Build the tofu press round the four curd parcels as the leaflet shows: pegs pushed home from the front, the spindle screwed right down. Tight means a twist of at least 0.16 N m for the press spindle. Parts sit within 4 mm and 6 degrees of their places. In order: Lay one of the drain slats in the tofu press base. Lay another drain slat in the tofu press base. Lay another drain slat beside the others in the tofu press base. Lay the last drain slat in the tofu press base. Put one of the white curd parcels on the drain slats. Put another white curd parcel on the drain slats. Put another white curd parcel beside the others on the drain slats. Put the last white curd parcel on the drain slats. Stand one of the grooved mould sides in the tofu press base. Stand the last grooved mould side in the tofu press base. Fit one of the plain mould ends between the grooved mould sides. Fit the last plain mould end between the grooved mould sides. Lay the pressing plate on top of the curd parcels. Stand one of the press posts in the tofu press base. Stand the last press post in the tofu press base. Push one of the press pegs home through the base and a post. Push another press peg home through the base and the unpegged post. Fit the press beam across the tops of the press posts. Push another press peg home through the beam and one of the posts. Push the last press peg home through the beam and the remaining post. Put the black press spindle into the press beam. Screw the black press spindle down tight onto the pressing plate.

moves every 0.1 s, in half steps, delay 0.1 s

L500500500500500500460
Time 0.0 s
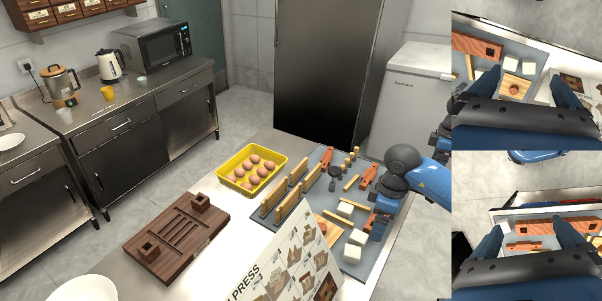C536 R659675441500600500445500416094e726641406 L591675386500600500445500416094e649635335

R516506493 L500488510500500500460
R545514482 L501468526502500502460
R569520473 L502458548
R587524465 L505456570502500502460
R594522459 L507456582502502502460
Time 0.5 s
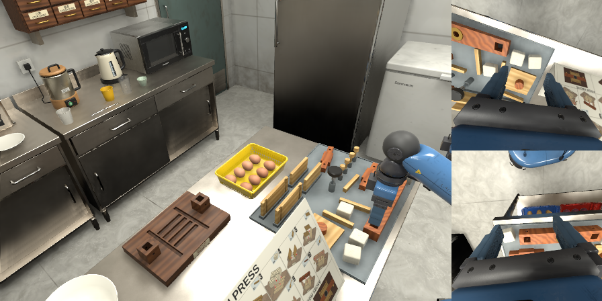C536 R670678437500600500445500416094e735642401 L591668394499600501445500416061e647633338

R596516458 L507458584502502502467
R594508455 L507458584
R592500453 L509458584502500500500
R592492453 L513458583
R592486453 L517456583500500498500
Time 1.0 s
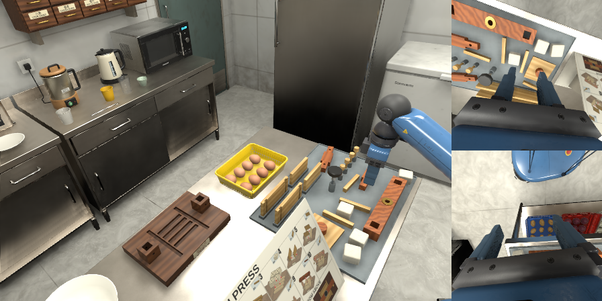C536 R699680423500600500445500416094e767634382 L594655420498600502445501417027e641620358

R580482457 L519456581498502498500
R561482466 L521460581498502498500
R537488479 L518476567
R514496491 L510498544500500498500
L505510522
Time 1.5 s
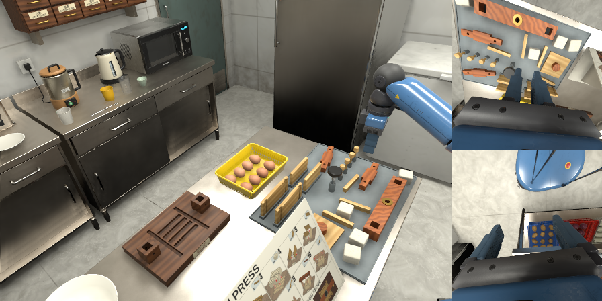C536 R714677415500600500445500416094e780624372 L599647439500600500444500417021e639608371

L500506508500500500500
hold
hold
hold
hold
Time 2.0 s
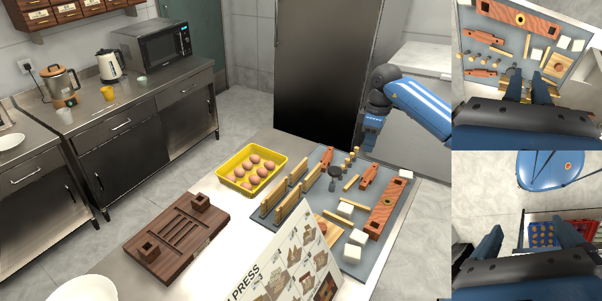C536 R713677415500600500445500416094e780624372 L599649440500600500444500417021e639606373

hold
R500506502e498508500 L500506500e500506500
R500516500e498516500 L500516500e500516500
R500524500e500526500 L500526500e500526500
R500534500e500536500 L500532500e500536500
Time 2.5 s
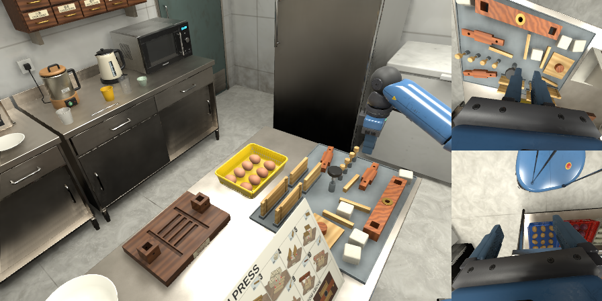C536 R713680415500600500445500416094e780627372 L599652440500600500444500417021e639609373

R500542500e500542500 L500542500e500542500
R500550500e500542500 L500550500e500544498
R500552500e500540500 L500552500e500544498
R500544500e500540500 L500544500e500542498
R500538498e500540500 L500538498e500540500
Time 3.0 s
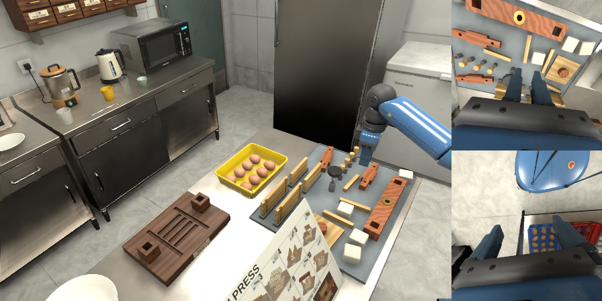C536 R713694415500600500445500416094e780639372 L599665441500600500444500417021e639621373

R500538498e500540500 L500538498e500540500
R502538500e500540500 L500538500e500540500
R500538500e500542500 L500538500e500540500
R500540500e500542500 L500540500e500542500
R500542500e500542500 L500542500e500542500
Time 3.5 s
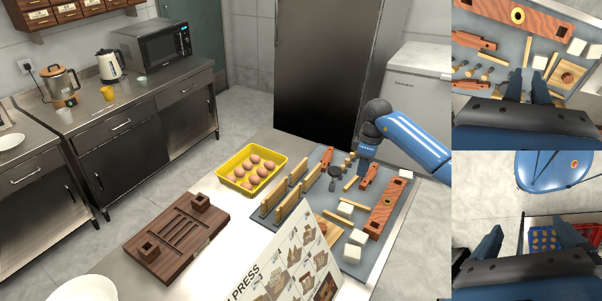C536 R713704415500600500445500416094e780648372 L599675440500600500444500417021e639630373

R500542500e500542500 L500542500e500542500
R500542500e500542500 L502540500e500542500
R500540500e500542500 L502540500e500542500
R500540500e500542500 L500542500e500542500
R500542500e500542500 L500542500e500542500
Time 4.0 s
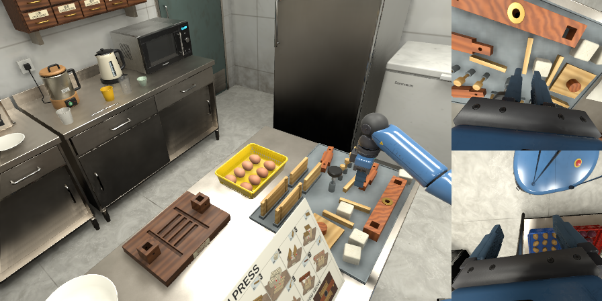C536 R713716415500600500445500416094e780660372 L599687440500600500444500417021e639642373

R500542500e500542500 L500540500e500542500
R500540500e500542500 L500540500e500542500
R500540500e500542500 L500540500e500542500
R500538500e500542500 L500538500e500542500
R500532500e500542500 L500530500e500540500
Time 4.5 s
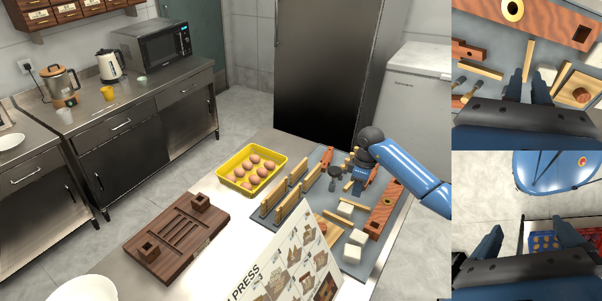C536 R713728415500600500445500416094e780674372 L599700441500600500444500417021e639656373

R500522500e500534502 L500522500e500532500
R500510500e500518502 L500512500e500518500
hold
hold
L502526496
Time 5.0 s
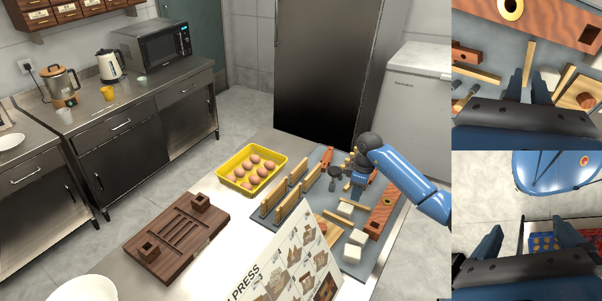C536 R713731415500600500445500416094e780679372 L599703441500600500444500417021e639661373

L502550496
R500502500 L500548498
L500534500
L500520498
hold
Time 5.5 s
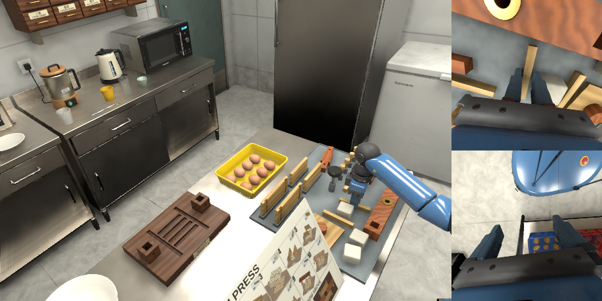C536 R713731415500600500445500416094e780679372 L599713440500600500444500417021e640662372

L500500500
L500500500500500500485
hold
hold
hold
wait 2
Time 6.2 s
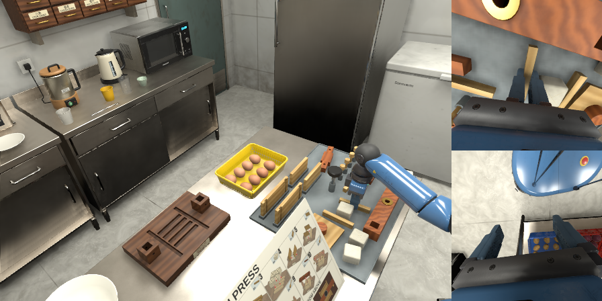C536 R713731415500600500445500416094e780679372 L599713440500600500444500417013e640663372

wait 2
L502472500
L500442498
L488424488506500504500
L477422471510500508500
L462438451516502513500
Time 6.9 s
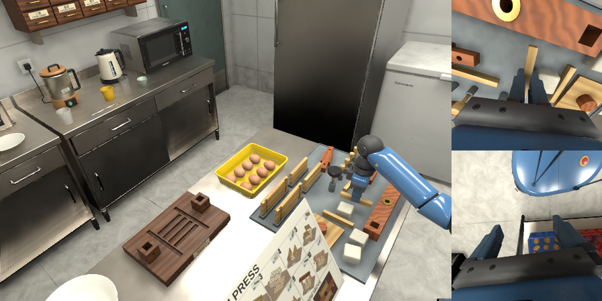C536 R713731415500600500445500416094e780679372 L598702439498600502444501417013e640663371

L450456434521502517500
L447468424521502521500
L449472422519504523500
L451472418515502521500
L455470416511502520500
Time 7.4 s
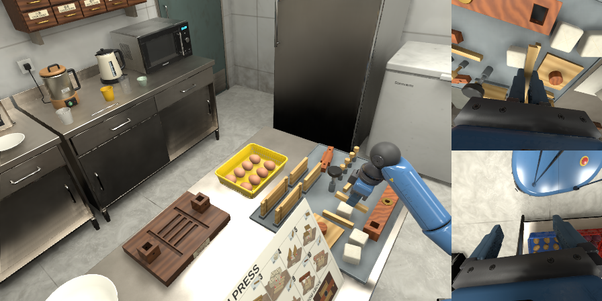C536 R713731415500600500445500416094e780679371 L586690421482596521441507419013e639675356

L461470415509502520500
L465472413505500518500
L467474411503500516500
L471478415499502514500
L482496439496500506500
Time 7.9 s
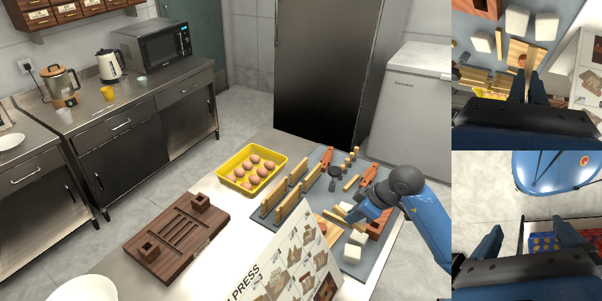C536 R713731415500600500445500416094e780679371 L575681397466589529439503421013e640683342

L493514466492500498500
R500500500 L498514488494500496500
hold
L500500500
hold
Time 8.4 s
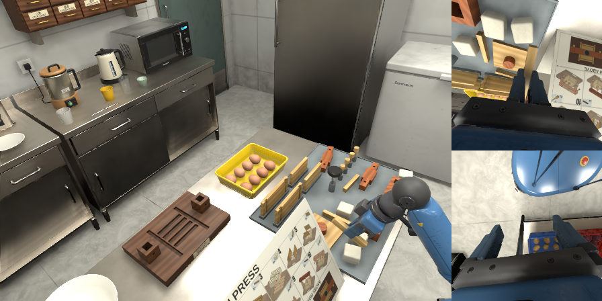C536 R713731415500600500445500416094e780679372 L573682388465590526439499421013e640684338

hold
B500497501
B500492503
B501486505
B501481507
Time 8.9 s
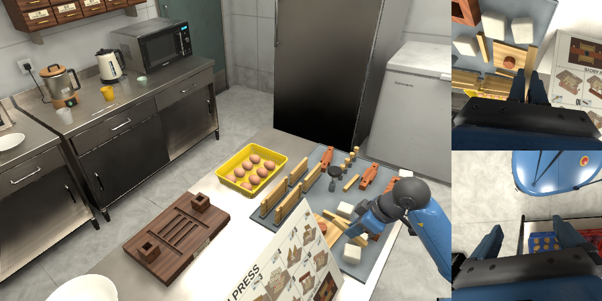C536 R714731416500600500446500416094e781679373 L573682388465590526439499421013e641684339

B501475510
B501470512
B501465513
B501461514
B502456516
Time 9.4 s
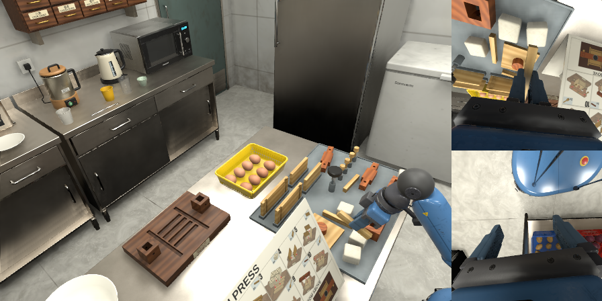C536 R718731429500600500449500414094e787679388 L579682395464590525442499418013e648684348

B503453518
B503449520
B502446521
B502443522
B503441522
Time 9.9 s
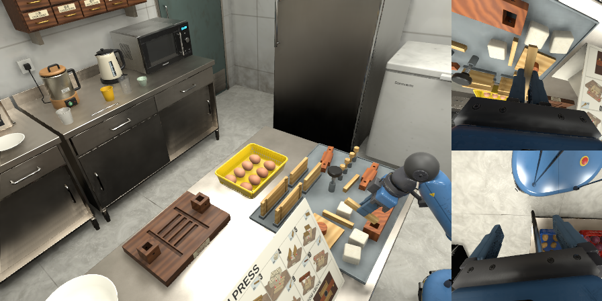C536 R726731452500600500455500411094e797679417 L589683409462590522448499414013e662684367

B504439523
B503439523
B503438524
B503437524
B503438524
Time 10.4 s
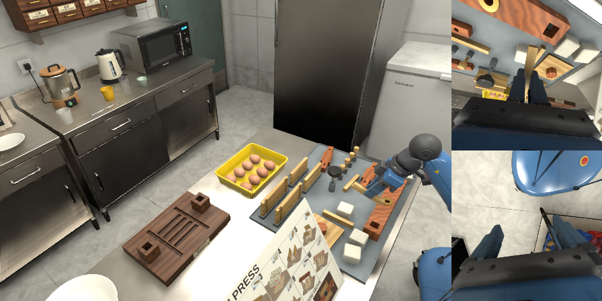C536 R733731482500600500464500407094e807679453 L600682426460590518456499410013e677684391

B503438523
B503440523
B503442522
B503445521
B503447520
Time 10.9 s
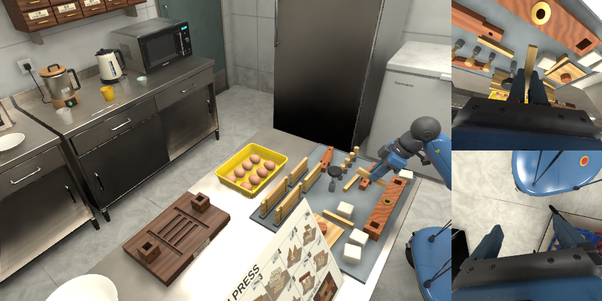C536 R737732512500600500472500404094e813679490 L610682445459590515465499406013e689684417

B502450519
B502454518
B502458516
B501462514
B501467512
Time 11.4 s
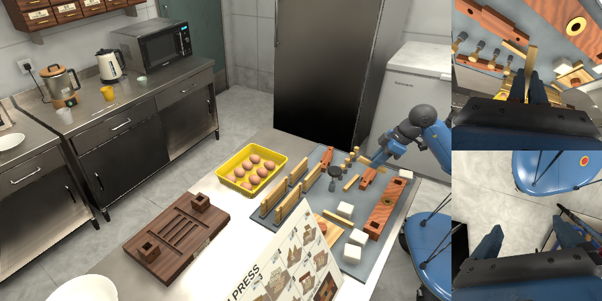C536 R738732537500600500479500402094e816679520 L617682460458590512471499404013e697684438

B501473511
B501478509
B501482507
B501488504
B500494502
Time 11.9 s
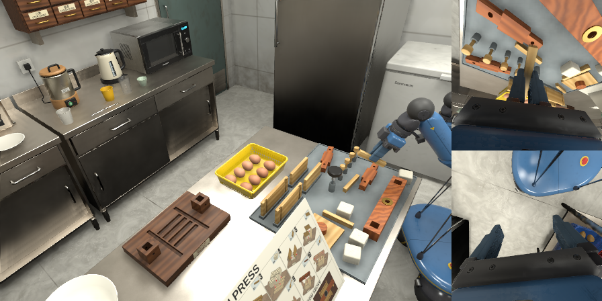C536 R738731550500600500483500401094e817679537 L620682469457590510475499403013e701684450

hold
B502497501
L500500498 B504494503
B506491505
B508488505
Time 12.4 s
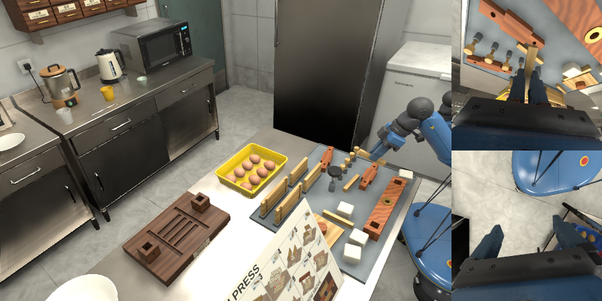C536 R737731552500600500484500401094e816679539 L620682469457590510476499403013e701684452

B511484506
B512482509
B514480510
B516477511
B519473513
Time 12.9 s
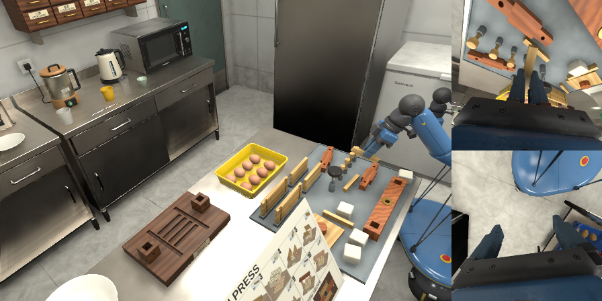C536 R730731562500600500487500401094e808679553 L615682476457590508479499402013e697684462

B520470514
B522468515
B524466516
B526463517
B527461518
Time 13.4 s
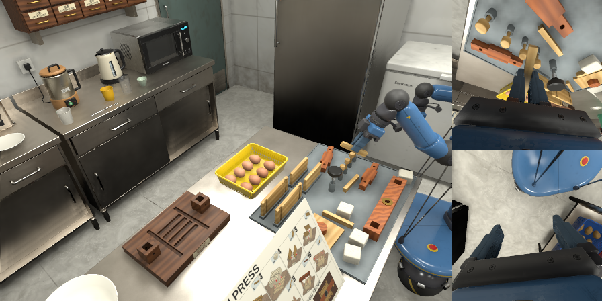C536 R718731577500600500492500400094e797679571 L608682485457590506484499401013e691684474

B529459520
B530456521
B532454522
B533453522
B535451523
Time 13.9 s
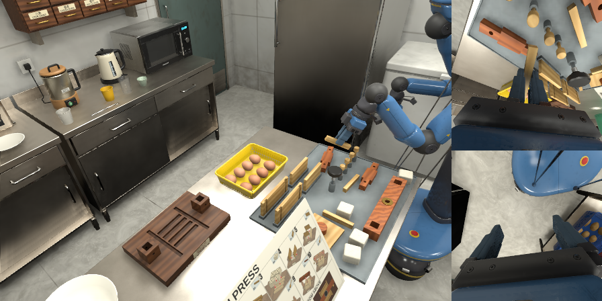C536 R699731598500600500500500400094e778679598 L596682498456590503492499400013e679684493

B536449524
B537447525
B538446526
B539445526
B540444527
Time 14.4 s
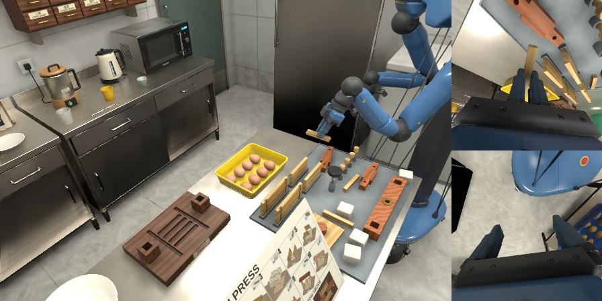C536 R672731622500600500510500400094e752679629 L580682512456590498502499400013e663684515

B541442528
B541442528
B542441528
B542440528
B542440528
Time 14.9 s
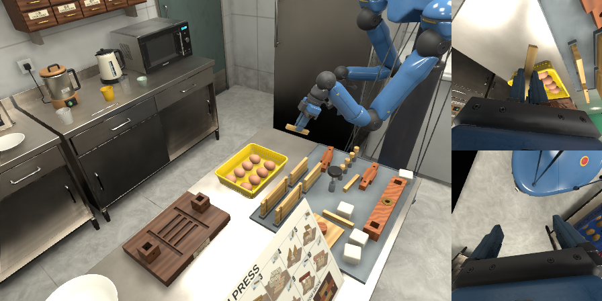C536 R637731648500600500521500402094e711679668 L558682528457590493514499401013e639684543

B543440529
B543440529
B543439529
B543440528
B543440528
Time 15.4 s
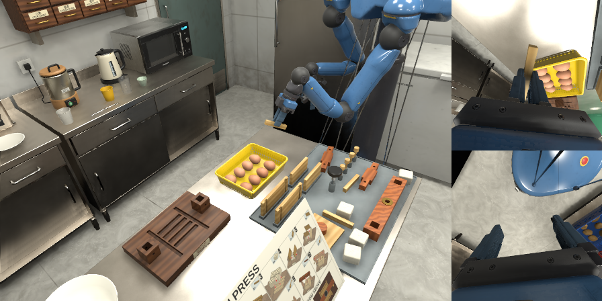C536 R605731666500600500531500405094e681679691 L538682539458590489523499403013e619684560

B542440528
B541441528
B541443528
B541443528
B539444526
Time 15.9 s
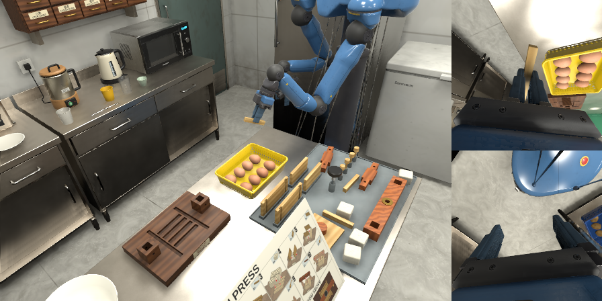C536 R564731684500600500542500409094e632679720 L513682550459590484535499406013e589684582

B539445526
B538447525
B537448525
B535449524
B534451523
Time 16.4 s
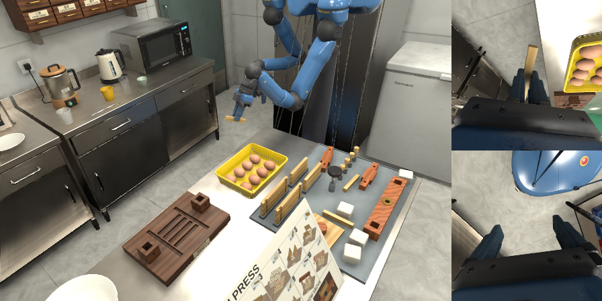C536 R529731695500600500551500414094e594679737 L491682556461590480544499410013e564684596

B532454522
B531455521
B530457520
B529459520
B527462518
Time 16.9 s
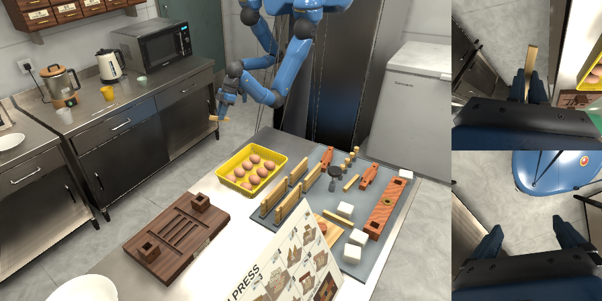C536 R502731701500600500557500418094e567679747 L475682560463590477551499414013e546684604

B525464517
B523467516
B521469515
B519472513
B518474512
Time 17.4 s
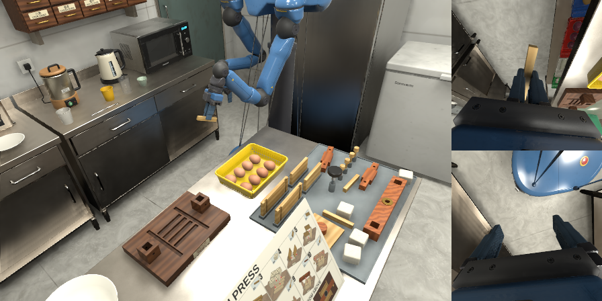C536 R478731704500600500563500422094e540679754 L460682562464590475556499417013e529684610

B516477511
B513480509
B511483508
B510486507
B508489505
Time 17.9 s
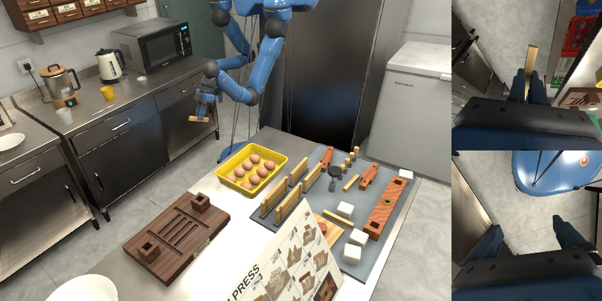C536 R462732705500600500566500425094e521679758 L451682562466590473560499420013e517684614

B505492503
B503495502
hold
B502500501
B505500502
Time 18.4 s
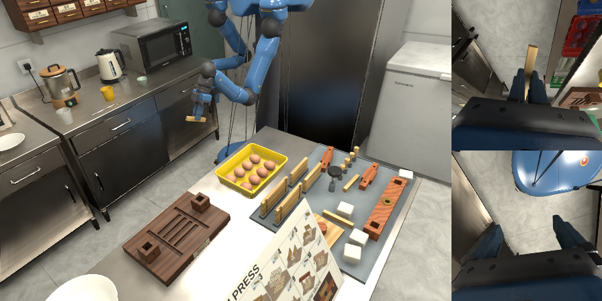C536 R458731706500600500567500425094e518679759 L448682563466590473561499420013e514684614

B508500503
B511499504
B515498505
B519498507
B521499508
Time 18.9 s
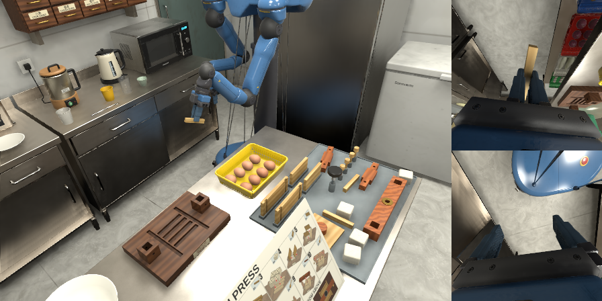C536 R454731702500600500568500426094e513679756 L446682558466590472562499421013e511684611

B524499509
B527498510
B529498511
B531498512
B534497513
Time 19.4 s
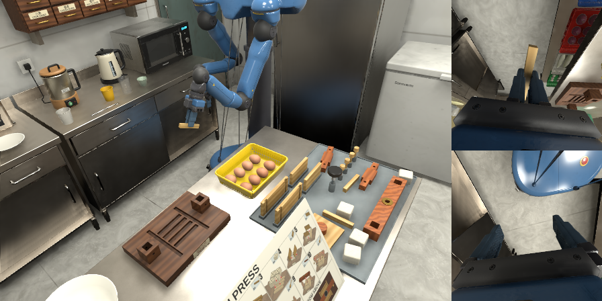C536 R443731690500600500570500429094e500679746 L441682547467590471564499424013e504684602

B537497514
B538497514
B539497515
B541497515
B543498516
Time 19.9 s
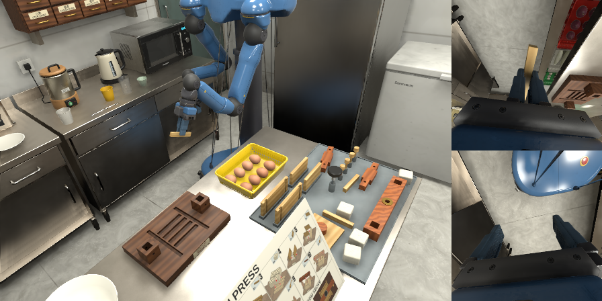C536 R427731673500600500574500433094e481679732 L432683529469590469569499427013e493684588

B543497516
B543497516
B544497517
B545497517
B544497516
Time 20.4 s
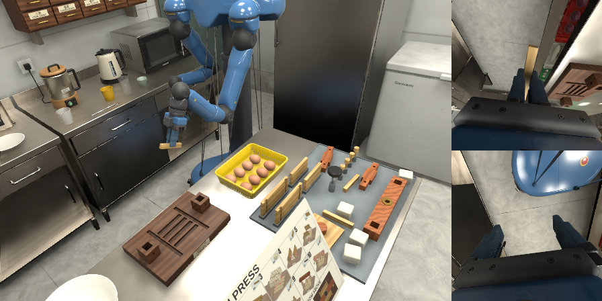C536 R410731651500600500578500438094e460679713 L424682508471590467573499432013e481684571

B543497516
B543497516
B542497516
B541497515
B539497515
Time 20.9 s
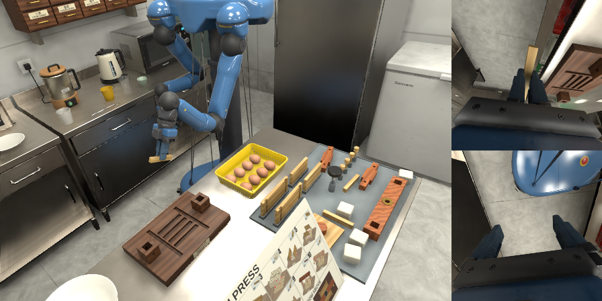C536 R394731628500600500582500443094e440679694 L417682487473590466577499436013e470684553

B537498514
B535498513
B534498513
B531497512
B529498511
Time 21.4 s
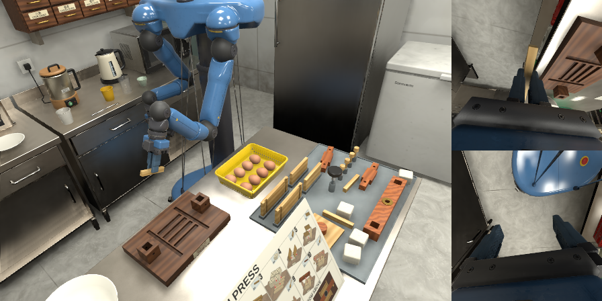C536 R382731608500600500585500447094e424679676 L413682468475590464581499441013e461684537

B526498510
B523498509
B520498507
B517499506
B514499505
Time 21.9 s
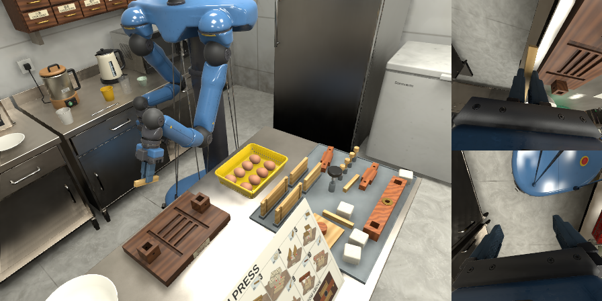C536 R374731594500600500587500450094e414679664 L410683455476590463583499444013e456684526

B511499504
B508499503
hold
hold
hold
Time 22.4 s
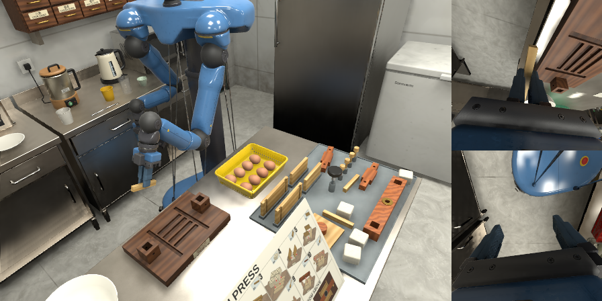C536 R372732589500600500587500452094e410679659 L409683450477590463583499445013e454684522

hold
hold
hold
L506494488496500502500
L517490475494500502500
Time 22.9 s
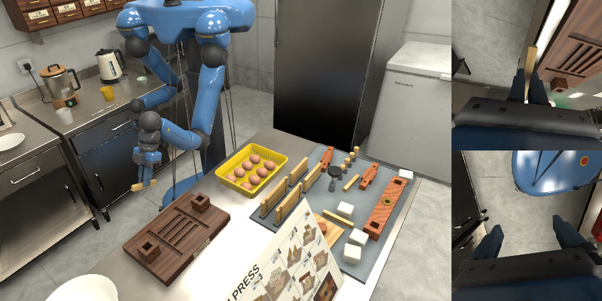C536 R372731589500600500587500452094e410679659 L409683451477590463583499445013e454684522

L536506457500502494500
L550526440507502486500
L556534434511502484500
L560536436515502485500
L564536440517502487500
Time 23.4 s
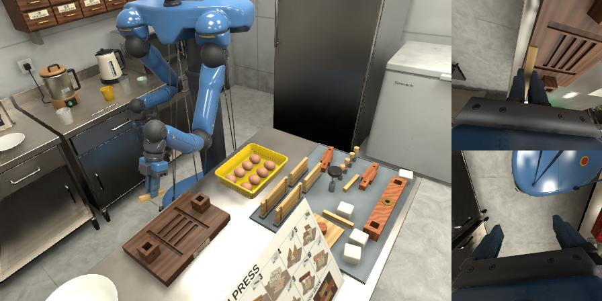C536 R372731589500600500587500452094e410679659 L421687436484593467582494443013e458680512

L566534444517502487500
L568534448521502487500
L568534450525502487500
L566534456525504487500
L559534464524504489500
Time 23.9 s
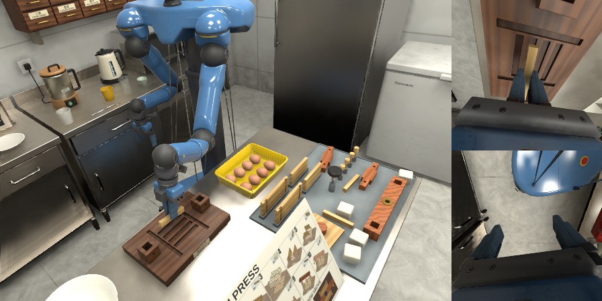C536 R372731589500600500587500452094e410679659 L440698421495599488580497440013e462670497

L541534477518502493500
L522532489510500496500
L510518494
L502504500
hold
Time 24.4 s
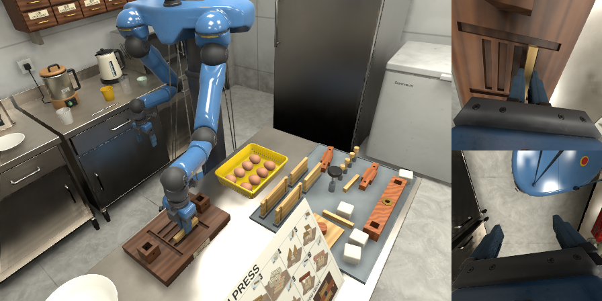C536 R372731589500600500587500452094e410679659 L448705416500600500579500439013e464665492

hold
L502502494500502500500
L504504492
L502508494
L500510498
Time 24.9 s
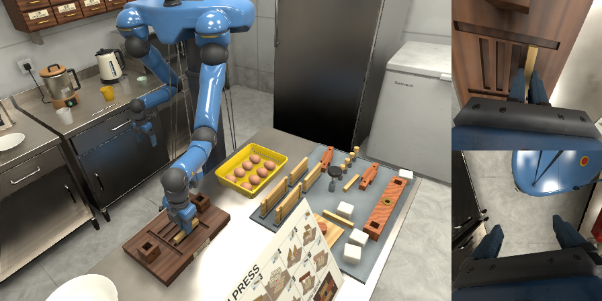C536 R372731589500600500587500452094e410679659 L448706415500600500578500438013e464664492

L500512500
L500512500
hold
hold
L500498500
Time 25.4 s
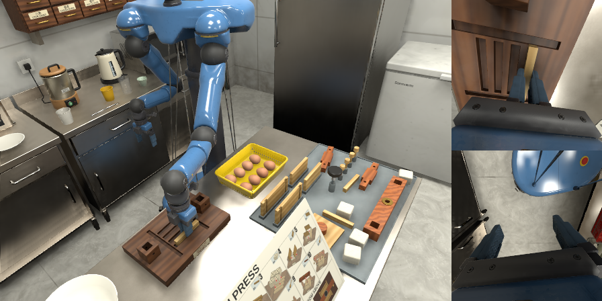C536 R372731589500600500587500452094e410679659 L448707415501600500578500438013e464664491

L500490500
L500488500
L500492502
hold
hold
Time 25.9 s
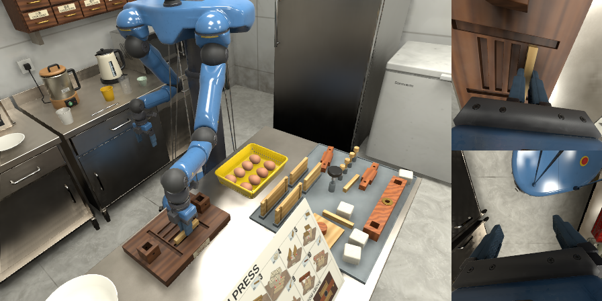C536 R372731589500600500587500452094e410679659 L448706415500600500578500438013e464664492

L498500494
L494500490498500502500
L494502494
L498508500
L500512500
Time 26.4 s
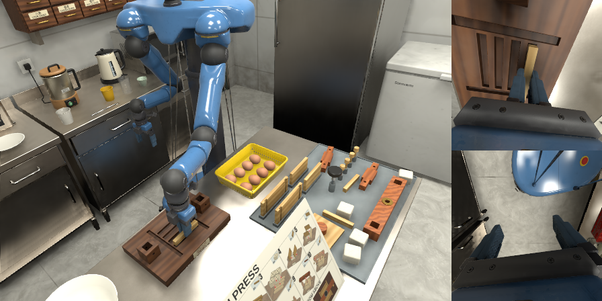C536 R372731589500600500587500452094e410679659 L448706414499600499578500438013e464663491

L500512500
hold
hold
hold
L500502500
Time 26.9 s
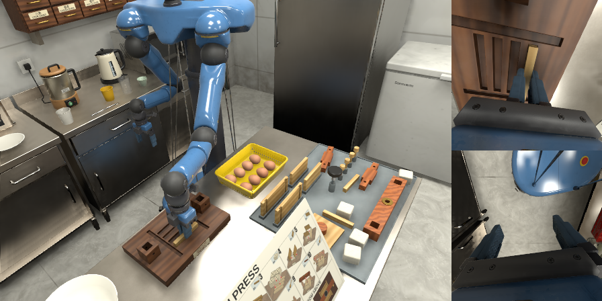C536 R372731589500600500587500452094e410679659 L447708414499600499578500438013e464664491

L500506500
L500506500
hold
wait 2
L500498500500500500510
L500498500500500500505
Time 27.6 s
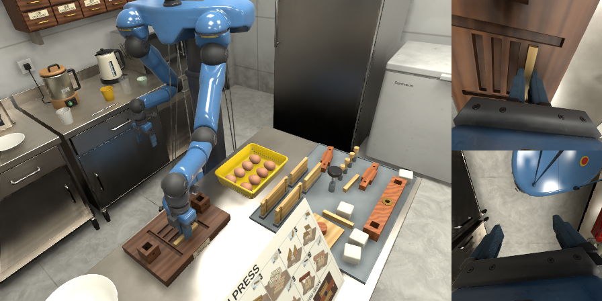C536 R372731589500600500587500452094e410679659 L447709414499600499578500438013e464664491

hold
hold
hold
hold
hold
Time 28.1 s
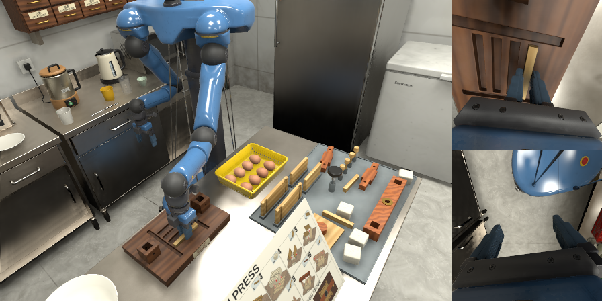C536 R372731589500600500587500452094e410679659 L447709414499600499578500438018e464664491

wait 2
L502472500
L512444500498500500503
L544438500488502500500
L578446499478506499500
L596454498476508499500
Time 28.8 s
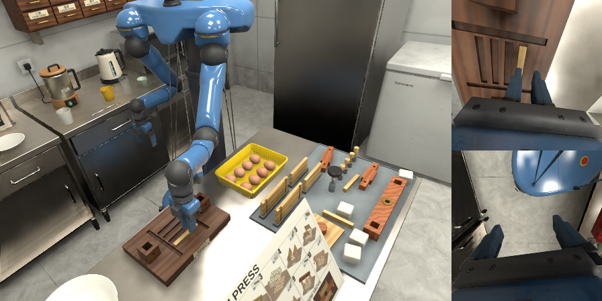C536 R372732589500600500587500452094e410679659 L454698413499600492577496437021e466665492

L604458498476508499500
L606462502478508497500
L604468504482506493500
L604474508486506491500
L608480512490508492500
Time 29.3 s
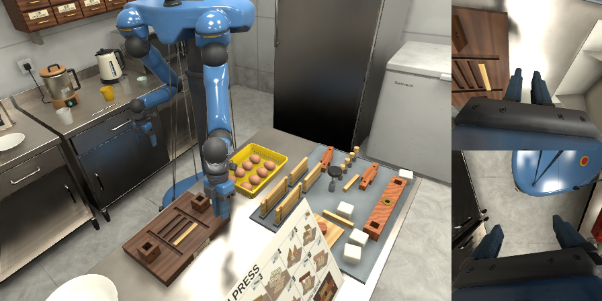C536 R372731589500600500587500452094e410679659 L483688414501596472572480434021e479672498

L609484516494508490500
L609488518498506490500
L607492522500506490500
L607498524504506490500
L607506528506506492500
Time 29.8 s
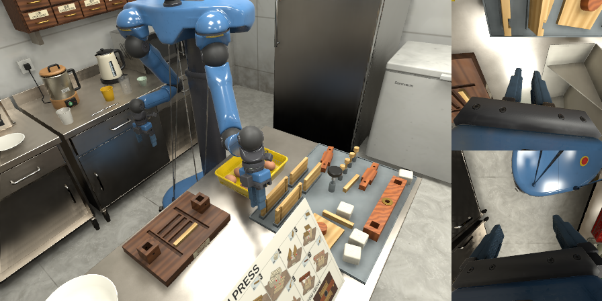C536 R372731589500600500587500452094e410679659 L513684419507595469565472430021e492674501

L605512532508506494500
L601518534512506494500
L593524533514506495500
L565528524516504501500
L533530515516502505500
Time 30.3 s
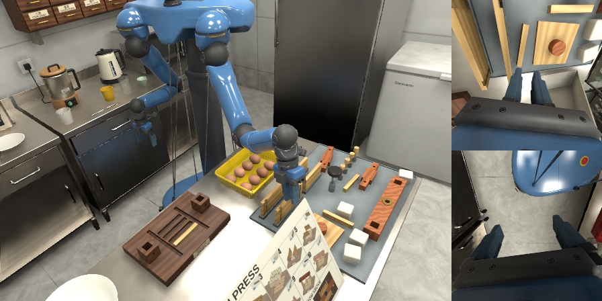C536 R372731589500600500587500452094e410679659 L541689427509597479560477423021e504672503

L512520506
L504504502
hold
hold
L500520502508500502500
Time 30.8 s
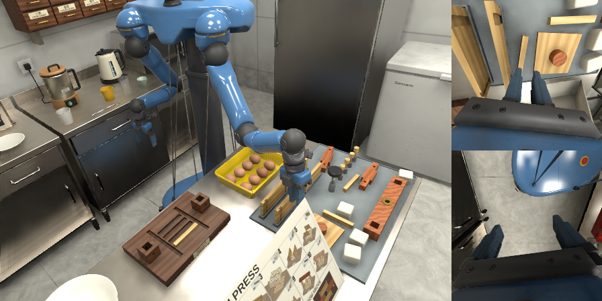C536 R372731589500600500587500452094e410679659 L544693429508598484560483422021e507670502

L500542502516500507500
L500554502518500509500
L502560502518500509500
L502554502512500506500
L500544502506500502500
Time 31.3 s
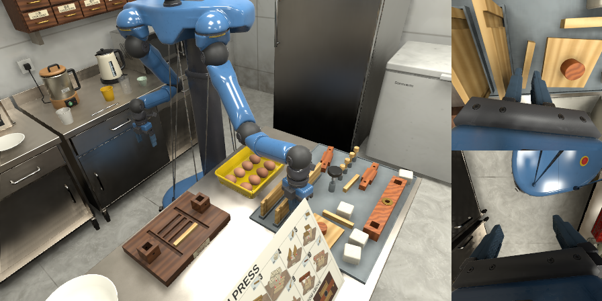C536 R372731589500600500587500452094e410679659 L544706429501600498560498420021e508667500

L500534502
L498526500500500500500
L500514500
L500504500
hold
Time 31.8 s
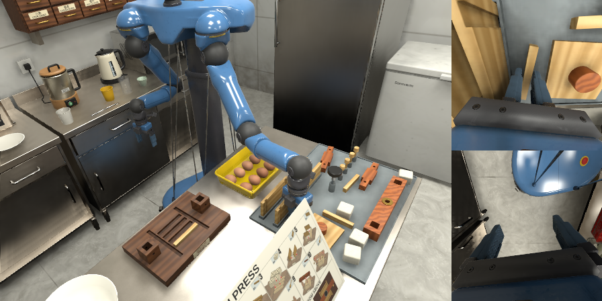C536 R372731589500600500587500452094e410679659 L544713429500600500560500420021e508667500

L500498500500500500485
L500498500
hold
hold
hold
hold
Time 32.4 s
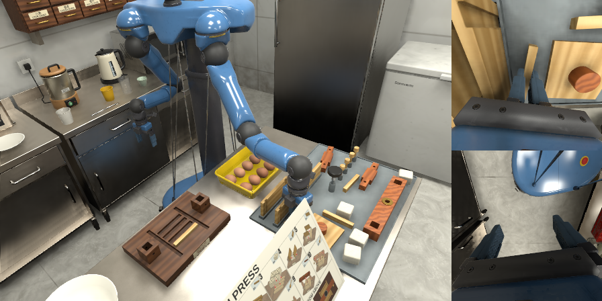C536 R372731589500600500587500452094e410679659 L544713429500600500560500420013e508667500

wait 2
L500470498494500498500
L500438496486500493500
L496416494480500489500
L484408489474498489500
L457420482474496493500
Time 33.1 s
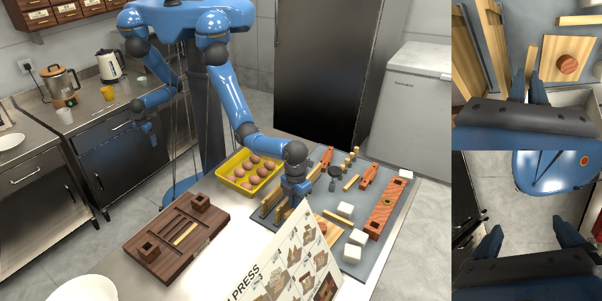C536 R372731589500600500587500452094e410679659 L542696428507599485560483422013e506671502

L429442475480496495500
L409464471484494499500
L401476470486494503500
L401486474490494506500
L399492478494494508500
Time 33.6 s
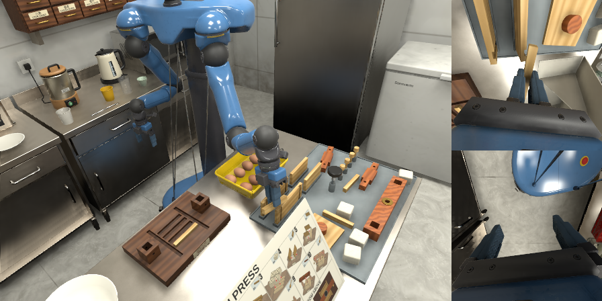C536 R372731589500600500587500452094e410679659 L521686421509595471564472428013e497674502

L399498482496494508500
L399502484498494508500
L398506486502496510500
L396510488504496510500
L396512492506494508500
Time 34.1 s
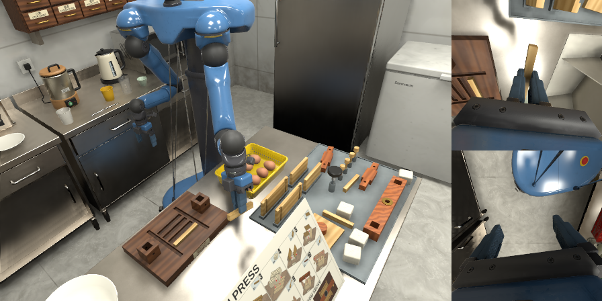C536 R372731589500600500587500452094e410679659 L492687417503595470570476432013e485675501

L398516494508494508500
L400520498512494508500
L400522500514494507500
L402528502516494503500
L406534507520494501500
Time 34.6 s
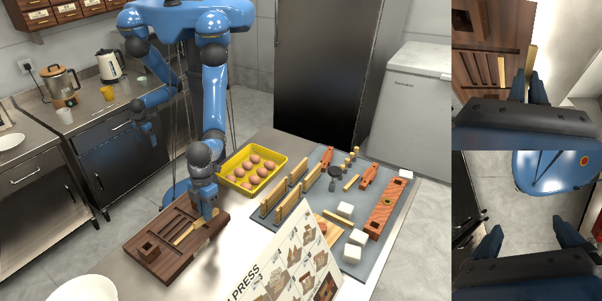C536 R372731589500600500587500452094e410679659 L464692416499598480575487435013e473672498

L410538509524494501500
L418538509524494501500
L442538506516496499500
L468536505508498500500
L488522504
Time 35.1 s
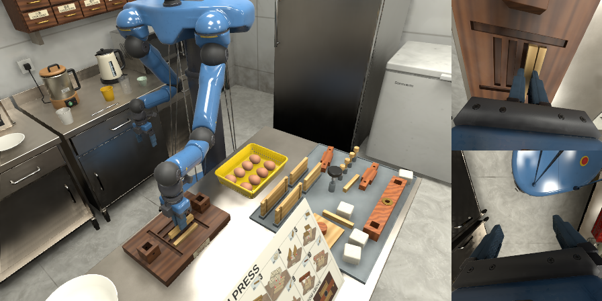C536 R372732589500600500587500452094e410679659 L443704418501600499578499438013e462665493

L498506502502500500500
hold
hold
L498506500
L498512498
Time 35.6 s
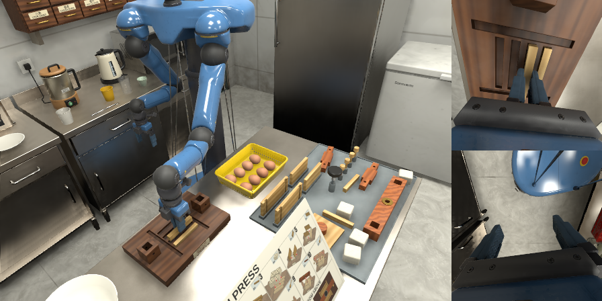C536 R372731589500600500587500452094e410679659 L442705418500600500578500438013e461665493

L500514498
L500512500
L500514502
L500512500
L500506500
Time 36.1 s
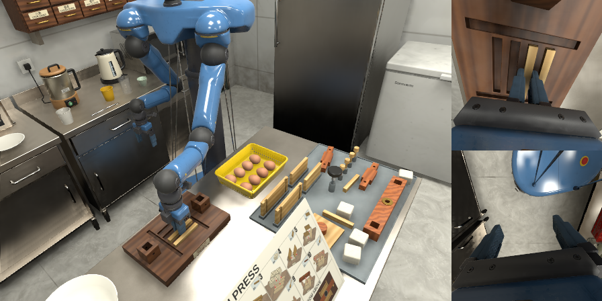C536 R372731589500600500587500452094e410679659 L442709418501600501578500438013e461666494

hold
hold
L500502500500500500510
L500502500500500500505
hold
L500500500
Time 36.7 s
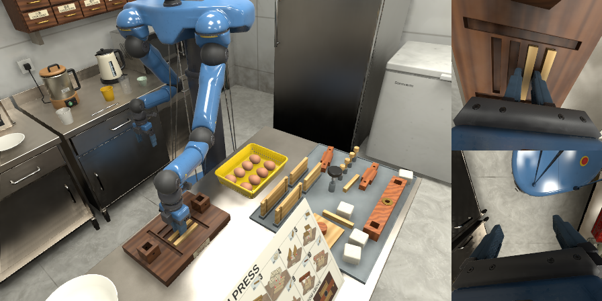C536 R372731589500600500587500452094e410679659 L442710418500600500578500438023e461666494

hold
hold
hold
hold
L502472500
L510446498498500500508
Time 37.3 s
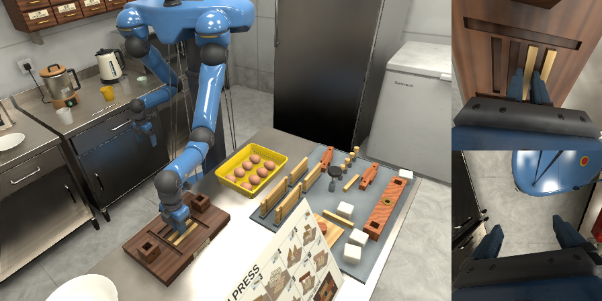C536 R372731589500600500587500452094e410679659 L442709418500600500578500438018e462666494

L542442498488500502500
L578452499478502501500
L596460500474502501500
L602464500476502501500
L602468502478502497500
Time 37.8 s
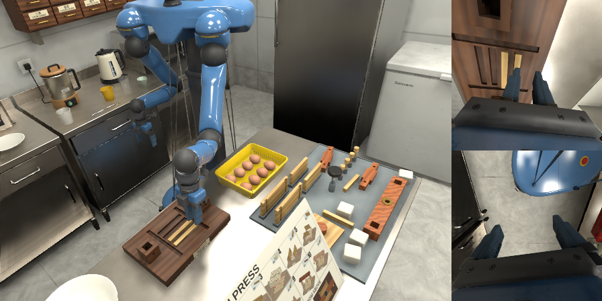C536 R372731589500600500587500452094e410679659 L459695417499599483578490438026e469671498

L602470504480502495500
L602472506482502493500
L606476510486500493500
L606478514488500492500
L605478516490502490500
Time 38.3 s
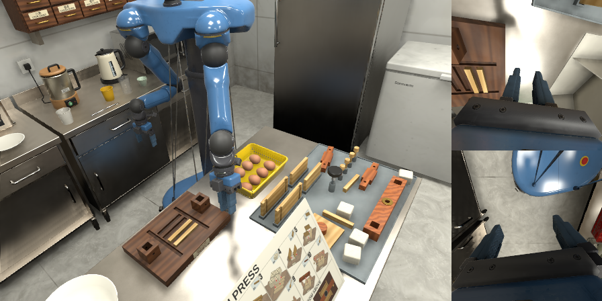C536 R372731589500600500587500452094e410679659 L489687419503594467576476440026e481677504

L605480518492500490500
L605482520494500490500
L603482524496500490500
L603484526498500490500
L603486528498500488500
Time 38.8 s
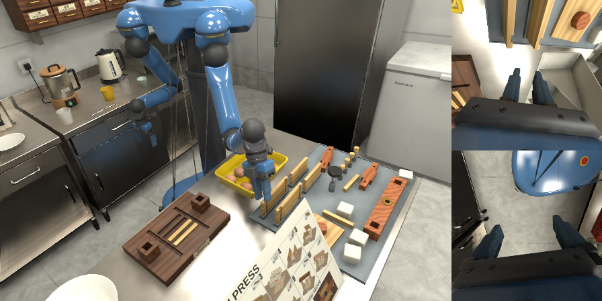C536 R372731589500600500587500452094e410679659 L518682425511591461573466441026e493678507

L603486532500500488500
L601486536502500490500
L601488536504500492500
L601490538506500492500
L601492542508500492500
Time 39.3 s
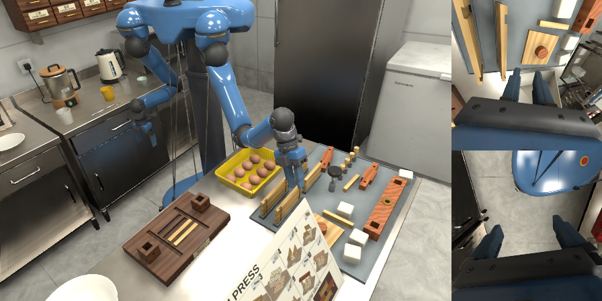C536 R372731589500600500587500452094e410679659 L547678434519591463569461439026e505677510

L598494546510500494500
L596494548510500494500
L596494548510500494500
L594496550510500496500
L592500553510500498500
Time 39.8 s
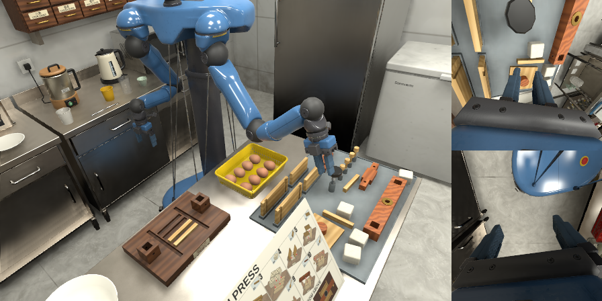C536 R372731589500600500587500452094e410679659 L574677447523593471567463435026e518672512

L592504557512500502500
L590506557514500507500
L586512559518500509500
L576528557520502513500
L562544550519502515500
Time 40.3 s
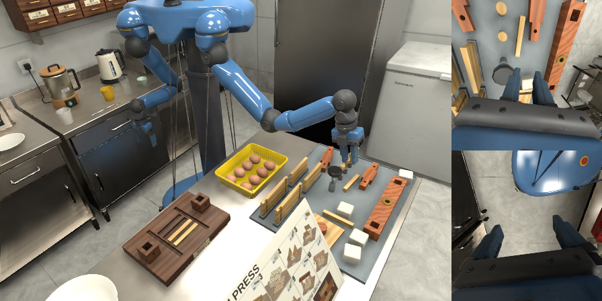C536 R372731589500600500587500452094e410679659 L599680463518597484568477431026e533663515

L539562533517500517500
L515576517513500517500
L502572506511500514500
L496558502510500510500
L496532500504500506500
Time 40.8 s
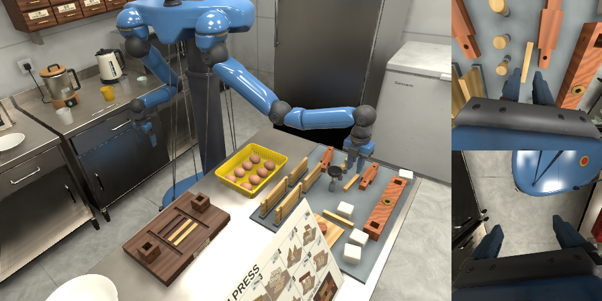C536 R372731589500600500587500452094e410679659 L606698470502600499570498428026e541655516

hold
hold
hold
L500520498
L500540496
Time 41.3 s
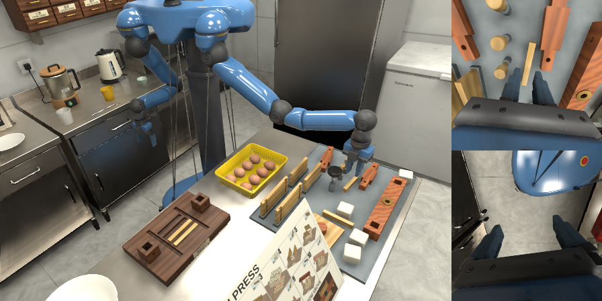C536 R372731589500600500587500452094e410679659 L606701469500600499570499428026e542654515

L500544498
L500540498
L500534500
L500524500
L500512500
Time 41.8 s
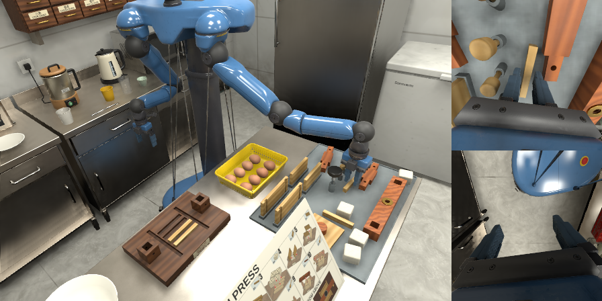C536 R372731589500600500587500452094e410679659 L606713469500600500570500428026e541655516

hold
hold
L500498500500500500480
hold
hold
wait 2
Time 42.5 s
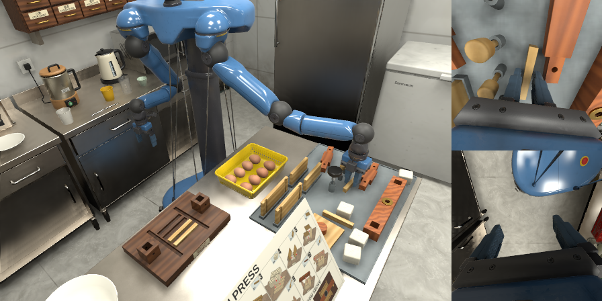C536 R372731589500600500587500452094e410679659 L606713469500600499570500428014e541655516

hold
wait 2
L500468500498500496500
L502434500496500492500
L500412498494500490500
L498400496490500488500
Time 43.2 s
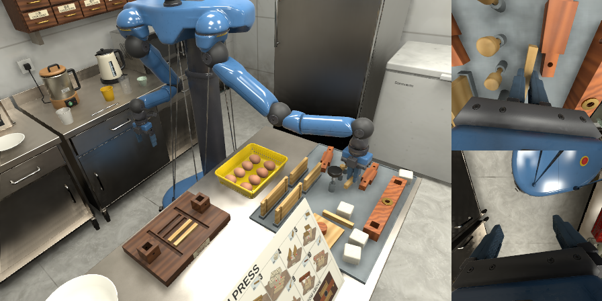C536 R372731589500600500587500452094e410679659 L607706469503600498569496428013e540657516

L488398488489500486500
L475406477487500485500
L449430462485498485500
L428456449483498485500
L416478443482500489500
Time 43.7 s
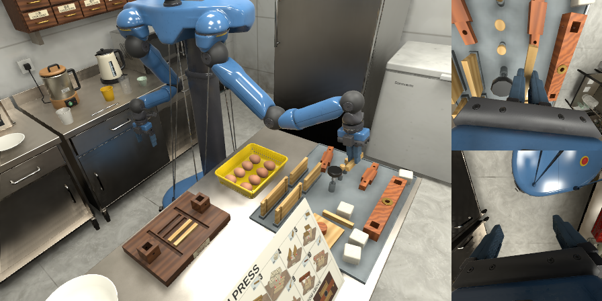C536 R372731589500600500587500452094e410679659 L601680464517597486568478430013e535661515

L410488443482500493500
L408494445484498495500
L408498447486498497500
L406502448486500499500
L404502452488500502500
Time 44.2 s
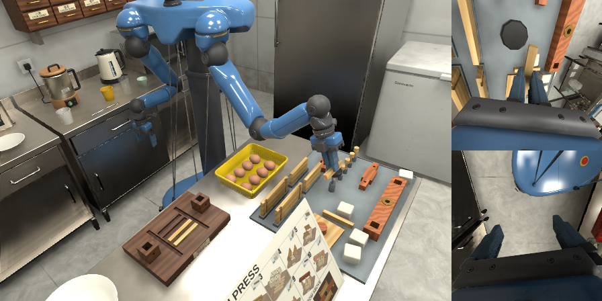C536 R372731589500600500587500452094e410679659 L573677447525592470567461437013e516673513

L402502456490500506500
L401504458492500508500
L399508460494500508500
L399508462496502508500
L399508464496502510500
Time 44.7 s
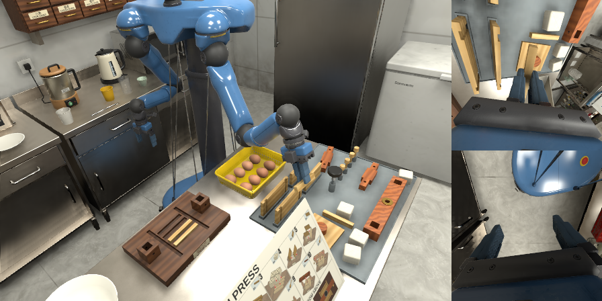C536 R372731589500600500587500452094e410679659 L548678436521590463569459440013e506677511

L397508466496500512500
L395512470498500512500
L397512474500500510500
L397512474500500510500
L397514476500500510500
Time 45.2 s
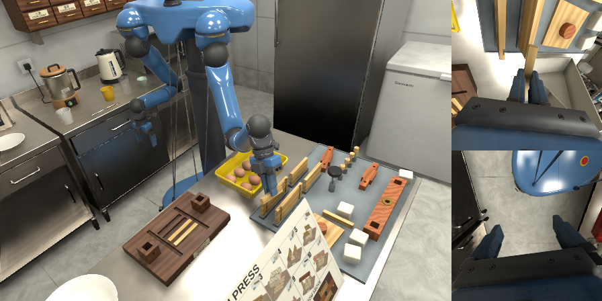C536 R372731589500600500587500452094e410679659 L519681427513591460572464441013e494679509

L395516480500500512500
L395516482502500512500
L396518486506500510500
L394520488508500510500
L394520490510500508500
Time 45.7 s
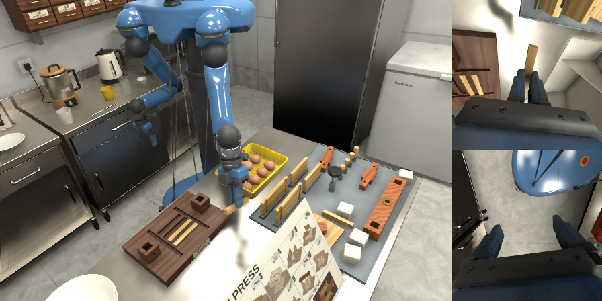C536 R372731589500600500587500452094e410679659 L490686422504592462576472441013e483680507

L396522492512500508500
L396524496514500507500
L398526500516500505500
L398530502520498505500
L400534504522498503500
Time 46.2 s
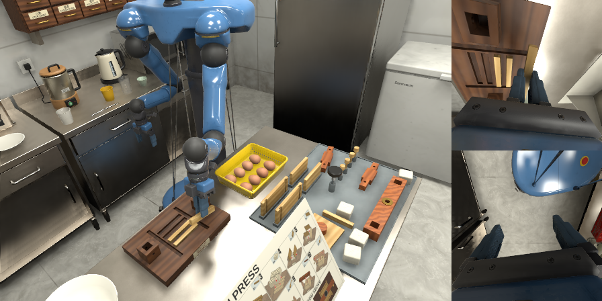C536 R372731589500600500587500452094e410679659 L460693420498597474577485439013e471677504

L408534507522498499500
L420536507522498499500
L448534506522500499500
L478530505518500497500
L494516504
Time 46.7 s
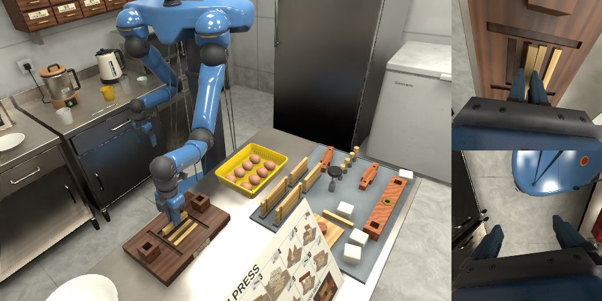C536 R372731589500600500587500452094e410679659 L437703422499600496578498438013e460669497

L500504502502500500500
hold
L500498500
hold
hold
L500506500
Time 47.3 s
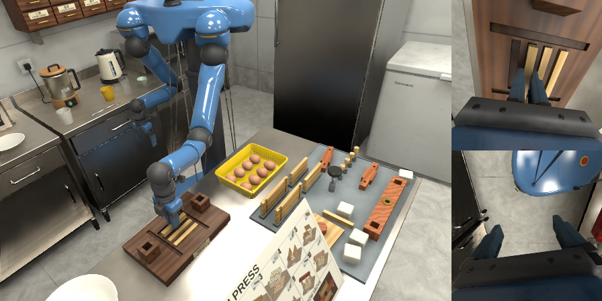C536 R372731589500600500587500452094e410679659 L437705422500600500579500438013e459667496

L500512500
L500514502
L500512502
L500512500
L500512500
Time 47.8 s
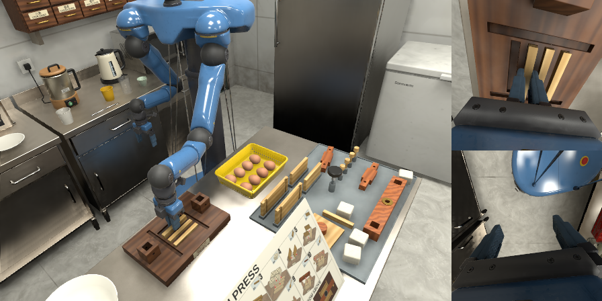C536 R372731589500600500587500452094e410679659 L437708422500600500579500438013e459668497

L500508500
hold
hold
L500502500500500500510
L500502500500500500505
hold
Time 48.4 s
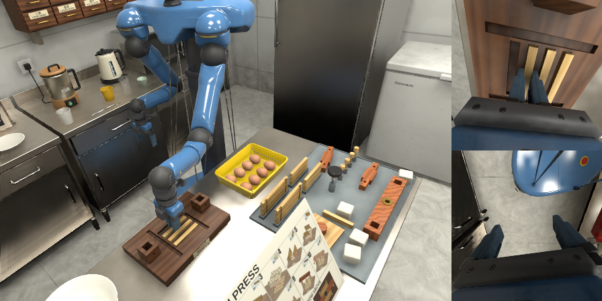C536 R372731589500600500587500452094e410679659 L437709422500600499579500438013e459669497

hold
hold
hold
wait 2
L500474498496500502500
L506450496492498502500
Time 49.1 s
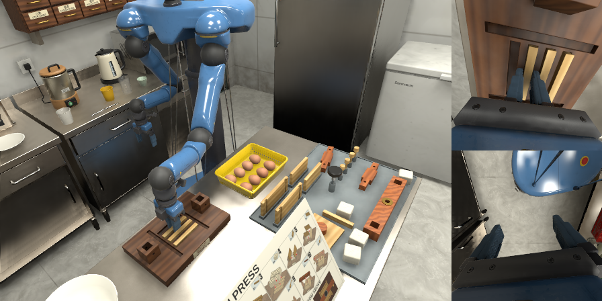C536 R372731589500600500587500452094e410679659 L437710422500600500579500438018e459669497

L534448489486488503500
L569458483482478505500
L591466481482470505500
L599470480484468503500
L603474482490468502500
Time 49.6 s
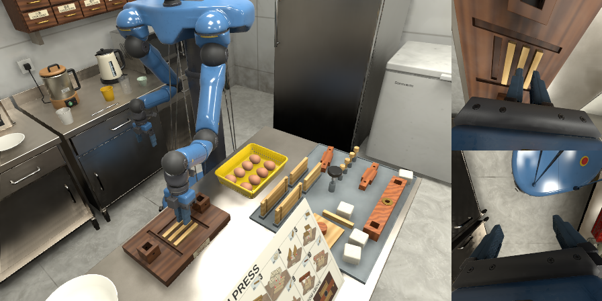C536 R372731589500600500587500452094e410679659 L450697419497599486587495451018e466672499

L605478484492466502500
L605484486494466502500
L606486490498468502500
L608488492500466500500
L608490496500466500500
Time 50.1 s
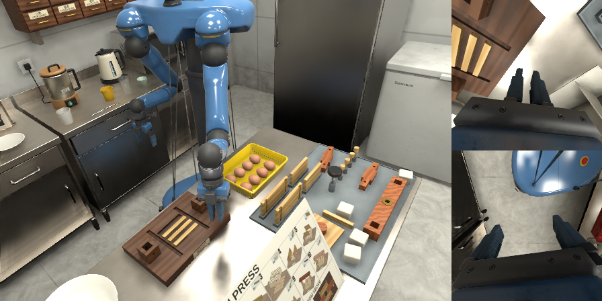C536 R372731589500600500587500452094e410679659 L479692415501598479598495481018e479672498

L606492498500468502500
L606494500502468502500
L608496502502468500500
L608498506504468500500
L606500508504468502500
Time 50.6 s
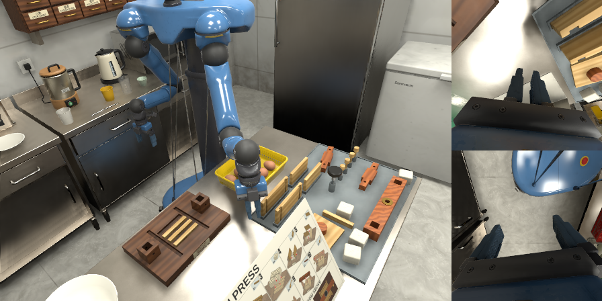C536 R372731589500600500587500452094e410679659 L509690414506598481599496513018e492668495

L606502510502468502500
L608504512502468502500
L608504514500468500500
L605506516498468498500
L605510518496468500500
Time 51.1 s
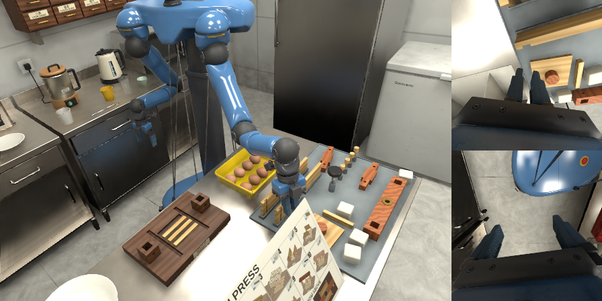C536 R372731589500600500587500452094e410679659 L539691417509599486590498543018e506662494

L603514520496468500500
L603518522496468498500
L601522524496468498500
L595526524496470498500
L571532519498478498500
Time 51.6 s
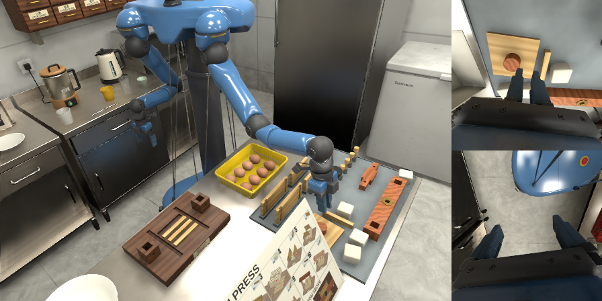C536 R372731589500600500587500452094e410679659 L569696422514598487572499569018e519657496

L542534512498488498500
L518520503
L504504500500498500500
L500498500
hold
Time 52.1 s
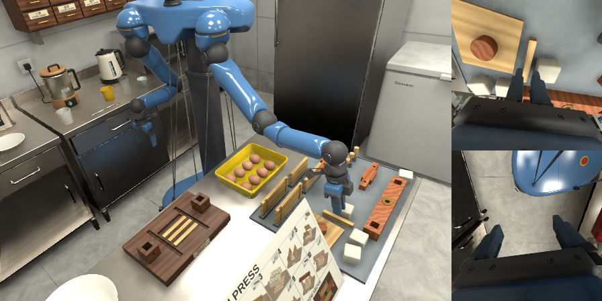C536 R372731589500600500587500452094e410679659 L580702425516598487564500577018e524654497

L500504500
L500524500
L500544500
L500546500
L500536500
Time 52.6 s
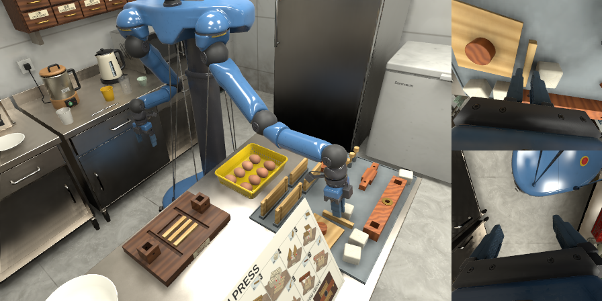C536 R372731589500600500587500452094e410679659 L580709425516598487564500577018e524654497

L502518500
L500504500
hold
L500498500498502500488
L500500500
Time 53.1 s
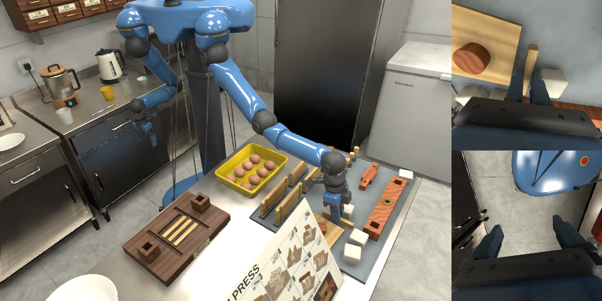C536 R372731589500600500587500452094e410679659 L580712425516598487564500577018e524654497

hold
hold
hold
hold
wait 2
L500476500
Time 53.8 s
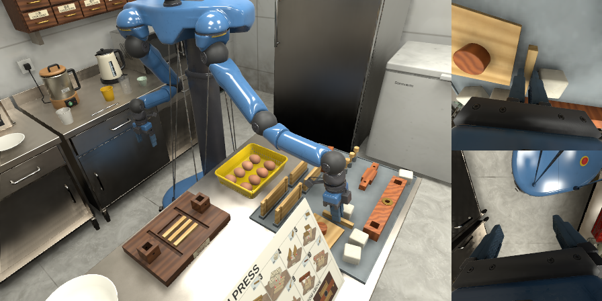C536 R372731589500600500587500452094e410679659 L580712425516598486564500576013e524655498

L500452500
L496436500
L488432498502502500500
L456438490502512500500
L423448481500522500500
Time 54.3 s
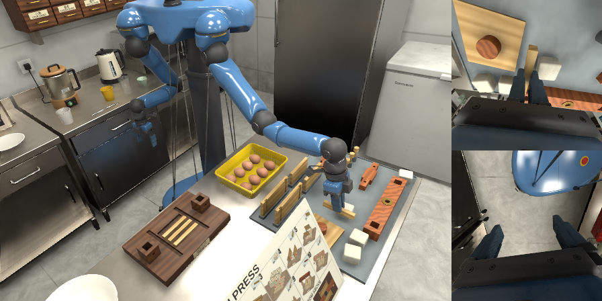C536 R372731589500600500587500452094e410679659 L576696424516598486567500574013e522655497

L403462478500528500500
L397474478500530500500
L395480480500530500500
L395484482500532502500
L395488484500532502500
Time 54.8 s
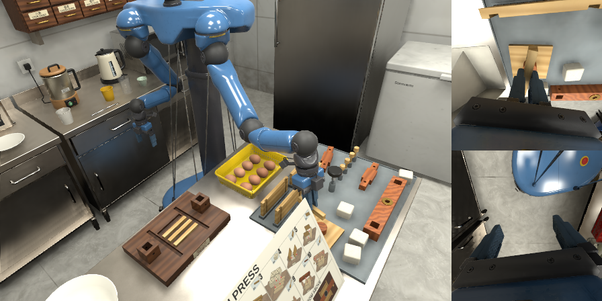C536 R372731589500600500587500452094e410679659 L547688418511598481585500552013e509662496

L392490486500530500500
L390492488498530500500
L392492488496532500500
L392494492494532498500
L392496494494532498500
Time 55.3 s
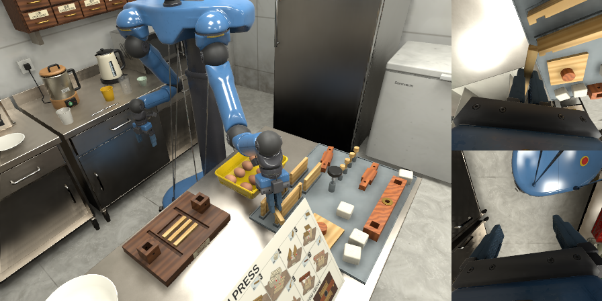C536 R372731589500600500587500452094e410679659 L517686415506597476597500524013e496669497

L392496496492532500500
L392498500492530500500
L392500504494530498500
L394502504496532498500
L392504508496532500500
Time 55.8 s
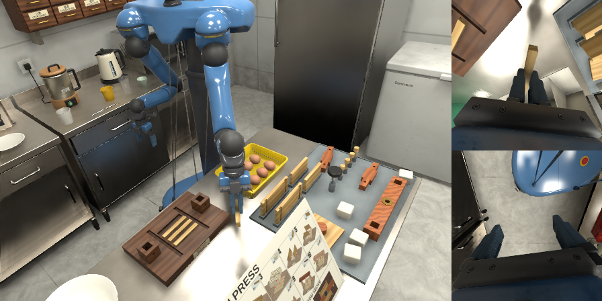C536 R372731589500600500587500452094e410679659 L490685415501595469600498497013e485673500

L394506510496532500500
L393508512498532500500
L393510516500532500500
L393514520502534498500
L395518522504534498500
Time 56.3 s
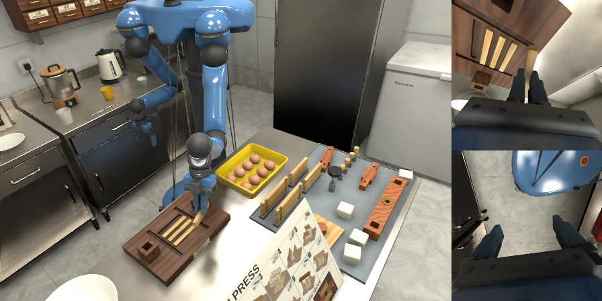C536 R372731589500600500587500452094e410679659 L457688420491595469593497463013e471677504

L397522524506532498500
L403528526510530498500
L417536523510526496500
L437542518510522496500
L466548513508512498500
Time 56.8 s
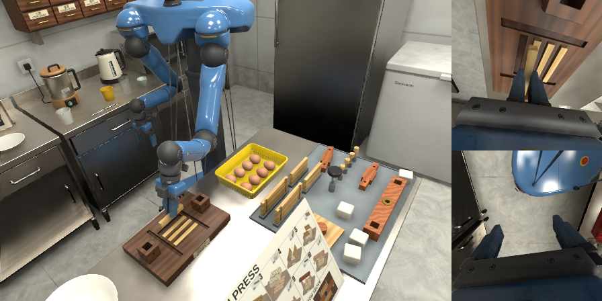C536 R372731589500600500587500452094e410679659 L434696425487597479581498441013e463677505

L488548506506504500500
L498530502
L502508500
hold
hold
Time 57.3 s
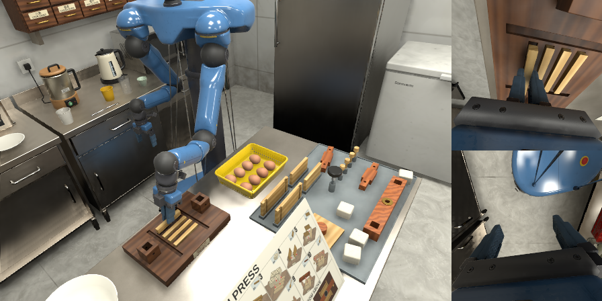C536 R372731589500600500587500452094e410679659 L431704427487598483578500438013e462677507

hold
hold
L500504502500500498500
L502512502
L502514502
L500512500
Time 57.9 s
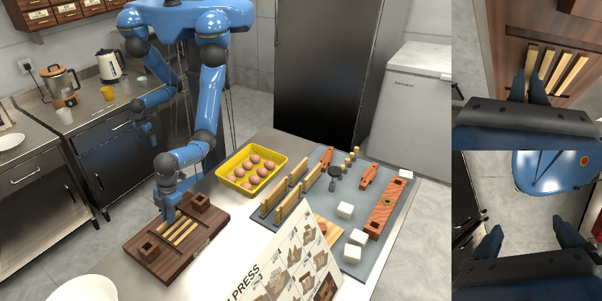C536 R372731589500600500587500452094e410679659 L431706427488598483578499438013e461678507

L500512500
L500512500
L500508500
hold
hold
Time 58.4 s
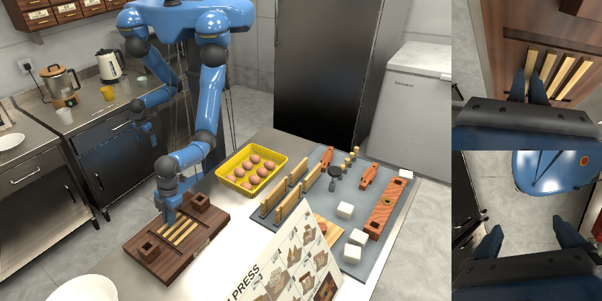C536 R372731589500600500587500452094e410679659 L431709427488598483578499438013e462678508

L500500502502500500510
L500500502502500500505
hold
hold
L500500500
hold
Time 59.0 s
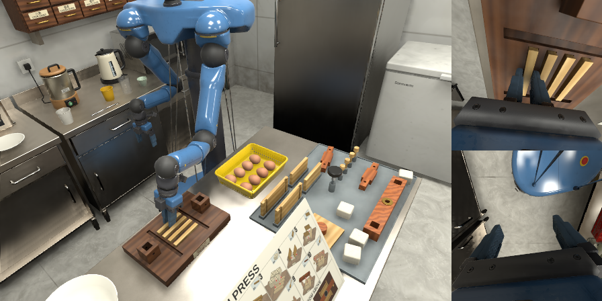C536 R372731589500600500587500452094e410679659 L431709427487598484578500438018e462678508

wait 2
L502472498
L508448496498498500540
L541448485496486502540
L577460475494476502540
L595470469492472502540
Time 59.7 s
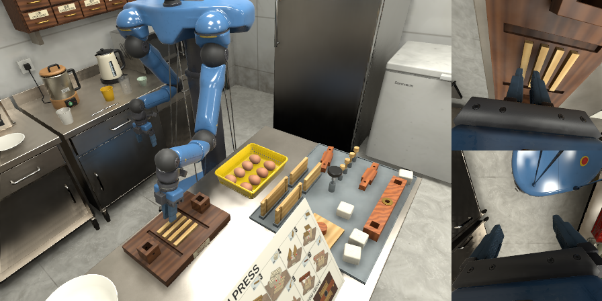C536 R372731589500600500587500452094e410679659 L435701425488598482581499442018e463677506

L599474468490470504540
L601476470490470504532
L601476474492470502500
L601474476492470502500
L601474478490470502500
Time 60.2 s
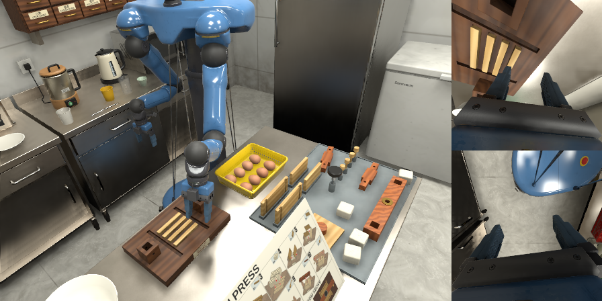C536 R372731589500600500587500452094e410679659 L463693417492595471594498467058e474677503

L601474480490470500500
L603474482490470500500
L603476484490470502500
L599480486490472502500
L576496489492480500500
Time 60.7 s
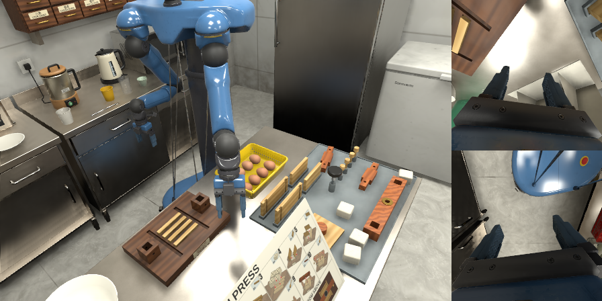C536 R372731589500600500587500452094e410679659 L494686411501592460600498498064e487675501

L548512494496488500500
L522512497498492500500
L504504500
hold
hold
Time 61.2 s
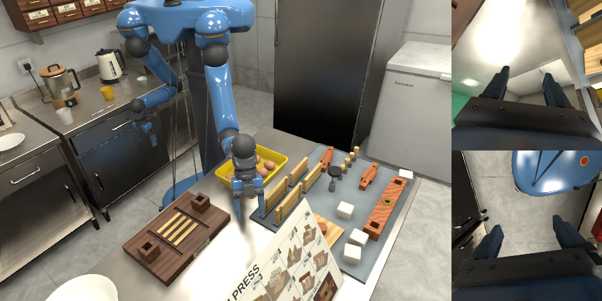C536 R372731589500600500587500452094e410679659 L503687410504590458600499507064e489675502

hold
B496500499
B489501496
B480501493
B472501490
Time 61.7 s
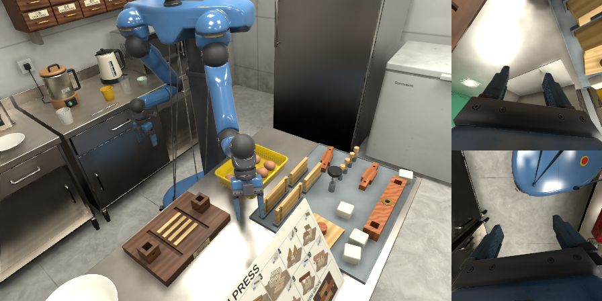C536 R372732591500600500587500451094e412679661 L503687411504591458600498507064e489675504

B465502488
B459503485
B453503483
B448504481
B443504479
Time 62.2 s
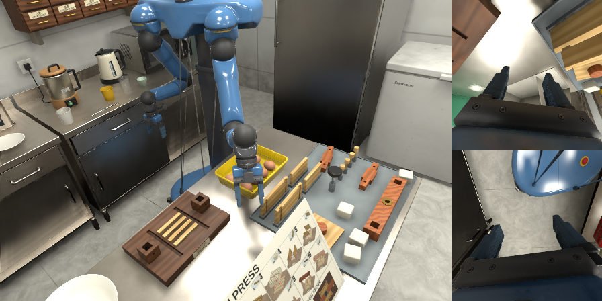C536 R385732615500600500584500446094e430679685 L505687427502591458600498501064e497675523

B438504478
B435505477
B433505476
B431505475
B431505475
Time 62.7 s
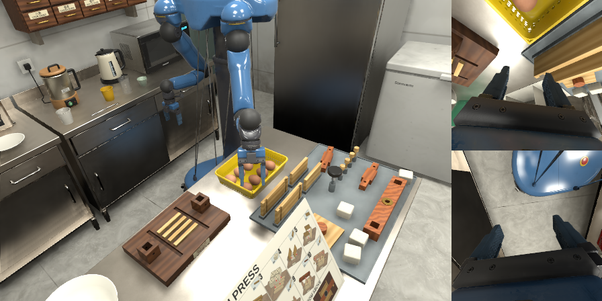C536 R404731646500600500580500439094e452679709 L508687450498590457600498493064e507675543

B432505475
B433505476
B435505477
B439504478
B443504479
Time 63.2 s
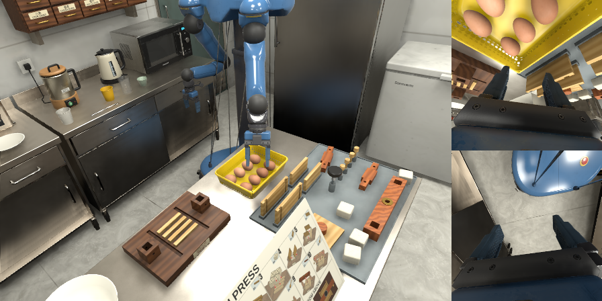C536 R430731681500600500573500432094e484679739 L515687475494590458599498484064e523675568

B448504481
B454503484
B460502486
B466502488
B473502490
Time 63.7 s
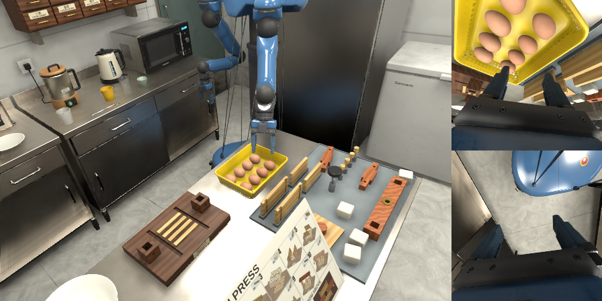C536 R451731704500600500569500427094e509679759 L522687494491590458597499477064e536675586

B481501493
B489500496
B496501498
B499503499
B498506498
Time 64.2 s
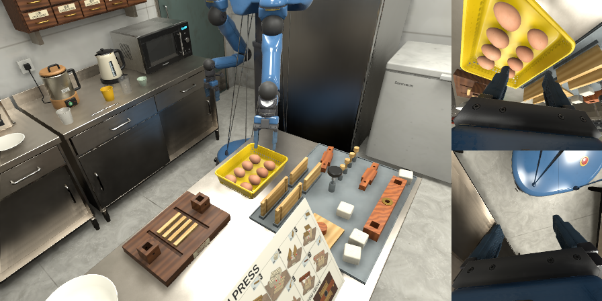C536 R459731712500600500567500426094e518679765 L524687500490590458597499474064e540675591

B496509497
B494513495
B492516494
B491520492
B490523491
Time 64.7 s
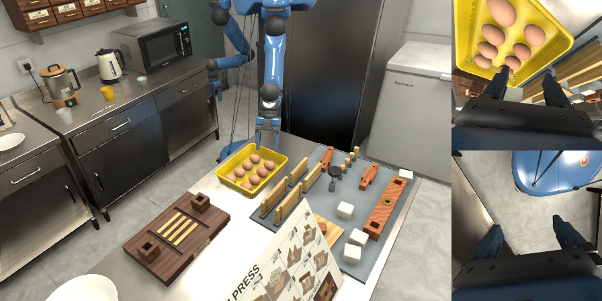C536 R465731710500600500565500424094e527679762 L527687497490590459596498473064e546675587

B489526490
B488529489
B487532488
B485534487
B484537486
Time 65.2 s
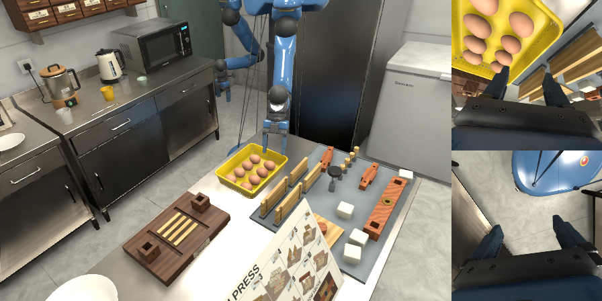C536 R479731706500600500563500422094e542679756 L533687490488590459595498469064e555675581

B483539485
B483541484
B482542483
B481544483
B481545483
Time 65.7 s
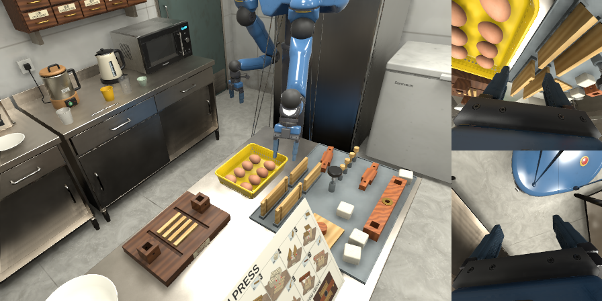C536 R504731697500600500557500418094e572679742 L543687478485590460593498463064e572675566

B481546482
B480547482
B480547482
B480547482
B480547482
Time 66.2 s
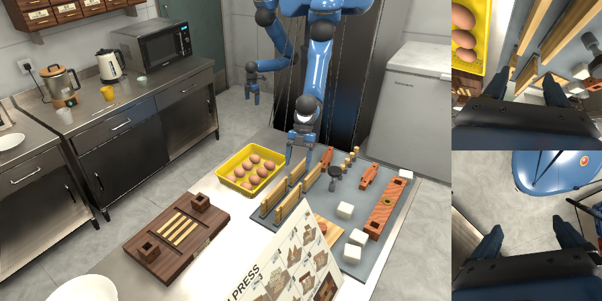C536 R527731688500600500552500415094e595679729 L552687467483590461590498457064e585675554

B481546483
B481545483
B481544483
B482543483
B483541484
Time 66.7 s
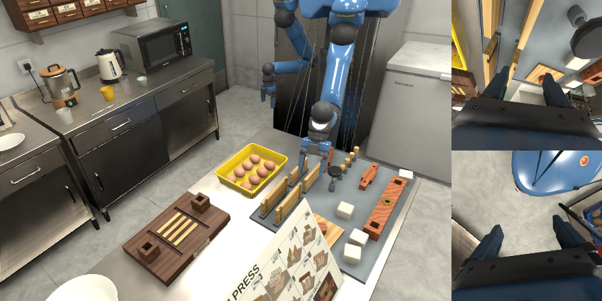C536 R551731676500600500546500411094e621679712 L561687453480590462587498451064e600675538

B483539485
B484537486
B485534487
B486532487
B487529488
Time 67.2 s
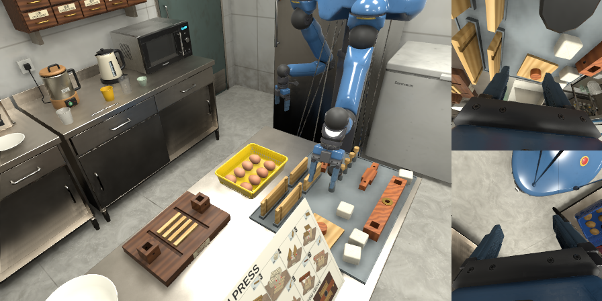C536 R570731664500600500541500409094e643679697 L567687442478590463584499446064e611675524

B489527490
B490524491
B491520492
B492517494
B494514495
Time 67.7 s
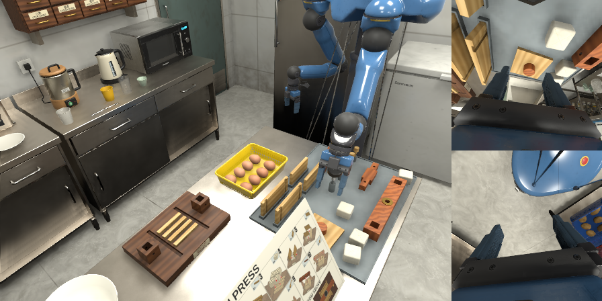C536 R584731655500600500537500407094e658679684 L572687433477590464582499443064e619675513

B496510496
B497506497
hold
hold
hold
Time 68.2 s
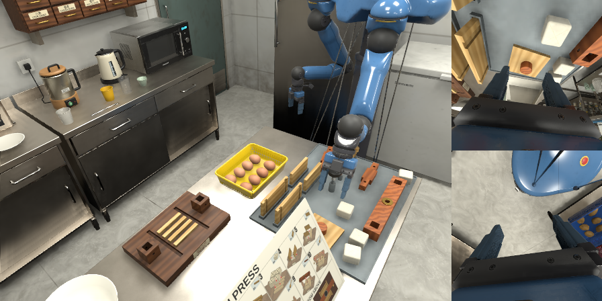C536 R587731653500600500536500407094e661679682 L573687431476590465581499442064e621675511

hold
hold
L503494476500496502500
L504492448498492502500
L505504424496490502500
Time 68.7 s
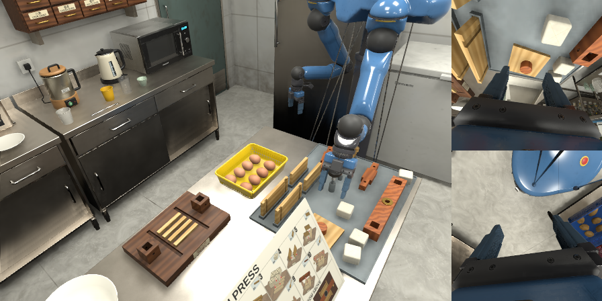C536 R587731653500600500536500407094e661679682 L573686429476590464582499443064e621674510

L507520406496488504500
L512526398496486504500
L516526399496484504500
L522528401494484504500
L522530405494486504500
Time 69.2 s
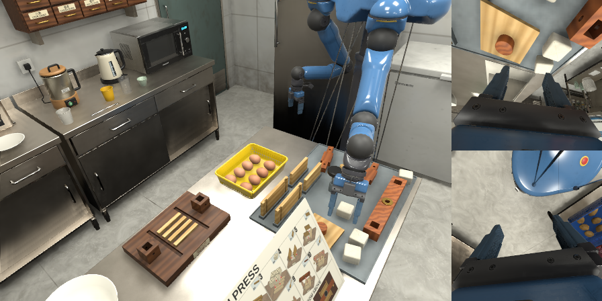C536 R587731653500600500536500407094e661679682 L575691404479589459588500453064e620662498

L519534431494488504500
L511534460
L507522482
L500504494498498500500
hold
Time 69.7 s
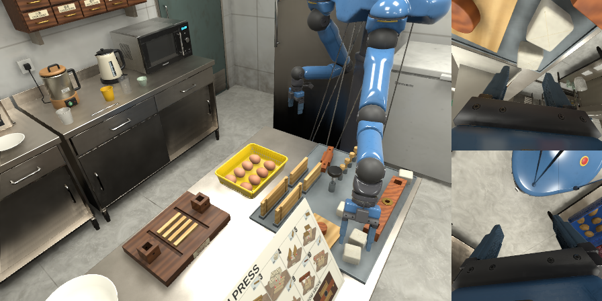C536 R587731653500600500536500407094e661679682 L579700388480587454592500460064e621651489

L500500502
hold
L500504500
L500524500
L502544502
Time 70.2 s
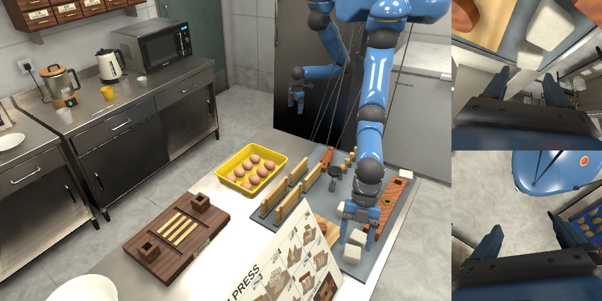C536 R587731653500600500536500407094e661679682 L579700388481586454592500461064e620651489

L502544502
L502534500
L500518500
hold
hold
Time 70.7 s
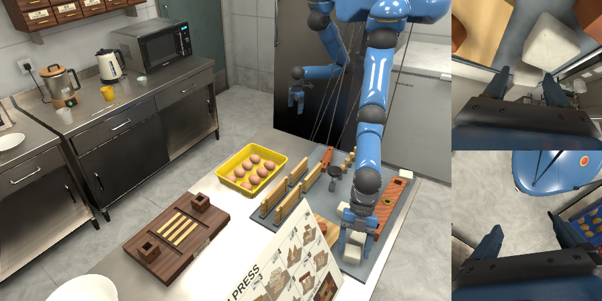C536 R587731653500600500536500407094e661679682 L579710388481586454592500461064e621651489

L500498500500500500497
hold
L500500500500500500496
L500500500500500500497
hold
L500498500500500500497
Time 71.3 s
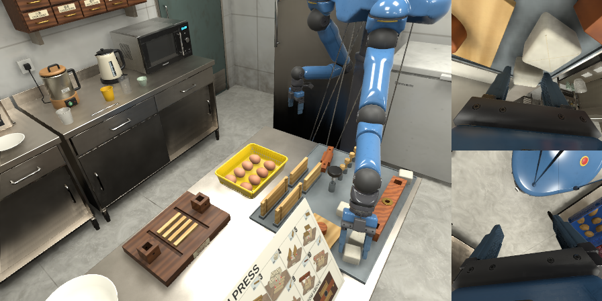C536 R587731653500600500536500407094e661679682 L579710388481586454592500461058e620651489

hold
L500500500500500500497
hold
L500498500500500500497
hold
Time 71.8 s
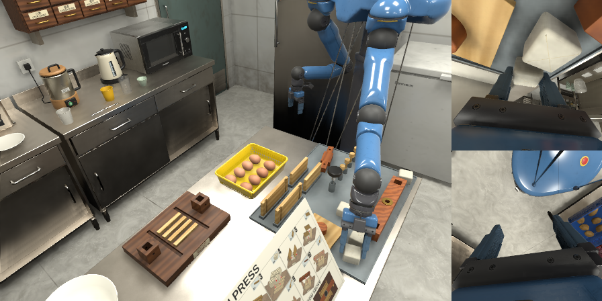C536 R587731653500600500536500407094e661679682 L579710388481586454592500461052e620651489

L500500502500500500497
hold
L500500500500500500497
hold
hold
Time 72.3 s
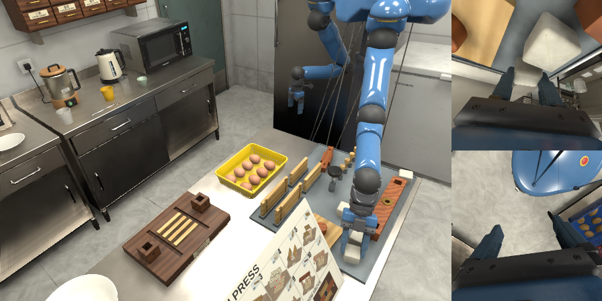C536 R587731653500600500536500407094e661679682 L579710388481586454592500461046e620651489

hold
hold
L490476508500504500500
L473452517500508500500
L447444532500512500500
L426446547500518500500
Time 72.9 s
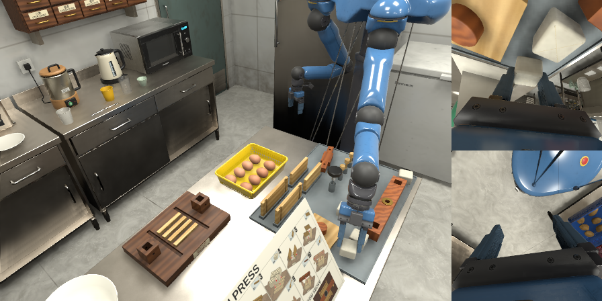C536 R587731653500600500536500407094e661679682 L575703391479586455590500457045e620653491

L416452555500520500500
L416458555502522500500
L416462557502522500500
L416464559500522500500
L416468563500522500500
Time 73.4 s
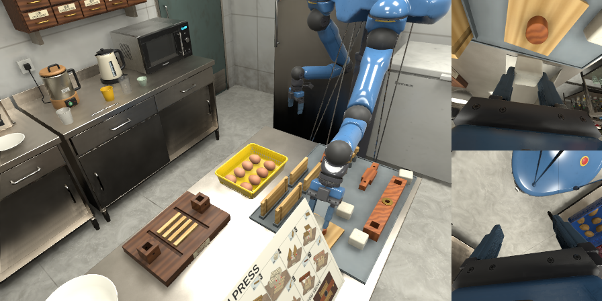C536 R587731653500600500536500407094e661679682 L552691406470587460580500440045e611655496

L416470565500522500500
L416474565500524500500
L417476567500524500500
L419478569500524500500
L419482571500524500500
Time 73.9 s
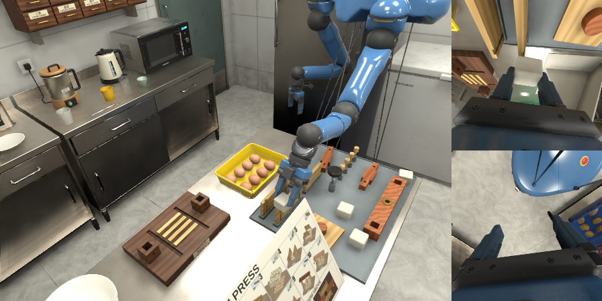C536 R587731653500600500536500407094e661679682 L528684425462587468565500424045e601654502

L421484573502522500500
L421486573502524500500
L421488575500524502500
L425492577500524502500
L427496579500524500500
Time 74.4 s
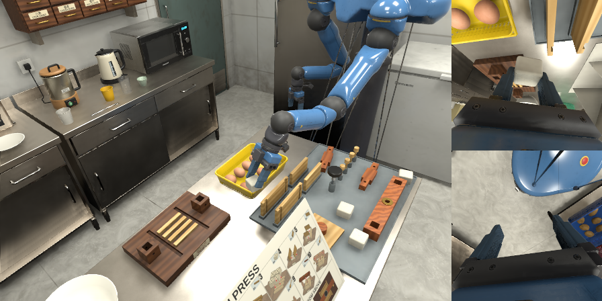C536 R587731653500600500536500407094e661679682 L506681446456587477546500411045e591650509

L427500579500524500500
L427506581500524502500
L431512578500524502500
L450522560500518500500
L471526539500510500500
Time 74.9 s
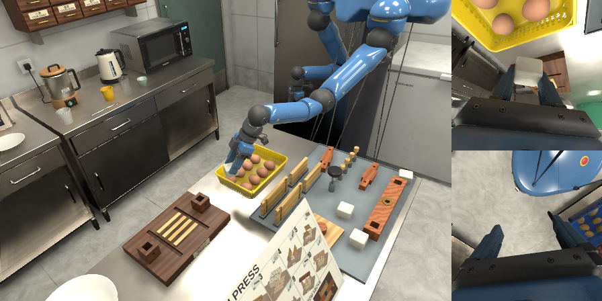C536 R587731653500600500536500407094e661679682 L486683467452587488524500403045e582645517

L487516516
L498504504500502502500
hold
hold
hold
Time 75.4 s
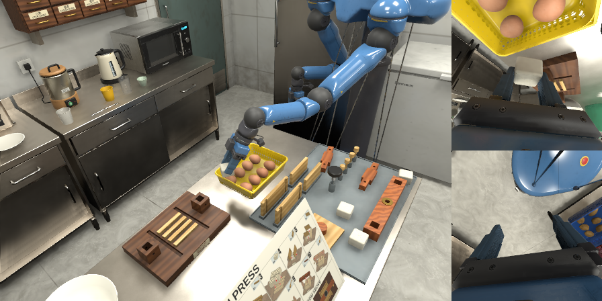C536 R587731653500600500536500407094e661679682 L484686471451586489521500402045e580645519

hold
B501498501
B503494503
B505487505
B508480508
B511474512
B514468514
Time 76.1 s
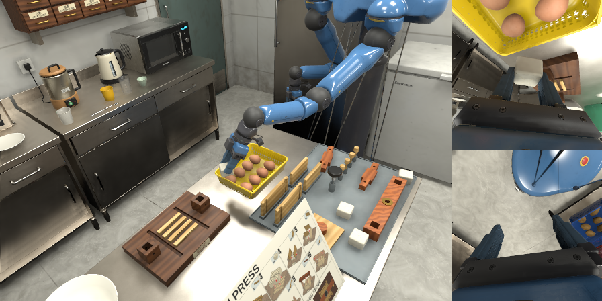C536 R583731656500600500537500407094e656679687 L483686472451586489523500403045e578645522

B517462516
B519457519
B521452522
B523448523
L498498502 B525445524
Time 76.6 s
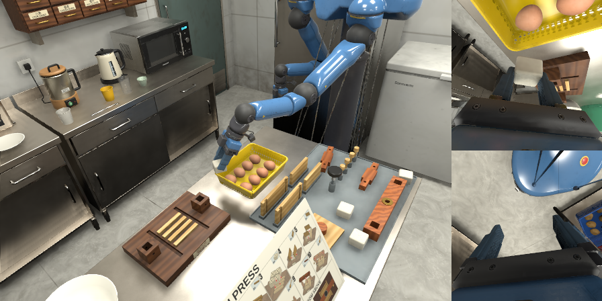C536 R560731670500600500545500410094e628679708 L475686478452586485530500405045e564645537

B526441526
B527439528
B528437528
B528437528
B529437528
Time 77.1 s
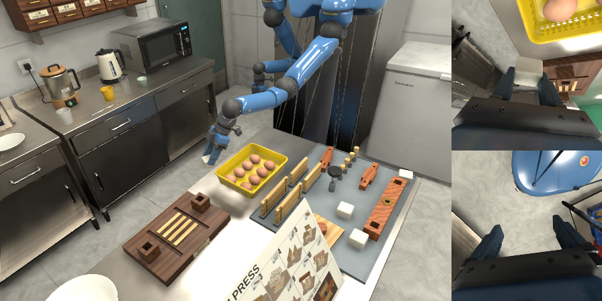C536 R532731684500600500553500415094e599679727 L465686486454586480539500408045e550645551

B529437528
B528438528
B526440527
B525442525
B524445524
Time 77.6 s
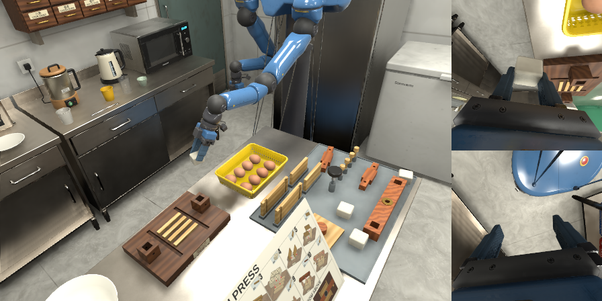C536 R494732699500600500562500422094e553679750 L451686493456586475550500413045e526645570

B523450523
B520454521
B518459518
B516465516
B513470513
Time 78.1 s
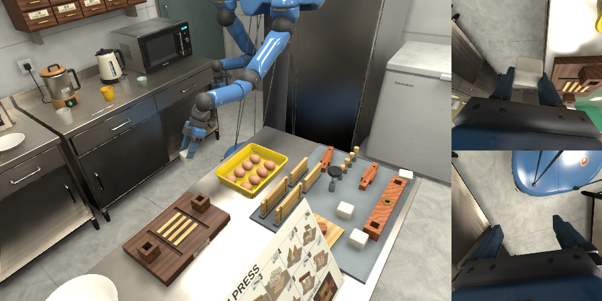C536 R468732705500600500568500427094e524679761 L441686497459586472557500417045e511645579

B510476510
B507483508
B504489505
B502495502
B503499501
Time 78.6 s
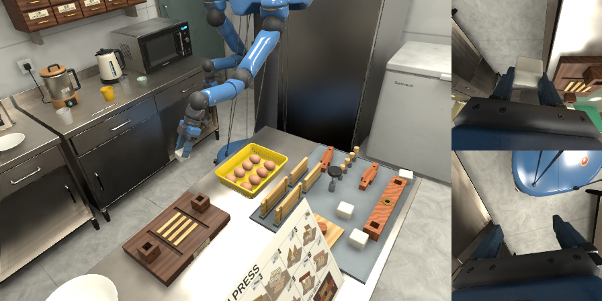C536 R457732708500600500571500429094e514679764 L437686499460587470559500419045e506645582

B505500502
B509499503
B513498505
B517497507
B520497508
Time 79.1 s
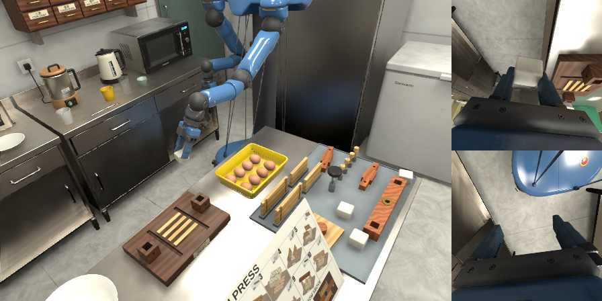C536 R454731704500600500572500430094e508679760 L436686495460586470560500420045e503645578

B523497509
B526496510
B529496512
B531495513
B533495513
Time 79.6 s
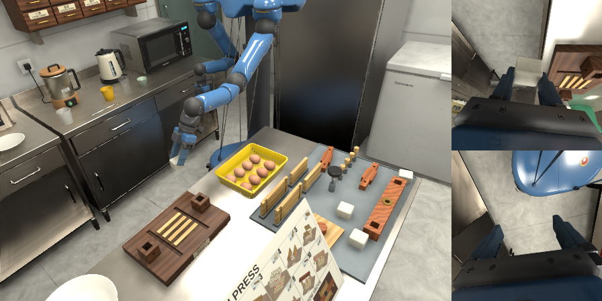C536 R443731693500600500574500433094e497679753 L434686484461586468563500422045e498645570

B535495514
B537495515
B539494515
B539494515
B539495516
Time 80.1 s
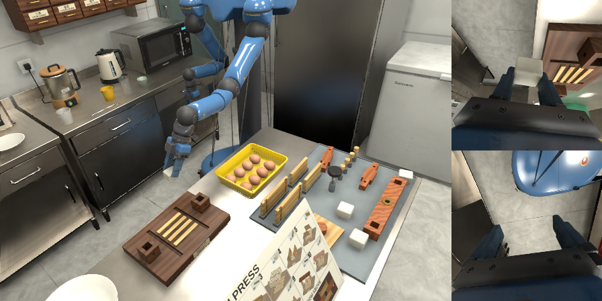C536 R426731674500600500578500438094e474679735 L429686465463586466568500426045e487645553

B540495516
B540494516
B538494516
B537495515
B537495514
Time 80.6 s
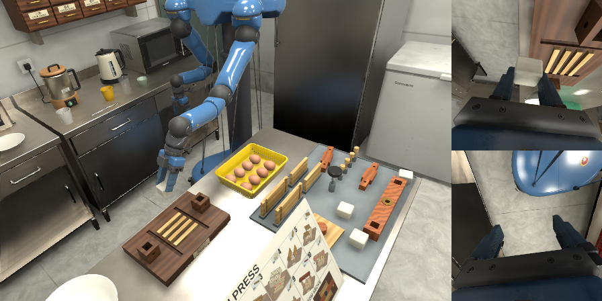C536 R412731656500600500582500442094e458679722 L427686447465586464572500430045e481645541

B535495514
B532495513
B530495512
B528496511
B525497510
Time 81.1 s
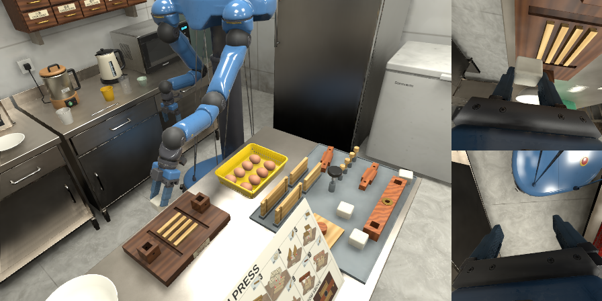C536 R399731639500600500584500446094e442679706 L425686430467586462575500434045e474645527

B522497509
B518497507
B515498506
B511498505
B507498503
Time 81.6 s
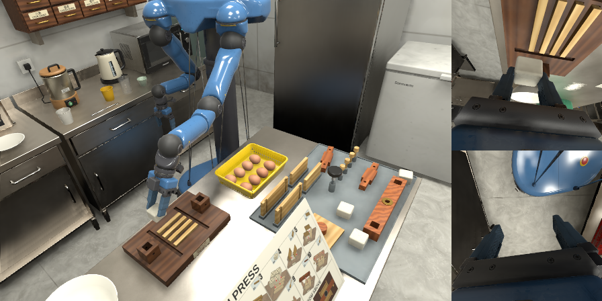C536 R392732627500600500586500449094e433679696 L425686420468587461577500437045e471645518

B503499501
hold
hold
hold
hold
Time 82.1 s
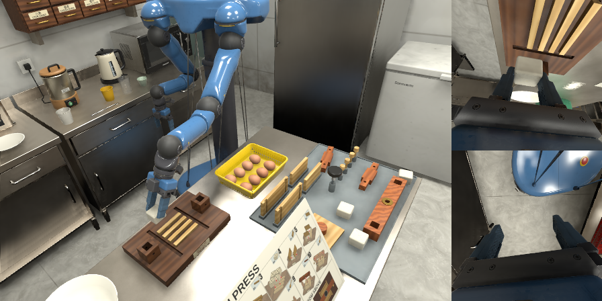C536 R391731626500600500586500450094e431679695 L425686419468586461578500437045e470645517

L500502500
L508510498
L518518499500498500500
L520520499
L516518499500498500500
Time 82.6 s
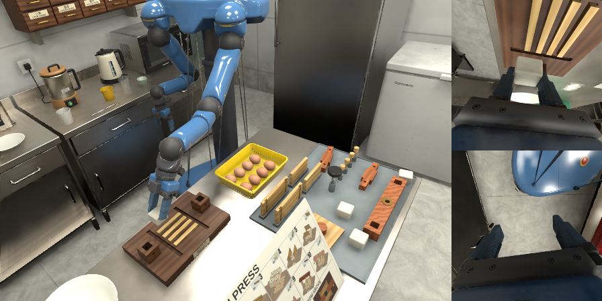C536 R391731626500600500586500450094e431679695 L427688418469587461578500437045e471646517

L508512498
hold
hold
hold
hold
hold
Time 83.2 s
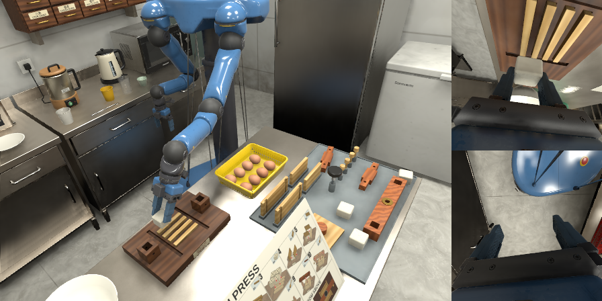C536 R391731626500600500586500450094e431679695 L429691418469587461579500438045e472647517

L502500502
L504504504
L502508502500500498500
L500512500
L500520502
L500526502
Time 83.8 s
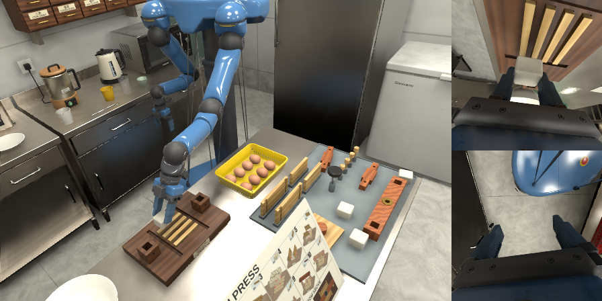C536 R391731626500600500586500450094e431679695 L429694419470587461579499438045e472648517

L500528500
L500528500
L500520500
L500512500
L500506502
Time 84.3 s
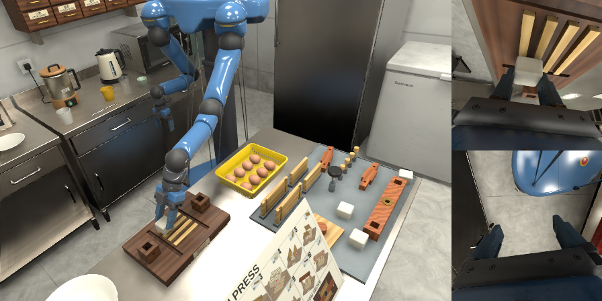C536 R391731626500600500586500450094e431679695 L429700418470587461579499438045e472648517

hold
hold
hold
L502500500500500500504
hold
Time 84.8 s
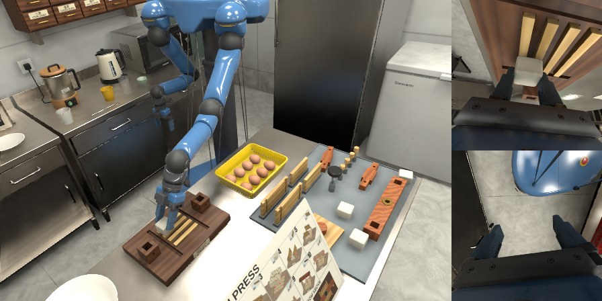C536 R391731626500600500586500450094e431679695 L429701419470587461579499438045e472648518

hold
L500500500
hold
hold
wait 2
L500474500
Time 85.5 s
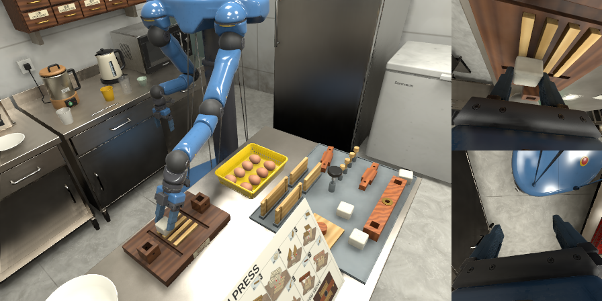C536 R391731626500600500586500450094e431679695 L429701419470587461579499438049e472648518

L504448500
L526446501500498500500
L552458500502496500515
L578474499502494500500
L596486500500492500500
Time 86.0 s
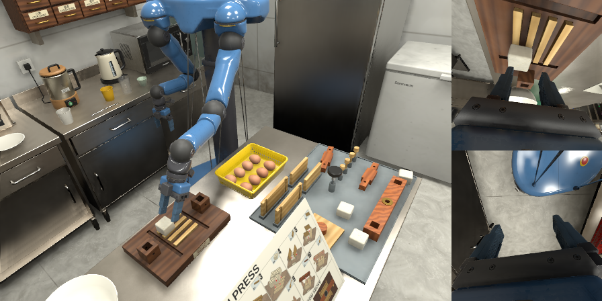C536 R391731626500600500586500450094e431679695 L437690418470587460580500440049e475650518

L604494502502492500500
L604494502502492500500
L604494504502492498500
L604496508502494498500
L602494508500494500500
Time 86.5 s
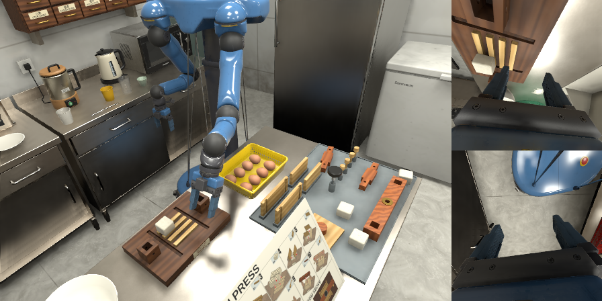C536 R391731626500600500586500450094e431679695 L469688419474588459584500447064e491658520

L604496510500492500500
L604496512502492500500
L604494514502492500500
L603494516500492500500
L601494518500492500500
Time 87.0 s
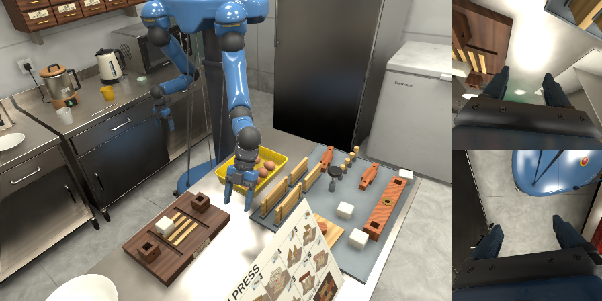C536 R391731626500600500586500450094e431679695 L498687423477588458588501453064e504662523

L601494520502492498500
L601494522502494498500
L601494522500494500500
L601494524500492500500
L601494528500492500500
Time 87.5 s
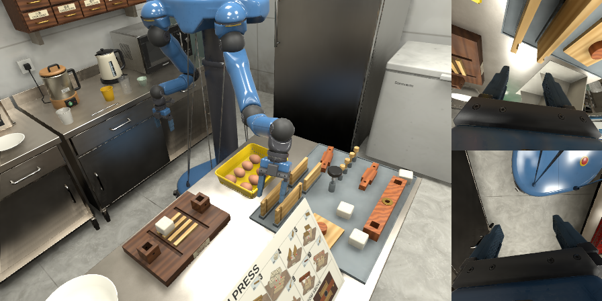C536 R391731626500600500586500450094e431679695 L524685428480588457591500458064e515662525

L599494528500494500500
L599494530500494500500
L599492532500492500500
L599494532500492500500
L599494534500494500500
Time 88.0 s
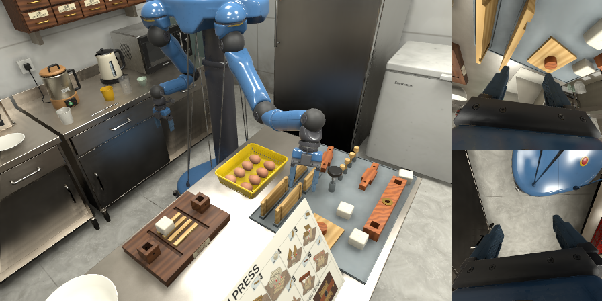C536 R391731626500600500586500450094e431679695 L554683437483588455594501465064e530661530

L597494538498494500500
L597494540498494500500
L595494540500492500500
L595492540500492498500
L594494544498494498500
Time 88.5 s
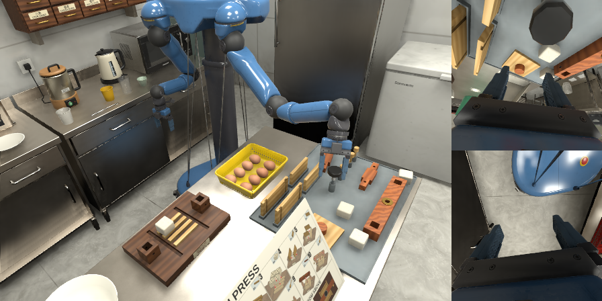C536 R391731626500600500586500450094e431679695 L582682448486587454596501471064e544657535

L592494545498494500500
L592496545500492500500
L590500545500492498500
L577526541498494498500
L557552530
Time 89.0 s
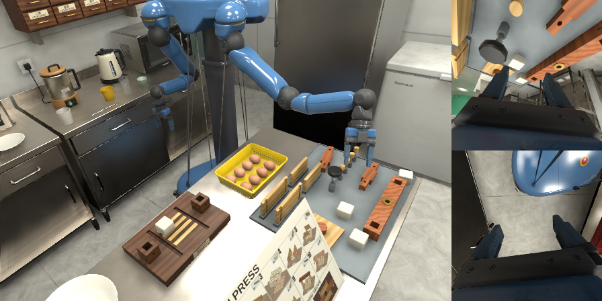C536 R391731626500600500586500450094e431679695 L606683460489587452597500477064e555651541

L529562517500498500500
L508556504
L500534500
hold
hold
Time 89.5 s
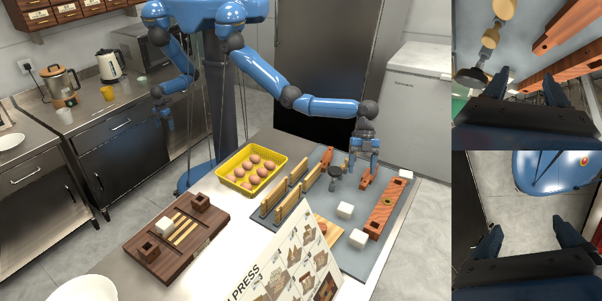C536 R391731626500600500586500450094e431679695 L610695462489587451598500478064e556652543

hold
hold
B497501500
B489502500
B477504500
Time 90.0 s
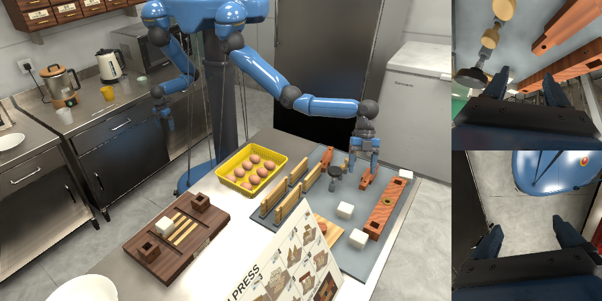C536 R392732626500600500586500450094e432679695 L611695463490587452598500478064e557652543

B465507500
B456510500
B449511500
B445511500
B444511500
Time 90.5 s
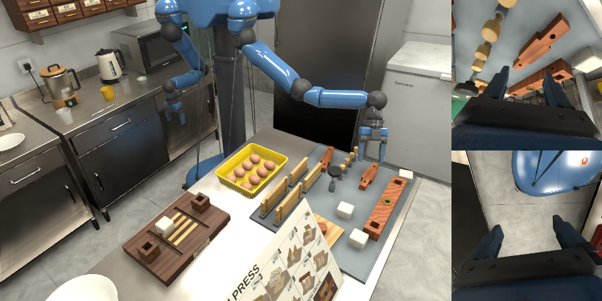C536 R408731644500600500586500450094e445679710 L627695480489587451598500478064e571652559

B445511500
B449511500
B455509500
B463508500
B474506500
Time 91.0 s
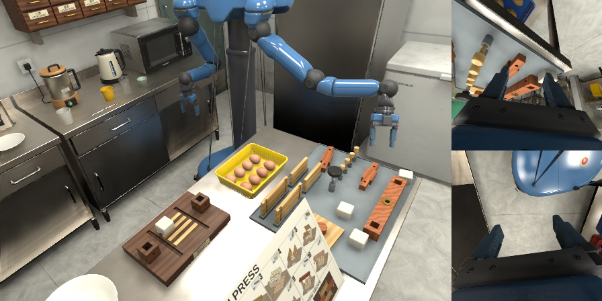C536 R428731667500600500586500450094e468679736 L647695504489587451598500478064e593652584

L494500496 B486503500
B495501499
B497504497
B494510493
B490515489
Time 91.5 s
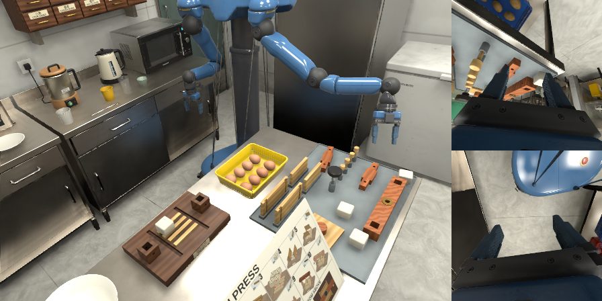C536 R431732670500600500586500449094e471679739 L649694505489587452597499477064e596652586

B486520486
B483524483
B482528479
B481530477
B479533476
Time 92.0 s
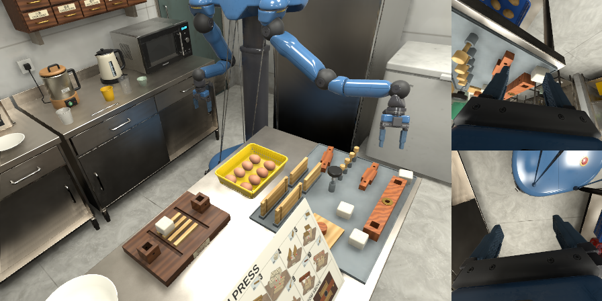C536 R446731675500600500582500443094e489679741 L653694496486587452596500471064e604652581

B478534475
B478534475
B478534475
B478533476
B480530477
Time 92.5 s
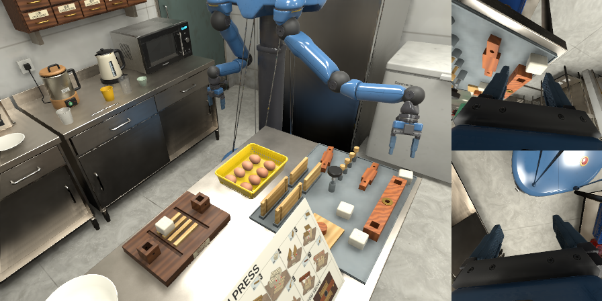C536 R469731681500600500577500436094e517679742 L657695483481587454592500462064e616652572

B482527480
B485524482
B487520485
B490514489
B494509493
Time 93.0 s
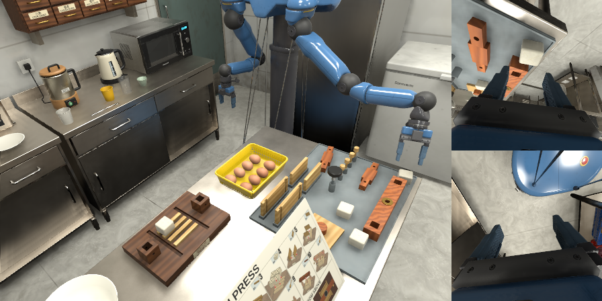C536 R485731684500600500572500431094e539679741 L659695473478587455590500456064e625652564

B497504497
hold
hold
hold
hold
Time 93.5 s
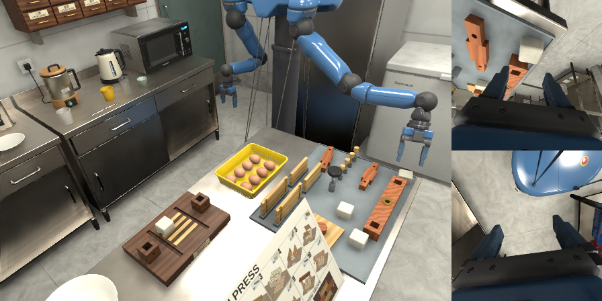C536 R487731684500600500571500430094e543679741 L658694472478587455589500455064e626652563

hold
hold
hold
L498518498
L496534496
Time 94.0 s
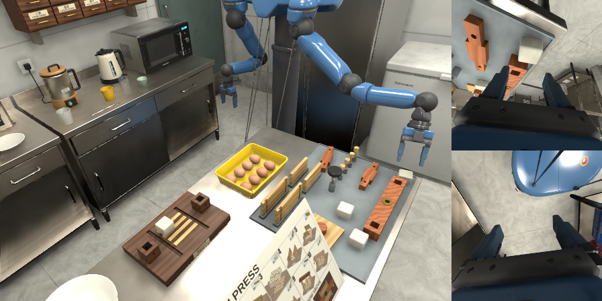C536 R487731684500600500571500430094e543679741 L659695472478587455589500455064e626652563

L498526498
hold
hold
hold
hold
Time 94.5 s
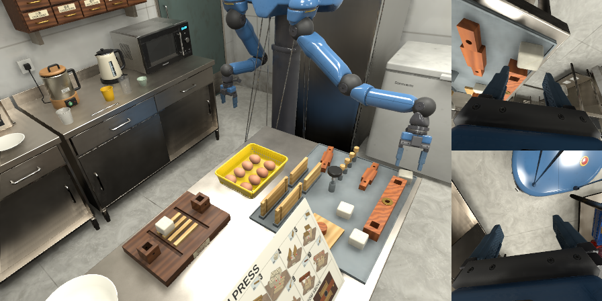C536 R487731684500600500571500430094e543679741 L658700471478587455589500455064e626653563

hold
L500524496500502502500
L500548494
L500546496
L500534500
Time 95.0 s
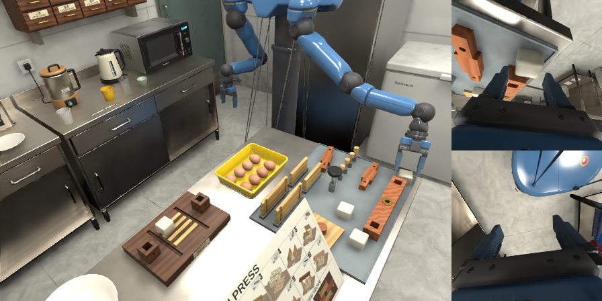C536 R487731684500600500571500430094e543679741 L658706470476587456589501454064e627651562

L500518500
hold
hold
L500498500500500500497
L500500500500500500496
hold
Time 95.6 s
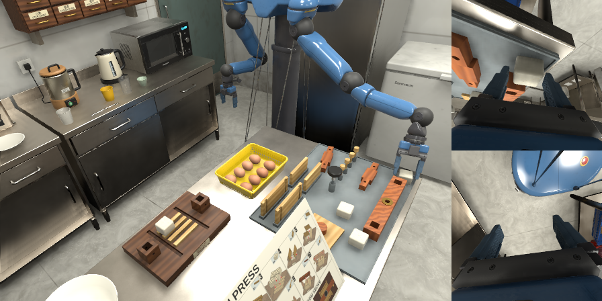C536 R487731684500600500571500430094e543679741 L658710470477587456589500454064e627650562

hold
L500498502500500500497
hold
L500500500500500500497
hold
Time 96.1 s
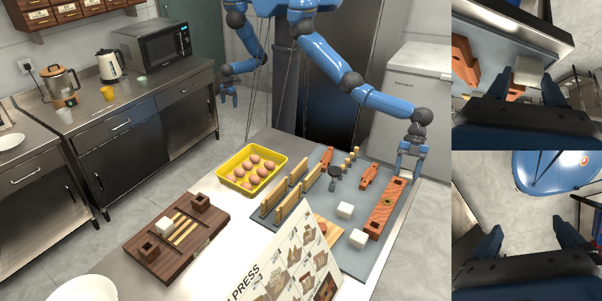C536 R487731684500600500571500430094e543679741 L658710471477587456589500454054e627650562

L500500500500500500497
hold
L500498500500500500497
hold
L500500500500500500497
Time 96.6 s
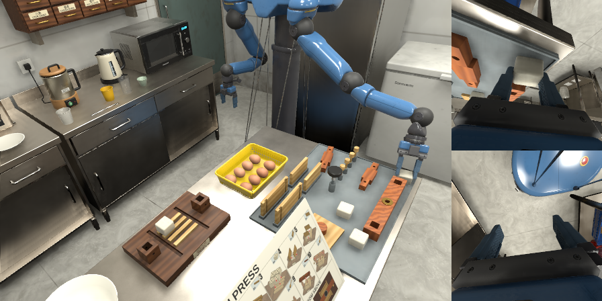C536 R487731684500600500571500430094e543679741 L658710470477587456589500454048e627650562

hold
hold
L500500500500500500497
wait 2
L500468500
L496436500
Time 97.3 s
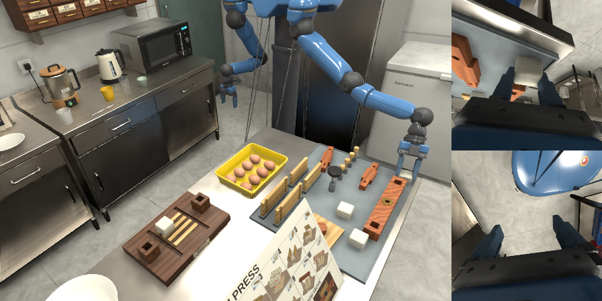C536 R487731684500600500571500430094e543679741 L658709471477587456589501454045e627650562

L476418497500502500500
L452416494500506500500
L428430489500508500500
L408448487502508500500
L400460486502508500500
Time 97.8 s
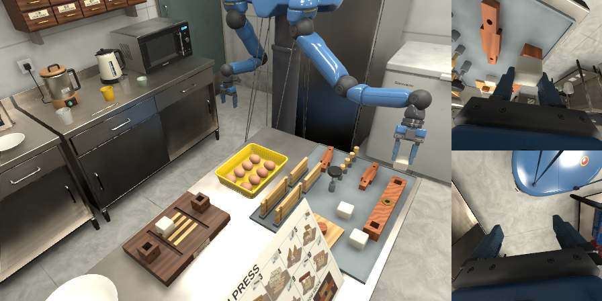C536 R487731684500600500571500430094e542679741 L646689469475587457587500451045e622654562

L398464486502510498500
L396470490502510500500
L394472492500508500500
L394476496500508500500
L394476498502508500500
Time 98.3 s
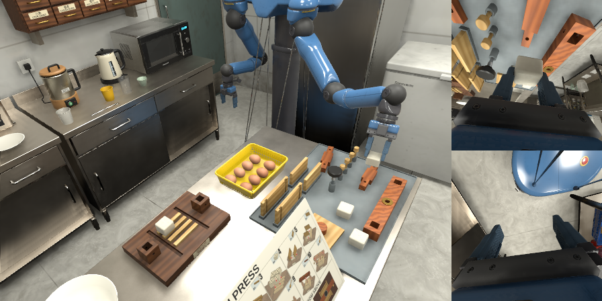C536 R487731684500600500571500430094e542679741 L617680466473588460583500444045e609659559

L394478498502508500500
L394482502500510500500
L394484504500510500500
L394486506500508500500
L394488508500506500500
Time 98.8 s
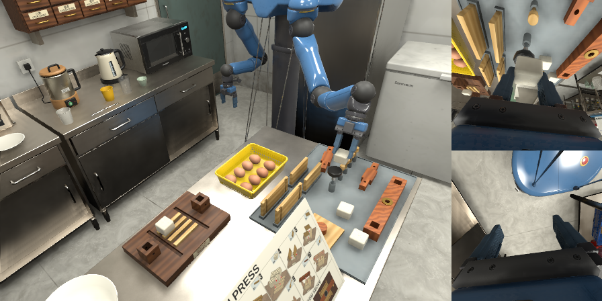C536 R487731684500600500571500430094e542679741 L585675467470588463577500437045e592663557

L394490510500508500500
L393492514500508500500
L395494516500508500500
L395496518500508500500
L395500520500506502500
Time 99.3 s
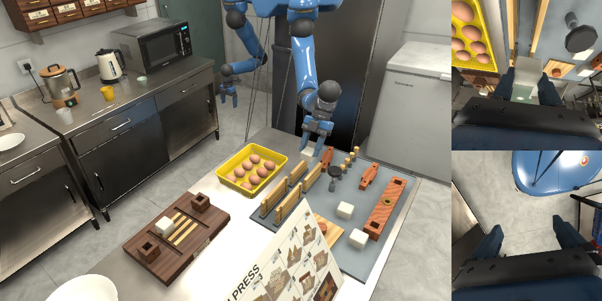C536 R487731684500600500571500430094e542679741 L558673470469588465573499432045e580664558

L395506522500506502500
L397510522500508502500
L401522524500508502500
L411536523
L445546514500502500500
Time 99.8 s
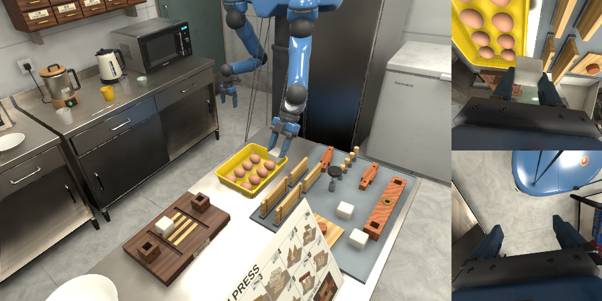C536 R487731684500600500571500430094e542679741 L527679477465588467569500427045e565668563

L480550507
L498532502
hold
hold
hold
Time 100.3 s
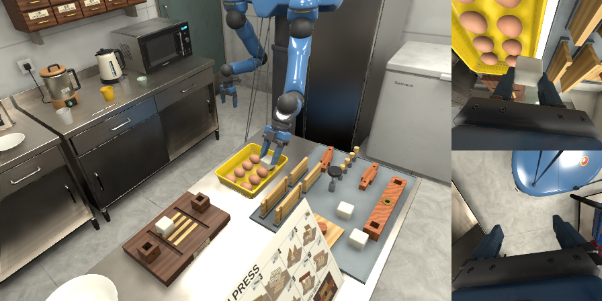C536 R487731684500600500571500430094e543679741 L525686478465588467569500427045e564670566

hold
hold
B502497501
B507489505
B514477510
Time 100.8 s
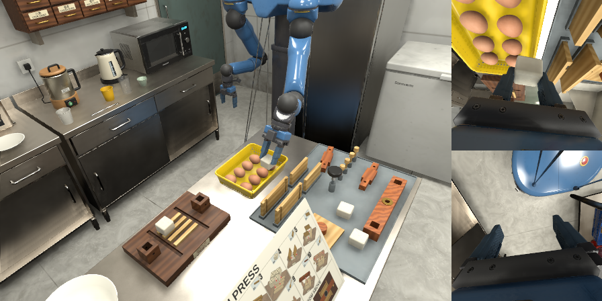C536 R486731684500600500572500430094e542679741 L524686478465588467569500427045e564670566

B521466514
B527458517
B530453520
B532450521
B531451521
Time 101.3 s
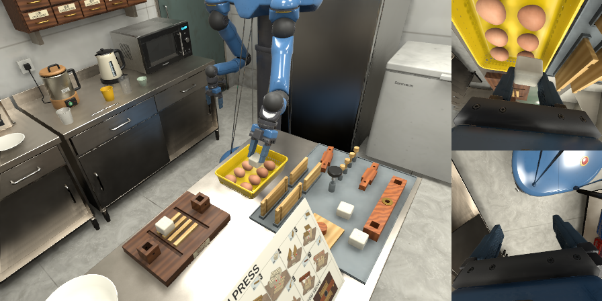C536 R460732685500600500576500435094e516679745 L511686481468588465573500432045e548670571

B529456520
B524462517
B518471512
B511482508
B505493503
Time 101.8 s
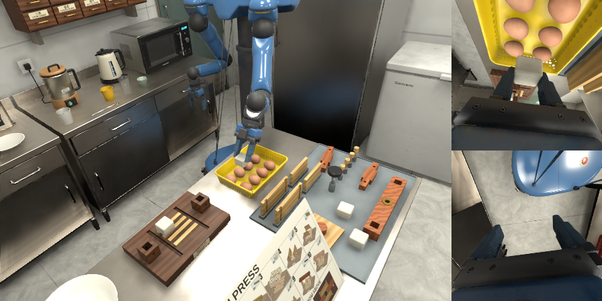C536 R435732683501600500580499440094e485679747 L499686484470588463577500437045e529670576

B504499502
B509500503
B516498506
B522496507
B527495509
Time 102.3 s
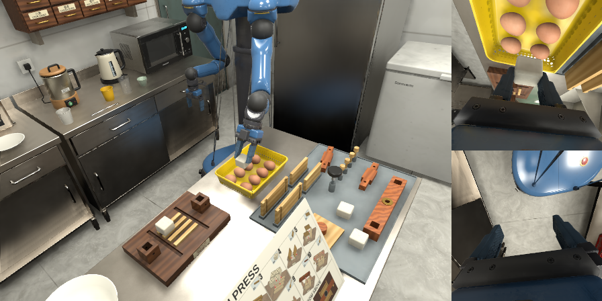C536 R430731677500600500581500441094e477679742 L499686479470588462579500438045e525670572

B531495511
B534495512
B537495513
B538495514
B539495514
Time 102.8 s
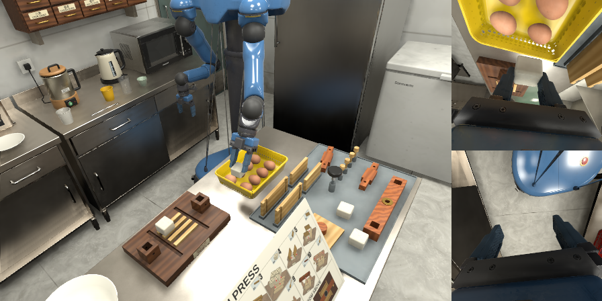C536 R417731660500600500584500445094e461679726 L495686465472588461581500442045e516670559

B538495513
B536495513
B533495512
B529495511
B525496509
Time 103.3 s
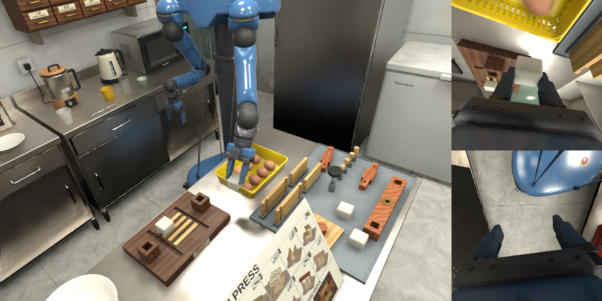C536 R406731643500600500586500449094e447679713 L492686451474588460584500446045e510670547

B520497507
B514498505
B507499503
hold
L502496504
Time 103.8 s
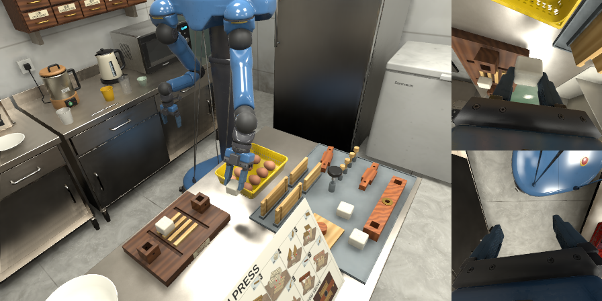C536 R401732635500600500587500451094e440679704 L491686445475588460585500447045e507670541

hold
hold
hold
hold
hold
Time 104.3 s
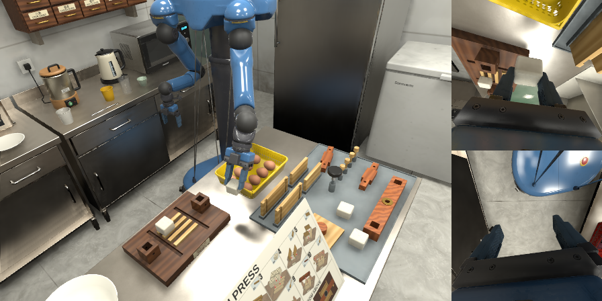C536 R401731635500600500587500451094e440679705 L491686446475588460585500447045e507670541

hold
L478488491
L453482480500502500500
L429490471500504500500
L411500465498506502500
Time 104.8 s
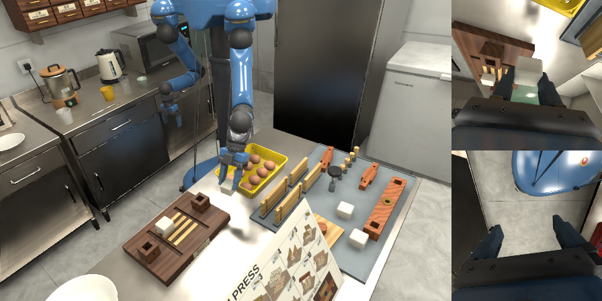C536 R401731635500600500587500451094e440679705 L484684443474588460584500446045e504668539

L401504464498506502500
L401506466498506502500
L401506470498506502500
L399506474498506500500
L399506478498506500500
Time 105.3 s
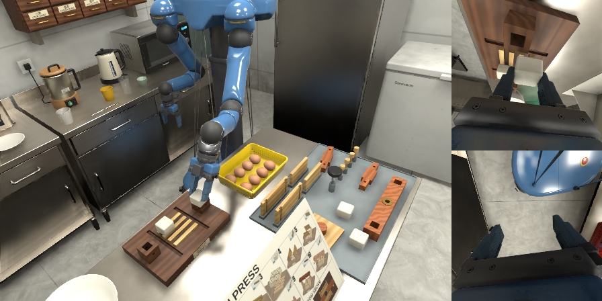C536 R401731635500600500587500451094e440679705 L457686433471587461581501442045e492658532

L407508481498506502500
L432516487498504500500
L460524493498504500500
L482518497
hold
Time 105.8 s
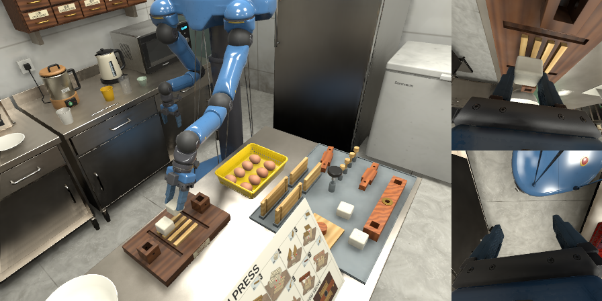C536 R401731635500600500587500451094e440679705 L437691430469587461578500438045e481646528

hold
hold
L502506500
L502514500498498500500
L502522500
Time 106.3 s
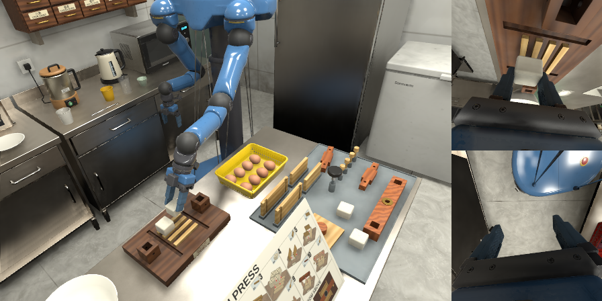C536 R401731635500600500587500451094e440679705 L438692429469587461579500438045e481647528

L500524500
L500528500
L500532500
L500526502
L500516502
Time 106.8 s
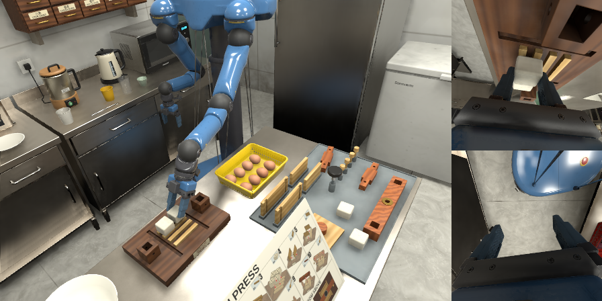C536 R401731635500600500587500451094e440679705 L438700429469586460579500439045e482648529

L500508500
hold
hold
L500500500500500500505
hold
hold
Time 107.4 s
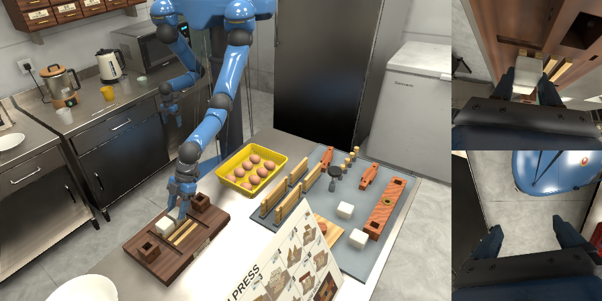C536 R401731635500600500587500451094e440679705 L438701429469586460579500439050e482648529

hold
hold
hold
L500474500
L504450500
L524444501500498500500
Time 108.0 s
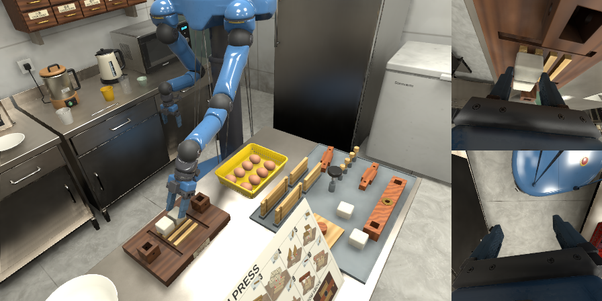C536 R401731635500600500587500451094e440679705 L438697429469586460579500439050e482648529

L550454502502494500514
L576470503502490500500
L596484504500488500500
L604492506500488500500
L604490506500488502500
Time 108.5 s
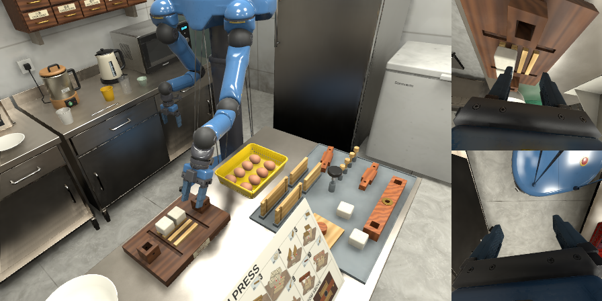C536 R401731635500600500587500451094e440679705 L457688430473586458584500445060e489655530

L602490510500486502500
L602492512502486500500
L602490514502488500500
L601490516500488500500
L601490520500486498500
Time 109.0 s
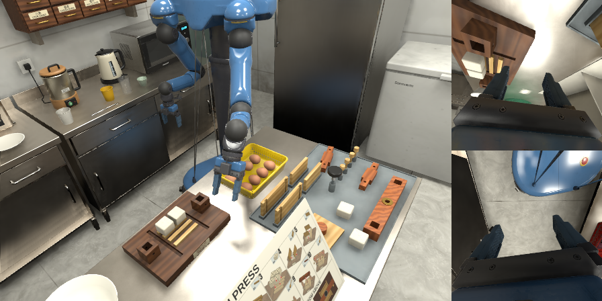C536 R401731635500600500587500451094e440679705 L488685434477586455590501457064e505664535

L601492522500486498500
L601490524500488500500
L601490526500488500500
L599490528500486500500
L597492530502486500500
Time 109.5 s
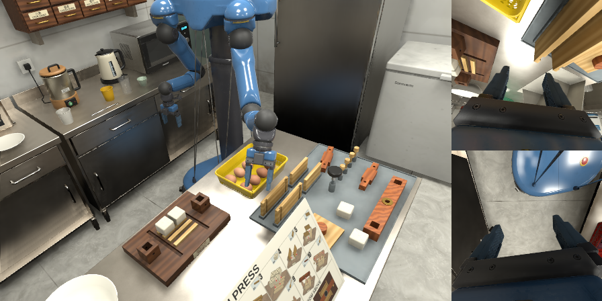C536 R401731635500600500587500451094e440679705 L514683440483586452595501468064e514667538

L599490532502488498500
L599490536500488498500
L597492538500488500500
L589496535500488500500
L567506526500490498500
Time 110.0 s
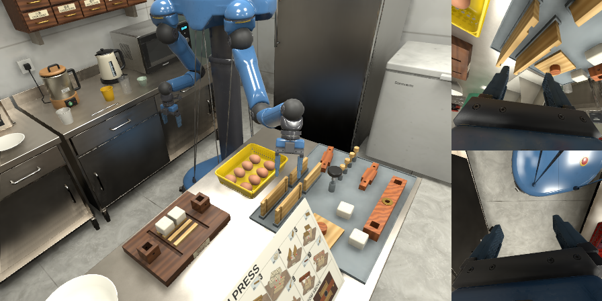C536 R401731635500600500587500451094e440679705 L541681449489586451598500479064e526670543

L541518518502494498500
L518516509
L504506502
hold
hold
hold
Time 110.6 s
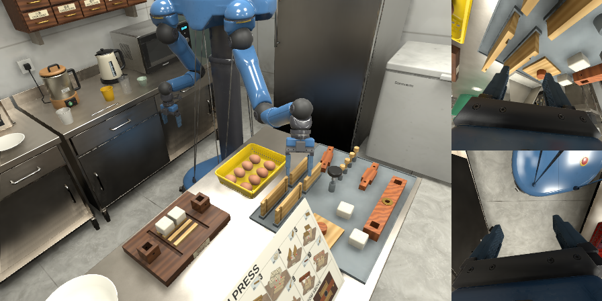C536 R401731635500600500587500451094e440679705 L549683453492587451599500483064e529672546

hold
B495501495
B486503485
B476506474
B468509465
B459511457
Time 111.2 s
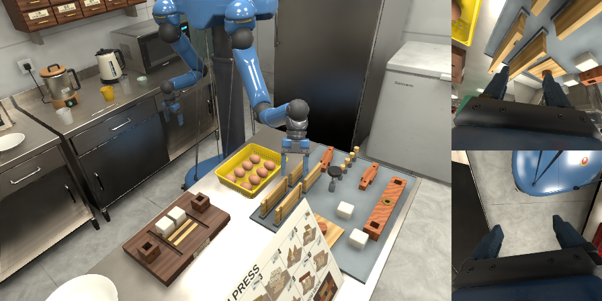C536 R404732642500600500585500447094e446679710 L544684453490587452598500479064e529672548

B452513449
B447515442
B443517436
B439518433
B437518431
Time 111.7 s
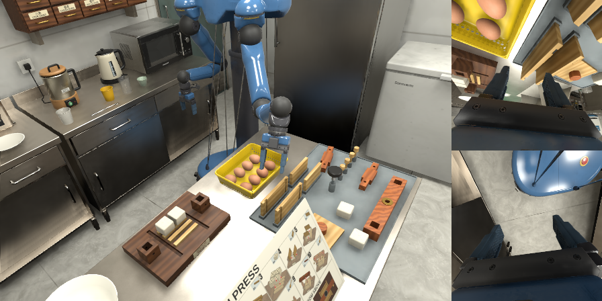C536 R425732675500600500572500431094e481679733 L523683461480587455591500459064e528672557

L504500500 B436519430
B437519431
B441517435
B445516440
B450514445
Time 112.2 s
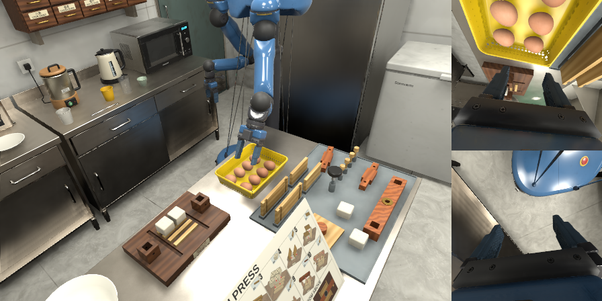C536 R462731710500600500551500414094e530679750 L501683478469587461577500437064e530672569

B456512452
B464509461
B473507470
B482505480
B491502490
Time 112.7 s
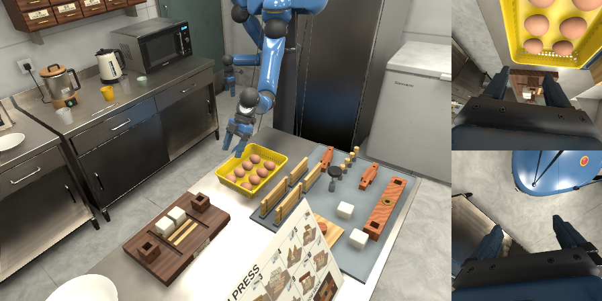C536 R490731726500600500536500407094e564679755 L488683491462587467565500424064e532672576

B497501498
B498504501
B495510501
B491514500
B488518500
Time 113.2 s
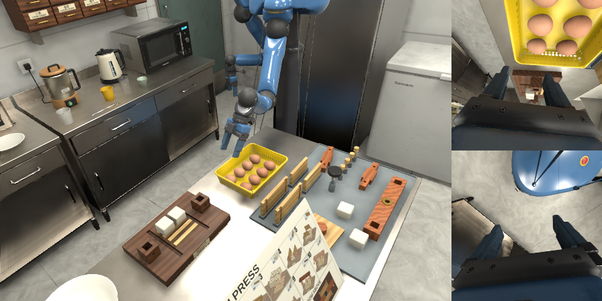C536 R493732726500600500534500406094e569679753 L488683491462587468564499423064e534672575

B486522501
B484526501
B482529500
B480532500
B479535501
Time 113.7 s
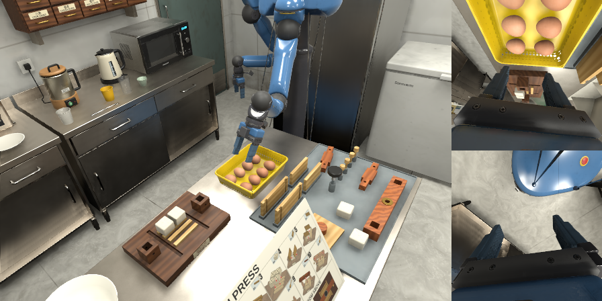C536 R508732715500600500534500406094e585679741 L502683480462587468564500423064e550672563

B478536501
B476538500
B475539500
B475540501
B476540501
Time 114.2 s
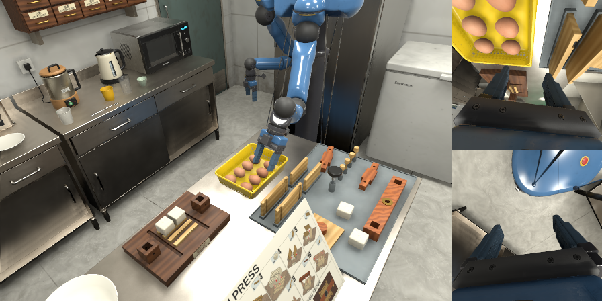C536 R525731701500600500535500406094e600679729 L520683466462587468564500423064e566672550

B476540500
B476539500
B476538501
B477536501
B479533500
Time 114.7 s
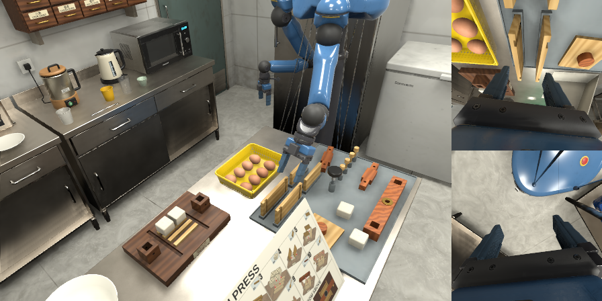C536 R546731685500600500535500406094e620679713 L541683450462587468564500424064e587672534

B481530500
B483527501
B485524501
B488521500
B490516500
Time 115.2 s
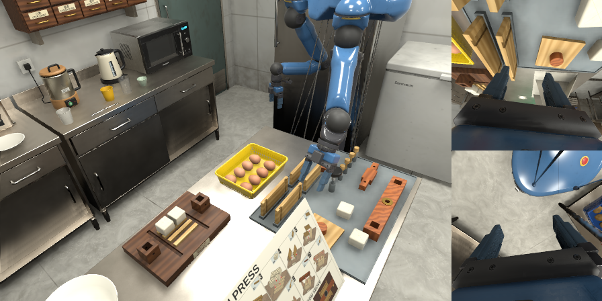C536 R561731673500600500535500406094e636679701 L557683438462587468565500424064e603672522

B493512500
B495507500
hold
hold
hold
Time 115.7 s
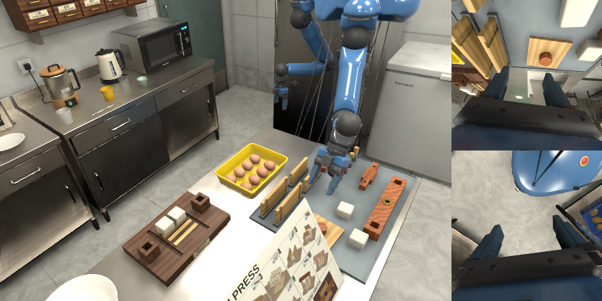C536 R567731669500600500535500406094e641679697 L563683434462587468565500424064e608672518

hold
hold
hold
hold
hold
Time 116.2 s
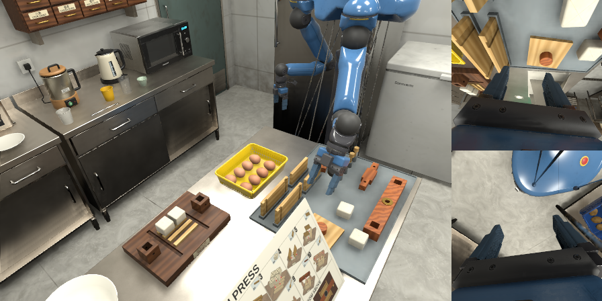C536 R566731669500600500535500406094e641679697 L563683434462587468565500424064e608672518

L513496482500498500500
L527498461500494500500
L542512440500492500500
L553528426500490502500
L559534424500490502500
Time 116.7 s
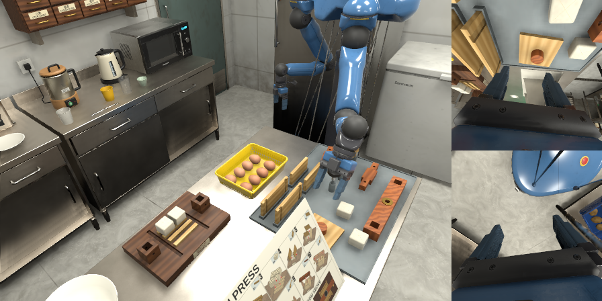C536 R566731669500600500535500406094e641679697 L568684426464587467567500426064e610668514

L563536426500490500500
L565536428498488500500
L562536434498488500500
L546538452498492498500
L527538471498494498500
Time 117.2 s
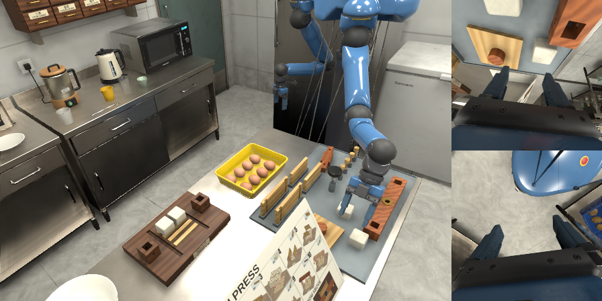C536 R566731669500600500535500406094e641679697 L585694406466587463574501433064e617659505

L512524488
hold
hold
hold
hold
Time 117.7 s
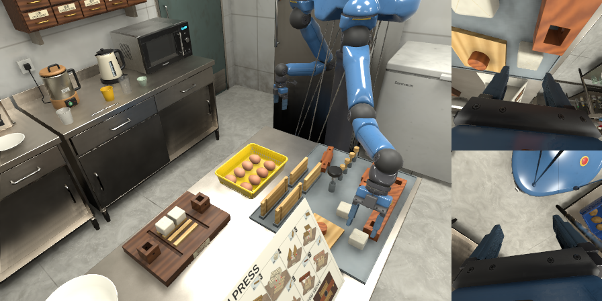C536 R566731669500600500535500406094e641679697 L588700402468587462576500435064e618657503

L500524498500498502500
L500546496
L500548498
L500534500
L500518502
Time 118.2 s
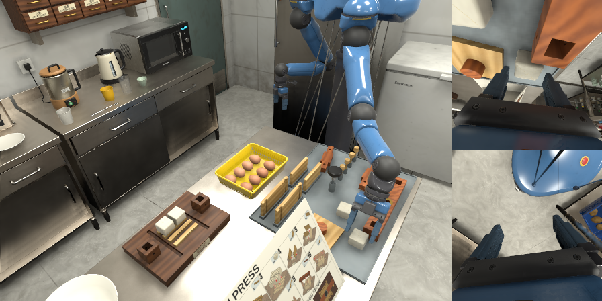C536 R566731669500600500535500406094e641679697 L588707401467586462577500436064e618657503

hold
L500500500
L500500500500500500497
L500498500500500500496
hold
hold
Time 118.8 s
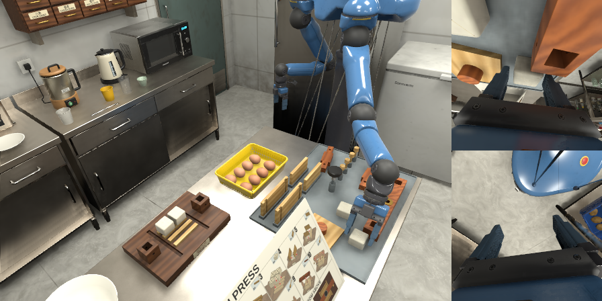C536 R566731669500600500535500406094e641679697 L588710401467586461577500436064e618657503

L500500500
L500500500500500500497
hold
L500500500500500500497
hold
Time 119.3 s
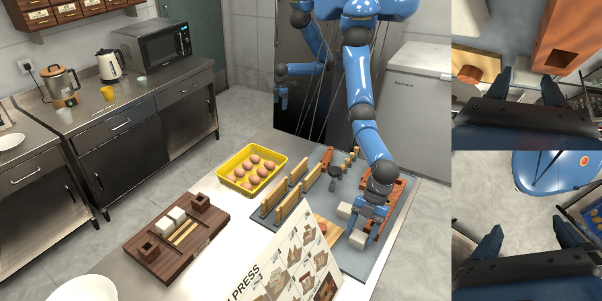C536 R566731669500600500535500406094e641679697 L588710401467586461577500436057e618657503

L500498500500500500497
hold
L500498500500500500497
hold
L500500500500500500497
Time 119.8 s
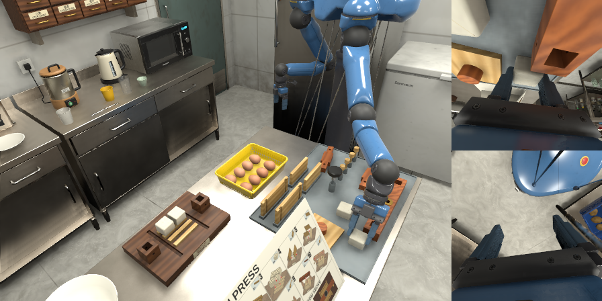C536 R566731669500600500535500406094e641679697 L588710401467586462577500436048e618657503

hold
hold
hold
L500500500500500500497
L500500500500500500496
L500500500500500500508
hold
L500500500500500500508
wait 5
L492474508502498498500
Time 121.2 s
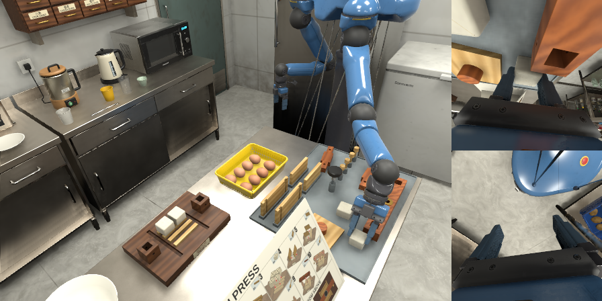C536 R566731669500600500535500406094e641679697 L588710401467586462577500436045e618657503

L479448517502496498500
L457438532504494496500
L440440548508492494500
L432440554508490492500
L430446557508488492500
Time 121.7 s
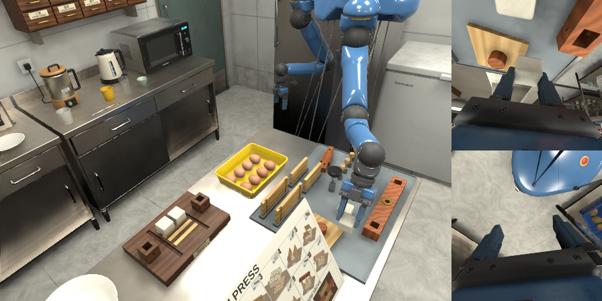C536 R566731669500600500535500406094e641679697 L578696410473589464580500440045e613660506

L430452559508486492500
L428454563506484492500
L430460565504482492500
L429464569502482492500
L431468572502478494500
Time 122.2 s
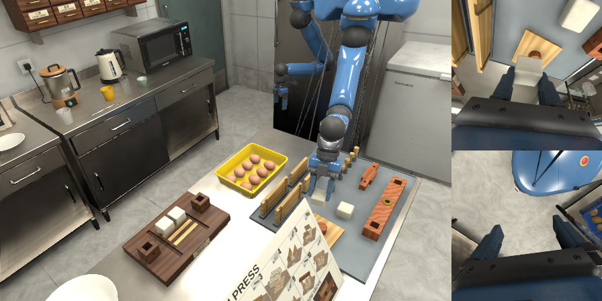C536 R566731669500600500535500406094e641679697 L559684427485593465588497453045e600662512

L433474576500476496500
L433482578498474496500
L435488580498472498500
L437496582496472500500
L443506578494472500500
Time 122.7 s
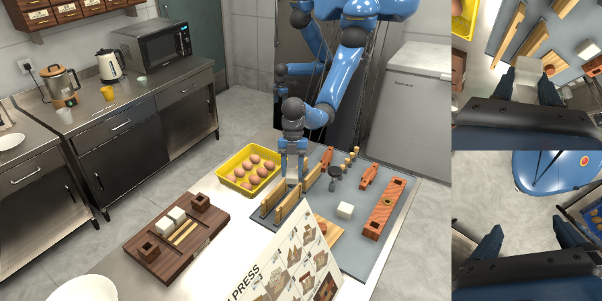C536 R566731669500600500535500406094e641679697 L540678448497592462597493476045e586665523

L458518558496478500500
L475526537498486500500
L489520516
L498506504
hold
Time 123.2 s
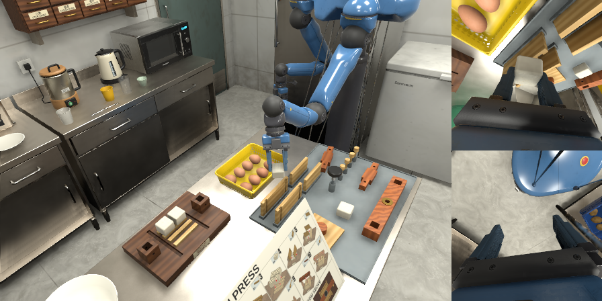C536 R566731669500600500535500406094e641679697 L532683460503591459599492491045e581668532

hold
hold
B502496502
B506489504
B510481507
B513474510
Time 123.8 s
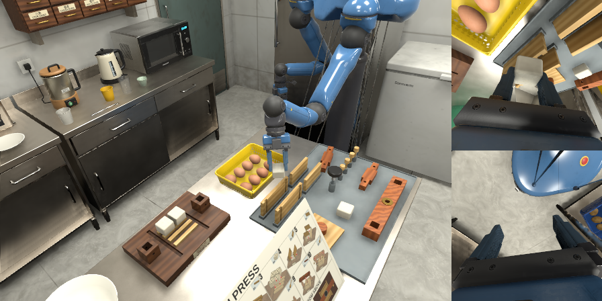C536 R564731671500600500536500407094e636679701 L532683461503591459599493492045e578668535

B516468514
B520462516
B523456518
B526451520
B528447522
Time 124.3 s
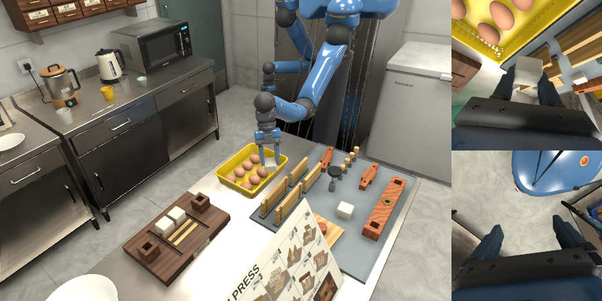C536 R547731681500600500541500409094e619679714 L525683470505591459600493497045e569668545

B530444523
B531442524
B532441524
B532440525
B532440525
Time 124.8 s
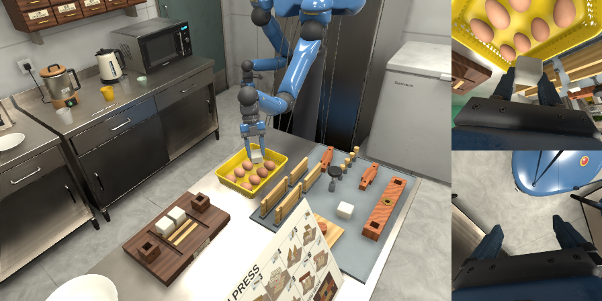C536 R512731698500600500550500413094e577679740 L511683486509591460600493507045e546668567

B531442524
B530444523
B527448521
B525452520
B523458518
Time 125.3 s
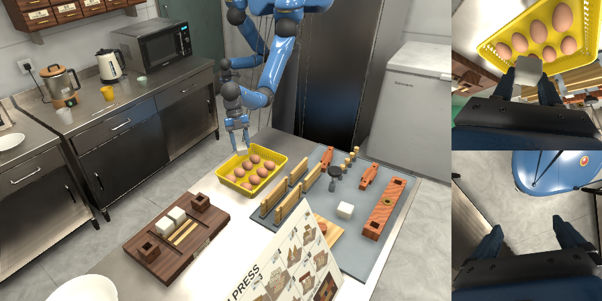C536 R482732709500600500557500418094e548679754 L499683498513591461599492515045e529668580

B520463515
B516469512
B512475510
B509482508
B505490504
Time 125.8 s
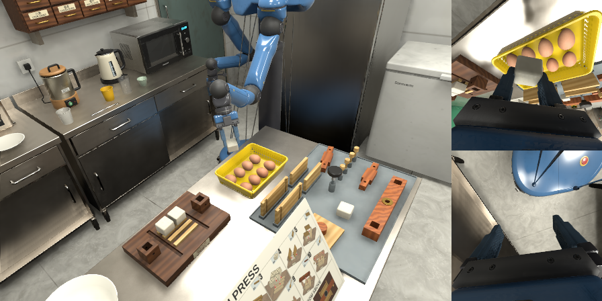C536 R461732715500600500561500421094e525679764 L490683505515591462598492520045e516668589

hold
B502500501
B504500502
B507500503
B510500503
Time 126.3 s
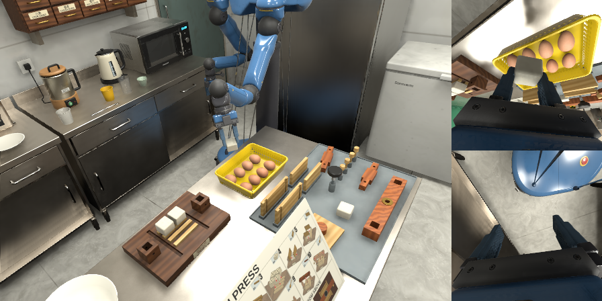C536 R459731715500600500562500421094e521679765 L490683506515591462597493521045e514668589

B514499504
B516499506
B518499507
B520500508
B522499509
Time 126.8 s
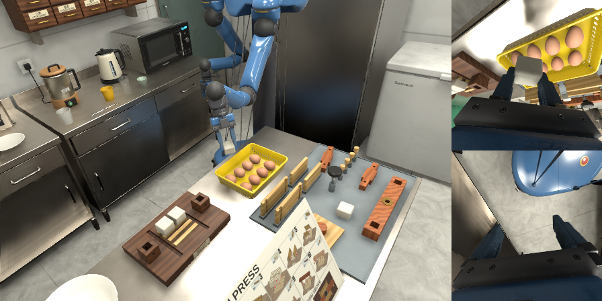C536 R452731709500600500563500423094e513679760 L487683500516591462597493523045e510668584

B525499509
B527499510
B529499511
B531499512
B533499513
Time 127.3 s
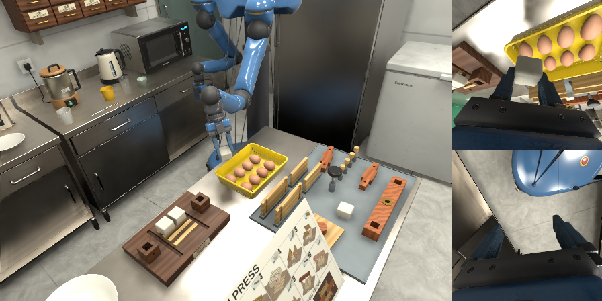C536 R439731697500600500567500425094e496679748 L483683489518591463596493527045e501668573

B535499513
B536498513
B538498514
B539499515
B540499515
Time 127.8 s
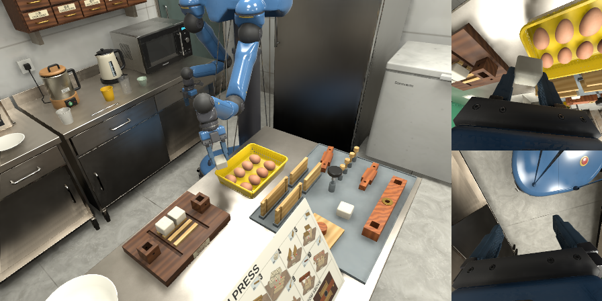C536 R424731682500600500570500429094e481679738 L478683477519591464594493532045e494668562

B541499516
B542498516
B542498516
B543499516
B543499516
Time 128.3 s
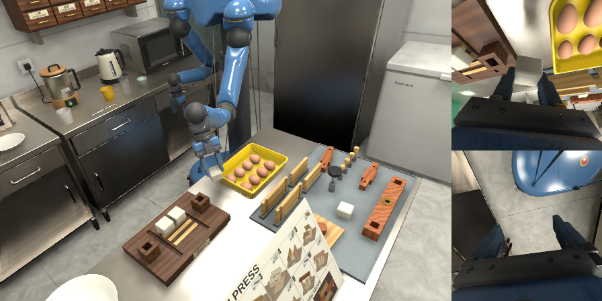C536 R407731661500600500574500433094e461679721 L474683460522591465592493538045e484668546

B543498516
B543498517
B543499517
B542499516
B542499515
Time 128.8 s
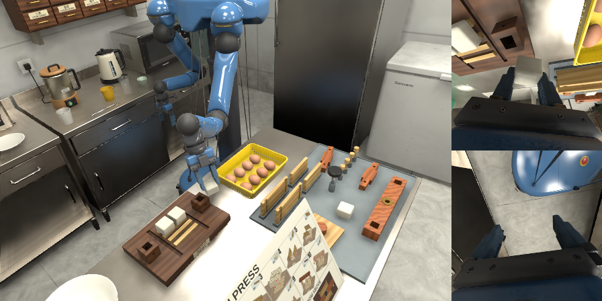C536 R391731639500600500579500438094e440679702 L470683442524591466590493544045e475668529

B542499516
B540498516
B539498515
B538499514
B537499514
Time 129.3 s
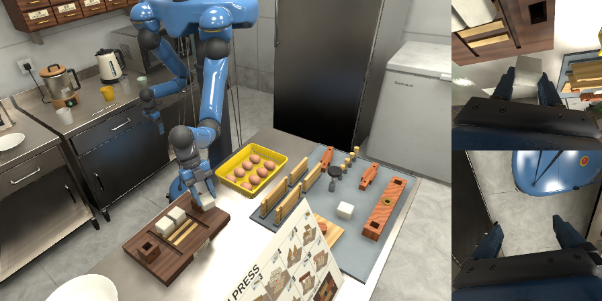C536 R377731617500600500582500443094e422679682 L468683425526591468587493549045e467668513

B535499513
B533499512
B532499512
B530498512
B528498511
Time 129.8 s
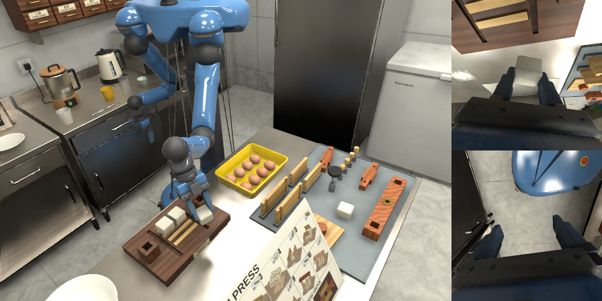C536 R366731597500600500585500447094e408679665 L466683411527591469584493553045e461668498

B525499509
B523500508
B521499508
B519499508
B516499506
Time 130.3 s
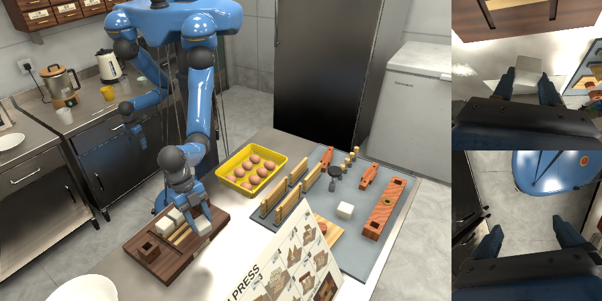C536 R358731582500600500587500451094e397679651 L466683400529591470582493557045e457668486

B514500505
B511500504
B508500503
B505499502
B503499501
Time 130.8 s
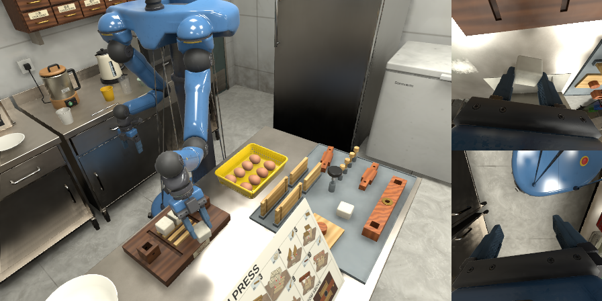C536 R355731576500600500588500452094e393679646 L466683395529591471581493558045e456668482

hold
hold
hold
hold
L482494509498494500500
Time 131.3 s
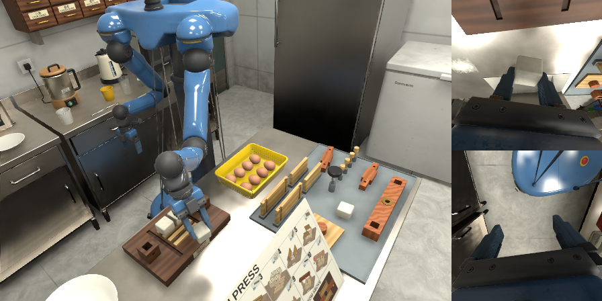C536 R355731575500600500588500452094e393679645 L465683395529591471581493558045e455668481

L459488523494488500500
L439500534490480498500
L424516543486476497500
L422522545484474499500
L428524543486476499500
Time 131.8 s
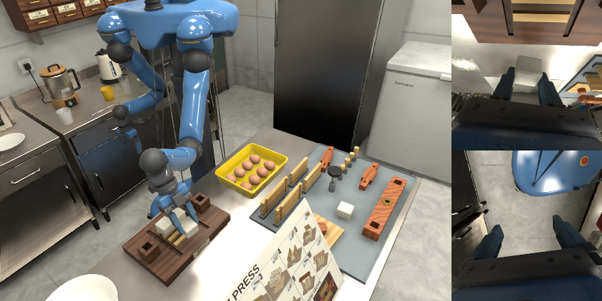C536 R355731575500600500588500452094e393679645 L453683402534589468572497569045e448673487

L451530532494484500500
L473532519500490500500
L488520508502496500500
L496508502
hold
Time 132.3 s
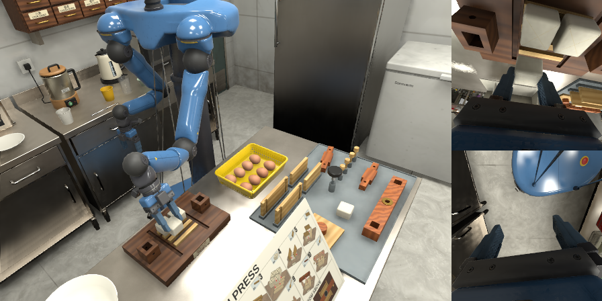C536 R355731575500600500588500452094e393679645 L441691409539586469562501579045e442677494

L502498502
hold
L500500500
L500506500
L500512502502500498500
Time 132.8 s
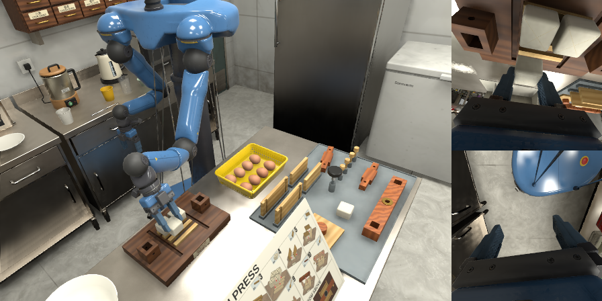C536 R355731575500600500588500452094e393679645 L441691409539587469562500578045e443677494

L500520502
L500524502500500500500
L500528500
L500530500
L500524500
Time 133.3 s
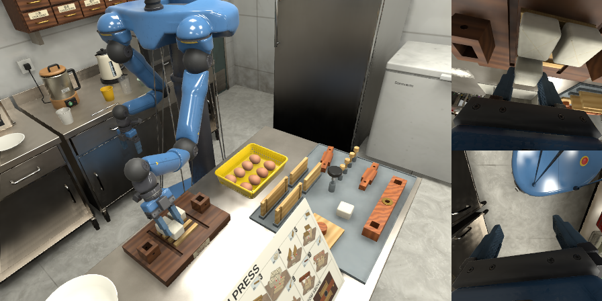C536 R355731575500600500588500452094e393679645 L441697410540587469562499578045e443679496

L500516502
hold
L500500500
hold
hold
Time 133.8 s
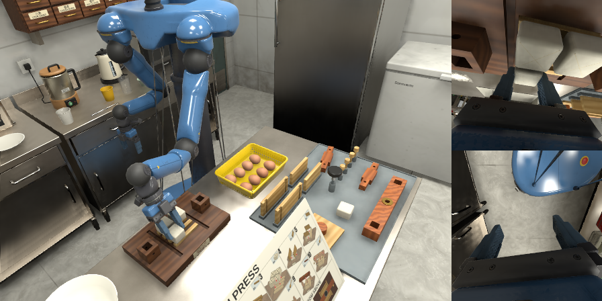C536 R355731575500600500588500452094e393679645 L441701410539587469562500578045e444680497

L500500500500500500510
L500500500500500500505
hold
hold
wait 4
L500472500
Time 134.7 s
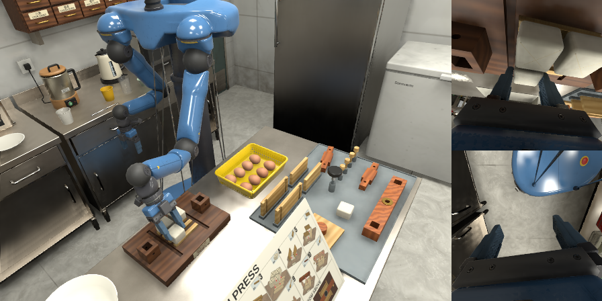C536 R355731575500600500588500452094e393679645 L441701410539587469562500578050e444680497

L506446500
L530446499502500500500
L558462496506500500514
L582480493508500502500
L600494492510500502500
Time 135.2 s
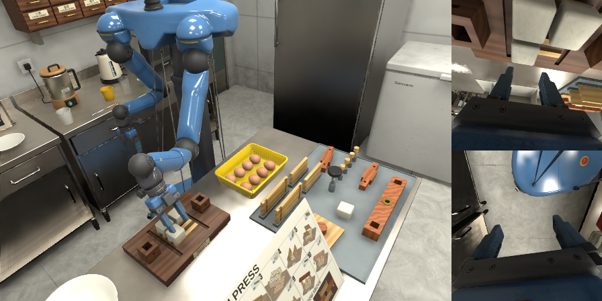C536 R354732575500600500588500452094e393679645 L448691409539587471562498578050e445678494

L608502494510500502500
L608502498508500502500
L606500502508500502500
L606500502508502504500
L608502504506502504500
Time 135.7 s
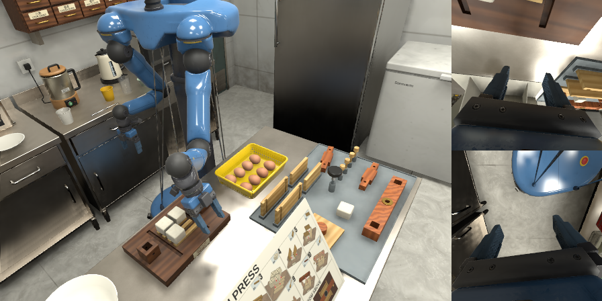C536 R355731575500600500588500452094e393679645 L477690408537591479562493578064e459677490

L608502508506500504500
L606500510506500504500
L606498512504500504500
L606500514504500504500
L605500516504500504500
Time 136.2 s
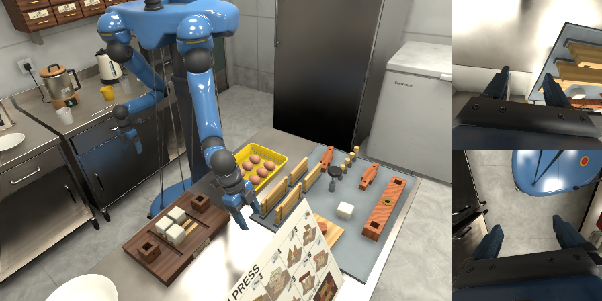C536 R355731575500600500588500452094e393679645 L507691410532593483564492577064e474674488

L605500518502500504500
L605502522502500504500
L603500524502498504500
L603500526500498504500
L603500528500500504500
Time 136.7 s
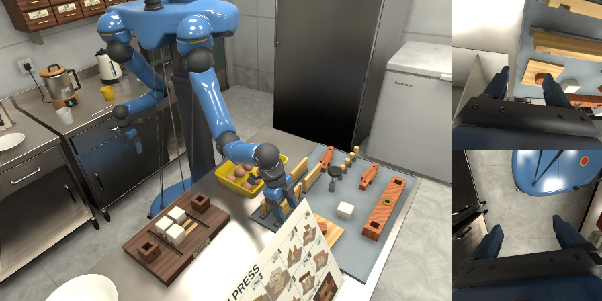C536 R355731575500600500588500452094e393679645 L539691416527595486563493577064e492669489

L603500532500500506500
L601498534
L601500536498498504500
L599500538498498504500
L599500540498498504500
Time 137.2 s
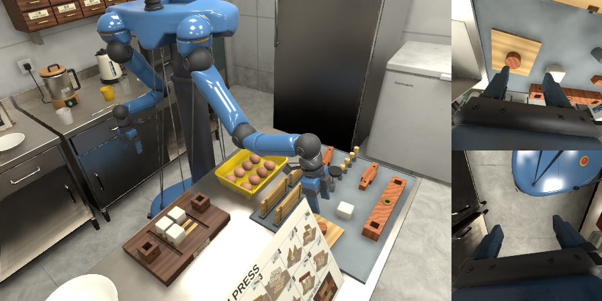C536 R355731575500600500588500452094e393679645 L565692424523596486563496577064e505663491

L593510537
L583520535498498502500
L551538522
L520548509498500500500
L500532500
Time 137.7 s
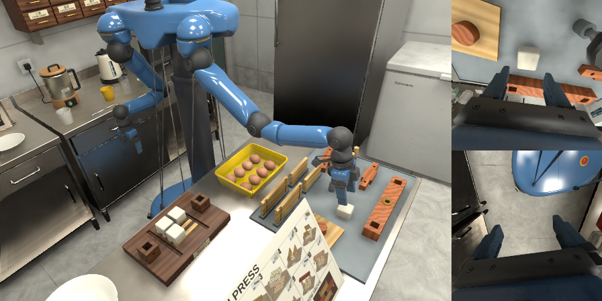C536 R355731575500600500588500452094e393679645 L589698434520597485562500578064e518655495

hold
hold
L500500500
hold
L500502500
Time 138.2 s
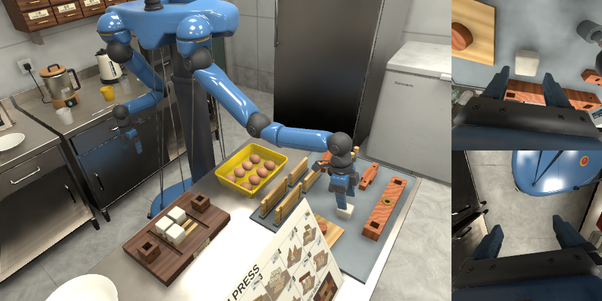C536 R355731575500600500588500452094e393679645 L588701433520597484562500578064e518656496

L500512498500494500500
L502524496500488500500
L502530496
L500534498
L500530500498498500500
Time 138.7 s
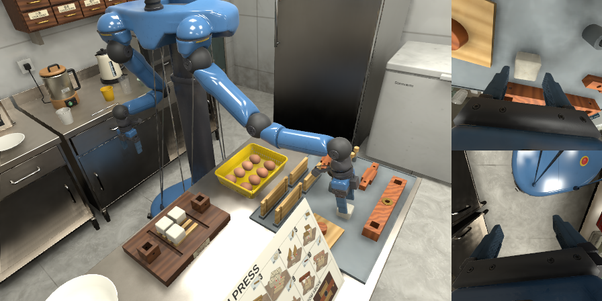C536 R355731575500600500588500452094e393679645 L589706433521597486558500581064e518655495

L500524500
hold
L498502500
L498500500500500498497
L500500500500500498496
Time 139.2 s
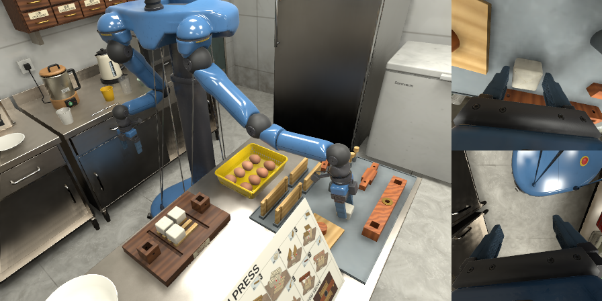C536 R355731575500600500588500452094e393679645 L589711433521597485557500582064e518656496

hold
hold
hold
L500500502500500500497
hold
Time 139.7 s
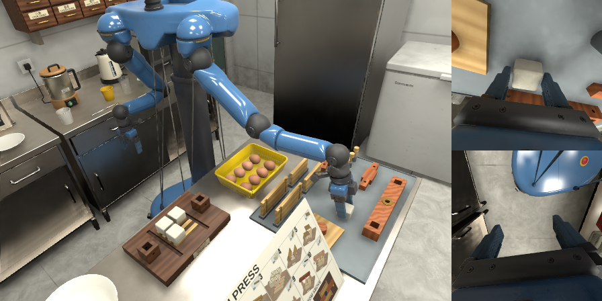C536 R355731575500600500588500452094e393679645 L589711433522596485557500582057e517656496

L500500500500500500497
hold
L500498500500500500497
hold
L498500500500500500497
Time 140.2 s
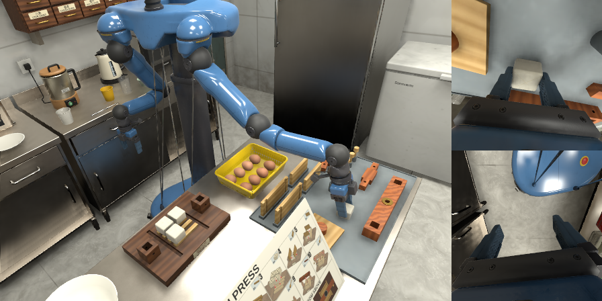C536 R355731575500600500588500452094e393679645 L589711433522596485557500582051e517656496

L498500500
L500500500500500502497
L500500500
hold
hold
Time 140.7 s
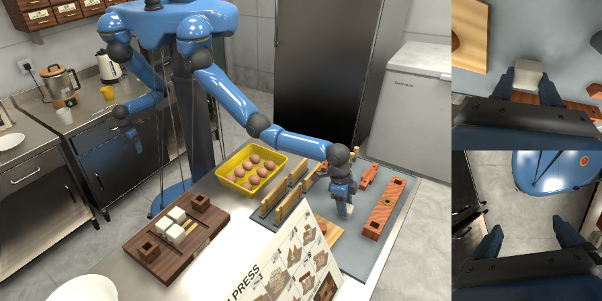C536 R355731575500600500588500452094e393679645 L589711433521597485557500582046e518656496

L500500500500500500497
L500500500500500500496
L500500500500500500508
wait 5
L500492500
L500486500
L500488500
hold
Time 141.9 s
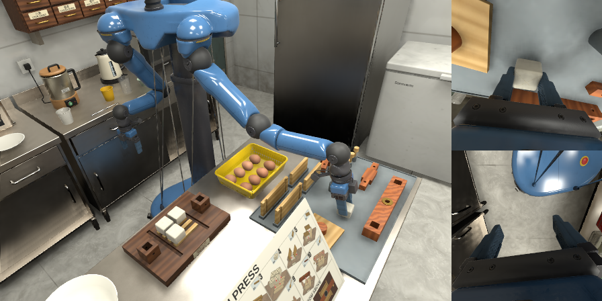C536 R355731575500600500588500452094e393679645 L589709433521597485557500582045e517656496

hold
hold
L500498500
R500494500 L500492500
R500484500e500486500 L500484500e500484500
R500476500e500472500 L500474500e500472500
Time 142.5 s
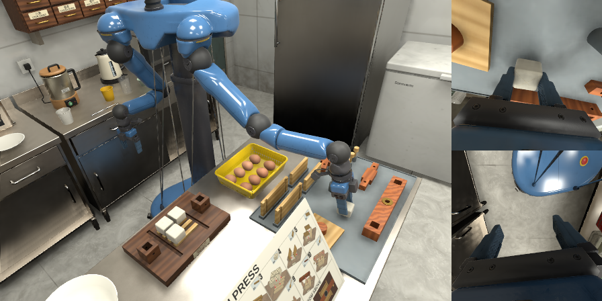C536 R355730575500600500588500452094e393679645 L589708433521597485557500582045e518656496

R500468500e500464500 L500464500e500464500
R500458502e500462500 L498456502e500462500
R500450500e500460498 L498448502e500460500
R500452500e500460498 L500452500e500458500
R500458500e500460500 L500458500e500458498
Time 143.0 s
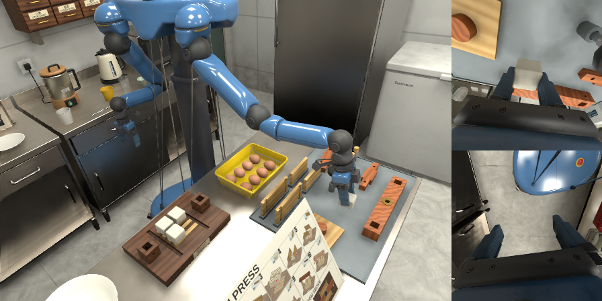C536 R355719575500600500588500452094e393669645 L589696433521597485557500582045e517646496

R500460500e502460500 L500460500e500460500
R500460500e502460500 L500460500e500460500
R498460502e500460500 L500458500e500460500
R498462502e500460500 L500460502e500460500
R500460500e500460500 L498460502e500460500
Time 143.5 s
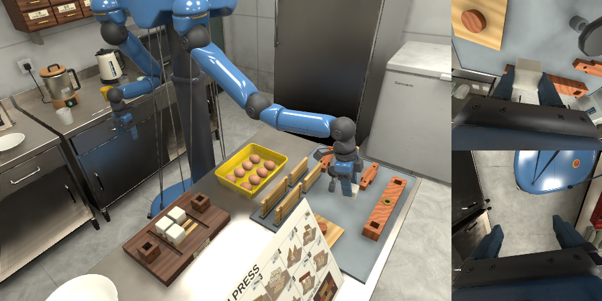C536 R354707575500600500588500452094e393656645 L589684433521597485557500582045e518633496

R500458500e500460500 L498458500e500460500
R500460500e500460500 L500458500e500460498
R500460500e500460500 L500460500e500460500
R500460500e500460500 L500458500e500460500
R500460500e500460500 L500458500e500460500
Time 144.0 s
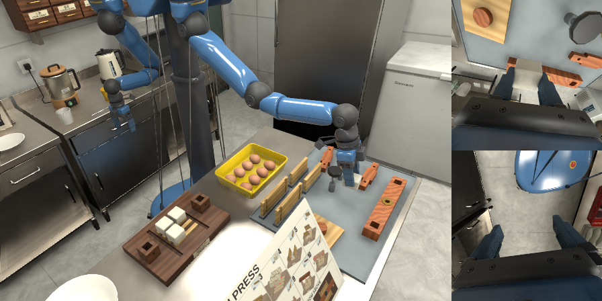C536 R355696575500600500588500452094e393647645 L589674433521597485557500582045e518624496

R500460500e500460500 L500460500e500460500
R500462500e500460500 L500462500e500460500
R500462500e500460500 L500460500e500460500
R500460500e500460500 L498460502e498462500
R500458500e500460500 L498458502e498460500
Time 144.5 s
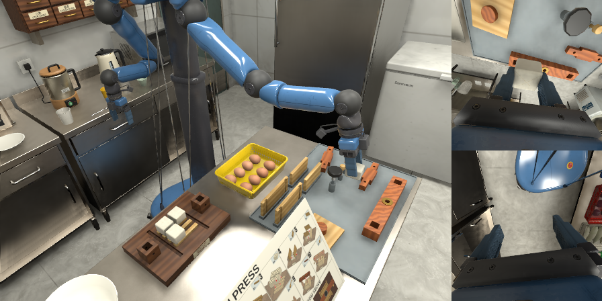C536 R355684575500600500588500452094e392633645 L589662433521597485557500582045e518610496

R498462502e502458500 L500460500e500458500
R498470502e502458500 L500466500e500458498
R500478500e500466502 L500478500e500468500
L500488500
R500496500
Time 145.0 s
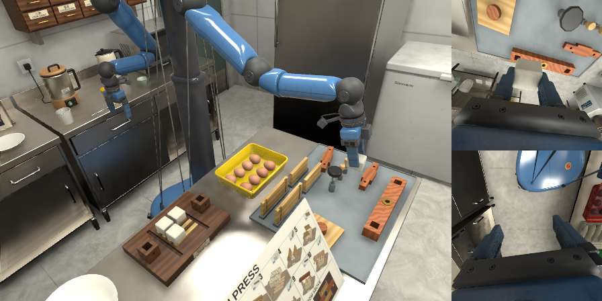C536 R355677575500600500588500452094e393625645 L589655433521597485557500582045e518602496

hold
R500498500
hold
hold
L486494495
L464490489502502500500
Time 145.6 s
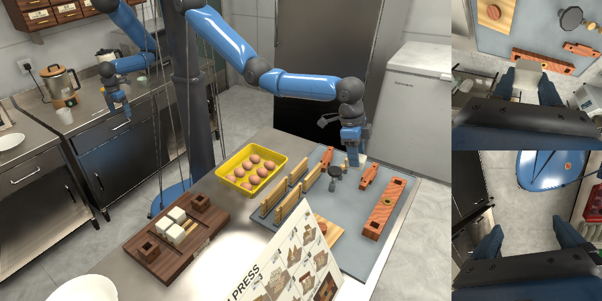C536 R355677575500600500588500452094e393624646 L589654433521597485557500582045e518602496

L439498480
L419510473
L405520470500500502500
L403524470
L405524472502502502500
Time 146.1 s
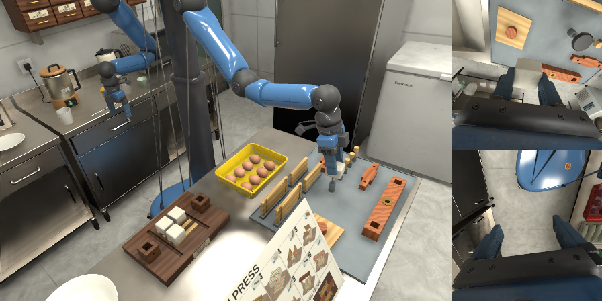C536 R355677575500600500588500452094e393624646 L568657426520597485558500581045e507611495

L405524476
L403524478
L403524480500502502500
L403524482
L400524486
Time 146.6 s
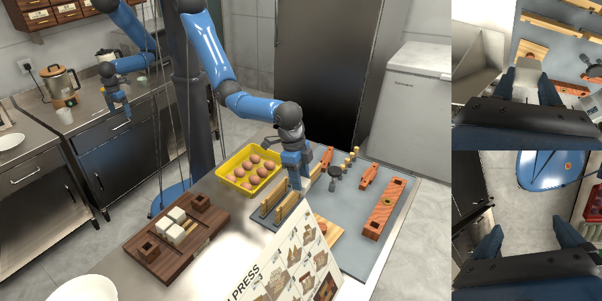C536 R355677575500600500588500452094e393624646 L538665419519597486559500580045e489622497

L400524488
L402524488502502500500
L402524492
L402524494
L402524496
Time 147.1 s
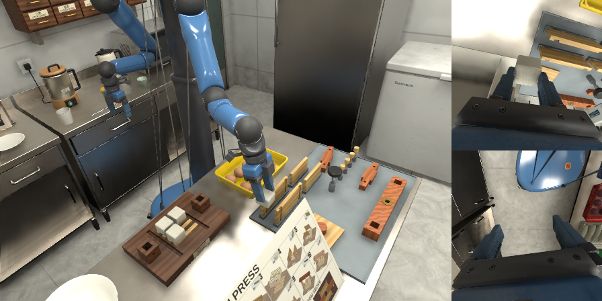C536 R355677575500600500588500452094e393624646 L511672417519597487560499580043e476628500

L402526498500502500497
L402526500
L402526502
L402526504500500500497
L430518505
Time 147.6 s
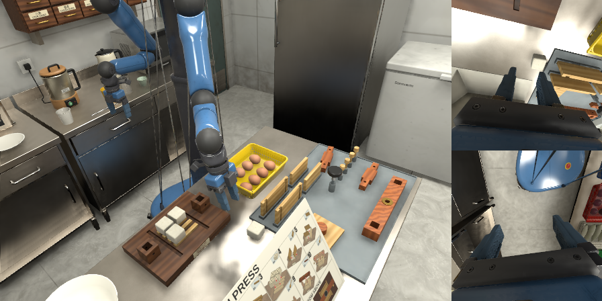C536 R355677575500600500588500452094e393624646 L486678417520597486561499579037e467631503

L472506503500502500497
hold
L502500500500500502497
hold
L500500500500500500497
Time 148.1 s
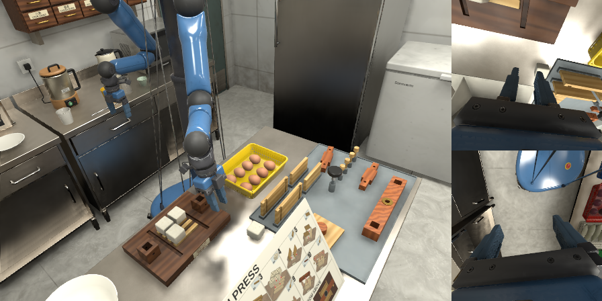C536 R355677575500600500588500452094e393624645 L479680417520597486561499579031e464632505

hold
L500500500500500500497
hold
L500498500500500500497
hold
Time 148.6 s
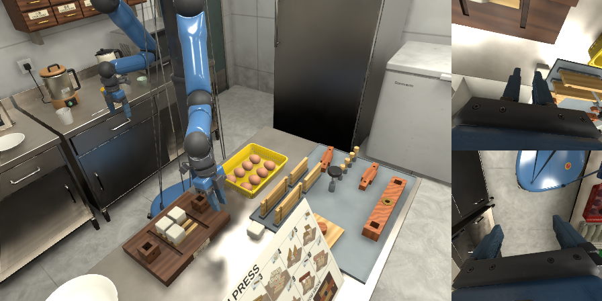C536 R355677575500600500588500452094e393624646 L479680417520597486561499579022e464632505

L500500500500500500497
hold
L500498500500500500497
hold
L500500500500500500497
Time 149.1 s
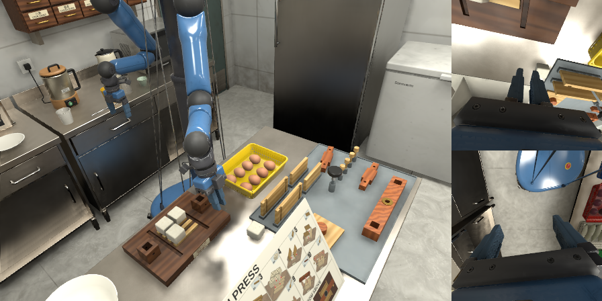C536 R355677575500600500588500452094e393624646 L479680417520597486561499579016e464632505

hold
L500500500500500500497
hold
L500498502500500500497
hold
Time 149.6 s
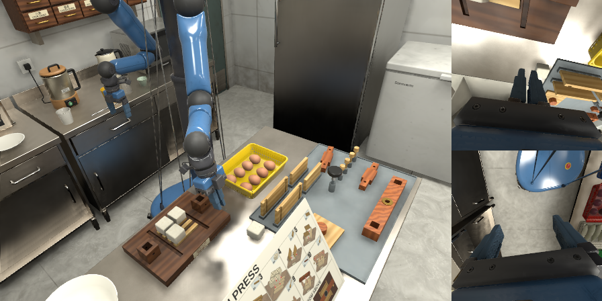C536 R355677575500600500588500452094e393624646 L479680417520597486561499579005e464632505

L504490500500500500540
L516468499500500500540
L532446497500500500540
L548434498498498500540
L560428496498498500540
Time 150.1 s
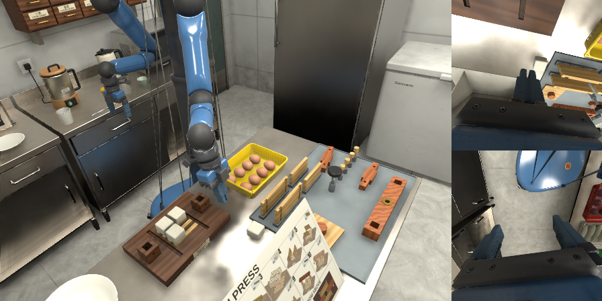C536 R355677575500600500588500452094e393624645 L486669417520597486561499579017e466631503

L566426498500498500540
L566426500500498498529
L566426502
L560438502
L544468504
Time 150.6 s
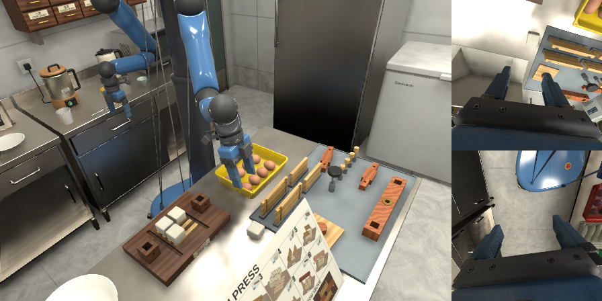C536 R355677575500600500588500452094e393624645 L502651417520597485560500580061e473627498

L526492503
L510500500498500498500
hold
L500500500
hold
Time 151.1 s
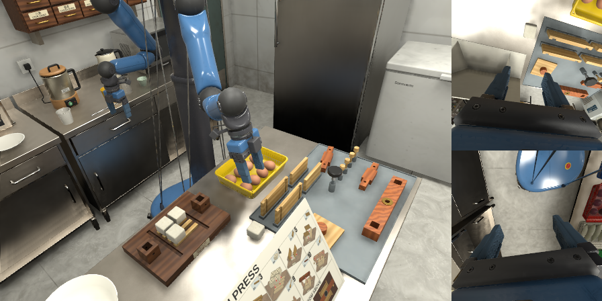C536 R355677575500600500588500452094e393624645 L507649417521596484560500580061e476626496

R500502500 L500502502
R500508500e500508500 L500508500e500508500
R500516500e500518500 L500518500e500518498
R500526500e500530500 L500526500e500528498
R500536500e500536500 L500536500e500536498
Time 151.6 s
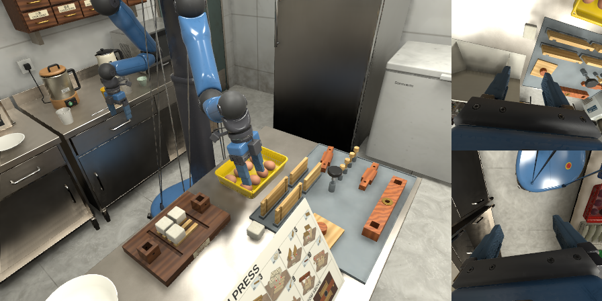C536 R355680575500600500588500452094e393626645 L507652417521596484560500580061e475628496

R500544500e500540500 L500544500e500540500
R500552500e500540500 L500552500e500542504
R500546500e500540500 L500546500e500542502
R500538502e500540500 L500540502e500540500
R500538502e500540500 L500538500e500540498
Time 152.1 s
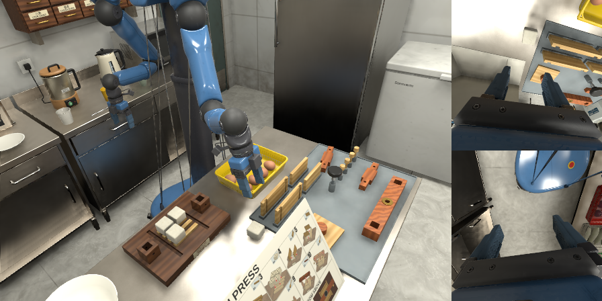C536 R355692575500600500588500452094e393637646 L507664417521596484560500580061e475639497

R500540500e500540500 L500540500e500540498
R500542500e500540500 L500540500e500540500
R500538500e500540500 L500538500e500538498
R500538500e500540500 L500538500e500540498
R500538500e500540500 L500536500e500540498
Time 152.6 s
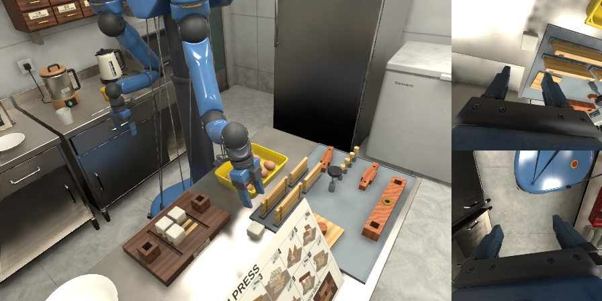C536 R355704575500600500588500452094e393648646 L507676417521596484560500580061e475650497

R500540500e500540500 L500538500e500540500
R500540500e500540500 L500540500e500540500
R500540500e500540500 L500542502e500540500
R500538500e500540500 L500540500e500540500
R500538500e500540500 L500536500e500538498
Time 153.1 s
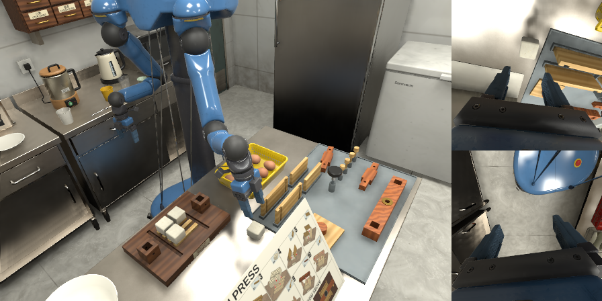C536 R355716575500600500588500452094e393662646 L507688417521596484560500580061e475664497

R500538500e500540500 L500538500e500538498
R500538500e500540500 L500538500e500538498
R500540500e500540500 L500540500e500540500
R500538500e500540500 L500538500e500540498
R500534500e500540500 L500534502e500538498
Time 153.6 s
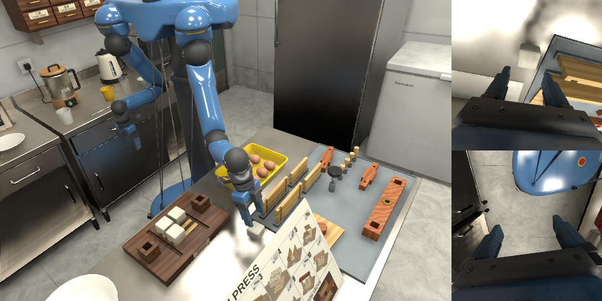C536 R355726575500600500588500452094e393671646 L507698417521596484560500580061e475672497

R500526500e500540500 L500526500e502536496
R500516500e500526500 L500516500e502524496
hold
hold
hold
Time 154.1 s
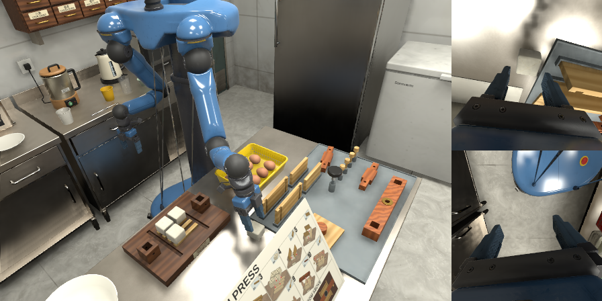C536 R355731575500600500588500452094e393679645 L507703417521596484560500580061e476680496

hold
hold
L502526500500500502497
L502548500
L502548500500502500500
L502536500
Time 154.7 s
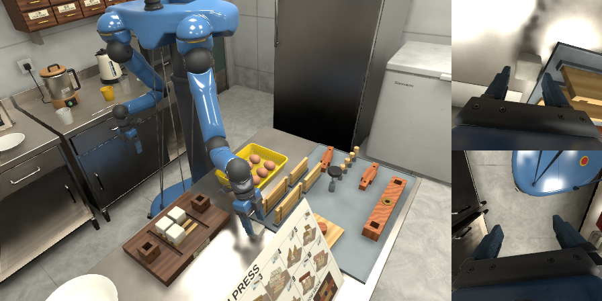C536 R355731575500600500588500452094e393679645 L508709417520597485560500580061e475681498

L500520500500500500497
hold
hold
L500500500500500500497
hold
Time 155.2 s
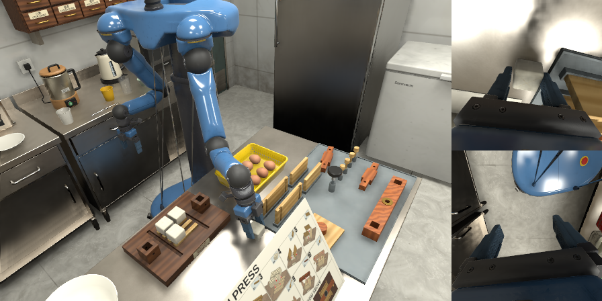C536 R355731575500600500588500452094e393679645 L508713417520597485560500580055e475682499

L500500500500500500497
hold
L500500502500500500497
hold
hold
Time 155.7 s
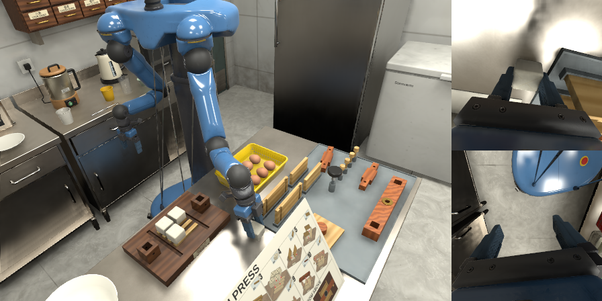C536 R355731575500600500588500452094e393679645 L508713417520597485560500580047e475682499

L500500500500500500497
hold
hold
L500492500
L500486500
L500488500
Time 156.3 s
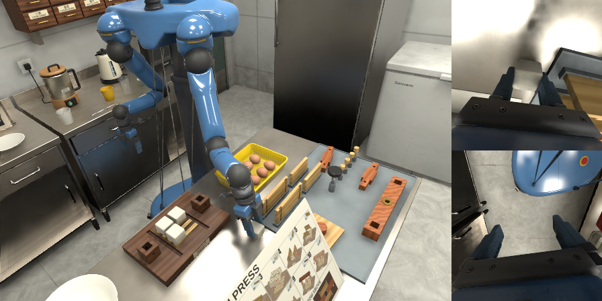C536 R355731575500600500588500452094e393679645 L508712417520597485560500580045e475682499

hold
hold
hold
R500498500 L500496500
R500490500e500492500 L500488500e500492500
R500480500e500480500 L500478500e500480500
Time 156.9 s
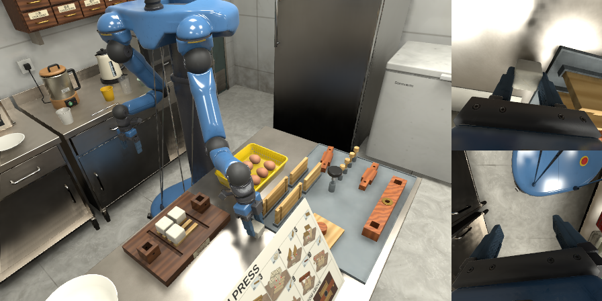C536 R355731575500600500588500452094e392679645 L508711417520597485560500580045e475681499

R500470502e500468500 L500470500e500470502
R500462502e500462500 L500462500e500462500
R500454500e500460500 L500454500e500460500
R500450500e500460498 L500448500e500458498
R500456500e500460500 L500452500e500460500
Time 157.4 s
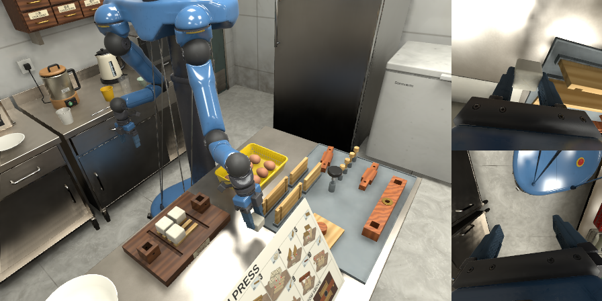C536 R355720575500600500588500452094e393670645 L508700417520597485560500580045e475673498

R500460500e500460500 L500458500e500460500
R500460500e500460500 L500460502e500462502
R500458500e500460500 L500460502e500460500
R500458500e500460500 L500458500e500460500
R500462500e500460500 L500460500e500460500
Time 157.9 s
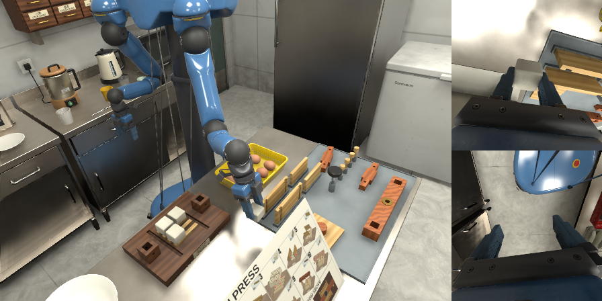C536 R355707575500600500588500452094e392657645 L508687417520597485560500580045e475659498

R500460500e500460500 L500460500e500460500
R500462500e502460500 L500460500e500460502
R500460500e502460500 L500458500e500460500
R500460502e500460500 L500458500e500462500
R500462502e500460500 L500462500e500462502
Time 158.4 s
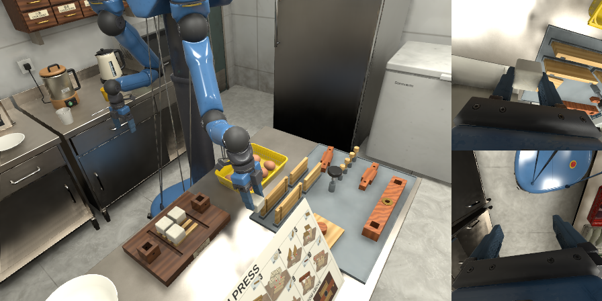C536 R355697575500600500588500452094e392648645 L508677417520597485560500580045e475650498

R500462500e500460500 L500462502e500462502
R500460500e500460500 L500460502e500460502
R500460500e500460500 L500458500e500460500
R500460500e500460500 L500460500e500460500
R500460500e500460500 L500458500e500460500
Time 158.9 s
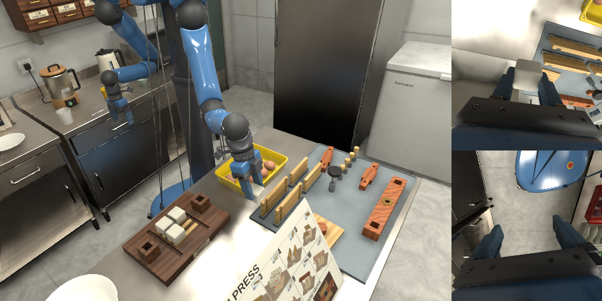C536 R355685575500600500588500452094e392634645 L508665417520597485560500580045e475637498

R500460500e500460500 L500460500e500460500
R500466500e502460500 L500464500e500462502
R500474500e502460500 L500474500e498464504
R500484502e502474500 L500484500e498478504
hold
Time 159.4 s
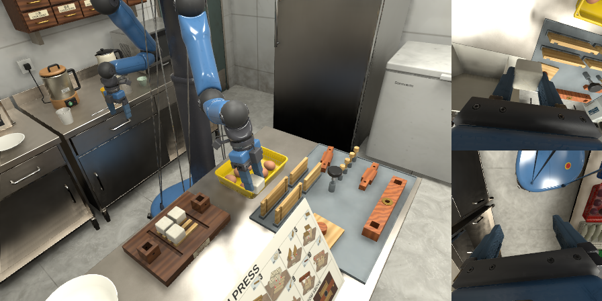C536 R355677575500600500588500452094e393624645 L508657417520597485560500580045e475627499

L498498502
hold
hold
L478500499
L452504498
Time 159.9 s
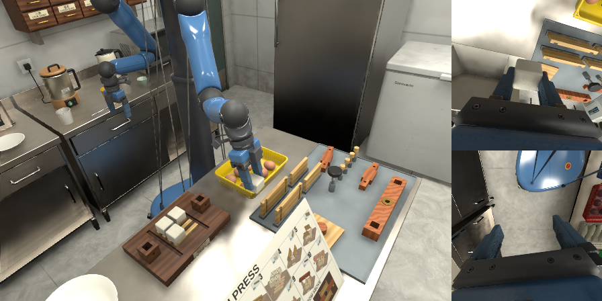C536 R355677575500600500588500452094e393624646 L507657417520597485560500580045e475627499

L430524497
R498500500 L416542499
L408550501
L408550503
L410552505500502502500
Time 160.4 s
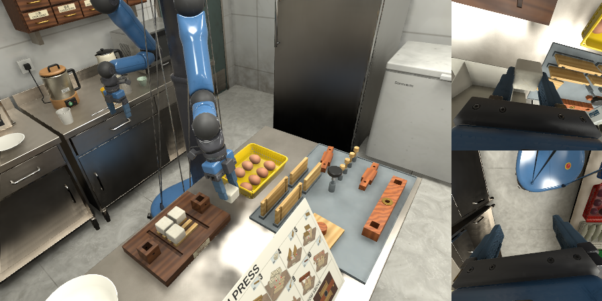C536 R354677575500600500588500452094e393624645 L485667417521597485560500580045e467630502

L412552507
L412552511
L412550511500502500500
L415550513498502500500
L421550513498502500500
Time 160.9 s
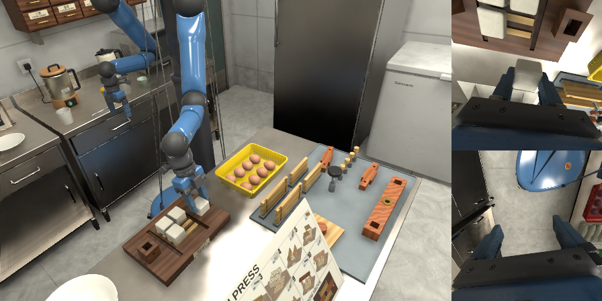C536 R355677575500600500588500452094e393624645 L458683420520597484561500579045e457633508

L444546510
L470540505
L488524504
hold
hold
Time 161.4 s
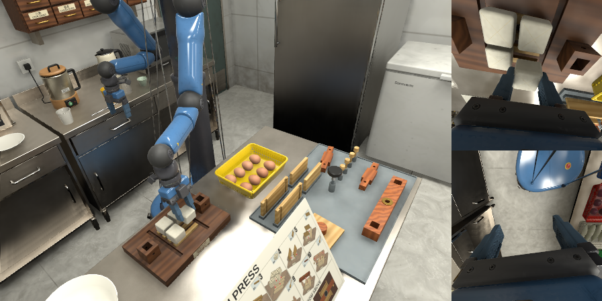C536 R355677575500600500588500452094e393624645 L450692421520597484562500579045e454634509

hold
hold
hold
L500506500
L500516500502500500500
L500520500
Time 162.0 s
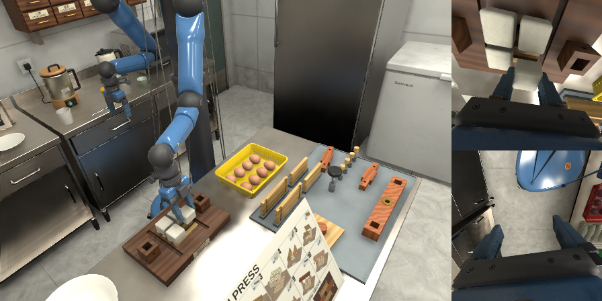C536 R354677575500600500588500452094e393624645 L450693421520597484562500578045e454634509

L500522500
L500528500
L500532500
L500526500
L500516502
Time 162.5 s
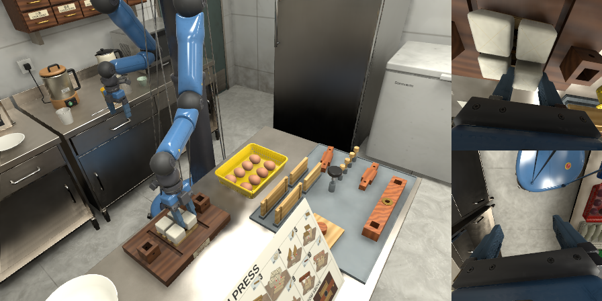C536 R355677575500600500588500452094e393624645 L450700421520597485562499579045e454633508

L500508502
hold
hold
L500500500500500500504
hold
hold
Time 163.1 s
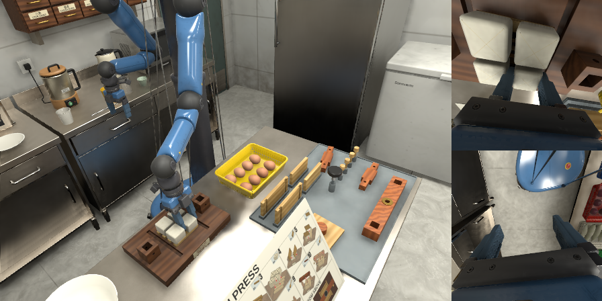C536 R355677575500600500588500452094e393624645 L450703421520597485562500579045e454633508

hold
hold
hold
L500474500
L502448500500502500500
L516446505502508500500
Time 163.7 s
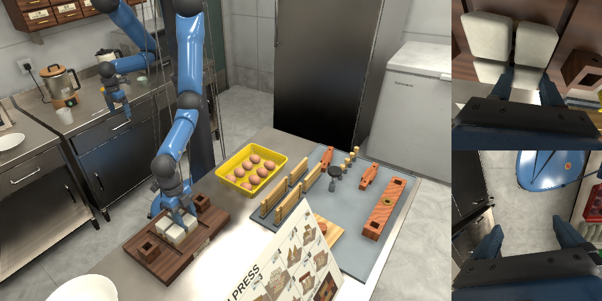C536 R355677575500600500588500452094e393624645 L450701421520597484562500578049e454633508

L532456507506516500497
L548474510510524498500
L558490512514530497500
L562498514514532499500
L563498516512532498497
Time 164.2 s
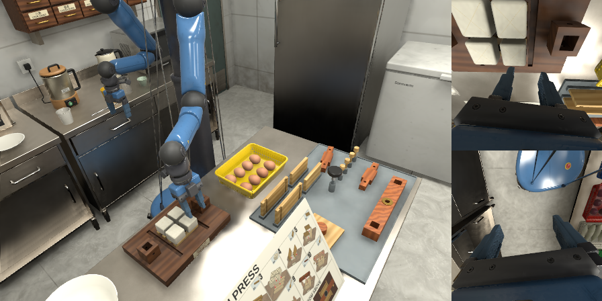C536 R355677575500600500588500452094e393624645 L461691424518598488577493563046e459634510

L563496516510532498500
L561494518512534500497
L559496520512534500500
L559496518510534500497
L561496520510534502500
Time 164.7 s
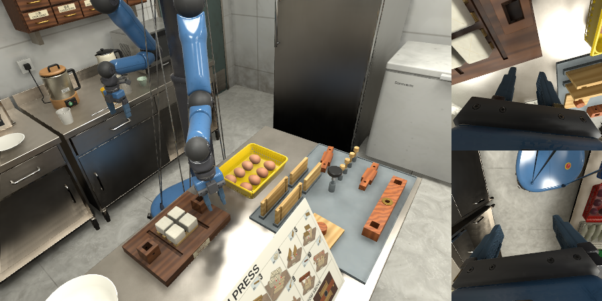C536 R355677575500600500588500452094e393624645 L477690428515599493592488537040e464635512

L561496520510534502497
L559496522508534502500
L559496522508534502500
L559496524508534502500
L557496524506534504500
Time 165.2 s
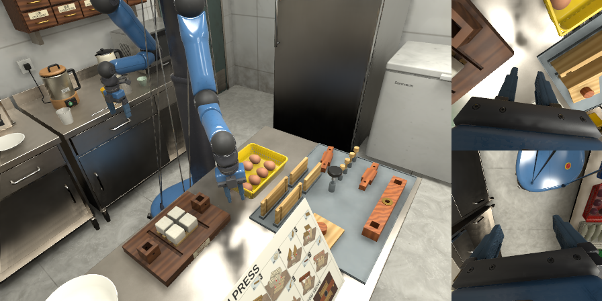C536 R355677575500600500588500452094e393624645 L496689435511599498599489501034e471635514

L557496524506534504500
L557496526506534504500
L555496526504534504500
L555496526504534504500
L555496528502536504500
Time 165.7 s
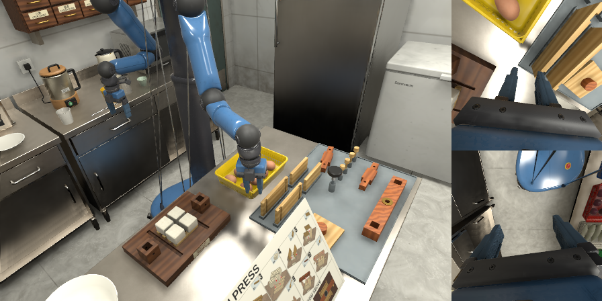C536 R355677575500600500588500452094e393624645 L512688442505600499594495468034e477635515

L553496528502536504500
L553496528502534504500
L551498526502532504500
L537510521502524504500
L524522513500516502500
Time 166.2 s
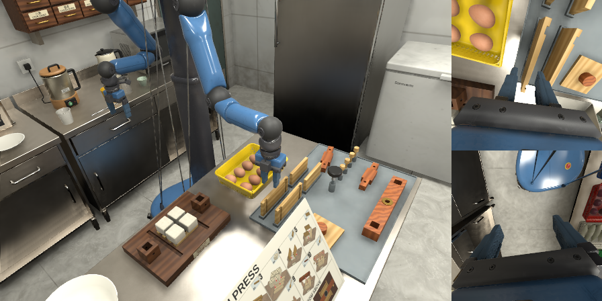C536 R355677575500600500588500452094e393624645 L525687449501600500581499441034e481634516

L510518506
hold
hold
hold
hold
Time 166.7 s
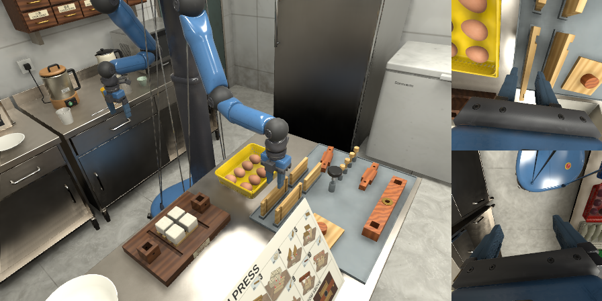C536 R355677575500600500588500452094e393624645 L528691450500600500576500435034e483634516

L500524496
L500546492
L500546494
L500534496
L500516498
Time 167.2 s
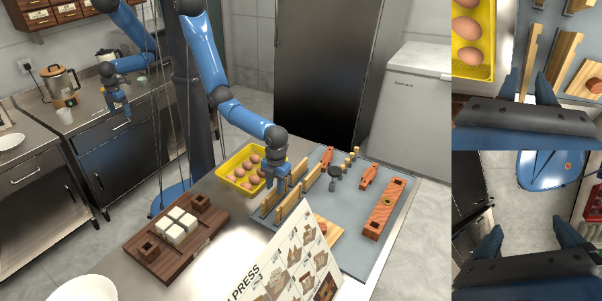C536 R355677575500600500588500452094e393624645 L528698449500600500576500435034e483634515

L500502500
hold
L500500502500500500466
hold
hold
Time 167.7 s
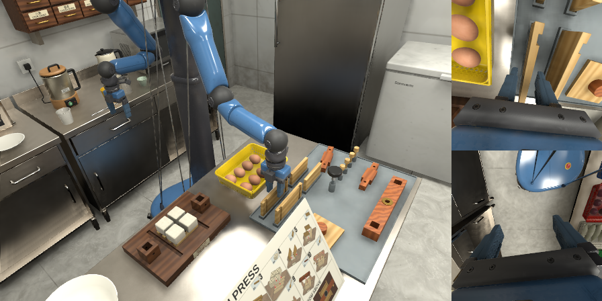C536 R355677575500600500588500452094e393624645 L528700449500600500576500435034e483634515

hold
hold
hold
hold
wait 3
L498476500
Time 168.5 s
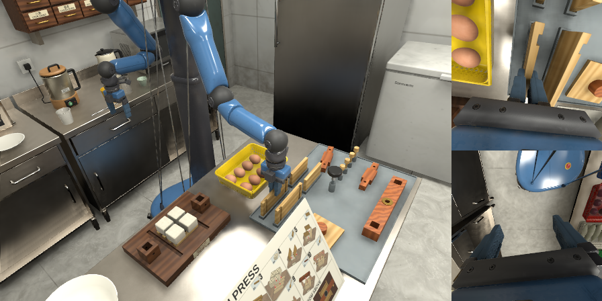C536 R355677575500600500588500452094e393624645 L528701449500600500576500435011e483634515

L496452498500498500500
L477442483500488500500
L455442470500476500500
L439448460500468500500
L432458455500464502500
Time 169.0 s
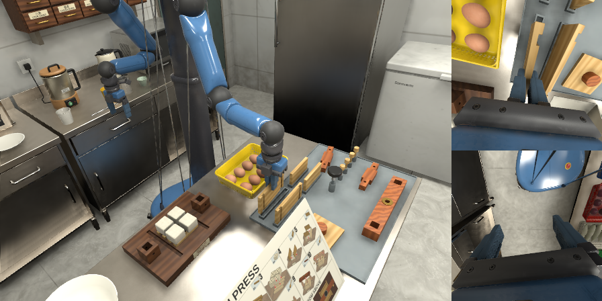C536 R355677575500600500588500452094e393624645 L523689446501600500582499443011e481634514

L430466453500464502500
L430470455500464500500
L428472457500464500500
L425476459500462502500
L423478459500462502500
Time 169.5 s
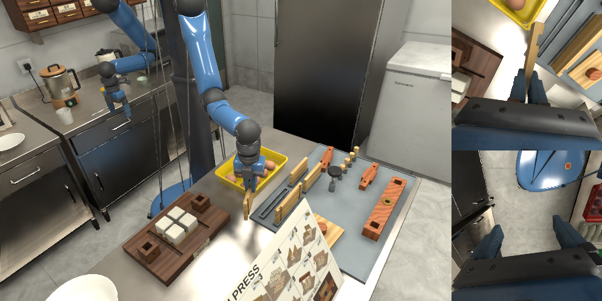C536 R355677575500600500588500452094e393624645 L503679433501600500597499475011e476632508

L421482461500464500500
L421484463500464500500
L421486465500462502500
L419488465500462502500
L419488467498464500500
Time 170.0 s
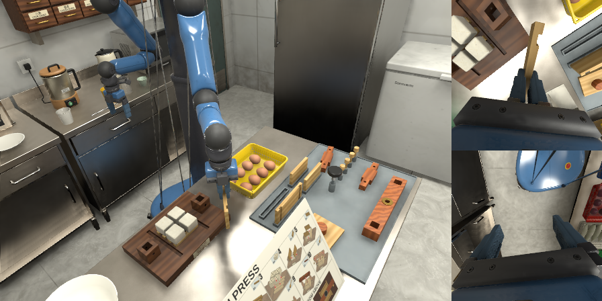C536 R355677575500600500588500452094e393624645 L481675423500600501599500511011e469629500

L417492469498464500500
L415494471500462500500
L415496473500462500500
L415498475500462502500
L415504477500464502500
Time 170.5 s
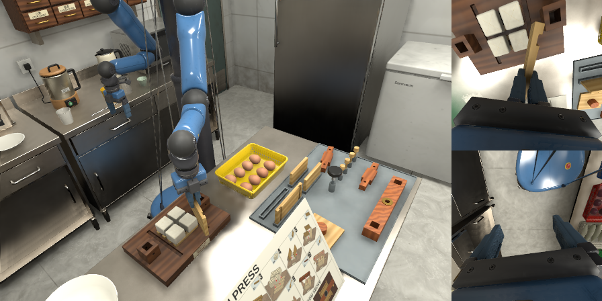C536 R355677575500600500588500452094e393624645 L458673414501600500589499546011e460625493

L415508479500464500500
L415512479498464500500
L421518481498466500500
L440528488500474502500
L464530495500484502500
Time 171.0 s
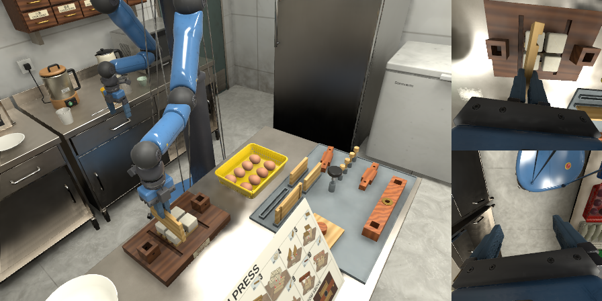C536 R355677575500600500588500452094e393624645 L434677408501600500568499573011e449618486

L484520497498492500500
hold
hold
hold
hold
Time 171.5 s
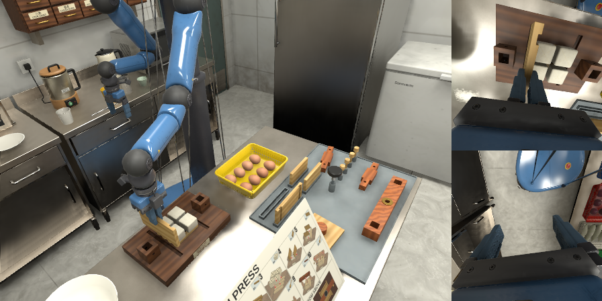C536 R355677575500600500588500452094e393624645 L429681407500600500562500579011e447616485

hold
L500512500500500502500
L500528502
L500542502
L500546500
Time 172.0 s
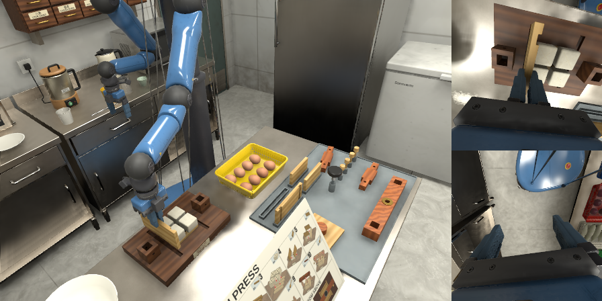C536 R355677575500600500588500452094e393624645 L429687408500600500562500578011e447616484

L500540500
L500528500
L500520500
L500516500
L500514500
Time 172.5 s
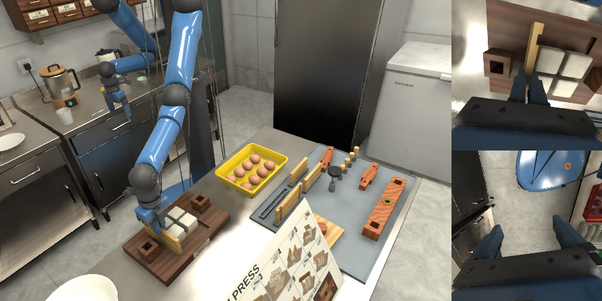C536 R355677575500600500588500452094e393624645 L429695407500600500562500578011e447614482

L500512500
hold
hold
hold
L500508502502502500510
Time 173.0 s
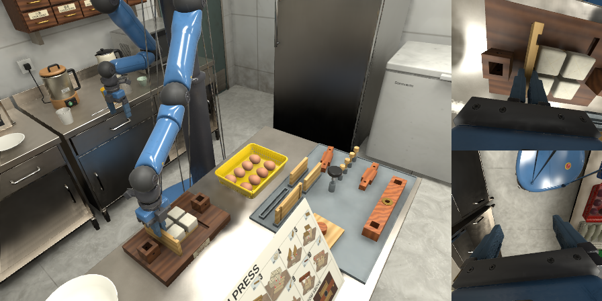C536 R355677576500600500588500452094e393624645 L429696407500600500562500579011e446612481

L500508502502502500509
hold
L502508502500500502500
L500500498
hold
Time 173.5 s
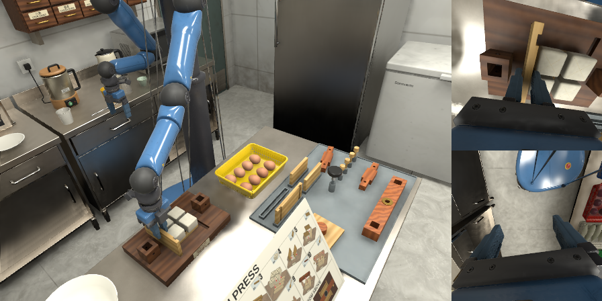C536 R355677575500600500588500452094e393624645 L429697407499600500562500578020e447612481

hold
hold
hold
hold
L500474500
L506450500500498500500
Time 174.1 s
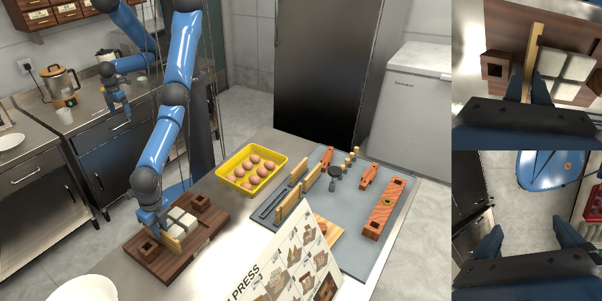C536 R355677575500600500588500452094e393624645 L429697407499600500562500578020e447613482

L528450503500490500500
L554464508500480500514
L576480509500472500500
L590494509502466500500
L596500512502464500500
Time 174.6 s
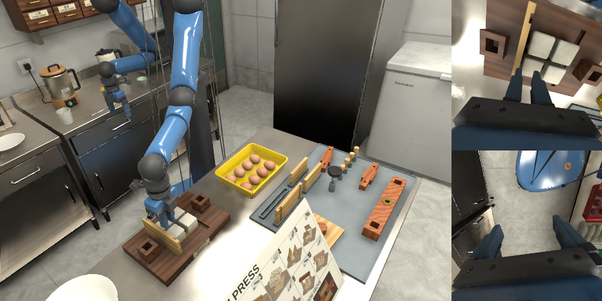C536 R354677576500600500588500452094e393624645 L440687409499600500551501586020e452619487

L596500514500464498500
L593500517500464498500
L591500519500464500500
L591500519500464500500
L593500521500464498500
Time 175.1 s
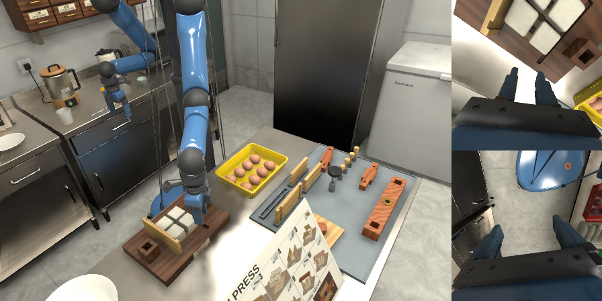C536 R355677575500600500588500452094e393624645 L466687412499600500518500598034e464624492

L591500523500466498500
L589500525500466500500
L589500527502464500500
L591500529502464500500
L589498531500464498500
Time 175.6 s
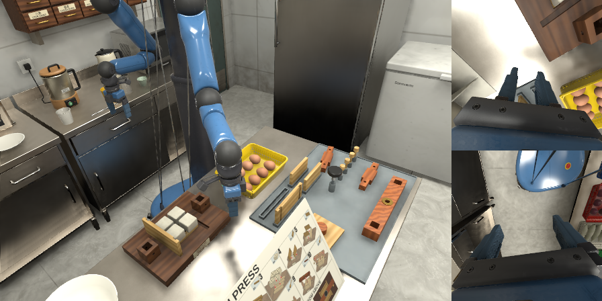C536 R355677575500600500588500452094e393624645 L492687419499600500483500599034e474626497

L587500533500464498500
L585500533500464500500
L587500535500464500500
L585500537500466498500
L583500539500466498500
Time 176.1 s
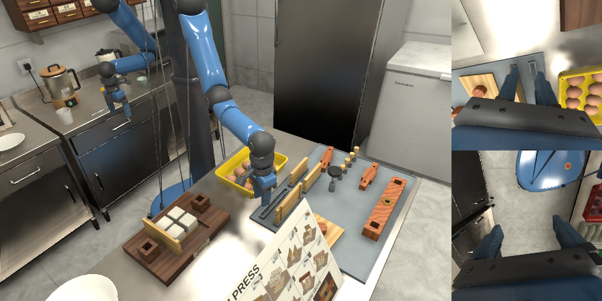C536 R355677575500600500588500452094e393624645 L516687428499600500450500587034e483627501

L581500541500464500500
L577502539500466500500
L559514528500476498500
L535524519500484498500
L516516509500492500500
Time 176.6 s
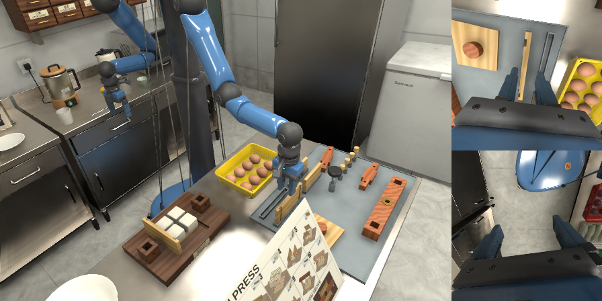C536 R355677575500600500588500452094e393624645 L537688438500600500426500568034e492626504

L504504502
hold
hold
L500524500
L500546500
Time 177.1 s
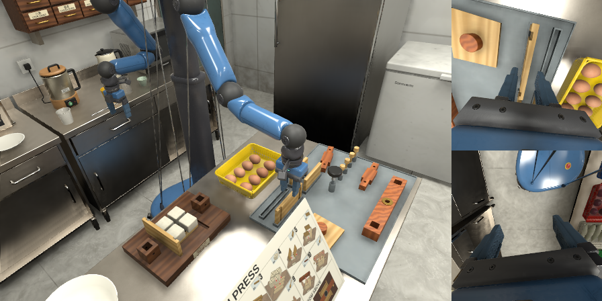C536 R355677575500600500588500452094e393624645 L539691440500600500424500565034e493625504

L500546500500500498500
L500534500
L500518500
L500504500500500500500
hold
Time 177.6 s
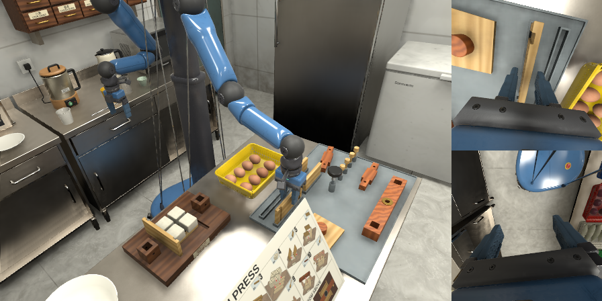C536 R355677575500600500588500452094e393624645 L539701439500600500424500565034e493624503

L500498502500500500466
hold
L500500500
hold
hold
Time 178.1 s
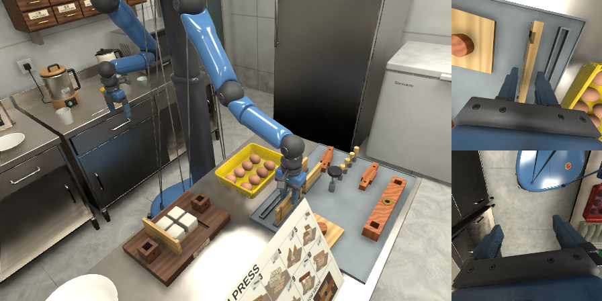C536 R355677575500600500588500452094e393624645 L539701440500600500424500565032e493624503

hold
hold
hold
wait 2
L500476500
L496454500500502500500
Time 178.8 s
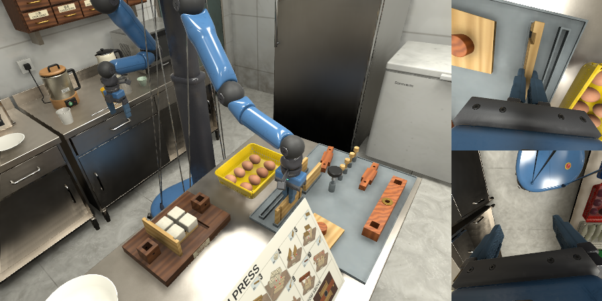C536 R355677575500600500588500452094e393624645 L539700440500600500424500565011e493624503

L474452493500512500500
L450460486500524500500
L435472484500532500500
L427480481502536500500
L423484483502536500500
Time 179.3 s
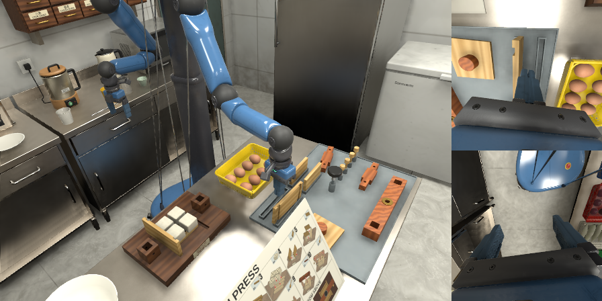C536 R355677575500600500588500452094e393624645 L528689437501600500438501579000e487628505

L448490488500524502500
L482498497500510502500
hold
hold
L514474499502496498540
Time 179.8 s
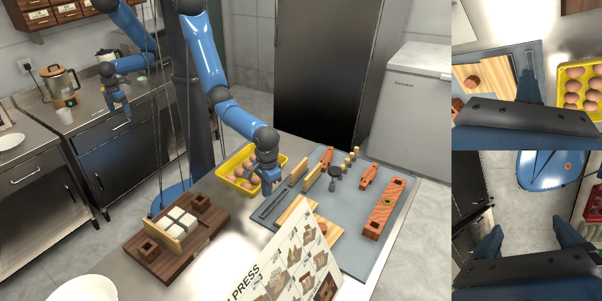C536 R355677575500600500588500452094e393624645 L519687435500600500451500587000e482630506

L528448495506490494540
L546434492510484490540
L560430492514480489540
L568426493516476489540
L566432494515476487540
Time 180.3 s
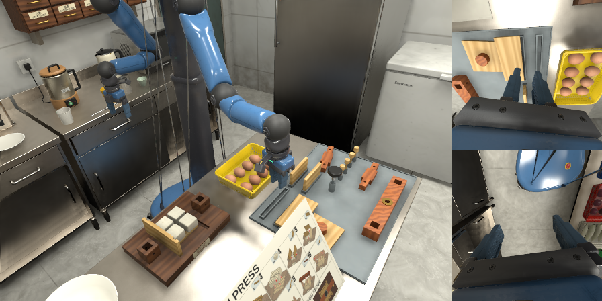C536 R354677575500600500588500452094e393624645 L530672433507599509439497580032e487624499

L550460496512482488540
L530488497508490494540
L514498499502494496500
L502500500500498498500
L498500502
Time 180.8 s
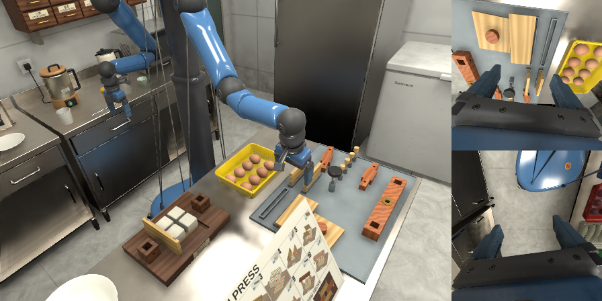C536 R355677575500600500588500452094e393624645 L540665432512598518430496571094e494615491

hold
R500500500
R500506500e500508500 L500506500e500506500
R500518500e500518500 L500518500e500518500
R500530500e500532500 L500532500e500532500
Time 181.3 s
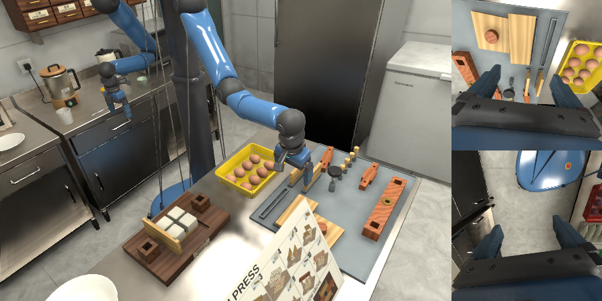C536 R355679575500600500588500452094e393626645 L540667432512598518430496571094e494617491

R500542500e500540500 L500542500e500540500
R500550500e500542500 L500550500e500542500
R500548500e500540500 L500548500e500542500
R500542500e500540500 L500542500e500540500
R500538502e500538500 L500538500e500540500
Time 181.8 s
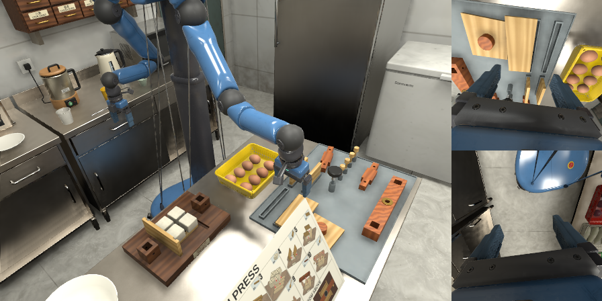C536 R355691575500600500588500452094e393635645 L540679432512598518430495571094e494626491

R500538502e500540500 L500538500e500540500
R500540500e500540500 L500538500e500540500
R500540500e498540500 L500538500e500540500
R500538500e500540500 L500538500e500540500
R500538500e500540500 L500540500e500540500
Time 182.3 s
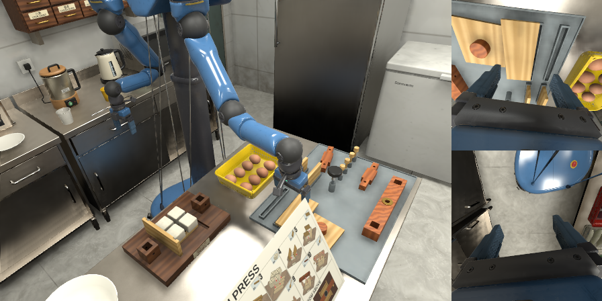C536 R355702575500600500588500452094e393646646 L540690432512598518430496571094e494637491

R500538500e500540500 L500538500e500540500
R500540500e500540500 L500540500e500540500
R500540500e500540500 L500538500e500540500
R500532500e500540500 L500532500e500540500
R500520500e500536498 L500520500e500532498
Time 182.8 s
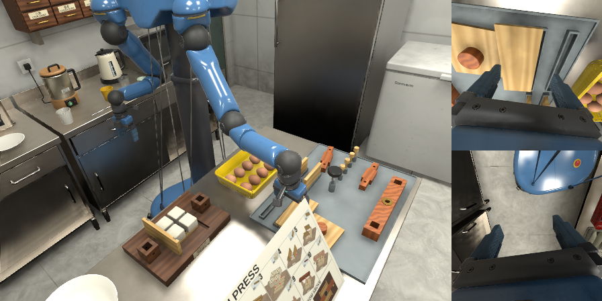C536 R355713575500600500588500452094e393658646 L540701432512598518430496571094e494649491

hold
hold
hold
hold
hold
L514496501504494496500
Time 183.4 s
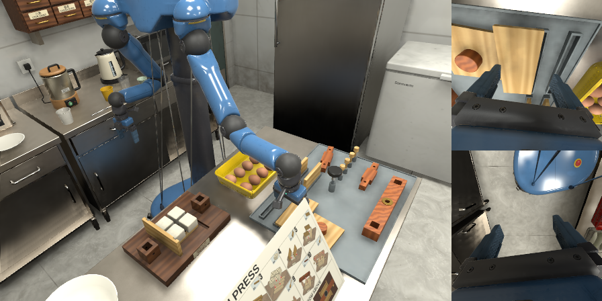C536 R355714575500600500588500452094e393662645 L540702432512598518430496571094e494653491

L526490501506490494500
L528488501506488492500
L526490503506490492500
L516494503504494496500
L504498500
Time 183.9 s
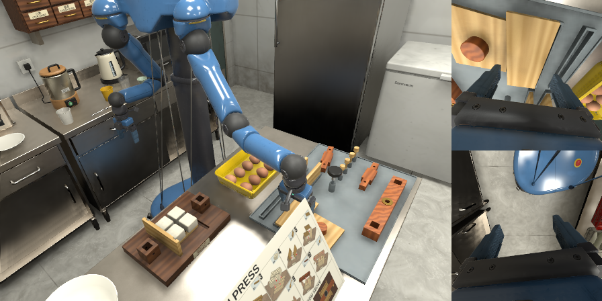C536 R355714575500600500588500452094e393662646 L546700433516596524424496565094e496648487

hold
hold
L500526500498500500500
L502548500496500502500
L502548502
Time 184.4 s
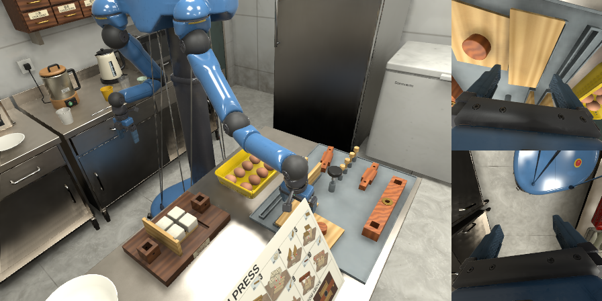C536 R355714575500600500588500452094e393662646 L547704433515596524423496564094e497648487

L500536502498500500500
L498520500
hold
hold
L500498500500500500474
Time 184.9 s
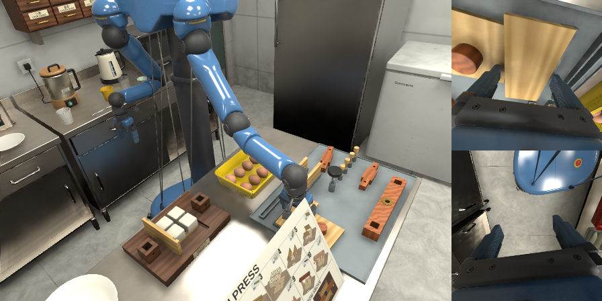C536 R355714575500600500588500452094e393662646 L547711433515596523423497564094e497648488

hold
hold
hold
hold
hold
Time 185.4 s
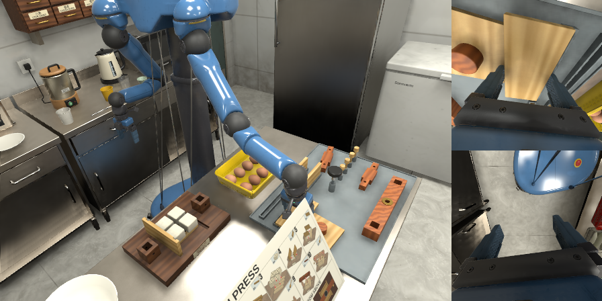C536 R355714575500600500588500452094e393662646 L547711433515596523423497564079e497648488

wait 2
L500476500
L498454498498500500500
L488448490488498498500
L477452481476494493500
L469458475470492493500
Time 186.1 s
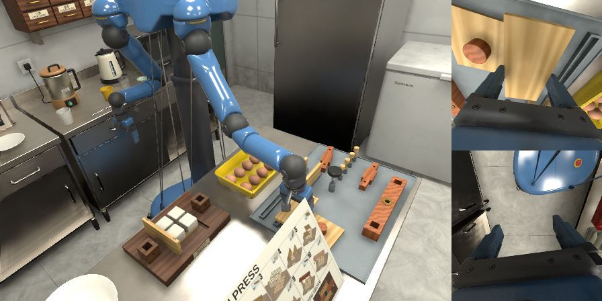C536 R355714575500600500588500452094e393662646 L545701431516597516423502563079e496650489

L467466471468490493500
L467472469466490495500
L465476471466490495500
L465478473466490497500
L465482473466490499500
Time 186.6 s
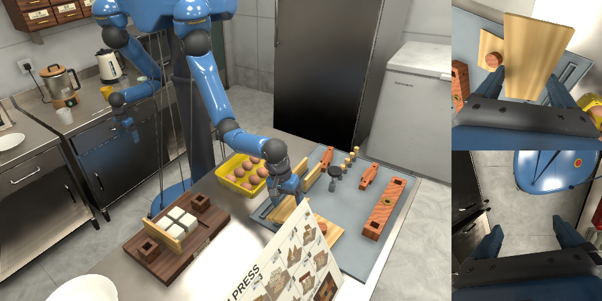C536 R355714575500600500588500452094e393662646 L536693423522597487418526551079e488660497

L463484475466488501500
L463484477466488503500
L463486479466490505500
L463488479466490505500
L463490481466490507500
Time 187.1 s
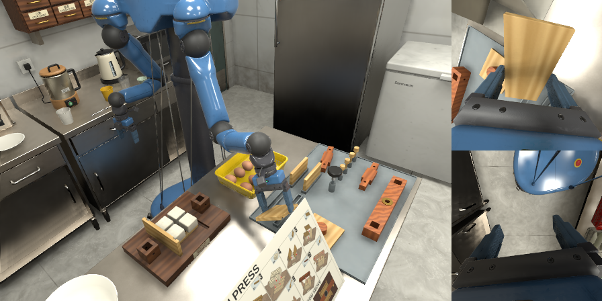C536 R355714575500600500588500452094e393662646 L525689416523588459413537531079e481668506

L463490485466490507500
L462492487466490509500
L460492487466490511500
L462494487468490511500
L462496491468492513500
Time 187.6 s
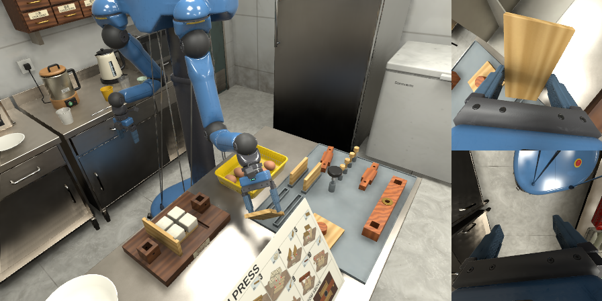C536 R355714575500600500588500452094e393662646 L514687412522572434407536509079e474674517

L462496493467492515500
L464498495467492515500
L464500497467492515500
L464502497467494515500
L464506499469494517500
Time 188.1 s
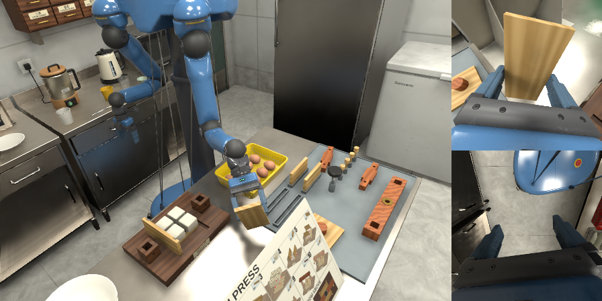C536 R355714575500600500588500452094e393662646 L504686410519552417403523492079e468678530

L466510503469494519500
L468512503469494517500
L470516503473496515500
L478524503479496513500
L486528503488498510500
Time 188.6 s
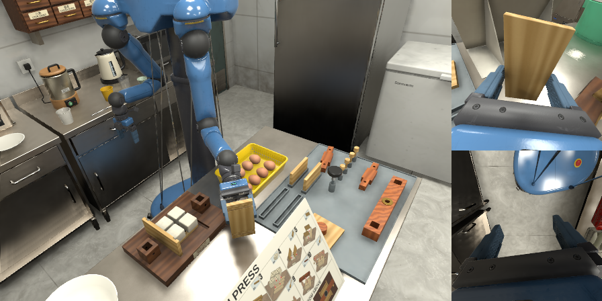C536 R355714575500600500588500452094e393662646 L495691410517529406401502483079e463679542

L494518502494500504500
hold
hold
hold
hold
L500506500
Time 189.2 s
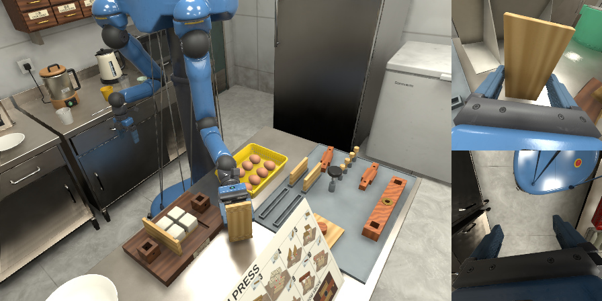C536 R355714575500600500588500452094e393662646 L494694411516527405401500483079e463680543

L500512498
L498512498502500500500
L498510500
L500508502
L500506502
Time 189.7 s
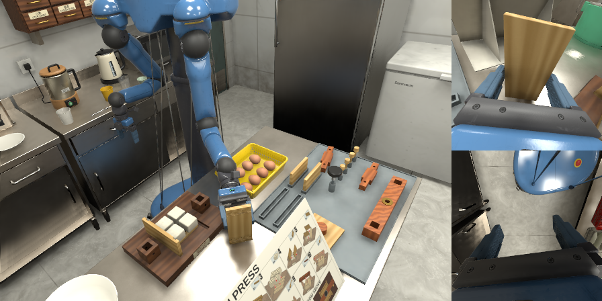C536 R355714575500600500588500452094e393662646 L494697410516528405401500483079e463680543

L500504500
L500502500500500500515
hold
hold
hold
hold
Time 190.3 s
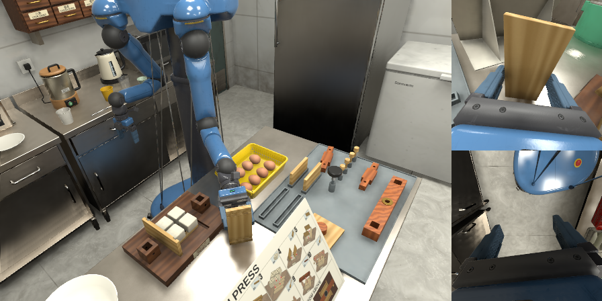C536 R355714575500600500588500452094e393662646 L494697410516528405401500483080e463680543

hold
hold
hold
hold
hold
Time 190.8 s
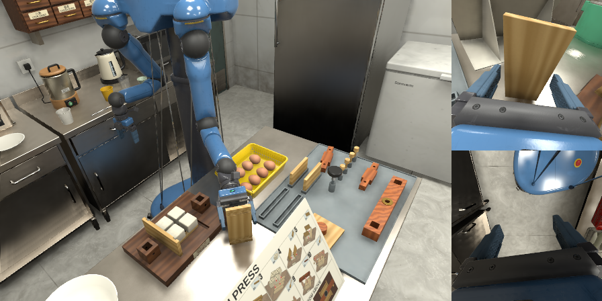C536 R355714575500600500588500452094e393662646 L494697410516528405401500483094e463680543

L497492522
L492484542
L492478548
L492470544500500498460
L495446524500502498460
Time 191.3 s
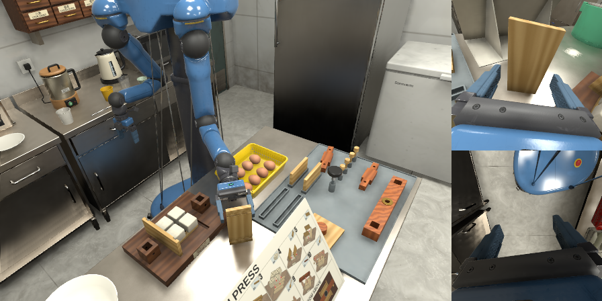C536 R355714575500600500588500452094e393662646 L493694418516528405401500483094e461680550

L500422502504504498460
L507418484512508494460
L509430476520516491460
L511446474524520489500
L509458476525524487500
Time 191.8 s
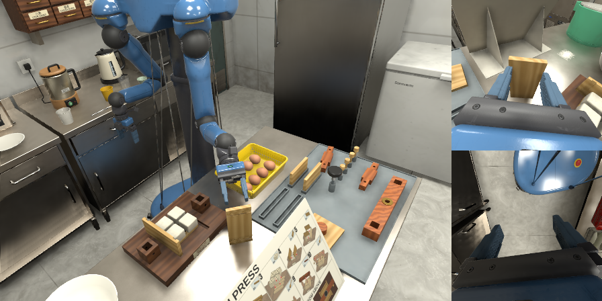C536 R355715575500600500588500452094e393662646 L494675418510538408401507493048e464679540

L509468478523526487500
L507474480520526489500
L507478482518528489500
L505480484516530491500
L505482486514532491500
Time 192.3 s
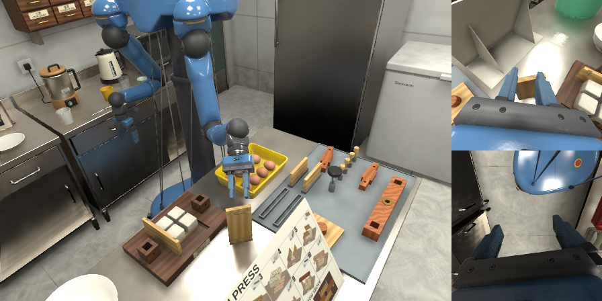C536 R355714575500600500588500452094e393662646 L496667412493555417404518520034e473675521

L505482486512532490500
L506484488510532492500
L504486490508534492500
L506488494508534492500
L506490494506534492500
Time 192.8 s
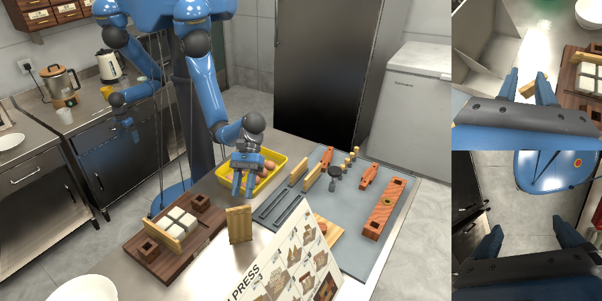C536 R355714575500600500588500452094e393662646 L497662409473565429417522552034e483668508

L506492496502536494500
L504492498500536496500
L506494498500534496500
L508496500498534496500
L506500500498536496500
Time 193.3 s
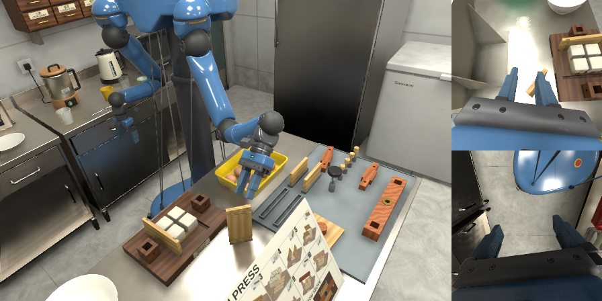C536 R355714575500600500588500452094e393662646 L499661408454568442441525576034e491661500

L506502502496536496500
L508504504494534496500
L508508504494534498500
L508512506494534498500
L508516506496532500500
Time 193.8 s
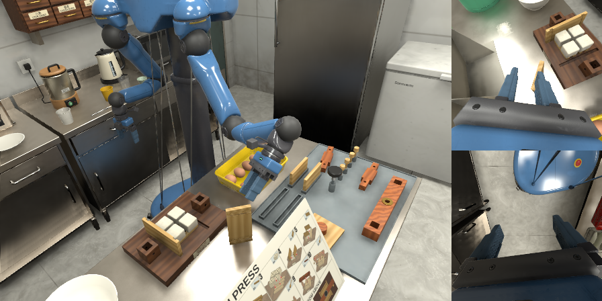C536 R355714575500600500588500452094e393662646 L501662409439567457471531591034e496654494

L506522506504522502500
L504526504510512502500
L502518502
hold
L500498502500500500500
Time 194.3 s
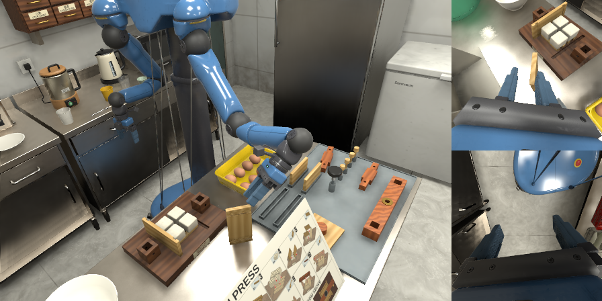C536 R355714575500600500588500452094e393662646 L502667410433567469484528595034e499651492

hold
L500504500502500500500
L498530502510500502500
L498560504520500507500
L498584504526498509500
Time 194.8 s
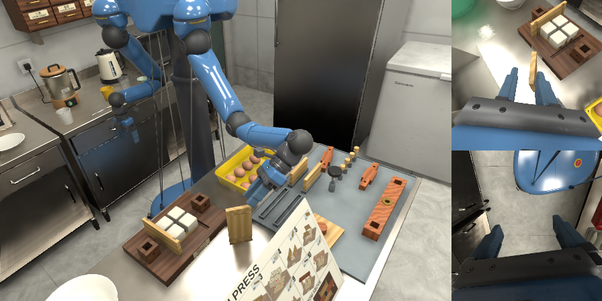C536 R355714575500600500588500452094e393662646 L502672410431568473484522596034e499650491

L498594504530498509500
L500584506524500507500
L500566504512500504500
L500550502506498500500
L500534500
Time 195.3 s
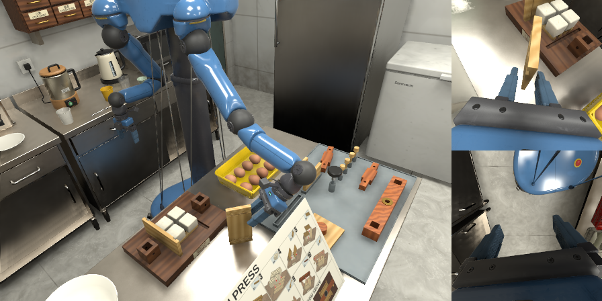C536 R355714575500600500588500452094e393662646 L501694411426566486483501598034e501644486

L500518500
hold
hold
L500498500500500500466
hold
hold
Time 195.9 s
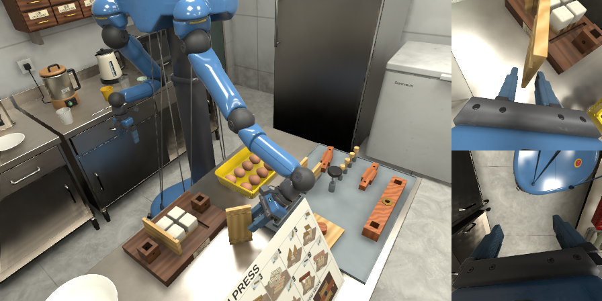C536 R355714575500600500588500452094e393662646 L501697411427567486482501598034e501643485

hold
hold
hold
hold
hold
L500478502
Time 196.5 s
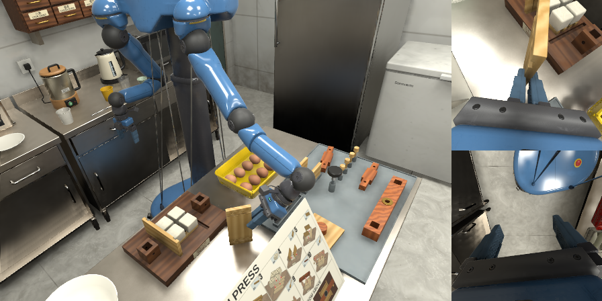C536 R355714575500600500588500452094e393662646 L501697411427567486482501598011e501643485

L498456502498502498500
L488458502494506492500
L478468503493510484500
L472480505491514476500
L470488503489516472500
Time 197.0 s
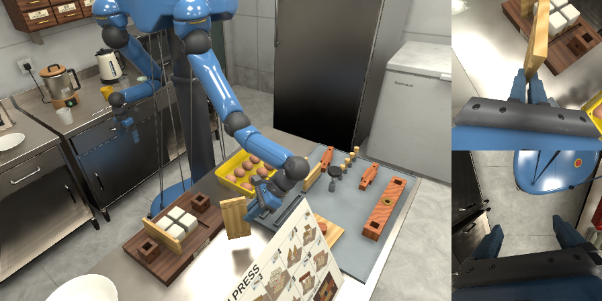C536 R355714575500600500588500452094e393662646 L497688412435575487490508599011e495650489

L468492503487516472500
L468494505487514472500
L468492505487514472500
L470490505487514470500
L470490505487514470500
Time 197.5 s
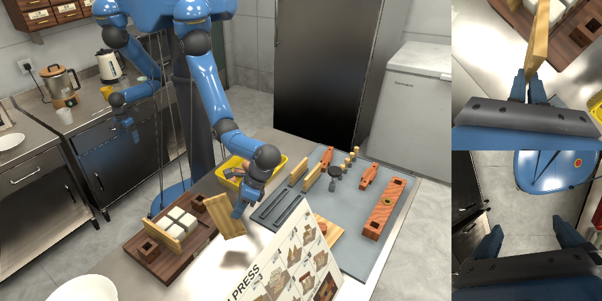C536 R355714575500600500588500452094e393662646 L490687413455588485506520598011e486657492

L468492505487512470500
L468490505487512470500
L468488507487512470500
L466488509489512470500
L466486509491510468500
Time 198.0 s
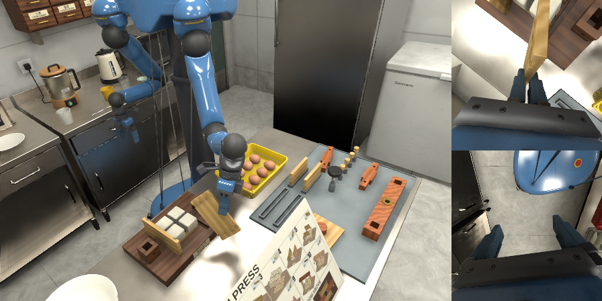C536 R355714575500600500588500452094e393662646 L481684415481595477525528593011e475664497

L466484511491510468500
L464486513493510468500
L461484515493510468500
L459482517495510466500
L459482519495510466500
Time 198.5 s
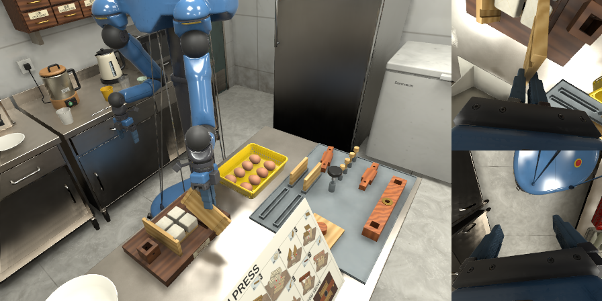C536 R355714575500600500588500452094e393662646 L470680418509595470543524587011e464668502

L459480521493508468500
L459478525493508468500
L459478529493508466500
L457478532493508466500
L457478534493508466500
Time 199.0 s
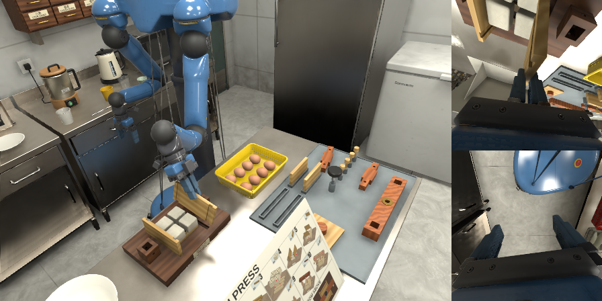C536 R355714575500600500588500452094e393662646 L458673426539583461557511581011e452672511

L461490535495508470500
L467506533499506474500
L481528521503502484500
L494542508
L500530500504500500500
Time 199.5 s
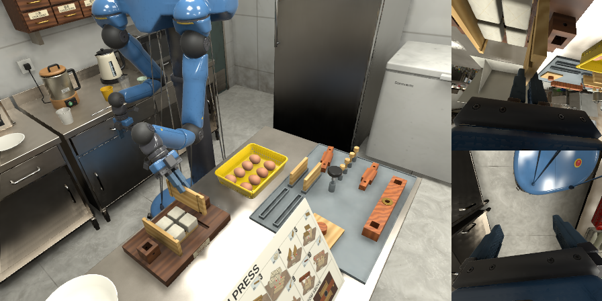C536 R355715575500600500588500452094e393662646 L450677433553574458562500579011e449675520

hold
L500500500
hold
hold
L500502502
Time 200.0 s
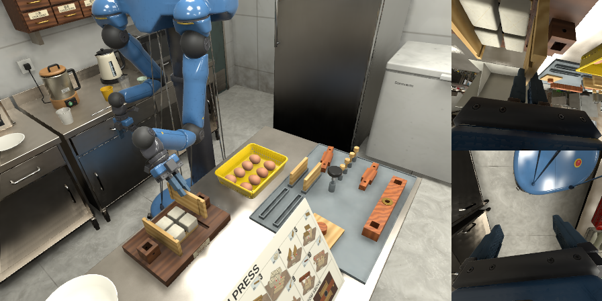C536 R355714575500600500588500452094e393662646 L450679433553575459562500579011e449675519

L498508502
L498522502
L500538502498502500500
L500544500
L500542500
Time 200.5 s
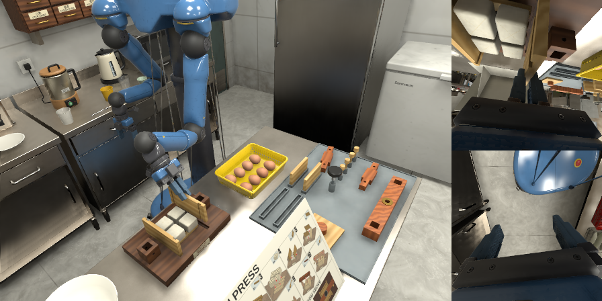C536 R355714575500600500588500452094e393662646 L450686433552574458562500578011e451676523

L500532502
L500522500
L500516500
L500514502
L500512500
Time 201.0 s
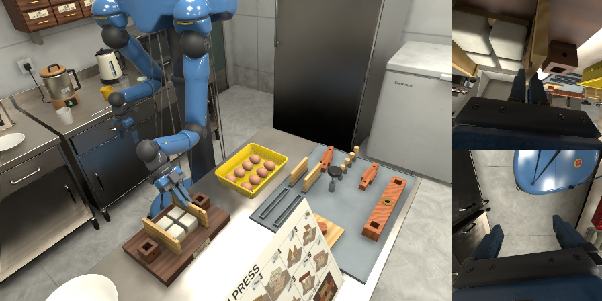C536 R355714575500600500588500452094e393662646 L450693433552574458562500578011e452676525

L500512500
hold
hold
L500502500502500500510
L500502500500500500509
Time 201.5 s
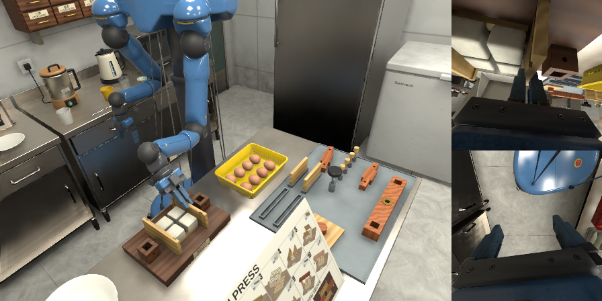C536 R355714575500600500588500452094e393662646 L450695433552574458562500578011e452677526

hold
hold
hold
hold
hold
hold
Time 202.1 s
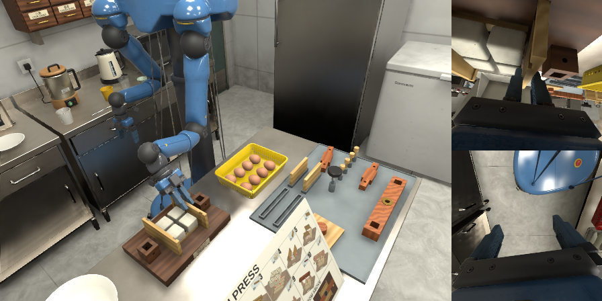C536 R355715575500600500588500452094e393662646 L450695433552574458562500578020e452677526

L500482500
L500466500500500500514
L500464500
L500472500
L500482500
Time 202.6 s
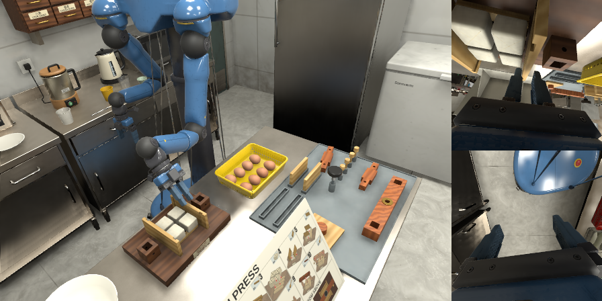C536 R355714575500600500588500452094e393662646 L450688433552574458562501578034e451676524

hold
hold
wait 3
R500496500 L500496500
R500486500e500486500 L500486500e500486498
R500470500e500468500 L500470500e500468498
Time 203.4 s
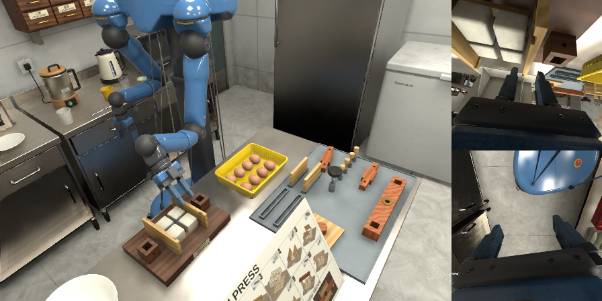C536 R355713575500600500588500452094e393661645 L450686433552574458562500578034e451675524

R500458500e500458500 L500458500e500458498
R500448500e500460498 L500450502e498456496
R500450500e500460498 L500450502e498458496
R500456500e500460500 L500454500e498458496
R500460500e500460500 L500460500e500460498
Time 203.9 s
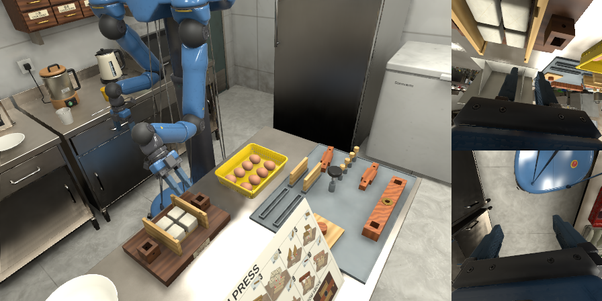C536 R355700575500600500588500452094e393650645 L450673433552574458562500578034e450663523

R500460500e500460500 L500462500e500460498
R500462500e500460500 L500462500e500460500
R500460500e500460500 L500460500e500460498
R500462500e500460500 L500464500e500460500
R500472500e502458502 L500472500e502460504
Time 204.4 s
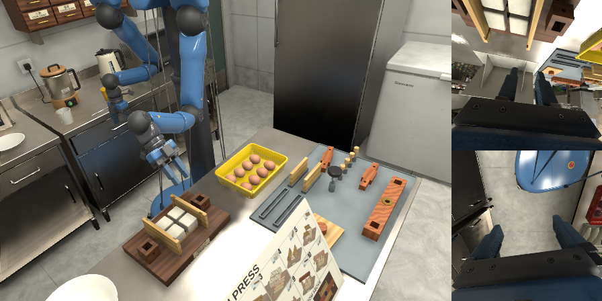C536 R355689575500600500588500452094e392638645 L450662433552574458562500578034e450652523

R500488500e502472502 Le502476504
hold
hold
L500496500
hold
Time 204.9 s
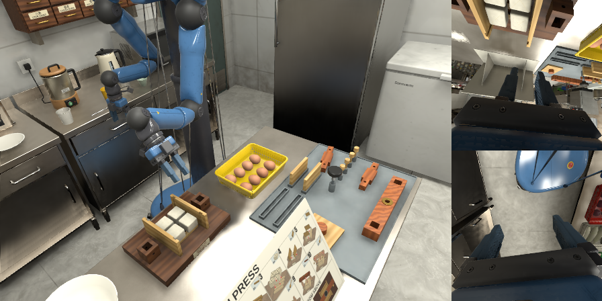C536 R355688575500600500588500452094e393635645 L450661433552574458562500578034e451649524

L502498500502500500500
L514492501506502500500
L528488503512508498500
L544496504522512497500
L558508504528516497500
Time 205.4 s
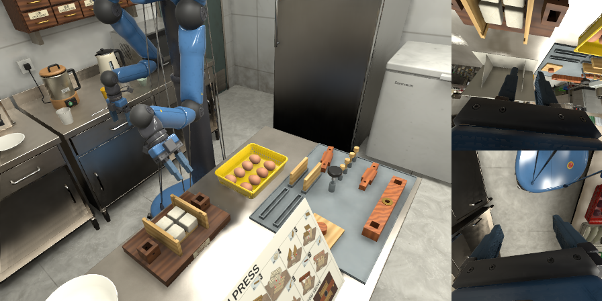C536 R354688575500600500588500452094e393635645 L454659433551577461565494575034e451649523

L566516506530518497500
L568518509530520497500
L570518511530520499500
L570516511530520501500
L570516513528522503500
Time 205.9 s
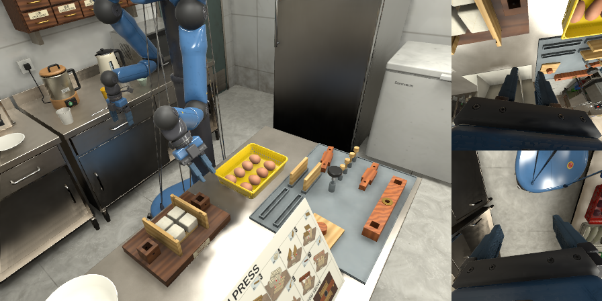C536 R355688575500600500588500452094e393635645 L473664435547585476577473557034e457649521

L572518515528522505500
L573518517526524505500
L575518517524524507500
L577518519524526511500
L577518521522526511500
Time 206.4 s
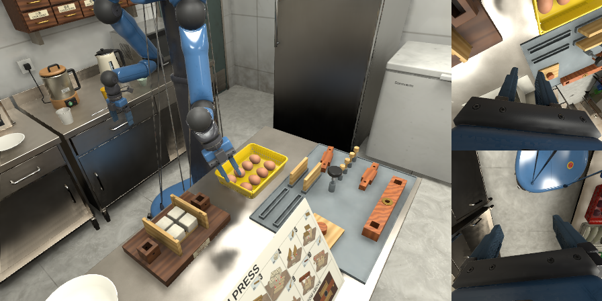C536 R355688575500600500588500452094e393635645 L494669439537592489590467530034e464648519

L577518525520526513500
L577520527517528515500
L579520529515530515500
L579518531513530517500
L581518533509530516500
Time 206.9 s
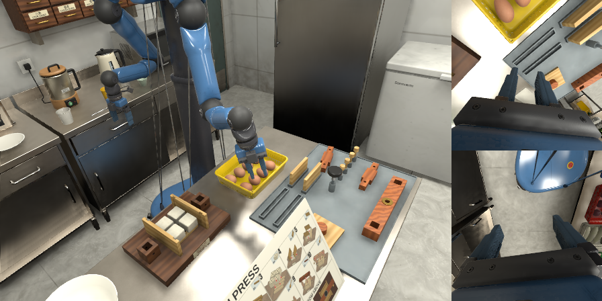C536 R355688575500600500588500452094e393635645 L516675447522598497598478499034e473647517

L583520535505530516500
L581520537503530518500
L581520539499530518500
L581518541495530516500
L580520543493532516500
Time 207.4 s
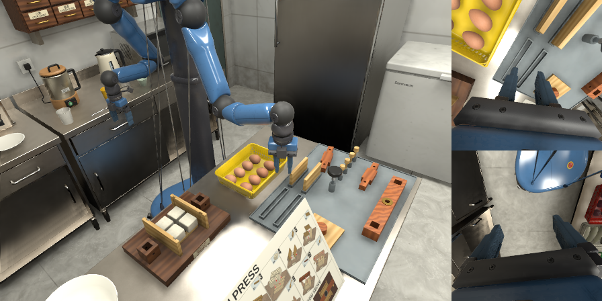C536 R355688575500600500588500452094e393635645 L541681458502600496594497467034e488644518

L580520545489532514500
L578518547488530512500
L576518549484530511500
L574520549482528509500
L559526538486522505500
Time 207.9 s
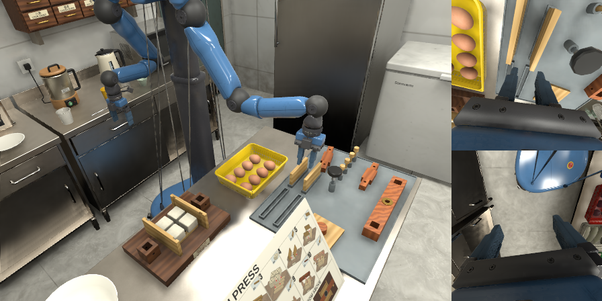C536 R355688575500600500588500452094e393635645 L561686470487598486582502443034e500640521

L537532525490514504500
L518524513
L504508502498502498500
hold
hold
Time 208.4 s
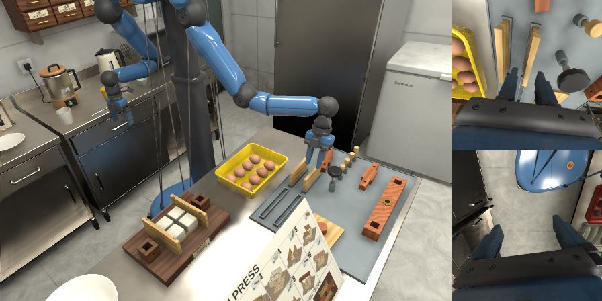C536 R355688575500600500588500452094e393635645 L568692475484597480576500435034e507637523

L502524496
L504546494
L502546494500500502500
L500534498
L500518500
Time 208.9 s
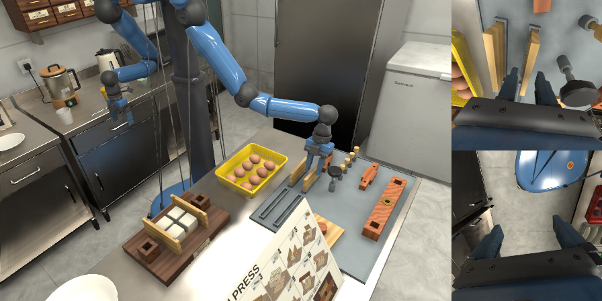C536 R355687575500600500588500452094e393635645 L568701473483597480576500435034e508636522

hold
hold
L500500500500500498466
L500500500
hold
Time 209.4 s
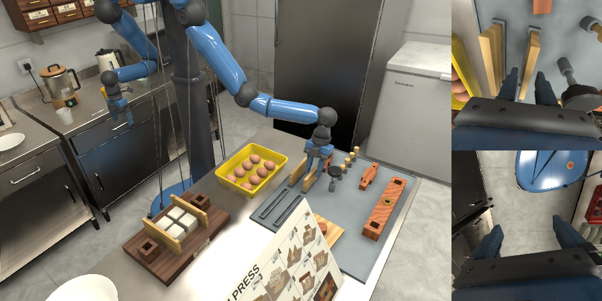C536 R354688575500600500588500452094e393635645 L568702474484597480576500435034e508636522

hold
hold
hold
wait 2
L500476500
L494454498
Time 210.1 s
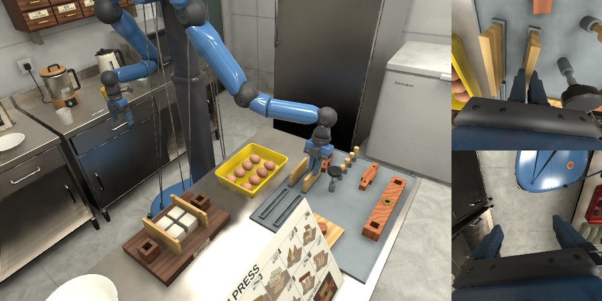C536 R355688575500600500588500452094e393635645 L568702474484597480576500435011e508636522

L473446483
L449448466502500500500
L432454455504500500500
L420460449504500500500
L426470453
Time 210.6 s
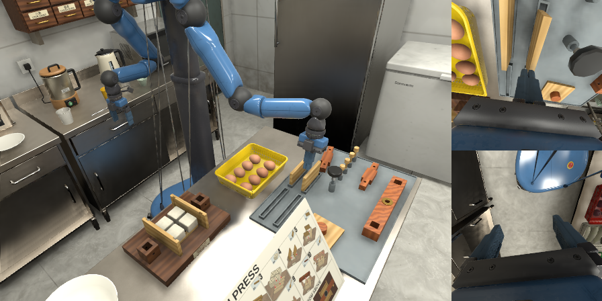C536 R355688575500600500588500452094e393635645 L559689467485597482576500435000e501640521

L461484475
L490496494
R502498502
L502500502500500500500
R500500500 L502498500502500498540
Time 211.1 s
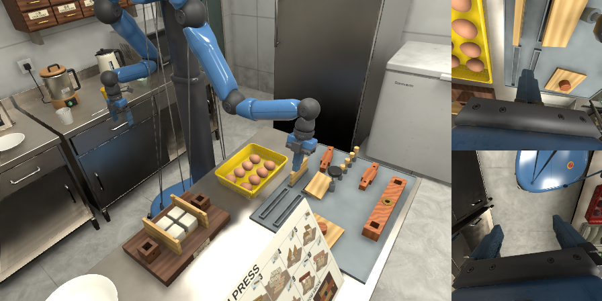C536 R355687575500600500588500452094e393635645 L549685461485597483576500436000e496642520

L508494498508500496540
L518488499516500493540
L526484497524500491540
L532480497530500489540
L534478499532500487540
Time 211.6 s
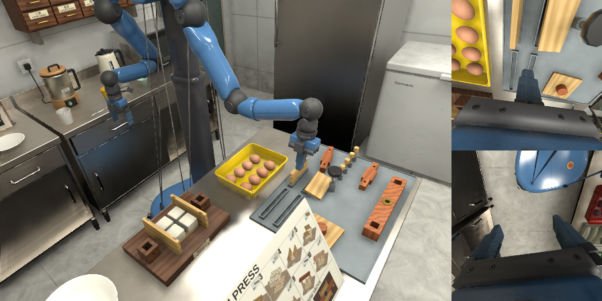C536 R354688575500600500588500452094e393635645 L553682461491600497577505436000e500637513

L532478497531500485540
L530476497531502485540
L530476497531502485540
L528476497529502483540
L528476497529502483540
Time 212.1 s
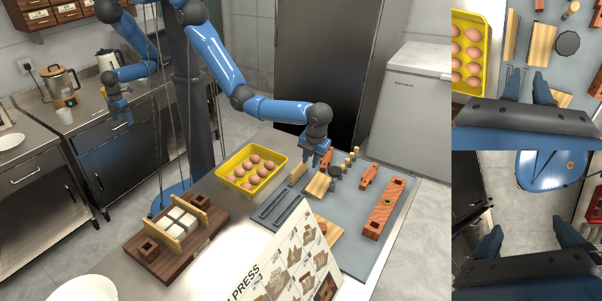C536 R355688575500600500588500452094e393635645 L562676460504596527577514438041e505627501

L528476495529504483536
L526476495527504483500
L522478495523502485500
L516484497516502489500
L508490498508502494500
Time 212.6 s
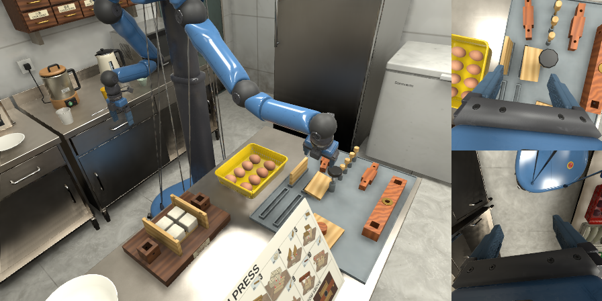C536 R355688575500600500588500452094e393635645 L569670459518586548578517440084e507619492

hold
hold
hold
R500504500 L500504500
R500514500e500514500 L500514500e500514500
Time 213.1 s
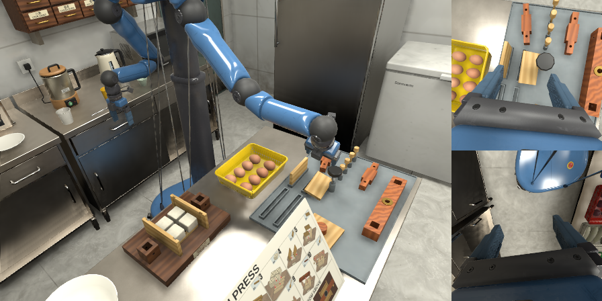C536 R355688575500600500588500452094e393635645 L570669459521584551578517440084e507617491

R500526500e500530500 L500526500e500530500
R500536500e500540500 L500538500e500540500
R500548500e500542500 L500548500e500540500
R500552500e500542500 L500552500e500542500
R500546500e500542500 L500546500e500542500
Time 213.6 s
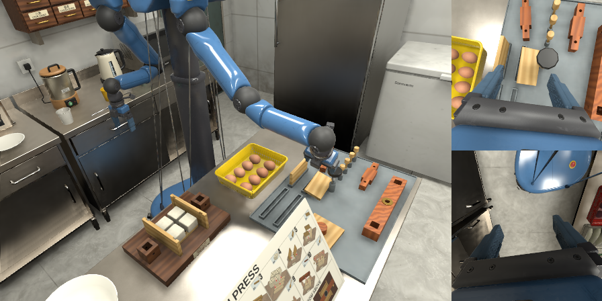C536 R355698575500600500588500452094e393643645 L570679459521584551578517440084e507625491

R500540500e500542500 L500540500e498542500
R500540500e500540500 L500540500e498542500
R500540500e500540500 L500540500e500540500
R500540500e500540500 L500540500e500540500
R500538500e500540500 L500538500e498540500
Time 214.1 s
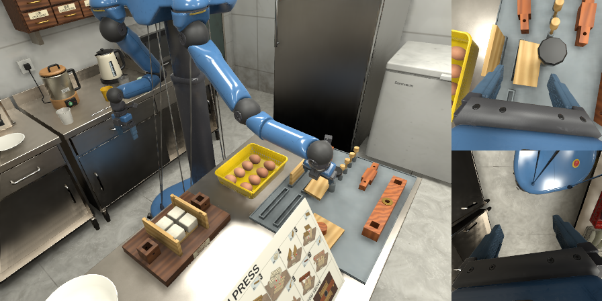C536 R355710575500600500588500452094e393655646 L570691459521584551578517440084e507636491

R500538500e500540500 L500538500e498540500
R500538500e500540500 L500536500e500540500
R500530500e500540498 L500530500e498542500
R500516500e500530498 L500516500e498530500
hold
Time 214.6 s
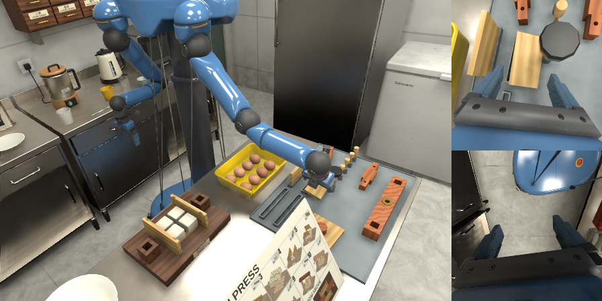C536 R355720575500600500588500452094e392667645 L570701458521584551578517440084e507649491

hold
R500500502
hold
hold
L494524504
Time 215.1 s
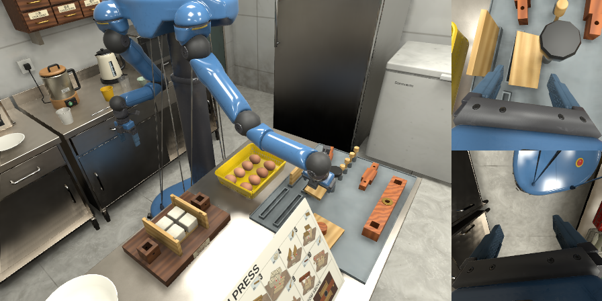C536 R355719575500600500588500452094e392667646 L570701459521584551578517440084e507649491

L490546506500500498500
L492546504
L496534502
L498518502
hold
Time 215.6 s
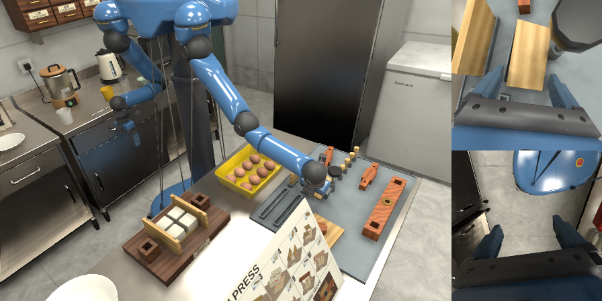C536 R355719575500600500588500452094e393667646 L568711460521583551578517440084e506651491

L500500500500500500500
L498500500500500500474
hold
L500500500
hold
hold
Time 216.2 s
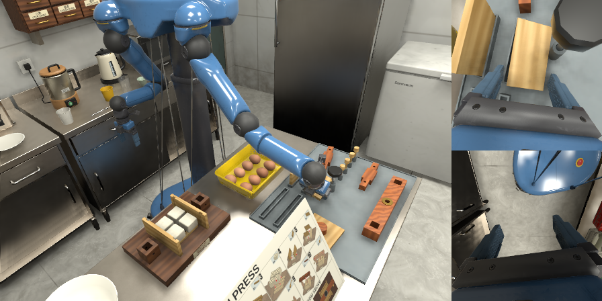C536 R355720575500600500588500452094e392667646 L568711459521583551578517440084e506651491

hold
hold
hold
L490478500500500500490
L480456497
R498500500 L476450491492500496500
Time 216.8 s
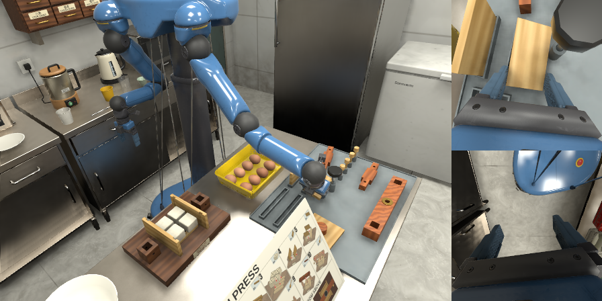C536 R355719575500600500588500452094e392667646 L567708459521584550578516440069e504653492

L477452483482498491500
L473460475474496489500
L469468467470496487500
L465470465468496487500
L463470463466496489500
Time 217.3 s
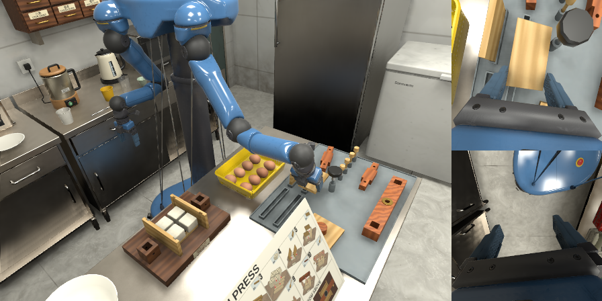C536 R354720575500600500588500452094e393667645 L560697454528590534580498440069e498661497

L456472458464496493500
L448474456464494497500
L444476456464494503500
L442478456464494505500
L442482458464492507500
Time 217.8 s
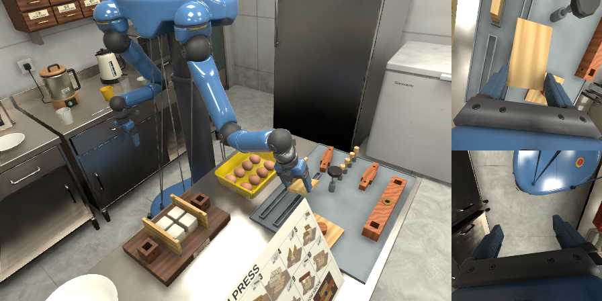C536 R354720575500600500588500452094e393667645 L547689442532595504582474449069e490667501

L441484460464492509500
L441484462466492509500
L441486464466492509500
L441488466466492511500
L443490470466492511500
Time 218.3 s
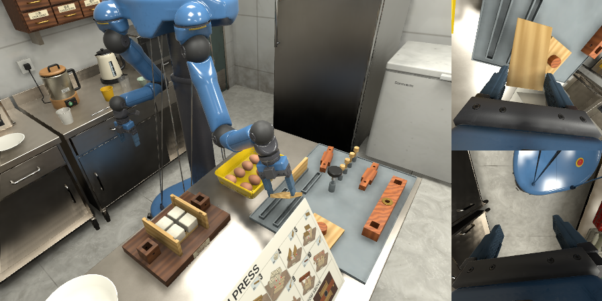C536 R354720575500600500588500452094e393667645 L528684430525592470588466468069e482674508

L443490472466492513500
L443492474465492515500
L443494476467492517500
L443494478467494517500
L441496480467494519500
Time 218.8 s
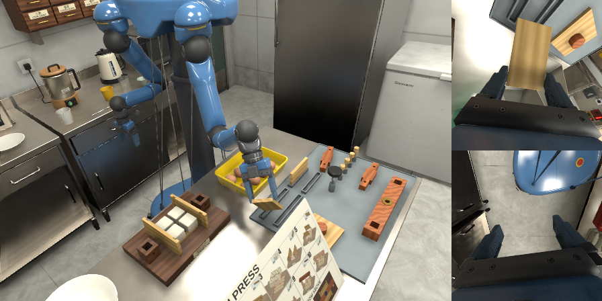C536 R354720575500600500588500452094e393667645 L512682422517581444595471486069e474679518

L441500482469494521500
L443502484469496521500
L442506486471496521500
L444510488471496523500
L450514490473498521500
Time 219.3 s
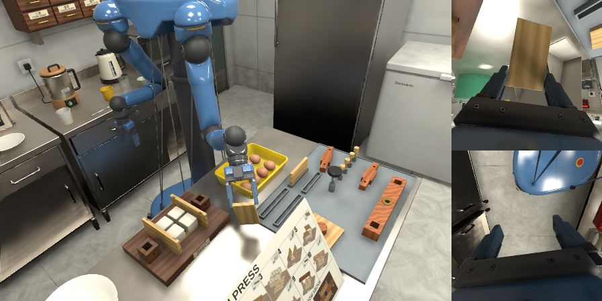C536 R354720575500600500588500452094e393667645 L497683418506566425599487497069e469682528

L462522495481498515500
L476526499490498512500
L488518500494500506500
hold
hold
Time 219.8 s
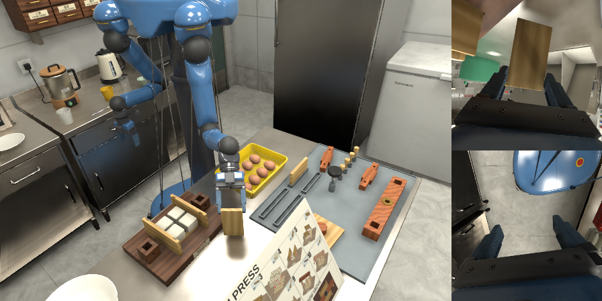C536 R354720575500600500588500452094e393667645 L488688416500553415600500500069e465684537

hold
L502506502500498500500
L502512502
L500512502
L500510502
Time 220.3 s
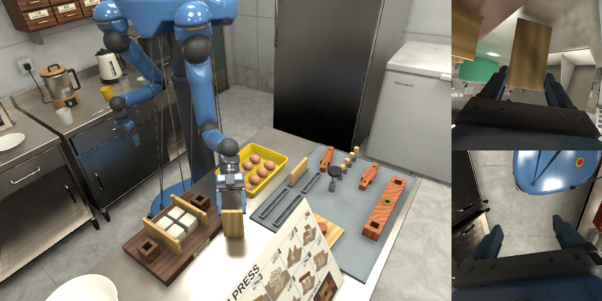C536 R354720575500600500588500452094e393667645 L488690417500553415600500501069e464684538

L500510500
L500508500
hold
L500504500502500500515
hold
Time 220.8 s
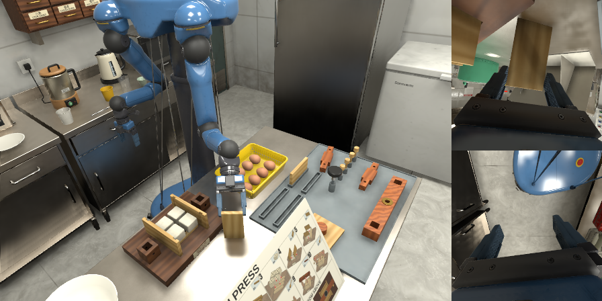C536 R354720575500600500588500452094e393667645 L488692417501553415600500501069e464684539

hold
L500500500500500500500
hold
hold
hold
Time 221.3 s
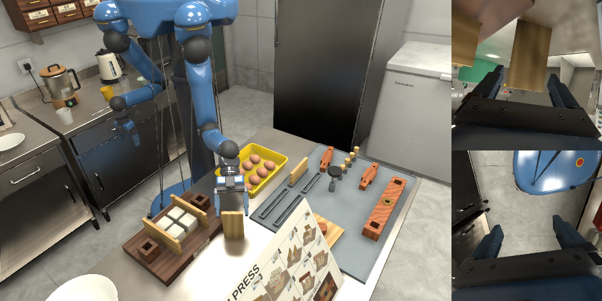C536 R354720575500600500588500452094e393667645 L488692417500553415600500501084e464684539

hold
hold
hold
L499486518
L499474536
L499466540500500502500
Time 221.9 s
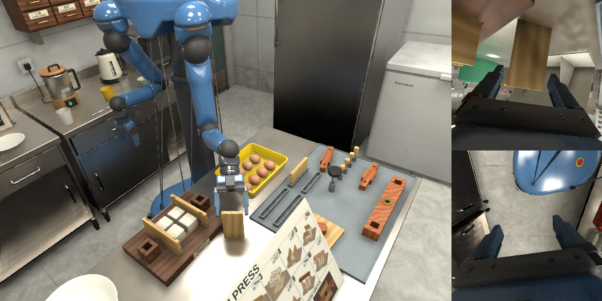C536 R354720575500600500588500452094e393667645 L488691418500553415600500501084e464684540

L501462532502498504460
L502470512505496514460
L502482492509492526460
L505490484511490532500
L503492486513492532500
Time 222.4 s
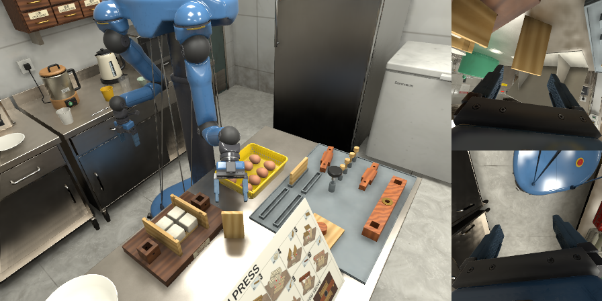C536 R354720575500600500588500452094e393667645 L489683423496557418599515506078e465684537

L502490488513492532463
L502490488513490530500
L502490488513490530500
L505492486513490530500
L504492488513490530500
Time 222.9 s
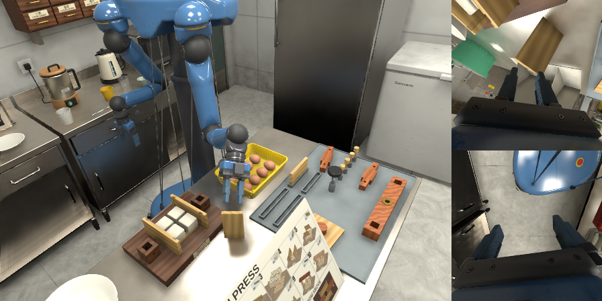C536 R354720575500600500588500452094e393667645 L489680420486564424590540516034e470683528

L502492488515490531500
L502490490517490531500
L504490490517490531500
L504490490517488529500
L502490490517488529500
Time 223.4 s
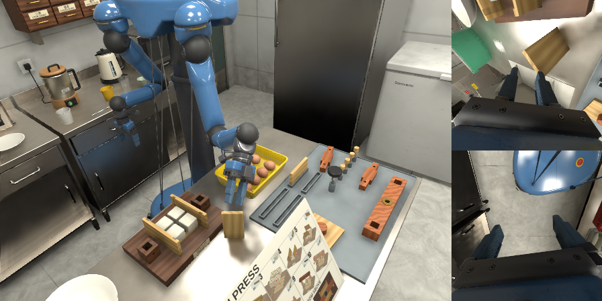C536 R354720575500600500588500452094e393667645 L490678417473568432572561532034e476679519

L504490492517490529500
L504488492519490529500
L504488492519490527500
L504490494519490527500
L506490494521490527500
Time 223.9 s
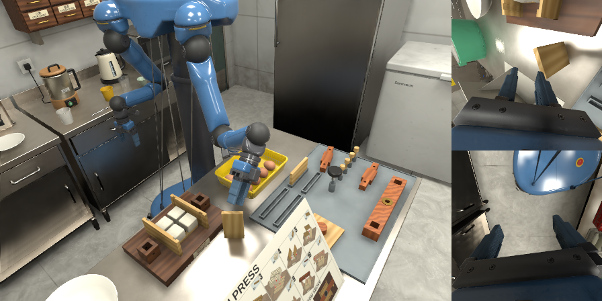C536 R354720575500600500588500452094e393667645 L491675415461571441550570551034e481675510

L506488494523490525500
L506488494523490525500
L506488496523490525500
L506488496523490525500
L506486496523490523500
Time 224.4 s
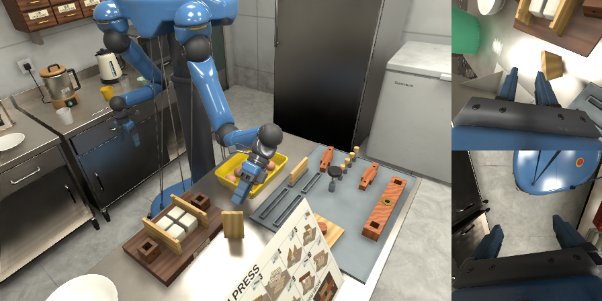C536 R354720575500600500588500452094e393667645 L493672413449571452526566570034e488669502

L508488498525490523500
L508490500525490521500
L506502500525492519500
L506516500525494517500
L504534502522496513500
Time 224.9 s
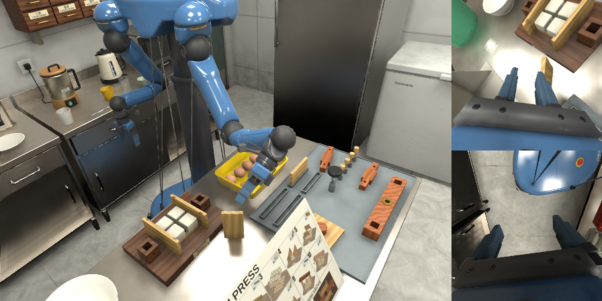C536 R354720575500600500588500452094e393667645 L495670413438569464506551586034e493662496

L500544502518498507500
L500530502510500502500
hold
hold
hold
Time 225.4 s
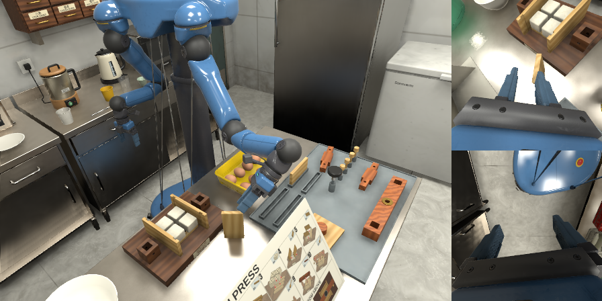C536 R354720575500600500588500452094e393667645 L495678413434569472502539592034e494661494

L498514502510502502500
L498532504522502505500
L500542504528504507500
L498548506532506507500
L498548506534506507500
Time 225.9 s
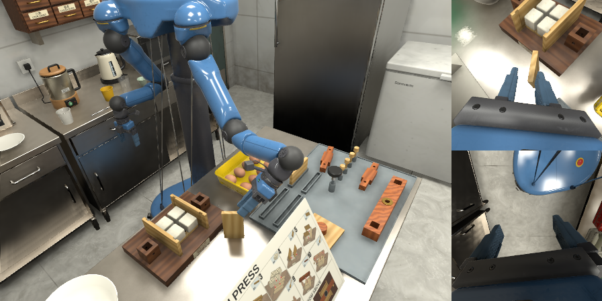C536 R354720575500600500588500452094e393667645 L495685414430570485503523597034e496655489

L500548506532504507500
L500550506524502505500
L500552506516502503500
L500544504508502502500
L500532502
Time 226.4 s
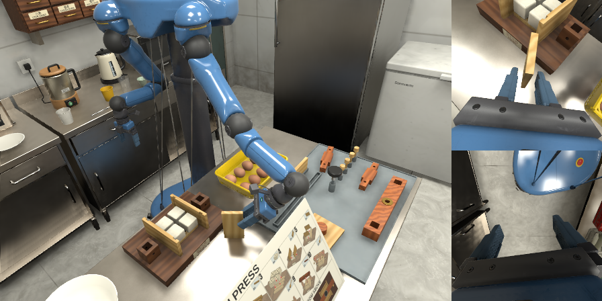C536 R354720575500600500588500452094e393667645 L495698415426567504506501600034e499645482

L500518500500500498500
hold
hold
L500500500500500500466
hold
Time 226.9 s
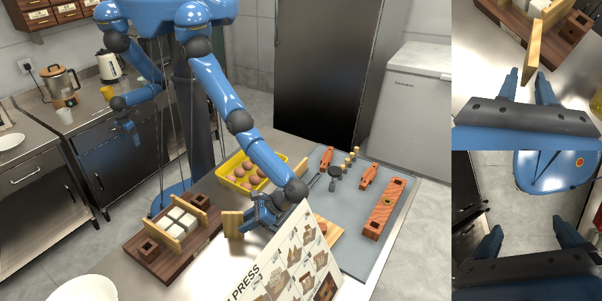C536 R354720575500600500588500452094e393667645 L495703415426567505506500600034e500642480

hold
hold
hold
hold
hold
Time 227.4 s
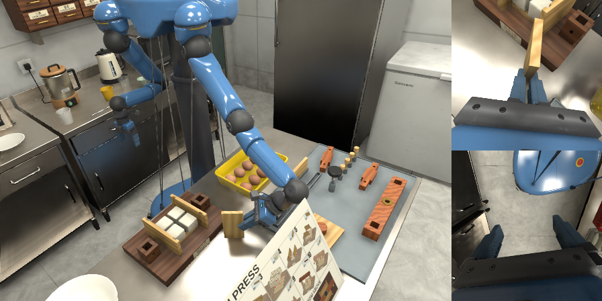C536 R354720575500600500588500452094e393667645 L495703415426567505506500600011e500641479

hold
L500478500
L500456498496500498500
L500456496484500495500
L500466498474500493500
L498468498468502493500
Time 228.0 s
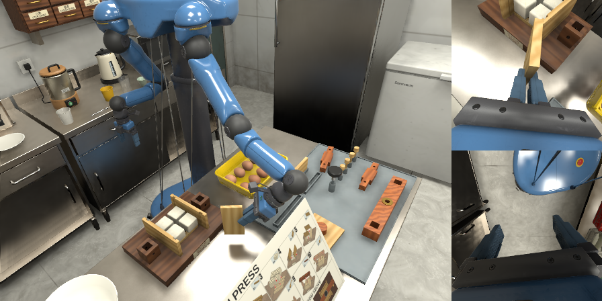C536 R354720575500600500588500452094e393667645 L495695415428570499506508599011e498648483

L494466496466504491500
L490468496468508489500
L482470495468510489500
L474472497470514489500
L470474499472518487500
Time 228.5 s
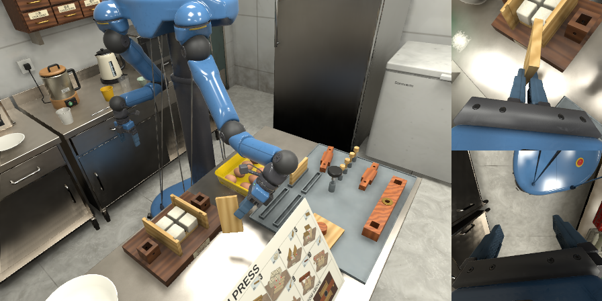C536 R354720575500600500588500452094e393667645 L491686414436574480517539590011e491661493

L468474499473518485500
L468476501473518485500
L466478501475520485500
L464478501475522485500
L462480503477522485500
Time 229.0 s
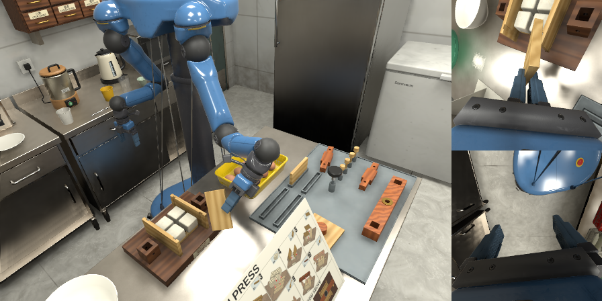C536 R354720575500600500588500452094e393667645 L482679414443577472540556572011e485666497

L462480503479522485500
L460482505479524485500
L460482505479524483500
L458482506479524483500
L458484508481524485500
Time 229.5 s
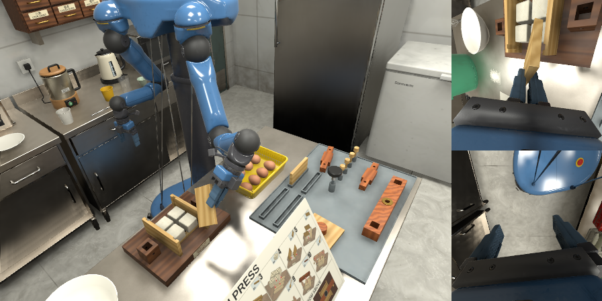C536 R354720575500600500588500452094e393667645 L472675415448579468561561550011e480669498

L458486508481524485500
L458486506479524485500
L458488508479524483500
L458488510481526483500
L458490510483526483500
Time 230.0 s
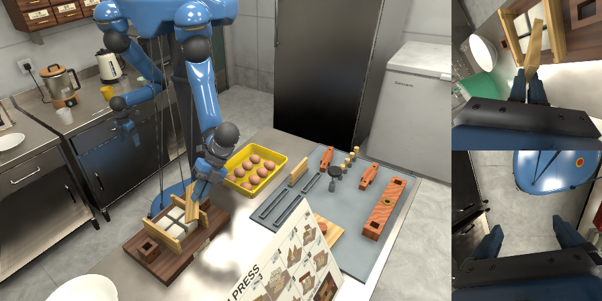C536 R354720575500600500588500452094e393667645 L459671417453580464581556518011e472672501

L456492512483526483500
L458492512483526483500
L457492514483526483500
L457494514483526483500
L459496515483526485500
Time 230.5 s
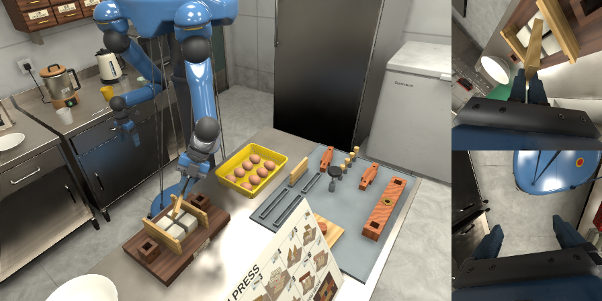C536 R354720575500600500588500452094e393667645 L448669421456581462589544491011e467673503

L459496515481526485500
L461498515479524485500
L461498517479524485500
L463500517479524485500
L463504517477524485500
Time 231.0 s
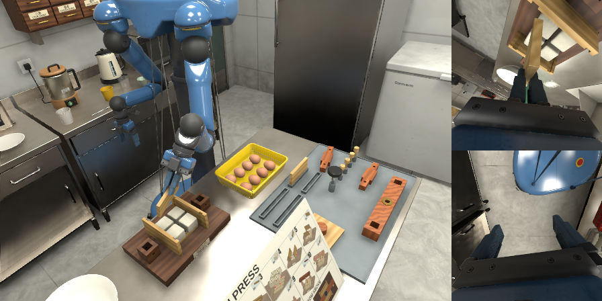C536 R354720575500600500588500452094e393667645 L436669425459579455588523460011e461677510

L463508517477524485500
L465510517479522485500
L467514517480520487500
L475524513484516491500
L486530507490510494500
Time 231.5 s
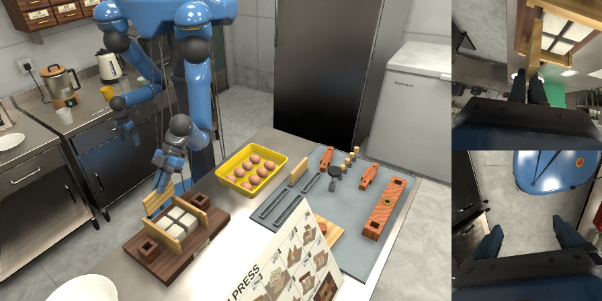C536 R354720575500600500588500452094e393667645 L427673429459575448580503440011e458681520

L494520504
L498506500498502500500
hold
hold
L502504502
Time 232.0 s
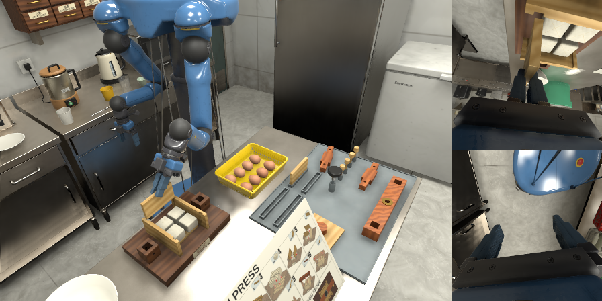C536 R354720575500600500588500452094e393667645 L426676430458574447578500438011e458681523

L502510502500498500500
L500514502
L500514502
L500506500
hold
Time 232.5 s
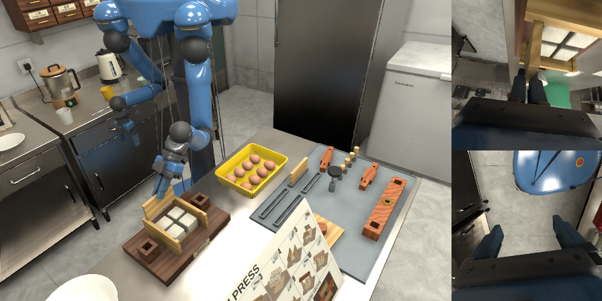C536 R354720575500600500588500452094e393667645 L426679430459574447579500439011e459682525

hold
hold
L500518500
L500538500
L500544500
L500542500
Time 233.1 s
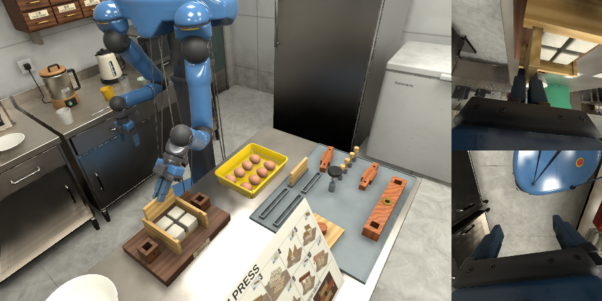C536 R354720575500600500588500452094e393667645 L426684430459574447579500439011e459683529

L500542502
L500538502
L500528500
L500518500
L502510500
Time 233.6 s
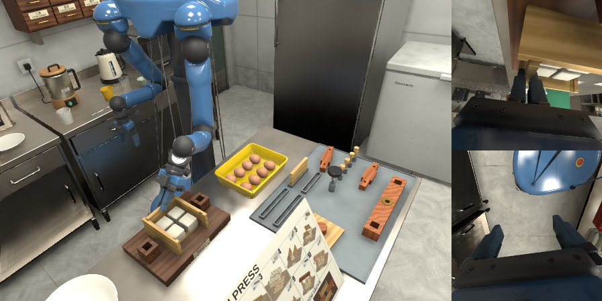C536 R354720575500600500588500452094e393667645 L426694430459574447579500439011e460684533

hold
hold
L500502500500500500510
L500502500500500500509
hold
hold
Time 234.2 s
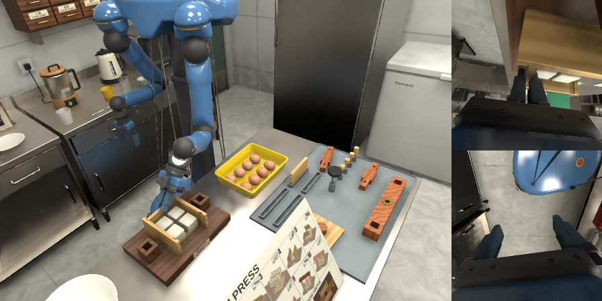C536 R354720575500600500588500452094e393667645 L426695430459574447579500439021e460684533

hold
hold
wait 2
L500472500
L506444502500500498500
L532440509502500494500
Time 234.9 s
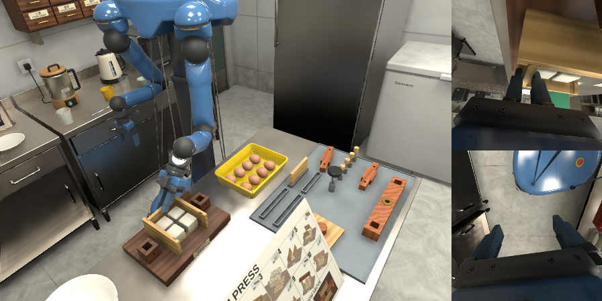C536 R354720575500600500588500452094e393667645 L426691430459574447579500439020e460683531

L561450516502498488514
L585460521503496482500
L601470526503496478500
L607482530503496478500
L609492536505494478500
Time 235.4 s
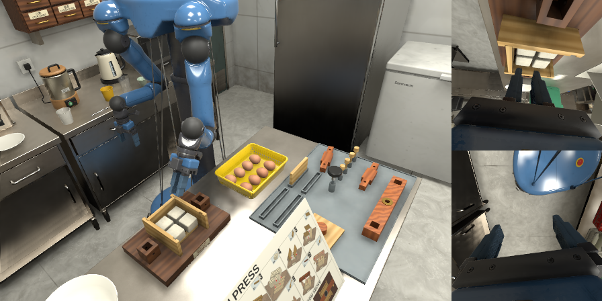C536 R354720575500600500588500452094e393667645 L444680435470579447580491440022e462683528

L607504540507494478500
L607512542507496480500
L602524546509496480500
L598534548513496482500
L594544550515496485500
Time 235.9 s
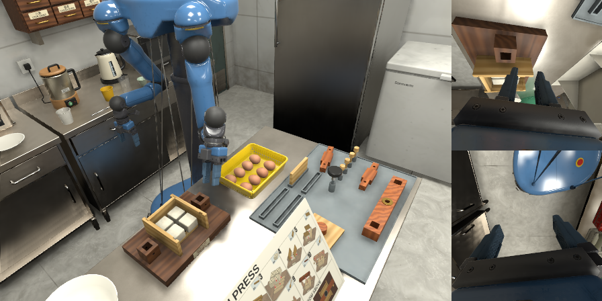C536 R354720575500600500588500452094e393667645 L473681446488586451579479443034e465683532

L586550549517498487500
L565550538516498491500
L539546523514498495500
L518530513
L506510504
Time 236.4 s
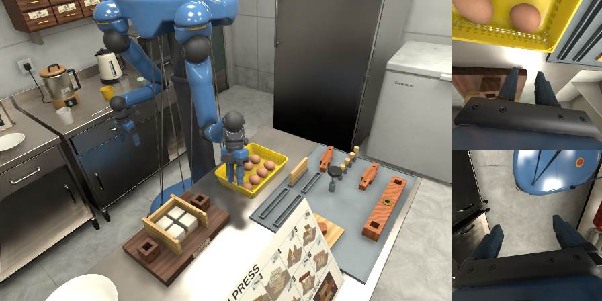C536 R355720575500600500588500452094e393667645 L493693456497593463578479441034e466684537

hold
hold
hold
R500492500e500492500 L500492500e500492500
R500480500e500478500 L500480500e500478500
R500466500e500464500 L500466500e500466500
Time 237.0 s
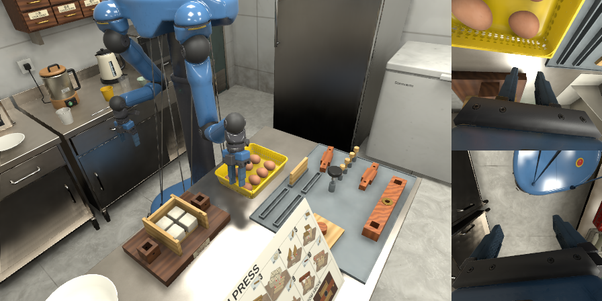C536 R354719575500600500588500452094e393667645 L494694457498593464578479441034e466684538

R500456500e498460500 L500456500e502460498
R500448500e498460500 L500446500e504458492
R500452500e500460500 L500452500e502460494
R500460500e500460500 L500460500e500460500
R500462500e500460500 L500462500e500460500
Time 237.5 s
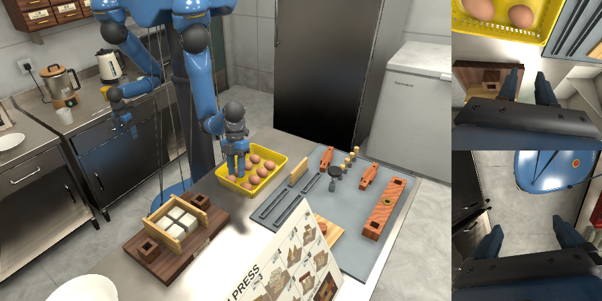C536 R354707575500600500588500452094e392656645 L494682457498593464578479441034e466673537

R500458500e500460500 L500460500e500460498
R500460500e500460500 L500460500e500460500
R500460500e500460500 L500460500e500460500
R500462500e500460500 L500462500e500460500
R500462500e500460500 L500462500e500460500
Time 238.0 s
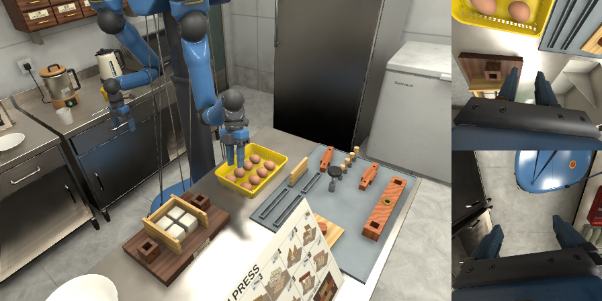C536 R355696575500600500588500452094e392645645 L494671457498593464578479441034e466662537

R500464500e500460500 L500464502e498460502
R500472500e500460502 L500474502e496462508
R500486502e500474502 L500486500e498476506
hold
R500500500
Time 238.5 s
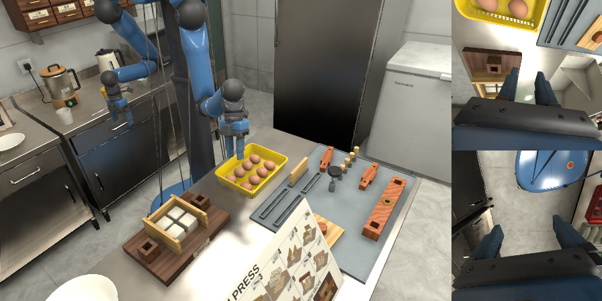C536 R355688575500600500588500452094e393635645 L494663457498593464578479441034e466652538

hold
hold
L520496505500500498500
L544498512502498494500
L565514516508498494500
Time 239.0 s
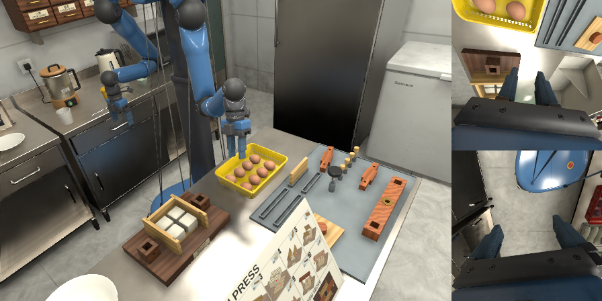C536 R354688575500600500588500452094e393635645 L497663458499593464578478442034e466652538

L581530521512498494500
L589536525514498495500
L587538529516500495500
L585538533516500497500
L585538537516500497500
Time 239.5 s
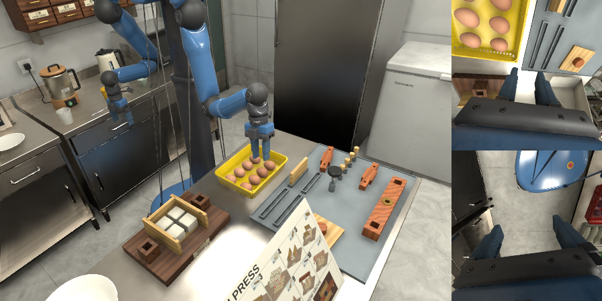C536 R355688575500600500588500452094e393635645 L522673465503597477578483439034e473651533

L585538539516500499500
L583538539516500501500
L578538543516500501500
L578538547516502501500
L576538547516502503500
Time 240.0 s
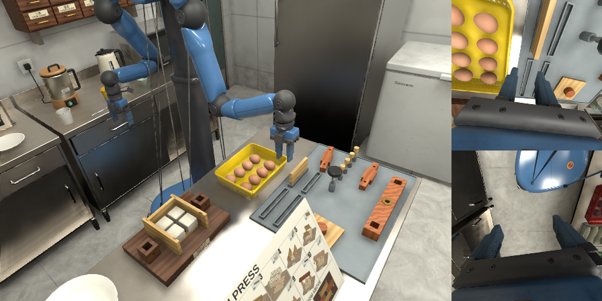C536 R355688575500600500588500452094e393635645 L542683476502600491577492437034e481649530

L568538545514502503500
L549538532510500502500
L527534519506500500500
L512520508
hold
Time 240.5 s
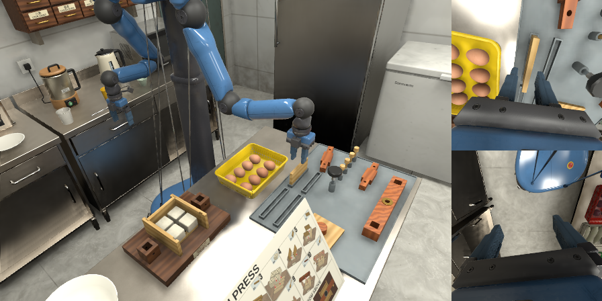C536 R355688575500600500588500452094e393635645 L556693484500600500577501436034e490646528

hold
hold
L502524494
L506548492
L504546494
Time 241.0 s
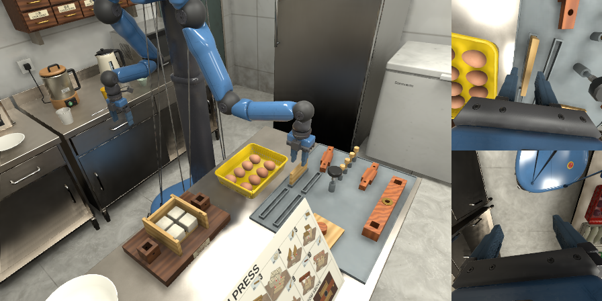C536 R354688575500600500588500452094e393635645 L557697484500600500577500436034e490646528

L500534498
L500518500
hold
hold
L498500500498502500466
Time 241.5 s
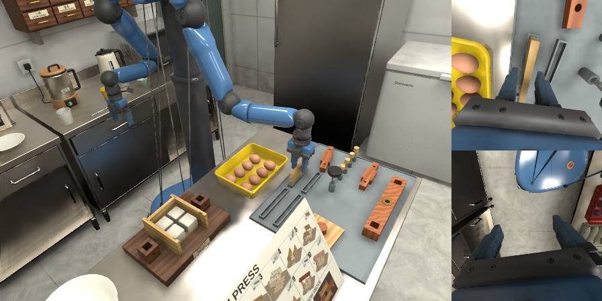C536 R354688575500600500588500452094e393635645 L557703483500600500577500436034e491646527

hold
L500500500500500500500
hold
hold
hold
hold
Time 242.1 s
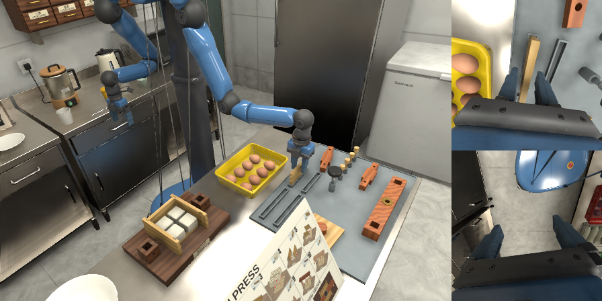C536 R355688575500600500588500452094e393635645 L557703483500600500576500435028e490646528

hold
hold
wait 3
L500476500
L500454500
L500444500
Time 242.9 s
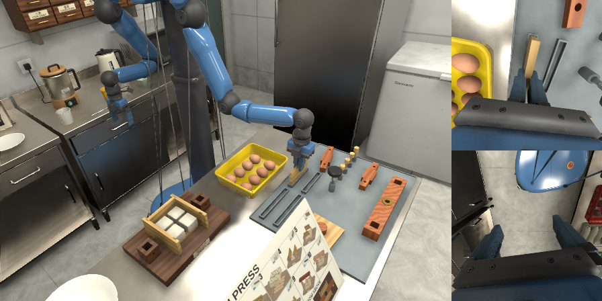C536 R355688575500600500588500452094e393635645 L557701483500600500576500435011e490646528

L496444496
L477454473
L454468446
L438478432
L431484425500498500500
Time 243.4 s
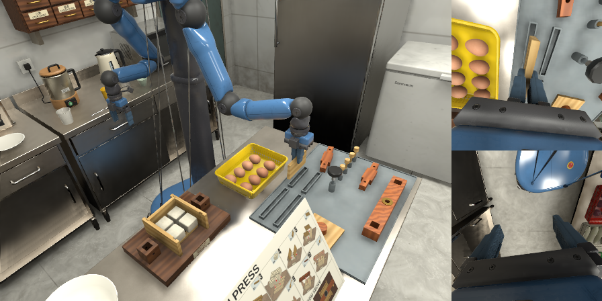C536 R355688575500600500588500452094e393635645 L552688477500600500576500435011e490646525

L427488425
L427488427
L427486429
L424486431
L420488433500498502500
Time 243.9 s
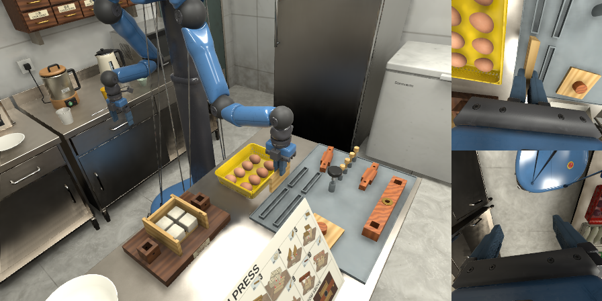C536 R355688575500600500588500452094e393635645 L532684457501600500577500436011e484645518

L418488435
L418488437
L418488437
L416488441
L414486443
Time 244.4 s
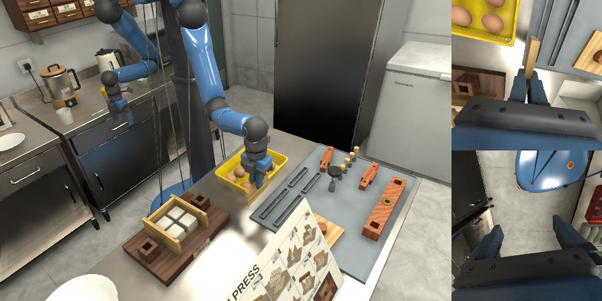C536 R355688575500600500588500452094e393635645 L509681439500600501578500437011e478643509

L412486447498498500500
L410488449
L408488451
L408486453
L408486455
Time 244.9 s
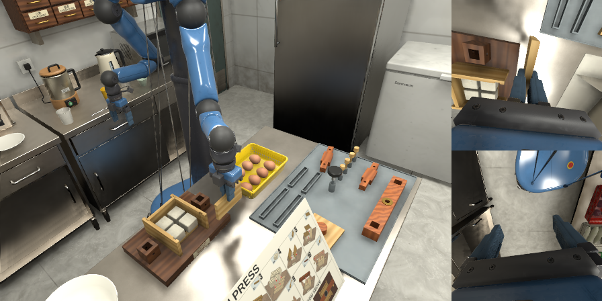C536 R355688575500600500588500452094e393635645 L481678422501600500578499438011e468638498

L406488456
L407490461500498502500
L413492465
L435504476
L459516484
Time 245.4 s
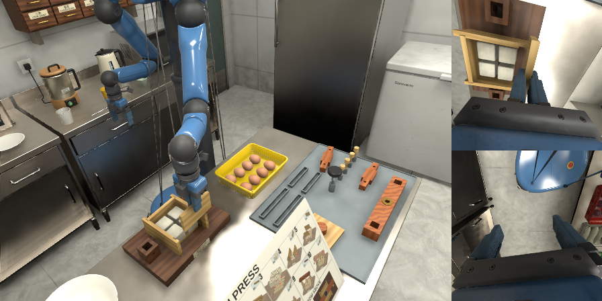C536 R354688575500600500588500452094e393635645 L456675411500600500579500438011e459632489

L482514493
hold
hold
hold
L500506500
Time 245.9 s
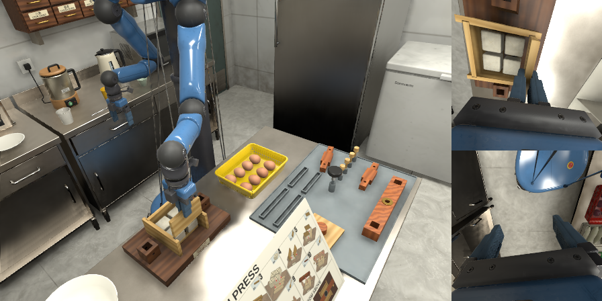C536 R355688575500600500588500452094e393635645 L452678410500600500579500438011e458632489

L498514500500500498500
L498520500
L500524500
L502530500
L502538500
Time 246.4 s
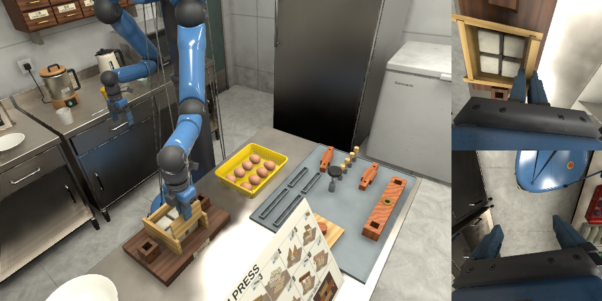C536 R354688575500600500588500452094e393635645 L452682410501600500579500438011e457632489

L500540500
L500538500
L500536500
L500532500
L500524500
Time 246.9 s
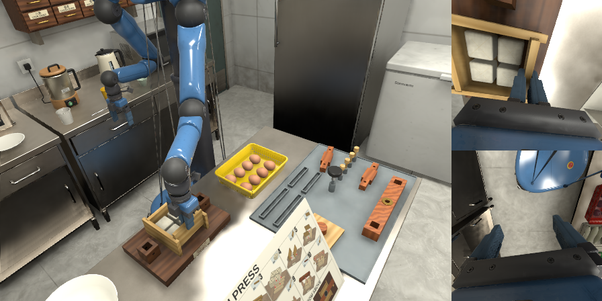C536 R354688575500600500588500452094e393635645 L452693410501600500579500438011e458632490

L500516500
hold
hold
L500500500500500500510
L500500500500500500509
hold
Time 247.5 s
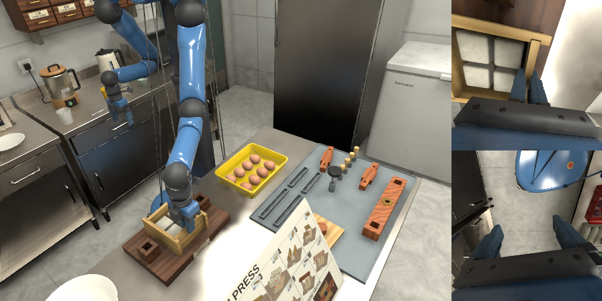C536 R355688575500600500588500452094e393635645 L452697410500600500579500438011e458632489

hold
hold
hold
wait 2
L500474502
L504450500500498500500
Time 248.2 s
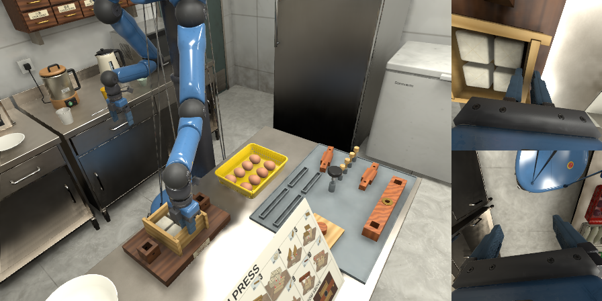C536 R355688575500600500588500452094e393635645 L452697410500600500579500438020e458633490

L524442497498494502500
L548444494496488502540
L570452491494482502540
L586460489494480504540
L594466489492478504540
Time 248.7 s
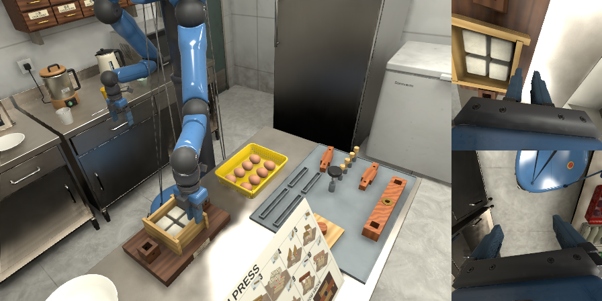C536 R354688575500600500588500452094e393635645 L462683408499600496584498446020e462633490

L598470490492476504540
L598476492492476504530
L598480494492476502500
L600484496492476502500
L602488498490476502500
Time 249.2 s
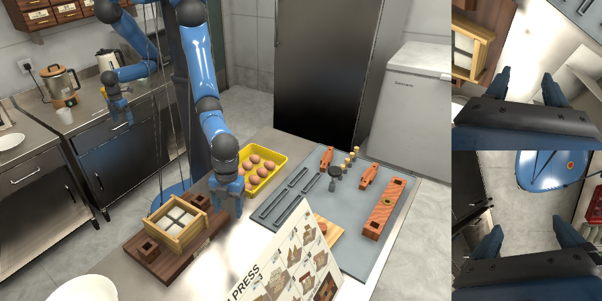C536 R355688575500600500588500452094e393635645 L489675406497599488594499466060e474631490

L602492500490476502500
L602492502490476502500
L602494504492474500500
L602498508492474500500
L602504510490476500500
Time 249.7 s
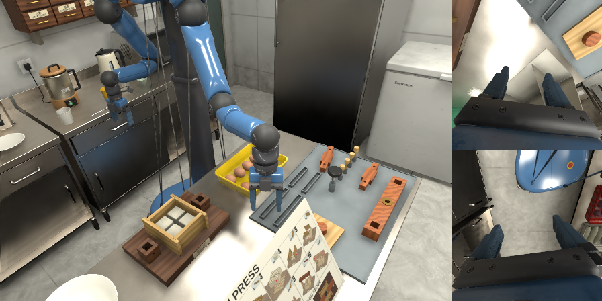C536 R355688575500600500588500452094e393635645 L521673406500598479600498492064e489628490

L600506510490476500500
L600510514490476500500
L599514516490476500500
L597520516492476500500
L591524515492478500500
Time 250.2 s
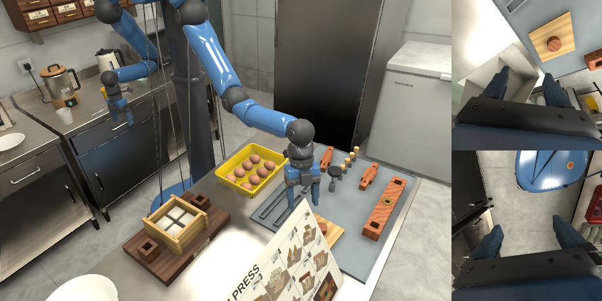C536 R355688575500600500588500452094e393635645 L549676409505595470599499515064e501623492

L568530513492484498500
L540532509496490498500
L516520505
hold
L500500500
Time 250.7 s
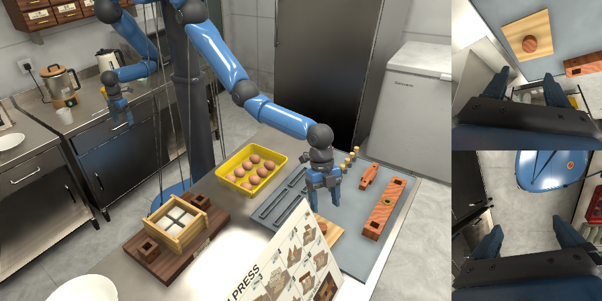C536 R355688575500600500588500452094e393635645 L562683412509594467597500526064e506620492

hold
hold
L500500500
R500508500e500510500 L498510500e498512502
R500526500e500526500 L498524500e500528502
R500540500e500538500 L500538500e500540500
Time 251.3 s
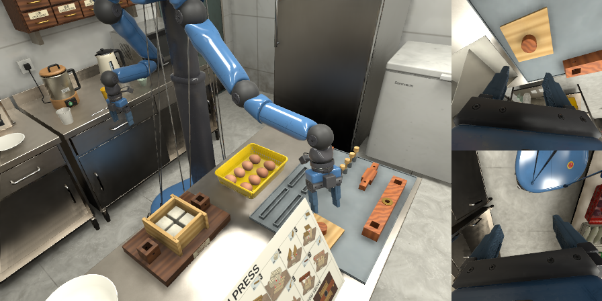C536 R355689575500600500588500452094e393638645 L562685412509594467597500526064e506622492

R500548500e500542500 L500548500e502542500
R500548500e500542500 L500550500e500540500
R500544500e500540500 L500546500e500540500
R500540500e500540500 L500538500e500540500
R500530500e500540500 L500528500e500542502
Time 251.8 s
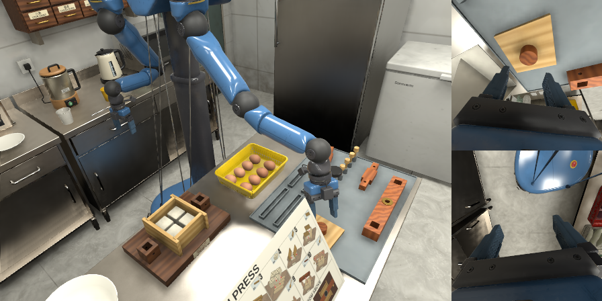C536 R355701575500600500588500452094e393647645 L562697412509594467597500526064e506631492

R500514500e500528500 L500512500e500530502
L500502500
hold
hold
hold
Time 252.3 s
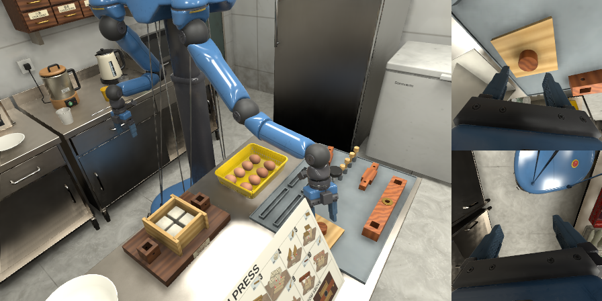C536 R355705575500600500588500452094e392653645 L562700412509594467597499526064e506637492

L500524500498500500500
L500548500
L502548500
L502534500
L500518500
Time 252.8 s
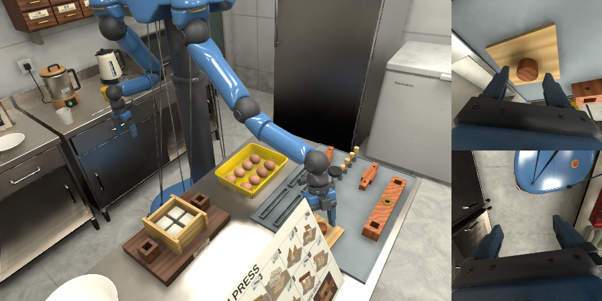C536 R355705575500600500588500452094e392653645 L562708412509594467597500526064e507636491

hold
hold
L498500500500500500464
L500500500
hold
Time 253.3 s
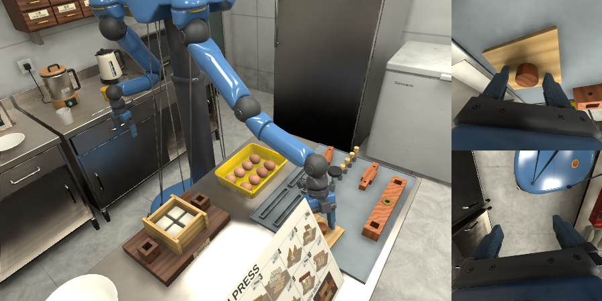C536 R355705575500600500588500452094e392653645 L562711412509594467597500526064e508635491

hold
hold
hold
hold
hold
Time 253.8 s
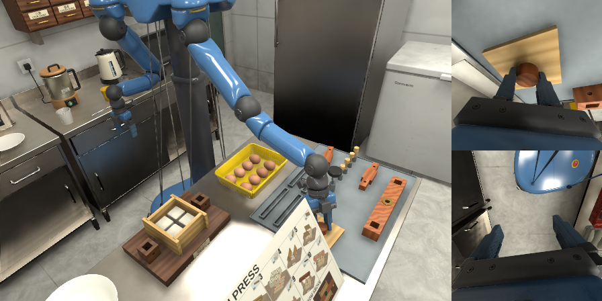C536 R355705575500600500588500452094e392653645 L562711412509594467597500526038e508634491

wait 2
L486474497
L466450493
L438444488502500502500
L415446485504502502500
L403450484
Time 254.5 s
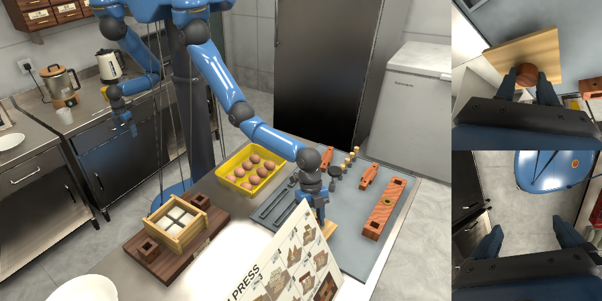C536 R355705575500600500588500452094e392653645 L550699409508594468597500526038e499643494

L399458484502502500500
L396462486504500500500
L396466488
L396468492502500500500
L394470496502500500500
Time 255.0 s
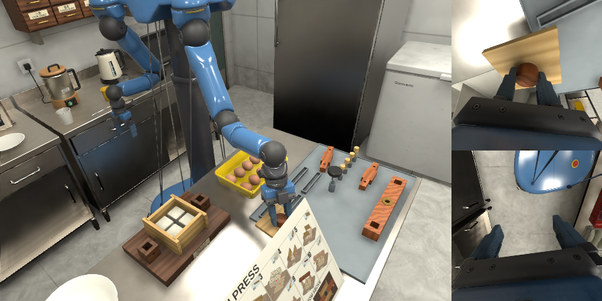C536 R355705575500600500588500452094e392653645 L524690406509595470597499526038e487650495

L392474498
L392476500502498500500
L392478506
L392478508500498500500
L394482510500496500500
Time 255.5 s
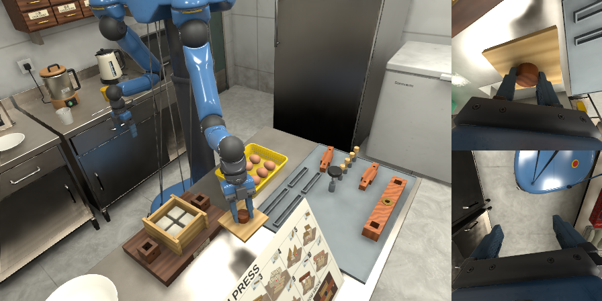C536 R355705575500600500588500452094e392653645 L495683407510595471596498527038e474655497

L393484514500496500500
L393488518498496500500
L395490520498494500500
L395494524498494500500
L395498526498494500500
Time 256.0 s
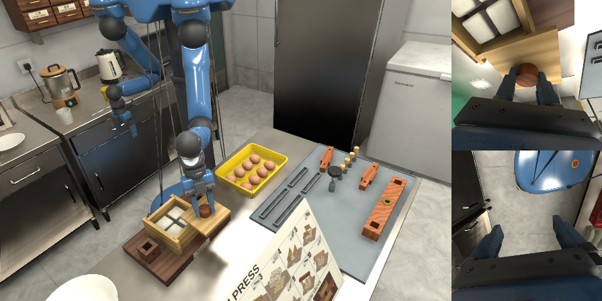C536 R355705575500600500588500452094e392653645 L465680412512595470595498532038e461658501

L399506528496494502500
L407512529496494502500
L431524523498496502500
L460528513498498502500
L482518505
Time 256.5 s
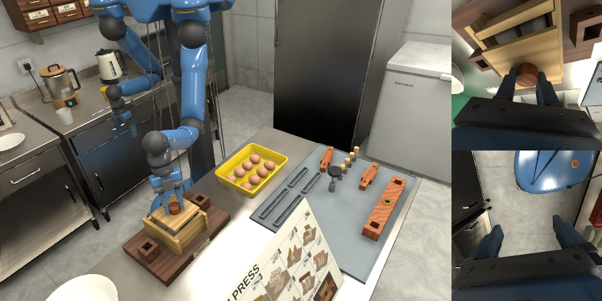C536 R354705575500600500588500452094e392653645 L441684419513594468593500537038e452661508

hold
hold
hold
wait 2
L500508500502498500500
L500518500
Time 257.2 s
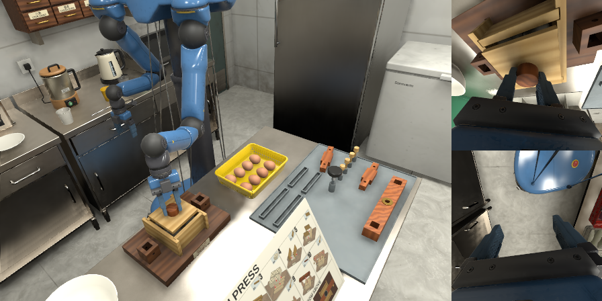C536 R355705575500600500588500452094e392653645 L440685419513594468593500537038e452662509

L500524500
L500528500
L500526500
L500518502
L500508502
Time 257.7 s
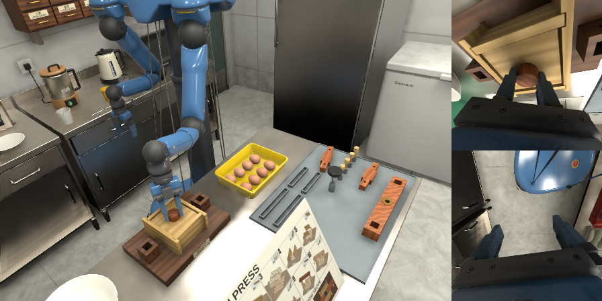C536 R355705575500600500588500452094e392653645 L440692419513594469593500538038e452662510

hold
hold
L500502500502500500512
hold
L500500502500500500500
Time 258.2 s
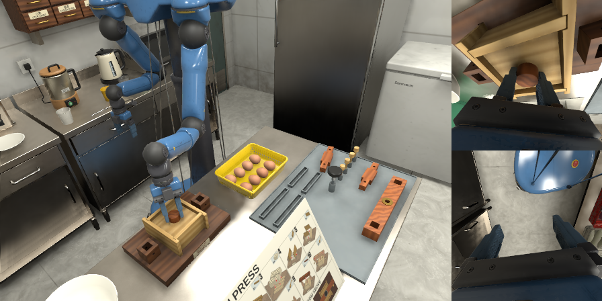C536 R355705575500600500588500452094e392653645 L440693419513594469593500538038e452662511

hold
hold
L500500500
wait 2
L500472500
L506448500
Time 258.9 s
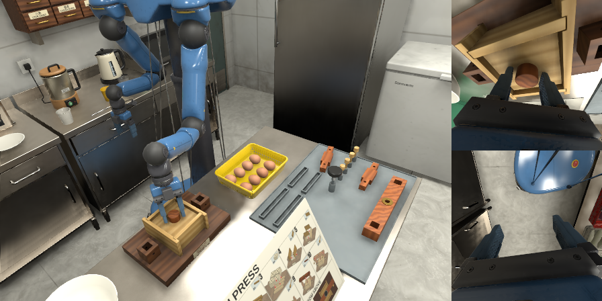C536 R355705575500600500588500452094e392653645 L440693419513594468593500538050e452663511

L532446505504502494500
L562456510508504488512
L585470515511506482500
L601482520511508480500
L607488524513510480500
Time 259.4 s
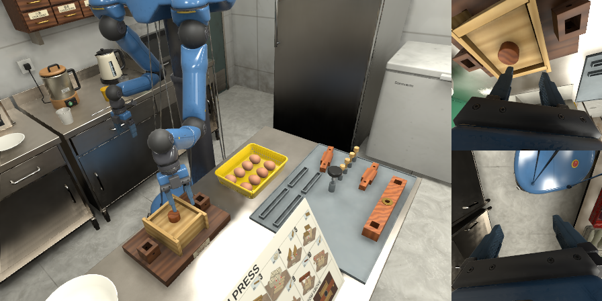C536 R354705575500600500588500452094e392653645 L452681421520594473593490534050e454661508

L607492528515508481500
L607494530515508481500
L605498532515508483500
L605500536517508483500
L605502538519508485500
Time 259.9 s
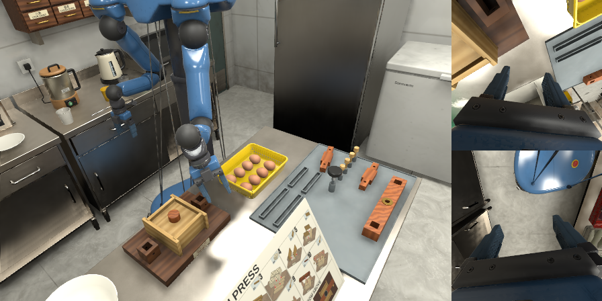C536 R355705575500600500588500452094e392653645 L485679430535592484592469522062e463663510

L603502540521508487500
L600504544523508487500
L598506548522508489500
L596506550524508491500
L594506552528508493500
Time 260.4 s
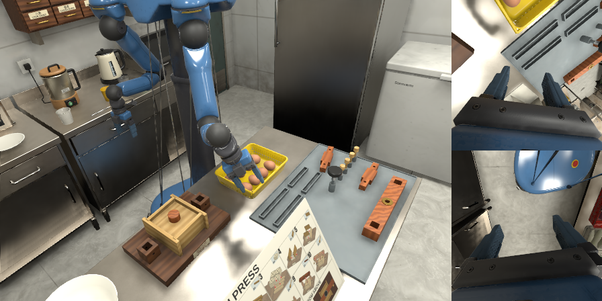C536 R355705575500600500588500452094e392653645 L510680441544590497590456509062e469663512

L594508554528508495500
L592508555528508497500
L590510559528508499500
L588512561528508501500
L588512563528508503500
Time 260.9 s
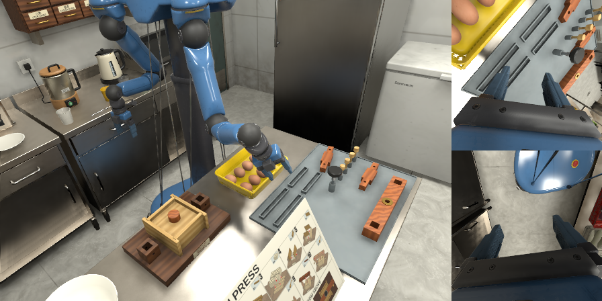C536 R355705575500600500588500452094e392653645 L539683458547586519588455487062e479662513

L586512563528508503500
L584514565528508503500
L580516569528508507500
L577516571526506509500
L575518571526506509500
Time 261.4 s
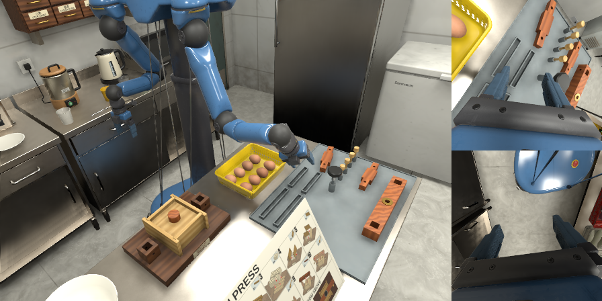C536 R355705575500600500588500452094e392653645 L562687476544581538589466469062e489660514

L575522573526508511500
L571524573526508513500
L569528575525506515500
L567530575525506517500
L561534570523506517500
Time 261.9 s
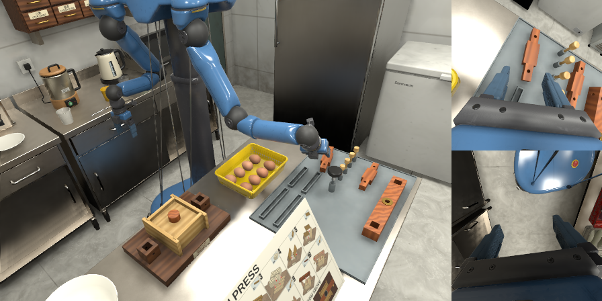C536 R355705575500600500588500452094e392653645 L583694497537575555590487458062e501655515

L544538552516506511500
L525536531510504506500
L512522512
hold
hold
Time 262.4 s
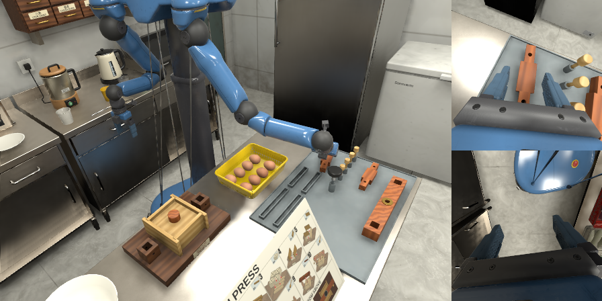C536 R355705575500600500588500452094e392653645 L592702508533571563589500454062e507652516

hold
L500524496
L502546492
L502546494
R500498500 L500534496
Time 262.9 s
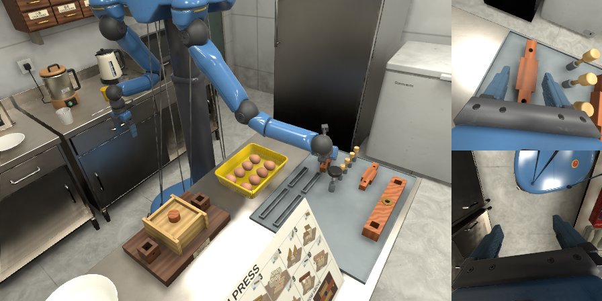C536 R355705575500600500588500452094e392653645 L592709507533571563589499454062e509650514

L498518500
L500504500
hold
L500498500500500500466
hold
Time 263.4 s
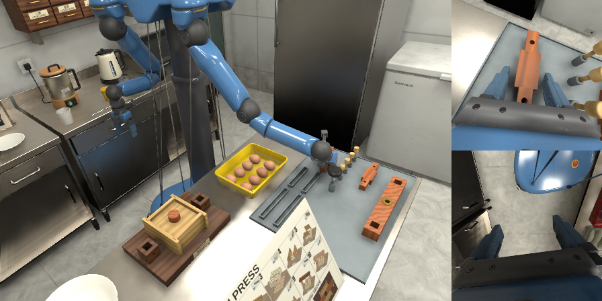C536 R355705575500600500588500452094e393653645 L592712506533571563589499454062e509650514

R500500500
L500500500
hold
hold
hold
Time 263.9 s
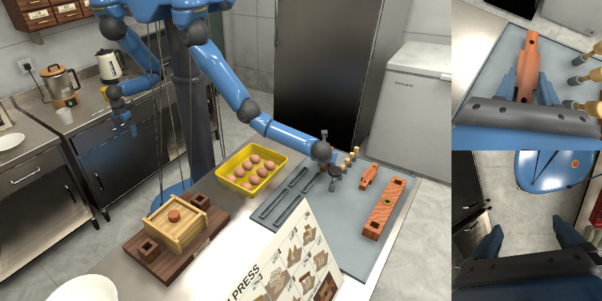C536 R355705575500600500588500452094e393653645 L592713506533571563589499454039e509650514

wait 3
L498468498
L494436492498500498500
L477430467492496490500
L456438442489494480500
L445446426485494475500
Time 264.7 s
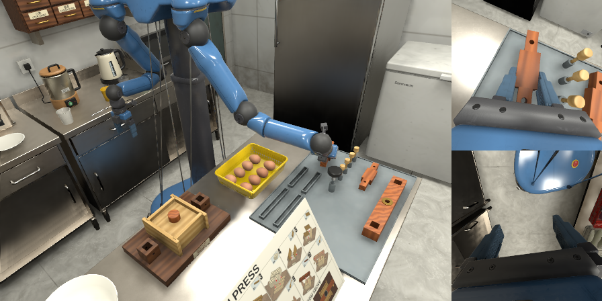C536 R355705575500600500588500452094e393653645 L590702503535572561589495455039e505653515

L441456422483492475500
L439462420481492475500
L437466422479492475500
L435468424477492477500
L433470423477492477500
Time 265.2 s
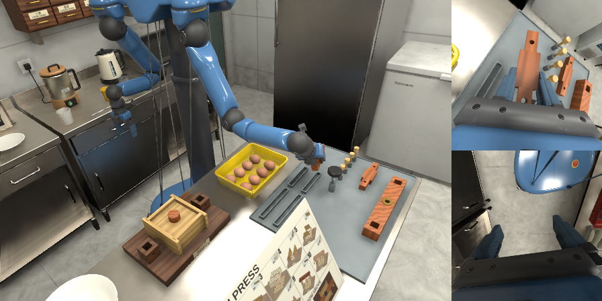C536 R355705575500600500588500452094e392653645 L571689479550572549587463466039e490658511

L431472423477492479500
L427474425477494481500
L425474427475494483500
L423474429473492483500
L422476431473492485500
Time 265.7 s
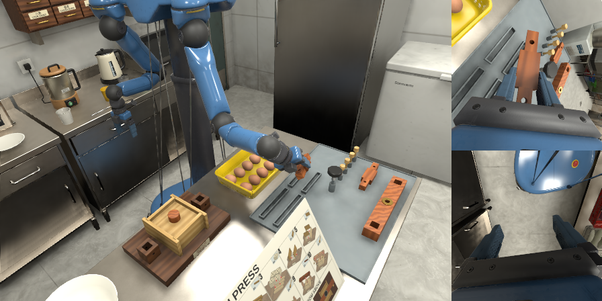C536 R355705575500600500588500452094e393653645 L551681458560571536579441484039e480659506

L420476433472494487500
L418476435470494489500
L416478435470492489500
L416480437470492491500
L414480439470494493500
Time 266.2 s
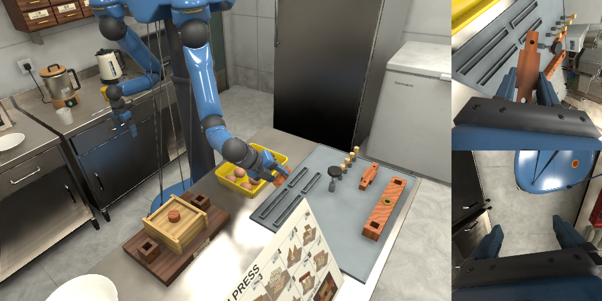C536 R355705575500600500588500452094e393653645 L530675442567571522572431505039e473658503

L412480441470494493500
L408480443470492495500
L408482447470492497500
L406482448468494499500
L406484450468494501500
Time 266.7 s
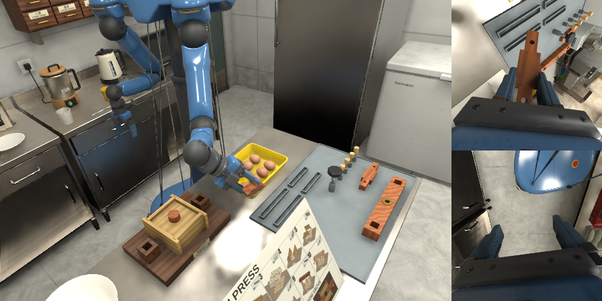C536 R355705575500600500588500452094e393653645 L502669424570571504566433533039e460655496

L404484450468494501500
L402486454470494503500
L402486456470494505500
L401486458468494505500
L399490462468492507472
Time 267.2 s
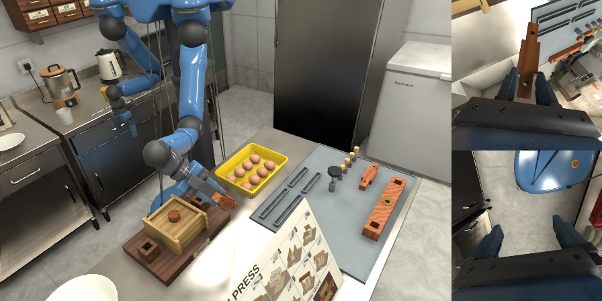C536 R355705575500600500588500452094e393653645 L477666412569571488565446553028e451652492

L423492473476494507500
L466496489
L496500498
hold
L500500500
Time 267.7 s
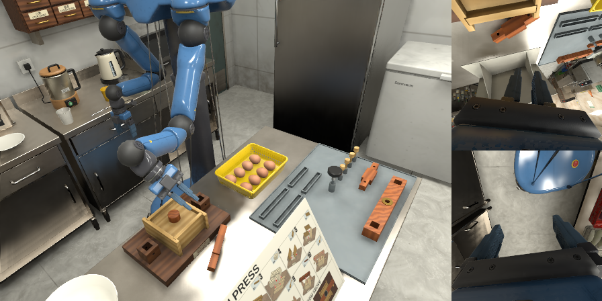C536 R354705575500600500588500452094e393653645 L461664406567571479564458564016e444649491

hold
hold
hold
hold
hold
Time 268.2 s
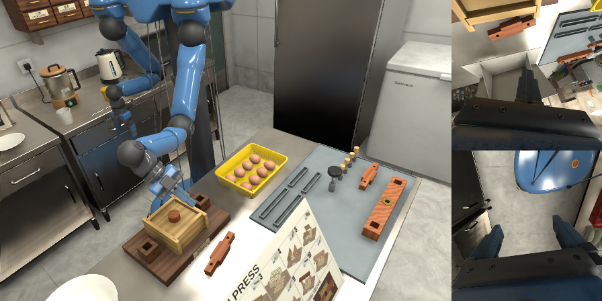C536 R354705575500600500588500452094e393653645 L461664406567571479565458564000e444649490

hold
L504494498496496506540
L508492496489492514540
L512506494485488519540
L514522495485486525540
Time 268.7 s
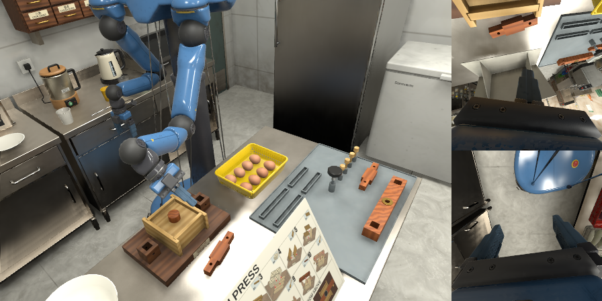C536 R354705575500600500588500452094e393653645 L462663405564574478565464567000e445649490

L514526495483484527540
L514526495483482527532
L510526494485482527500
L508526496485482527500
L510524498485480527500
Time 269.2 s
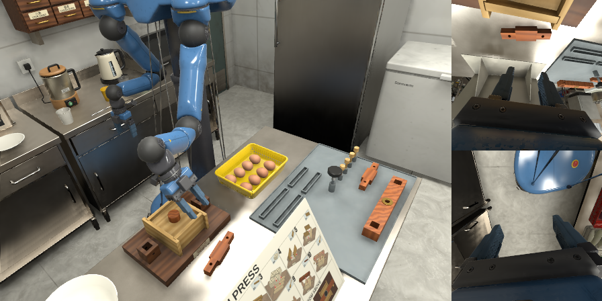C536 R355705575500600500588500452094e393653645 L466670404547584475558491581047e451651491

L510522496487480528500
L508522496487480526500
L508522498487478526500
L506522498489478528500
L506520498489478528500
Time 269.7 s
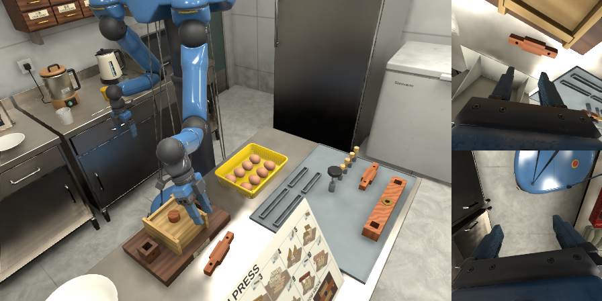C536 R355705575500600500588500452094e393653645 L468678403528591471537518591047e458654494

L506520498489478526500
L506520500489478526500
L506518500491478526500
L504518498491478526500
L504518498491476526500
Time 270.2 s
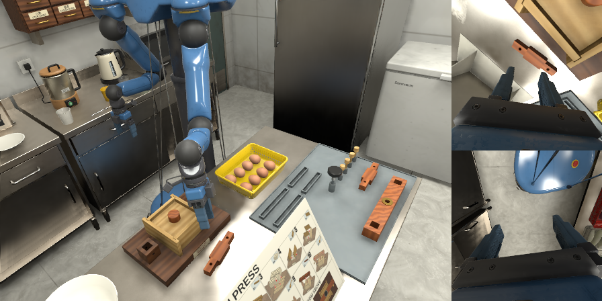C536 R355705575500600500588500452094e393653645 L470683403513593467513532594047e462656497

L504518500493476528500
L506518498493478528500
L506518500493478526500
L506516500493476526500
L506516498493476526500
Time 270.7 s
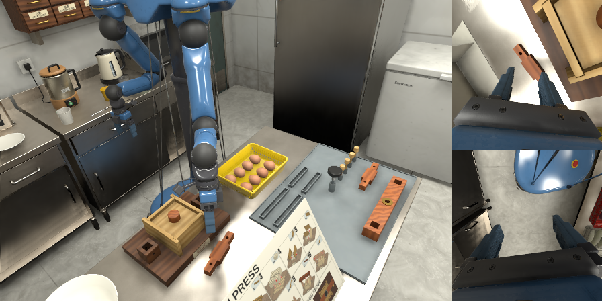C536 R355705575500600500588500452094e393653645 L471688402496592460479538590047e467658502

L504516498495476526500
L506516500495476526500
L506516498495476526500
L506516498495476528500
L506514500495476528500
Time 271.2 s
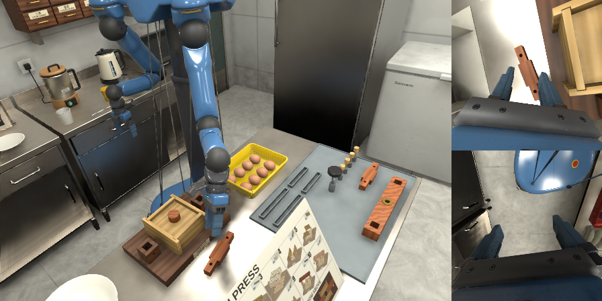C536 R355705575500600500588500452094e393653645 L473693402484588454452534581047e469660505

L508514500497476526500
L508514498497478526500
L508514498497478526500
L508514498497476528500
L510514498497476528500
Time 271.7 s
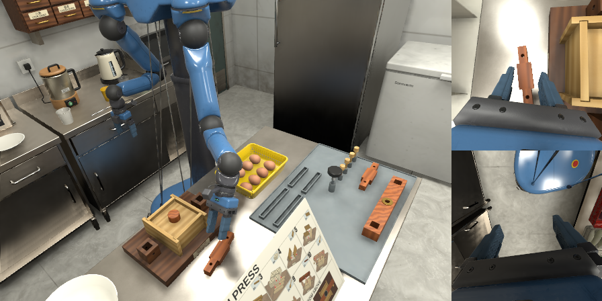C536 R355705575500600500588500452094e393653645 L475697401473580447428520567047e471662509

L510514500497476526500
L508516500497478526500
L506524500497484520500
L504530498500488512500
L502520500500494506500
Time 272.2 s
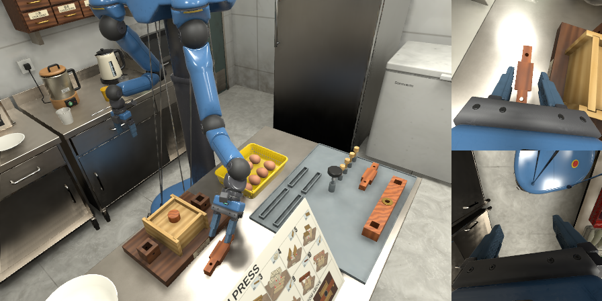C536 R355705575500600500588500452094e393653645 L477703401467571438413501549047e472663513

hold
hold
hold
L500524500
L502546498500502500500
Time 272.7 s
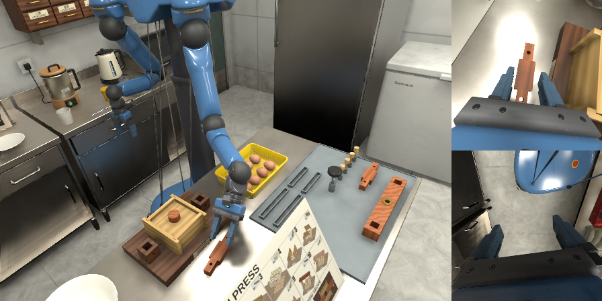C536 R355705575500600500588500452094e393653645 L477707401467571438412500547047e472663514

L502546498
L500534500
L500518502
hold
L500498500
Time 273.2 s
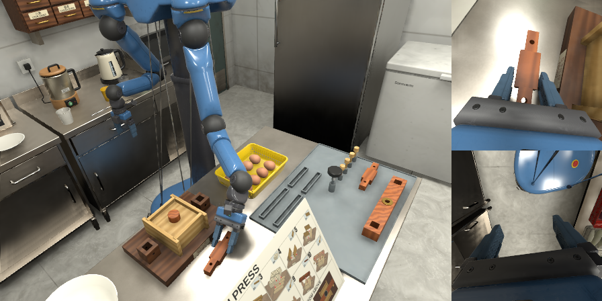C536 R355705575500600500588500452094e393653645 L478715401466571438412500548047e473663513

L500500500500500498481
hold
hold
hold
L500498500
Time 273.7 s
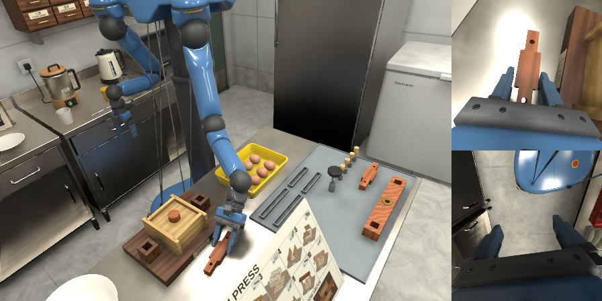C536 R355705575500600500588500452094e393653645 L478715401466571438412501548041e473663513

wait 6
L500498500
hold
hold
L500466500
L500432500
L498408502500502500500
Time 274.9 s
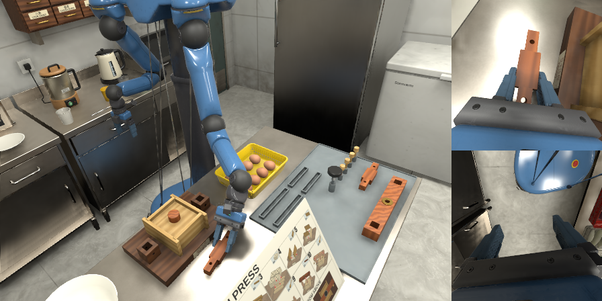C536 R355705575500600500588500452094e393653645 L478711401467571438412501548039e473663513

L496398500500504498500
L488402498502508490500
L478414495505516482500
L470438495505520476500
L468458493505522472500
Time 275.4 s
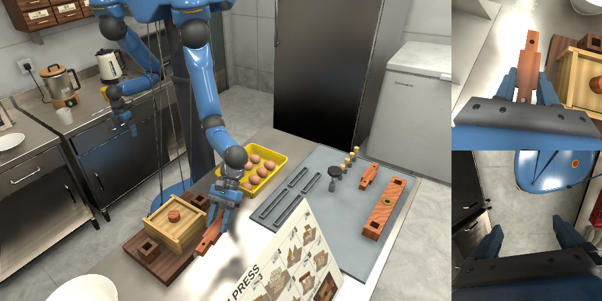C536 R355705575500600500588500452094e393653645 L475686401468575441416507554039e472662510

L466470495505524470500
L468474495505524470500
L468478495505522472500
L470478495505522472500
L470480495505524472500
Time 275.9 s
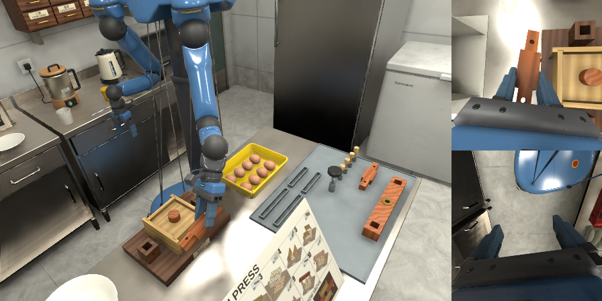C536 R355705575500600500588500452094e393653645 L466677399479585451434525571039e468658501

L468482497505524472500
L468484497505522472500
L470484497505522472500
L470484497505524472500
L468486497507524472500
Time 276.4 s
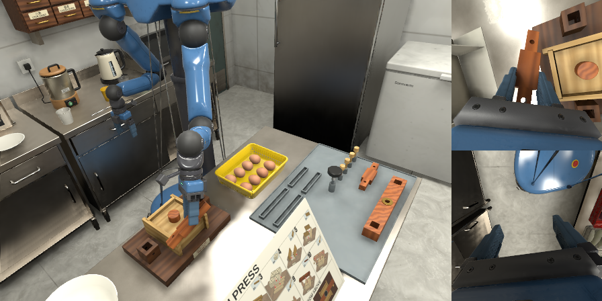C536 R355705575500600500588500452094e393653645 L458673398493591459460535585039e462654494

L468486495505524472500
L468488497505524472500
L468488497505522472500
L468488497505522472500
L468490497505524472500
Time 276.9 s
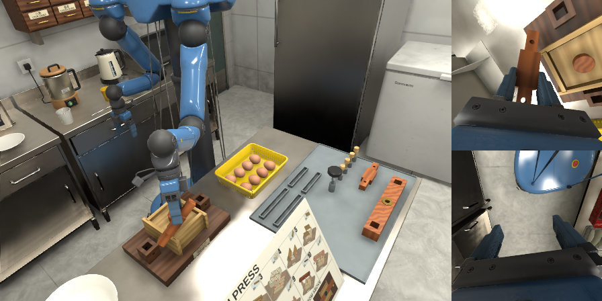C536 R355705575500600500588500452094e393653645 L448669397511593464494537593039e452649489

L468490497505524472500
L466490499505522470500
L466492499505522470500
L464494499505522472500
L464494499505522472500
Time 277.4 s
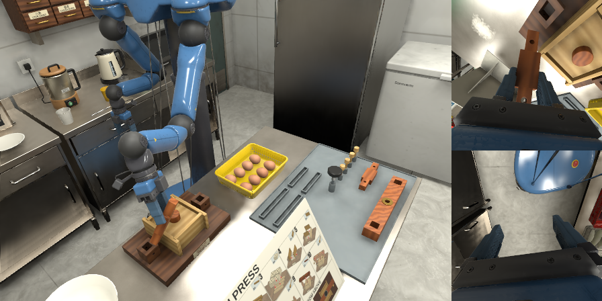C536 R355705575500600500588500452094e393653645 L440667396527589464522530593039e444646488

L464494499505522470500
L462498499505522470500
L460500499505520470500
L460502501503520470500
L460508501503520470500
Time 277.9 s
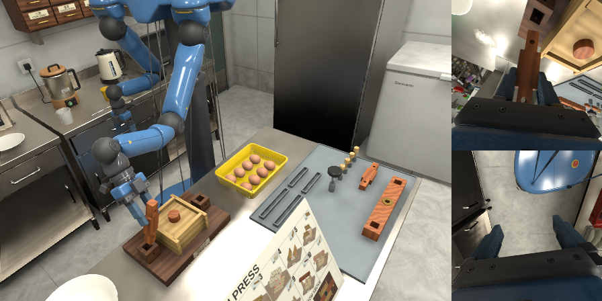C536 R355705575500600500588500452094e393653645 L429667396544581461547515587039e435643488

L462514503505518472500
L470522501503514480500
L482528499502510488500
L492520502502504494500
hold
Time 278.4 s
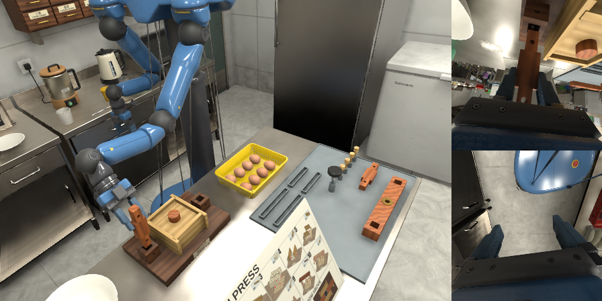C536 R354705575500600500588500452094e393653645 L420672396555571457562500579039e428642489

hold
hold
L500500502498500498500
L498502502496502496500
L496506502
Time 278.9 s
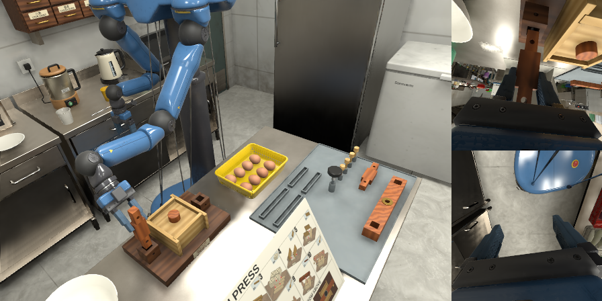C536 R355705575500600500588500452094e393653645 L420673396556570455563500578039e428642490

L498508502498500500500
L500510502
L500510500
L500506500
hold
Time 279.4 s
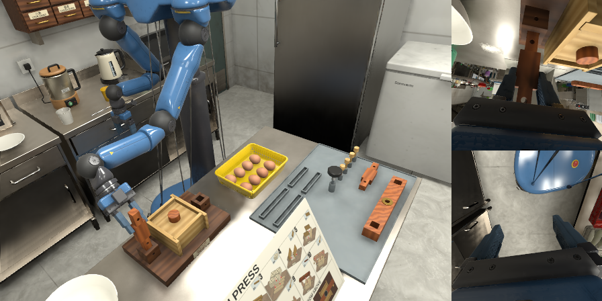C536 R355705575500600500588500452094e393653645 L419675396556569455562500578039e428643491

hold
L500516502
L500534502
L500540500
L500536500
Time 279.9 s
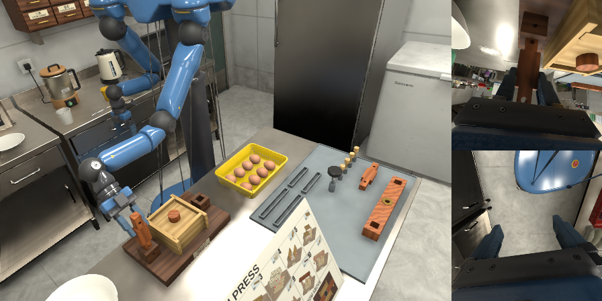C536 R355705575500600500588500452094e393653645 L420682396556569455562500578039e428643491

L500526500
L500516502
L500508502
hold
hold
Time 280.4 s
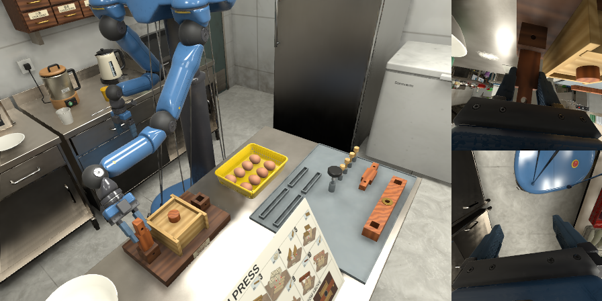C536 R355705575500600500588500452094e393653645 L420686396556569454562501578039e428643491

L498500500500500500510
hold
hold
hold
hold
hold
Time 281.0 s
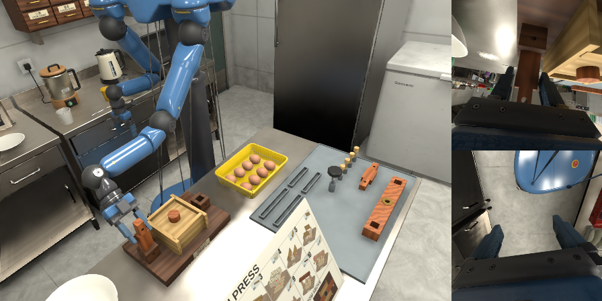C536 R354705575500600500588500452094e393653645 L419686396556569454562501578049e428643491

L483486515
L469468527
L471446523
L483426513500500500513
L496410506502498502500
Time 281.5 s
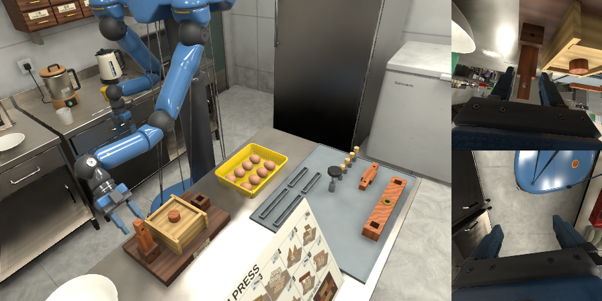C536 R354705575500600500588500452094e393653645 L414677401556569454563501578049e426644493

L510406500502496504500
L540428495502488510500
L568460493501480518500
L584490491501474522500
L588510491501472524500
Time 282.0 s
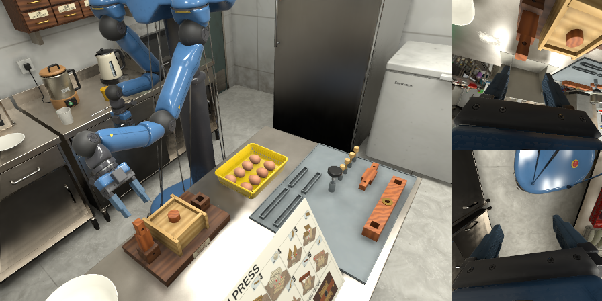C536 R354705575500600500588500452094e393653645 L427659400552577463551507586062e431642488

L586518493501474524500
L584518495501474524500
L584518497499472524500
L582518501499472524500
L582516501499474524500
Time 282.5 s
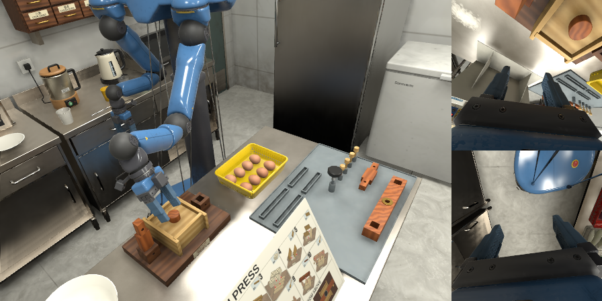C536 R354705575500600500588500452094e393653645 L448664398542587474527515595062e442643485

L582516501499474522500
L580516503499472522500
L578516503497472524500
L578516505495472524500
L578514507495472522500
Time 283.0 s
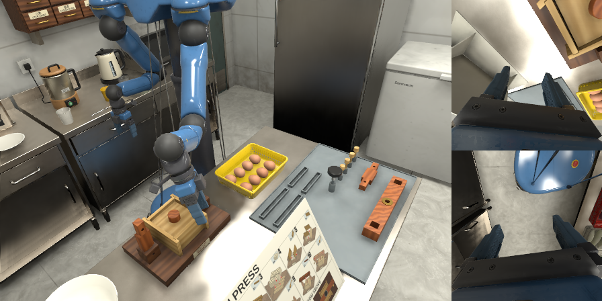C536 R355705575500600500588500452094e393653645 L471669399527595482497520598062e457644483

L578514507497474522500
L576514507497474522500
L576514509495472522500
L576514509493472522500
L576514511493472522500
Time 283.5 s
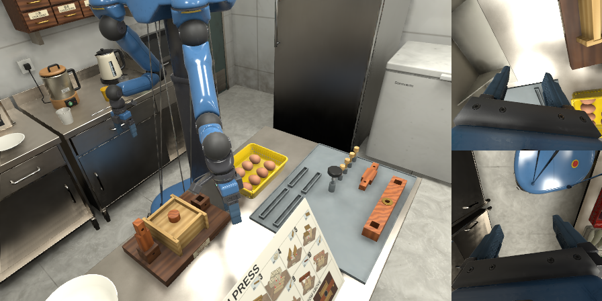C536 R355705575500600500588500452094e393653645 L492673401510598483467520592062e471645484

L574514513495472522500
L574516513495472522500
L570516511493474520500
L552524508493480516500
L534528505498488510500
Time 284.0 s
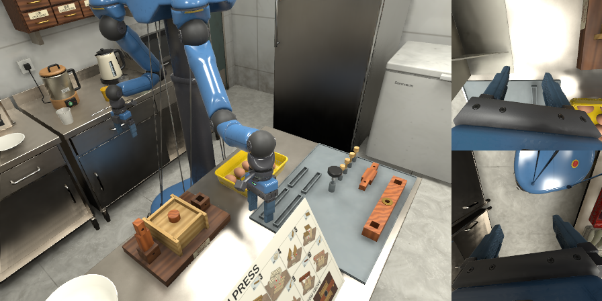C536 R355705575500600500588500452094e393653645 L512678404495597478441515579062e485644487

L516520503500494504500
hold
hold
hold
hold
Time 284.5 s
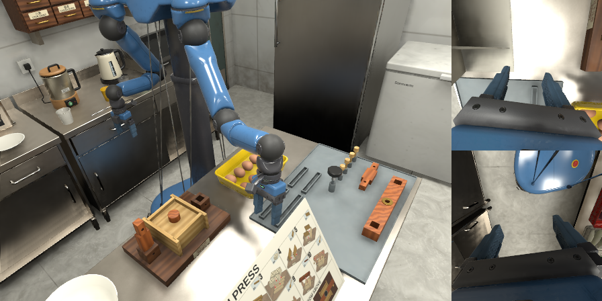C536 R354705575500600500588500452094e393653645 L515681404493597477437513577062e488644488

B496500499
B490501498
B483503497
B476504495
B470504493
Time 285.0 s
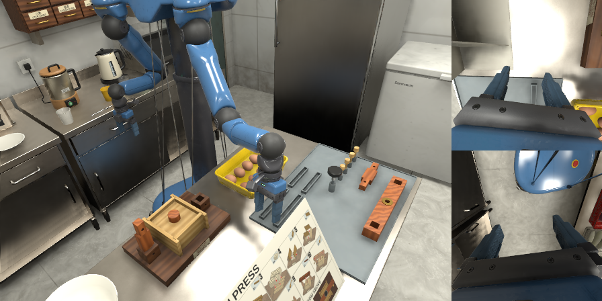C536 R358705581500600500587500451094e397653651 L517682409493597478438513577062e491644493

B464505492
B458506491
L500498502 B452507490
B447508489
B443509488
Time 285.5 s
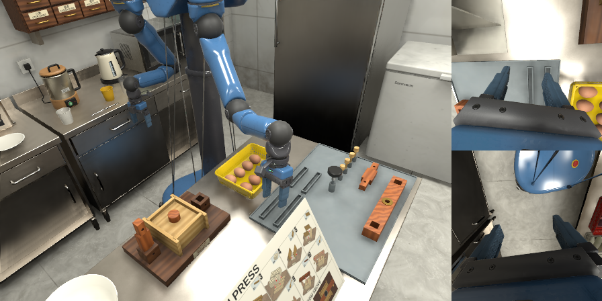C536 R371705601500600500586500448094e410653667 L524681423492597478440513579062e499644506

B440509487
B437510486
B434510485
B432511485
B431511485
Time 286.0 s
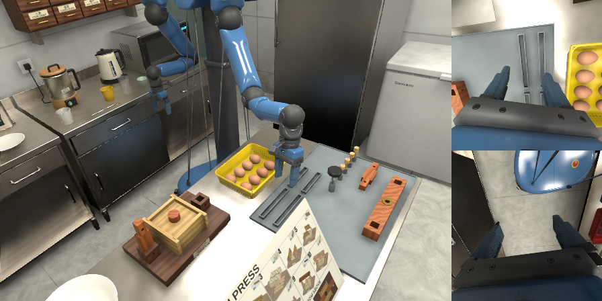C536 R394705632500600500583500444094e436653695 L537681446491597478445513582062e516644530

B430511485
B431510485
B432510486
B433510486
B436510486
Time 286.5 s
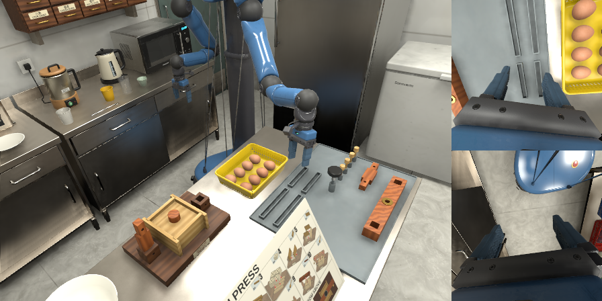C536 R421705664500600500579500439094e466653725 L554681471490597479449513585062e537644556

B439509487
B443509488
B447508488
B452507489
B457506491
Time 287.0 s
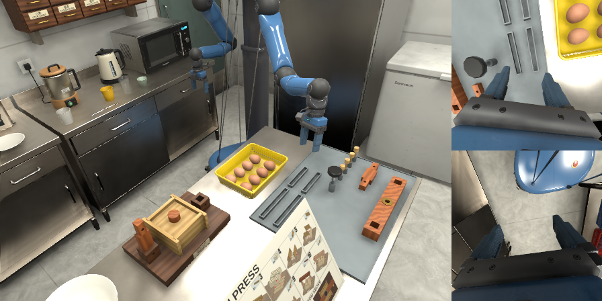C536 R447705692500600500576500435094e498653753 L569681492488597479454513588062e559644580

B463506492
B469505493
B475503495
B482502496
B489502498
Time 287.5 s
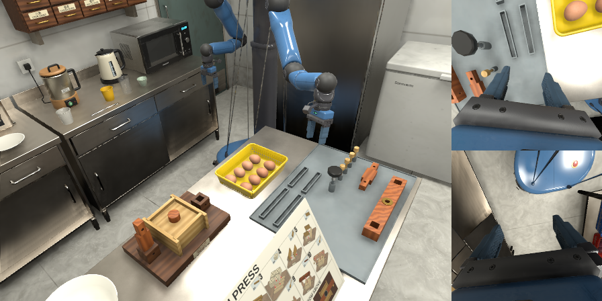C536 R459705704500600500575500433094e510653763 L576681501488597479456513589062e567644588

hold
L498502498500500500500 B499505499
B499514497
B498525495
L508504496 B497533493
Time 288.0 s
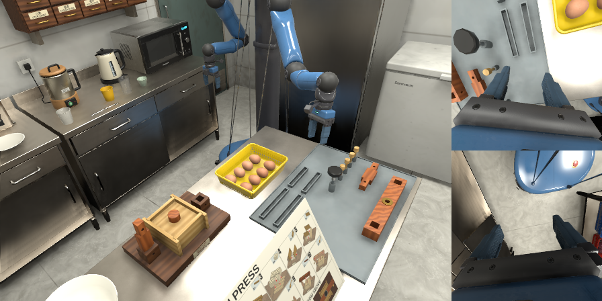C536 R463706703501600500574499433094e518653761 L579681499488597479457514589062e573644586

B497539492
B497542492
B496542492
B496539492
B497534493
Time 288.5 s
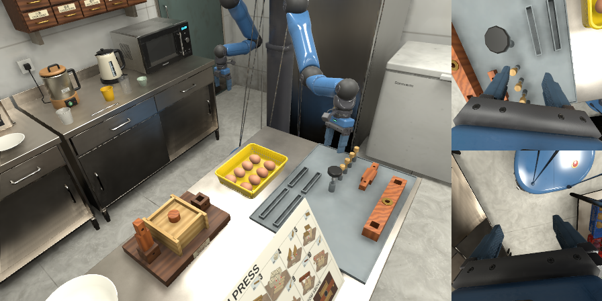C536 R483705690500600500572500430094e538653748 L592682483487597480460513591062e587644571

B498526495
B499517496
B500508498
hold
hold
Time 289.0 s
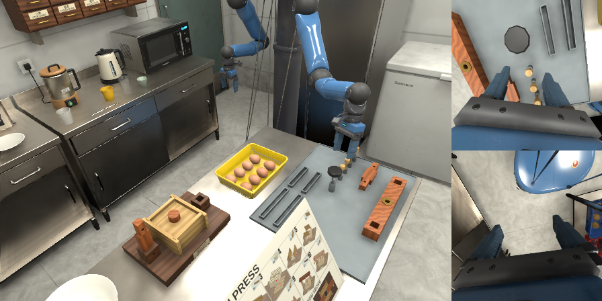C536 R489705686500600500571500429094e545653743 L595682477487597480461513591062e592644565

hold
hold
hold
hold
hold
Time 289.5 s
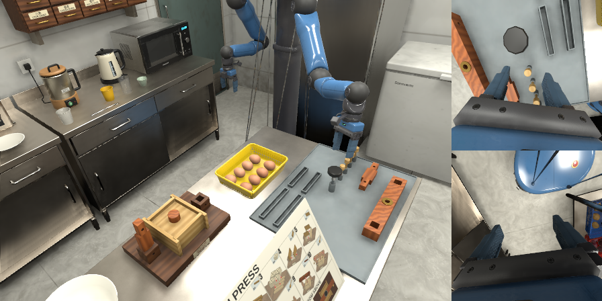C536 R489705686500600500571500429094e545653743 L595681477487597480461513591062e592644565

hold
hold
L514498501500494504500
L532500501498488510500
L550514504495484514500
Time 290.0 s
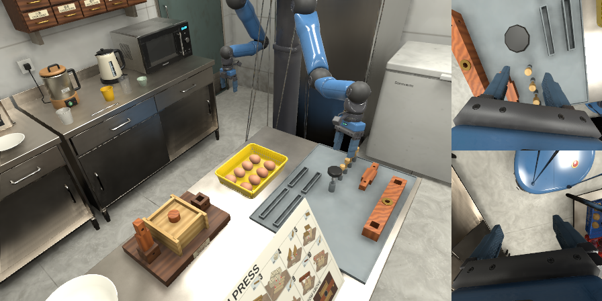C536 R489705686500600500571500429094e545653743 L597681477485597479458513590062e593644565

L560532504495478518500
L564540504495476520500
L564540506495476518500
L562538506495474518500
L562538506495474518500
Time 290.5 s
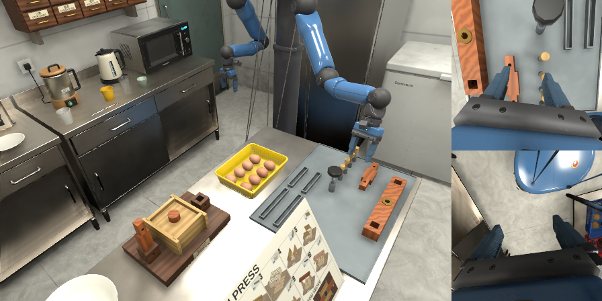C536 R489705686500600500571500429094e545653743 L614690478475592471438508578062e602646570

L560538508495474518500
L556538508495476516500
L540540505496484510500
L522536503496490506500
L508520502
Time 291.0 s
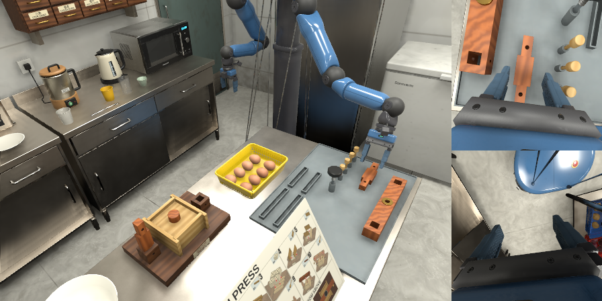C536 R489705686500600500571500429094e545653743 L628701480469587462423500564062e610647574

L502506502500498500500
hold
hold
L502522498
L504546498
L502548498
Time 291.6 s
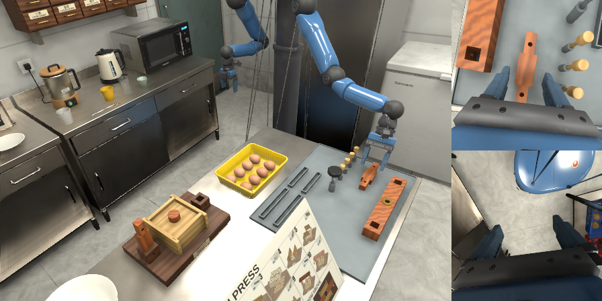C536 R489705686500600500571500429094e545653743 L629707480469587461422500562062e611646573

L502534500
L500516500500502498500
L500504500
hold
L500500502500500500466
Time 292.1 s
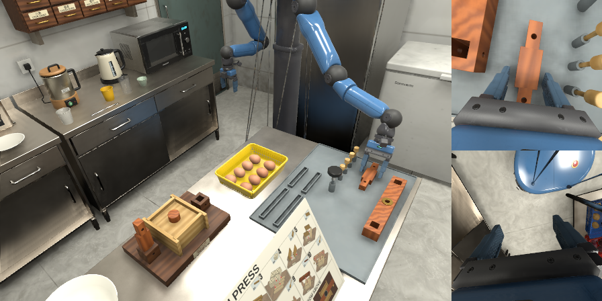C536 R489705686500600500571500429094e545653743 L629713480469587461422500563062e612645572

hold
hold
hold
hold
hold
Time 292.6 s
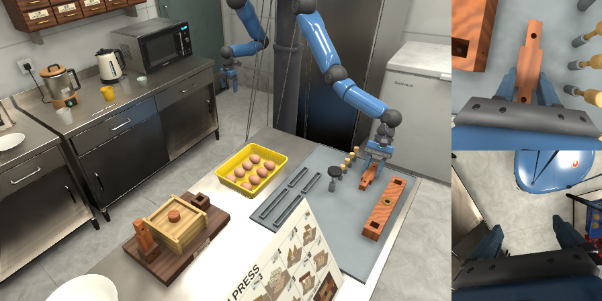C536 R489705686500600500571500429094e545653743 L629713480469587461422500563040e612645572

hold
hold
L500468500
L500436500
L498412500
L494400500500502498500
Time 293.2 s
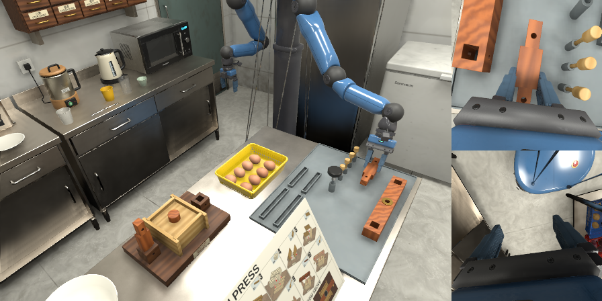C536 R489705686500600500571500429094e545653743 L629704480469587461422501563039e611646574

L482402503500510492500
L466412507503516486500
L454436508503522480500
L448458508503526476500
L446470508503526476500
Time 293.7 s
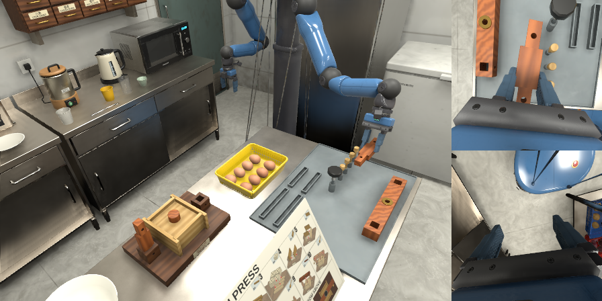C536 R489705686500600500571500429094e545653743 L621682482476591466432510573039e607648573

L448472510503526476500
L450476512503526474500
L450480512501526474500
L450480512501526476500
L449480514501526476500
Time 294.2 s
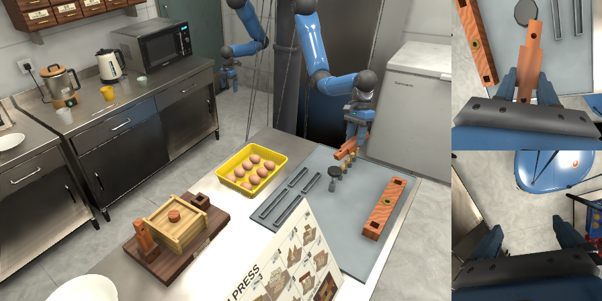C536 R489705686500600500571500429094e545653743 L607675485492596472457522587039e597650573

L449482514501526476500
L449484514501526474500
L451482514501524474500
L451482516501524476500
L451484516501526476500
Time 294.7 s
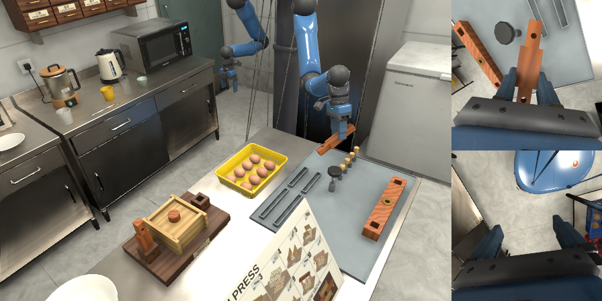C536 R489705686500600500571500429094e545653743 L593670489508596472486528595039e586652575

L449486516499526474500
L451486518499524474500
L449486518499524474500
L449486518499524474500
L451486518497524474500
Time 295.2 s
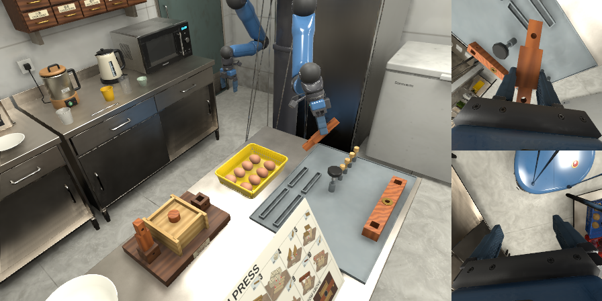C536 R489705686500600500571500429094e545653743 L579666494525591468517529594039e576655579

L451488520497524474500
L449490522497524474500
L449490522497524474500
L449490524497524474500
L449490524495522474500
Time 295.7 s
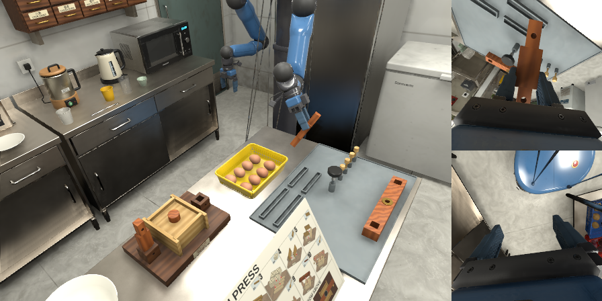C536 R489705686500600500571500429094e545653743 L563663500540581456548523585039e566659588

L447492526495522474500
L447492526493522472500
L447494528493522472500
L447498530493522472500
L447502532493520472500
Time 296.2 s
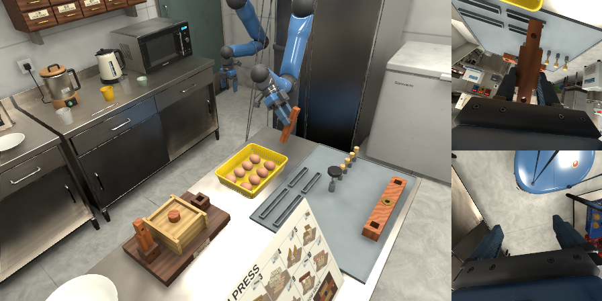C536 R489705686500600500571500429094e545653743 L550661507548567443567513573039e562661596

L447506534491520474500
L449510534491518474500
L461520527493514480500
L475530515496510488500
L490520508
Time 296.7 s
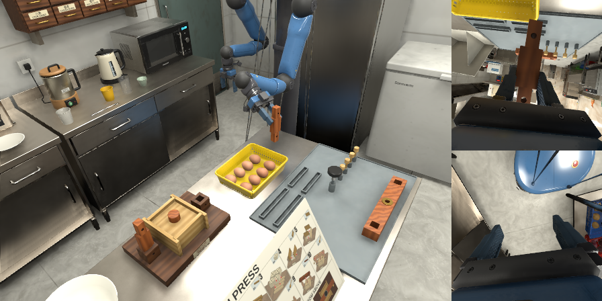C536 R489705686500600500571500429094e545653743 L537665516551551431580501560039e560665606

L498506502
L500500500500500500500
hold
hold
B501492502
B504479505
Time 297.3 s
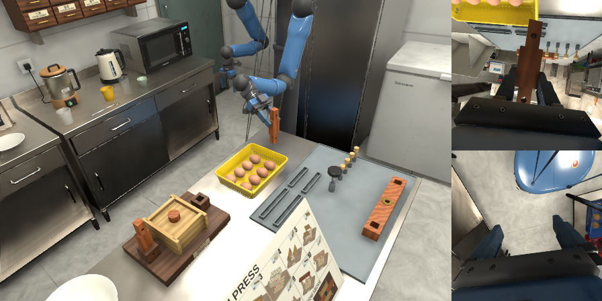C536 R489705686500600500571500429094e545653743 L536667516551550430581500559039e561665608

B506465508
B507455510
B508449511
B509449511
B508454510
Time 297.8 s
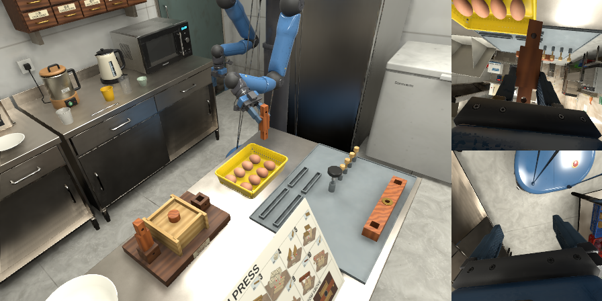C536 R469705697500600500573500432094e521653757 L522667529554550432578500562039e542665623

B506464508
B504477506
hold
B502499501
B505500501
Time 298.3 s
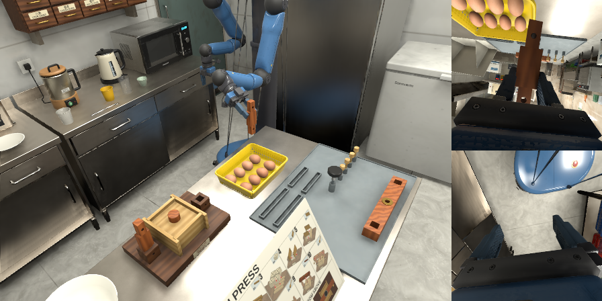C536 R457705703500600500575499434094e510653763 L514667536556549433577500564039e534665629

B508499502
B511498502
B515497503
B519497504
B521497504
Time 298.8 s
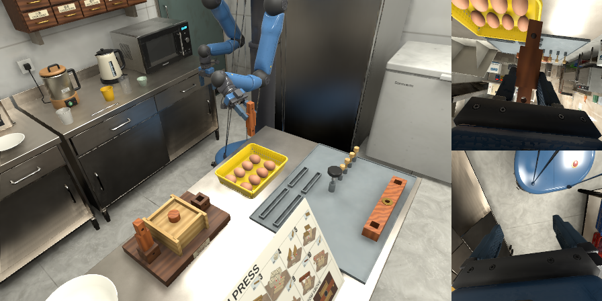C536 R454705699500600500575500434094e506653759 L512667532556550434577500564039e531665626

B524496505
B526496506
B529496507
B532496507
B534495508
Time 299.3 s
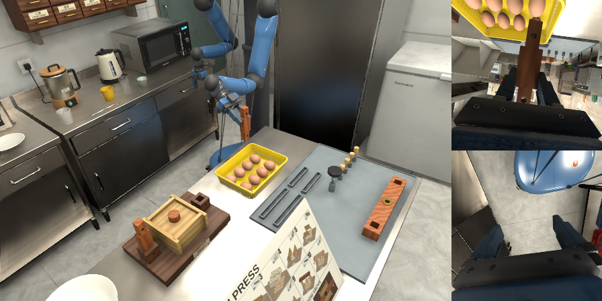C536 R442705687500600500577500436094e491653747 L504667522557550435575500566039e520665614

B536494508
B538494509
B539494509
B540494509
B542494509
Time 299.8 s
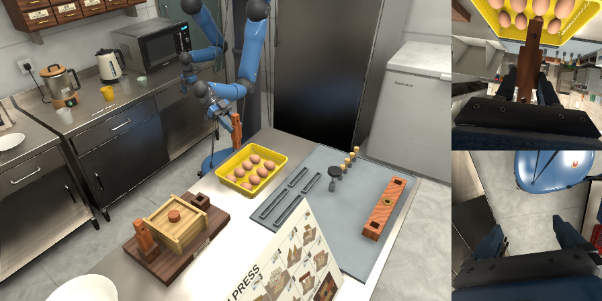C536 R426705670500600500579500439094e473653732 L494667507560550437573500569039e506665600

B543494510
B543494510
B544494510
B544494510
B543493510
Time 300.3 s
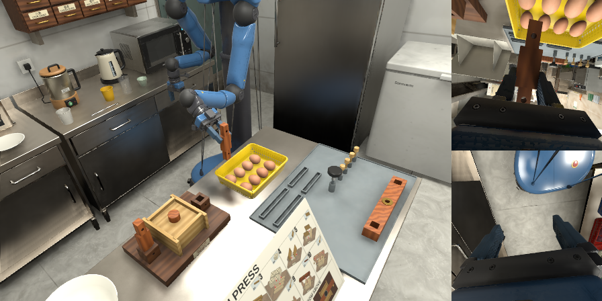C536 R409705650500600500581500442094e453653713 L483667490562550439570500571039e491665583

B543493509
B543494509
B541494510
B540494509
B539494509
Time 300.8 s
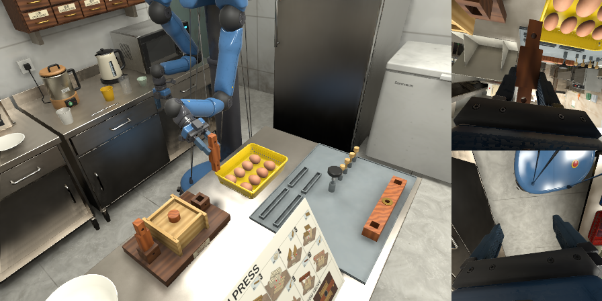C536 R394705632500600500583500445094e438653699 L473667474564550442568500574039e480665569

B537495508
B535495508
B533495508
B531495507
B528496506
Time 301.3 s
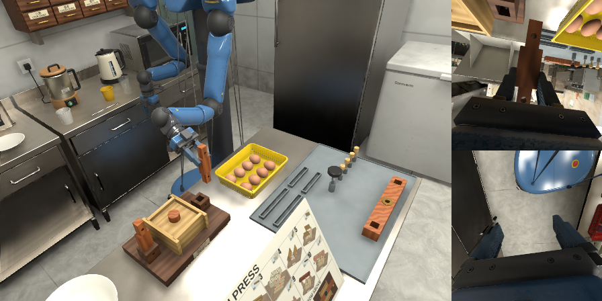C536 R381705614500600500585500447094e423653682 L465667459566550444565500576039e469665555

B526497506
B523497505
B520497504
B517497504
B513498503
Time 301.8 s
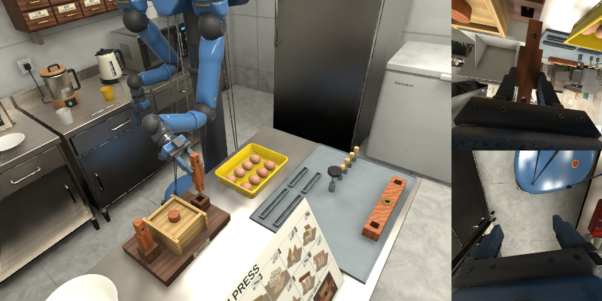C536 R372705602500600500586500449094e413653671 L460667449567550445564500577039e461665544

B510498502
B507499502
hold
hold
hold
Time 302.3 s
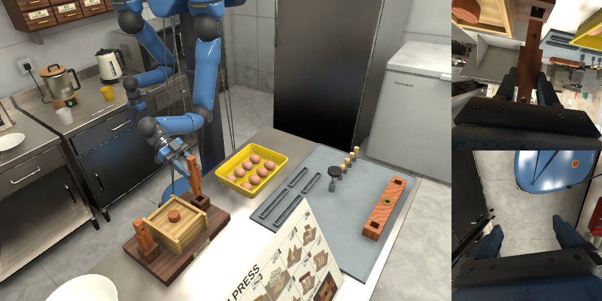C536 R369705597500600500587500450094e409653667 L458667445568550446563500578039e459665540

hold
hold
hold
hold
hold
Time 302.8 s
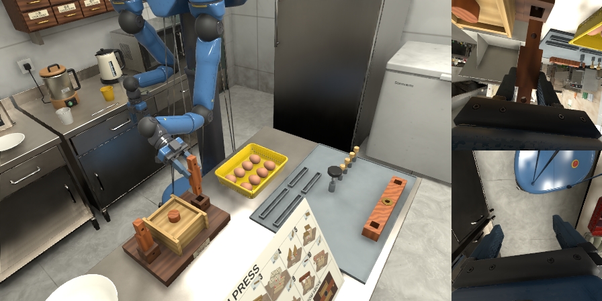C536 R369705598500600500587500450094e409653667 L458667445567550446563500578039e459665540

hold
L504518498500498500500
L506534496
L506524496
hold
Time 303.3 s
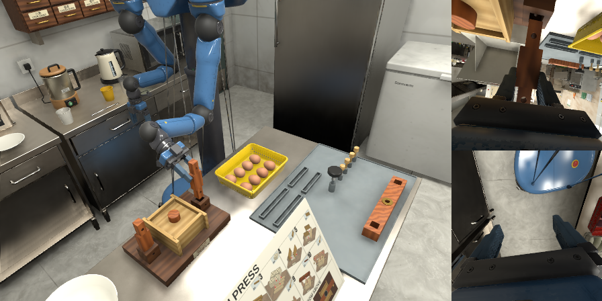C536 R369705598500600500587500450094e409653667 L459672444568550446562500578039e460665541

L500500502
hold
hold
hold
L498506500
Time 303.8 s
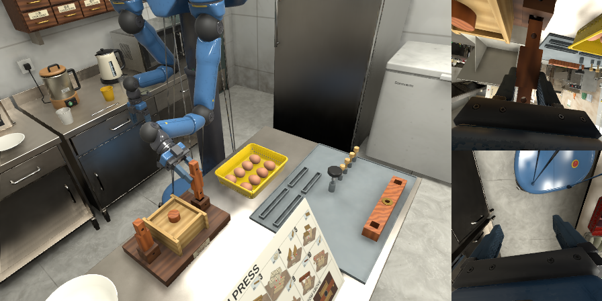C536 R369705598500600500587500450094e409653667 L459672445568550446562500578039e460665541

L498512500500500502500
L500512500
L500512500
hold
hold
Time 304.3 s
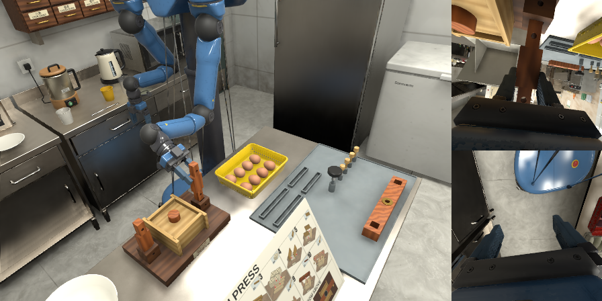C536 R369705598500600500587500450094e409653667 L459674445568550446562500578039e460665541

hold
L502500500
L502490500
L500488500
hold
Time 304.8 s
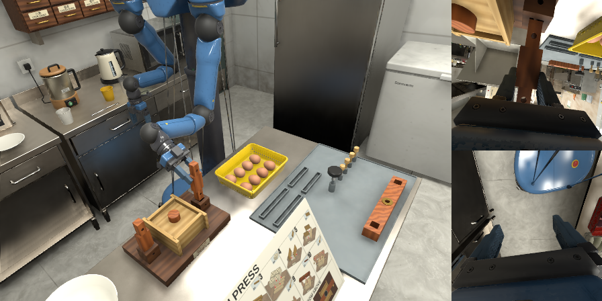C536 R369705597500600500587500450094e409653667 L459673445567551446562500578039e460666542

L500496502
hold
hold
L500500500500500498500
L500502500
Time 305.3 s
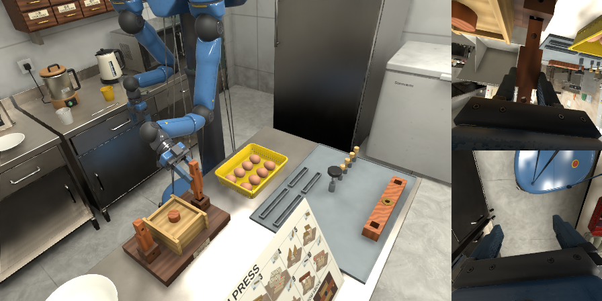C536 R369705598500600500587500450094e409653667 L459672445568550446562500578039e460665541

L500506500
L500510502
L500510502
L500510500
hold
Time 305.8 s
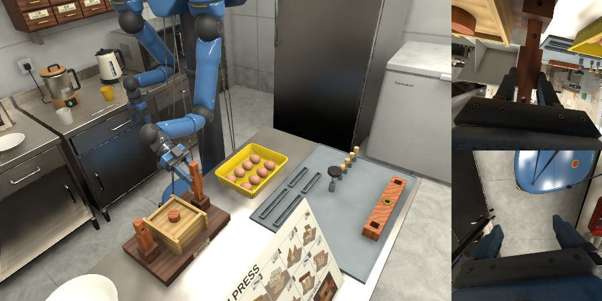C536 R369705598500600500587500450094e409653667 L459674445568549446562500578039e460666542

L500510498
hold
hold
L500498498
L500490498
L502488498
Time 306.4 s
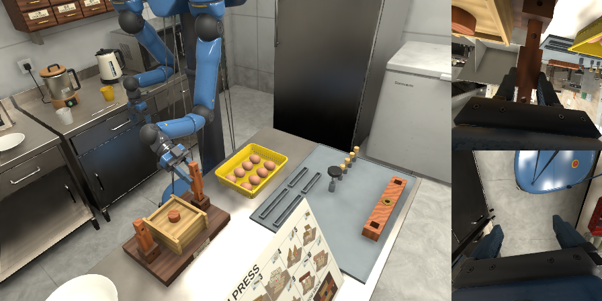C536 R369705598500600500587500450094e409653667 L459674445568550446562500578039e460666542

L500492502
hold
L500498502
hold
L500500500
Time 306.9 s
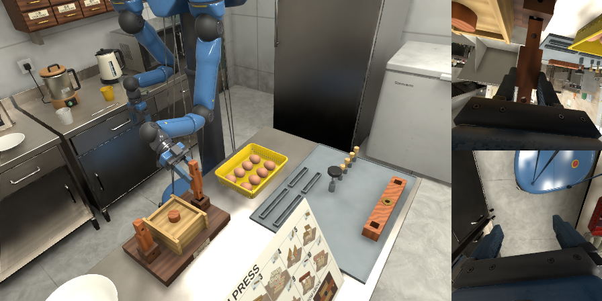C536 R369705598500600500587500450094e409653667 L459672445568550446562500578039e460665541

L498502502
L498506502
L498510502
L500510500
L500510500
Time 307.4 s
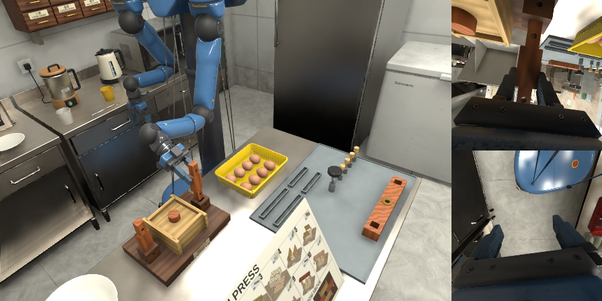C536 R369705598500600500587500450094e409653667 L458674445568550446562500578039e460666542

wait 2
L502510498
hold
L502508498
L502498498
L502490498
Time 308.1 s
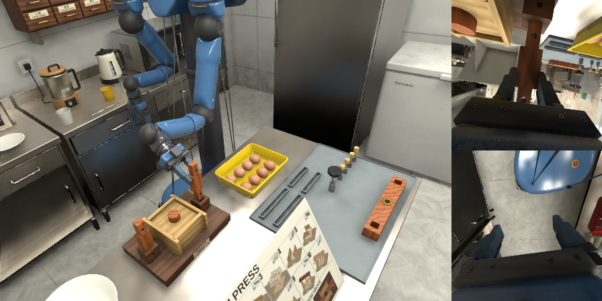C536 R369705598500600500587500450094e409653667 L458674445568550446562500578039e460666542

L500488500
L500492502
hold
hold
L502500496
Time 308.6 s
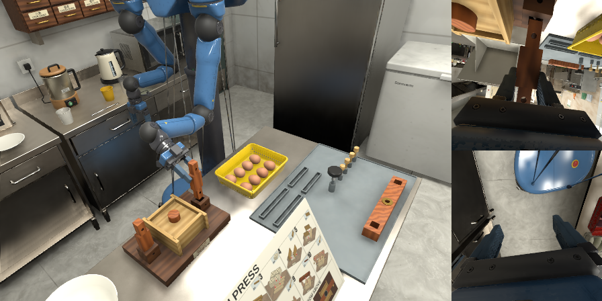C536 R369705598500600500587500450094e409653667 L458672445568550446562500578039e460666541

L504502494
L504506496
L502510500
L500512502
L500510502
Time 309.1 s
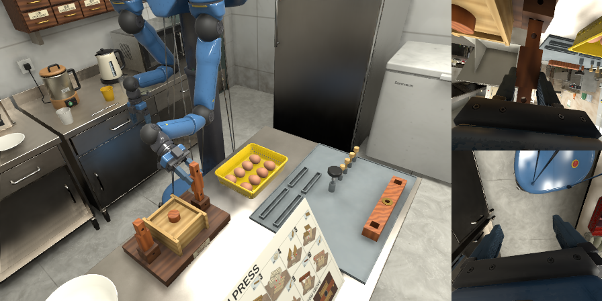C536 R369705598500600500587500450094e409653667 L459674445568550446562500578039e460666542

L500506500
hold
hold
hold
L500516502
L500534502
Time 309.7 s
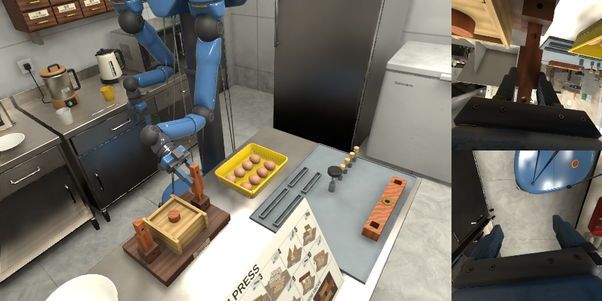C536 R369705598500600500587500450094e409653667 L459675444568550446562500578039e460666542

L500540500
L498536500
L500526500
L500516500
L500508500
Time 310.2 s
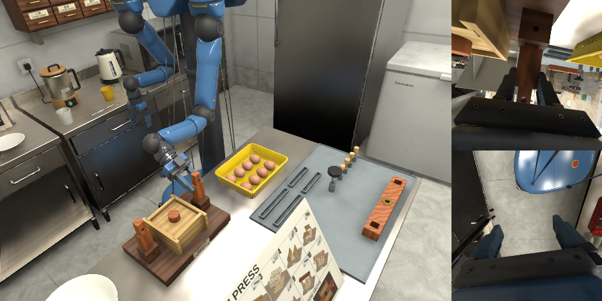C536 R369705598500600500587500450094e409653667 L459685444568550446562500578039e461666543

hold
hold
L500500500500500500510
hold
hold
hold
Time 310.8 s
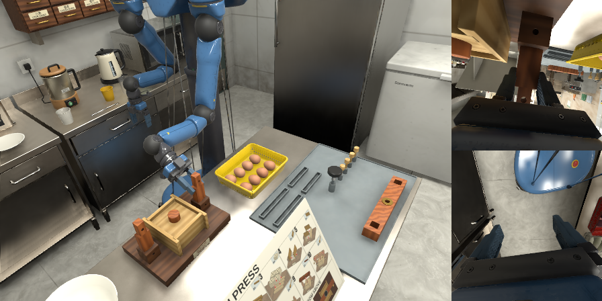C536 R369705598500600500587500450094e409653667 L459685444568550446562500578040e461666543

hold
hold
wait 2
L481486515
L467468527
L471446525
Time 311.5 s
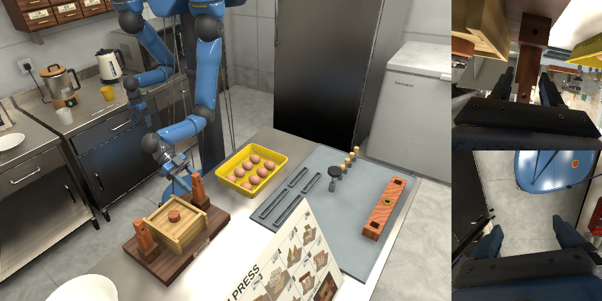C536 R369705598500600500586500450094e409653667 L456683447568550446562500578049e461666544

L485426513500500500487
L508414504504500500500
L534414499508500500500
L566438496512502500500
L592466495516502501500
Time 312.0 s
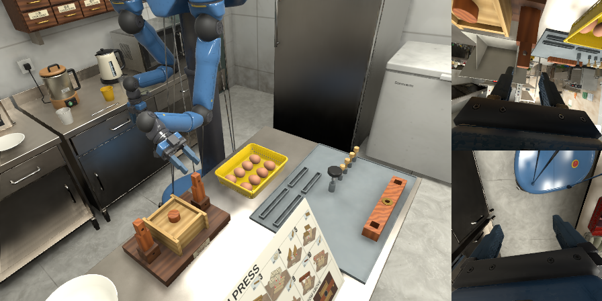C536 R369705598500600500587500450094e409653667 L459663449567552447563497577042e459665541

L604484498516502503500
L606494500516504503500
L604500502514504503500
L604502506512502504500
L604504510510502504500
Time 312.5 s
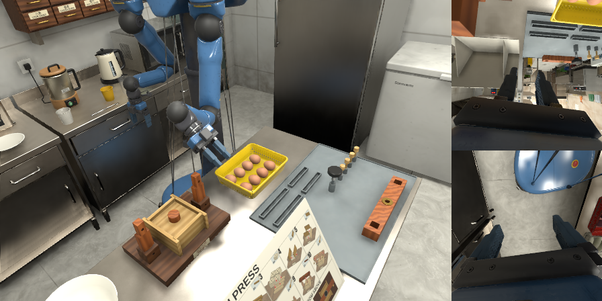C536 R369705598500600500586500450094e409653667 L491660449563563454566487574036e469667541

L604506512508502504500
L604508514508502506500
L603508518506502506500
L601510520504502506500
L601510524
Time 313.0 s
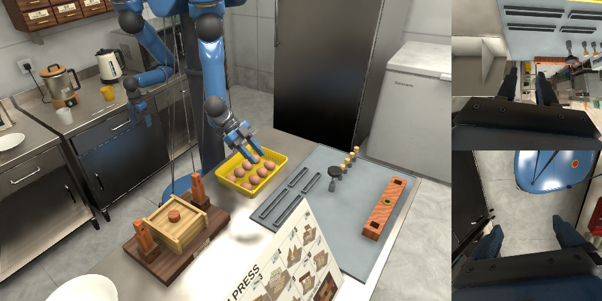C536 R369705598500600500587500450094e409653667 L517662452559569457569486571036e476667543

L601510526500500504500
L599510528500500504500
L599512530498498504500
L599514532496498504500
L599514536496498502500
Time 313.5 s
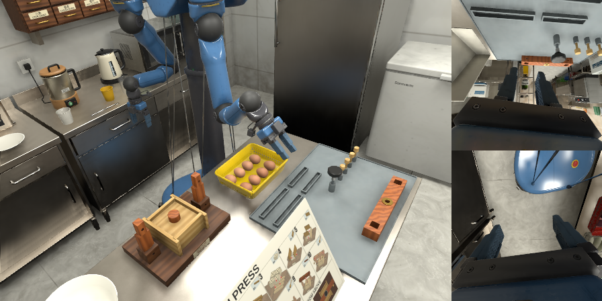C536 R369705598500600500587500450094e409653667 L545665460555571457569489572036e484668546

L599514538496498500500
L597514540494496500500
L594516544492494500500
L592516545492494498500
L592516547492494498500
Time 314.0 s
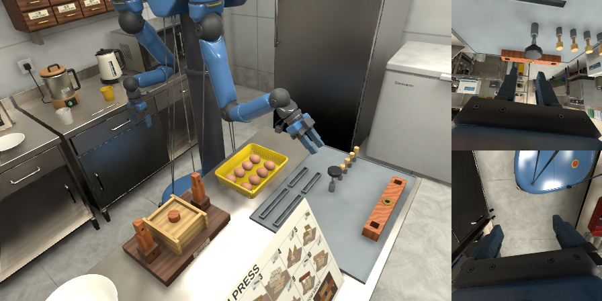C536 R369705598500600500587500450094e409653667 L572670471556569455567494574036e491667549

L592518551492494498500
L590520553492492496500
L588520555490490494500
L588522557490490492500
L584526561492488492500
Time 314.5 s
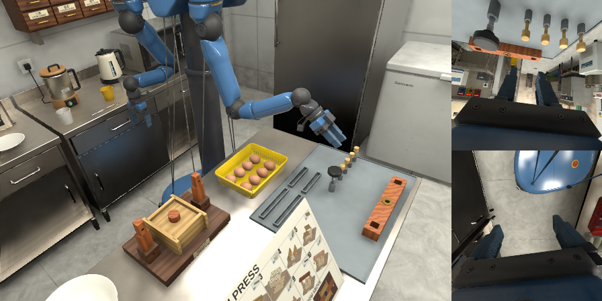C536 R369705598500600500587500450094e409653667 L598675486562563453561498579036e497667552

L582528563492488492500
L580530563492488490500
L574532561492488490500
L554536546494490494500
L531536527496494496500
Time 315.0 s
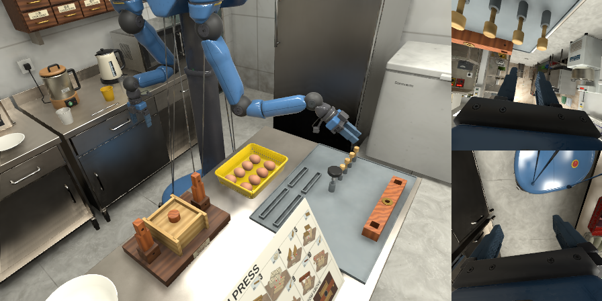C536 R369705598500600500587500450094e409653667 L620684503572554456552500585036e503665556

L514524511
hold
hold
hold
hold
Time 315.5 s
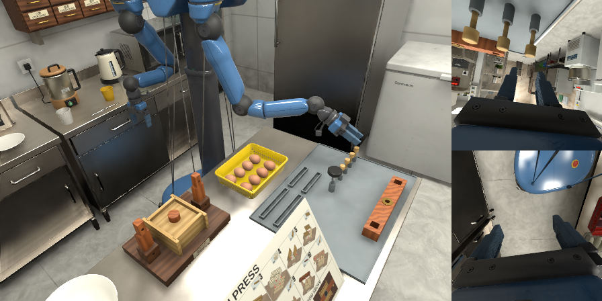C536 R369705598500600500587500450094e409653667 L623688505573553457551500586036e505665556

hold
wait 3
L500524498
L500548498
L500546498
L500534498
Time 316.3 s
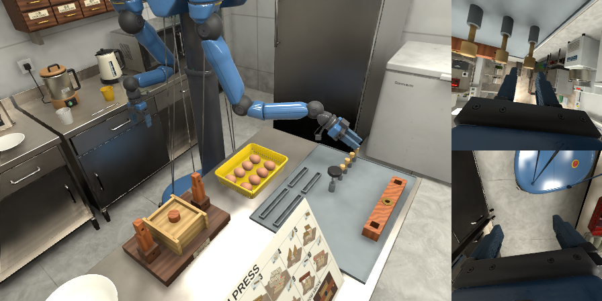C536 R369705598500600500587500450094e409653667 L623695505573553457551501586036e505665556

L500518500
hold
hold
L500500500502500500473
L500500500
hold
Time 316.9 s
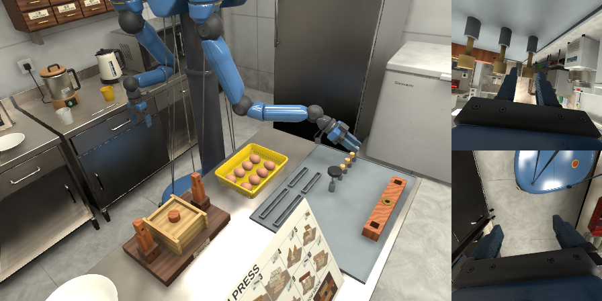C536 R369705598500600500587500450094e409653667 L623698505573553457551500586036e505665556

hold
hold
hold
hold
hold
L500476500
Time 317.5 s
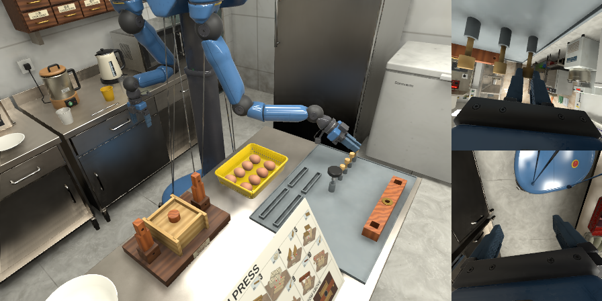C536 R369705598500600500587500450094e409653667 L623698505573553457551500586018e505665556

L500452500
L500444500
L500440500
L500430500
L498418496
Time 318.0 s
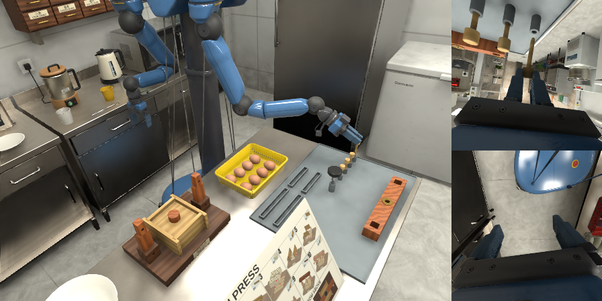C536 R369705598500600500587500450094e409653667 L623686505573553457551500586018e505665556

L485414481498502506500
L469420463495508514500
L450450440495514522500
L433482421495516530500
L423498413497518532500
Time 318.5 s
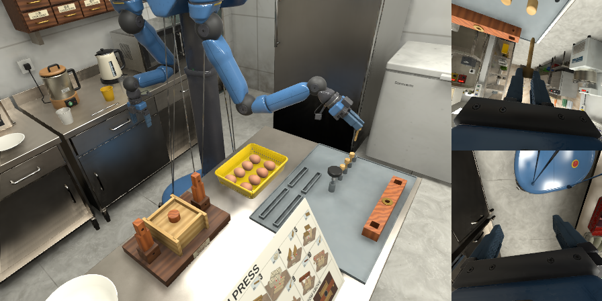C536 R369705598500600500587500450094e409653667 L616666497565559452555507583018e509663553

L419506415497518532500
L417512419497518532500
L413516423499518532500
L411516427503516532500
L410518431503516532500
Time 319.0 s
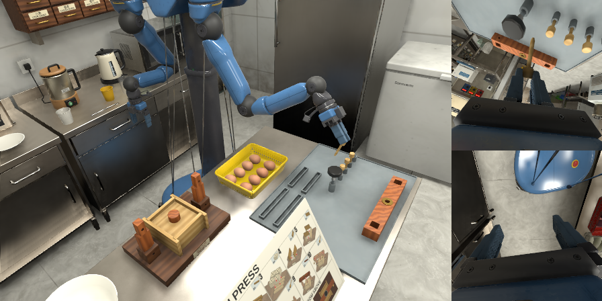C536 R369705598500600500587500450094e409653667 L591669472533574442563528572018e510660543

L408520433503516532500
L406520434505516530500
L404520440507514530500
L404520444509514530500
L402522446509514528500
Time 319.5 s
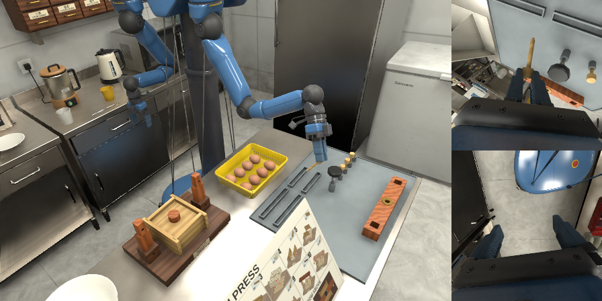C536 R369705598500600500587500450094e409653667 L567674456505582443562542566018e509659537

L402524448511514528500
L400524452511514528500
L400526456513514526500
L399526458515514525500
L399526462515514525500
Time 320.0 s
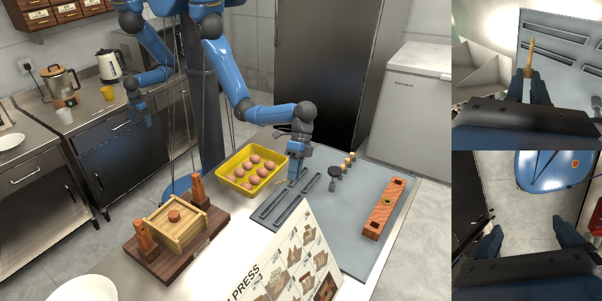C536 R369705598500600500587500450094e409653667 L540681442476585454558551563018e506656528

L399530464515514525500
L399530468517514525500
L399532472519514525500
L401534472519514523500
L401538476519514521500
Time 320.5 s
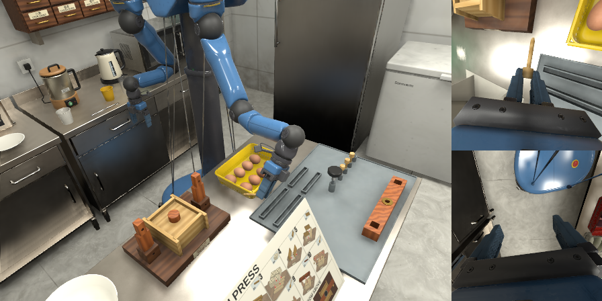C536 R369705598500600500587500450094e409653667 L511689432451583473555553565018e502651517

L403540480519512519500
L409540483519512517500
L416538489517512515500
L432532501512508510500
L452526510506504506500
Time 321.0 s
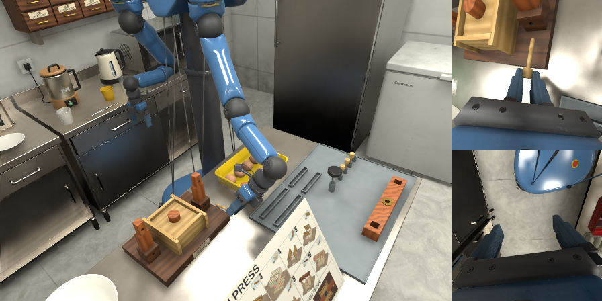C536 R369705598500600500587500450094e409653667 L485700427434575496554550568018e497642504

L476514509
hold
hold
L500500500
hold
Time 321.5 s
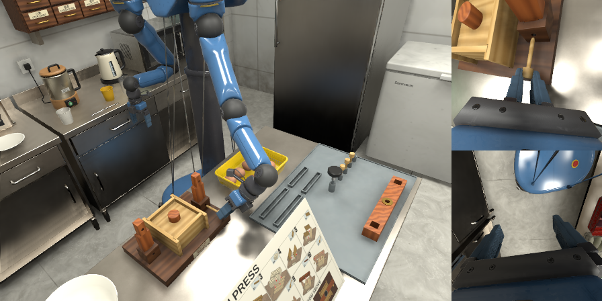C536 R369705598500600500587500450094e409653667 L478704429432574499554550568018e495642503

L496500504
L492500508
L488500510
L490498510
L494498506
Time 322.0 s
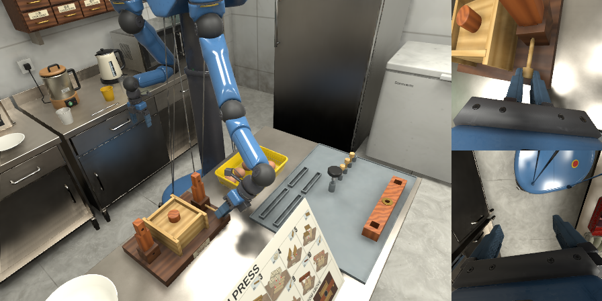C536 R369705598500600500586500450094e409653667 L476704430432574499554550568018e494645505

hold
hold
hold
L490500510
L475500519
L469500525
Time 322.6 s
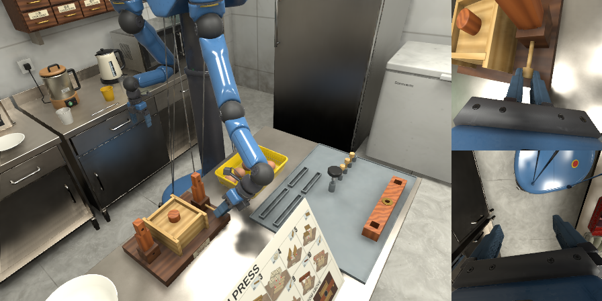C536 R369705598500600500587500450094e409653667 L475704431432574499554550568018e492647508

L469498525
L473498521
L479500515
L484500511
L488500510
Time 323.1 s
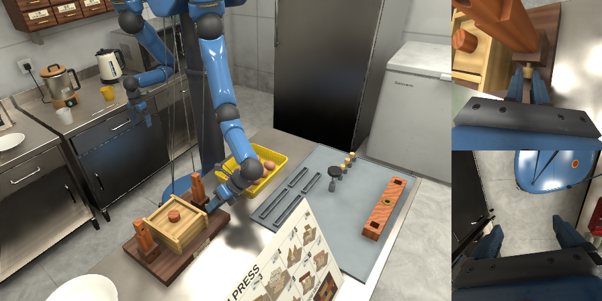C536 R369705598500600500587500450094e409653667 L467704437432574499554550568018e487654516

hold
hold
L498500502502500500510
hold
hold
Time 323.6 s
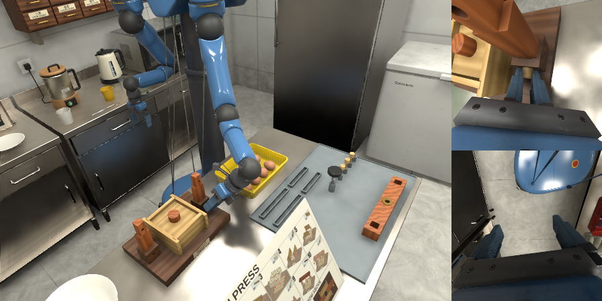C536 R369705598500600500587500450094e409653667 L466704438432574499553550568018e487655516

hold
hold
hold
hold
hold
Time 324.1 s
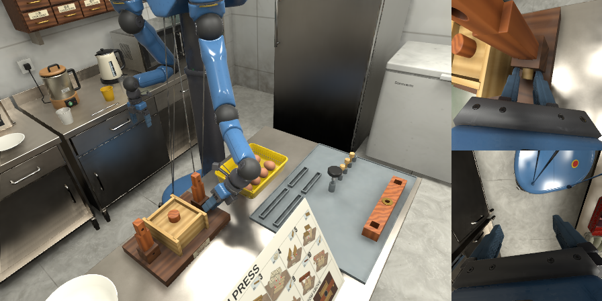C536 R369705598500600500586500450094e409653667 L465704438432574499554550568028e487655516

L519492487
L539482475498500498500
L553462482494496494500
L562448498488490492508
L580450509483484485500
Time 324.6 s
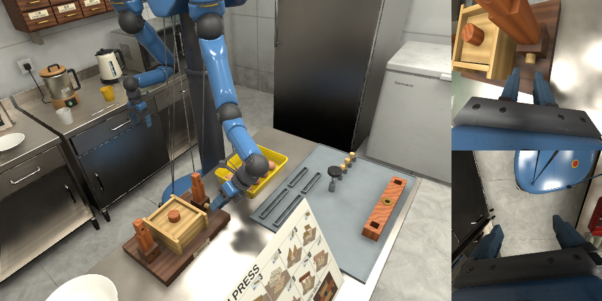C536 R369705597500600500586500450094e409653667 L475698435435576495553550568028e490652514

L596462514479482481500
L602468514477482481500
L604474514479482479500
L605480518481482477500
L607482520481482475500
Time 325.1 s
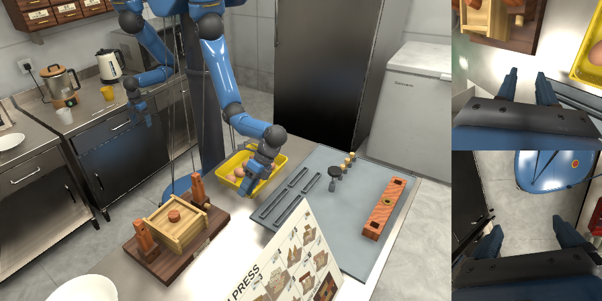C536 R369705598500600500587500450094e409653667 L502688438452582469551555566036e495658525

L607484524483484473500
L607484528483484473500
L605486530485484473500
L605488534487484472500
L605490536487484472500
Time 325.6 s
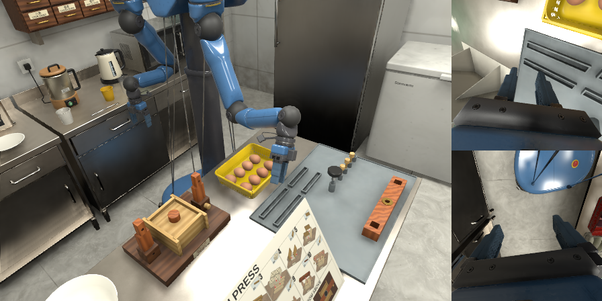C536 R369705598500600500586500450094e409653667 L532684446480584450555552566036e498662535

L605490538489484472500
L604492544491486470500
L602494546493486468500
L600494548493484468500
L600496552495484468500
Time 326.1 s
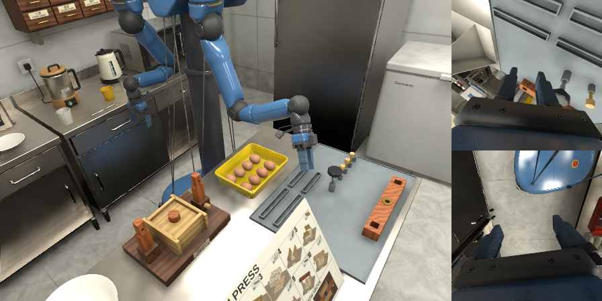C536 R369705598500600500586500450094e409653667 L564681459515579441559541570036e500664544

L600496556497486468500
L598498558499486468500
L596502562501484466500
L594504564501484466500
L590506565503486466500
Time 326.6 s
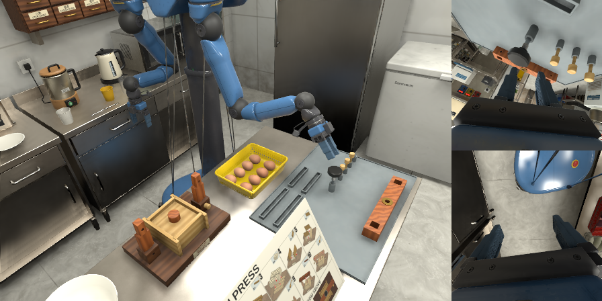C536 R369705598500600500587500450094e409653667 L589681474543571444559525577036e500665549

L588510569505486466500
L586514569507484466500
L580518567507484468500
L558526550505490476500
L535530531503494486500
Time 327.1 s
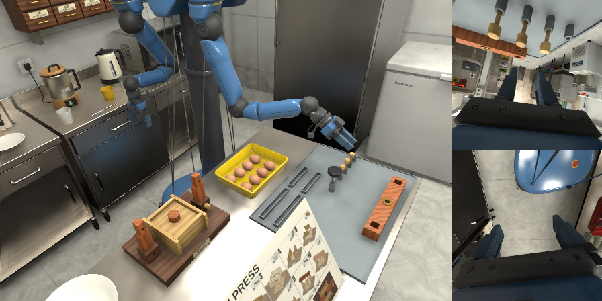C536 R369705598500600500587500450094e409653667 L612685493570556455552503585036e501666554

L515520515502496492500
hold
hold
hold
L500524498
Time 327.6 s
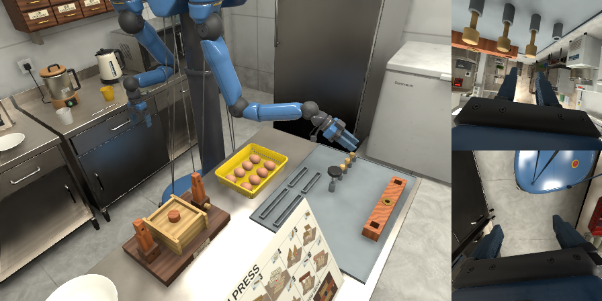C536 R369705598500600500586500450094e409653667 L615688496573553457551500586036e500666555

L500548500
L500548500
L500534500
L500518500
hold
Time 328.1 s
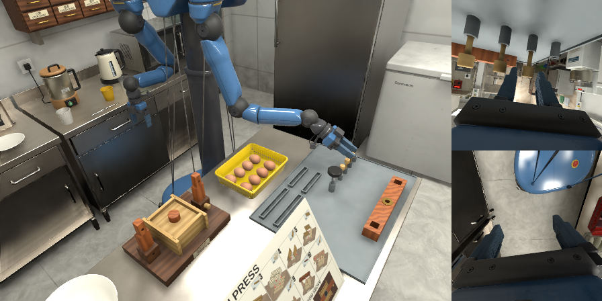C536 R369705598500600500587500450094e409653667 L615698495573553457551500586036e500666555

hold
L500498500500500502473
hold
hold
hold
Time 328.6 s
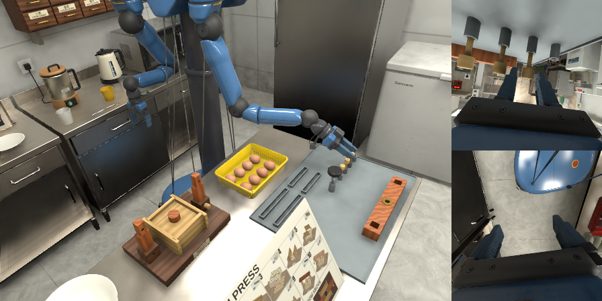C536 R369705598500600500587500450094e409653667 L615698495573553457551500586034e500666555

hold
hold
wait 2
L500478500
L500454500
L500444500
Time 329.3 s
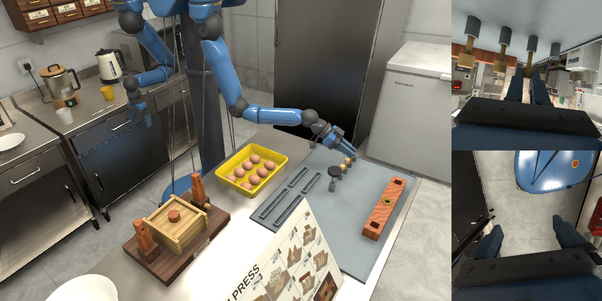C536 R369705598500600500587500450094e409653667 L615697495573553457551500586018e500666555

L500444500
L500434500
L494428498
L467438485500506508500
L435456470499510518500
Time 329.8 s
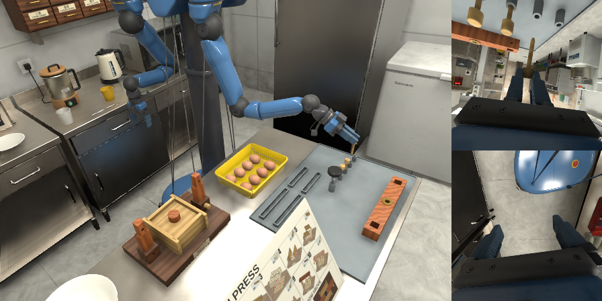C536 R369705598500600500587500450094e409653667 L614677495572554457551501586018e501666554

L413480461499514524500
L401504458501516526500
L397514458501516526500
L395516462503516526500
L393516466505516526500
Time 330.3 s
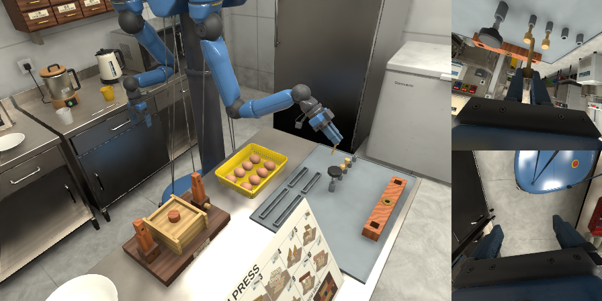C536 R369705598500600500586500450094e409653667 L591674486555567449560511579018e497667553

L393516468507516526500
L393514472507516526500
L391516476509516526500
L391516480511516526500
L391514482511516524500
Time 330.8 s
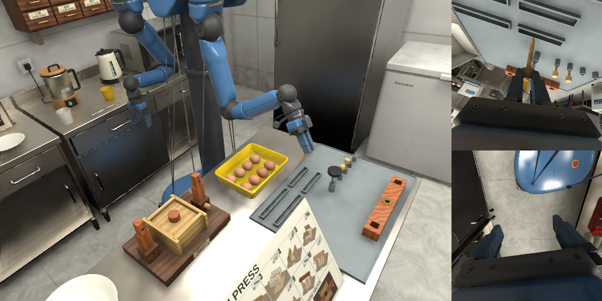C536 R369705598500600500587500450094e409653667 L562678478529580448567522571018e490668554

L388514486513516523500
L388516492515516523500
L388516494515518523500
L394516496515516521500
L420524499513512517500
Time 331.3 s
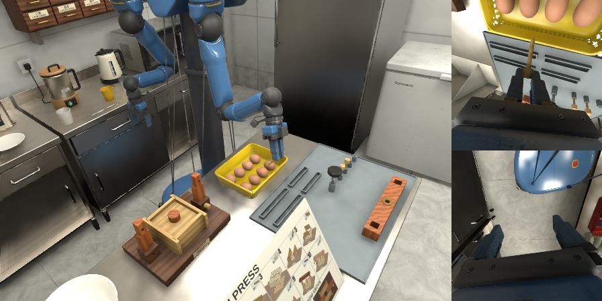C536 R369705598500600500587500450094e409653667 L531682475504590457572527564018e485669554

L452530500508508510500
L476522501
hold
hold
hold
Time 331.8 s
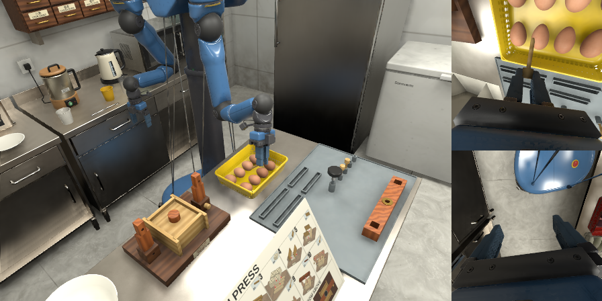C536 R369705598500600500587500450094e409653667 L519687475495593463573529562018e483669555

R500494500 L500496498
R500482500e500482500 L500482498e502482498
R500468500e500464500 L500466500e500464500
R500462500e500456500 L500460502e500456500
R500466500e500464500 L500468502e500464500
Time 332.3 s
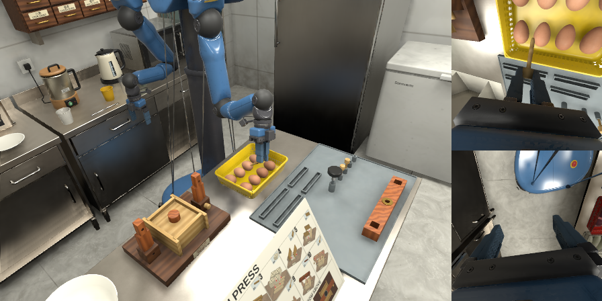C536 R369700598500600500587500450094e409649667 L519682474495593463573529562018e483666555

R500478500e500478500 L500480500e500478500
hold
hold
R500500500
hold
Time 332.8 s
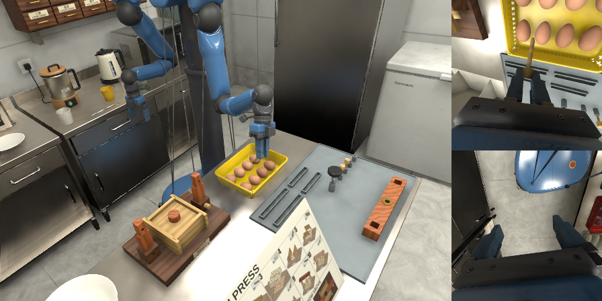C536 R369696598500600500587500450094e409644667 L519678474495593463573529562018e483660555

hold
B501500501
B504498503
B508496505
B513494507
B517492510
B521490513
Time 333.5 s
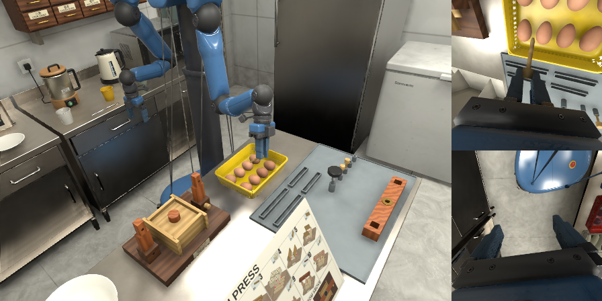C536 R367696595500600500587500451094e405644664 L518678474495593463572529563018e480660554

B525489516
B529488518
B532486520
B535485522
B538484524
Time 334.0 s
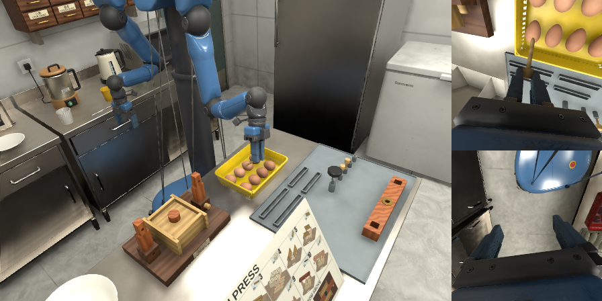C536 R355696580500600500590500457094e389644652 L514678469498593462568529567018e471660547

B540482525
B542481526
B543481527
B545481529
B546481529
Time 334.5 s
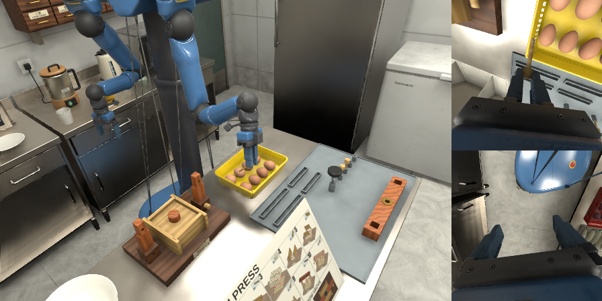C536 R338696557500600500594500466094e365644632 L508678462502593462561529574018e458660535

B546480529
B546480528
B545480528
B544481528
B543482527
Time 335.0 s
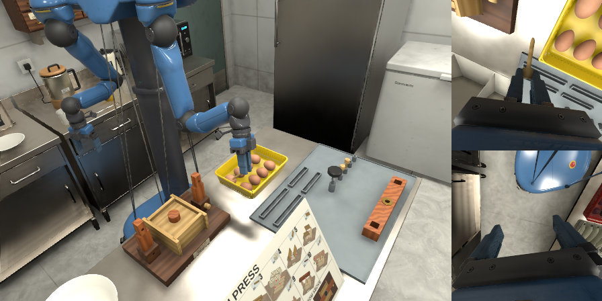C536 R322696526500600500598500478094e337644601 L501678453506593463552529581018e442660518

B542482526
B539483524
B536484523
B533485521
B530486519
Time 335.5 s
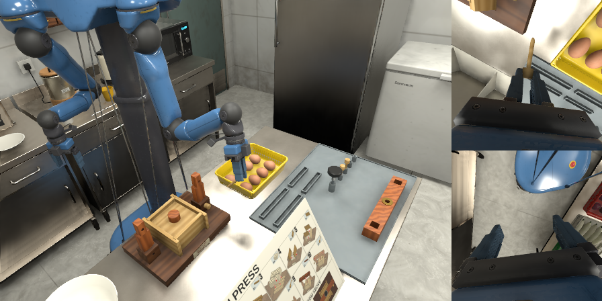C536 R312696502500600500599500486094e323644581 L498678445509593464544529585018e434660506

B527488517
B524490515
L502500502500500502500 B519492512
B515493509
B511495507
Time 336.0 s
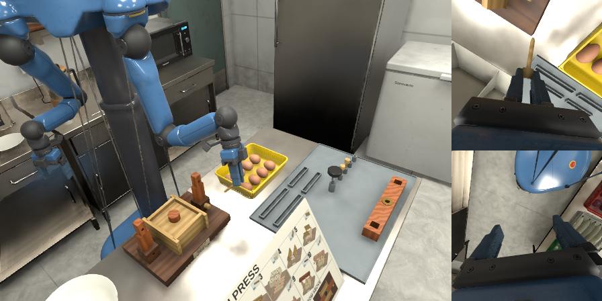C536 R307696484500600500600500493094e311644563 L495678439511593464539529588018e427660496

B506497504
hold
hold
hold
hold
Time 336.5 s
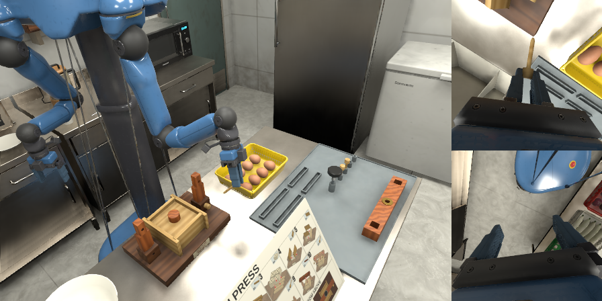C536 R306696482500600500600500494094e310644561 L495678439511593464538529588018e427660495

hold
L498496496
L491484480500504502500
L482472457498510506500
L471472431498514510500
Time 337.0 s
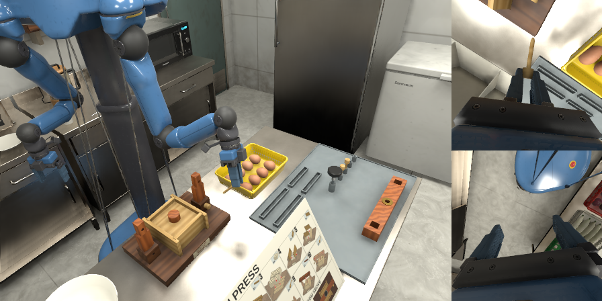C536 R306696482500600500600500494094e310644561 L494676436510593464539530587018e429660492

L461480413498518512500
L453490406497520514500
L447498406499520516500
L441506410501518516500
L439512414503518516500
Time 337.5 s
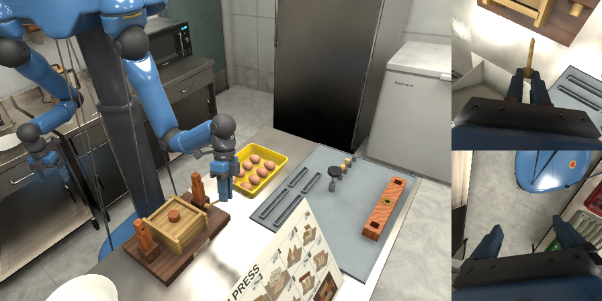C536 R306696481500600500600500494094e310644561 L481673411491593464550536579018e436656480

L437518420507520516500
L433522423509518518500
L430528431515516521500
L432532439521516519500
L438532450525514519500
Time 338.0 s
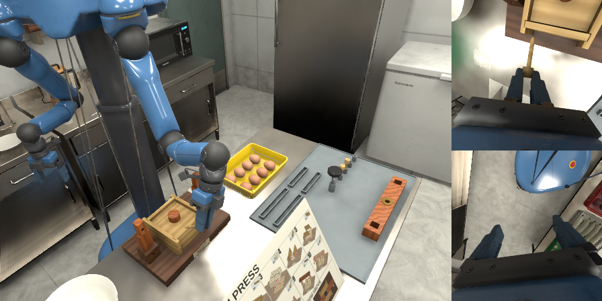C536 R306696482500600500600500494094e310644561 L463679390470593477556536574018e439650464

L445530460527512517500
L451530468529510515500
L455530474529508515500
L457534476527508515500
L459538480526508513500
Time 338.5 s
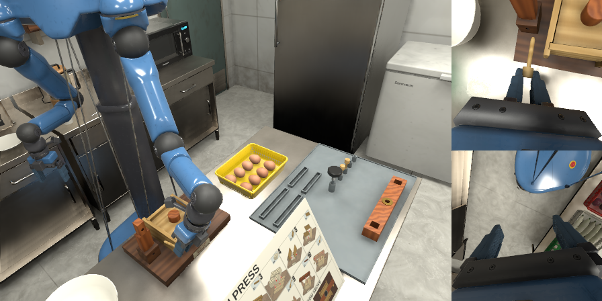C536 R306696482500600500600500494094e310644561 L449687381456590504559525577018e440641450

L464546491520506509500
L472554499514504505500
L480556505
L486548509
L492528508
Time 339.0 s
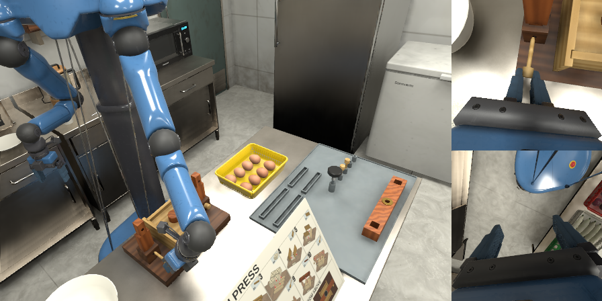C536 R306696481500600500600500494094e310644561 L440700379450584522562517577018e441630438

hold
hold
L502500502502498502500
L500500504
L496500504
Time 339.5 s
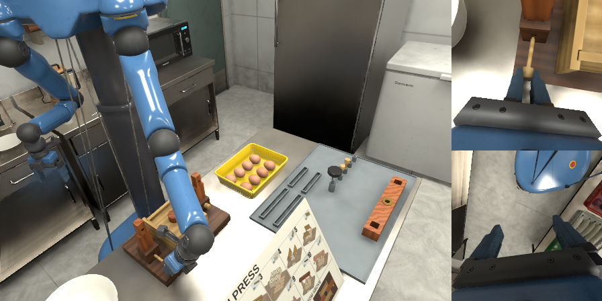C536 R306696482500600500600500494094e310644561 L440704380449583521561517578018e441630438

L492500508500500502500
L492498508
L492498508
hold
L498500502
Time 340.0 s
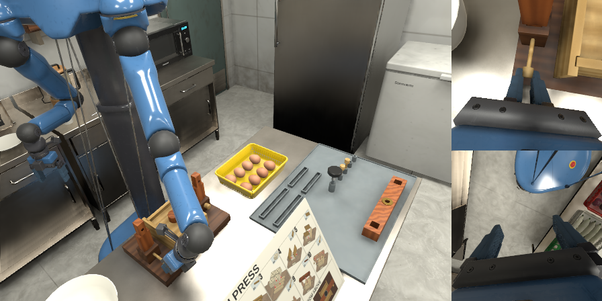C536 R306696482500600500600500494094e310644561 L438704382448583521561518578018e439634441

hold
hold
hold
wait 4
L488498512
L475498521
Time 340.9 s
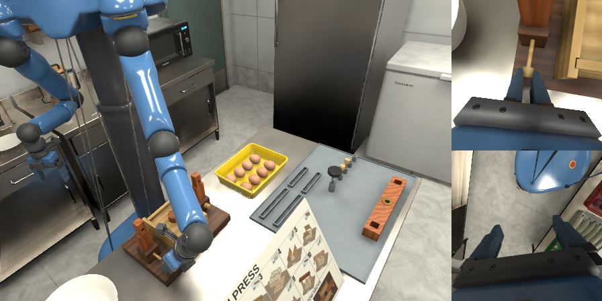C536 R306696482500600500600500494094e310644561 L438704382448583521560518578018e439634441

L469500525
L469498525
L473500521
L479500517
L486500511
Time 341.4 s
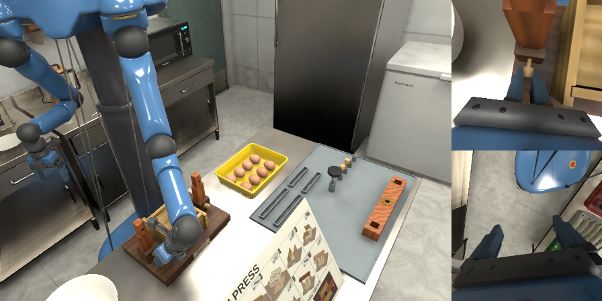C536 R306696482500600500600500494094e310644561 L430704388448583521560518578018e434643450

L488500510
hold
hold
L498500502500500500510
hold
hold
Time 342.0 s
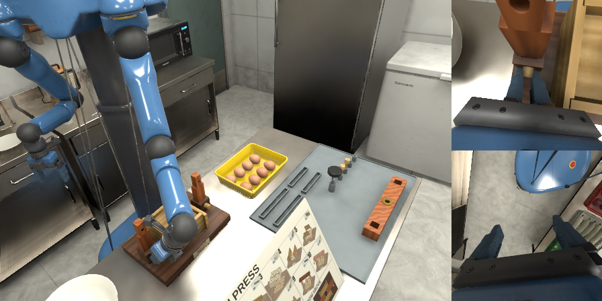C536 R306696481500600500600500494094e310644561 L428704390448583521560518578018e432645452

hold
hold
hold
hold
hold
L519494485498500500500
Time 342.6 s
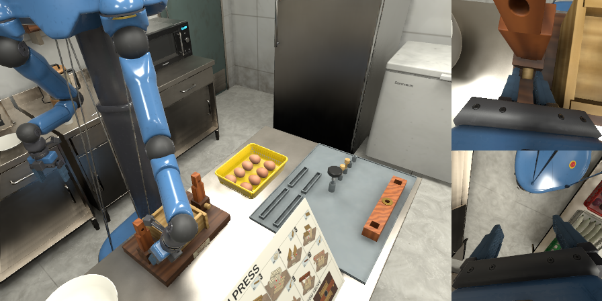C536 R306696482500600500600500494094e310644561 L427704390448583521560518578028e432645452

L535484473494500498500
L527458477484500497500
L509434486472500495500
L500426494466500493500
L502430496466500495540
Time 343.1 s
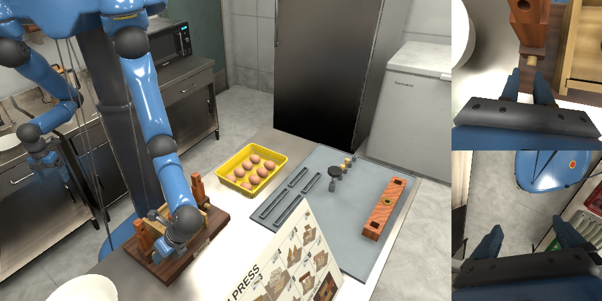C536 R306696481500600500600500494094e310644561 L433696385450586511561526575028e433646453

L514442499466500495540
L530456503466500493540
L557470516470502491540
L583480527476502489540
L595488534480502489535
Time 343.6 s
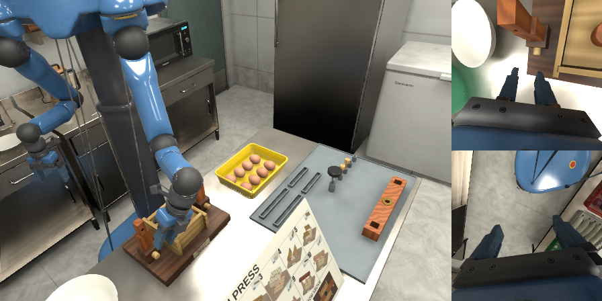C536 R306696482500600500600500494094e310644561 L440681386457589483564543563039e432652465

L595492538484502489500
L595492540484502489500
L593494541486502487500
L590494543489500486500
L590492545489500486500
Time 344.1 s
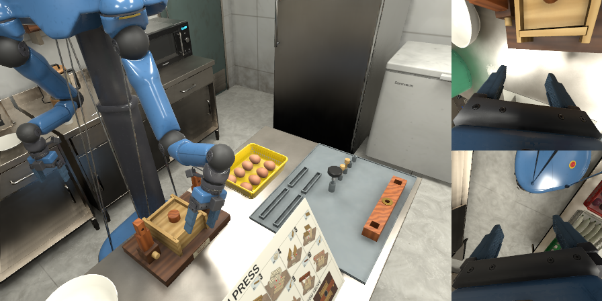C536 R306696482500600500600500494094e310644561 L466678396466589469570546555074e439653473

L590492547489502484500
L590492549489502484500
L588494551491500484500
L586494555493500482500
L586492557493502482500
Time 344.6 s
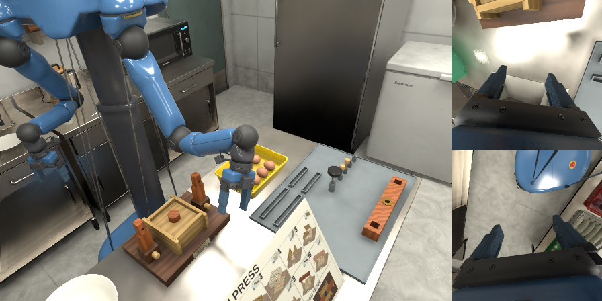C536 R306696482500600500600500494094e310644561 L492676410478589459577541549074e445653479

L584492559495502482500
L582494561495500482500
L578498557495500482500
L558510544499500486500
L535520527500500490500
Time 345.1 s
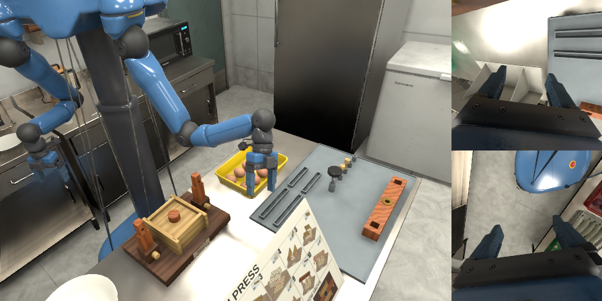C536 R306696482500600500600500494094e310644561 L517675427494588453584530545074e452652485

L516514513
hold
L500500500
hold
hold
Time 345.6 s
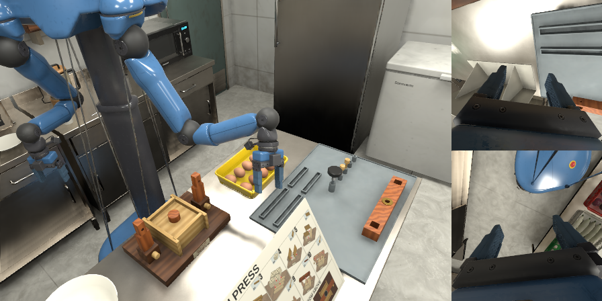C536 R306696482500600500600500494094e310644561 L520678430497589454585527545074e452652486

B498501499
B494502497
B491502495
B487503494
B483505492
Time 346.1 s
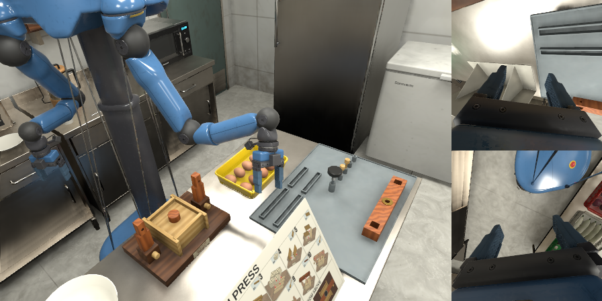C536 R306696486500600500600500493094e312644566 L520678431496589454586527544074e453652489

B479506490
B476507488
B473508486
B470510484
B466511483
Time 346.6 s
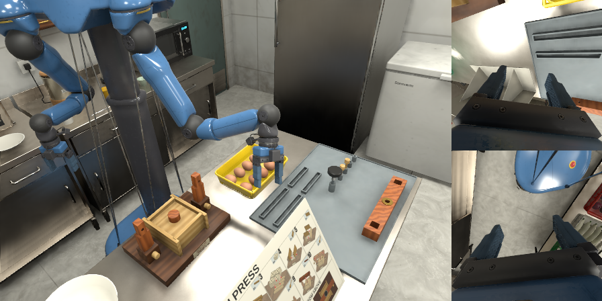C536 R309696500500600500599500488094e317644578 L520678437494589454587527541074e455652496

B462511481
B460512480
B457513478
B454514477
B451515476
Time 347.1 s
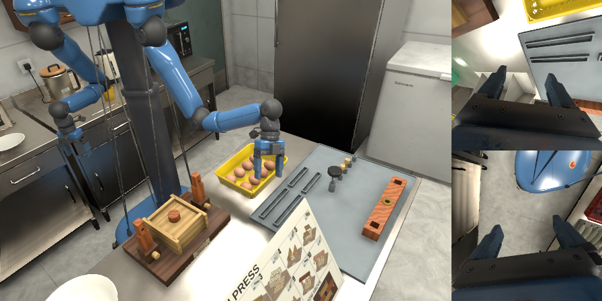C536 R316696526500600500598500481094e330644602 L521678446491589455590527534074e461652509

B449516474
B448516473
B446517472
B443518471
B441518471
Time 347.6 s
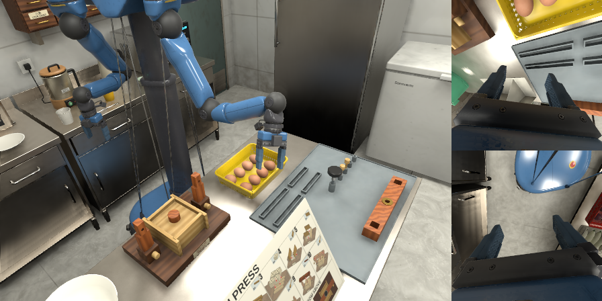C536 R330696563500600500595500469094e354644639 L524678460486589456594527523074e473652531

B440519470
B440519469
B439519469
B437520468
B437520468
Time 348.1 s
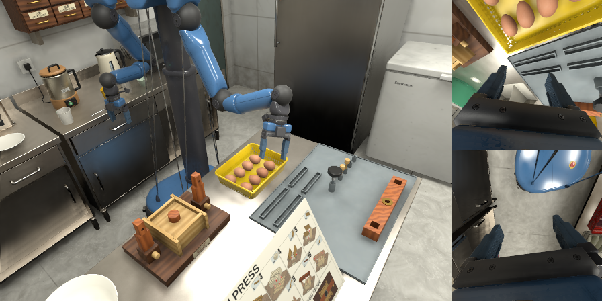C536 R349696600500600500591500458094e382644673 L529678474480589458596527512074e486652551

B437520468
B437520468
B437520468
B437520468
B438520468
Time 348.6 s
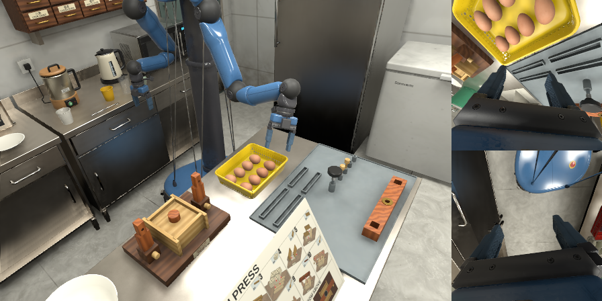C536 R370696632500600500586500448094e408644697 L535678487476589460596527501074e500652566

B438519468
B439519469
B441519470
B443518471
B444517472
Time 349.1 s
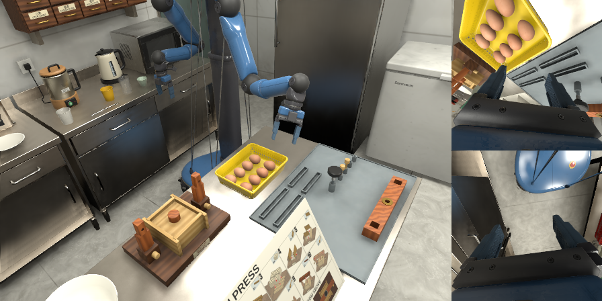C536 R397696663500600500579500438094e443644724 L543678499471588464596527489074e518652582

B446517473
B448516474
B450515475
B453514476
B455514477
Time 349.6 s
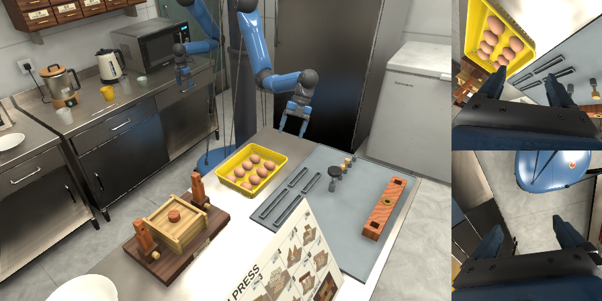C536 R423696687500600500572500430094e475644743 L552678509467589467594527479074e535652595

B458513478
B461512480
B464511482
B467510484
B471509485
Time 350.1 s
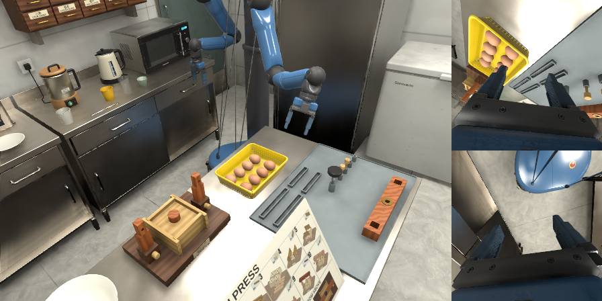C536 R444696704500600500566500425094e501644756 L558678516465588469592527472074e549652603

B474507486
B477506488
B481506491
B485505493
B488503494
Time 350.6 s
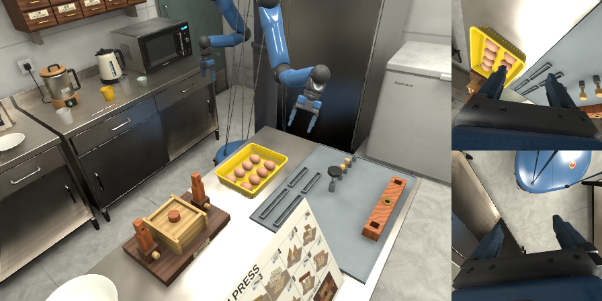C536 R457696713500600500562500422094e519644763 L563678520463588471591527468074e558652607

B492502496
B496501498
B498501499
B498504498
B496508495
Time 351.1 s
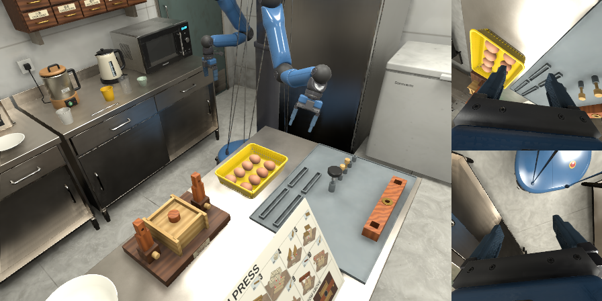C536 R460696714500600500562500421094e522644764 L563678520463589471590527467074e560652608

B494513493
B491517491
B489521489
B487524486
B486527484
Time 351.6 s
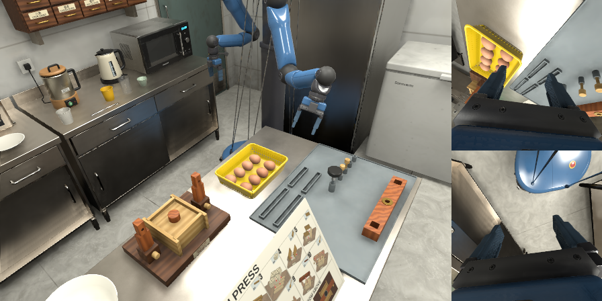C536 R469696712500600500559500419094e532644760 L566678515462589473589527464074e565652604

B484530483
B483533482
B482535480
B481537479
B480539478
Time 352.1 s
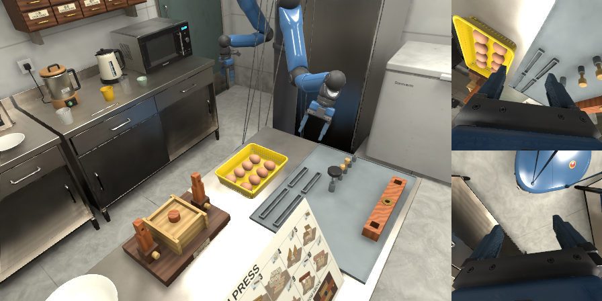C536 R489696708500600500553500415094e554644752 L571678504460589476586527457074e576652593

B480540478
B479540477
B479540477
B480539478
B481538479
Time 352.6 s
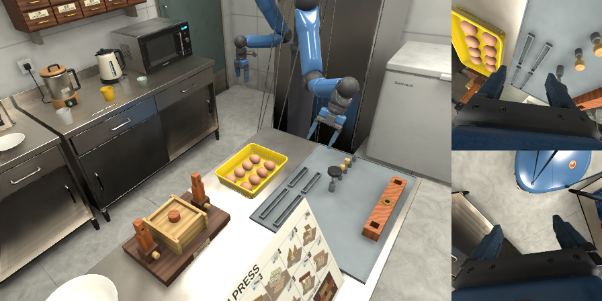C536 R515696700500600500545500411094e586644736 L577678488458589480582527449074e591652575

B481537479
B482536480
B483533482
B484530483
B485527484
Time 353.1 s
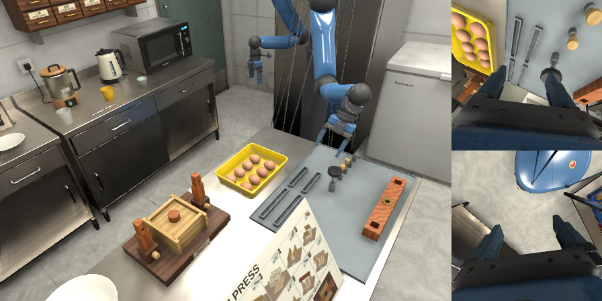C536 R532696692500600500538500408094e604644724 L580678477457589483578527444074e599652564

B487524486
B490520489
B492516491
B494512493
B496508495
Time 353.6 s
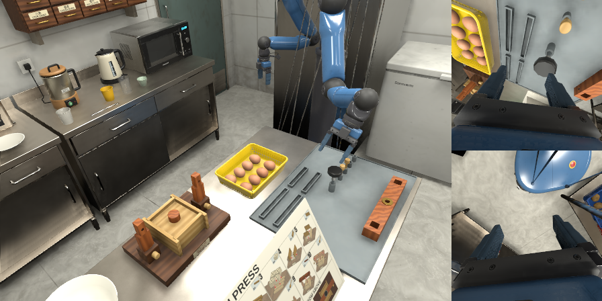C536 R544696686500600500534500406094e618644715 L582678469456589485575527440074e605652555

B498504498
hold
hold
hold
hold
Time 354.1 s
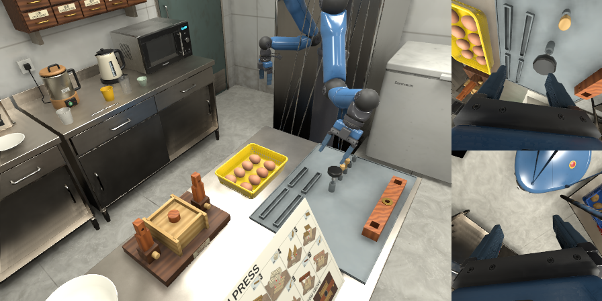C536 R545696686500600500534500406094e620644713 L581678469456589485575527440074e606652553

hold
L519498483496500500500
L535498463492500500500
L554510446490500498500
L566528434486500495500
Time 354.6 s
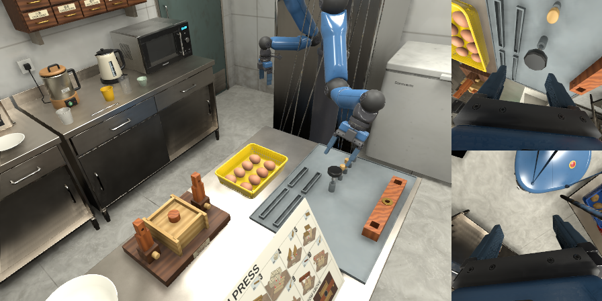C536 R545696686500600500534500406094e620644713 L589679461457588480575523438074e609650549

L575536431484500495500
L577538433486500493500
L580536437486500491500
L582536441484498491500
L584538443484498489500
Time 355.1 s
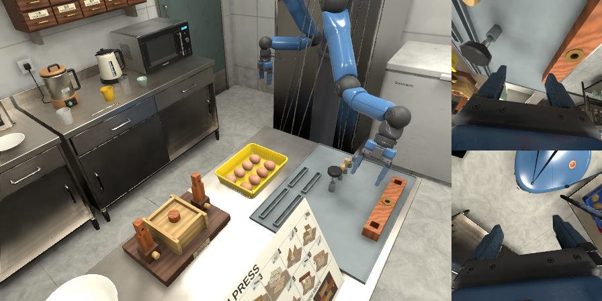C536 R545696686500600500534500406094e620644713 L608688444461587470576512436074e615645541

L582538449486500487500
L561540462490500490500
L537540479494498494500
L516524491
hold
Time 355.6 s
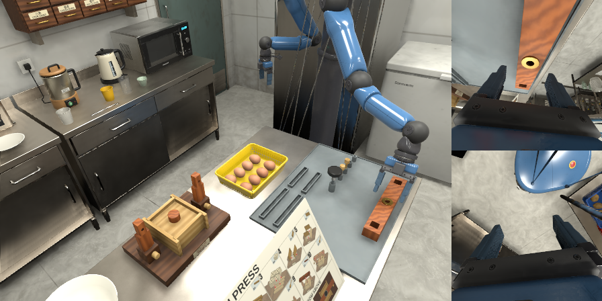C536 R545696686500600500534500406094e620644713 L624699434467587462576501436074e622637533

hold
L500500502
hold
hold
L500524498498500500500
L500546498498502498500
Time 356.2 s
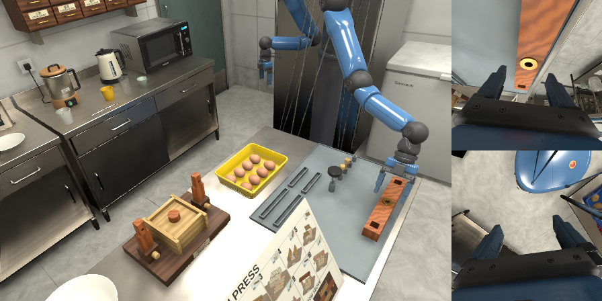C536 R545696686500600500534500406094e620644713 L624700434468587462577500436074e622636533

L500546500
L502534500
L502518500
hold
hold
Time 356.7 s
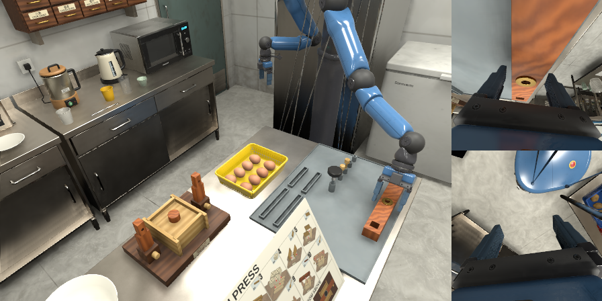C536 R545696686500600500534500406094e620644713 L624709434468587462576499435074e623634530

L500500502500500500464
hold
L500500500
hold
hold
hold
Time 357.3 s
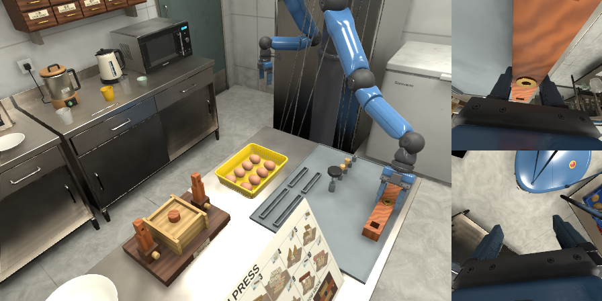C536 R545696686500600500534500406094e620644713 L624709434468587462576499435050e623634530

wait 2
L498468500
L492438502
L468422509498504502500
L441420522498510502500
L423426527498514502500
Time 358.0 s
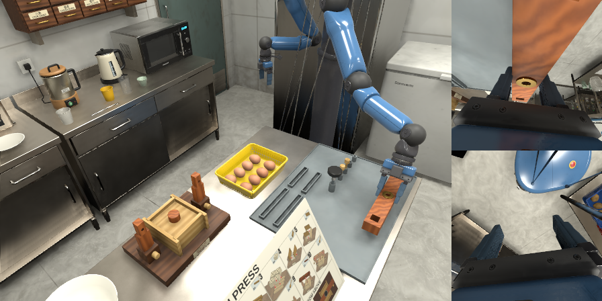C536 R545696685500600500534500406094e620644713 L621699435467587462575500434050e621638534

L417436529498514502500
L415442533500516502500
L413446535500516502500
L413448539498516502500
L412450543498516502500
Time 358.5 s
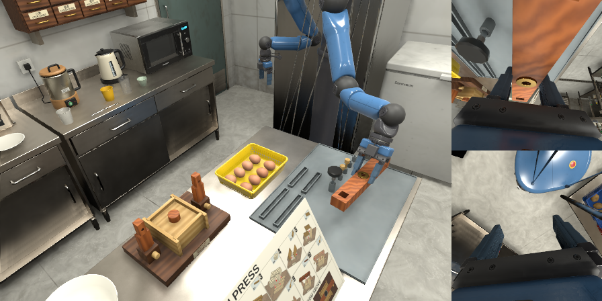C536 R545696686500600500534500406094e620644713 L599682443462586466566500425050e612645542

L412452545500516502500
L412454549500514502500
L414454551498514502500
L416458555500516502500
L418458557500516500500
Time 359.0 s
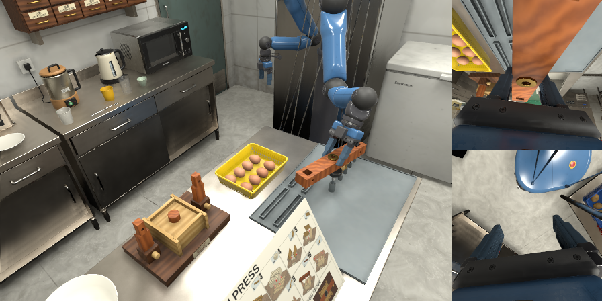C536 R545696686500600500534500406094e620644713 L575670456457586471555499417050e604649548

L420460559498516500500
L420462563498516502500
L422464565500514502500
L423464569500514500500
L425466571500516500500
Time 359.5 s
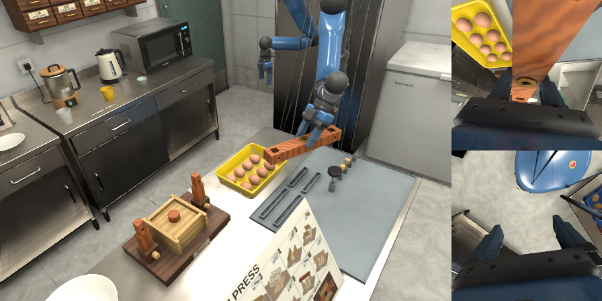C536 R545696686500600500534500406094e620644713 L553661473453585477543499410050e596652553

L427470573500516502500
L429470577498516502500
L431474580498514502500
L433478582500514502500
L437484584500516500500
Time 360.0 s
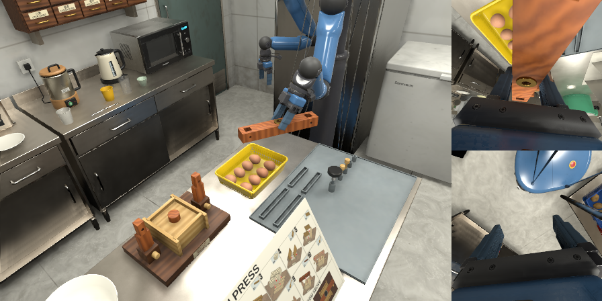C536 R545696686500600500534500406094e620644713 L533654493451585483530498405050e590653560

L443492582500516500500
L458506562502512498500
L475518539504506496500
L489514518
L498502506
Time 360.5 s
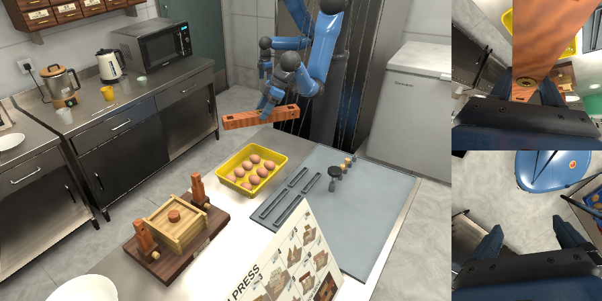C536 R545696686500600500534500406094e620644713 L520655512451587490519499402050e586655567

hold
hold
hold
L500496500
B501498501
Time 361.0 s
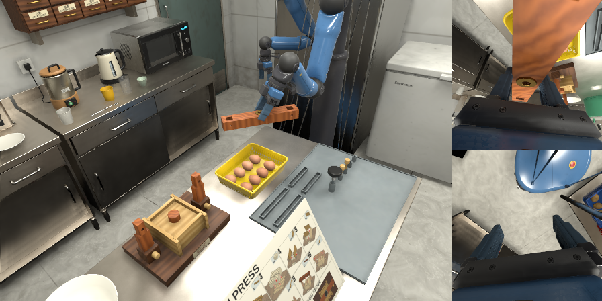C536 R545696686500600500534500406094e620644713 L519655513451587490519499402050e586655567

B505492504
B510483507
B515474511
B519467515
B524460518
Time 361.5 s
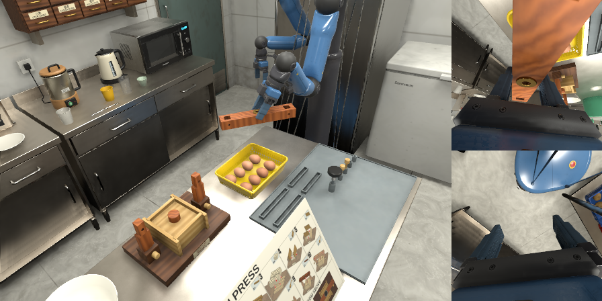C536 R537696690500600500536500407094e613644718 L516655516451586489522500402050e582655572

B528454520
B531449523
B532447525
B533445526
B534444525
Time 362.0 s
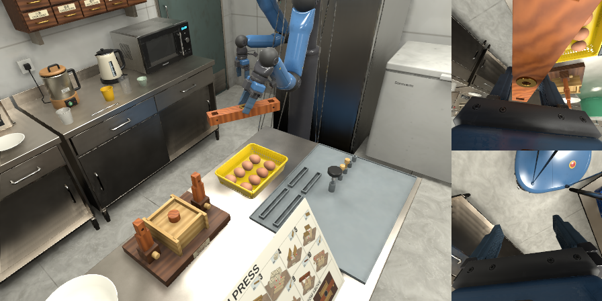C536 R508696704500600500544500410094e583644737 L502655529452587484530499405050e564655589

B534444525
B533446525
B530450523
B527454521
B524460518
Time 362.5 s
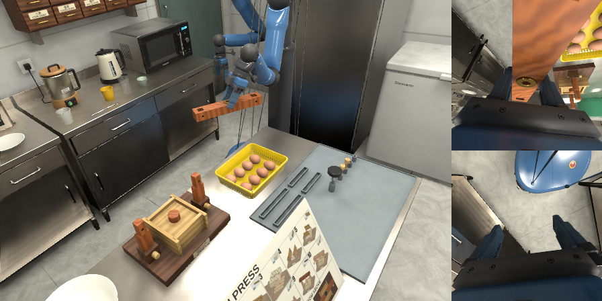C536 R475696716500600500552500415094e547644756 L486655541454587480539499408050e542655607

B520467515
B515475512
B510482508
B505491504
hold
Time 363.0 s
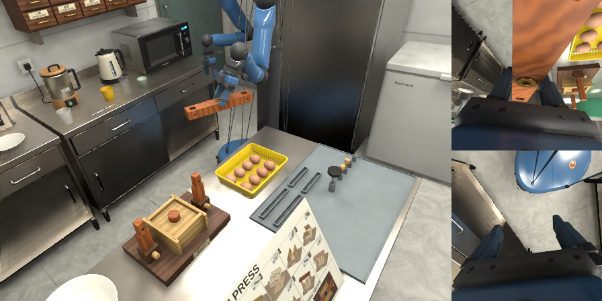C536 R459696721500600500556500417094e525644766 L478655547455587478543499410050e529655616

B502501501
B505500502
B508500503
B511500503
B514500504
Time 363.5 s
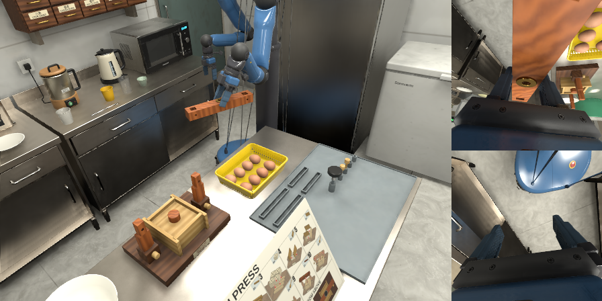C536 R458696718500600500557500418094e523644765 L478655544455586477544499410050e528655615

B516499506
B518500508
B520500508
B523500508
B525500510
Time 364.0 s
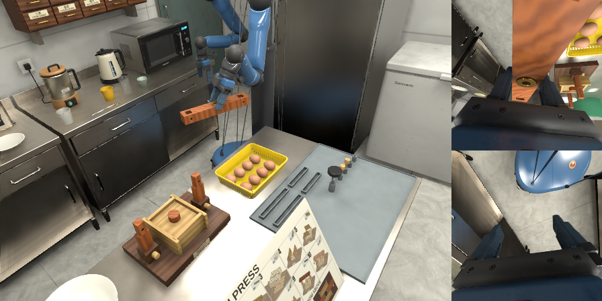C536 R448696710500600500559500419094e511644758 L473655537456586476547499412050e521655608

B527500511
B529500511
B531500512
B533500513
B535500513
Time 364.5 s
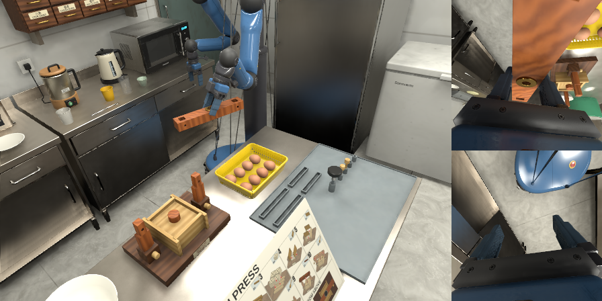C536 R433696697500600500563500422094e495644747 L467655525457587474551499414050e511655598

B537500514
B538500515
B539500515
B540500515
B541500516
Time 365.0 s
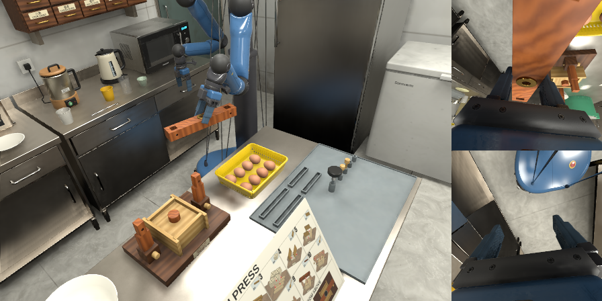C536 R418696681500600500567500426094e479644736 L460655511459587472555499416050e502655588

B542501517
B543501517
B544500517
B544500517
B545500517
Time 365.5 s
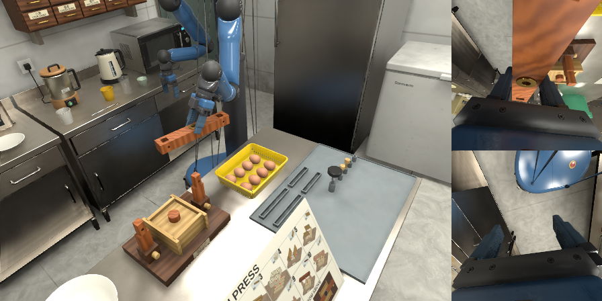C536 R398696657500600500572500431094e453644715 L453655491461587469561499421050e488655569

B545500517
B544500517
B544500517
B544500517
B544500517
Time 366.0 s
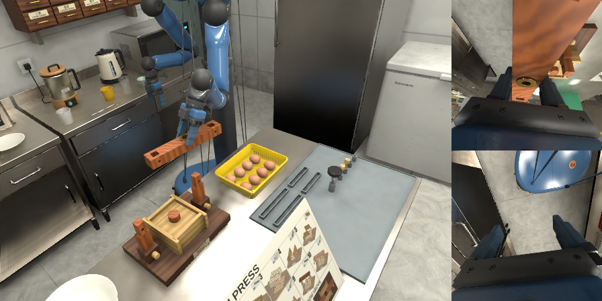C536 R383696637500600500576500435094e436644699 L447655474463587467566499424050e478655556

B543501517
B542501516
B541500516
B541500516
B539500515
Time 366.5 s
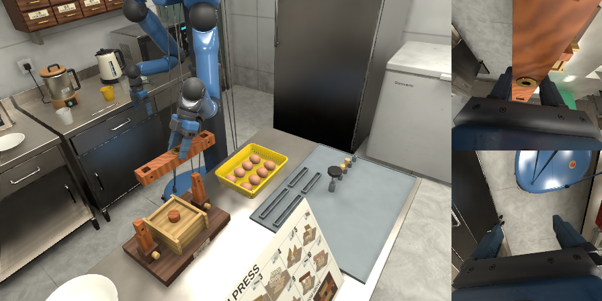C536 R367696611500600500581500441094e414644676 L442655453465587464571499429050e467655536

B537500514
B536500514
B535500514
B533500513
B531500512
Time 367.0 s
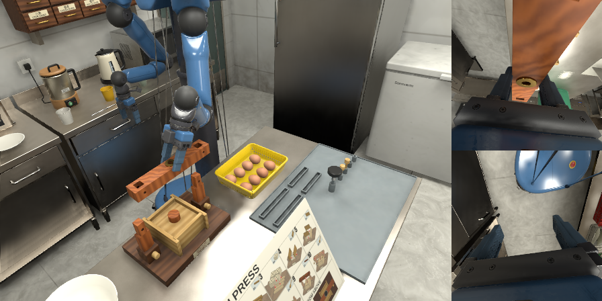C536 R355696591500600500584500445094e399644658 L439655437467587462574499433050e460655521

B529500511
B527500510
B525500509
B523500509
B520500508
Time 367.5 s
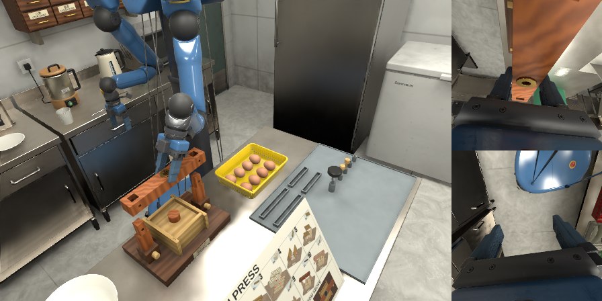C536 R348696576500600500586500448094e389644644 L438655426469587461577499436050e455655510

B518500507
B515500506
B513500505
B510500504
B508500503
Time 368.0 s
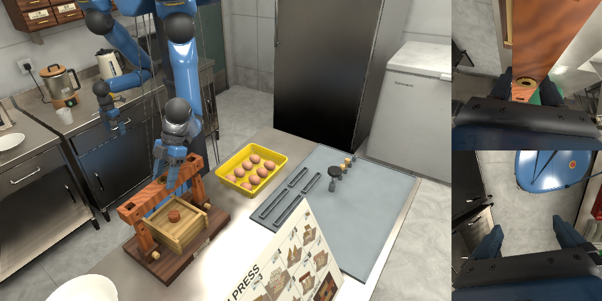C536 R344696568500600500587500450094e384644638 L437655419469587461578499438050e453655505

B505500502
B503500501
hold
hold
L502498504
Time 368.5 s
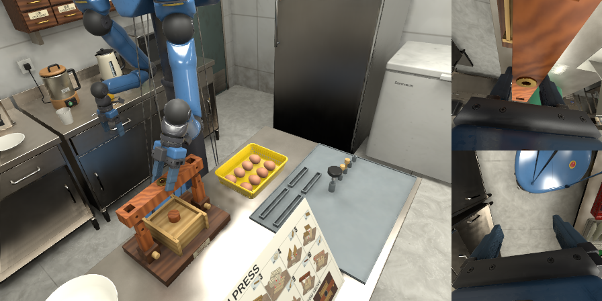C536 R343696566500600500587500451094e382644635 L437655418470587460579499438050e452655503

L506514508
L510528510
L508522508
hold
hold
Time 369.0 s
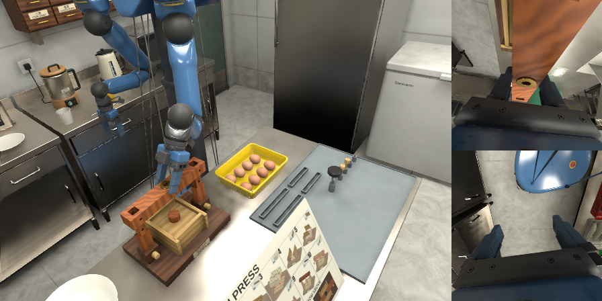C536 R343696566500600500587500451094e382644635 L439660419469587460579499438050e452657507

hold
L500504502502500502500
L500510504502502502500
L500514504
L500512502
L500506502
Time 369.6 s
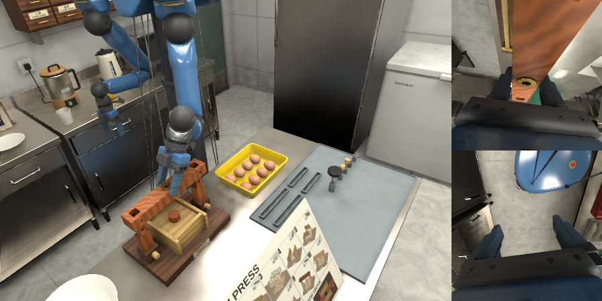C536 R343696566500600500587500451094e382644635 L439662420468587461578501438050e452657508

hold
hold
hold
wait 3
L500512502
L500530502
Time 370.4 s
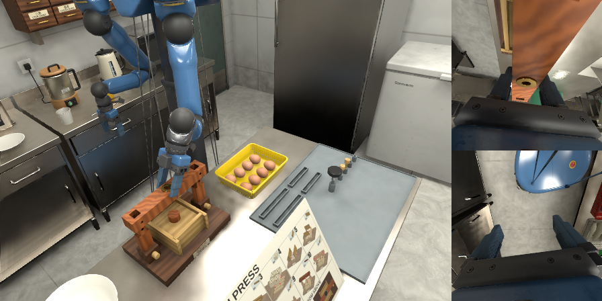C536 R343696566500600500587500451094e382644635 L439664420468587461578500438050e452657509

L500538502
L500534502
L500524502
L500514502
L500504502
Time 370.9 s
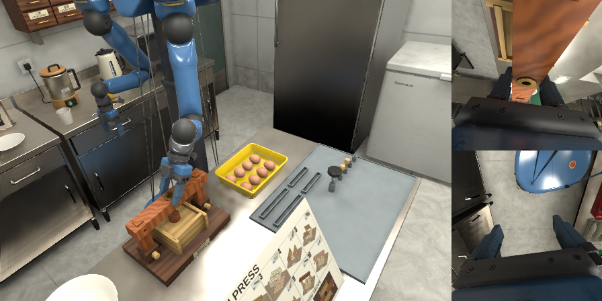C536 R343696566500600500587500451094e382644635 L439673420468587461578501438050e452659514

hold
L500498502
hold
L500500500500500500510
hold
hold
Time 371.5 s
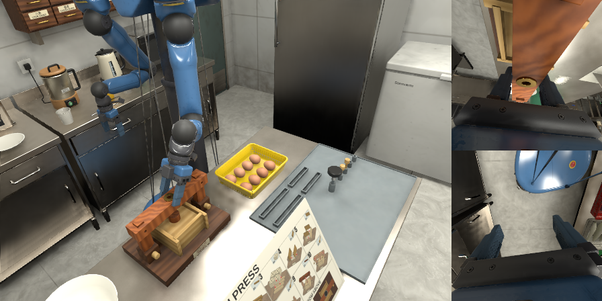C536 R343696566500600500587500451094e382644635 L439674420469587461578500438050e452659514

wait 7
L500500500
hold
hold
L500474500
L502448500
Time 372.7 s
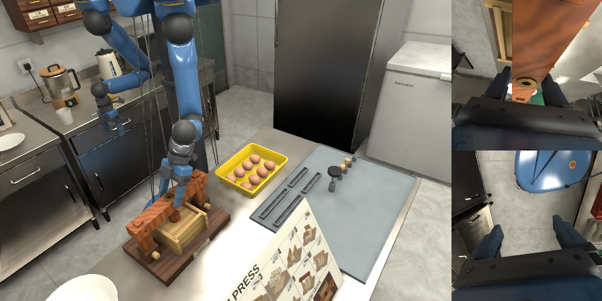C536 R343696566500600500587500451094e382644635 L439674420469587461578500438060e452659514

L514442499500494500500
L528452499500488500467
L554476500498478500500
L576498501496468502500
L586506501496464502500
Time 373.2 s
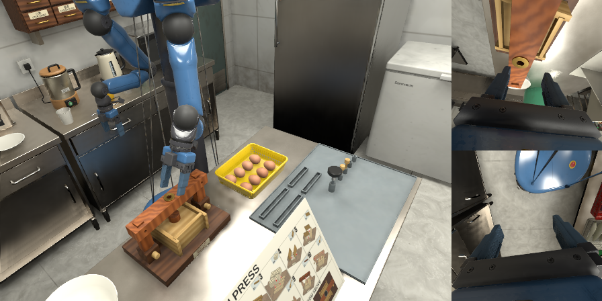C536 R343696566500600500587500451094e382644635 L445662419473586457584500446060e453657509

L590508501496464500500
L590510503494464500500
L590512507494464500500
L592510509496464500500
L594510511496466498500
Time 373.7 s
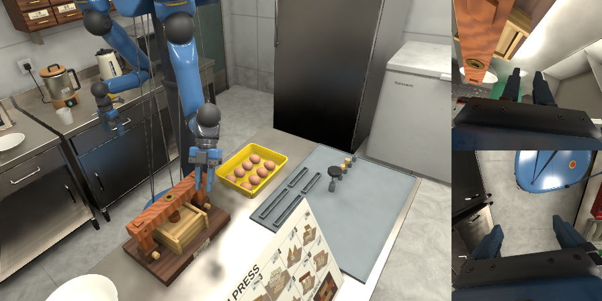C536 R343696566500600500587500451094e383644635 L470664420488584446597499477027e457659515

L597510516494466498500
L599510518494464498500
L599510522494464498500
L599510524492464498500
L601508528492464496500
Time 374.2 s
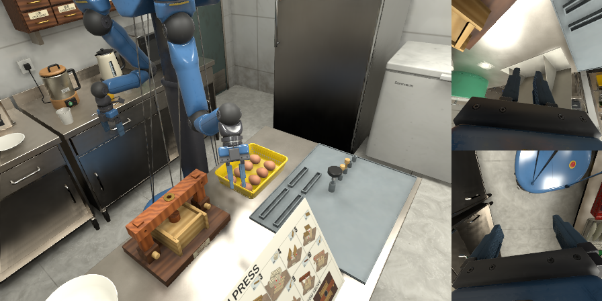C536 R343696566500600500587500451094e383644635 L498667425508581442599498511027e459659520

L603510532494464496500
L603510534494464496500
L603510536494466496500
L601510540492466494500
L600508544492466494500
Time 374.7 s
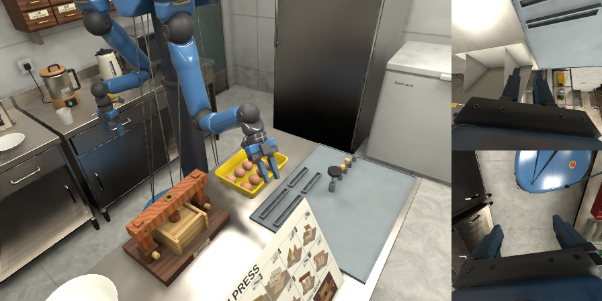C536 R343696566500600500587500451094e383644635 L526670434530576443590498544027e462660522

L598508546494466494500
L598510548494468494500
L596510552492468494500
L594508554492468492500
L592508555494470492500
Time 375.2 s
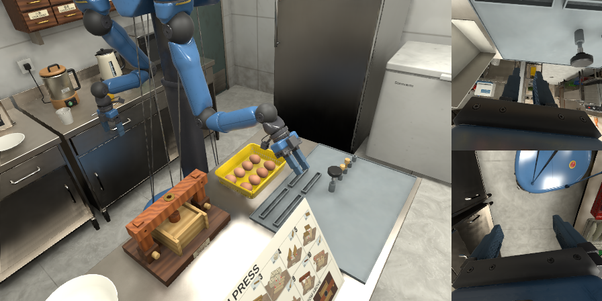C536 R343696566500600500587500451094e383644635 L554673447551571450572498570027e466659523

L592508559494470492500
L590508561494470492500
L588508563494470492500
L588508565494470490500
L586508567494472490500
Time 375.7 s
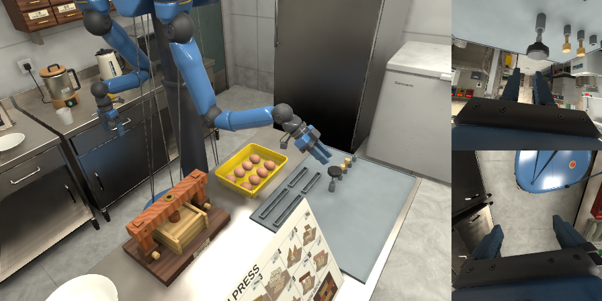C536 R343696566500600500587500451094e383644635 L582676465570563465546498589027e474657523

L584510569494472490500
L580510569494474490500
L572520567494476492500
L562530558496478492500
L539542533498486494500
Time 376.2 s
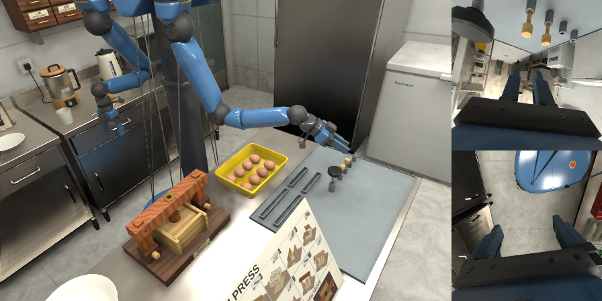C536 R343696566500600500587500451094e383644635 L602680483581555479525500597027e481655524

L514546511
L502530500
hold
hold
hold
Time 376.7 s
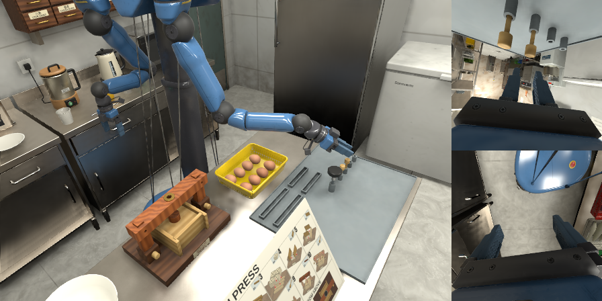C536 R343696566500600500587500451094e382644635 L608688487583553484519500598027e483654524

L500524500
L500548500
L498548500500498500500
L498534498
L500518498
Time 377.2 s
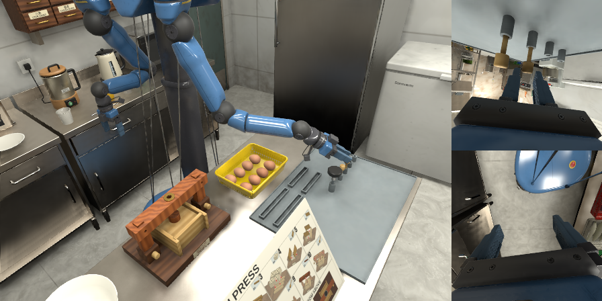C536 R343696566500600500587500451094e382644635 L607697487583553484518500598027e484654523

hold
hold
L498500500500500500482
hold
hold
hold
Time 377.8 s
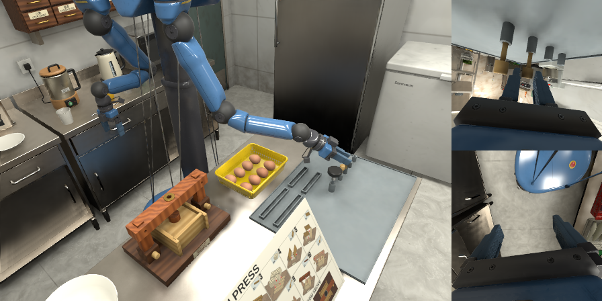C536 R343696566500600500587500451094e382644635 L607698487583553485518500598027e484654523

hold
hold
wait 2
L500476500
L500452500
L500442502
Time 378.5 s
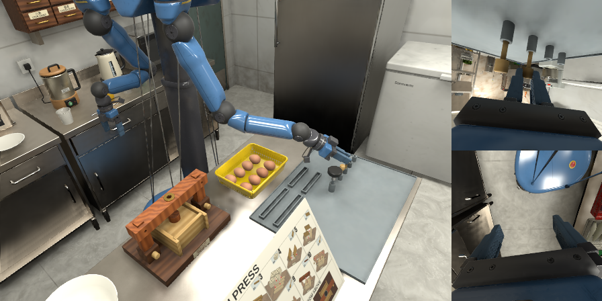C536 R343696566500600500587500451094e382644635 L607696487583553484518500598018e484654523

L500440502
L500428498
L496420492498502502500
L477426465496508510500
L456440436493514516500
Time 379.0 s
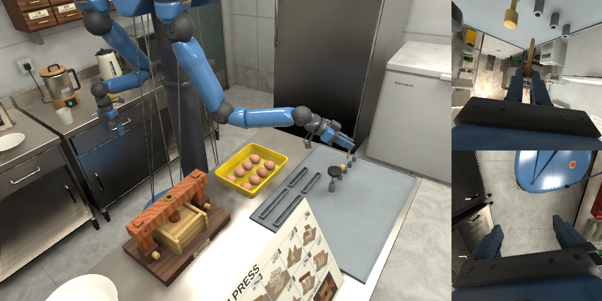C536 R343696566500600500587500451094e382644635 L607677486583553484519501598018e483654523

L443458418491518522500
L433476409489520524500
L429486407489520526500
L427490409491520526500
L423492411493520526500
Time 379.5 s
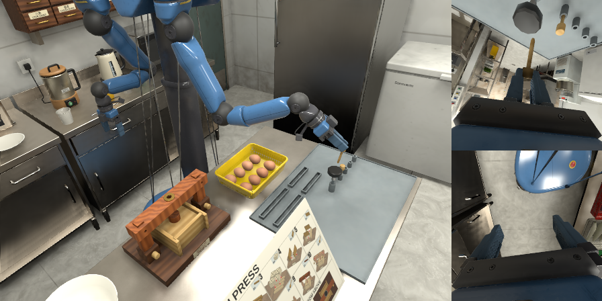C536 R343696566500600500587500451094e382644635 L591667465567566466533514593018e484653519

L421496413493520526500
L419496415493520528500
L415498419493520528500
L413498421495520526500
L413498421495520526500
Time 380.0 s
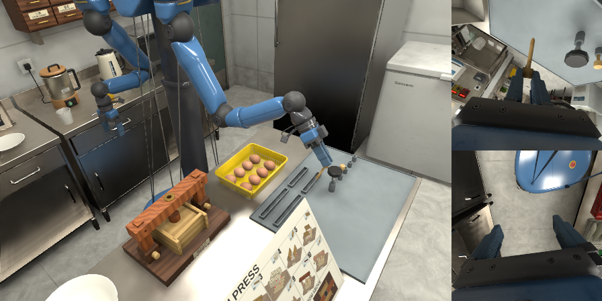C536 R343696566500600500587500451094e382644635 L569665441542577452544529585018e484651512

L411500425497520526500
L409502429497520526500
L407500431497520526500
L404500432497520526500
L402502434499520526500
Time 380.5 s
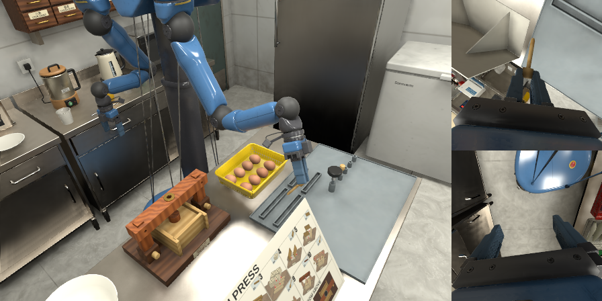C536 R343696566500600500587500451094e382644635 L543665421513582444551543575018e483649504

L402502438499520526500
L400502440501522526500
L400502442501522526500
L398504446501520526500
L398504450501520526500
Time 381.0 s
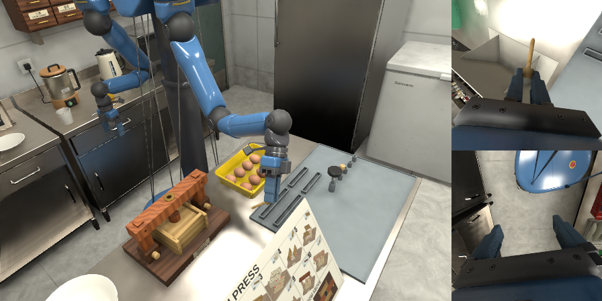C536 R343696566500600500587500451094e382644635 L516665404481581445552556564018e481646495

L398506452501520524500
L398506454503520524500
L396506456503520526500
L395508458503520526500
L395510462503522524500
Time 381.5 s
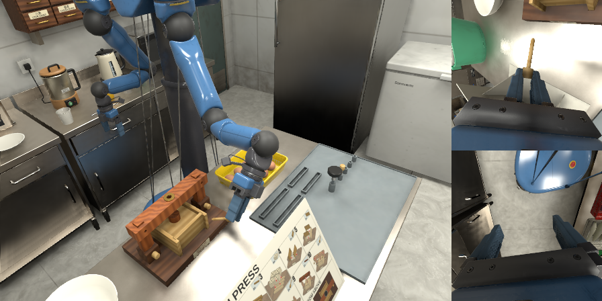C536 R343696566500600500587500451094e382644635 L483667389449573455549568555018e476640484

L395510464505522524500
L395514466505520524500
L397516468505520524500
L403520474505520522500
L411520481505518520500
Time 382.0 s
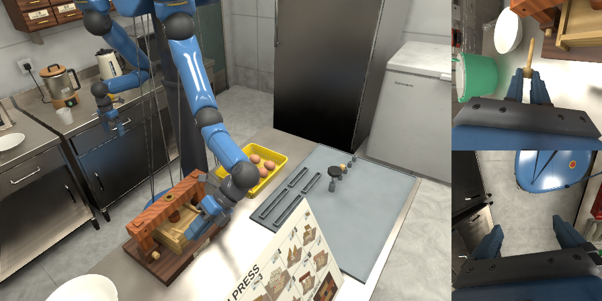C536 R343696566500600500587500451094e383644635 L457671380428562470543575550018e472633473

L428522493507512514500
L448520506508506506500
L472512509506502502500
L492504506
hold
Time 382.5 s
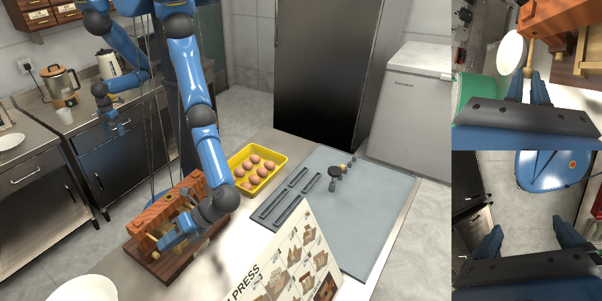C536 R343696566500600500587500451094e382644635 L439676379418555481540577551018e468626466

hold
L496500504500502500500
L490500510500504502500
L488500512
L490498510
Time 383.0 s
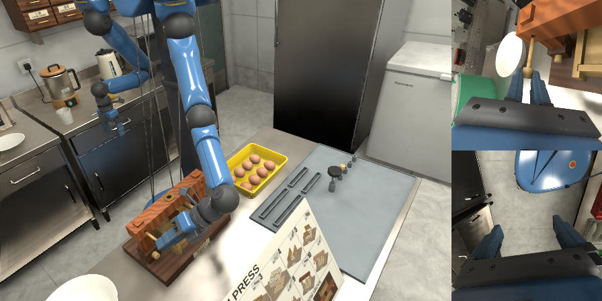C536 R343696566500600500587500451094e382644635 L438676380418554483540577550018e467628467

L494500508
hold
hold
hold
L488500510
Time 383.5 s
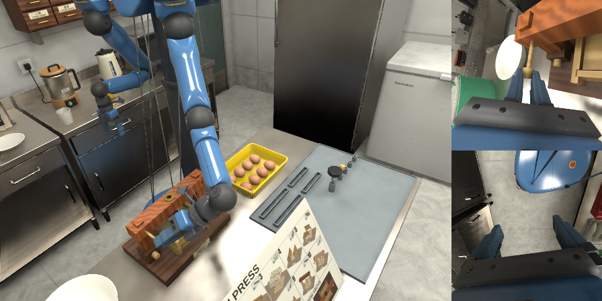C536 R343696566500600500587500451094e382644635 L436676382417554483540577550018e466629468

L475500519
L469500525
L469498523
L473500521
L479500517
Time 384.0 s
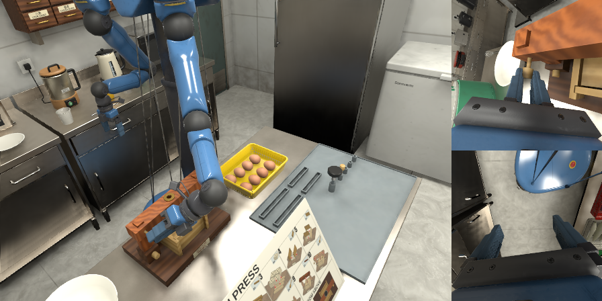C536 R343696566500600500587500451094e382644635 L430676387418554483540577550018e463637474

L486500511
L488500508
L492500506
hold
hold
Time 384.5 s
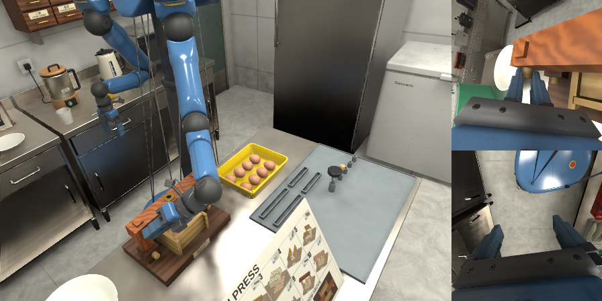C536 R343696566500600500587500451094e382644635 L427676389418554483540577550018e461640478

hold
L500500500500500498510
hold
hold
hold
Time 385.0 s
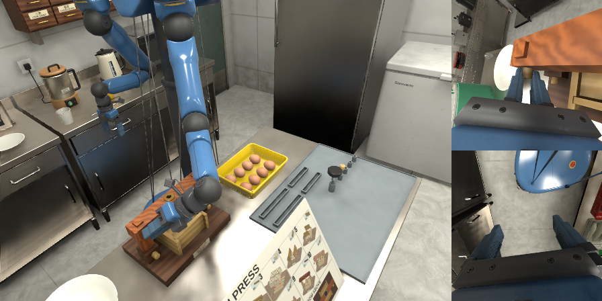C536 R343696566500600500587500451094e382644635 L427676389418554482540577550018e460640478

hold
hold
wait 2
L519494487
L539490475500498500508
L563488482496492490500
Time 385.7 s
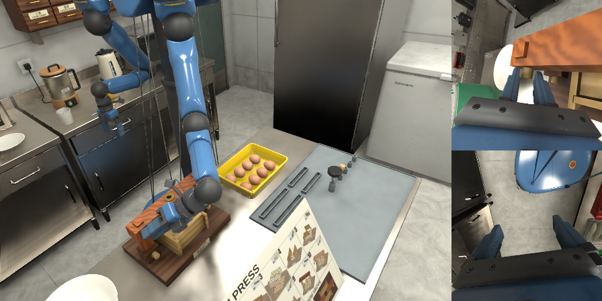C536 R343696566500600500587500451094e383644635 L428676388418554483540577550028e461639477

L580488499493486478500
L590492507491484474500
L594496509491482472500
L596498512491482472500
L596500512491482472500
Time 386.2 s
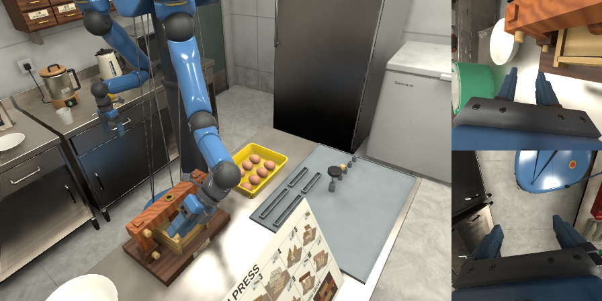C536 R343696566500600500587500451094e382644635 L450673387433567469548572551036e467642481

L596502512491482472500
L598502514493482472500
L597498516493480472500
L597498520493480470500
L597498522493482470500
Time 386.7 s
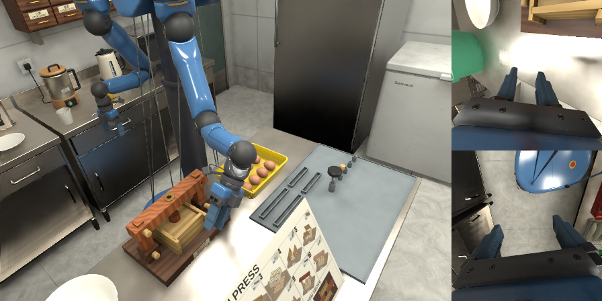C536 R343696566500600500587500451094e382644635 L480673391463580452557560556036e471647491

L597498524495482470500
L599498526495480470500
L597498528495480472500
L597496530495480472500
L595496534497480470500
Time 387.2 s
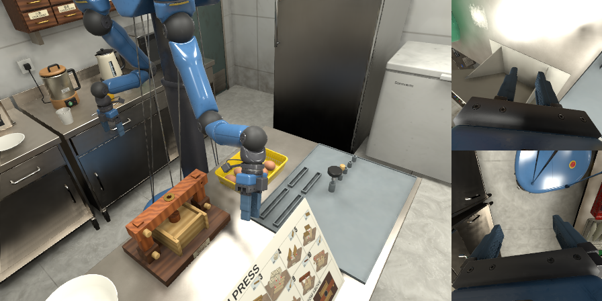C536 R343696566500600500587500451094e382644635 L508673399496583444561547564036e473650498

L595496538497480470500
L593496537497480470500
L591496539499480470500
L587498539499482472500
L565510530499486478500
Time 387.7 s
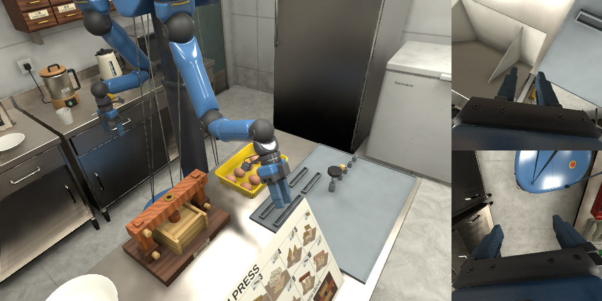C536 R343696566500600500587500451094e382644635 L534672409529578444559531574036e473652504

L539522519501490486500
L520516509
hold
hold
hold
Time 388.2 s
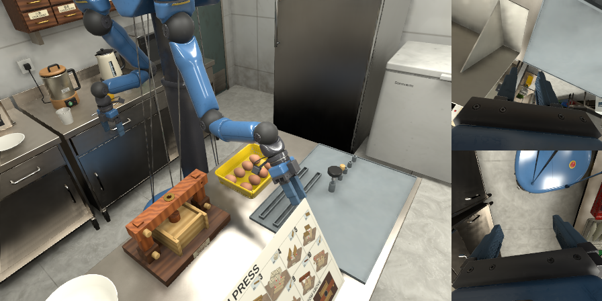C536 R343696566500600500587500451094e382644635 L542675413539575446557526578036e473653505

B497501500
B487502500
B473505500
B461507499
B451509499
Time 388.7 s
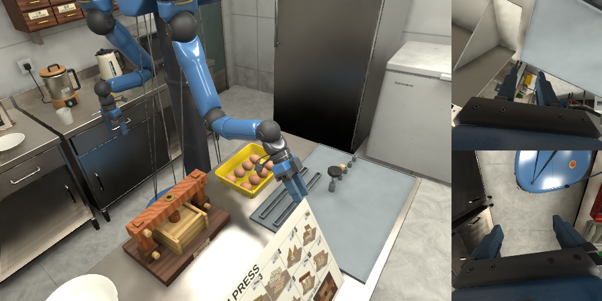C536 R350697573500600500587500451094e390644644 L548675420539575447557525578036e480653514

B445510500
B442511500
B444511499
B449510499
B457508499
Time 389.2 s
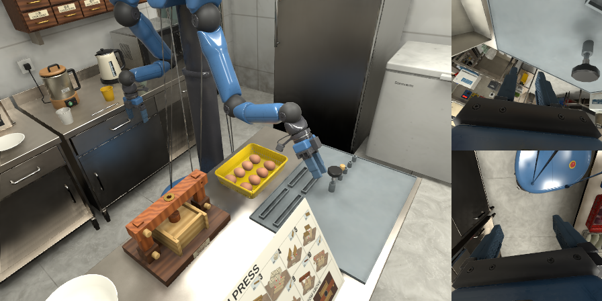C536 R371696599500600500587500450094e410644668 L569675445539575446557526578036e500653537

B468506500
B480503500
hold
hold
hold
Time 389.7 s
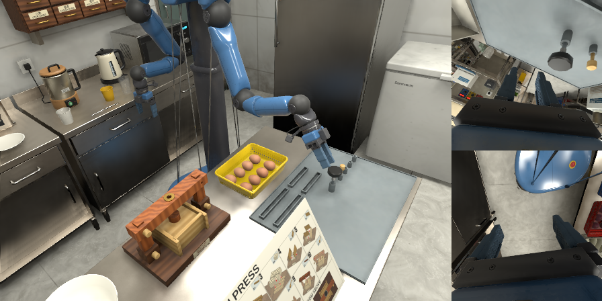C536 R377696607500600499587500450094e416644676 L575674453539575446558526577036e506653545

hold
hold
hold
hold
hold
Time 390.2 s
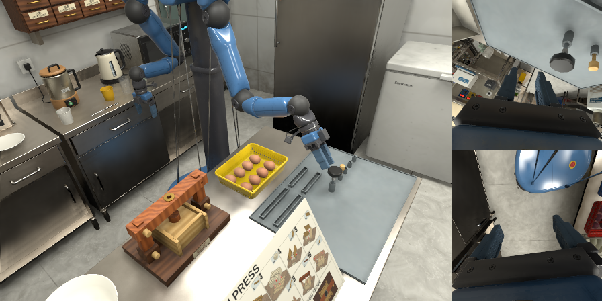C536 R377696606500600500587500450094e416644675 L575675452539575446557526578036e506653545

hold
hold
L517492515500496494500
L537488533501494486500
L552500550501490478500
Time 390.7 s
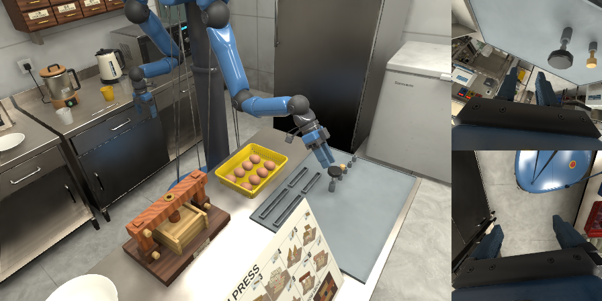C536 R376696606500600500587500450094e416644675 L577674454542573447557524579036e506653545

L564512562501488470500
L568518567501488468500
L566522568503488468500
L558530564505490468500
L546540554505492472500
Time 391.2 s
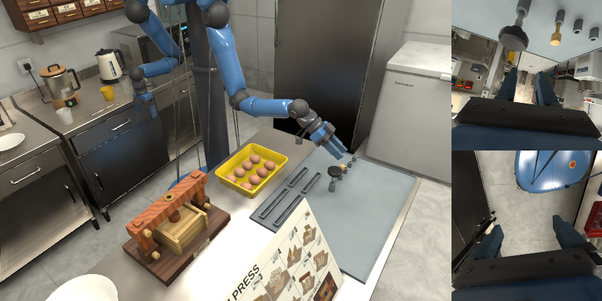C536 R377696606500600500587500450094e416644675 L594678471566559454553507585036e502657554

L527548533503496484500
L510548510
L500530502
L498510500
hold
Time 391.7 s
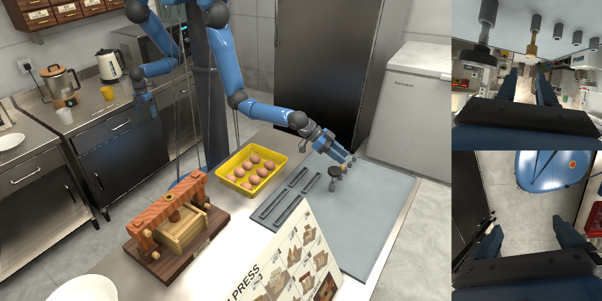C536 R377696606500600500587500450094e416644675 L599688477573553457551500586036e500658559

hold
hold
hold
L502498500
hold
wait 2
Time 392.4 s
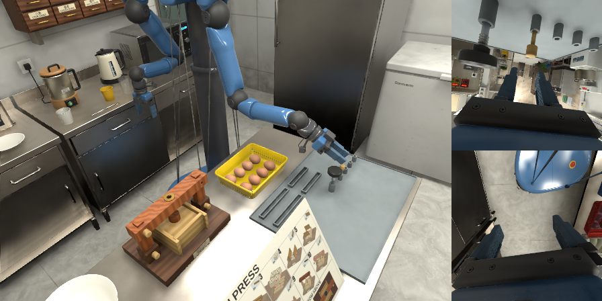C536 R377696606500600500587500450094e416644675 L600688477573553457551500586036e500658559

L500524502
L500548504
L500548502
L500534500500500498500
L500518500
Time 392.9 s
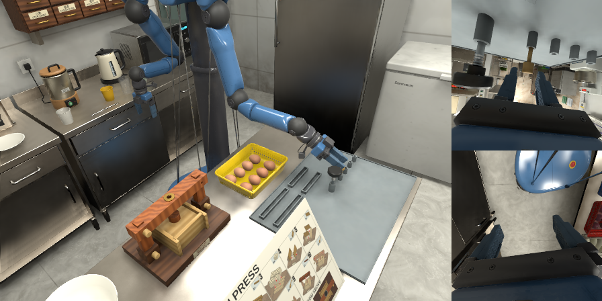C536 R377696606500600500587500450094e416644675 L600697477573553457551500586036e500658559

hold
hold
L500500500500500500473
L500500500
hold
hold
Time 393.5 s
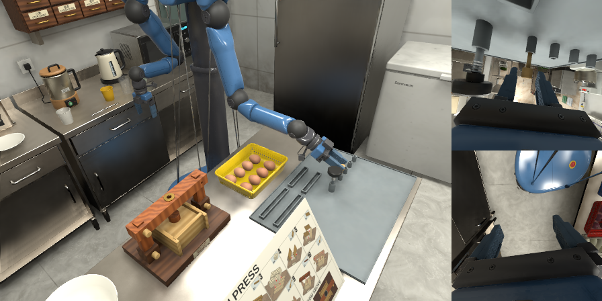C536 R377696606500600500587500450094e416644675 L600698477573552457551500586036e500658558

hold
hold
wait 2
L500476500
L500452500
L500442500
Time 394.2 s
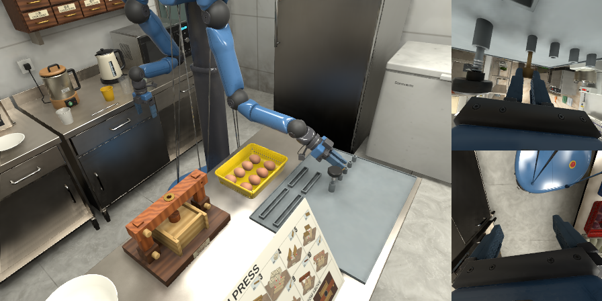C536 R377696606500600500587500450094e416644675 L600695477573552457551500586018e500658559

L500440500
L500428500
L498418498500500502500
L483416483500502510500
L465426467499506518500
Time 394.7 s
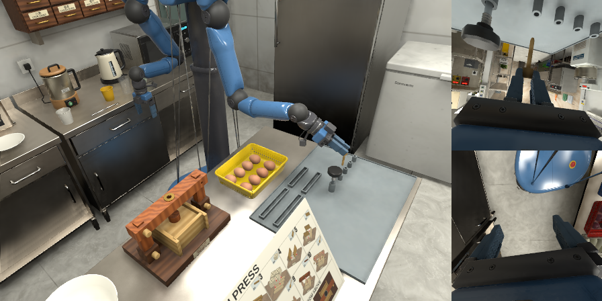C536 R377696606500600500587500450094e416644675 L599677477573553457551500586018e500658558

L446458452499510526500
L430492441501512532500
L424508437501514536500
L422510439503514536500
L418510443503514536500
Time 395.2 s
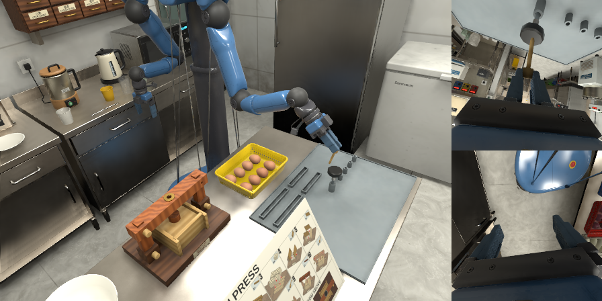C536 R377696606500600500587500450094e416644675 L584668464553569451557514581018e504655550

L414510443505514536500
L414510447507514536500
L412508451507514536500
L408508453507514534500
L408508455509514534500
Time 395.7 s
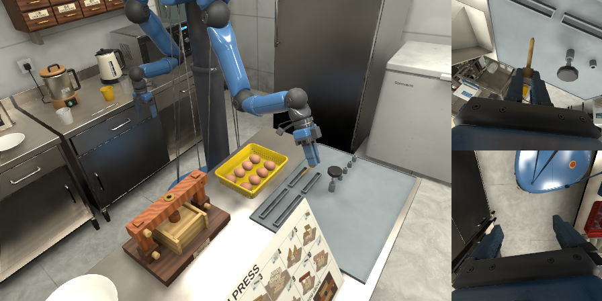C536 R377696606500600500587500450094e416644675 L557671448517585450559531574018e507650538

L405506458511514534500
L405506462511514532500
L403506464513514532500
L403504466513514532500
L403504468513516532500
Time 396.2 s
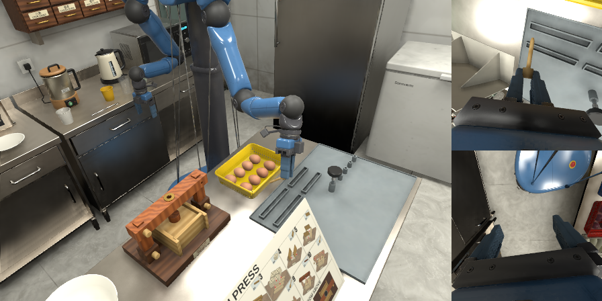C536 R377696606500600500587500450094e416644675 L530673437483590461558542570018e506644527

L403504472515516533500
L405504476517516531500
L405502478517516529500
L405502478515516529500
L405502482517516529500
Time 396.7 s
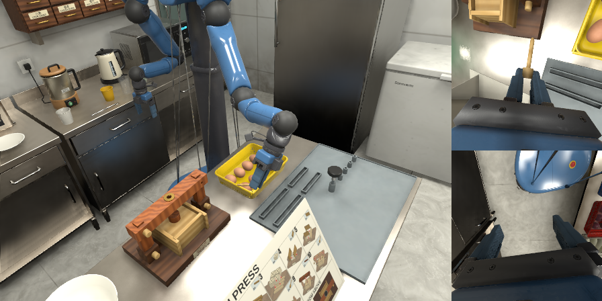C536 R377696606500600500587500450094e416644675 L506674430455586477555547569018e505637517

L408502487517516527500
L414502491515516525500
L428508501511512518500
L448510510506506510500
L474508511502502504500
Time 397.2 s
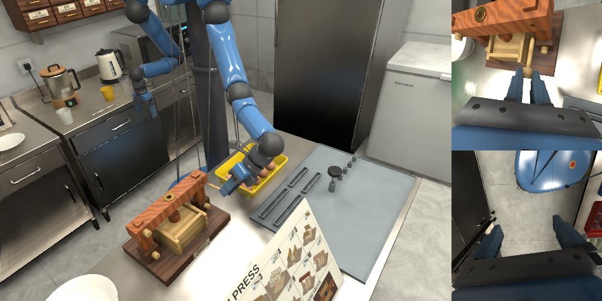C536 R377696606500600500587500450094e416644675 L481675428434575498554550568018e501627506

hold
hold
hold
hold
hold
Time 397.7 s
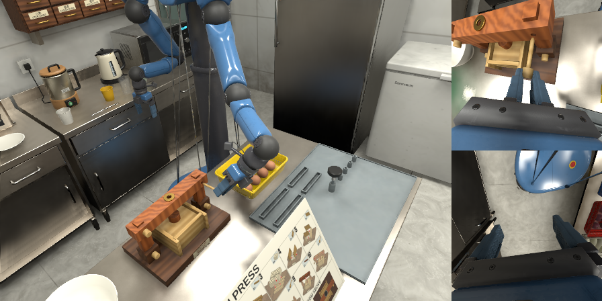C536 R377696606500600500587500450094e416644675 L478677429432574499554550568018e499629507

L494500504
L490500508
L488500510
L490500510
L494500506502502500500
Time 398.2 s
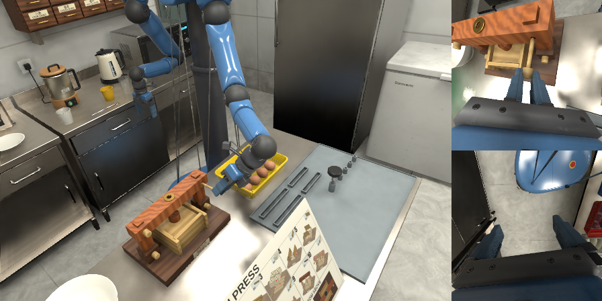C536 R377696606500600500587500450094e416644675 L476677430432574499554550568018e498631509

hold
L498500500
hold
hold
hold
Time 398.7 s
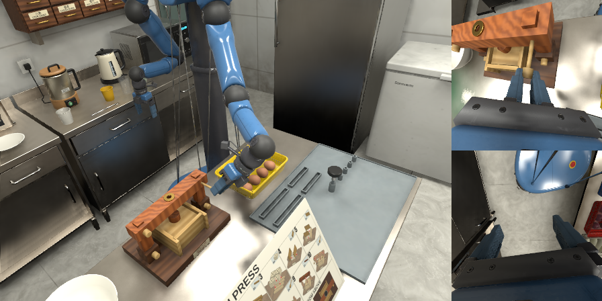C536 R377696606500600500587500450094e416644675 L475677431432574500554549568018e498631509

L488500510
L475500521
L469500525
L469500523
L473498521
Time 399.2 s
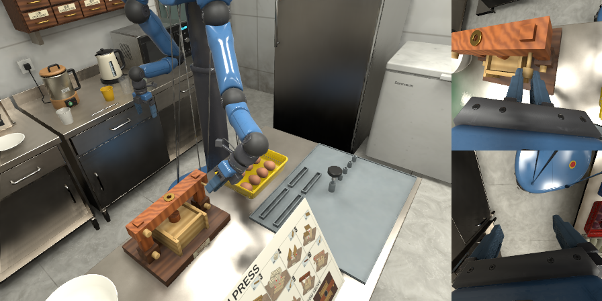C536 R377696606500600500587500450094e416644675 L469677435433574500554550568018e494637514

L479500517
L486500511
L488500510
hold
hold
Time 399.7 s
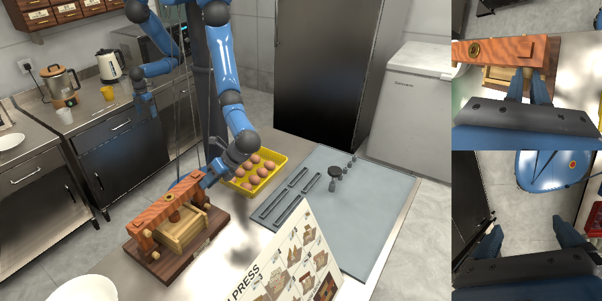C536 R377696606500600500587500450094e416644675 L466676439433574500554550568018e492640517

hold
L500500502500500500510
hold
hold
hold
hold
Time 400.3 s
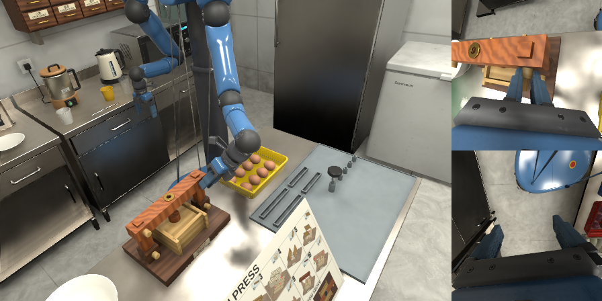C536 R377696606500600500587500450094e416644675 L465677439432574500554550568026e492640517

hold
hold
hold
L517494485
L539490473500498500540
L563488482504488494540
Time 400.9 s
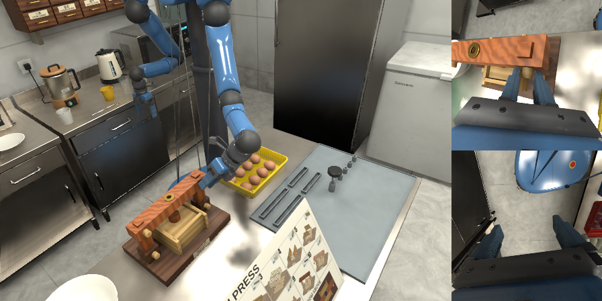C536 R377696606500600500587500450094e416644675 L467676438432574500554550568028e493639516

L578492497508478488540
L586496505511474484540
L590502509513472482528
L590504509513470484500
L590506509513470484500
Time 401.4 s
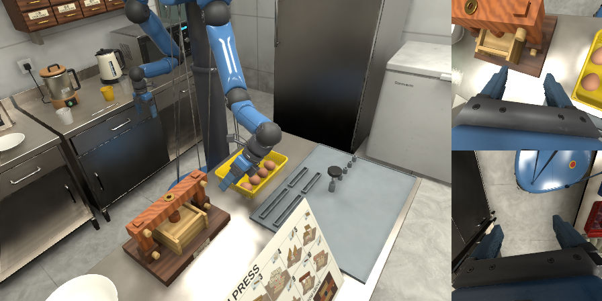C536 R377696606500600500587500450094e416644675 L488675436442581494544538581075e500637516

L592506511513472484500
L594506513511472484500
L593506515511470484500
L591504517513470484500
L591504519513472484500
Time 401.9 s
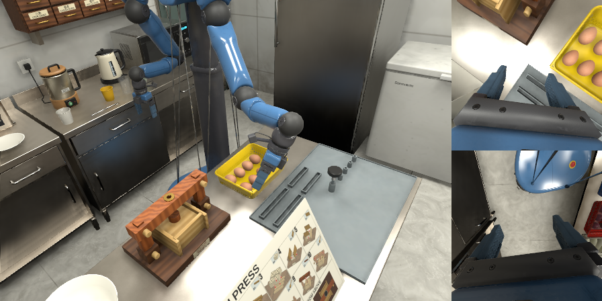C536 R377696606500600500587500450094e416644675 L517677440458590488520522595075e510637519

L593504521511472484500
L593506523511470484500
L591506525511470486500
L591504527511470486500
L591502529511470484500
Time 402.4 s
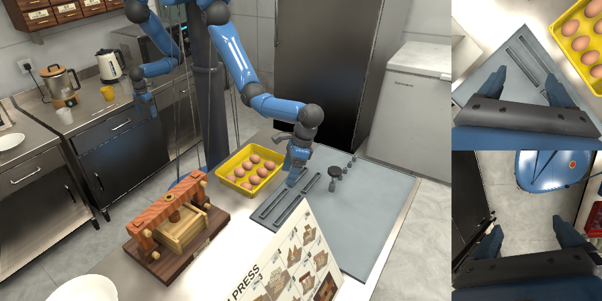C536 R377696606500600500587500450094e416644675 L540678446472595489497511599075e516635520

L589504531513470484500
L591504533513470486500
L591502533511470486500
L589504535511470484500
L589506537511470484500
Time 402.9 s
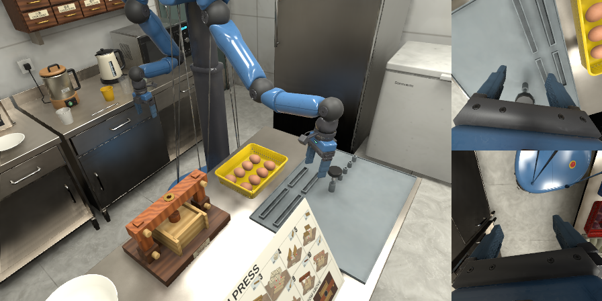C536 R377696606500600500587500450094e416644675 L566679454488599494469502595075e525631521

L583506537509472486500
L561516528506478490500
L537524517504486492500
L518516509
L504504502
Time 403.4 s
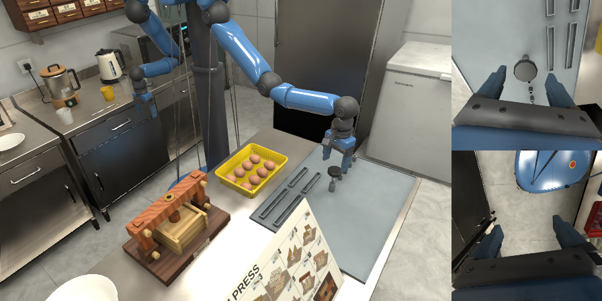C536 R377696606500600500587500450094e416644675 L585683463499600500448500586075e531626522

hold
hold
hold
hold
L500524500502498500500
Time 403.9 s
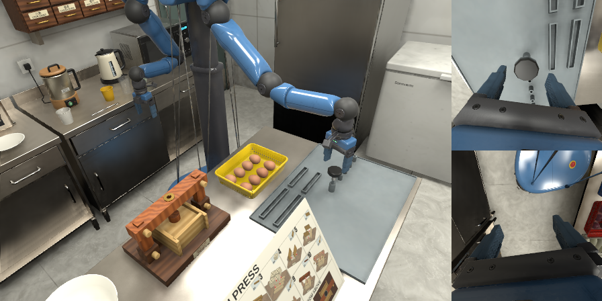C536 R377696606500600500587500450094e416644675 L585684463500600500448500586075e531627522

L500546500
L500546498
L500534498
L500518500
hold
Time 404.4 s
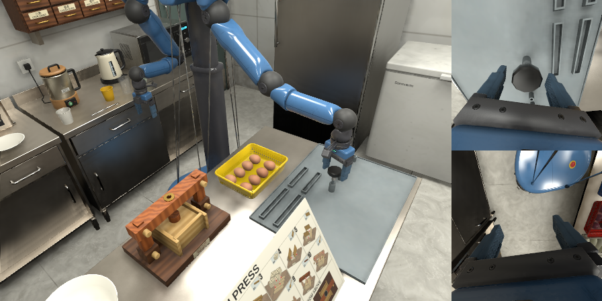C536 R377696606500600500587500450094e416644675 L585694463500600501447499585075e532625521

hold
L500498502498500500466
hold
hold
hold
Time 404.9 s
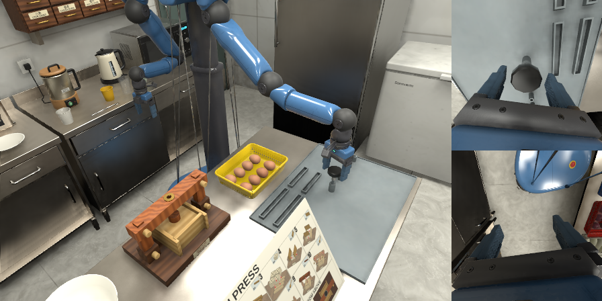C536 R377696606500600500587500450094e416644675 L585694463500600500447500585066e532626522

hold
hold
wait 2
L500476500
L500454500
L500444500
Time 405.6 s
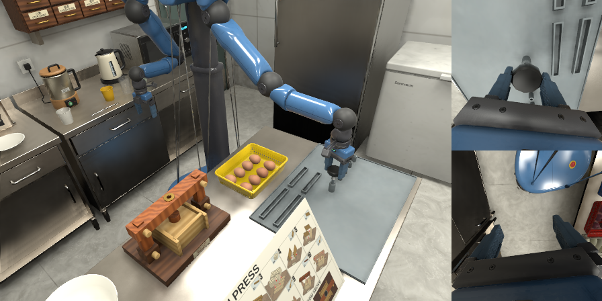C536 R377696606500600500587500450094e416644675 L586692463500600500447500585053e532626522

L498442498
L490442496
L478446487500498500500
L451458472500496500500
L424468457500494500500
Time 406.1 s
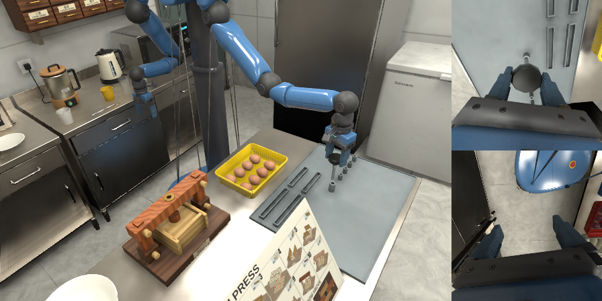C536 R377696606500600500587500450094e416644675 L583676462500600500447501585053e530627521

L410476451500492500500
L408476451500492500500
L408476453498494500500
L408476457498494500500
L407476459496494500500
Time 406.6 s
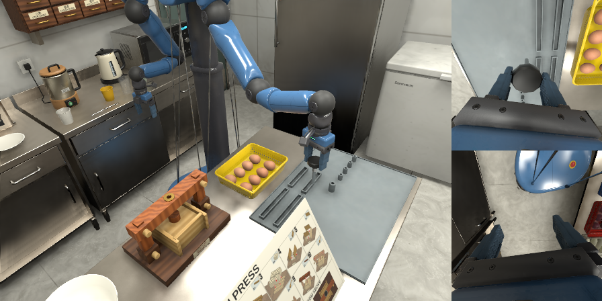C536 R377696606500600500587500450094e416644675 L559669449501600499442502581053e519630516

L407476459494494500500
L405476458492492500500
L403476460492492500500
L401476462490494500500
L403476464488494500500
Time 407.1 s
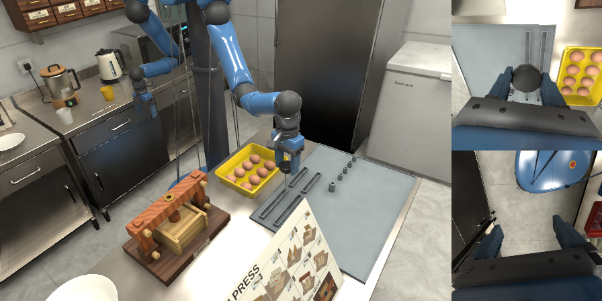C536 R377696606500600500587500450094e416644675 L533663437502600493436507577053e506632512

L403476466490494500500
L401476470490494502500
L401476472492494504500
L401476474494494504500
L399476476496494504500
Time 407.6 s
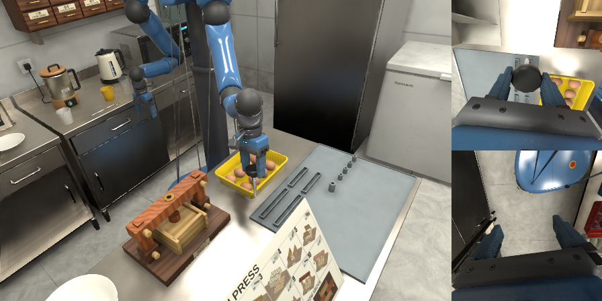C536 R377696606500600500587500450094e416644675 L502656427502599483431514571053e490632508

L399476478498494504500
L399476480500494506500
L399476484500494506500
L396476486502494504500
L396474488504494504500
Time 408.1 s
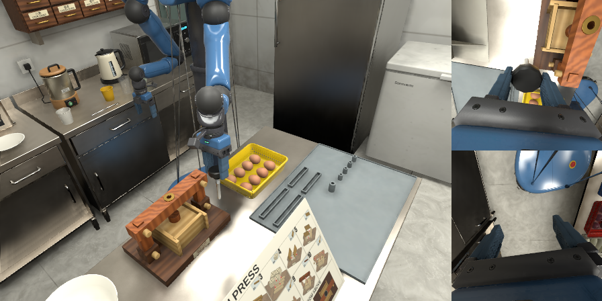C536 R377696606500600500587500450094e416644675 L477650422500598482427512567053e480628504

L398474492508494504500
L398476494510494502500
L402480496510494500500
L412484499512494500500
L440500502514496499500
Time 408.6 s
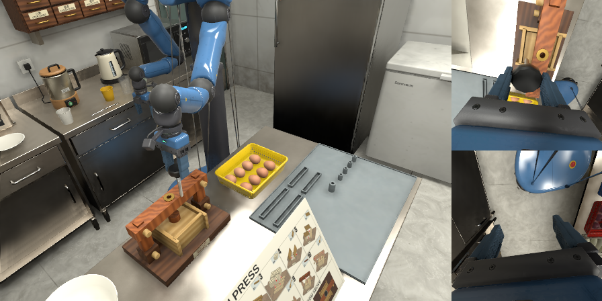C536 R377696606500600500587500450094e416644675 L448644420499600490423505563053e465616498

L470512503514498497500
L490512502510500498500
L500502500
hold
hold
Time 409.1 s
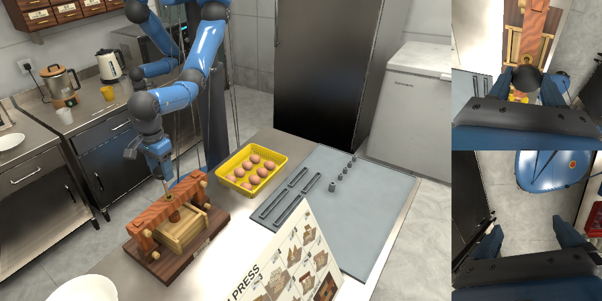C536 R377696606500600500587500450094e416644675 L439646420500600500421500562053e460606495

L500504502
L502510504502500500500
L502514502
L502512500
L500506500
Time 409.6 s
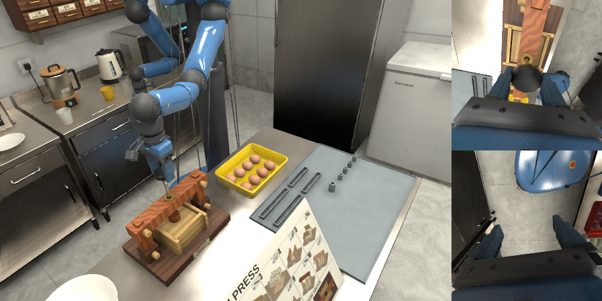C536 R377696606500600500587500450094e416644675 L439648421500600501421499562053e461607495

hold
hold
L500498502
hold
L500508500
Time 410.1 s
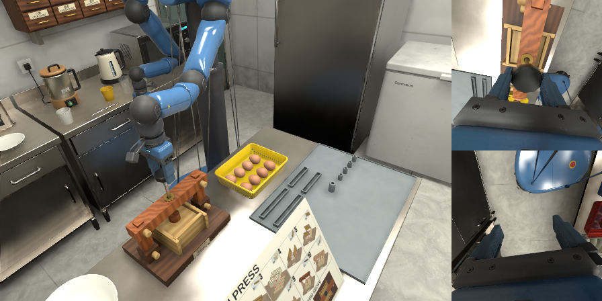C536 R377696606500600500587500450094e416644675 L439649421500600501421499562053e461608495

L500524500
L500536500
L500540502
L500538502
L500534500
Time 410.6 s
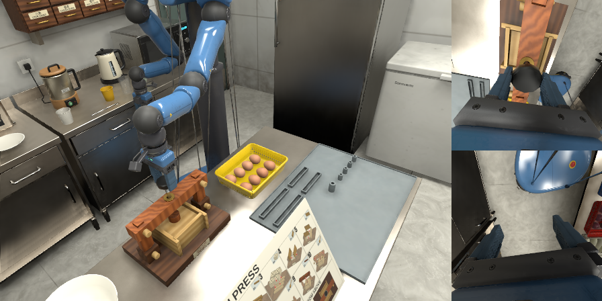C536 R377696606500600500587500450094e416644675 L439658421500600501421499562053e461610496

L500526500
L500518500
L500512502
hold
hold
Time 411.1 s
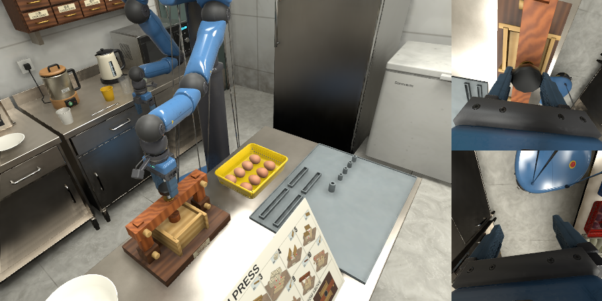C536 R377696606500600500587500450094e416644675 L439663421500600501421500562053e461611497

hold
hold
L502502500498506500500
L500502500498544502500
L500502500498586502500
L500504500498602500500
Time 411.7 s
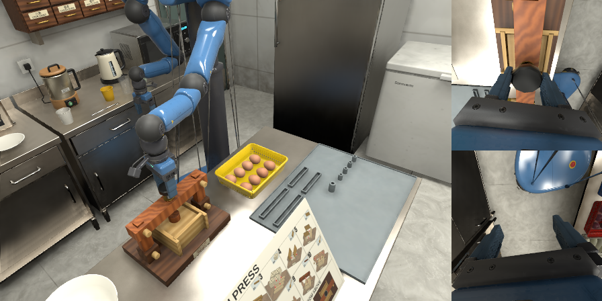C536 R377696606500600500587500450094e416644675 L439663421500600501438500579053e461611497

L500504500500606500500
L502504500500606502500
L502504500500606502500
L500504500500606500500
L500504502500606500500
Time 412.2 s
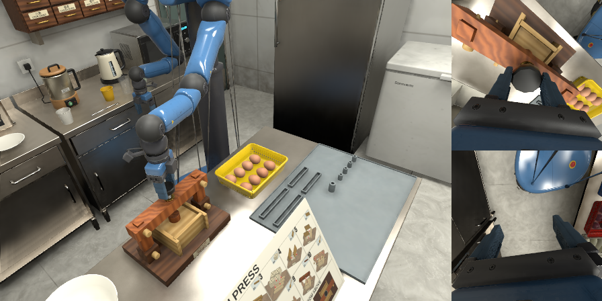C536 R377696606500600500587500450094e416644675 L439663421501600500543500590053e461612497

L500504502500606502500
L500504500500606502500
L500504502500606500500
L500504502500606500500
L502504502500606502500
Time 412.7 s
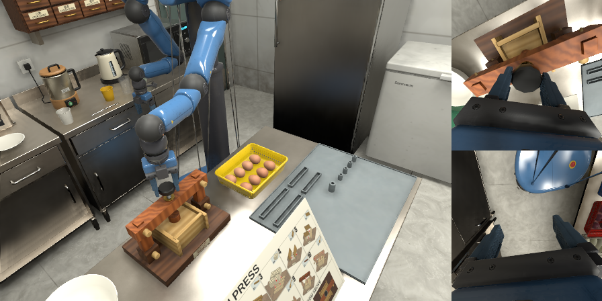C536 R377696606500600500587500450094e416644675 L439663421501600500599499512053e461612497

L502504502502608502500
L502504502500608500500
L502504502500606500500
L502504502500606500500
L502502502500606500500
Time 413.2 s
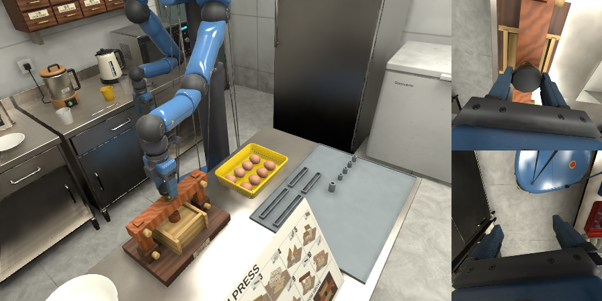C536 R376696606500600500587500450094e416644675 L439663421500600499569500428053e461613497

L502502500500606500500
L502504500500606500500
L502504500500606500500
L502504500500606498500
L502504500500606498500
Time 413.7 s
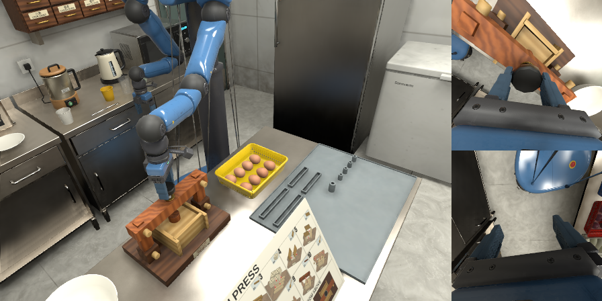C536 R377696606500600500587500450094e416644675 L439663421500600500466500406053e461612497

L502504500500606500500
L502504500500606500500
L502504500500606498500
L502504500500606498500
L502502500500598500500
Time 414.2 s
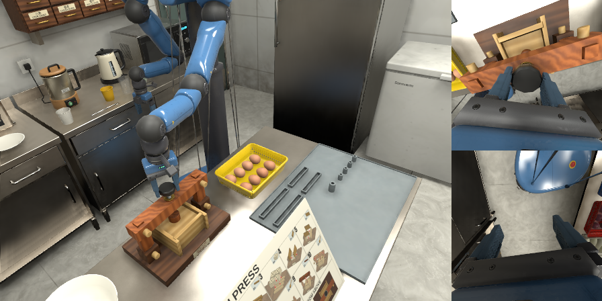C536 R377696606500600500587500450094e416644675 L439663421500600500405500469053e461612497

L502502498500560500500
L502502500500522500500
hold
hold
L500504500500500500513
hold
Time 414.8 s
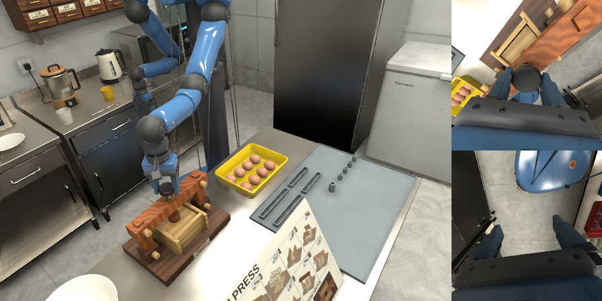C536 R377696606500600500587500450094e416644675 L439664421499600500400499507053e461612497

hold
hold
L500500498
hold
L500496500498492500500
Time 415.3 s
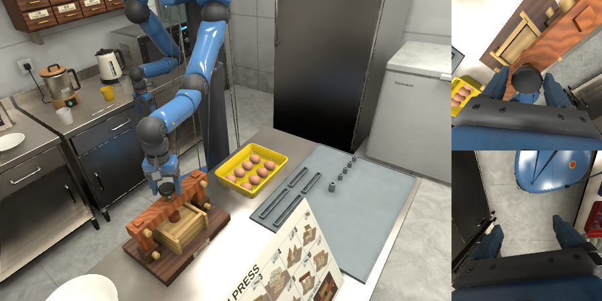C536 R377696606500600500587500450094e416644675 L439664421500600501400500507066e461612497

L500496500500454500500
L500498500500416500500
L500498500500398500500
L500500502500396500500
L500500500500396500500
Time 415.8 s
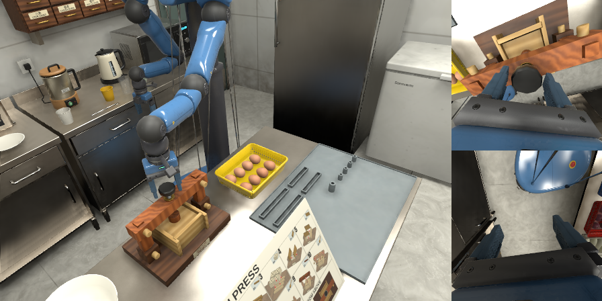C536 R377696606500600500587500450094e416644675 L439664421499600500417499445066e461613497

L500500500500396500500
L500498500500394500500
L500500502502396500500
L500500500502396500500
L502498500500394500500
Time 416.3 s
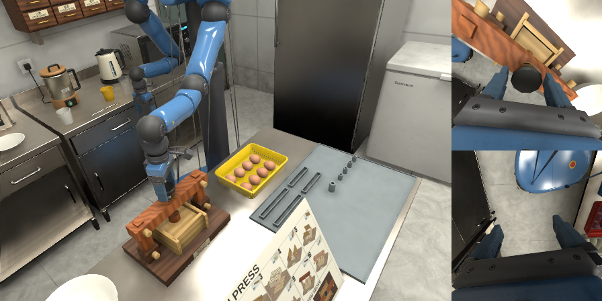C536 R377696606500600500587500450094e416644675 L439664421500600500492500400066e461613497

L502498500500396500500
L500500500500396500500
L500500500500396500500
L500500500500396500500
L500500500500394500500
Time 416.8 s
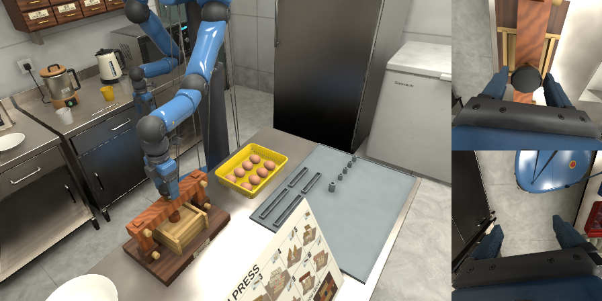C536 R377696606500600500587500450094e416644675 L439664421500600500586500449066e461612497

L500498500500396500500
L500498502500396500500
L500500502500396500500
L500500500500396500500
L500498500500396500500
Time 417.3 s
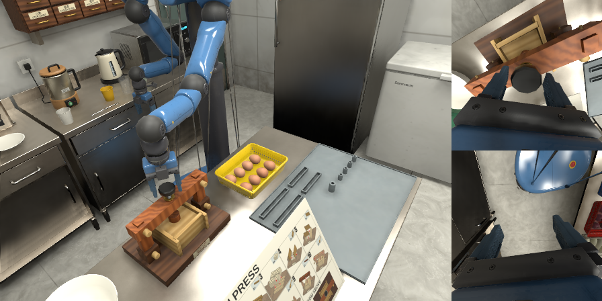C536 R377696606500600500587500450094e416644675 L439664421500600500593500536066e461613497

L500498500500394500500
L500500500500394500500
L500500500500396500500
L500500500500404500500
L500500500500440500500
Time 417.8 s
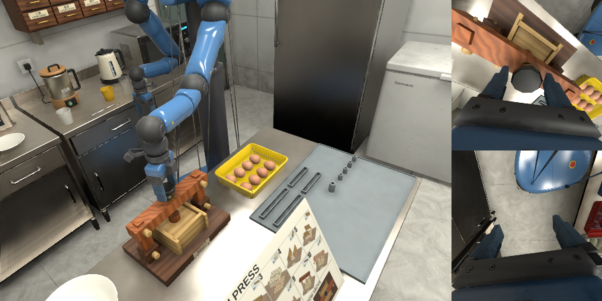C536 R377696606500600500587500450094e416644675 L439664421500600500518500598066e461612497

hold
hold
L500498500500500500475
hold
hold
hold
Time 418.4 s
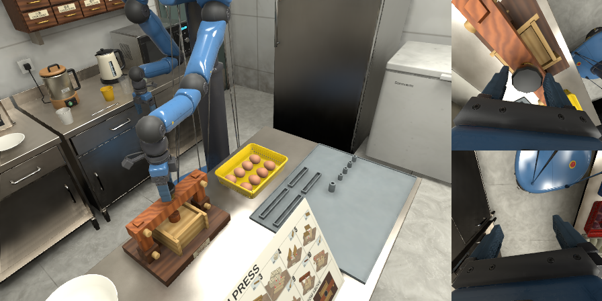C536 R377696606500600500587500450094e416644675 L439664421500600501491500600066e461612497

hold
hold
L500500500500508500490
L500500500500546500490
L500500500500584500500
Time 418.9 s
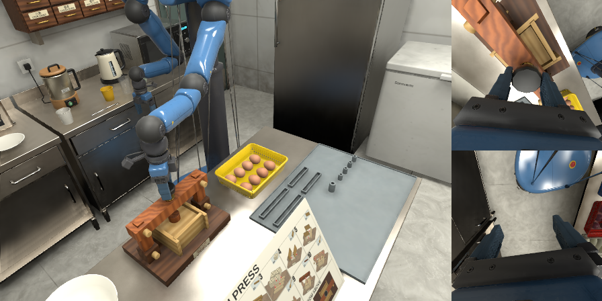C536 R377696606500600500587500450094e416644675 L439664421500600500499500600053e461612497

L500500500500600500500
L500500500500604500500
L500500500500606500500
L500500500500604500500
L500500500500604500500
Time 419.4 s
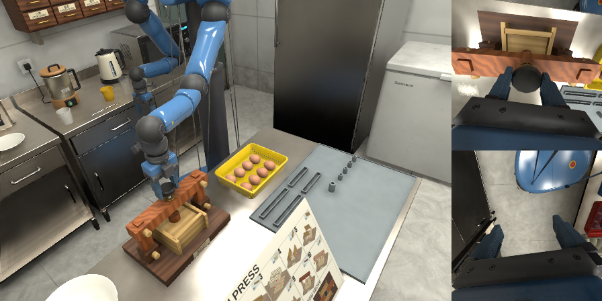C536 R377696606500600500587500450094e416644675 L439664421501600500576500565053e461612497

L500500500500606500500
L502500500500604500500
L502500500500604500500
L500500500500606500500
L500500502500604500500
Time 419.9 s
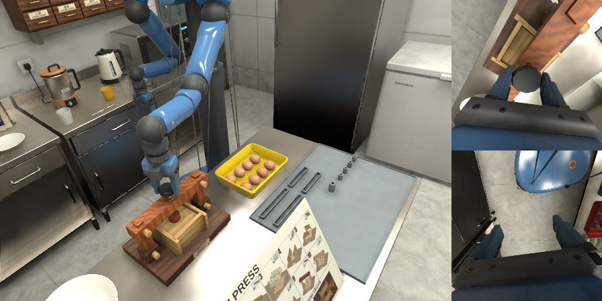C536 R377696606500600500587500450094e416644675 L439664421500600500595500470053e461613497

L500500502500604500500
L500500500500604500500
L500500500500606500500
L500502500500606500500
L500500500500604498500
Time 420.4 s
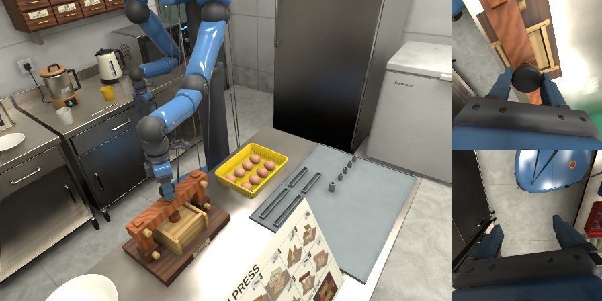C536 R377696606500600500587500450094e416644675 L439664421500600500525500403053e461613497

L502500500500604498500
L502500500500604500500
L502500500500604500500
L500500500500606498500
L500500500500606498500
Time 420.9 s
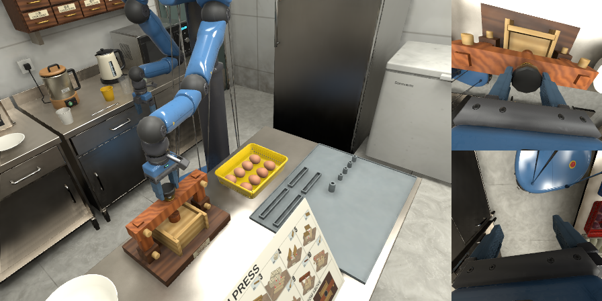C536 R377696606500600500587500450094e416644675 L439664421499600500431500427053e461613497

L500500500500604500500
L500500500500596500500
L500500500500560500500
hold
hold
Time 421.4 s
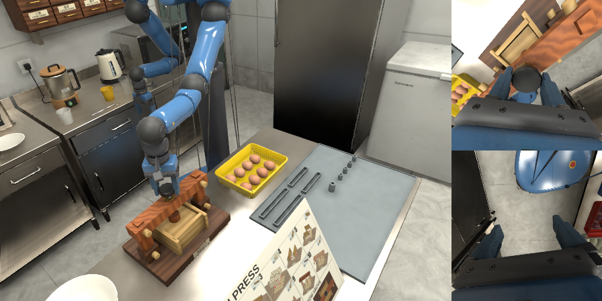C536 R377696606500600500587500450094e416644675 L439664421500600500400500505053e461612497

hold
L500500500500500500514
hold
hold
hold
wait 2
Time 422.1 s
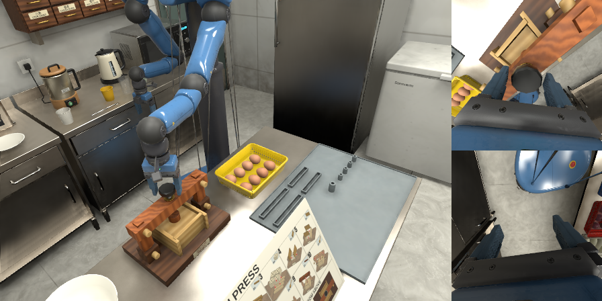C536 R377696606500600500587500450094e416644675 L439665421500600500400500506067e461612497

L500500502500476500500
L500500502500434500500
L500500500500406500500
L502498500500396500500
L502498500500396500500
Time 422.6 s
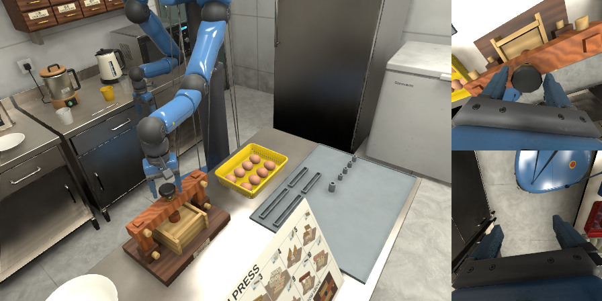C536 R377696606500600500587500450094e416644675 L439665421499600500411500454067e461613497

L500500500500396498500
L500500500500396498500
L500500500500394500500
L500500500500394500500
L500498500500396500500
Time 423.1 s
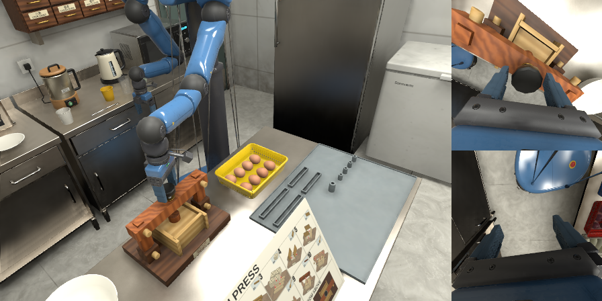C536 R377696606500600500587500450094e416644675 L440665421500600500493500400067e461612497

L500498500500398500500
L500500502500396500500
L500500500500394500500
L500500500500396500500
L500498500500396500500
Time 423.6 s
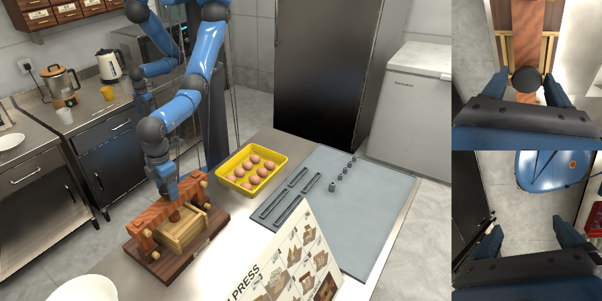C536 R377696606500600500587500450094e416644675 L439665421500600500580500440067e461612497

L500500502500396500500
L500500500500396500500
L500500500500396500500
L500498500500396500500
L500498500500396500500
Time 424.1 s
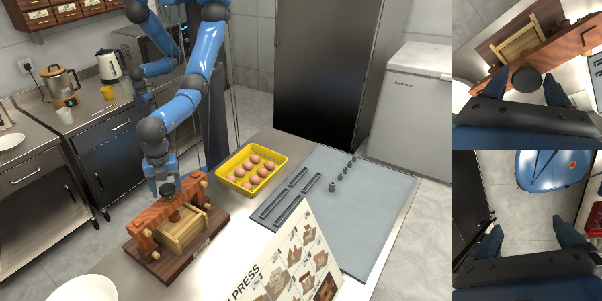C536 R377696606500600500587500450094e416644675 L439665421500600500596500527067e461612497

L500498500500394500500
L500500500500396500500
L500500500498396500500
L500498500498396500500
L500500502500420500500
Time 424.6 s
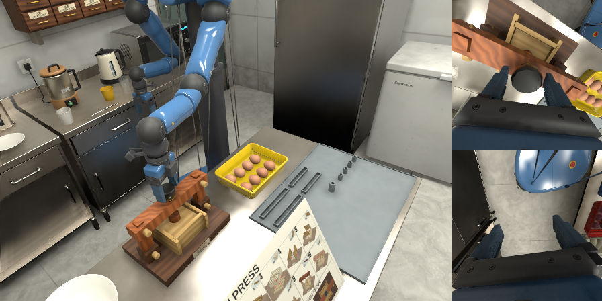C536 R377696606500600500587500450094e416644675 L439665421500600500519500598067e461612497

L500500502500462500500
hold
hold
L500500500500500500474
hold
hold
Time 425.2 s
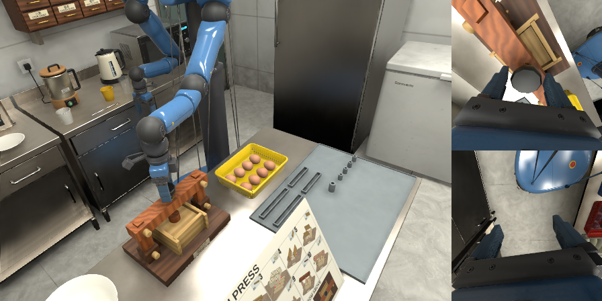C536 R377696606500600500587500450094e416644675 L439665421500600500492500600067e461613497

hold
hold
hold
L502498500500526500490
L502498500500568500490
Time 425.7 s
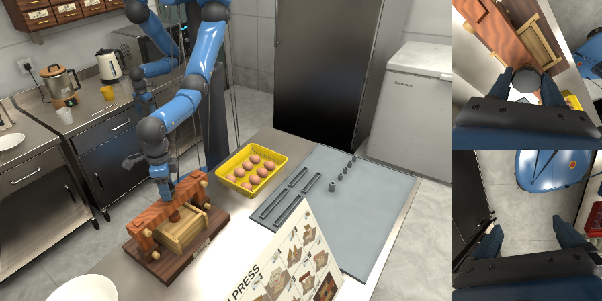C536 R377696606500600500587500450094e416644675 L439665421500600500495500600053e461613497

L500500500500596500500
L500500500500604500500
L500500500500604500500
L500500500500604500500
L500500500500604500500
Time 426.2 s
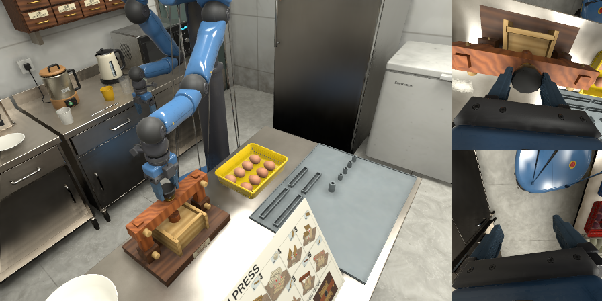C536 R377696606500600500587500450094e416644675 L439665421500600500576500564053e461612497

L500500500500604500500
L500500500500606500500
L500500500500604500500
L500500500500604500500
L500500500500606500500
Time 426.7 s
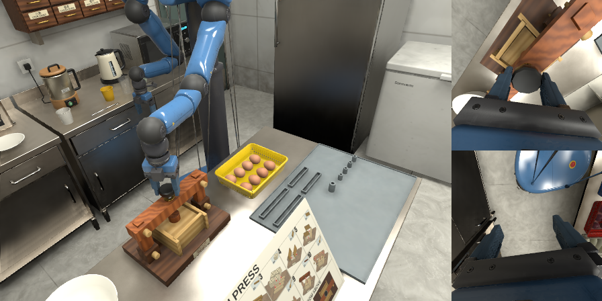C536 R377696606500600500587500450094e416644675 L439665421500600500598500479053e461613497

L500500500500606500500
L500500500500604500500
L500500500500604500500
L500500500500604500500
L500500500500606500500
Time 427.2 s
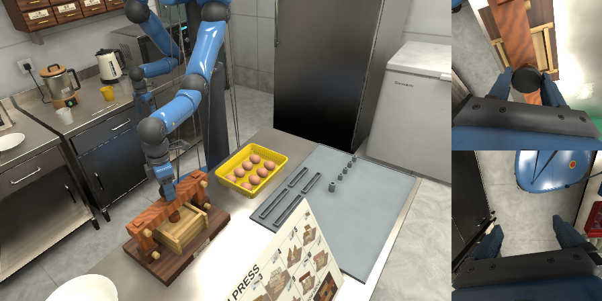C536 R377696606500600500587500450094e416644675 L439665421500600500525500403053e461613497

L500500500500606500500
L500500500500604500500
L500500500500604500500
L500500500500604500500
L500500502500606500500
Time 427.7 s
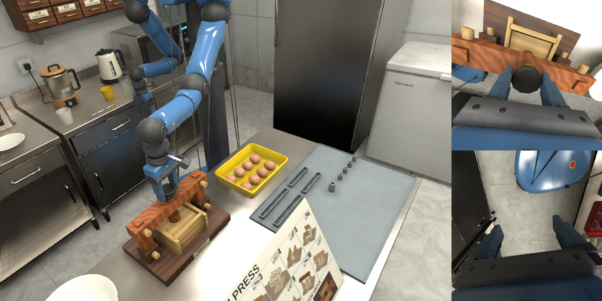C536 R377696606500600500587500450094e416644675 L439665421500600500439500421053e461612497

L500500502500606500500
L500500500500604500500
L500498500500580500500
L500498502500538500500
hold
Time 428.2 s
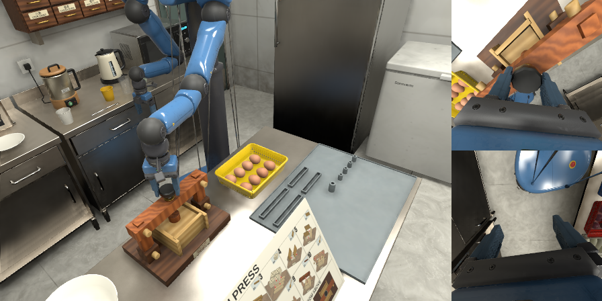C536 R377696606500600500587500450094e416644675 L439665421500600500400500503053e461612497

hold
hold
hold
L500498500500500500513
hold
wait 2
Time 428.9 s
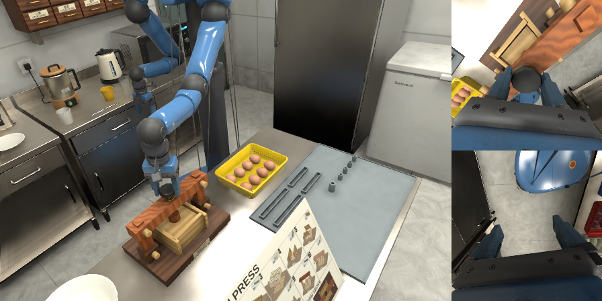C536 R377696606500600500587500450094e416644675 L439665421500600500400500507066e461612497

L500500500500492500500
L500500500500454500500
L500500502500416500500
L500500502500400500500
L500500500500396500500
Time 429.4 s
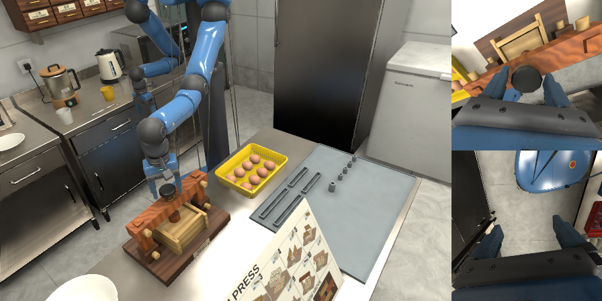C536 R377696606500600500587500450094e416644675 L439665421500600500411500454066e461613497

L500498500500396500500
L502498500500394500500
L502500500500396500500
L500500500500396500500
L500500500500394500500
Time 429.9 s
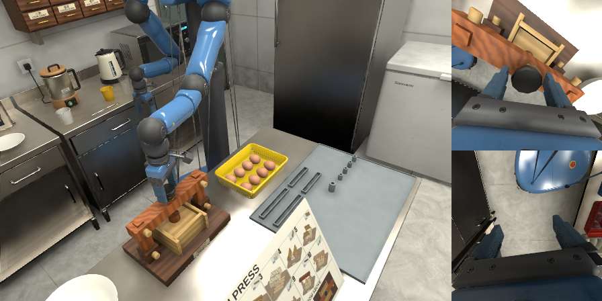C536 R377696606500600500587500450094e416644675 L440665421500600500491500400066e461613497

L500500500500394500500
L500500500500396500500
L500498502500396500500
L500498502500396500500
L500500500500396500500
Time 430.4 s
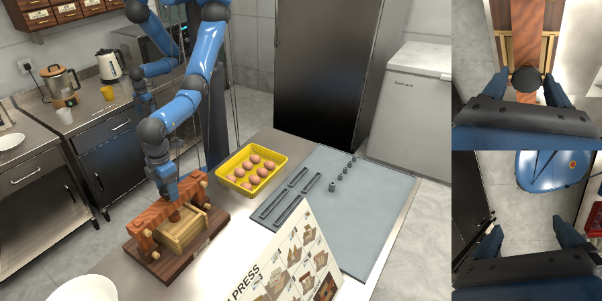C536 R377696606500600500587500450094e416644675 L439665421500600500580500440066e461613498

L500500500500396500500
L500500500500394500500
L500500500500394500500
L500498500500396500500
L500498500500396500500
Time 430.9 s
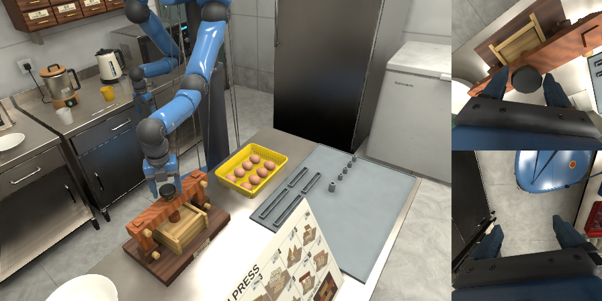C536 R377696606500600500587500450094e416644675 L439665421501600500593499536066e461612497

L500498500500396500500
L500498500498394500500
L500500500498396500500
L500500502500396500500
L500500500500402500500
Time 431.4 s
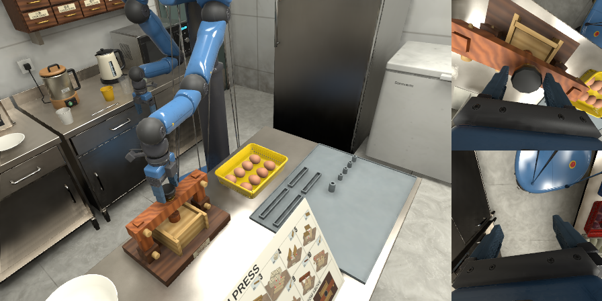C536 R377696606500600500587500450094e416644675 L439665421501600500519500598066e461612497

L500500500500440500500
L500498500500480502500
L500498500
L502500500500502500475
hold
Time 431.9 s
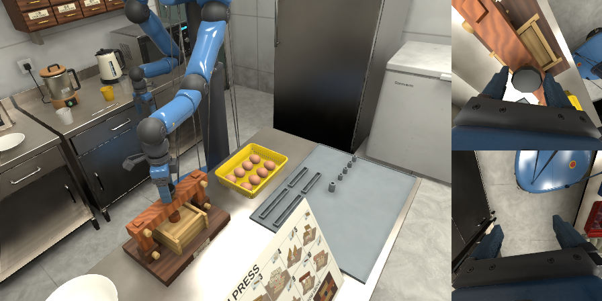C536 R377696606500600500587500450094e416644675 L439665421500600500492500600066e461612497

hold
hold
hold
hold
L500500500500506500490
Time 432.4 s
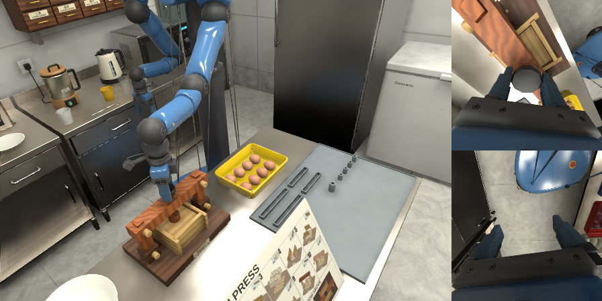C536 R377696606500600500587500450094e416644675 L440665421500600500492500600053e461612497

L500500500500544500490
L500500500500584500490
L500500500500602500500
L500500502500604500500
L500500502500604500500
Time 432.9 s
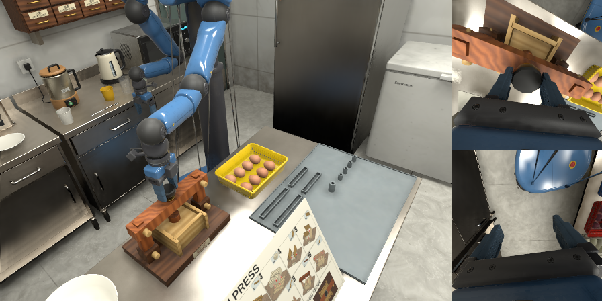C536 R377696606500600500587500450094e416644675 L440665421500600500562500579053e461612497

L500500502500606500500
L500500502500606500500
L500500502500604500500
L500500502500604500500
L500500502500604500500
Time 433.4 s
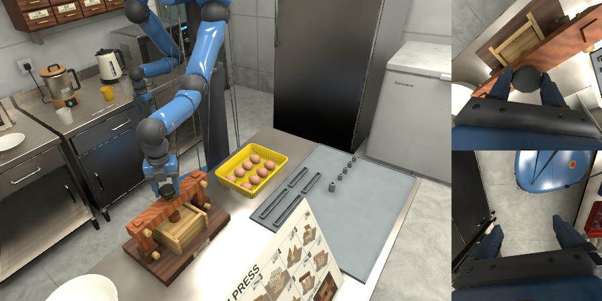C536 R377696606500600500587500450094e416644675 L439666421501600500600499499053e461613497

L500500502500604500500
L502500500500606500500
L502500500500606500500
L502500502500604500500
L502500502500604500500
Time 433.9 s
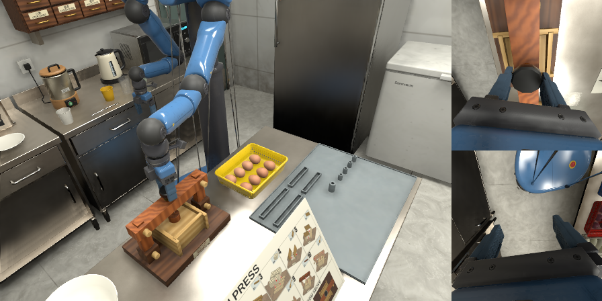C536 R376696606500600500587500450094e416644675 L439666421500600500544500410053e461613498

L500500500500604500500
L502500500500604500500
L502500500500604500500
L502500500500604500500
L500500500500606500500
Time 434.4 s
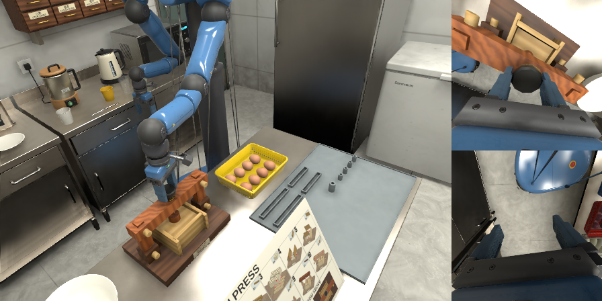C536 R377696606500600500587500450094e416644675 L439666421500600500447500415053e461613497

L500500500500606500500
L500500500500604500500
L500500500500604500500
L500500500500598500500
L500500500500560500500
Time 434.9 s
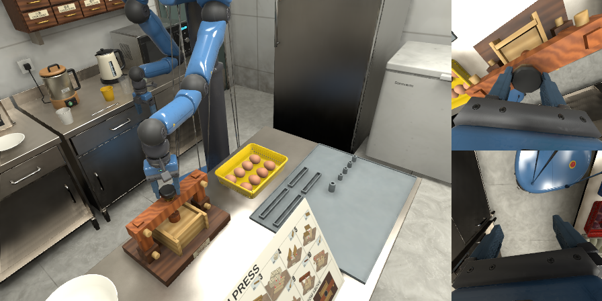C536 R377696606500600500587500450094e416644675 L439666421499600500401500489053e461613497

L500500500500520500500
hold
hold
L500498500500500500513
hold
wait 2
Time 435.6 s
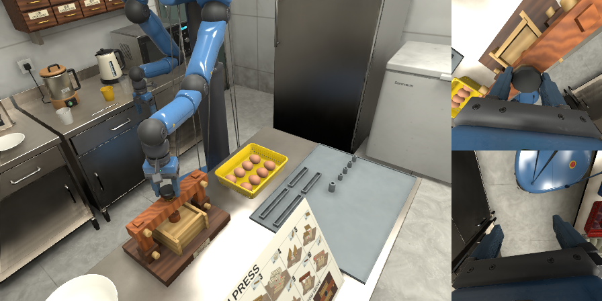C536 R377696606500600500587500450094e416644675 L439666421500600500400500507053e461613497

hold
hold
L500500500500492500500
L500500500500454500500
L500500500500414500500
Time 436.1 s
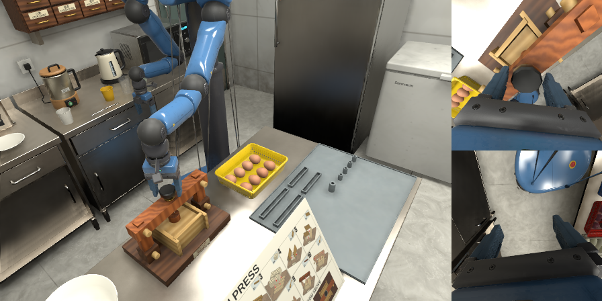C536 R377696606500600500587500450094e416644675 L439666421500600500400500499066e461613497

L500500500500398500500
L500500500500396500500
L500500500500394500500
L500500502500394500500
L500500502500396500500
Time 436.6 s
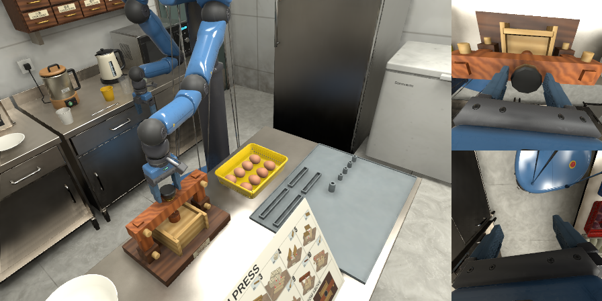C536 R377696606500600500587500450094e416644675 L439666421500600500437499422066e461613497

L500500500502396500500
L500498500502394500500
L502498500500394500500
L502500500500394500500
L500500500500394500500
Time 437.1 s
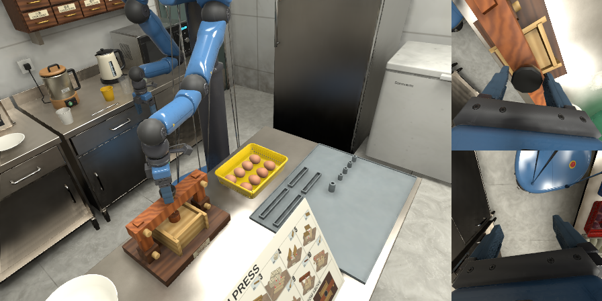C536 R377696606500600500587500450094e416644675 L439666421500600500542500409066e461613498

L500498500500396500500
L500498502500396500500
L500500502500394500500
L500500500500394500500
L500500500500394500500
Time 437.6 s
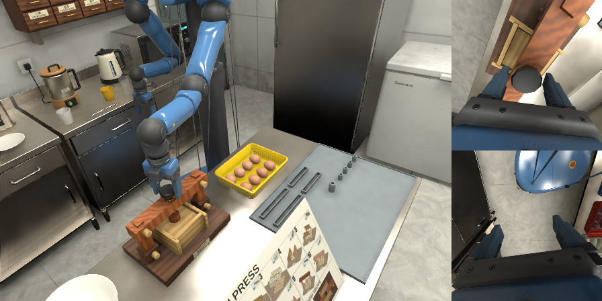C536 R377696606500600500587500450094e416644675 L439666421500600500599500489066e461613498

L500500500500394500500
L500500500500396500500
L500498500500396500500
L500498500500394500500
L500498500500394500500
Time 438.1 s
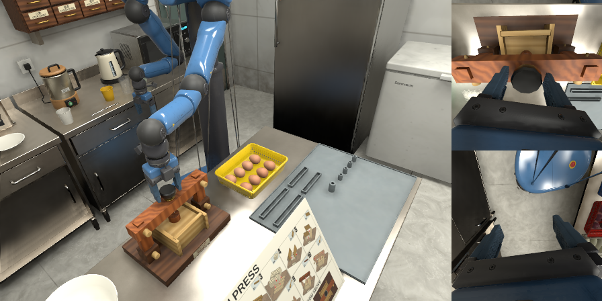C536 R377696606500600500587500450094e416644675 L439666421500600500570500572066e461613497

L500500500500394500500
L500500500500396500500
L500498500498396500500
L500498500498402500500
L500500500500440500500
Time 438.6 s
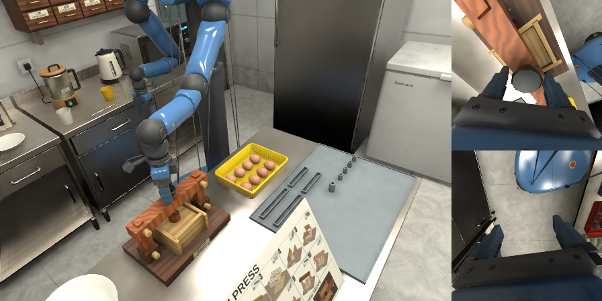C536 R377696606500600500587500450094e416644675 L439666421500600500475500597066e461612497

L500500500500480500500
hold
L500500502500500500475
hold
hold
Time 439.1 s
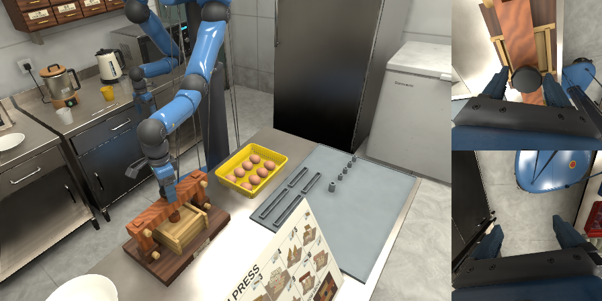C536 R377696606500600500587500450094e416644675 L439666421500600500450500587066e461613497

hold
hold
hold
L500500500500508500490
L500500500500542500500
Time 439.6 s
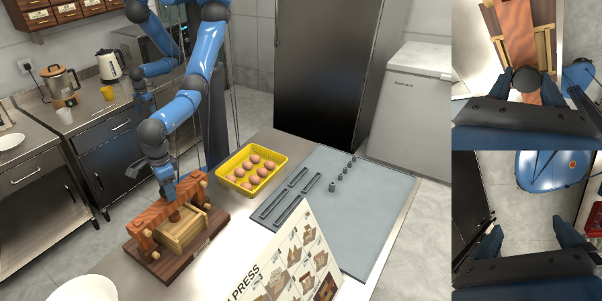C536 R377696606500600500587500450094e416644675 L439666421500600500452500588053e461613497

L500500500500580500500
L500500500500596500500
L500500500500600500500
L500500500500600500500
L500500500500600500500
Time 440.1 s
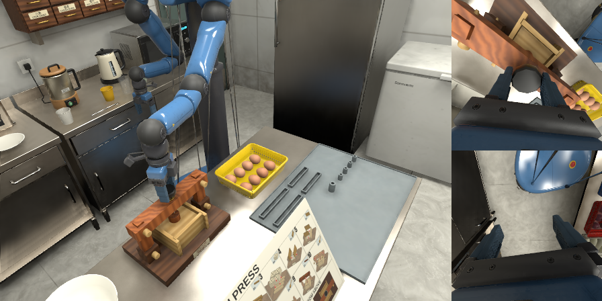C536 R377696606500600500587500450094e416644675 L439666421500600500528500596053e461613497

L500500500500600500500
L500500500500600500500
L500500500500598500500
L500500500500598500500
L500500500500600500500
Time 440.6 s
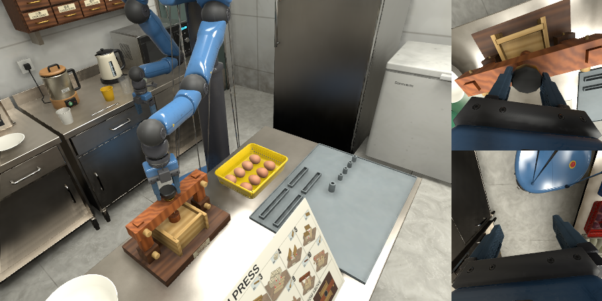C536 R377696606500600500587500450094e416644675 L439666421500600500595500532053e461613497

L500500502500600500500
L500500502500600500500
L500500500500600500500
L500500500500600500500
L500500500500598500500
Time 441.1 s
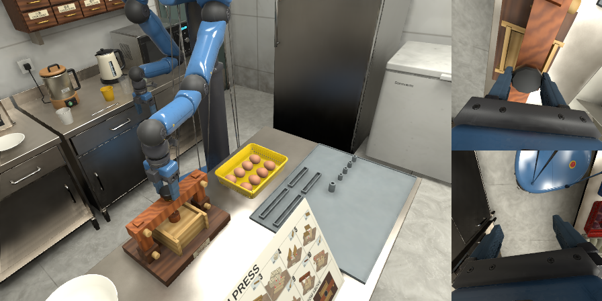C536 R377696606500600500587500450094e416644675 L439667421500600500574500433053e461613497

L500500500500598500500
L500500500500600500500
L500500500500600500500
L500500500500600500500
L500500500500600500500
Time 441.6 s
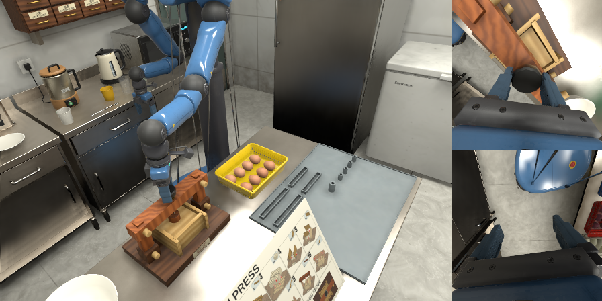C536 R377696606500600500587500450094e416644675 L439667421500600500497500400053e461613498

L500500500500598500500
L500500500500600500500
L500500500500598500500
L500500500500584500500
L500500500500566500500
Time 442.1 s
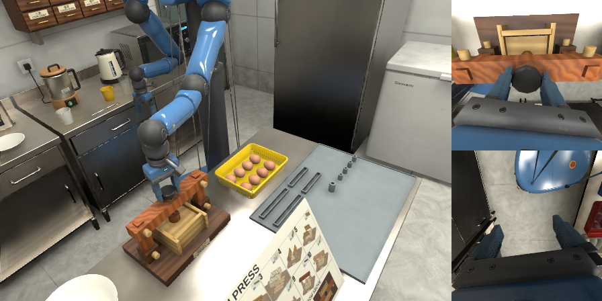C536 R377696606500600500587500450094e416644675 L439667421500600500418500443053e461613497

L500500500500538500500
hold
hold
L500500500500506500500
L500500500500510500500
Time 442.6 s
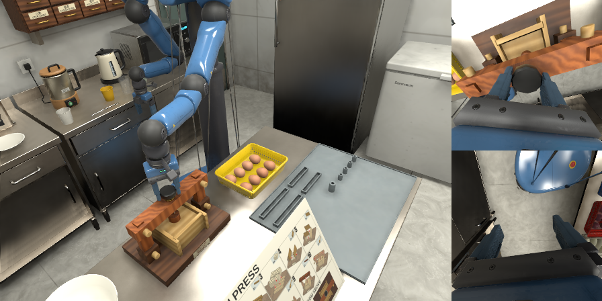C536 R377696606500600500587500450094e416644675 L439667421500600500407500463053e461613497

hold
hold
L500500500500502500513
hold
hold
hold
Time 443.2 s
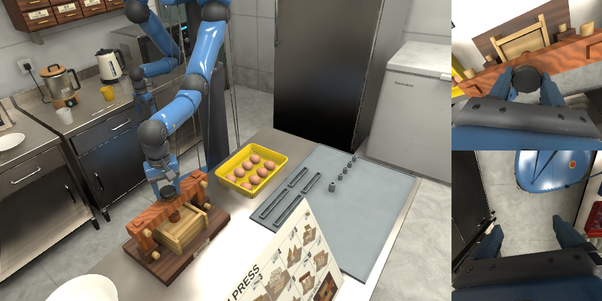C536 R377696606500600500587500450094e416644675 L439667421500600500406500466058e461613497

hold
hold
L500472502
L500446502
L500428500
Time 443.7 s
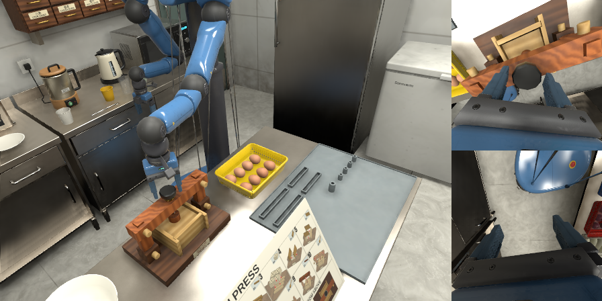C536 R377696606500600500587500450094e416644675 L439663421500600500406500467066e461613497

L500422500500500500528
L500428500
L500442500
L500466500
hold
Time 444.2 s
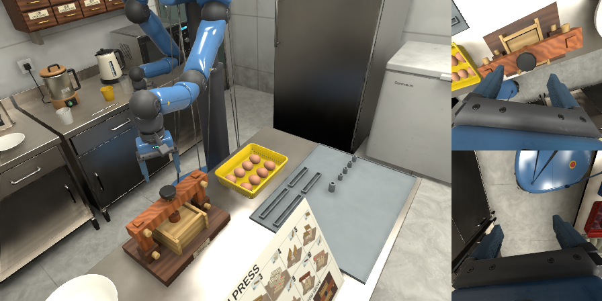C536 R377696606500600500587500450094e416644675 L439644421500600499406499467090e461608495

hold
hold
hold
hold
hold
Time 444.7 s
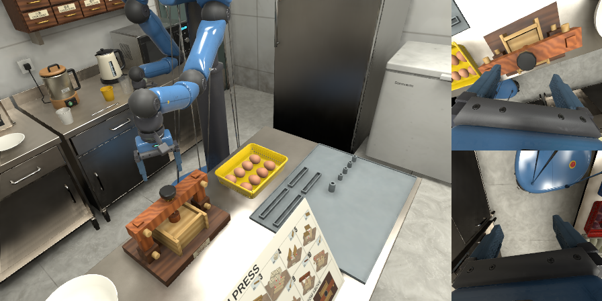C536 R377696606500600500587500450094e416644675 L439644421500600500406500467094e461607495

hold
hold
hold
hold
hold
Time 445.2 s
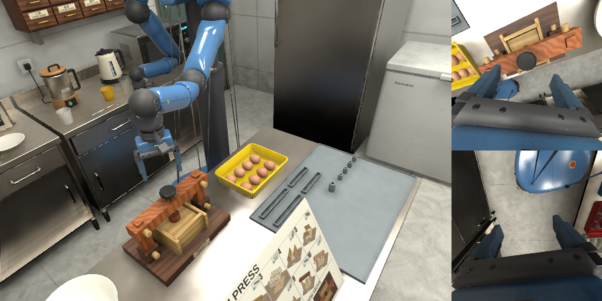C536 R377696606500600500587500450094e416644675 L439644421500600500406500467094e461607495

done
